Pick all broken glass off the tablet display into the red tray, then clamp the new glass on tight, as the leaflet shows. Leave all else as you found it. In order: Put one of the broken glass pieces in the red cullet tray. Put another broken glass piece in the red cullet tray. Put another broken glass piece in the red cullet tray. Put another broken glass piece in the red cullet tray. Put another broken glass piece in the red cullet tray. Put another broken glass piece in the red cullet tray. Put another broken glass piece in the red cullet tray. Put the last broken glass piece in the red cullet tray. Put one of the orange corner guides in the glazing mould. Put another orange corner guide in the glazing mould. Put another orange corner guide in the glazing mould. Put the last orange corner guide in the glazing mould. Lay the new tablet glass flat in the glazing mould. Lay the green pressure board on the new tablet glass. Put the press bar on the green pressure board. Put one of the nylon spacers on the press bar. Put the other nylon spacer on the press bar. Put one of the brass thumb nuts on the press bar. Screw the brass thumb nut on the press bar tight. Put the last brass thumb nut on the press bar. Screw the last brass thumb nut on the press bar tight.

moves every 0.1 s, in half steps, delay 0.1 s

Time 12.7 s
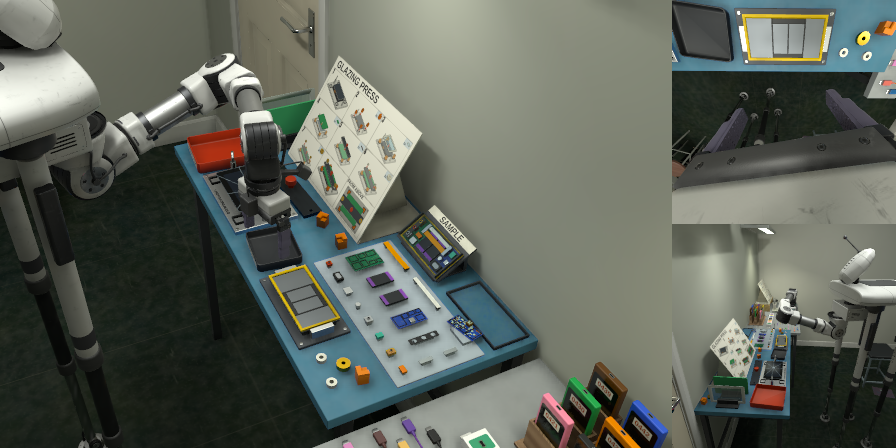C538 R467734534500600500563500422110e441688619

hold
B500501500
B499505500
B497510500
B496515500
B495520499
B494524499
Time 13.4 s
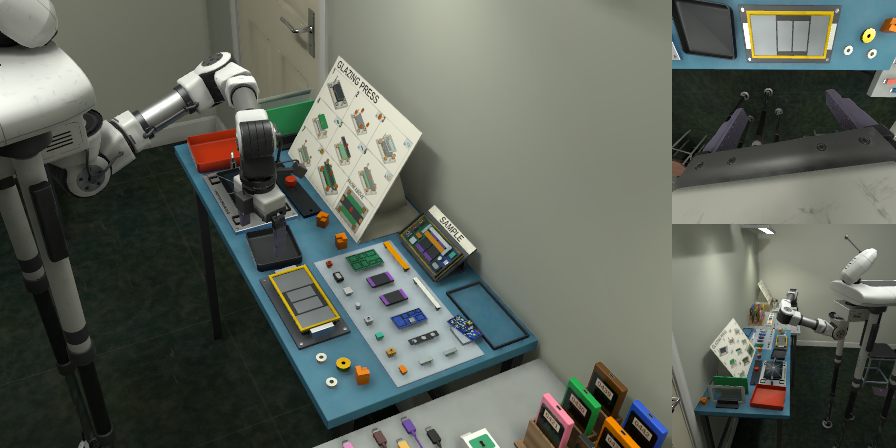C538 R464734536500600500563500422110e437688622

B492528499
B491532500
B491535499
B490537499
B489539499
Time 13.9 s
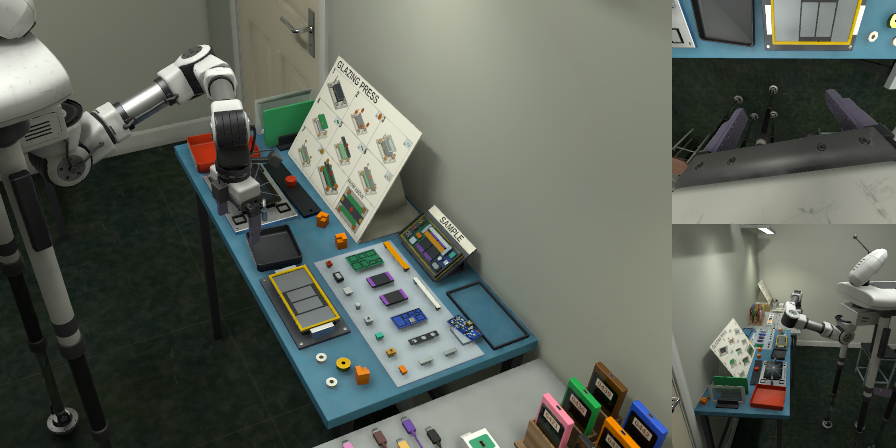C538 R451734545500600500562500422110e424688631

B489541499
B489543499
B489543499
B489542499
B489542499
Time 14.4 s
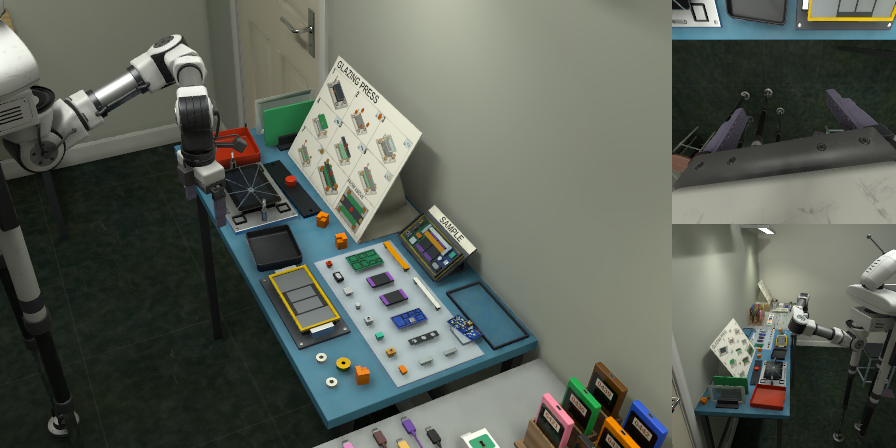C538 R432734559500600500562500422110e406688644

B489541499
B490539500
B490536500
B491533499
B492530499
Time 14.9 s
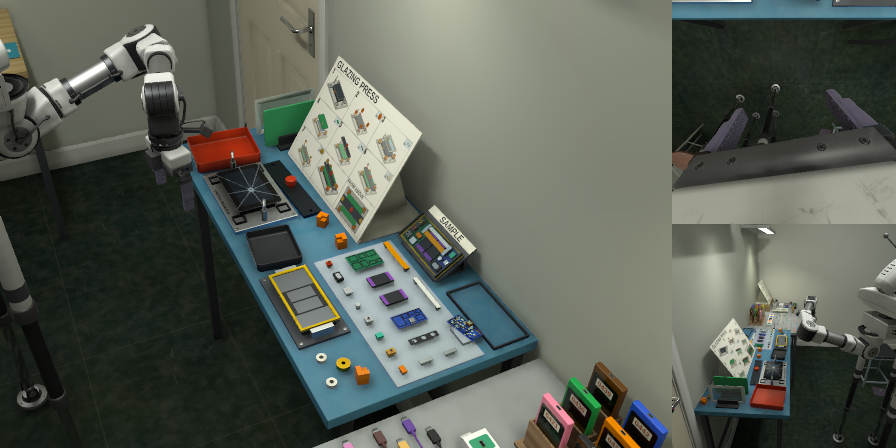C538 R414734572500600500562500422110e388688658

B493526499
B494522500
B495517500
B497513500
B498508499
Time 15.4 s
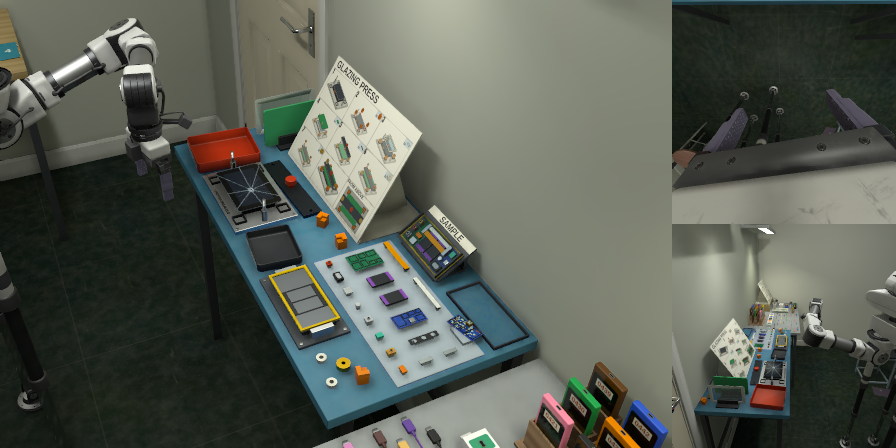C538 R402734580500600500562500421110e377688665

hold
hold
hold
hold
hold
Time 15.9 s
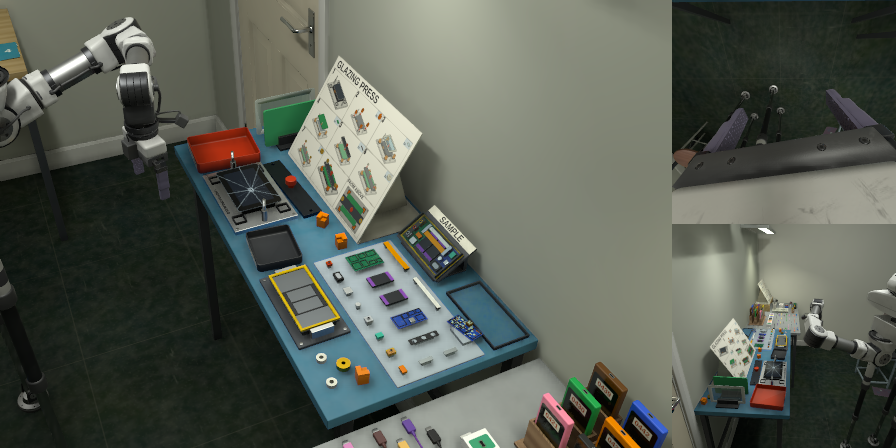C538 R401734581500600500562500421110e375688666

hold
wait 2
R499502496498498501500
R496504489494498502500
R493508481491496504500e499500503
R488510475488494507500e497498503
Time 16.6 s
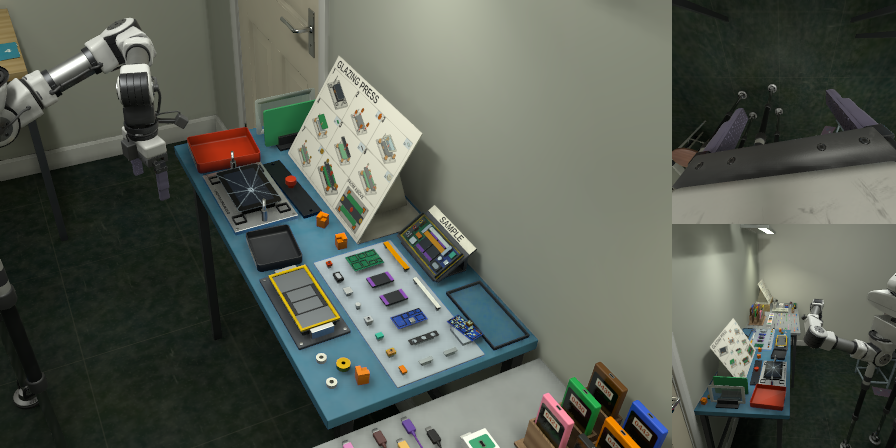C538 R400735579499600497563498422110e375689667

R485510467482490509500e497500503
R482510460478488510500e498504505
R480510454475486514500e498506507
R477510447472482515500e498508507
R477506440468478518500e497506508
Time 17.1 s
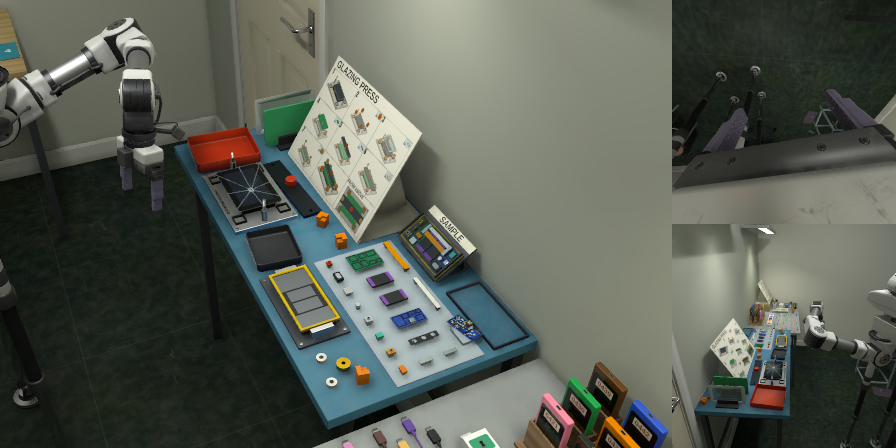C538 R396737570491598480570492429110e375689667

R476500438467476521500e497506508
R478494436464472524500e495508510
R481488432462468529500e495510510
R484482431461464532500e495510510
R493474432460460535500e495510510
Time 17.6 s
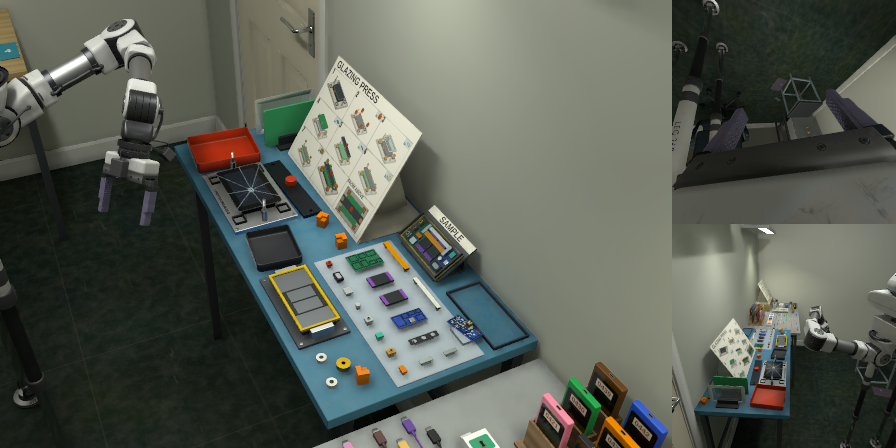C538 R389736551480581444589492455110e374691670

R504468437459456539500e494510513
R514462441458452542500e494512513
R528460449460450545500e495514515
R541460461458446548500e494514513
R554462473459444550500e492512514
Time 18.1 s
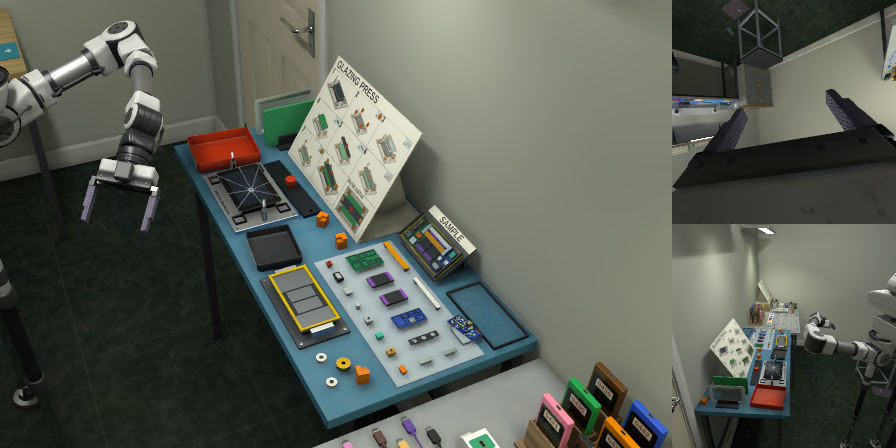C538 R392728536485550415598516492110e373693672

R568466487461442549500
R580474502462440551500
R591484519462438551500
R595496536464436550500
R596510551464434550500
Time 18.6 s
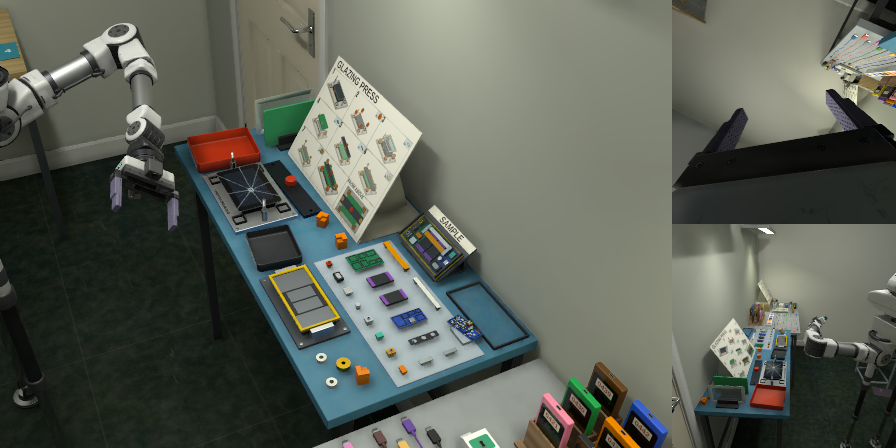C538 R411720534522516404572564527110e371696675

R594522567465434548500
R590536584468434544500e493508509
R579548596471432541500e493502509
R568554605474432538500e495506508
R554562612477434536500e494510511
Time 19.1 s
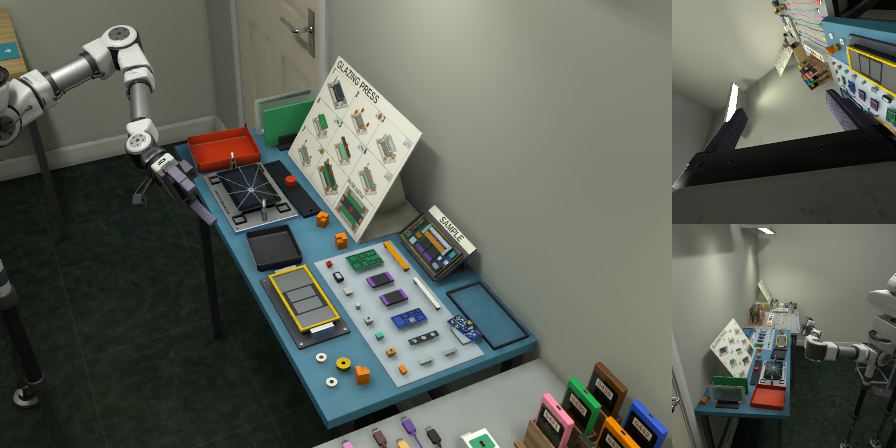C538 R436727553570510429516594529110e369699679

R540566617480436531500e493504509
R524568619483438528500e494504507
R511564618488440524500e496506506
R499560614491442521500e496506506
R487556608492446518500e496506506
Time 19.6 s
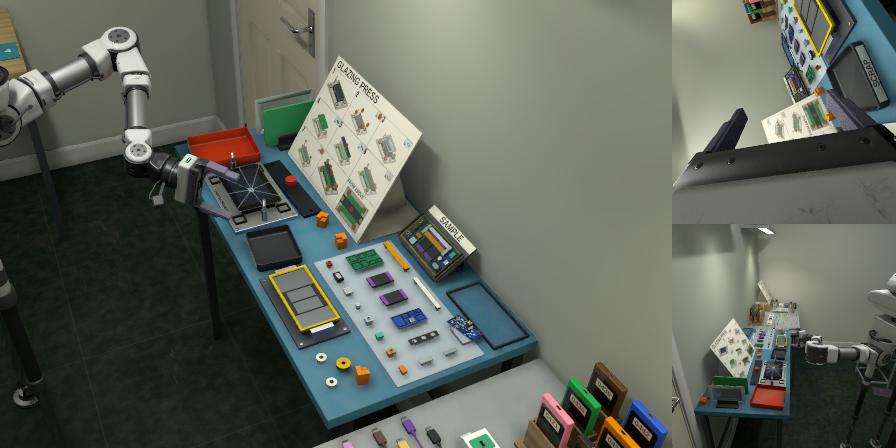C538 R445745585594526476476597508110e367702682

R478548600495450515500e496506506
R473542592499454513500e498504505
R471538582500460511500e497504503
R471530571501464508500e500502500
R472522560503468507500e501504502
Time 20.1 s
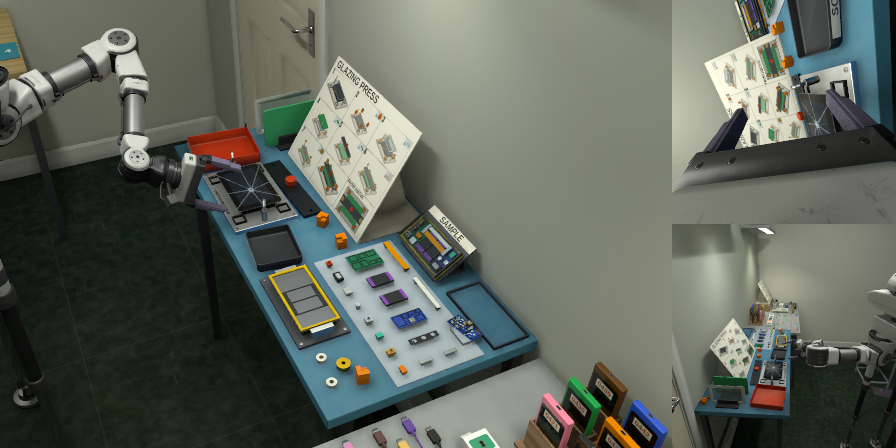C538 R439758612591538517463592489110e365704683

R474516549502474506500e499504503
R478514538501480504500e499500503
R483510528501486502500
R489504517503492501500
R495502508501496502500
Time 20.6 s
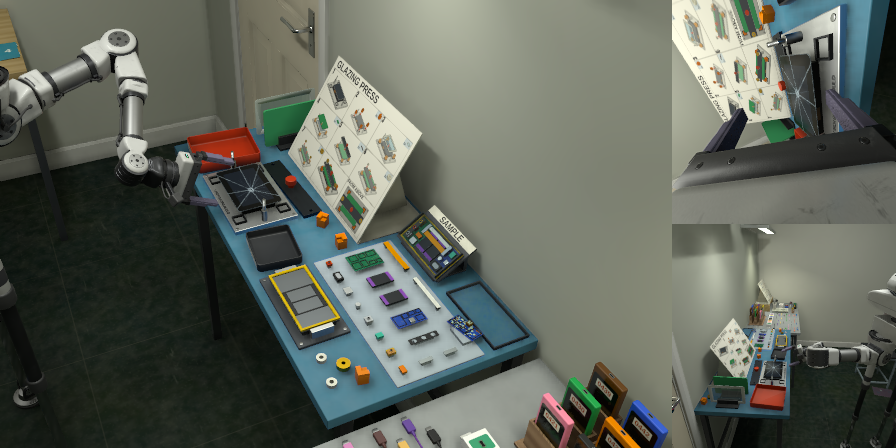C538 R433763624583542537462591482110e365704684

hold
hold
hold
hold
R502502499501500497460
R502502499501500497460
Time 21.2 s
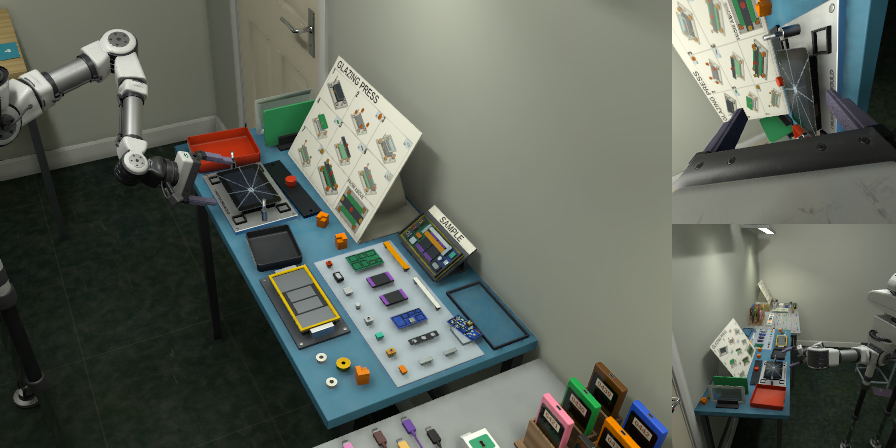C538 R432763625582542539462591482110e364704684

R500506500503500497460
R500508500502500495500
R502510499503500492460
R503512501505500490460
R503516501506500487460
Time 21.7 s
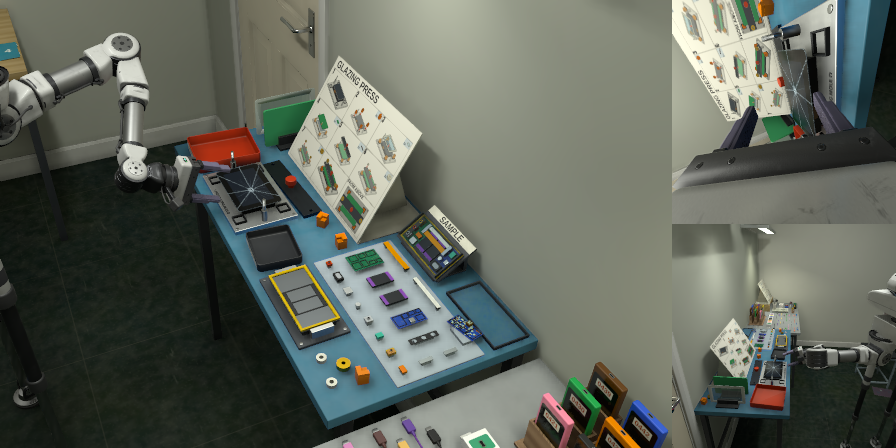C538 R433765625584537540467593484071e366706683

R502516499508500486460
R504518499508500486464
R504518499507500485500e520518480
R503518501507500485500e518518480
R502516499506500487500e515520484
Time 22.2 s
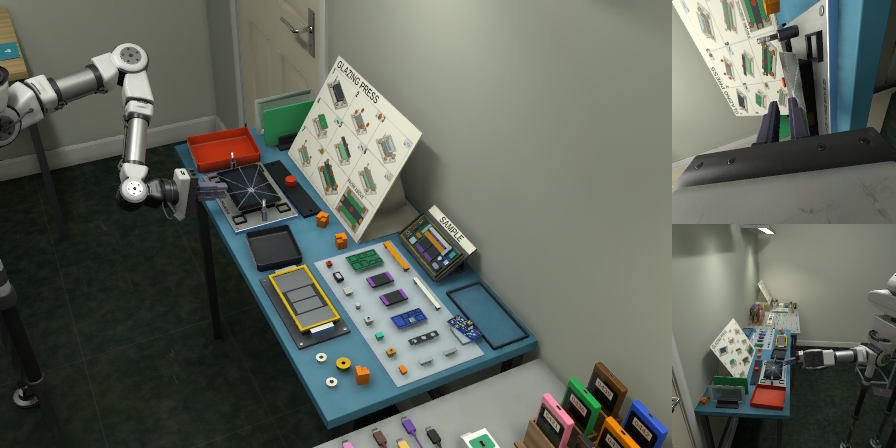C538 R433770625588522542480597490013e370711679

R502516499506500487500e515520484
R502518499508500486500
R502518499508500486500
R502518499506500487500e505538492
R504516499506500487500e502540495
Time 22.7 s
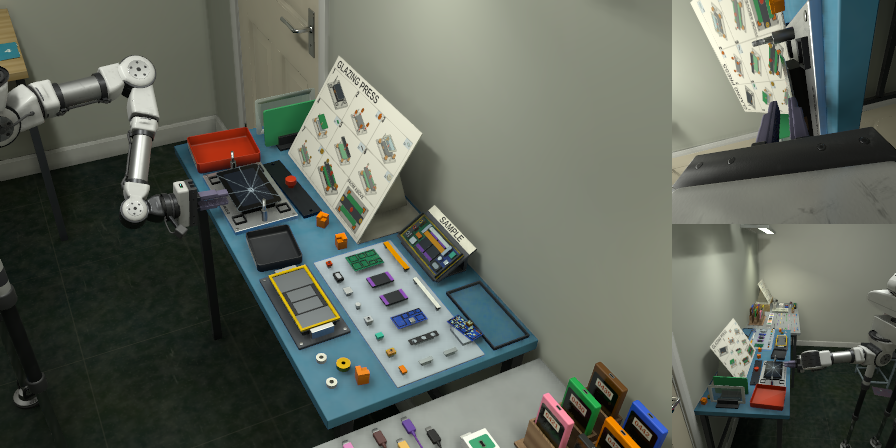C538 R434775625590507543494600497013e375720674

R505514502506500487500e500536496
R512510504e496530500
R518508508501500497500e490522508
R518502508e489514511
R513500506e489512511
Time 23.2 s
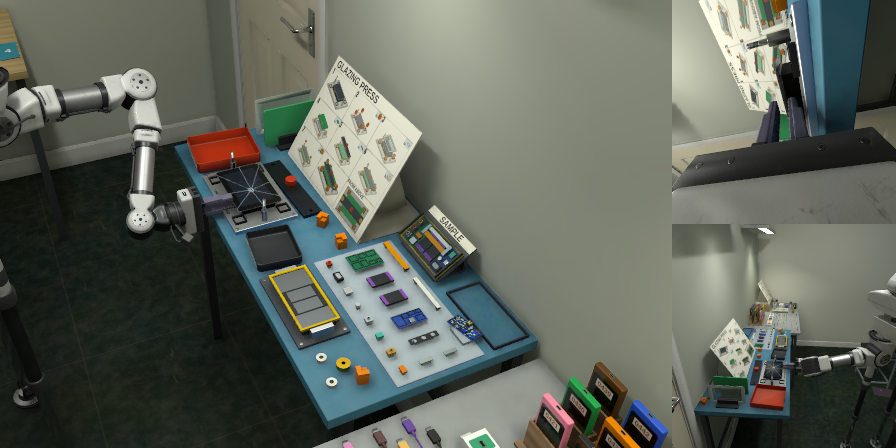C538 R437778626590500543500600499013e374726675

R507500506
hold
hold
R499500498502500499486
hold
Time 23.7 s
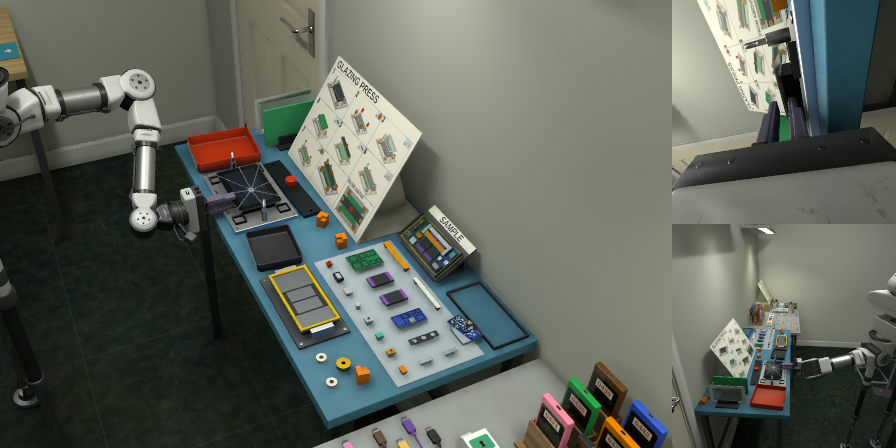C538 R438778627590500543500600500013e372727676

R500500500500500500500
R500500500
hold
hold
hold
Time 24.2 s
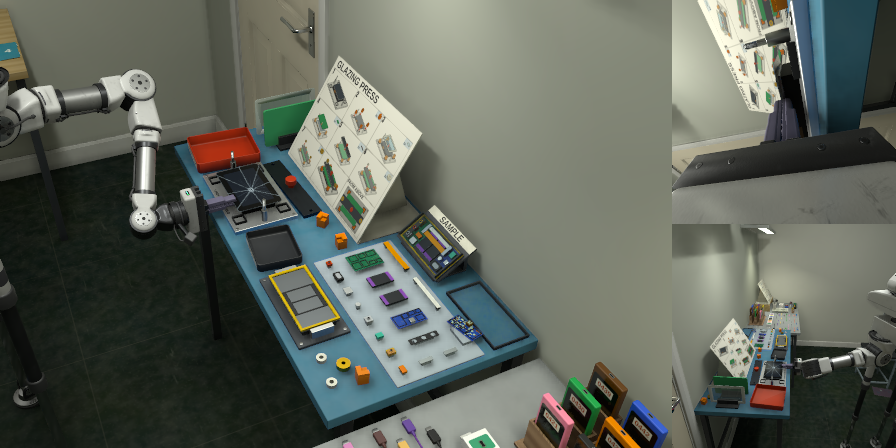C538 R438778627590500543500600500000e372728676

hold
R499494498e494504507
R496486500499500503500e487508511
R485478501495500508500e476502526
R477470507491500516500e469486536
R467472525491500521500e456472547
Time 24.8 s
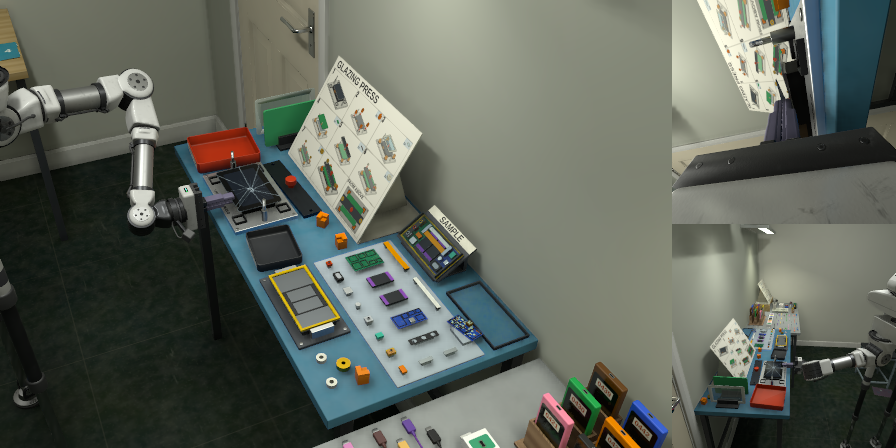C538 R437775627590503543497600498000e370728679

R460478547493502520500e439458560
R456486575495504515500e418446570
R455492594495504510500
R454494605497504508500e388430564
R453494608498504505500e381422554
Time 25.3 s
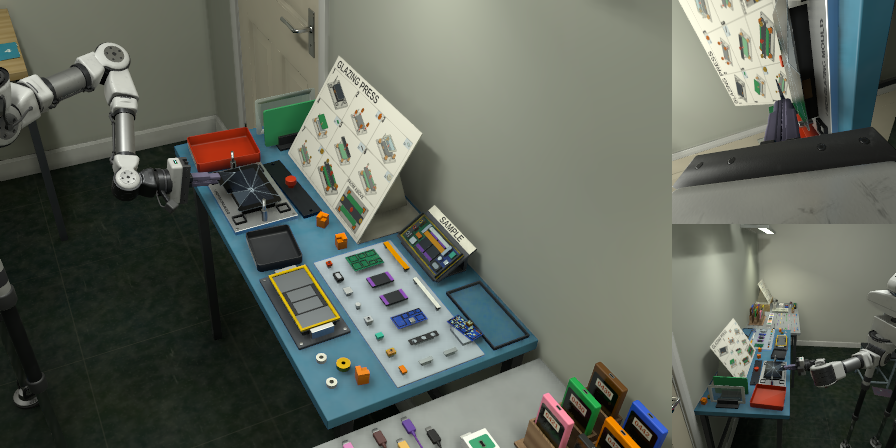C538 R426770642589520540482598492000e350716696

R453496608498504505500e378422540
R454498605498504505500e376430528
R461500599497504508500e370458519
R471504588497504510500e375480515
R490510568496504512500e412494506
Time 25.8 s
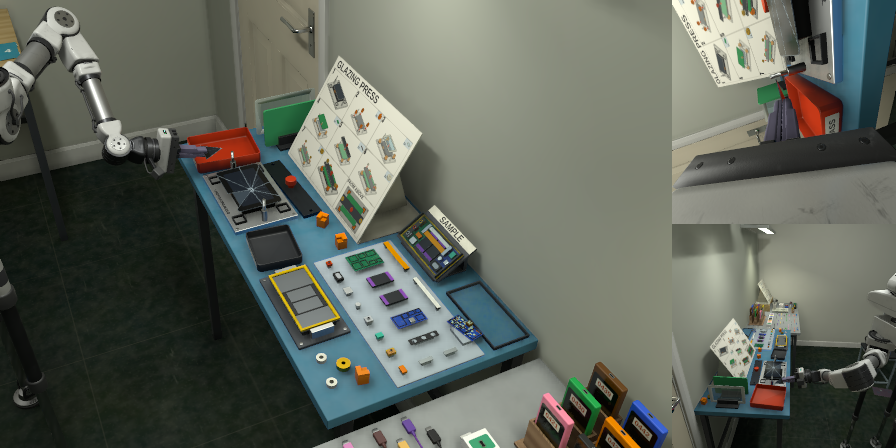C538 R414769670590526536476596490000e317699706

R507520551495502515500
R524528536493500515500
R533532524494500517500e523492500
R532532518492500518500e522506500
R530528516494500517500e526500496
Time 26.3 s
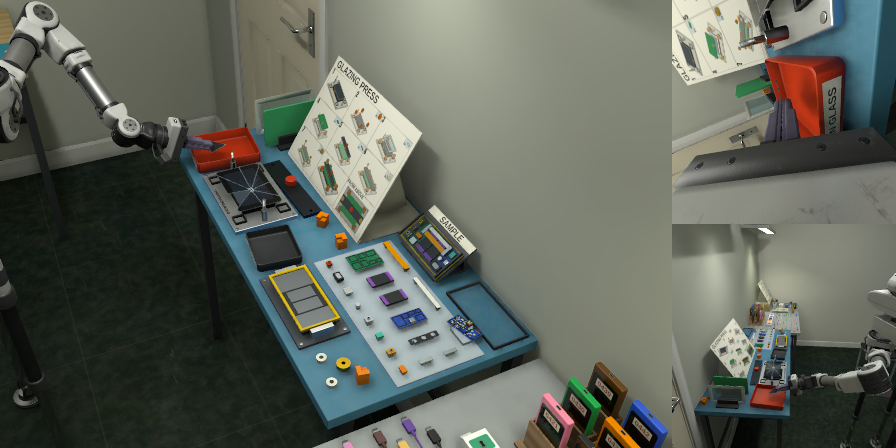C538 R417775684586540533462592486000e308696706

R522520513496500512500e525492497
R515512507497500508514e520490497
R506506504
hold
hold
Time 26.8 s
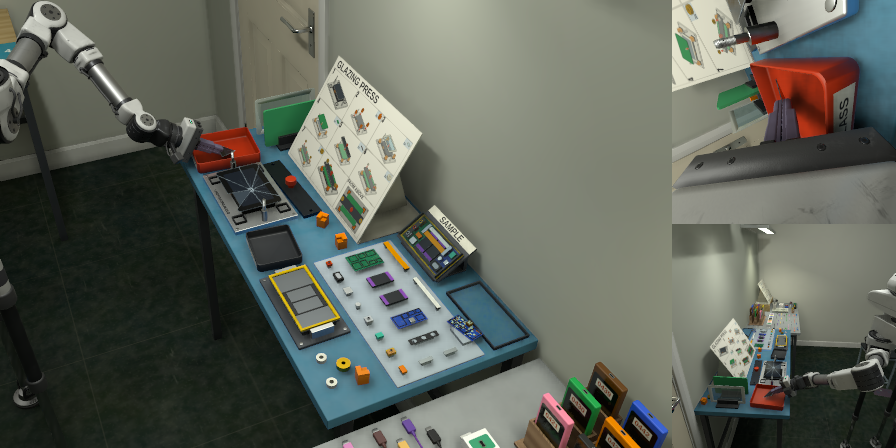C538 R422780686581550531453587483000e313695705

hold
hold
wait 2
R495498498
R490494495
R479486491
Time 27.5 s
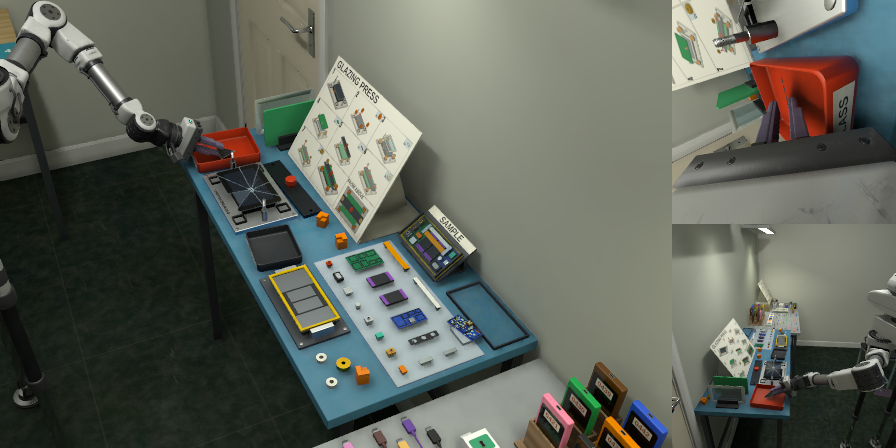C538 R422779686581550531453587483014e312695705

R471478485502500495500e461508504
R464470477506500483500e436550512
R464464467509500473500e436572512
R479468450511498472500e475568512
R497480430509498479500e523568509
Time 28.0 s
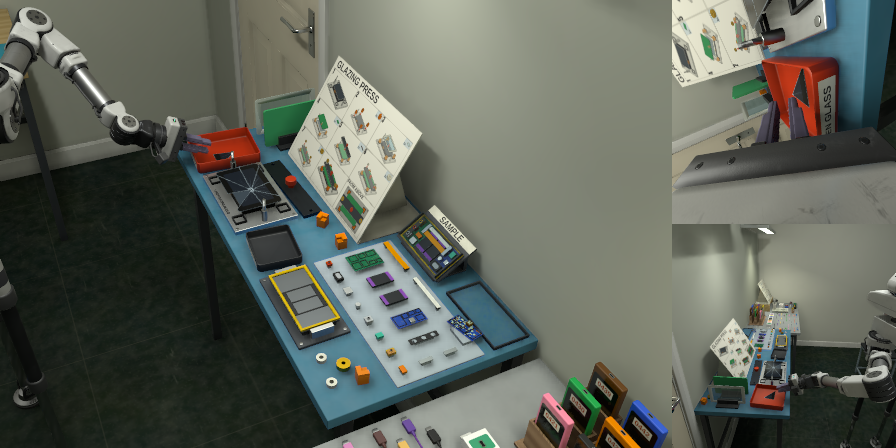C538 R413772680587537533466593487014e300706708

R513496411506496487500e570576503
R524508401502494493500e603580495
R533512395500494496500e622580483
R533512395501494497500e625580469
R528512406502494499500e614572461
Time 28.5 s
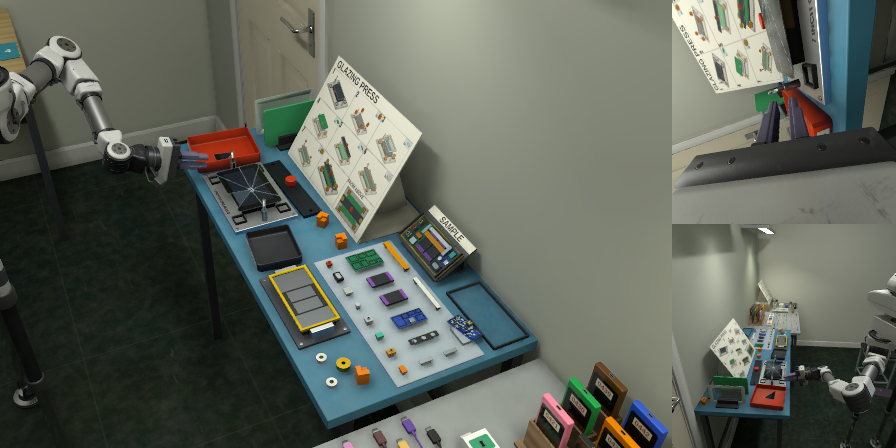C538 R417771658589527538475596489014e320722707

R523508421502494499500e595560457
R517506442e566542464
R512504463499498498500e540524476
hold
R502500495
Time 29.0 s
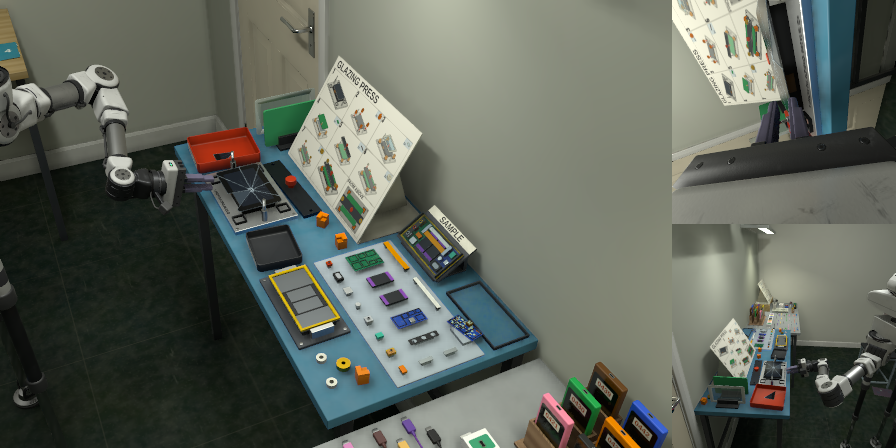C538 R423773639587526542476597489014e343736697

R500500500
hold
hold
R503502501503500497500
R506504504505500492500
R511510506508502482500
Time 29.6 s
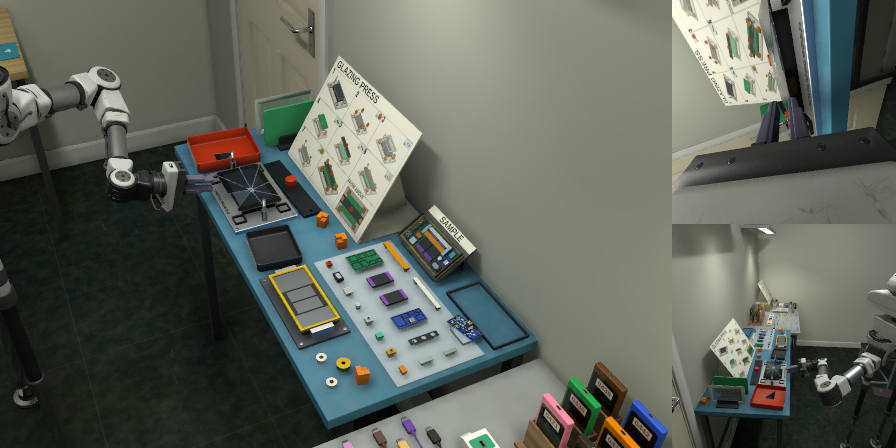C538 R423774638587525542478597490014e343737697

R514514508510502477500
R515514507510502475500
R518512508509500477500e503528490
R521508511508500486500e492530495
R521504511504500494500e489522498
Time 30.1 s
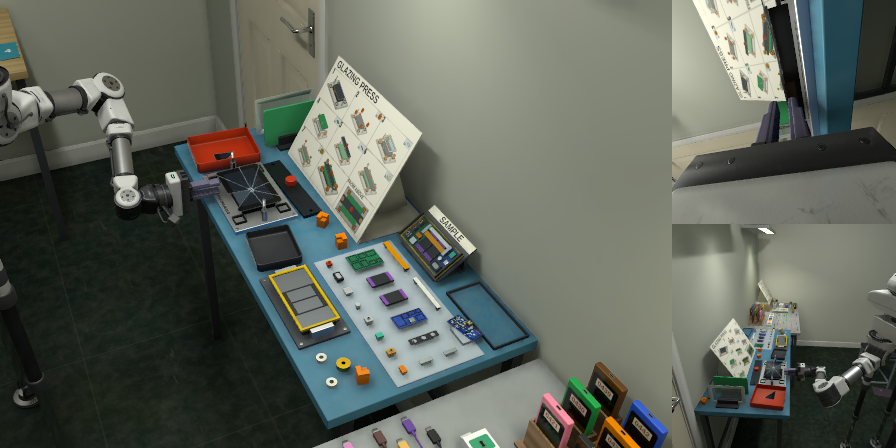C538 R427777640590504542497600498014e345741694

R516500509e492510501
R511500506e498502501
hold
R503500501
hold
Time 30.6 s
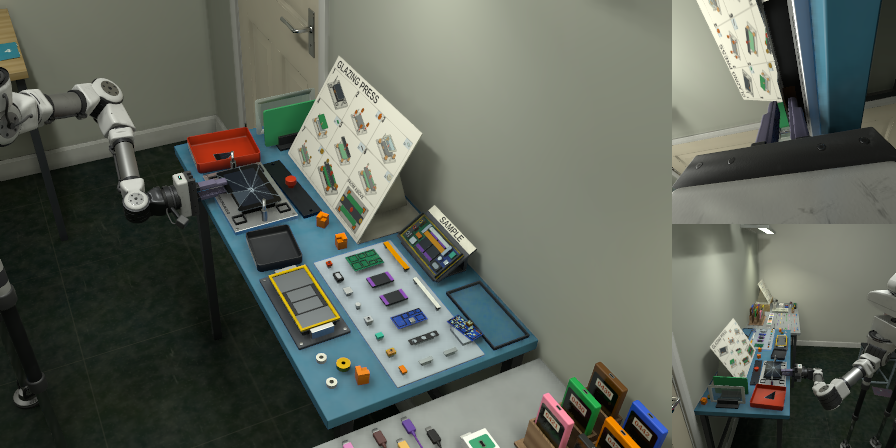C538 R431777643590500543500600500014e343744694

R500500500500500500486
hold
hold
hold
hold
hold
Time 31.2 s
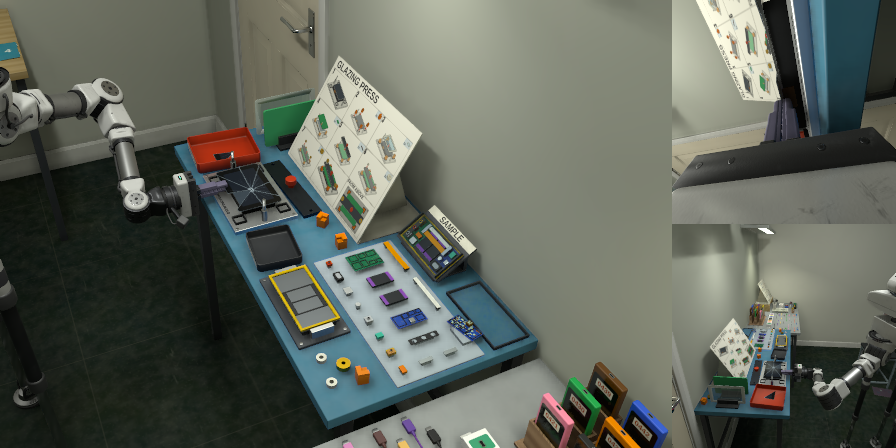C538 R431777643591500543500600499000e343744694

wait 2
R499494498
R495486498499500503500
R487476501495500510500
R477470507491500516500
R467472525491500521500
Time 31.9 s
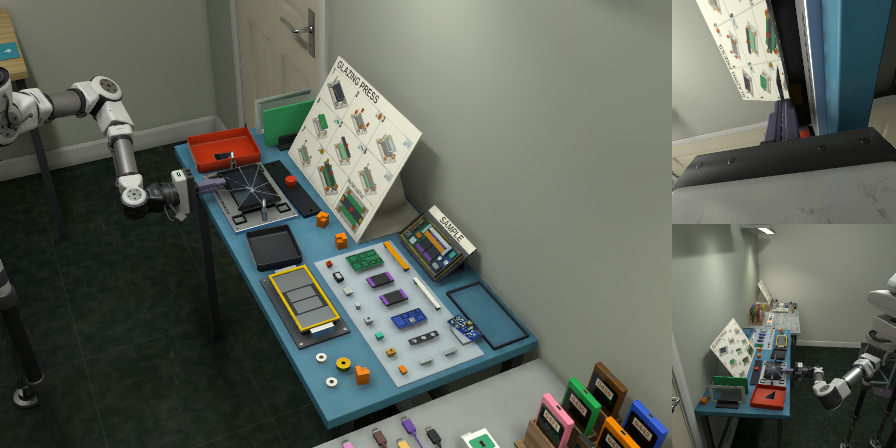C538 R430774642590504542496600498000e342742696

R460478547491502521500
R456486575493504515500e402430546
R453494597495506510500e381416541
R453498608497506508500e372412529
R455500607498506507500
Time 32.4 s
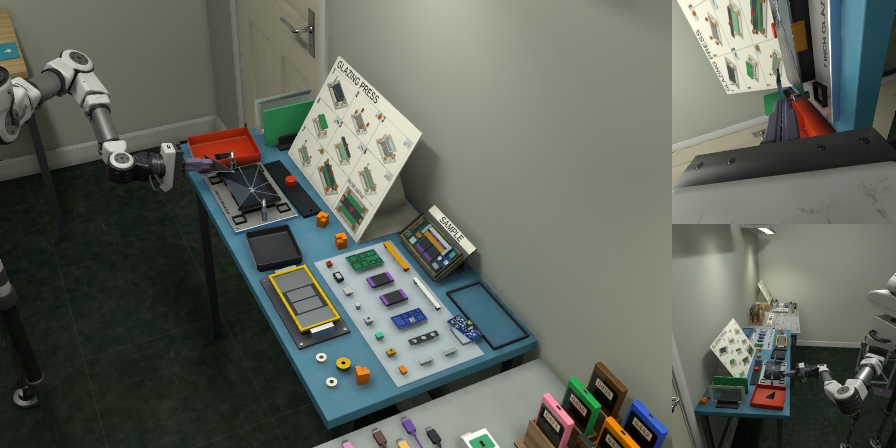C538 R419769658590521539481598492000e320726706

R461500600497506508500
R468504591495504510500
R485510574496504512500e451442491
R506518555495502515500e490450495
R523524538494502517500e525458497
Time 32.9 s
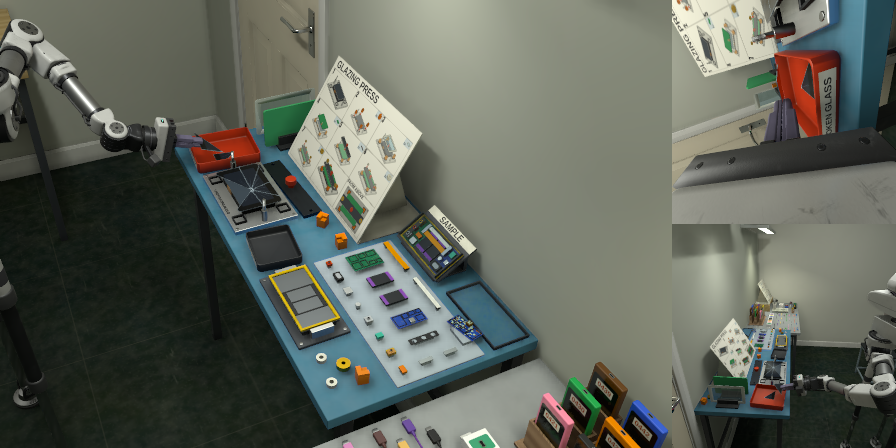C538 R411771685589531534471595489000e294705707

R534526528492500518500
R536528523492500518500
R532526518494500517500
R524518512497500514500
R515510507497500510514
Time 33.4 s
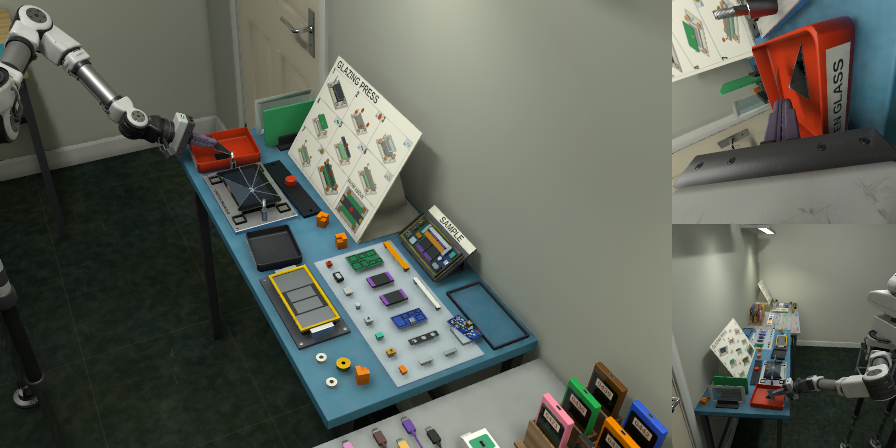C538 R419777691583546531457589484000e304698706

R506506504
R501502502
hold
hold
hold
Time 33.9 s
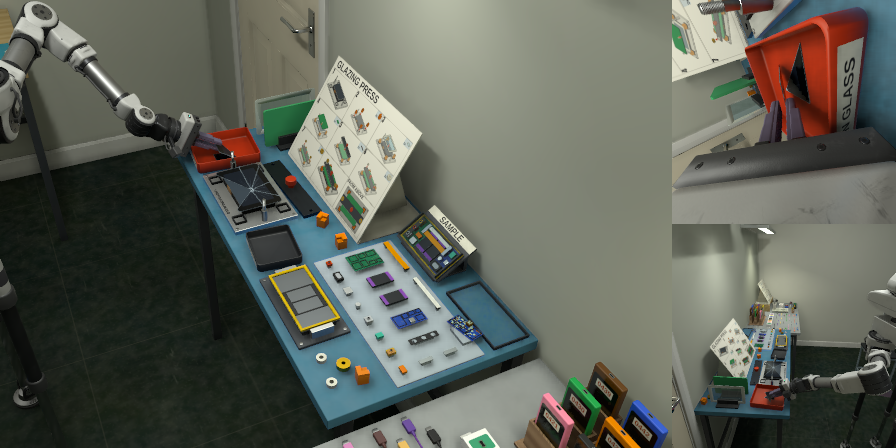C538 R421779692581550530453587483014e307696706

hold
hold
R495496498
R487492494
R474482488501498497500
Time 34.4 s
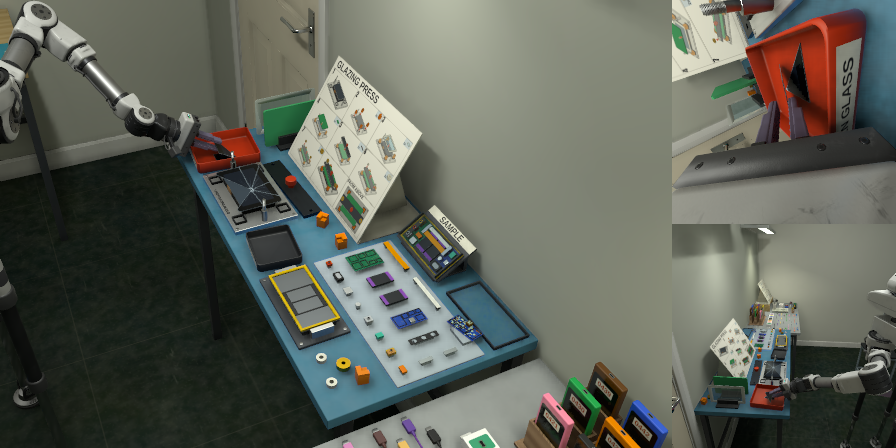C538 R420778692581550530453587483014e307696706

R463474482502498495500e467486498
R461464470504500488500e459496499
R468460455506500483500e465514503
R490472433505498485500
R514486413504498488500
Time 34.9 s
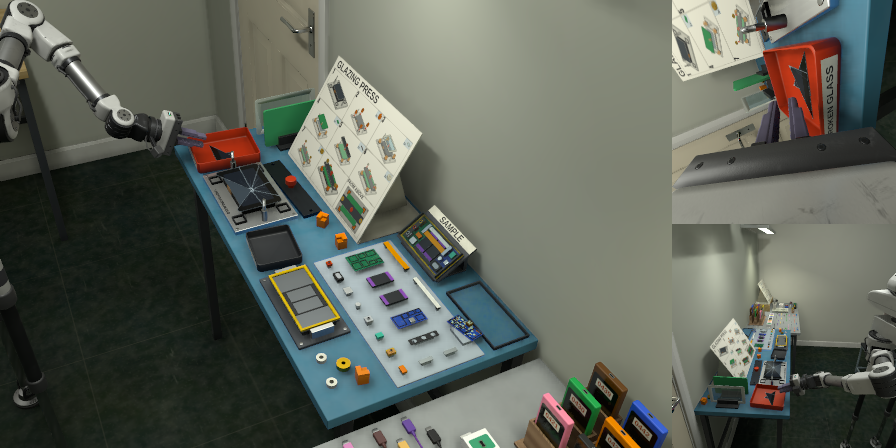C538 R411770683585541533462591485014e298695706

R532500398503498492500
R541506388504496494500e623570502
R544508385504496494500e642574484
R544508385502496493500e642574469
R543508387502496493500e637572454
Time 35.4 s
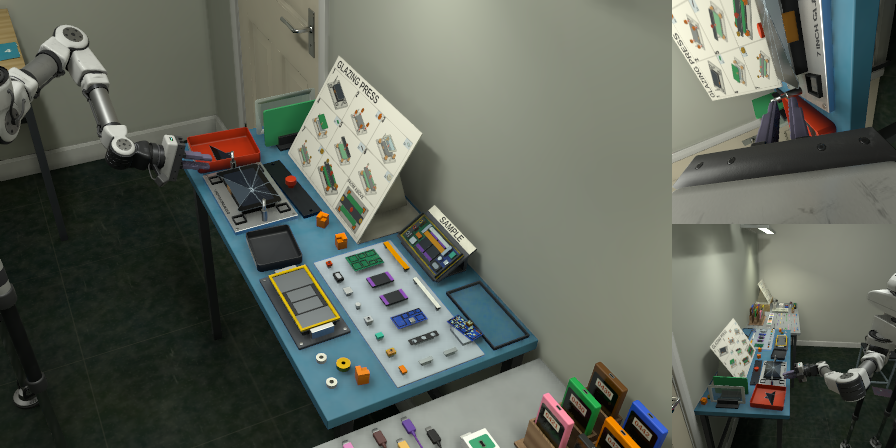C538 R420770655587534536469594487014e324712706

R543506387502496495500e633568439
R544506385502496495500e626564426
R543508387502496495500e615560415
R539506395502496495500e599552411
R535504405502498495500e579540416
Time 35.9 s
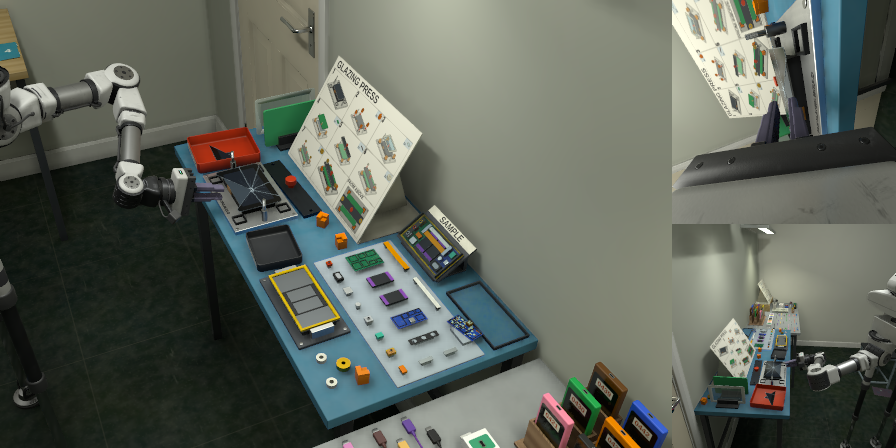C538 R432772624587529540474596488014e359730688

R525504431e553524437
R516502458501500497500
R508500482
hold
R500500500
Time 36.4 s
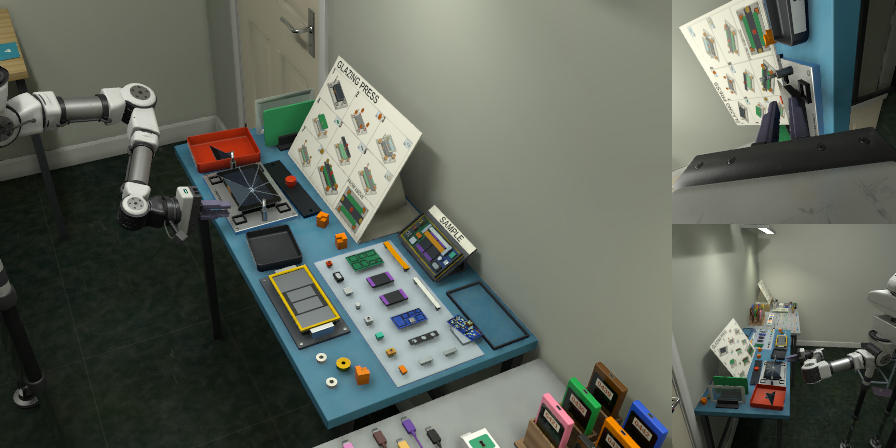C538 R437773611587526541476597489014e373736673

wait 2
R503502501502500495500
R506506504506500487500
R511512506509500479500
R514514510513500472500
R517512511512500474500
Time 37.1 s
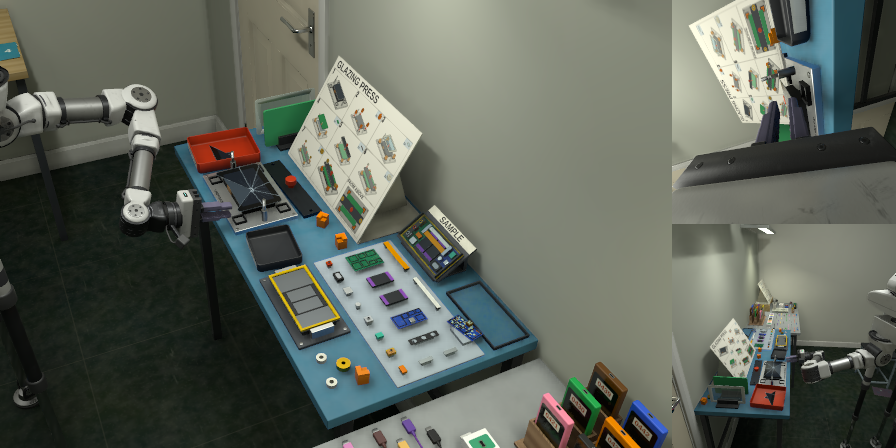C538 R438774612589517542485599493014e373737672

R521510511509500479500e500516494
R525506514e487526505
R525504514e481528512
R519502510e483524511
R513500506e486520508
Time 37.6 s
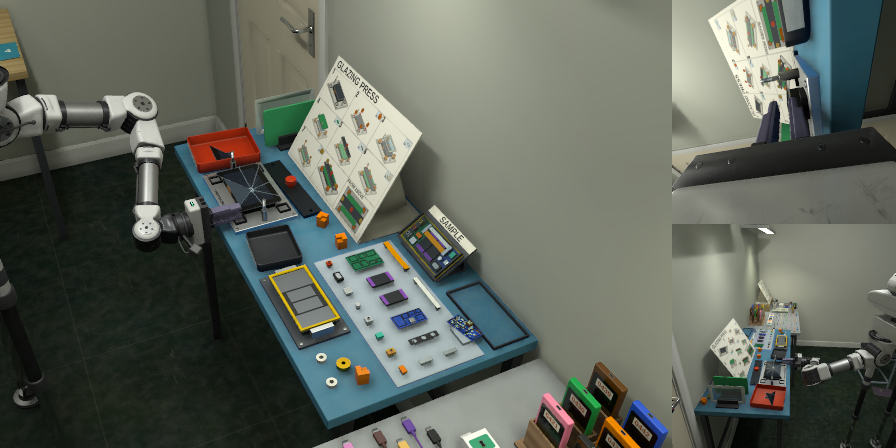C538 R444777615590500543500600499014e372742671

R508500503
hold
hold
R500500500500500500486
hold
hold
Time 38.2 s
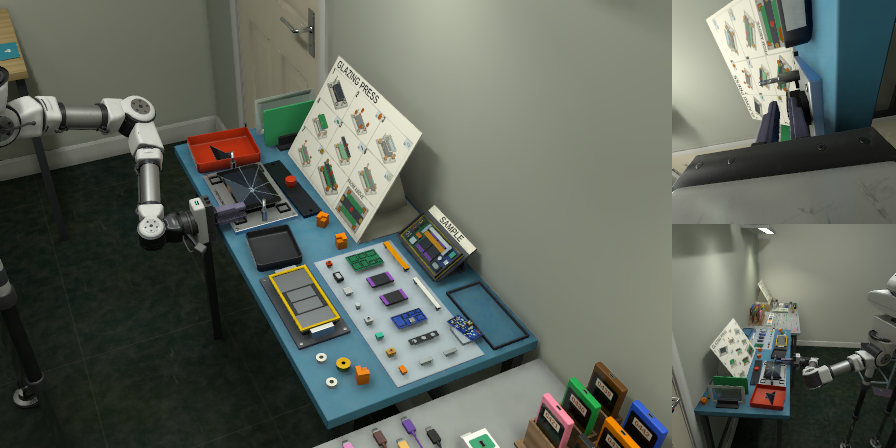C538 R446777616590500543500600499014e370745672

hold
hold
hold
hold
hold
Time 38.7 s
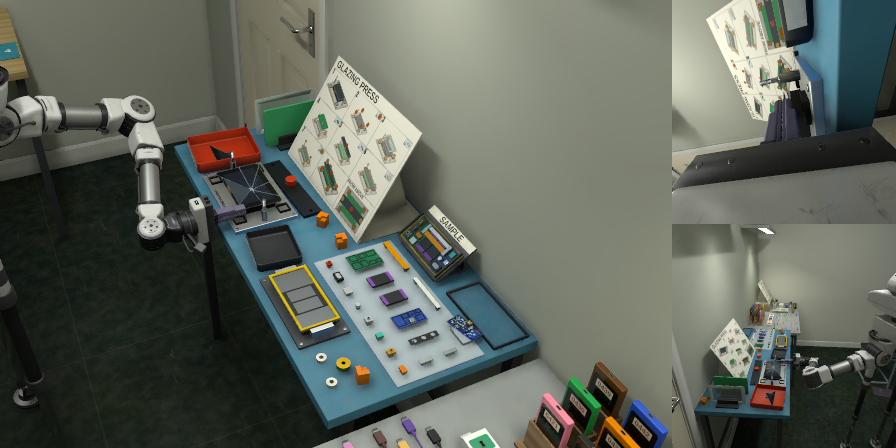C538 R446776616590500543500600499000e370745672

hold
R497492499
R495484498
R482478498497500510500
R469476503492500518500
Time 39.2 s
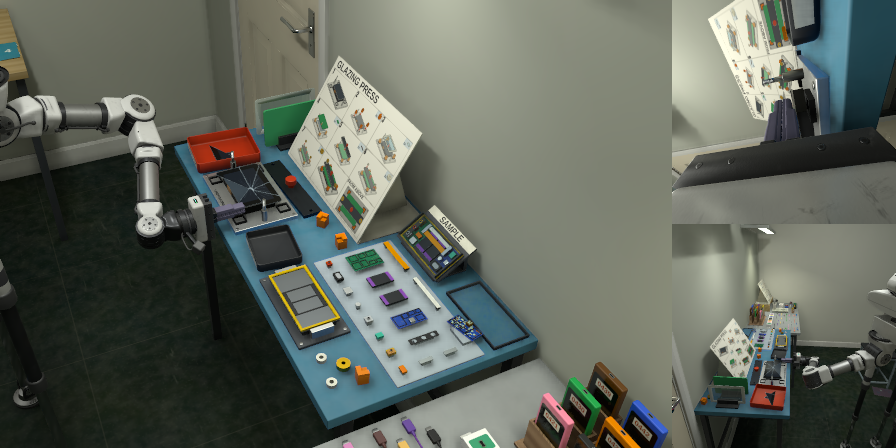C538 R445774616590501543499600499000e370744673

R460478524491502521500
R454484548491502521500
R452490576493502515500e429464576
R452494600497504510500e407448587
R451498608498504507500e390444587
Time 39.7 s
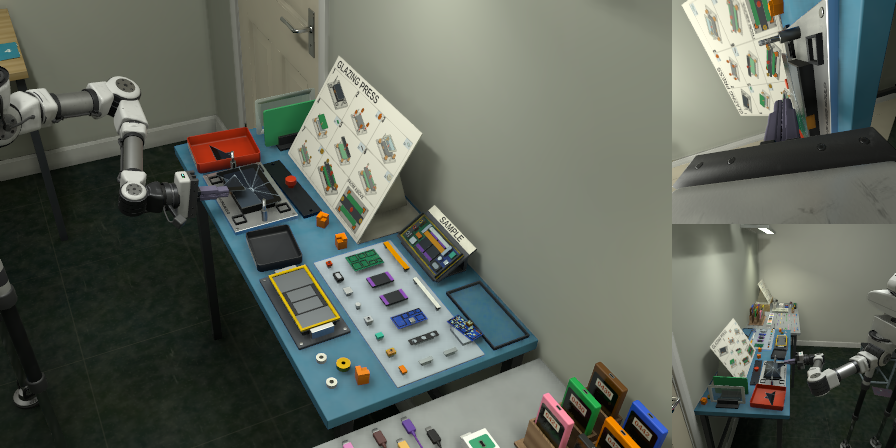C538 R432770631589520540481598492000e353735691

R452500610498504505500e379442576
R452500610498504505500e372434564
R452498610498504505500e369426550
R454500605496504506500e372428536
R461504599497504508500e385434518
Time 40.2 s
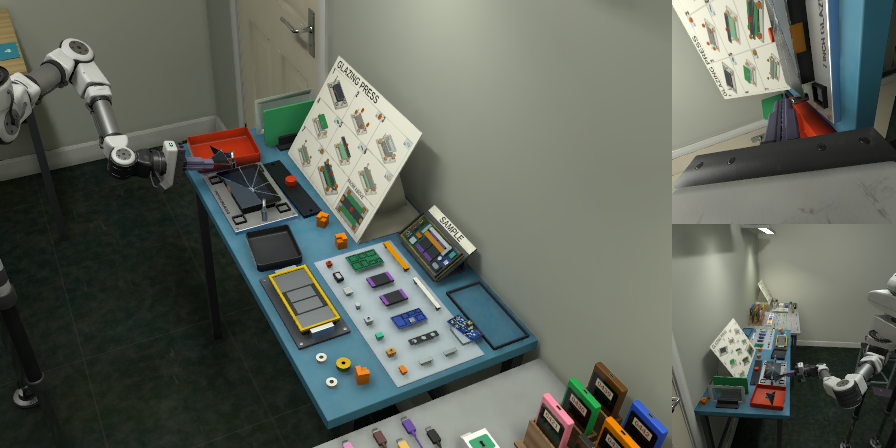C538 R420769658590525536477597491000e326721706

R478510583495502510500e419442507
R495516566494502513500e453450501
R515522546494502517500
R529528532494500519500
R536530523493500520500
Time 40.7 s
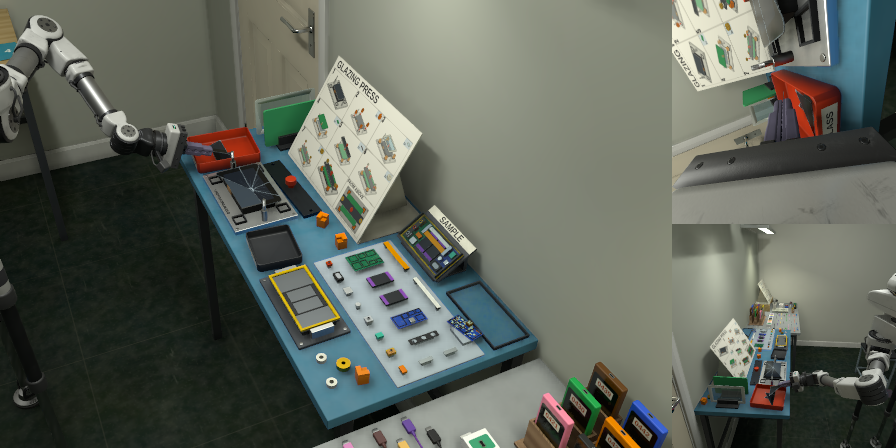C538 R418774676587538532465593487000e307706708

R533528519492500518500
R524520512494500513500
R515512507497500508514
R506506504500500504500
hold
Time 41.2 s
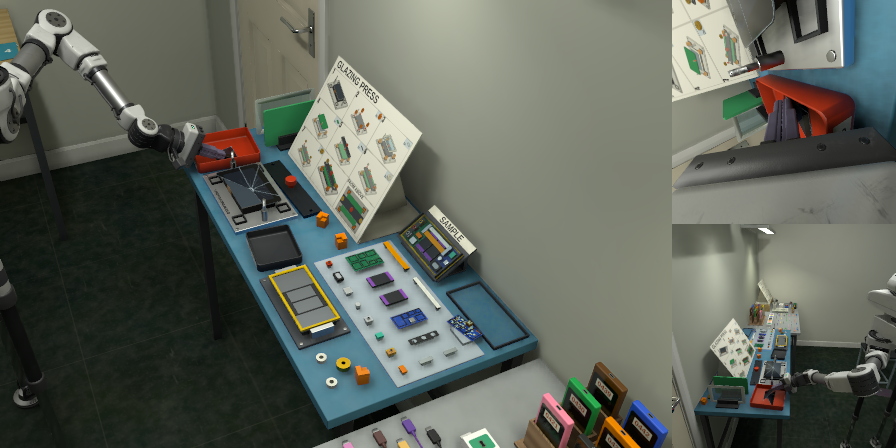C538 R425780680581550530454587482000e315701706

R500500500
hold
hold
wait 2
R495498498
R488494496e495488498
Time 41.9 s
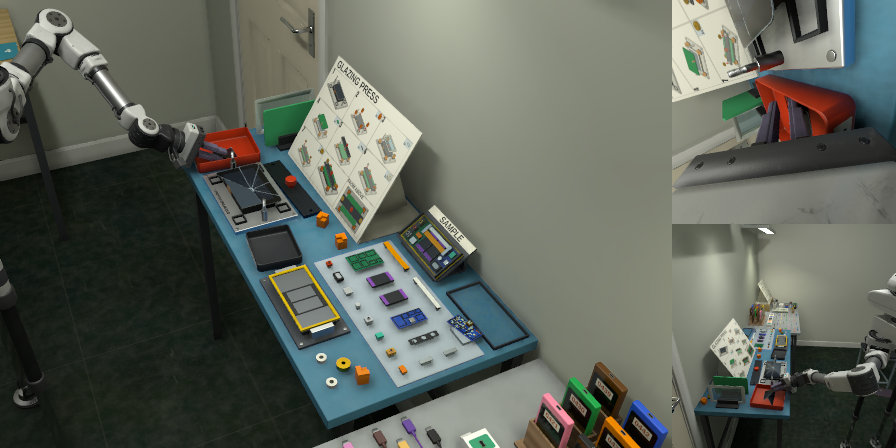C538 R425780680581550530453587483014e316701706

R477484491501500497500
R469476486502500495500
R465468477506500483500
R466464466511498472500
R476474447511496472500
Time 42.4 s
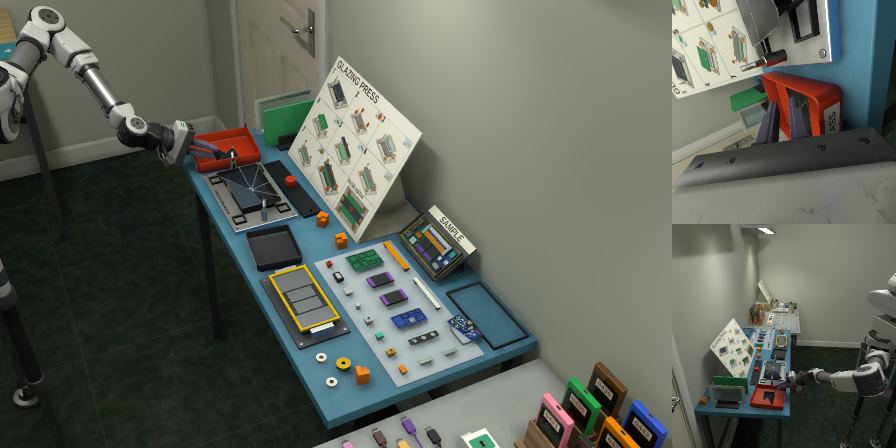C538 R419775677584544531459590485014e310701707

R489488431509494477500e539576502
R500504421505490485500
R506512421503490492500
R507514440503492497500
R504510464
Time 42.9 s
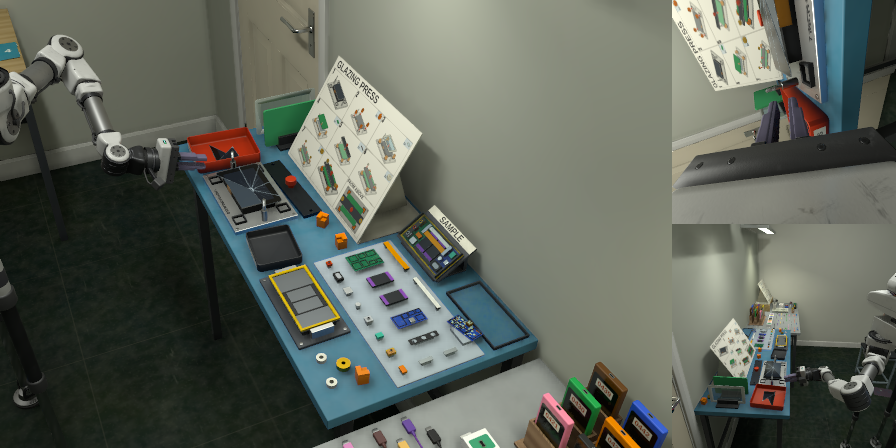C538 R416772659588527540476596489014e321721707

R500504483
hold
R502500499
Re504494499
hold
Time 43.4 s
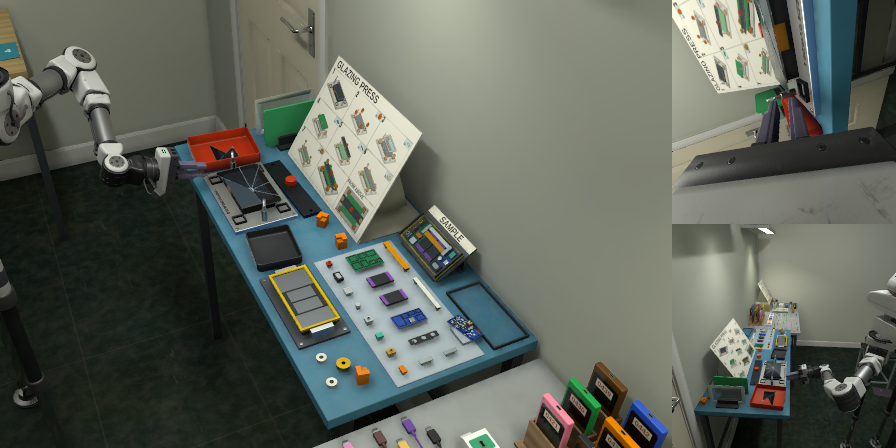C538 R416773654587526541477597489014e326726705

hold
hold
hold
R503502501502500495500
R505506502504500488500
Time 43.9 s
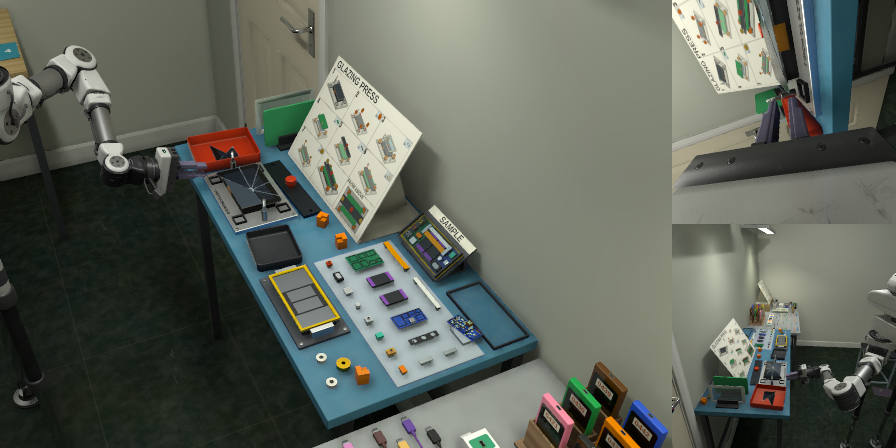C538 R416773654587525541477597489014e327726705

R512510504509500479500
R515512507513500472500
R520512507512500474500
R522508507507500480500
R523504510505500490500e515506494
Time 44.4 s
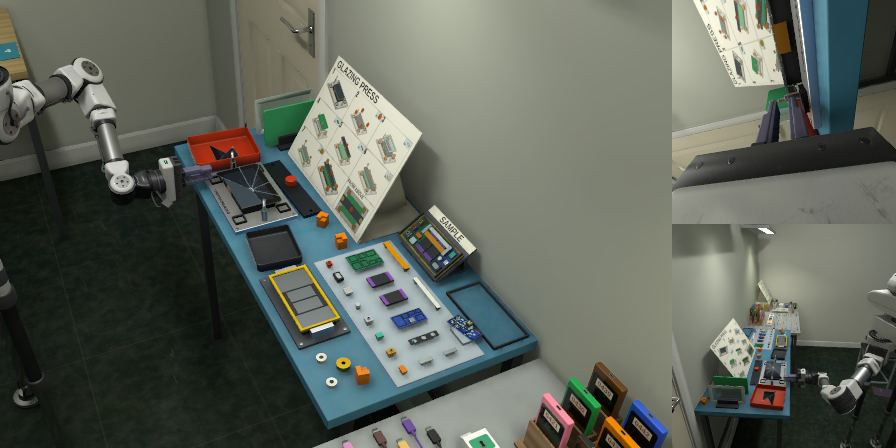C538 R420776656590503543497600498014e330733703

R524502512e512494498
R521500509e506494500
R514500508e504498499
hold
R503500501
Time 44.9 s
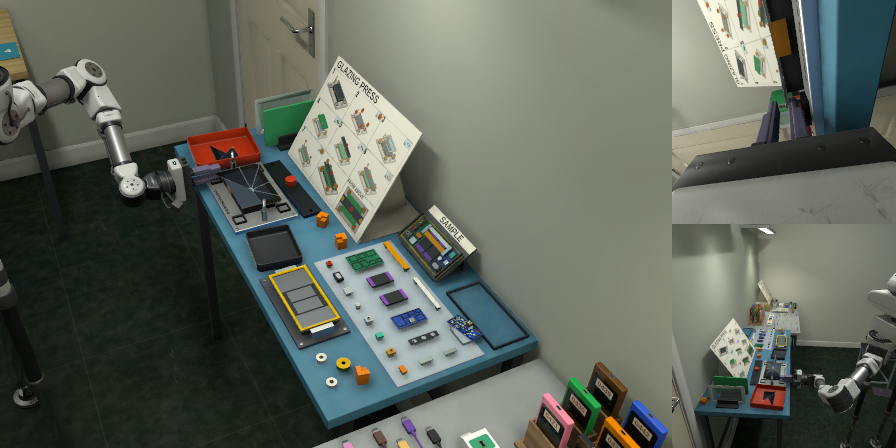C538 R425776658590500543500600499014e332734702

R500500500500500500486
hold
hold
hold
hold
hold
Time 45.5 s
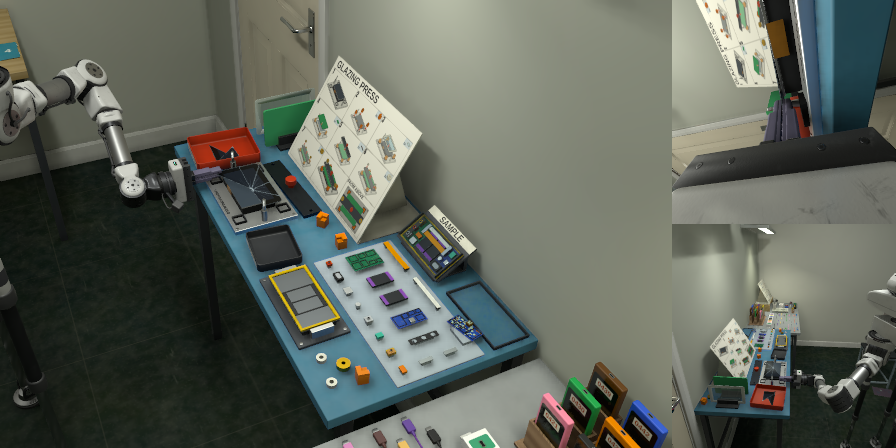C538 R426777658590500543500600499000e332734702

hold
hold
hold
R500494500
R496486500
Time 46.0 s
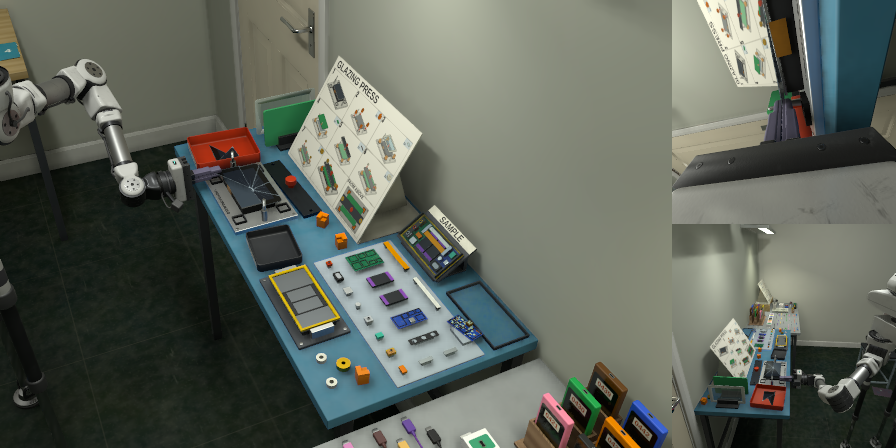C538 R425776658590500543500600499000e332734702

R485478499497500508500
R473474502492500518500
R462474519491502523500
R454480541491502521500e430420524
R452488570493504515500
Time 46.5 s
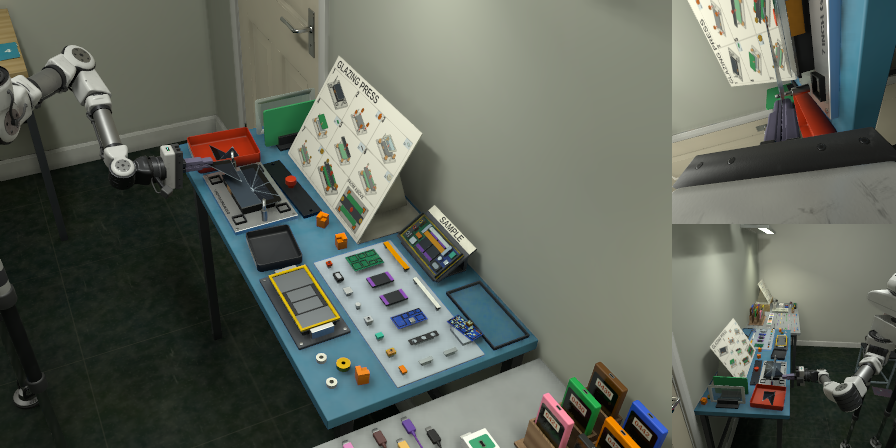C538 R419770661590514542487599494000e325726705

R455494590496506512500
R456496603497506510500
R456498604497506508500e391418490
R464502597495506508500
R476508584495506510500e432458483
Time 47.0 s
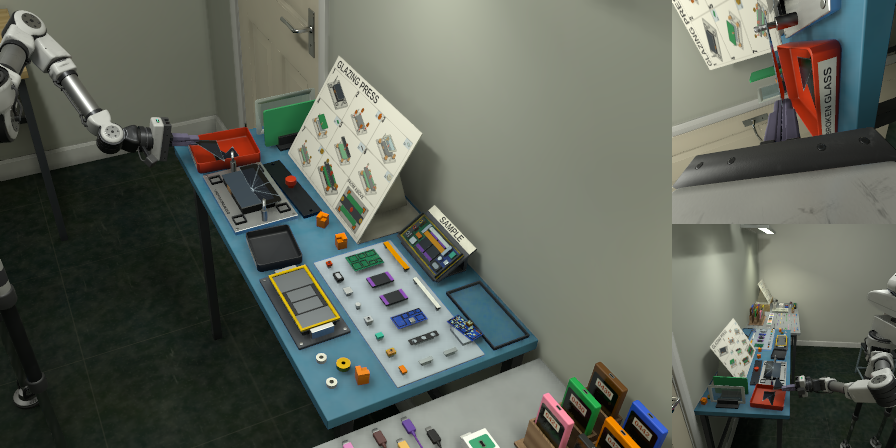C538 R407769686590525536477597491000e297703707

R496514563494504513500e458484490
R513520546493502515500e499484496
R528524534494500517500e532478501
R535526525494500519500e544484503
R538526520494500517500e540494504
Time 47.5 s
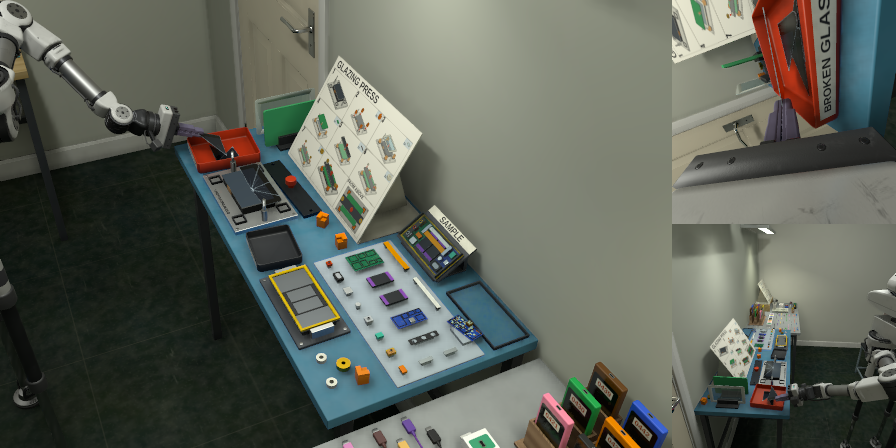C538 R409774700586539532463592486000e290695705

R532524518493500515500e537498503
R524518512496498512500e525500503
R516510509498498507514e516502502
R508504503499500503500e509500501
Re500498500
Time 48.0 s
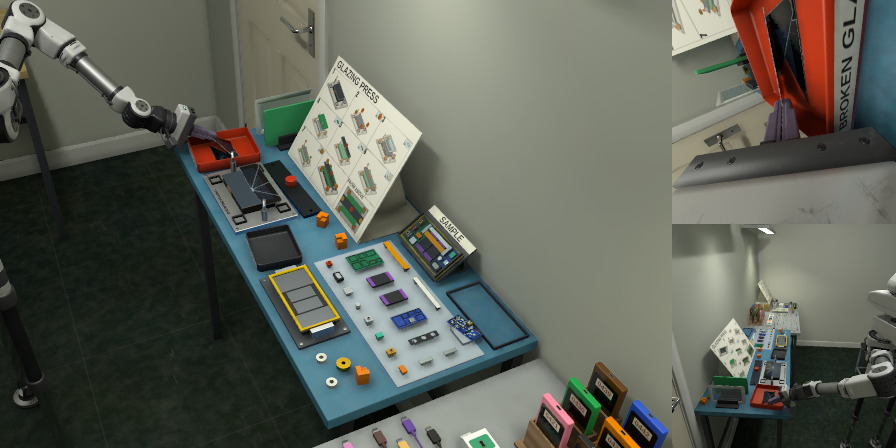C538 R416779704581550531454587483000e299695706

hold
hold
hold
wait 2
R495498498
R488494496
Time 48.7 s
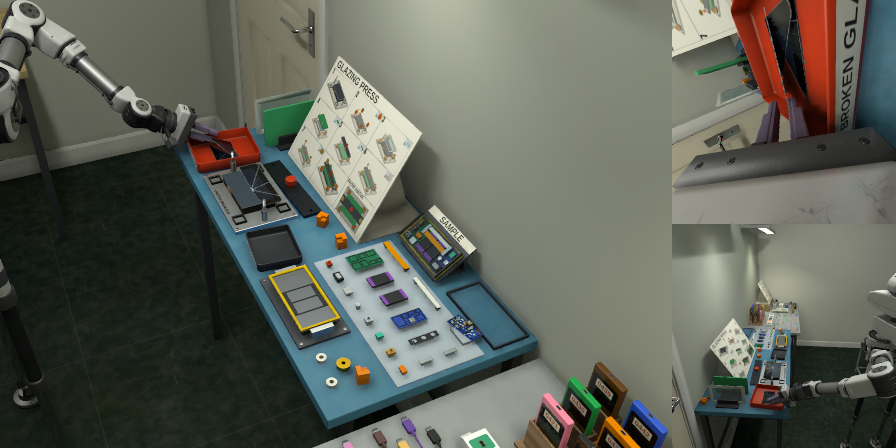C538 R416779703581550530454587483014e299695705

R476486492
R465476488e459486492
R455464483e442482488
R450454481e433478483
R459452483499500503500e443474481
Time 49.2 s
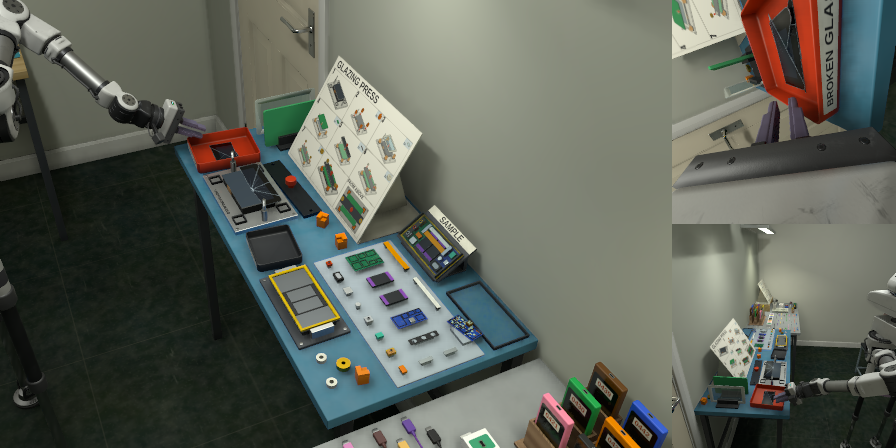C538 R407772700581550531454587483014e290691704

R481458484498500505540e470468484
R522472472491500521540e547428482
R556484457486502537540e622382466
R566488454485502540540e628400464
R558492456486500537531e595456479
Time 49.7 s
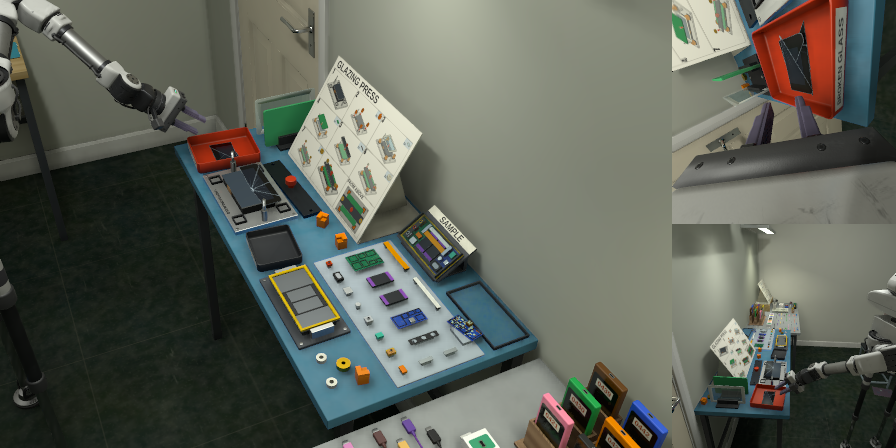C538 R412764691568569525435572477045e301670696

R551494459486500535500e577490490
R556494457485500538500e583504494
R564494450483500541500e593528503
R566494443481500546500e605560511
R571494439479500551500e623590509
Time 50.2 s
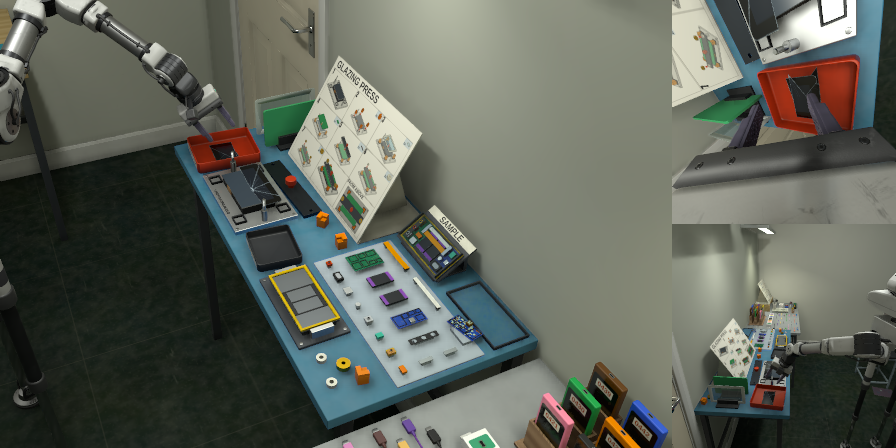C538 R426762680541590515416544470062e320671695

R572496436479502553500e637594488
R560508445483502545500
R544520459488500535500
R526538479493500520500
R514548491497500508500
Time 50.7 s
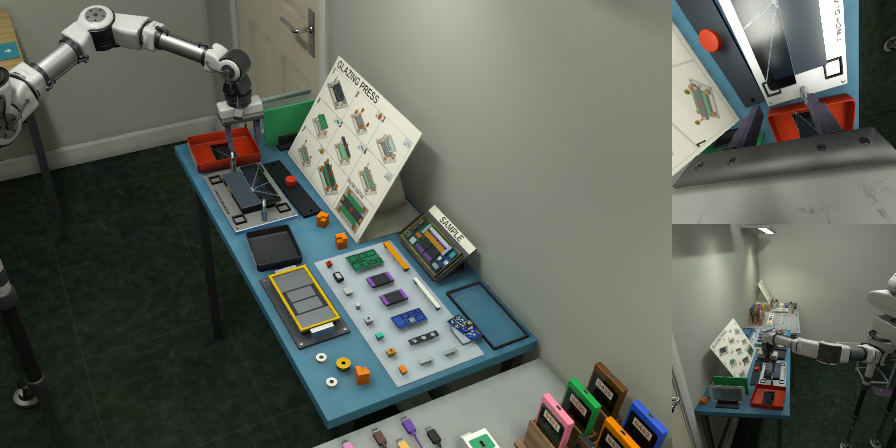C538 R442764666502600499406502467062e352691690

R504542499
R501528502
hold
hold
hold
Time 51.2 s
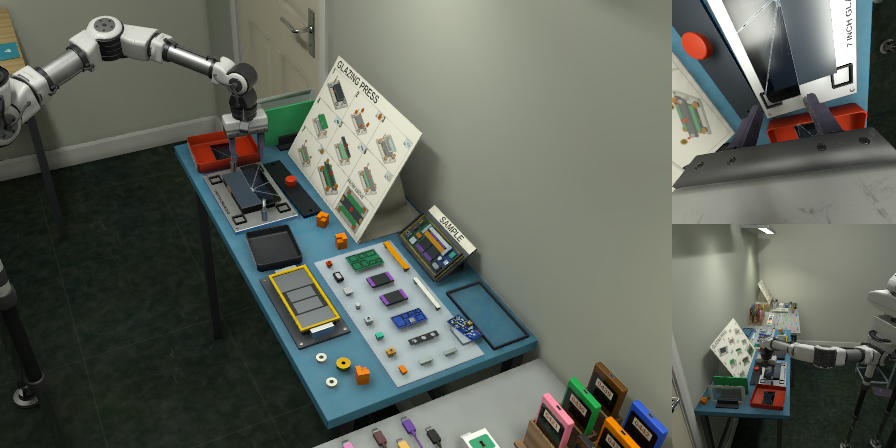C538 R443772666501600499406500467062e357698689

R500500500
Re503492497
hold
hold
R500500500501500502500
hold
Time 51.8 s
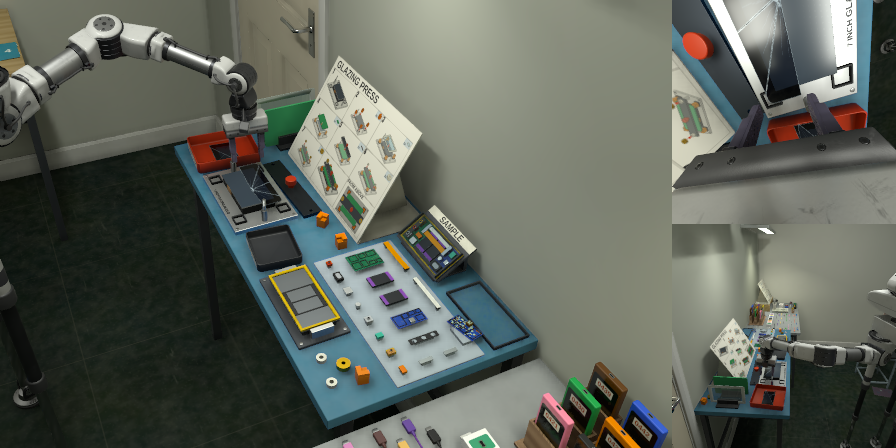C538 R443772666501600499406500467062e357697689

hold
R500504500
R498510501
R498516501
R498522501
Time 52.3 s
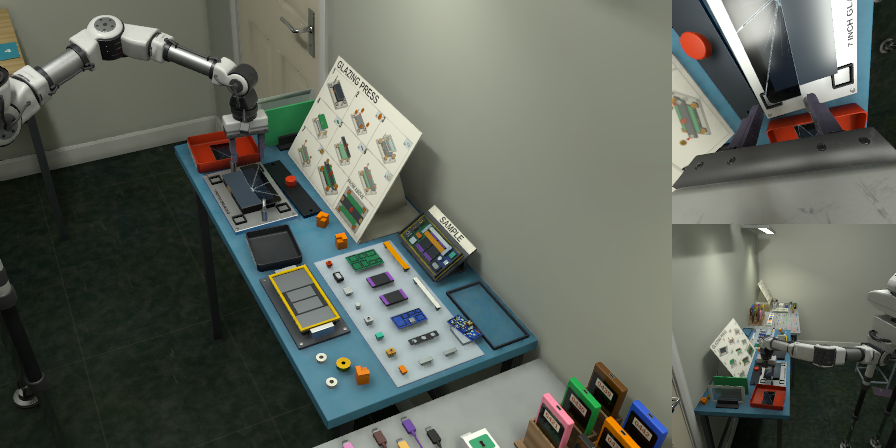C538 R443773666500600499406500467062e357697689

R500524500501500502500
R500524500
R500518500
R498510501
R500504500
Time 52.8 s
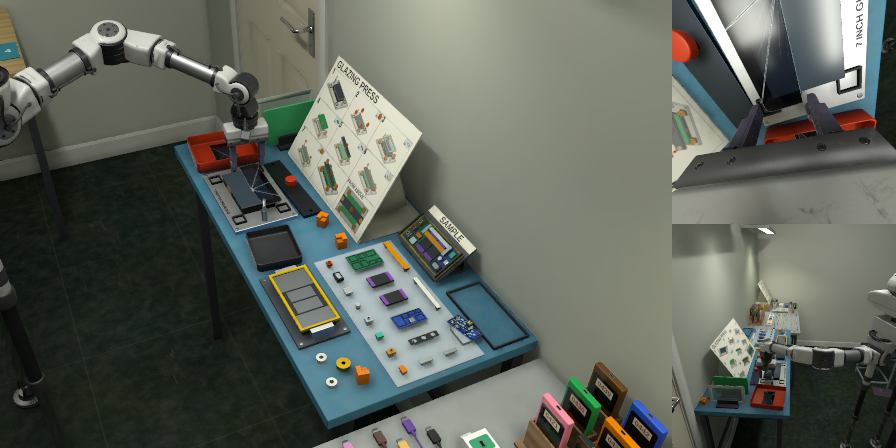C538 R443779666499600499406499467062e358701689

R500502500
R500500500500500500485
R500500500
hold
hold
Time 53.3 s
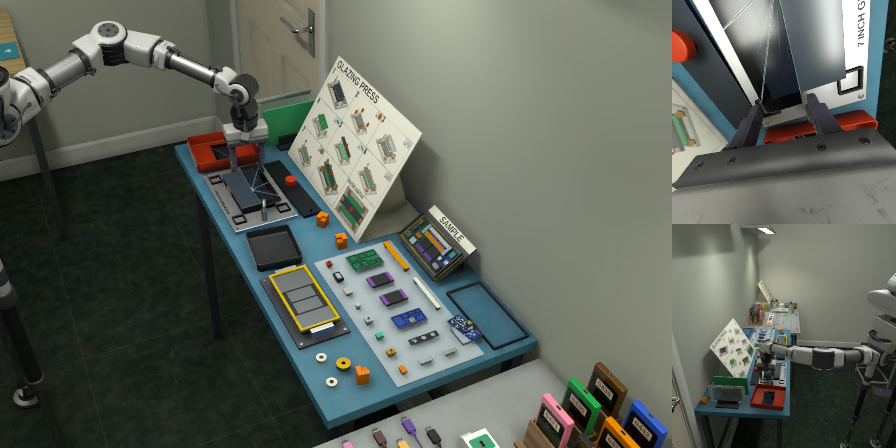C538 R443780666499600499406499467058e358701689

hold
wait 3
R500494500
R500484500
R500462500e497476497
R498440501e494464496
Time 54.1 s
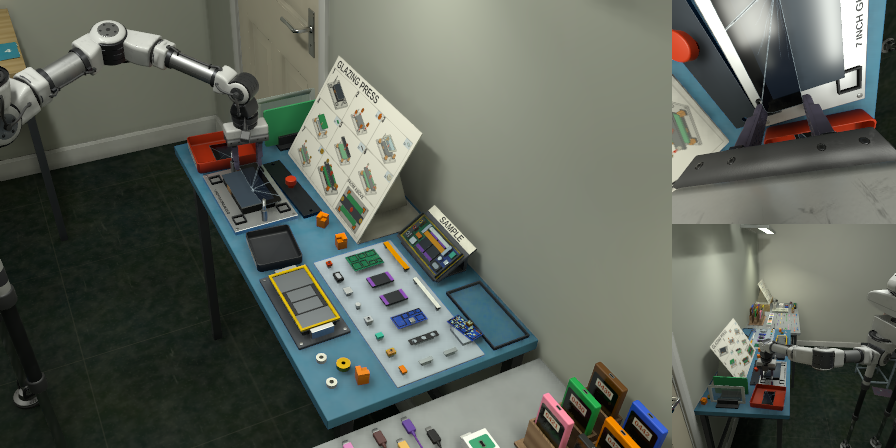C538 R443778666499600499406499467050e358700689

R496422506e490456495
R493418515
R485438534
R476468554500498500500
R467498577e459498526
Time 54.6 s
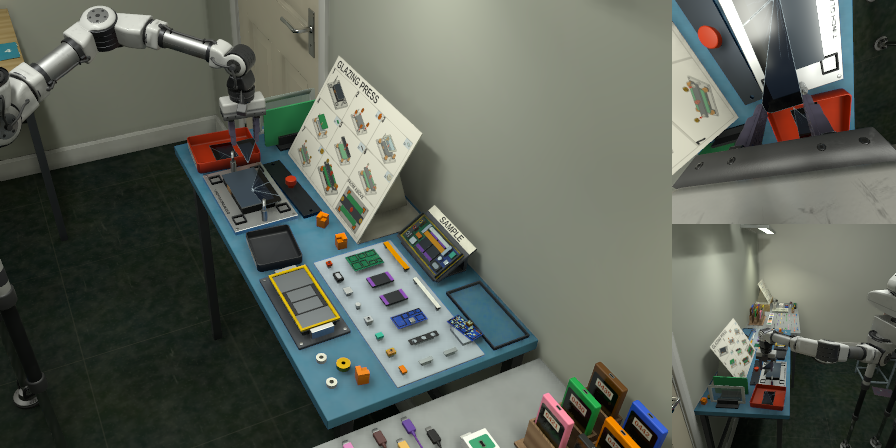C538 R441760670499600499406499467050e354691689

R460520590e454506530
R456530598502498499500e452512531
R456534598e456520530
R458536593e459524526
R462538585e467522521
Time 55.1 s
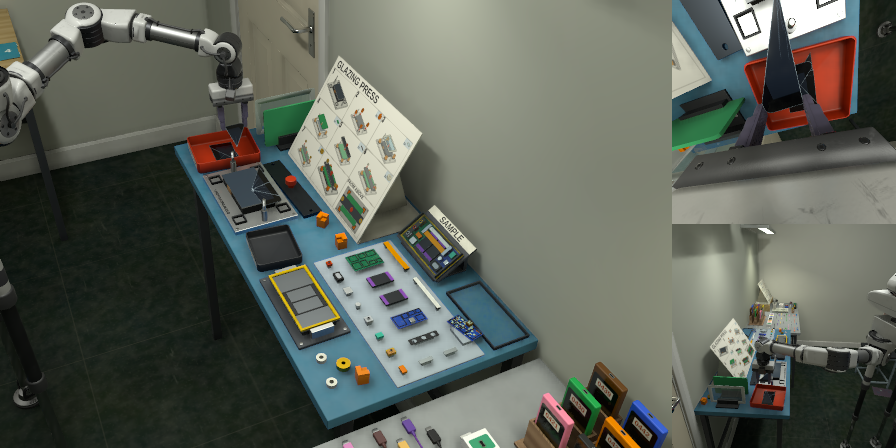C538 R431764694500600500406500465050e341693697

R475544557500498500500
R487548528
R495548510
R499544503
R500542500e504514500
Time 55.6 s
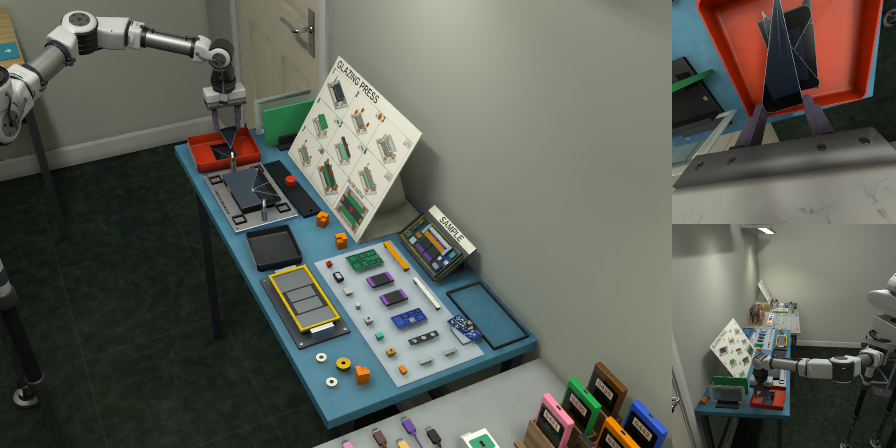C538 R425776707500600500406500465050e336700701

R502536499e506514500
R502526499e504512500
R499516498500500500510
R500506500500500500508
R500502500
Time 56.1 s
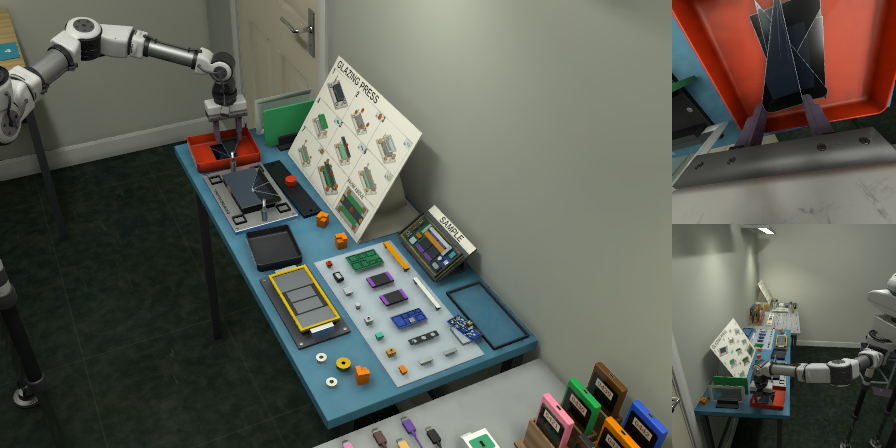C538 R425785707500600500406500465050e337704701

hold
hold
hold
hold
hold
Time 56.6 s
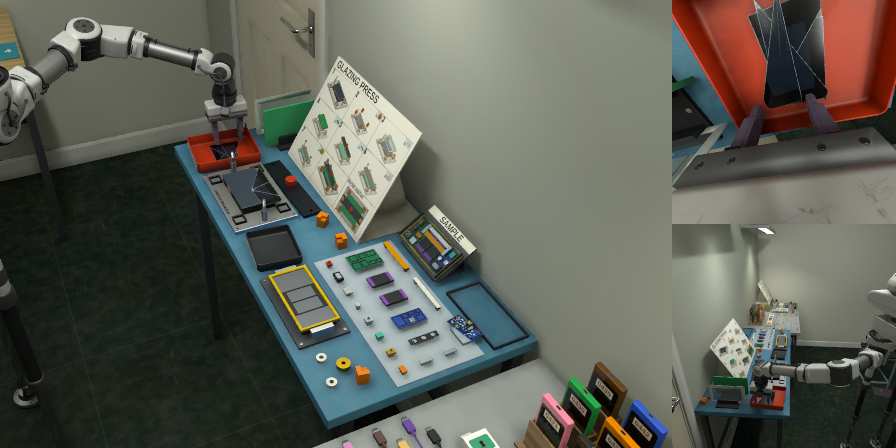C538 R425785707500600500406500465058e337704701

hold
hold
R500488500
R500474500
R500452500
R499438498
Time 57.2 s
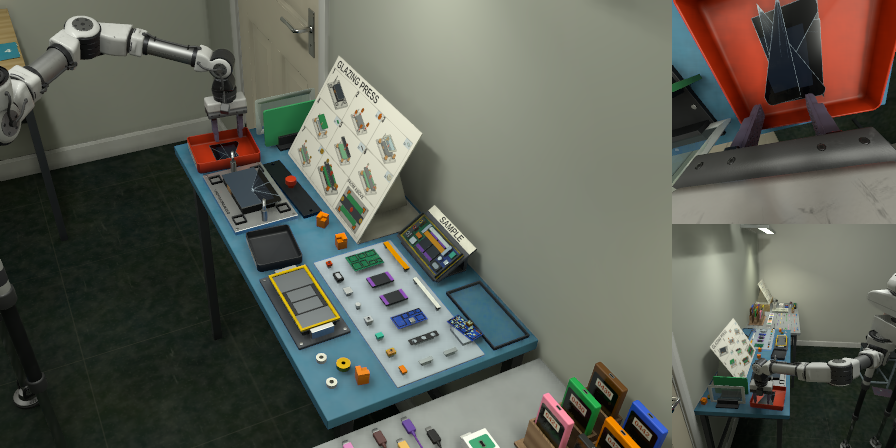C538 R425781707500600500406500465058e337703701

R500442489e496468495
R503456475500500500504e502470493
R508478437500498500500e507474491
R512496403500496500500e517482489
R514504385500494500500e525486486
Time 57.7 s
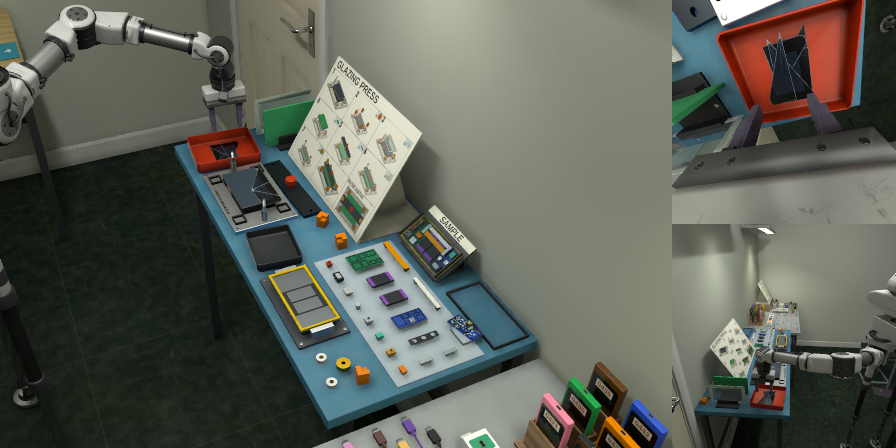C538 R426770697500600500407500464062e336695700

R515504383e532490483
R517506382500496500500e539490479
R522506384498494501500e548492473
R531504392e558498467
R542504396500496500500e566502460
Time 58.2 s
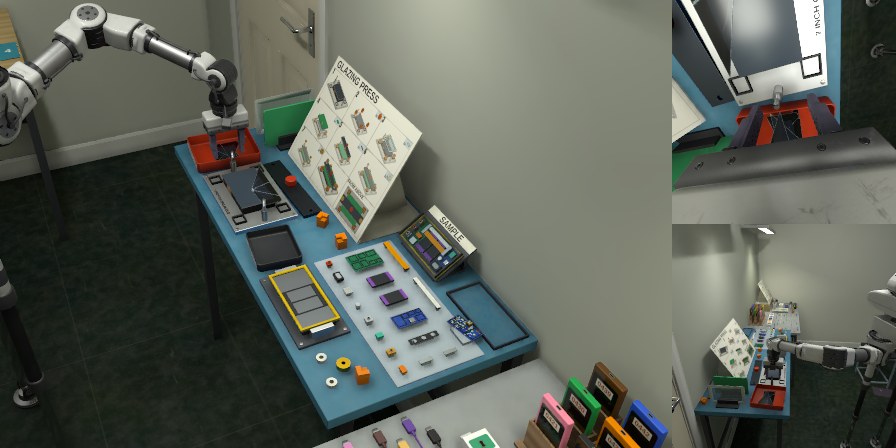C538 R432771663500600500409500459062e349692692

R557504401500494500500e576512452
R569504407e581520443
R575506411498496501500e583518432
R577506415500494500500e580518424
R576504418e573524423
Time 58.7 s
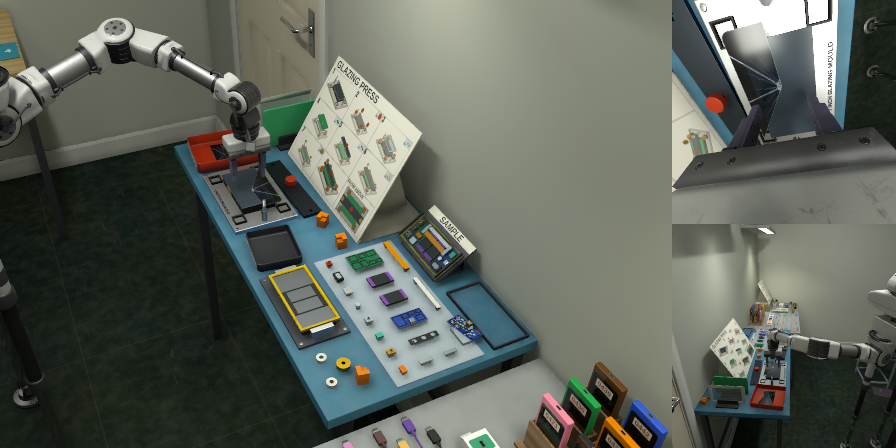C538 R448772640499600500411499455062e366695680

R571504422500496500500e564526422
R553502443e547520437
R534502466499498498500e526508460
R516500485e511504483
hold
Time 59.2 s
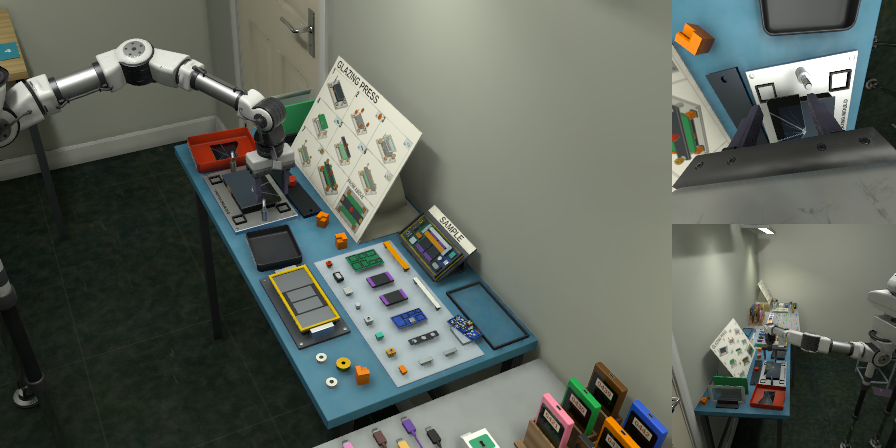C538 R462773624499600500412499452062e381700662

hold
R498500501
hold
hold
hold
R500506500
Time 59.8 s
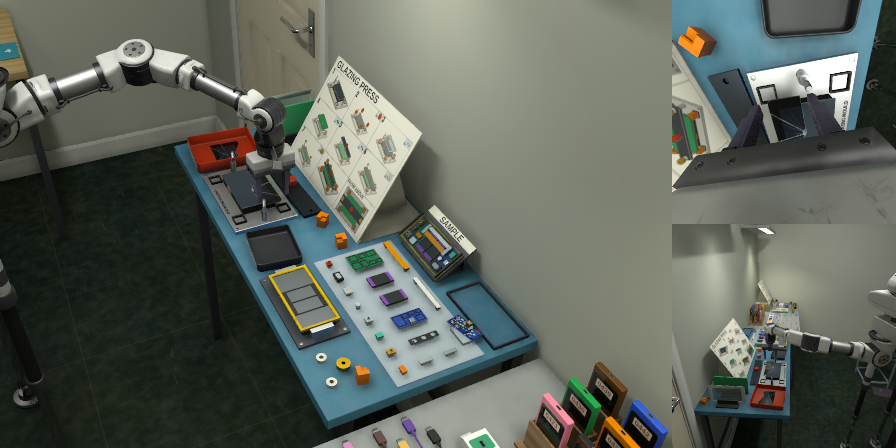C538 R462773624499600500412499452062e382701662

R501514502
R501524502
R501528502
R500524500
R498516501
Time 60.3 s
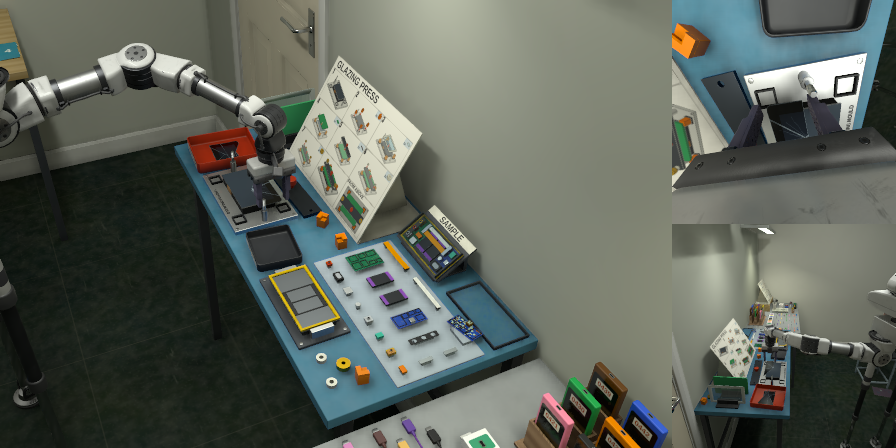C538 R462778624499600500412499452062e382703662

R498508501
hold
hold
R500500500500500500486
hold
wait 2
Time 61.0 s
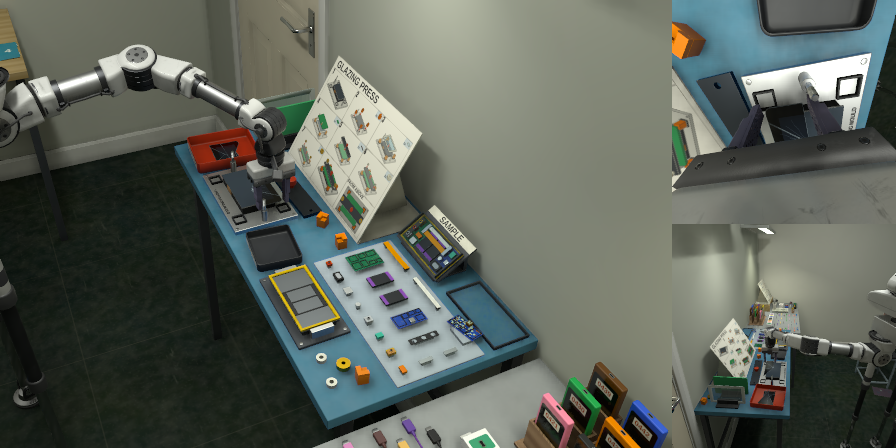C538 R462780624499600500412499452055e382704662

hold
hold
R501500502500500500497
hold
R500500500
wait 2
R500494500
R500486500
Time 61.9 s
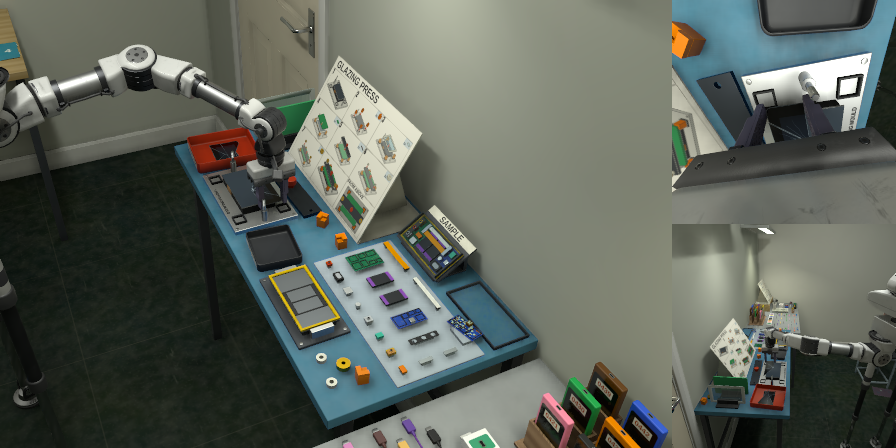C538 R462780624499600500412499452051e382704662

R500470500e497480499
R498456505e493472503
R490454523500502500500e483470517
R477460545500504500500
R464470574500506500500
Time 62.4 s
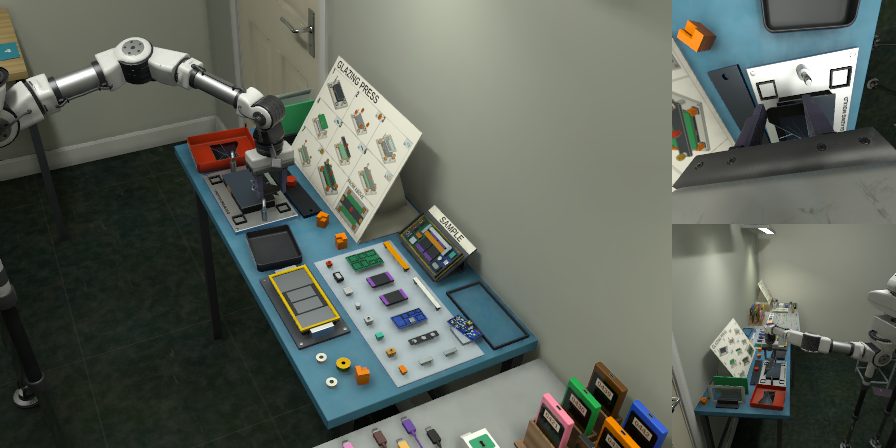C538 R461770628499600500412499453051e378698666

R455482594500506500500e445482568
R451490602500506500500e438484568
R449490603500506500500e438484562
R449490603500506500500e437490558
R449490603500508500500e435490553
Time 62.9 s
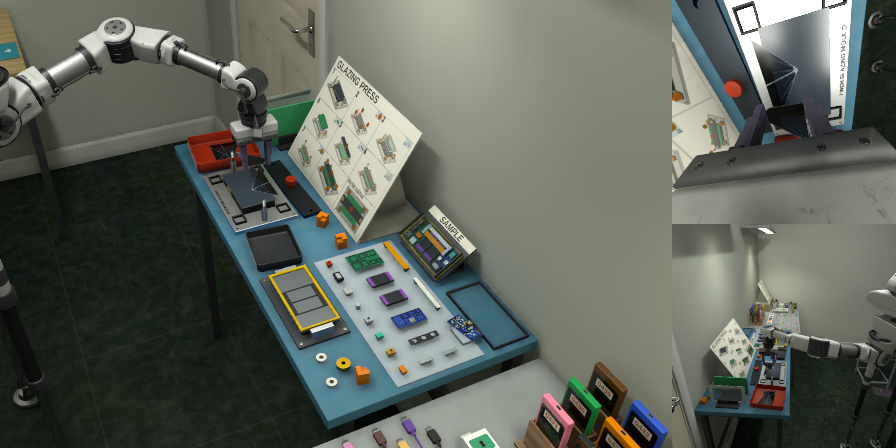C538 R450766651500600500409500458051e365694681

R449490603500508500500e437494548
R450492600501506502500e438494541
R458506587501504502500e450500532
R468522568500504500500e462510525
R481546539e481524518
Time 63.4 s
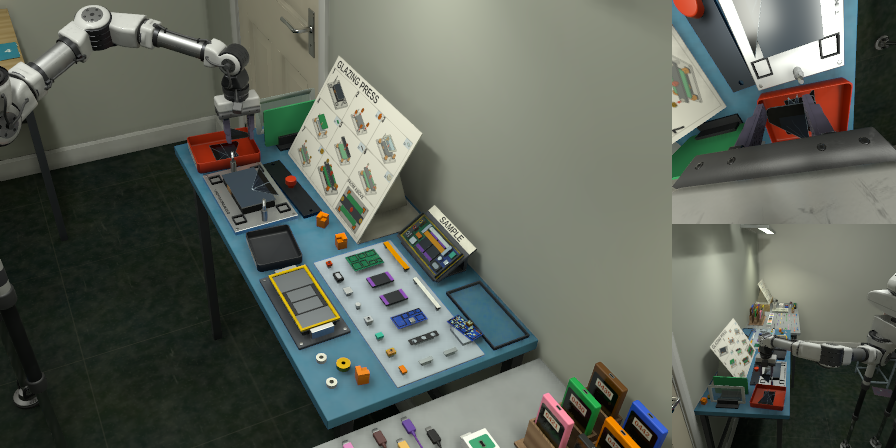C538 R436764678500600500407500463051e348692693

R492562518e497530510
R498562505e506528504
R500554500
R500544500
R500538500
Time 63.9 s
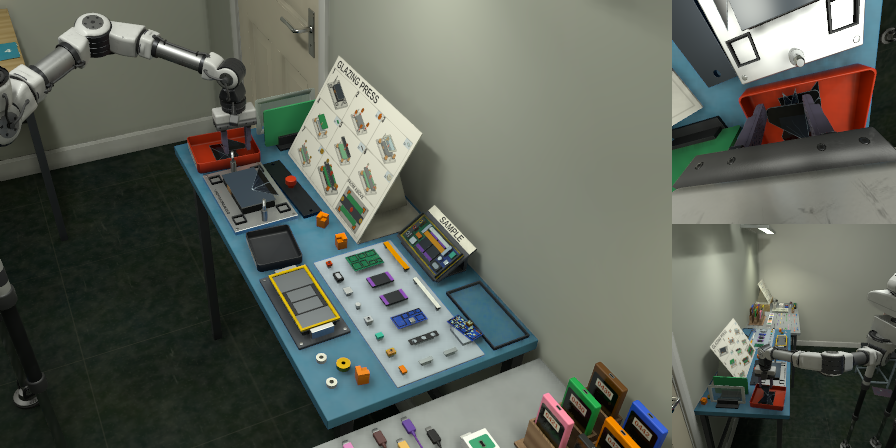C538 R434779683500600500406500465051e347700696

R500528500
R500518500500502500509
hold
hold
hold
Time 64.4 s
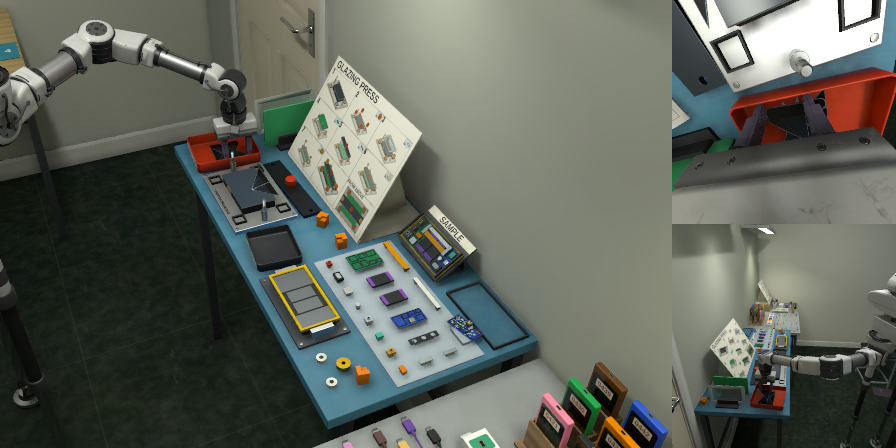C538 R434785683500600500406500465058e347704696

R500500500
hold
hold
R500490500
R500476500
R500456500e497472497
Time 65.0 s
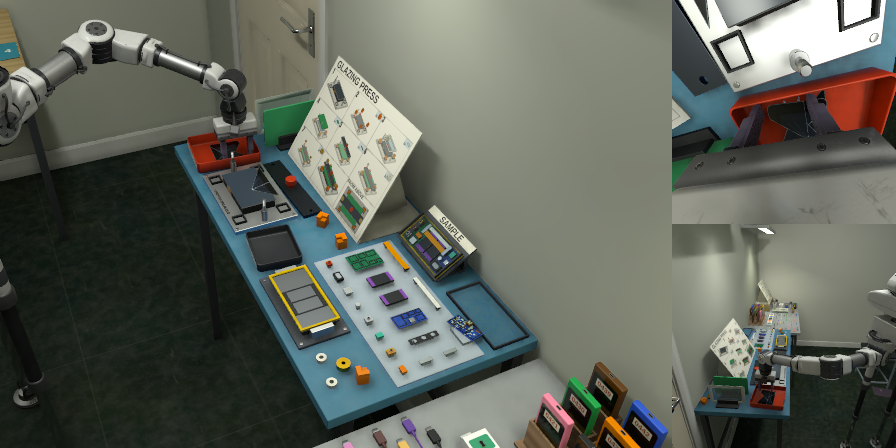C538 R434784683500600500406500465060e347703696

R499442498500498500500e496462495
R500442494500496500500
R501454487500488500517
R503474456501462502500
R508494424500438500500e524476480
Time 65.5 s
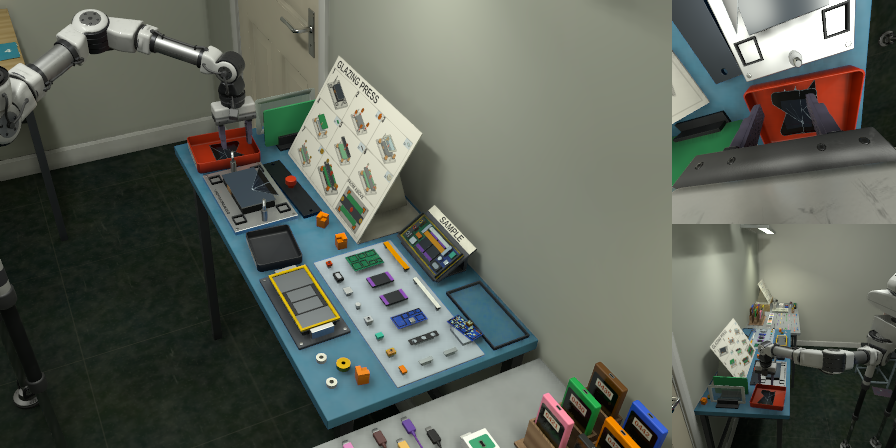C538 R434771682500600500408500461060e346696695

R514504407500424500500e534476472
R520506407498418501500e543482467
R536506414498418501500e553488459
R549506421500418500500e562496450
R567506429500418500500e570508443
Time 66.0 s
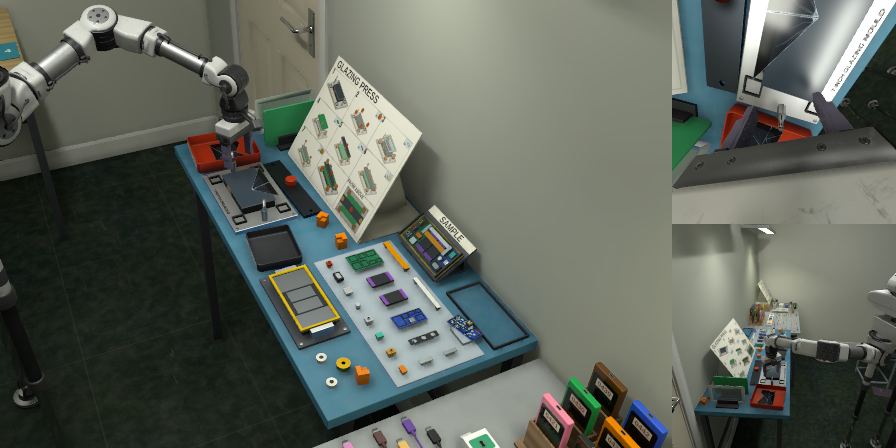C538 R439771659500600500454500411077e356690687

R582504439500420500500e575514433
R587504448500424500500e575522427
R582506456499432498500e569528429
R563504468499450498500e547522444
R538502481499468498500
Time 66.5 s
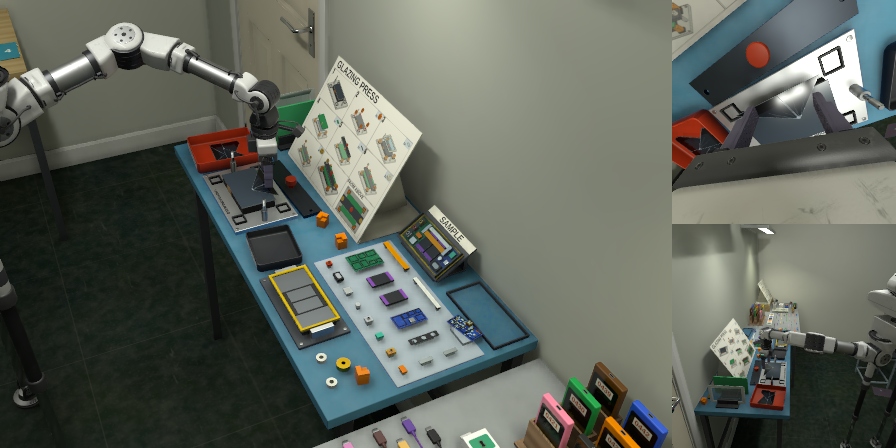C538 R460773643499600500524500403077e376695669

R519500493
R506500500500496500500
hold
hold
hold
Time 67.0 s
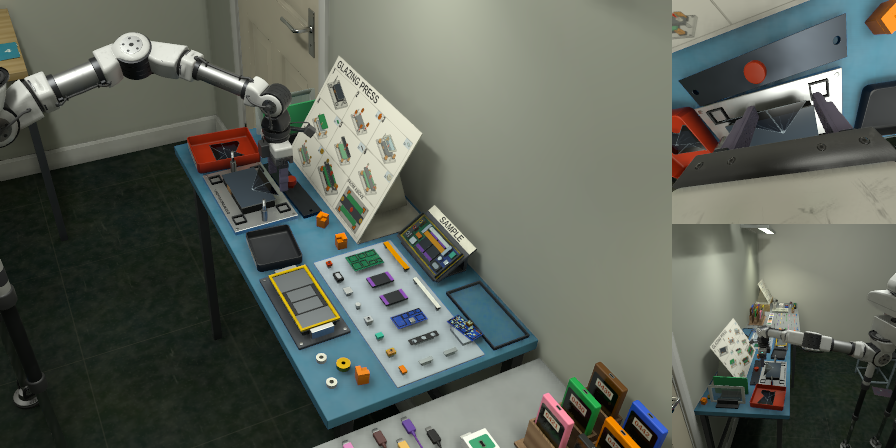C538 R465773640499600499538500408077e380697664

R500506500
R500512500
R499522498
R499528498
R497524499
R496518500
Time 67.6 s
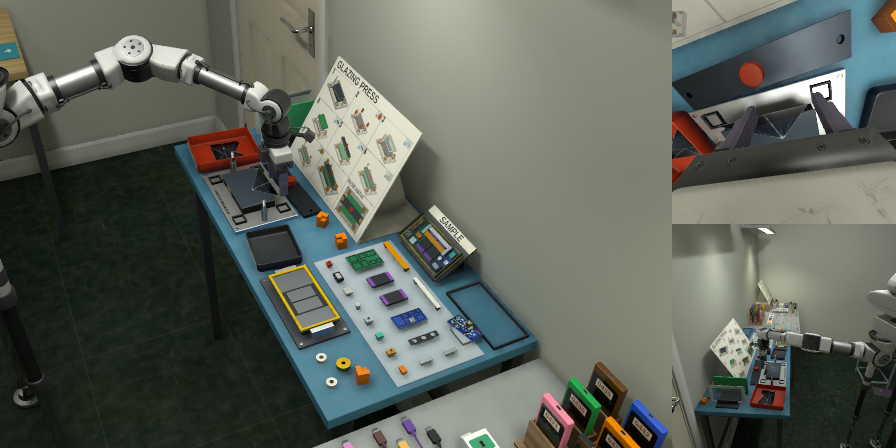C538 R465777640499600499538500407077e380700664

R493510498
R492504497
R492500497
R495498498
hold
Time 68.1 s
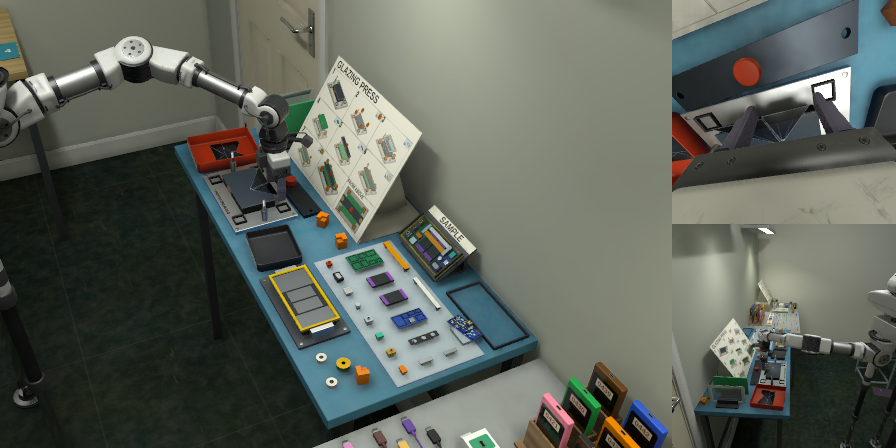C538 R463780640499600499538500407077e379700665

hold
R500500500500500500485
hold
hold
hold
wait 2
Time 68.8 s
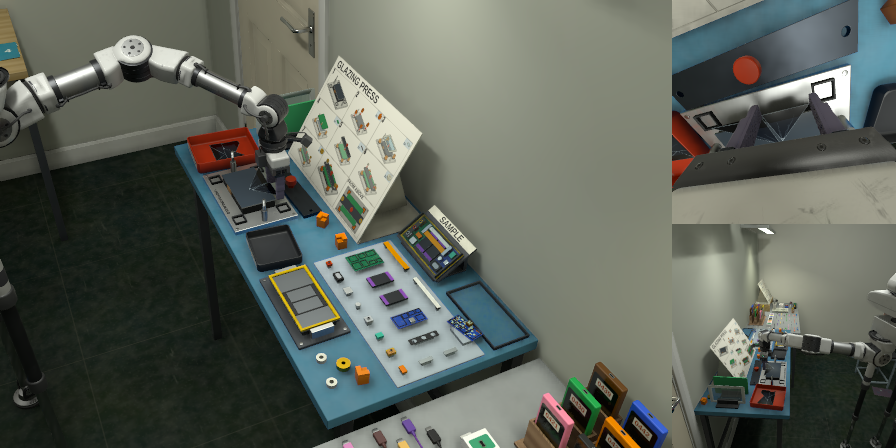C538 R463780640499600499538500407065e379700666

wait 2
R502494499
R503484501
R504460500e498476494
R503436503e495462493
R500412504e490454495
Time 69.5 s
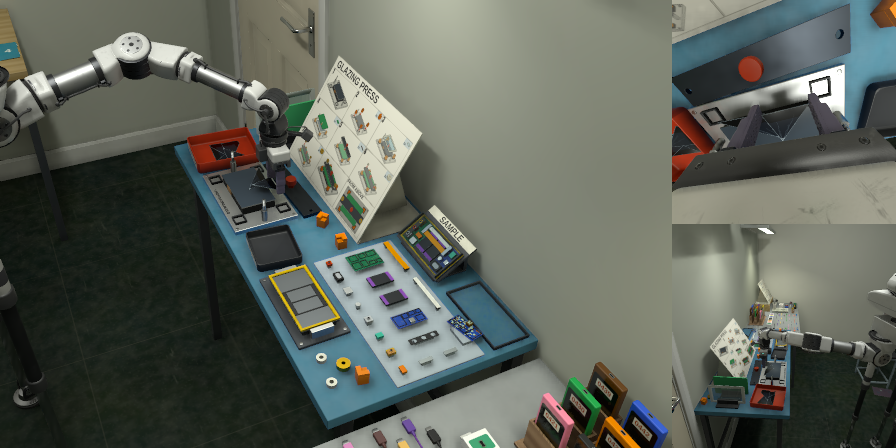C538 R464774640499600499538500407065e379698665

R494402511e484454502
R480416527e472456517
R464440546e460470541
R448466567e447490563
R438486584500502500500e436508578
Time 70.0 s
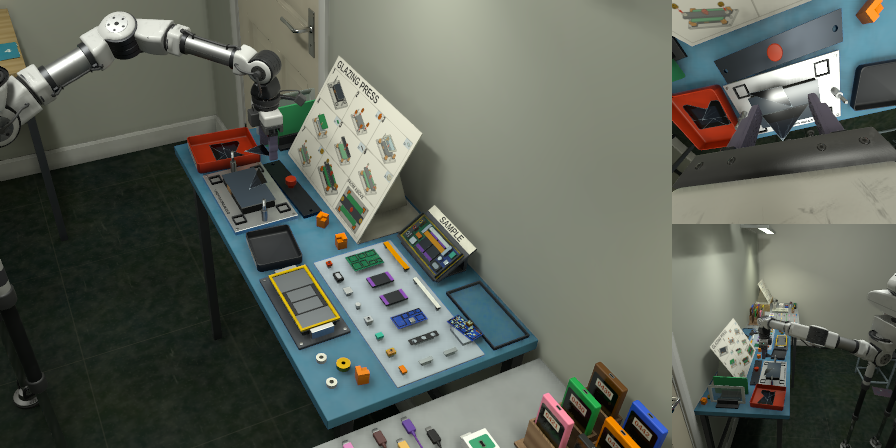C538 R458753647500600500538500407065e373687669

R431498593
R429498594
R428498592501502502500e424510563
R429500594e424518559
R431502593e422508549
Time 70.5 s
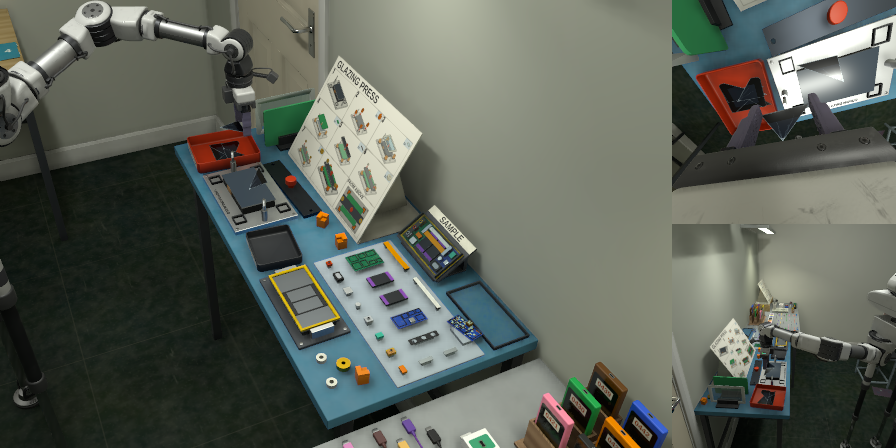C538 R437751675500600500536500407065e349689692

R433506588500502500500e425502539
R442522573e439510532
R457544557e455518523
R475568535e479528517
R489584517e496538512
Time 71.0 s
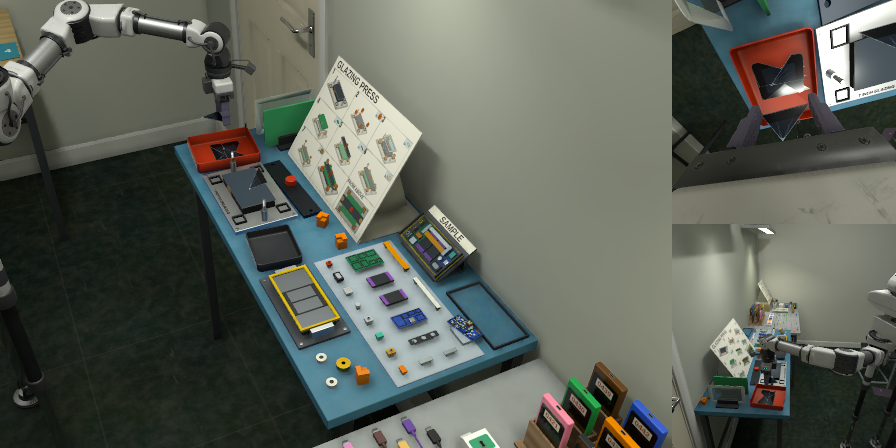C538 R424758692500600500535500406065e335691699

R502582506
R508570503
R512554504
R515544505
R515538505e518516495
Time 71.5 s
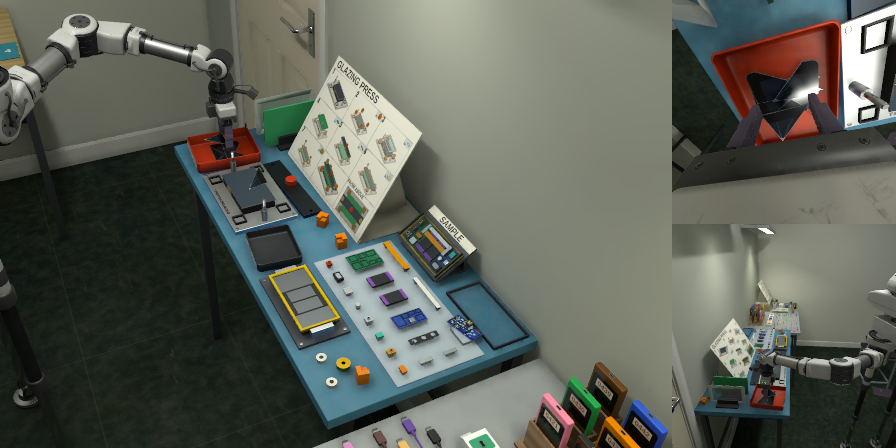C538 R426778694500600500535500406065e337703701

R513534506
R510526505
R506516504500500500509
R503506501
hold
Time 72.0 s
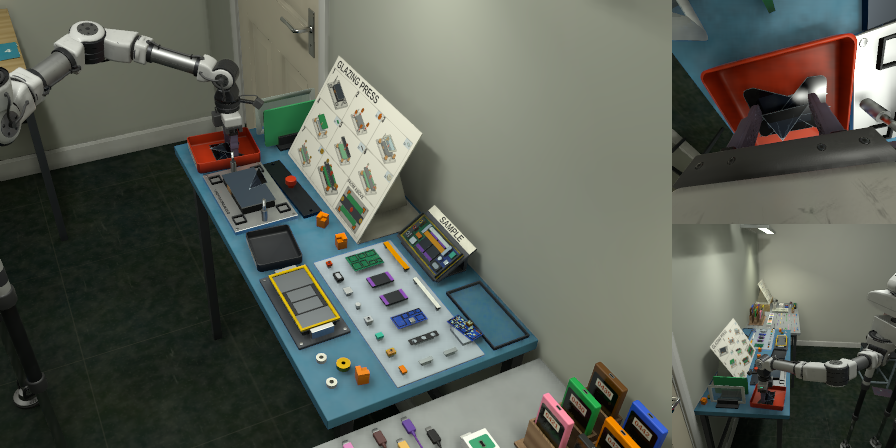C538 R428784695500600500535500406065e340706700

hold
R500500500
hold
hold
R500488500
R500472500
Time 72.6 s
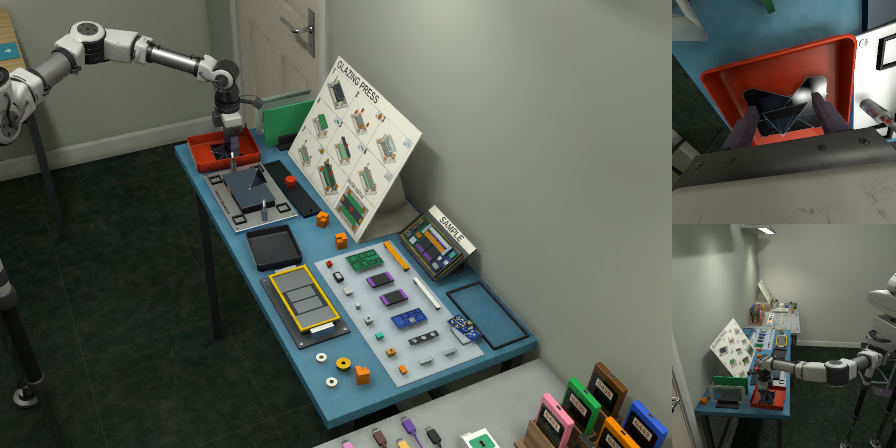C538 R428784695500600500535500406074e340706700

R500448500
R501434497
R508444486e505466492
R519462471500498500518
R542486441500496500500
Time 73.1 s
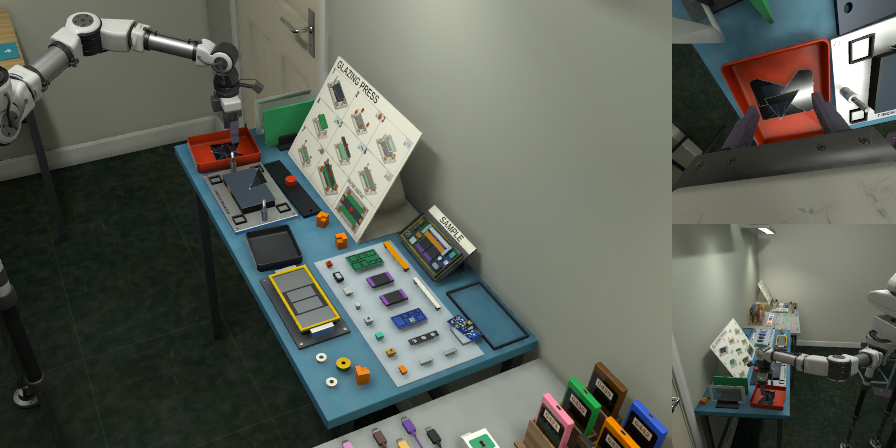C538 R430771693500600500535500406074e340700699

R560504411500494500500e564502467
R568512397500494500500e578506457
R568512399500494500500e580508450
R565512402500494500500
R561510408500494500500
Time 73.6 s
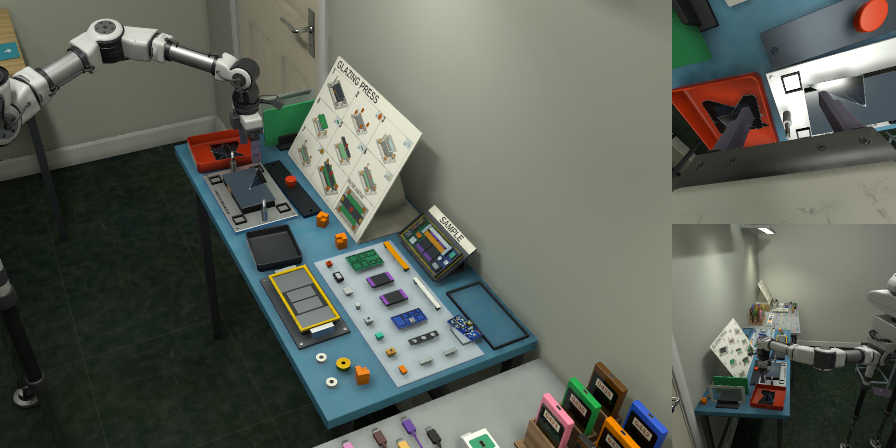C538 R446772669500600500540500409092e356700690

R546506431
R529504457500498500500e530506472
R514502482e513496484
R504500494
hold
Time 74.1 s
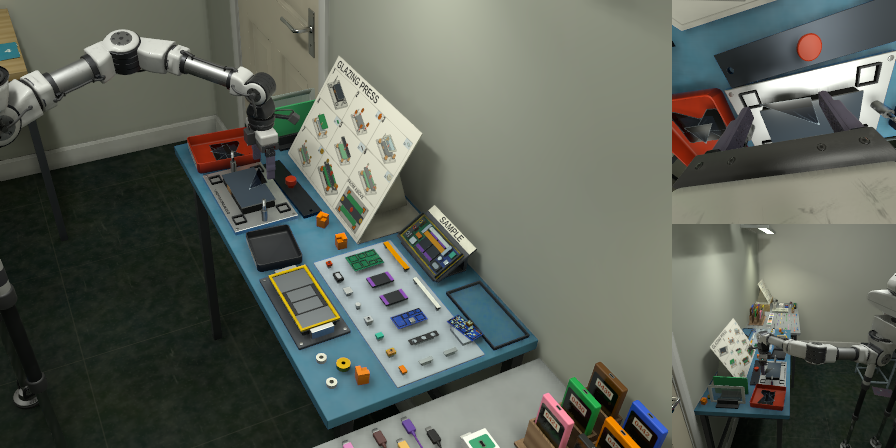C538 R455773656499600500543501410092e369702680

hold
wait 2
R500506500
R500514500
R501522502499500498500
R501528502
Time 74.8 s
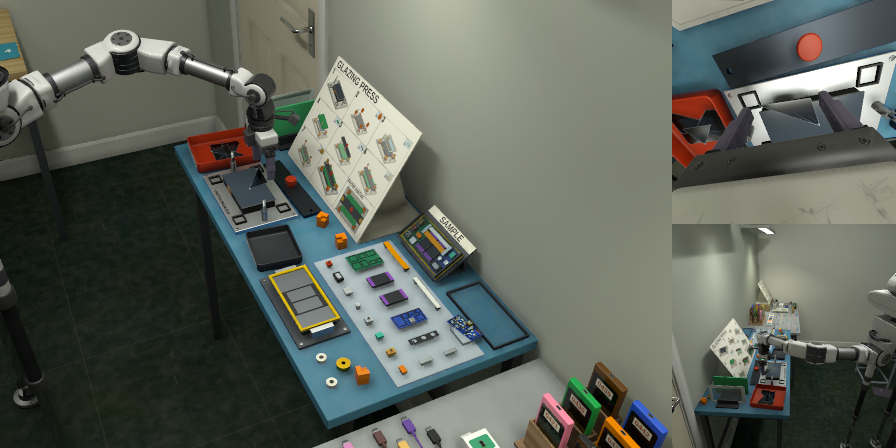C538 R455774656499600500543500410092e369703680

R499524503
R500518500
hold
hold
R500500500500500500484
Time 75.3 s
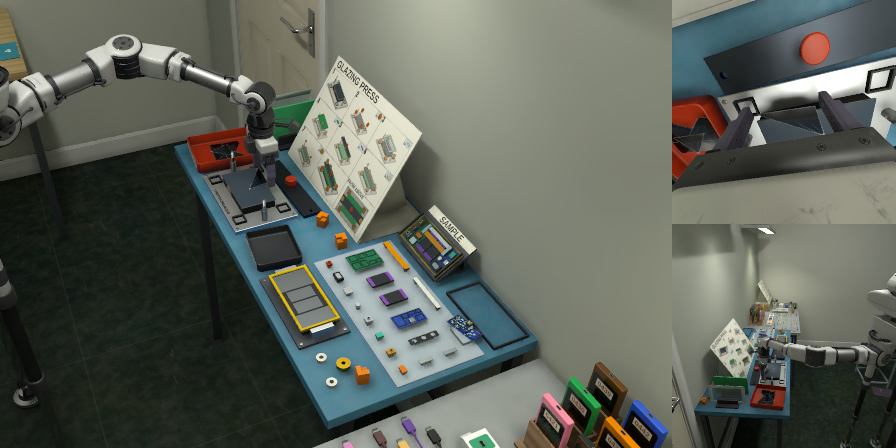C538 R455780656500600500543500410092e369706680

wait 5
R500500500500500500497
R500500500500500500497
R500500500500500500497
R500500500500500500497
R500500500500500500497
R500498500500500500497
R500494500500500500497
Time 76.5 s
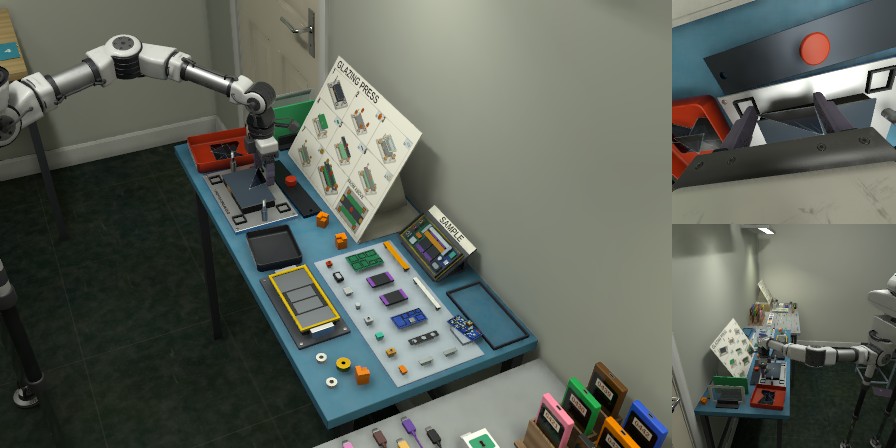C538 R455780656500600500543500410078e369706680

R500484500500500500497
R500462500498500501497
R500436500498500501497e493466498
R497414503500500500497e490450497
R492404507500500500497
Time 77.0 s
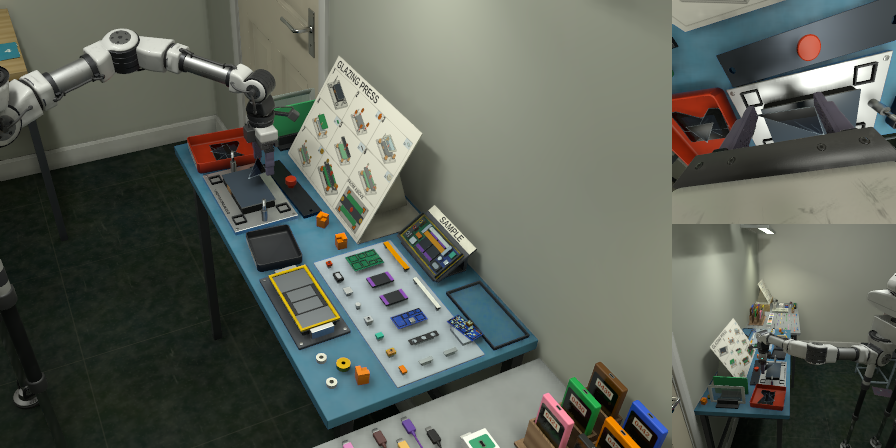C538 R455769656500600499543499410078e368702680

R480416520500502500497
R467436538500504500497
R450462560500504500497e446472538
R437482575500504500497e432478547
R429494583501504502497e424486548
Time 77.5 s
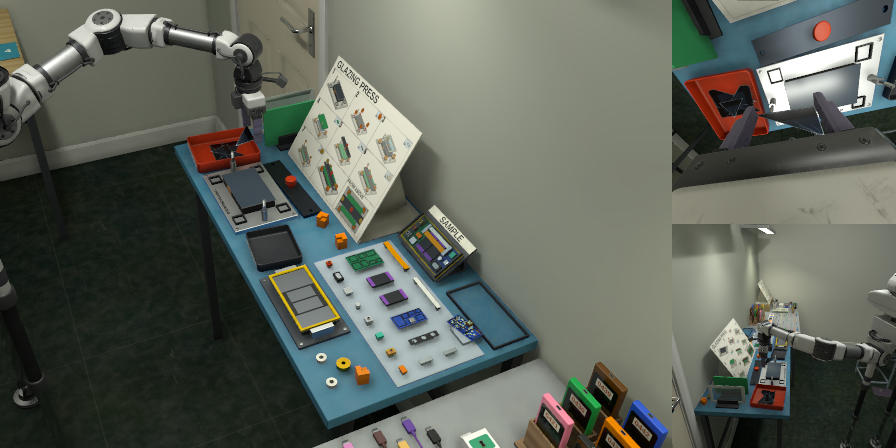C538 R446752666501600499541499409078e359692685

R428498585501506502497e423496546
R429504583500506500497e424500542
R432512579500504500497e428502536
R445530564501504502500e446510527
R463552544
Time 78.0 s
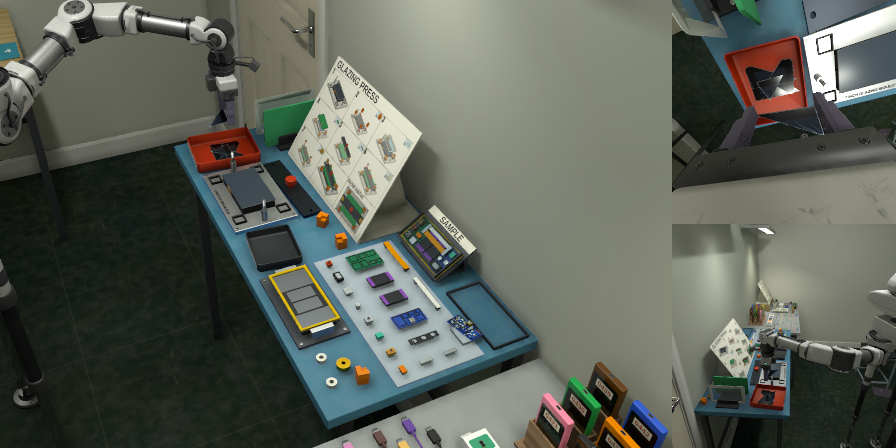C538 R427753689501600500536500407078e338690697

R481574524
R495584510
R504576505e508536505
R510562503e515528501
R513548506e515524499
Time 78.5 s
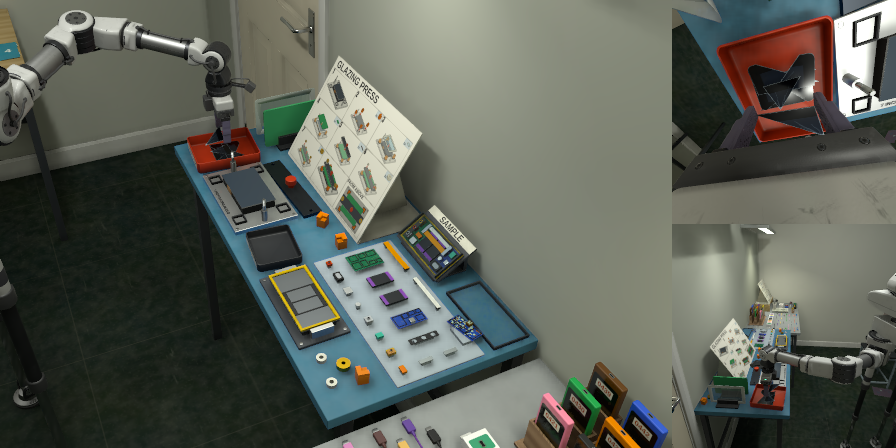C538 R424774694500600500535500407078e335701701

R515542505e518524497
R515538505e514520497
R513532506
R510524503
R505516502500500500510
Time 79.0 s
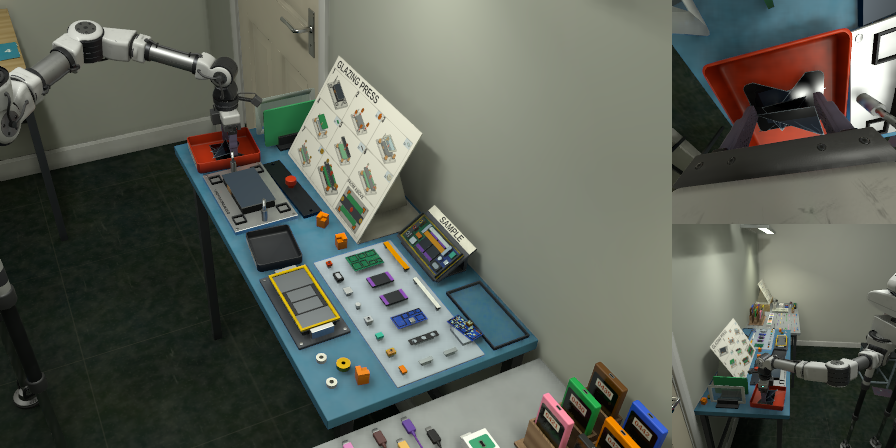C538 R428783695500600500535500406078e339706701

R503506501500502500508
hold
R500500500
hold
hold
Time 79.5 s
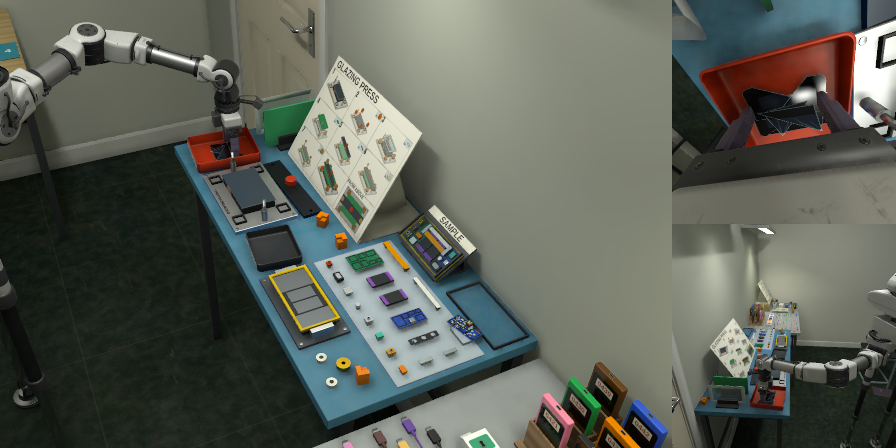C538 R428784695500600500535500406086e340707700

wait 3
R500486500
R500468500
R500442500
R500418500e496456495
R500400500e493444492
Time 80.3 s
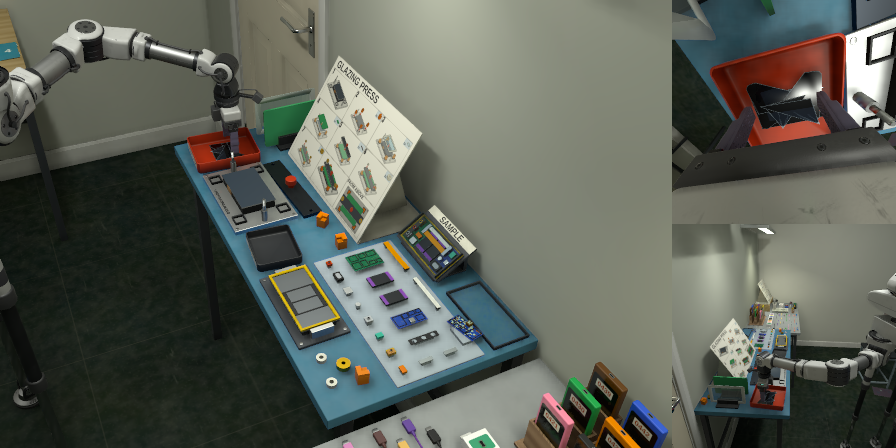C538 R428777695500600500535500406086e339704700

R499396498e492446490
R489406494500498500500e485452493
R476422488e476460498
R458450480500500500500e457468506
R442478473e446474510
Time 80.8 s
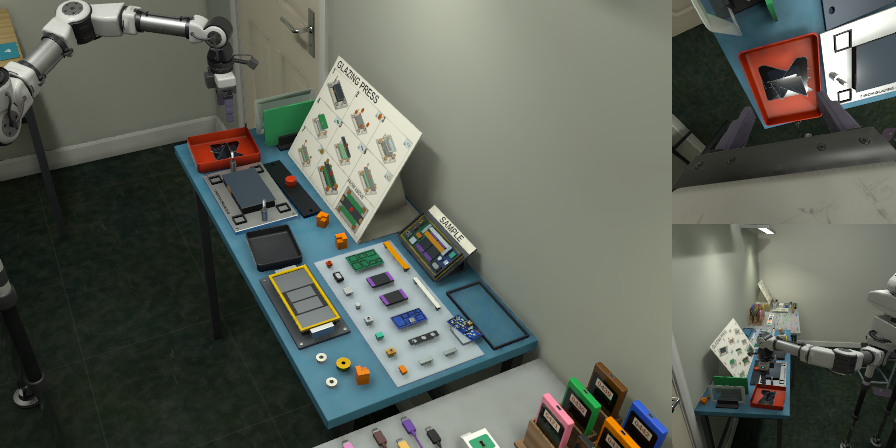C538 R425752694500600500535500406086e335690699

R448494477
R466500483
R484502491
hold
hold
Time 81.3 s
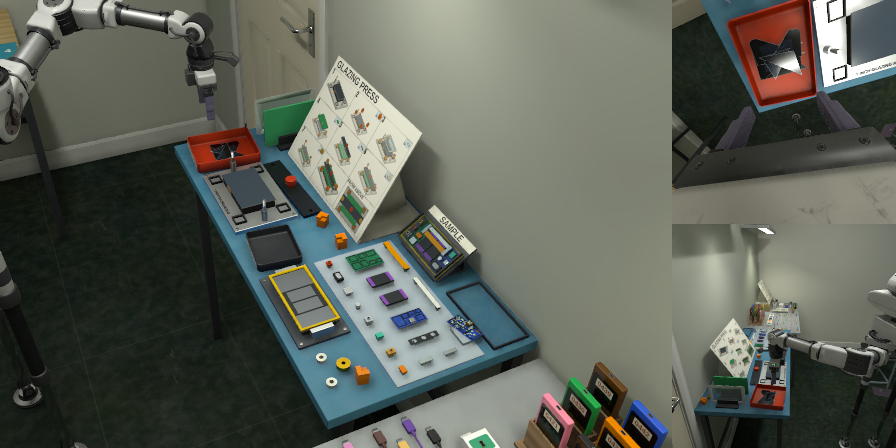C538 R415749689500600500535500406086e325687701

hold
B503499500
B513497500
B527494500
R503504501 B540491501
B550489501
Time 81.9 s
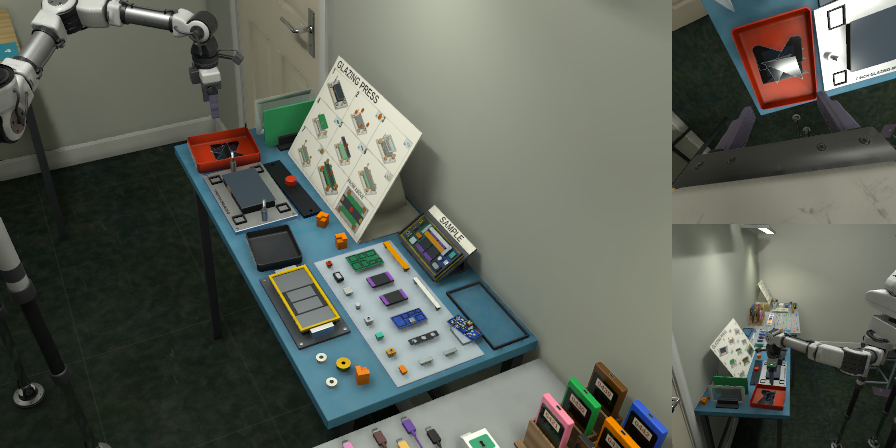C538 R419749691500600500535500406086e330687703

B556488501
B558487500
B557487500
B553488501
B545490501
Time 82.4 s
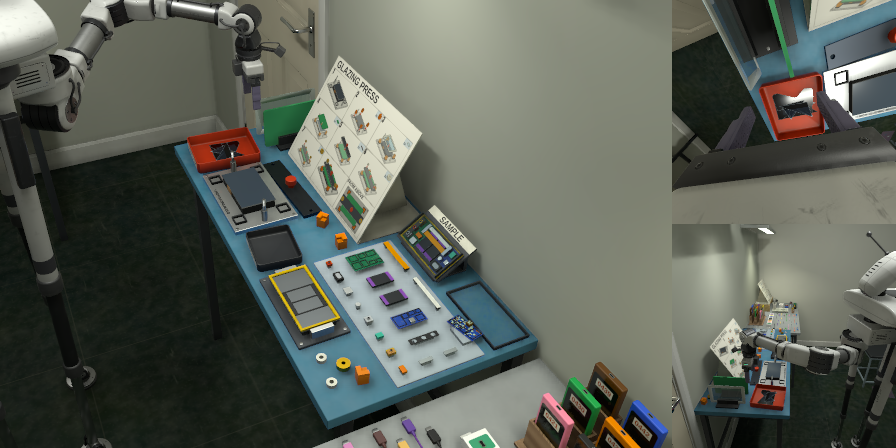C538 R447749705500600500535500406086e357687717

B534492500
B521495500
hold
hold
hold
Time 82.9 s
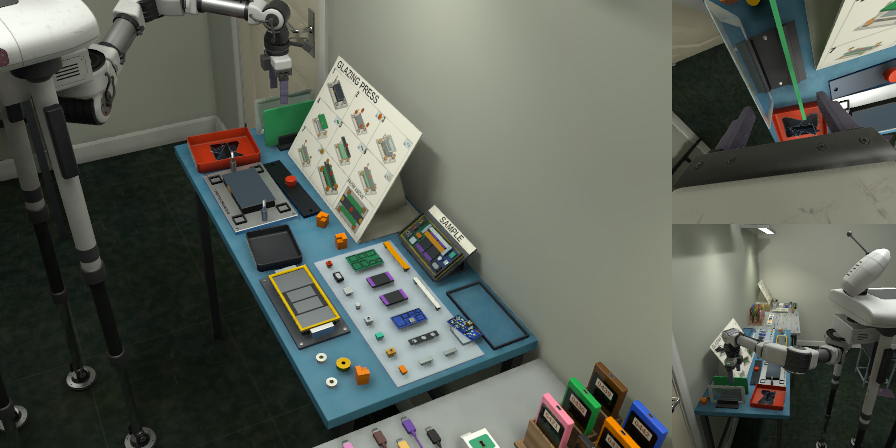C538 R462750712500600500535500407086e372687724

hold
hold
hold
hold
hold
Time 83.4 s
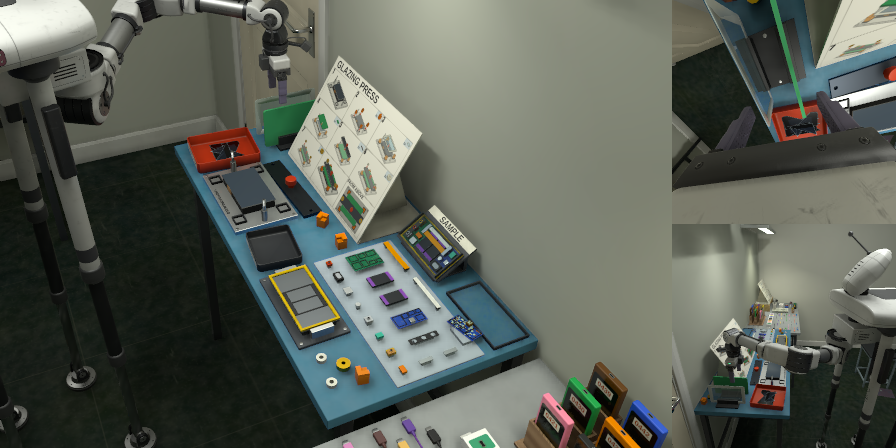C538 R461749712500600500535500407086e371687724

R500498500
R500488500
R503476501e501506502
R512472508e510516503
R527476520501498497460e519514499
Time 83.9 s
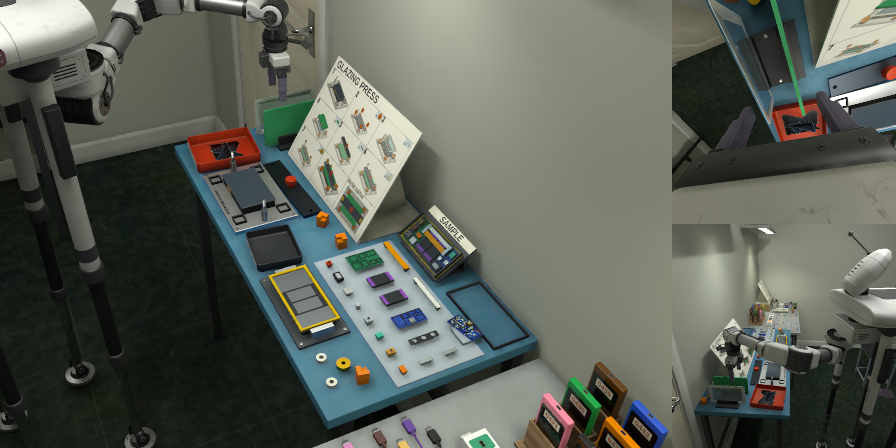C538 R461746712500600500535500407086e372687724

R550494536503496492460e535514495
R571514550505494490460e548522492
R580526559505494490500e558526489
R581528561505494490500e563526485
R577526556505494490465e559526482
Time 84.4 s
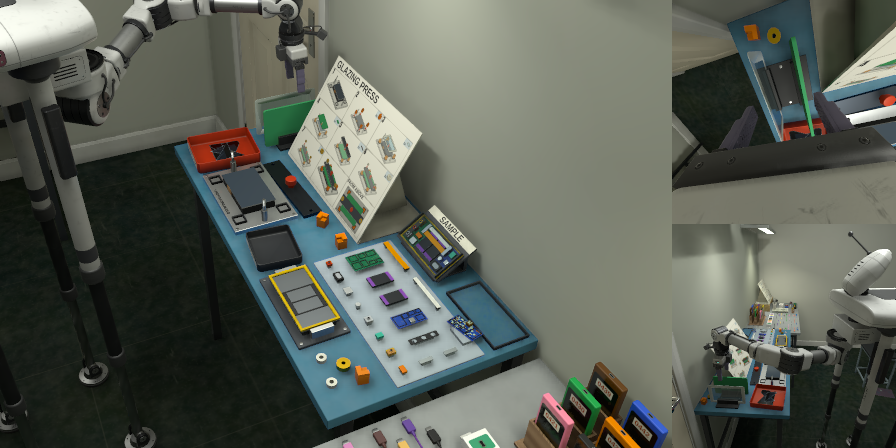C538 R476746723506600502539500408072e382692722

R568522549505494492500
R550516536506496493500
R531510525504498494500
R515504511
hold
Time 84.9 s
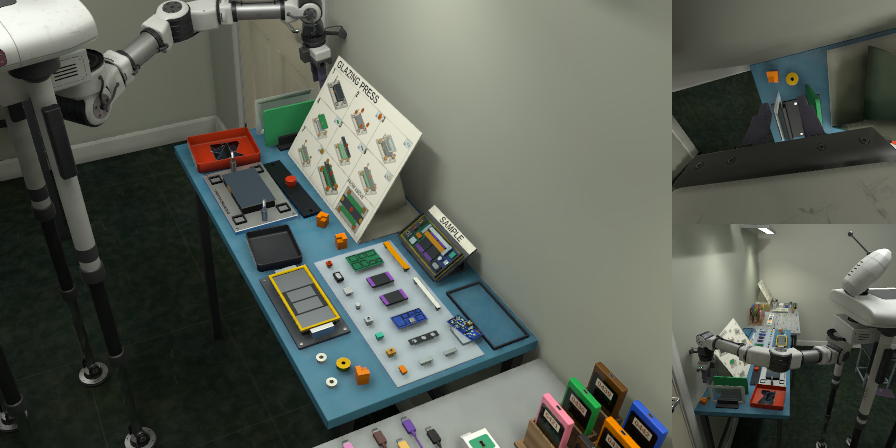C538 R492752734512599506543500410037e395699718

hold
hold
hold
R500504500499500503500
R502508499498500505500
R508516499495500510500
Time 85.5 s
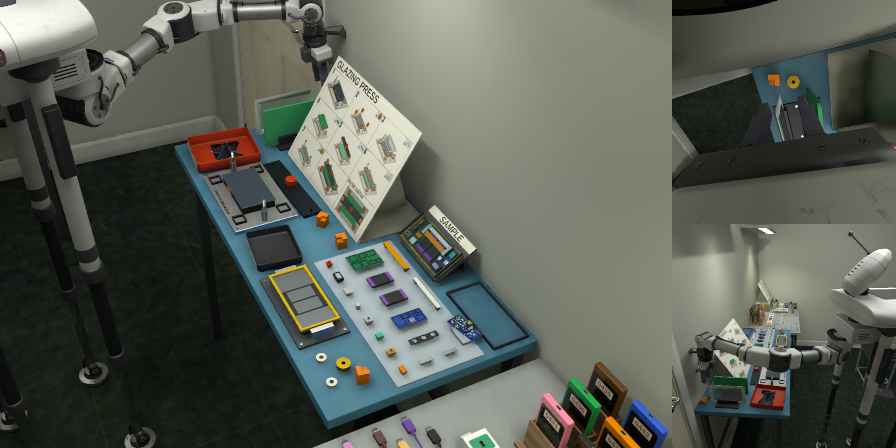C538 R492752734511599505543500410037e397699717

R510524498493500515500
R507534497494500513500
R503542497497500508500
R499548498e508518499
R500554500
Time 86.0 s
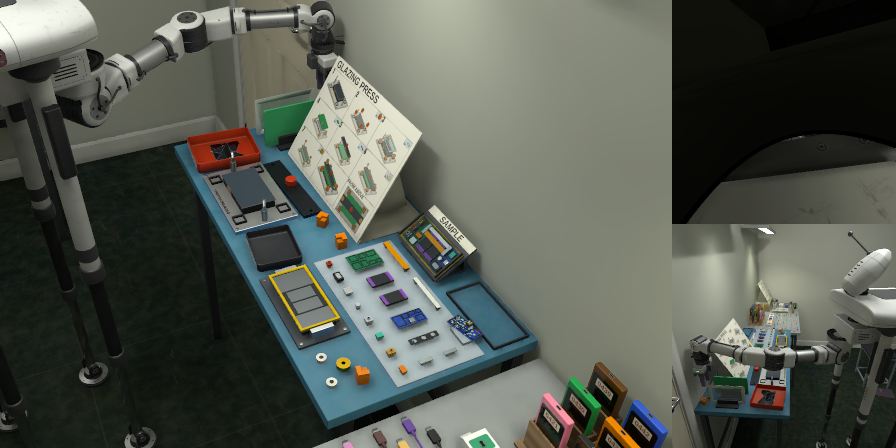C538 R494759734502600501543500410037e405704713

R498552501
R496546500
R493530498
R492516495
R490506495
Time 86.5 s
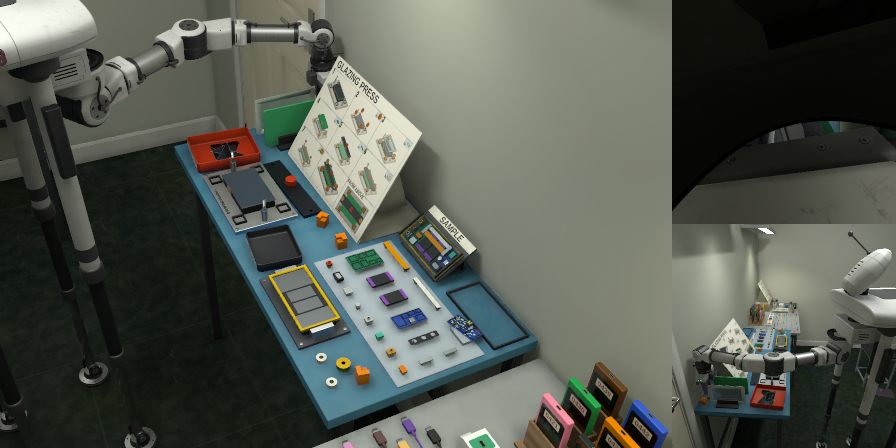C538 R493772733502600501543500410037e403709715

R490502495
R489500494
R489500494
R490500497
R495500498
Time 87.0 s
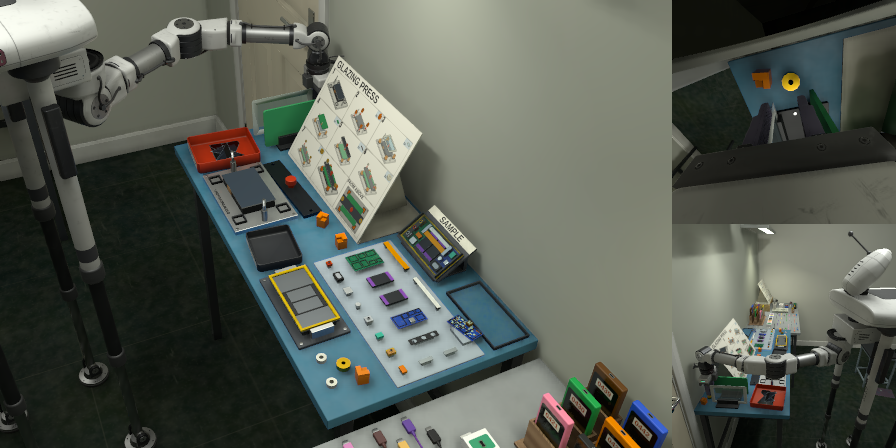C538 R490773732502600501543500410037e400709717

hold
hold
hold
R503500503
R507500506
R513502512
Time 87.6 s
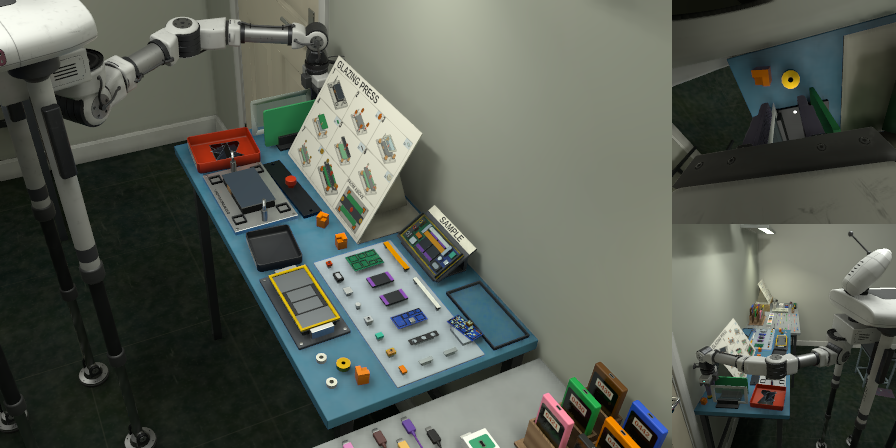C538 R489772732502600501543500410037e399709717

R515504518502502495500
R513506523503504492500e496498500
R509508529505504490500
R509510529506506487500
R507510525506504487500
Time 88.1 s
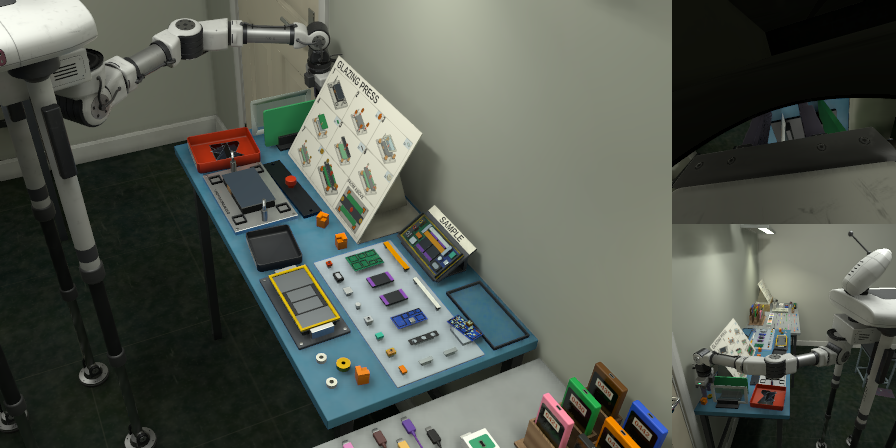C538 R493774737507600503541500409037e401710716

R506506517505504492500
R502504512502502495500
hold
hold
hold
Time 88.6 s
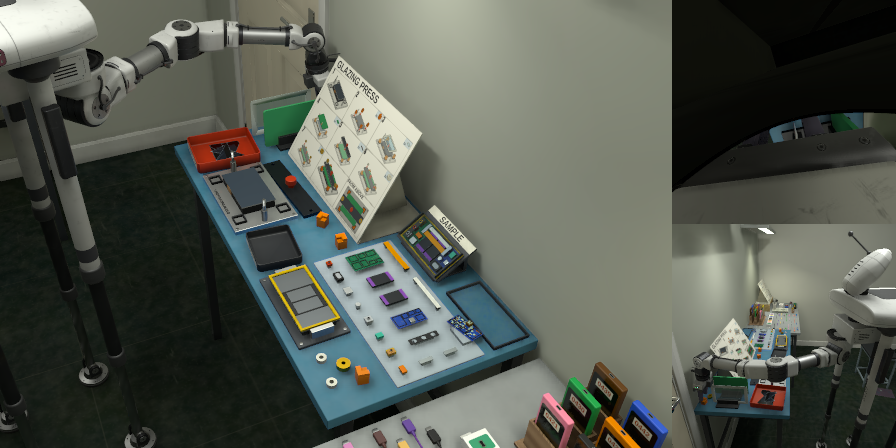C538 R494775742514599506538500408037e398711718

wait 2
R500504500
R502508499502502499500
R503514501
R503518501499502498500
R503522501499504498500
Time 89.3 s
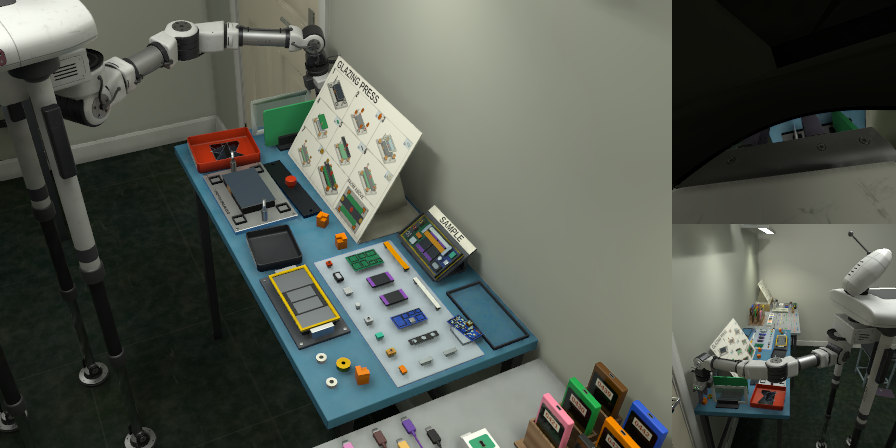C538 R494777742515599506538500407037e398712718

R503522501501504497500
R502516499
R502510499502502499500
hold
R500502500
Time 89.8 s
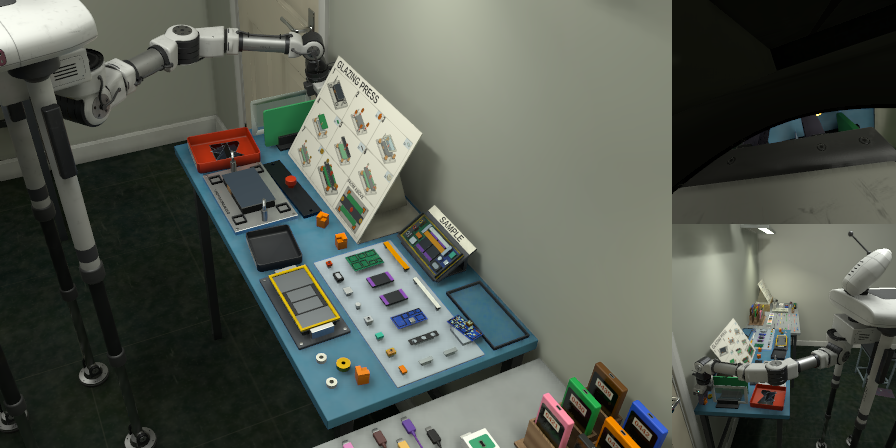C538 R495782742516598507535500406037e397715718

R500500500500500500483
hold
hold
hold
hold
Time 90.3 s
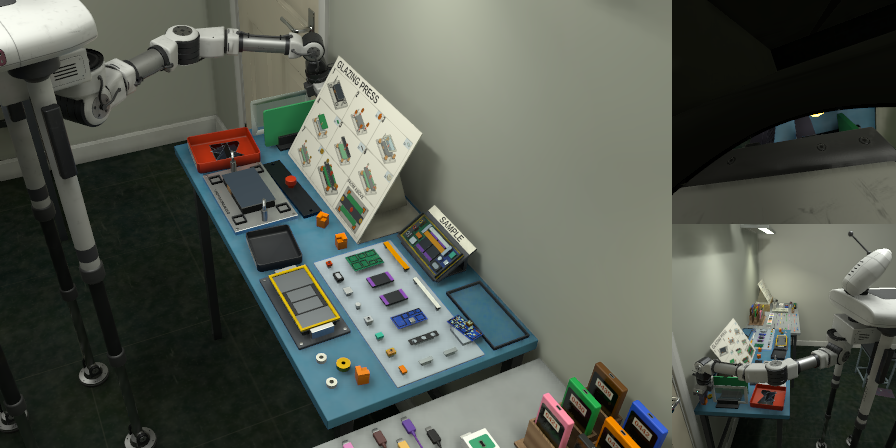C538 R495782742516598507535501406023e397715718

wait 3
R500494500
R500488500
R498478501
R497468499
R497458497e496472501
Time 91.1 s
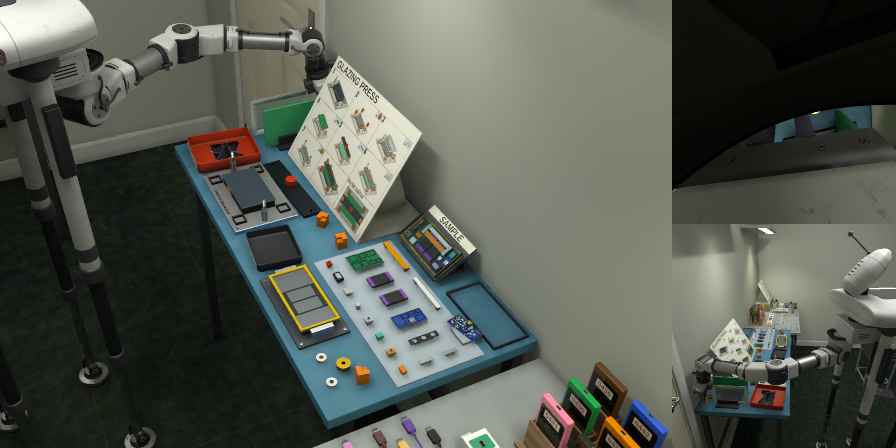C538 R495779742516598507535501406023e397714719

R497450497e494466500
R493436498e490466502
R490422497497500499500e486462503
R490414495e487456501
R489414494
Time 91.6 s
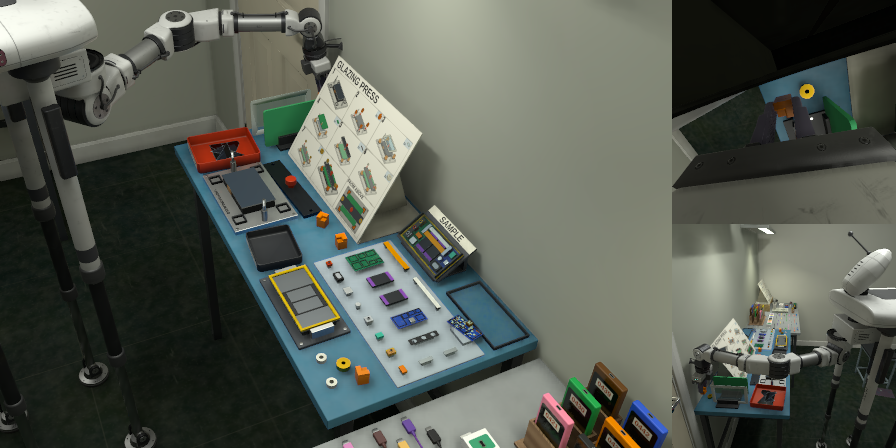C538 R493761741517598506535500406023e395705719

R492414495
R493418494
R491432482
R486452464e483464500
R476482438500498500500
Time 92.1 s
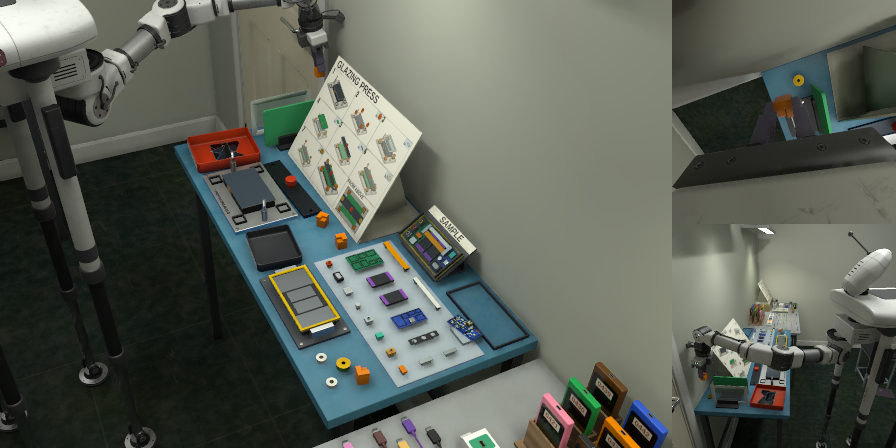C538 R490739736517598506535500406023e391693718

R467508412
R462522399e456486515
R459526393498498501500
R459528392
R461528391498498501500e482488503
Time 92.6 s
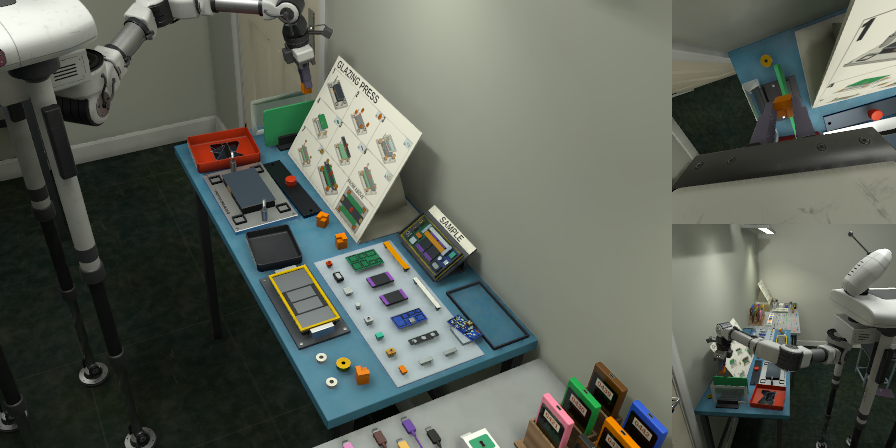C538 R481743712517598507537500407023e382689721

R461526391
R461526391498498501500
R465528391498498501500
R471530389498498501500
R479532388500498500500e541522491
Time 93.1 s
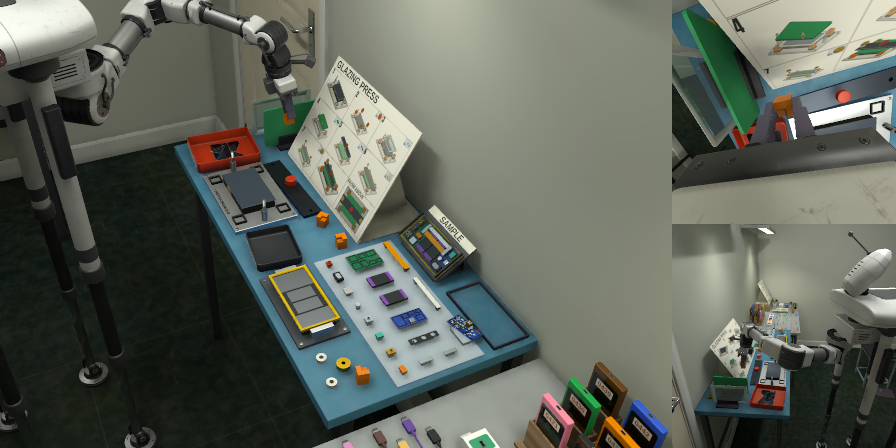C538 R470751683517598507538500408023e380687722

R488532389500498500500
R498534389498498501500
R502534388498498501500
R504534387500498500500
R507534388500496500500e580502446
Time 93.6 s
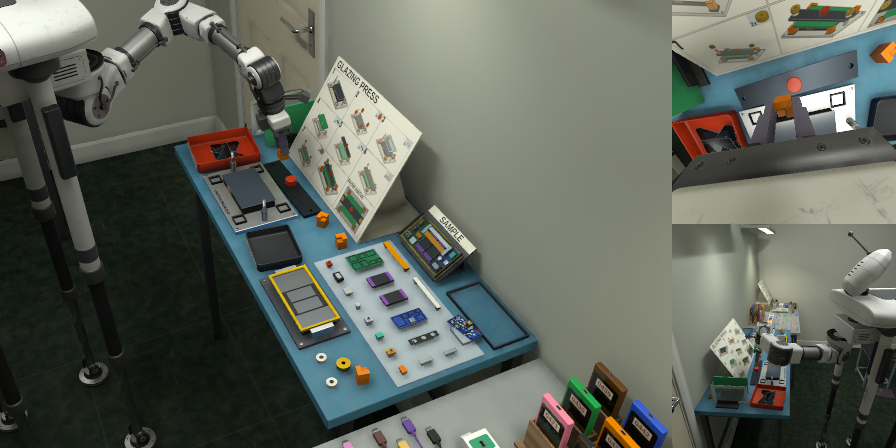C538 R468760652516598507540500409023e395692716

R507536390
R506536397500498500500
R504538426
R502538454
R500534478e517514487
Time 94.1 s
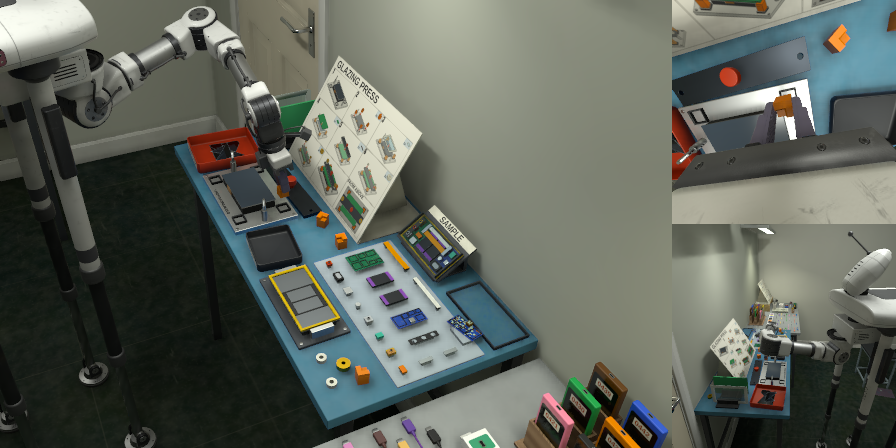C538 R469770627516598508543500410023e415695701

R500524494
R500512500
R500504500
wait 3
R501502502
R500504504
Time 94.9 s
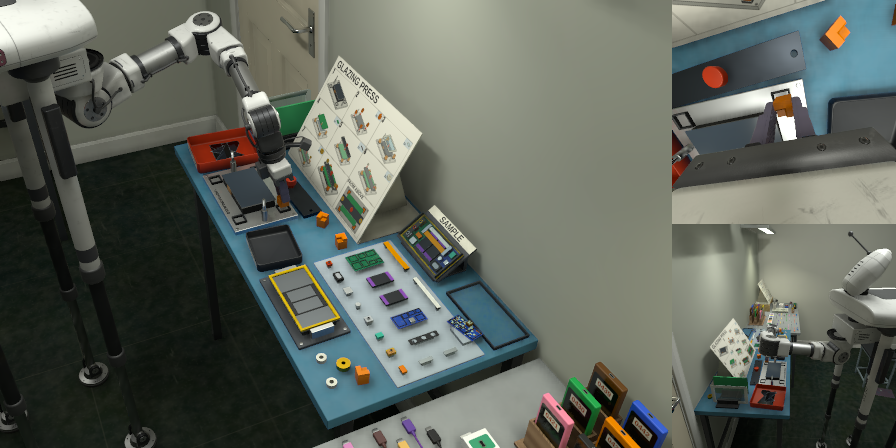C538 R469775626516598508542500409023e418698699

R500510506500502500500
R500512506500504500500
R500514504
R499514503
R498512501
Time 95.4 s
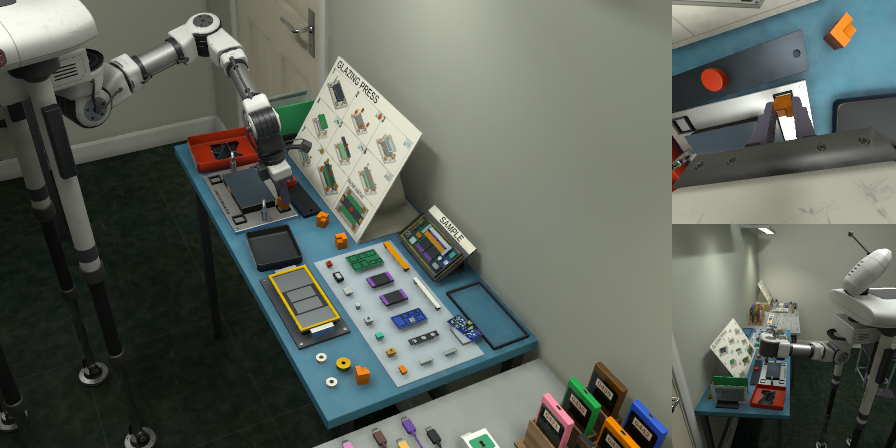C538 R469778627516598507541500409023e417700700

R500508500
hold
hold
hold
R500500500500500500511
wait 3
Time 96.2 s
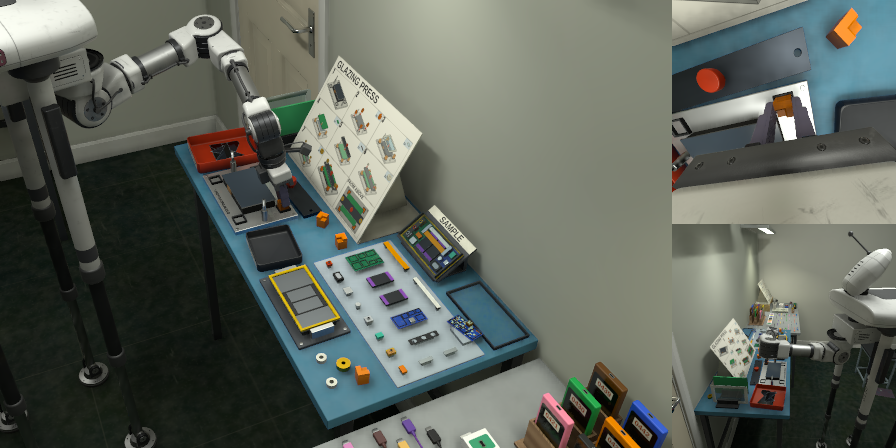C538 R469779627516598507541500409023e418700700

hold
hold
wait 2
R500488500
R502474499
R514468492499488503500e508484486
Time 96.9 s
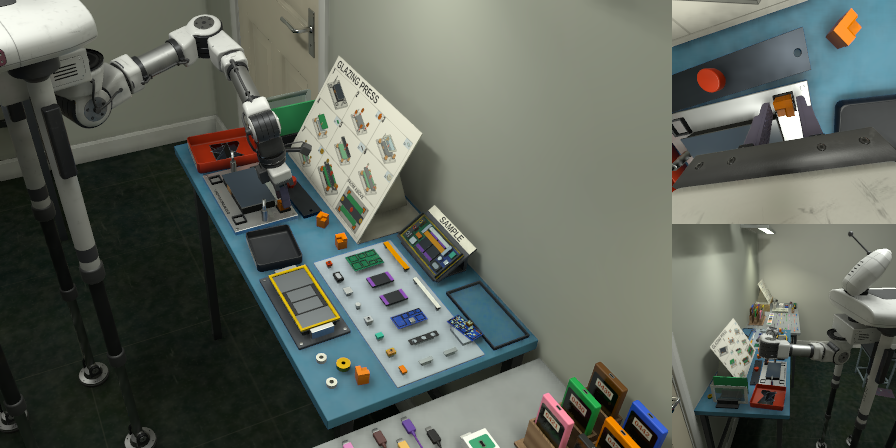C538 R469777627516598507541500409034e417699700

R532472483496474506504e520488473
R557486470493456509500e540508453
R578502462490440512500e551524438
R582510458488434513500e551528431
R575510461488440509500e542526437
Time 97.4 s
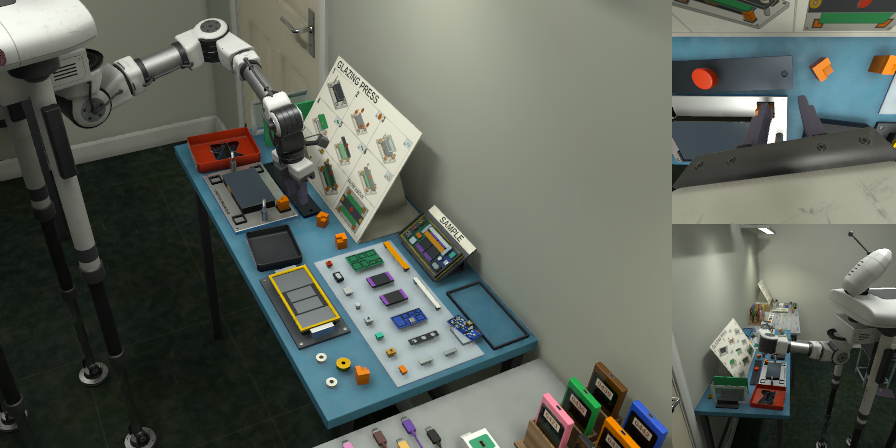C538 R481773621507600506567500426038e425700690

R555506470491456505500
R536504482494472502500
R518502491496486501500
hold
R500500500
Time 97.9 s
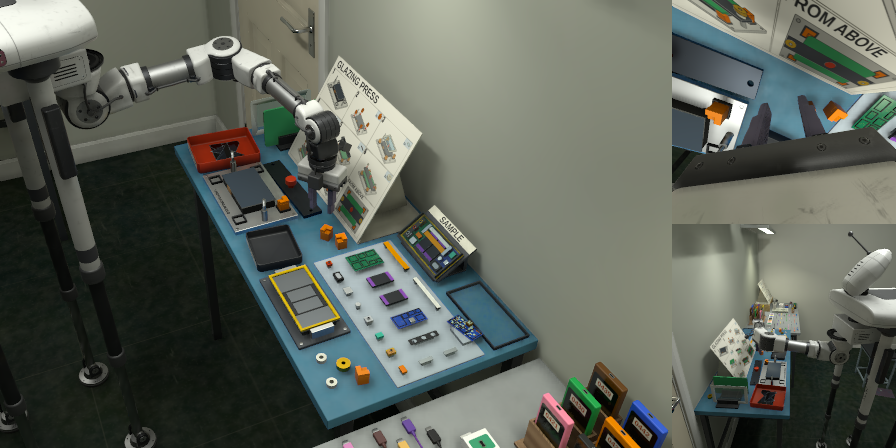C538 R494775614499600500589501455038e432705679

hold
hold
R500484500
R500470500500504500500
R502468493500520500500
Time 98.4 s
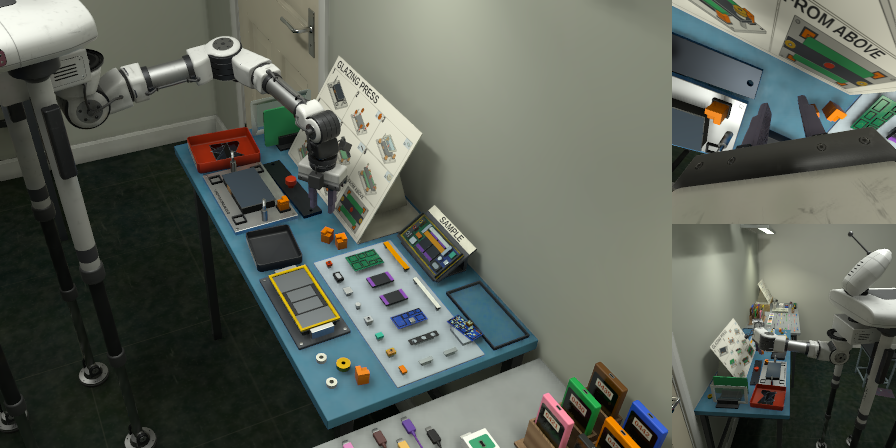C538 R494773614500600500589500455038e432705679

R503476486500540500500
R505492479500562500500e507500485
R505508474502580499500e509506479
R506516472502586499500e510510477
R506516470500588500500e512518476
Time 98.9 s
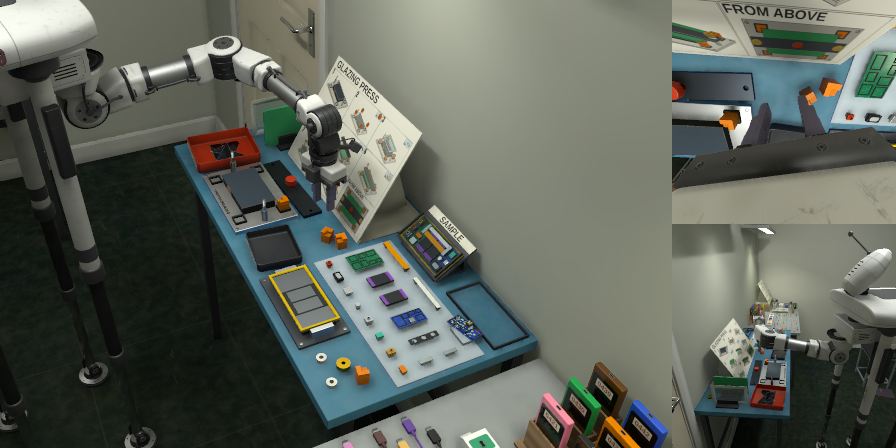C538 R495769610500600500561500421038e433704676

R506514470500588500500e510514477
R504514471500588500500e510516477
R505514473500584500500e507514480
R505512474500578500500e509510477
R504510481500558500500
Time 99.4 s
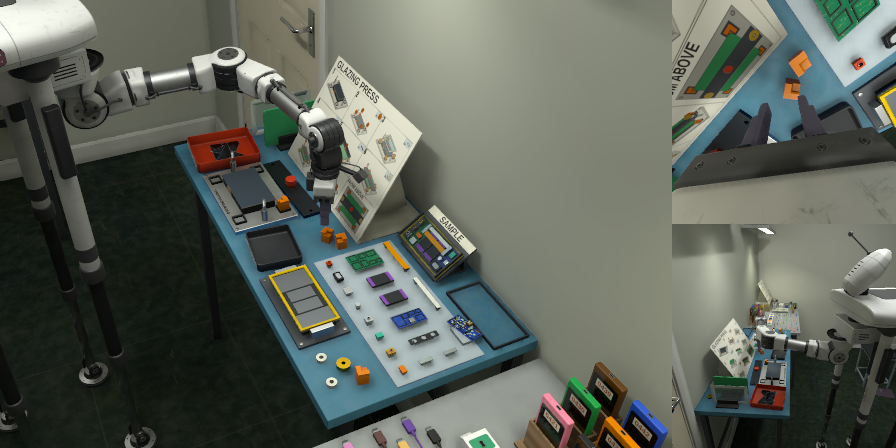C538 R496773602500600500484500401038e436708669

R502506489500536500500
R502502495500518500500
hold
R500500500
hold
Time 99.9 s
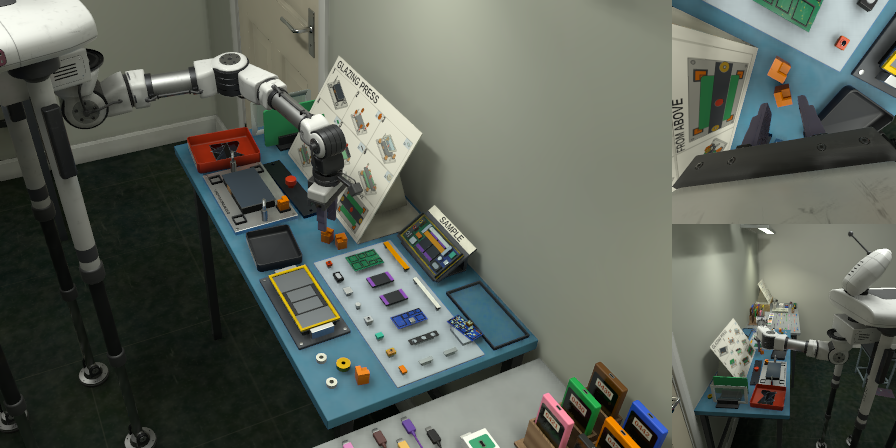C538 R497775599500600500454500411038e437710667

hold
R500506500
R500512500
R500522500
R501530502
R501534502
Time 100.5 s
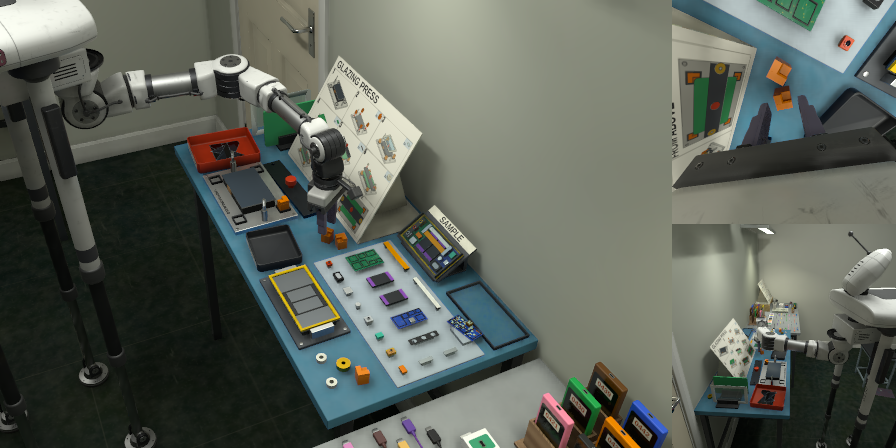C538 R497778599500600500454500411038e438711667

R502532499500498500500
R502524499
R500516500
hold
hold
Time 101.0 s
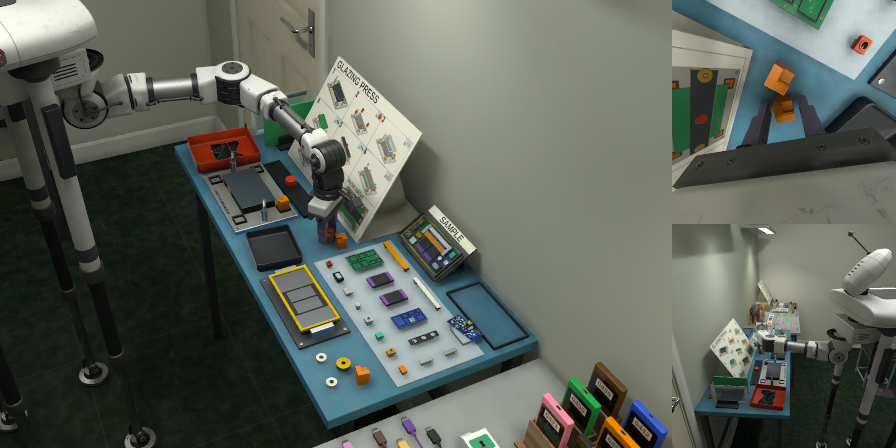C538 R497785599500600500455500411038e438716666

R500500500500500500482
hold
hold
hold
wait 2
R500498500499500498497
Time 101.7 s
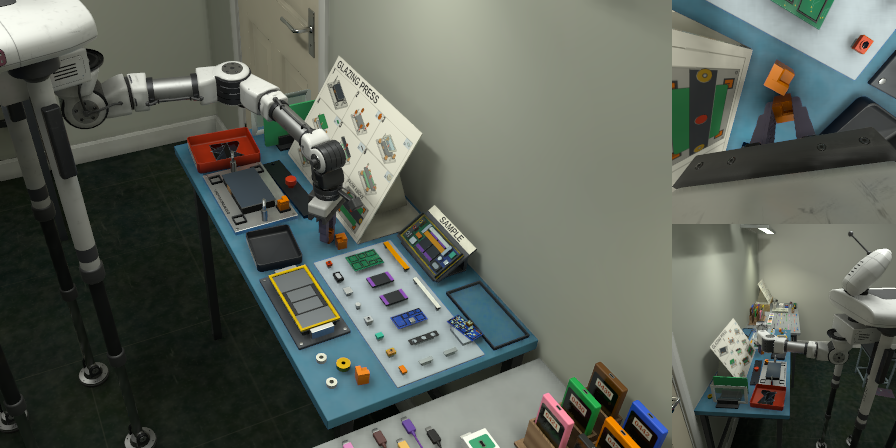C538 R497785599500600500455500411023e438716666

R500498500499500498497e500490500
R500500500500500500500
hold
hold
R500484500
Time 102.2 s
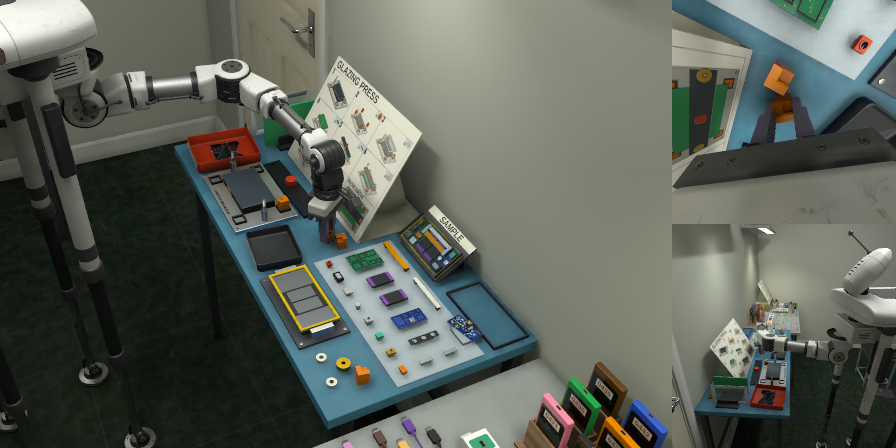C538 R497785599500600500455500411023e438715666

R500464500
R497440503
R493426509500502500500
R483434528500508500500e485460534
R467454547500514500500e478466553
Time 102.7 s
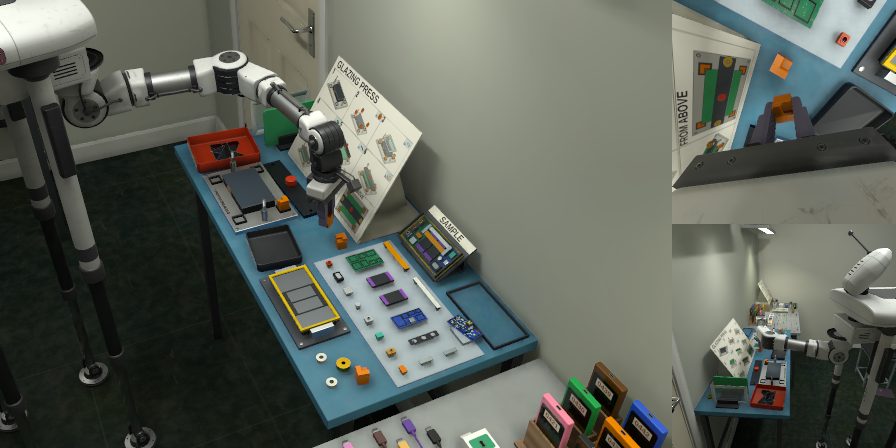C538 R496771601500600500453500412023e437710668

R452478570500518500500e464482580
R440494585501522502500e454492592
R437504593501524502500e445496596
R435508593500526500500e438500594
R434508596500526500500e429502594
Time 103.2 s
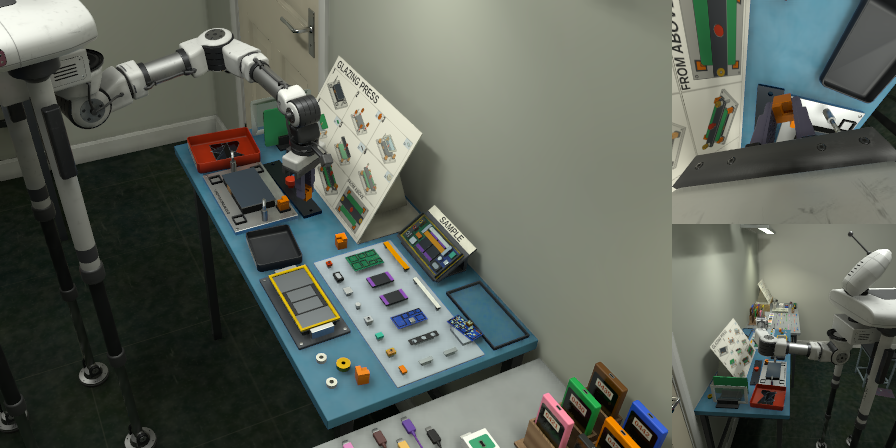C538 R482767622501600500437500422023e426704689

R434508596501526502500e424502587
R433508594501524502500e419504580
R433508594501524502500e414502573
R434508596501526502500e410502567
R436508595501526502500e404506562
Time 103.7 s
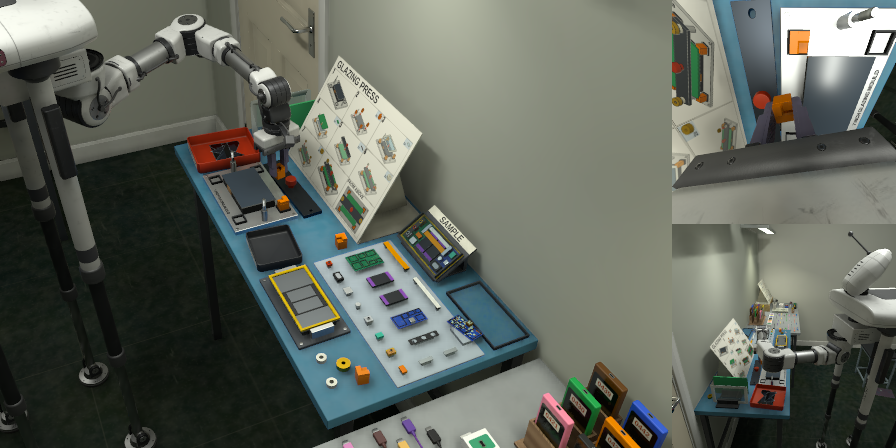C538 R463769648501600500420501439023e405705713

R436508591500524500500e404506552
R440510585500522500500e404508545
R455520562501516502500e432508528
R474530538501510502500
R489528517
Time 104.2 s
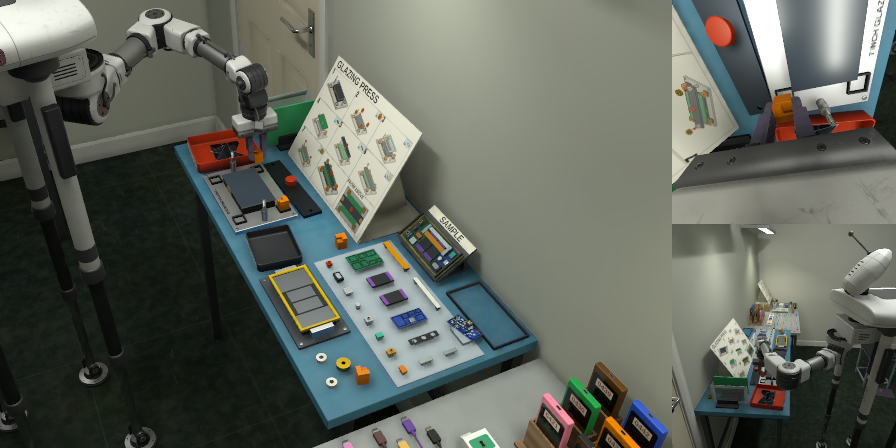C538 R449773669501600500410500456023e380707726

R498522505
R500512500
hold
hold
R500500500
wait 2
R500502500
R500506500
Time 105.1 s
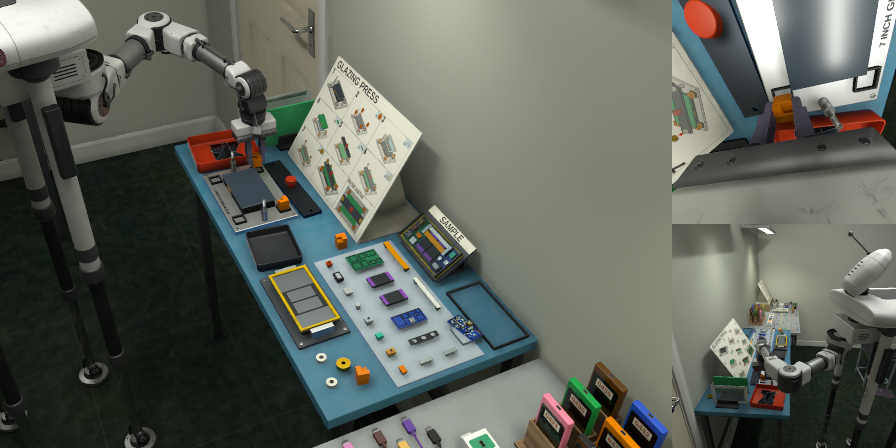C538 R448777670500600500410500457023e378709727

R502510499
R501512497
R501512497
R500512500500502500500
R500510500
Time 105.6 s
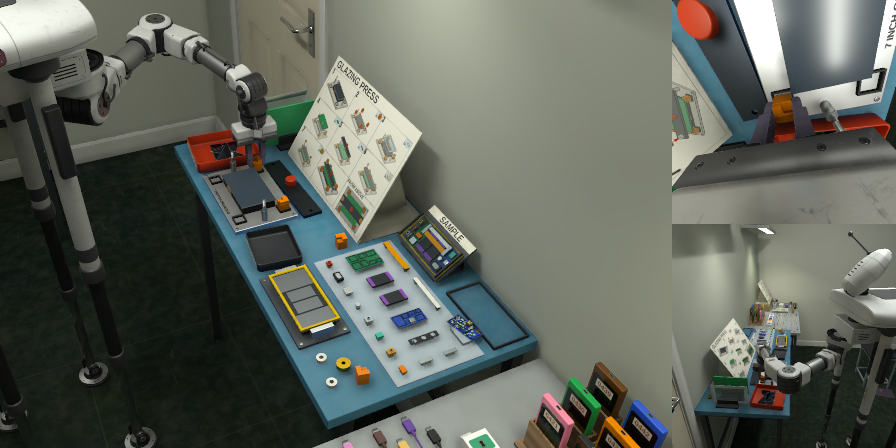C538 R448780670500600500410500457023e379711727

R500508500
hold
hold
hold
R500500500500500500511
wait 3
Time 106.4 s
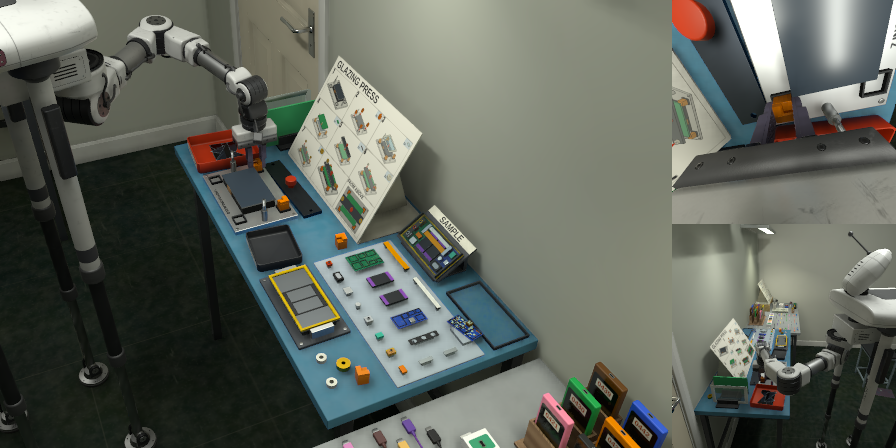C538 R448782670500600500409500458023e379712727

hold
hold
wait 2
R500484500
R501464497
R506450489502500499500e511468494
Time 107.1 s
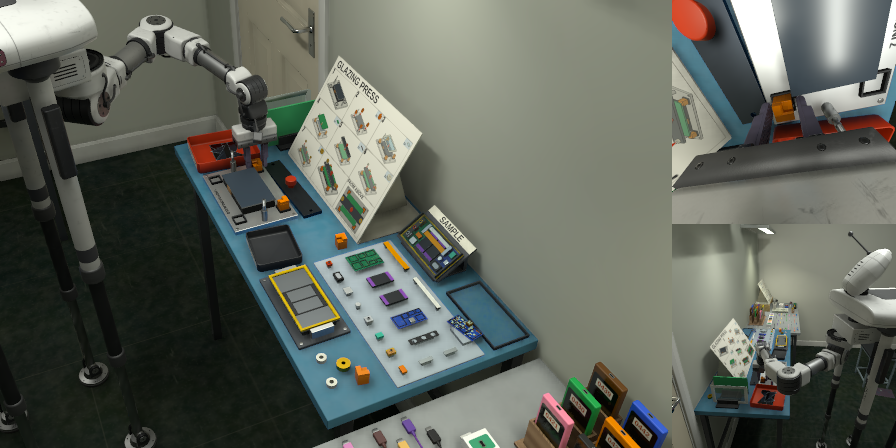C538 R448779670500600500409500458034e379710727

R517446476503500501504
R539462451503502501500
R556484429503502503500e594486455
R565498413505504502500e608490442
R569504407505504502500e610498430
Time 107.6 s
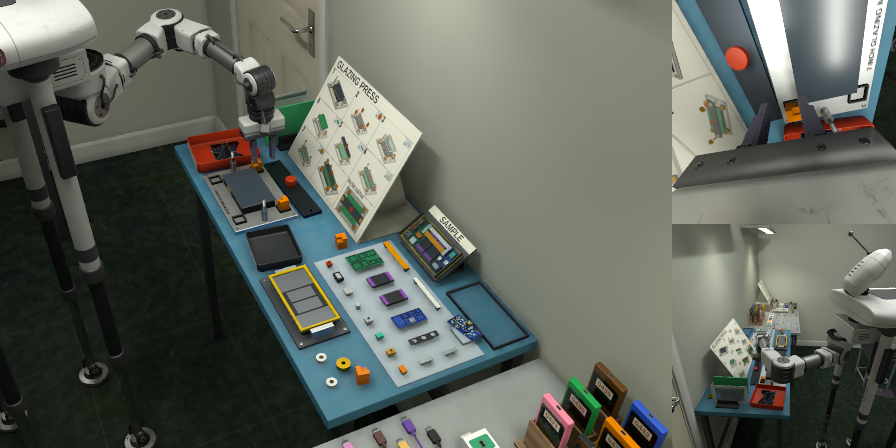C538 R458770657499600503409500459038e398704717

R571506405505504502500e607502421
R571508406507504502500e599502413
R571508406507504502500e591508408
R571506406504504500500e583510402
R571506406504504500500e572504398
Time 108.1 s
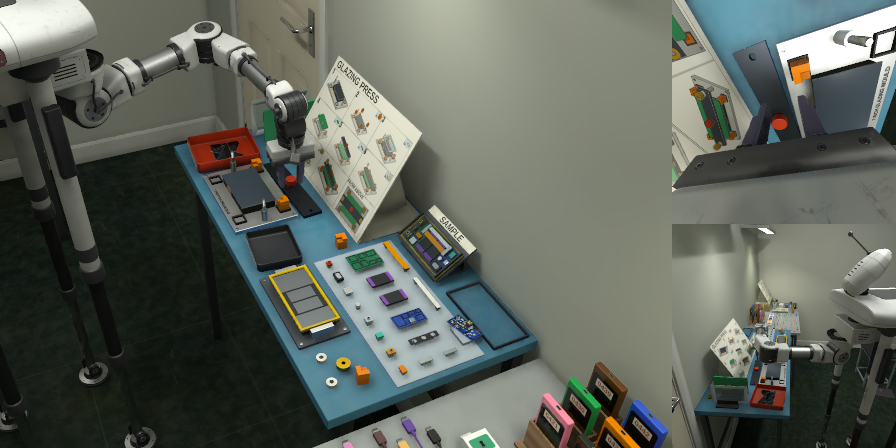C538 R475771634496600508408500462038e420705698

R571506406504504500500e567508389
R573506404504504500500e560514381
R571506406506504500500e550512374
R569506412506502500500e539512372
R563506418504502500500e527514374
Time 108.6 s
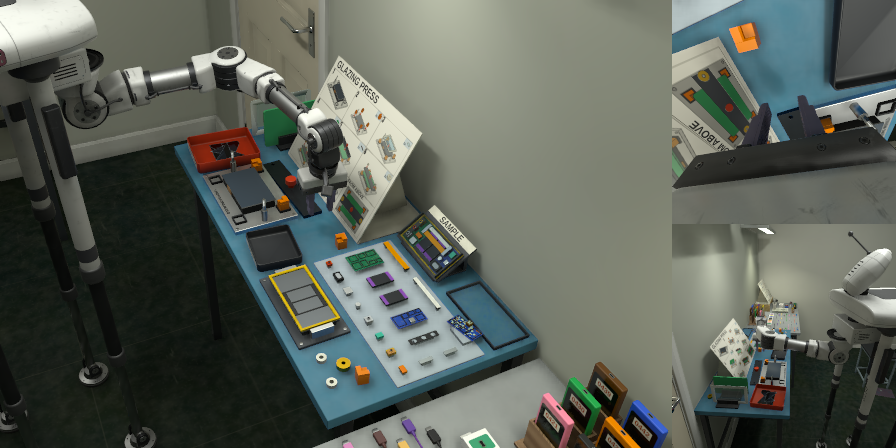C538 R495773608495599513406500465038e437708667

R547504439503504501500
R531502463502502499500
R516502485
hold
R501500502
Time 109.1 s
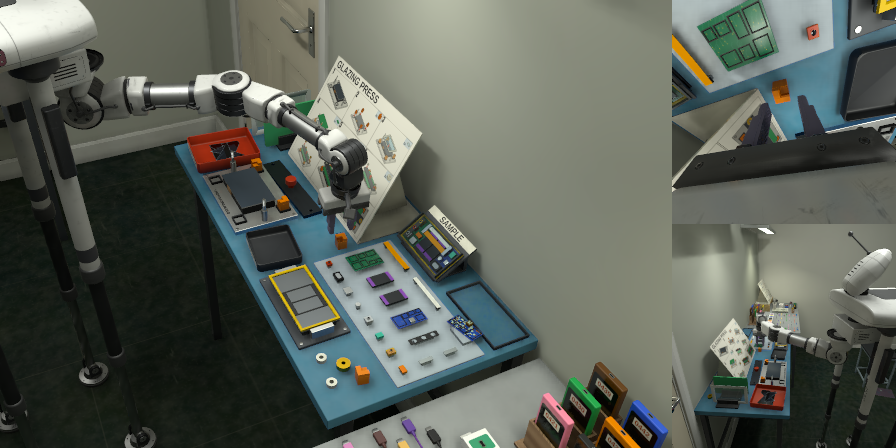C538 R505774593494598516406500467038e441711643

hold
hold
hold
R501506502
R501512502
R501522502
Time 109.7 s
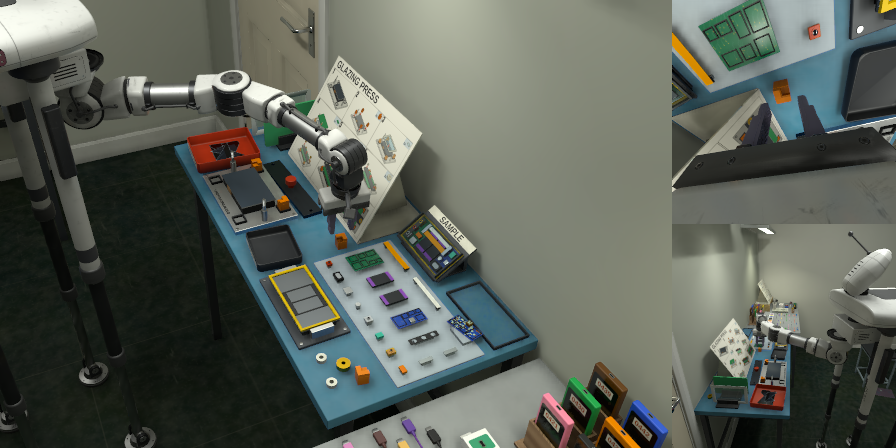C538 R505774594494599516406500467038e441711644

R501530502
R501536502
R501534502
R501526502
R501516502
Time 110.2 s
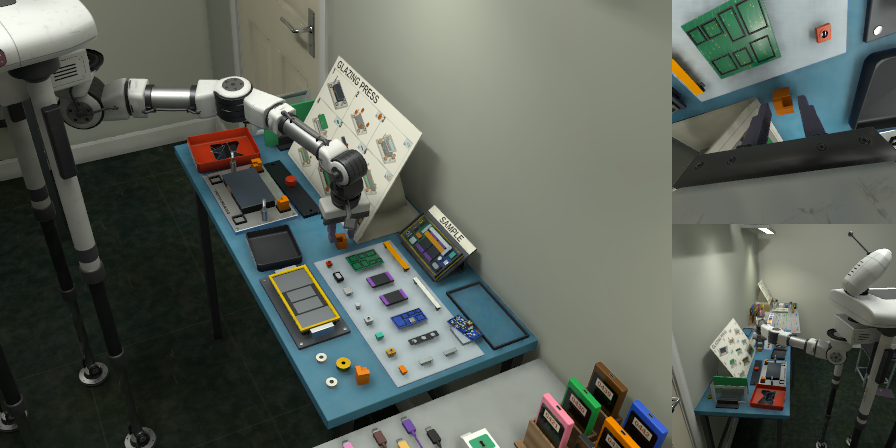C538 R506782594494599516406500467038e441716644

hold
hold
R499500498500500500482
hold
R500500500
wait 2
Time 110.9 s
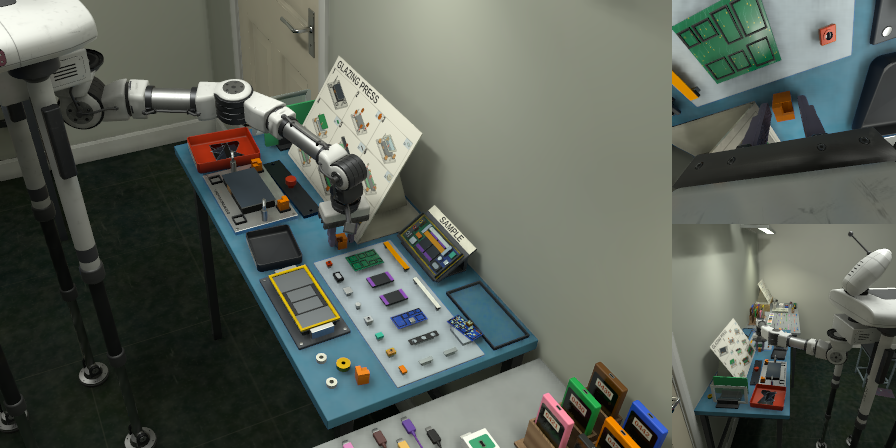C538 R506784594494599516406500467027e441717644

hold
hold
hold
R500482500
R500462500e500472500
R494438502500498500500
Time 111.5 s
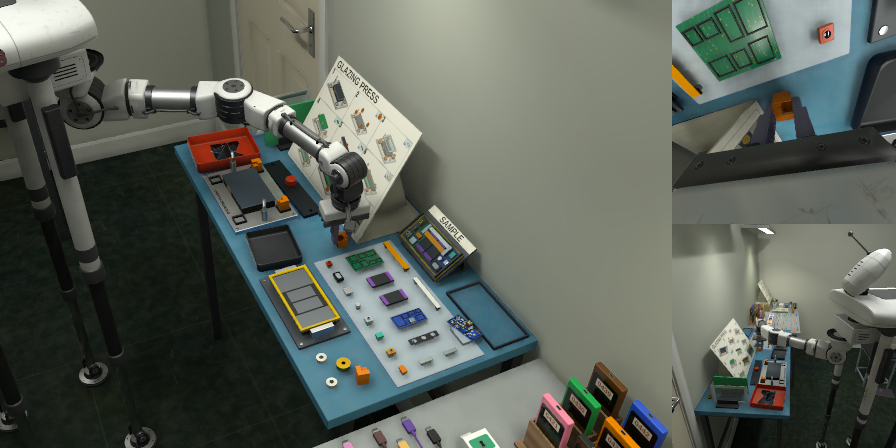C538 R506782594494599516406500467023e441716644

R488424507500494500500
R469434525500482500500
R447454540501470502500e489468573
R425480556501458502500e480478600
R410498567499448503500e470484617
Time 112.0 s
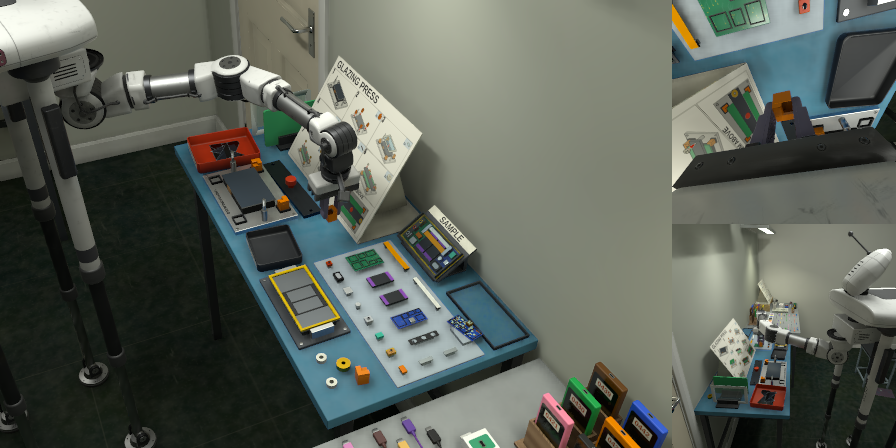C538 R497766600492599515413501451023e440706654

R401506572499444503500e460490620
R401506572499444503500e454496614
R400506570499444503500e445492609
R401506572501444502500
R401506572501444502500
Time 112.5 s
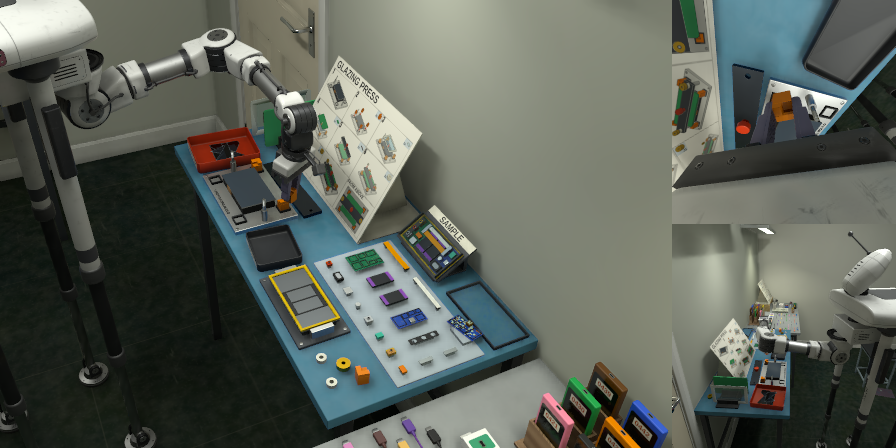C538 R471767620486599509448500415023e429703685

R401508572499444503500e421496596
R400508570499444503500e413492591
R400506570500444500500e402490586
R403506571500444500500e393490579
R405506571499444503500e384488572
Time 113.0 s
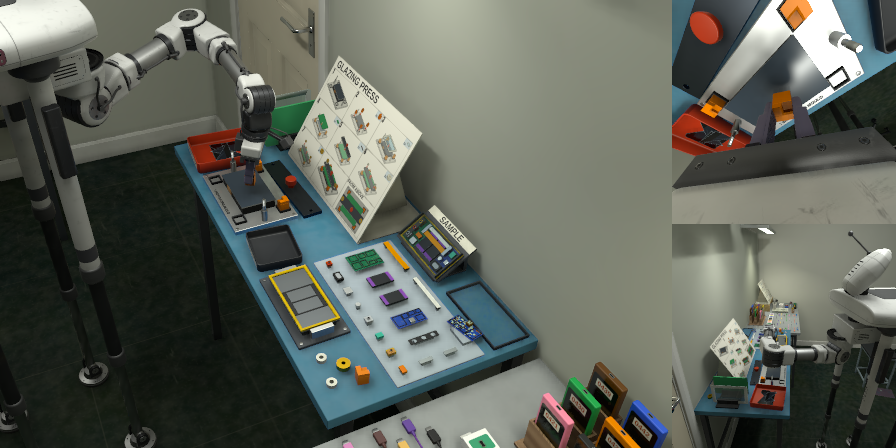C538 R444769639484599501497500400023e406701711

R406506568499446503500
R411510564498450501500
R431520550500462500500
R456528532501474502500
R480528516
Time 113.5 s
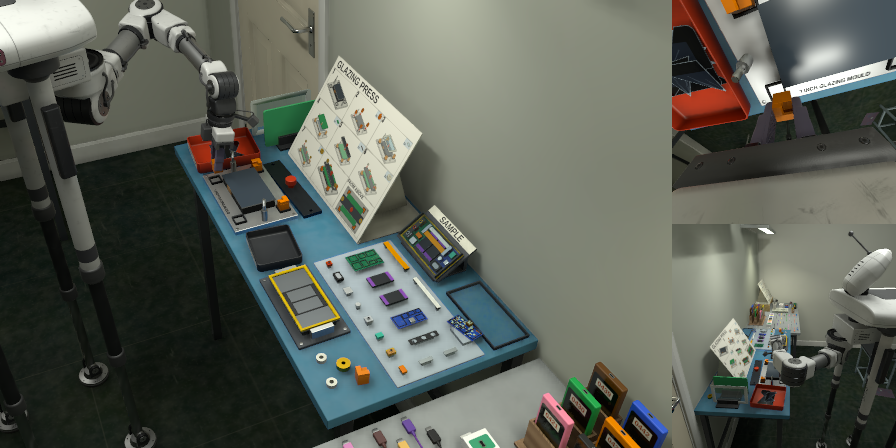C538 R422772655485599493540500408023e375700727

R496524506
R500514500500500500500
hold
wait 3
R500502500
R500506500e500496500
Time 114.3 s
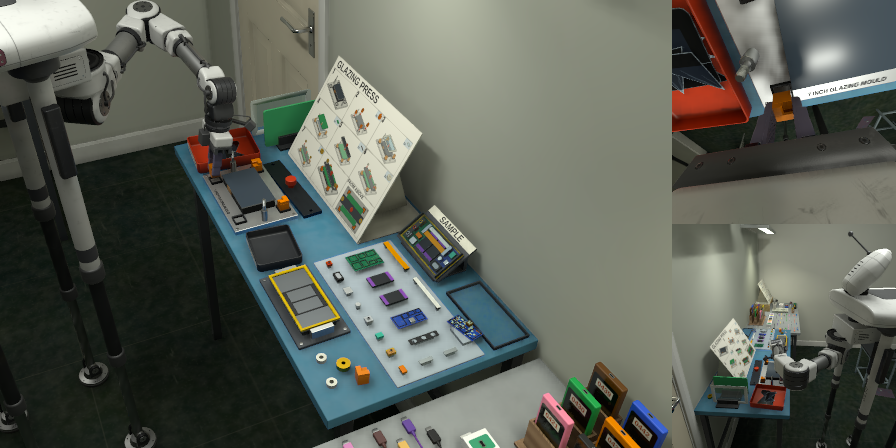C538 R421777656484599493543500410023e372702728

R500512500499502498500
R500514500
R500514500497502499500
R502514499
R500512500
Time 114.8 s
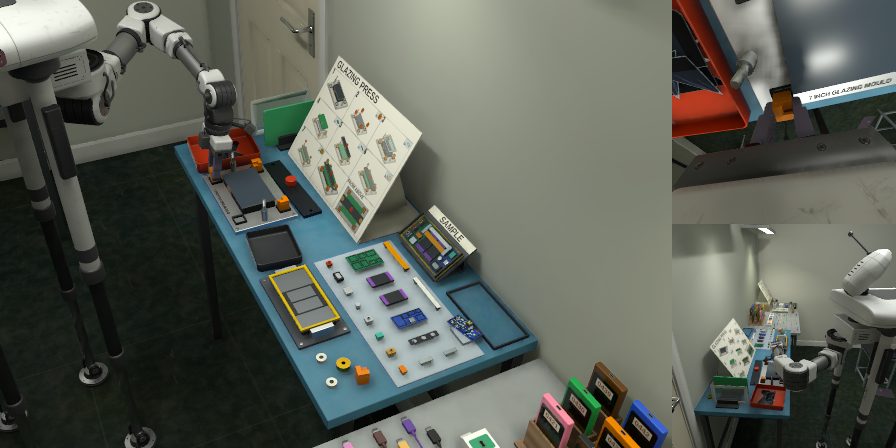C538 R421779656485599492542499409023e371703728

R500508500
R500504500
hold
hold
R500502500500500500511
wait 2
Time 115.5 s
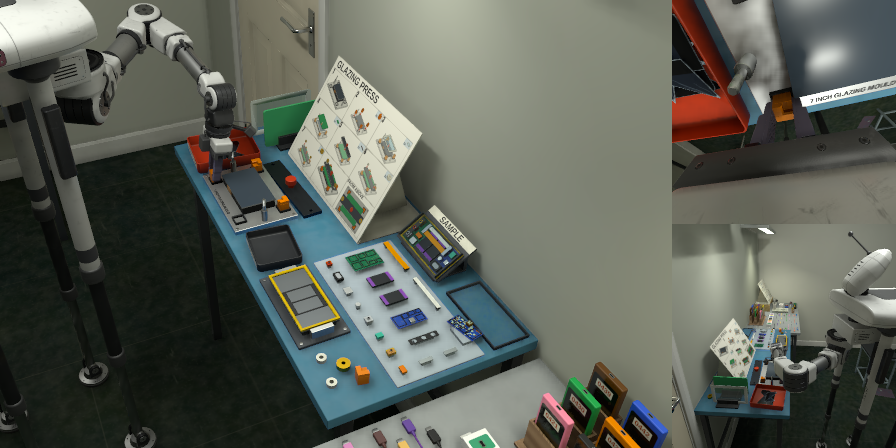C538 R421781656485599492542499409023e371705728

hold
hold
hold
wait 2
R502488499
R500476500
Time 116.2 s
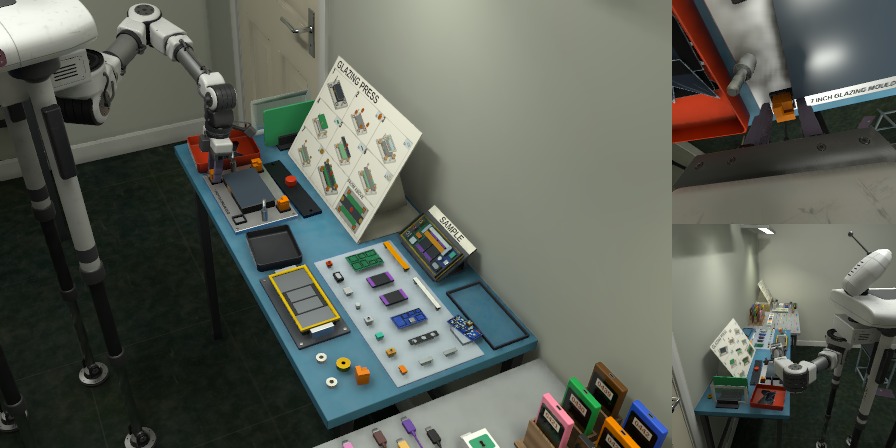C538 R421781656485599492542498409034e371705728

R500458500
R500446500
R500454500e494472496
R500470500
R500484500
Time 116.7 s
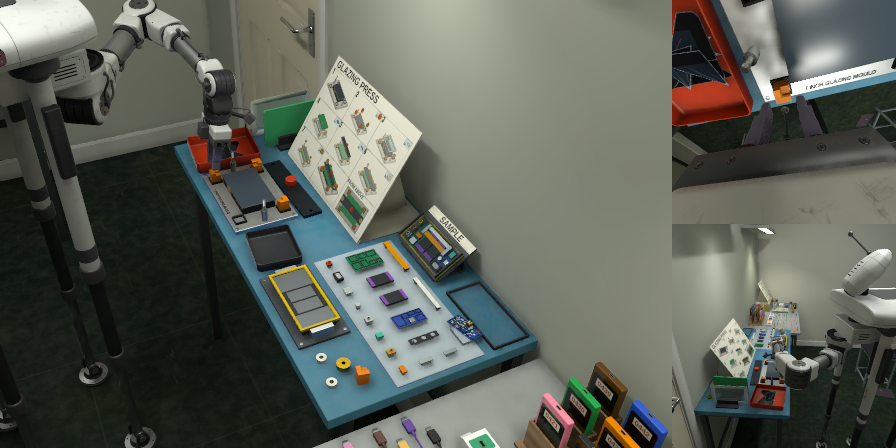C538 R421770656485599492542499409034e369698728

hold
hold
hold
B499499500
B498495500
B496490500
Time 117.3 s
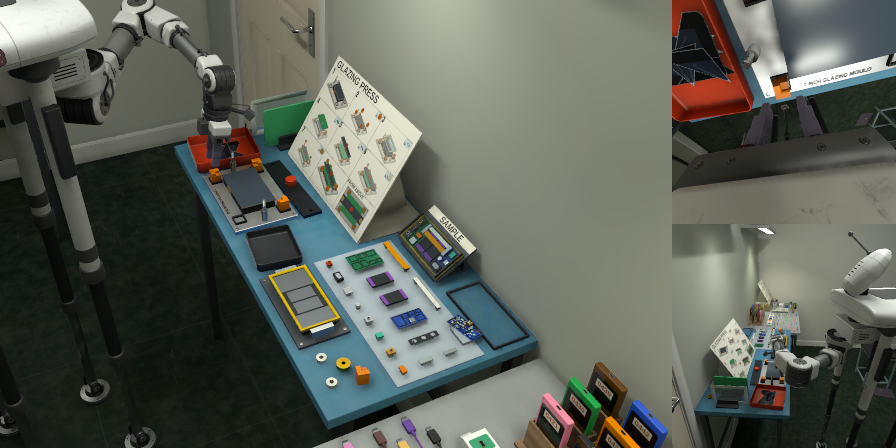C538 R421769656485599492542498409034e369698727

B494484500
B492478500
R499500498 B490473500
B489470500
B487466499
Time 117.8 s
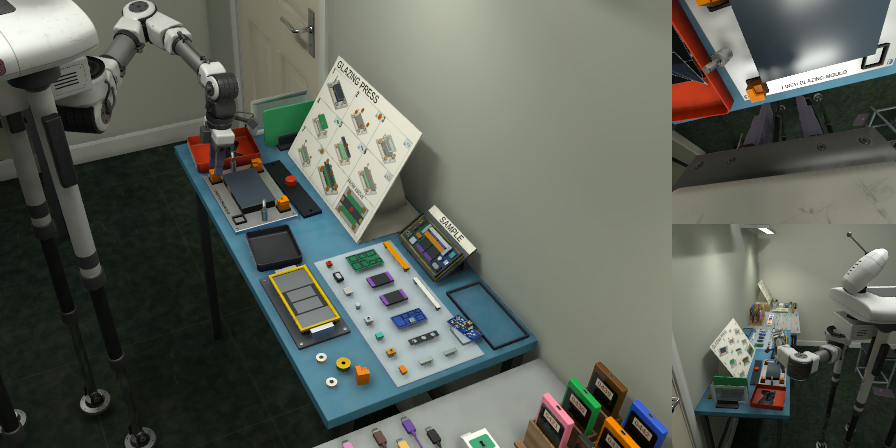C538 R425769645485599492542499409034e373698718

B486463499
B485461500
B485459500
B485458500
B485458500
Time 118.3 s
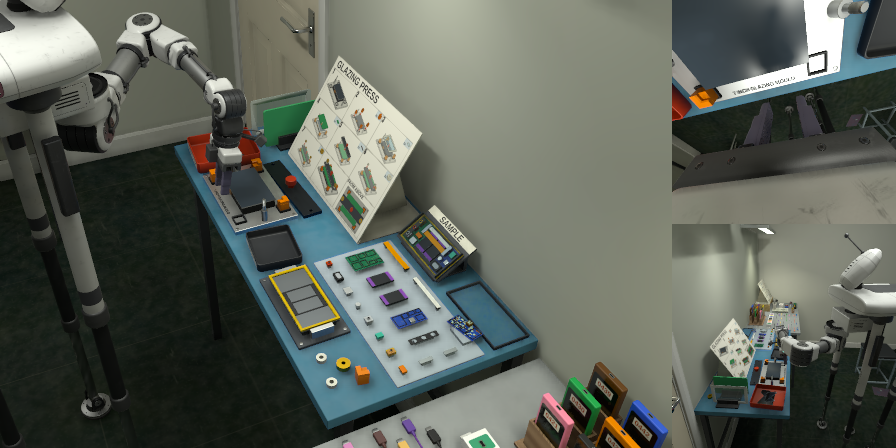C538 R432769623485599492541499409034e380698697

B484459500
B485460499
B486462499
B487465500
B488469500
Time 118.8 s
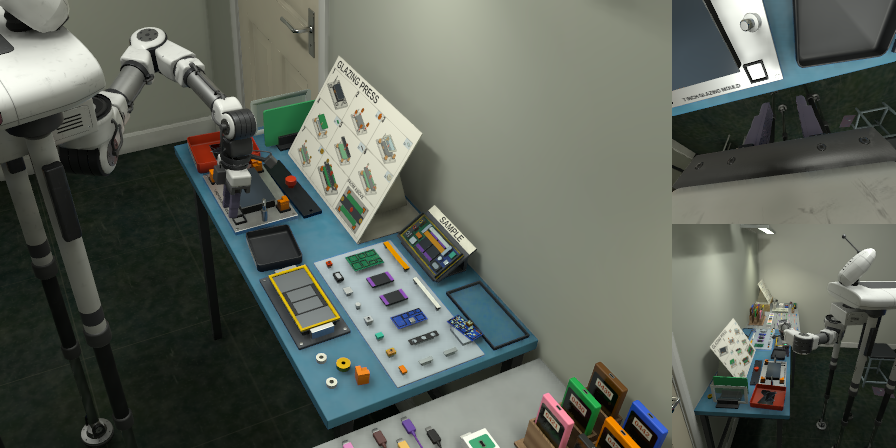C538 R439769601485599492541499409034e387698674

B489472500
B491477500
B493482500
B495487500
B497492500
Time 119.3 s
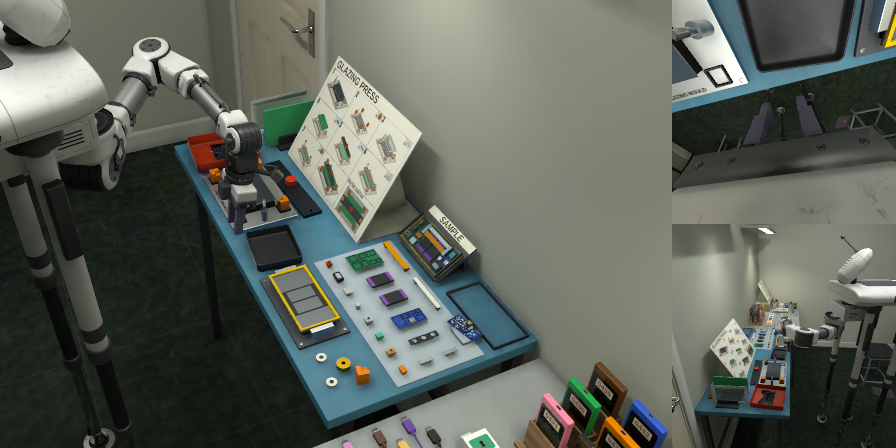C538 R443769587485599492541499409034e392698660

hold
hold
hold
hold
hold
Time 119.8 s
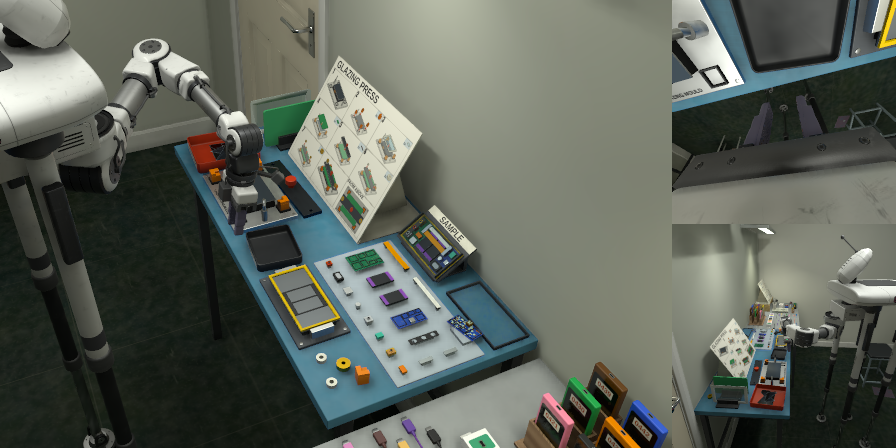C538 R444769586485599492541499409034e392698658

R500486500
R503470497500502500500
R514468482499510498500
R530474461499520498504
R549490437501532497500
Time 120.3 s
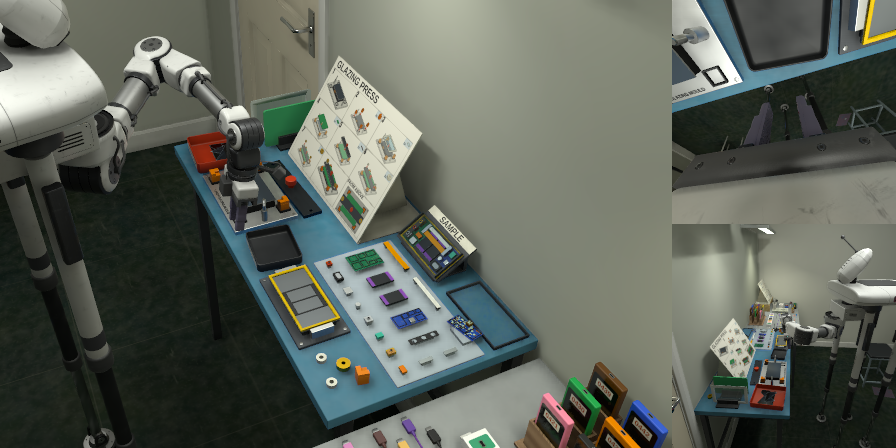C538 R447763582485599493534498406034e398696656

R563506418500542496500e623500451
R568512410500548496500e627502439
R568512410500548494500e617508432
R568512410500548494500e607514427
R570514409500546494500e600516419
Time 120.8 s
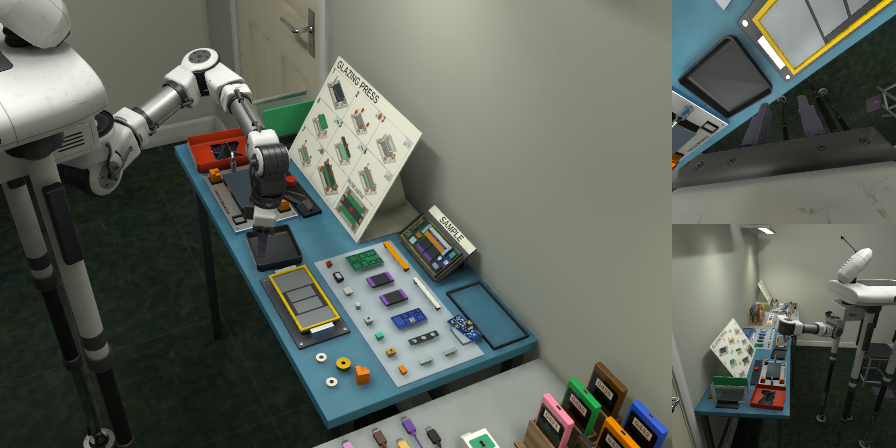C538 R463765561487599499496498400038e425697643

R570514409500546494500e589514415
R571512411500548494500
R571512411500548494500
R568514410498548494500e560516411
R571514411496548495500e553518409
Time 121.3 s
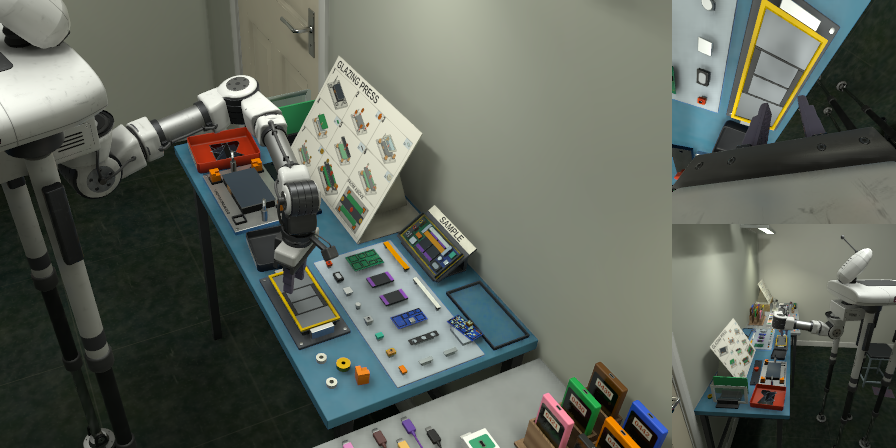C538 R482768536492600503453499412038e449702619

R571512411496546495500e546520408
R570512409496546495500e540520403
R570512409496548495500e533520402
R571512411496548495500e527518398
R571512411496548495500e520522396
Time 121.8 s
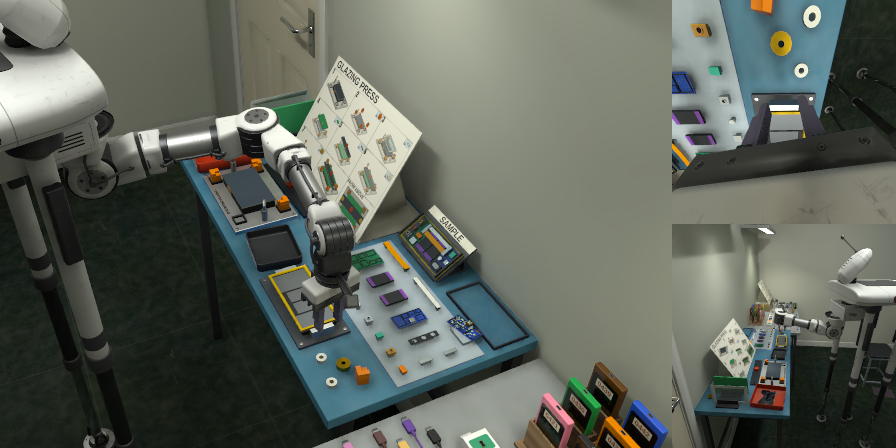C538 R502772508496600502416498445038e462708587

R568512414496544495500e513520394
R563512423496540495500e505520402
R547508444496530495500e500512427
R530504467499520496500
R517500487
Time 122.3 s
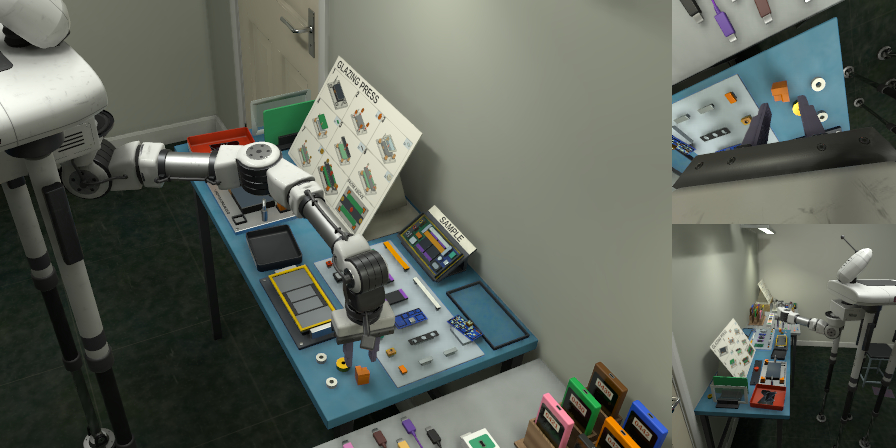C538 R515775491499600500404499474038e464712566

R505500496499502498500
hold
hold
hold
hold
R501506502
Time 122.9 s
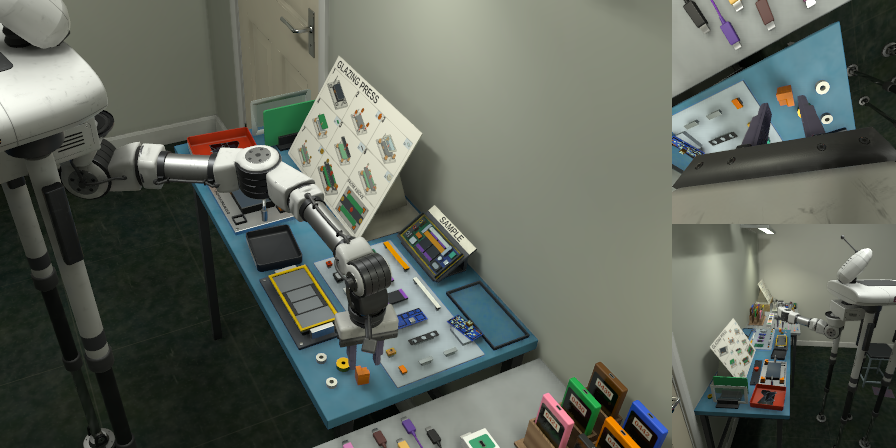C538 R517775490500600500403500476038e464712563

R499512503
R497522503
R499530503
R498534501500502500500
R498532501
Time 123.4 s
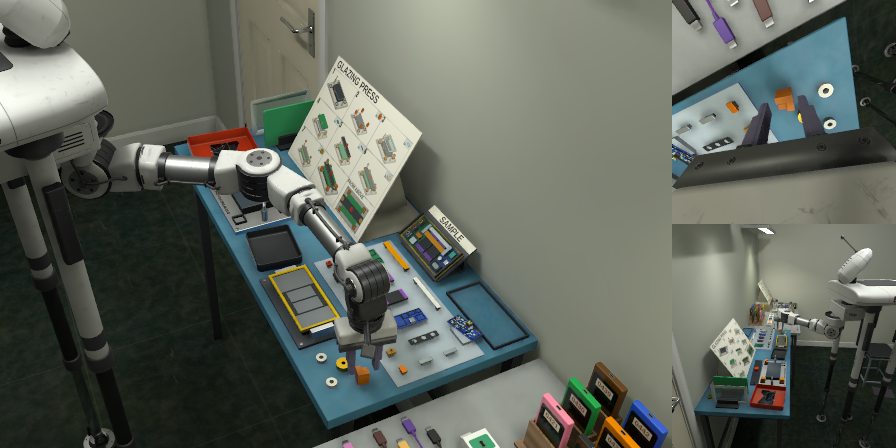C538 R516780490500600500403500476038e464714564

R500524500
R500516500
hold
R500502500
R500500500500500500482
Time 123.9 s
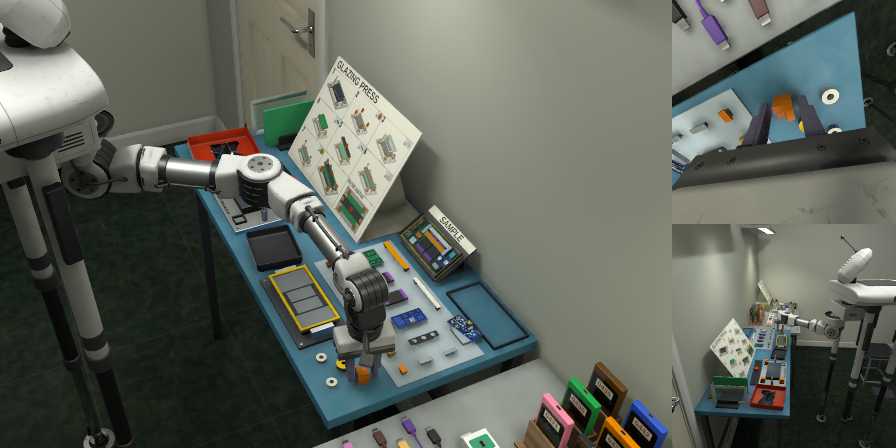C538 R516785490500600500403500477038e464718564

R500500500
hold
hold
hold
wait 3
R500484500
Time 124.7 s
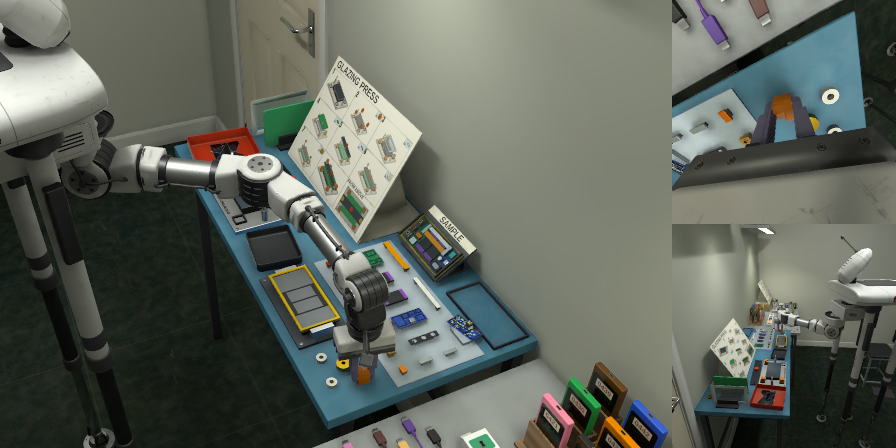C538 R516785490500600500403500477023e464718564

R501466502
R495450508e498466518
R485444523500498500500
R470456550500496500500
R458476574
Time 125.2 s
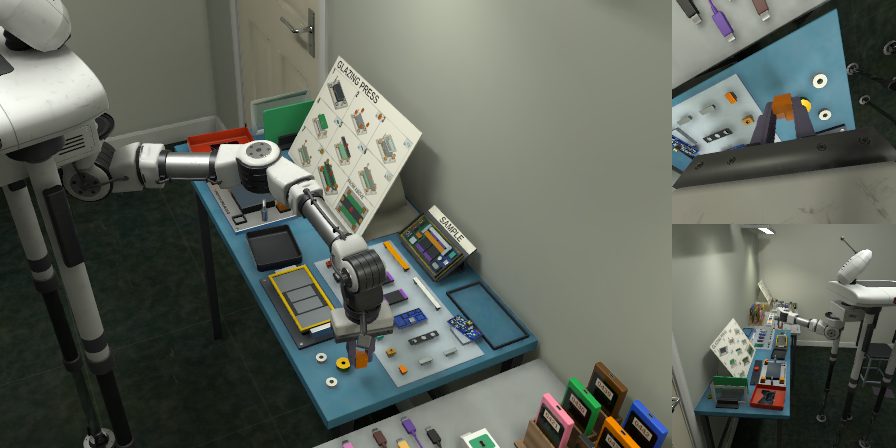C538 R514774494501600500403501476023e464712568

R446492589499496503500e490488613
R441498597501494502500e480486617
R440500600e471490616
R440502600501496502500e463490610
R440500600499494503500e457492606
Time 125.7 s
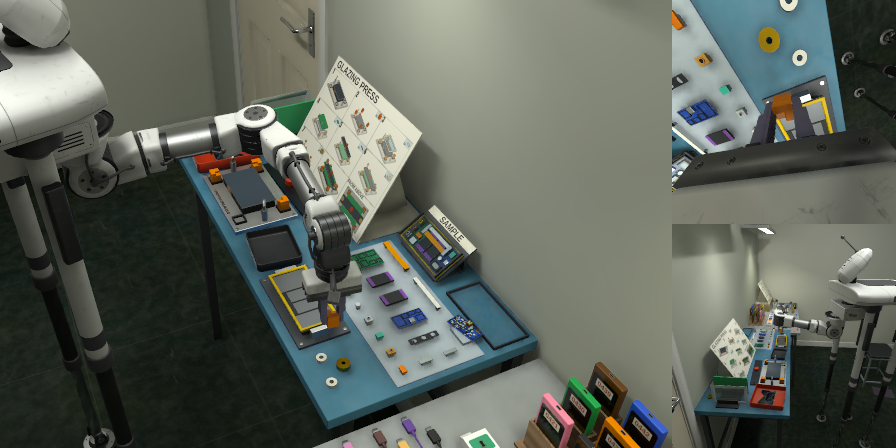C538 R499772519501600500404501472023e460708597

R439500603e448492605
R440500600501496502500e442494601
R440500600501494502500e436496595
R440500600e428496592
R440500602500496500500e418494589
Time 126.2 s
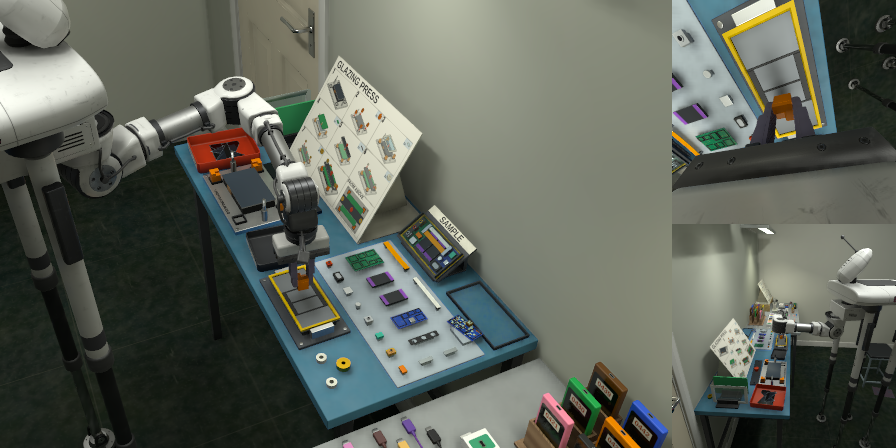C538 R483771547500600500406500467023e445706625

R440498602500494500500e409494586
R440500600e403494578
R440500600501496502500
R440498600501496502500
R440498600501496502500e381498558
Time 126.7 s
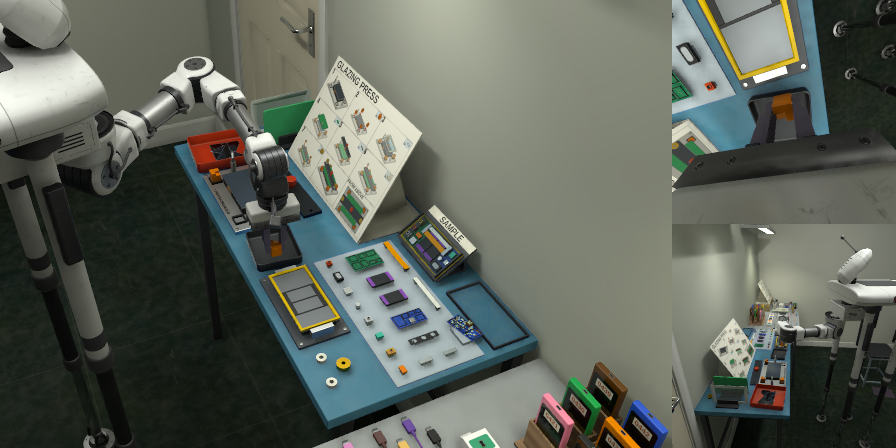C538 R466771574501600499407500463023e420704648

R440500600501494502500e377496547
R440500600501494502500e371498538
R440500600501496502500e371500526
R443500597500496500500e373502514
R446504589500496500500e381508507
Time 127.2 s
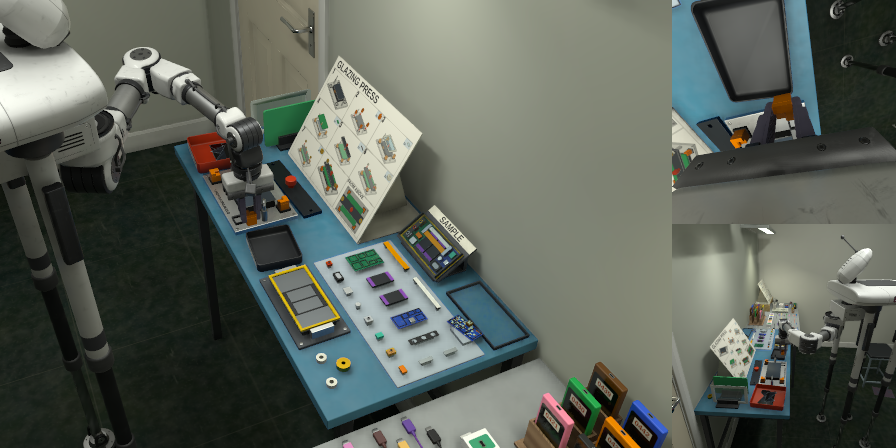C538 R450771601500600499409500459023e385704660

R459514567e415510500
R475526542501498502500e454510498
R490528519
R498522505
R500512500
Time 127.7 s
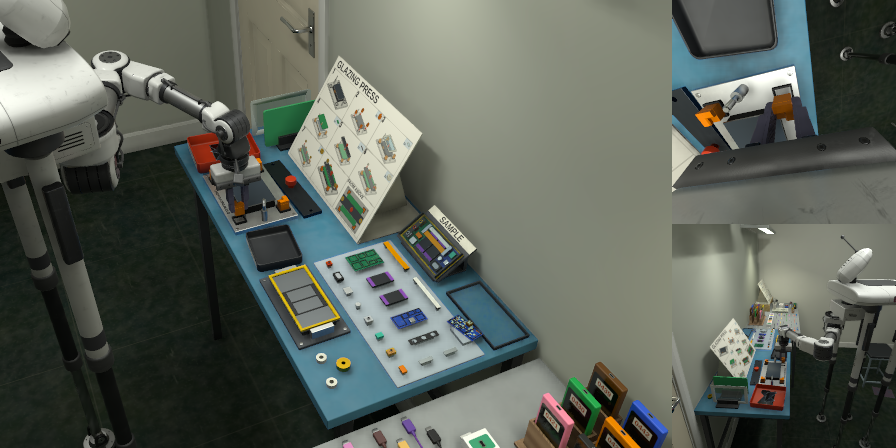C538 R442776614500600499410499457023e365707661

R500504500502500499500
hold
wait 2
R502502499
R501506497
R501510497
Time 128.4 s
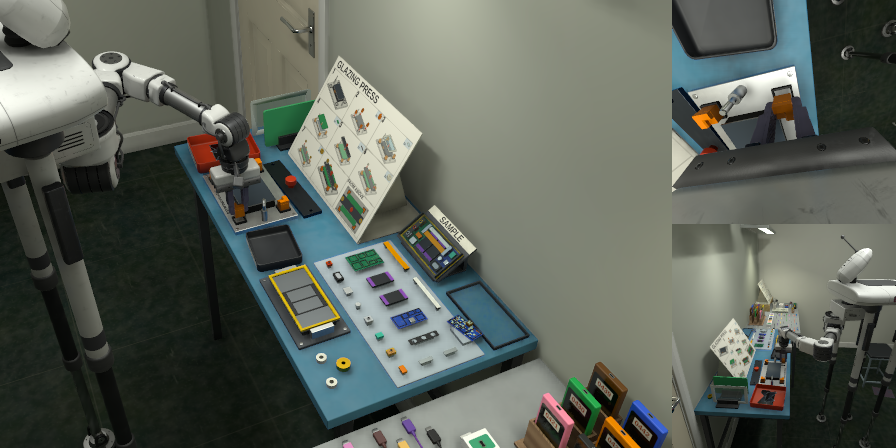C538 R442777614500600500410500457023e366708661

R501514497
R501516497
R500514500
R500510500
R500510500
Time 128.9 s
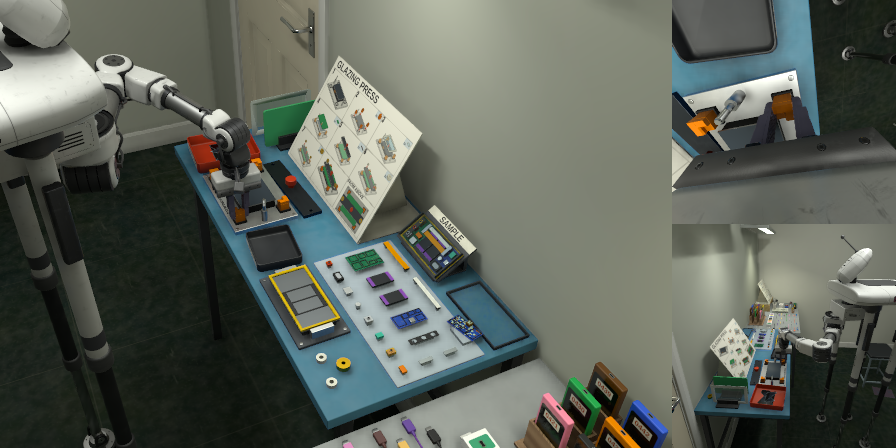C538 R442780614500600500410500457023e366710661

R500504500
hold
hold
R500502500500500500511
hold
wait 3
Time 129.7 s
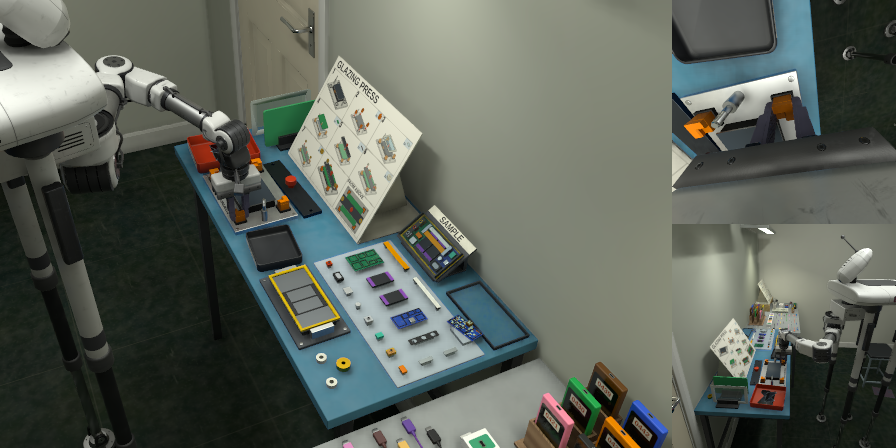C538 R442781614500600500410500457023e366711661

hold
hold
hold
R500490500
R500476500
R500458500
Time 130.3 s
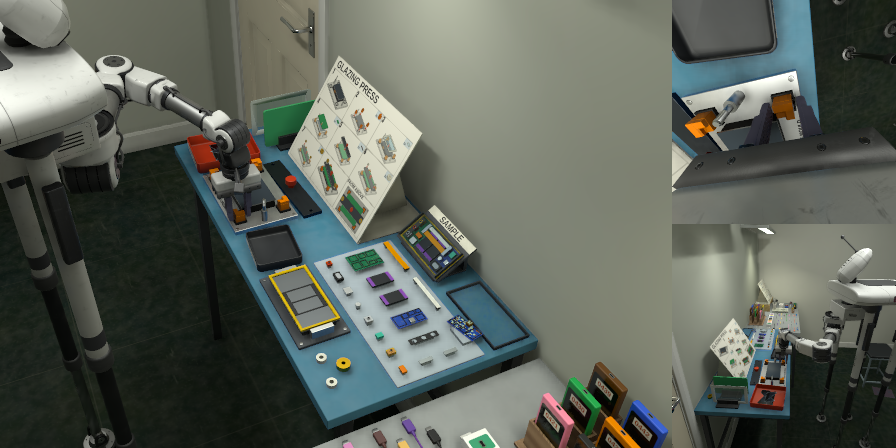C538 R442780614500600500410500457034e366710661

R500446500
R500452500e497472497
R500470500e499476496
R500486500e499490498
hold
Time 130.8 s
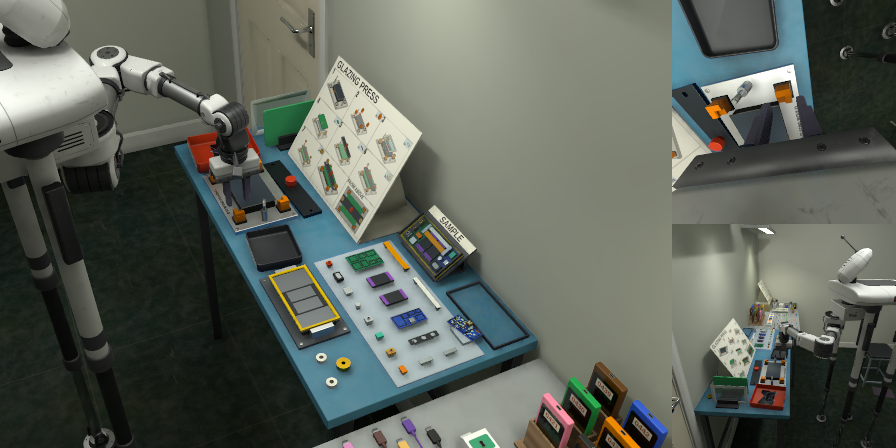C538 R442770614500600500410500457034e365704660

hold
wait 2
B500503500
B498507500
B497511500
B496516500
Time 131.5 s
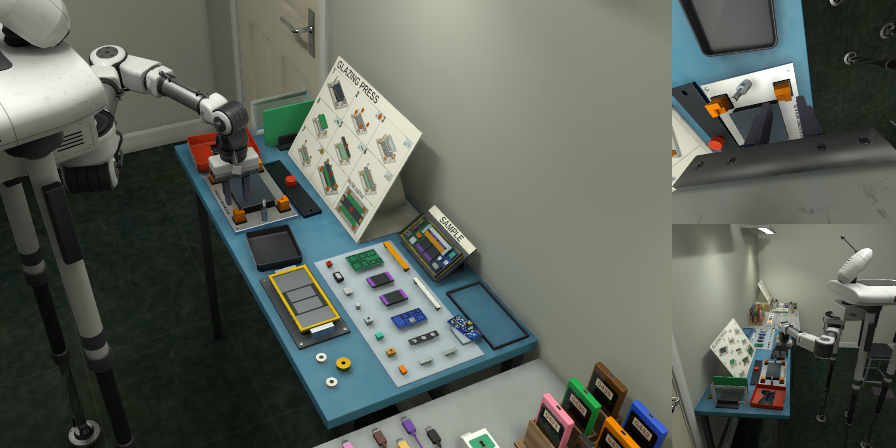C538 R441769614500600500410500457034e364704661

B495520500
B493524500
B492528500
B491532500
B491535500
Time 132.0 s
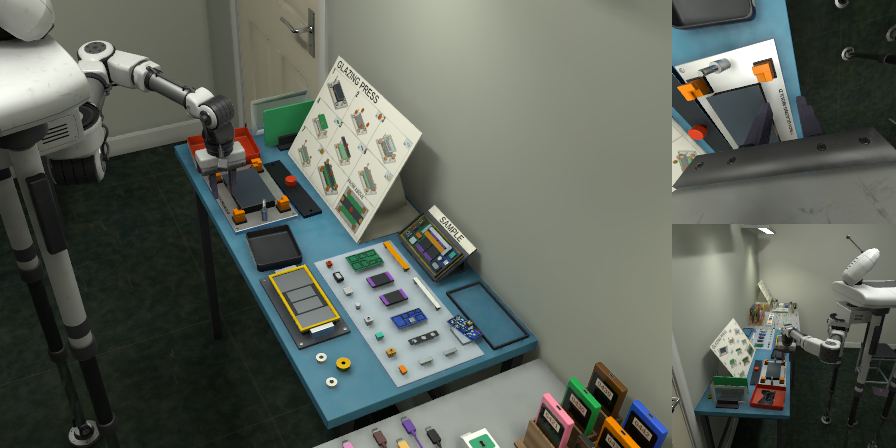C538 R432769621500600500410500457034e354704668

B491537500
B490539499
B489541499
B488542500
B488543500
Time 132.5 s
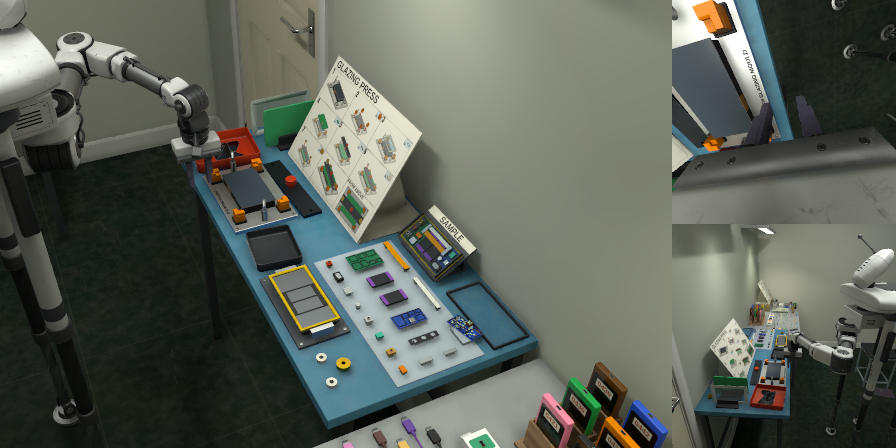C538 R415769634500600500409500458034e338704681

B489543500
B489543500
B489542500
B489541500
B489539500
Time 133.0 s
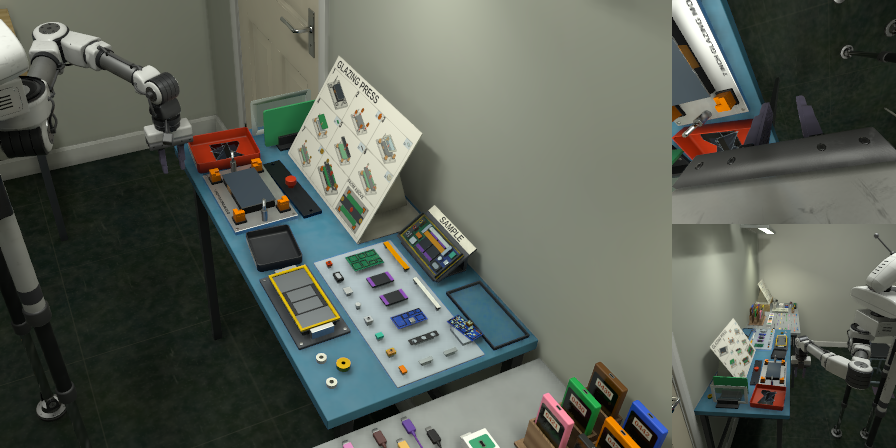C538 R395769649500600500409500458034e318704695

B490537500
B491534500
B492531500
B492528499
B493524499
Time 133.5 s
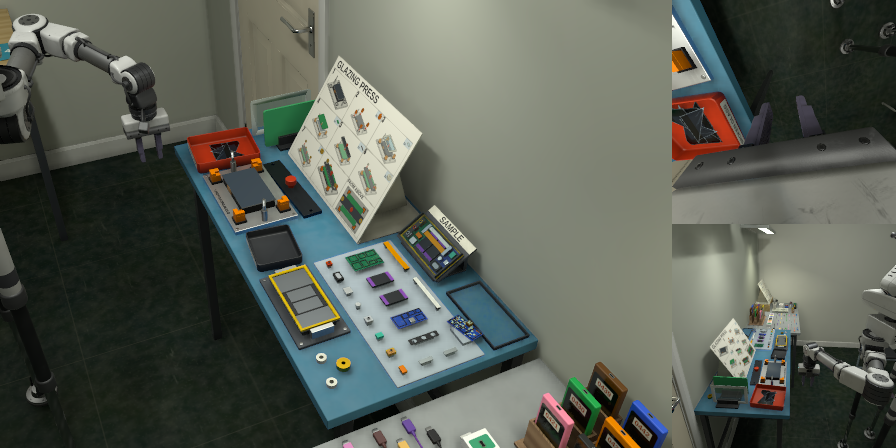C538 R379769661500600500409500457034e302704708

B495520500
B496516500
B497511500
B498506500
hold
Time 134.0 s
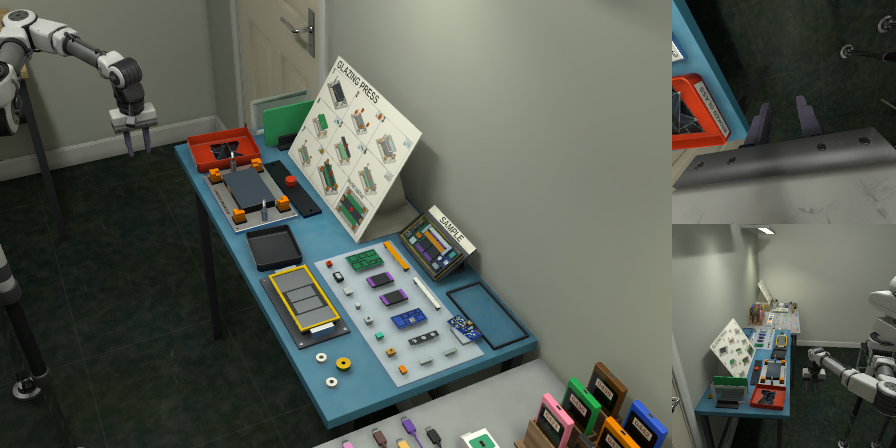C538 R370769667500600500409500458034e293704714

hold
hold
hold
R500484500
R505468502500502500500
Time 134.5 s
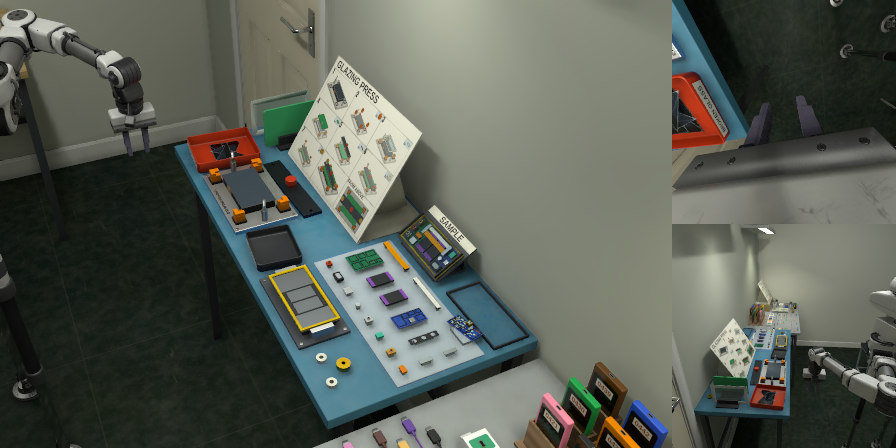C538 R370769667500600500409500458034e293704714

R522460513502512499500
R546462525503524501492
R573472541504536500500e558488499
R595482552506548500500e572492498
R603486557507552502500e578500498
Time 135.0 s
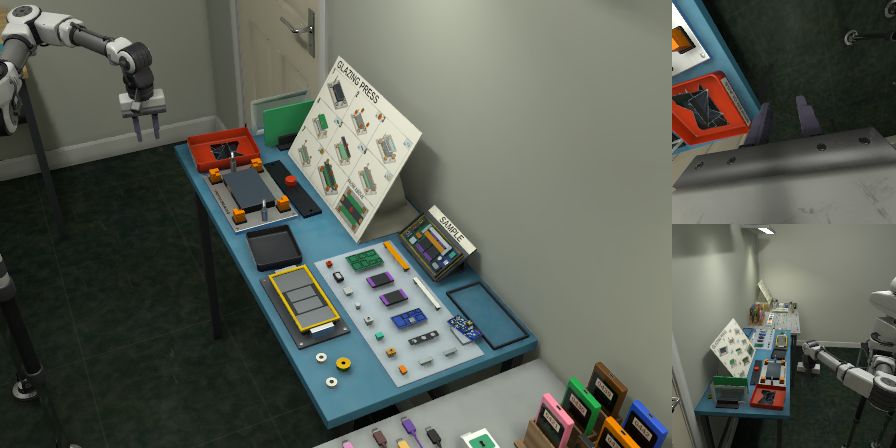C538 R379760672500600502404500473034e300701714

R604486559509552501500e579500493
R606488558508554499500e577502490
R606486558508554499500e574504487
R606486560507554497500e573502483
R606488560507554497500e571500479
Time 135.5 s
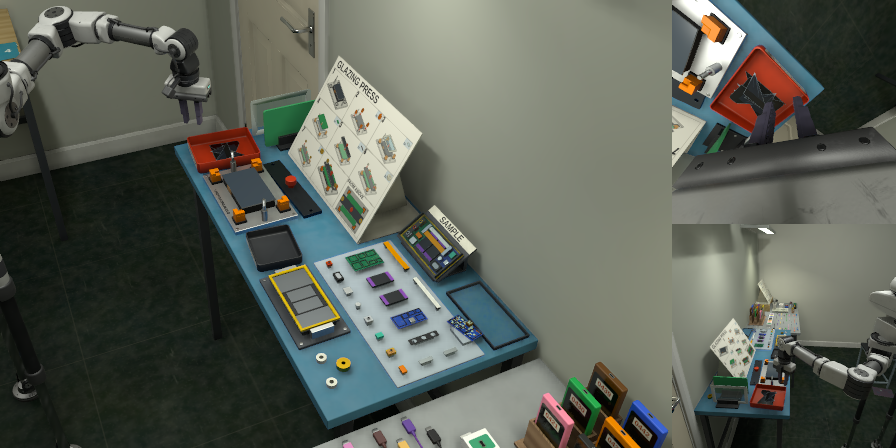C538 R408756688501600508403499523026e321701712

R606486558507552495500e574504476
R608486557506552493500e571506473
R608488557508554493500e573506468
R606488558509554495500e577506460
R602486555507552495500e582508452
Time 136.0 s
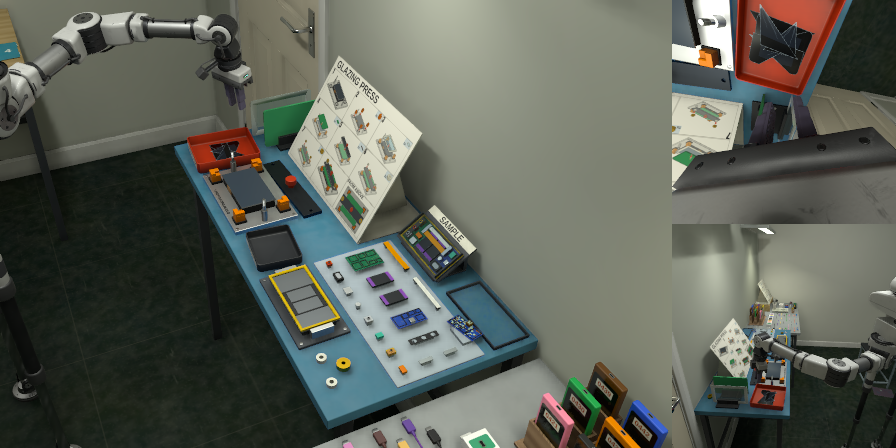C538 R437753703509599510426500567026e342702704

R594488550507546495500e582508445
R570492538505534496500e564502450
R546494525505522496500e544504464
R522496513503512497500e517502483
hold
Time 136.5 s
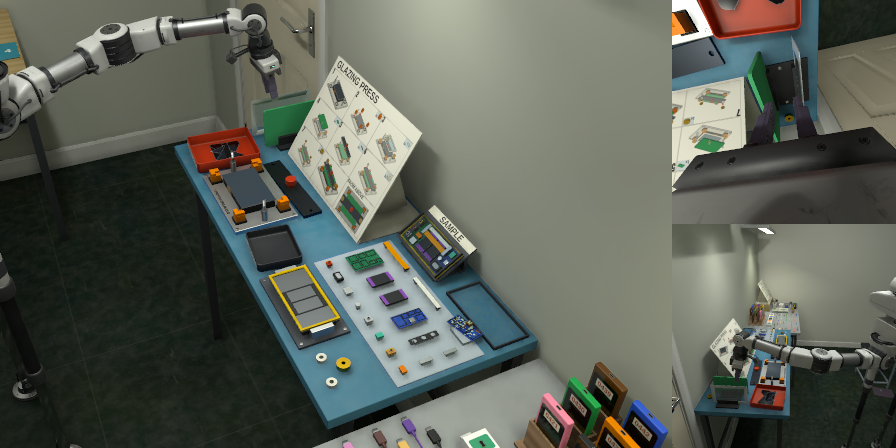C538 R458750715516598509455499589026e361703691

hold
hold
R501500502
hold
hold
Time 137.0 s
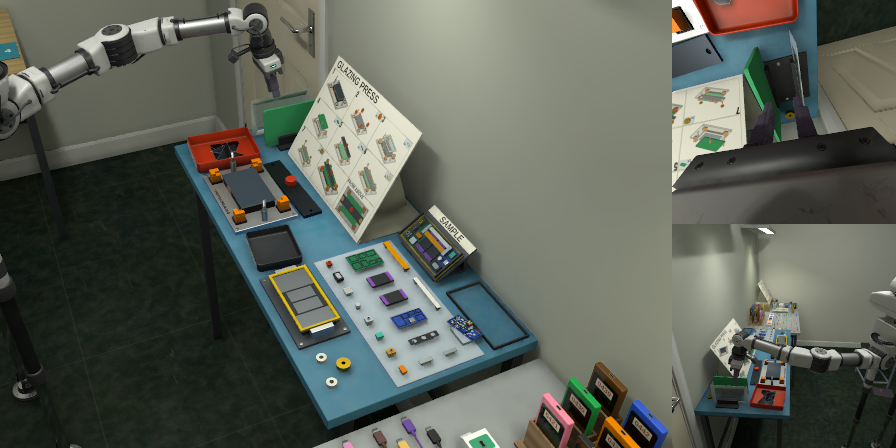C538 R459750715517598509457499590026e362703691

hold
R498502505
R494508513
R490516523
R488522530501500502500
R488526526
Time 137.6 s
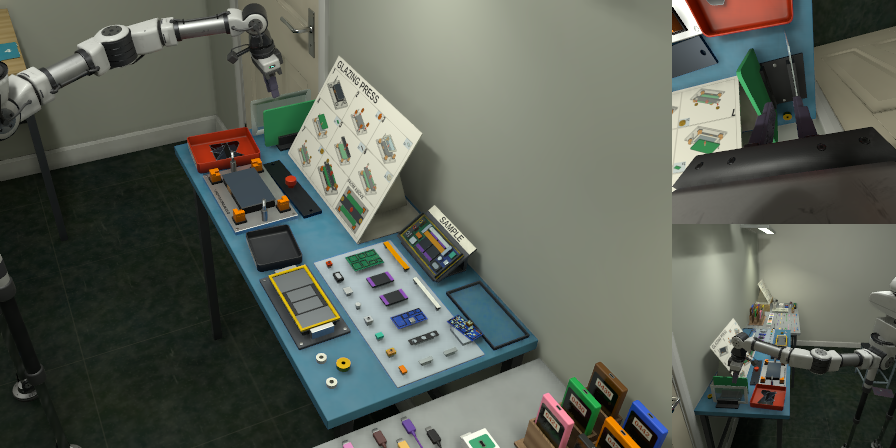C538 R458752718517598509457499590026e361704692

R493528515
R497522510
R500514504
R500508500
hold
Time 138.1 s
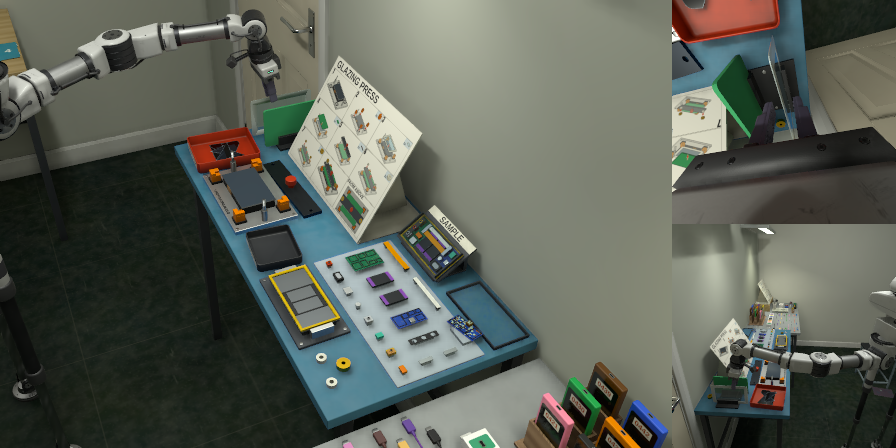C538 R456757722516598510457498590026e360708693

hold
R500500500500500500474
hold
hold
hold
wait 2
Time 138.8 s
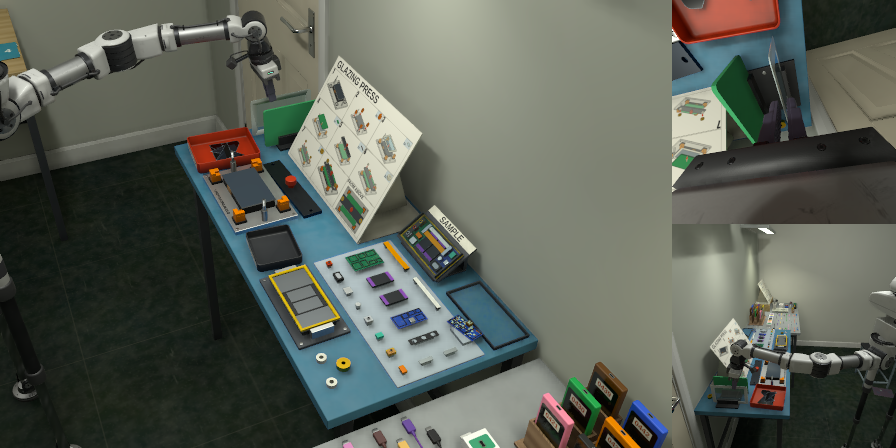C538 R456758722516598510457498590003e360708693

hold
hold
R500492500
R500482500
R500464500
R497450499
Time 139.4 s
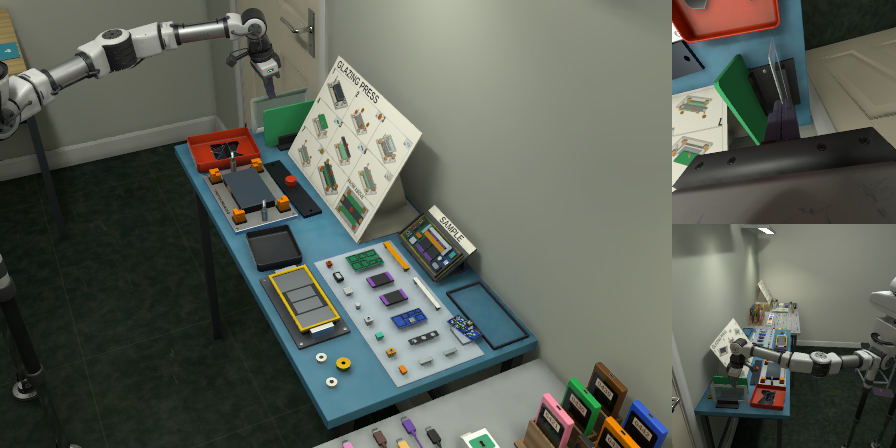C538 R456755722516598510457498590000e360707693

R486442492500496494500
R473442487498492488500e443470541
R453444477493486481500e405472560
R437444464490482474500
R425446456489478470500
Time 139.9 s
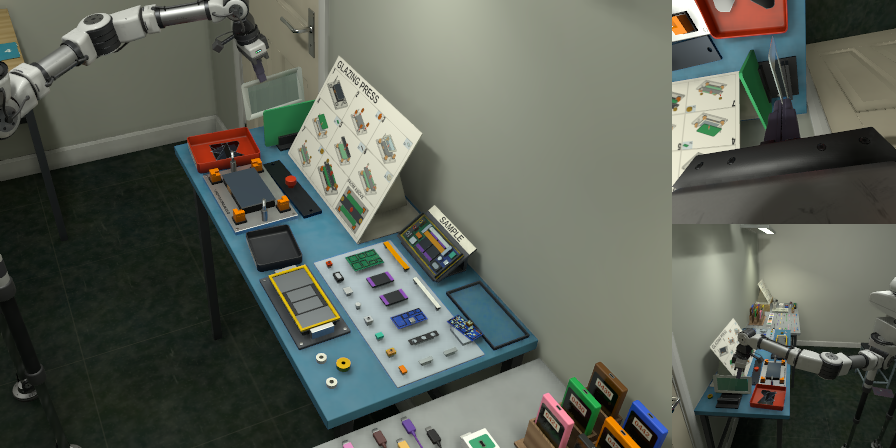C538 R449740718526596509450506586000e349700700

R421444451487476466500
R429454444486474464500e376508539
R443470434485474465500e392512526
R466494421485474465500e417520517
R485514409486474464500
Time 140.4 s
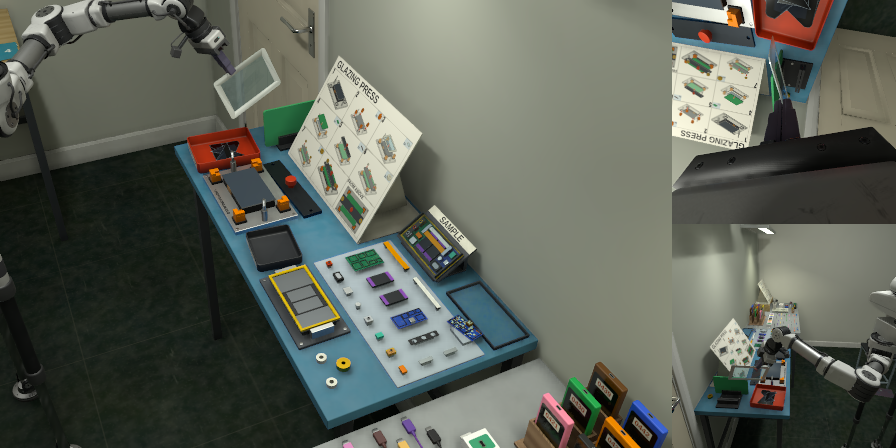C538 R430729700556582508437536569000e311702713

R498530400486474464500
R507540395486474463500
R513546392486474464500
R514548390486474464500
R513548392486474464500
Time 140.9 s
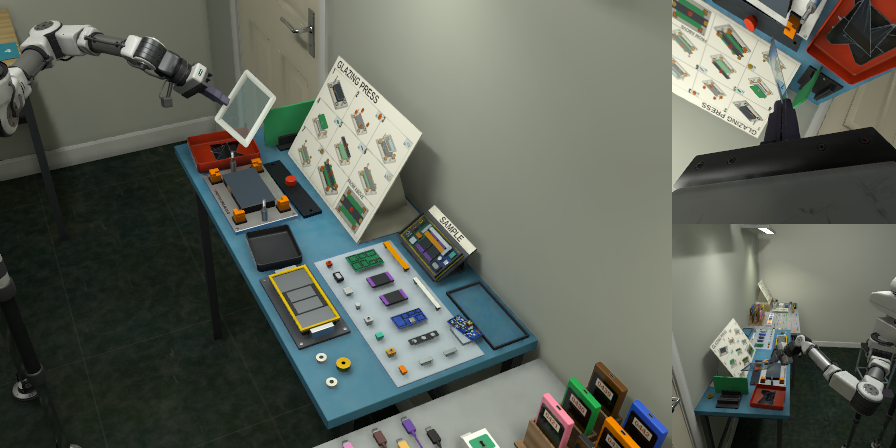C538 R431738675576563515439562549000e310712715

R511544393486474464500
R511542393488474464500
R511544393488474462500
R510544402488474464500
R508544415488474464500
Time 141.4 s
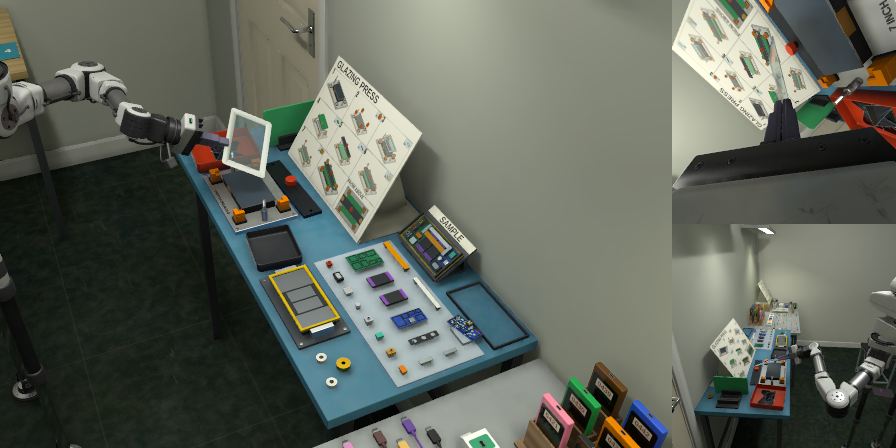C538 R434751646588538529455585526000e332736707

R508546431489474466500
R507550446489476466500
R507550463490476468500
R507552478490476468500
R506550487490480469500e507562446
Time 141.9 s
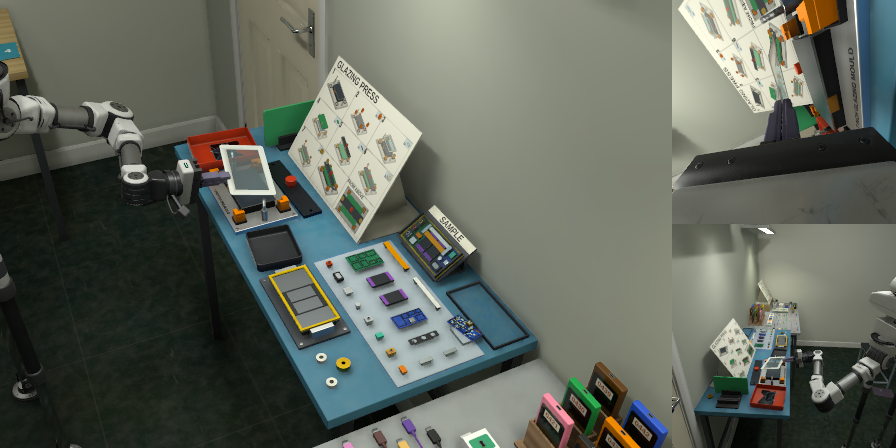C538 R436764631587514548480598508000e350758688

R505546490492482473500e495568446
R503536492494484479500e489560453
R502524493497490486500e487544466
R500512496499496492500e491522482
hold
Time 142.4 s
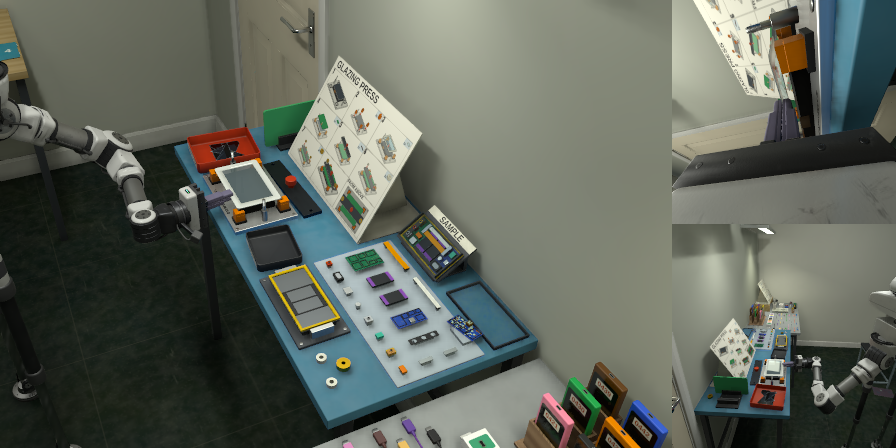C538 R437774628581501559499600500000e350773675

R501500502500500500500
hold
hold
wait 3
R501500502e492510497
R502502506e485518495
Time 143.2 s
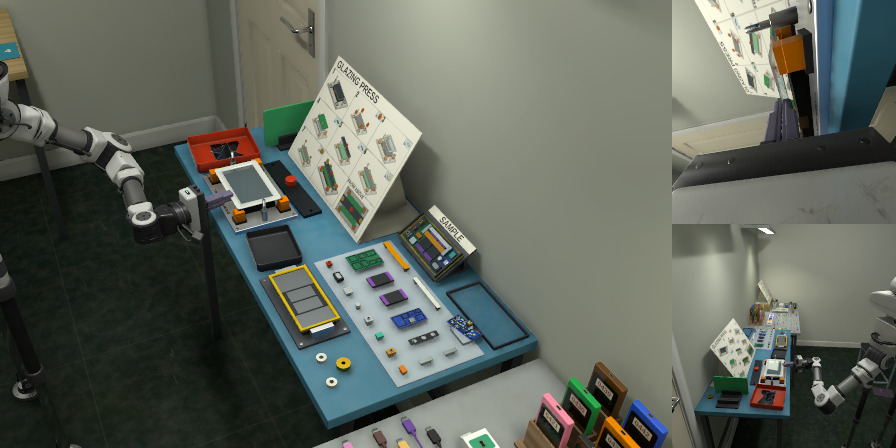C538 R437774628581500559500600500000e349774675

R503504507497500499500e483518496
R502506506e483514496
R500506504
R500508500
R500508500
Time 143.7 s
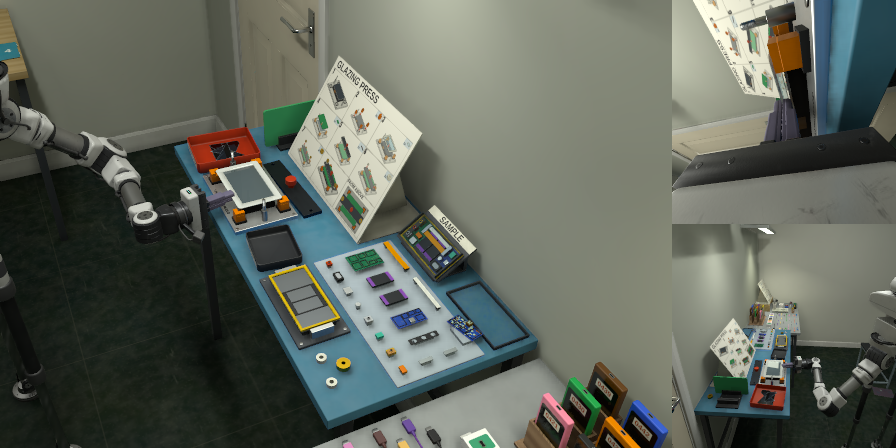C538 R437775630581501559500600499000e345778674

R500508500
R500506500
R500504500
hold
hold
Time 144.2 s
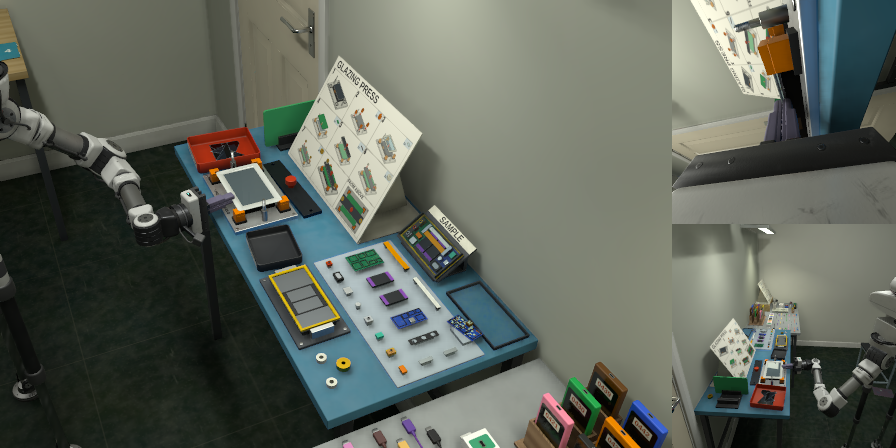C538 R437777630581500559500600499000e345778673

R500500500500500500514
hold
hold
hold
hold
hold
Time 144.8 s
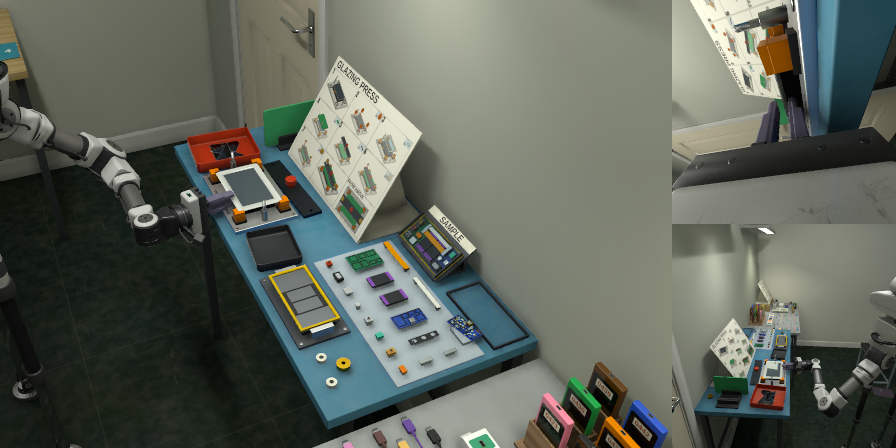C538 R437777630581500559500600499014e345778673

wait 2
R494500496e493510494
R486500490e485520489
R476498483e478528481
R471492479e471534475
R481474488501502504500e475526484
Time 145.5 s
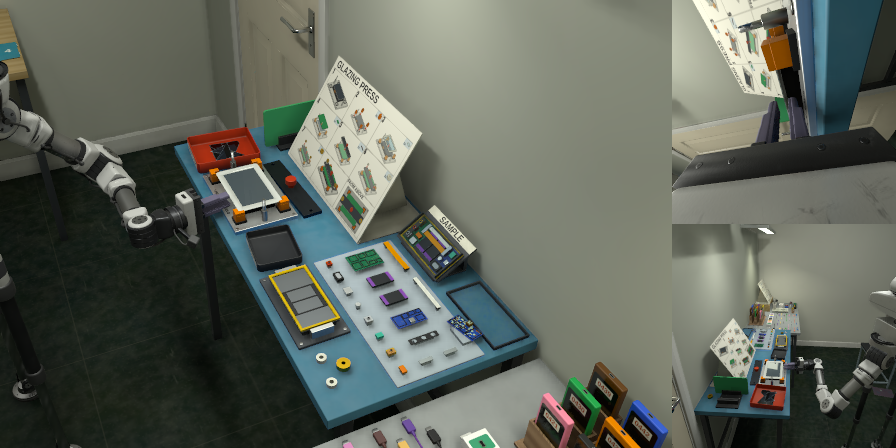C538 R433776627581501559500600499014e340784670

R500454506504508511512e488502509
R526454539510518526500e490468553
R543464569516530541500e482440588
R552472585519538550500e475416608
R552476591520542557500
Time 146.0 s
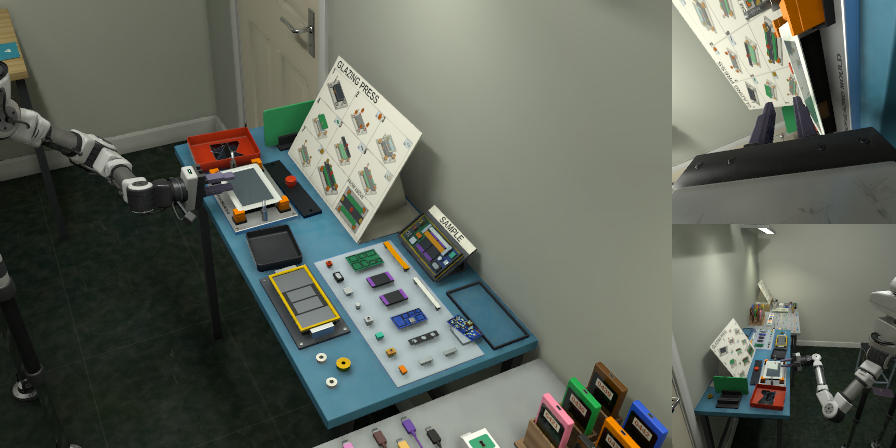C538 R438767636588516546477597510026e337779679

R551476594520544559500
R550476597520544559500
R548476597520544559500
R548476597521544561500
R546474598520544559500
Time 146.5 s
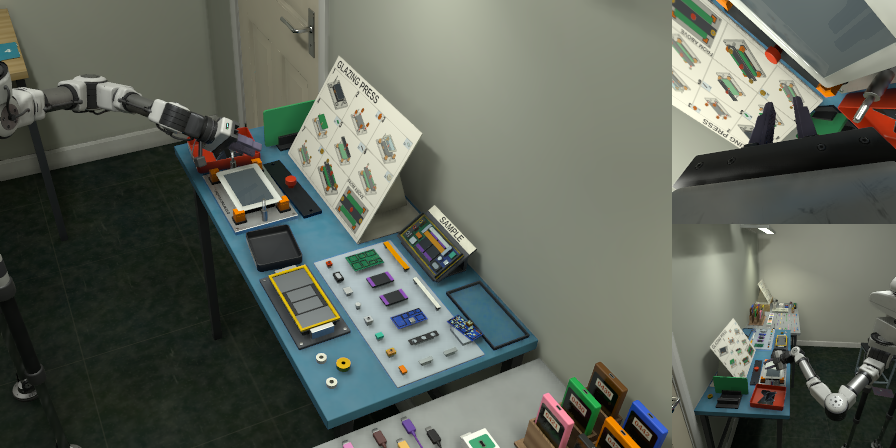C538 R452761662580557518442568545026e333744704

R543472597518542559500e542378499
R541472596520542557500e562404478
R537476593520542557500
R532476584517538551500
R528478573515532544500
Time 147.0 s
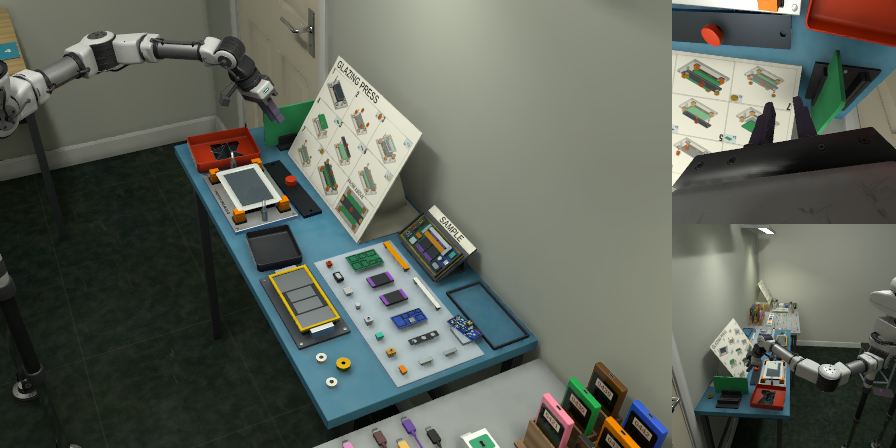C538 R464753688545589507442523578026e347713703

R522484564514528537500
R517488551513522527500
R511492534510514520500
R505498518
R500502506501502504500
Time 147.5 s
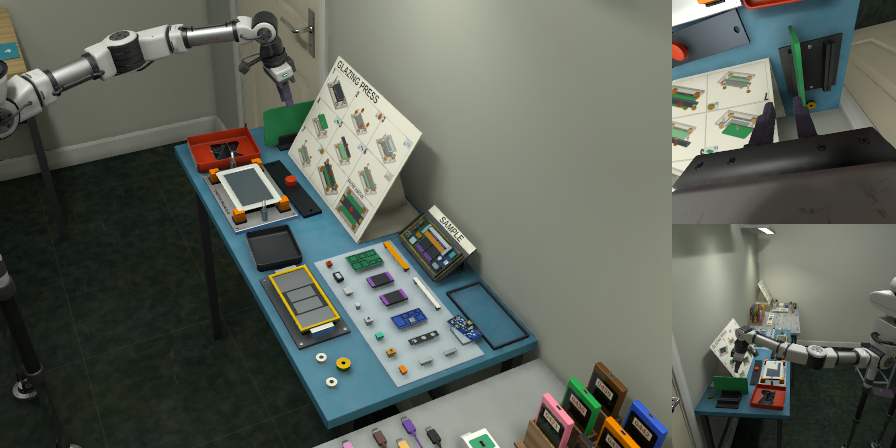C538 R469749702521597509456501590026e367705685

hold
hold
hold
hold
R498504505
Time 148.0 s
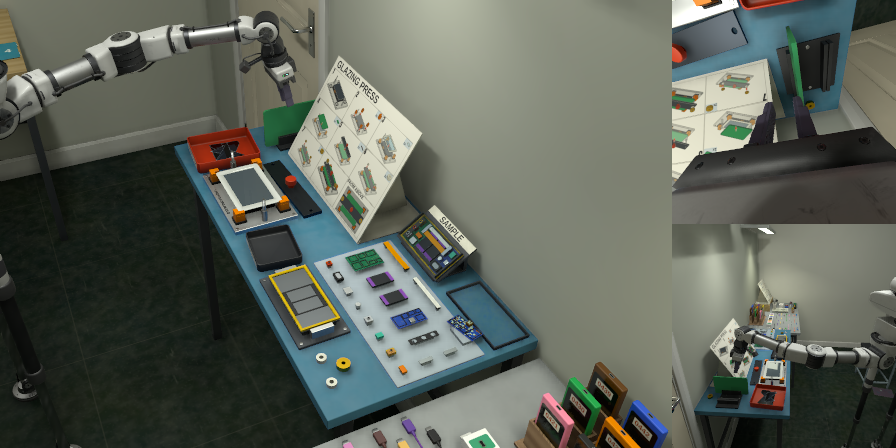C538 R469749702520597509457501590026e369705684

R495510510
R491518521
R488524526502500499500
R490528523
R493528515
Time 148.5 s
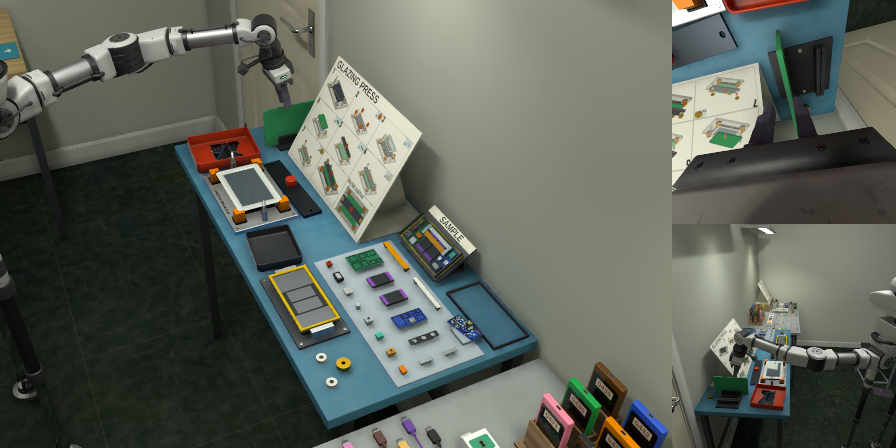C538 R467754707521597510457500590026e367707686

R497524508501502502500
R499516503
R500508500500500500500
hold
hold
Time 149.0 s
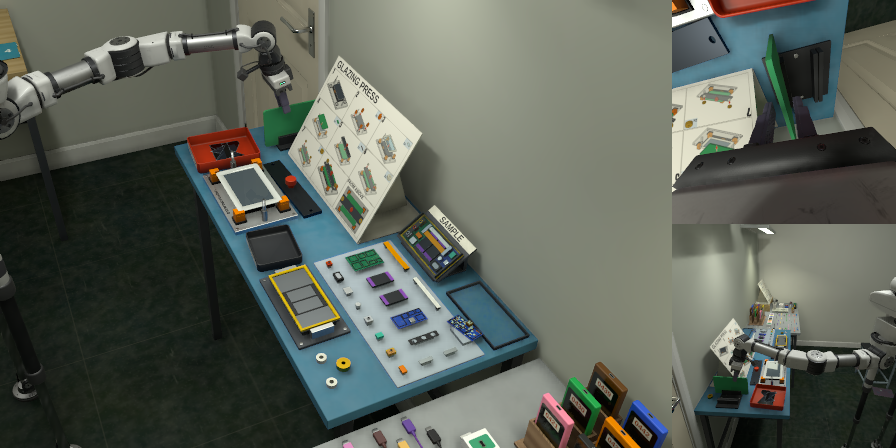C538 R466758708520597510457500590026e366710688

R501500497500500500474
hold
R500500500
hold
hold
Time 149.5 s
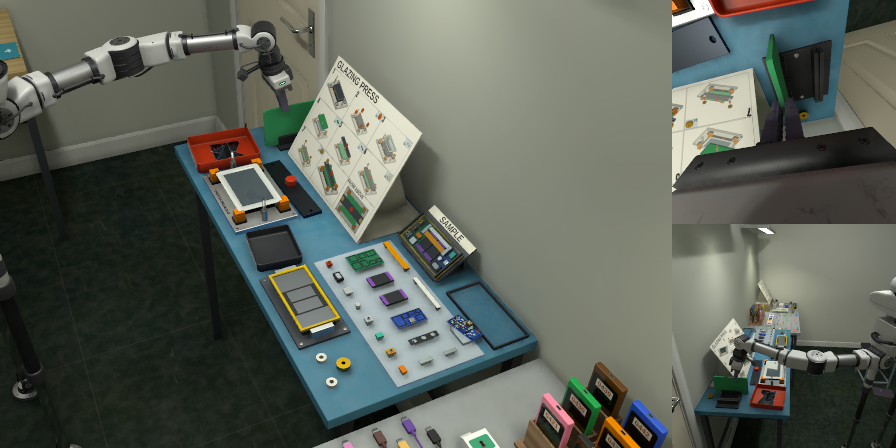C538 R466758708520597510457500590005e366710688

hold
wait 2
R500492500
R500482500
R500466500
R497452499e500472496
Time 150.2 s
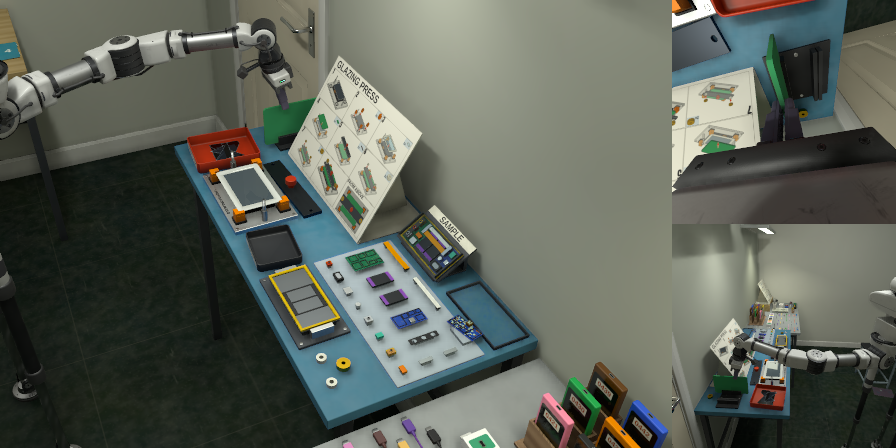C538 R466756708520598510457500590005e366709687

R490446495497494493500e473470519
R476448492494488485500
R458460486491482478500
R445472478489478470500
R437480470486474464500
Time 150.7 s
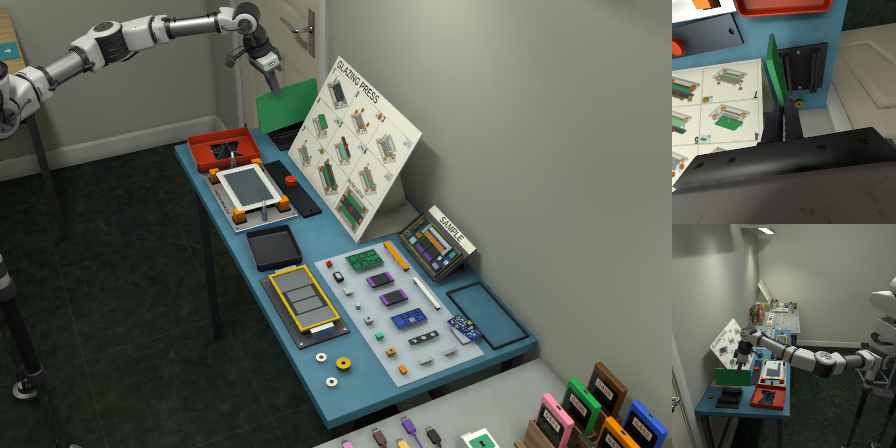C538 R458743705534594508447512584005e349704701

R435486454484470459500e373522566
R438494438484466457500
R449506421484466457500
R463514409484468459500
R474526399485472461500
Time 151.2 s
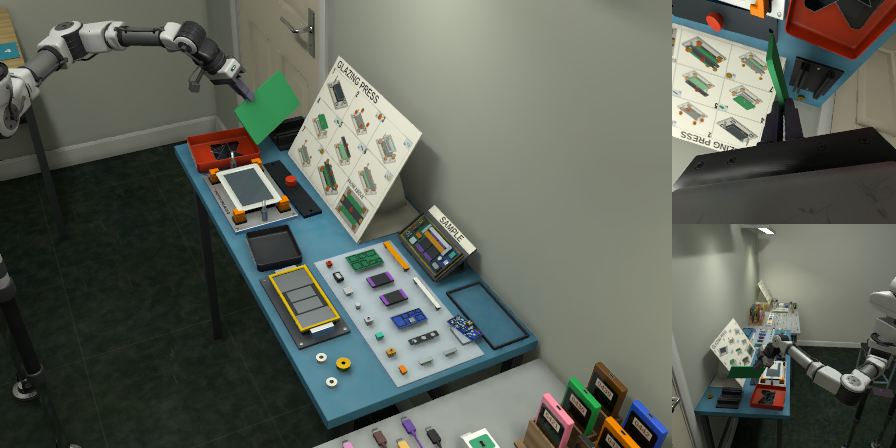C538 R444742690563577511436543564005e324711712

R480532392486472463500
R482532391486472463500
R483530393486472463500
R483530393485472461500e549604466
R481530394487472460500
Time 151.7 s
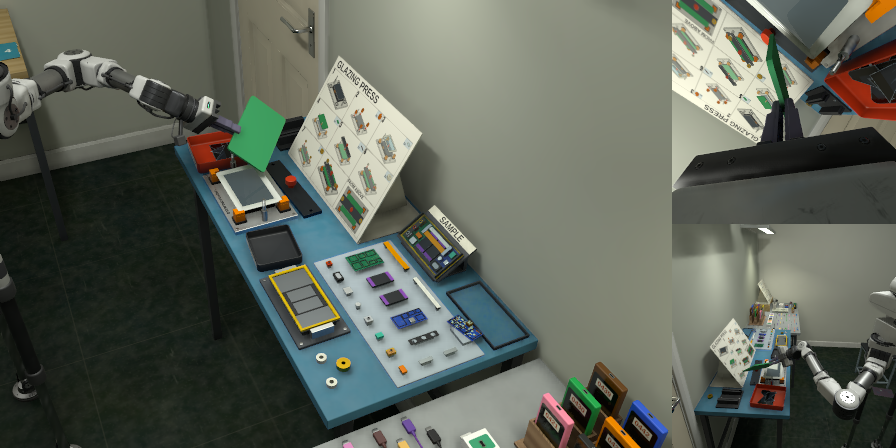C538 R438751658583550524444575537005e328736709

R480530396488472462500
R483530406488470462500
R488532419488470462500
R491536433488472462500
R497540452487472460500
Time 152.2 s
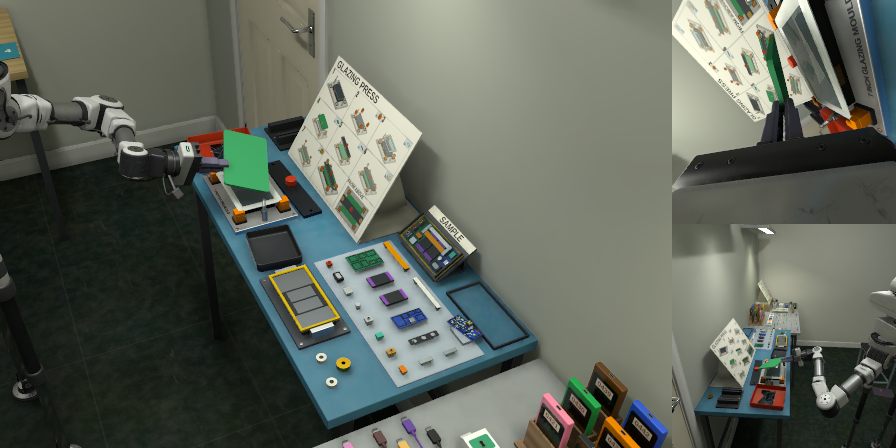C538 R433759636587526542465592515005e343756694

R502542465488472462500
R504542477489476466500e504572432
R503538486490480469500e483578434
R501526491494486479500e481560450
R502514493498492488500e488534468
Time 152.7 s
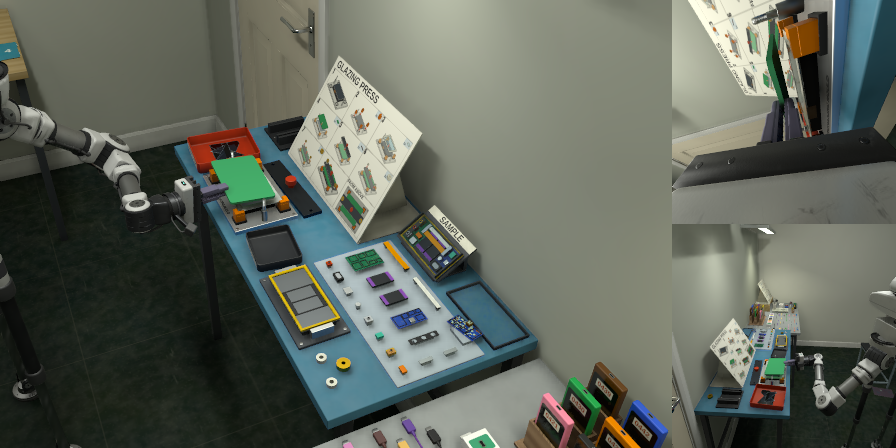C538 R434771628580505560495600499005e346778673

R502506499500496494500
hold
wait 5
R500498500
hold
hold
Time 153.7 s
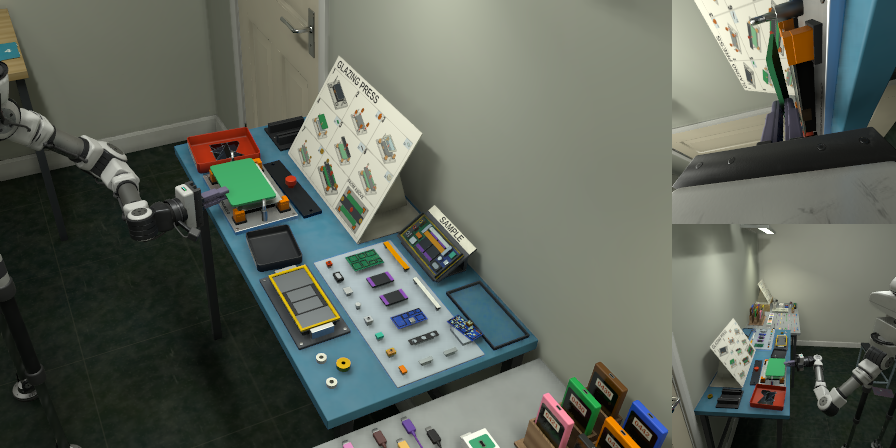C538 R434772628579503562498600498005e346780671

hold
R503500501
R503502501500498500500e492512490
R503506501e485520484
R503510501501498502500e484520485
R501508502e484518487
R500508500500500500500e485518489
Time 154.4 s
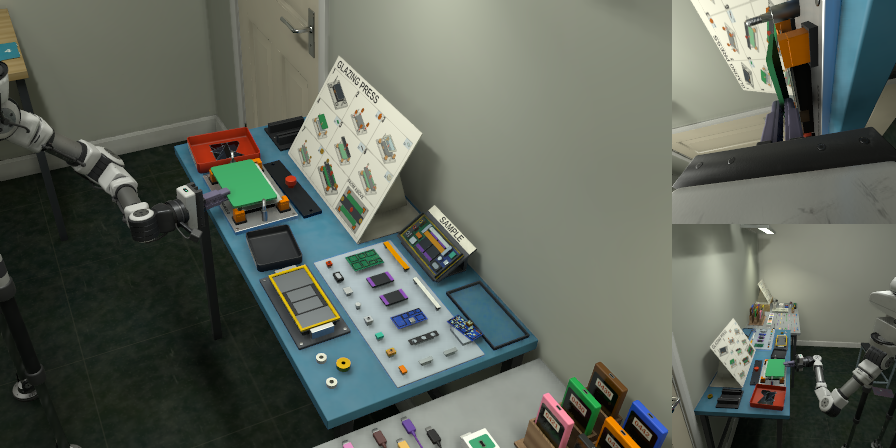C538 R435773628578504563497600498005e343783669

R500506500e485516489
R500504500e485514489
Re491510493
R499502498
hold
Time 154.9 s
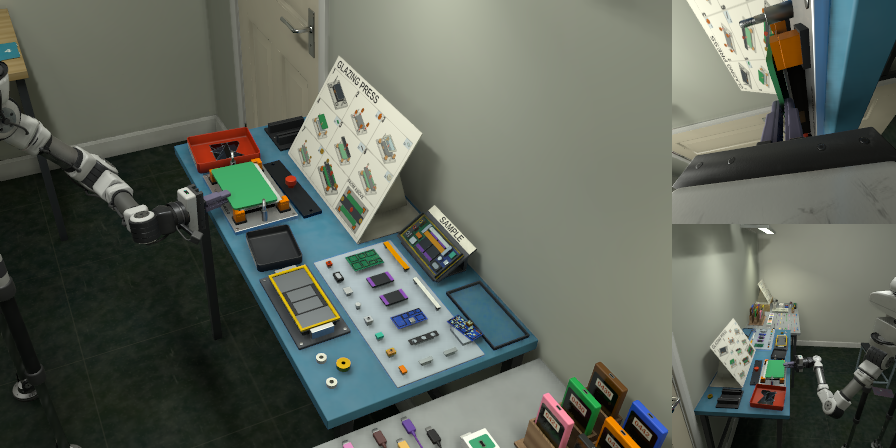C538 R435775629578504563497600497005e339787666

hold
R500498500500500500511
hold
hold
R500500500
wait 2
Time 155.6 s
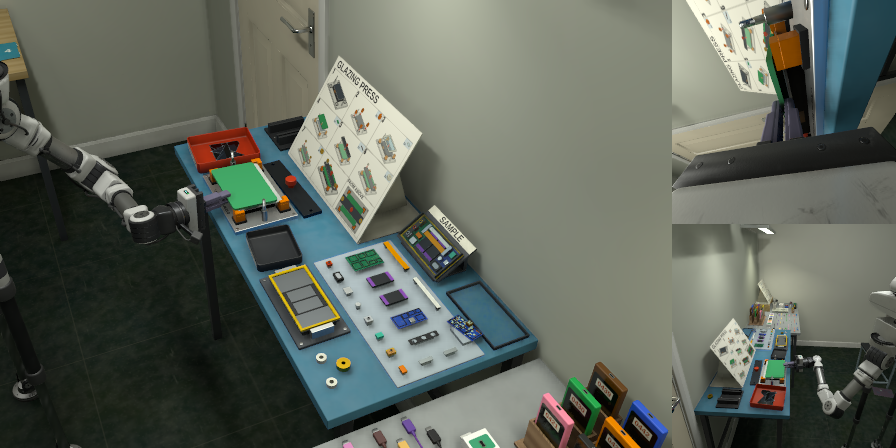C538 R435775628578505563496600497005e339787666

hold
hold
hold
hold
R494500496
R488500490
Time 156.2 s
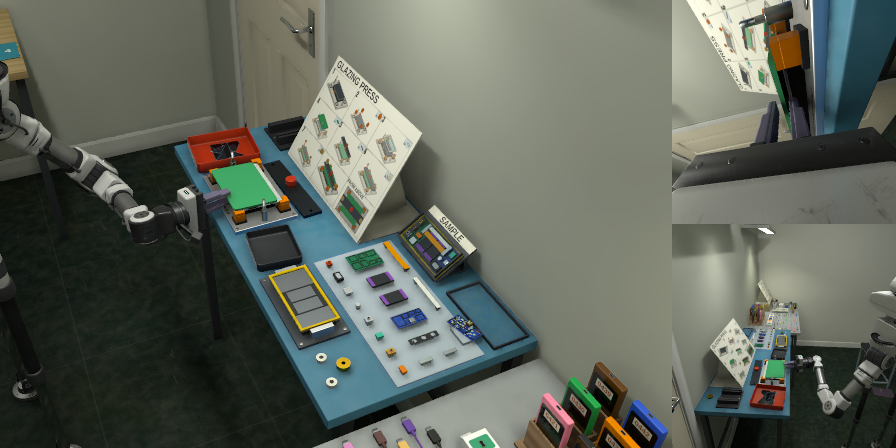C538 R434775628578504563497600497016e339787666

R478498483501502502500e484514487
R472494478507504506500e474522482
R474490488523510521500
R481486501540518538500
R488484513551524549500
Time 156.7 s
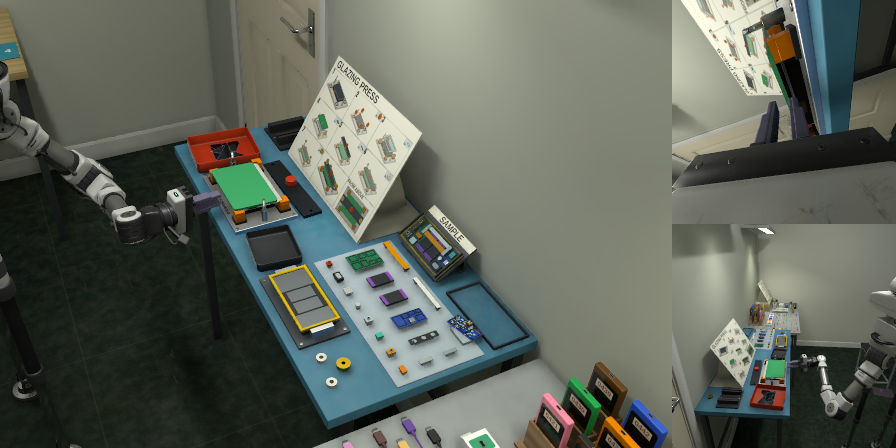C538 R429773625581506559485598510016e336789665

R493488515556528556540
R498496516558528557540
R498504516560528556540
R500510517560528556540
R500514517558528557540
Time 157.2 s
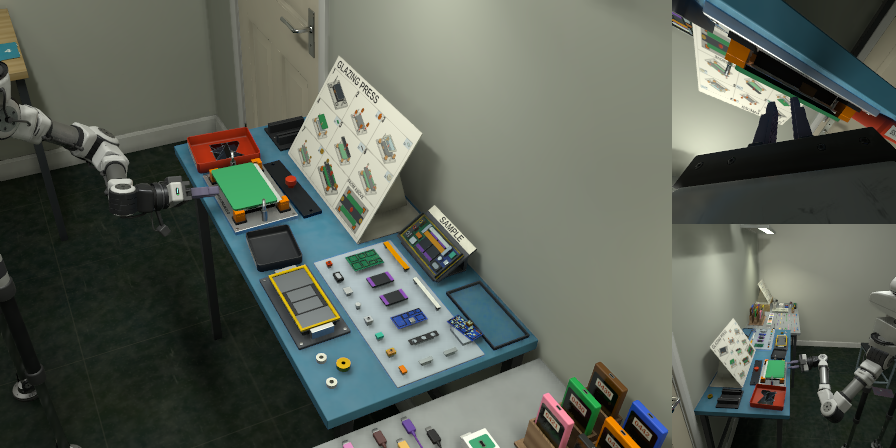C538 R427772629587522544452560564026e338775683

R500514517555528554537e527422543
R499512515549526550500
R498508511538518537500
R498504507524510523500
R500502504511506513500
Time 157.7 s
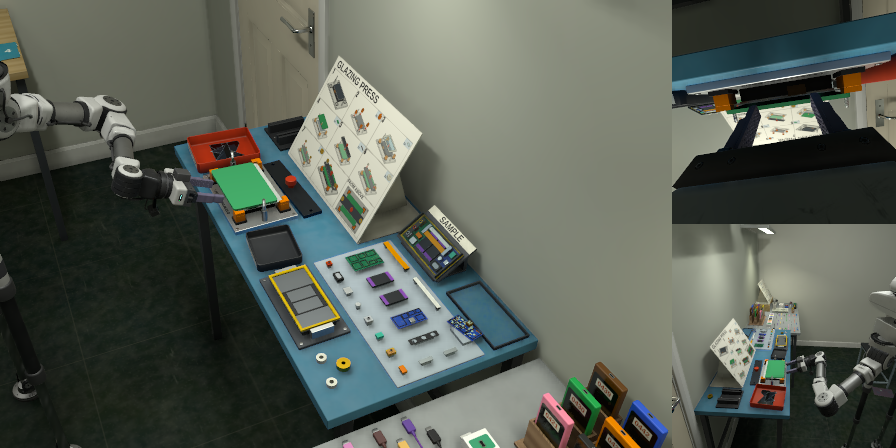C538 R427775632582541539455504589070e345756693

hold
hold
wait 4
R500502500
hold
hold
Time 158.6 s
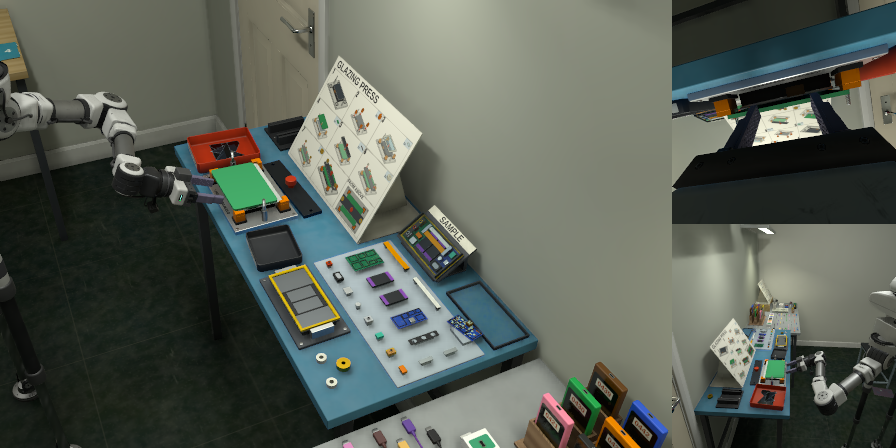C538 R427775633582542539457500590070e346754694

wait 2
R503500501
R507500502
R510500503
R510500505
R508500505499500498500
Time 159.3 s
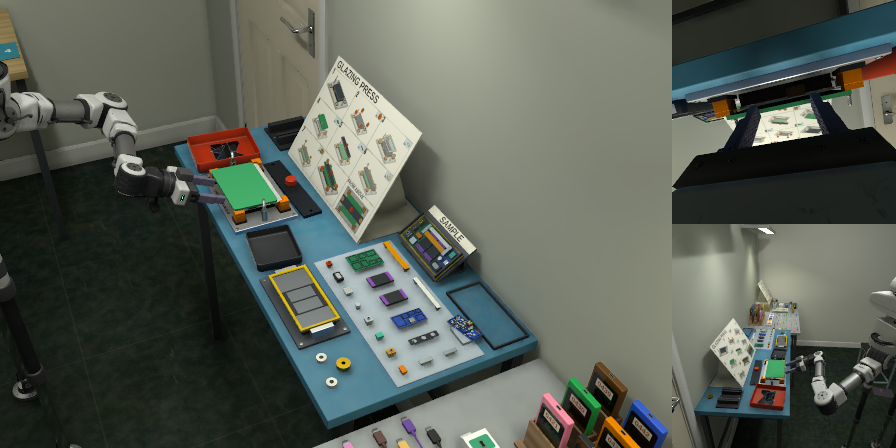C538 R428775633582542539457500590070e346754694

R508500505
R508502505
R510502505
R510500505
R510500503498500501500
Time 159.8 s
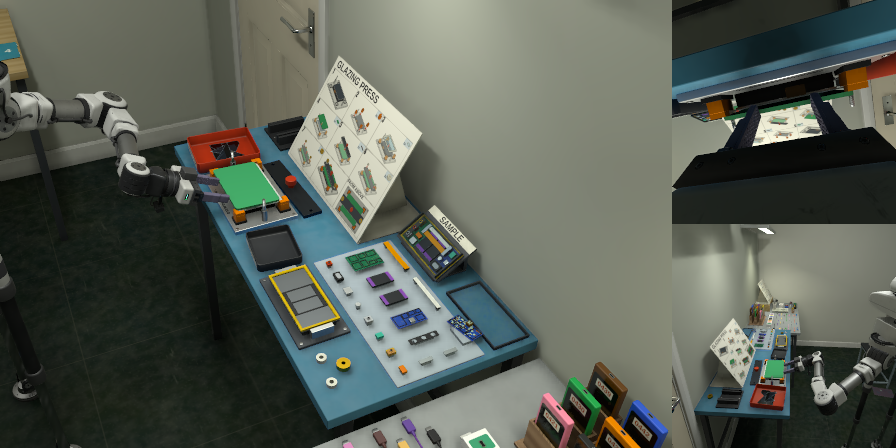C538 R430776635582542539457500590070e346753694

R508500503
hold
hold
R500500500
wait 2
R500486500
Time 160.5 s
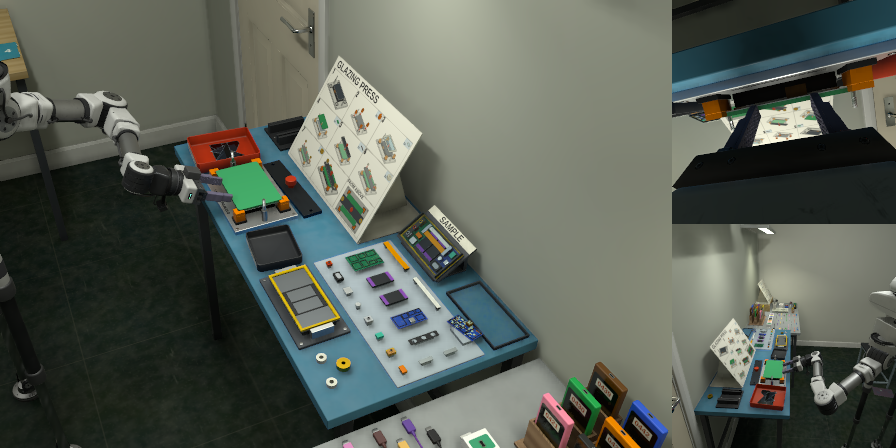C538 R432776635582542539457501590070e346753694

R503470501
R508456503499500503500
R517450506497500508474
R540466515491498516500
R564488527487498527500
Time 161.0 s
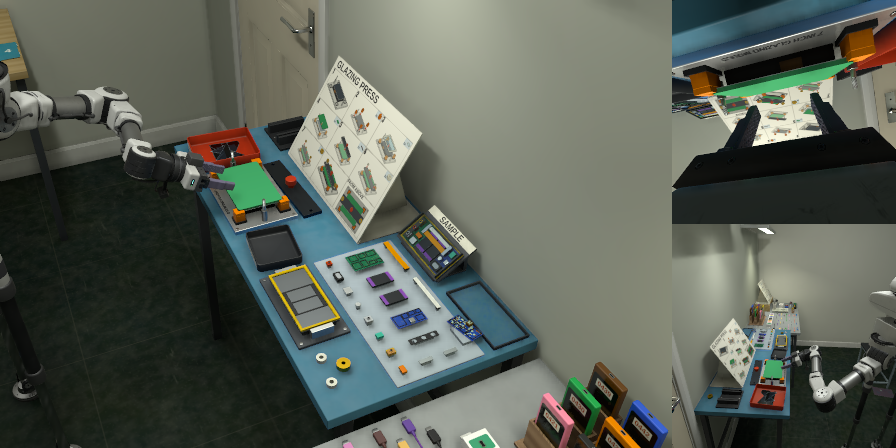C538 R435766636580547538456501590070e348749695

R580506536482498532500
R589514537481498535500
R592518538480498538500
R590518539481498539500
R585516538482498537500
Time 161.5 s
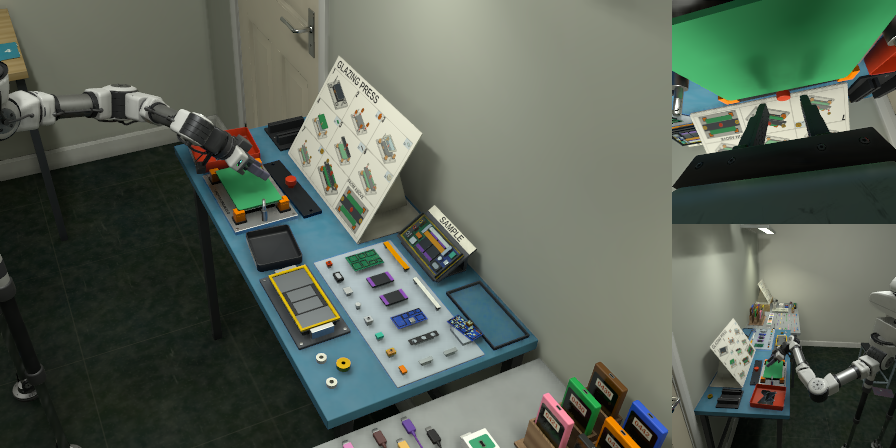C538 R458769646559575530454501589044e357744690

R577514533482498532500
R556510524488498524500
R534506515492498514500
R516504509498500505500
hold
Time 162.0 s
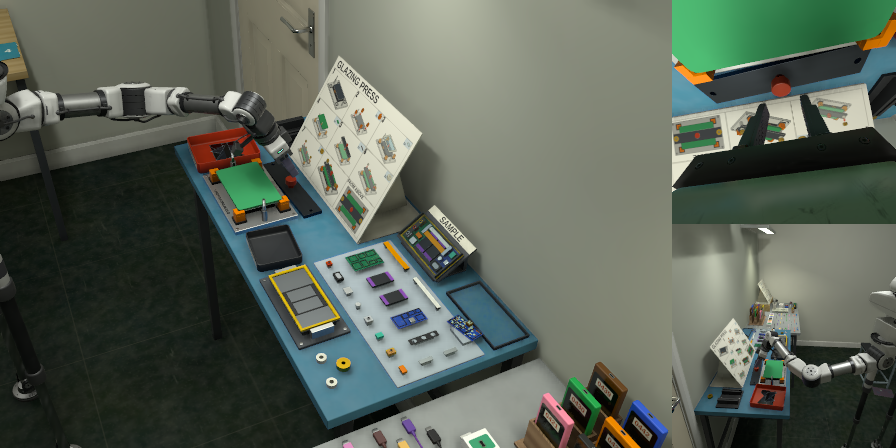C538 R473771652539590521452500588044e370736679

R501500502500500500500
R500500500
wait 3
R500506500
R500512500
R500522500
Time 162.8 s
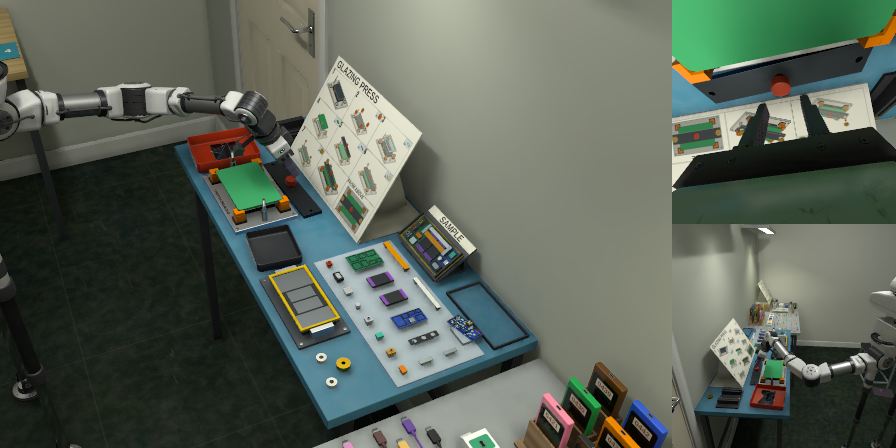C538 R474772653539590520453500588044e371736679

R500532500
R502536499
R502534499
R500526500
R500516500
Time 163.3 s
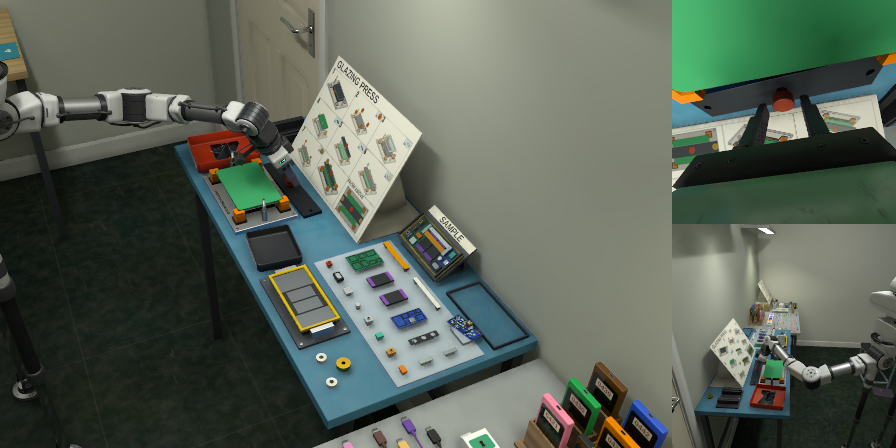C538 R474780652539590520453500588044e370740678

hold
hold
R500500500500500500482
hold
hold
hold
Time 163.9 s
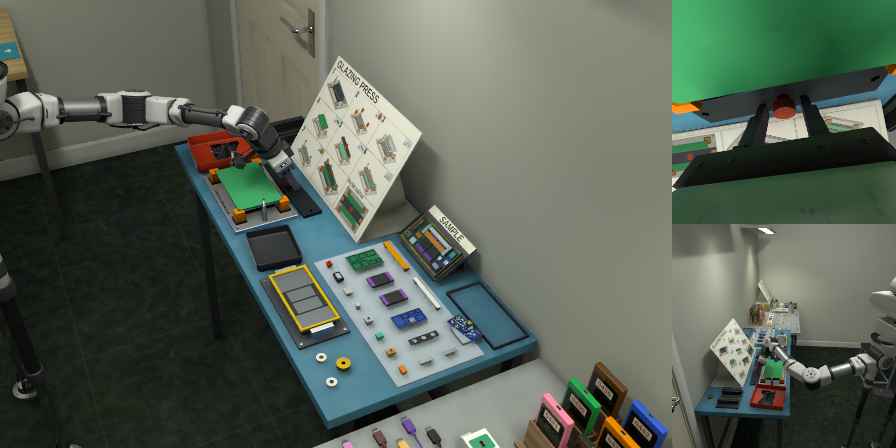C538 R474782652539590520453500588041e370741678

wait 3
R500500500500500500496
hold
hold
R500486500
R500466500
R500438500
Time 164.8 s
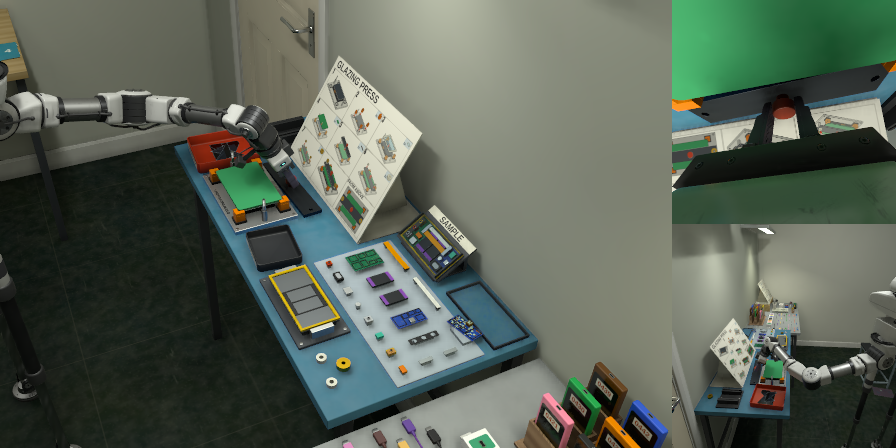C538 R474780652539590520453500588029e370741678

R495420498
R480424493500502500500
R461438487500504500500
R442458483500504500500
R432472479500504500500e467500536
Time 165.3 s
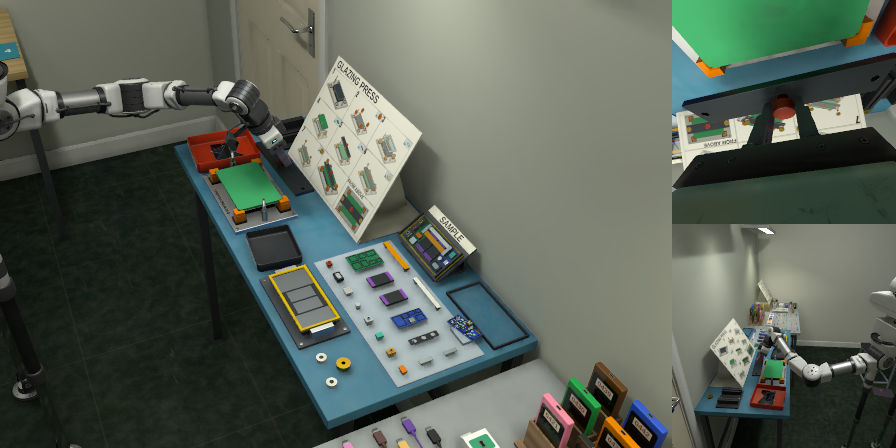C538 R468762651539590520454500589029e370734681

R442486482500504500500
R461492487500504500500
R480498493
hold
hold
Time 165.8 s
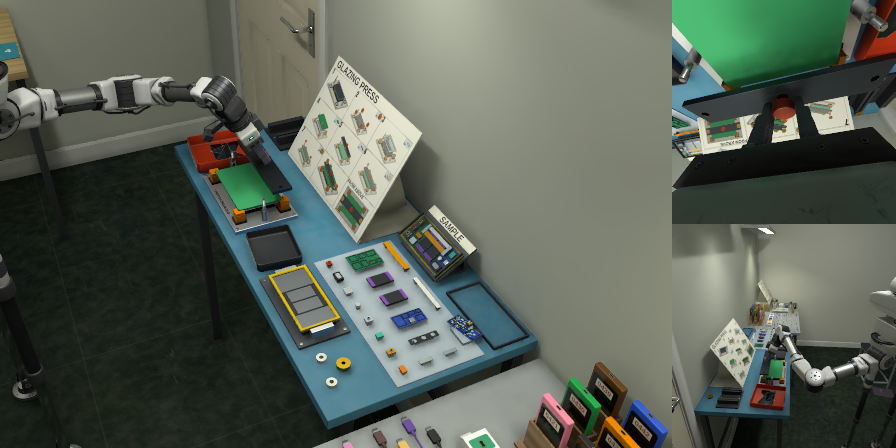C538 R457759647540590519457500590029e364735687

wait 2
R495500498
R487500494
R479500491
R471502485
R466504483
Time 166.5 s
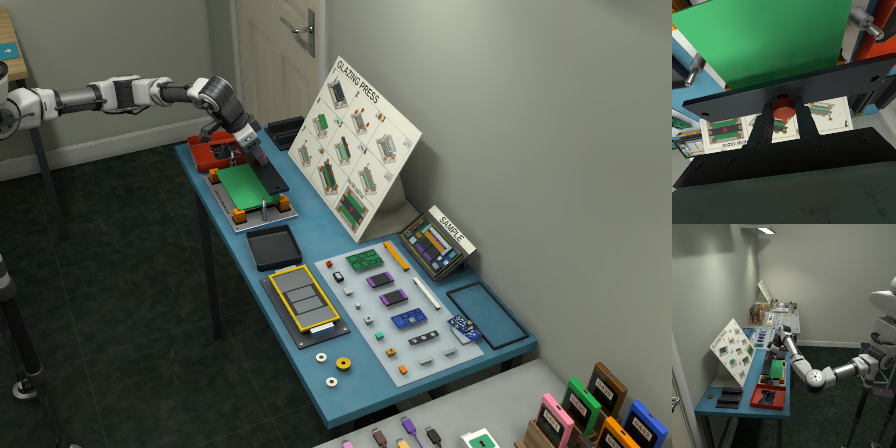C538 R454759646540590519457500590029e363735688

R466504483
R474506488
R485508493
R492510497
R497512499
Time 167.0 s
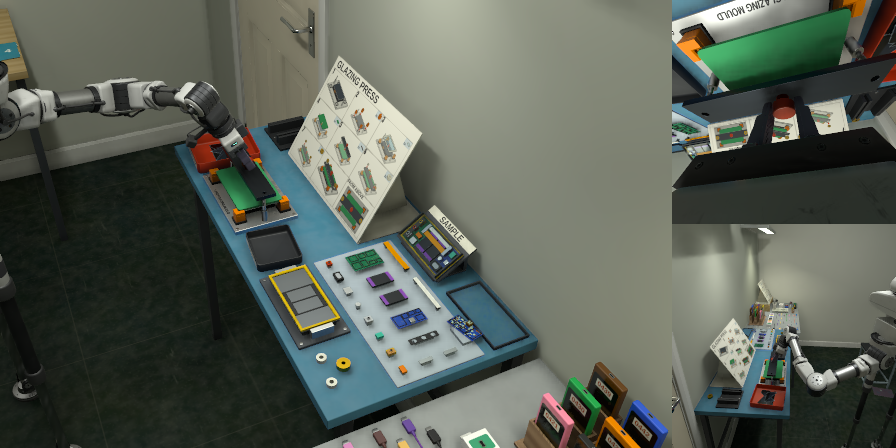C538 R447761642540590519457500590029e360738689

R500516500
R500518500
R500520500
R499522498
R499522498
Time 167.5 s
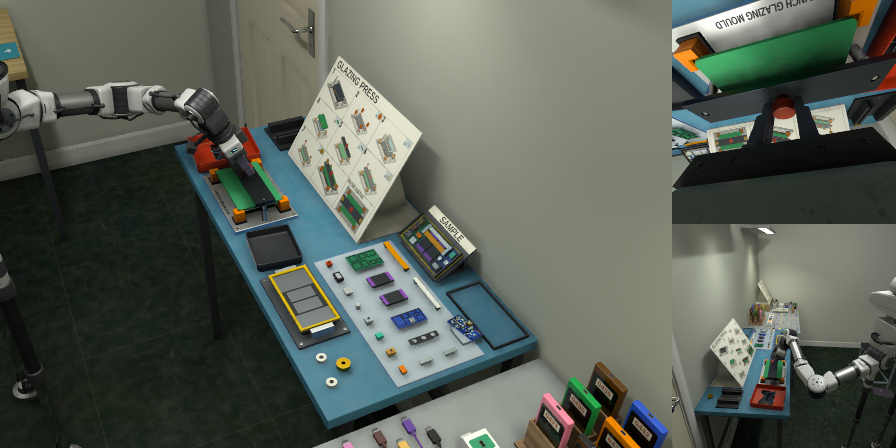C538 R446766642540590519457500590029e359742689

R500520500
R500516500
R500510500
hold
hold
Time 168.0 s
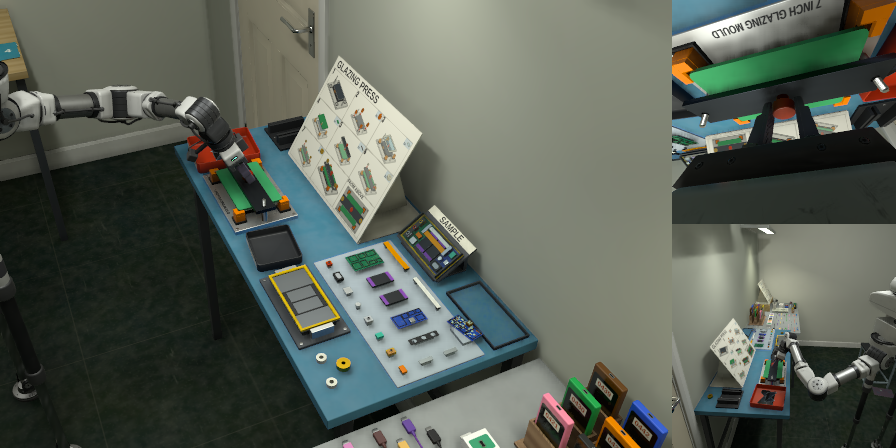C538 R447771642540590519457501590029e358744689

hold
R500500500501500502513
hold
hold
hold
hold
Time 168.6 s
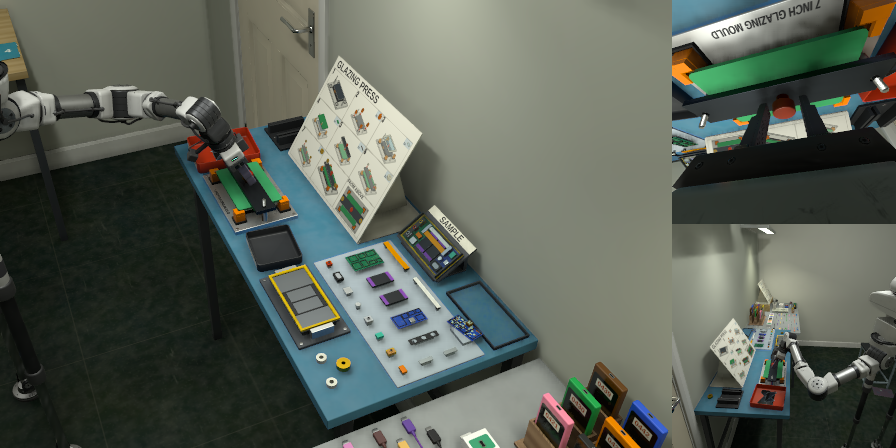C538 R447771642539590519457500590042e359743689

hold
R500490500
R500476500
R500456500
R500446500
R500454500
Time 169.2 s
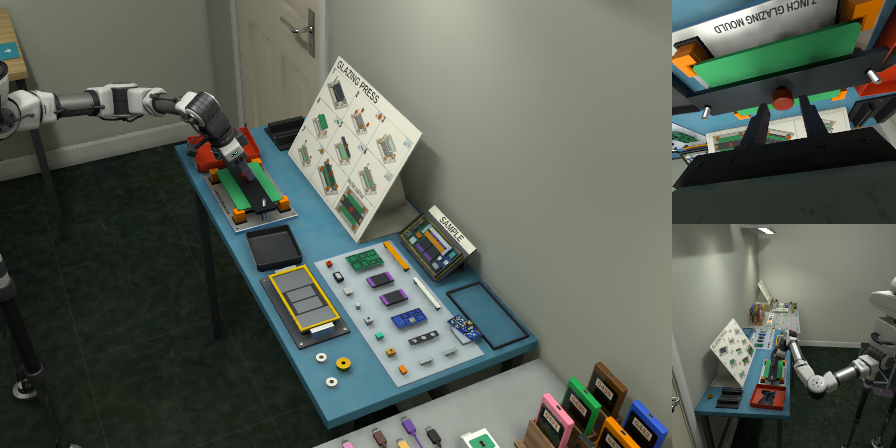C538 R447766642539590519457500590042e360741689

R500468500
R500486500
hold
hold
B500499500
B501495500
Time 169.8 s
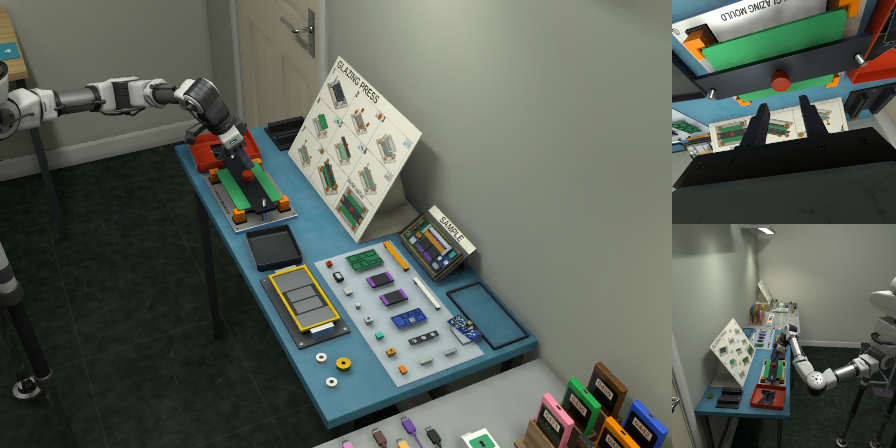C538 R446758642539590519457500590042e361737689

R500500500 B503490500
B505484500
B506479500
B507475500
B508471500
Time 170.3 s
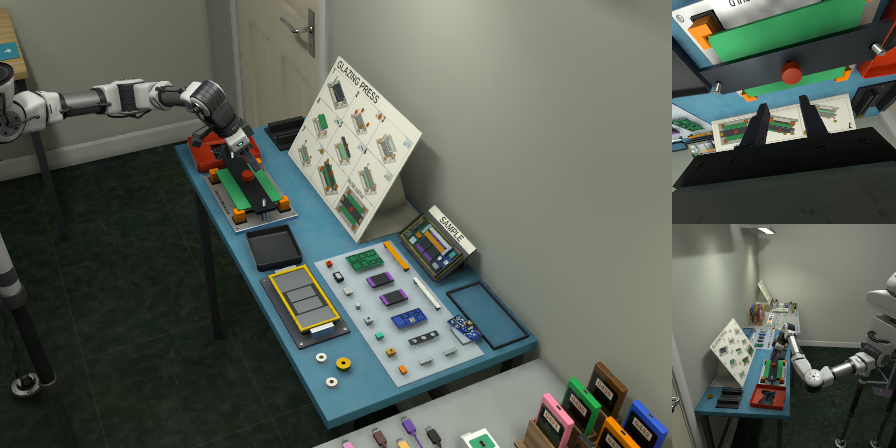C538 R452758638539590519457500590042e367737685

R500500500 B509467501
B510464501
B510461500
B511460500
B511459500
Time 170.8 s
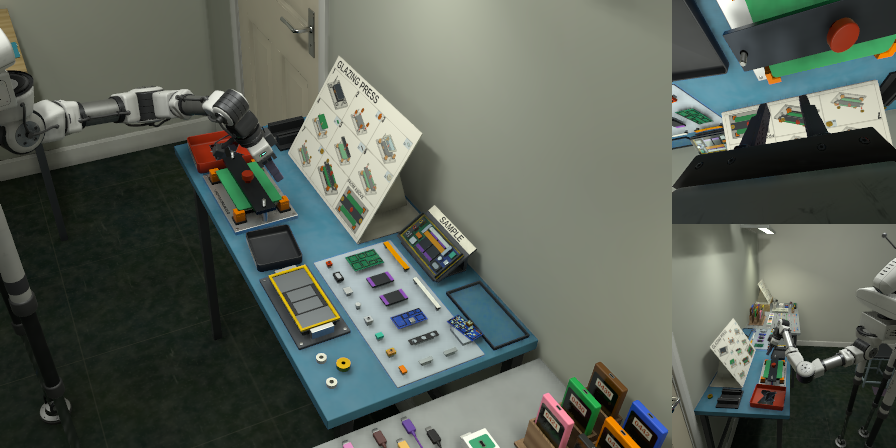C538 R467758627539590519457500590042e382737674

B511458500
B511457500
B512458501
B511460501
B510463500
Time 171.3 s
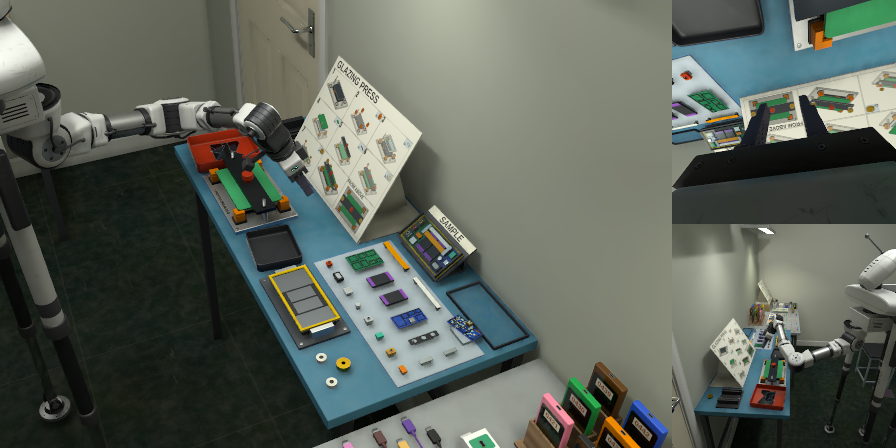C538 R486758613539590519457500590042e401737660

B509466500
B509469500
B508472500
B507476500
B505481500
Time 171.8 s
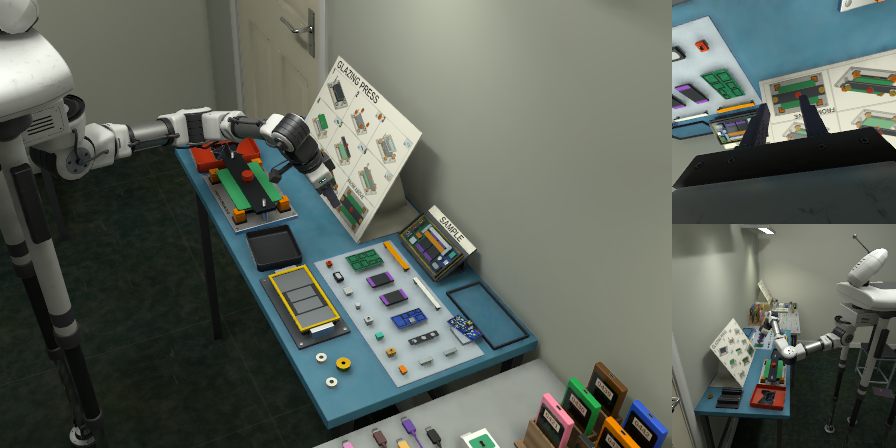C538 R502759602539590519457500590042e416737649

B503487500
B502492500
hold
hold
hold
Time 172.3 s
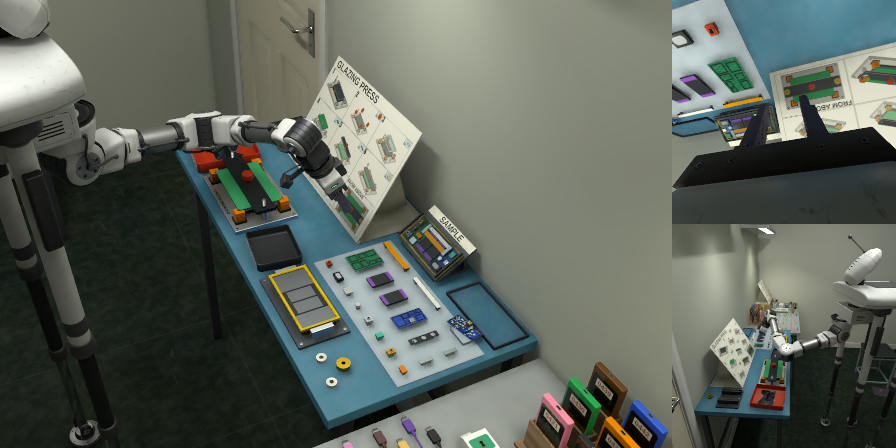C538 R507758598539590519457500590042e422737645

hold
hold
R500484500e502476506
R500468494500500500494e505450509
R497470469500504504500e515434501
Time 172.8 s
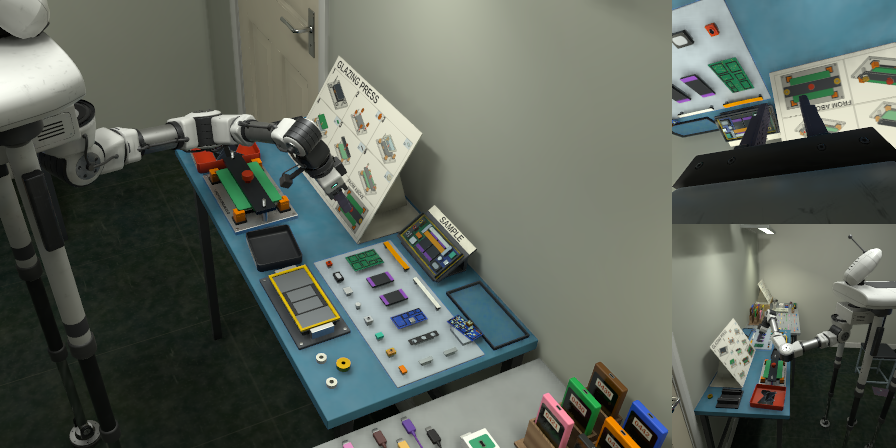C538 R507757598539590519457500590042e422735645

R494484438497510508500e525448486
R490502407496516512500
R489518387495518515500e547494450
R487526376494518517500e551480442
R487526376494518517500e549478438
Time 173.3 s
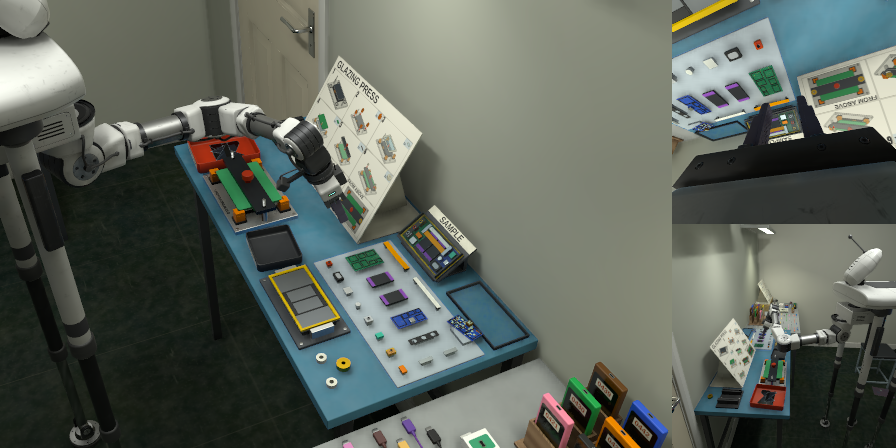C538 R505755579533593513466499594036e430725639

R487524376493520515500
R487524376493520515500
R486524379496520517500
R485526377498520516500
R486526379499518515500
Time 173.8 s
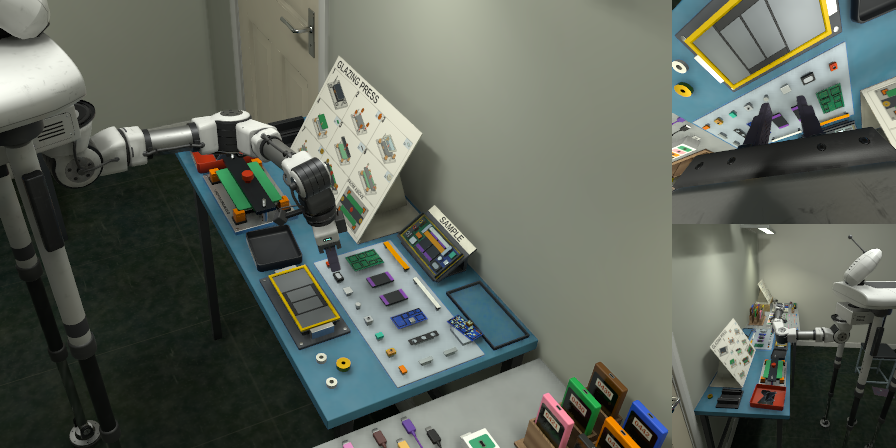C538 R501762546519598504484499599036e443723619

R486524379499518515500e531498401
R486524379498520516500
R486524384498518516500
R490530405499514513500
R492534434499512509500
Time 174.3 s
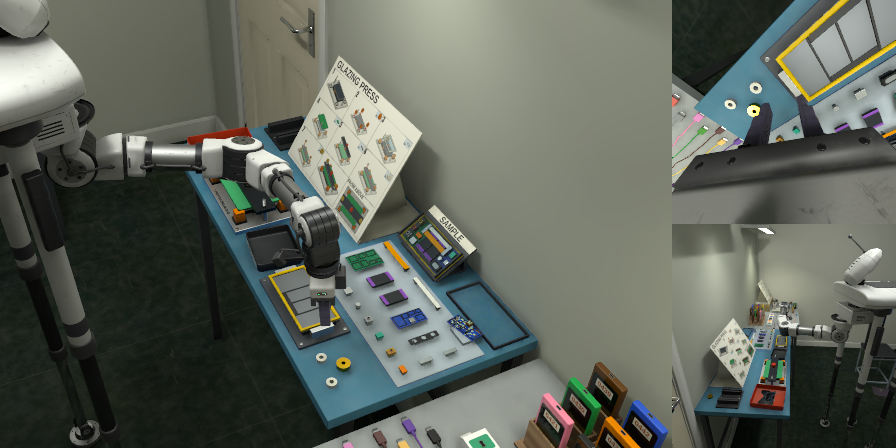C538 R497769513504600501502499600036e451724590

R496534467
R500530489
R502518499
hold
hold
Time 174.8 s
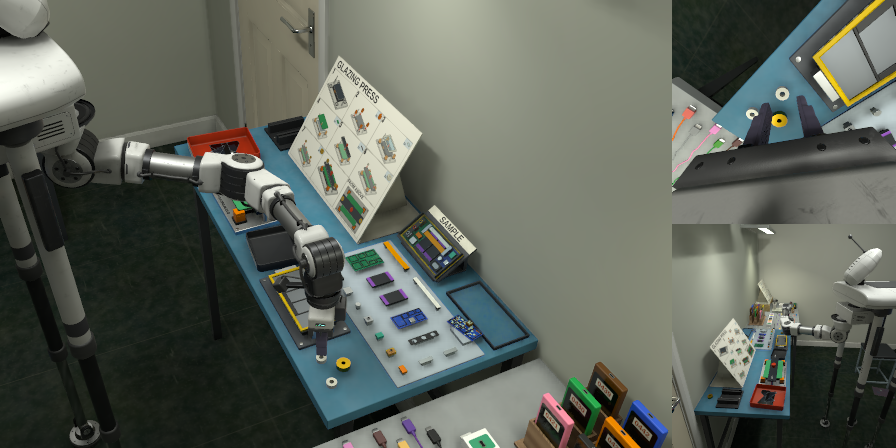C538 R496777503500600500507500600036e451728581

hold
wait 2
R498508501
R497520499
R497536499
R497546499e497516503
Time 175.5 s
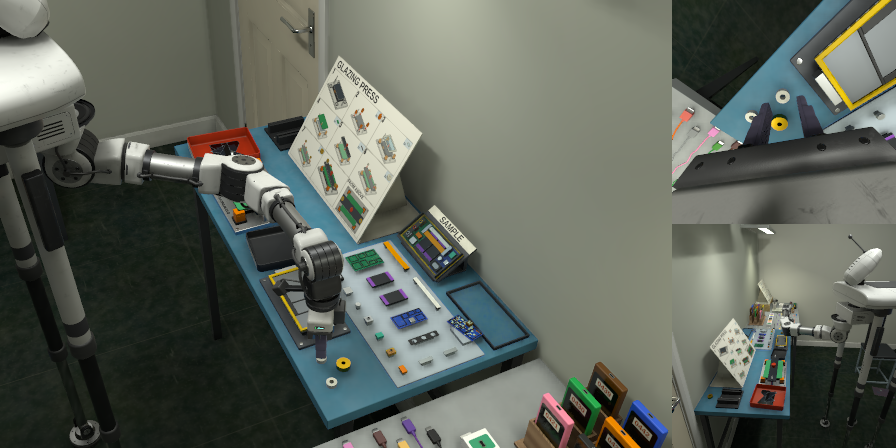C538 R496779503500600500507500600036e451729581

R497538499
R499524498
hold
hold
R500500500498500501483
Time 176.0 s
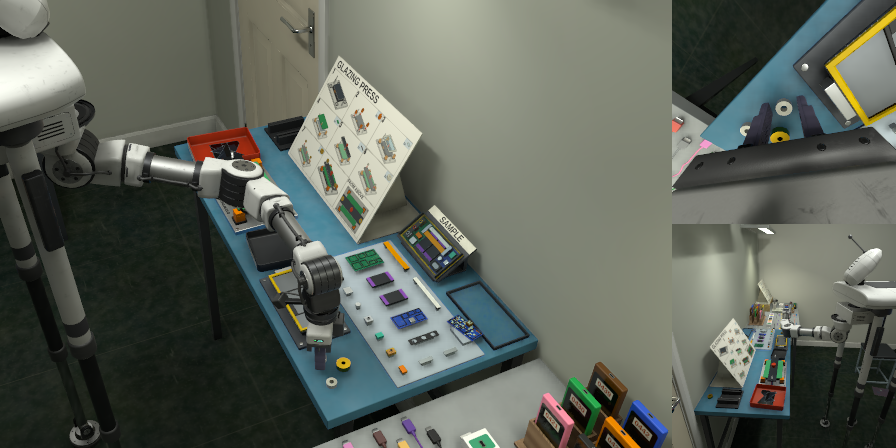C538 R496787503500600500507500600036e451732581

hold
hold
hold
hold
hold
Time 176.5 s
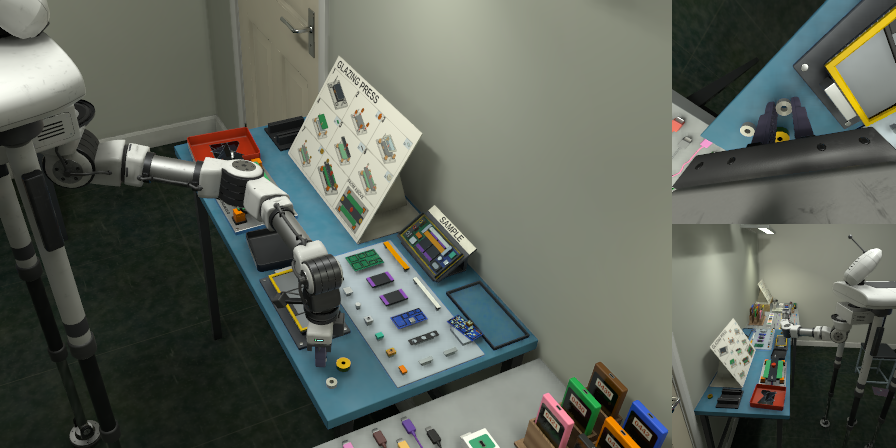C538 R496787503500600499507501600021e451733582

hold
R500500500500500500497
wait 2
R500484500
R500464500
R498440505
R494424513
R487428533500496500500
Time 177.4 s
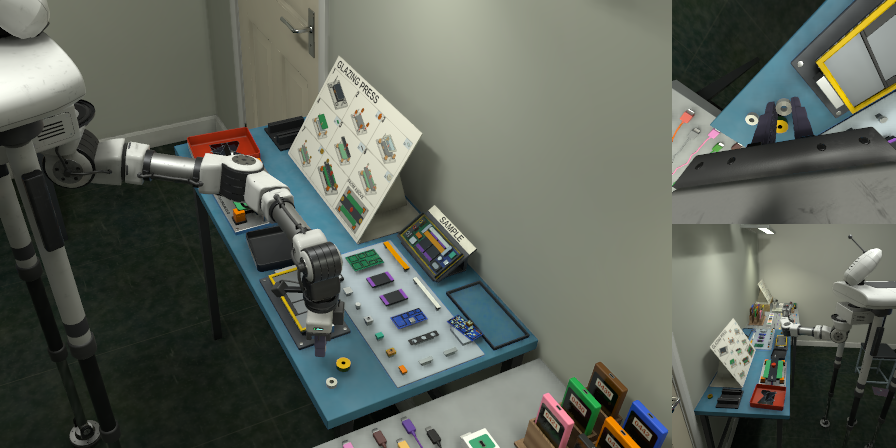C538 R495775504500600499507501600021e451728583

R478446553500492500500e499478558
R470468580501488502500e492486585
R462484598501486502500e482484605
R457492606501486502500e474486613
R456494609500486500500e464482614
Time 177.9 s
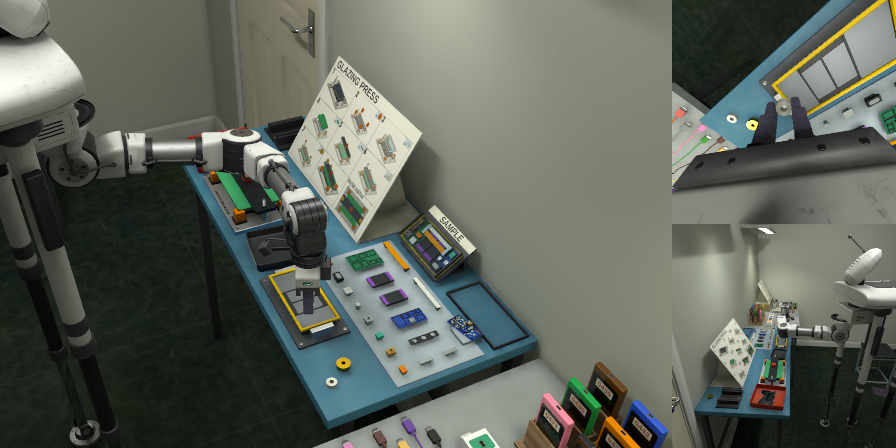C538 R488766523500600499498501600021e449724601

R457496611501484502500e455476613
R456494609501484502500e450484605
R456496609501486502500e445500596
R457494611501486502500e436502595
R457492611501484502500e427476594
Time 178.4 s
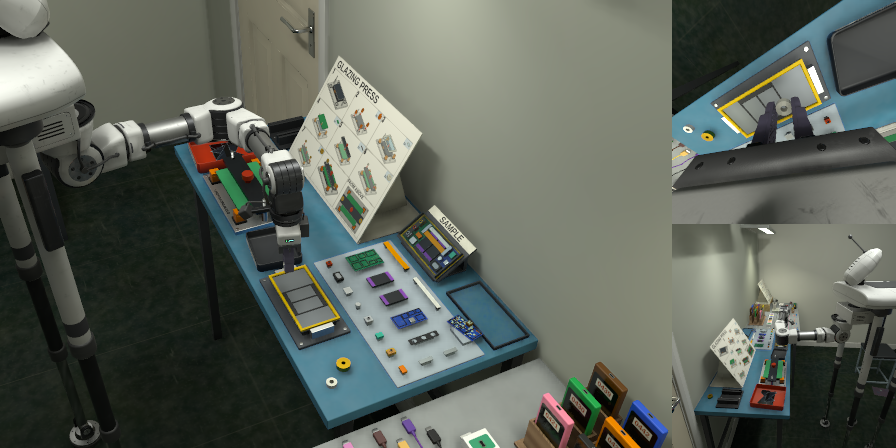C538 R476765553500600500484500599021e437720630

R456492609501484502500e419466591
R456492609501486502500e414482582
R458494608500486500500e410498573
R458494608500484500500e404502569
R458494608501484502500
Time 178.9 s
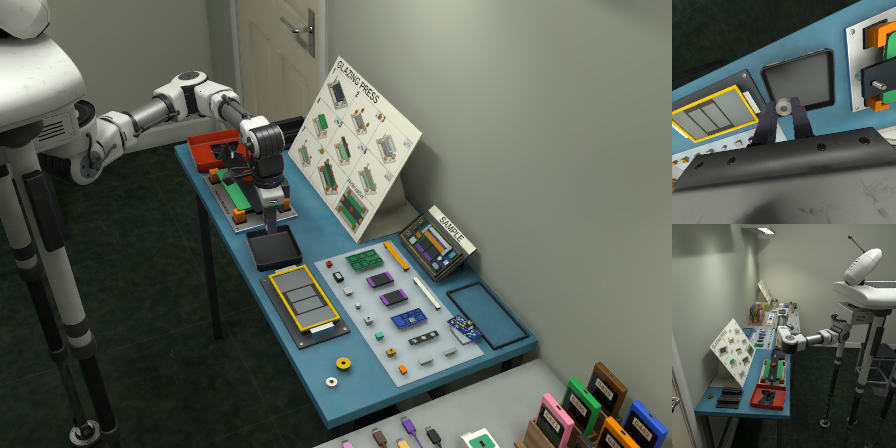C538 R464763583500600500470500595021e414716654

R456492609501486502500
R456492609501486502500e395494544
R456494609500486500500e388466536
R458494608500486500500e390466527
R458492608500484500500e398488518
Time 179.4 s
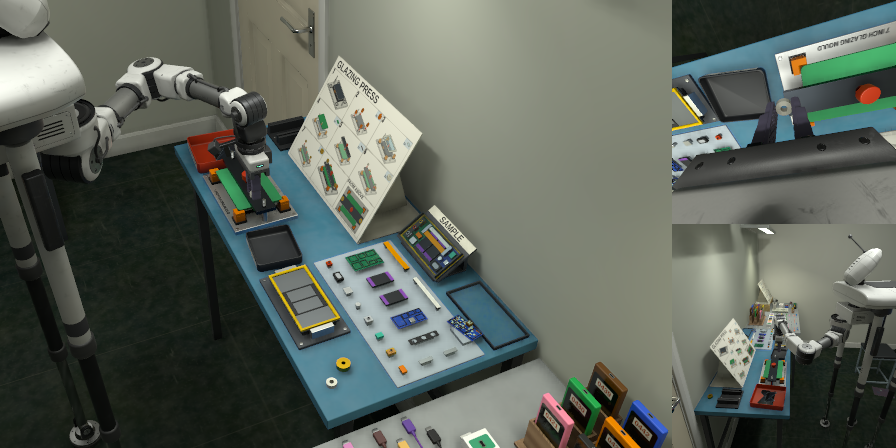C538 R452761613500600500457500590021e385715668

R458492608501484502500e404502511
R456492609501486502500e407504508
R456494609500486500500e415508500
R458494608502484499500e419502496
R455498607501484502500e427504494
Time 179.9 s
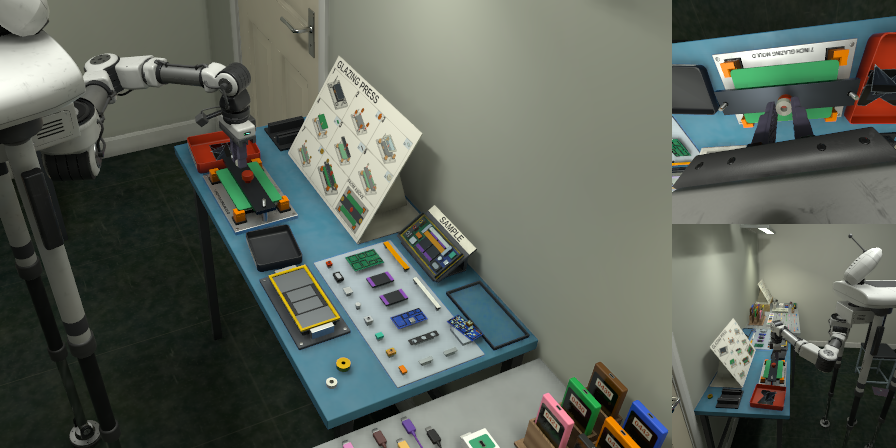C538 R440759642500600499444501583021e358714671

R459494606500486500500e439500491
R462496596502488499500e445500491
R469512572502490499500e463508493
R483524545501494502500e480510497
R493526520
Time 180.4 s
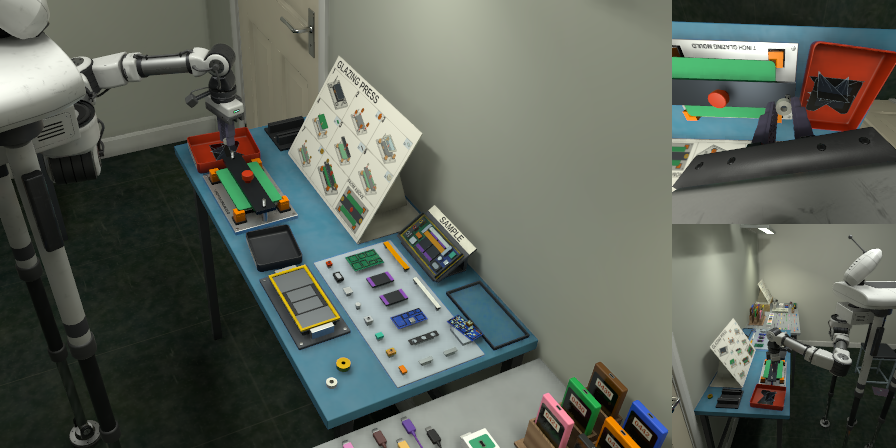C538 R430760666500600499435501576021e342715669

R498522505
hold
R500504500
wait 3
R502500499
R504502500
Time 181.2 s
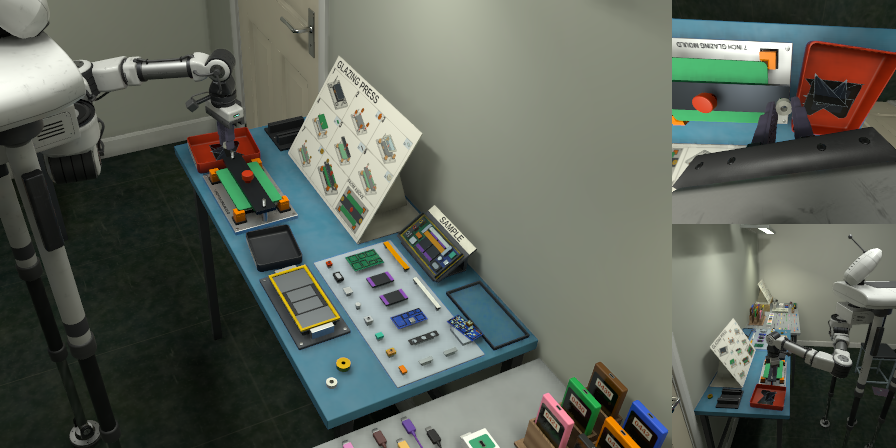C538 R430764668499600500435500576021e341717668

R506506500
R507508502
R507508502499500498500
R507506502
R507506502
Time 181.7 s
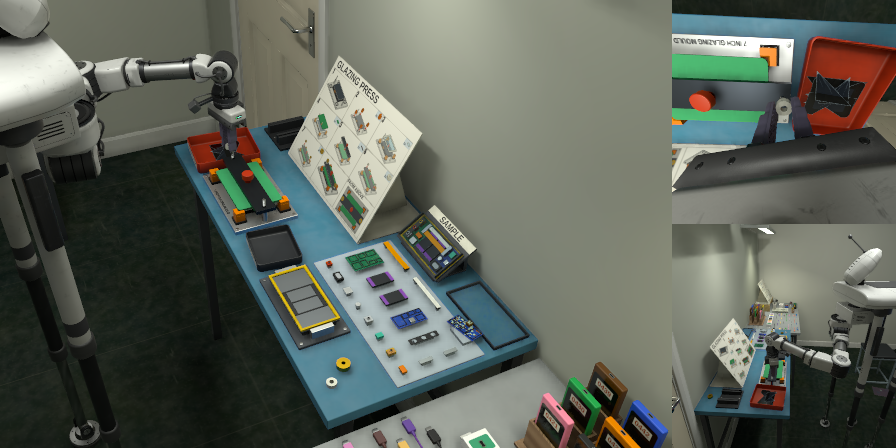C538 R432765668500600499435500576021e342718669

R507508502
R504510500
R502510499
R500510500
R500512500502500499500
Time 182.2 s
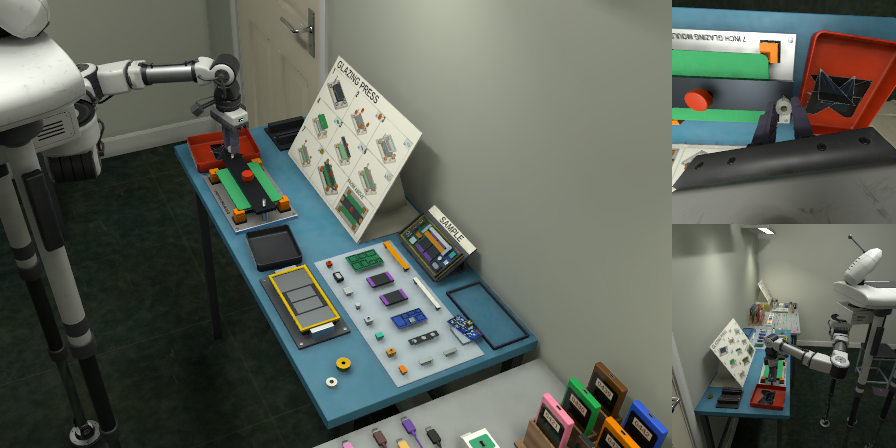C538 R433767668500600499435501576021e343720669

R500512500
R500510500
R500510500
R500510500
R500510500
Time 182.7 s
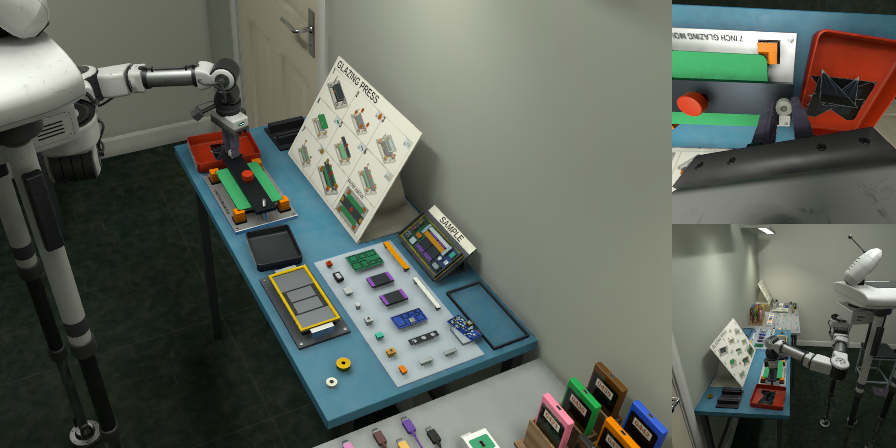C538 R433770668500600500435500576021e343721669

R500512500
R500510500
R500508500
hold
R500502500
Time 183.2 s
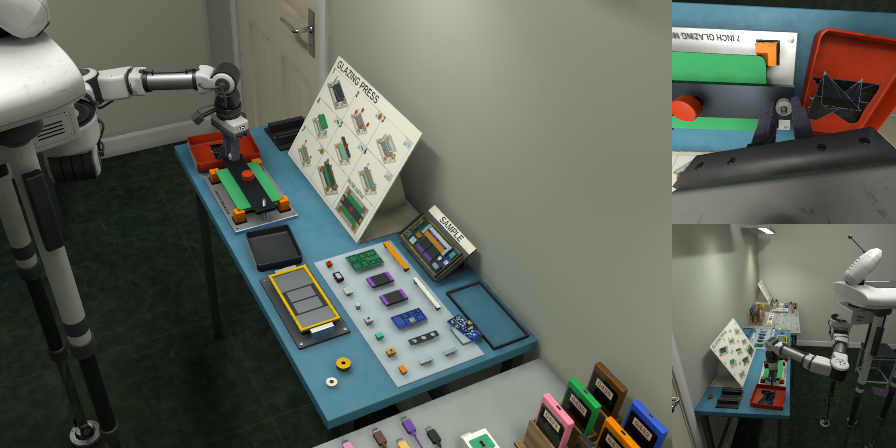C538 R433773668500600500435500576021e343723668

hold
hold
R500500500500500500512
hold
hold
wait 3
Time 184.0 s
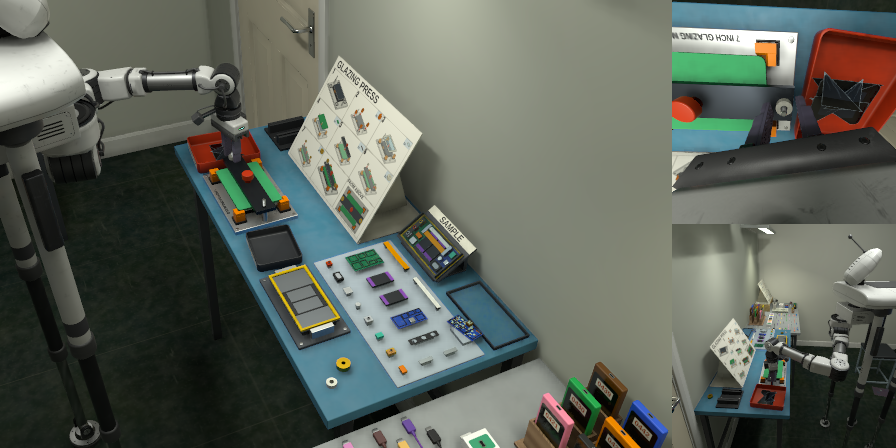C538 R433773668500600500435500576033e343723668

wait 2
R500482500
R501464497e501478502
R505450485e508470503
R512446470500500500503e517470504
R525462441500502500500e528478506
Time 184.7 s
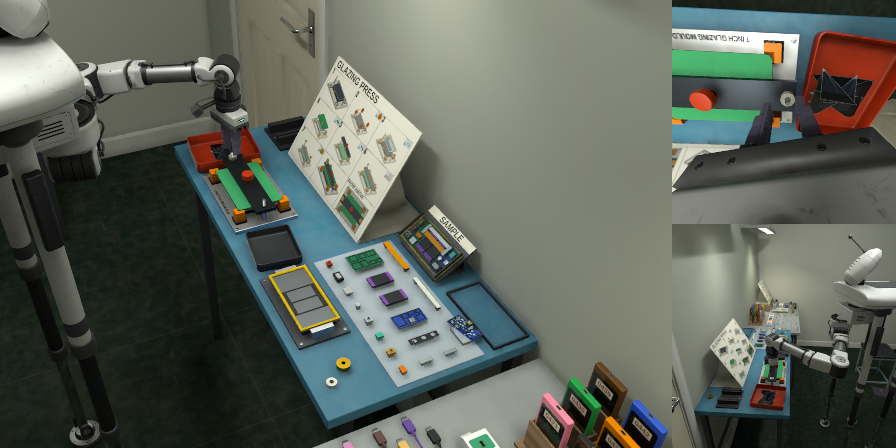C538 R434765666501600500435500576033e343719669

R535484412500504500500e546488508
R541500394498504501500e561496509
R543504389498504501500e571498507
R545506387500504500500e581498504
R545508387500506500500e588500501
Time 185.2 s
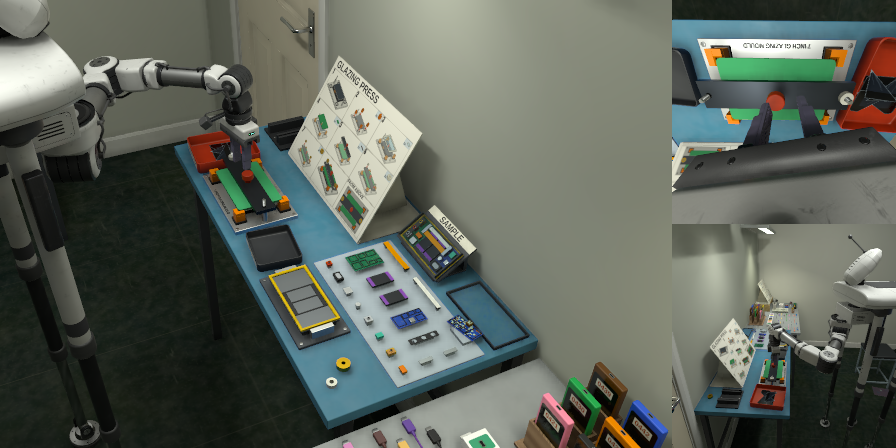C538 R445762637500600500438500578036e362716671

R545508387e594498494
R545506387500504500500e602494487
R545504387500506500500e602496482
R544506385497506499500e605500473
R544506385497504499500e608498463
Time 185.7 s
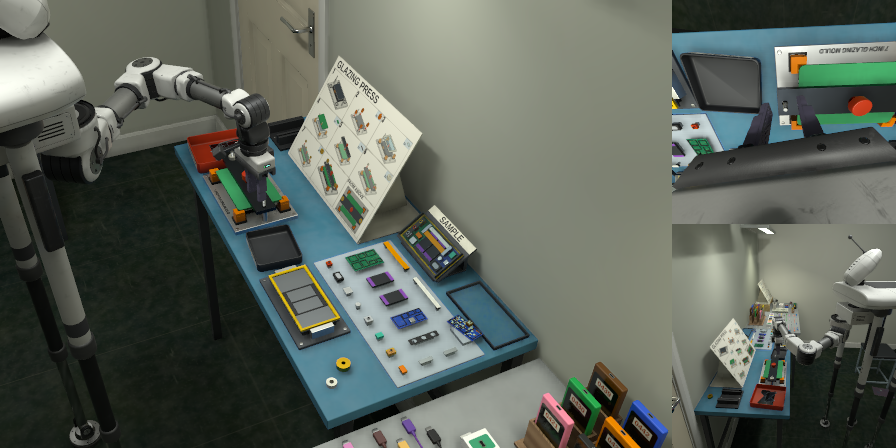C538 R456764610500600500441500581036e384715668

R545506387500504500500e611496454
R545506387500504500500e606492447
R543506387500506500500
R543504387
R545506387499504498500
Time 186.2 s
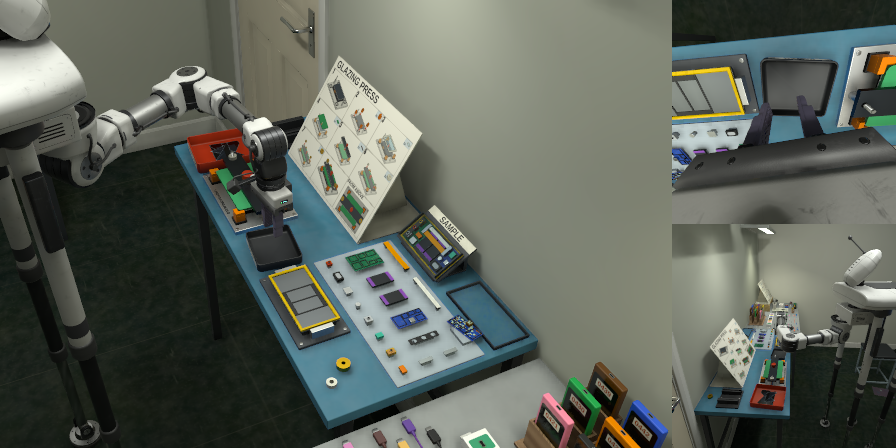C538 R467765578500600500445499583036e413713654

R545508387499506498500e585496419
R545506387e577494415
R543504387499504498500e570500409
R543506387500506500500e565502402
R545506389500506500500e557502397
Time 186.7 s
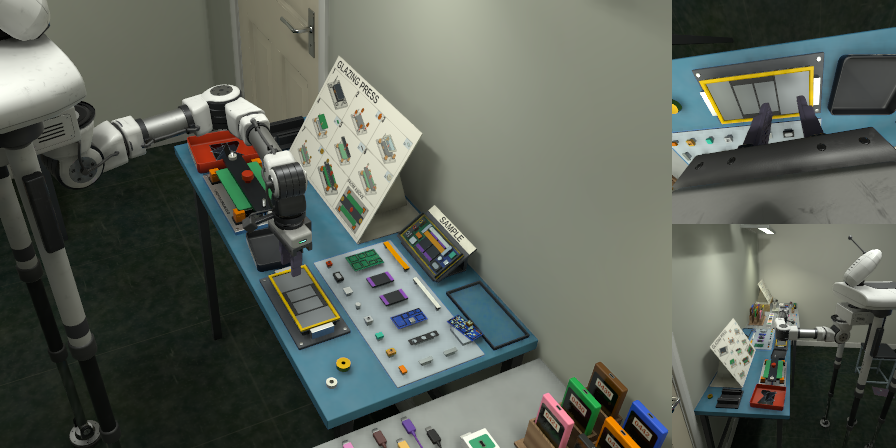C538 R479767547500600500449500586036e437713631

R545506387499504498500e548500396
R545508387499504498500e542506390
R545504389499504498500e534500387
R543508389499506498500e525500381
R545506389e518500378
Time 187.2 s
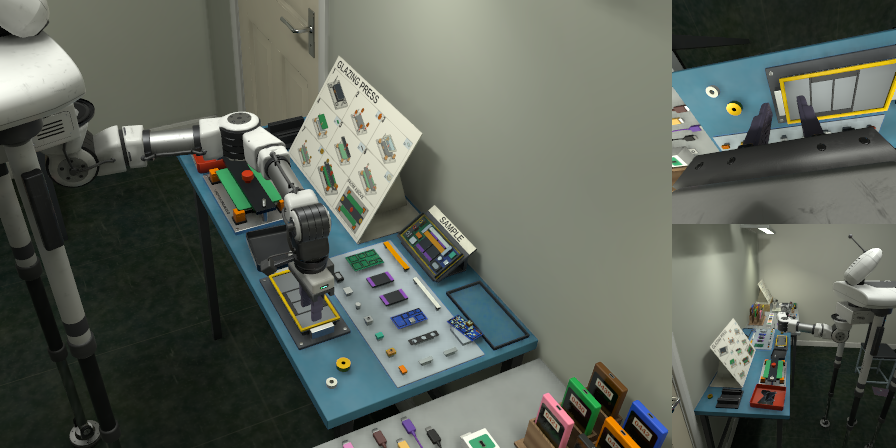C538 R491769516500600501452499588036e450713600

R545504389497504499500e510502368
R544506391499506498500e497502368
R536518414e490512388
R527524441499502498500e488512417
R515532471e493516458
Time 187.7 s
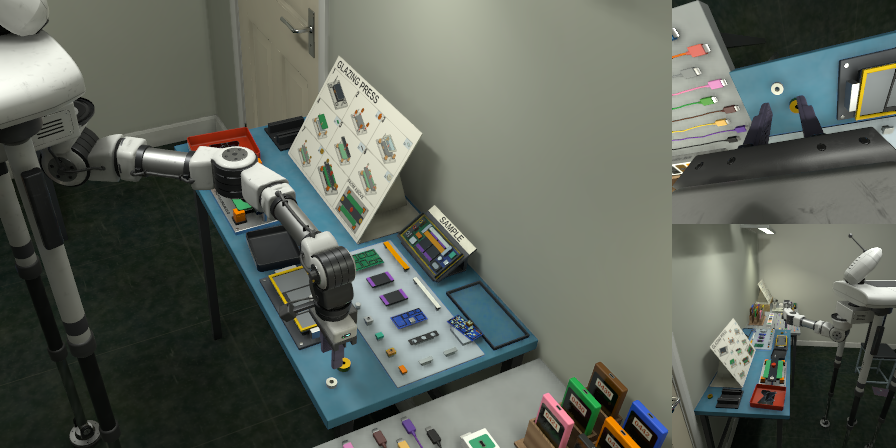C538 R501772489500600500456499590036e451714565

R508526493
R504516500
hold
hold
hold
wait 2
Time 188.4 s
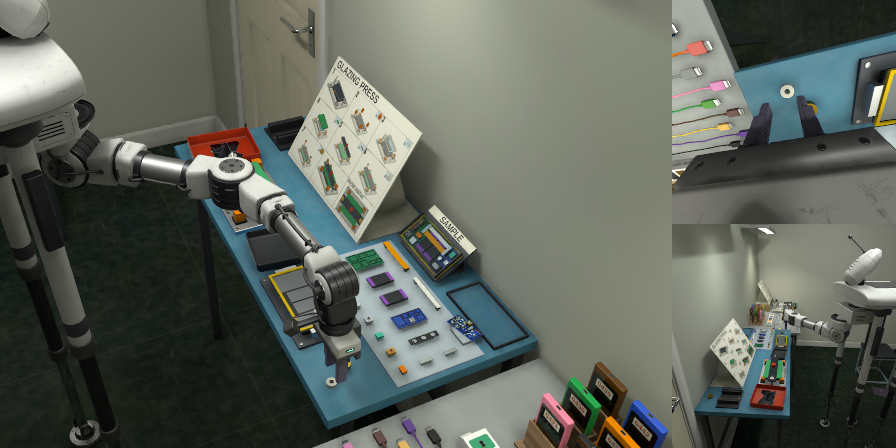C538 R503777486500600500456500590036e450717560

R496508501
R494520502
R493536505
R491546505
R493540505
R496524501
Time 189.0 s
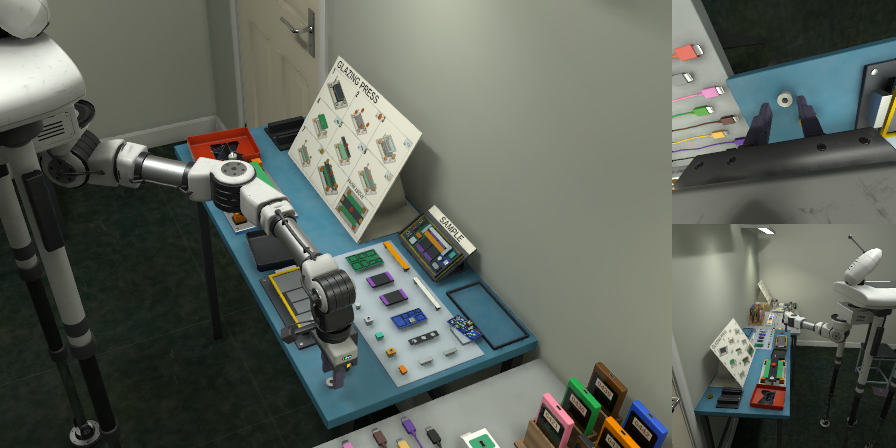C538 R501784487500600500456500590036e450721562

R498510501
R500504500
hold
R500500500500500500483
hold
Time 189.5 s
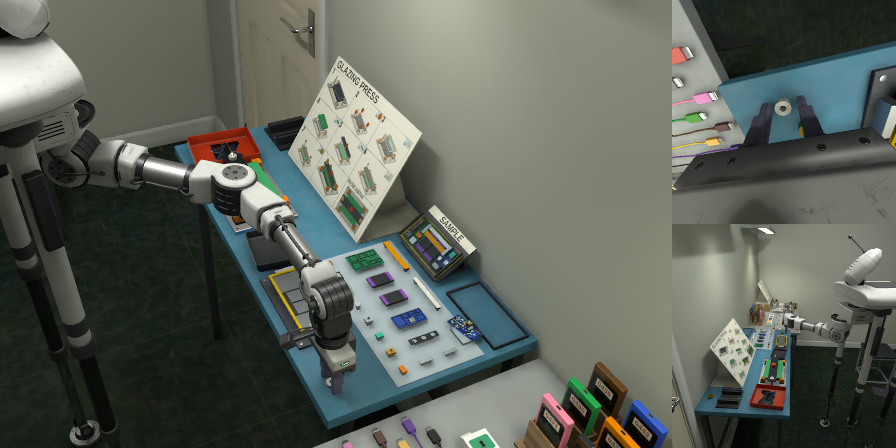C538 R501787487500600500456500590036e450723562

hold
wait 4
R500500500500500500497
hold
hold
R500484500
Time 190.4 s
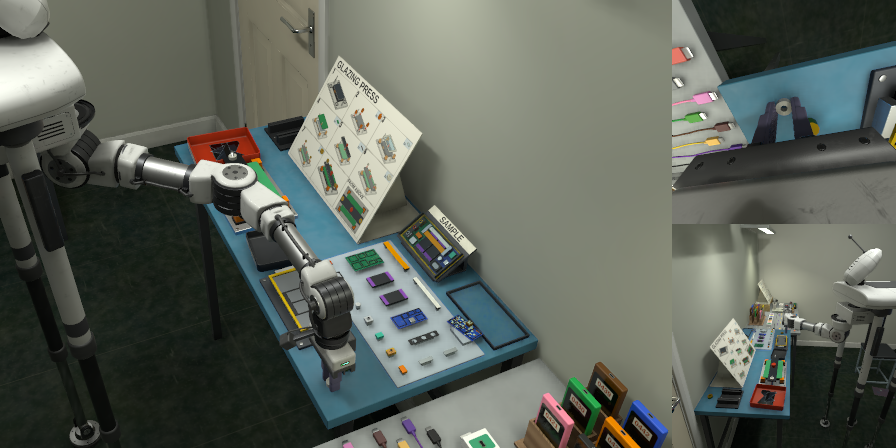C538 R501787487500600500456500590020e450723562

R500466500
R495448510e506468515
R491440527
R481450557500496500500
R469468582501494502500
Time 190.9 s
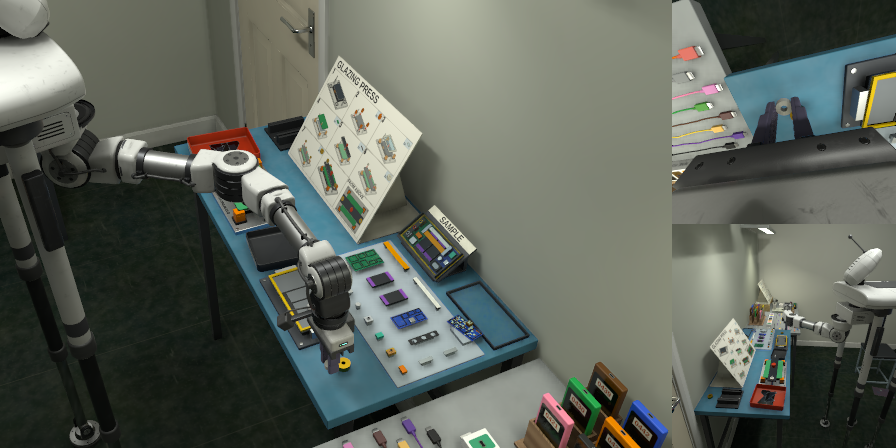C538 R499775492501600500456500590020e451717567

R466480601501494502500
R462484609501494502500
R459486612499494503500
R459488612498494501500
R461488611501492502500
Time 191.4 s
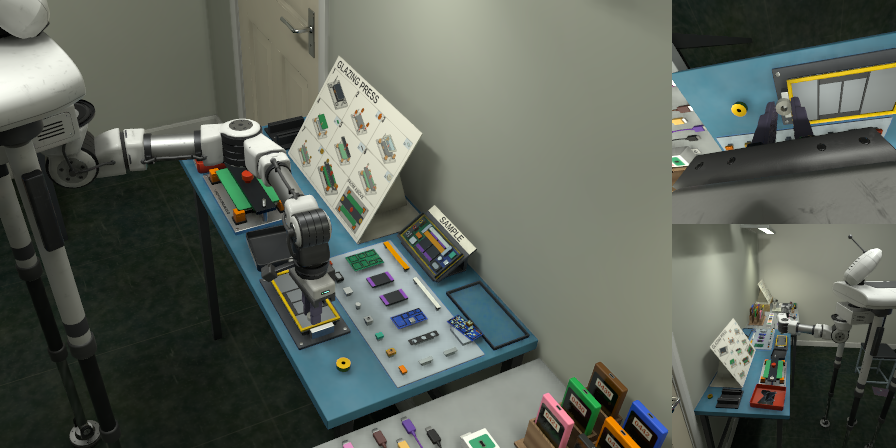C538 R489770520501600499451501587020e450716598

R461486611501492502500
R459486612501494502500
R459486612501494502500
R461486611501494502500
R459486612501494502500
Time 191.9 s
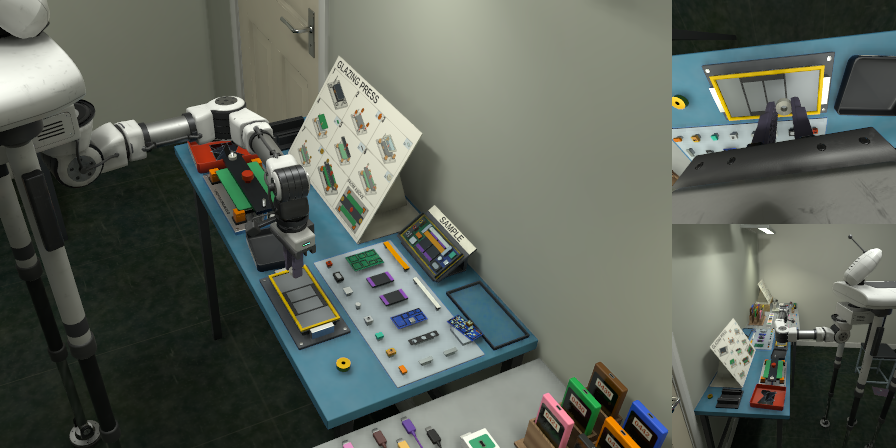C538 R479766550501600499445501584020e439718627

R459486612501492502500
R461486611500492500500
R461486611500494500500
R461486611501494502500
R461486611501494502500
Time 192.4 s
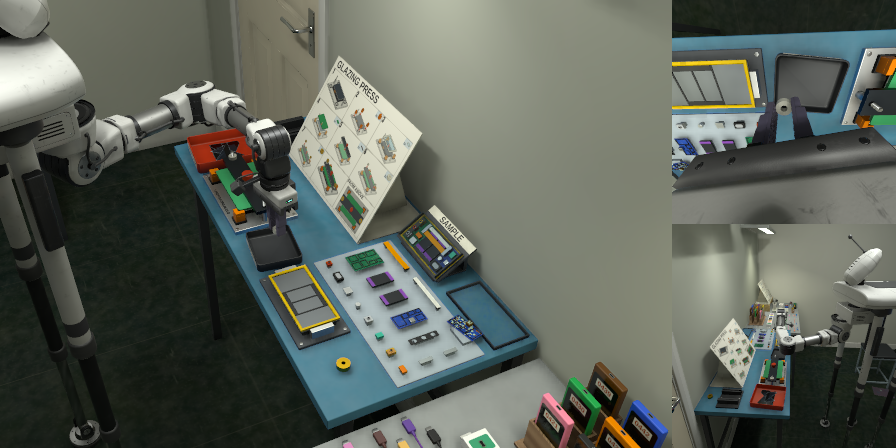C538 R468762580501600499440501580020e418721651

R461486611501494502500
R462486609501494502500
R465492599500494500500
R473506575500494500500
R484520547
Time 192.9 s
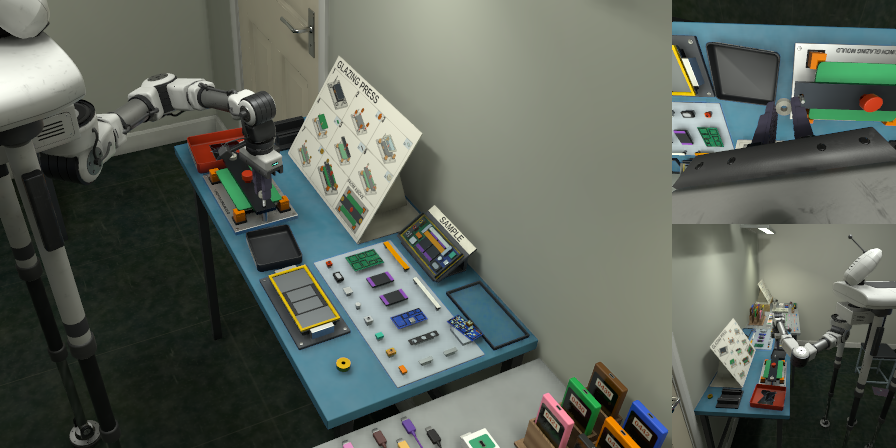C538 R458759609501600499435501576020e393723665

R493524522
R498522505
R500514500e486414509
hold
hold
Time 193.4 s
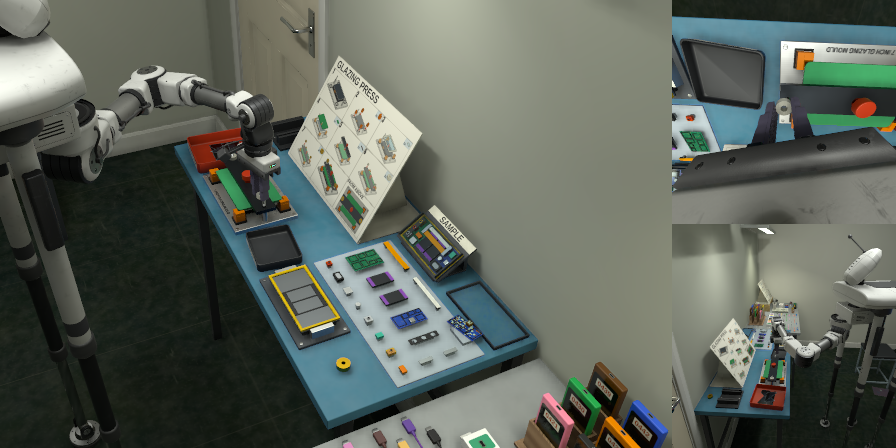C538 R457764613500600500435500576020e386720667

hold
hold
hold
hold
R500500500
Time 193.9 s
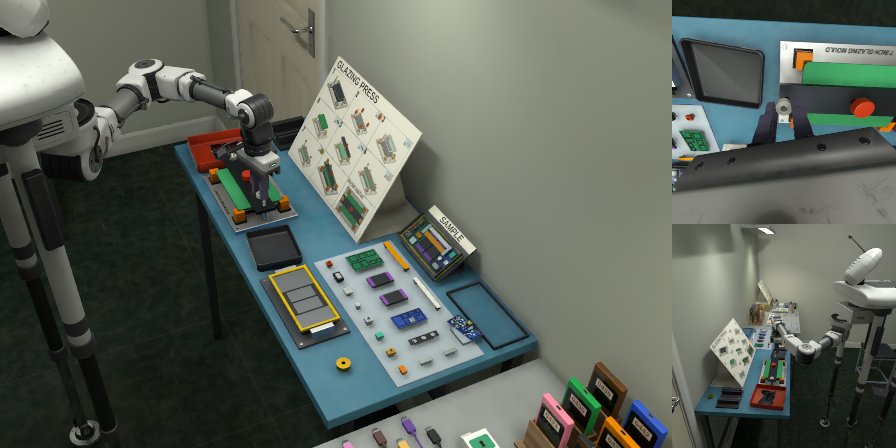C538 R457764613500600499435501576020e385715668

hold
R501502502
R504504505
R505506507502500499500
R505506507
R504506505
R504508505
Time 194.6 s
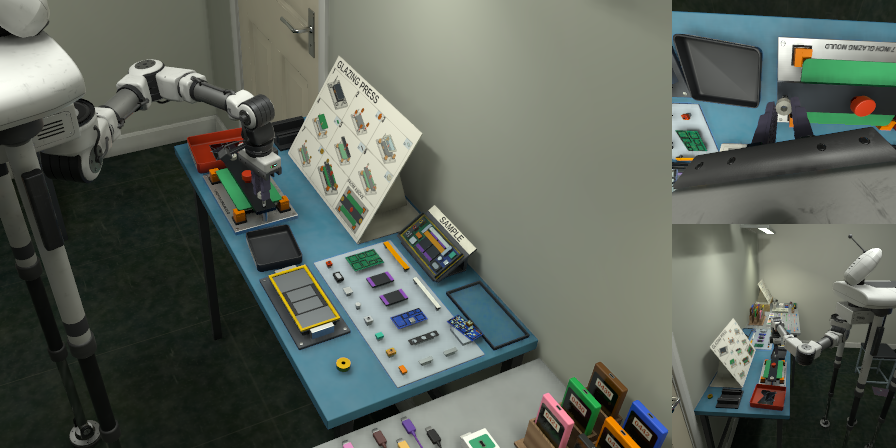C538 R457765614501600500435500576020e385716668

R501508504
R501510504
R501510502
R500510500
R500510500
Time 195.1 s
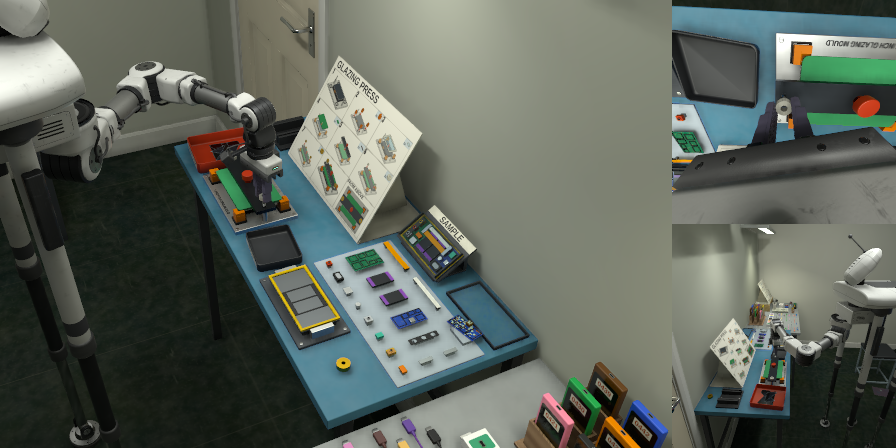C538 R458767615501600500435500576020e385717668

R500510500
R500510500
R500510500
R500510500
R500510500
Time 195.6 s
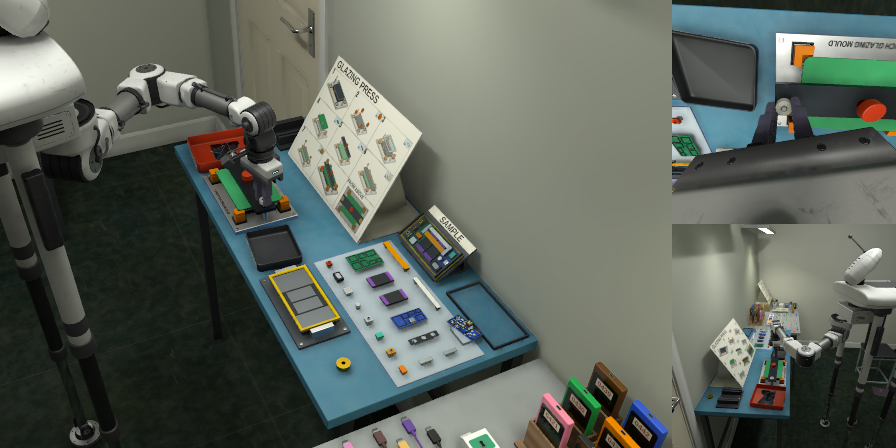C538 R458770615501600500435500576020e385719668

R500510500
R500510500
R500508500
R500506500
R500502500
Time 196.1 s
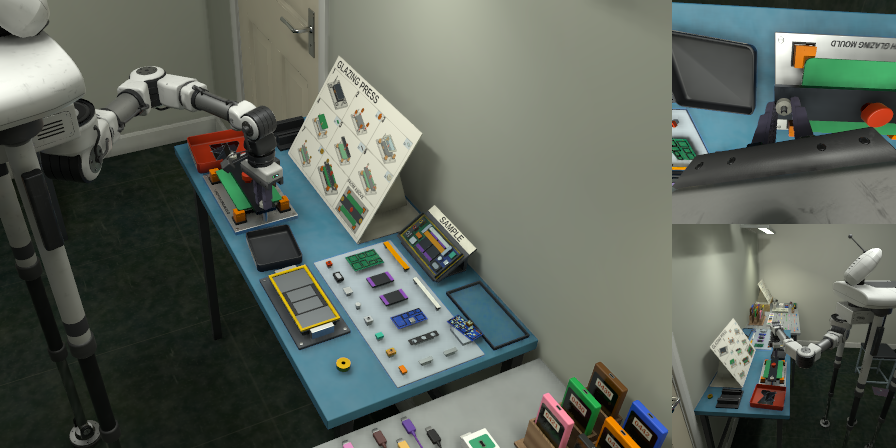C538 R458773615501600500435500576020e385720668

hold
hold
hold
R500500500500500500512
hold
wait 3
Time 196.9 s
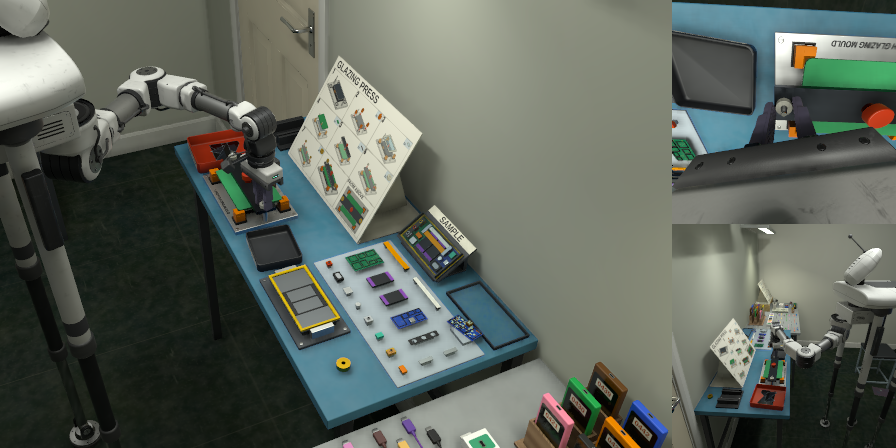C538 R458773615501600500435500576031e385721668

hold
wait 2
R500484500
R501468497
R505454490500498500500e511468500
R509448477500496500511
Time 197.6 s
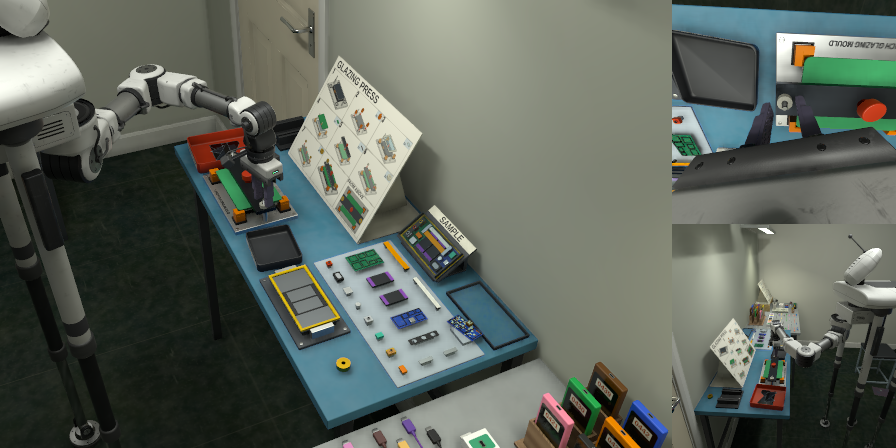C538 R458768614501600500435500576032e385719668

R520464452500490500500
R534486425500484500500
R542504407500482500500e592492461
R544512397500482500500e597494452
R544514396500480500500e593496447
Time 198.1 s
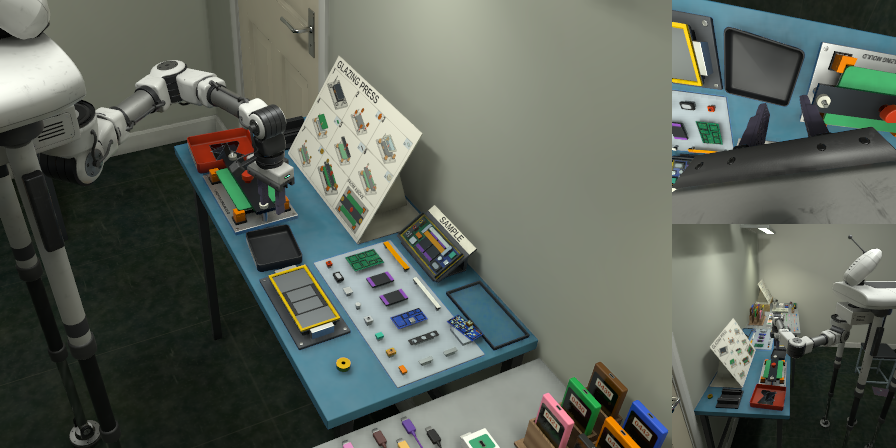C538 R466763596501600501426500567043e400713662

R544514396500480500500e592502439
R544514396500480500500e586504435
R546514395499480498500e582498428
R544514396499480498500e576504424
R546512397500480500500e570504420
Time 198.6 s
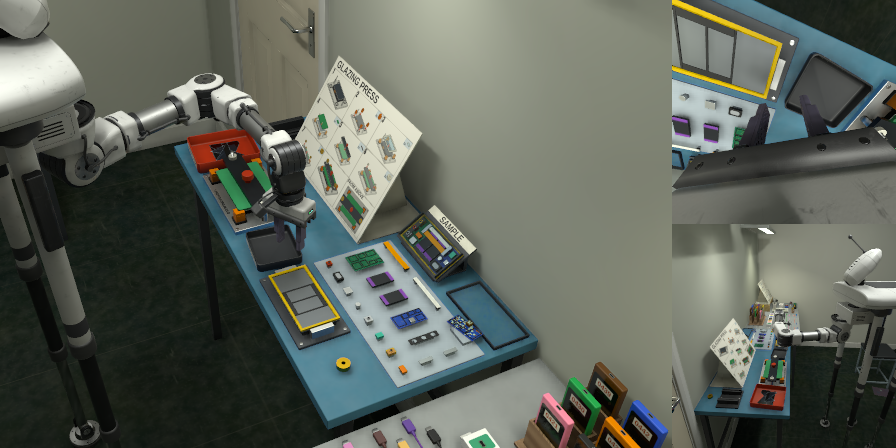C538 R479767565500600501413500550043e430713640

R544516397500480500500e565504413
R544514396499480498500e559506409
R546510395497480499500e554504405
R546514395497480499500e548508400
R544516397499480498500e542510396
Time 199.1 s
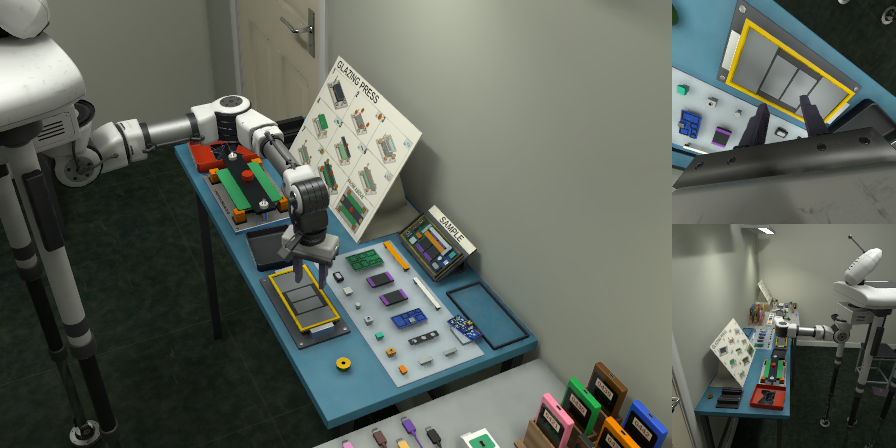C538 R490770539500600500406500534043e443714620

R544514397499480498500e536508392
R544514397499480498500e526508389
R544514397500480500500e520504383
R544514402500482500500e510502381
R540512410499484498500
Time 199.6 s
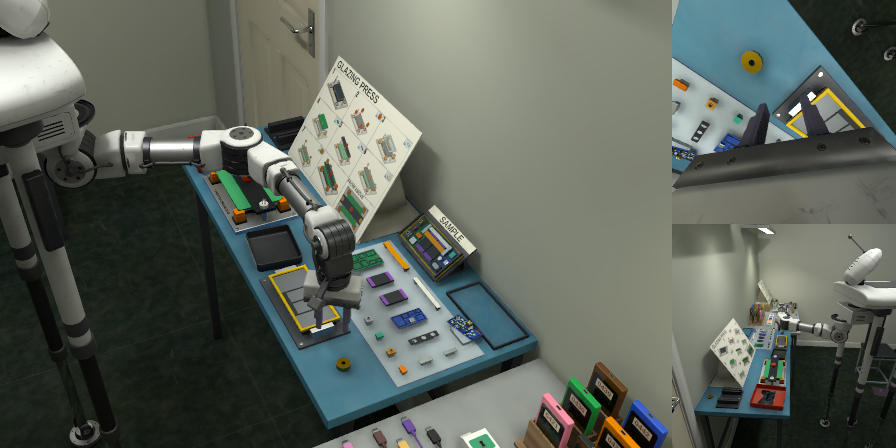C538 R503775508499600501401499514043e452716582

R529510435499488498500
R519506461499492498500
R511502483
hold
hold
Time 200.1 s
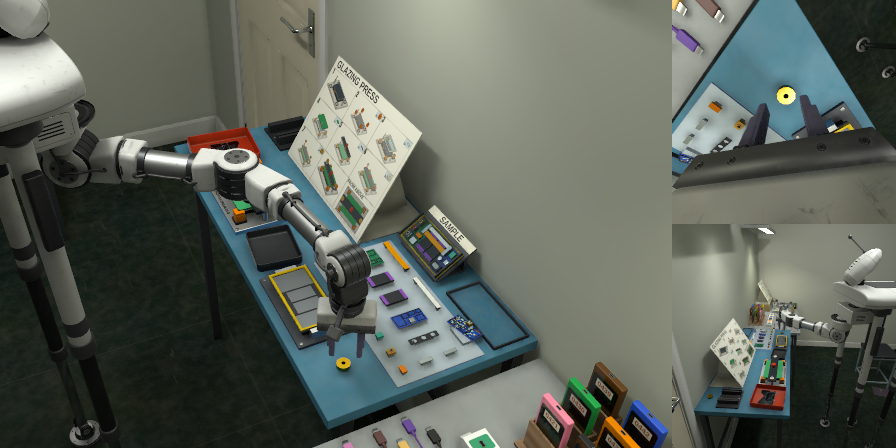C538 R508776498500600501400500507043e451717568

hold
hold
R500506500
R500512500
R497524499
R496534500
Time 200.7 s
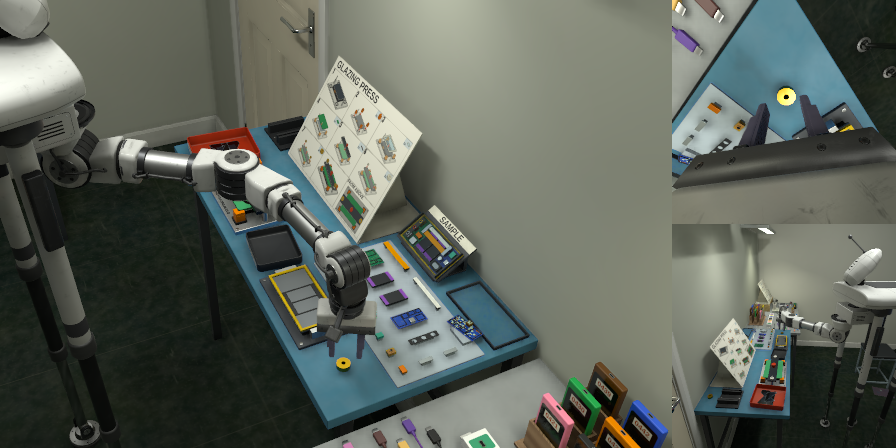C538 R508778498500600500400500507043e451718568

R496536501
R498532501
R498524501
R500516500
hold
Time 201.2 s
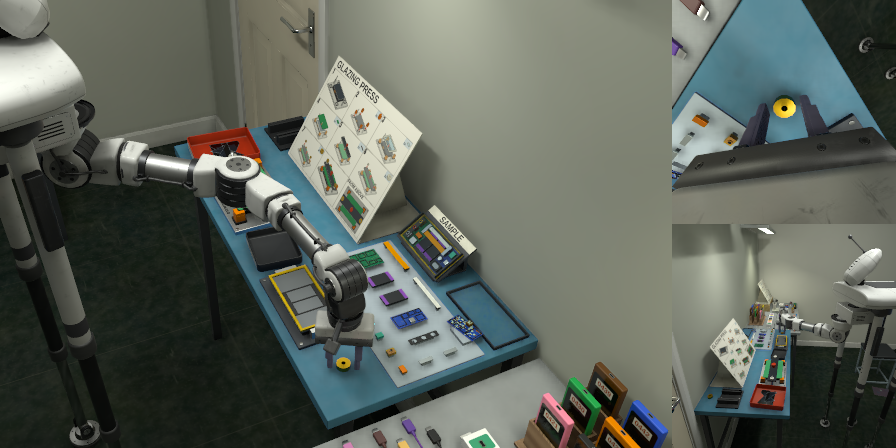C538 R507786498500600500400500507043e451723569

hold
R500500500500500500480
hold
hold
hold
hold
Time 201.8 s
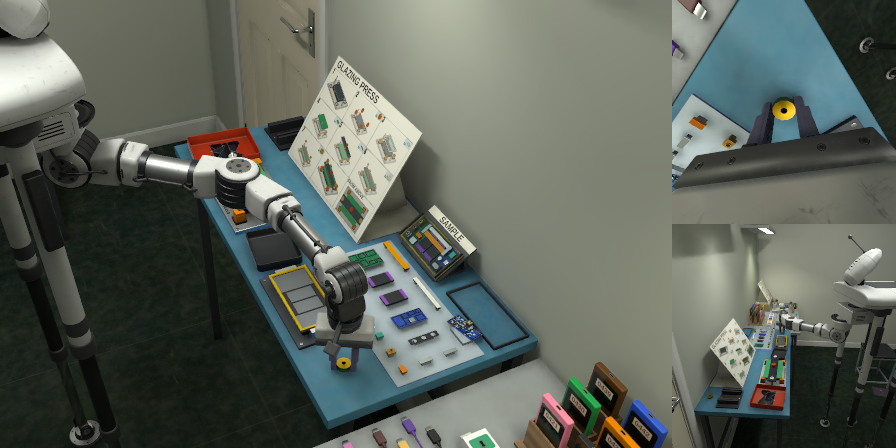C538 R507787498500600500400500507028e451723569

hold
R500498500500500500494
hold
hold
hold
R500500500
hold
R498500501
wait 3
R500484500e501482502
R499466503500498500500
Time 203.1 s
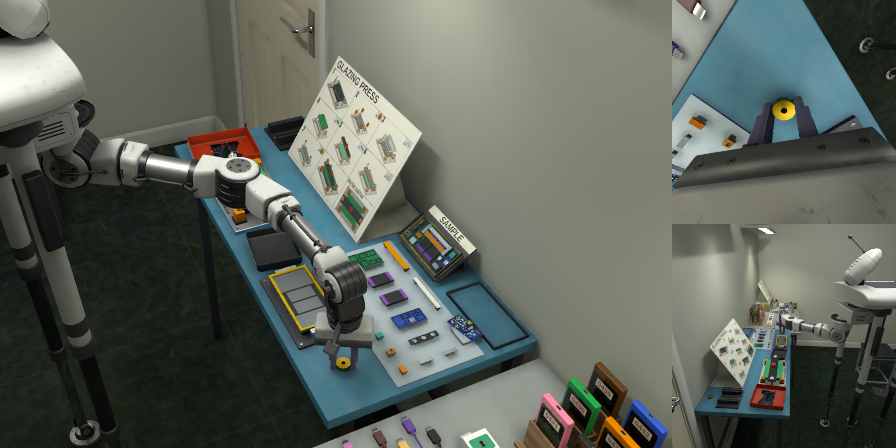C538 R507787498500600500400500507028e451723569

R495448510500492500500
R490440523500480500500
R479450553500458500500
R466466579498436501500
R460478597498422501500
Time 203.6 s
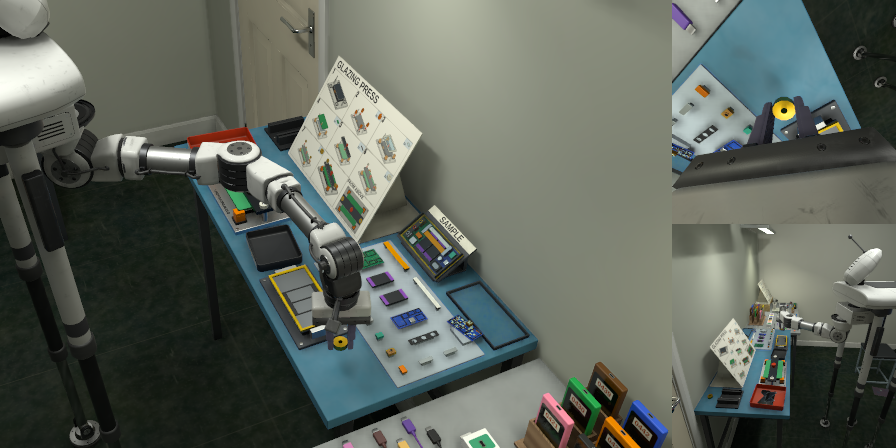C538 R504774504501600500400501490028e452716578

R457484606499416503500
R455486607499412503500
R455486607501412502500
R456486609501412502500
R456486609501412502500
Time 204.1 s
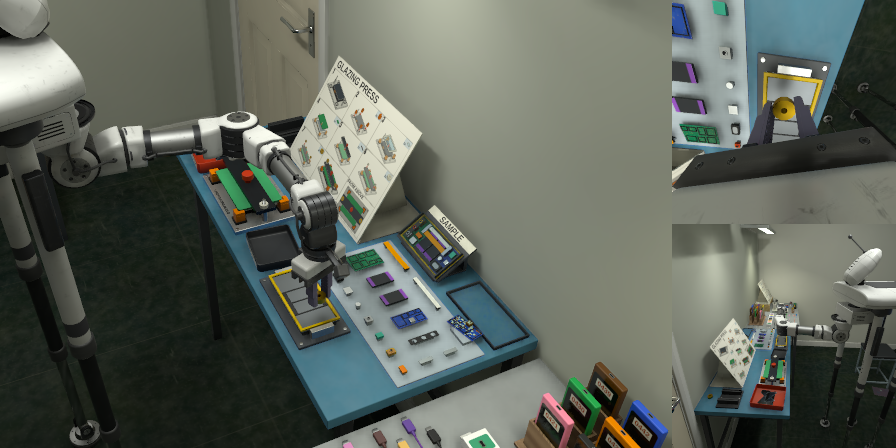C538 R493769532501600500436500423028e447717610

R454486610499412503500
R455486607499412503500
R455486607501412502500
R455486607501412502500
R456486609501412502500
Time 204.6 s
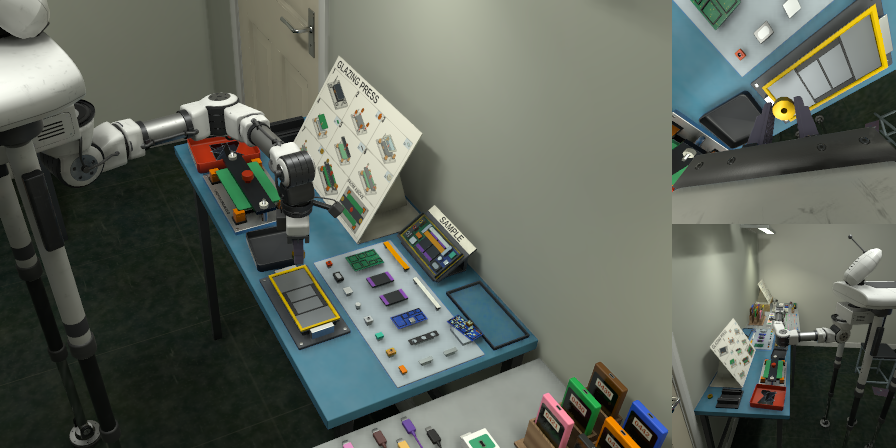C538 R481765561501600500514500401028e432720637

R456486609501412502500
R456484609500412500500
R455484607500414500500
R455486607500414500500
R455486607500414500500
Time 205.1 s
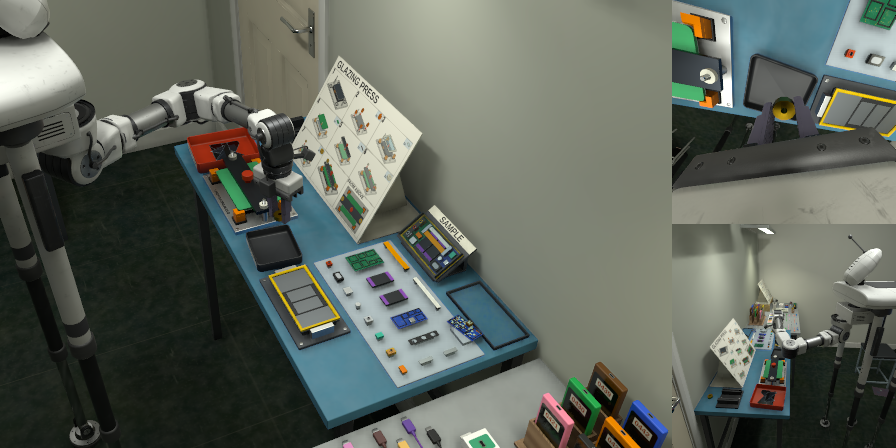C538 R469761591501600500582499443028e410722657

R456486604499416503500
R460490597499422503500
R471506571500442500500
R482520543502464499500
R493524520503484501500
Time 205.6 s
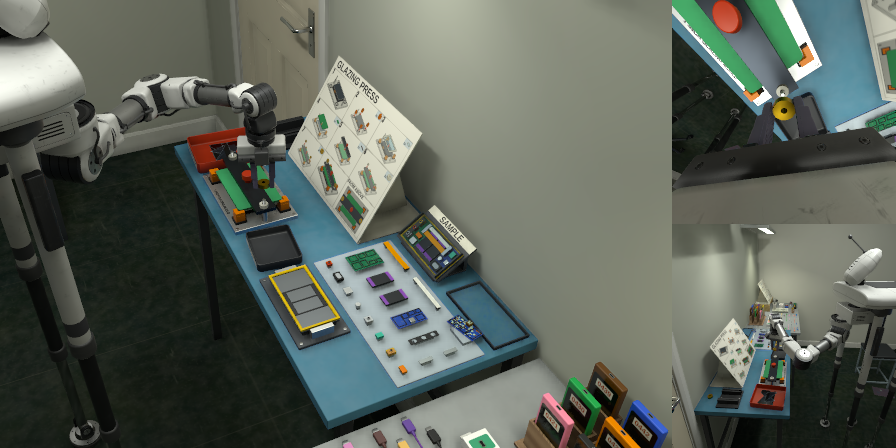C538 R458760618501600500599499515028e385726667

R498522505
R500512500500500500500
hold
hold
hold
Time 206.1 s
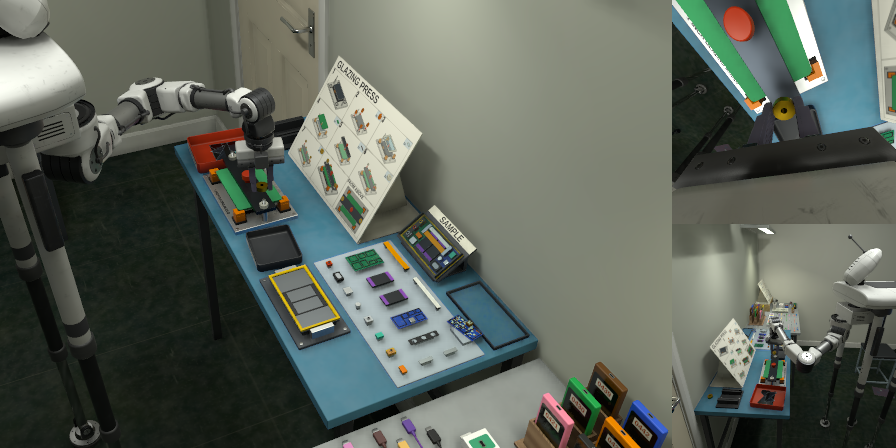C538 R457763619500600500598500519028e384728667

hold
R501500497
R502502495e501486502
R502504495e501480502
R502504493e503478501
R501504491498500501500e501480502
R501504491e501476502
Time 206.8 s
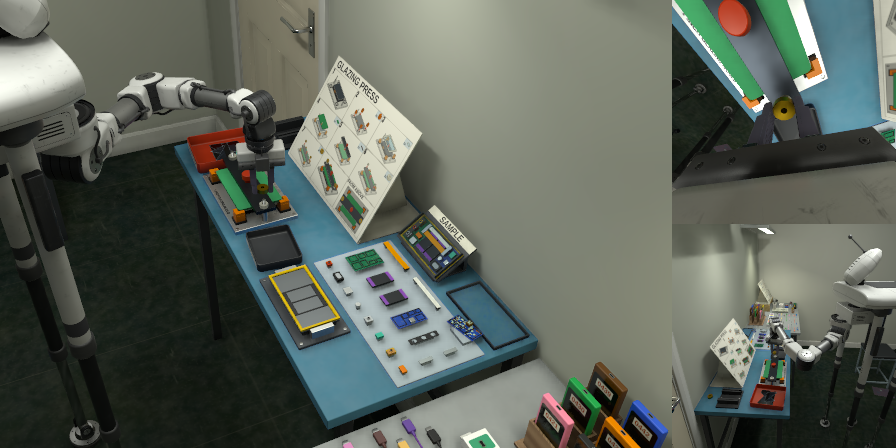C538 R458764618500600500598500519028e384724667

R503504492498500501500e503476501
R503504490e503480501
R503506492e507488497
R502506495e506496498
R500508496e502502499
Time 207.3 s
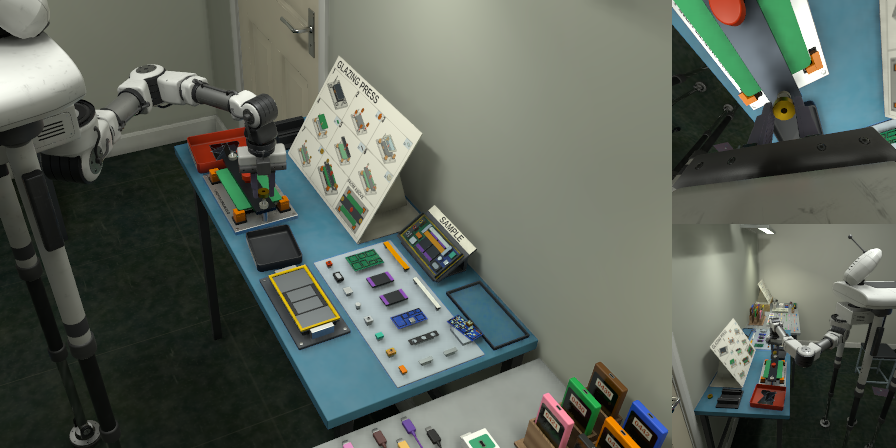C538 R458766615499600499598501519028e385719668

R499510498e500506500
R500508500e498504501
R500510500e498502501
R500510500e500506500
R500508500e501506497
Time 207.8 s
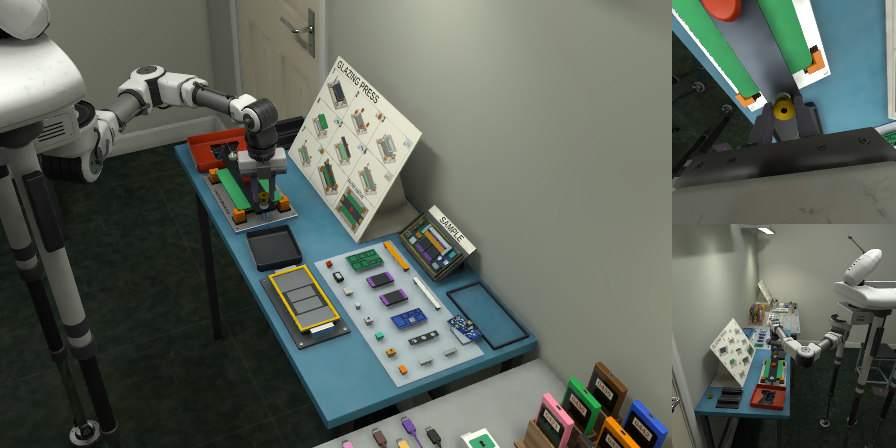C538 R458769615499600499598501519028e385720668

R500504500
R500500500
hold
hold
hold
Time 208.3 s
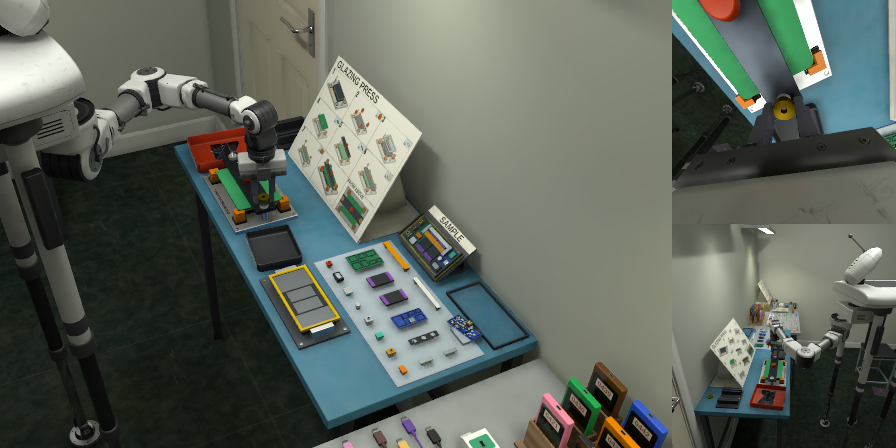C538 R458769615500600499598501519028e385721667

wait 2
R500500500498530501500
R500500500498566501500
R500500500500590500500e504500499
R500500500500604500500
R500500500497610499500e498498501
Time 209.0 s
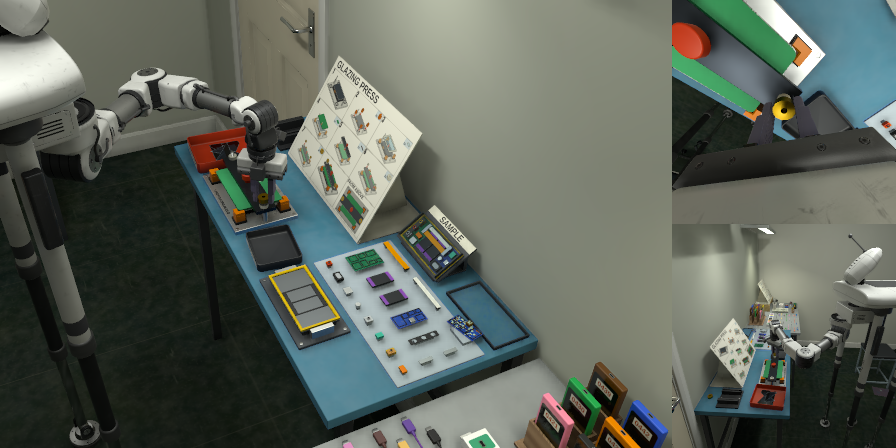C538 R458769615499600499591501458028e386721667

R500500500497612499500
R500500500499612498500e500494500
R500500500497612499500
R500500500497612499500
R500500500497612499500e496504501
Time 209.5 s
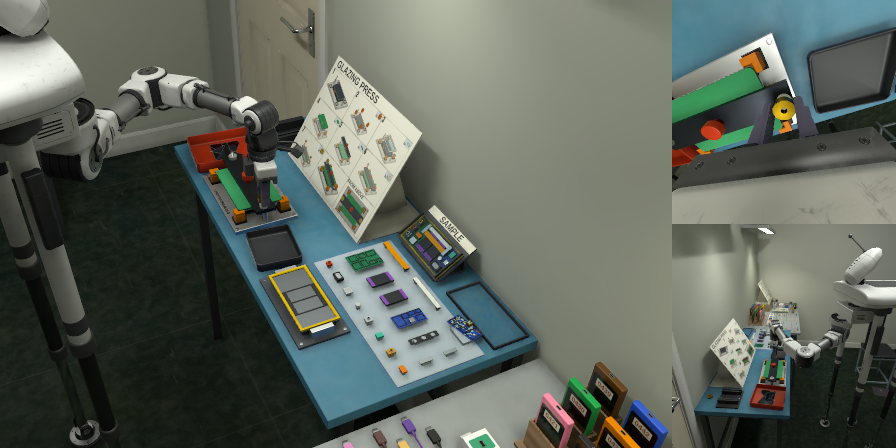C538 R458769615499600500519500402028e386720667

R500500500497612499500
R500500500497614499500e496500501
R501500502497614499500
R501500502497612499500e496498501
R501500502497612499500
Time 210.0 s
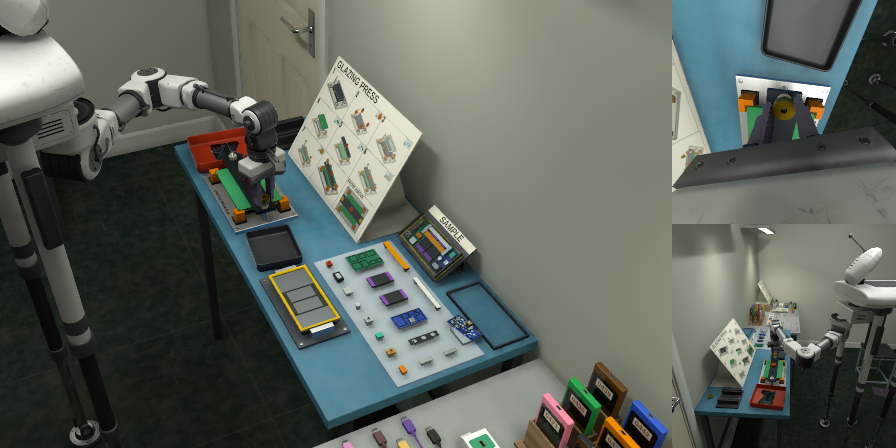C538 R458769615499600499423499436028e385721667

R501500502498612501500
R501500502500612500500e504498499
R501500502499612498500
R501500502499612498500e500496500
R501500502499612498500
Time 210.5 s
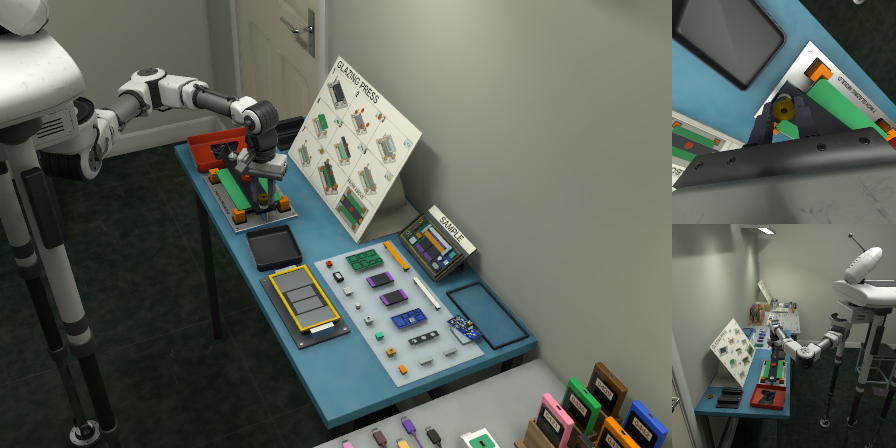C538 R458769615499600499406499535028e385721667

R501500502499612498500e500496500
R501500502497612497500
R501500502497612497500e499500498
R501500502499610498510
R501500502499598498508
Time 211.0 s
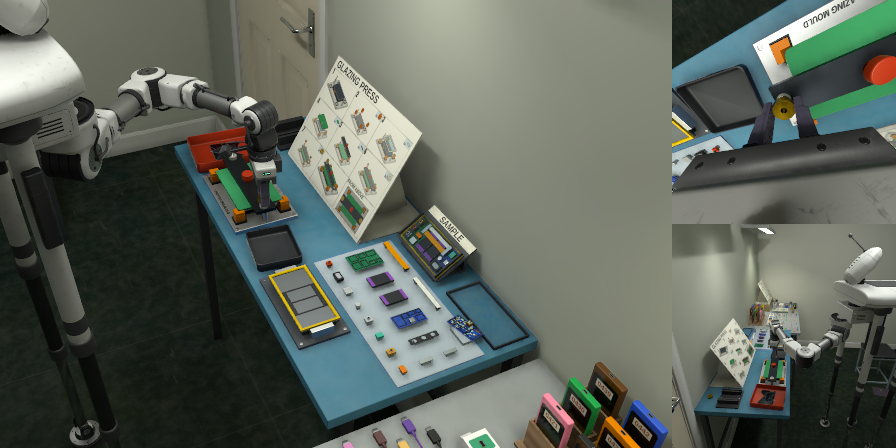C538 R458769615499600500495500600028e385720667

R501500502497574499500
R501500502500512500500e502498499
R500500500500450500500
R499500498500410500500e500496500
R500500500501390502500
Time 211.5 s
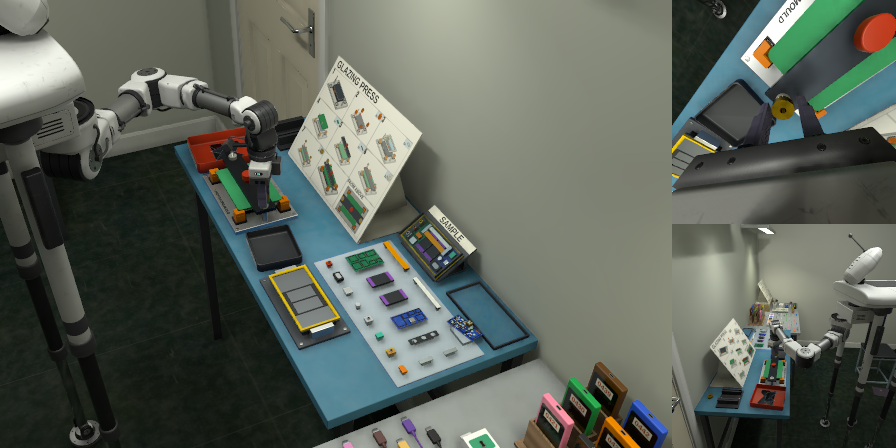C538 R458770615499600499488501599036e385721667

R500500500501382502500e502498499
R502500499501382502500
R500500500501382502500e500500500
R500500500503382501500
R500500500503382501500e502500499
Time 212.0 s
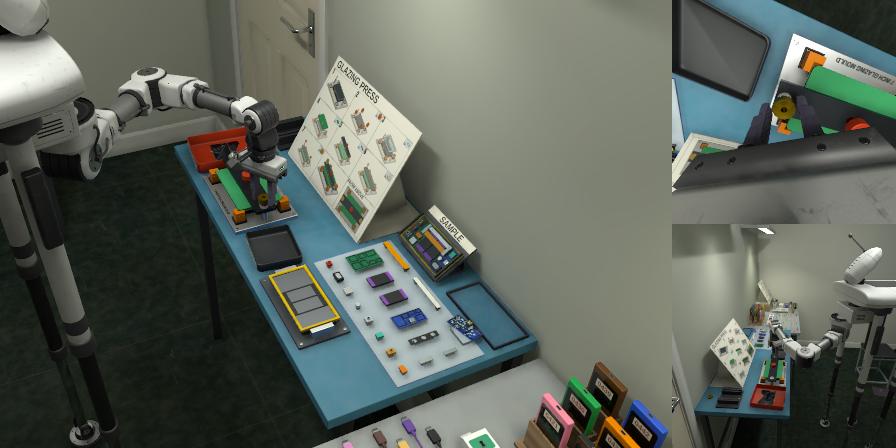C538 R458769615499600499410499544036e385721667

R499500498503382501500
R500500500501382502500e500500500
R500500500500382500500
R500500500503380501500e500498500
R500500500503382501500
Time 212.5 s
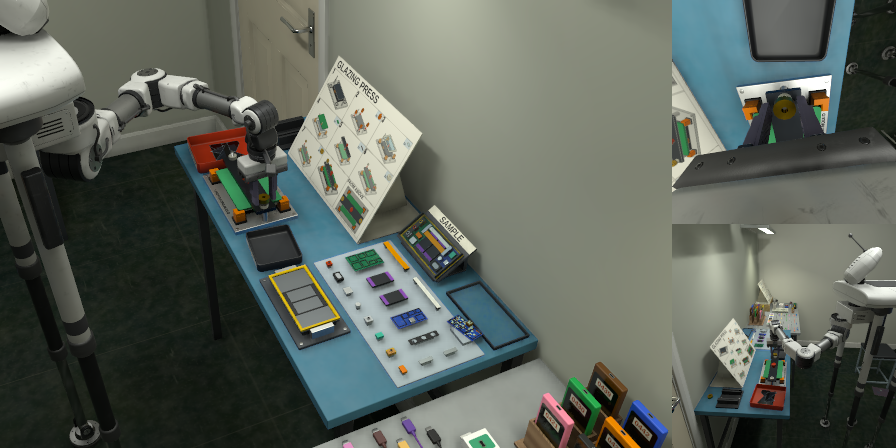C538 R458770615499600499421499439036e385721667

R500500500501382502500e502498499
R500502500500382500500
R500500500501382502500e500500500
R500500500501382502500
R500500500503382501500e502498499
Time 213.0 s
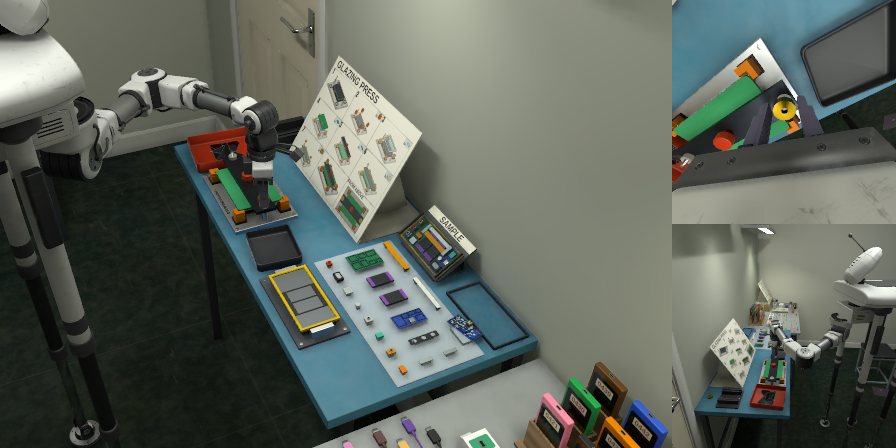C538 R458769615499600499520499402036e385721667

R500500500503382501500e497496503
R500500500500382500500
R500500500500380500500e496500501
R500498500501380502500
R500500500501384502488
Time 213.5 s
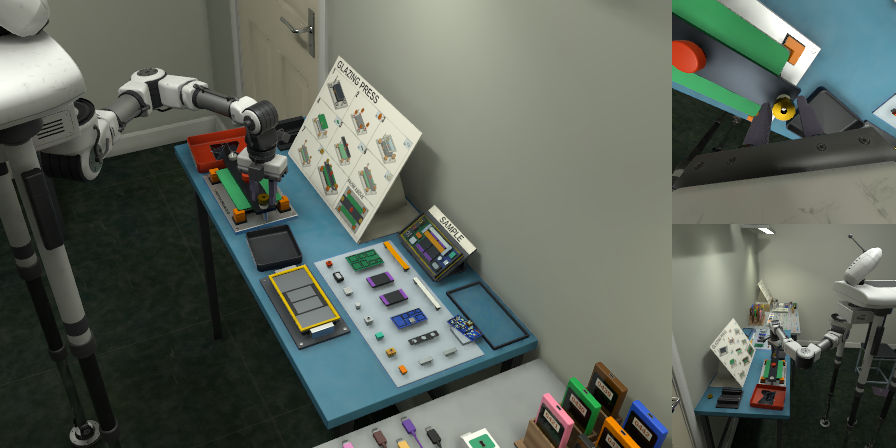C538 R458770615499600499597500475036e385721667

R500502500501398502500e500500500
R500500500501418502500
R500500500502454499500
R500500500502484499500
R500500500500498500493
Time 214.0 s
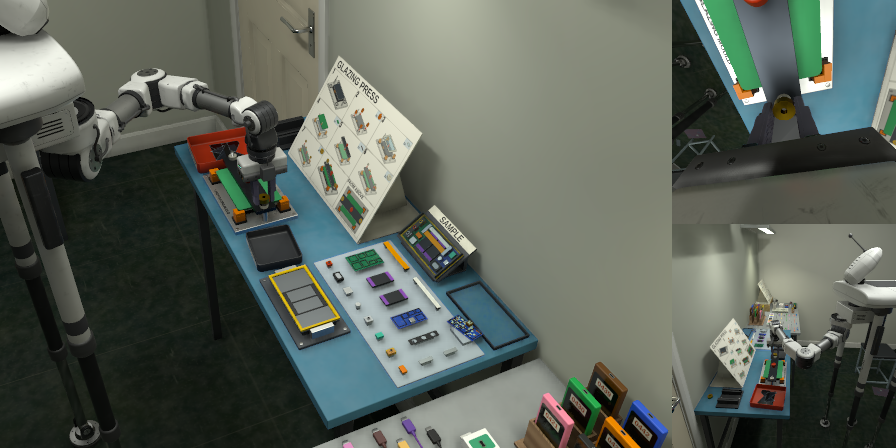C538 R458770615499600499589501545029e385721667

R500500500500500500504
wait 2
R500500500500534500500
R500500500500570500500
R500500500499594498500e498498501
R500500500497610499500
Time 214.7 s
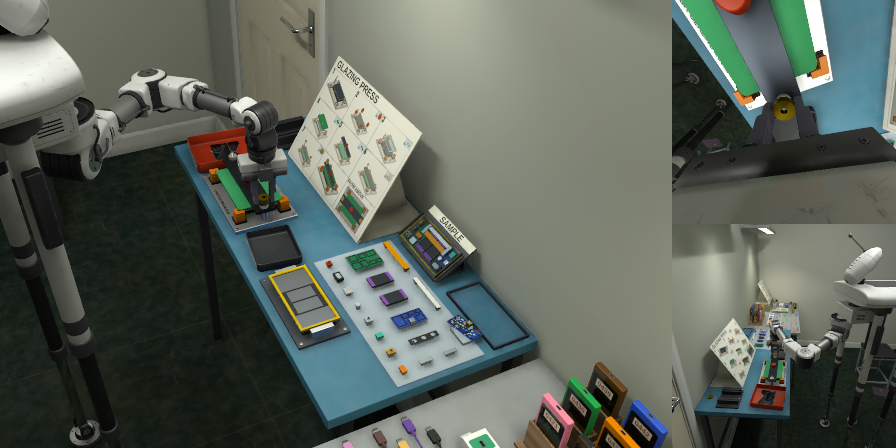C538 R458770615499600499598501521028e386722667

R500500500497618499500e500496500
R500500500497618499500
R500500500499618498500e498500501
R500500500499618498500
R500500500497618499500e498498501
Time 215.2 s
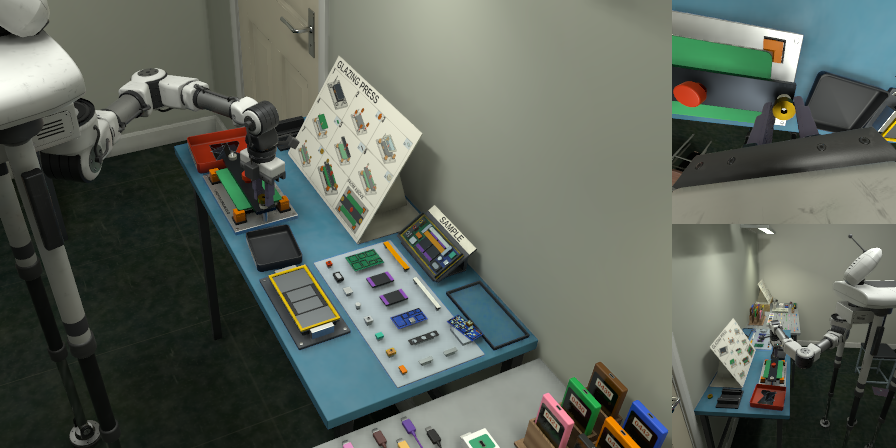C538 R458770615499600499565501424028e386721667

R500500500497618499500
R500500500497618497500e494496502
R500500500495618498500
R500500500496618500500
R501500502497618499500e499502498
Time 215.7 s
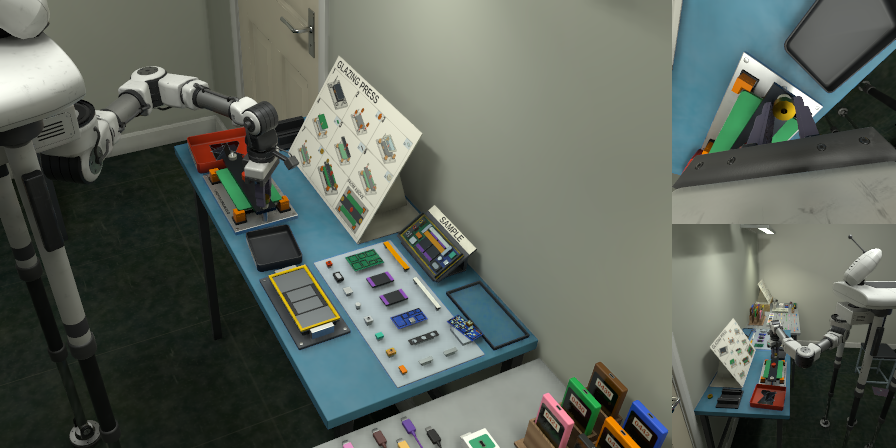C538 R458770615499600500461499408028e386721667

R501500502497620499500
R501500502497618499500
R501500502498618501500e502500499
R501500502498618501500
R501500502498618501500e499496503
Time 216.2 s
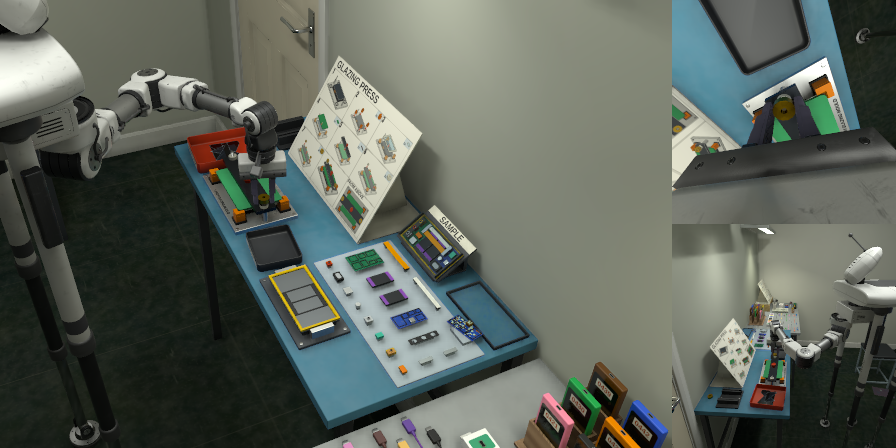C538 R458770615499600500400499495028e385721667

R501500502497618499500
R501500502497618499500e498496501
R501500502499618498500
R501500502499618498500
R503500501497616499510e500498500
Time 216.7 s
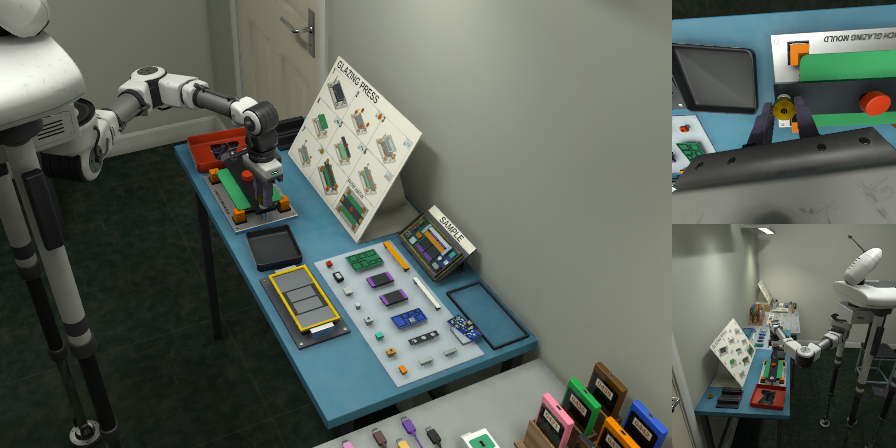C538 R458770615499600499451500587028e386720667

R503500501497602499507
R503500501497578497500
R500500500497516499500
R500500500500450500500
R499500498501408502500e502498499
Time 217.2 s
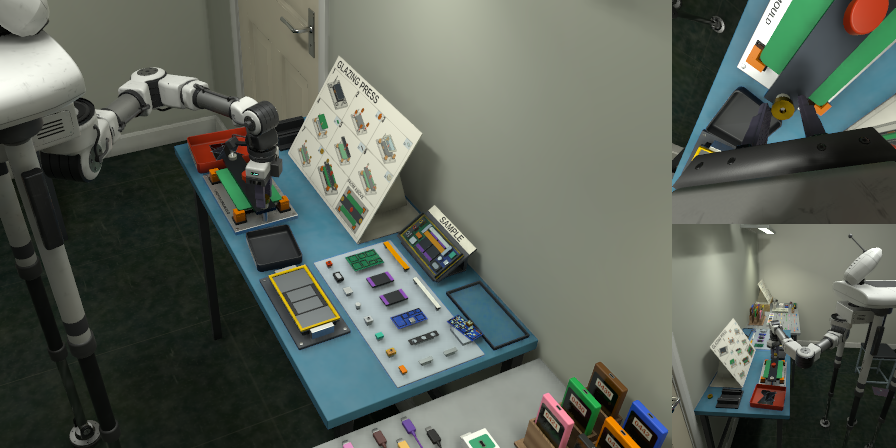C538 R458770615499600499521501598038e385721667

R499500498501390502500
R500500500503384501500e500498500
R500500500503382501500
R500500500502382499500e500496500
R500500500500382500500
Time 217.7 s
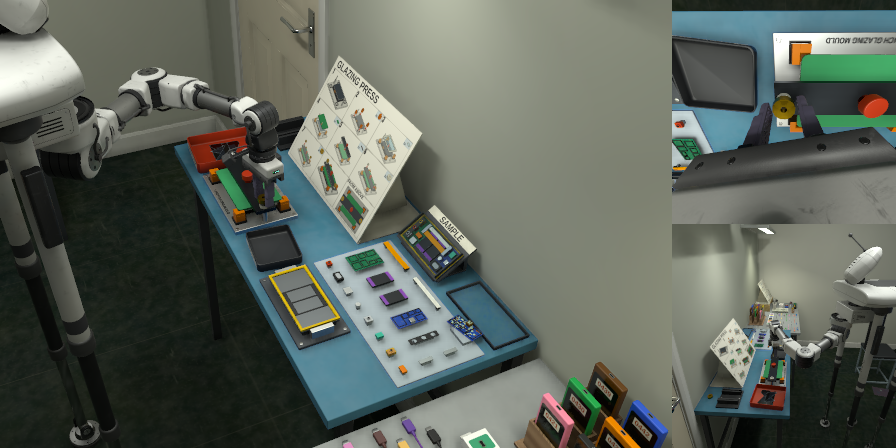C538 R458770615499600499430500571035e386721667

R500500500501382502500e500500500
R500500500501382502500
R500500500503382501500e502500499
R500500500501380502500e502498499
R500500500501382502500
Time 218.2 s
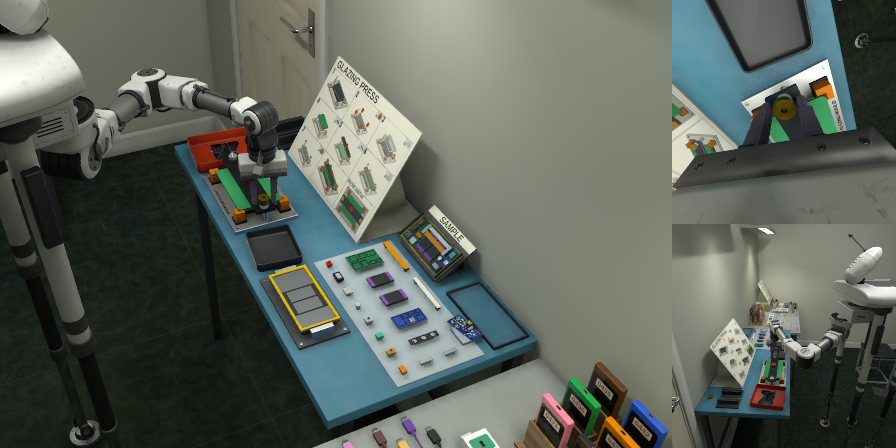C538 R458770615499600499405499468035e385721667

R500500500501382502500e500498500
R500500500503382501500
R500500500503382501500e502502499
R500500500501382502500e500502500
R500500500500382500500
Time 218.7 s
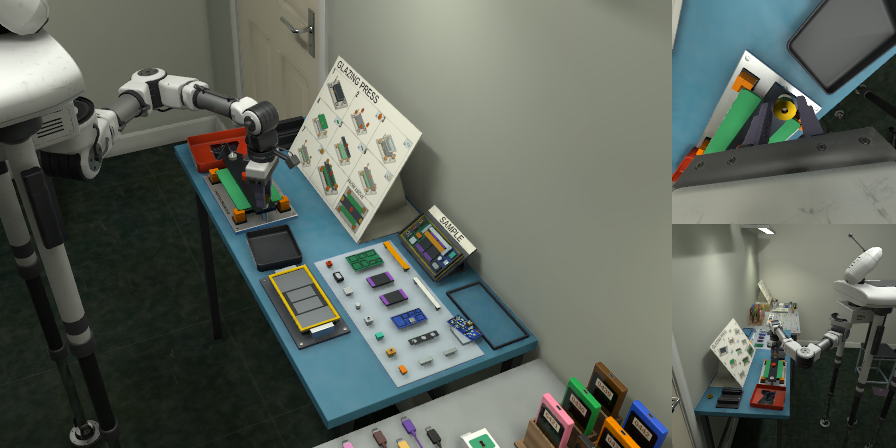C538 R458770615499600499497499400035e386721667

R500500500502382499500e500496500
R500500500501380502500
R500500500501380502500
R500500500501382502500e500500500
R500500500501382502500
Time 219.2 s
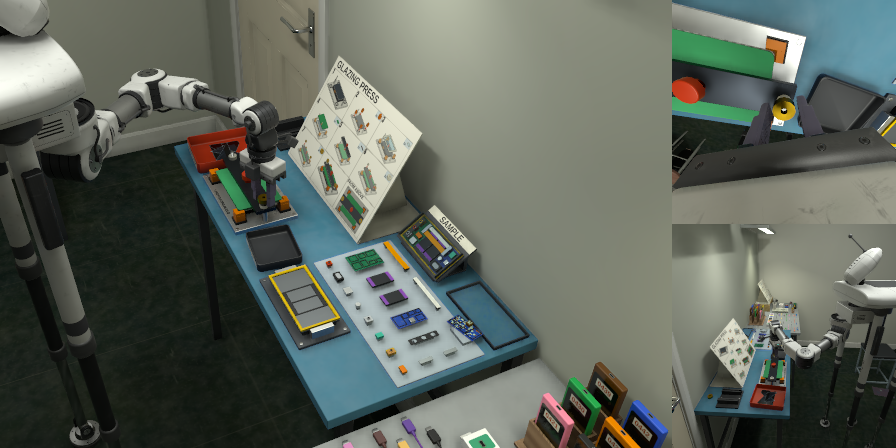C538 R458770615499600499583500445035e386722667

R500500500501384502488
R500500500502398499500e498500501
R500500500502418499500
R498500501500454500500
R502500499500484500500
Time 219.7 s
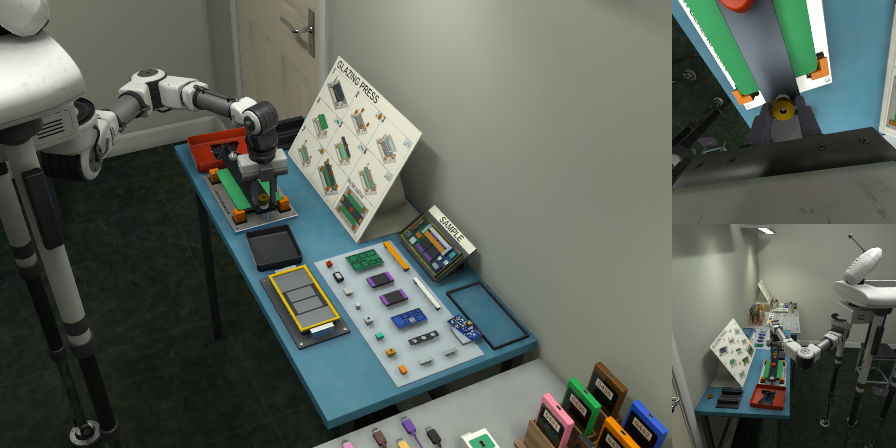C538 R458770615499600499592501538028e385722667

hold
R502500499500500500495
hold
hold
R502500499500534500500
R502500499497570499500e500494500
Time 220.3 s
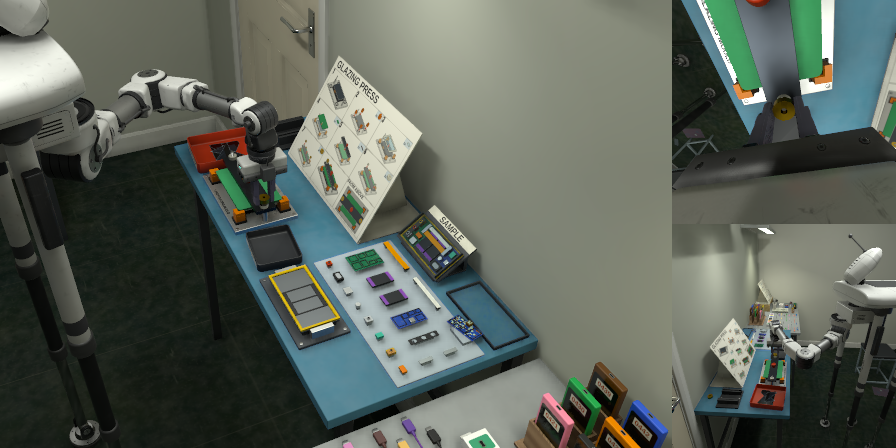C538 R458770615499600499591501542028e385722667

R502500499497596499500
R500500500499612498500
R500500500499618498500e500496500
R500500500497618499500
R500500500497618499500
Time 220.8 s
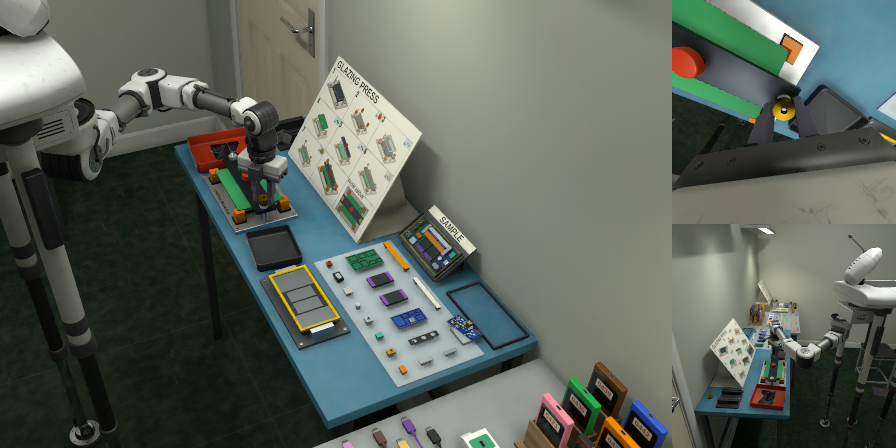C538 R458770615499600499586501449028e385721667

R500500500499618498500e498498501
R500500500499618498500
R498500501497618499500e496496501
R498500501497620499500
R498500501497620499500
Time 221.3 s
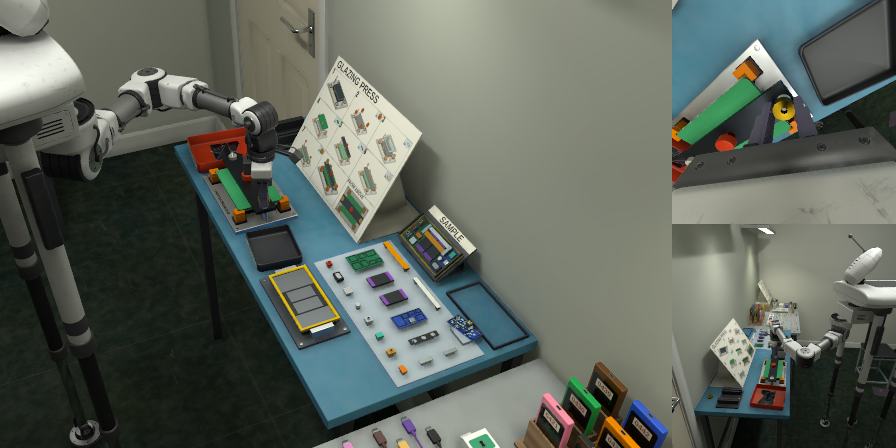C538 R458770615499600499493499400027e385721667

R500500500497618499500e498498501
R500500500497618499500
R498500501497618499500
R499500503497618499500e496498501
R499500503499618498500
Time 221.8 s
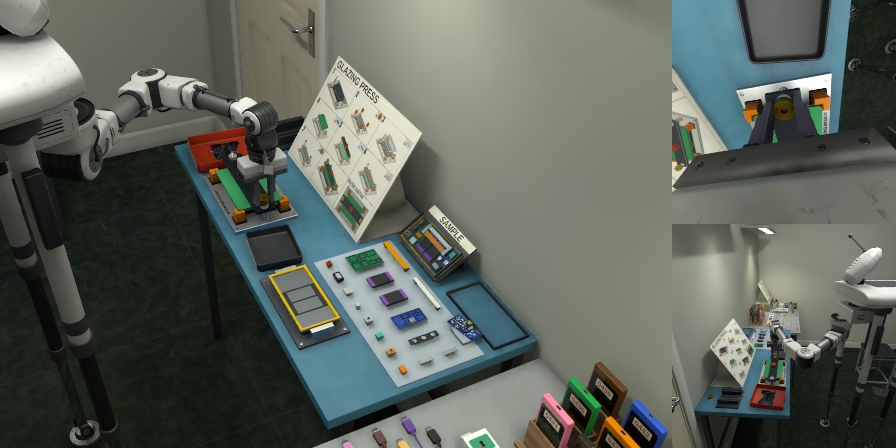C538 R458770615499600499407499463027e385721667

R501500502499618498500
R501500502499618498500e498496501
R501500502497618499500
R501500502497618499500
R501500502497618499500e496500501
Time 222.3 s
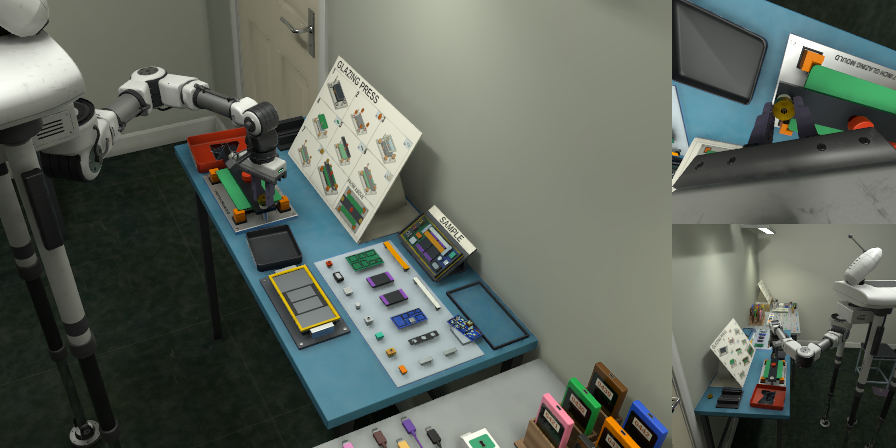C538 R458770615498600500433499575027e386721667

R501500502497620497500
R501500502497616497510
R501500502497602499509e496500501
R500500500497576499500
R500500500497514499500
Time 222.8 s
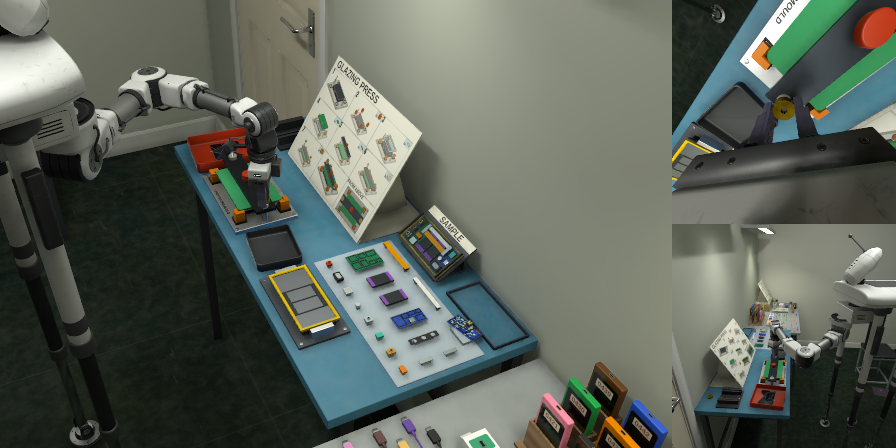C538 R458770615499600500518500598027e386720667

R500500500498452501500e498500501
R500500500500410500500
R500500500500390500500e498498501
R500500500501382502500
R500500500501382502500
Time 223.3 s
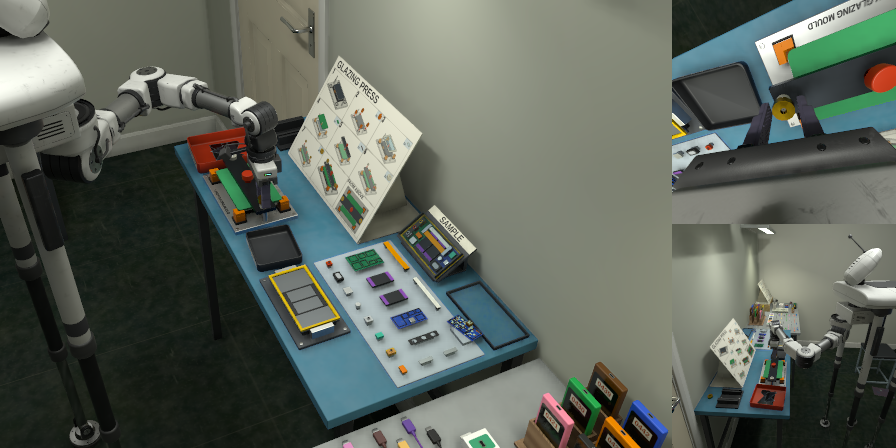C538 R458770615499600499457500590036e385720668

R502500499501382502500e500500500
R500500500501382502500
R500500500503382501500
R500502500503382501500e500500500
R500500500503382501500
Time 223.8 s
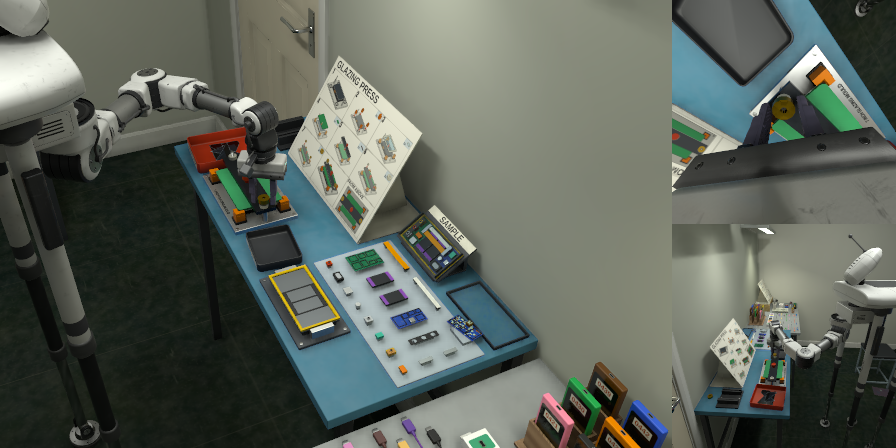C538 R458770615499600499400499502036e385721667

R500500500501380502500e500500500
R500500500500382500500
R500500500503382501500e502498499
R500500500501382502500
R500500500501382502500e502500499
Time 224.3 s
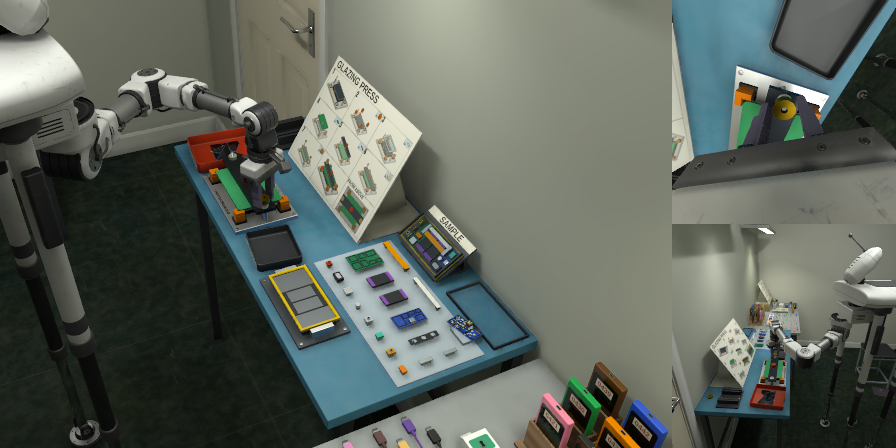C538 R458770615499600499465499406036e385722667

R500500500501382502500
R500500500501382502500e502498499
R500500500503380501500
R500500500503380501500
R500500500500382500500e496500501
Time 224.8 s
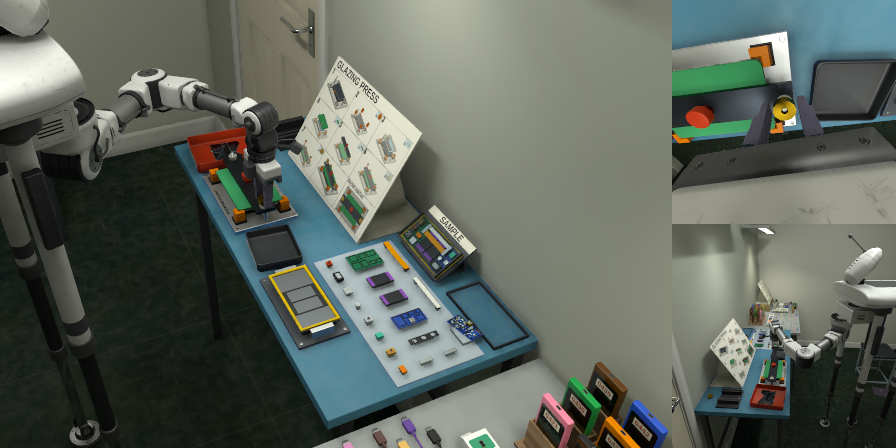C538 R458770615499600499560500420036e385722667

R500500500500382500500
R498500501501382502500
R500500500501386502488e500500500
R500500500501398502500
R500500500501418502500
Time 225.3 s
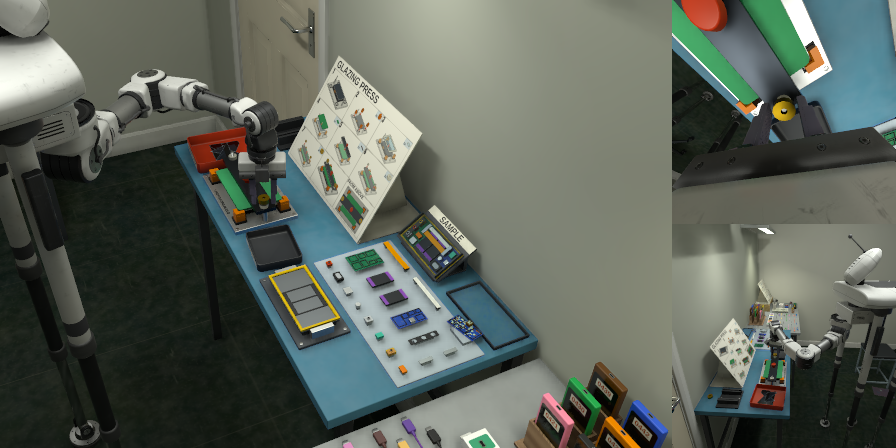C538 R458770615499600499597501524033e385722667

R500500500502452499500
hold
R500500500500498500500
R500500500500500500493
R500500500500500500504
hold
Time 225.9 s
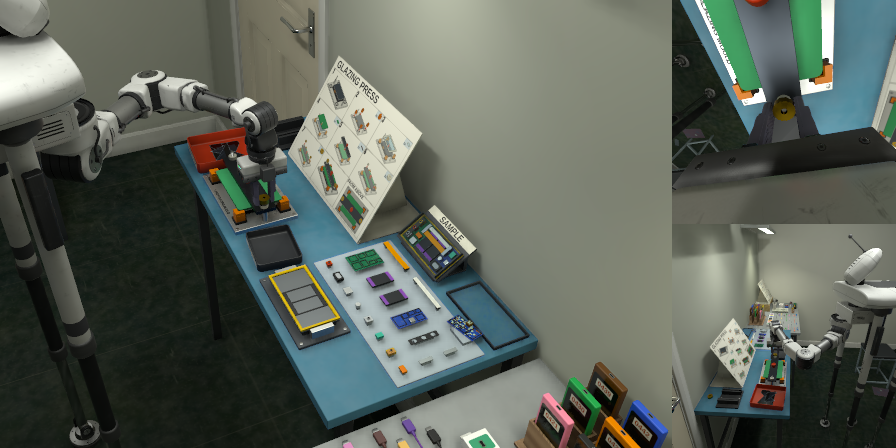C538 R458770615499600499589501545029e385723667

hold
R500500500500534500500
R500500500500570500500e502496499
R500500500497594499500
R500500500497610499500e498494501
R500500500499616498500
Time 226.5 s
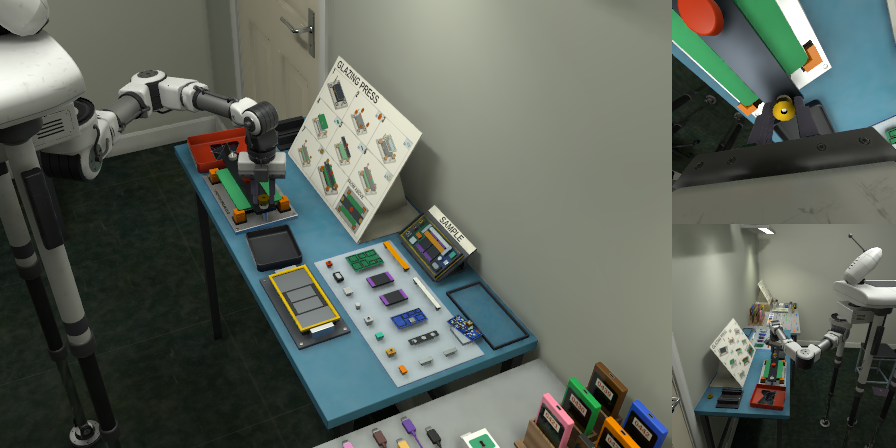C538 R458770615499600499598501480029e385722667

R499500498499618498500
R499500498497618499500e500498500
R499500498497618499500
R498500501497620499500
R498500501497620499500e493500503
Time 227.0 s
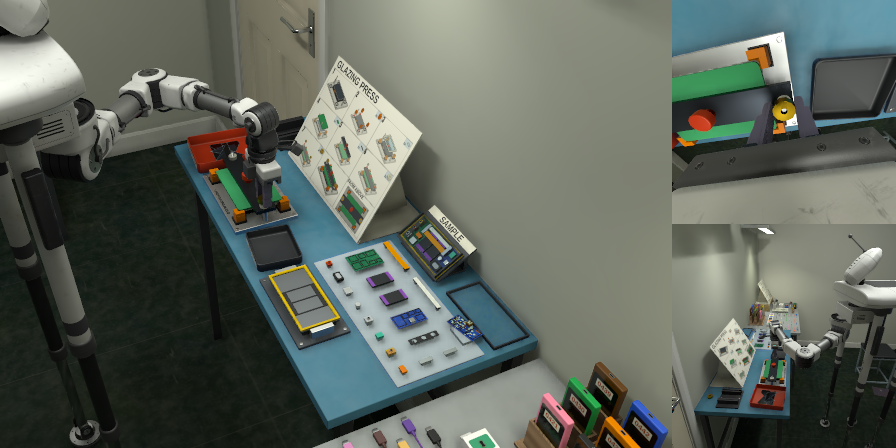C538 R458770615499600500536501407029e386721667

R498500501496618500500
R498500501496618500500e494496502
R498500501497618499500
R498500501497618499500
R498500501498618501500e498500501
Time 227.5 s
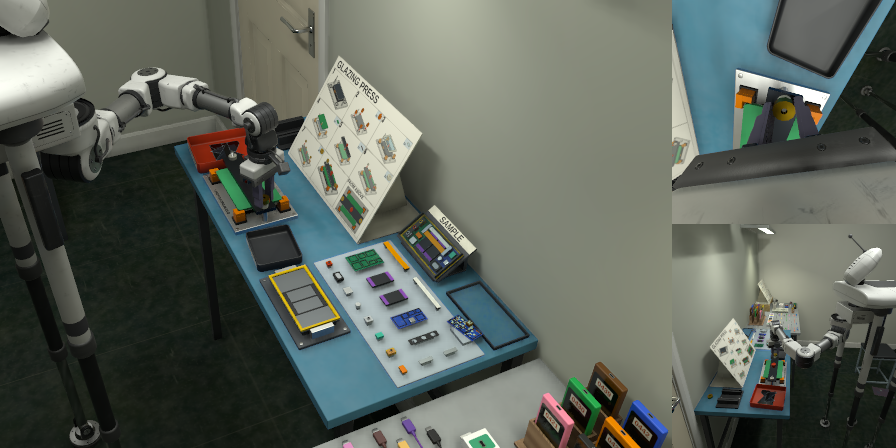C538 R458770615499600500432499427029e386721667

R499500503498618501500
R499500503498618501500e500496500
R499500503498618501500
R499500503498618501500
R501500502497618499500e498498501
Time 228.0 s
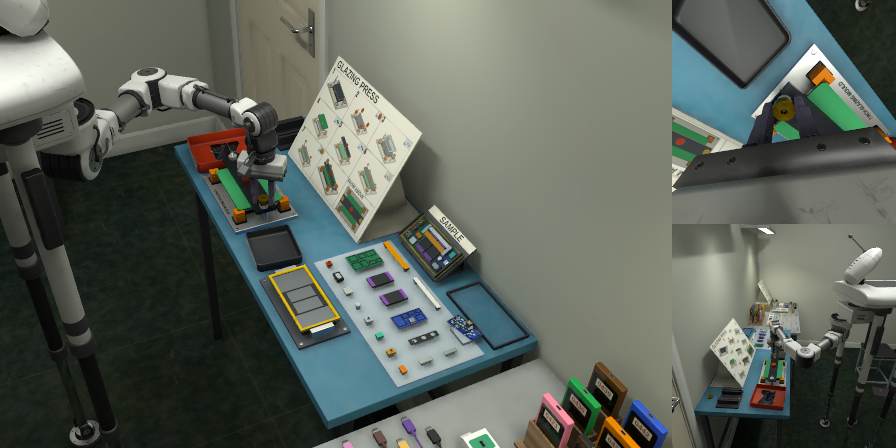C538 R458770615499600499404499529029e385721667

R501500502497618499500
R501500502499618498500e498498501
R501500502497618497500
R501500502497616497510e497500499
R501500502497602499507
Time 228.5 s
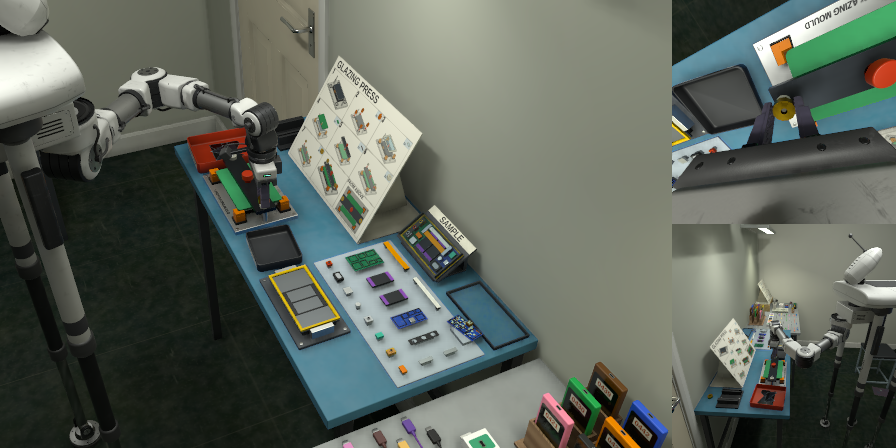C538 R458771615499600500494500600029e386721667

R503500501497576499500
R503500501497514499500
R500500500499452498500e496500501
R499500498500410500500
R499500498501390502500e502500499
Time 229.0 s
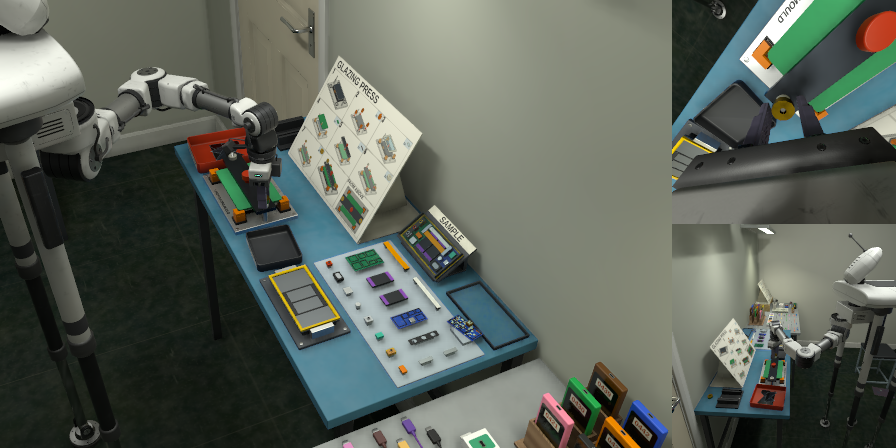C538 R458771615499600500499500600036e385721667

R500500500501382502500
R500500500501382502500e500500500
R500500500501382502500
R500500500503382501500e502500499
R500500500503382501500e497496503
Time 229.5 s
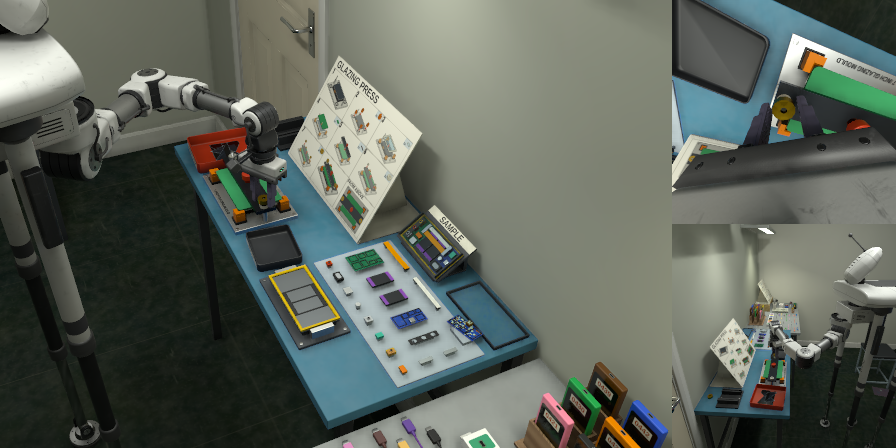C538 R458771615499600499410499544036e385721667

R500500500503382501500
R500500500501380502500
R500500500500380500500e499500498
R500500500503382501500
R500500500503382501500e502498499
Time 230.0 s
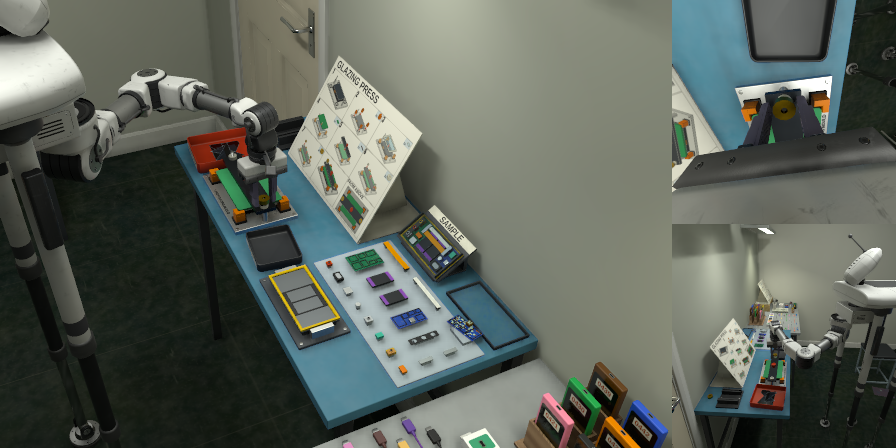C538 R458770615499600499421499439036e385722667

R500502500501382502500
R500500500501382502500e500502500
R500500500501382502500
R500500500503382501500e500500500
R500500500503382501500
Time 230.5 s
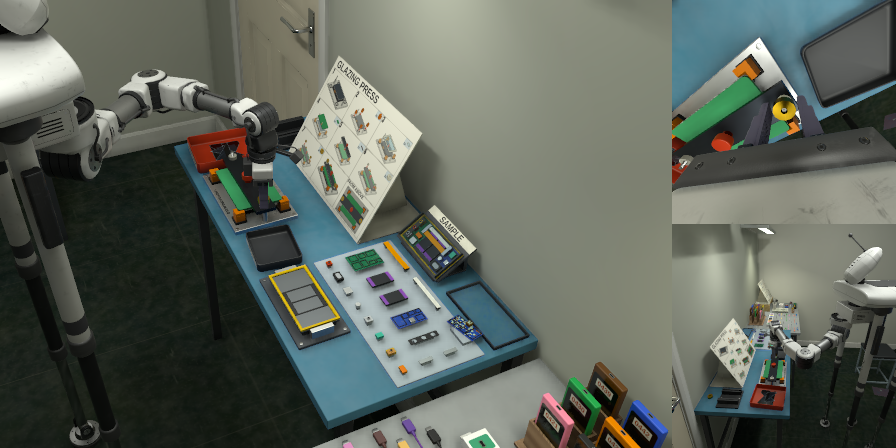C538 R458771615499600499520499402036e385722667

R500500500500382500500e498498501
R500500500500382500500
R498500501501382502500
R500500500501382502500e500500500
R500500500503384501488
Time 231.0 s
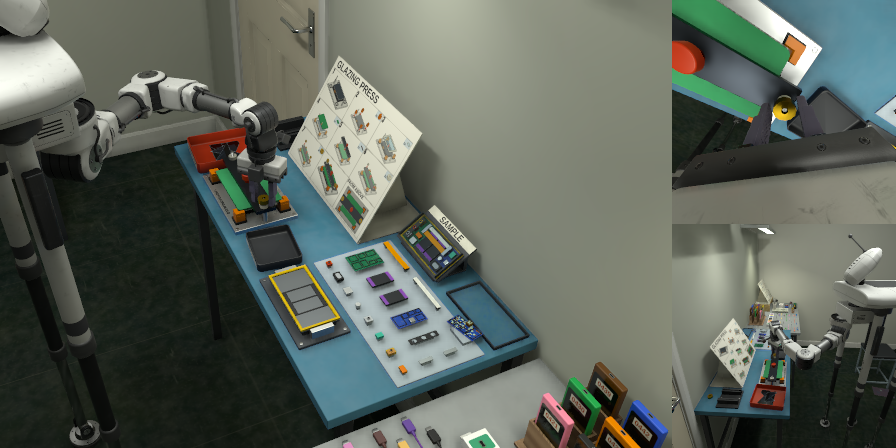C538 R458771615499600499599501485036e385723667

R500500500503398501500
R499500498500418500500e498500501
R500500500500452500500
hold
R500500500500498500500
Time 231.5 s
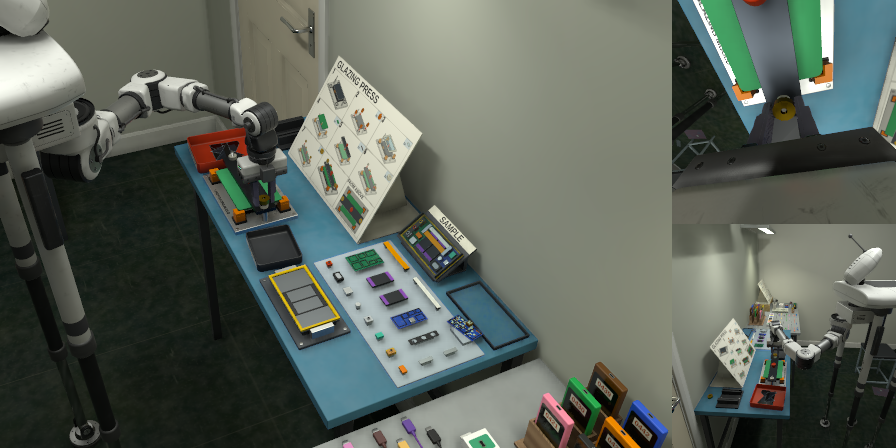C538 R458771615499600499590501544029e385722667

hold
R500500500500500500493
R500500500500500500504
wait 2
R500500500500534500500
R500500500500570500500
R500500500499594498500
R500500500497608499500e498496501
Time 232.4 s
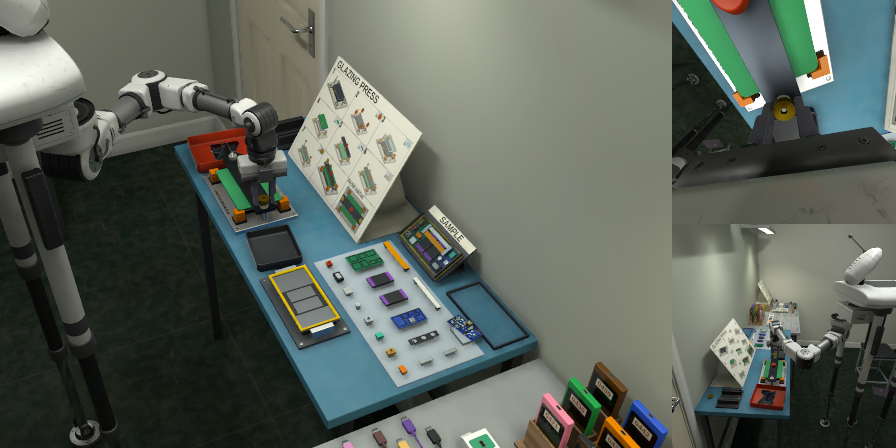C538 R458771615499600499598501520029e385723667

R500500500497616499500
R500500500497618499500e500494500
R500500500499618498500
R500500500499618498500
R500500500497618499500e498500501
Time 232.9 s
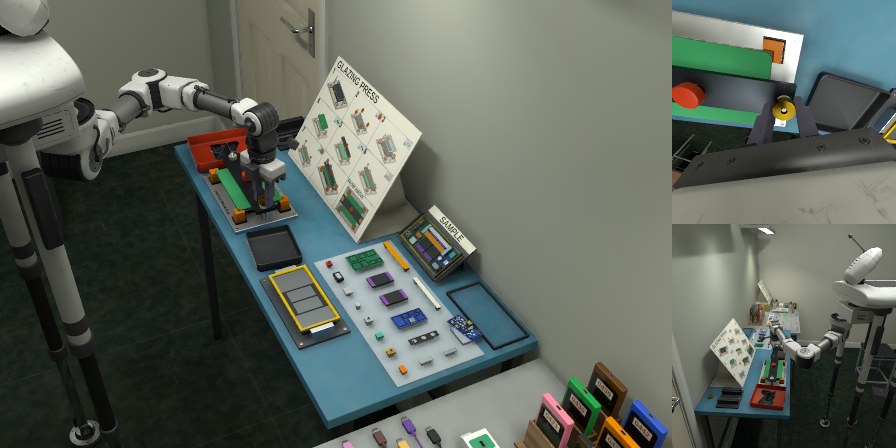C538 R458771615499600499565501424029e386722667

R500500500497618499500
R498500501497618497500e496498500
R498500501495620498500
R498500501496620500500
R498500501498618501500e500500500
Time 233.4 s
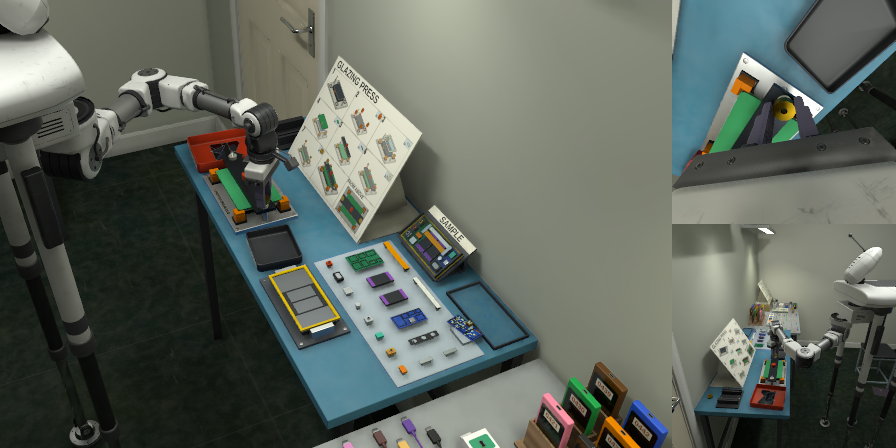C538 R458771615499600500460500408029e385721667

R498500501498618501500
R498500501498618501500e500498500
R499500503496618501500
R499500503496618501500e500498500
R499500503498618501500
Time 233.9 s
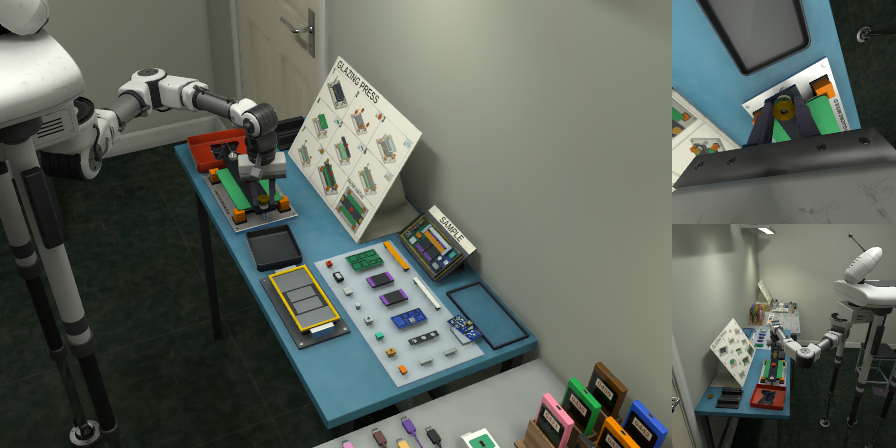C538 R458771615499600500400499495029e385722667

R501500502497618499500e500494500
R501500502497618499500
R501500502499618498500
R501500502499618498500e498498501
R501500502497616497510
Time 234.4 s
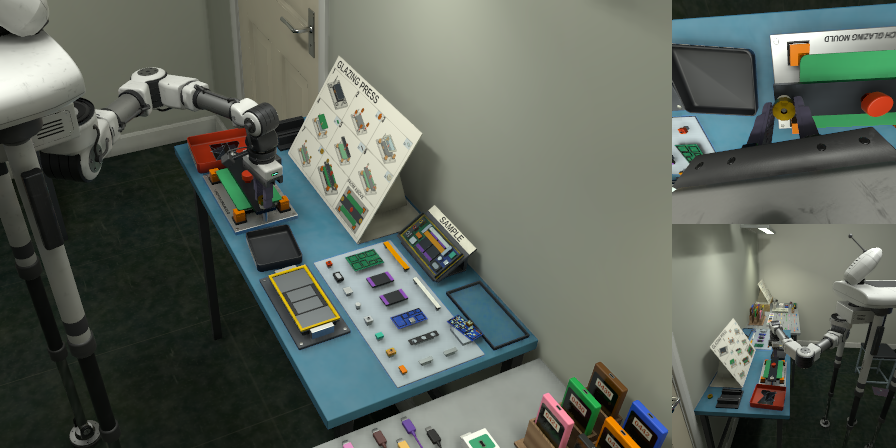C538 R458771615498600500452500588029e386721667

R501500502497602497507
R501500502497576499500e496498501
R500500500497514499500
R499500498500450500500
R501500497500410500500e500500500
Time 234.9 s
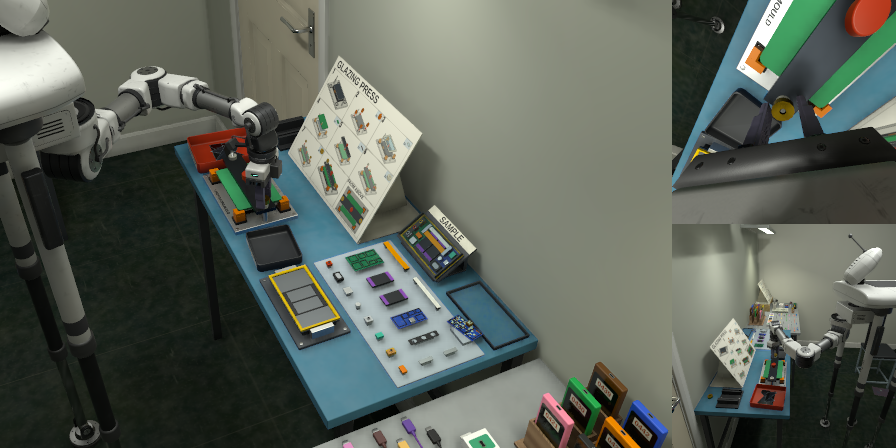C538 R458771615499600499521501598036e385720668

R502500499500390500500
R500500500501382502500
R500500500501382502500e502498499
R500500500503382501500
R500500500503382501500
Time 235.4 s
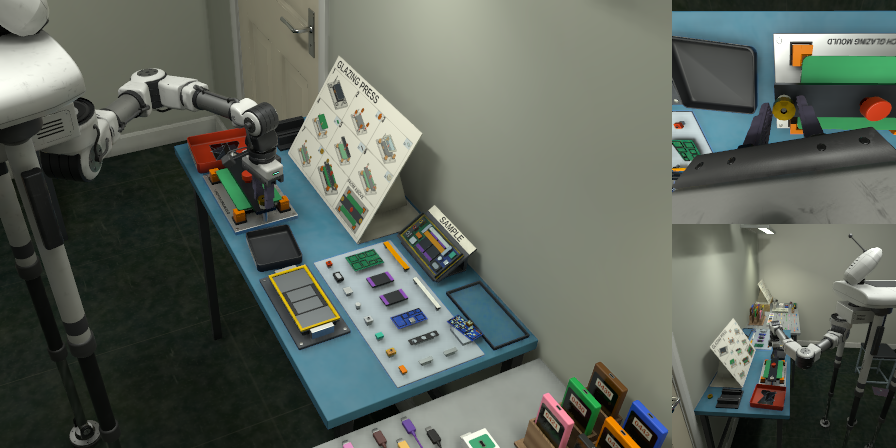C538 R458771615499600499430500571036e385721667

R500500500501382502500e500502500
R500500500501382502500
R500500500503382501500e502500499
R500500500503382501500
R500500500501382502500e500502500
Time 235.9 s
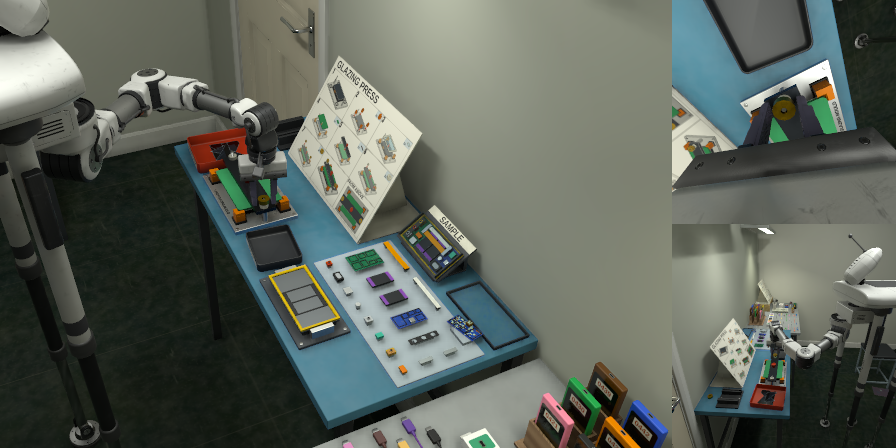C538 R458771615499600499405499468036e385721667

R500500500500380500500
R500500500503380501500e500500500
R500500500501382502500
R500500500501382502500e502500499
R500502500501382502500
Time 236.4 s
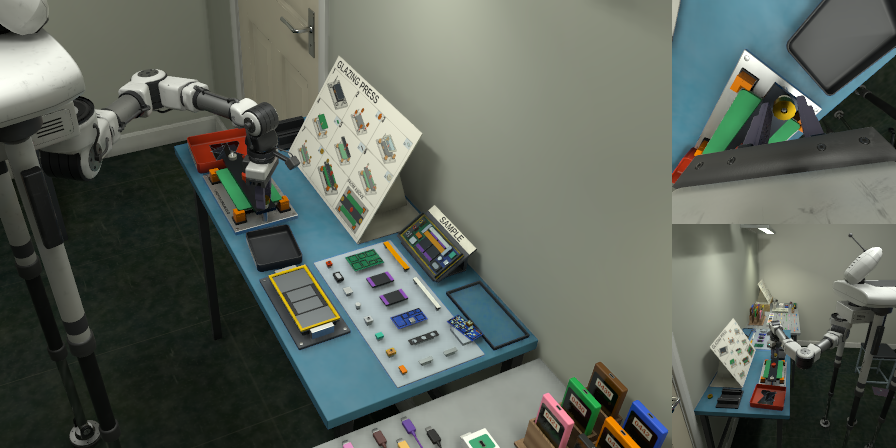C538 R458771615499600499487499401036e385722667

R500500500503382501500e502500499
R500500500503382501500e500500500
R500500500500382500500e496498501
R500500500500382500500
R500500500501382502500
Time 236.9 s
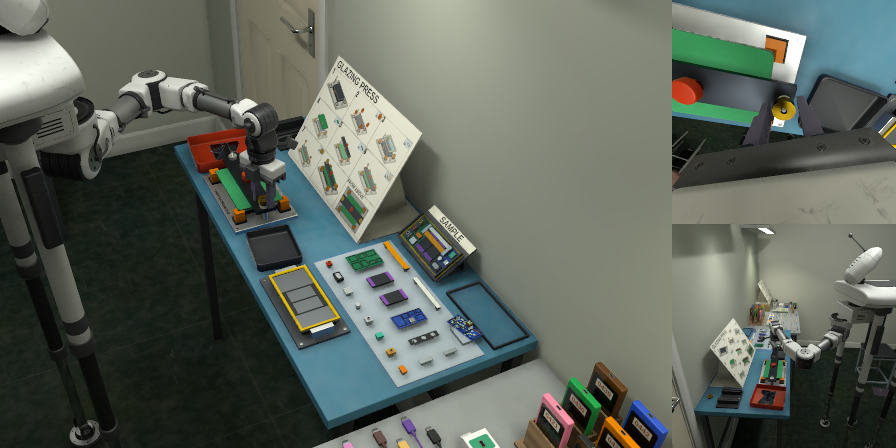C538 R458771615499600499589500454036e385723667

R500500500501384502488e500502500
R500500500501398502500
R500500500503418501500
R500500500500452500500
R500500500
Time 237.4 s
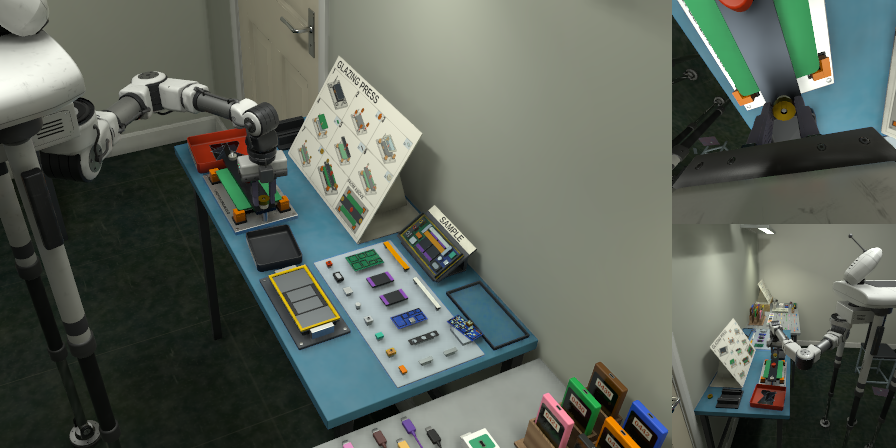C538 R458771615499600499592502538028e386723667

R500500500500498500500
R500500500500500500496
hold
hold
R500500500500534500500e502494499
R500500500500570500500
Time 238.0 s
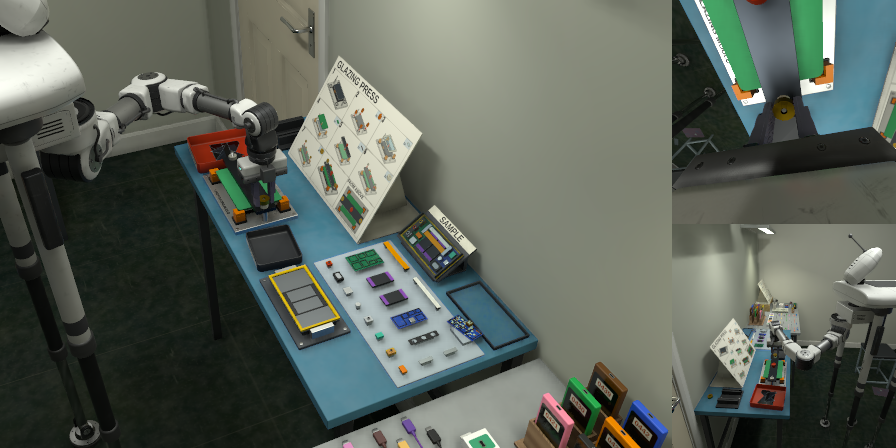C538 R458771615499600499591501542027e385724667

R500500500499594498500
R500500500499610498500e500496500
R500500500497618499500
R500500500497618499500e498496501
R500500500497618499500
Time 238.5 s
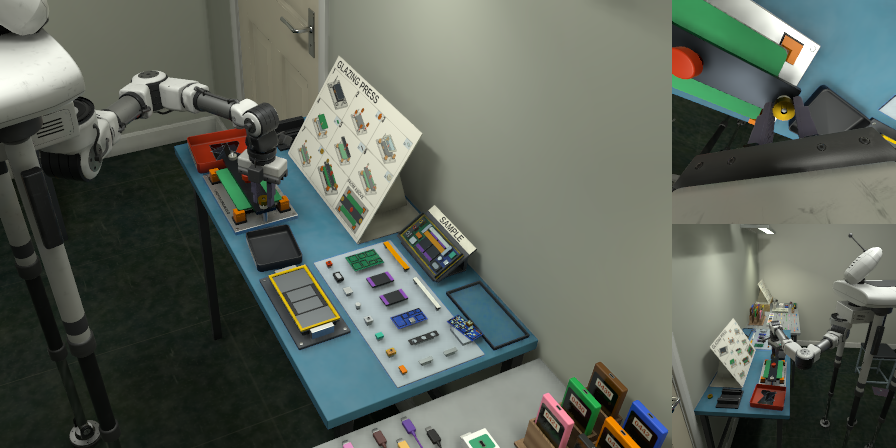C538 R458771615499600500586501449027e386723667

R500500500497618499500e498498501
R500500500497618499500
R500500500497618497500e493498503
R500500500495618498500
R498500501496618500500e494496502
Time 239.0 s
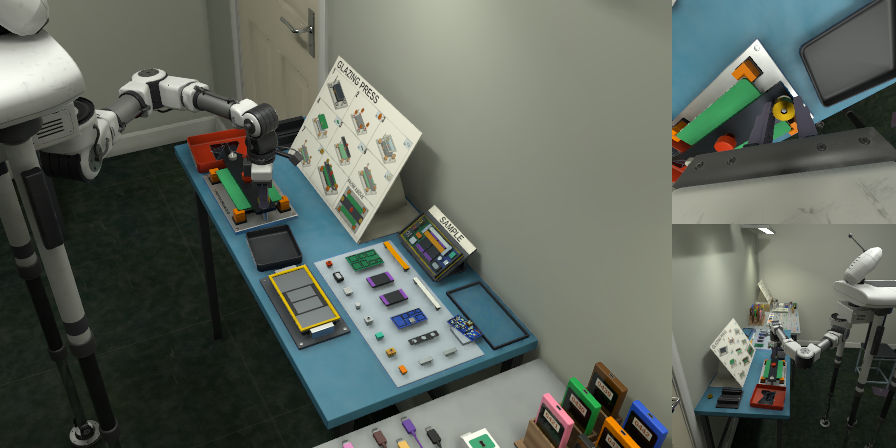C538 R458771615499600500482500402027e386722667

R498500501497618499500
R498500501497618499500
R500500500498618501500e500502500
R500500500498620501500
R501500502498620501500e500498500
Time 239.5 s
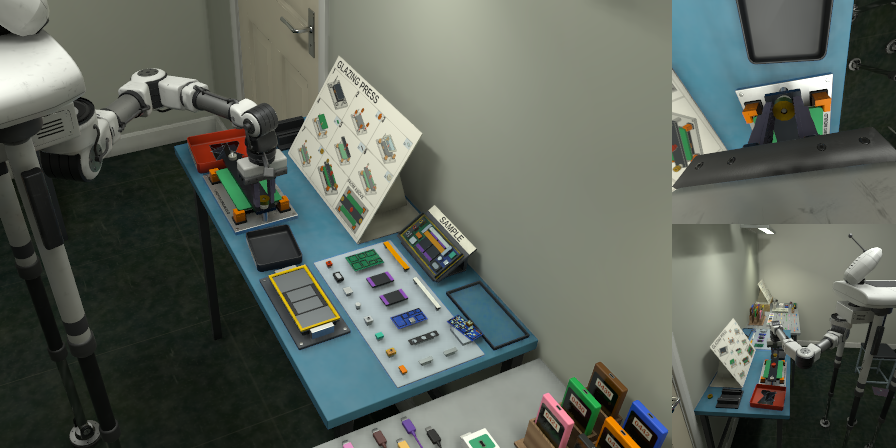C538 R458771615499600500407499462027e385721667

R499500503498618501500
R499500503498618501500e500498500
R501500502496618501500
R501500502496618501500e500498500
R501500502497618499500
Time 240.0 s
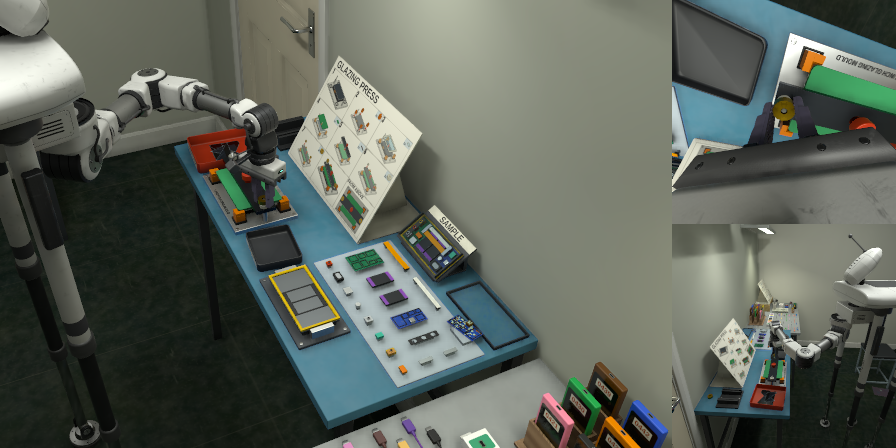C538 R458771615499600499433500575027e386721667

R501500502497618499500e498498501
R501500502497616499510
R500500500497602499509e498498501
R500500500497576499500
R500500500497514499500
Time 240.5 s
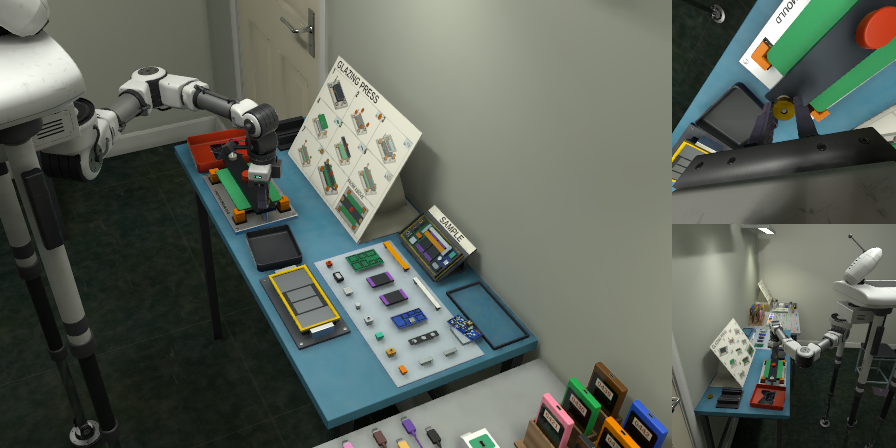C538 R458771615499600500523500597034e386720667

R500500500497452499500e497502499
R500500500500410500500
R500500500500390500500e498498501
R500502500501382502500
R500500500501382502500
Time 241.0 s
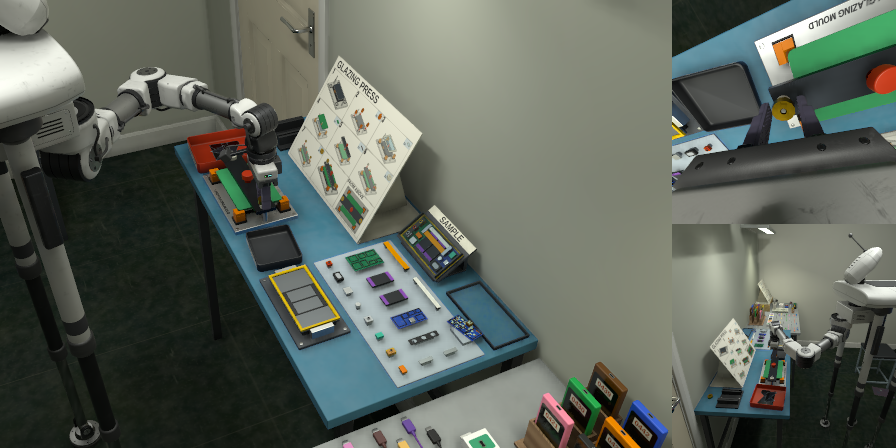C538 R458771615499600499457501590036e385721668

R502498499501382502500e502502499
R500500500503382501500
R500500500503382501500e502498499
R499500498501382502500
R500500500501382502500e500500500
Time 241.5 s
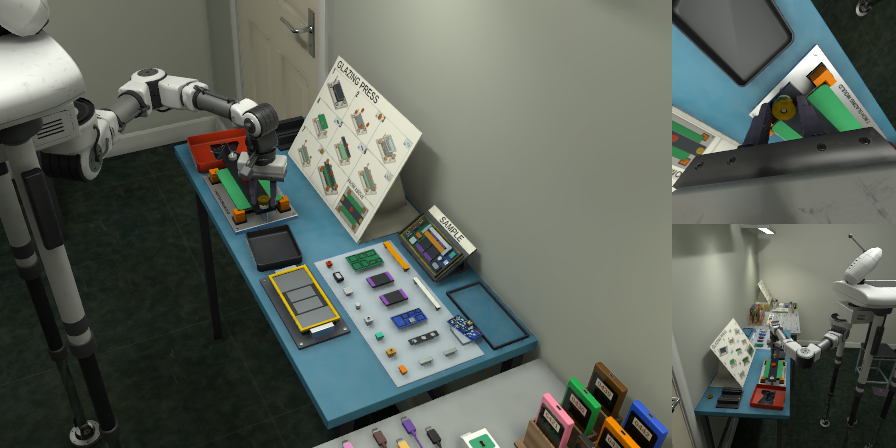C538 R458771615499600499400499501036e385721667

R500500500503382501500
R500500500503382501500e500500500
R500500500500382500500
R500500500501380502500e500502500
R500500500501380502500
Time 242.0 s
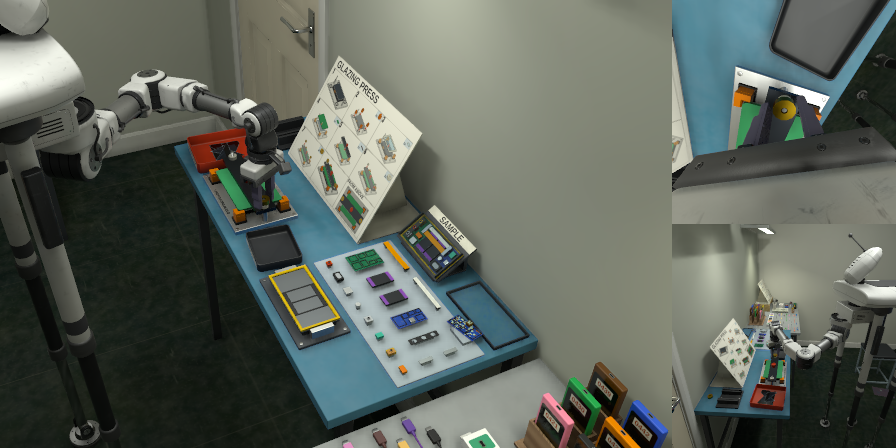C538 R458771615499600499455498411036e385722667

R500500500503382501500e502500499
R500500500503382501500
R500500500501382502500e502502499
R500502500501382502500
R500500500501382502500e500502500
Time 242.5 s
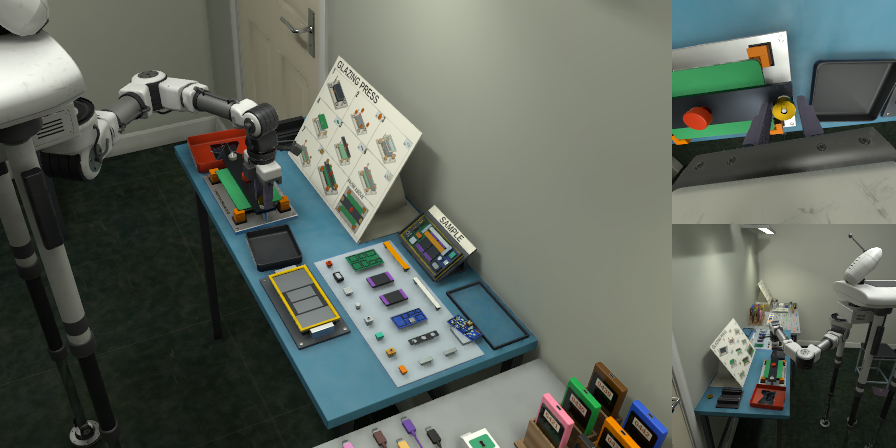C538 R458771615499600499560500420036e385723667

R500500500502382499500
R500500500503382501500e500502500
R500500500501384502488
R500500500500398500500e496500501
R500500500500418500500
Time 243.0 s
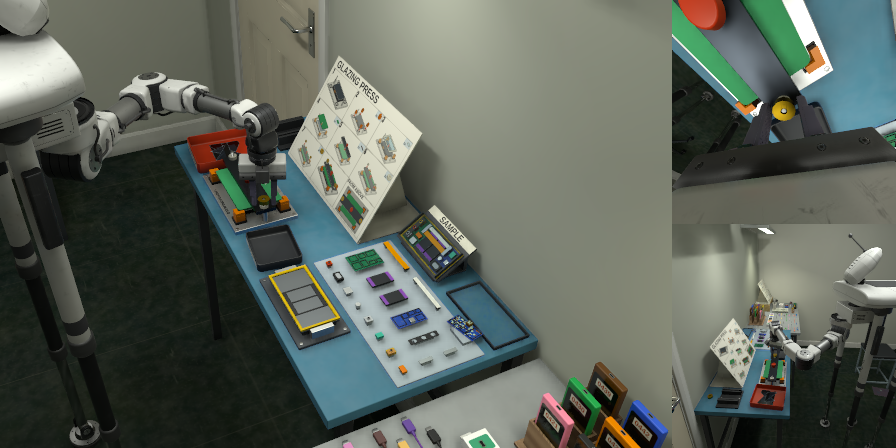C538 R458771615499600499599501517036e386724667

R500500500500452500500
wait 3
R500500500500500500494
hold
hold
R500500500500534500500
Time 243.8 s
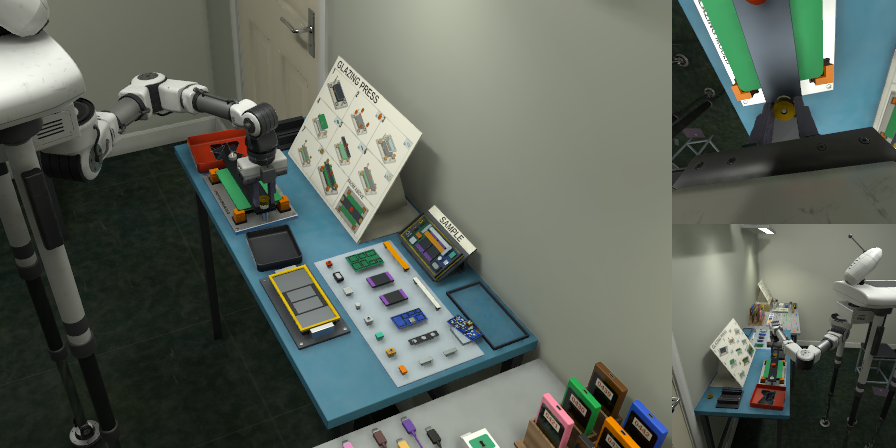C538 R458771615499600499589501545028e385724667

R500500500500570500500e504496499
R500500500500594500500
R500500500499608498500e502492499
R500500500499616498500
R500500500497614499500e500496500
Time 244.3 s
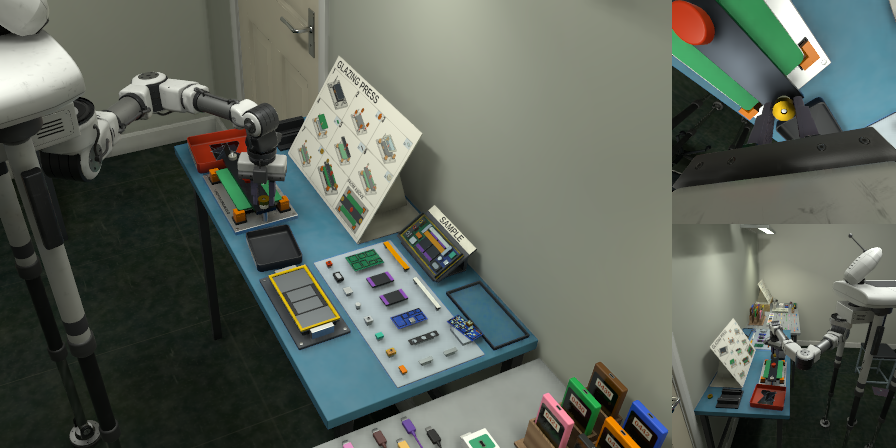C538 R458771615499600499598501481028e386723667

R500500500500456500500
hold
hold
hold
hold
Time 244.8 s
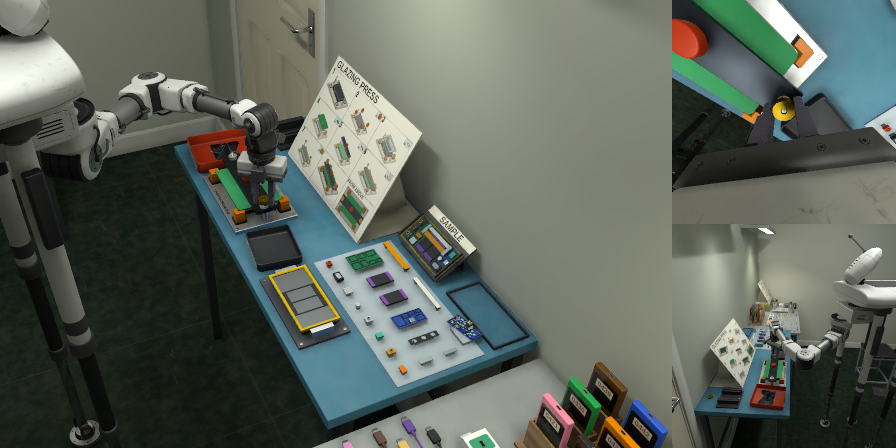C538 R458771615499600499598501480027e385724667

R500500500501506502500
R500500500501512502494
R500500500500520500500
R500500500500498500500
hold
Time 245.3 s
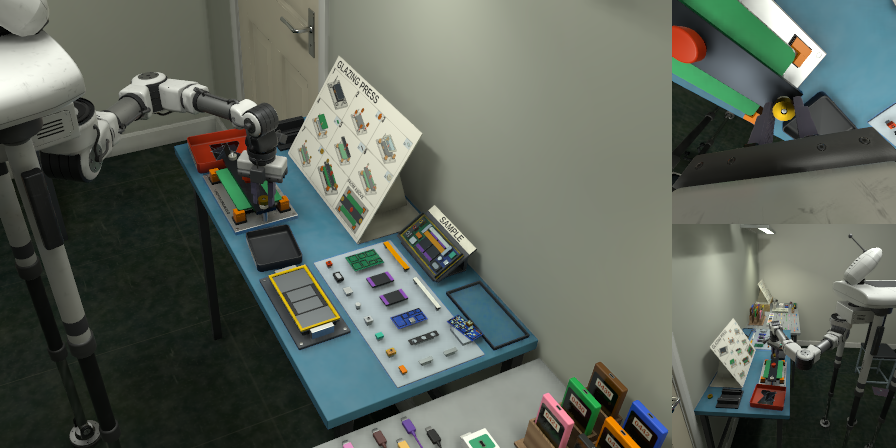C538 R458771615499600499597501475027e385724667

hold
hold
hold
R500500500500498500515
hold
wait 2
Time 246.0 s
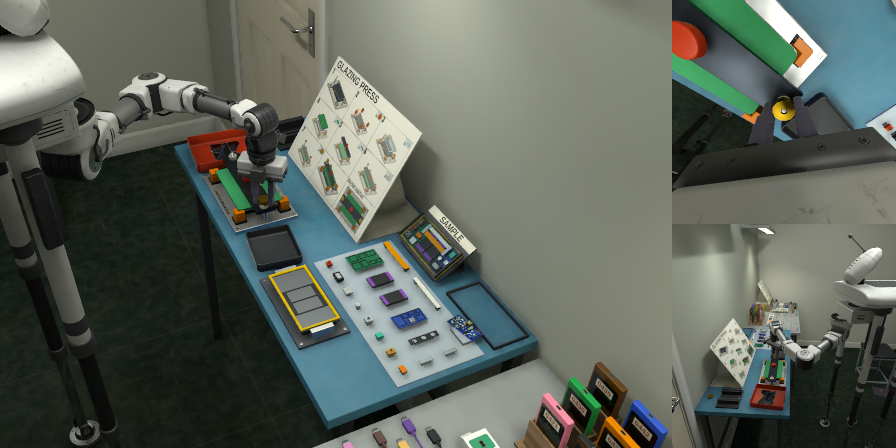C538 R458771615499600499598501478041e385724667

R500500500500498500500
hold
hold
hold
R500490500
R500476500
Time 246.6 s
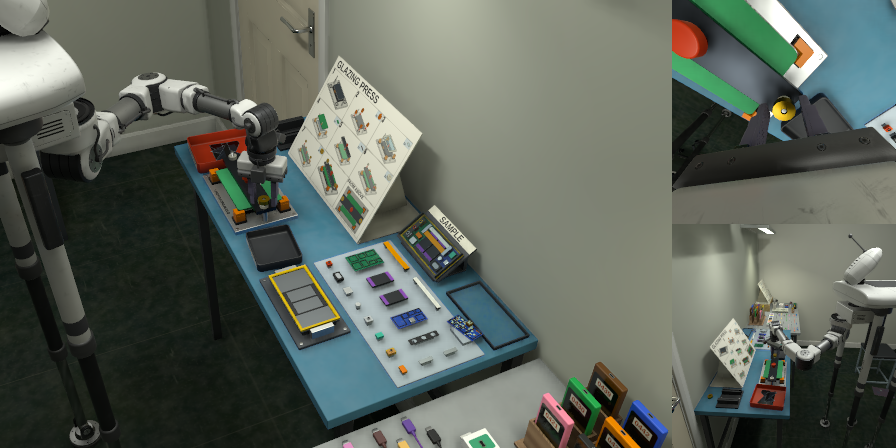C538 R458771615499600499598501479042e385724667

R500458500e504464500
R500446500e501434504
R500452500
R500468500e498470501
R500484500
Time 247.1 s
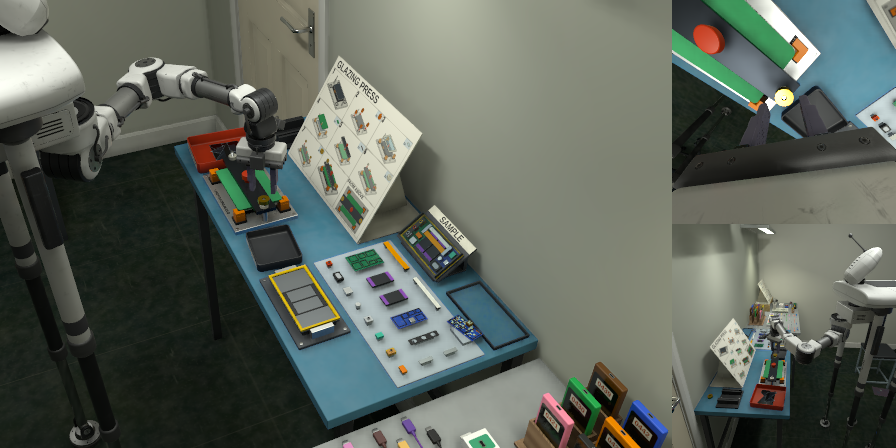C538 R458761615499600499598501479042e386714667

hold
hold
hold
B501502500
B504506500
B508513500
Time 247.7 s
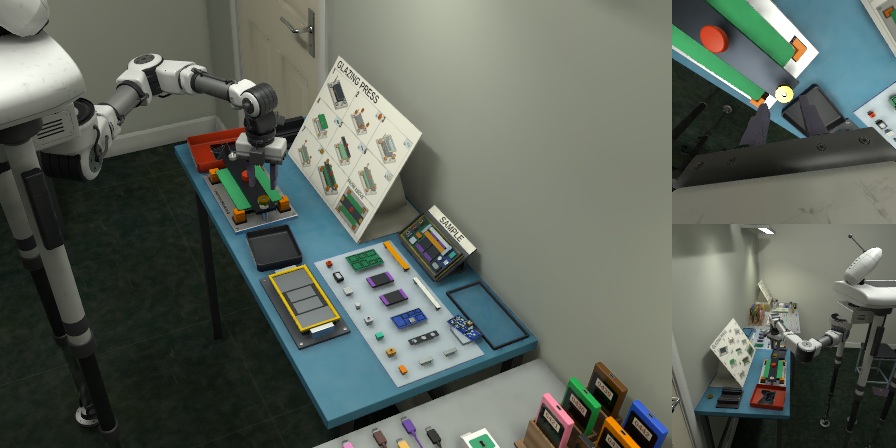C538 R458759616499600499598501479042e386712669

R501502502 B513520500
B517526500
B520531500
B522535500
B524538501
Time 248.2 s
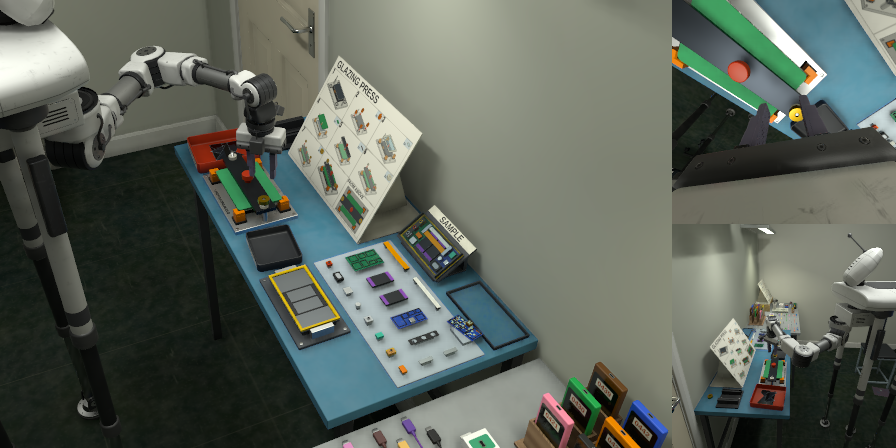C538 R457759629499600499598501479042e384712681

B525539501
B525540500
B525539500
B524537500
B522534500
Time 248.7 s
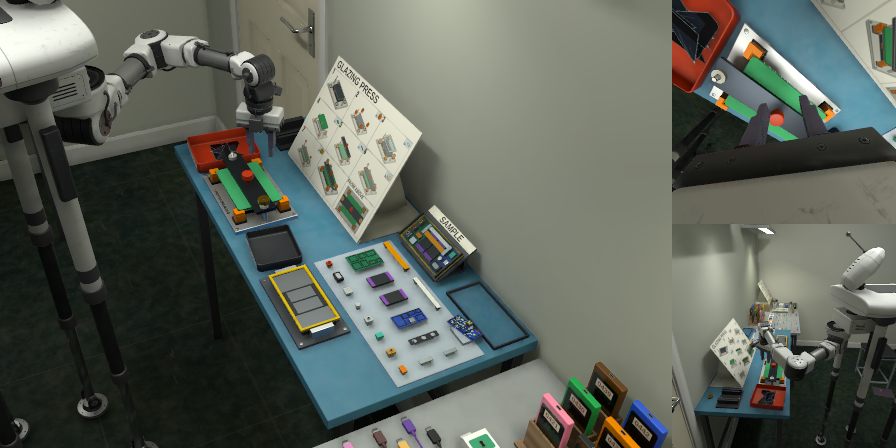C538 R454759654499600499598501479042e381712707

B519530500
B515525500
B512519500
B508512500
B504505500
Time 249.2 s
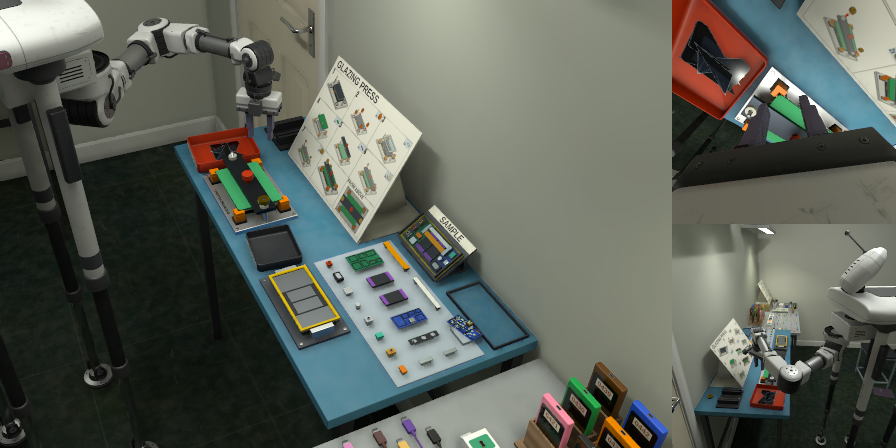C538 R452759672499600499598501479042e379712725

hold
hold
hold
hold
R500484500
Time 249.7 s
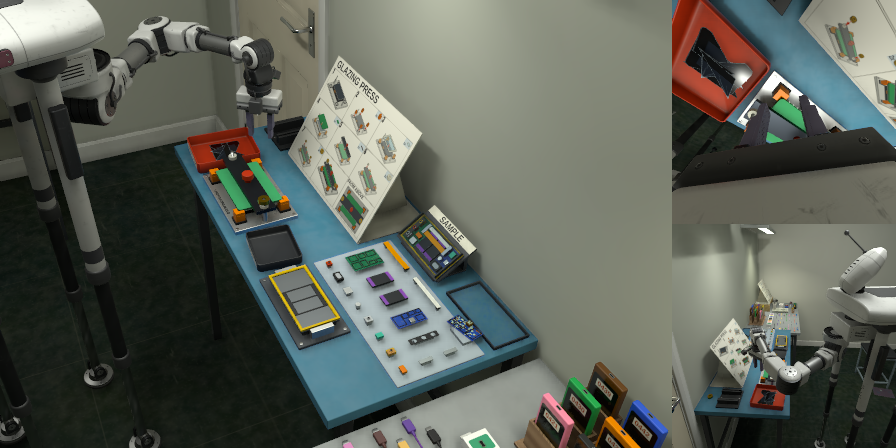C538 R452759674499600499598501479042e379712726

R499468503500502500500
R491460521504512499500e484468502
R482464541507524497500e459446505
R481472563509536495500e443460509
R491482578511542494500e447484507
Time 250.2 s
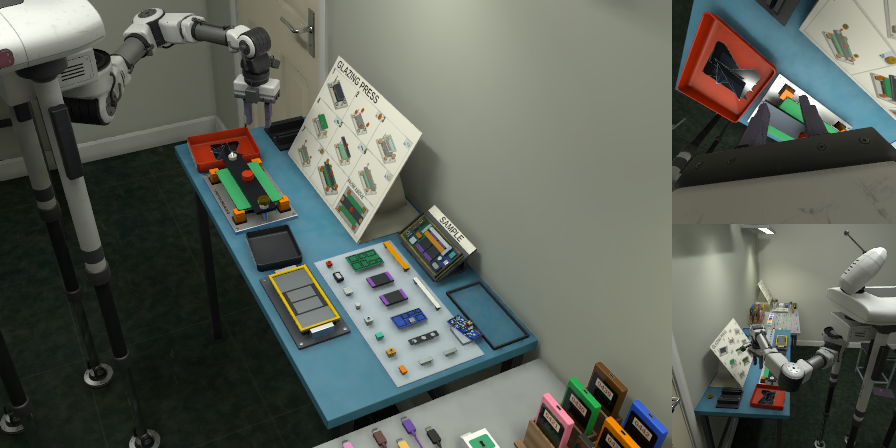C538 R450751678500600502595500470042e375705727

R519490583509536496500
R546494581507530497500
R571494580507524495500
R586496579505518496500e544498492
R591496577505516496500e555494488
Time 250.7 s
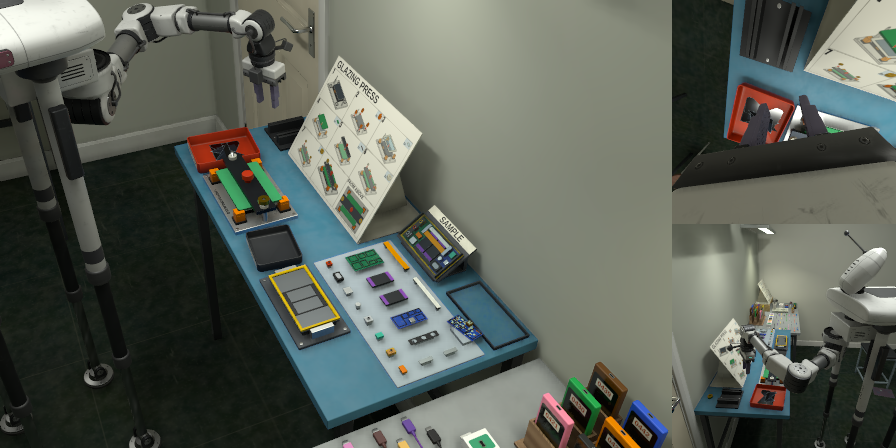C538 R458748700506599508581500442042e371704727

R593496576505516496500e558494484
R594496578505516496500
R593496576505516496500
R585504570505516496500
R575516561505514496500e561506475
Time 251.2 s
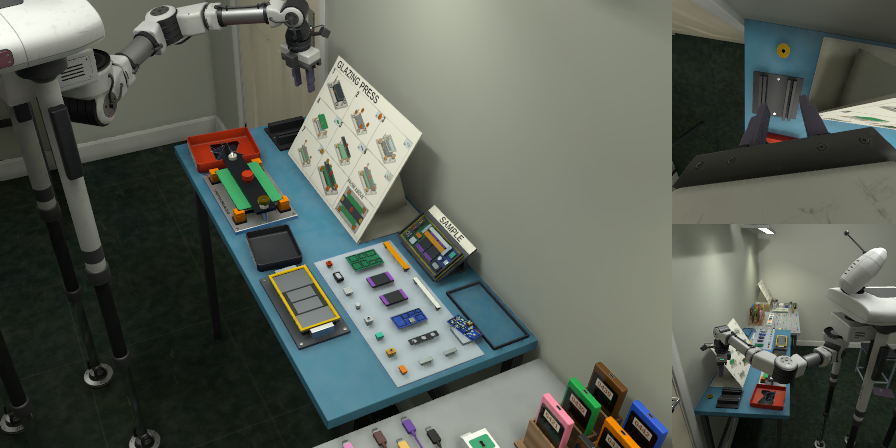C538 R483747721510599510572500430042e388704723

R556534545505510496500e544516481
R537552529503506497500e528534489
R518574514
R508584503
R502584499
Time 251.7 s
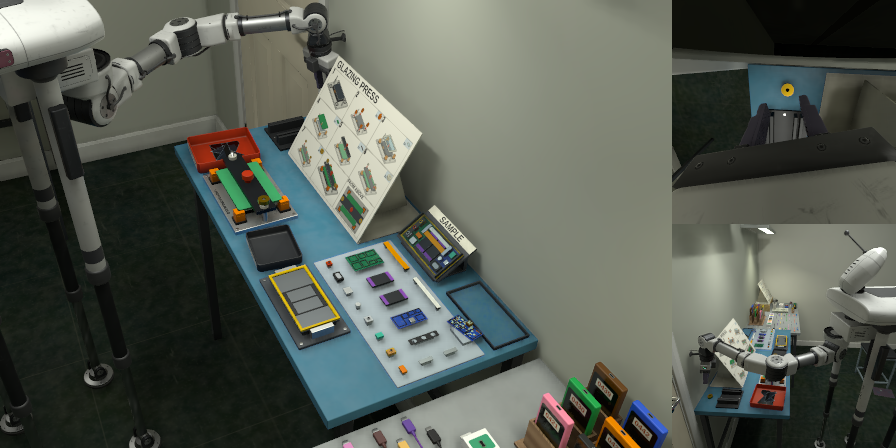C538 R496758732513599511565500424042e399711718

R500576500e494536502
R500558500e498524501
R499536498
R499516498
hold
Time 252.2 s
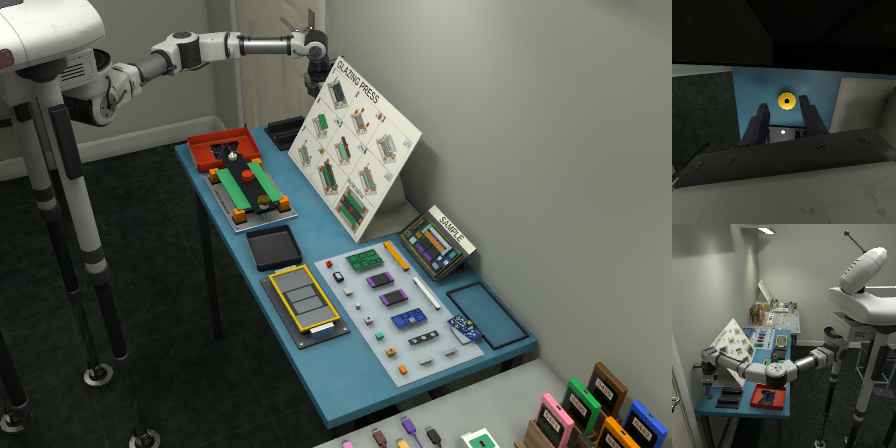C538 R496776732513598511565500424042e398720719

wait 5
R502500499
hold
hold
hold
R500506500
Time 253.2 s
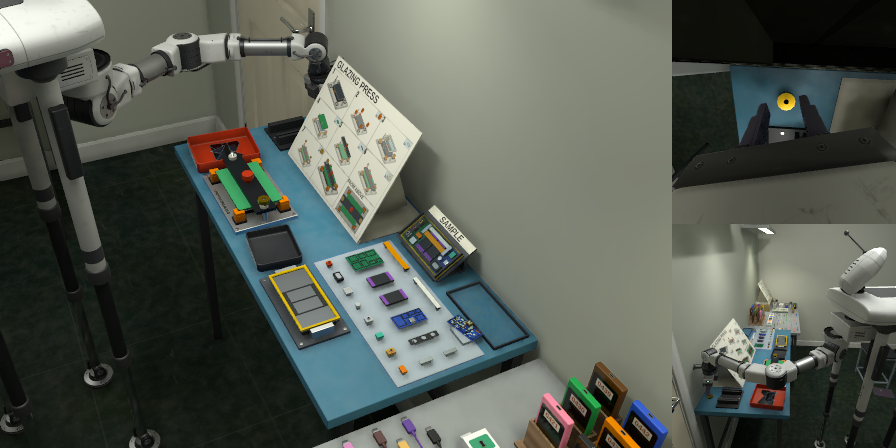C538 R496776732513598511565500424042e398720719

R501512497
R501524497
R500532496
R501534497
R499530498
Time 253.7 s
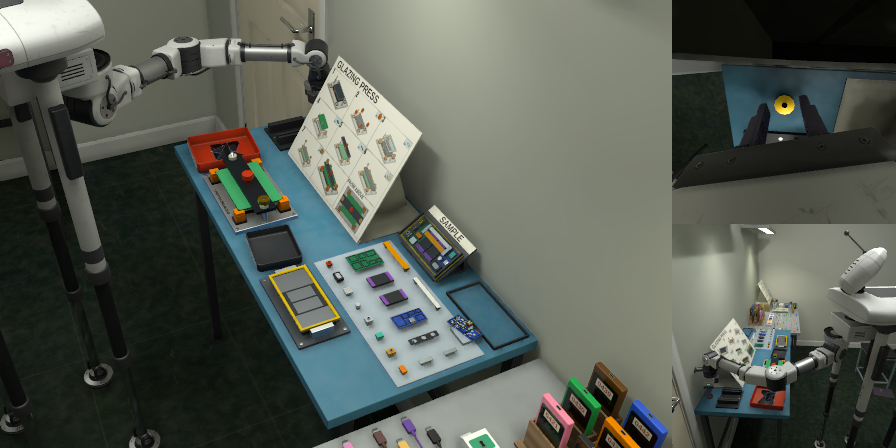C538 R496783731513598511566500424042e398724718

R500524500
R500514500
hold
hold
R500500500501500502482
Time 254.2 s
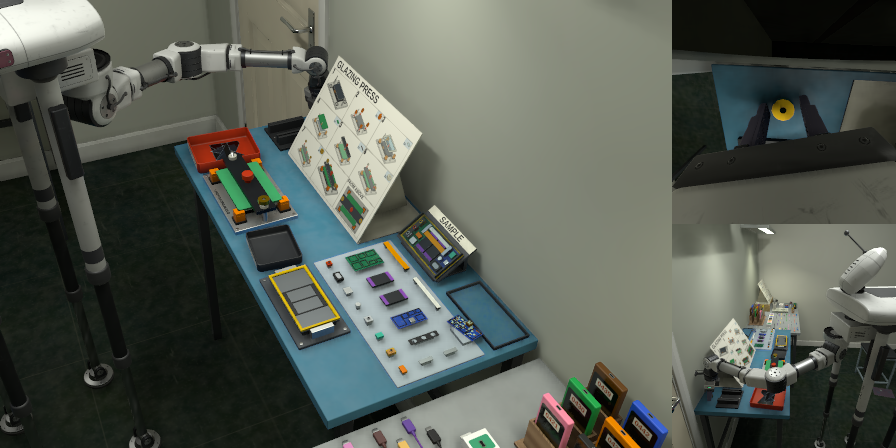C538 R496786731513598511566500424042e398726718

hold
R500500500500500500500
hold
hold
hold
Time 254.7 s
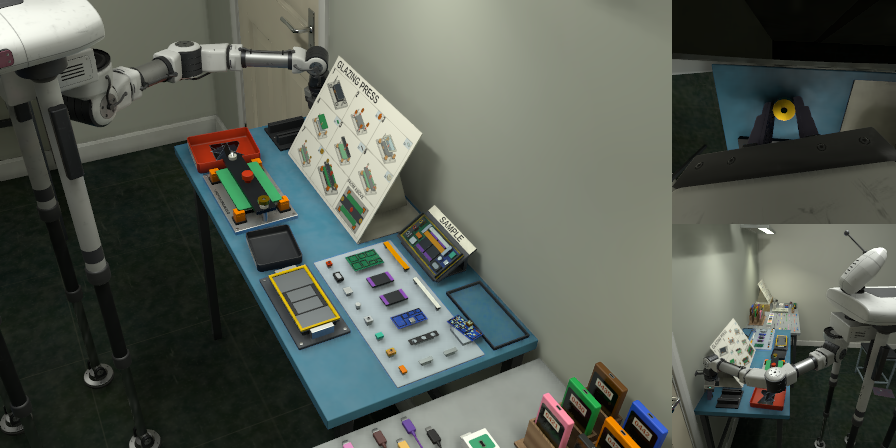C538 R496786731513599511566500424028e398726718

hold
R500500500500500500494
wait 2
R500484500
R500462500e497474503
R500428500e501458504
R497404497e500448504
R482404486500494500500
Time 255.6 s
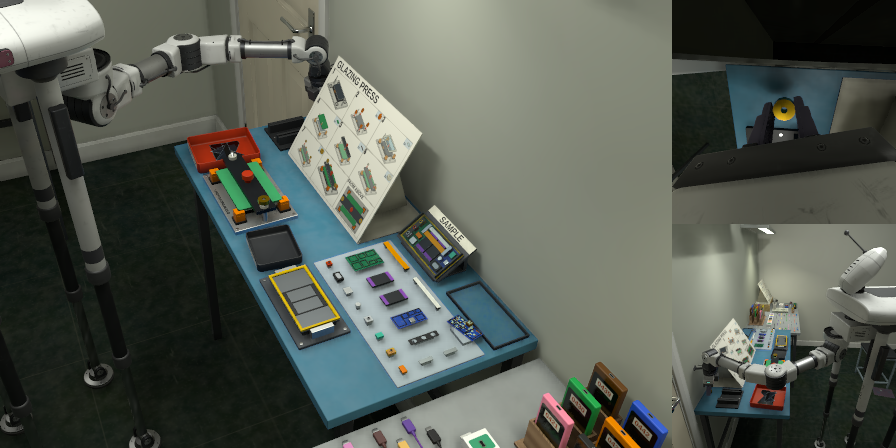C538 R496775731513598511566500424028e398721719

R465422475500488500500
R442450460500482500500
R421478444498476501500e433488528
R409494434498472501500
R403502430498470501500
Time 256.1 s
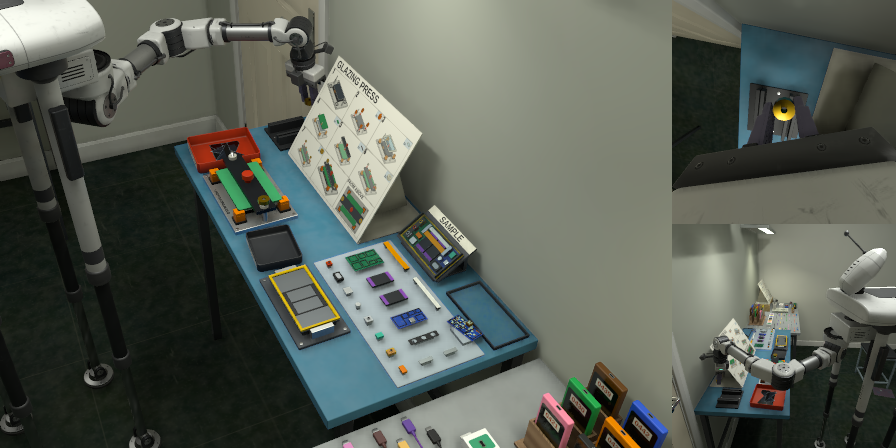C538 R481760720512598514577500436028e387712724

R400504429498470501500e434508519
R398504428498468501500e437502513
R399504427498468501500e442500511
R399508427499468503500e449506507
R406504427498466501500e457494506
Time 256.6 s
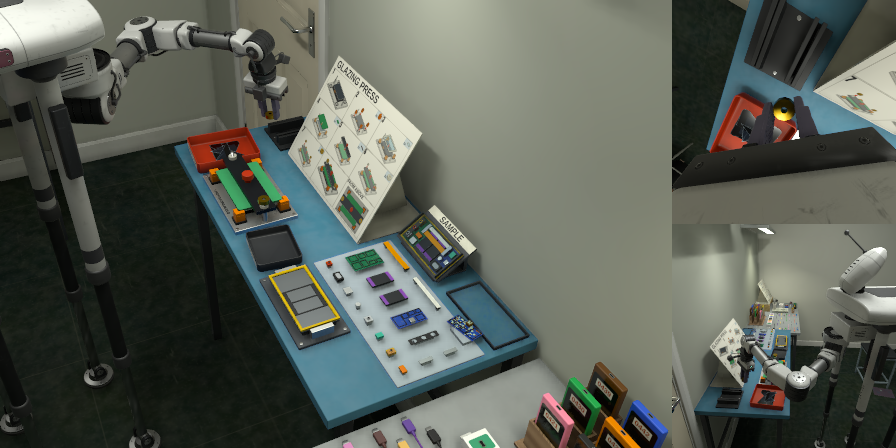C538 R454760701508598517592499460028e369713728

R412506427498460501500e465472503
R429502426498450501500e489460500
R444508427499438503500e518468495
R464508428498430501500e535450491
R477508434500428500500e545456489
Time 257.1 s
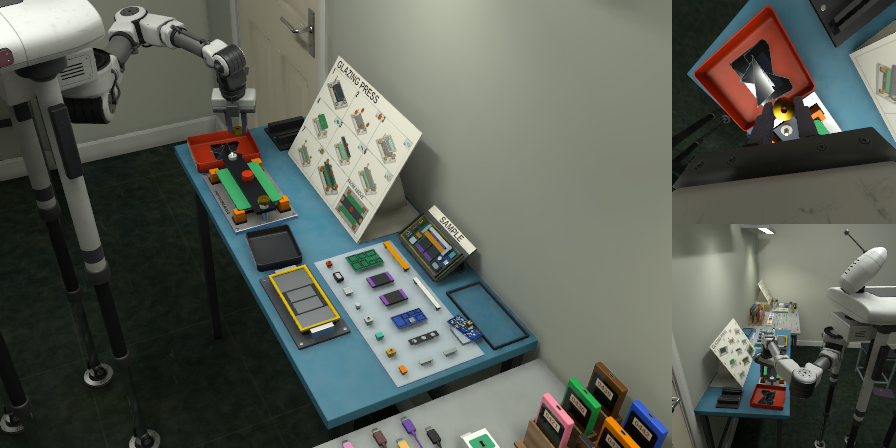C538 R434762682499598518600500506028e364707729

R487504449500442500500e541476491
R493504466498460501500
R496502484498480501500
hold
hold
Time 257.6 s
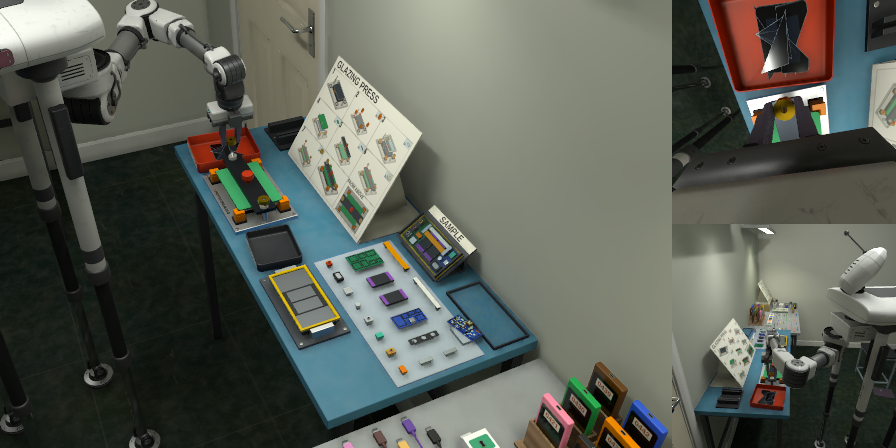C538 R431763672492598516590500544028e372701727

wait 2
R501500497
R500502496
R502504493
R503504490498500501500
R503506490
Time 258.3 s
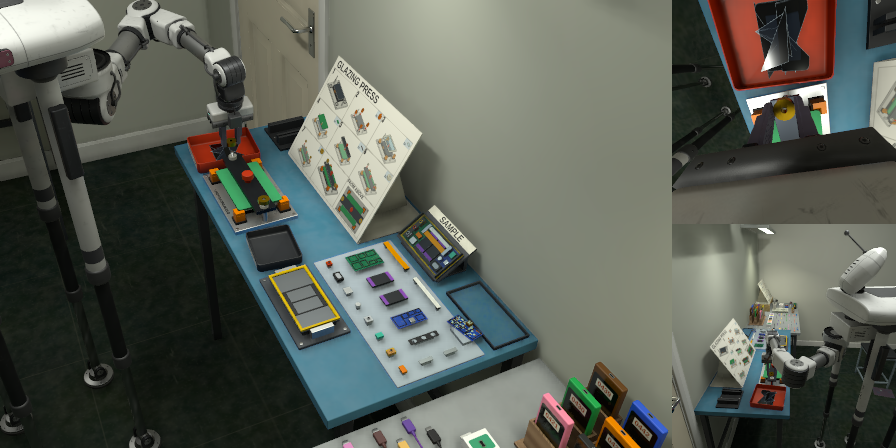C538 R432764671492598516590500543028e373701727

R503506490
R501506491
R502506493497500499500
R502506495
R502508499500500500500
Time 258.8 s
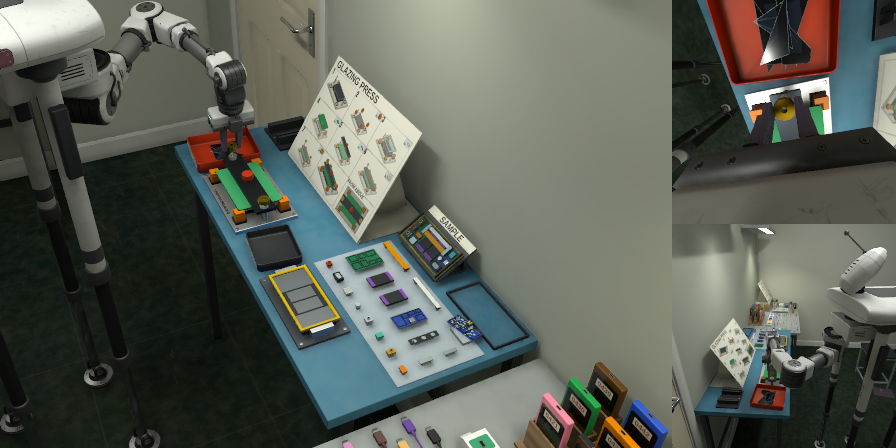C538 R432766669492599514590501544028e375702726

R500510500
R500512500
R500510500
R500508500
R500504500
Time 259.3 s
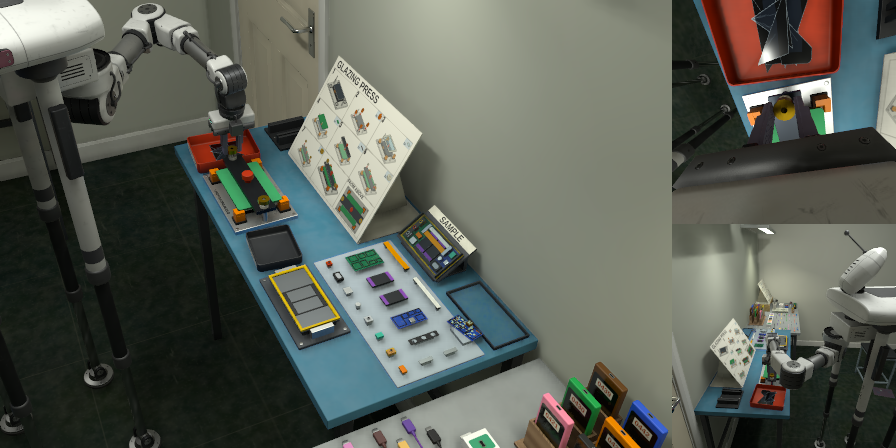C538 R432768669492599515590501544028e376704726

hold
hold
R500502500500500500512
hold
hold
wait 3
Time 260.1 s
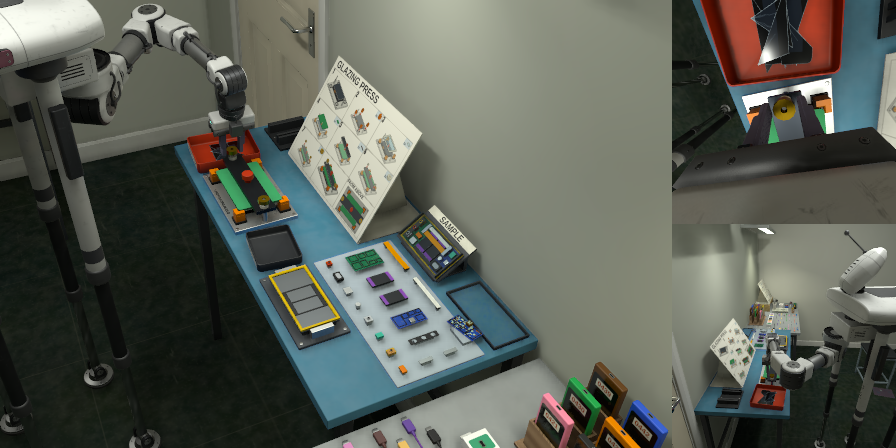C538 R432769669492599515590501544040e376704727

R500498500497500499500
R500500500495500498500
R501500497491500493500
R501500497486502490500
R502500499483502489500
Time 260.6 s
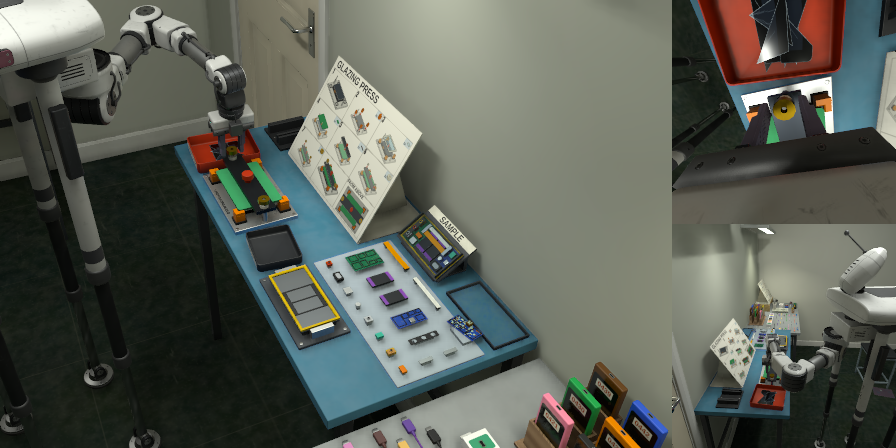C538 R432769669494599511590500544040e373706727

R502500499485500493500
R500500500492500495500
hold
hold
hold
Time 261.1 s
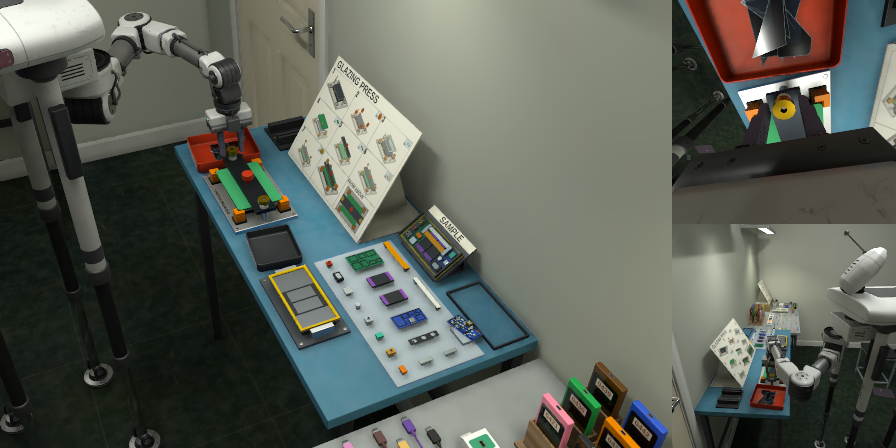C538 R432769669501600501590499543040e365711729

R499500498501506502500
R499500498499512503484
R500500500500512500500
R501500502500512500500
R500500500500508500500
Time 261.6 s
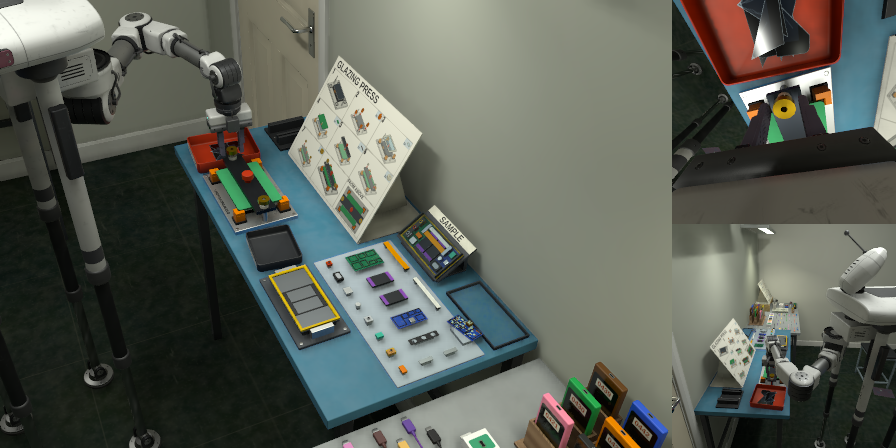C538 R432769668500600500593500537040e365711729

hold
hold
R500500500500500500494
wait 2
R500500500500534500500e498496501
R500500500500568500500
R500500500500594500500
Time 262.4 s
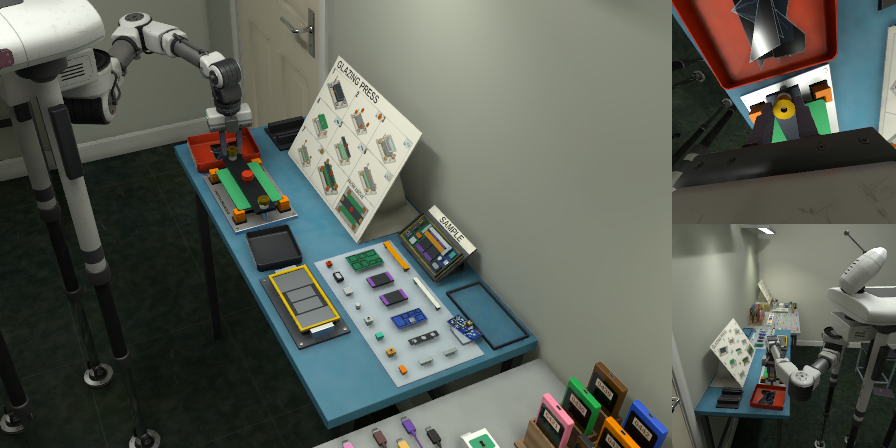C538 R432769668500600500597500524028e365711729

R500500500500610500500e500508500
R500500500500616500500
R500502500500618500500e498504501
R500502500500618500500
R500502500500618500500
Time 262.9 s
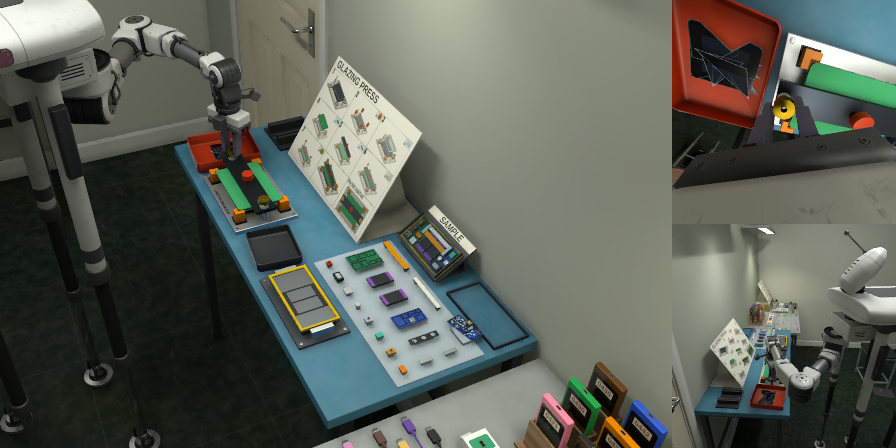C538 R432769668500600500572500431028e365713729

R500502500500618500500e500508500
R500502500500618500500
R500502500500618500500
R500502500502620499500e502504499
R500502500502620499500
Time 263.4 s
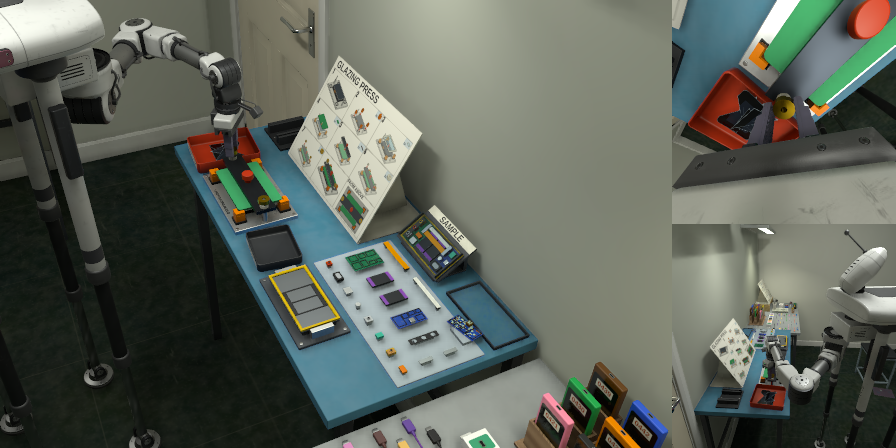C538 R432769668500600500470500404028e365715729

R500502500500618500500
R500502500500618500500e500504500
R500502500502618499500
R500502500502618499500
R500502500500618500500e500504500
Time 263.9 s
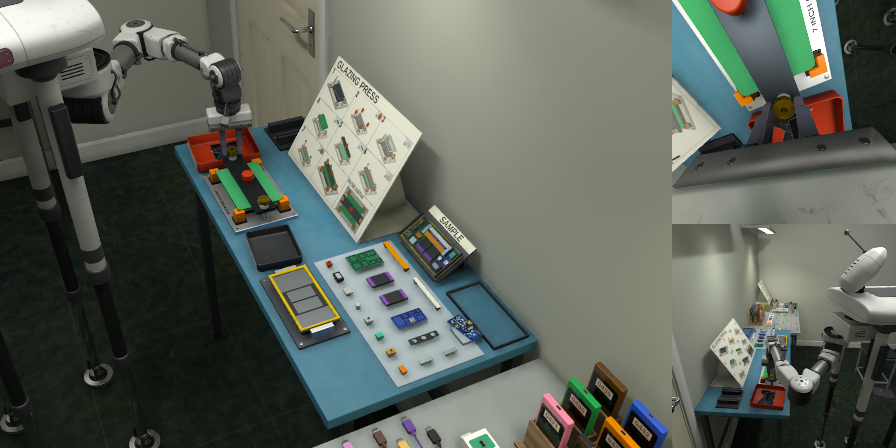C538 R432769668500600500401500485028e365716729

R500502500500618500500
R500502500500618500500
R500502500500620500500e500504500
R500502500500620500500
R500502500500618500500e498502501
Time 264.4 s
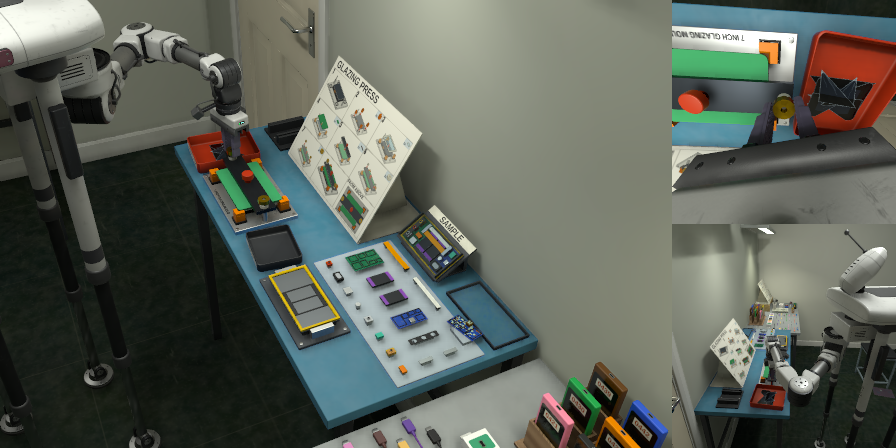C538 R432769668500600500443500582028e366718729

R500502500500616500510
R500502500500602500508
R500502500500576500500
R500500500500514500500e500496500
R500498500500450500500
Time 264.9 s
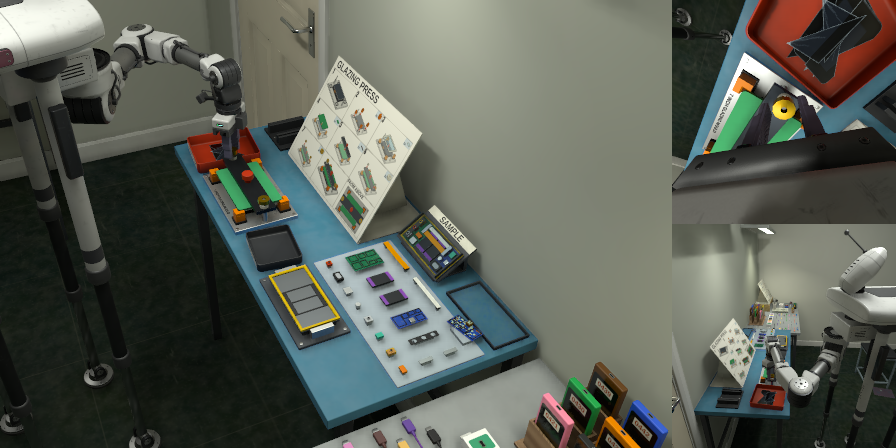C538 R432770668500600500535500594038e366719729

R500500500500410500500
R500500500500390500500e500494500
R500500500500382500500
R500500500500382500500
R500500500500382500500e500492500
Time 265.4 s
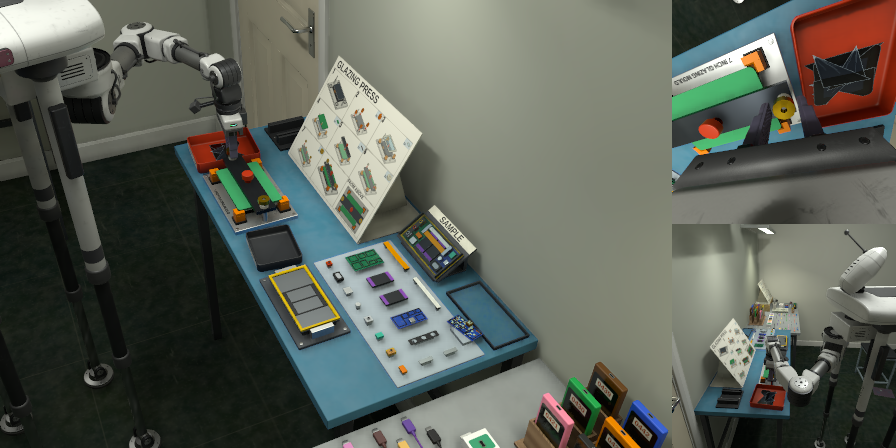C538 R432769668500600500457500590036e366718729

R500500500500382500500
R500500500500382500500
R500500500500382500500e502496499
R500500500500382500500
R500500500500382500500
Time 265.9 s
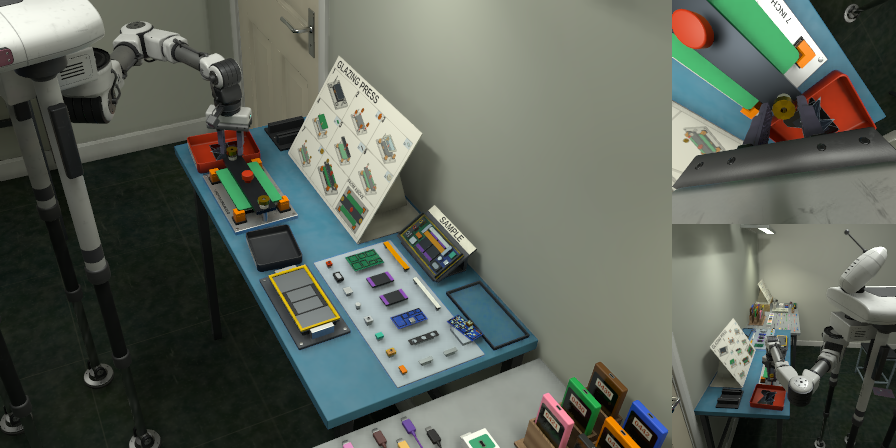C538 R432769668500600500400500502036e365717729

R500500500500382500500e500492500
R500500500500380500500
R500500500500380500500
R500500500500382500500e501494502
R500500500500382500500
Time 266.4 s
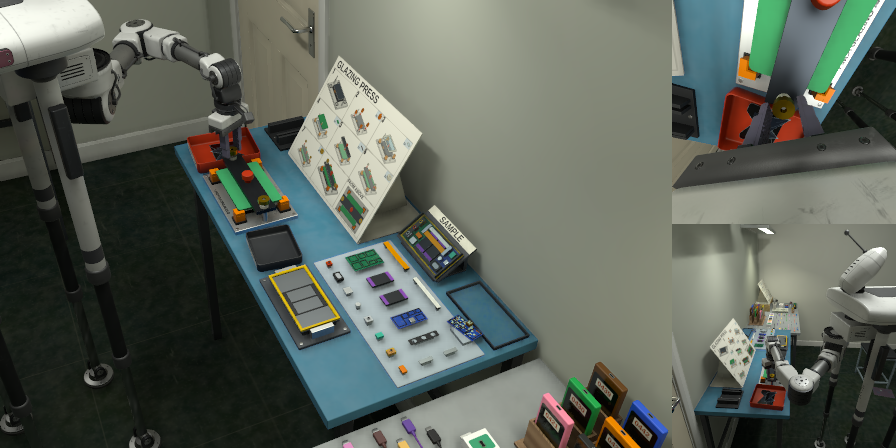C538 R432769668500600500465500406036e365715729

R500500500500382500500e498488501
R500500500500382500500
R500500500500382500500
R500500500500382500500e502496499
R500500500500382500500
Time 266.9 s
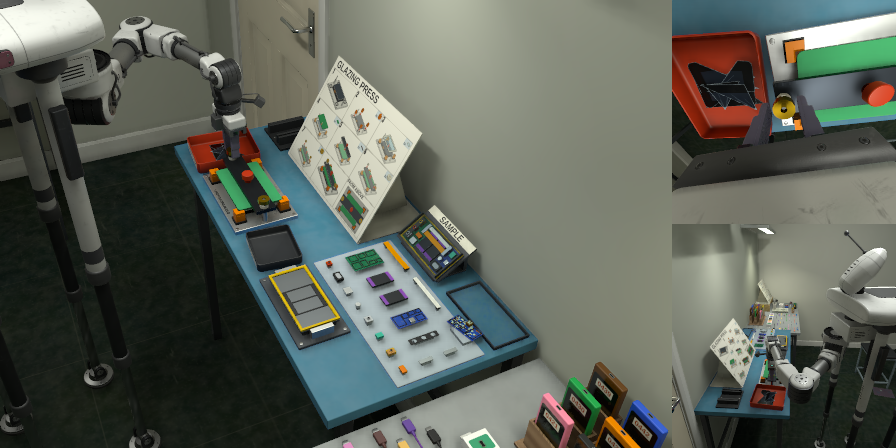C538 R432769668500600501560500420036e365714729

R500500500499382498500e499490498
R500500500499384498487
R500500500500398500500
R500500500498418501500e498496501
R500500500500452500500
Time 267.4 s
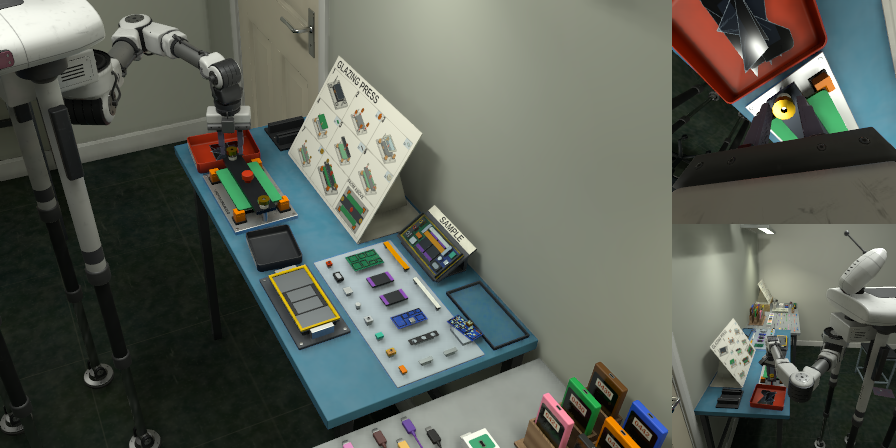C538 R432769668500600501599500513029e365712729

hold
R500500500500498500500
R500500500500500500495
hold
hold
R500500500500534500500
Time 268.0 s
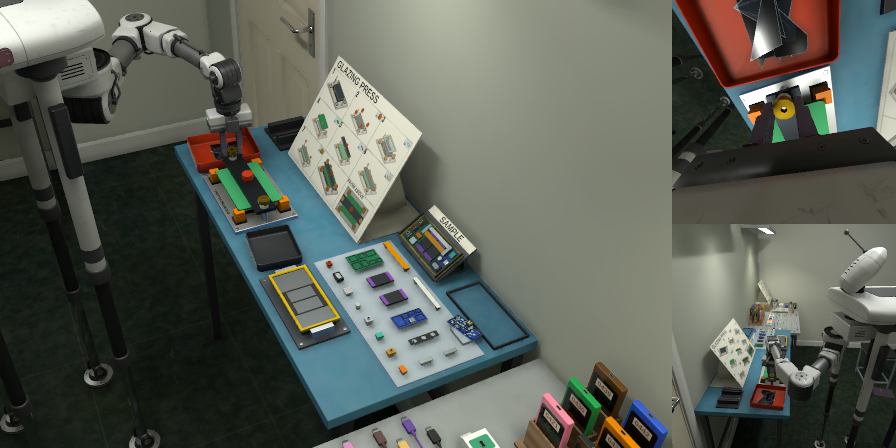C538 R432769668500600501594500534028e365711729

R500500500500570500500
R500500500500594500500e498504501
R500500500500610500500
R500500500500618500500e498508501
R500502500500618500500
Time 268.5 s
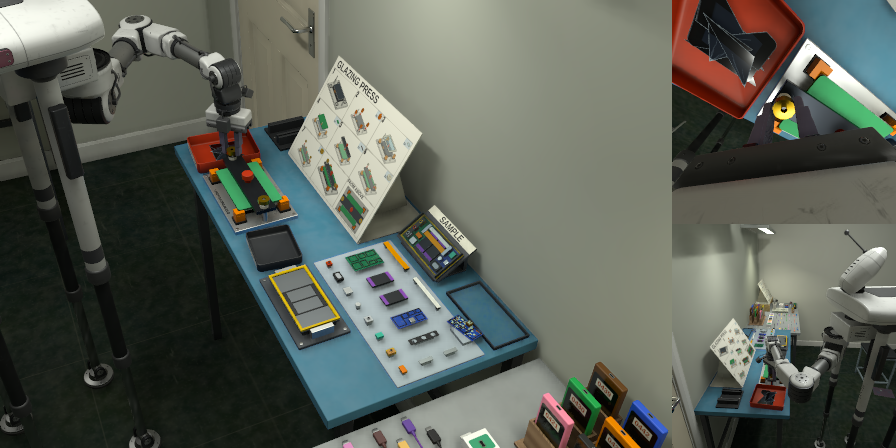C538 R432769668500600500591500458028e365713729

R500502500500618500500e500506500
R500502500501618502500
R500502500501618502500
R500502500500618500500e503506501
R500502500500618500500
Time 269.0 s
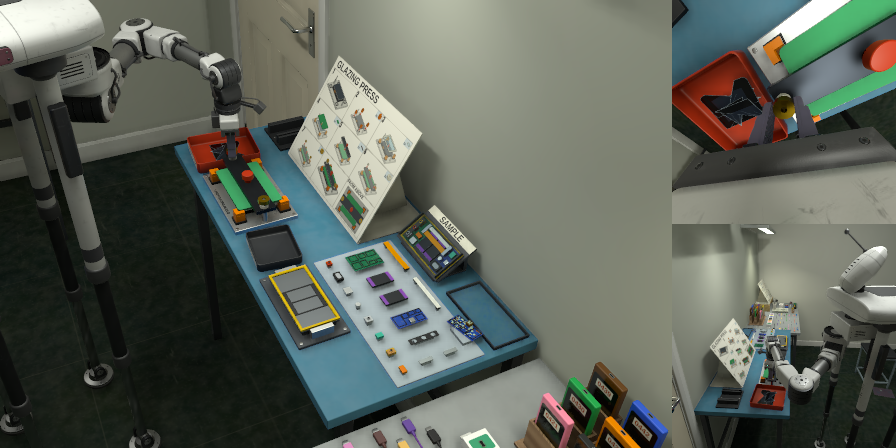C538 R432769668500600500503500400028e365715729

R500502500500620500500e502502499
R500502500500620500500
R500502500500618500500
R500502500500618500500e500502500
R500502500500618500500
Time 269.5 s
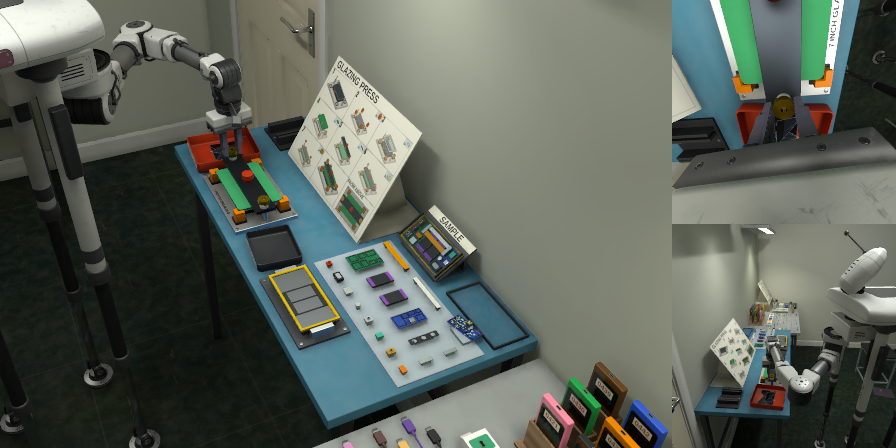C538 R432769668500600500412500453028e365716729

R500502500502618499500
R500502500500618500500e500502500
R500502500500620500500
R500502500500620500500
R500502500500618500500e500506500
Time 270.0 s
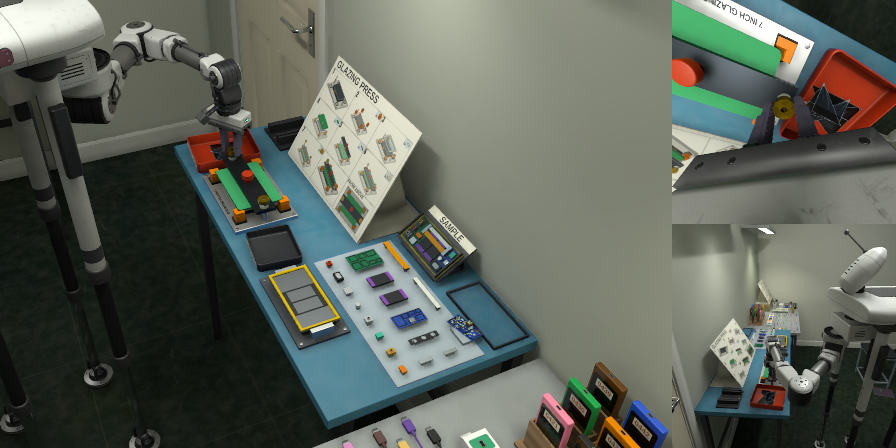C538 R432769668500600500419500559028e365717729

R499502498500618500500
R500502500500618500500e500504500
R500502500500616500510
R500502500500602500509e498502501
R500502500500578500500
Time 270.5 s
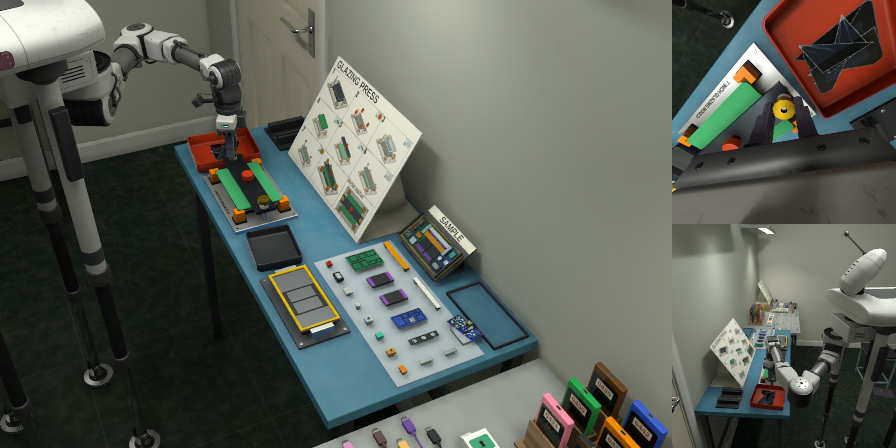C538 R432770668500600500515500599027e366718729

R500502500500514500500
R500500500500450500500
R500498500500410500500e500494500
R500500500500390500500
R500500500500382500500e500496500
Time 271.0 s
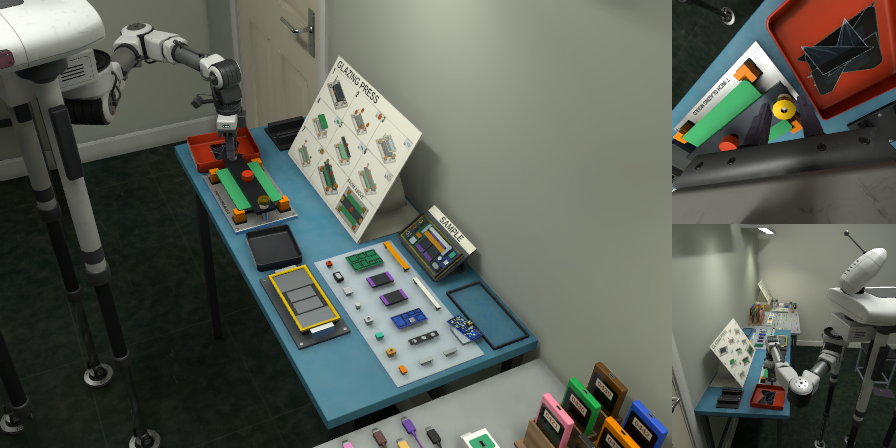C538 R432770668500600500490500599036e365718729

R500500500500382500500
R500500500500382500500e502492499
R500500500500382500500
R500500500500382500500
R500500500500382500500e500494500
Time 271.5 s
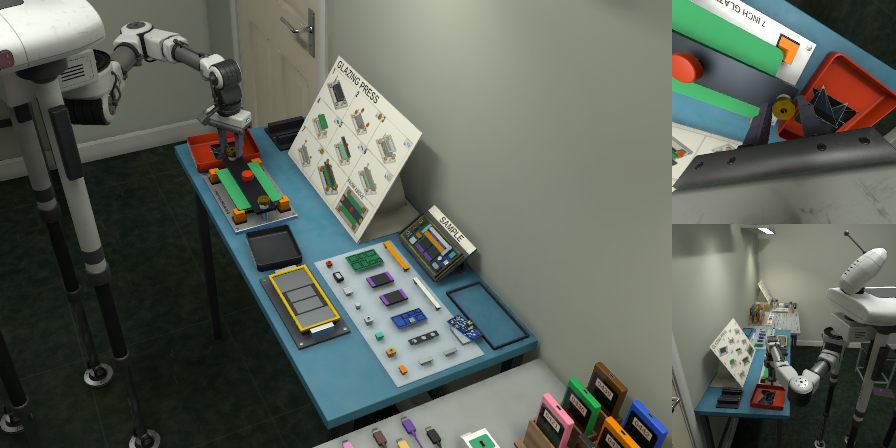C538 R432770668500600500406500535036e366717729

R500500500500382500500
R500500500500382500500
R500500500500382500500e500492500
R500500500500380500500
R500500500500380500500
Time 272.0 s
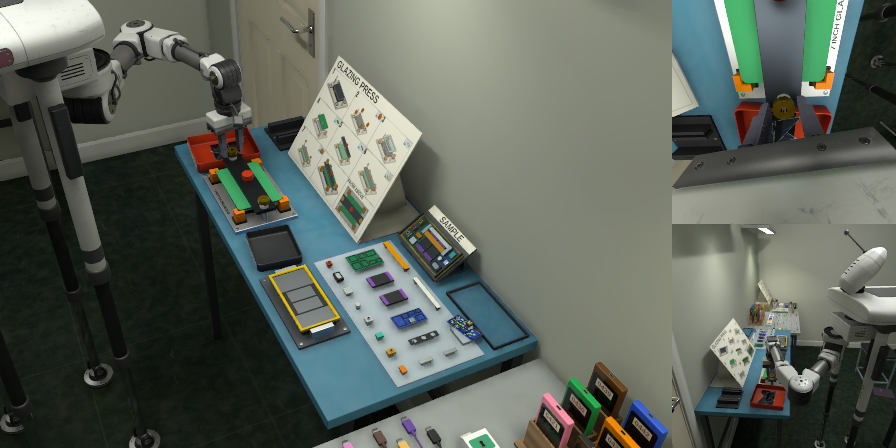C538 R432770668500600500427500431036e365716729

R500500500500382500500e502496499
R500500500500382500500
R500500500500382500500e498490501
R500500500500382500500
R500500500500382500500
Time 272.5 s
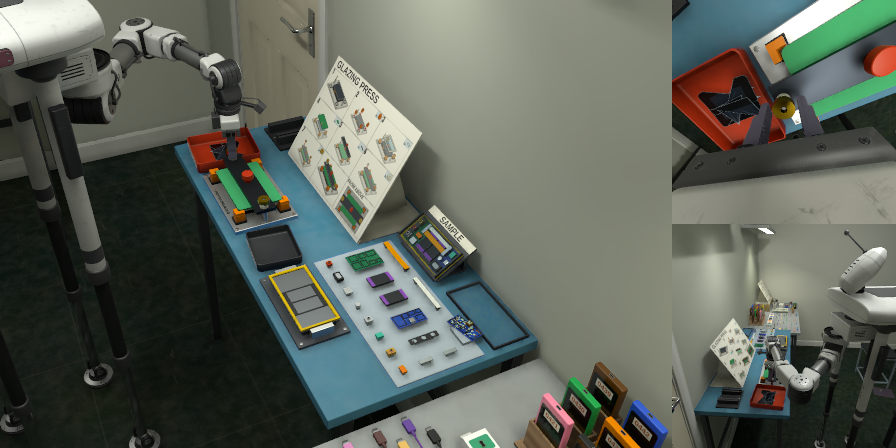C538 R432770668500600500530500404036e365715729

R500500500500382500500e500496500
R500500500500382500500
R500500500499382498500e499492498
R500500500499384498487
R500500500500398500500
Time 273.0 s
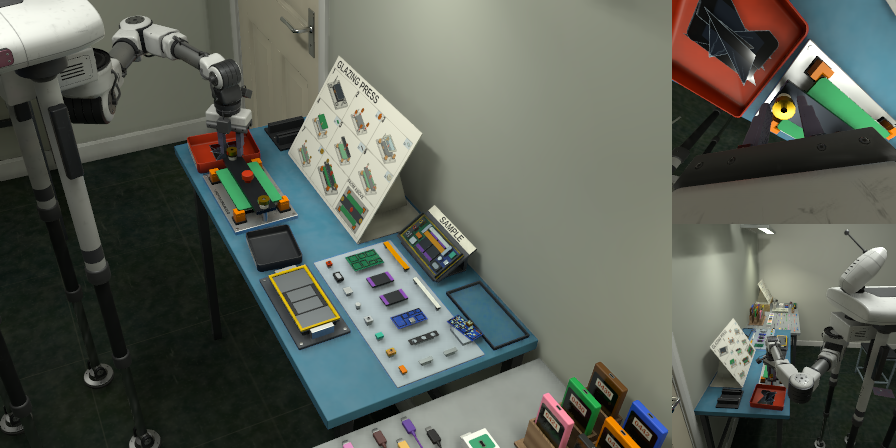C538 R432770668500600500599500484036e365713729

R500500500500418500500e500490500
R500500500500452500500
hold
R500500500
R500500500500500500494
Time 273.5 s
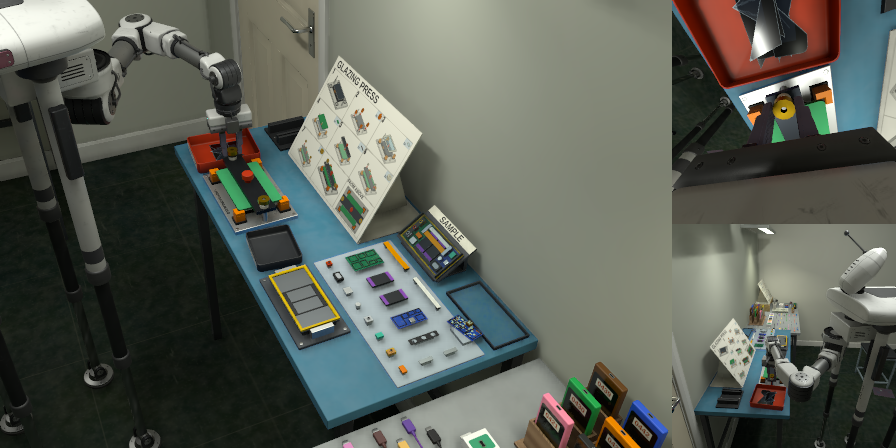C538 R432770668500600500594500534028e365712729

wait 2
R500500500500534500500
R500500500500570500500
R500500500500594500500
R500500500500610500500e498500501
R500500500500616500500
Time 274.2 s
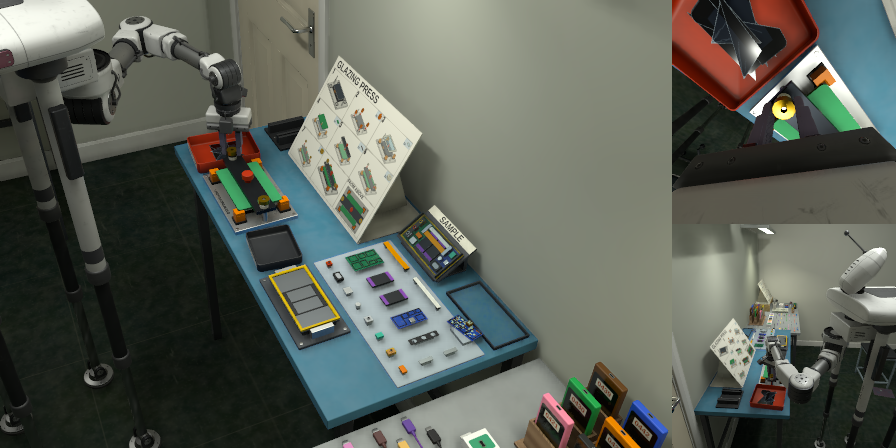C538 R432770668500600500598500479028e365713729

R500500500500618500500
R500500500500618500500
R500500500500618500500e502504499
R500500500500618500500
R500500500500618500500e502500499
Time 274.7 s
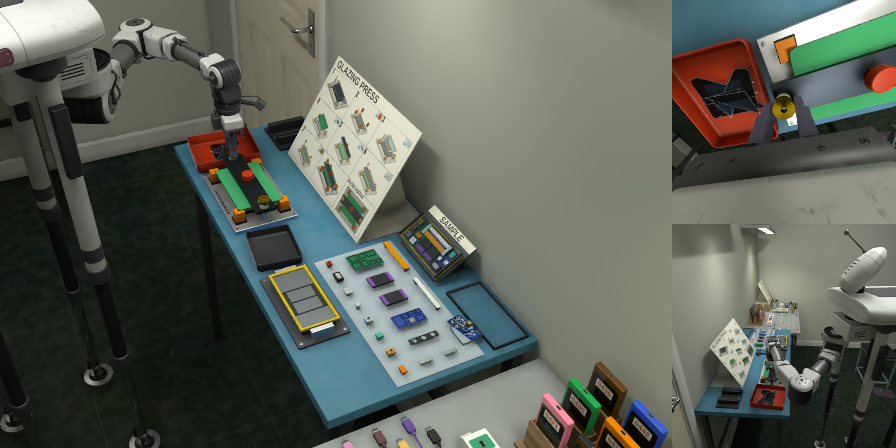C538 R432770668500600500514500401028e365715729

R500500500502620499500
R500500500502620499500
R500500500502618499500e502500499
R500500500502618499500
R500500500502618499500
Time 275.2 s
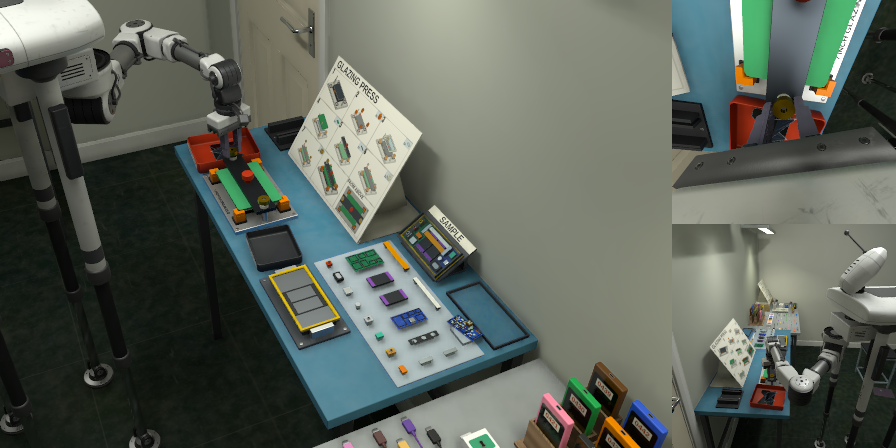C538 R432770668500600500417500444028e365716729

R500500500502618499500e502500499
R500500500500618500500
R499500498500618500500
R499500498500618500500e502502499
R499500498500620500500
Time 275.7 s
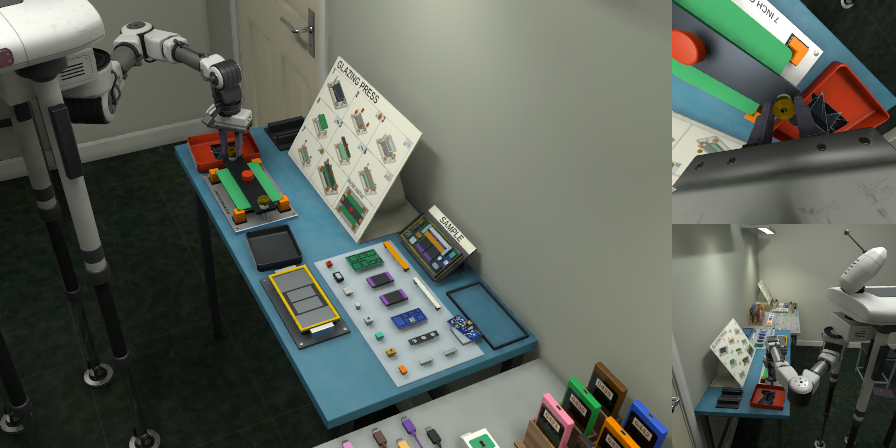C538 R432770669500600500408500539028e366717729

R499500498500620500500
R499500498500618500500e502502499
R499500498500618500500
R500500500500616500510e498502501
R500500500500602500508
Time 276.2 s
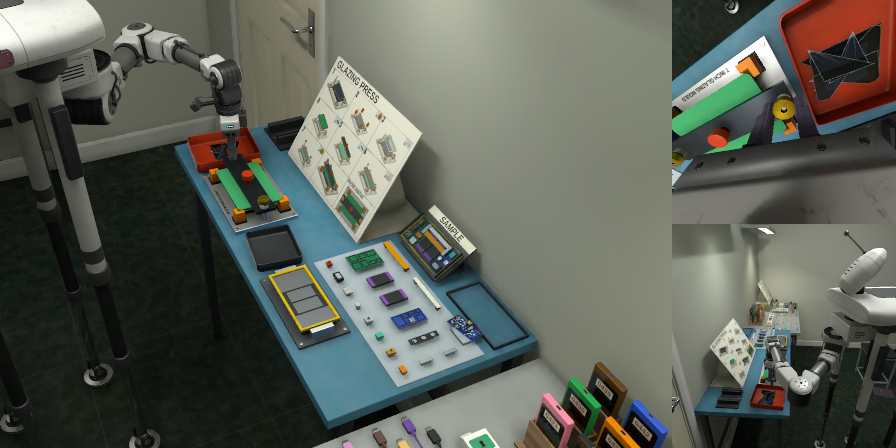C538 R433770668500600500495500600028e366718729

R500500500500576500500
R500500500500514500500
R500500500500450500500e500496500
R500500500500410500500
R500500500500390500500e502494499
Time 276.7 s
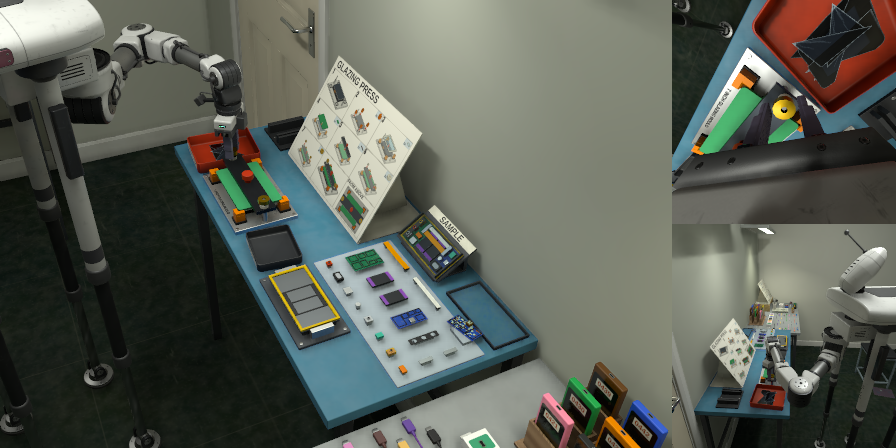C538 R433770668500600500510500599036e366718729

R500500500500382500500
R500500500500382500500
R500500500500382500500e500496500
R500500500500382500500
R500500500500382500500e500492500
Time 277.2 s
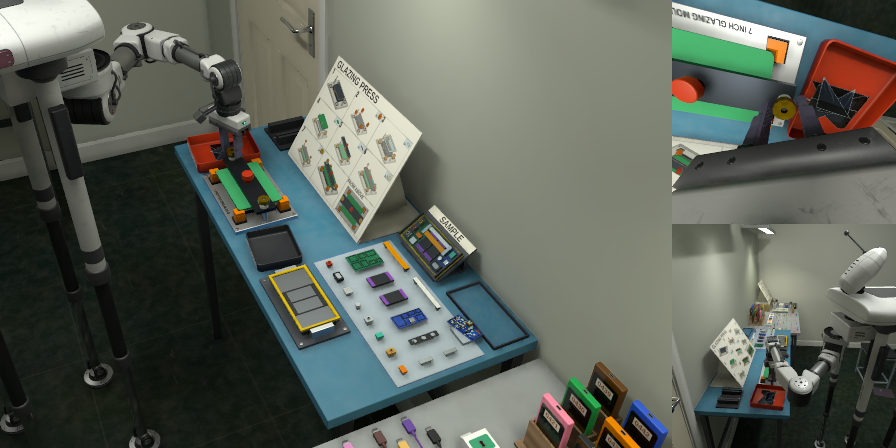C538 R432770668500600500416500555036e366718729

R500500500500382500500
R500500500500382500500
R500500500500382500500e500492500
R500500500500382500500
R498500501500380500500
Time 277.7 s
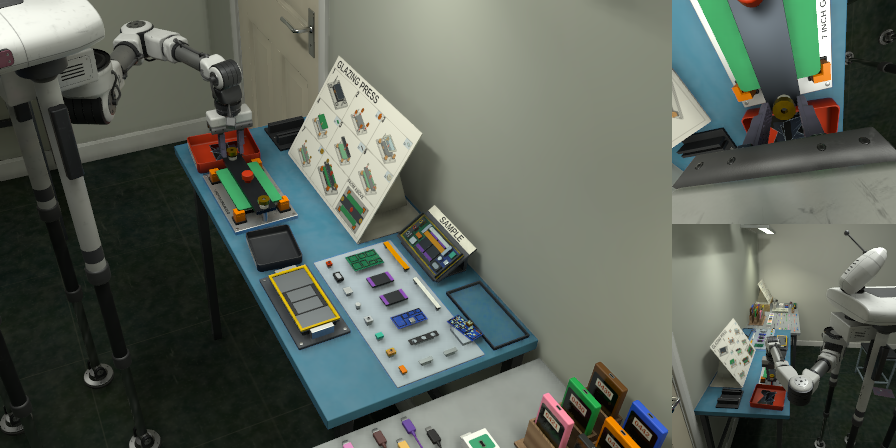C538 R433770668500600500414500449036e366716729

R500500500500380500500e499494503
R500500500500382500500
R500500500500382500500
R500500500500382500500
R500500500500382500500e500492500
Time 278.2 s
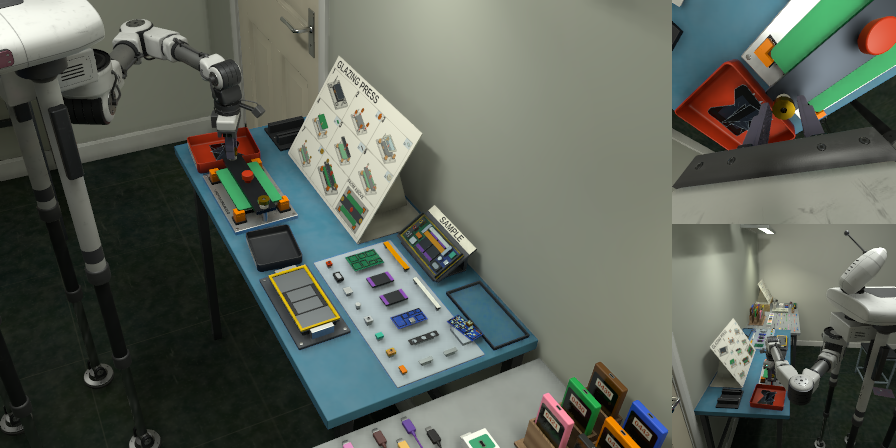C538 R432770668500600500508500400036e365716729

R500500500500382500500
R500500500500382500500
R500500500499382498500e498496501
R500500500499382498500
R500500500500384500487e498492501
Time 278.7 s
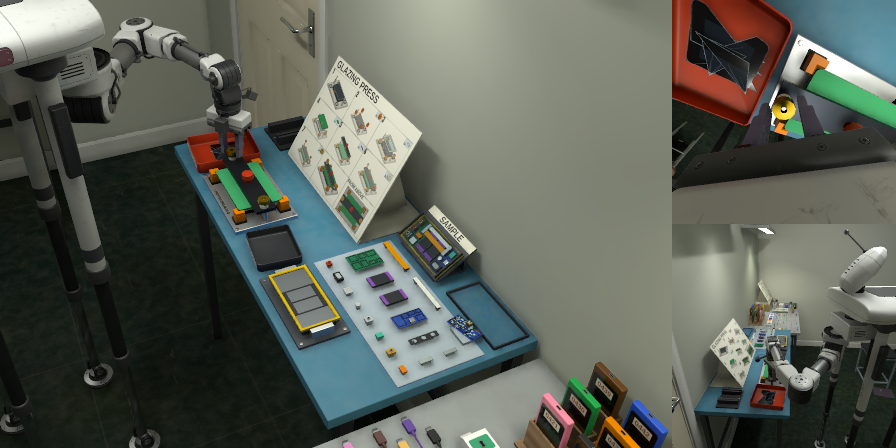C538 R432770668501600501593500463036e365714729

R500500500500398500500
R500498500500418500500
R500500500500452500500
hold
hold
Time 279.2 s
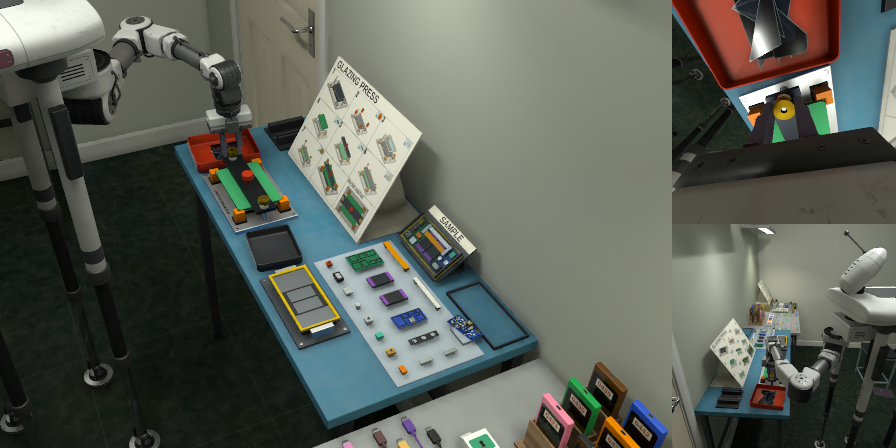C538 R432770668500600501594500534027e365713729

R500500500500500500496
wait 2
R500500500500534500500e498494501
R500500500500570500500
R500500500500594500500
R500500500500610500500e498508501
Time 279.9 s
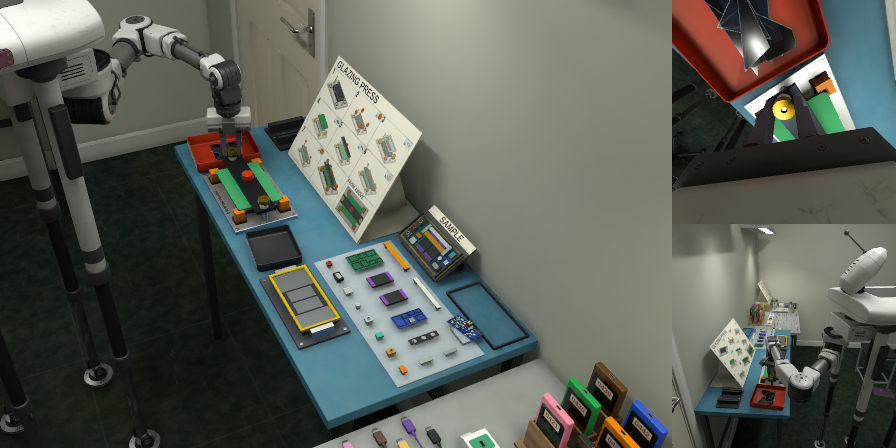C538 R432770668500600500599500490027e365714729

R500500500500618500500
R500500500500618500500e502504499
R500500500501618502500
R500500500501618502500
R500500500500618500500e502500499
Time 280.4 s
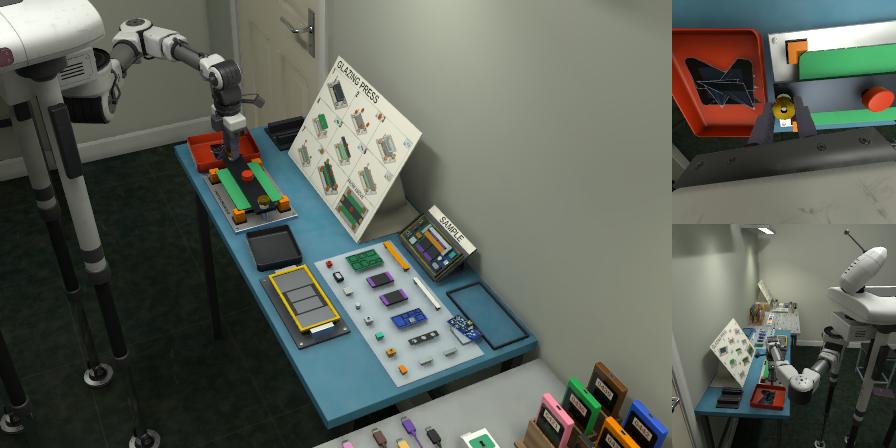C538 R432770668501600500545500411027e365715729

R500500500500618500500
R500500500503618501500
R500500500502618499500e502500499
R500500500500620500500
R500500500502620499500
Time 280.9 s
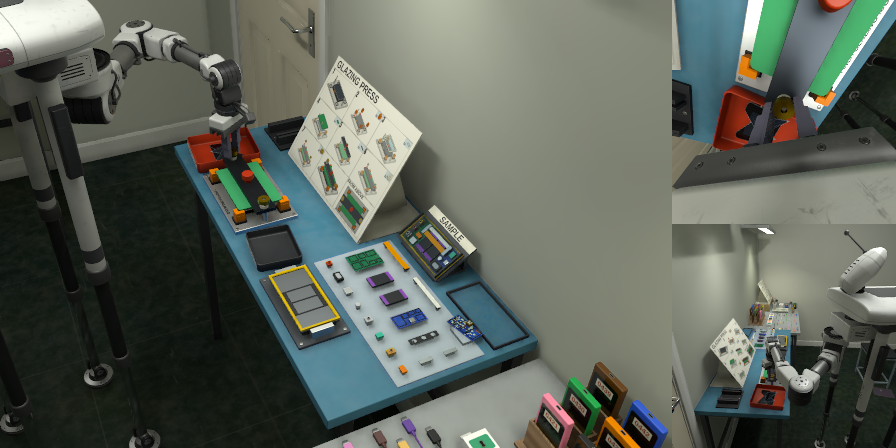C538 R432770668500600500440500420027e365716729

R500500500502618499500e504502499
R500500500502618499500
R500500500502618499500e502500499
R500500500502618499500
R500500500502618499500e502498499
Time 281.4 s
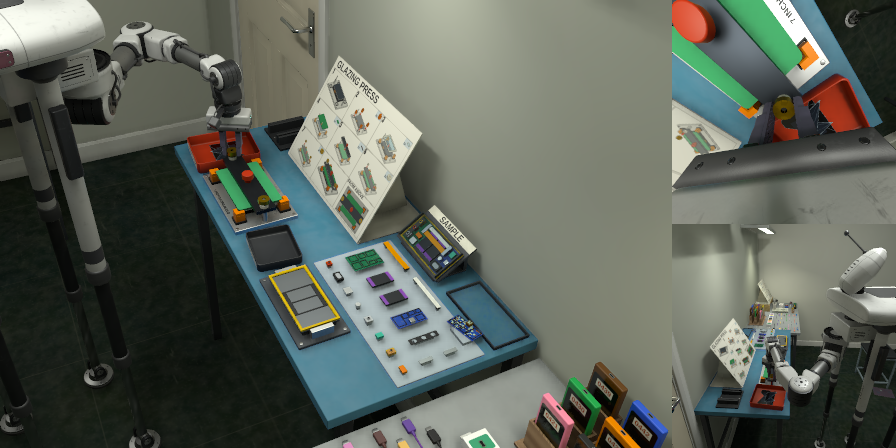C538 R432770668500600500402500518027e365717729

R500500500500618500500
R500500500500620500500
R500500500500620500500e500500500
R500500500500618500500
R500500500500614500510
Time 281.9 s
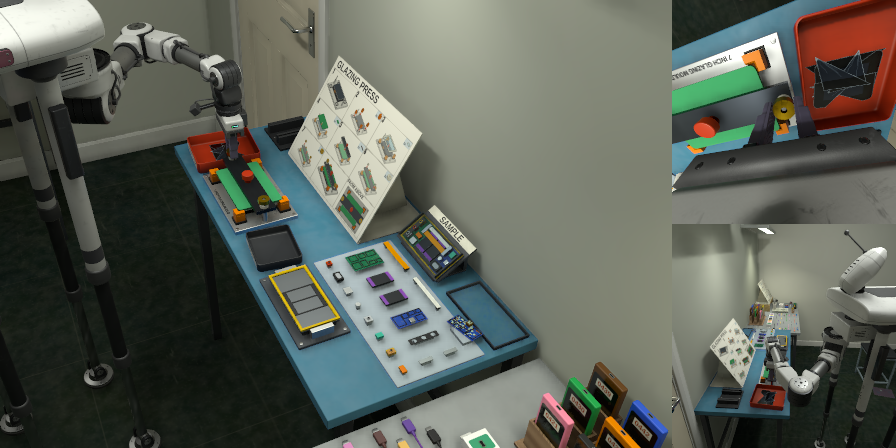C538 R432770668500600500473500596027e366718729

R500500500500602500509e500500500
R500500500500578500500
R500500500500514500500
R500500500500450500500
R500500500500410500500e500498500
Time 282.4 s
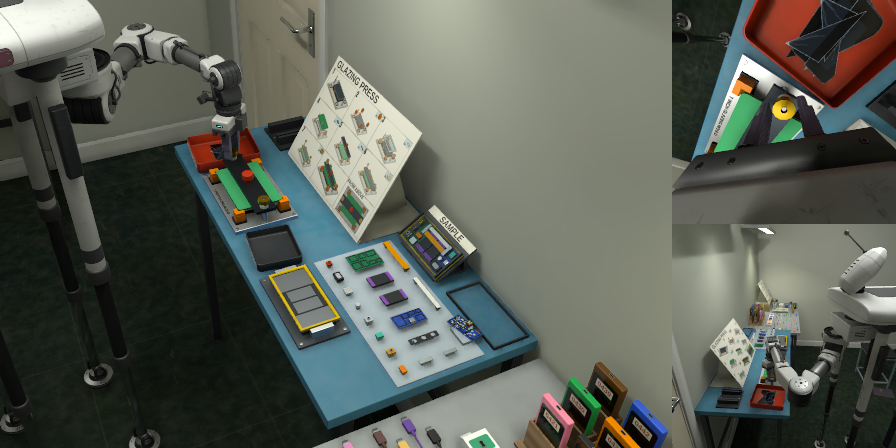C538 R432770668500600500527500596036e366718729

R500500500500390500500
R500500500500382500500e500494500
R500500500500382500500
R500500500500382500500e500494500
R500500500500382500500
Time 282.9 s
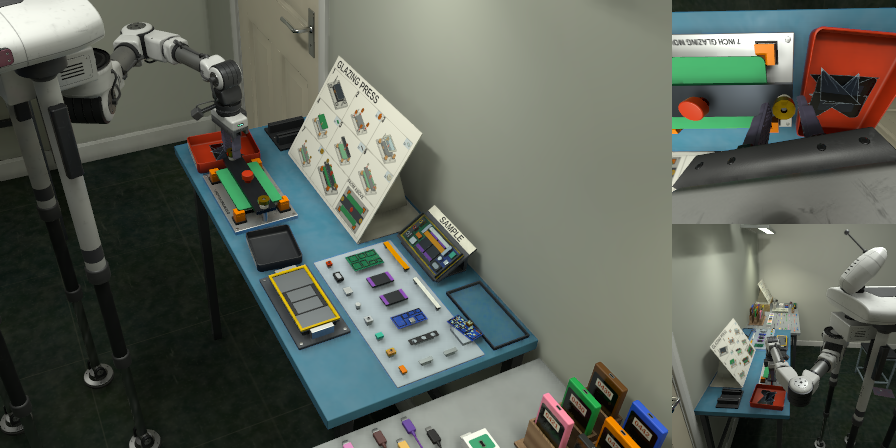C538 R432770668500600500431500572036e366718729

R500500500500382500500
R500500500500382500500e500496500
R500500500500382500500
R500500500500382500500
R500500500500380500500e500492500
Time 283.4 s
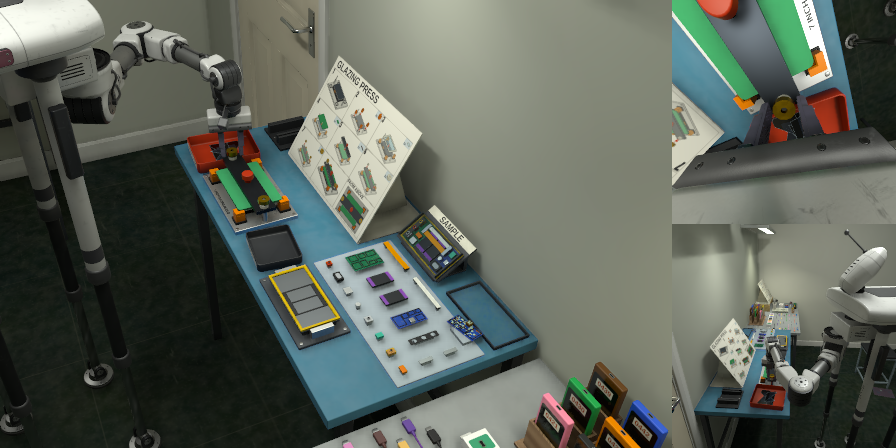C538 R432770668500600500405500470036e365717729

R500500500500380500500
R500500500500382500500
R500500500500382500500e502498499
R500500500500382500500
R500500500500382500500e501492502
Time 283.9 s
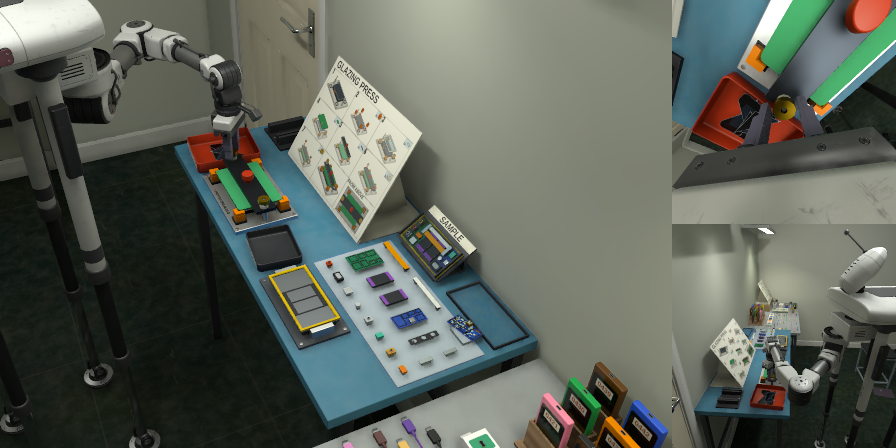C538 R433770668500600500486500401036e365716729

R500500500500382500500
R500500500500382500500
R500500500500382500500e498496501
R500500500500382500500
R500500500499382498500e499494498
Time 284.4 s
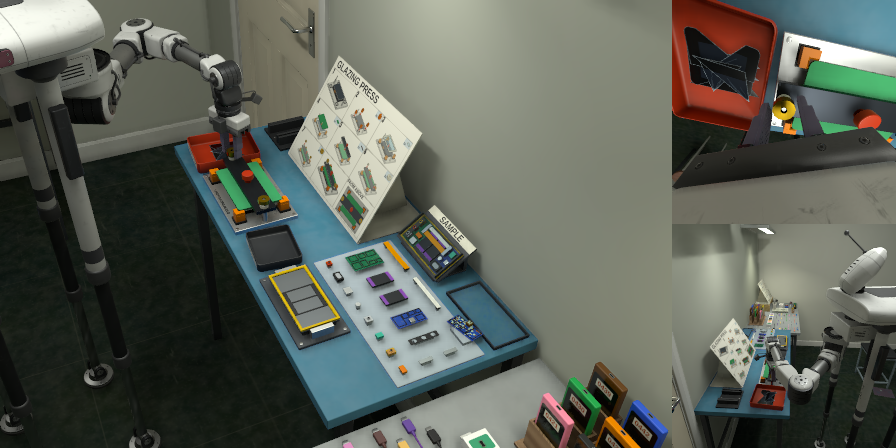C538 R432770668500600501582500443036e366715729

R500500500499384498488
R500500500500398500500
R500500500500418500500e502494499
R500500500500452500500
hold
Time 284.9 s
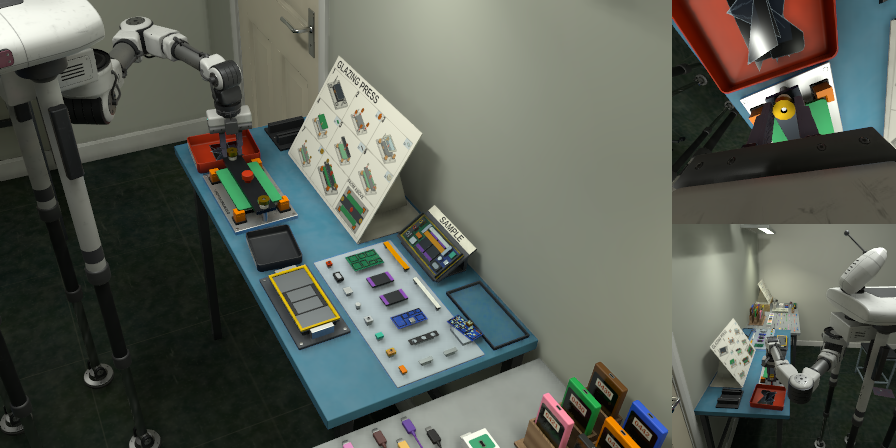C538 R432770668500600500595500531029e366714729

hold
R500500500500500500493
R500500500500500500504
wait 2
R500500500500534500500
R500500500500570500500
R500500500500594500500e498502501
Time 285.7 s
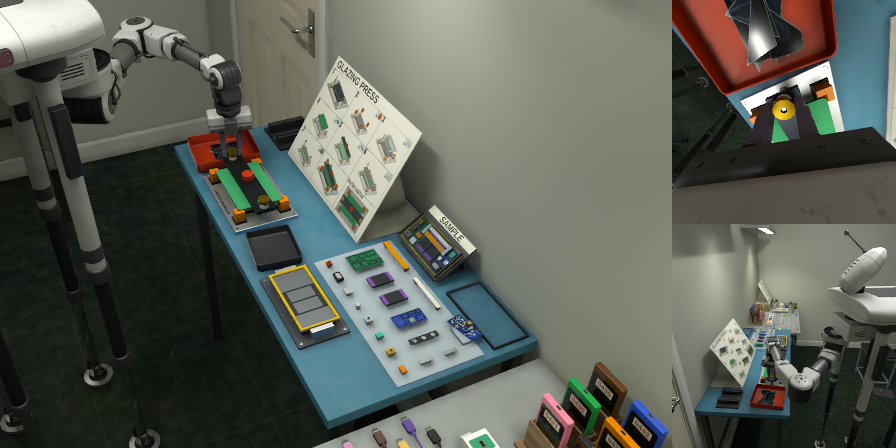C538 R432770668500600500599500516029e366714729

R500500500500608500500
R500500500500616500500
R500500500500618500500e500502500
R500500500500618500500
R500500500500620500500
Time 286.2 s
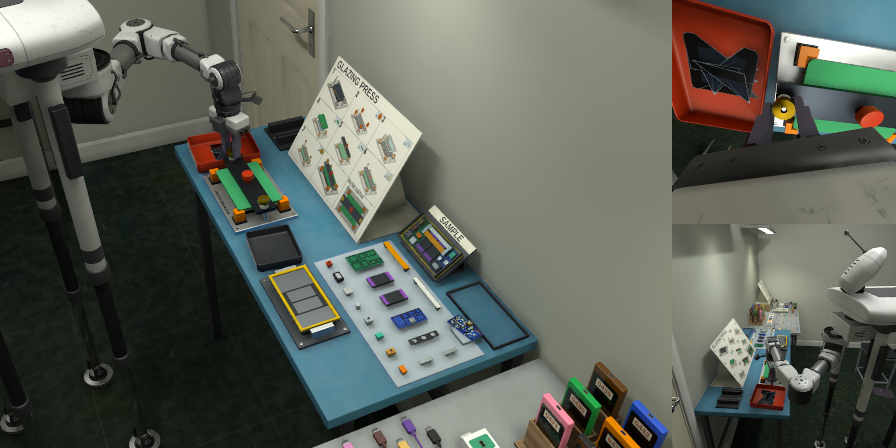C538 R432770668500600500564500423029e365715729

R500500500500620500500e500498500
R500500500500618500500
R500500500500618500500
R500500500500618500500
R500500500502618499500e502500499
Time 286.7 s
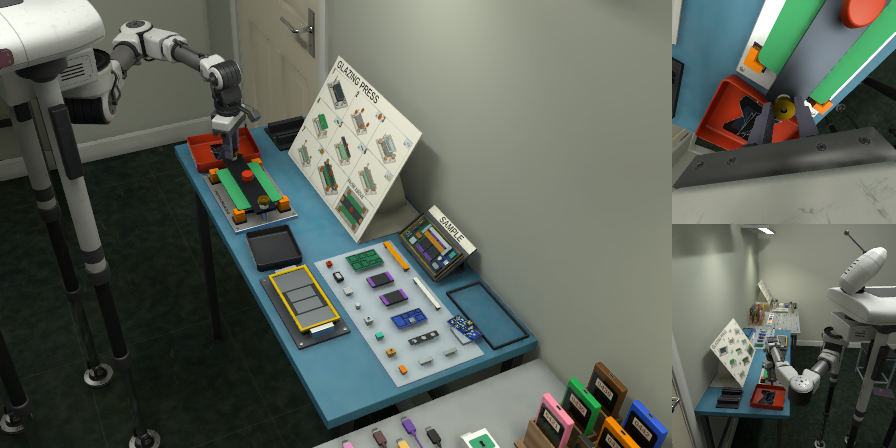C538 R432770668500600500459500409029e365716729

R500500500502618499500
R500500500502618499500e502498499
R500500500502618499500
R500500500502620499500
R500500500502620499500e502500499
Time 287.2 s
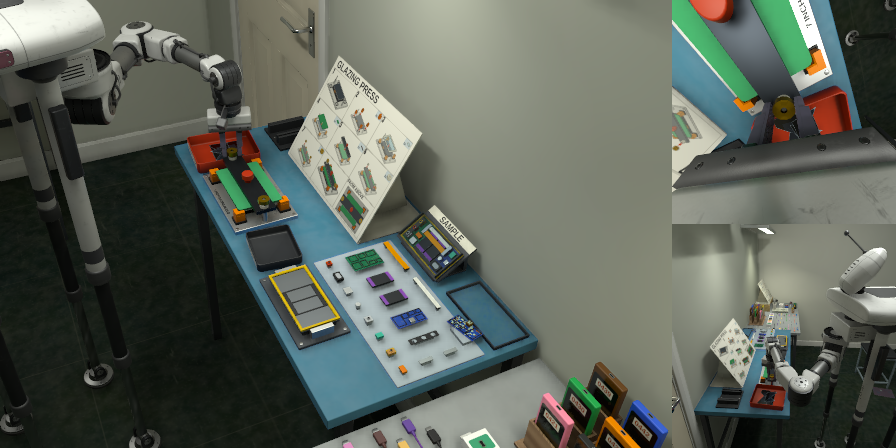C538 R432771668500600500400500496029e365717729

R500500500500618500500
R500500500500618500500e500498500
R500500500500618500500
R500500500500618500500
R500500500500618500500e500500500
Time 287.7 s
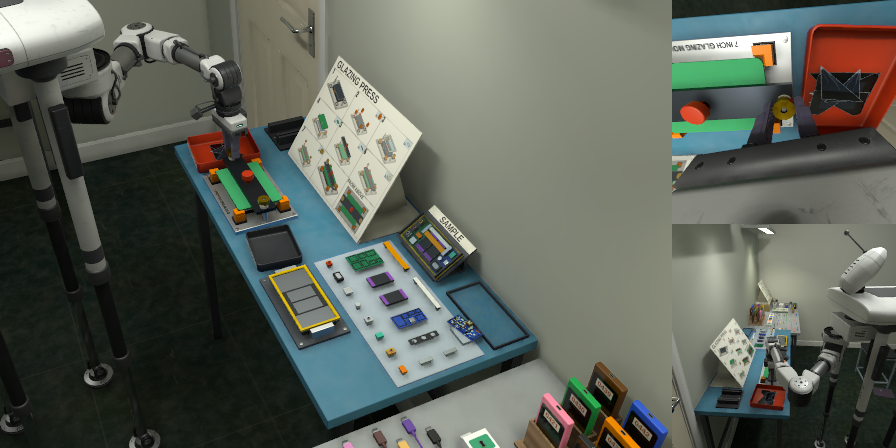C538 R432771668500600500452500588029e365718729

R500500500500616500510
R500500500500602500507
R500500500500576500500e500500500
R500500500500514500500
R500500500500452500500
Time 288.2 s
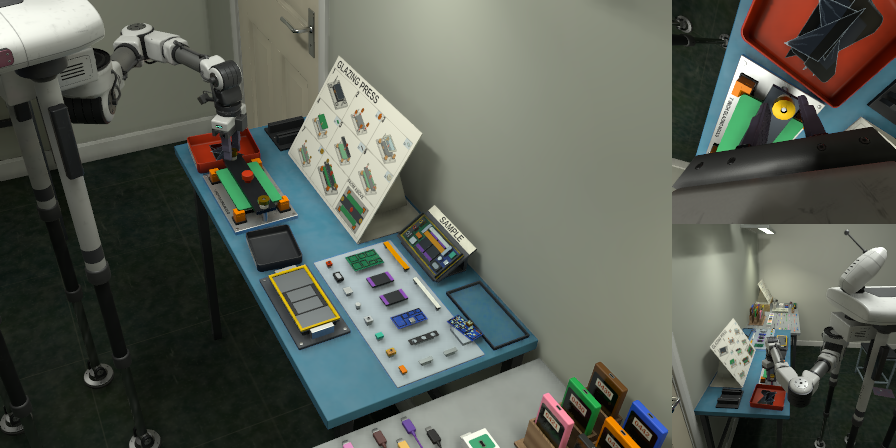C538 R432771668500600500532500595037e366718729

R500500500500410500500e500498500
R500500500500390500500
R500500500500382500500e500494500
R500502500500382500500
R500500500500382500500
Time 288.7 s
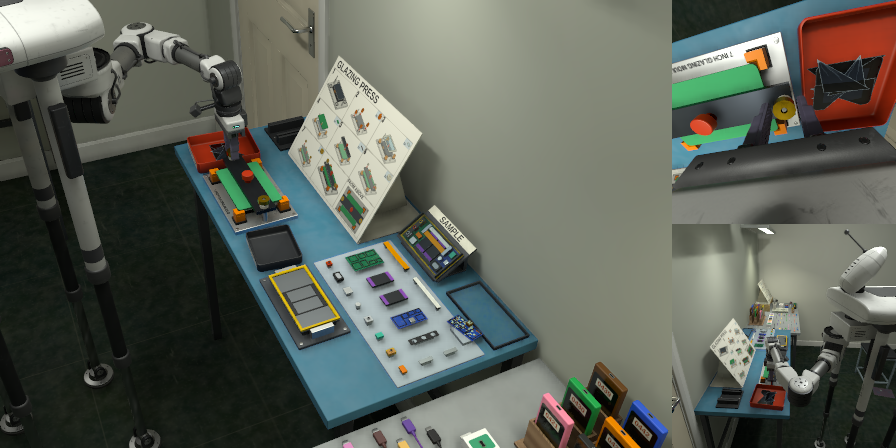C538 R432771668500600500448500585036e365718729

R500500500500382500500e502496499
R500500500500382500500
R500500500500380500500
R500498500500380500500e500494500
R500500500500382500500
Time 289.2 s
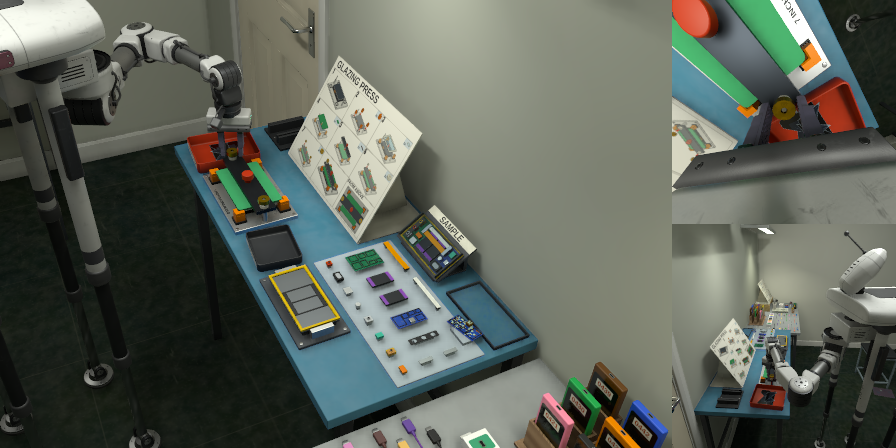C538 R432771668500600500400500491036e365718729

R500500500500382500500
R500502500500382500500e502494499
R500500500500382500500
R499500498500382500500
R500500500500382500500e502496499
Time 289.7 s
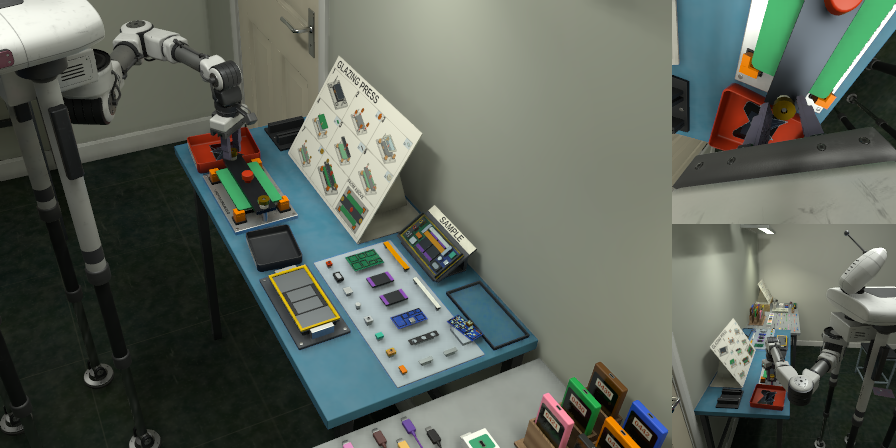C538 R432771668500600500464500407036e365716729

R500500500500382500500
R500500500500382500500
R500500500500382500500e499494503
R500500500500382500500
R500500500499382498500
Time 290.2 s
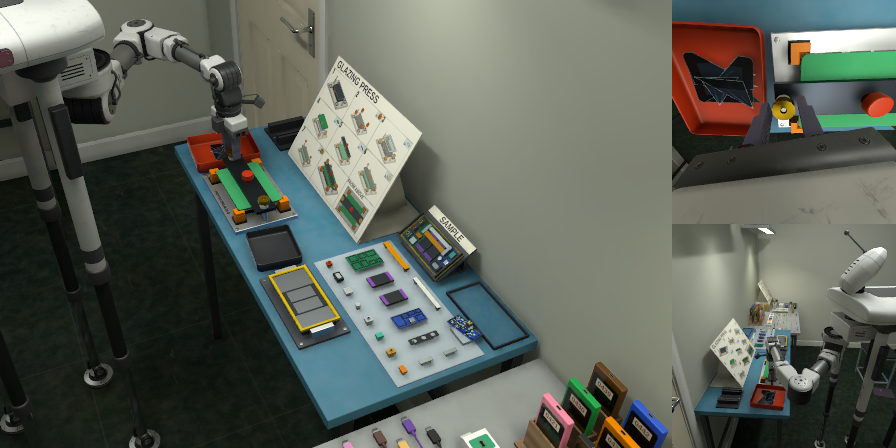C538 R432771668500600501568501427036e366716729

R500498500499382498500e496498501
R500500500500384500488
R500500500500398500500e500494500
R500500500500418500500
R500500500500452500500
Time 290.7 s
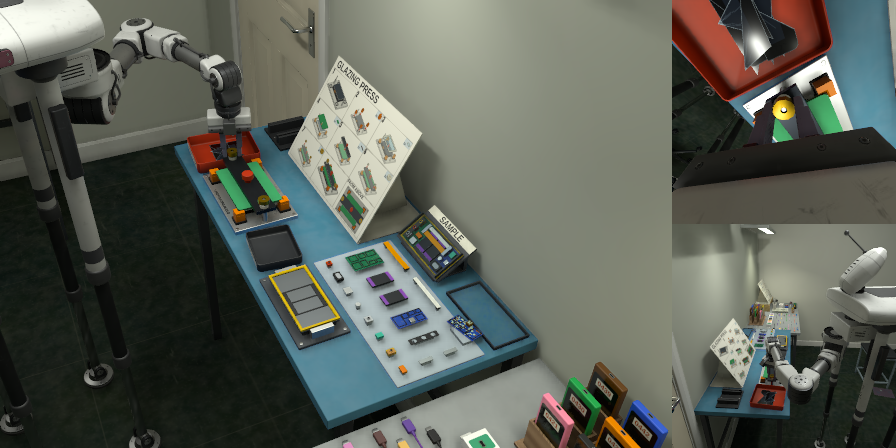C538 R432771668500600501598500520027e366715729

hold
R500500500500498500496
hold
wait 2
R500500500500532500500
R500500500500568500500e498500501
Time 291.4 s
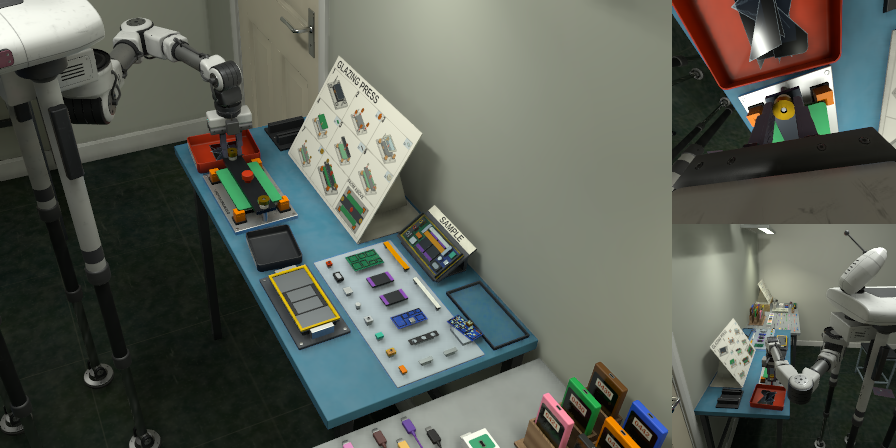C538 R432771668500600501595500531027e366715729

R500500500500596500500
R500500500500610500500e498502501
R500500500500616500500
R500500500500618500500e498500501
R500500500500618500500
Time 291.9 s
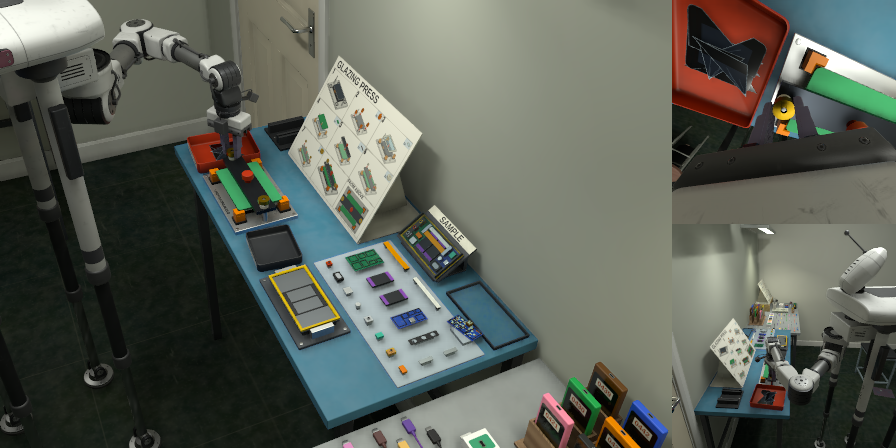C538 R432771668501600500572500431027e365715729

R500500500500618500500
R500500500501618502500e503500501
R500500500501620502500
R500500500501620502500e503498501
R500500500500618500500
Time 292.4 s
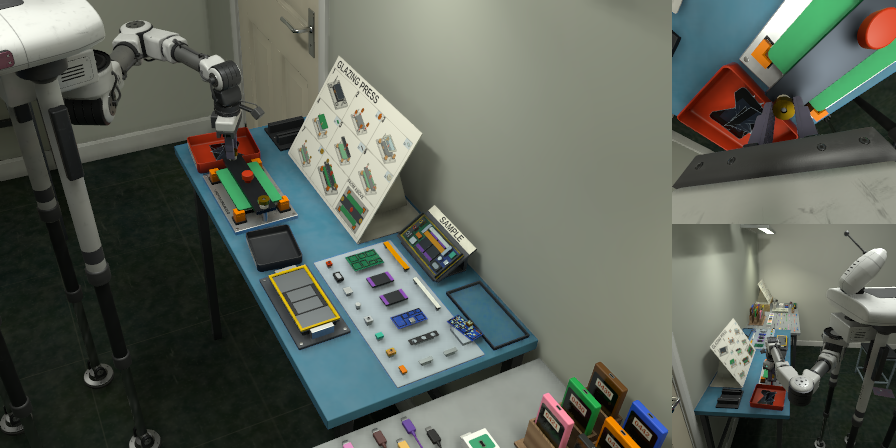C538 R432771668500600500470500405027e365716729

R500500500500618500500
R500500500502618499500e502500499
R500500500502618499500
R500500500502618499500e502498499
R500500500502620499500
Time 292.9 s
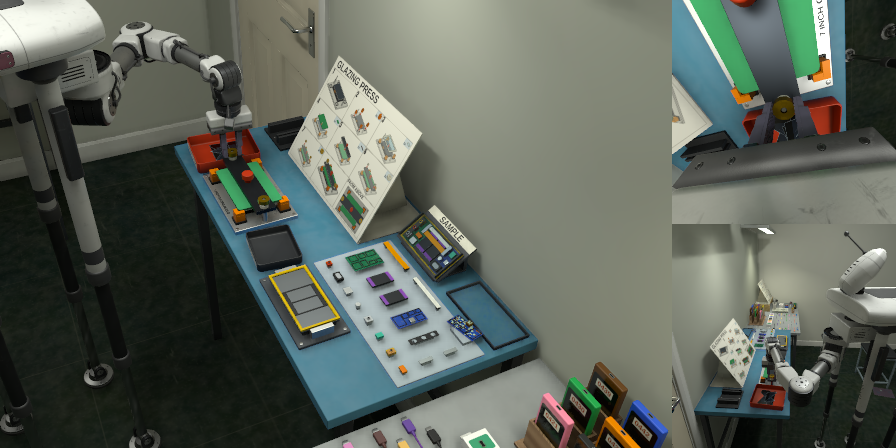C538 R432771669500600500403500474027e365717729

R499500498502620499500e504496499
R499500498502618499500
R499500498502618499500
R499500498500618500500e502502499
R499500498500618500500
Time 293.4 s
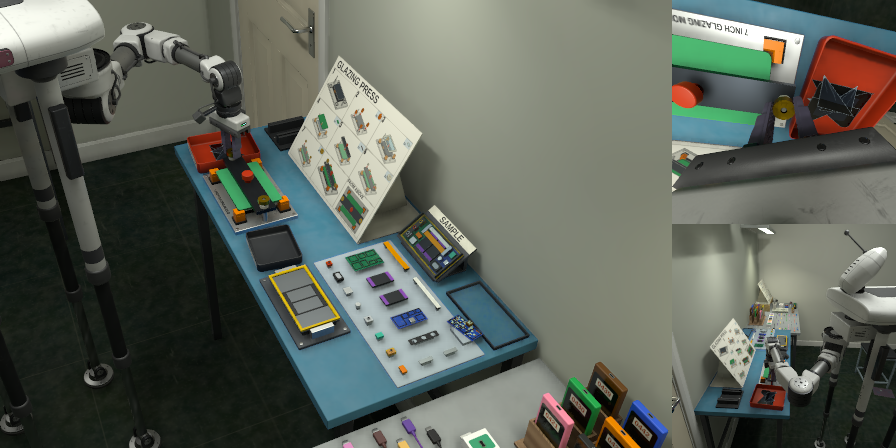C538 R433771668500600500434500575027e365718729

R499500498500618500500e500502500
R500500500500616500510
R500500500500602500509
R500500500500578500500e500496500
R500500500500516500500
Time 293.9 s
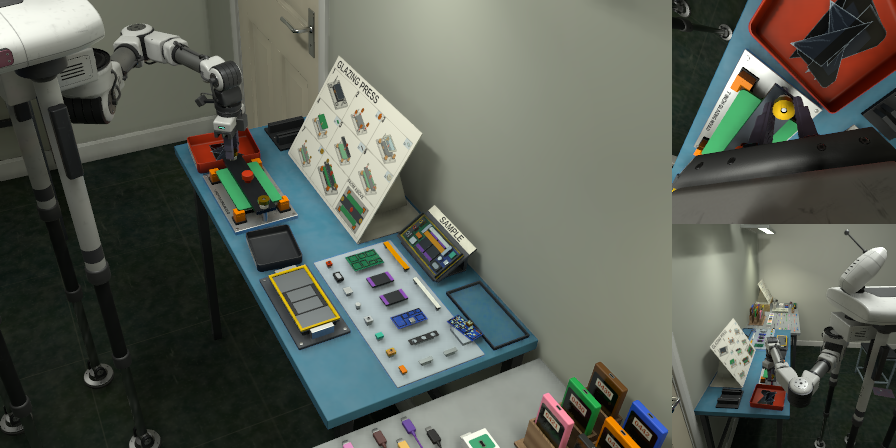C538 R433771668500600500530500596031e365719729

R500500500500450500500
R500500500500408500500
R500500500500390500500e502496499
R500500500500384500500
R498500501500382500500
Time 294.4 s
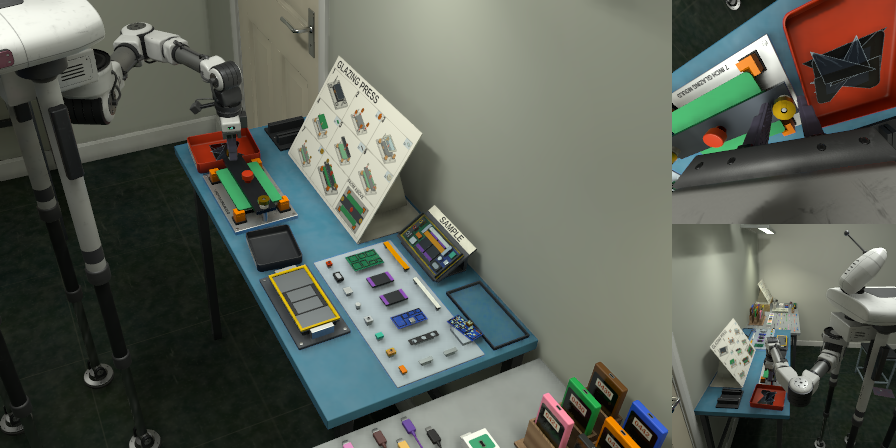C538 R433771668500600500468500595036e366718729

R500500500500380500500e500494500
R500500500500382500500
R500500500500382500500
R500500500500382500500e502500499
R500500500500382500500
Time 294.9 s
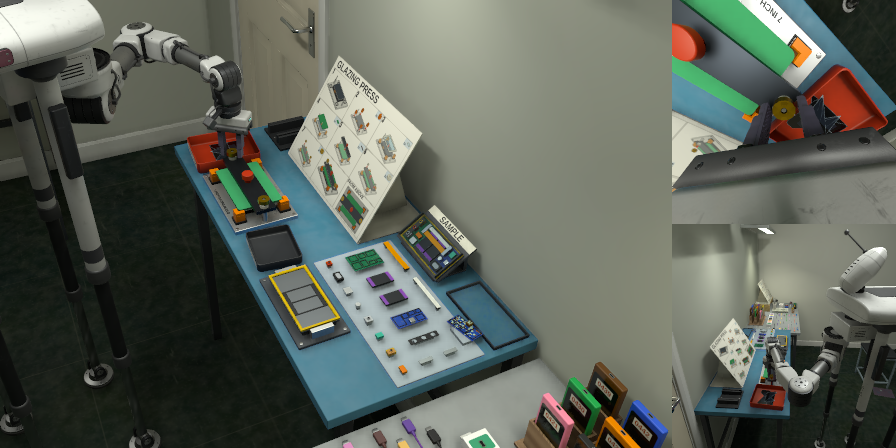C538 R432771668500600500401500513036e365718729

R500500500500382500500e500498500
R500500500500382500500
R500500500500382500500e502492499
R500500500500380500500
R500500500500380500500
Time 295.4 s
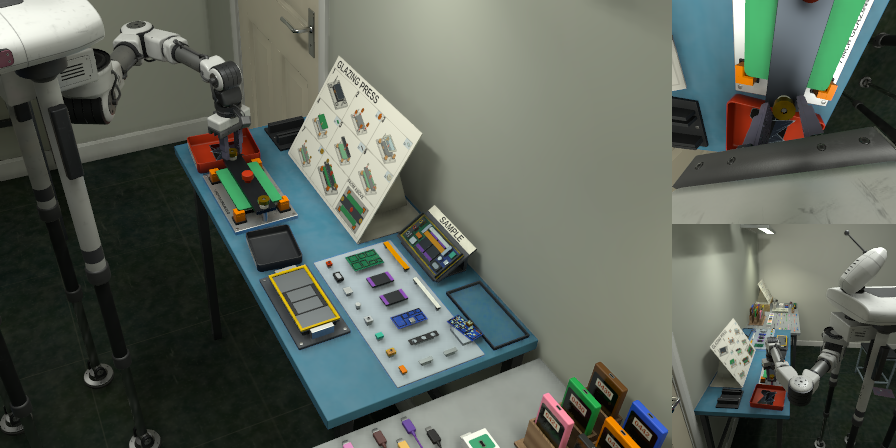C538 R432771668500600500444500417036e365717729

R500500500500382500500e502496499
R500500500500382500500
R500500500500382500500
R500500500499382498500e498496501
R500500500499382498500
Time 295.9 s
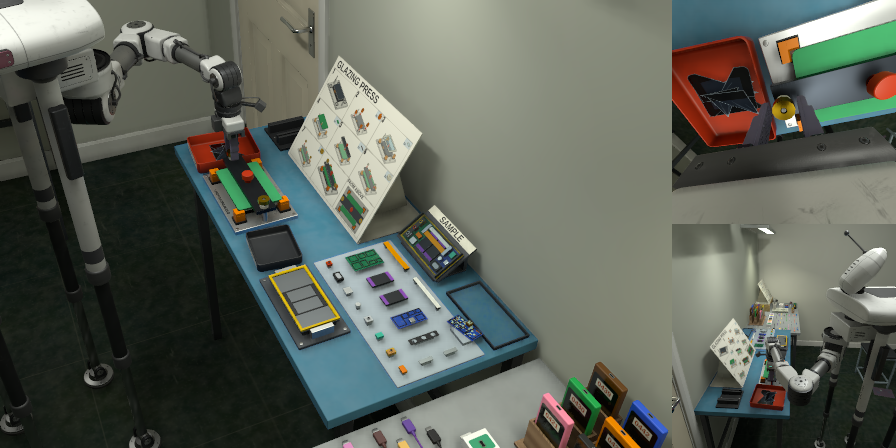C538 R433771668500600500550500413036e366717729

R500500500500382500500
R500500500500382500500e501494502
R500500500500384500488
R500500500500398500500
R499500498499418498500
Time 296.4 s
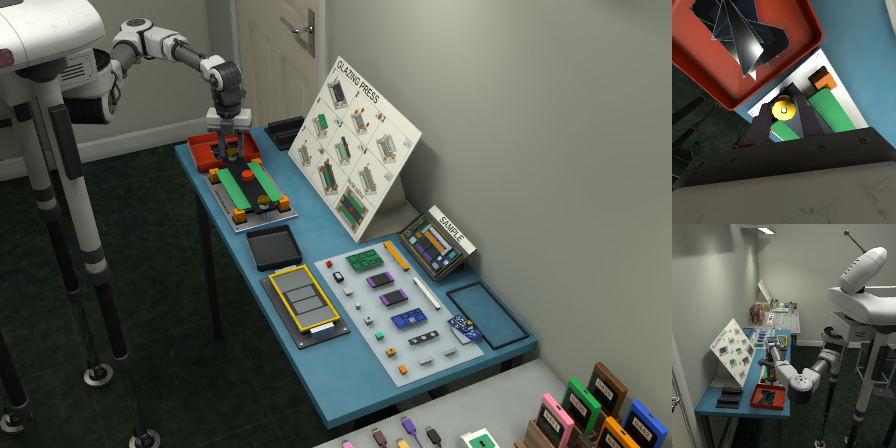C538 R432771668500600501600500505036e366715729

R500500500499452498500
hold
hold
R500500500500500500494
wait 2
R500500500500534500500e500494500
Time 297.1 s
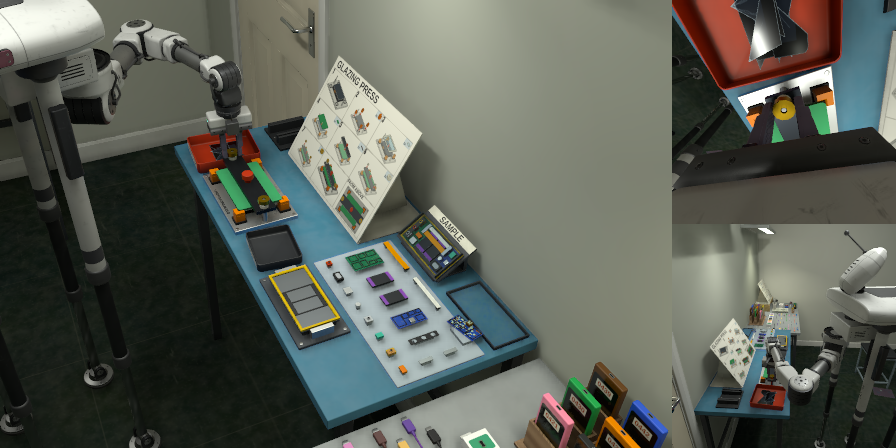C538 R432771668500600501594499534028e365716729

R500500500500570500500
R500500500500594500500
R500500500500610500500e498498501
R500500500501618502500
R500500500501618502500
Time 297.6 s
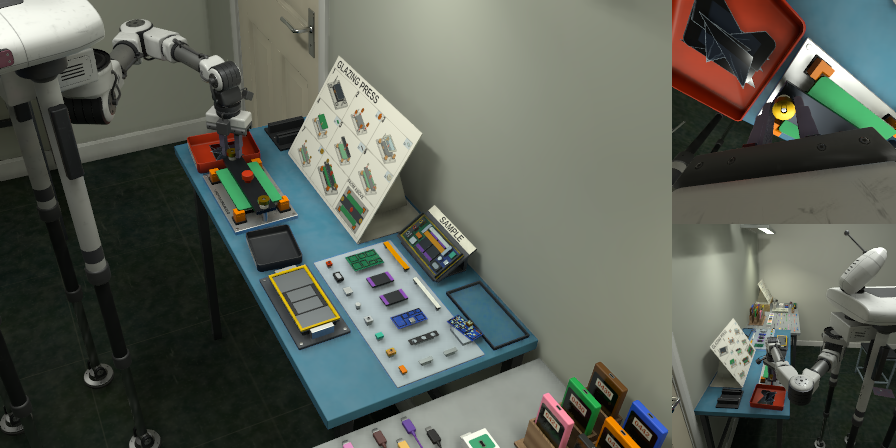C538 R432771668501600500591499458028e365716729

R500500500501618502500
R500500500500462500500e502494499
hold
hold
hold
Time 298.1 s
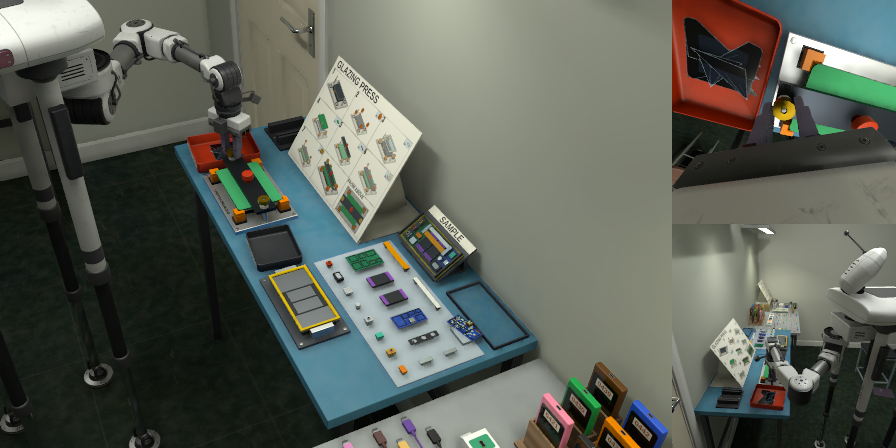C538 R432771668500600500583500444028e365716729

hold
R500500500499504498500
R500500500499510498500
R500500500500518500500
R499500498500524500500
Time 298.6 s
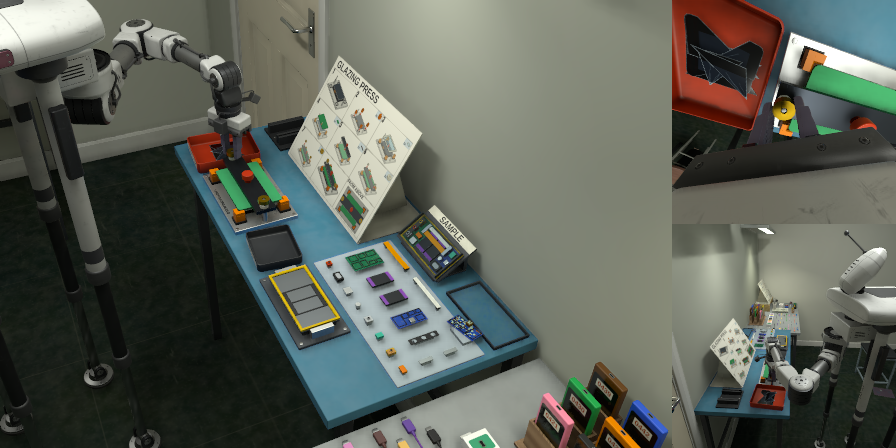C538 R432771668500600500581500441028e365716729

R500500500500526500500
R500500500500528500500
R500500500500528500500
R500500500500526500500
R500500500500520500500
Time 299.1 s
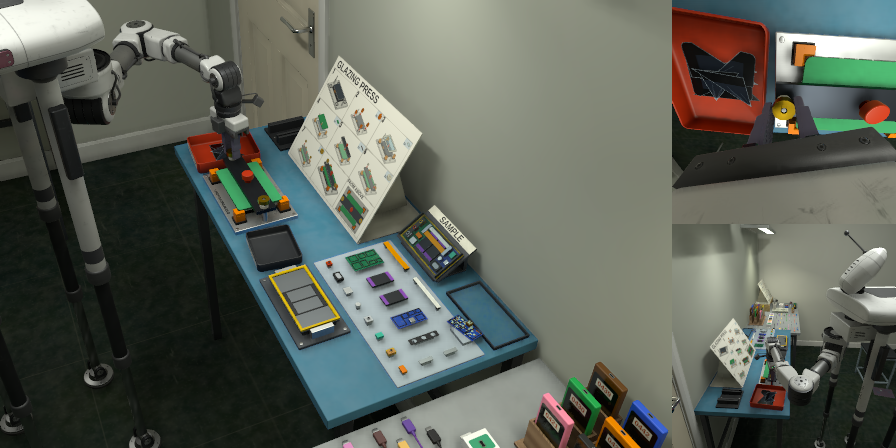C538 R432771668500600500564500424028e365716729

R500500500500512500500
R500500500500508500504
R500500500500508500500
R500500500500508500500
R500500500500510500500
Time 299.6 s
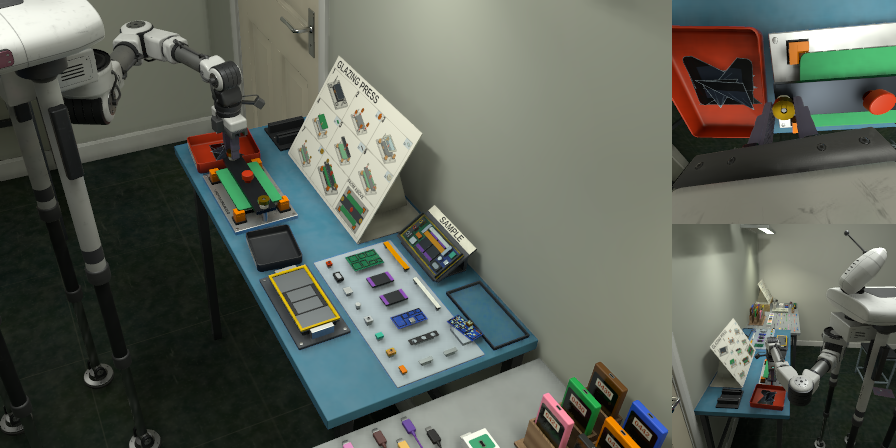C538 R432771668500600500556500417027e365717729

R500500500500518500500
R500500500500524500500
R500500500500520500500e500494500
R500500500500514500500
R500500500500512500500
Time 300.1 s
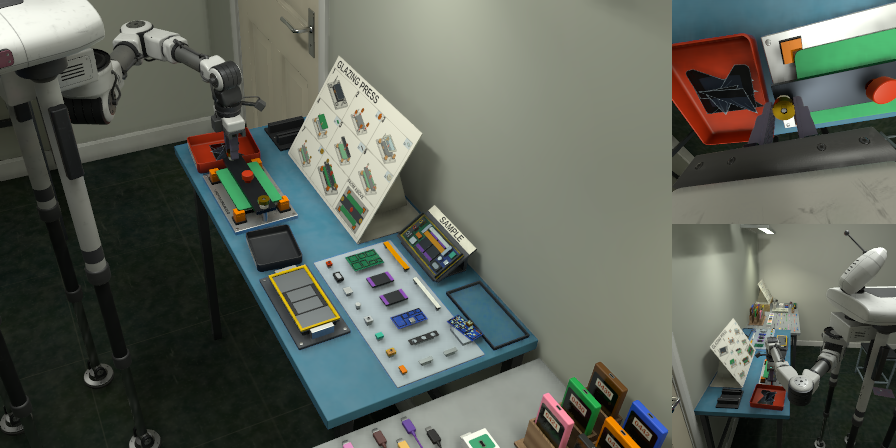C538 R432771668500600500544500410027e365716729

R500500500500512500500
R500500500500512500500
R499500498500512500500
R499500498500512500500
R500500500500512500500
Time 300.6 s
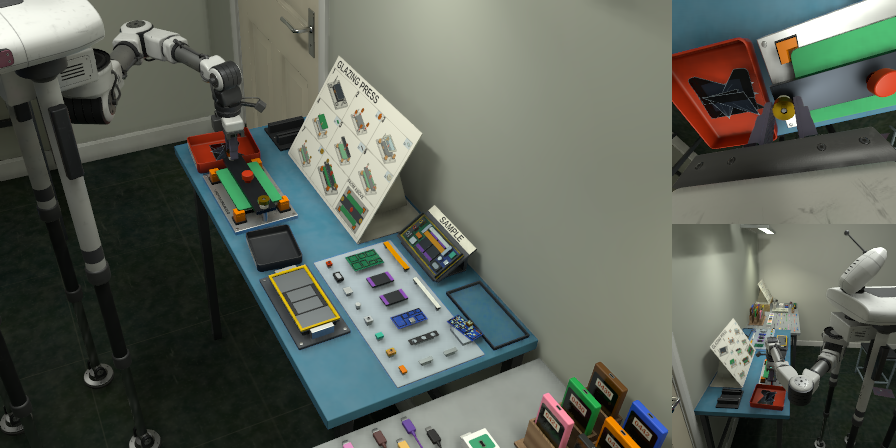C538 R432771668500600500537500407027e365716729

R500500500500512500500
R500500500500500500500
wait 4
R500500500500498500515
hold
hold
hold
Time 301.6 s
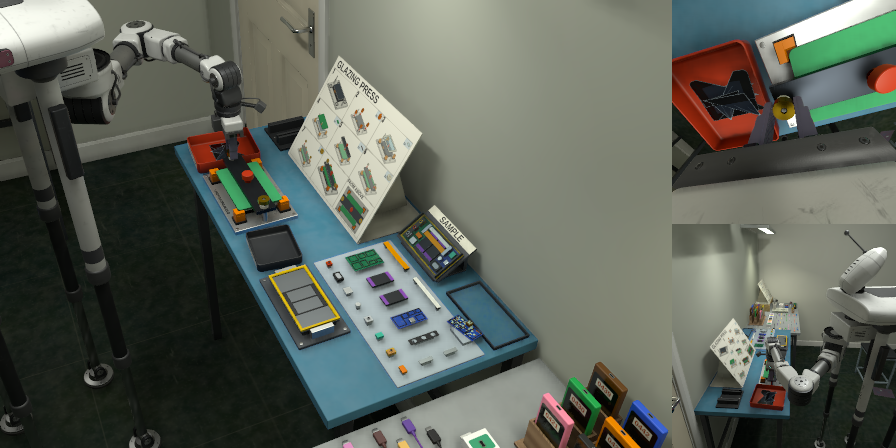C538 R432771668500600500534500406027e365716729

hold
hold
hold
hold
R500488500
R500472500
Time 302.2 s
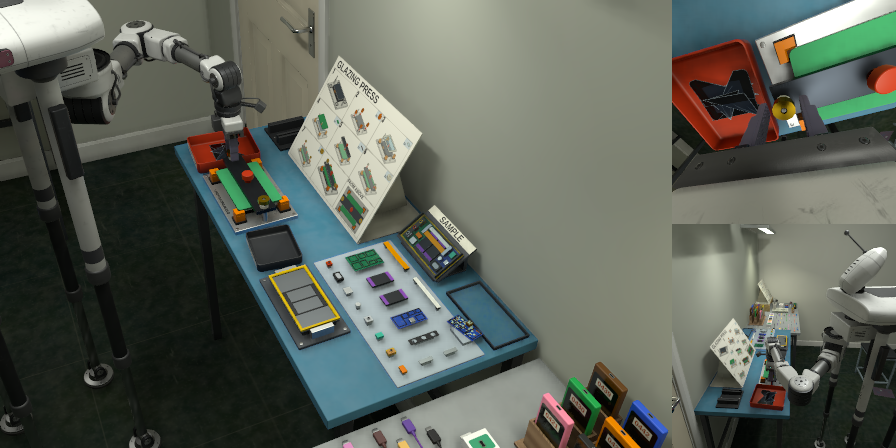C538 R432771668500600500535500406042e365716729

R497448497
R489428494500500500538
R473416487e489456500
R458412480e484450498
R452416475e482456498
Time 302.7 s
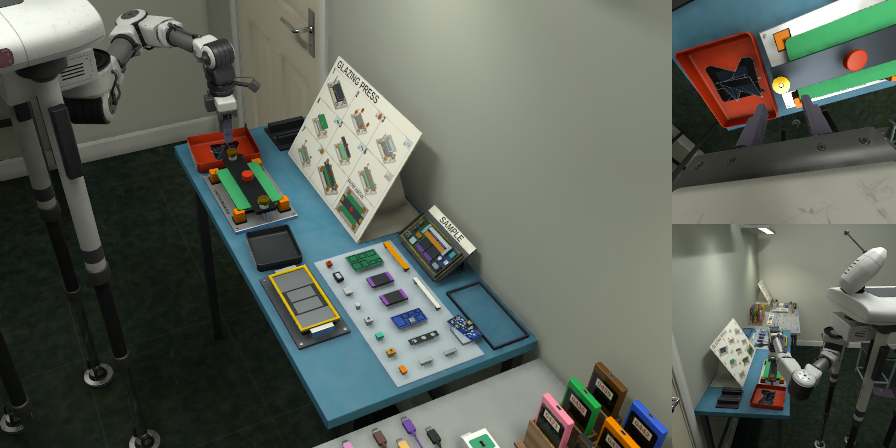C538 R428753666501600500535500406055e365709729

R455428477e474442495
R466450483e470432490
R479468489e479452491
R490486495
hold
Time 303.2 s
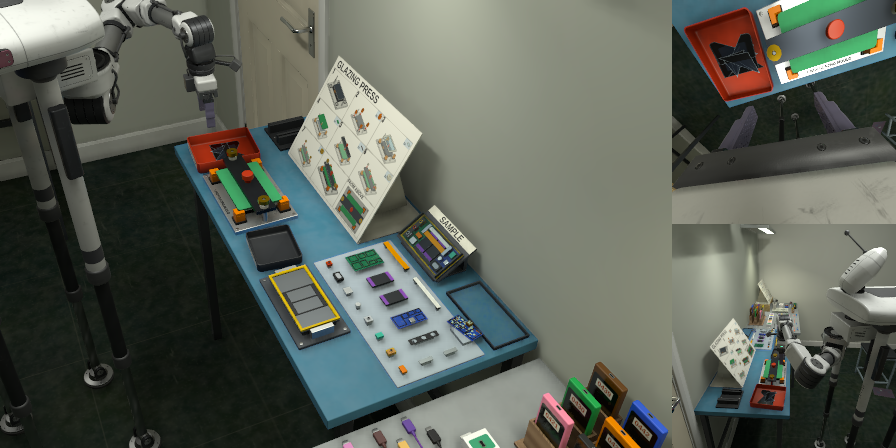C538 R419739662501600501535501406080e358694727

R500500500
hold
hold
hold
hold
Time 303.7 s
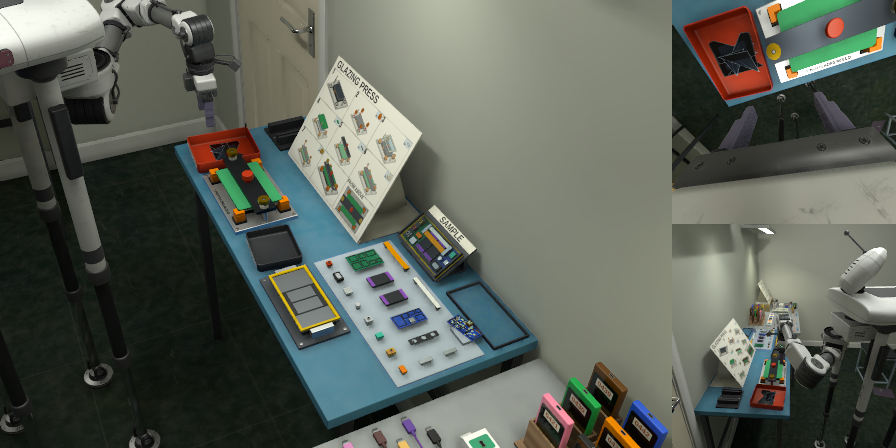C538 R419739662500600500535500406080e358694727

hold
hold
hold
hold
hold
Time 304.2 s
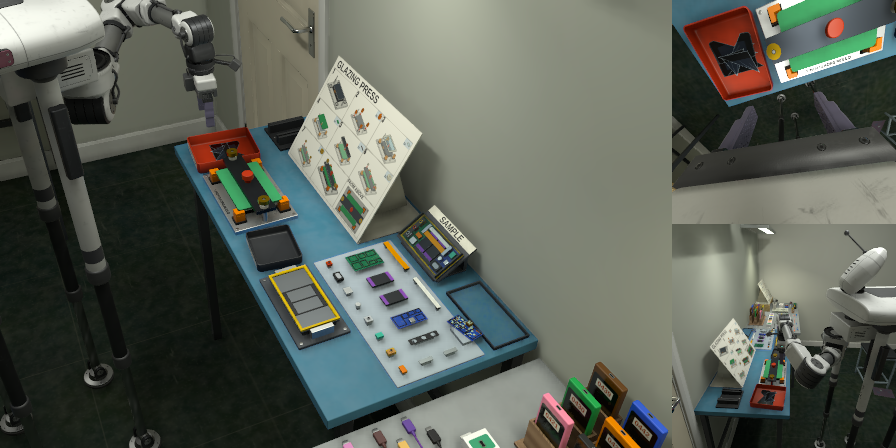C538 R419739662500600500535500406080e358694727

done
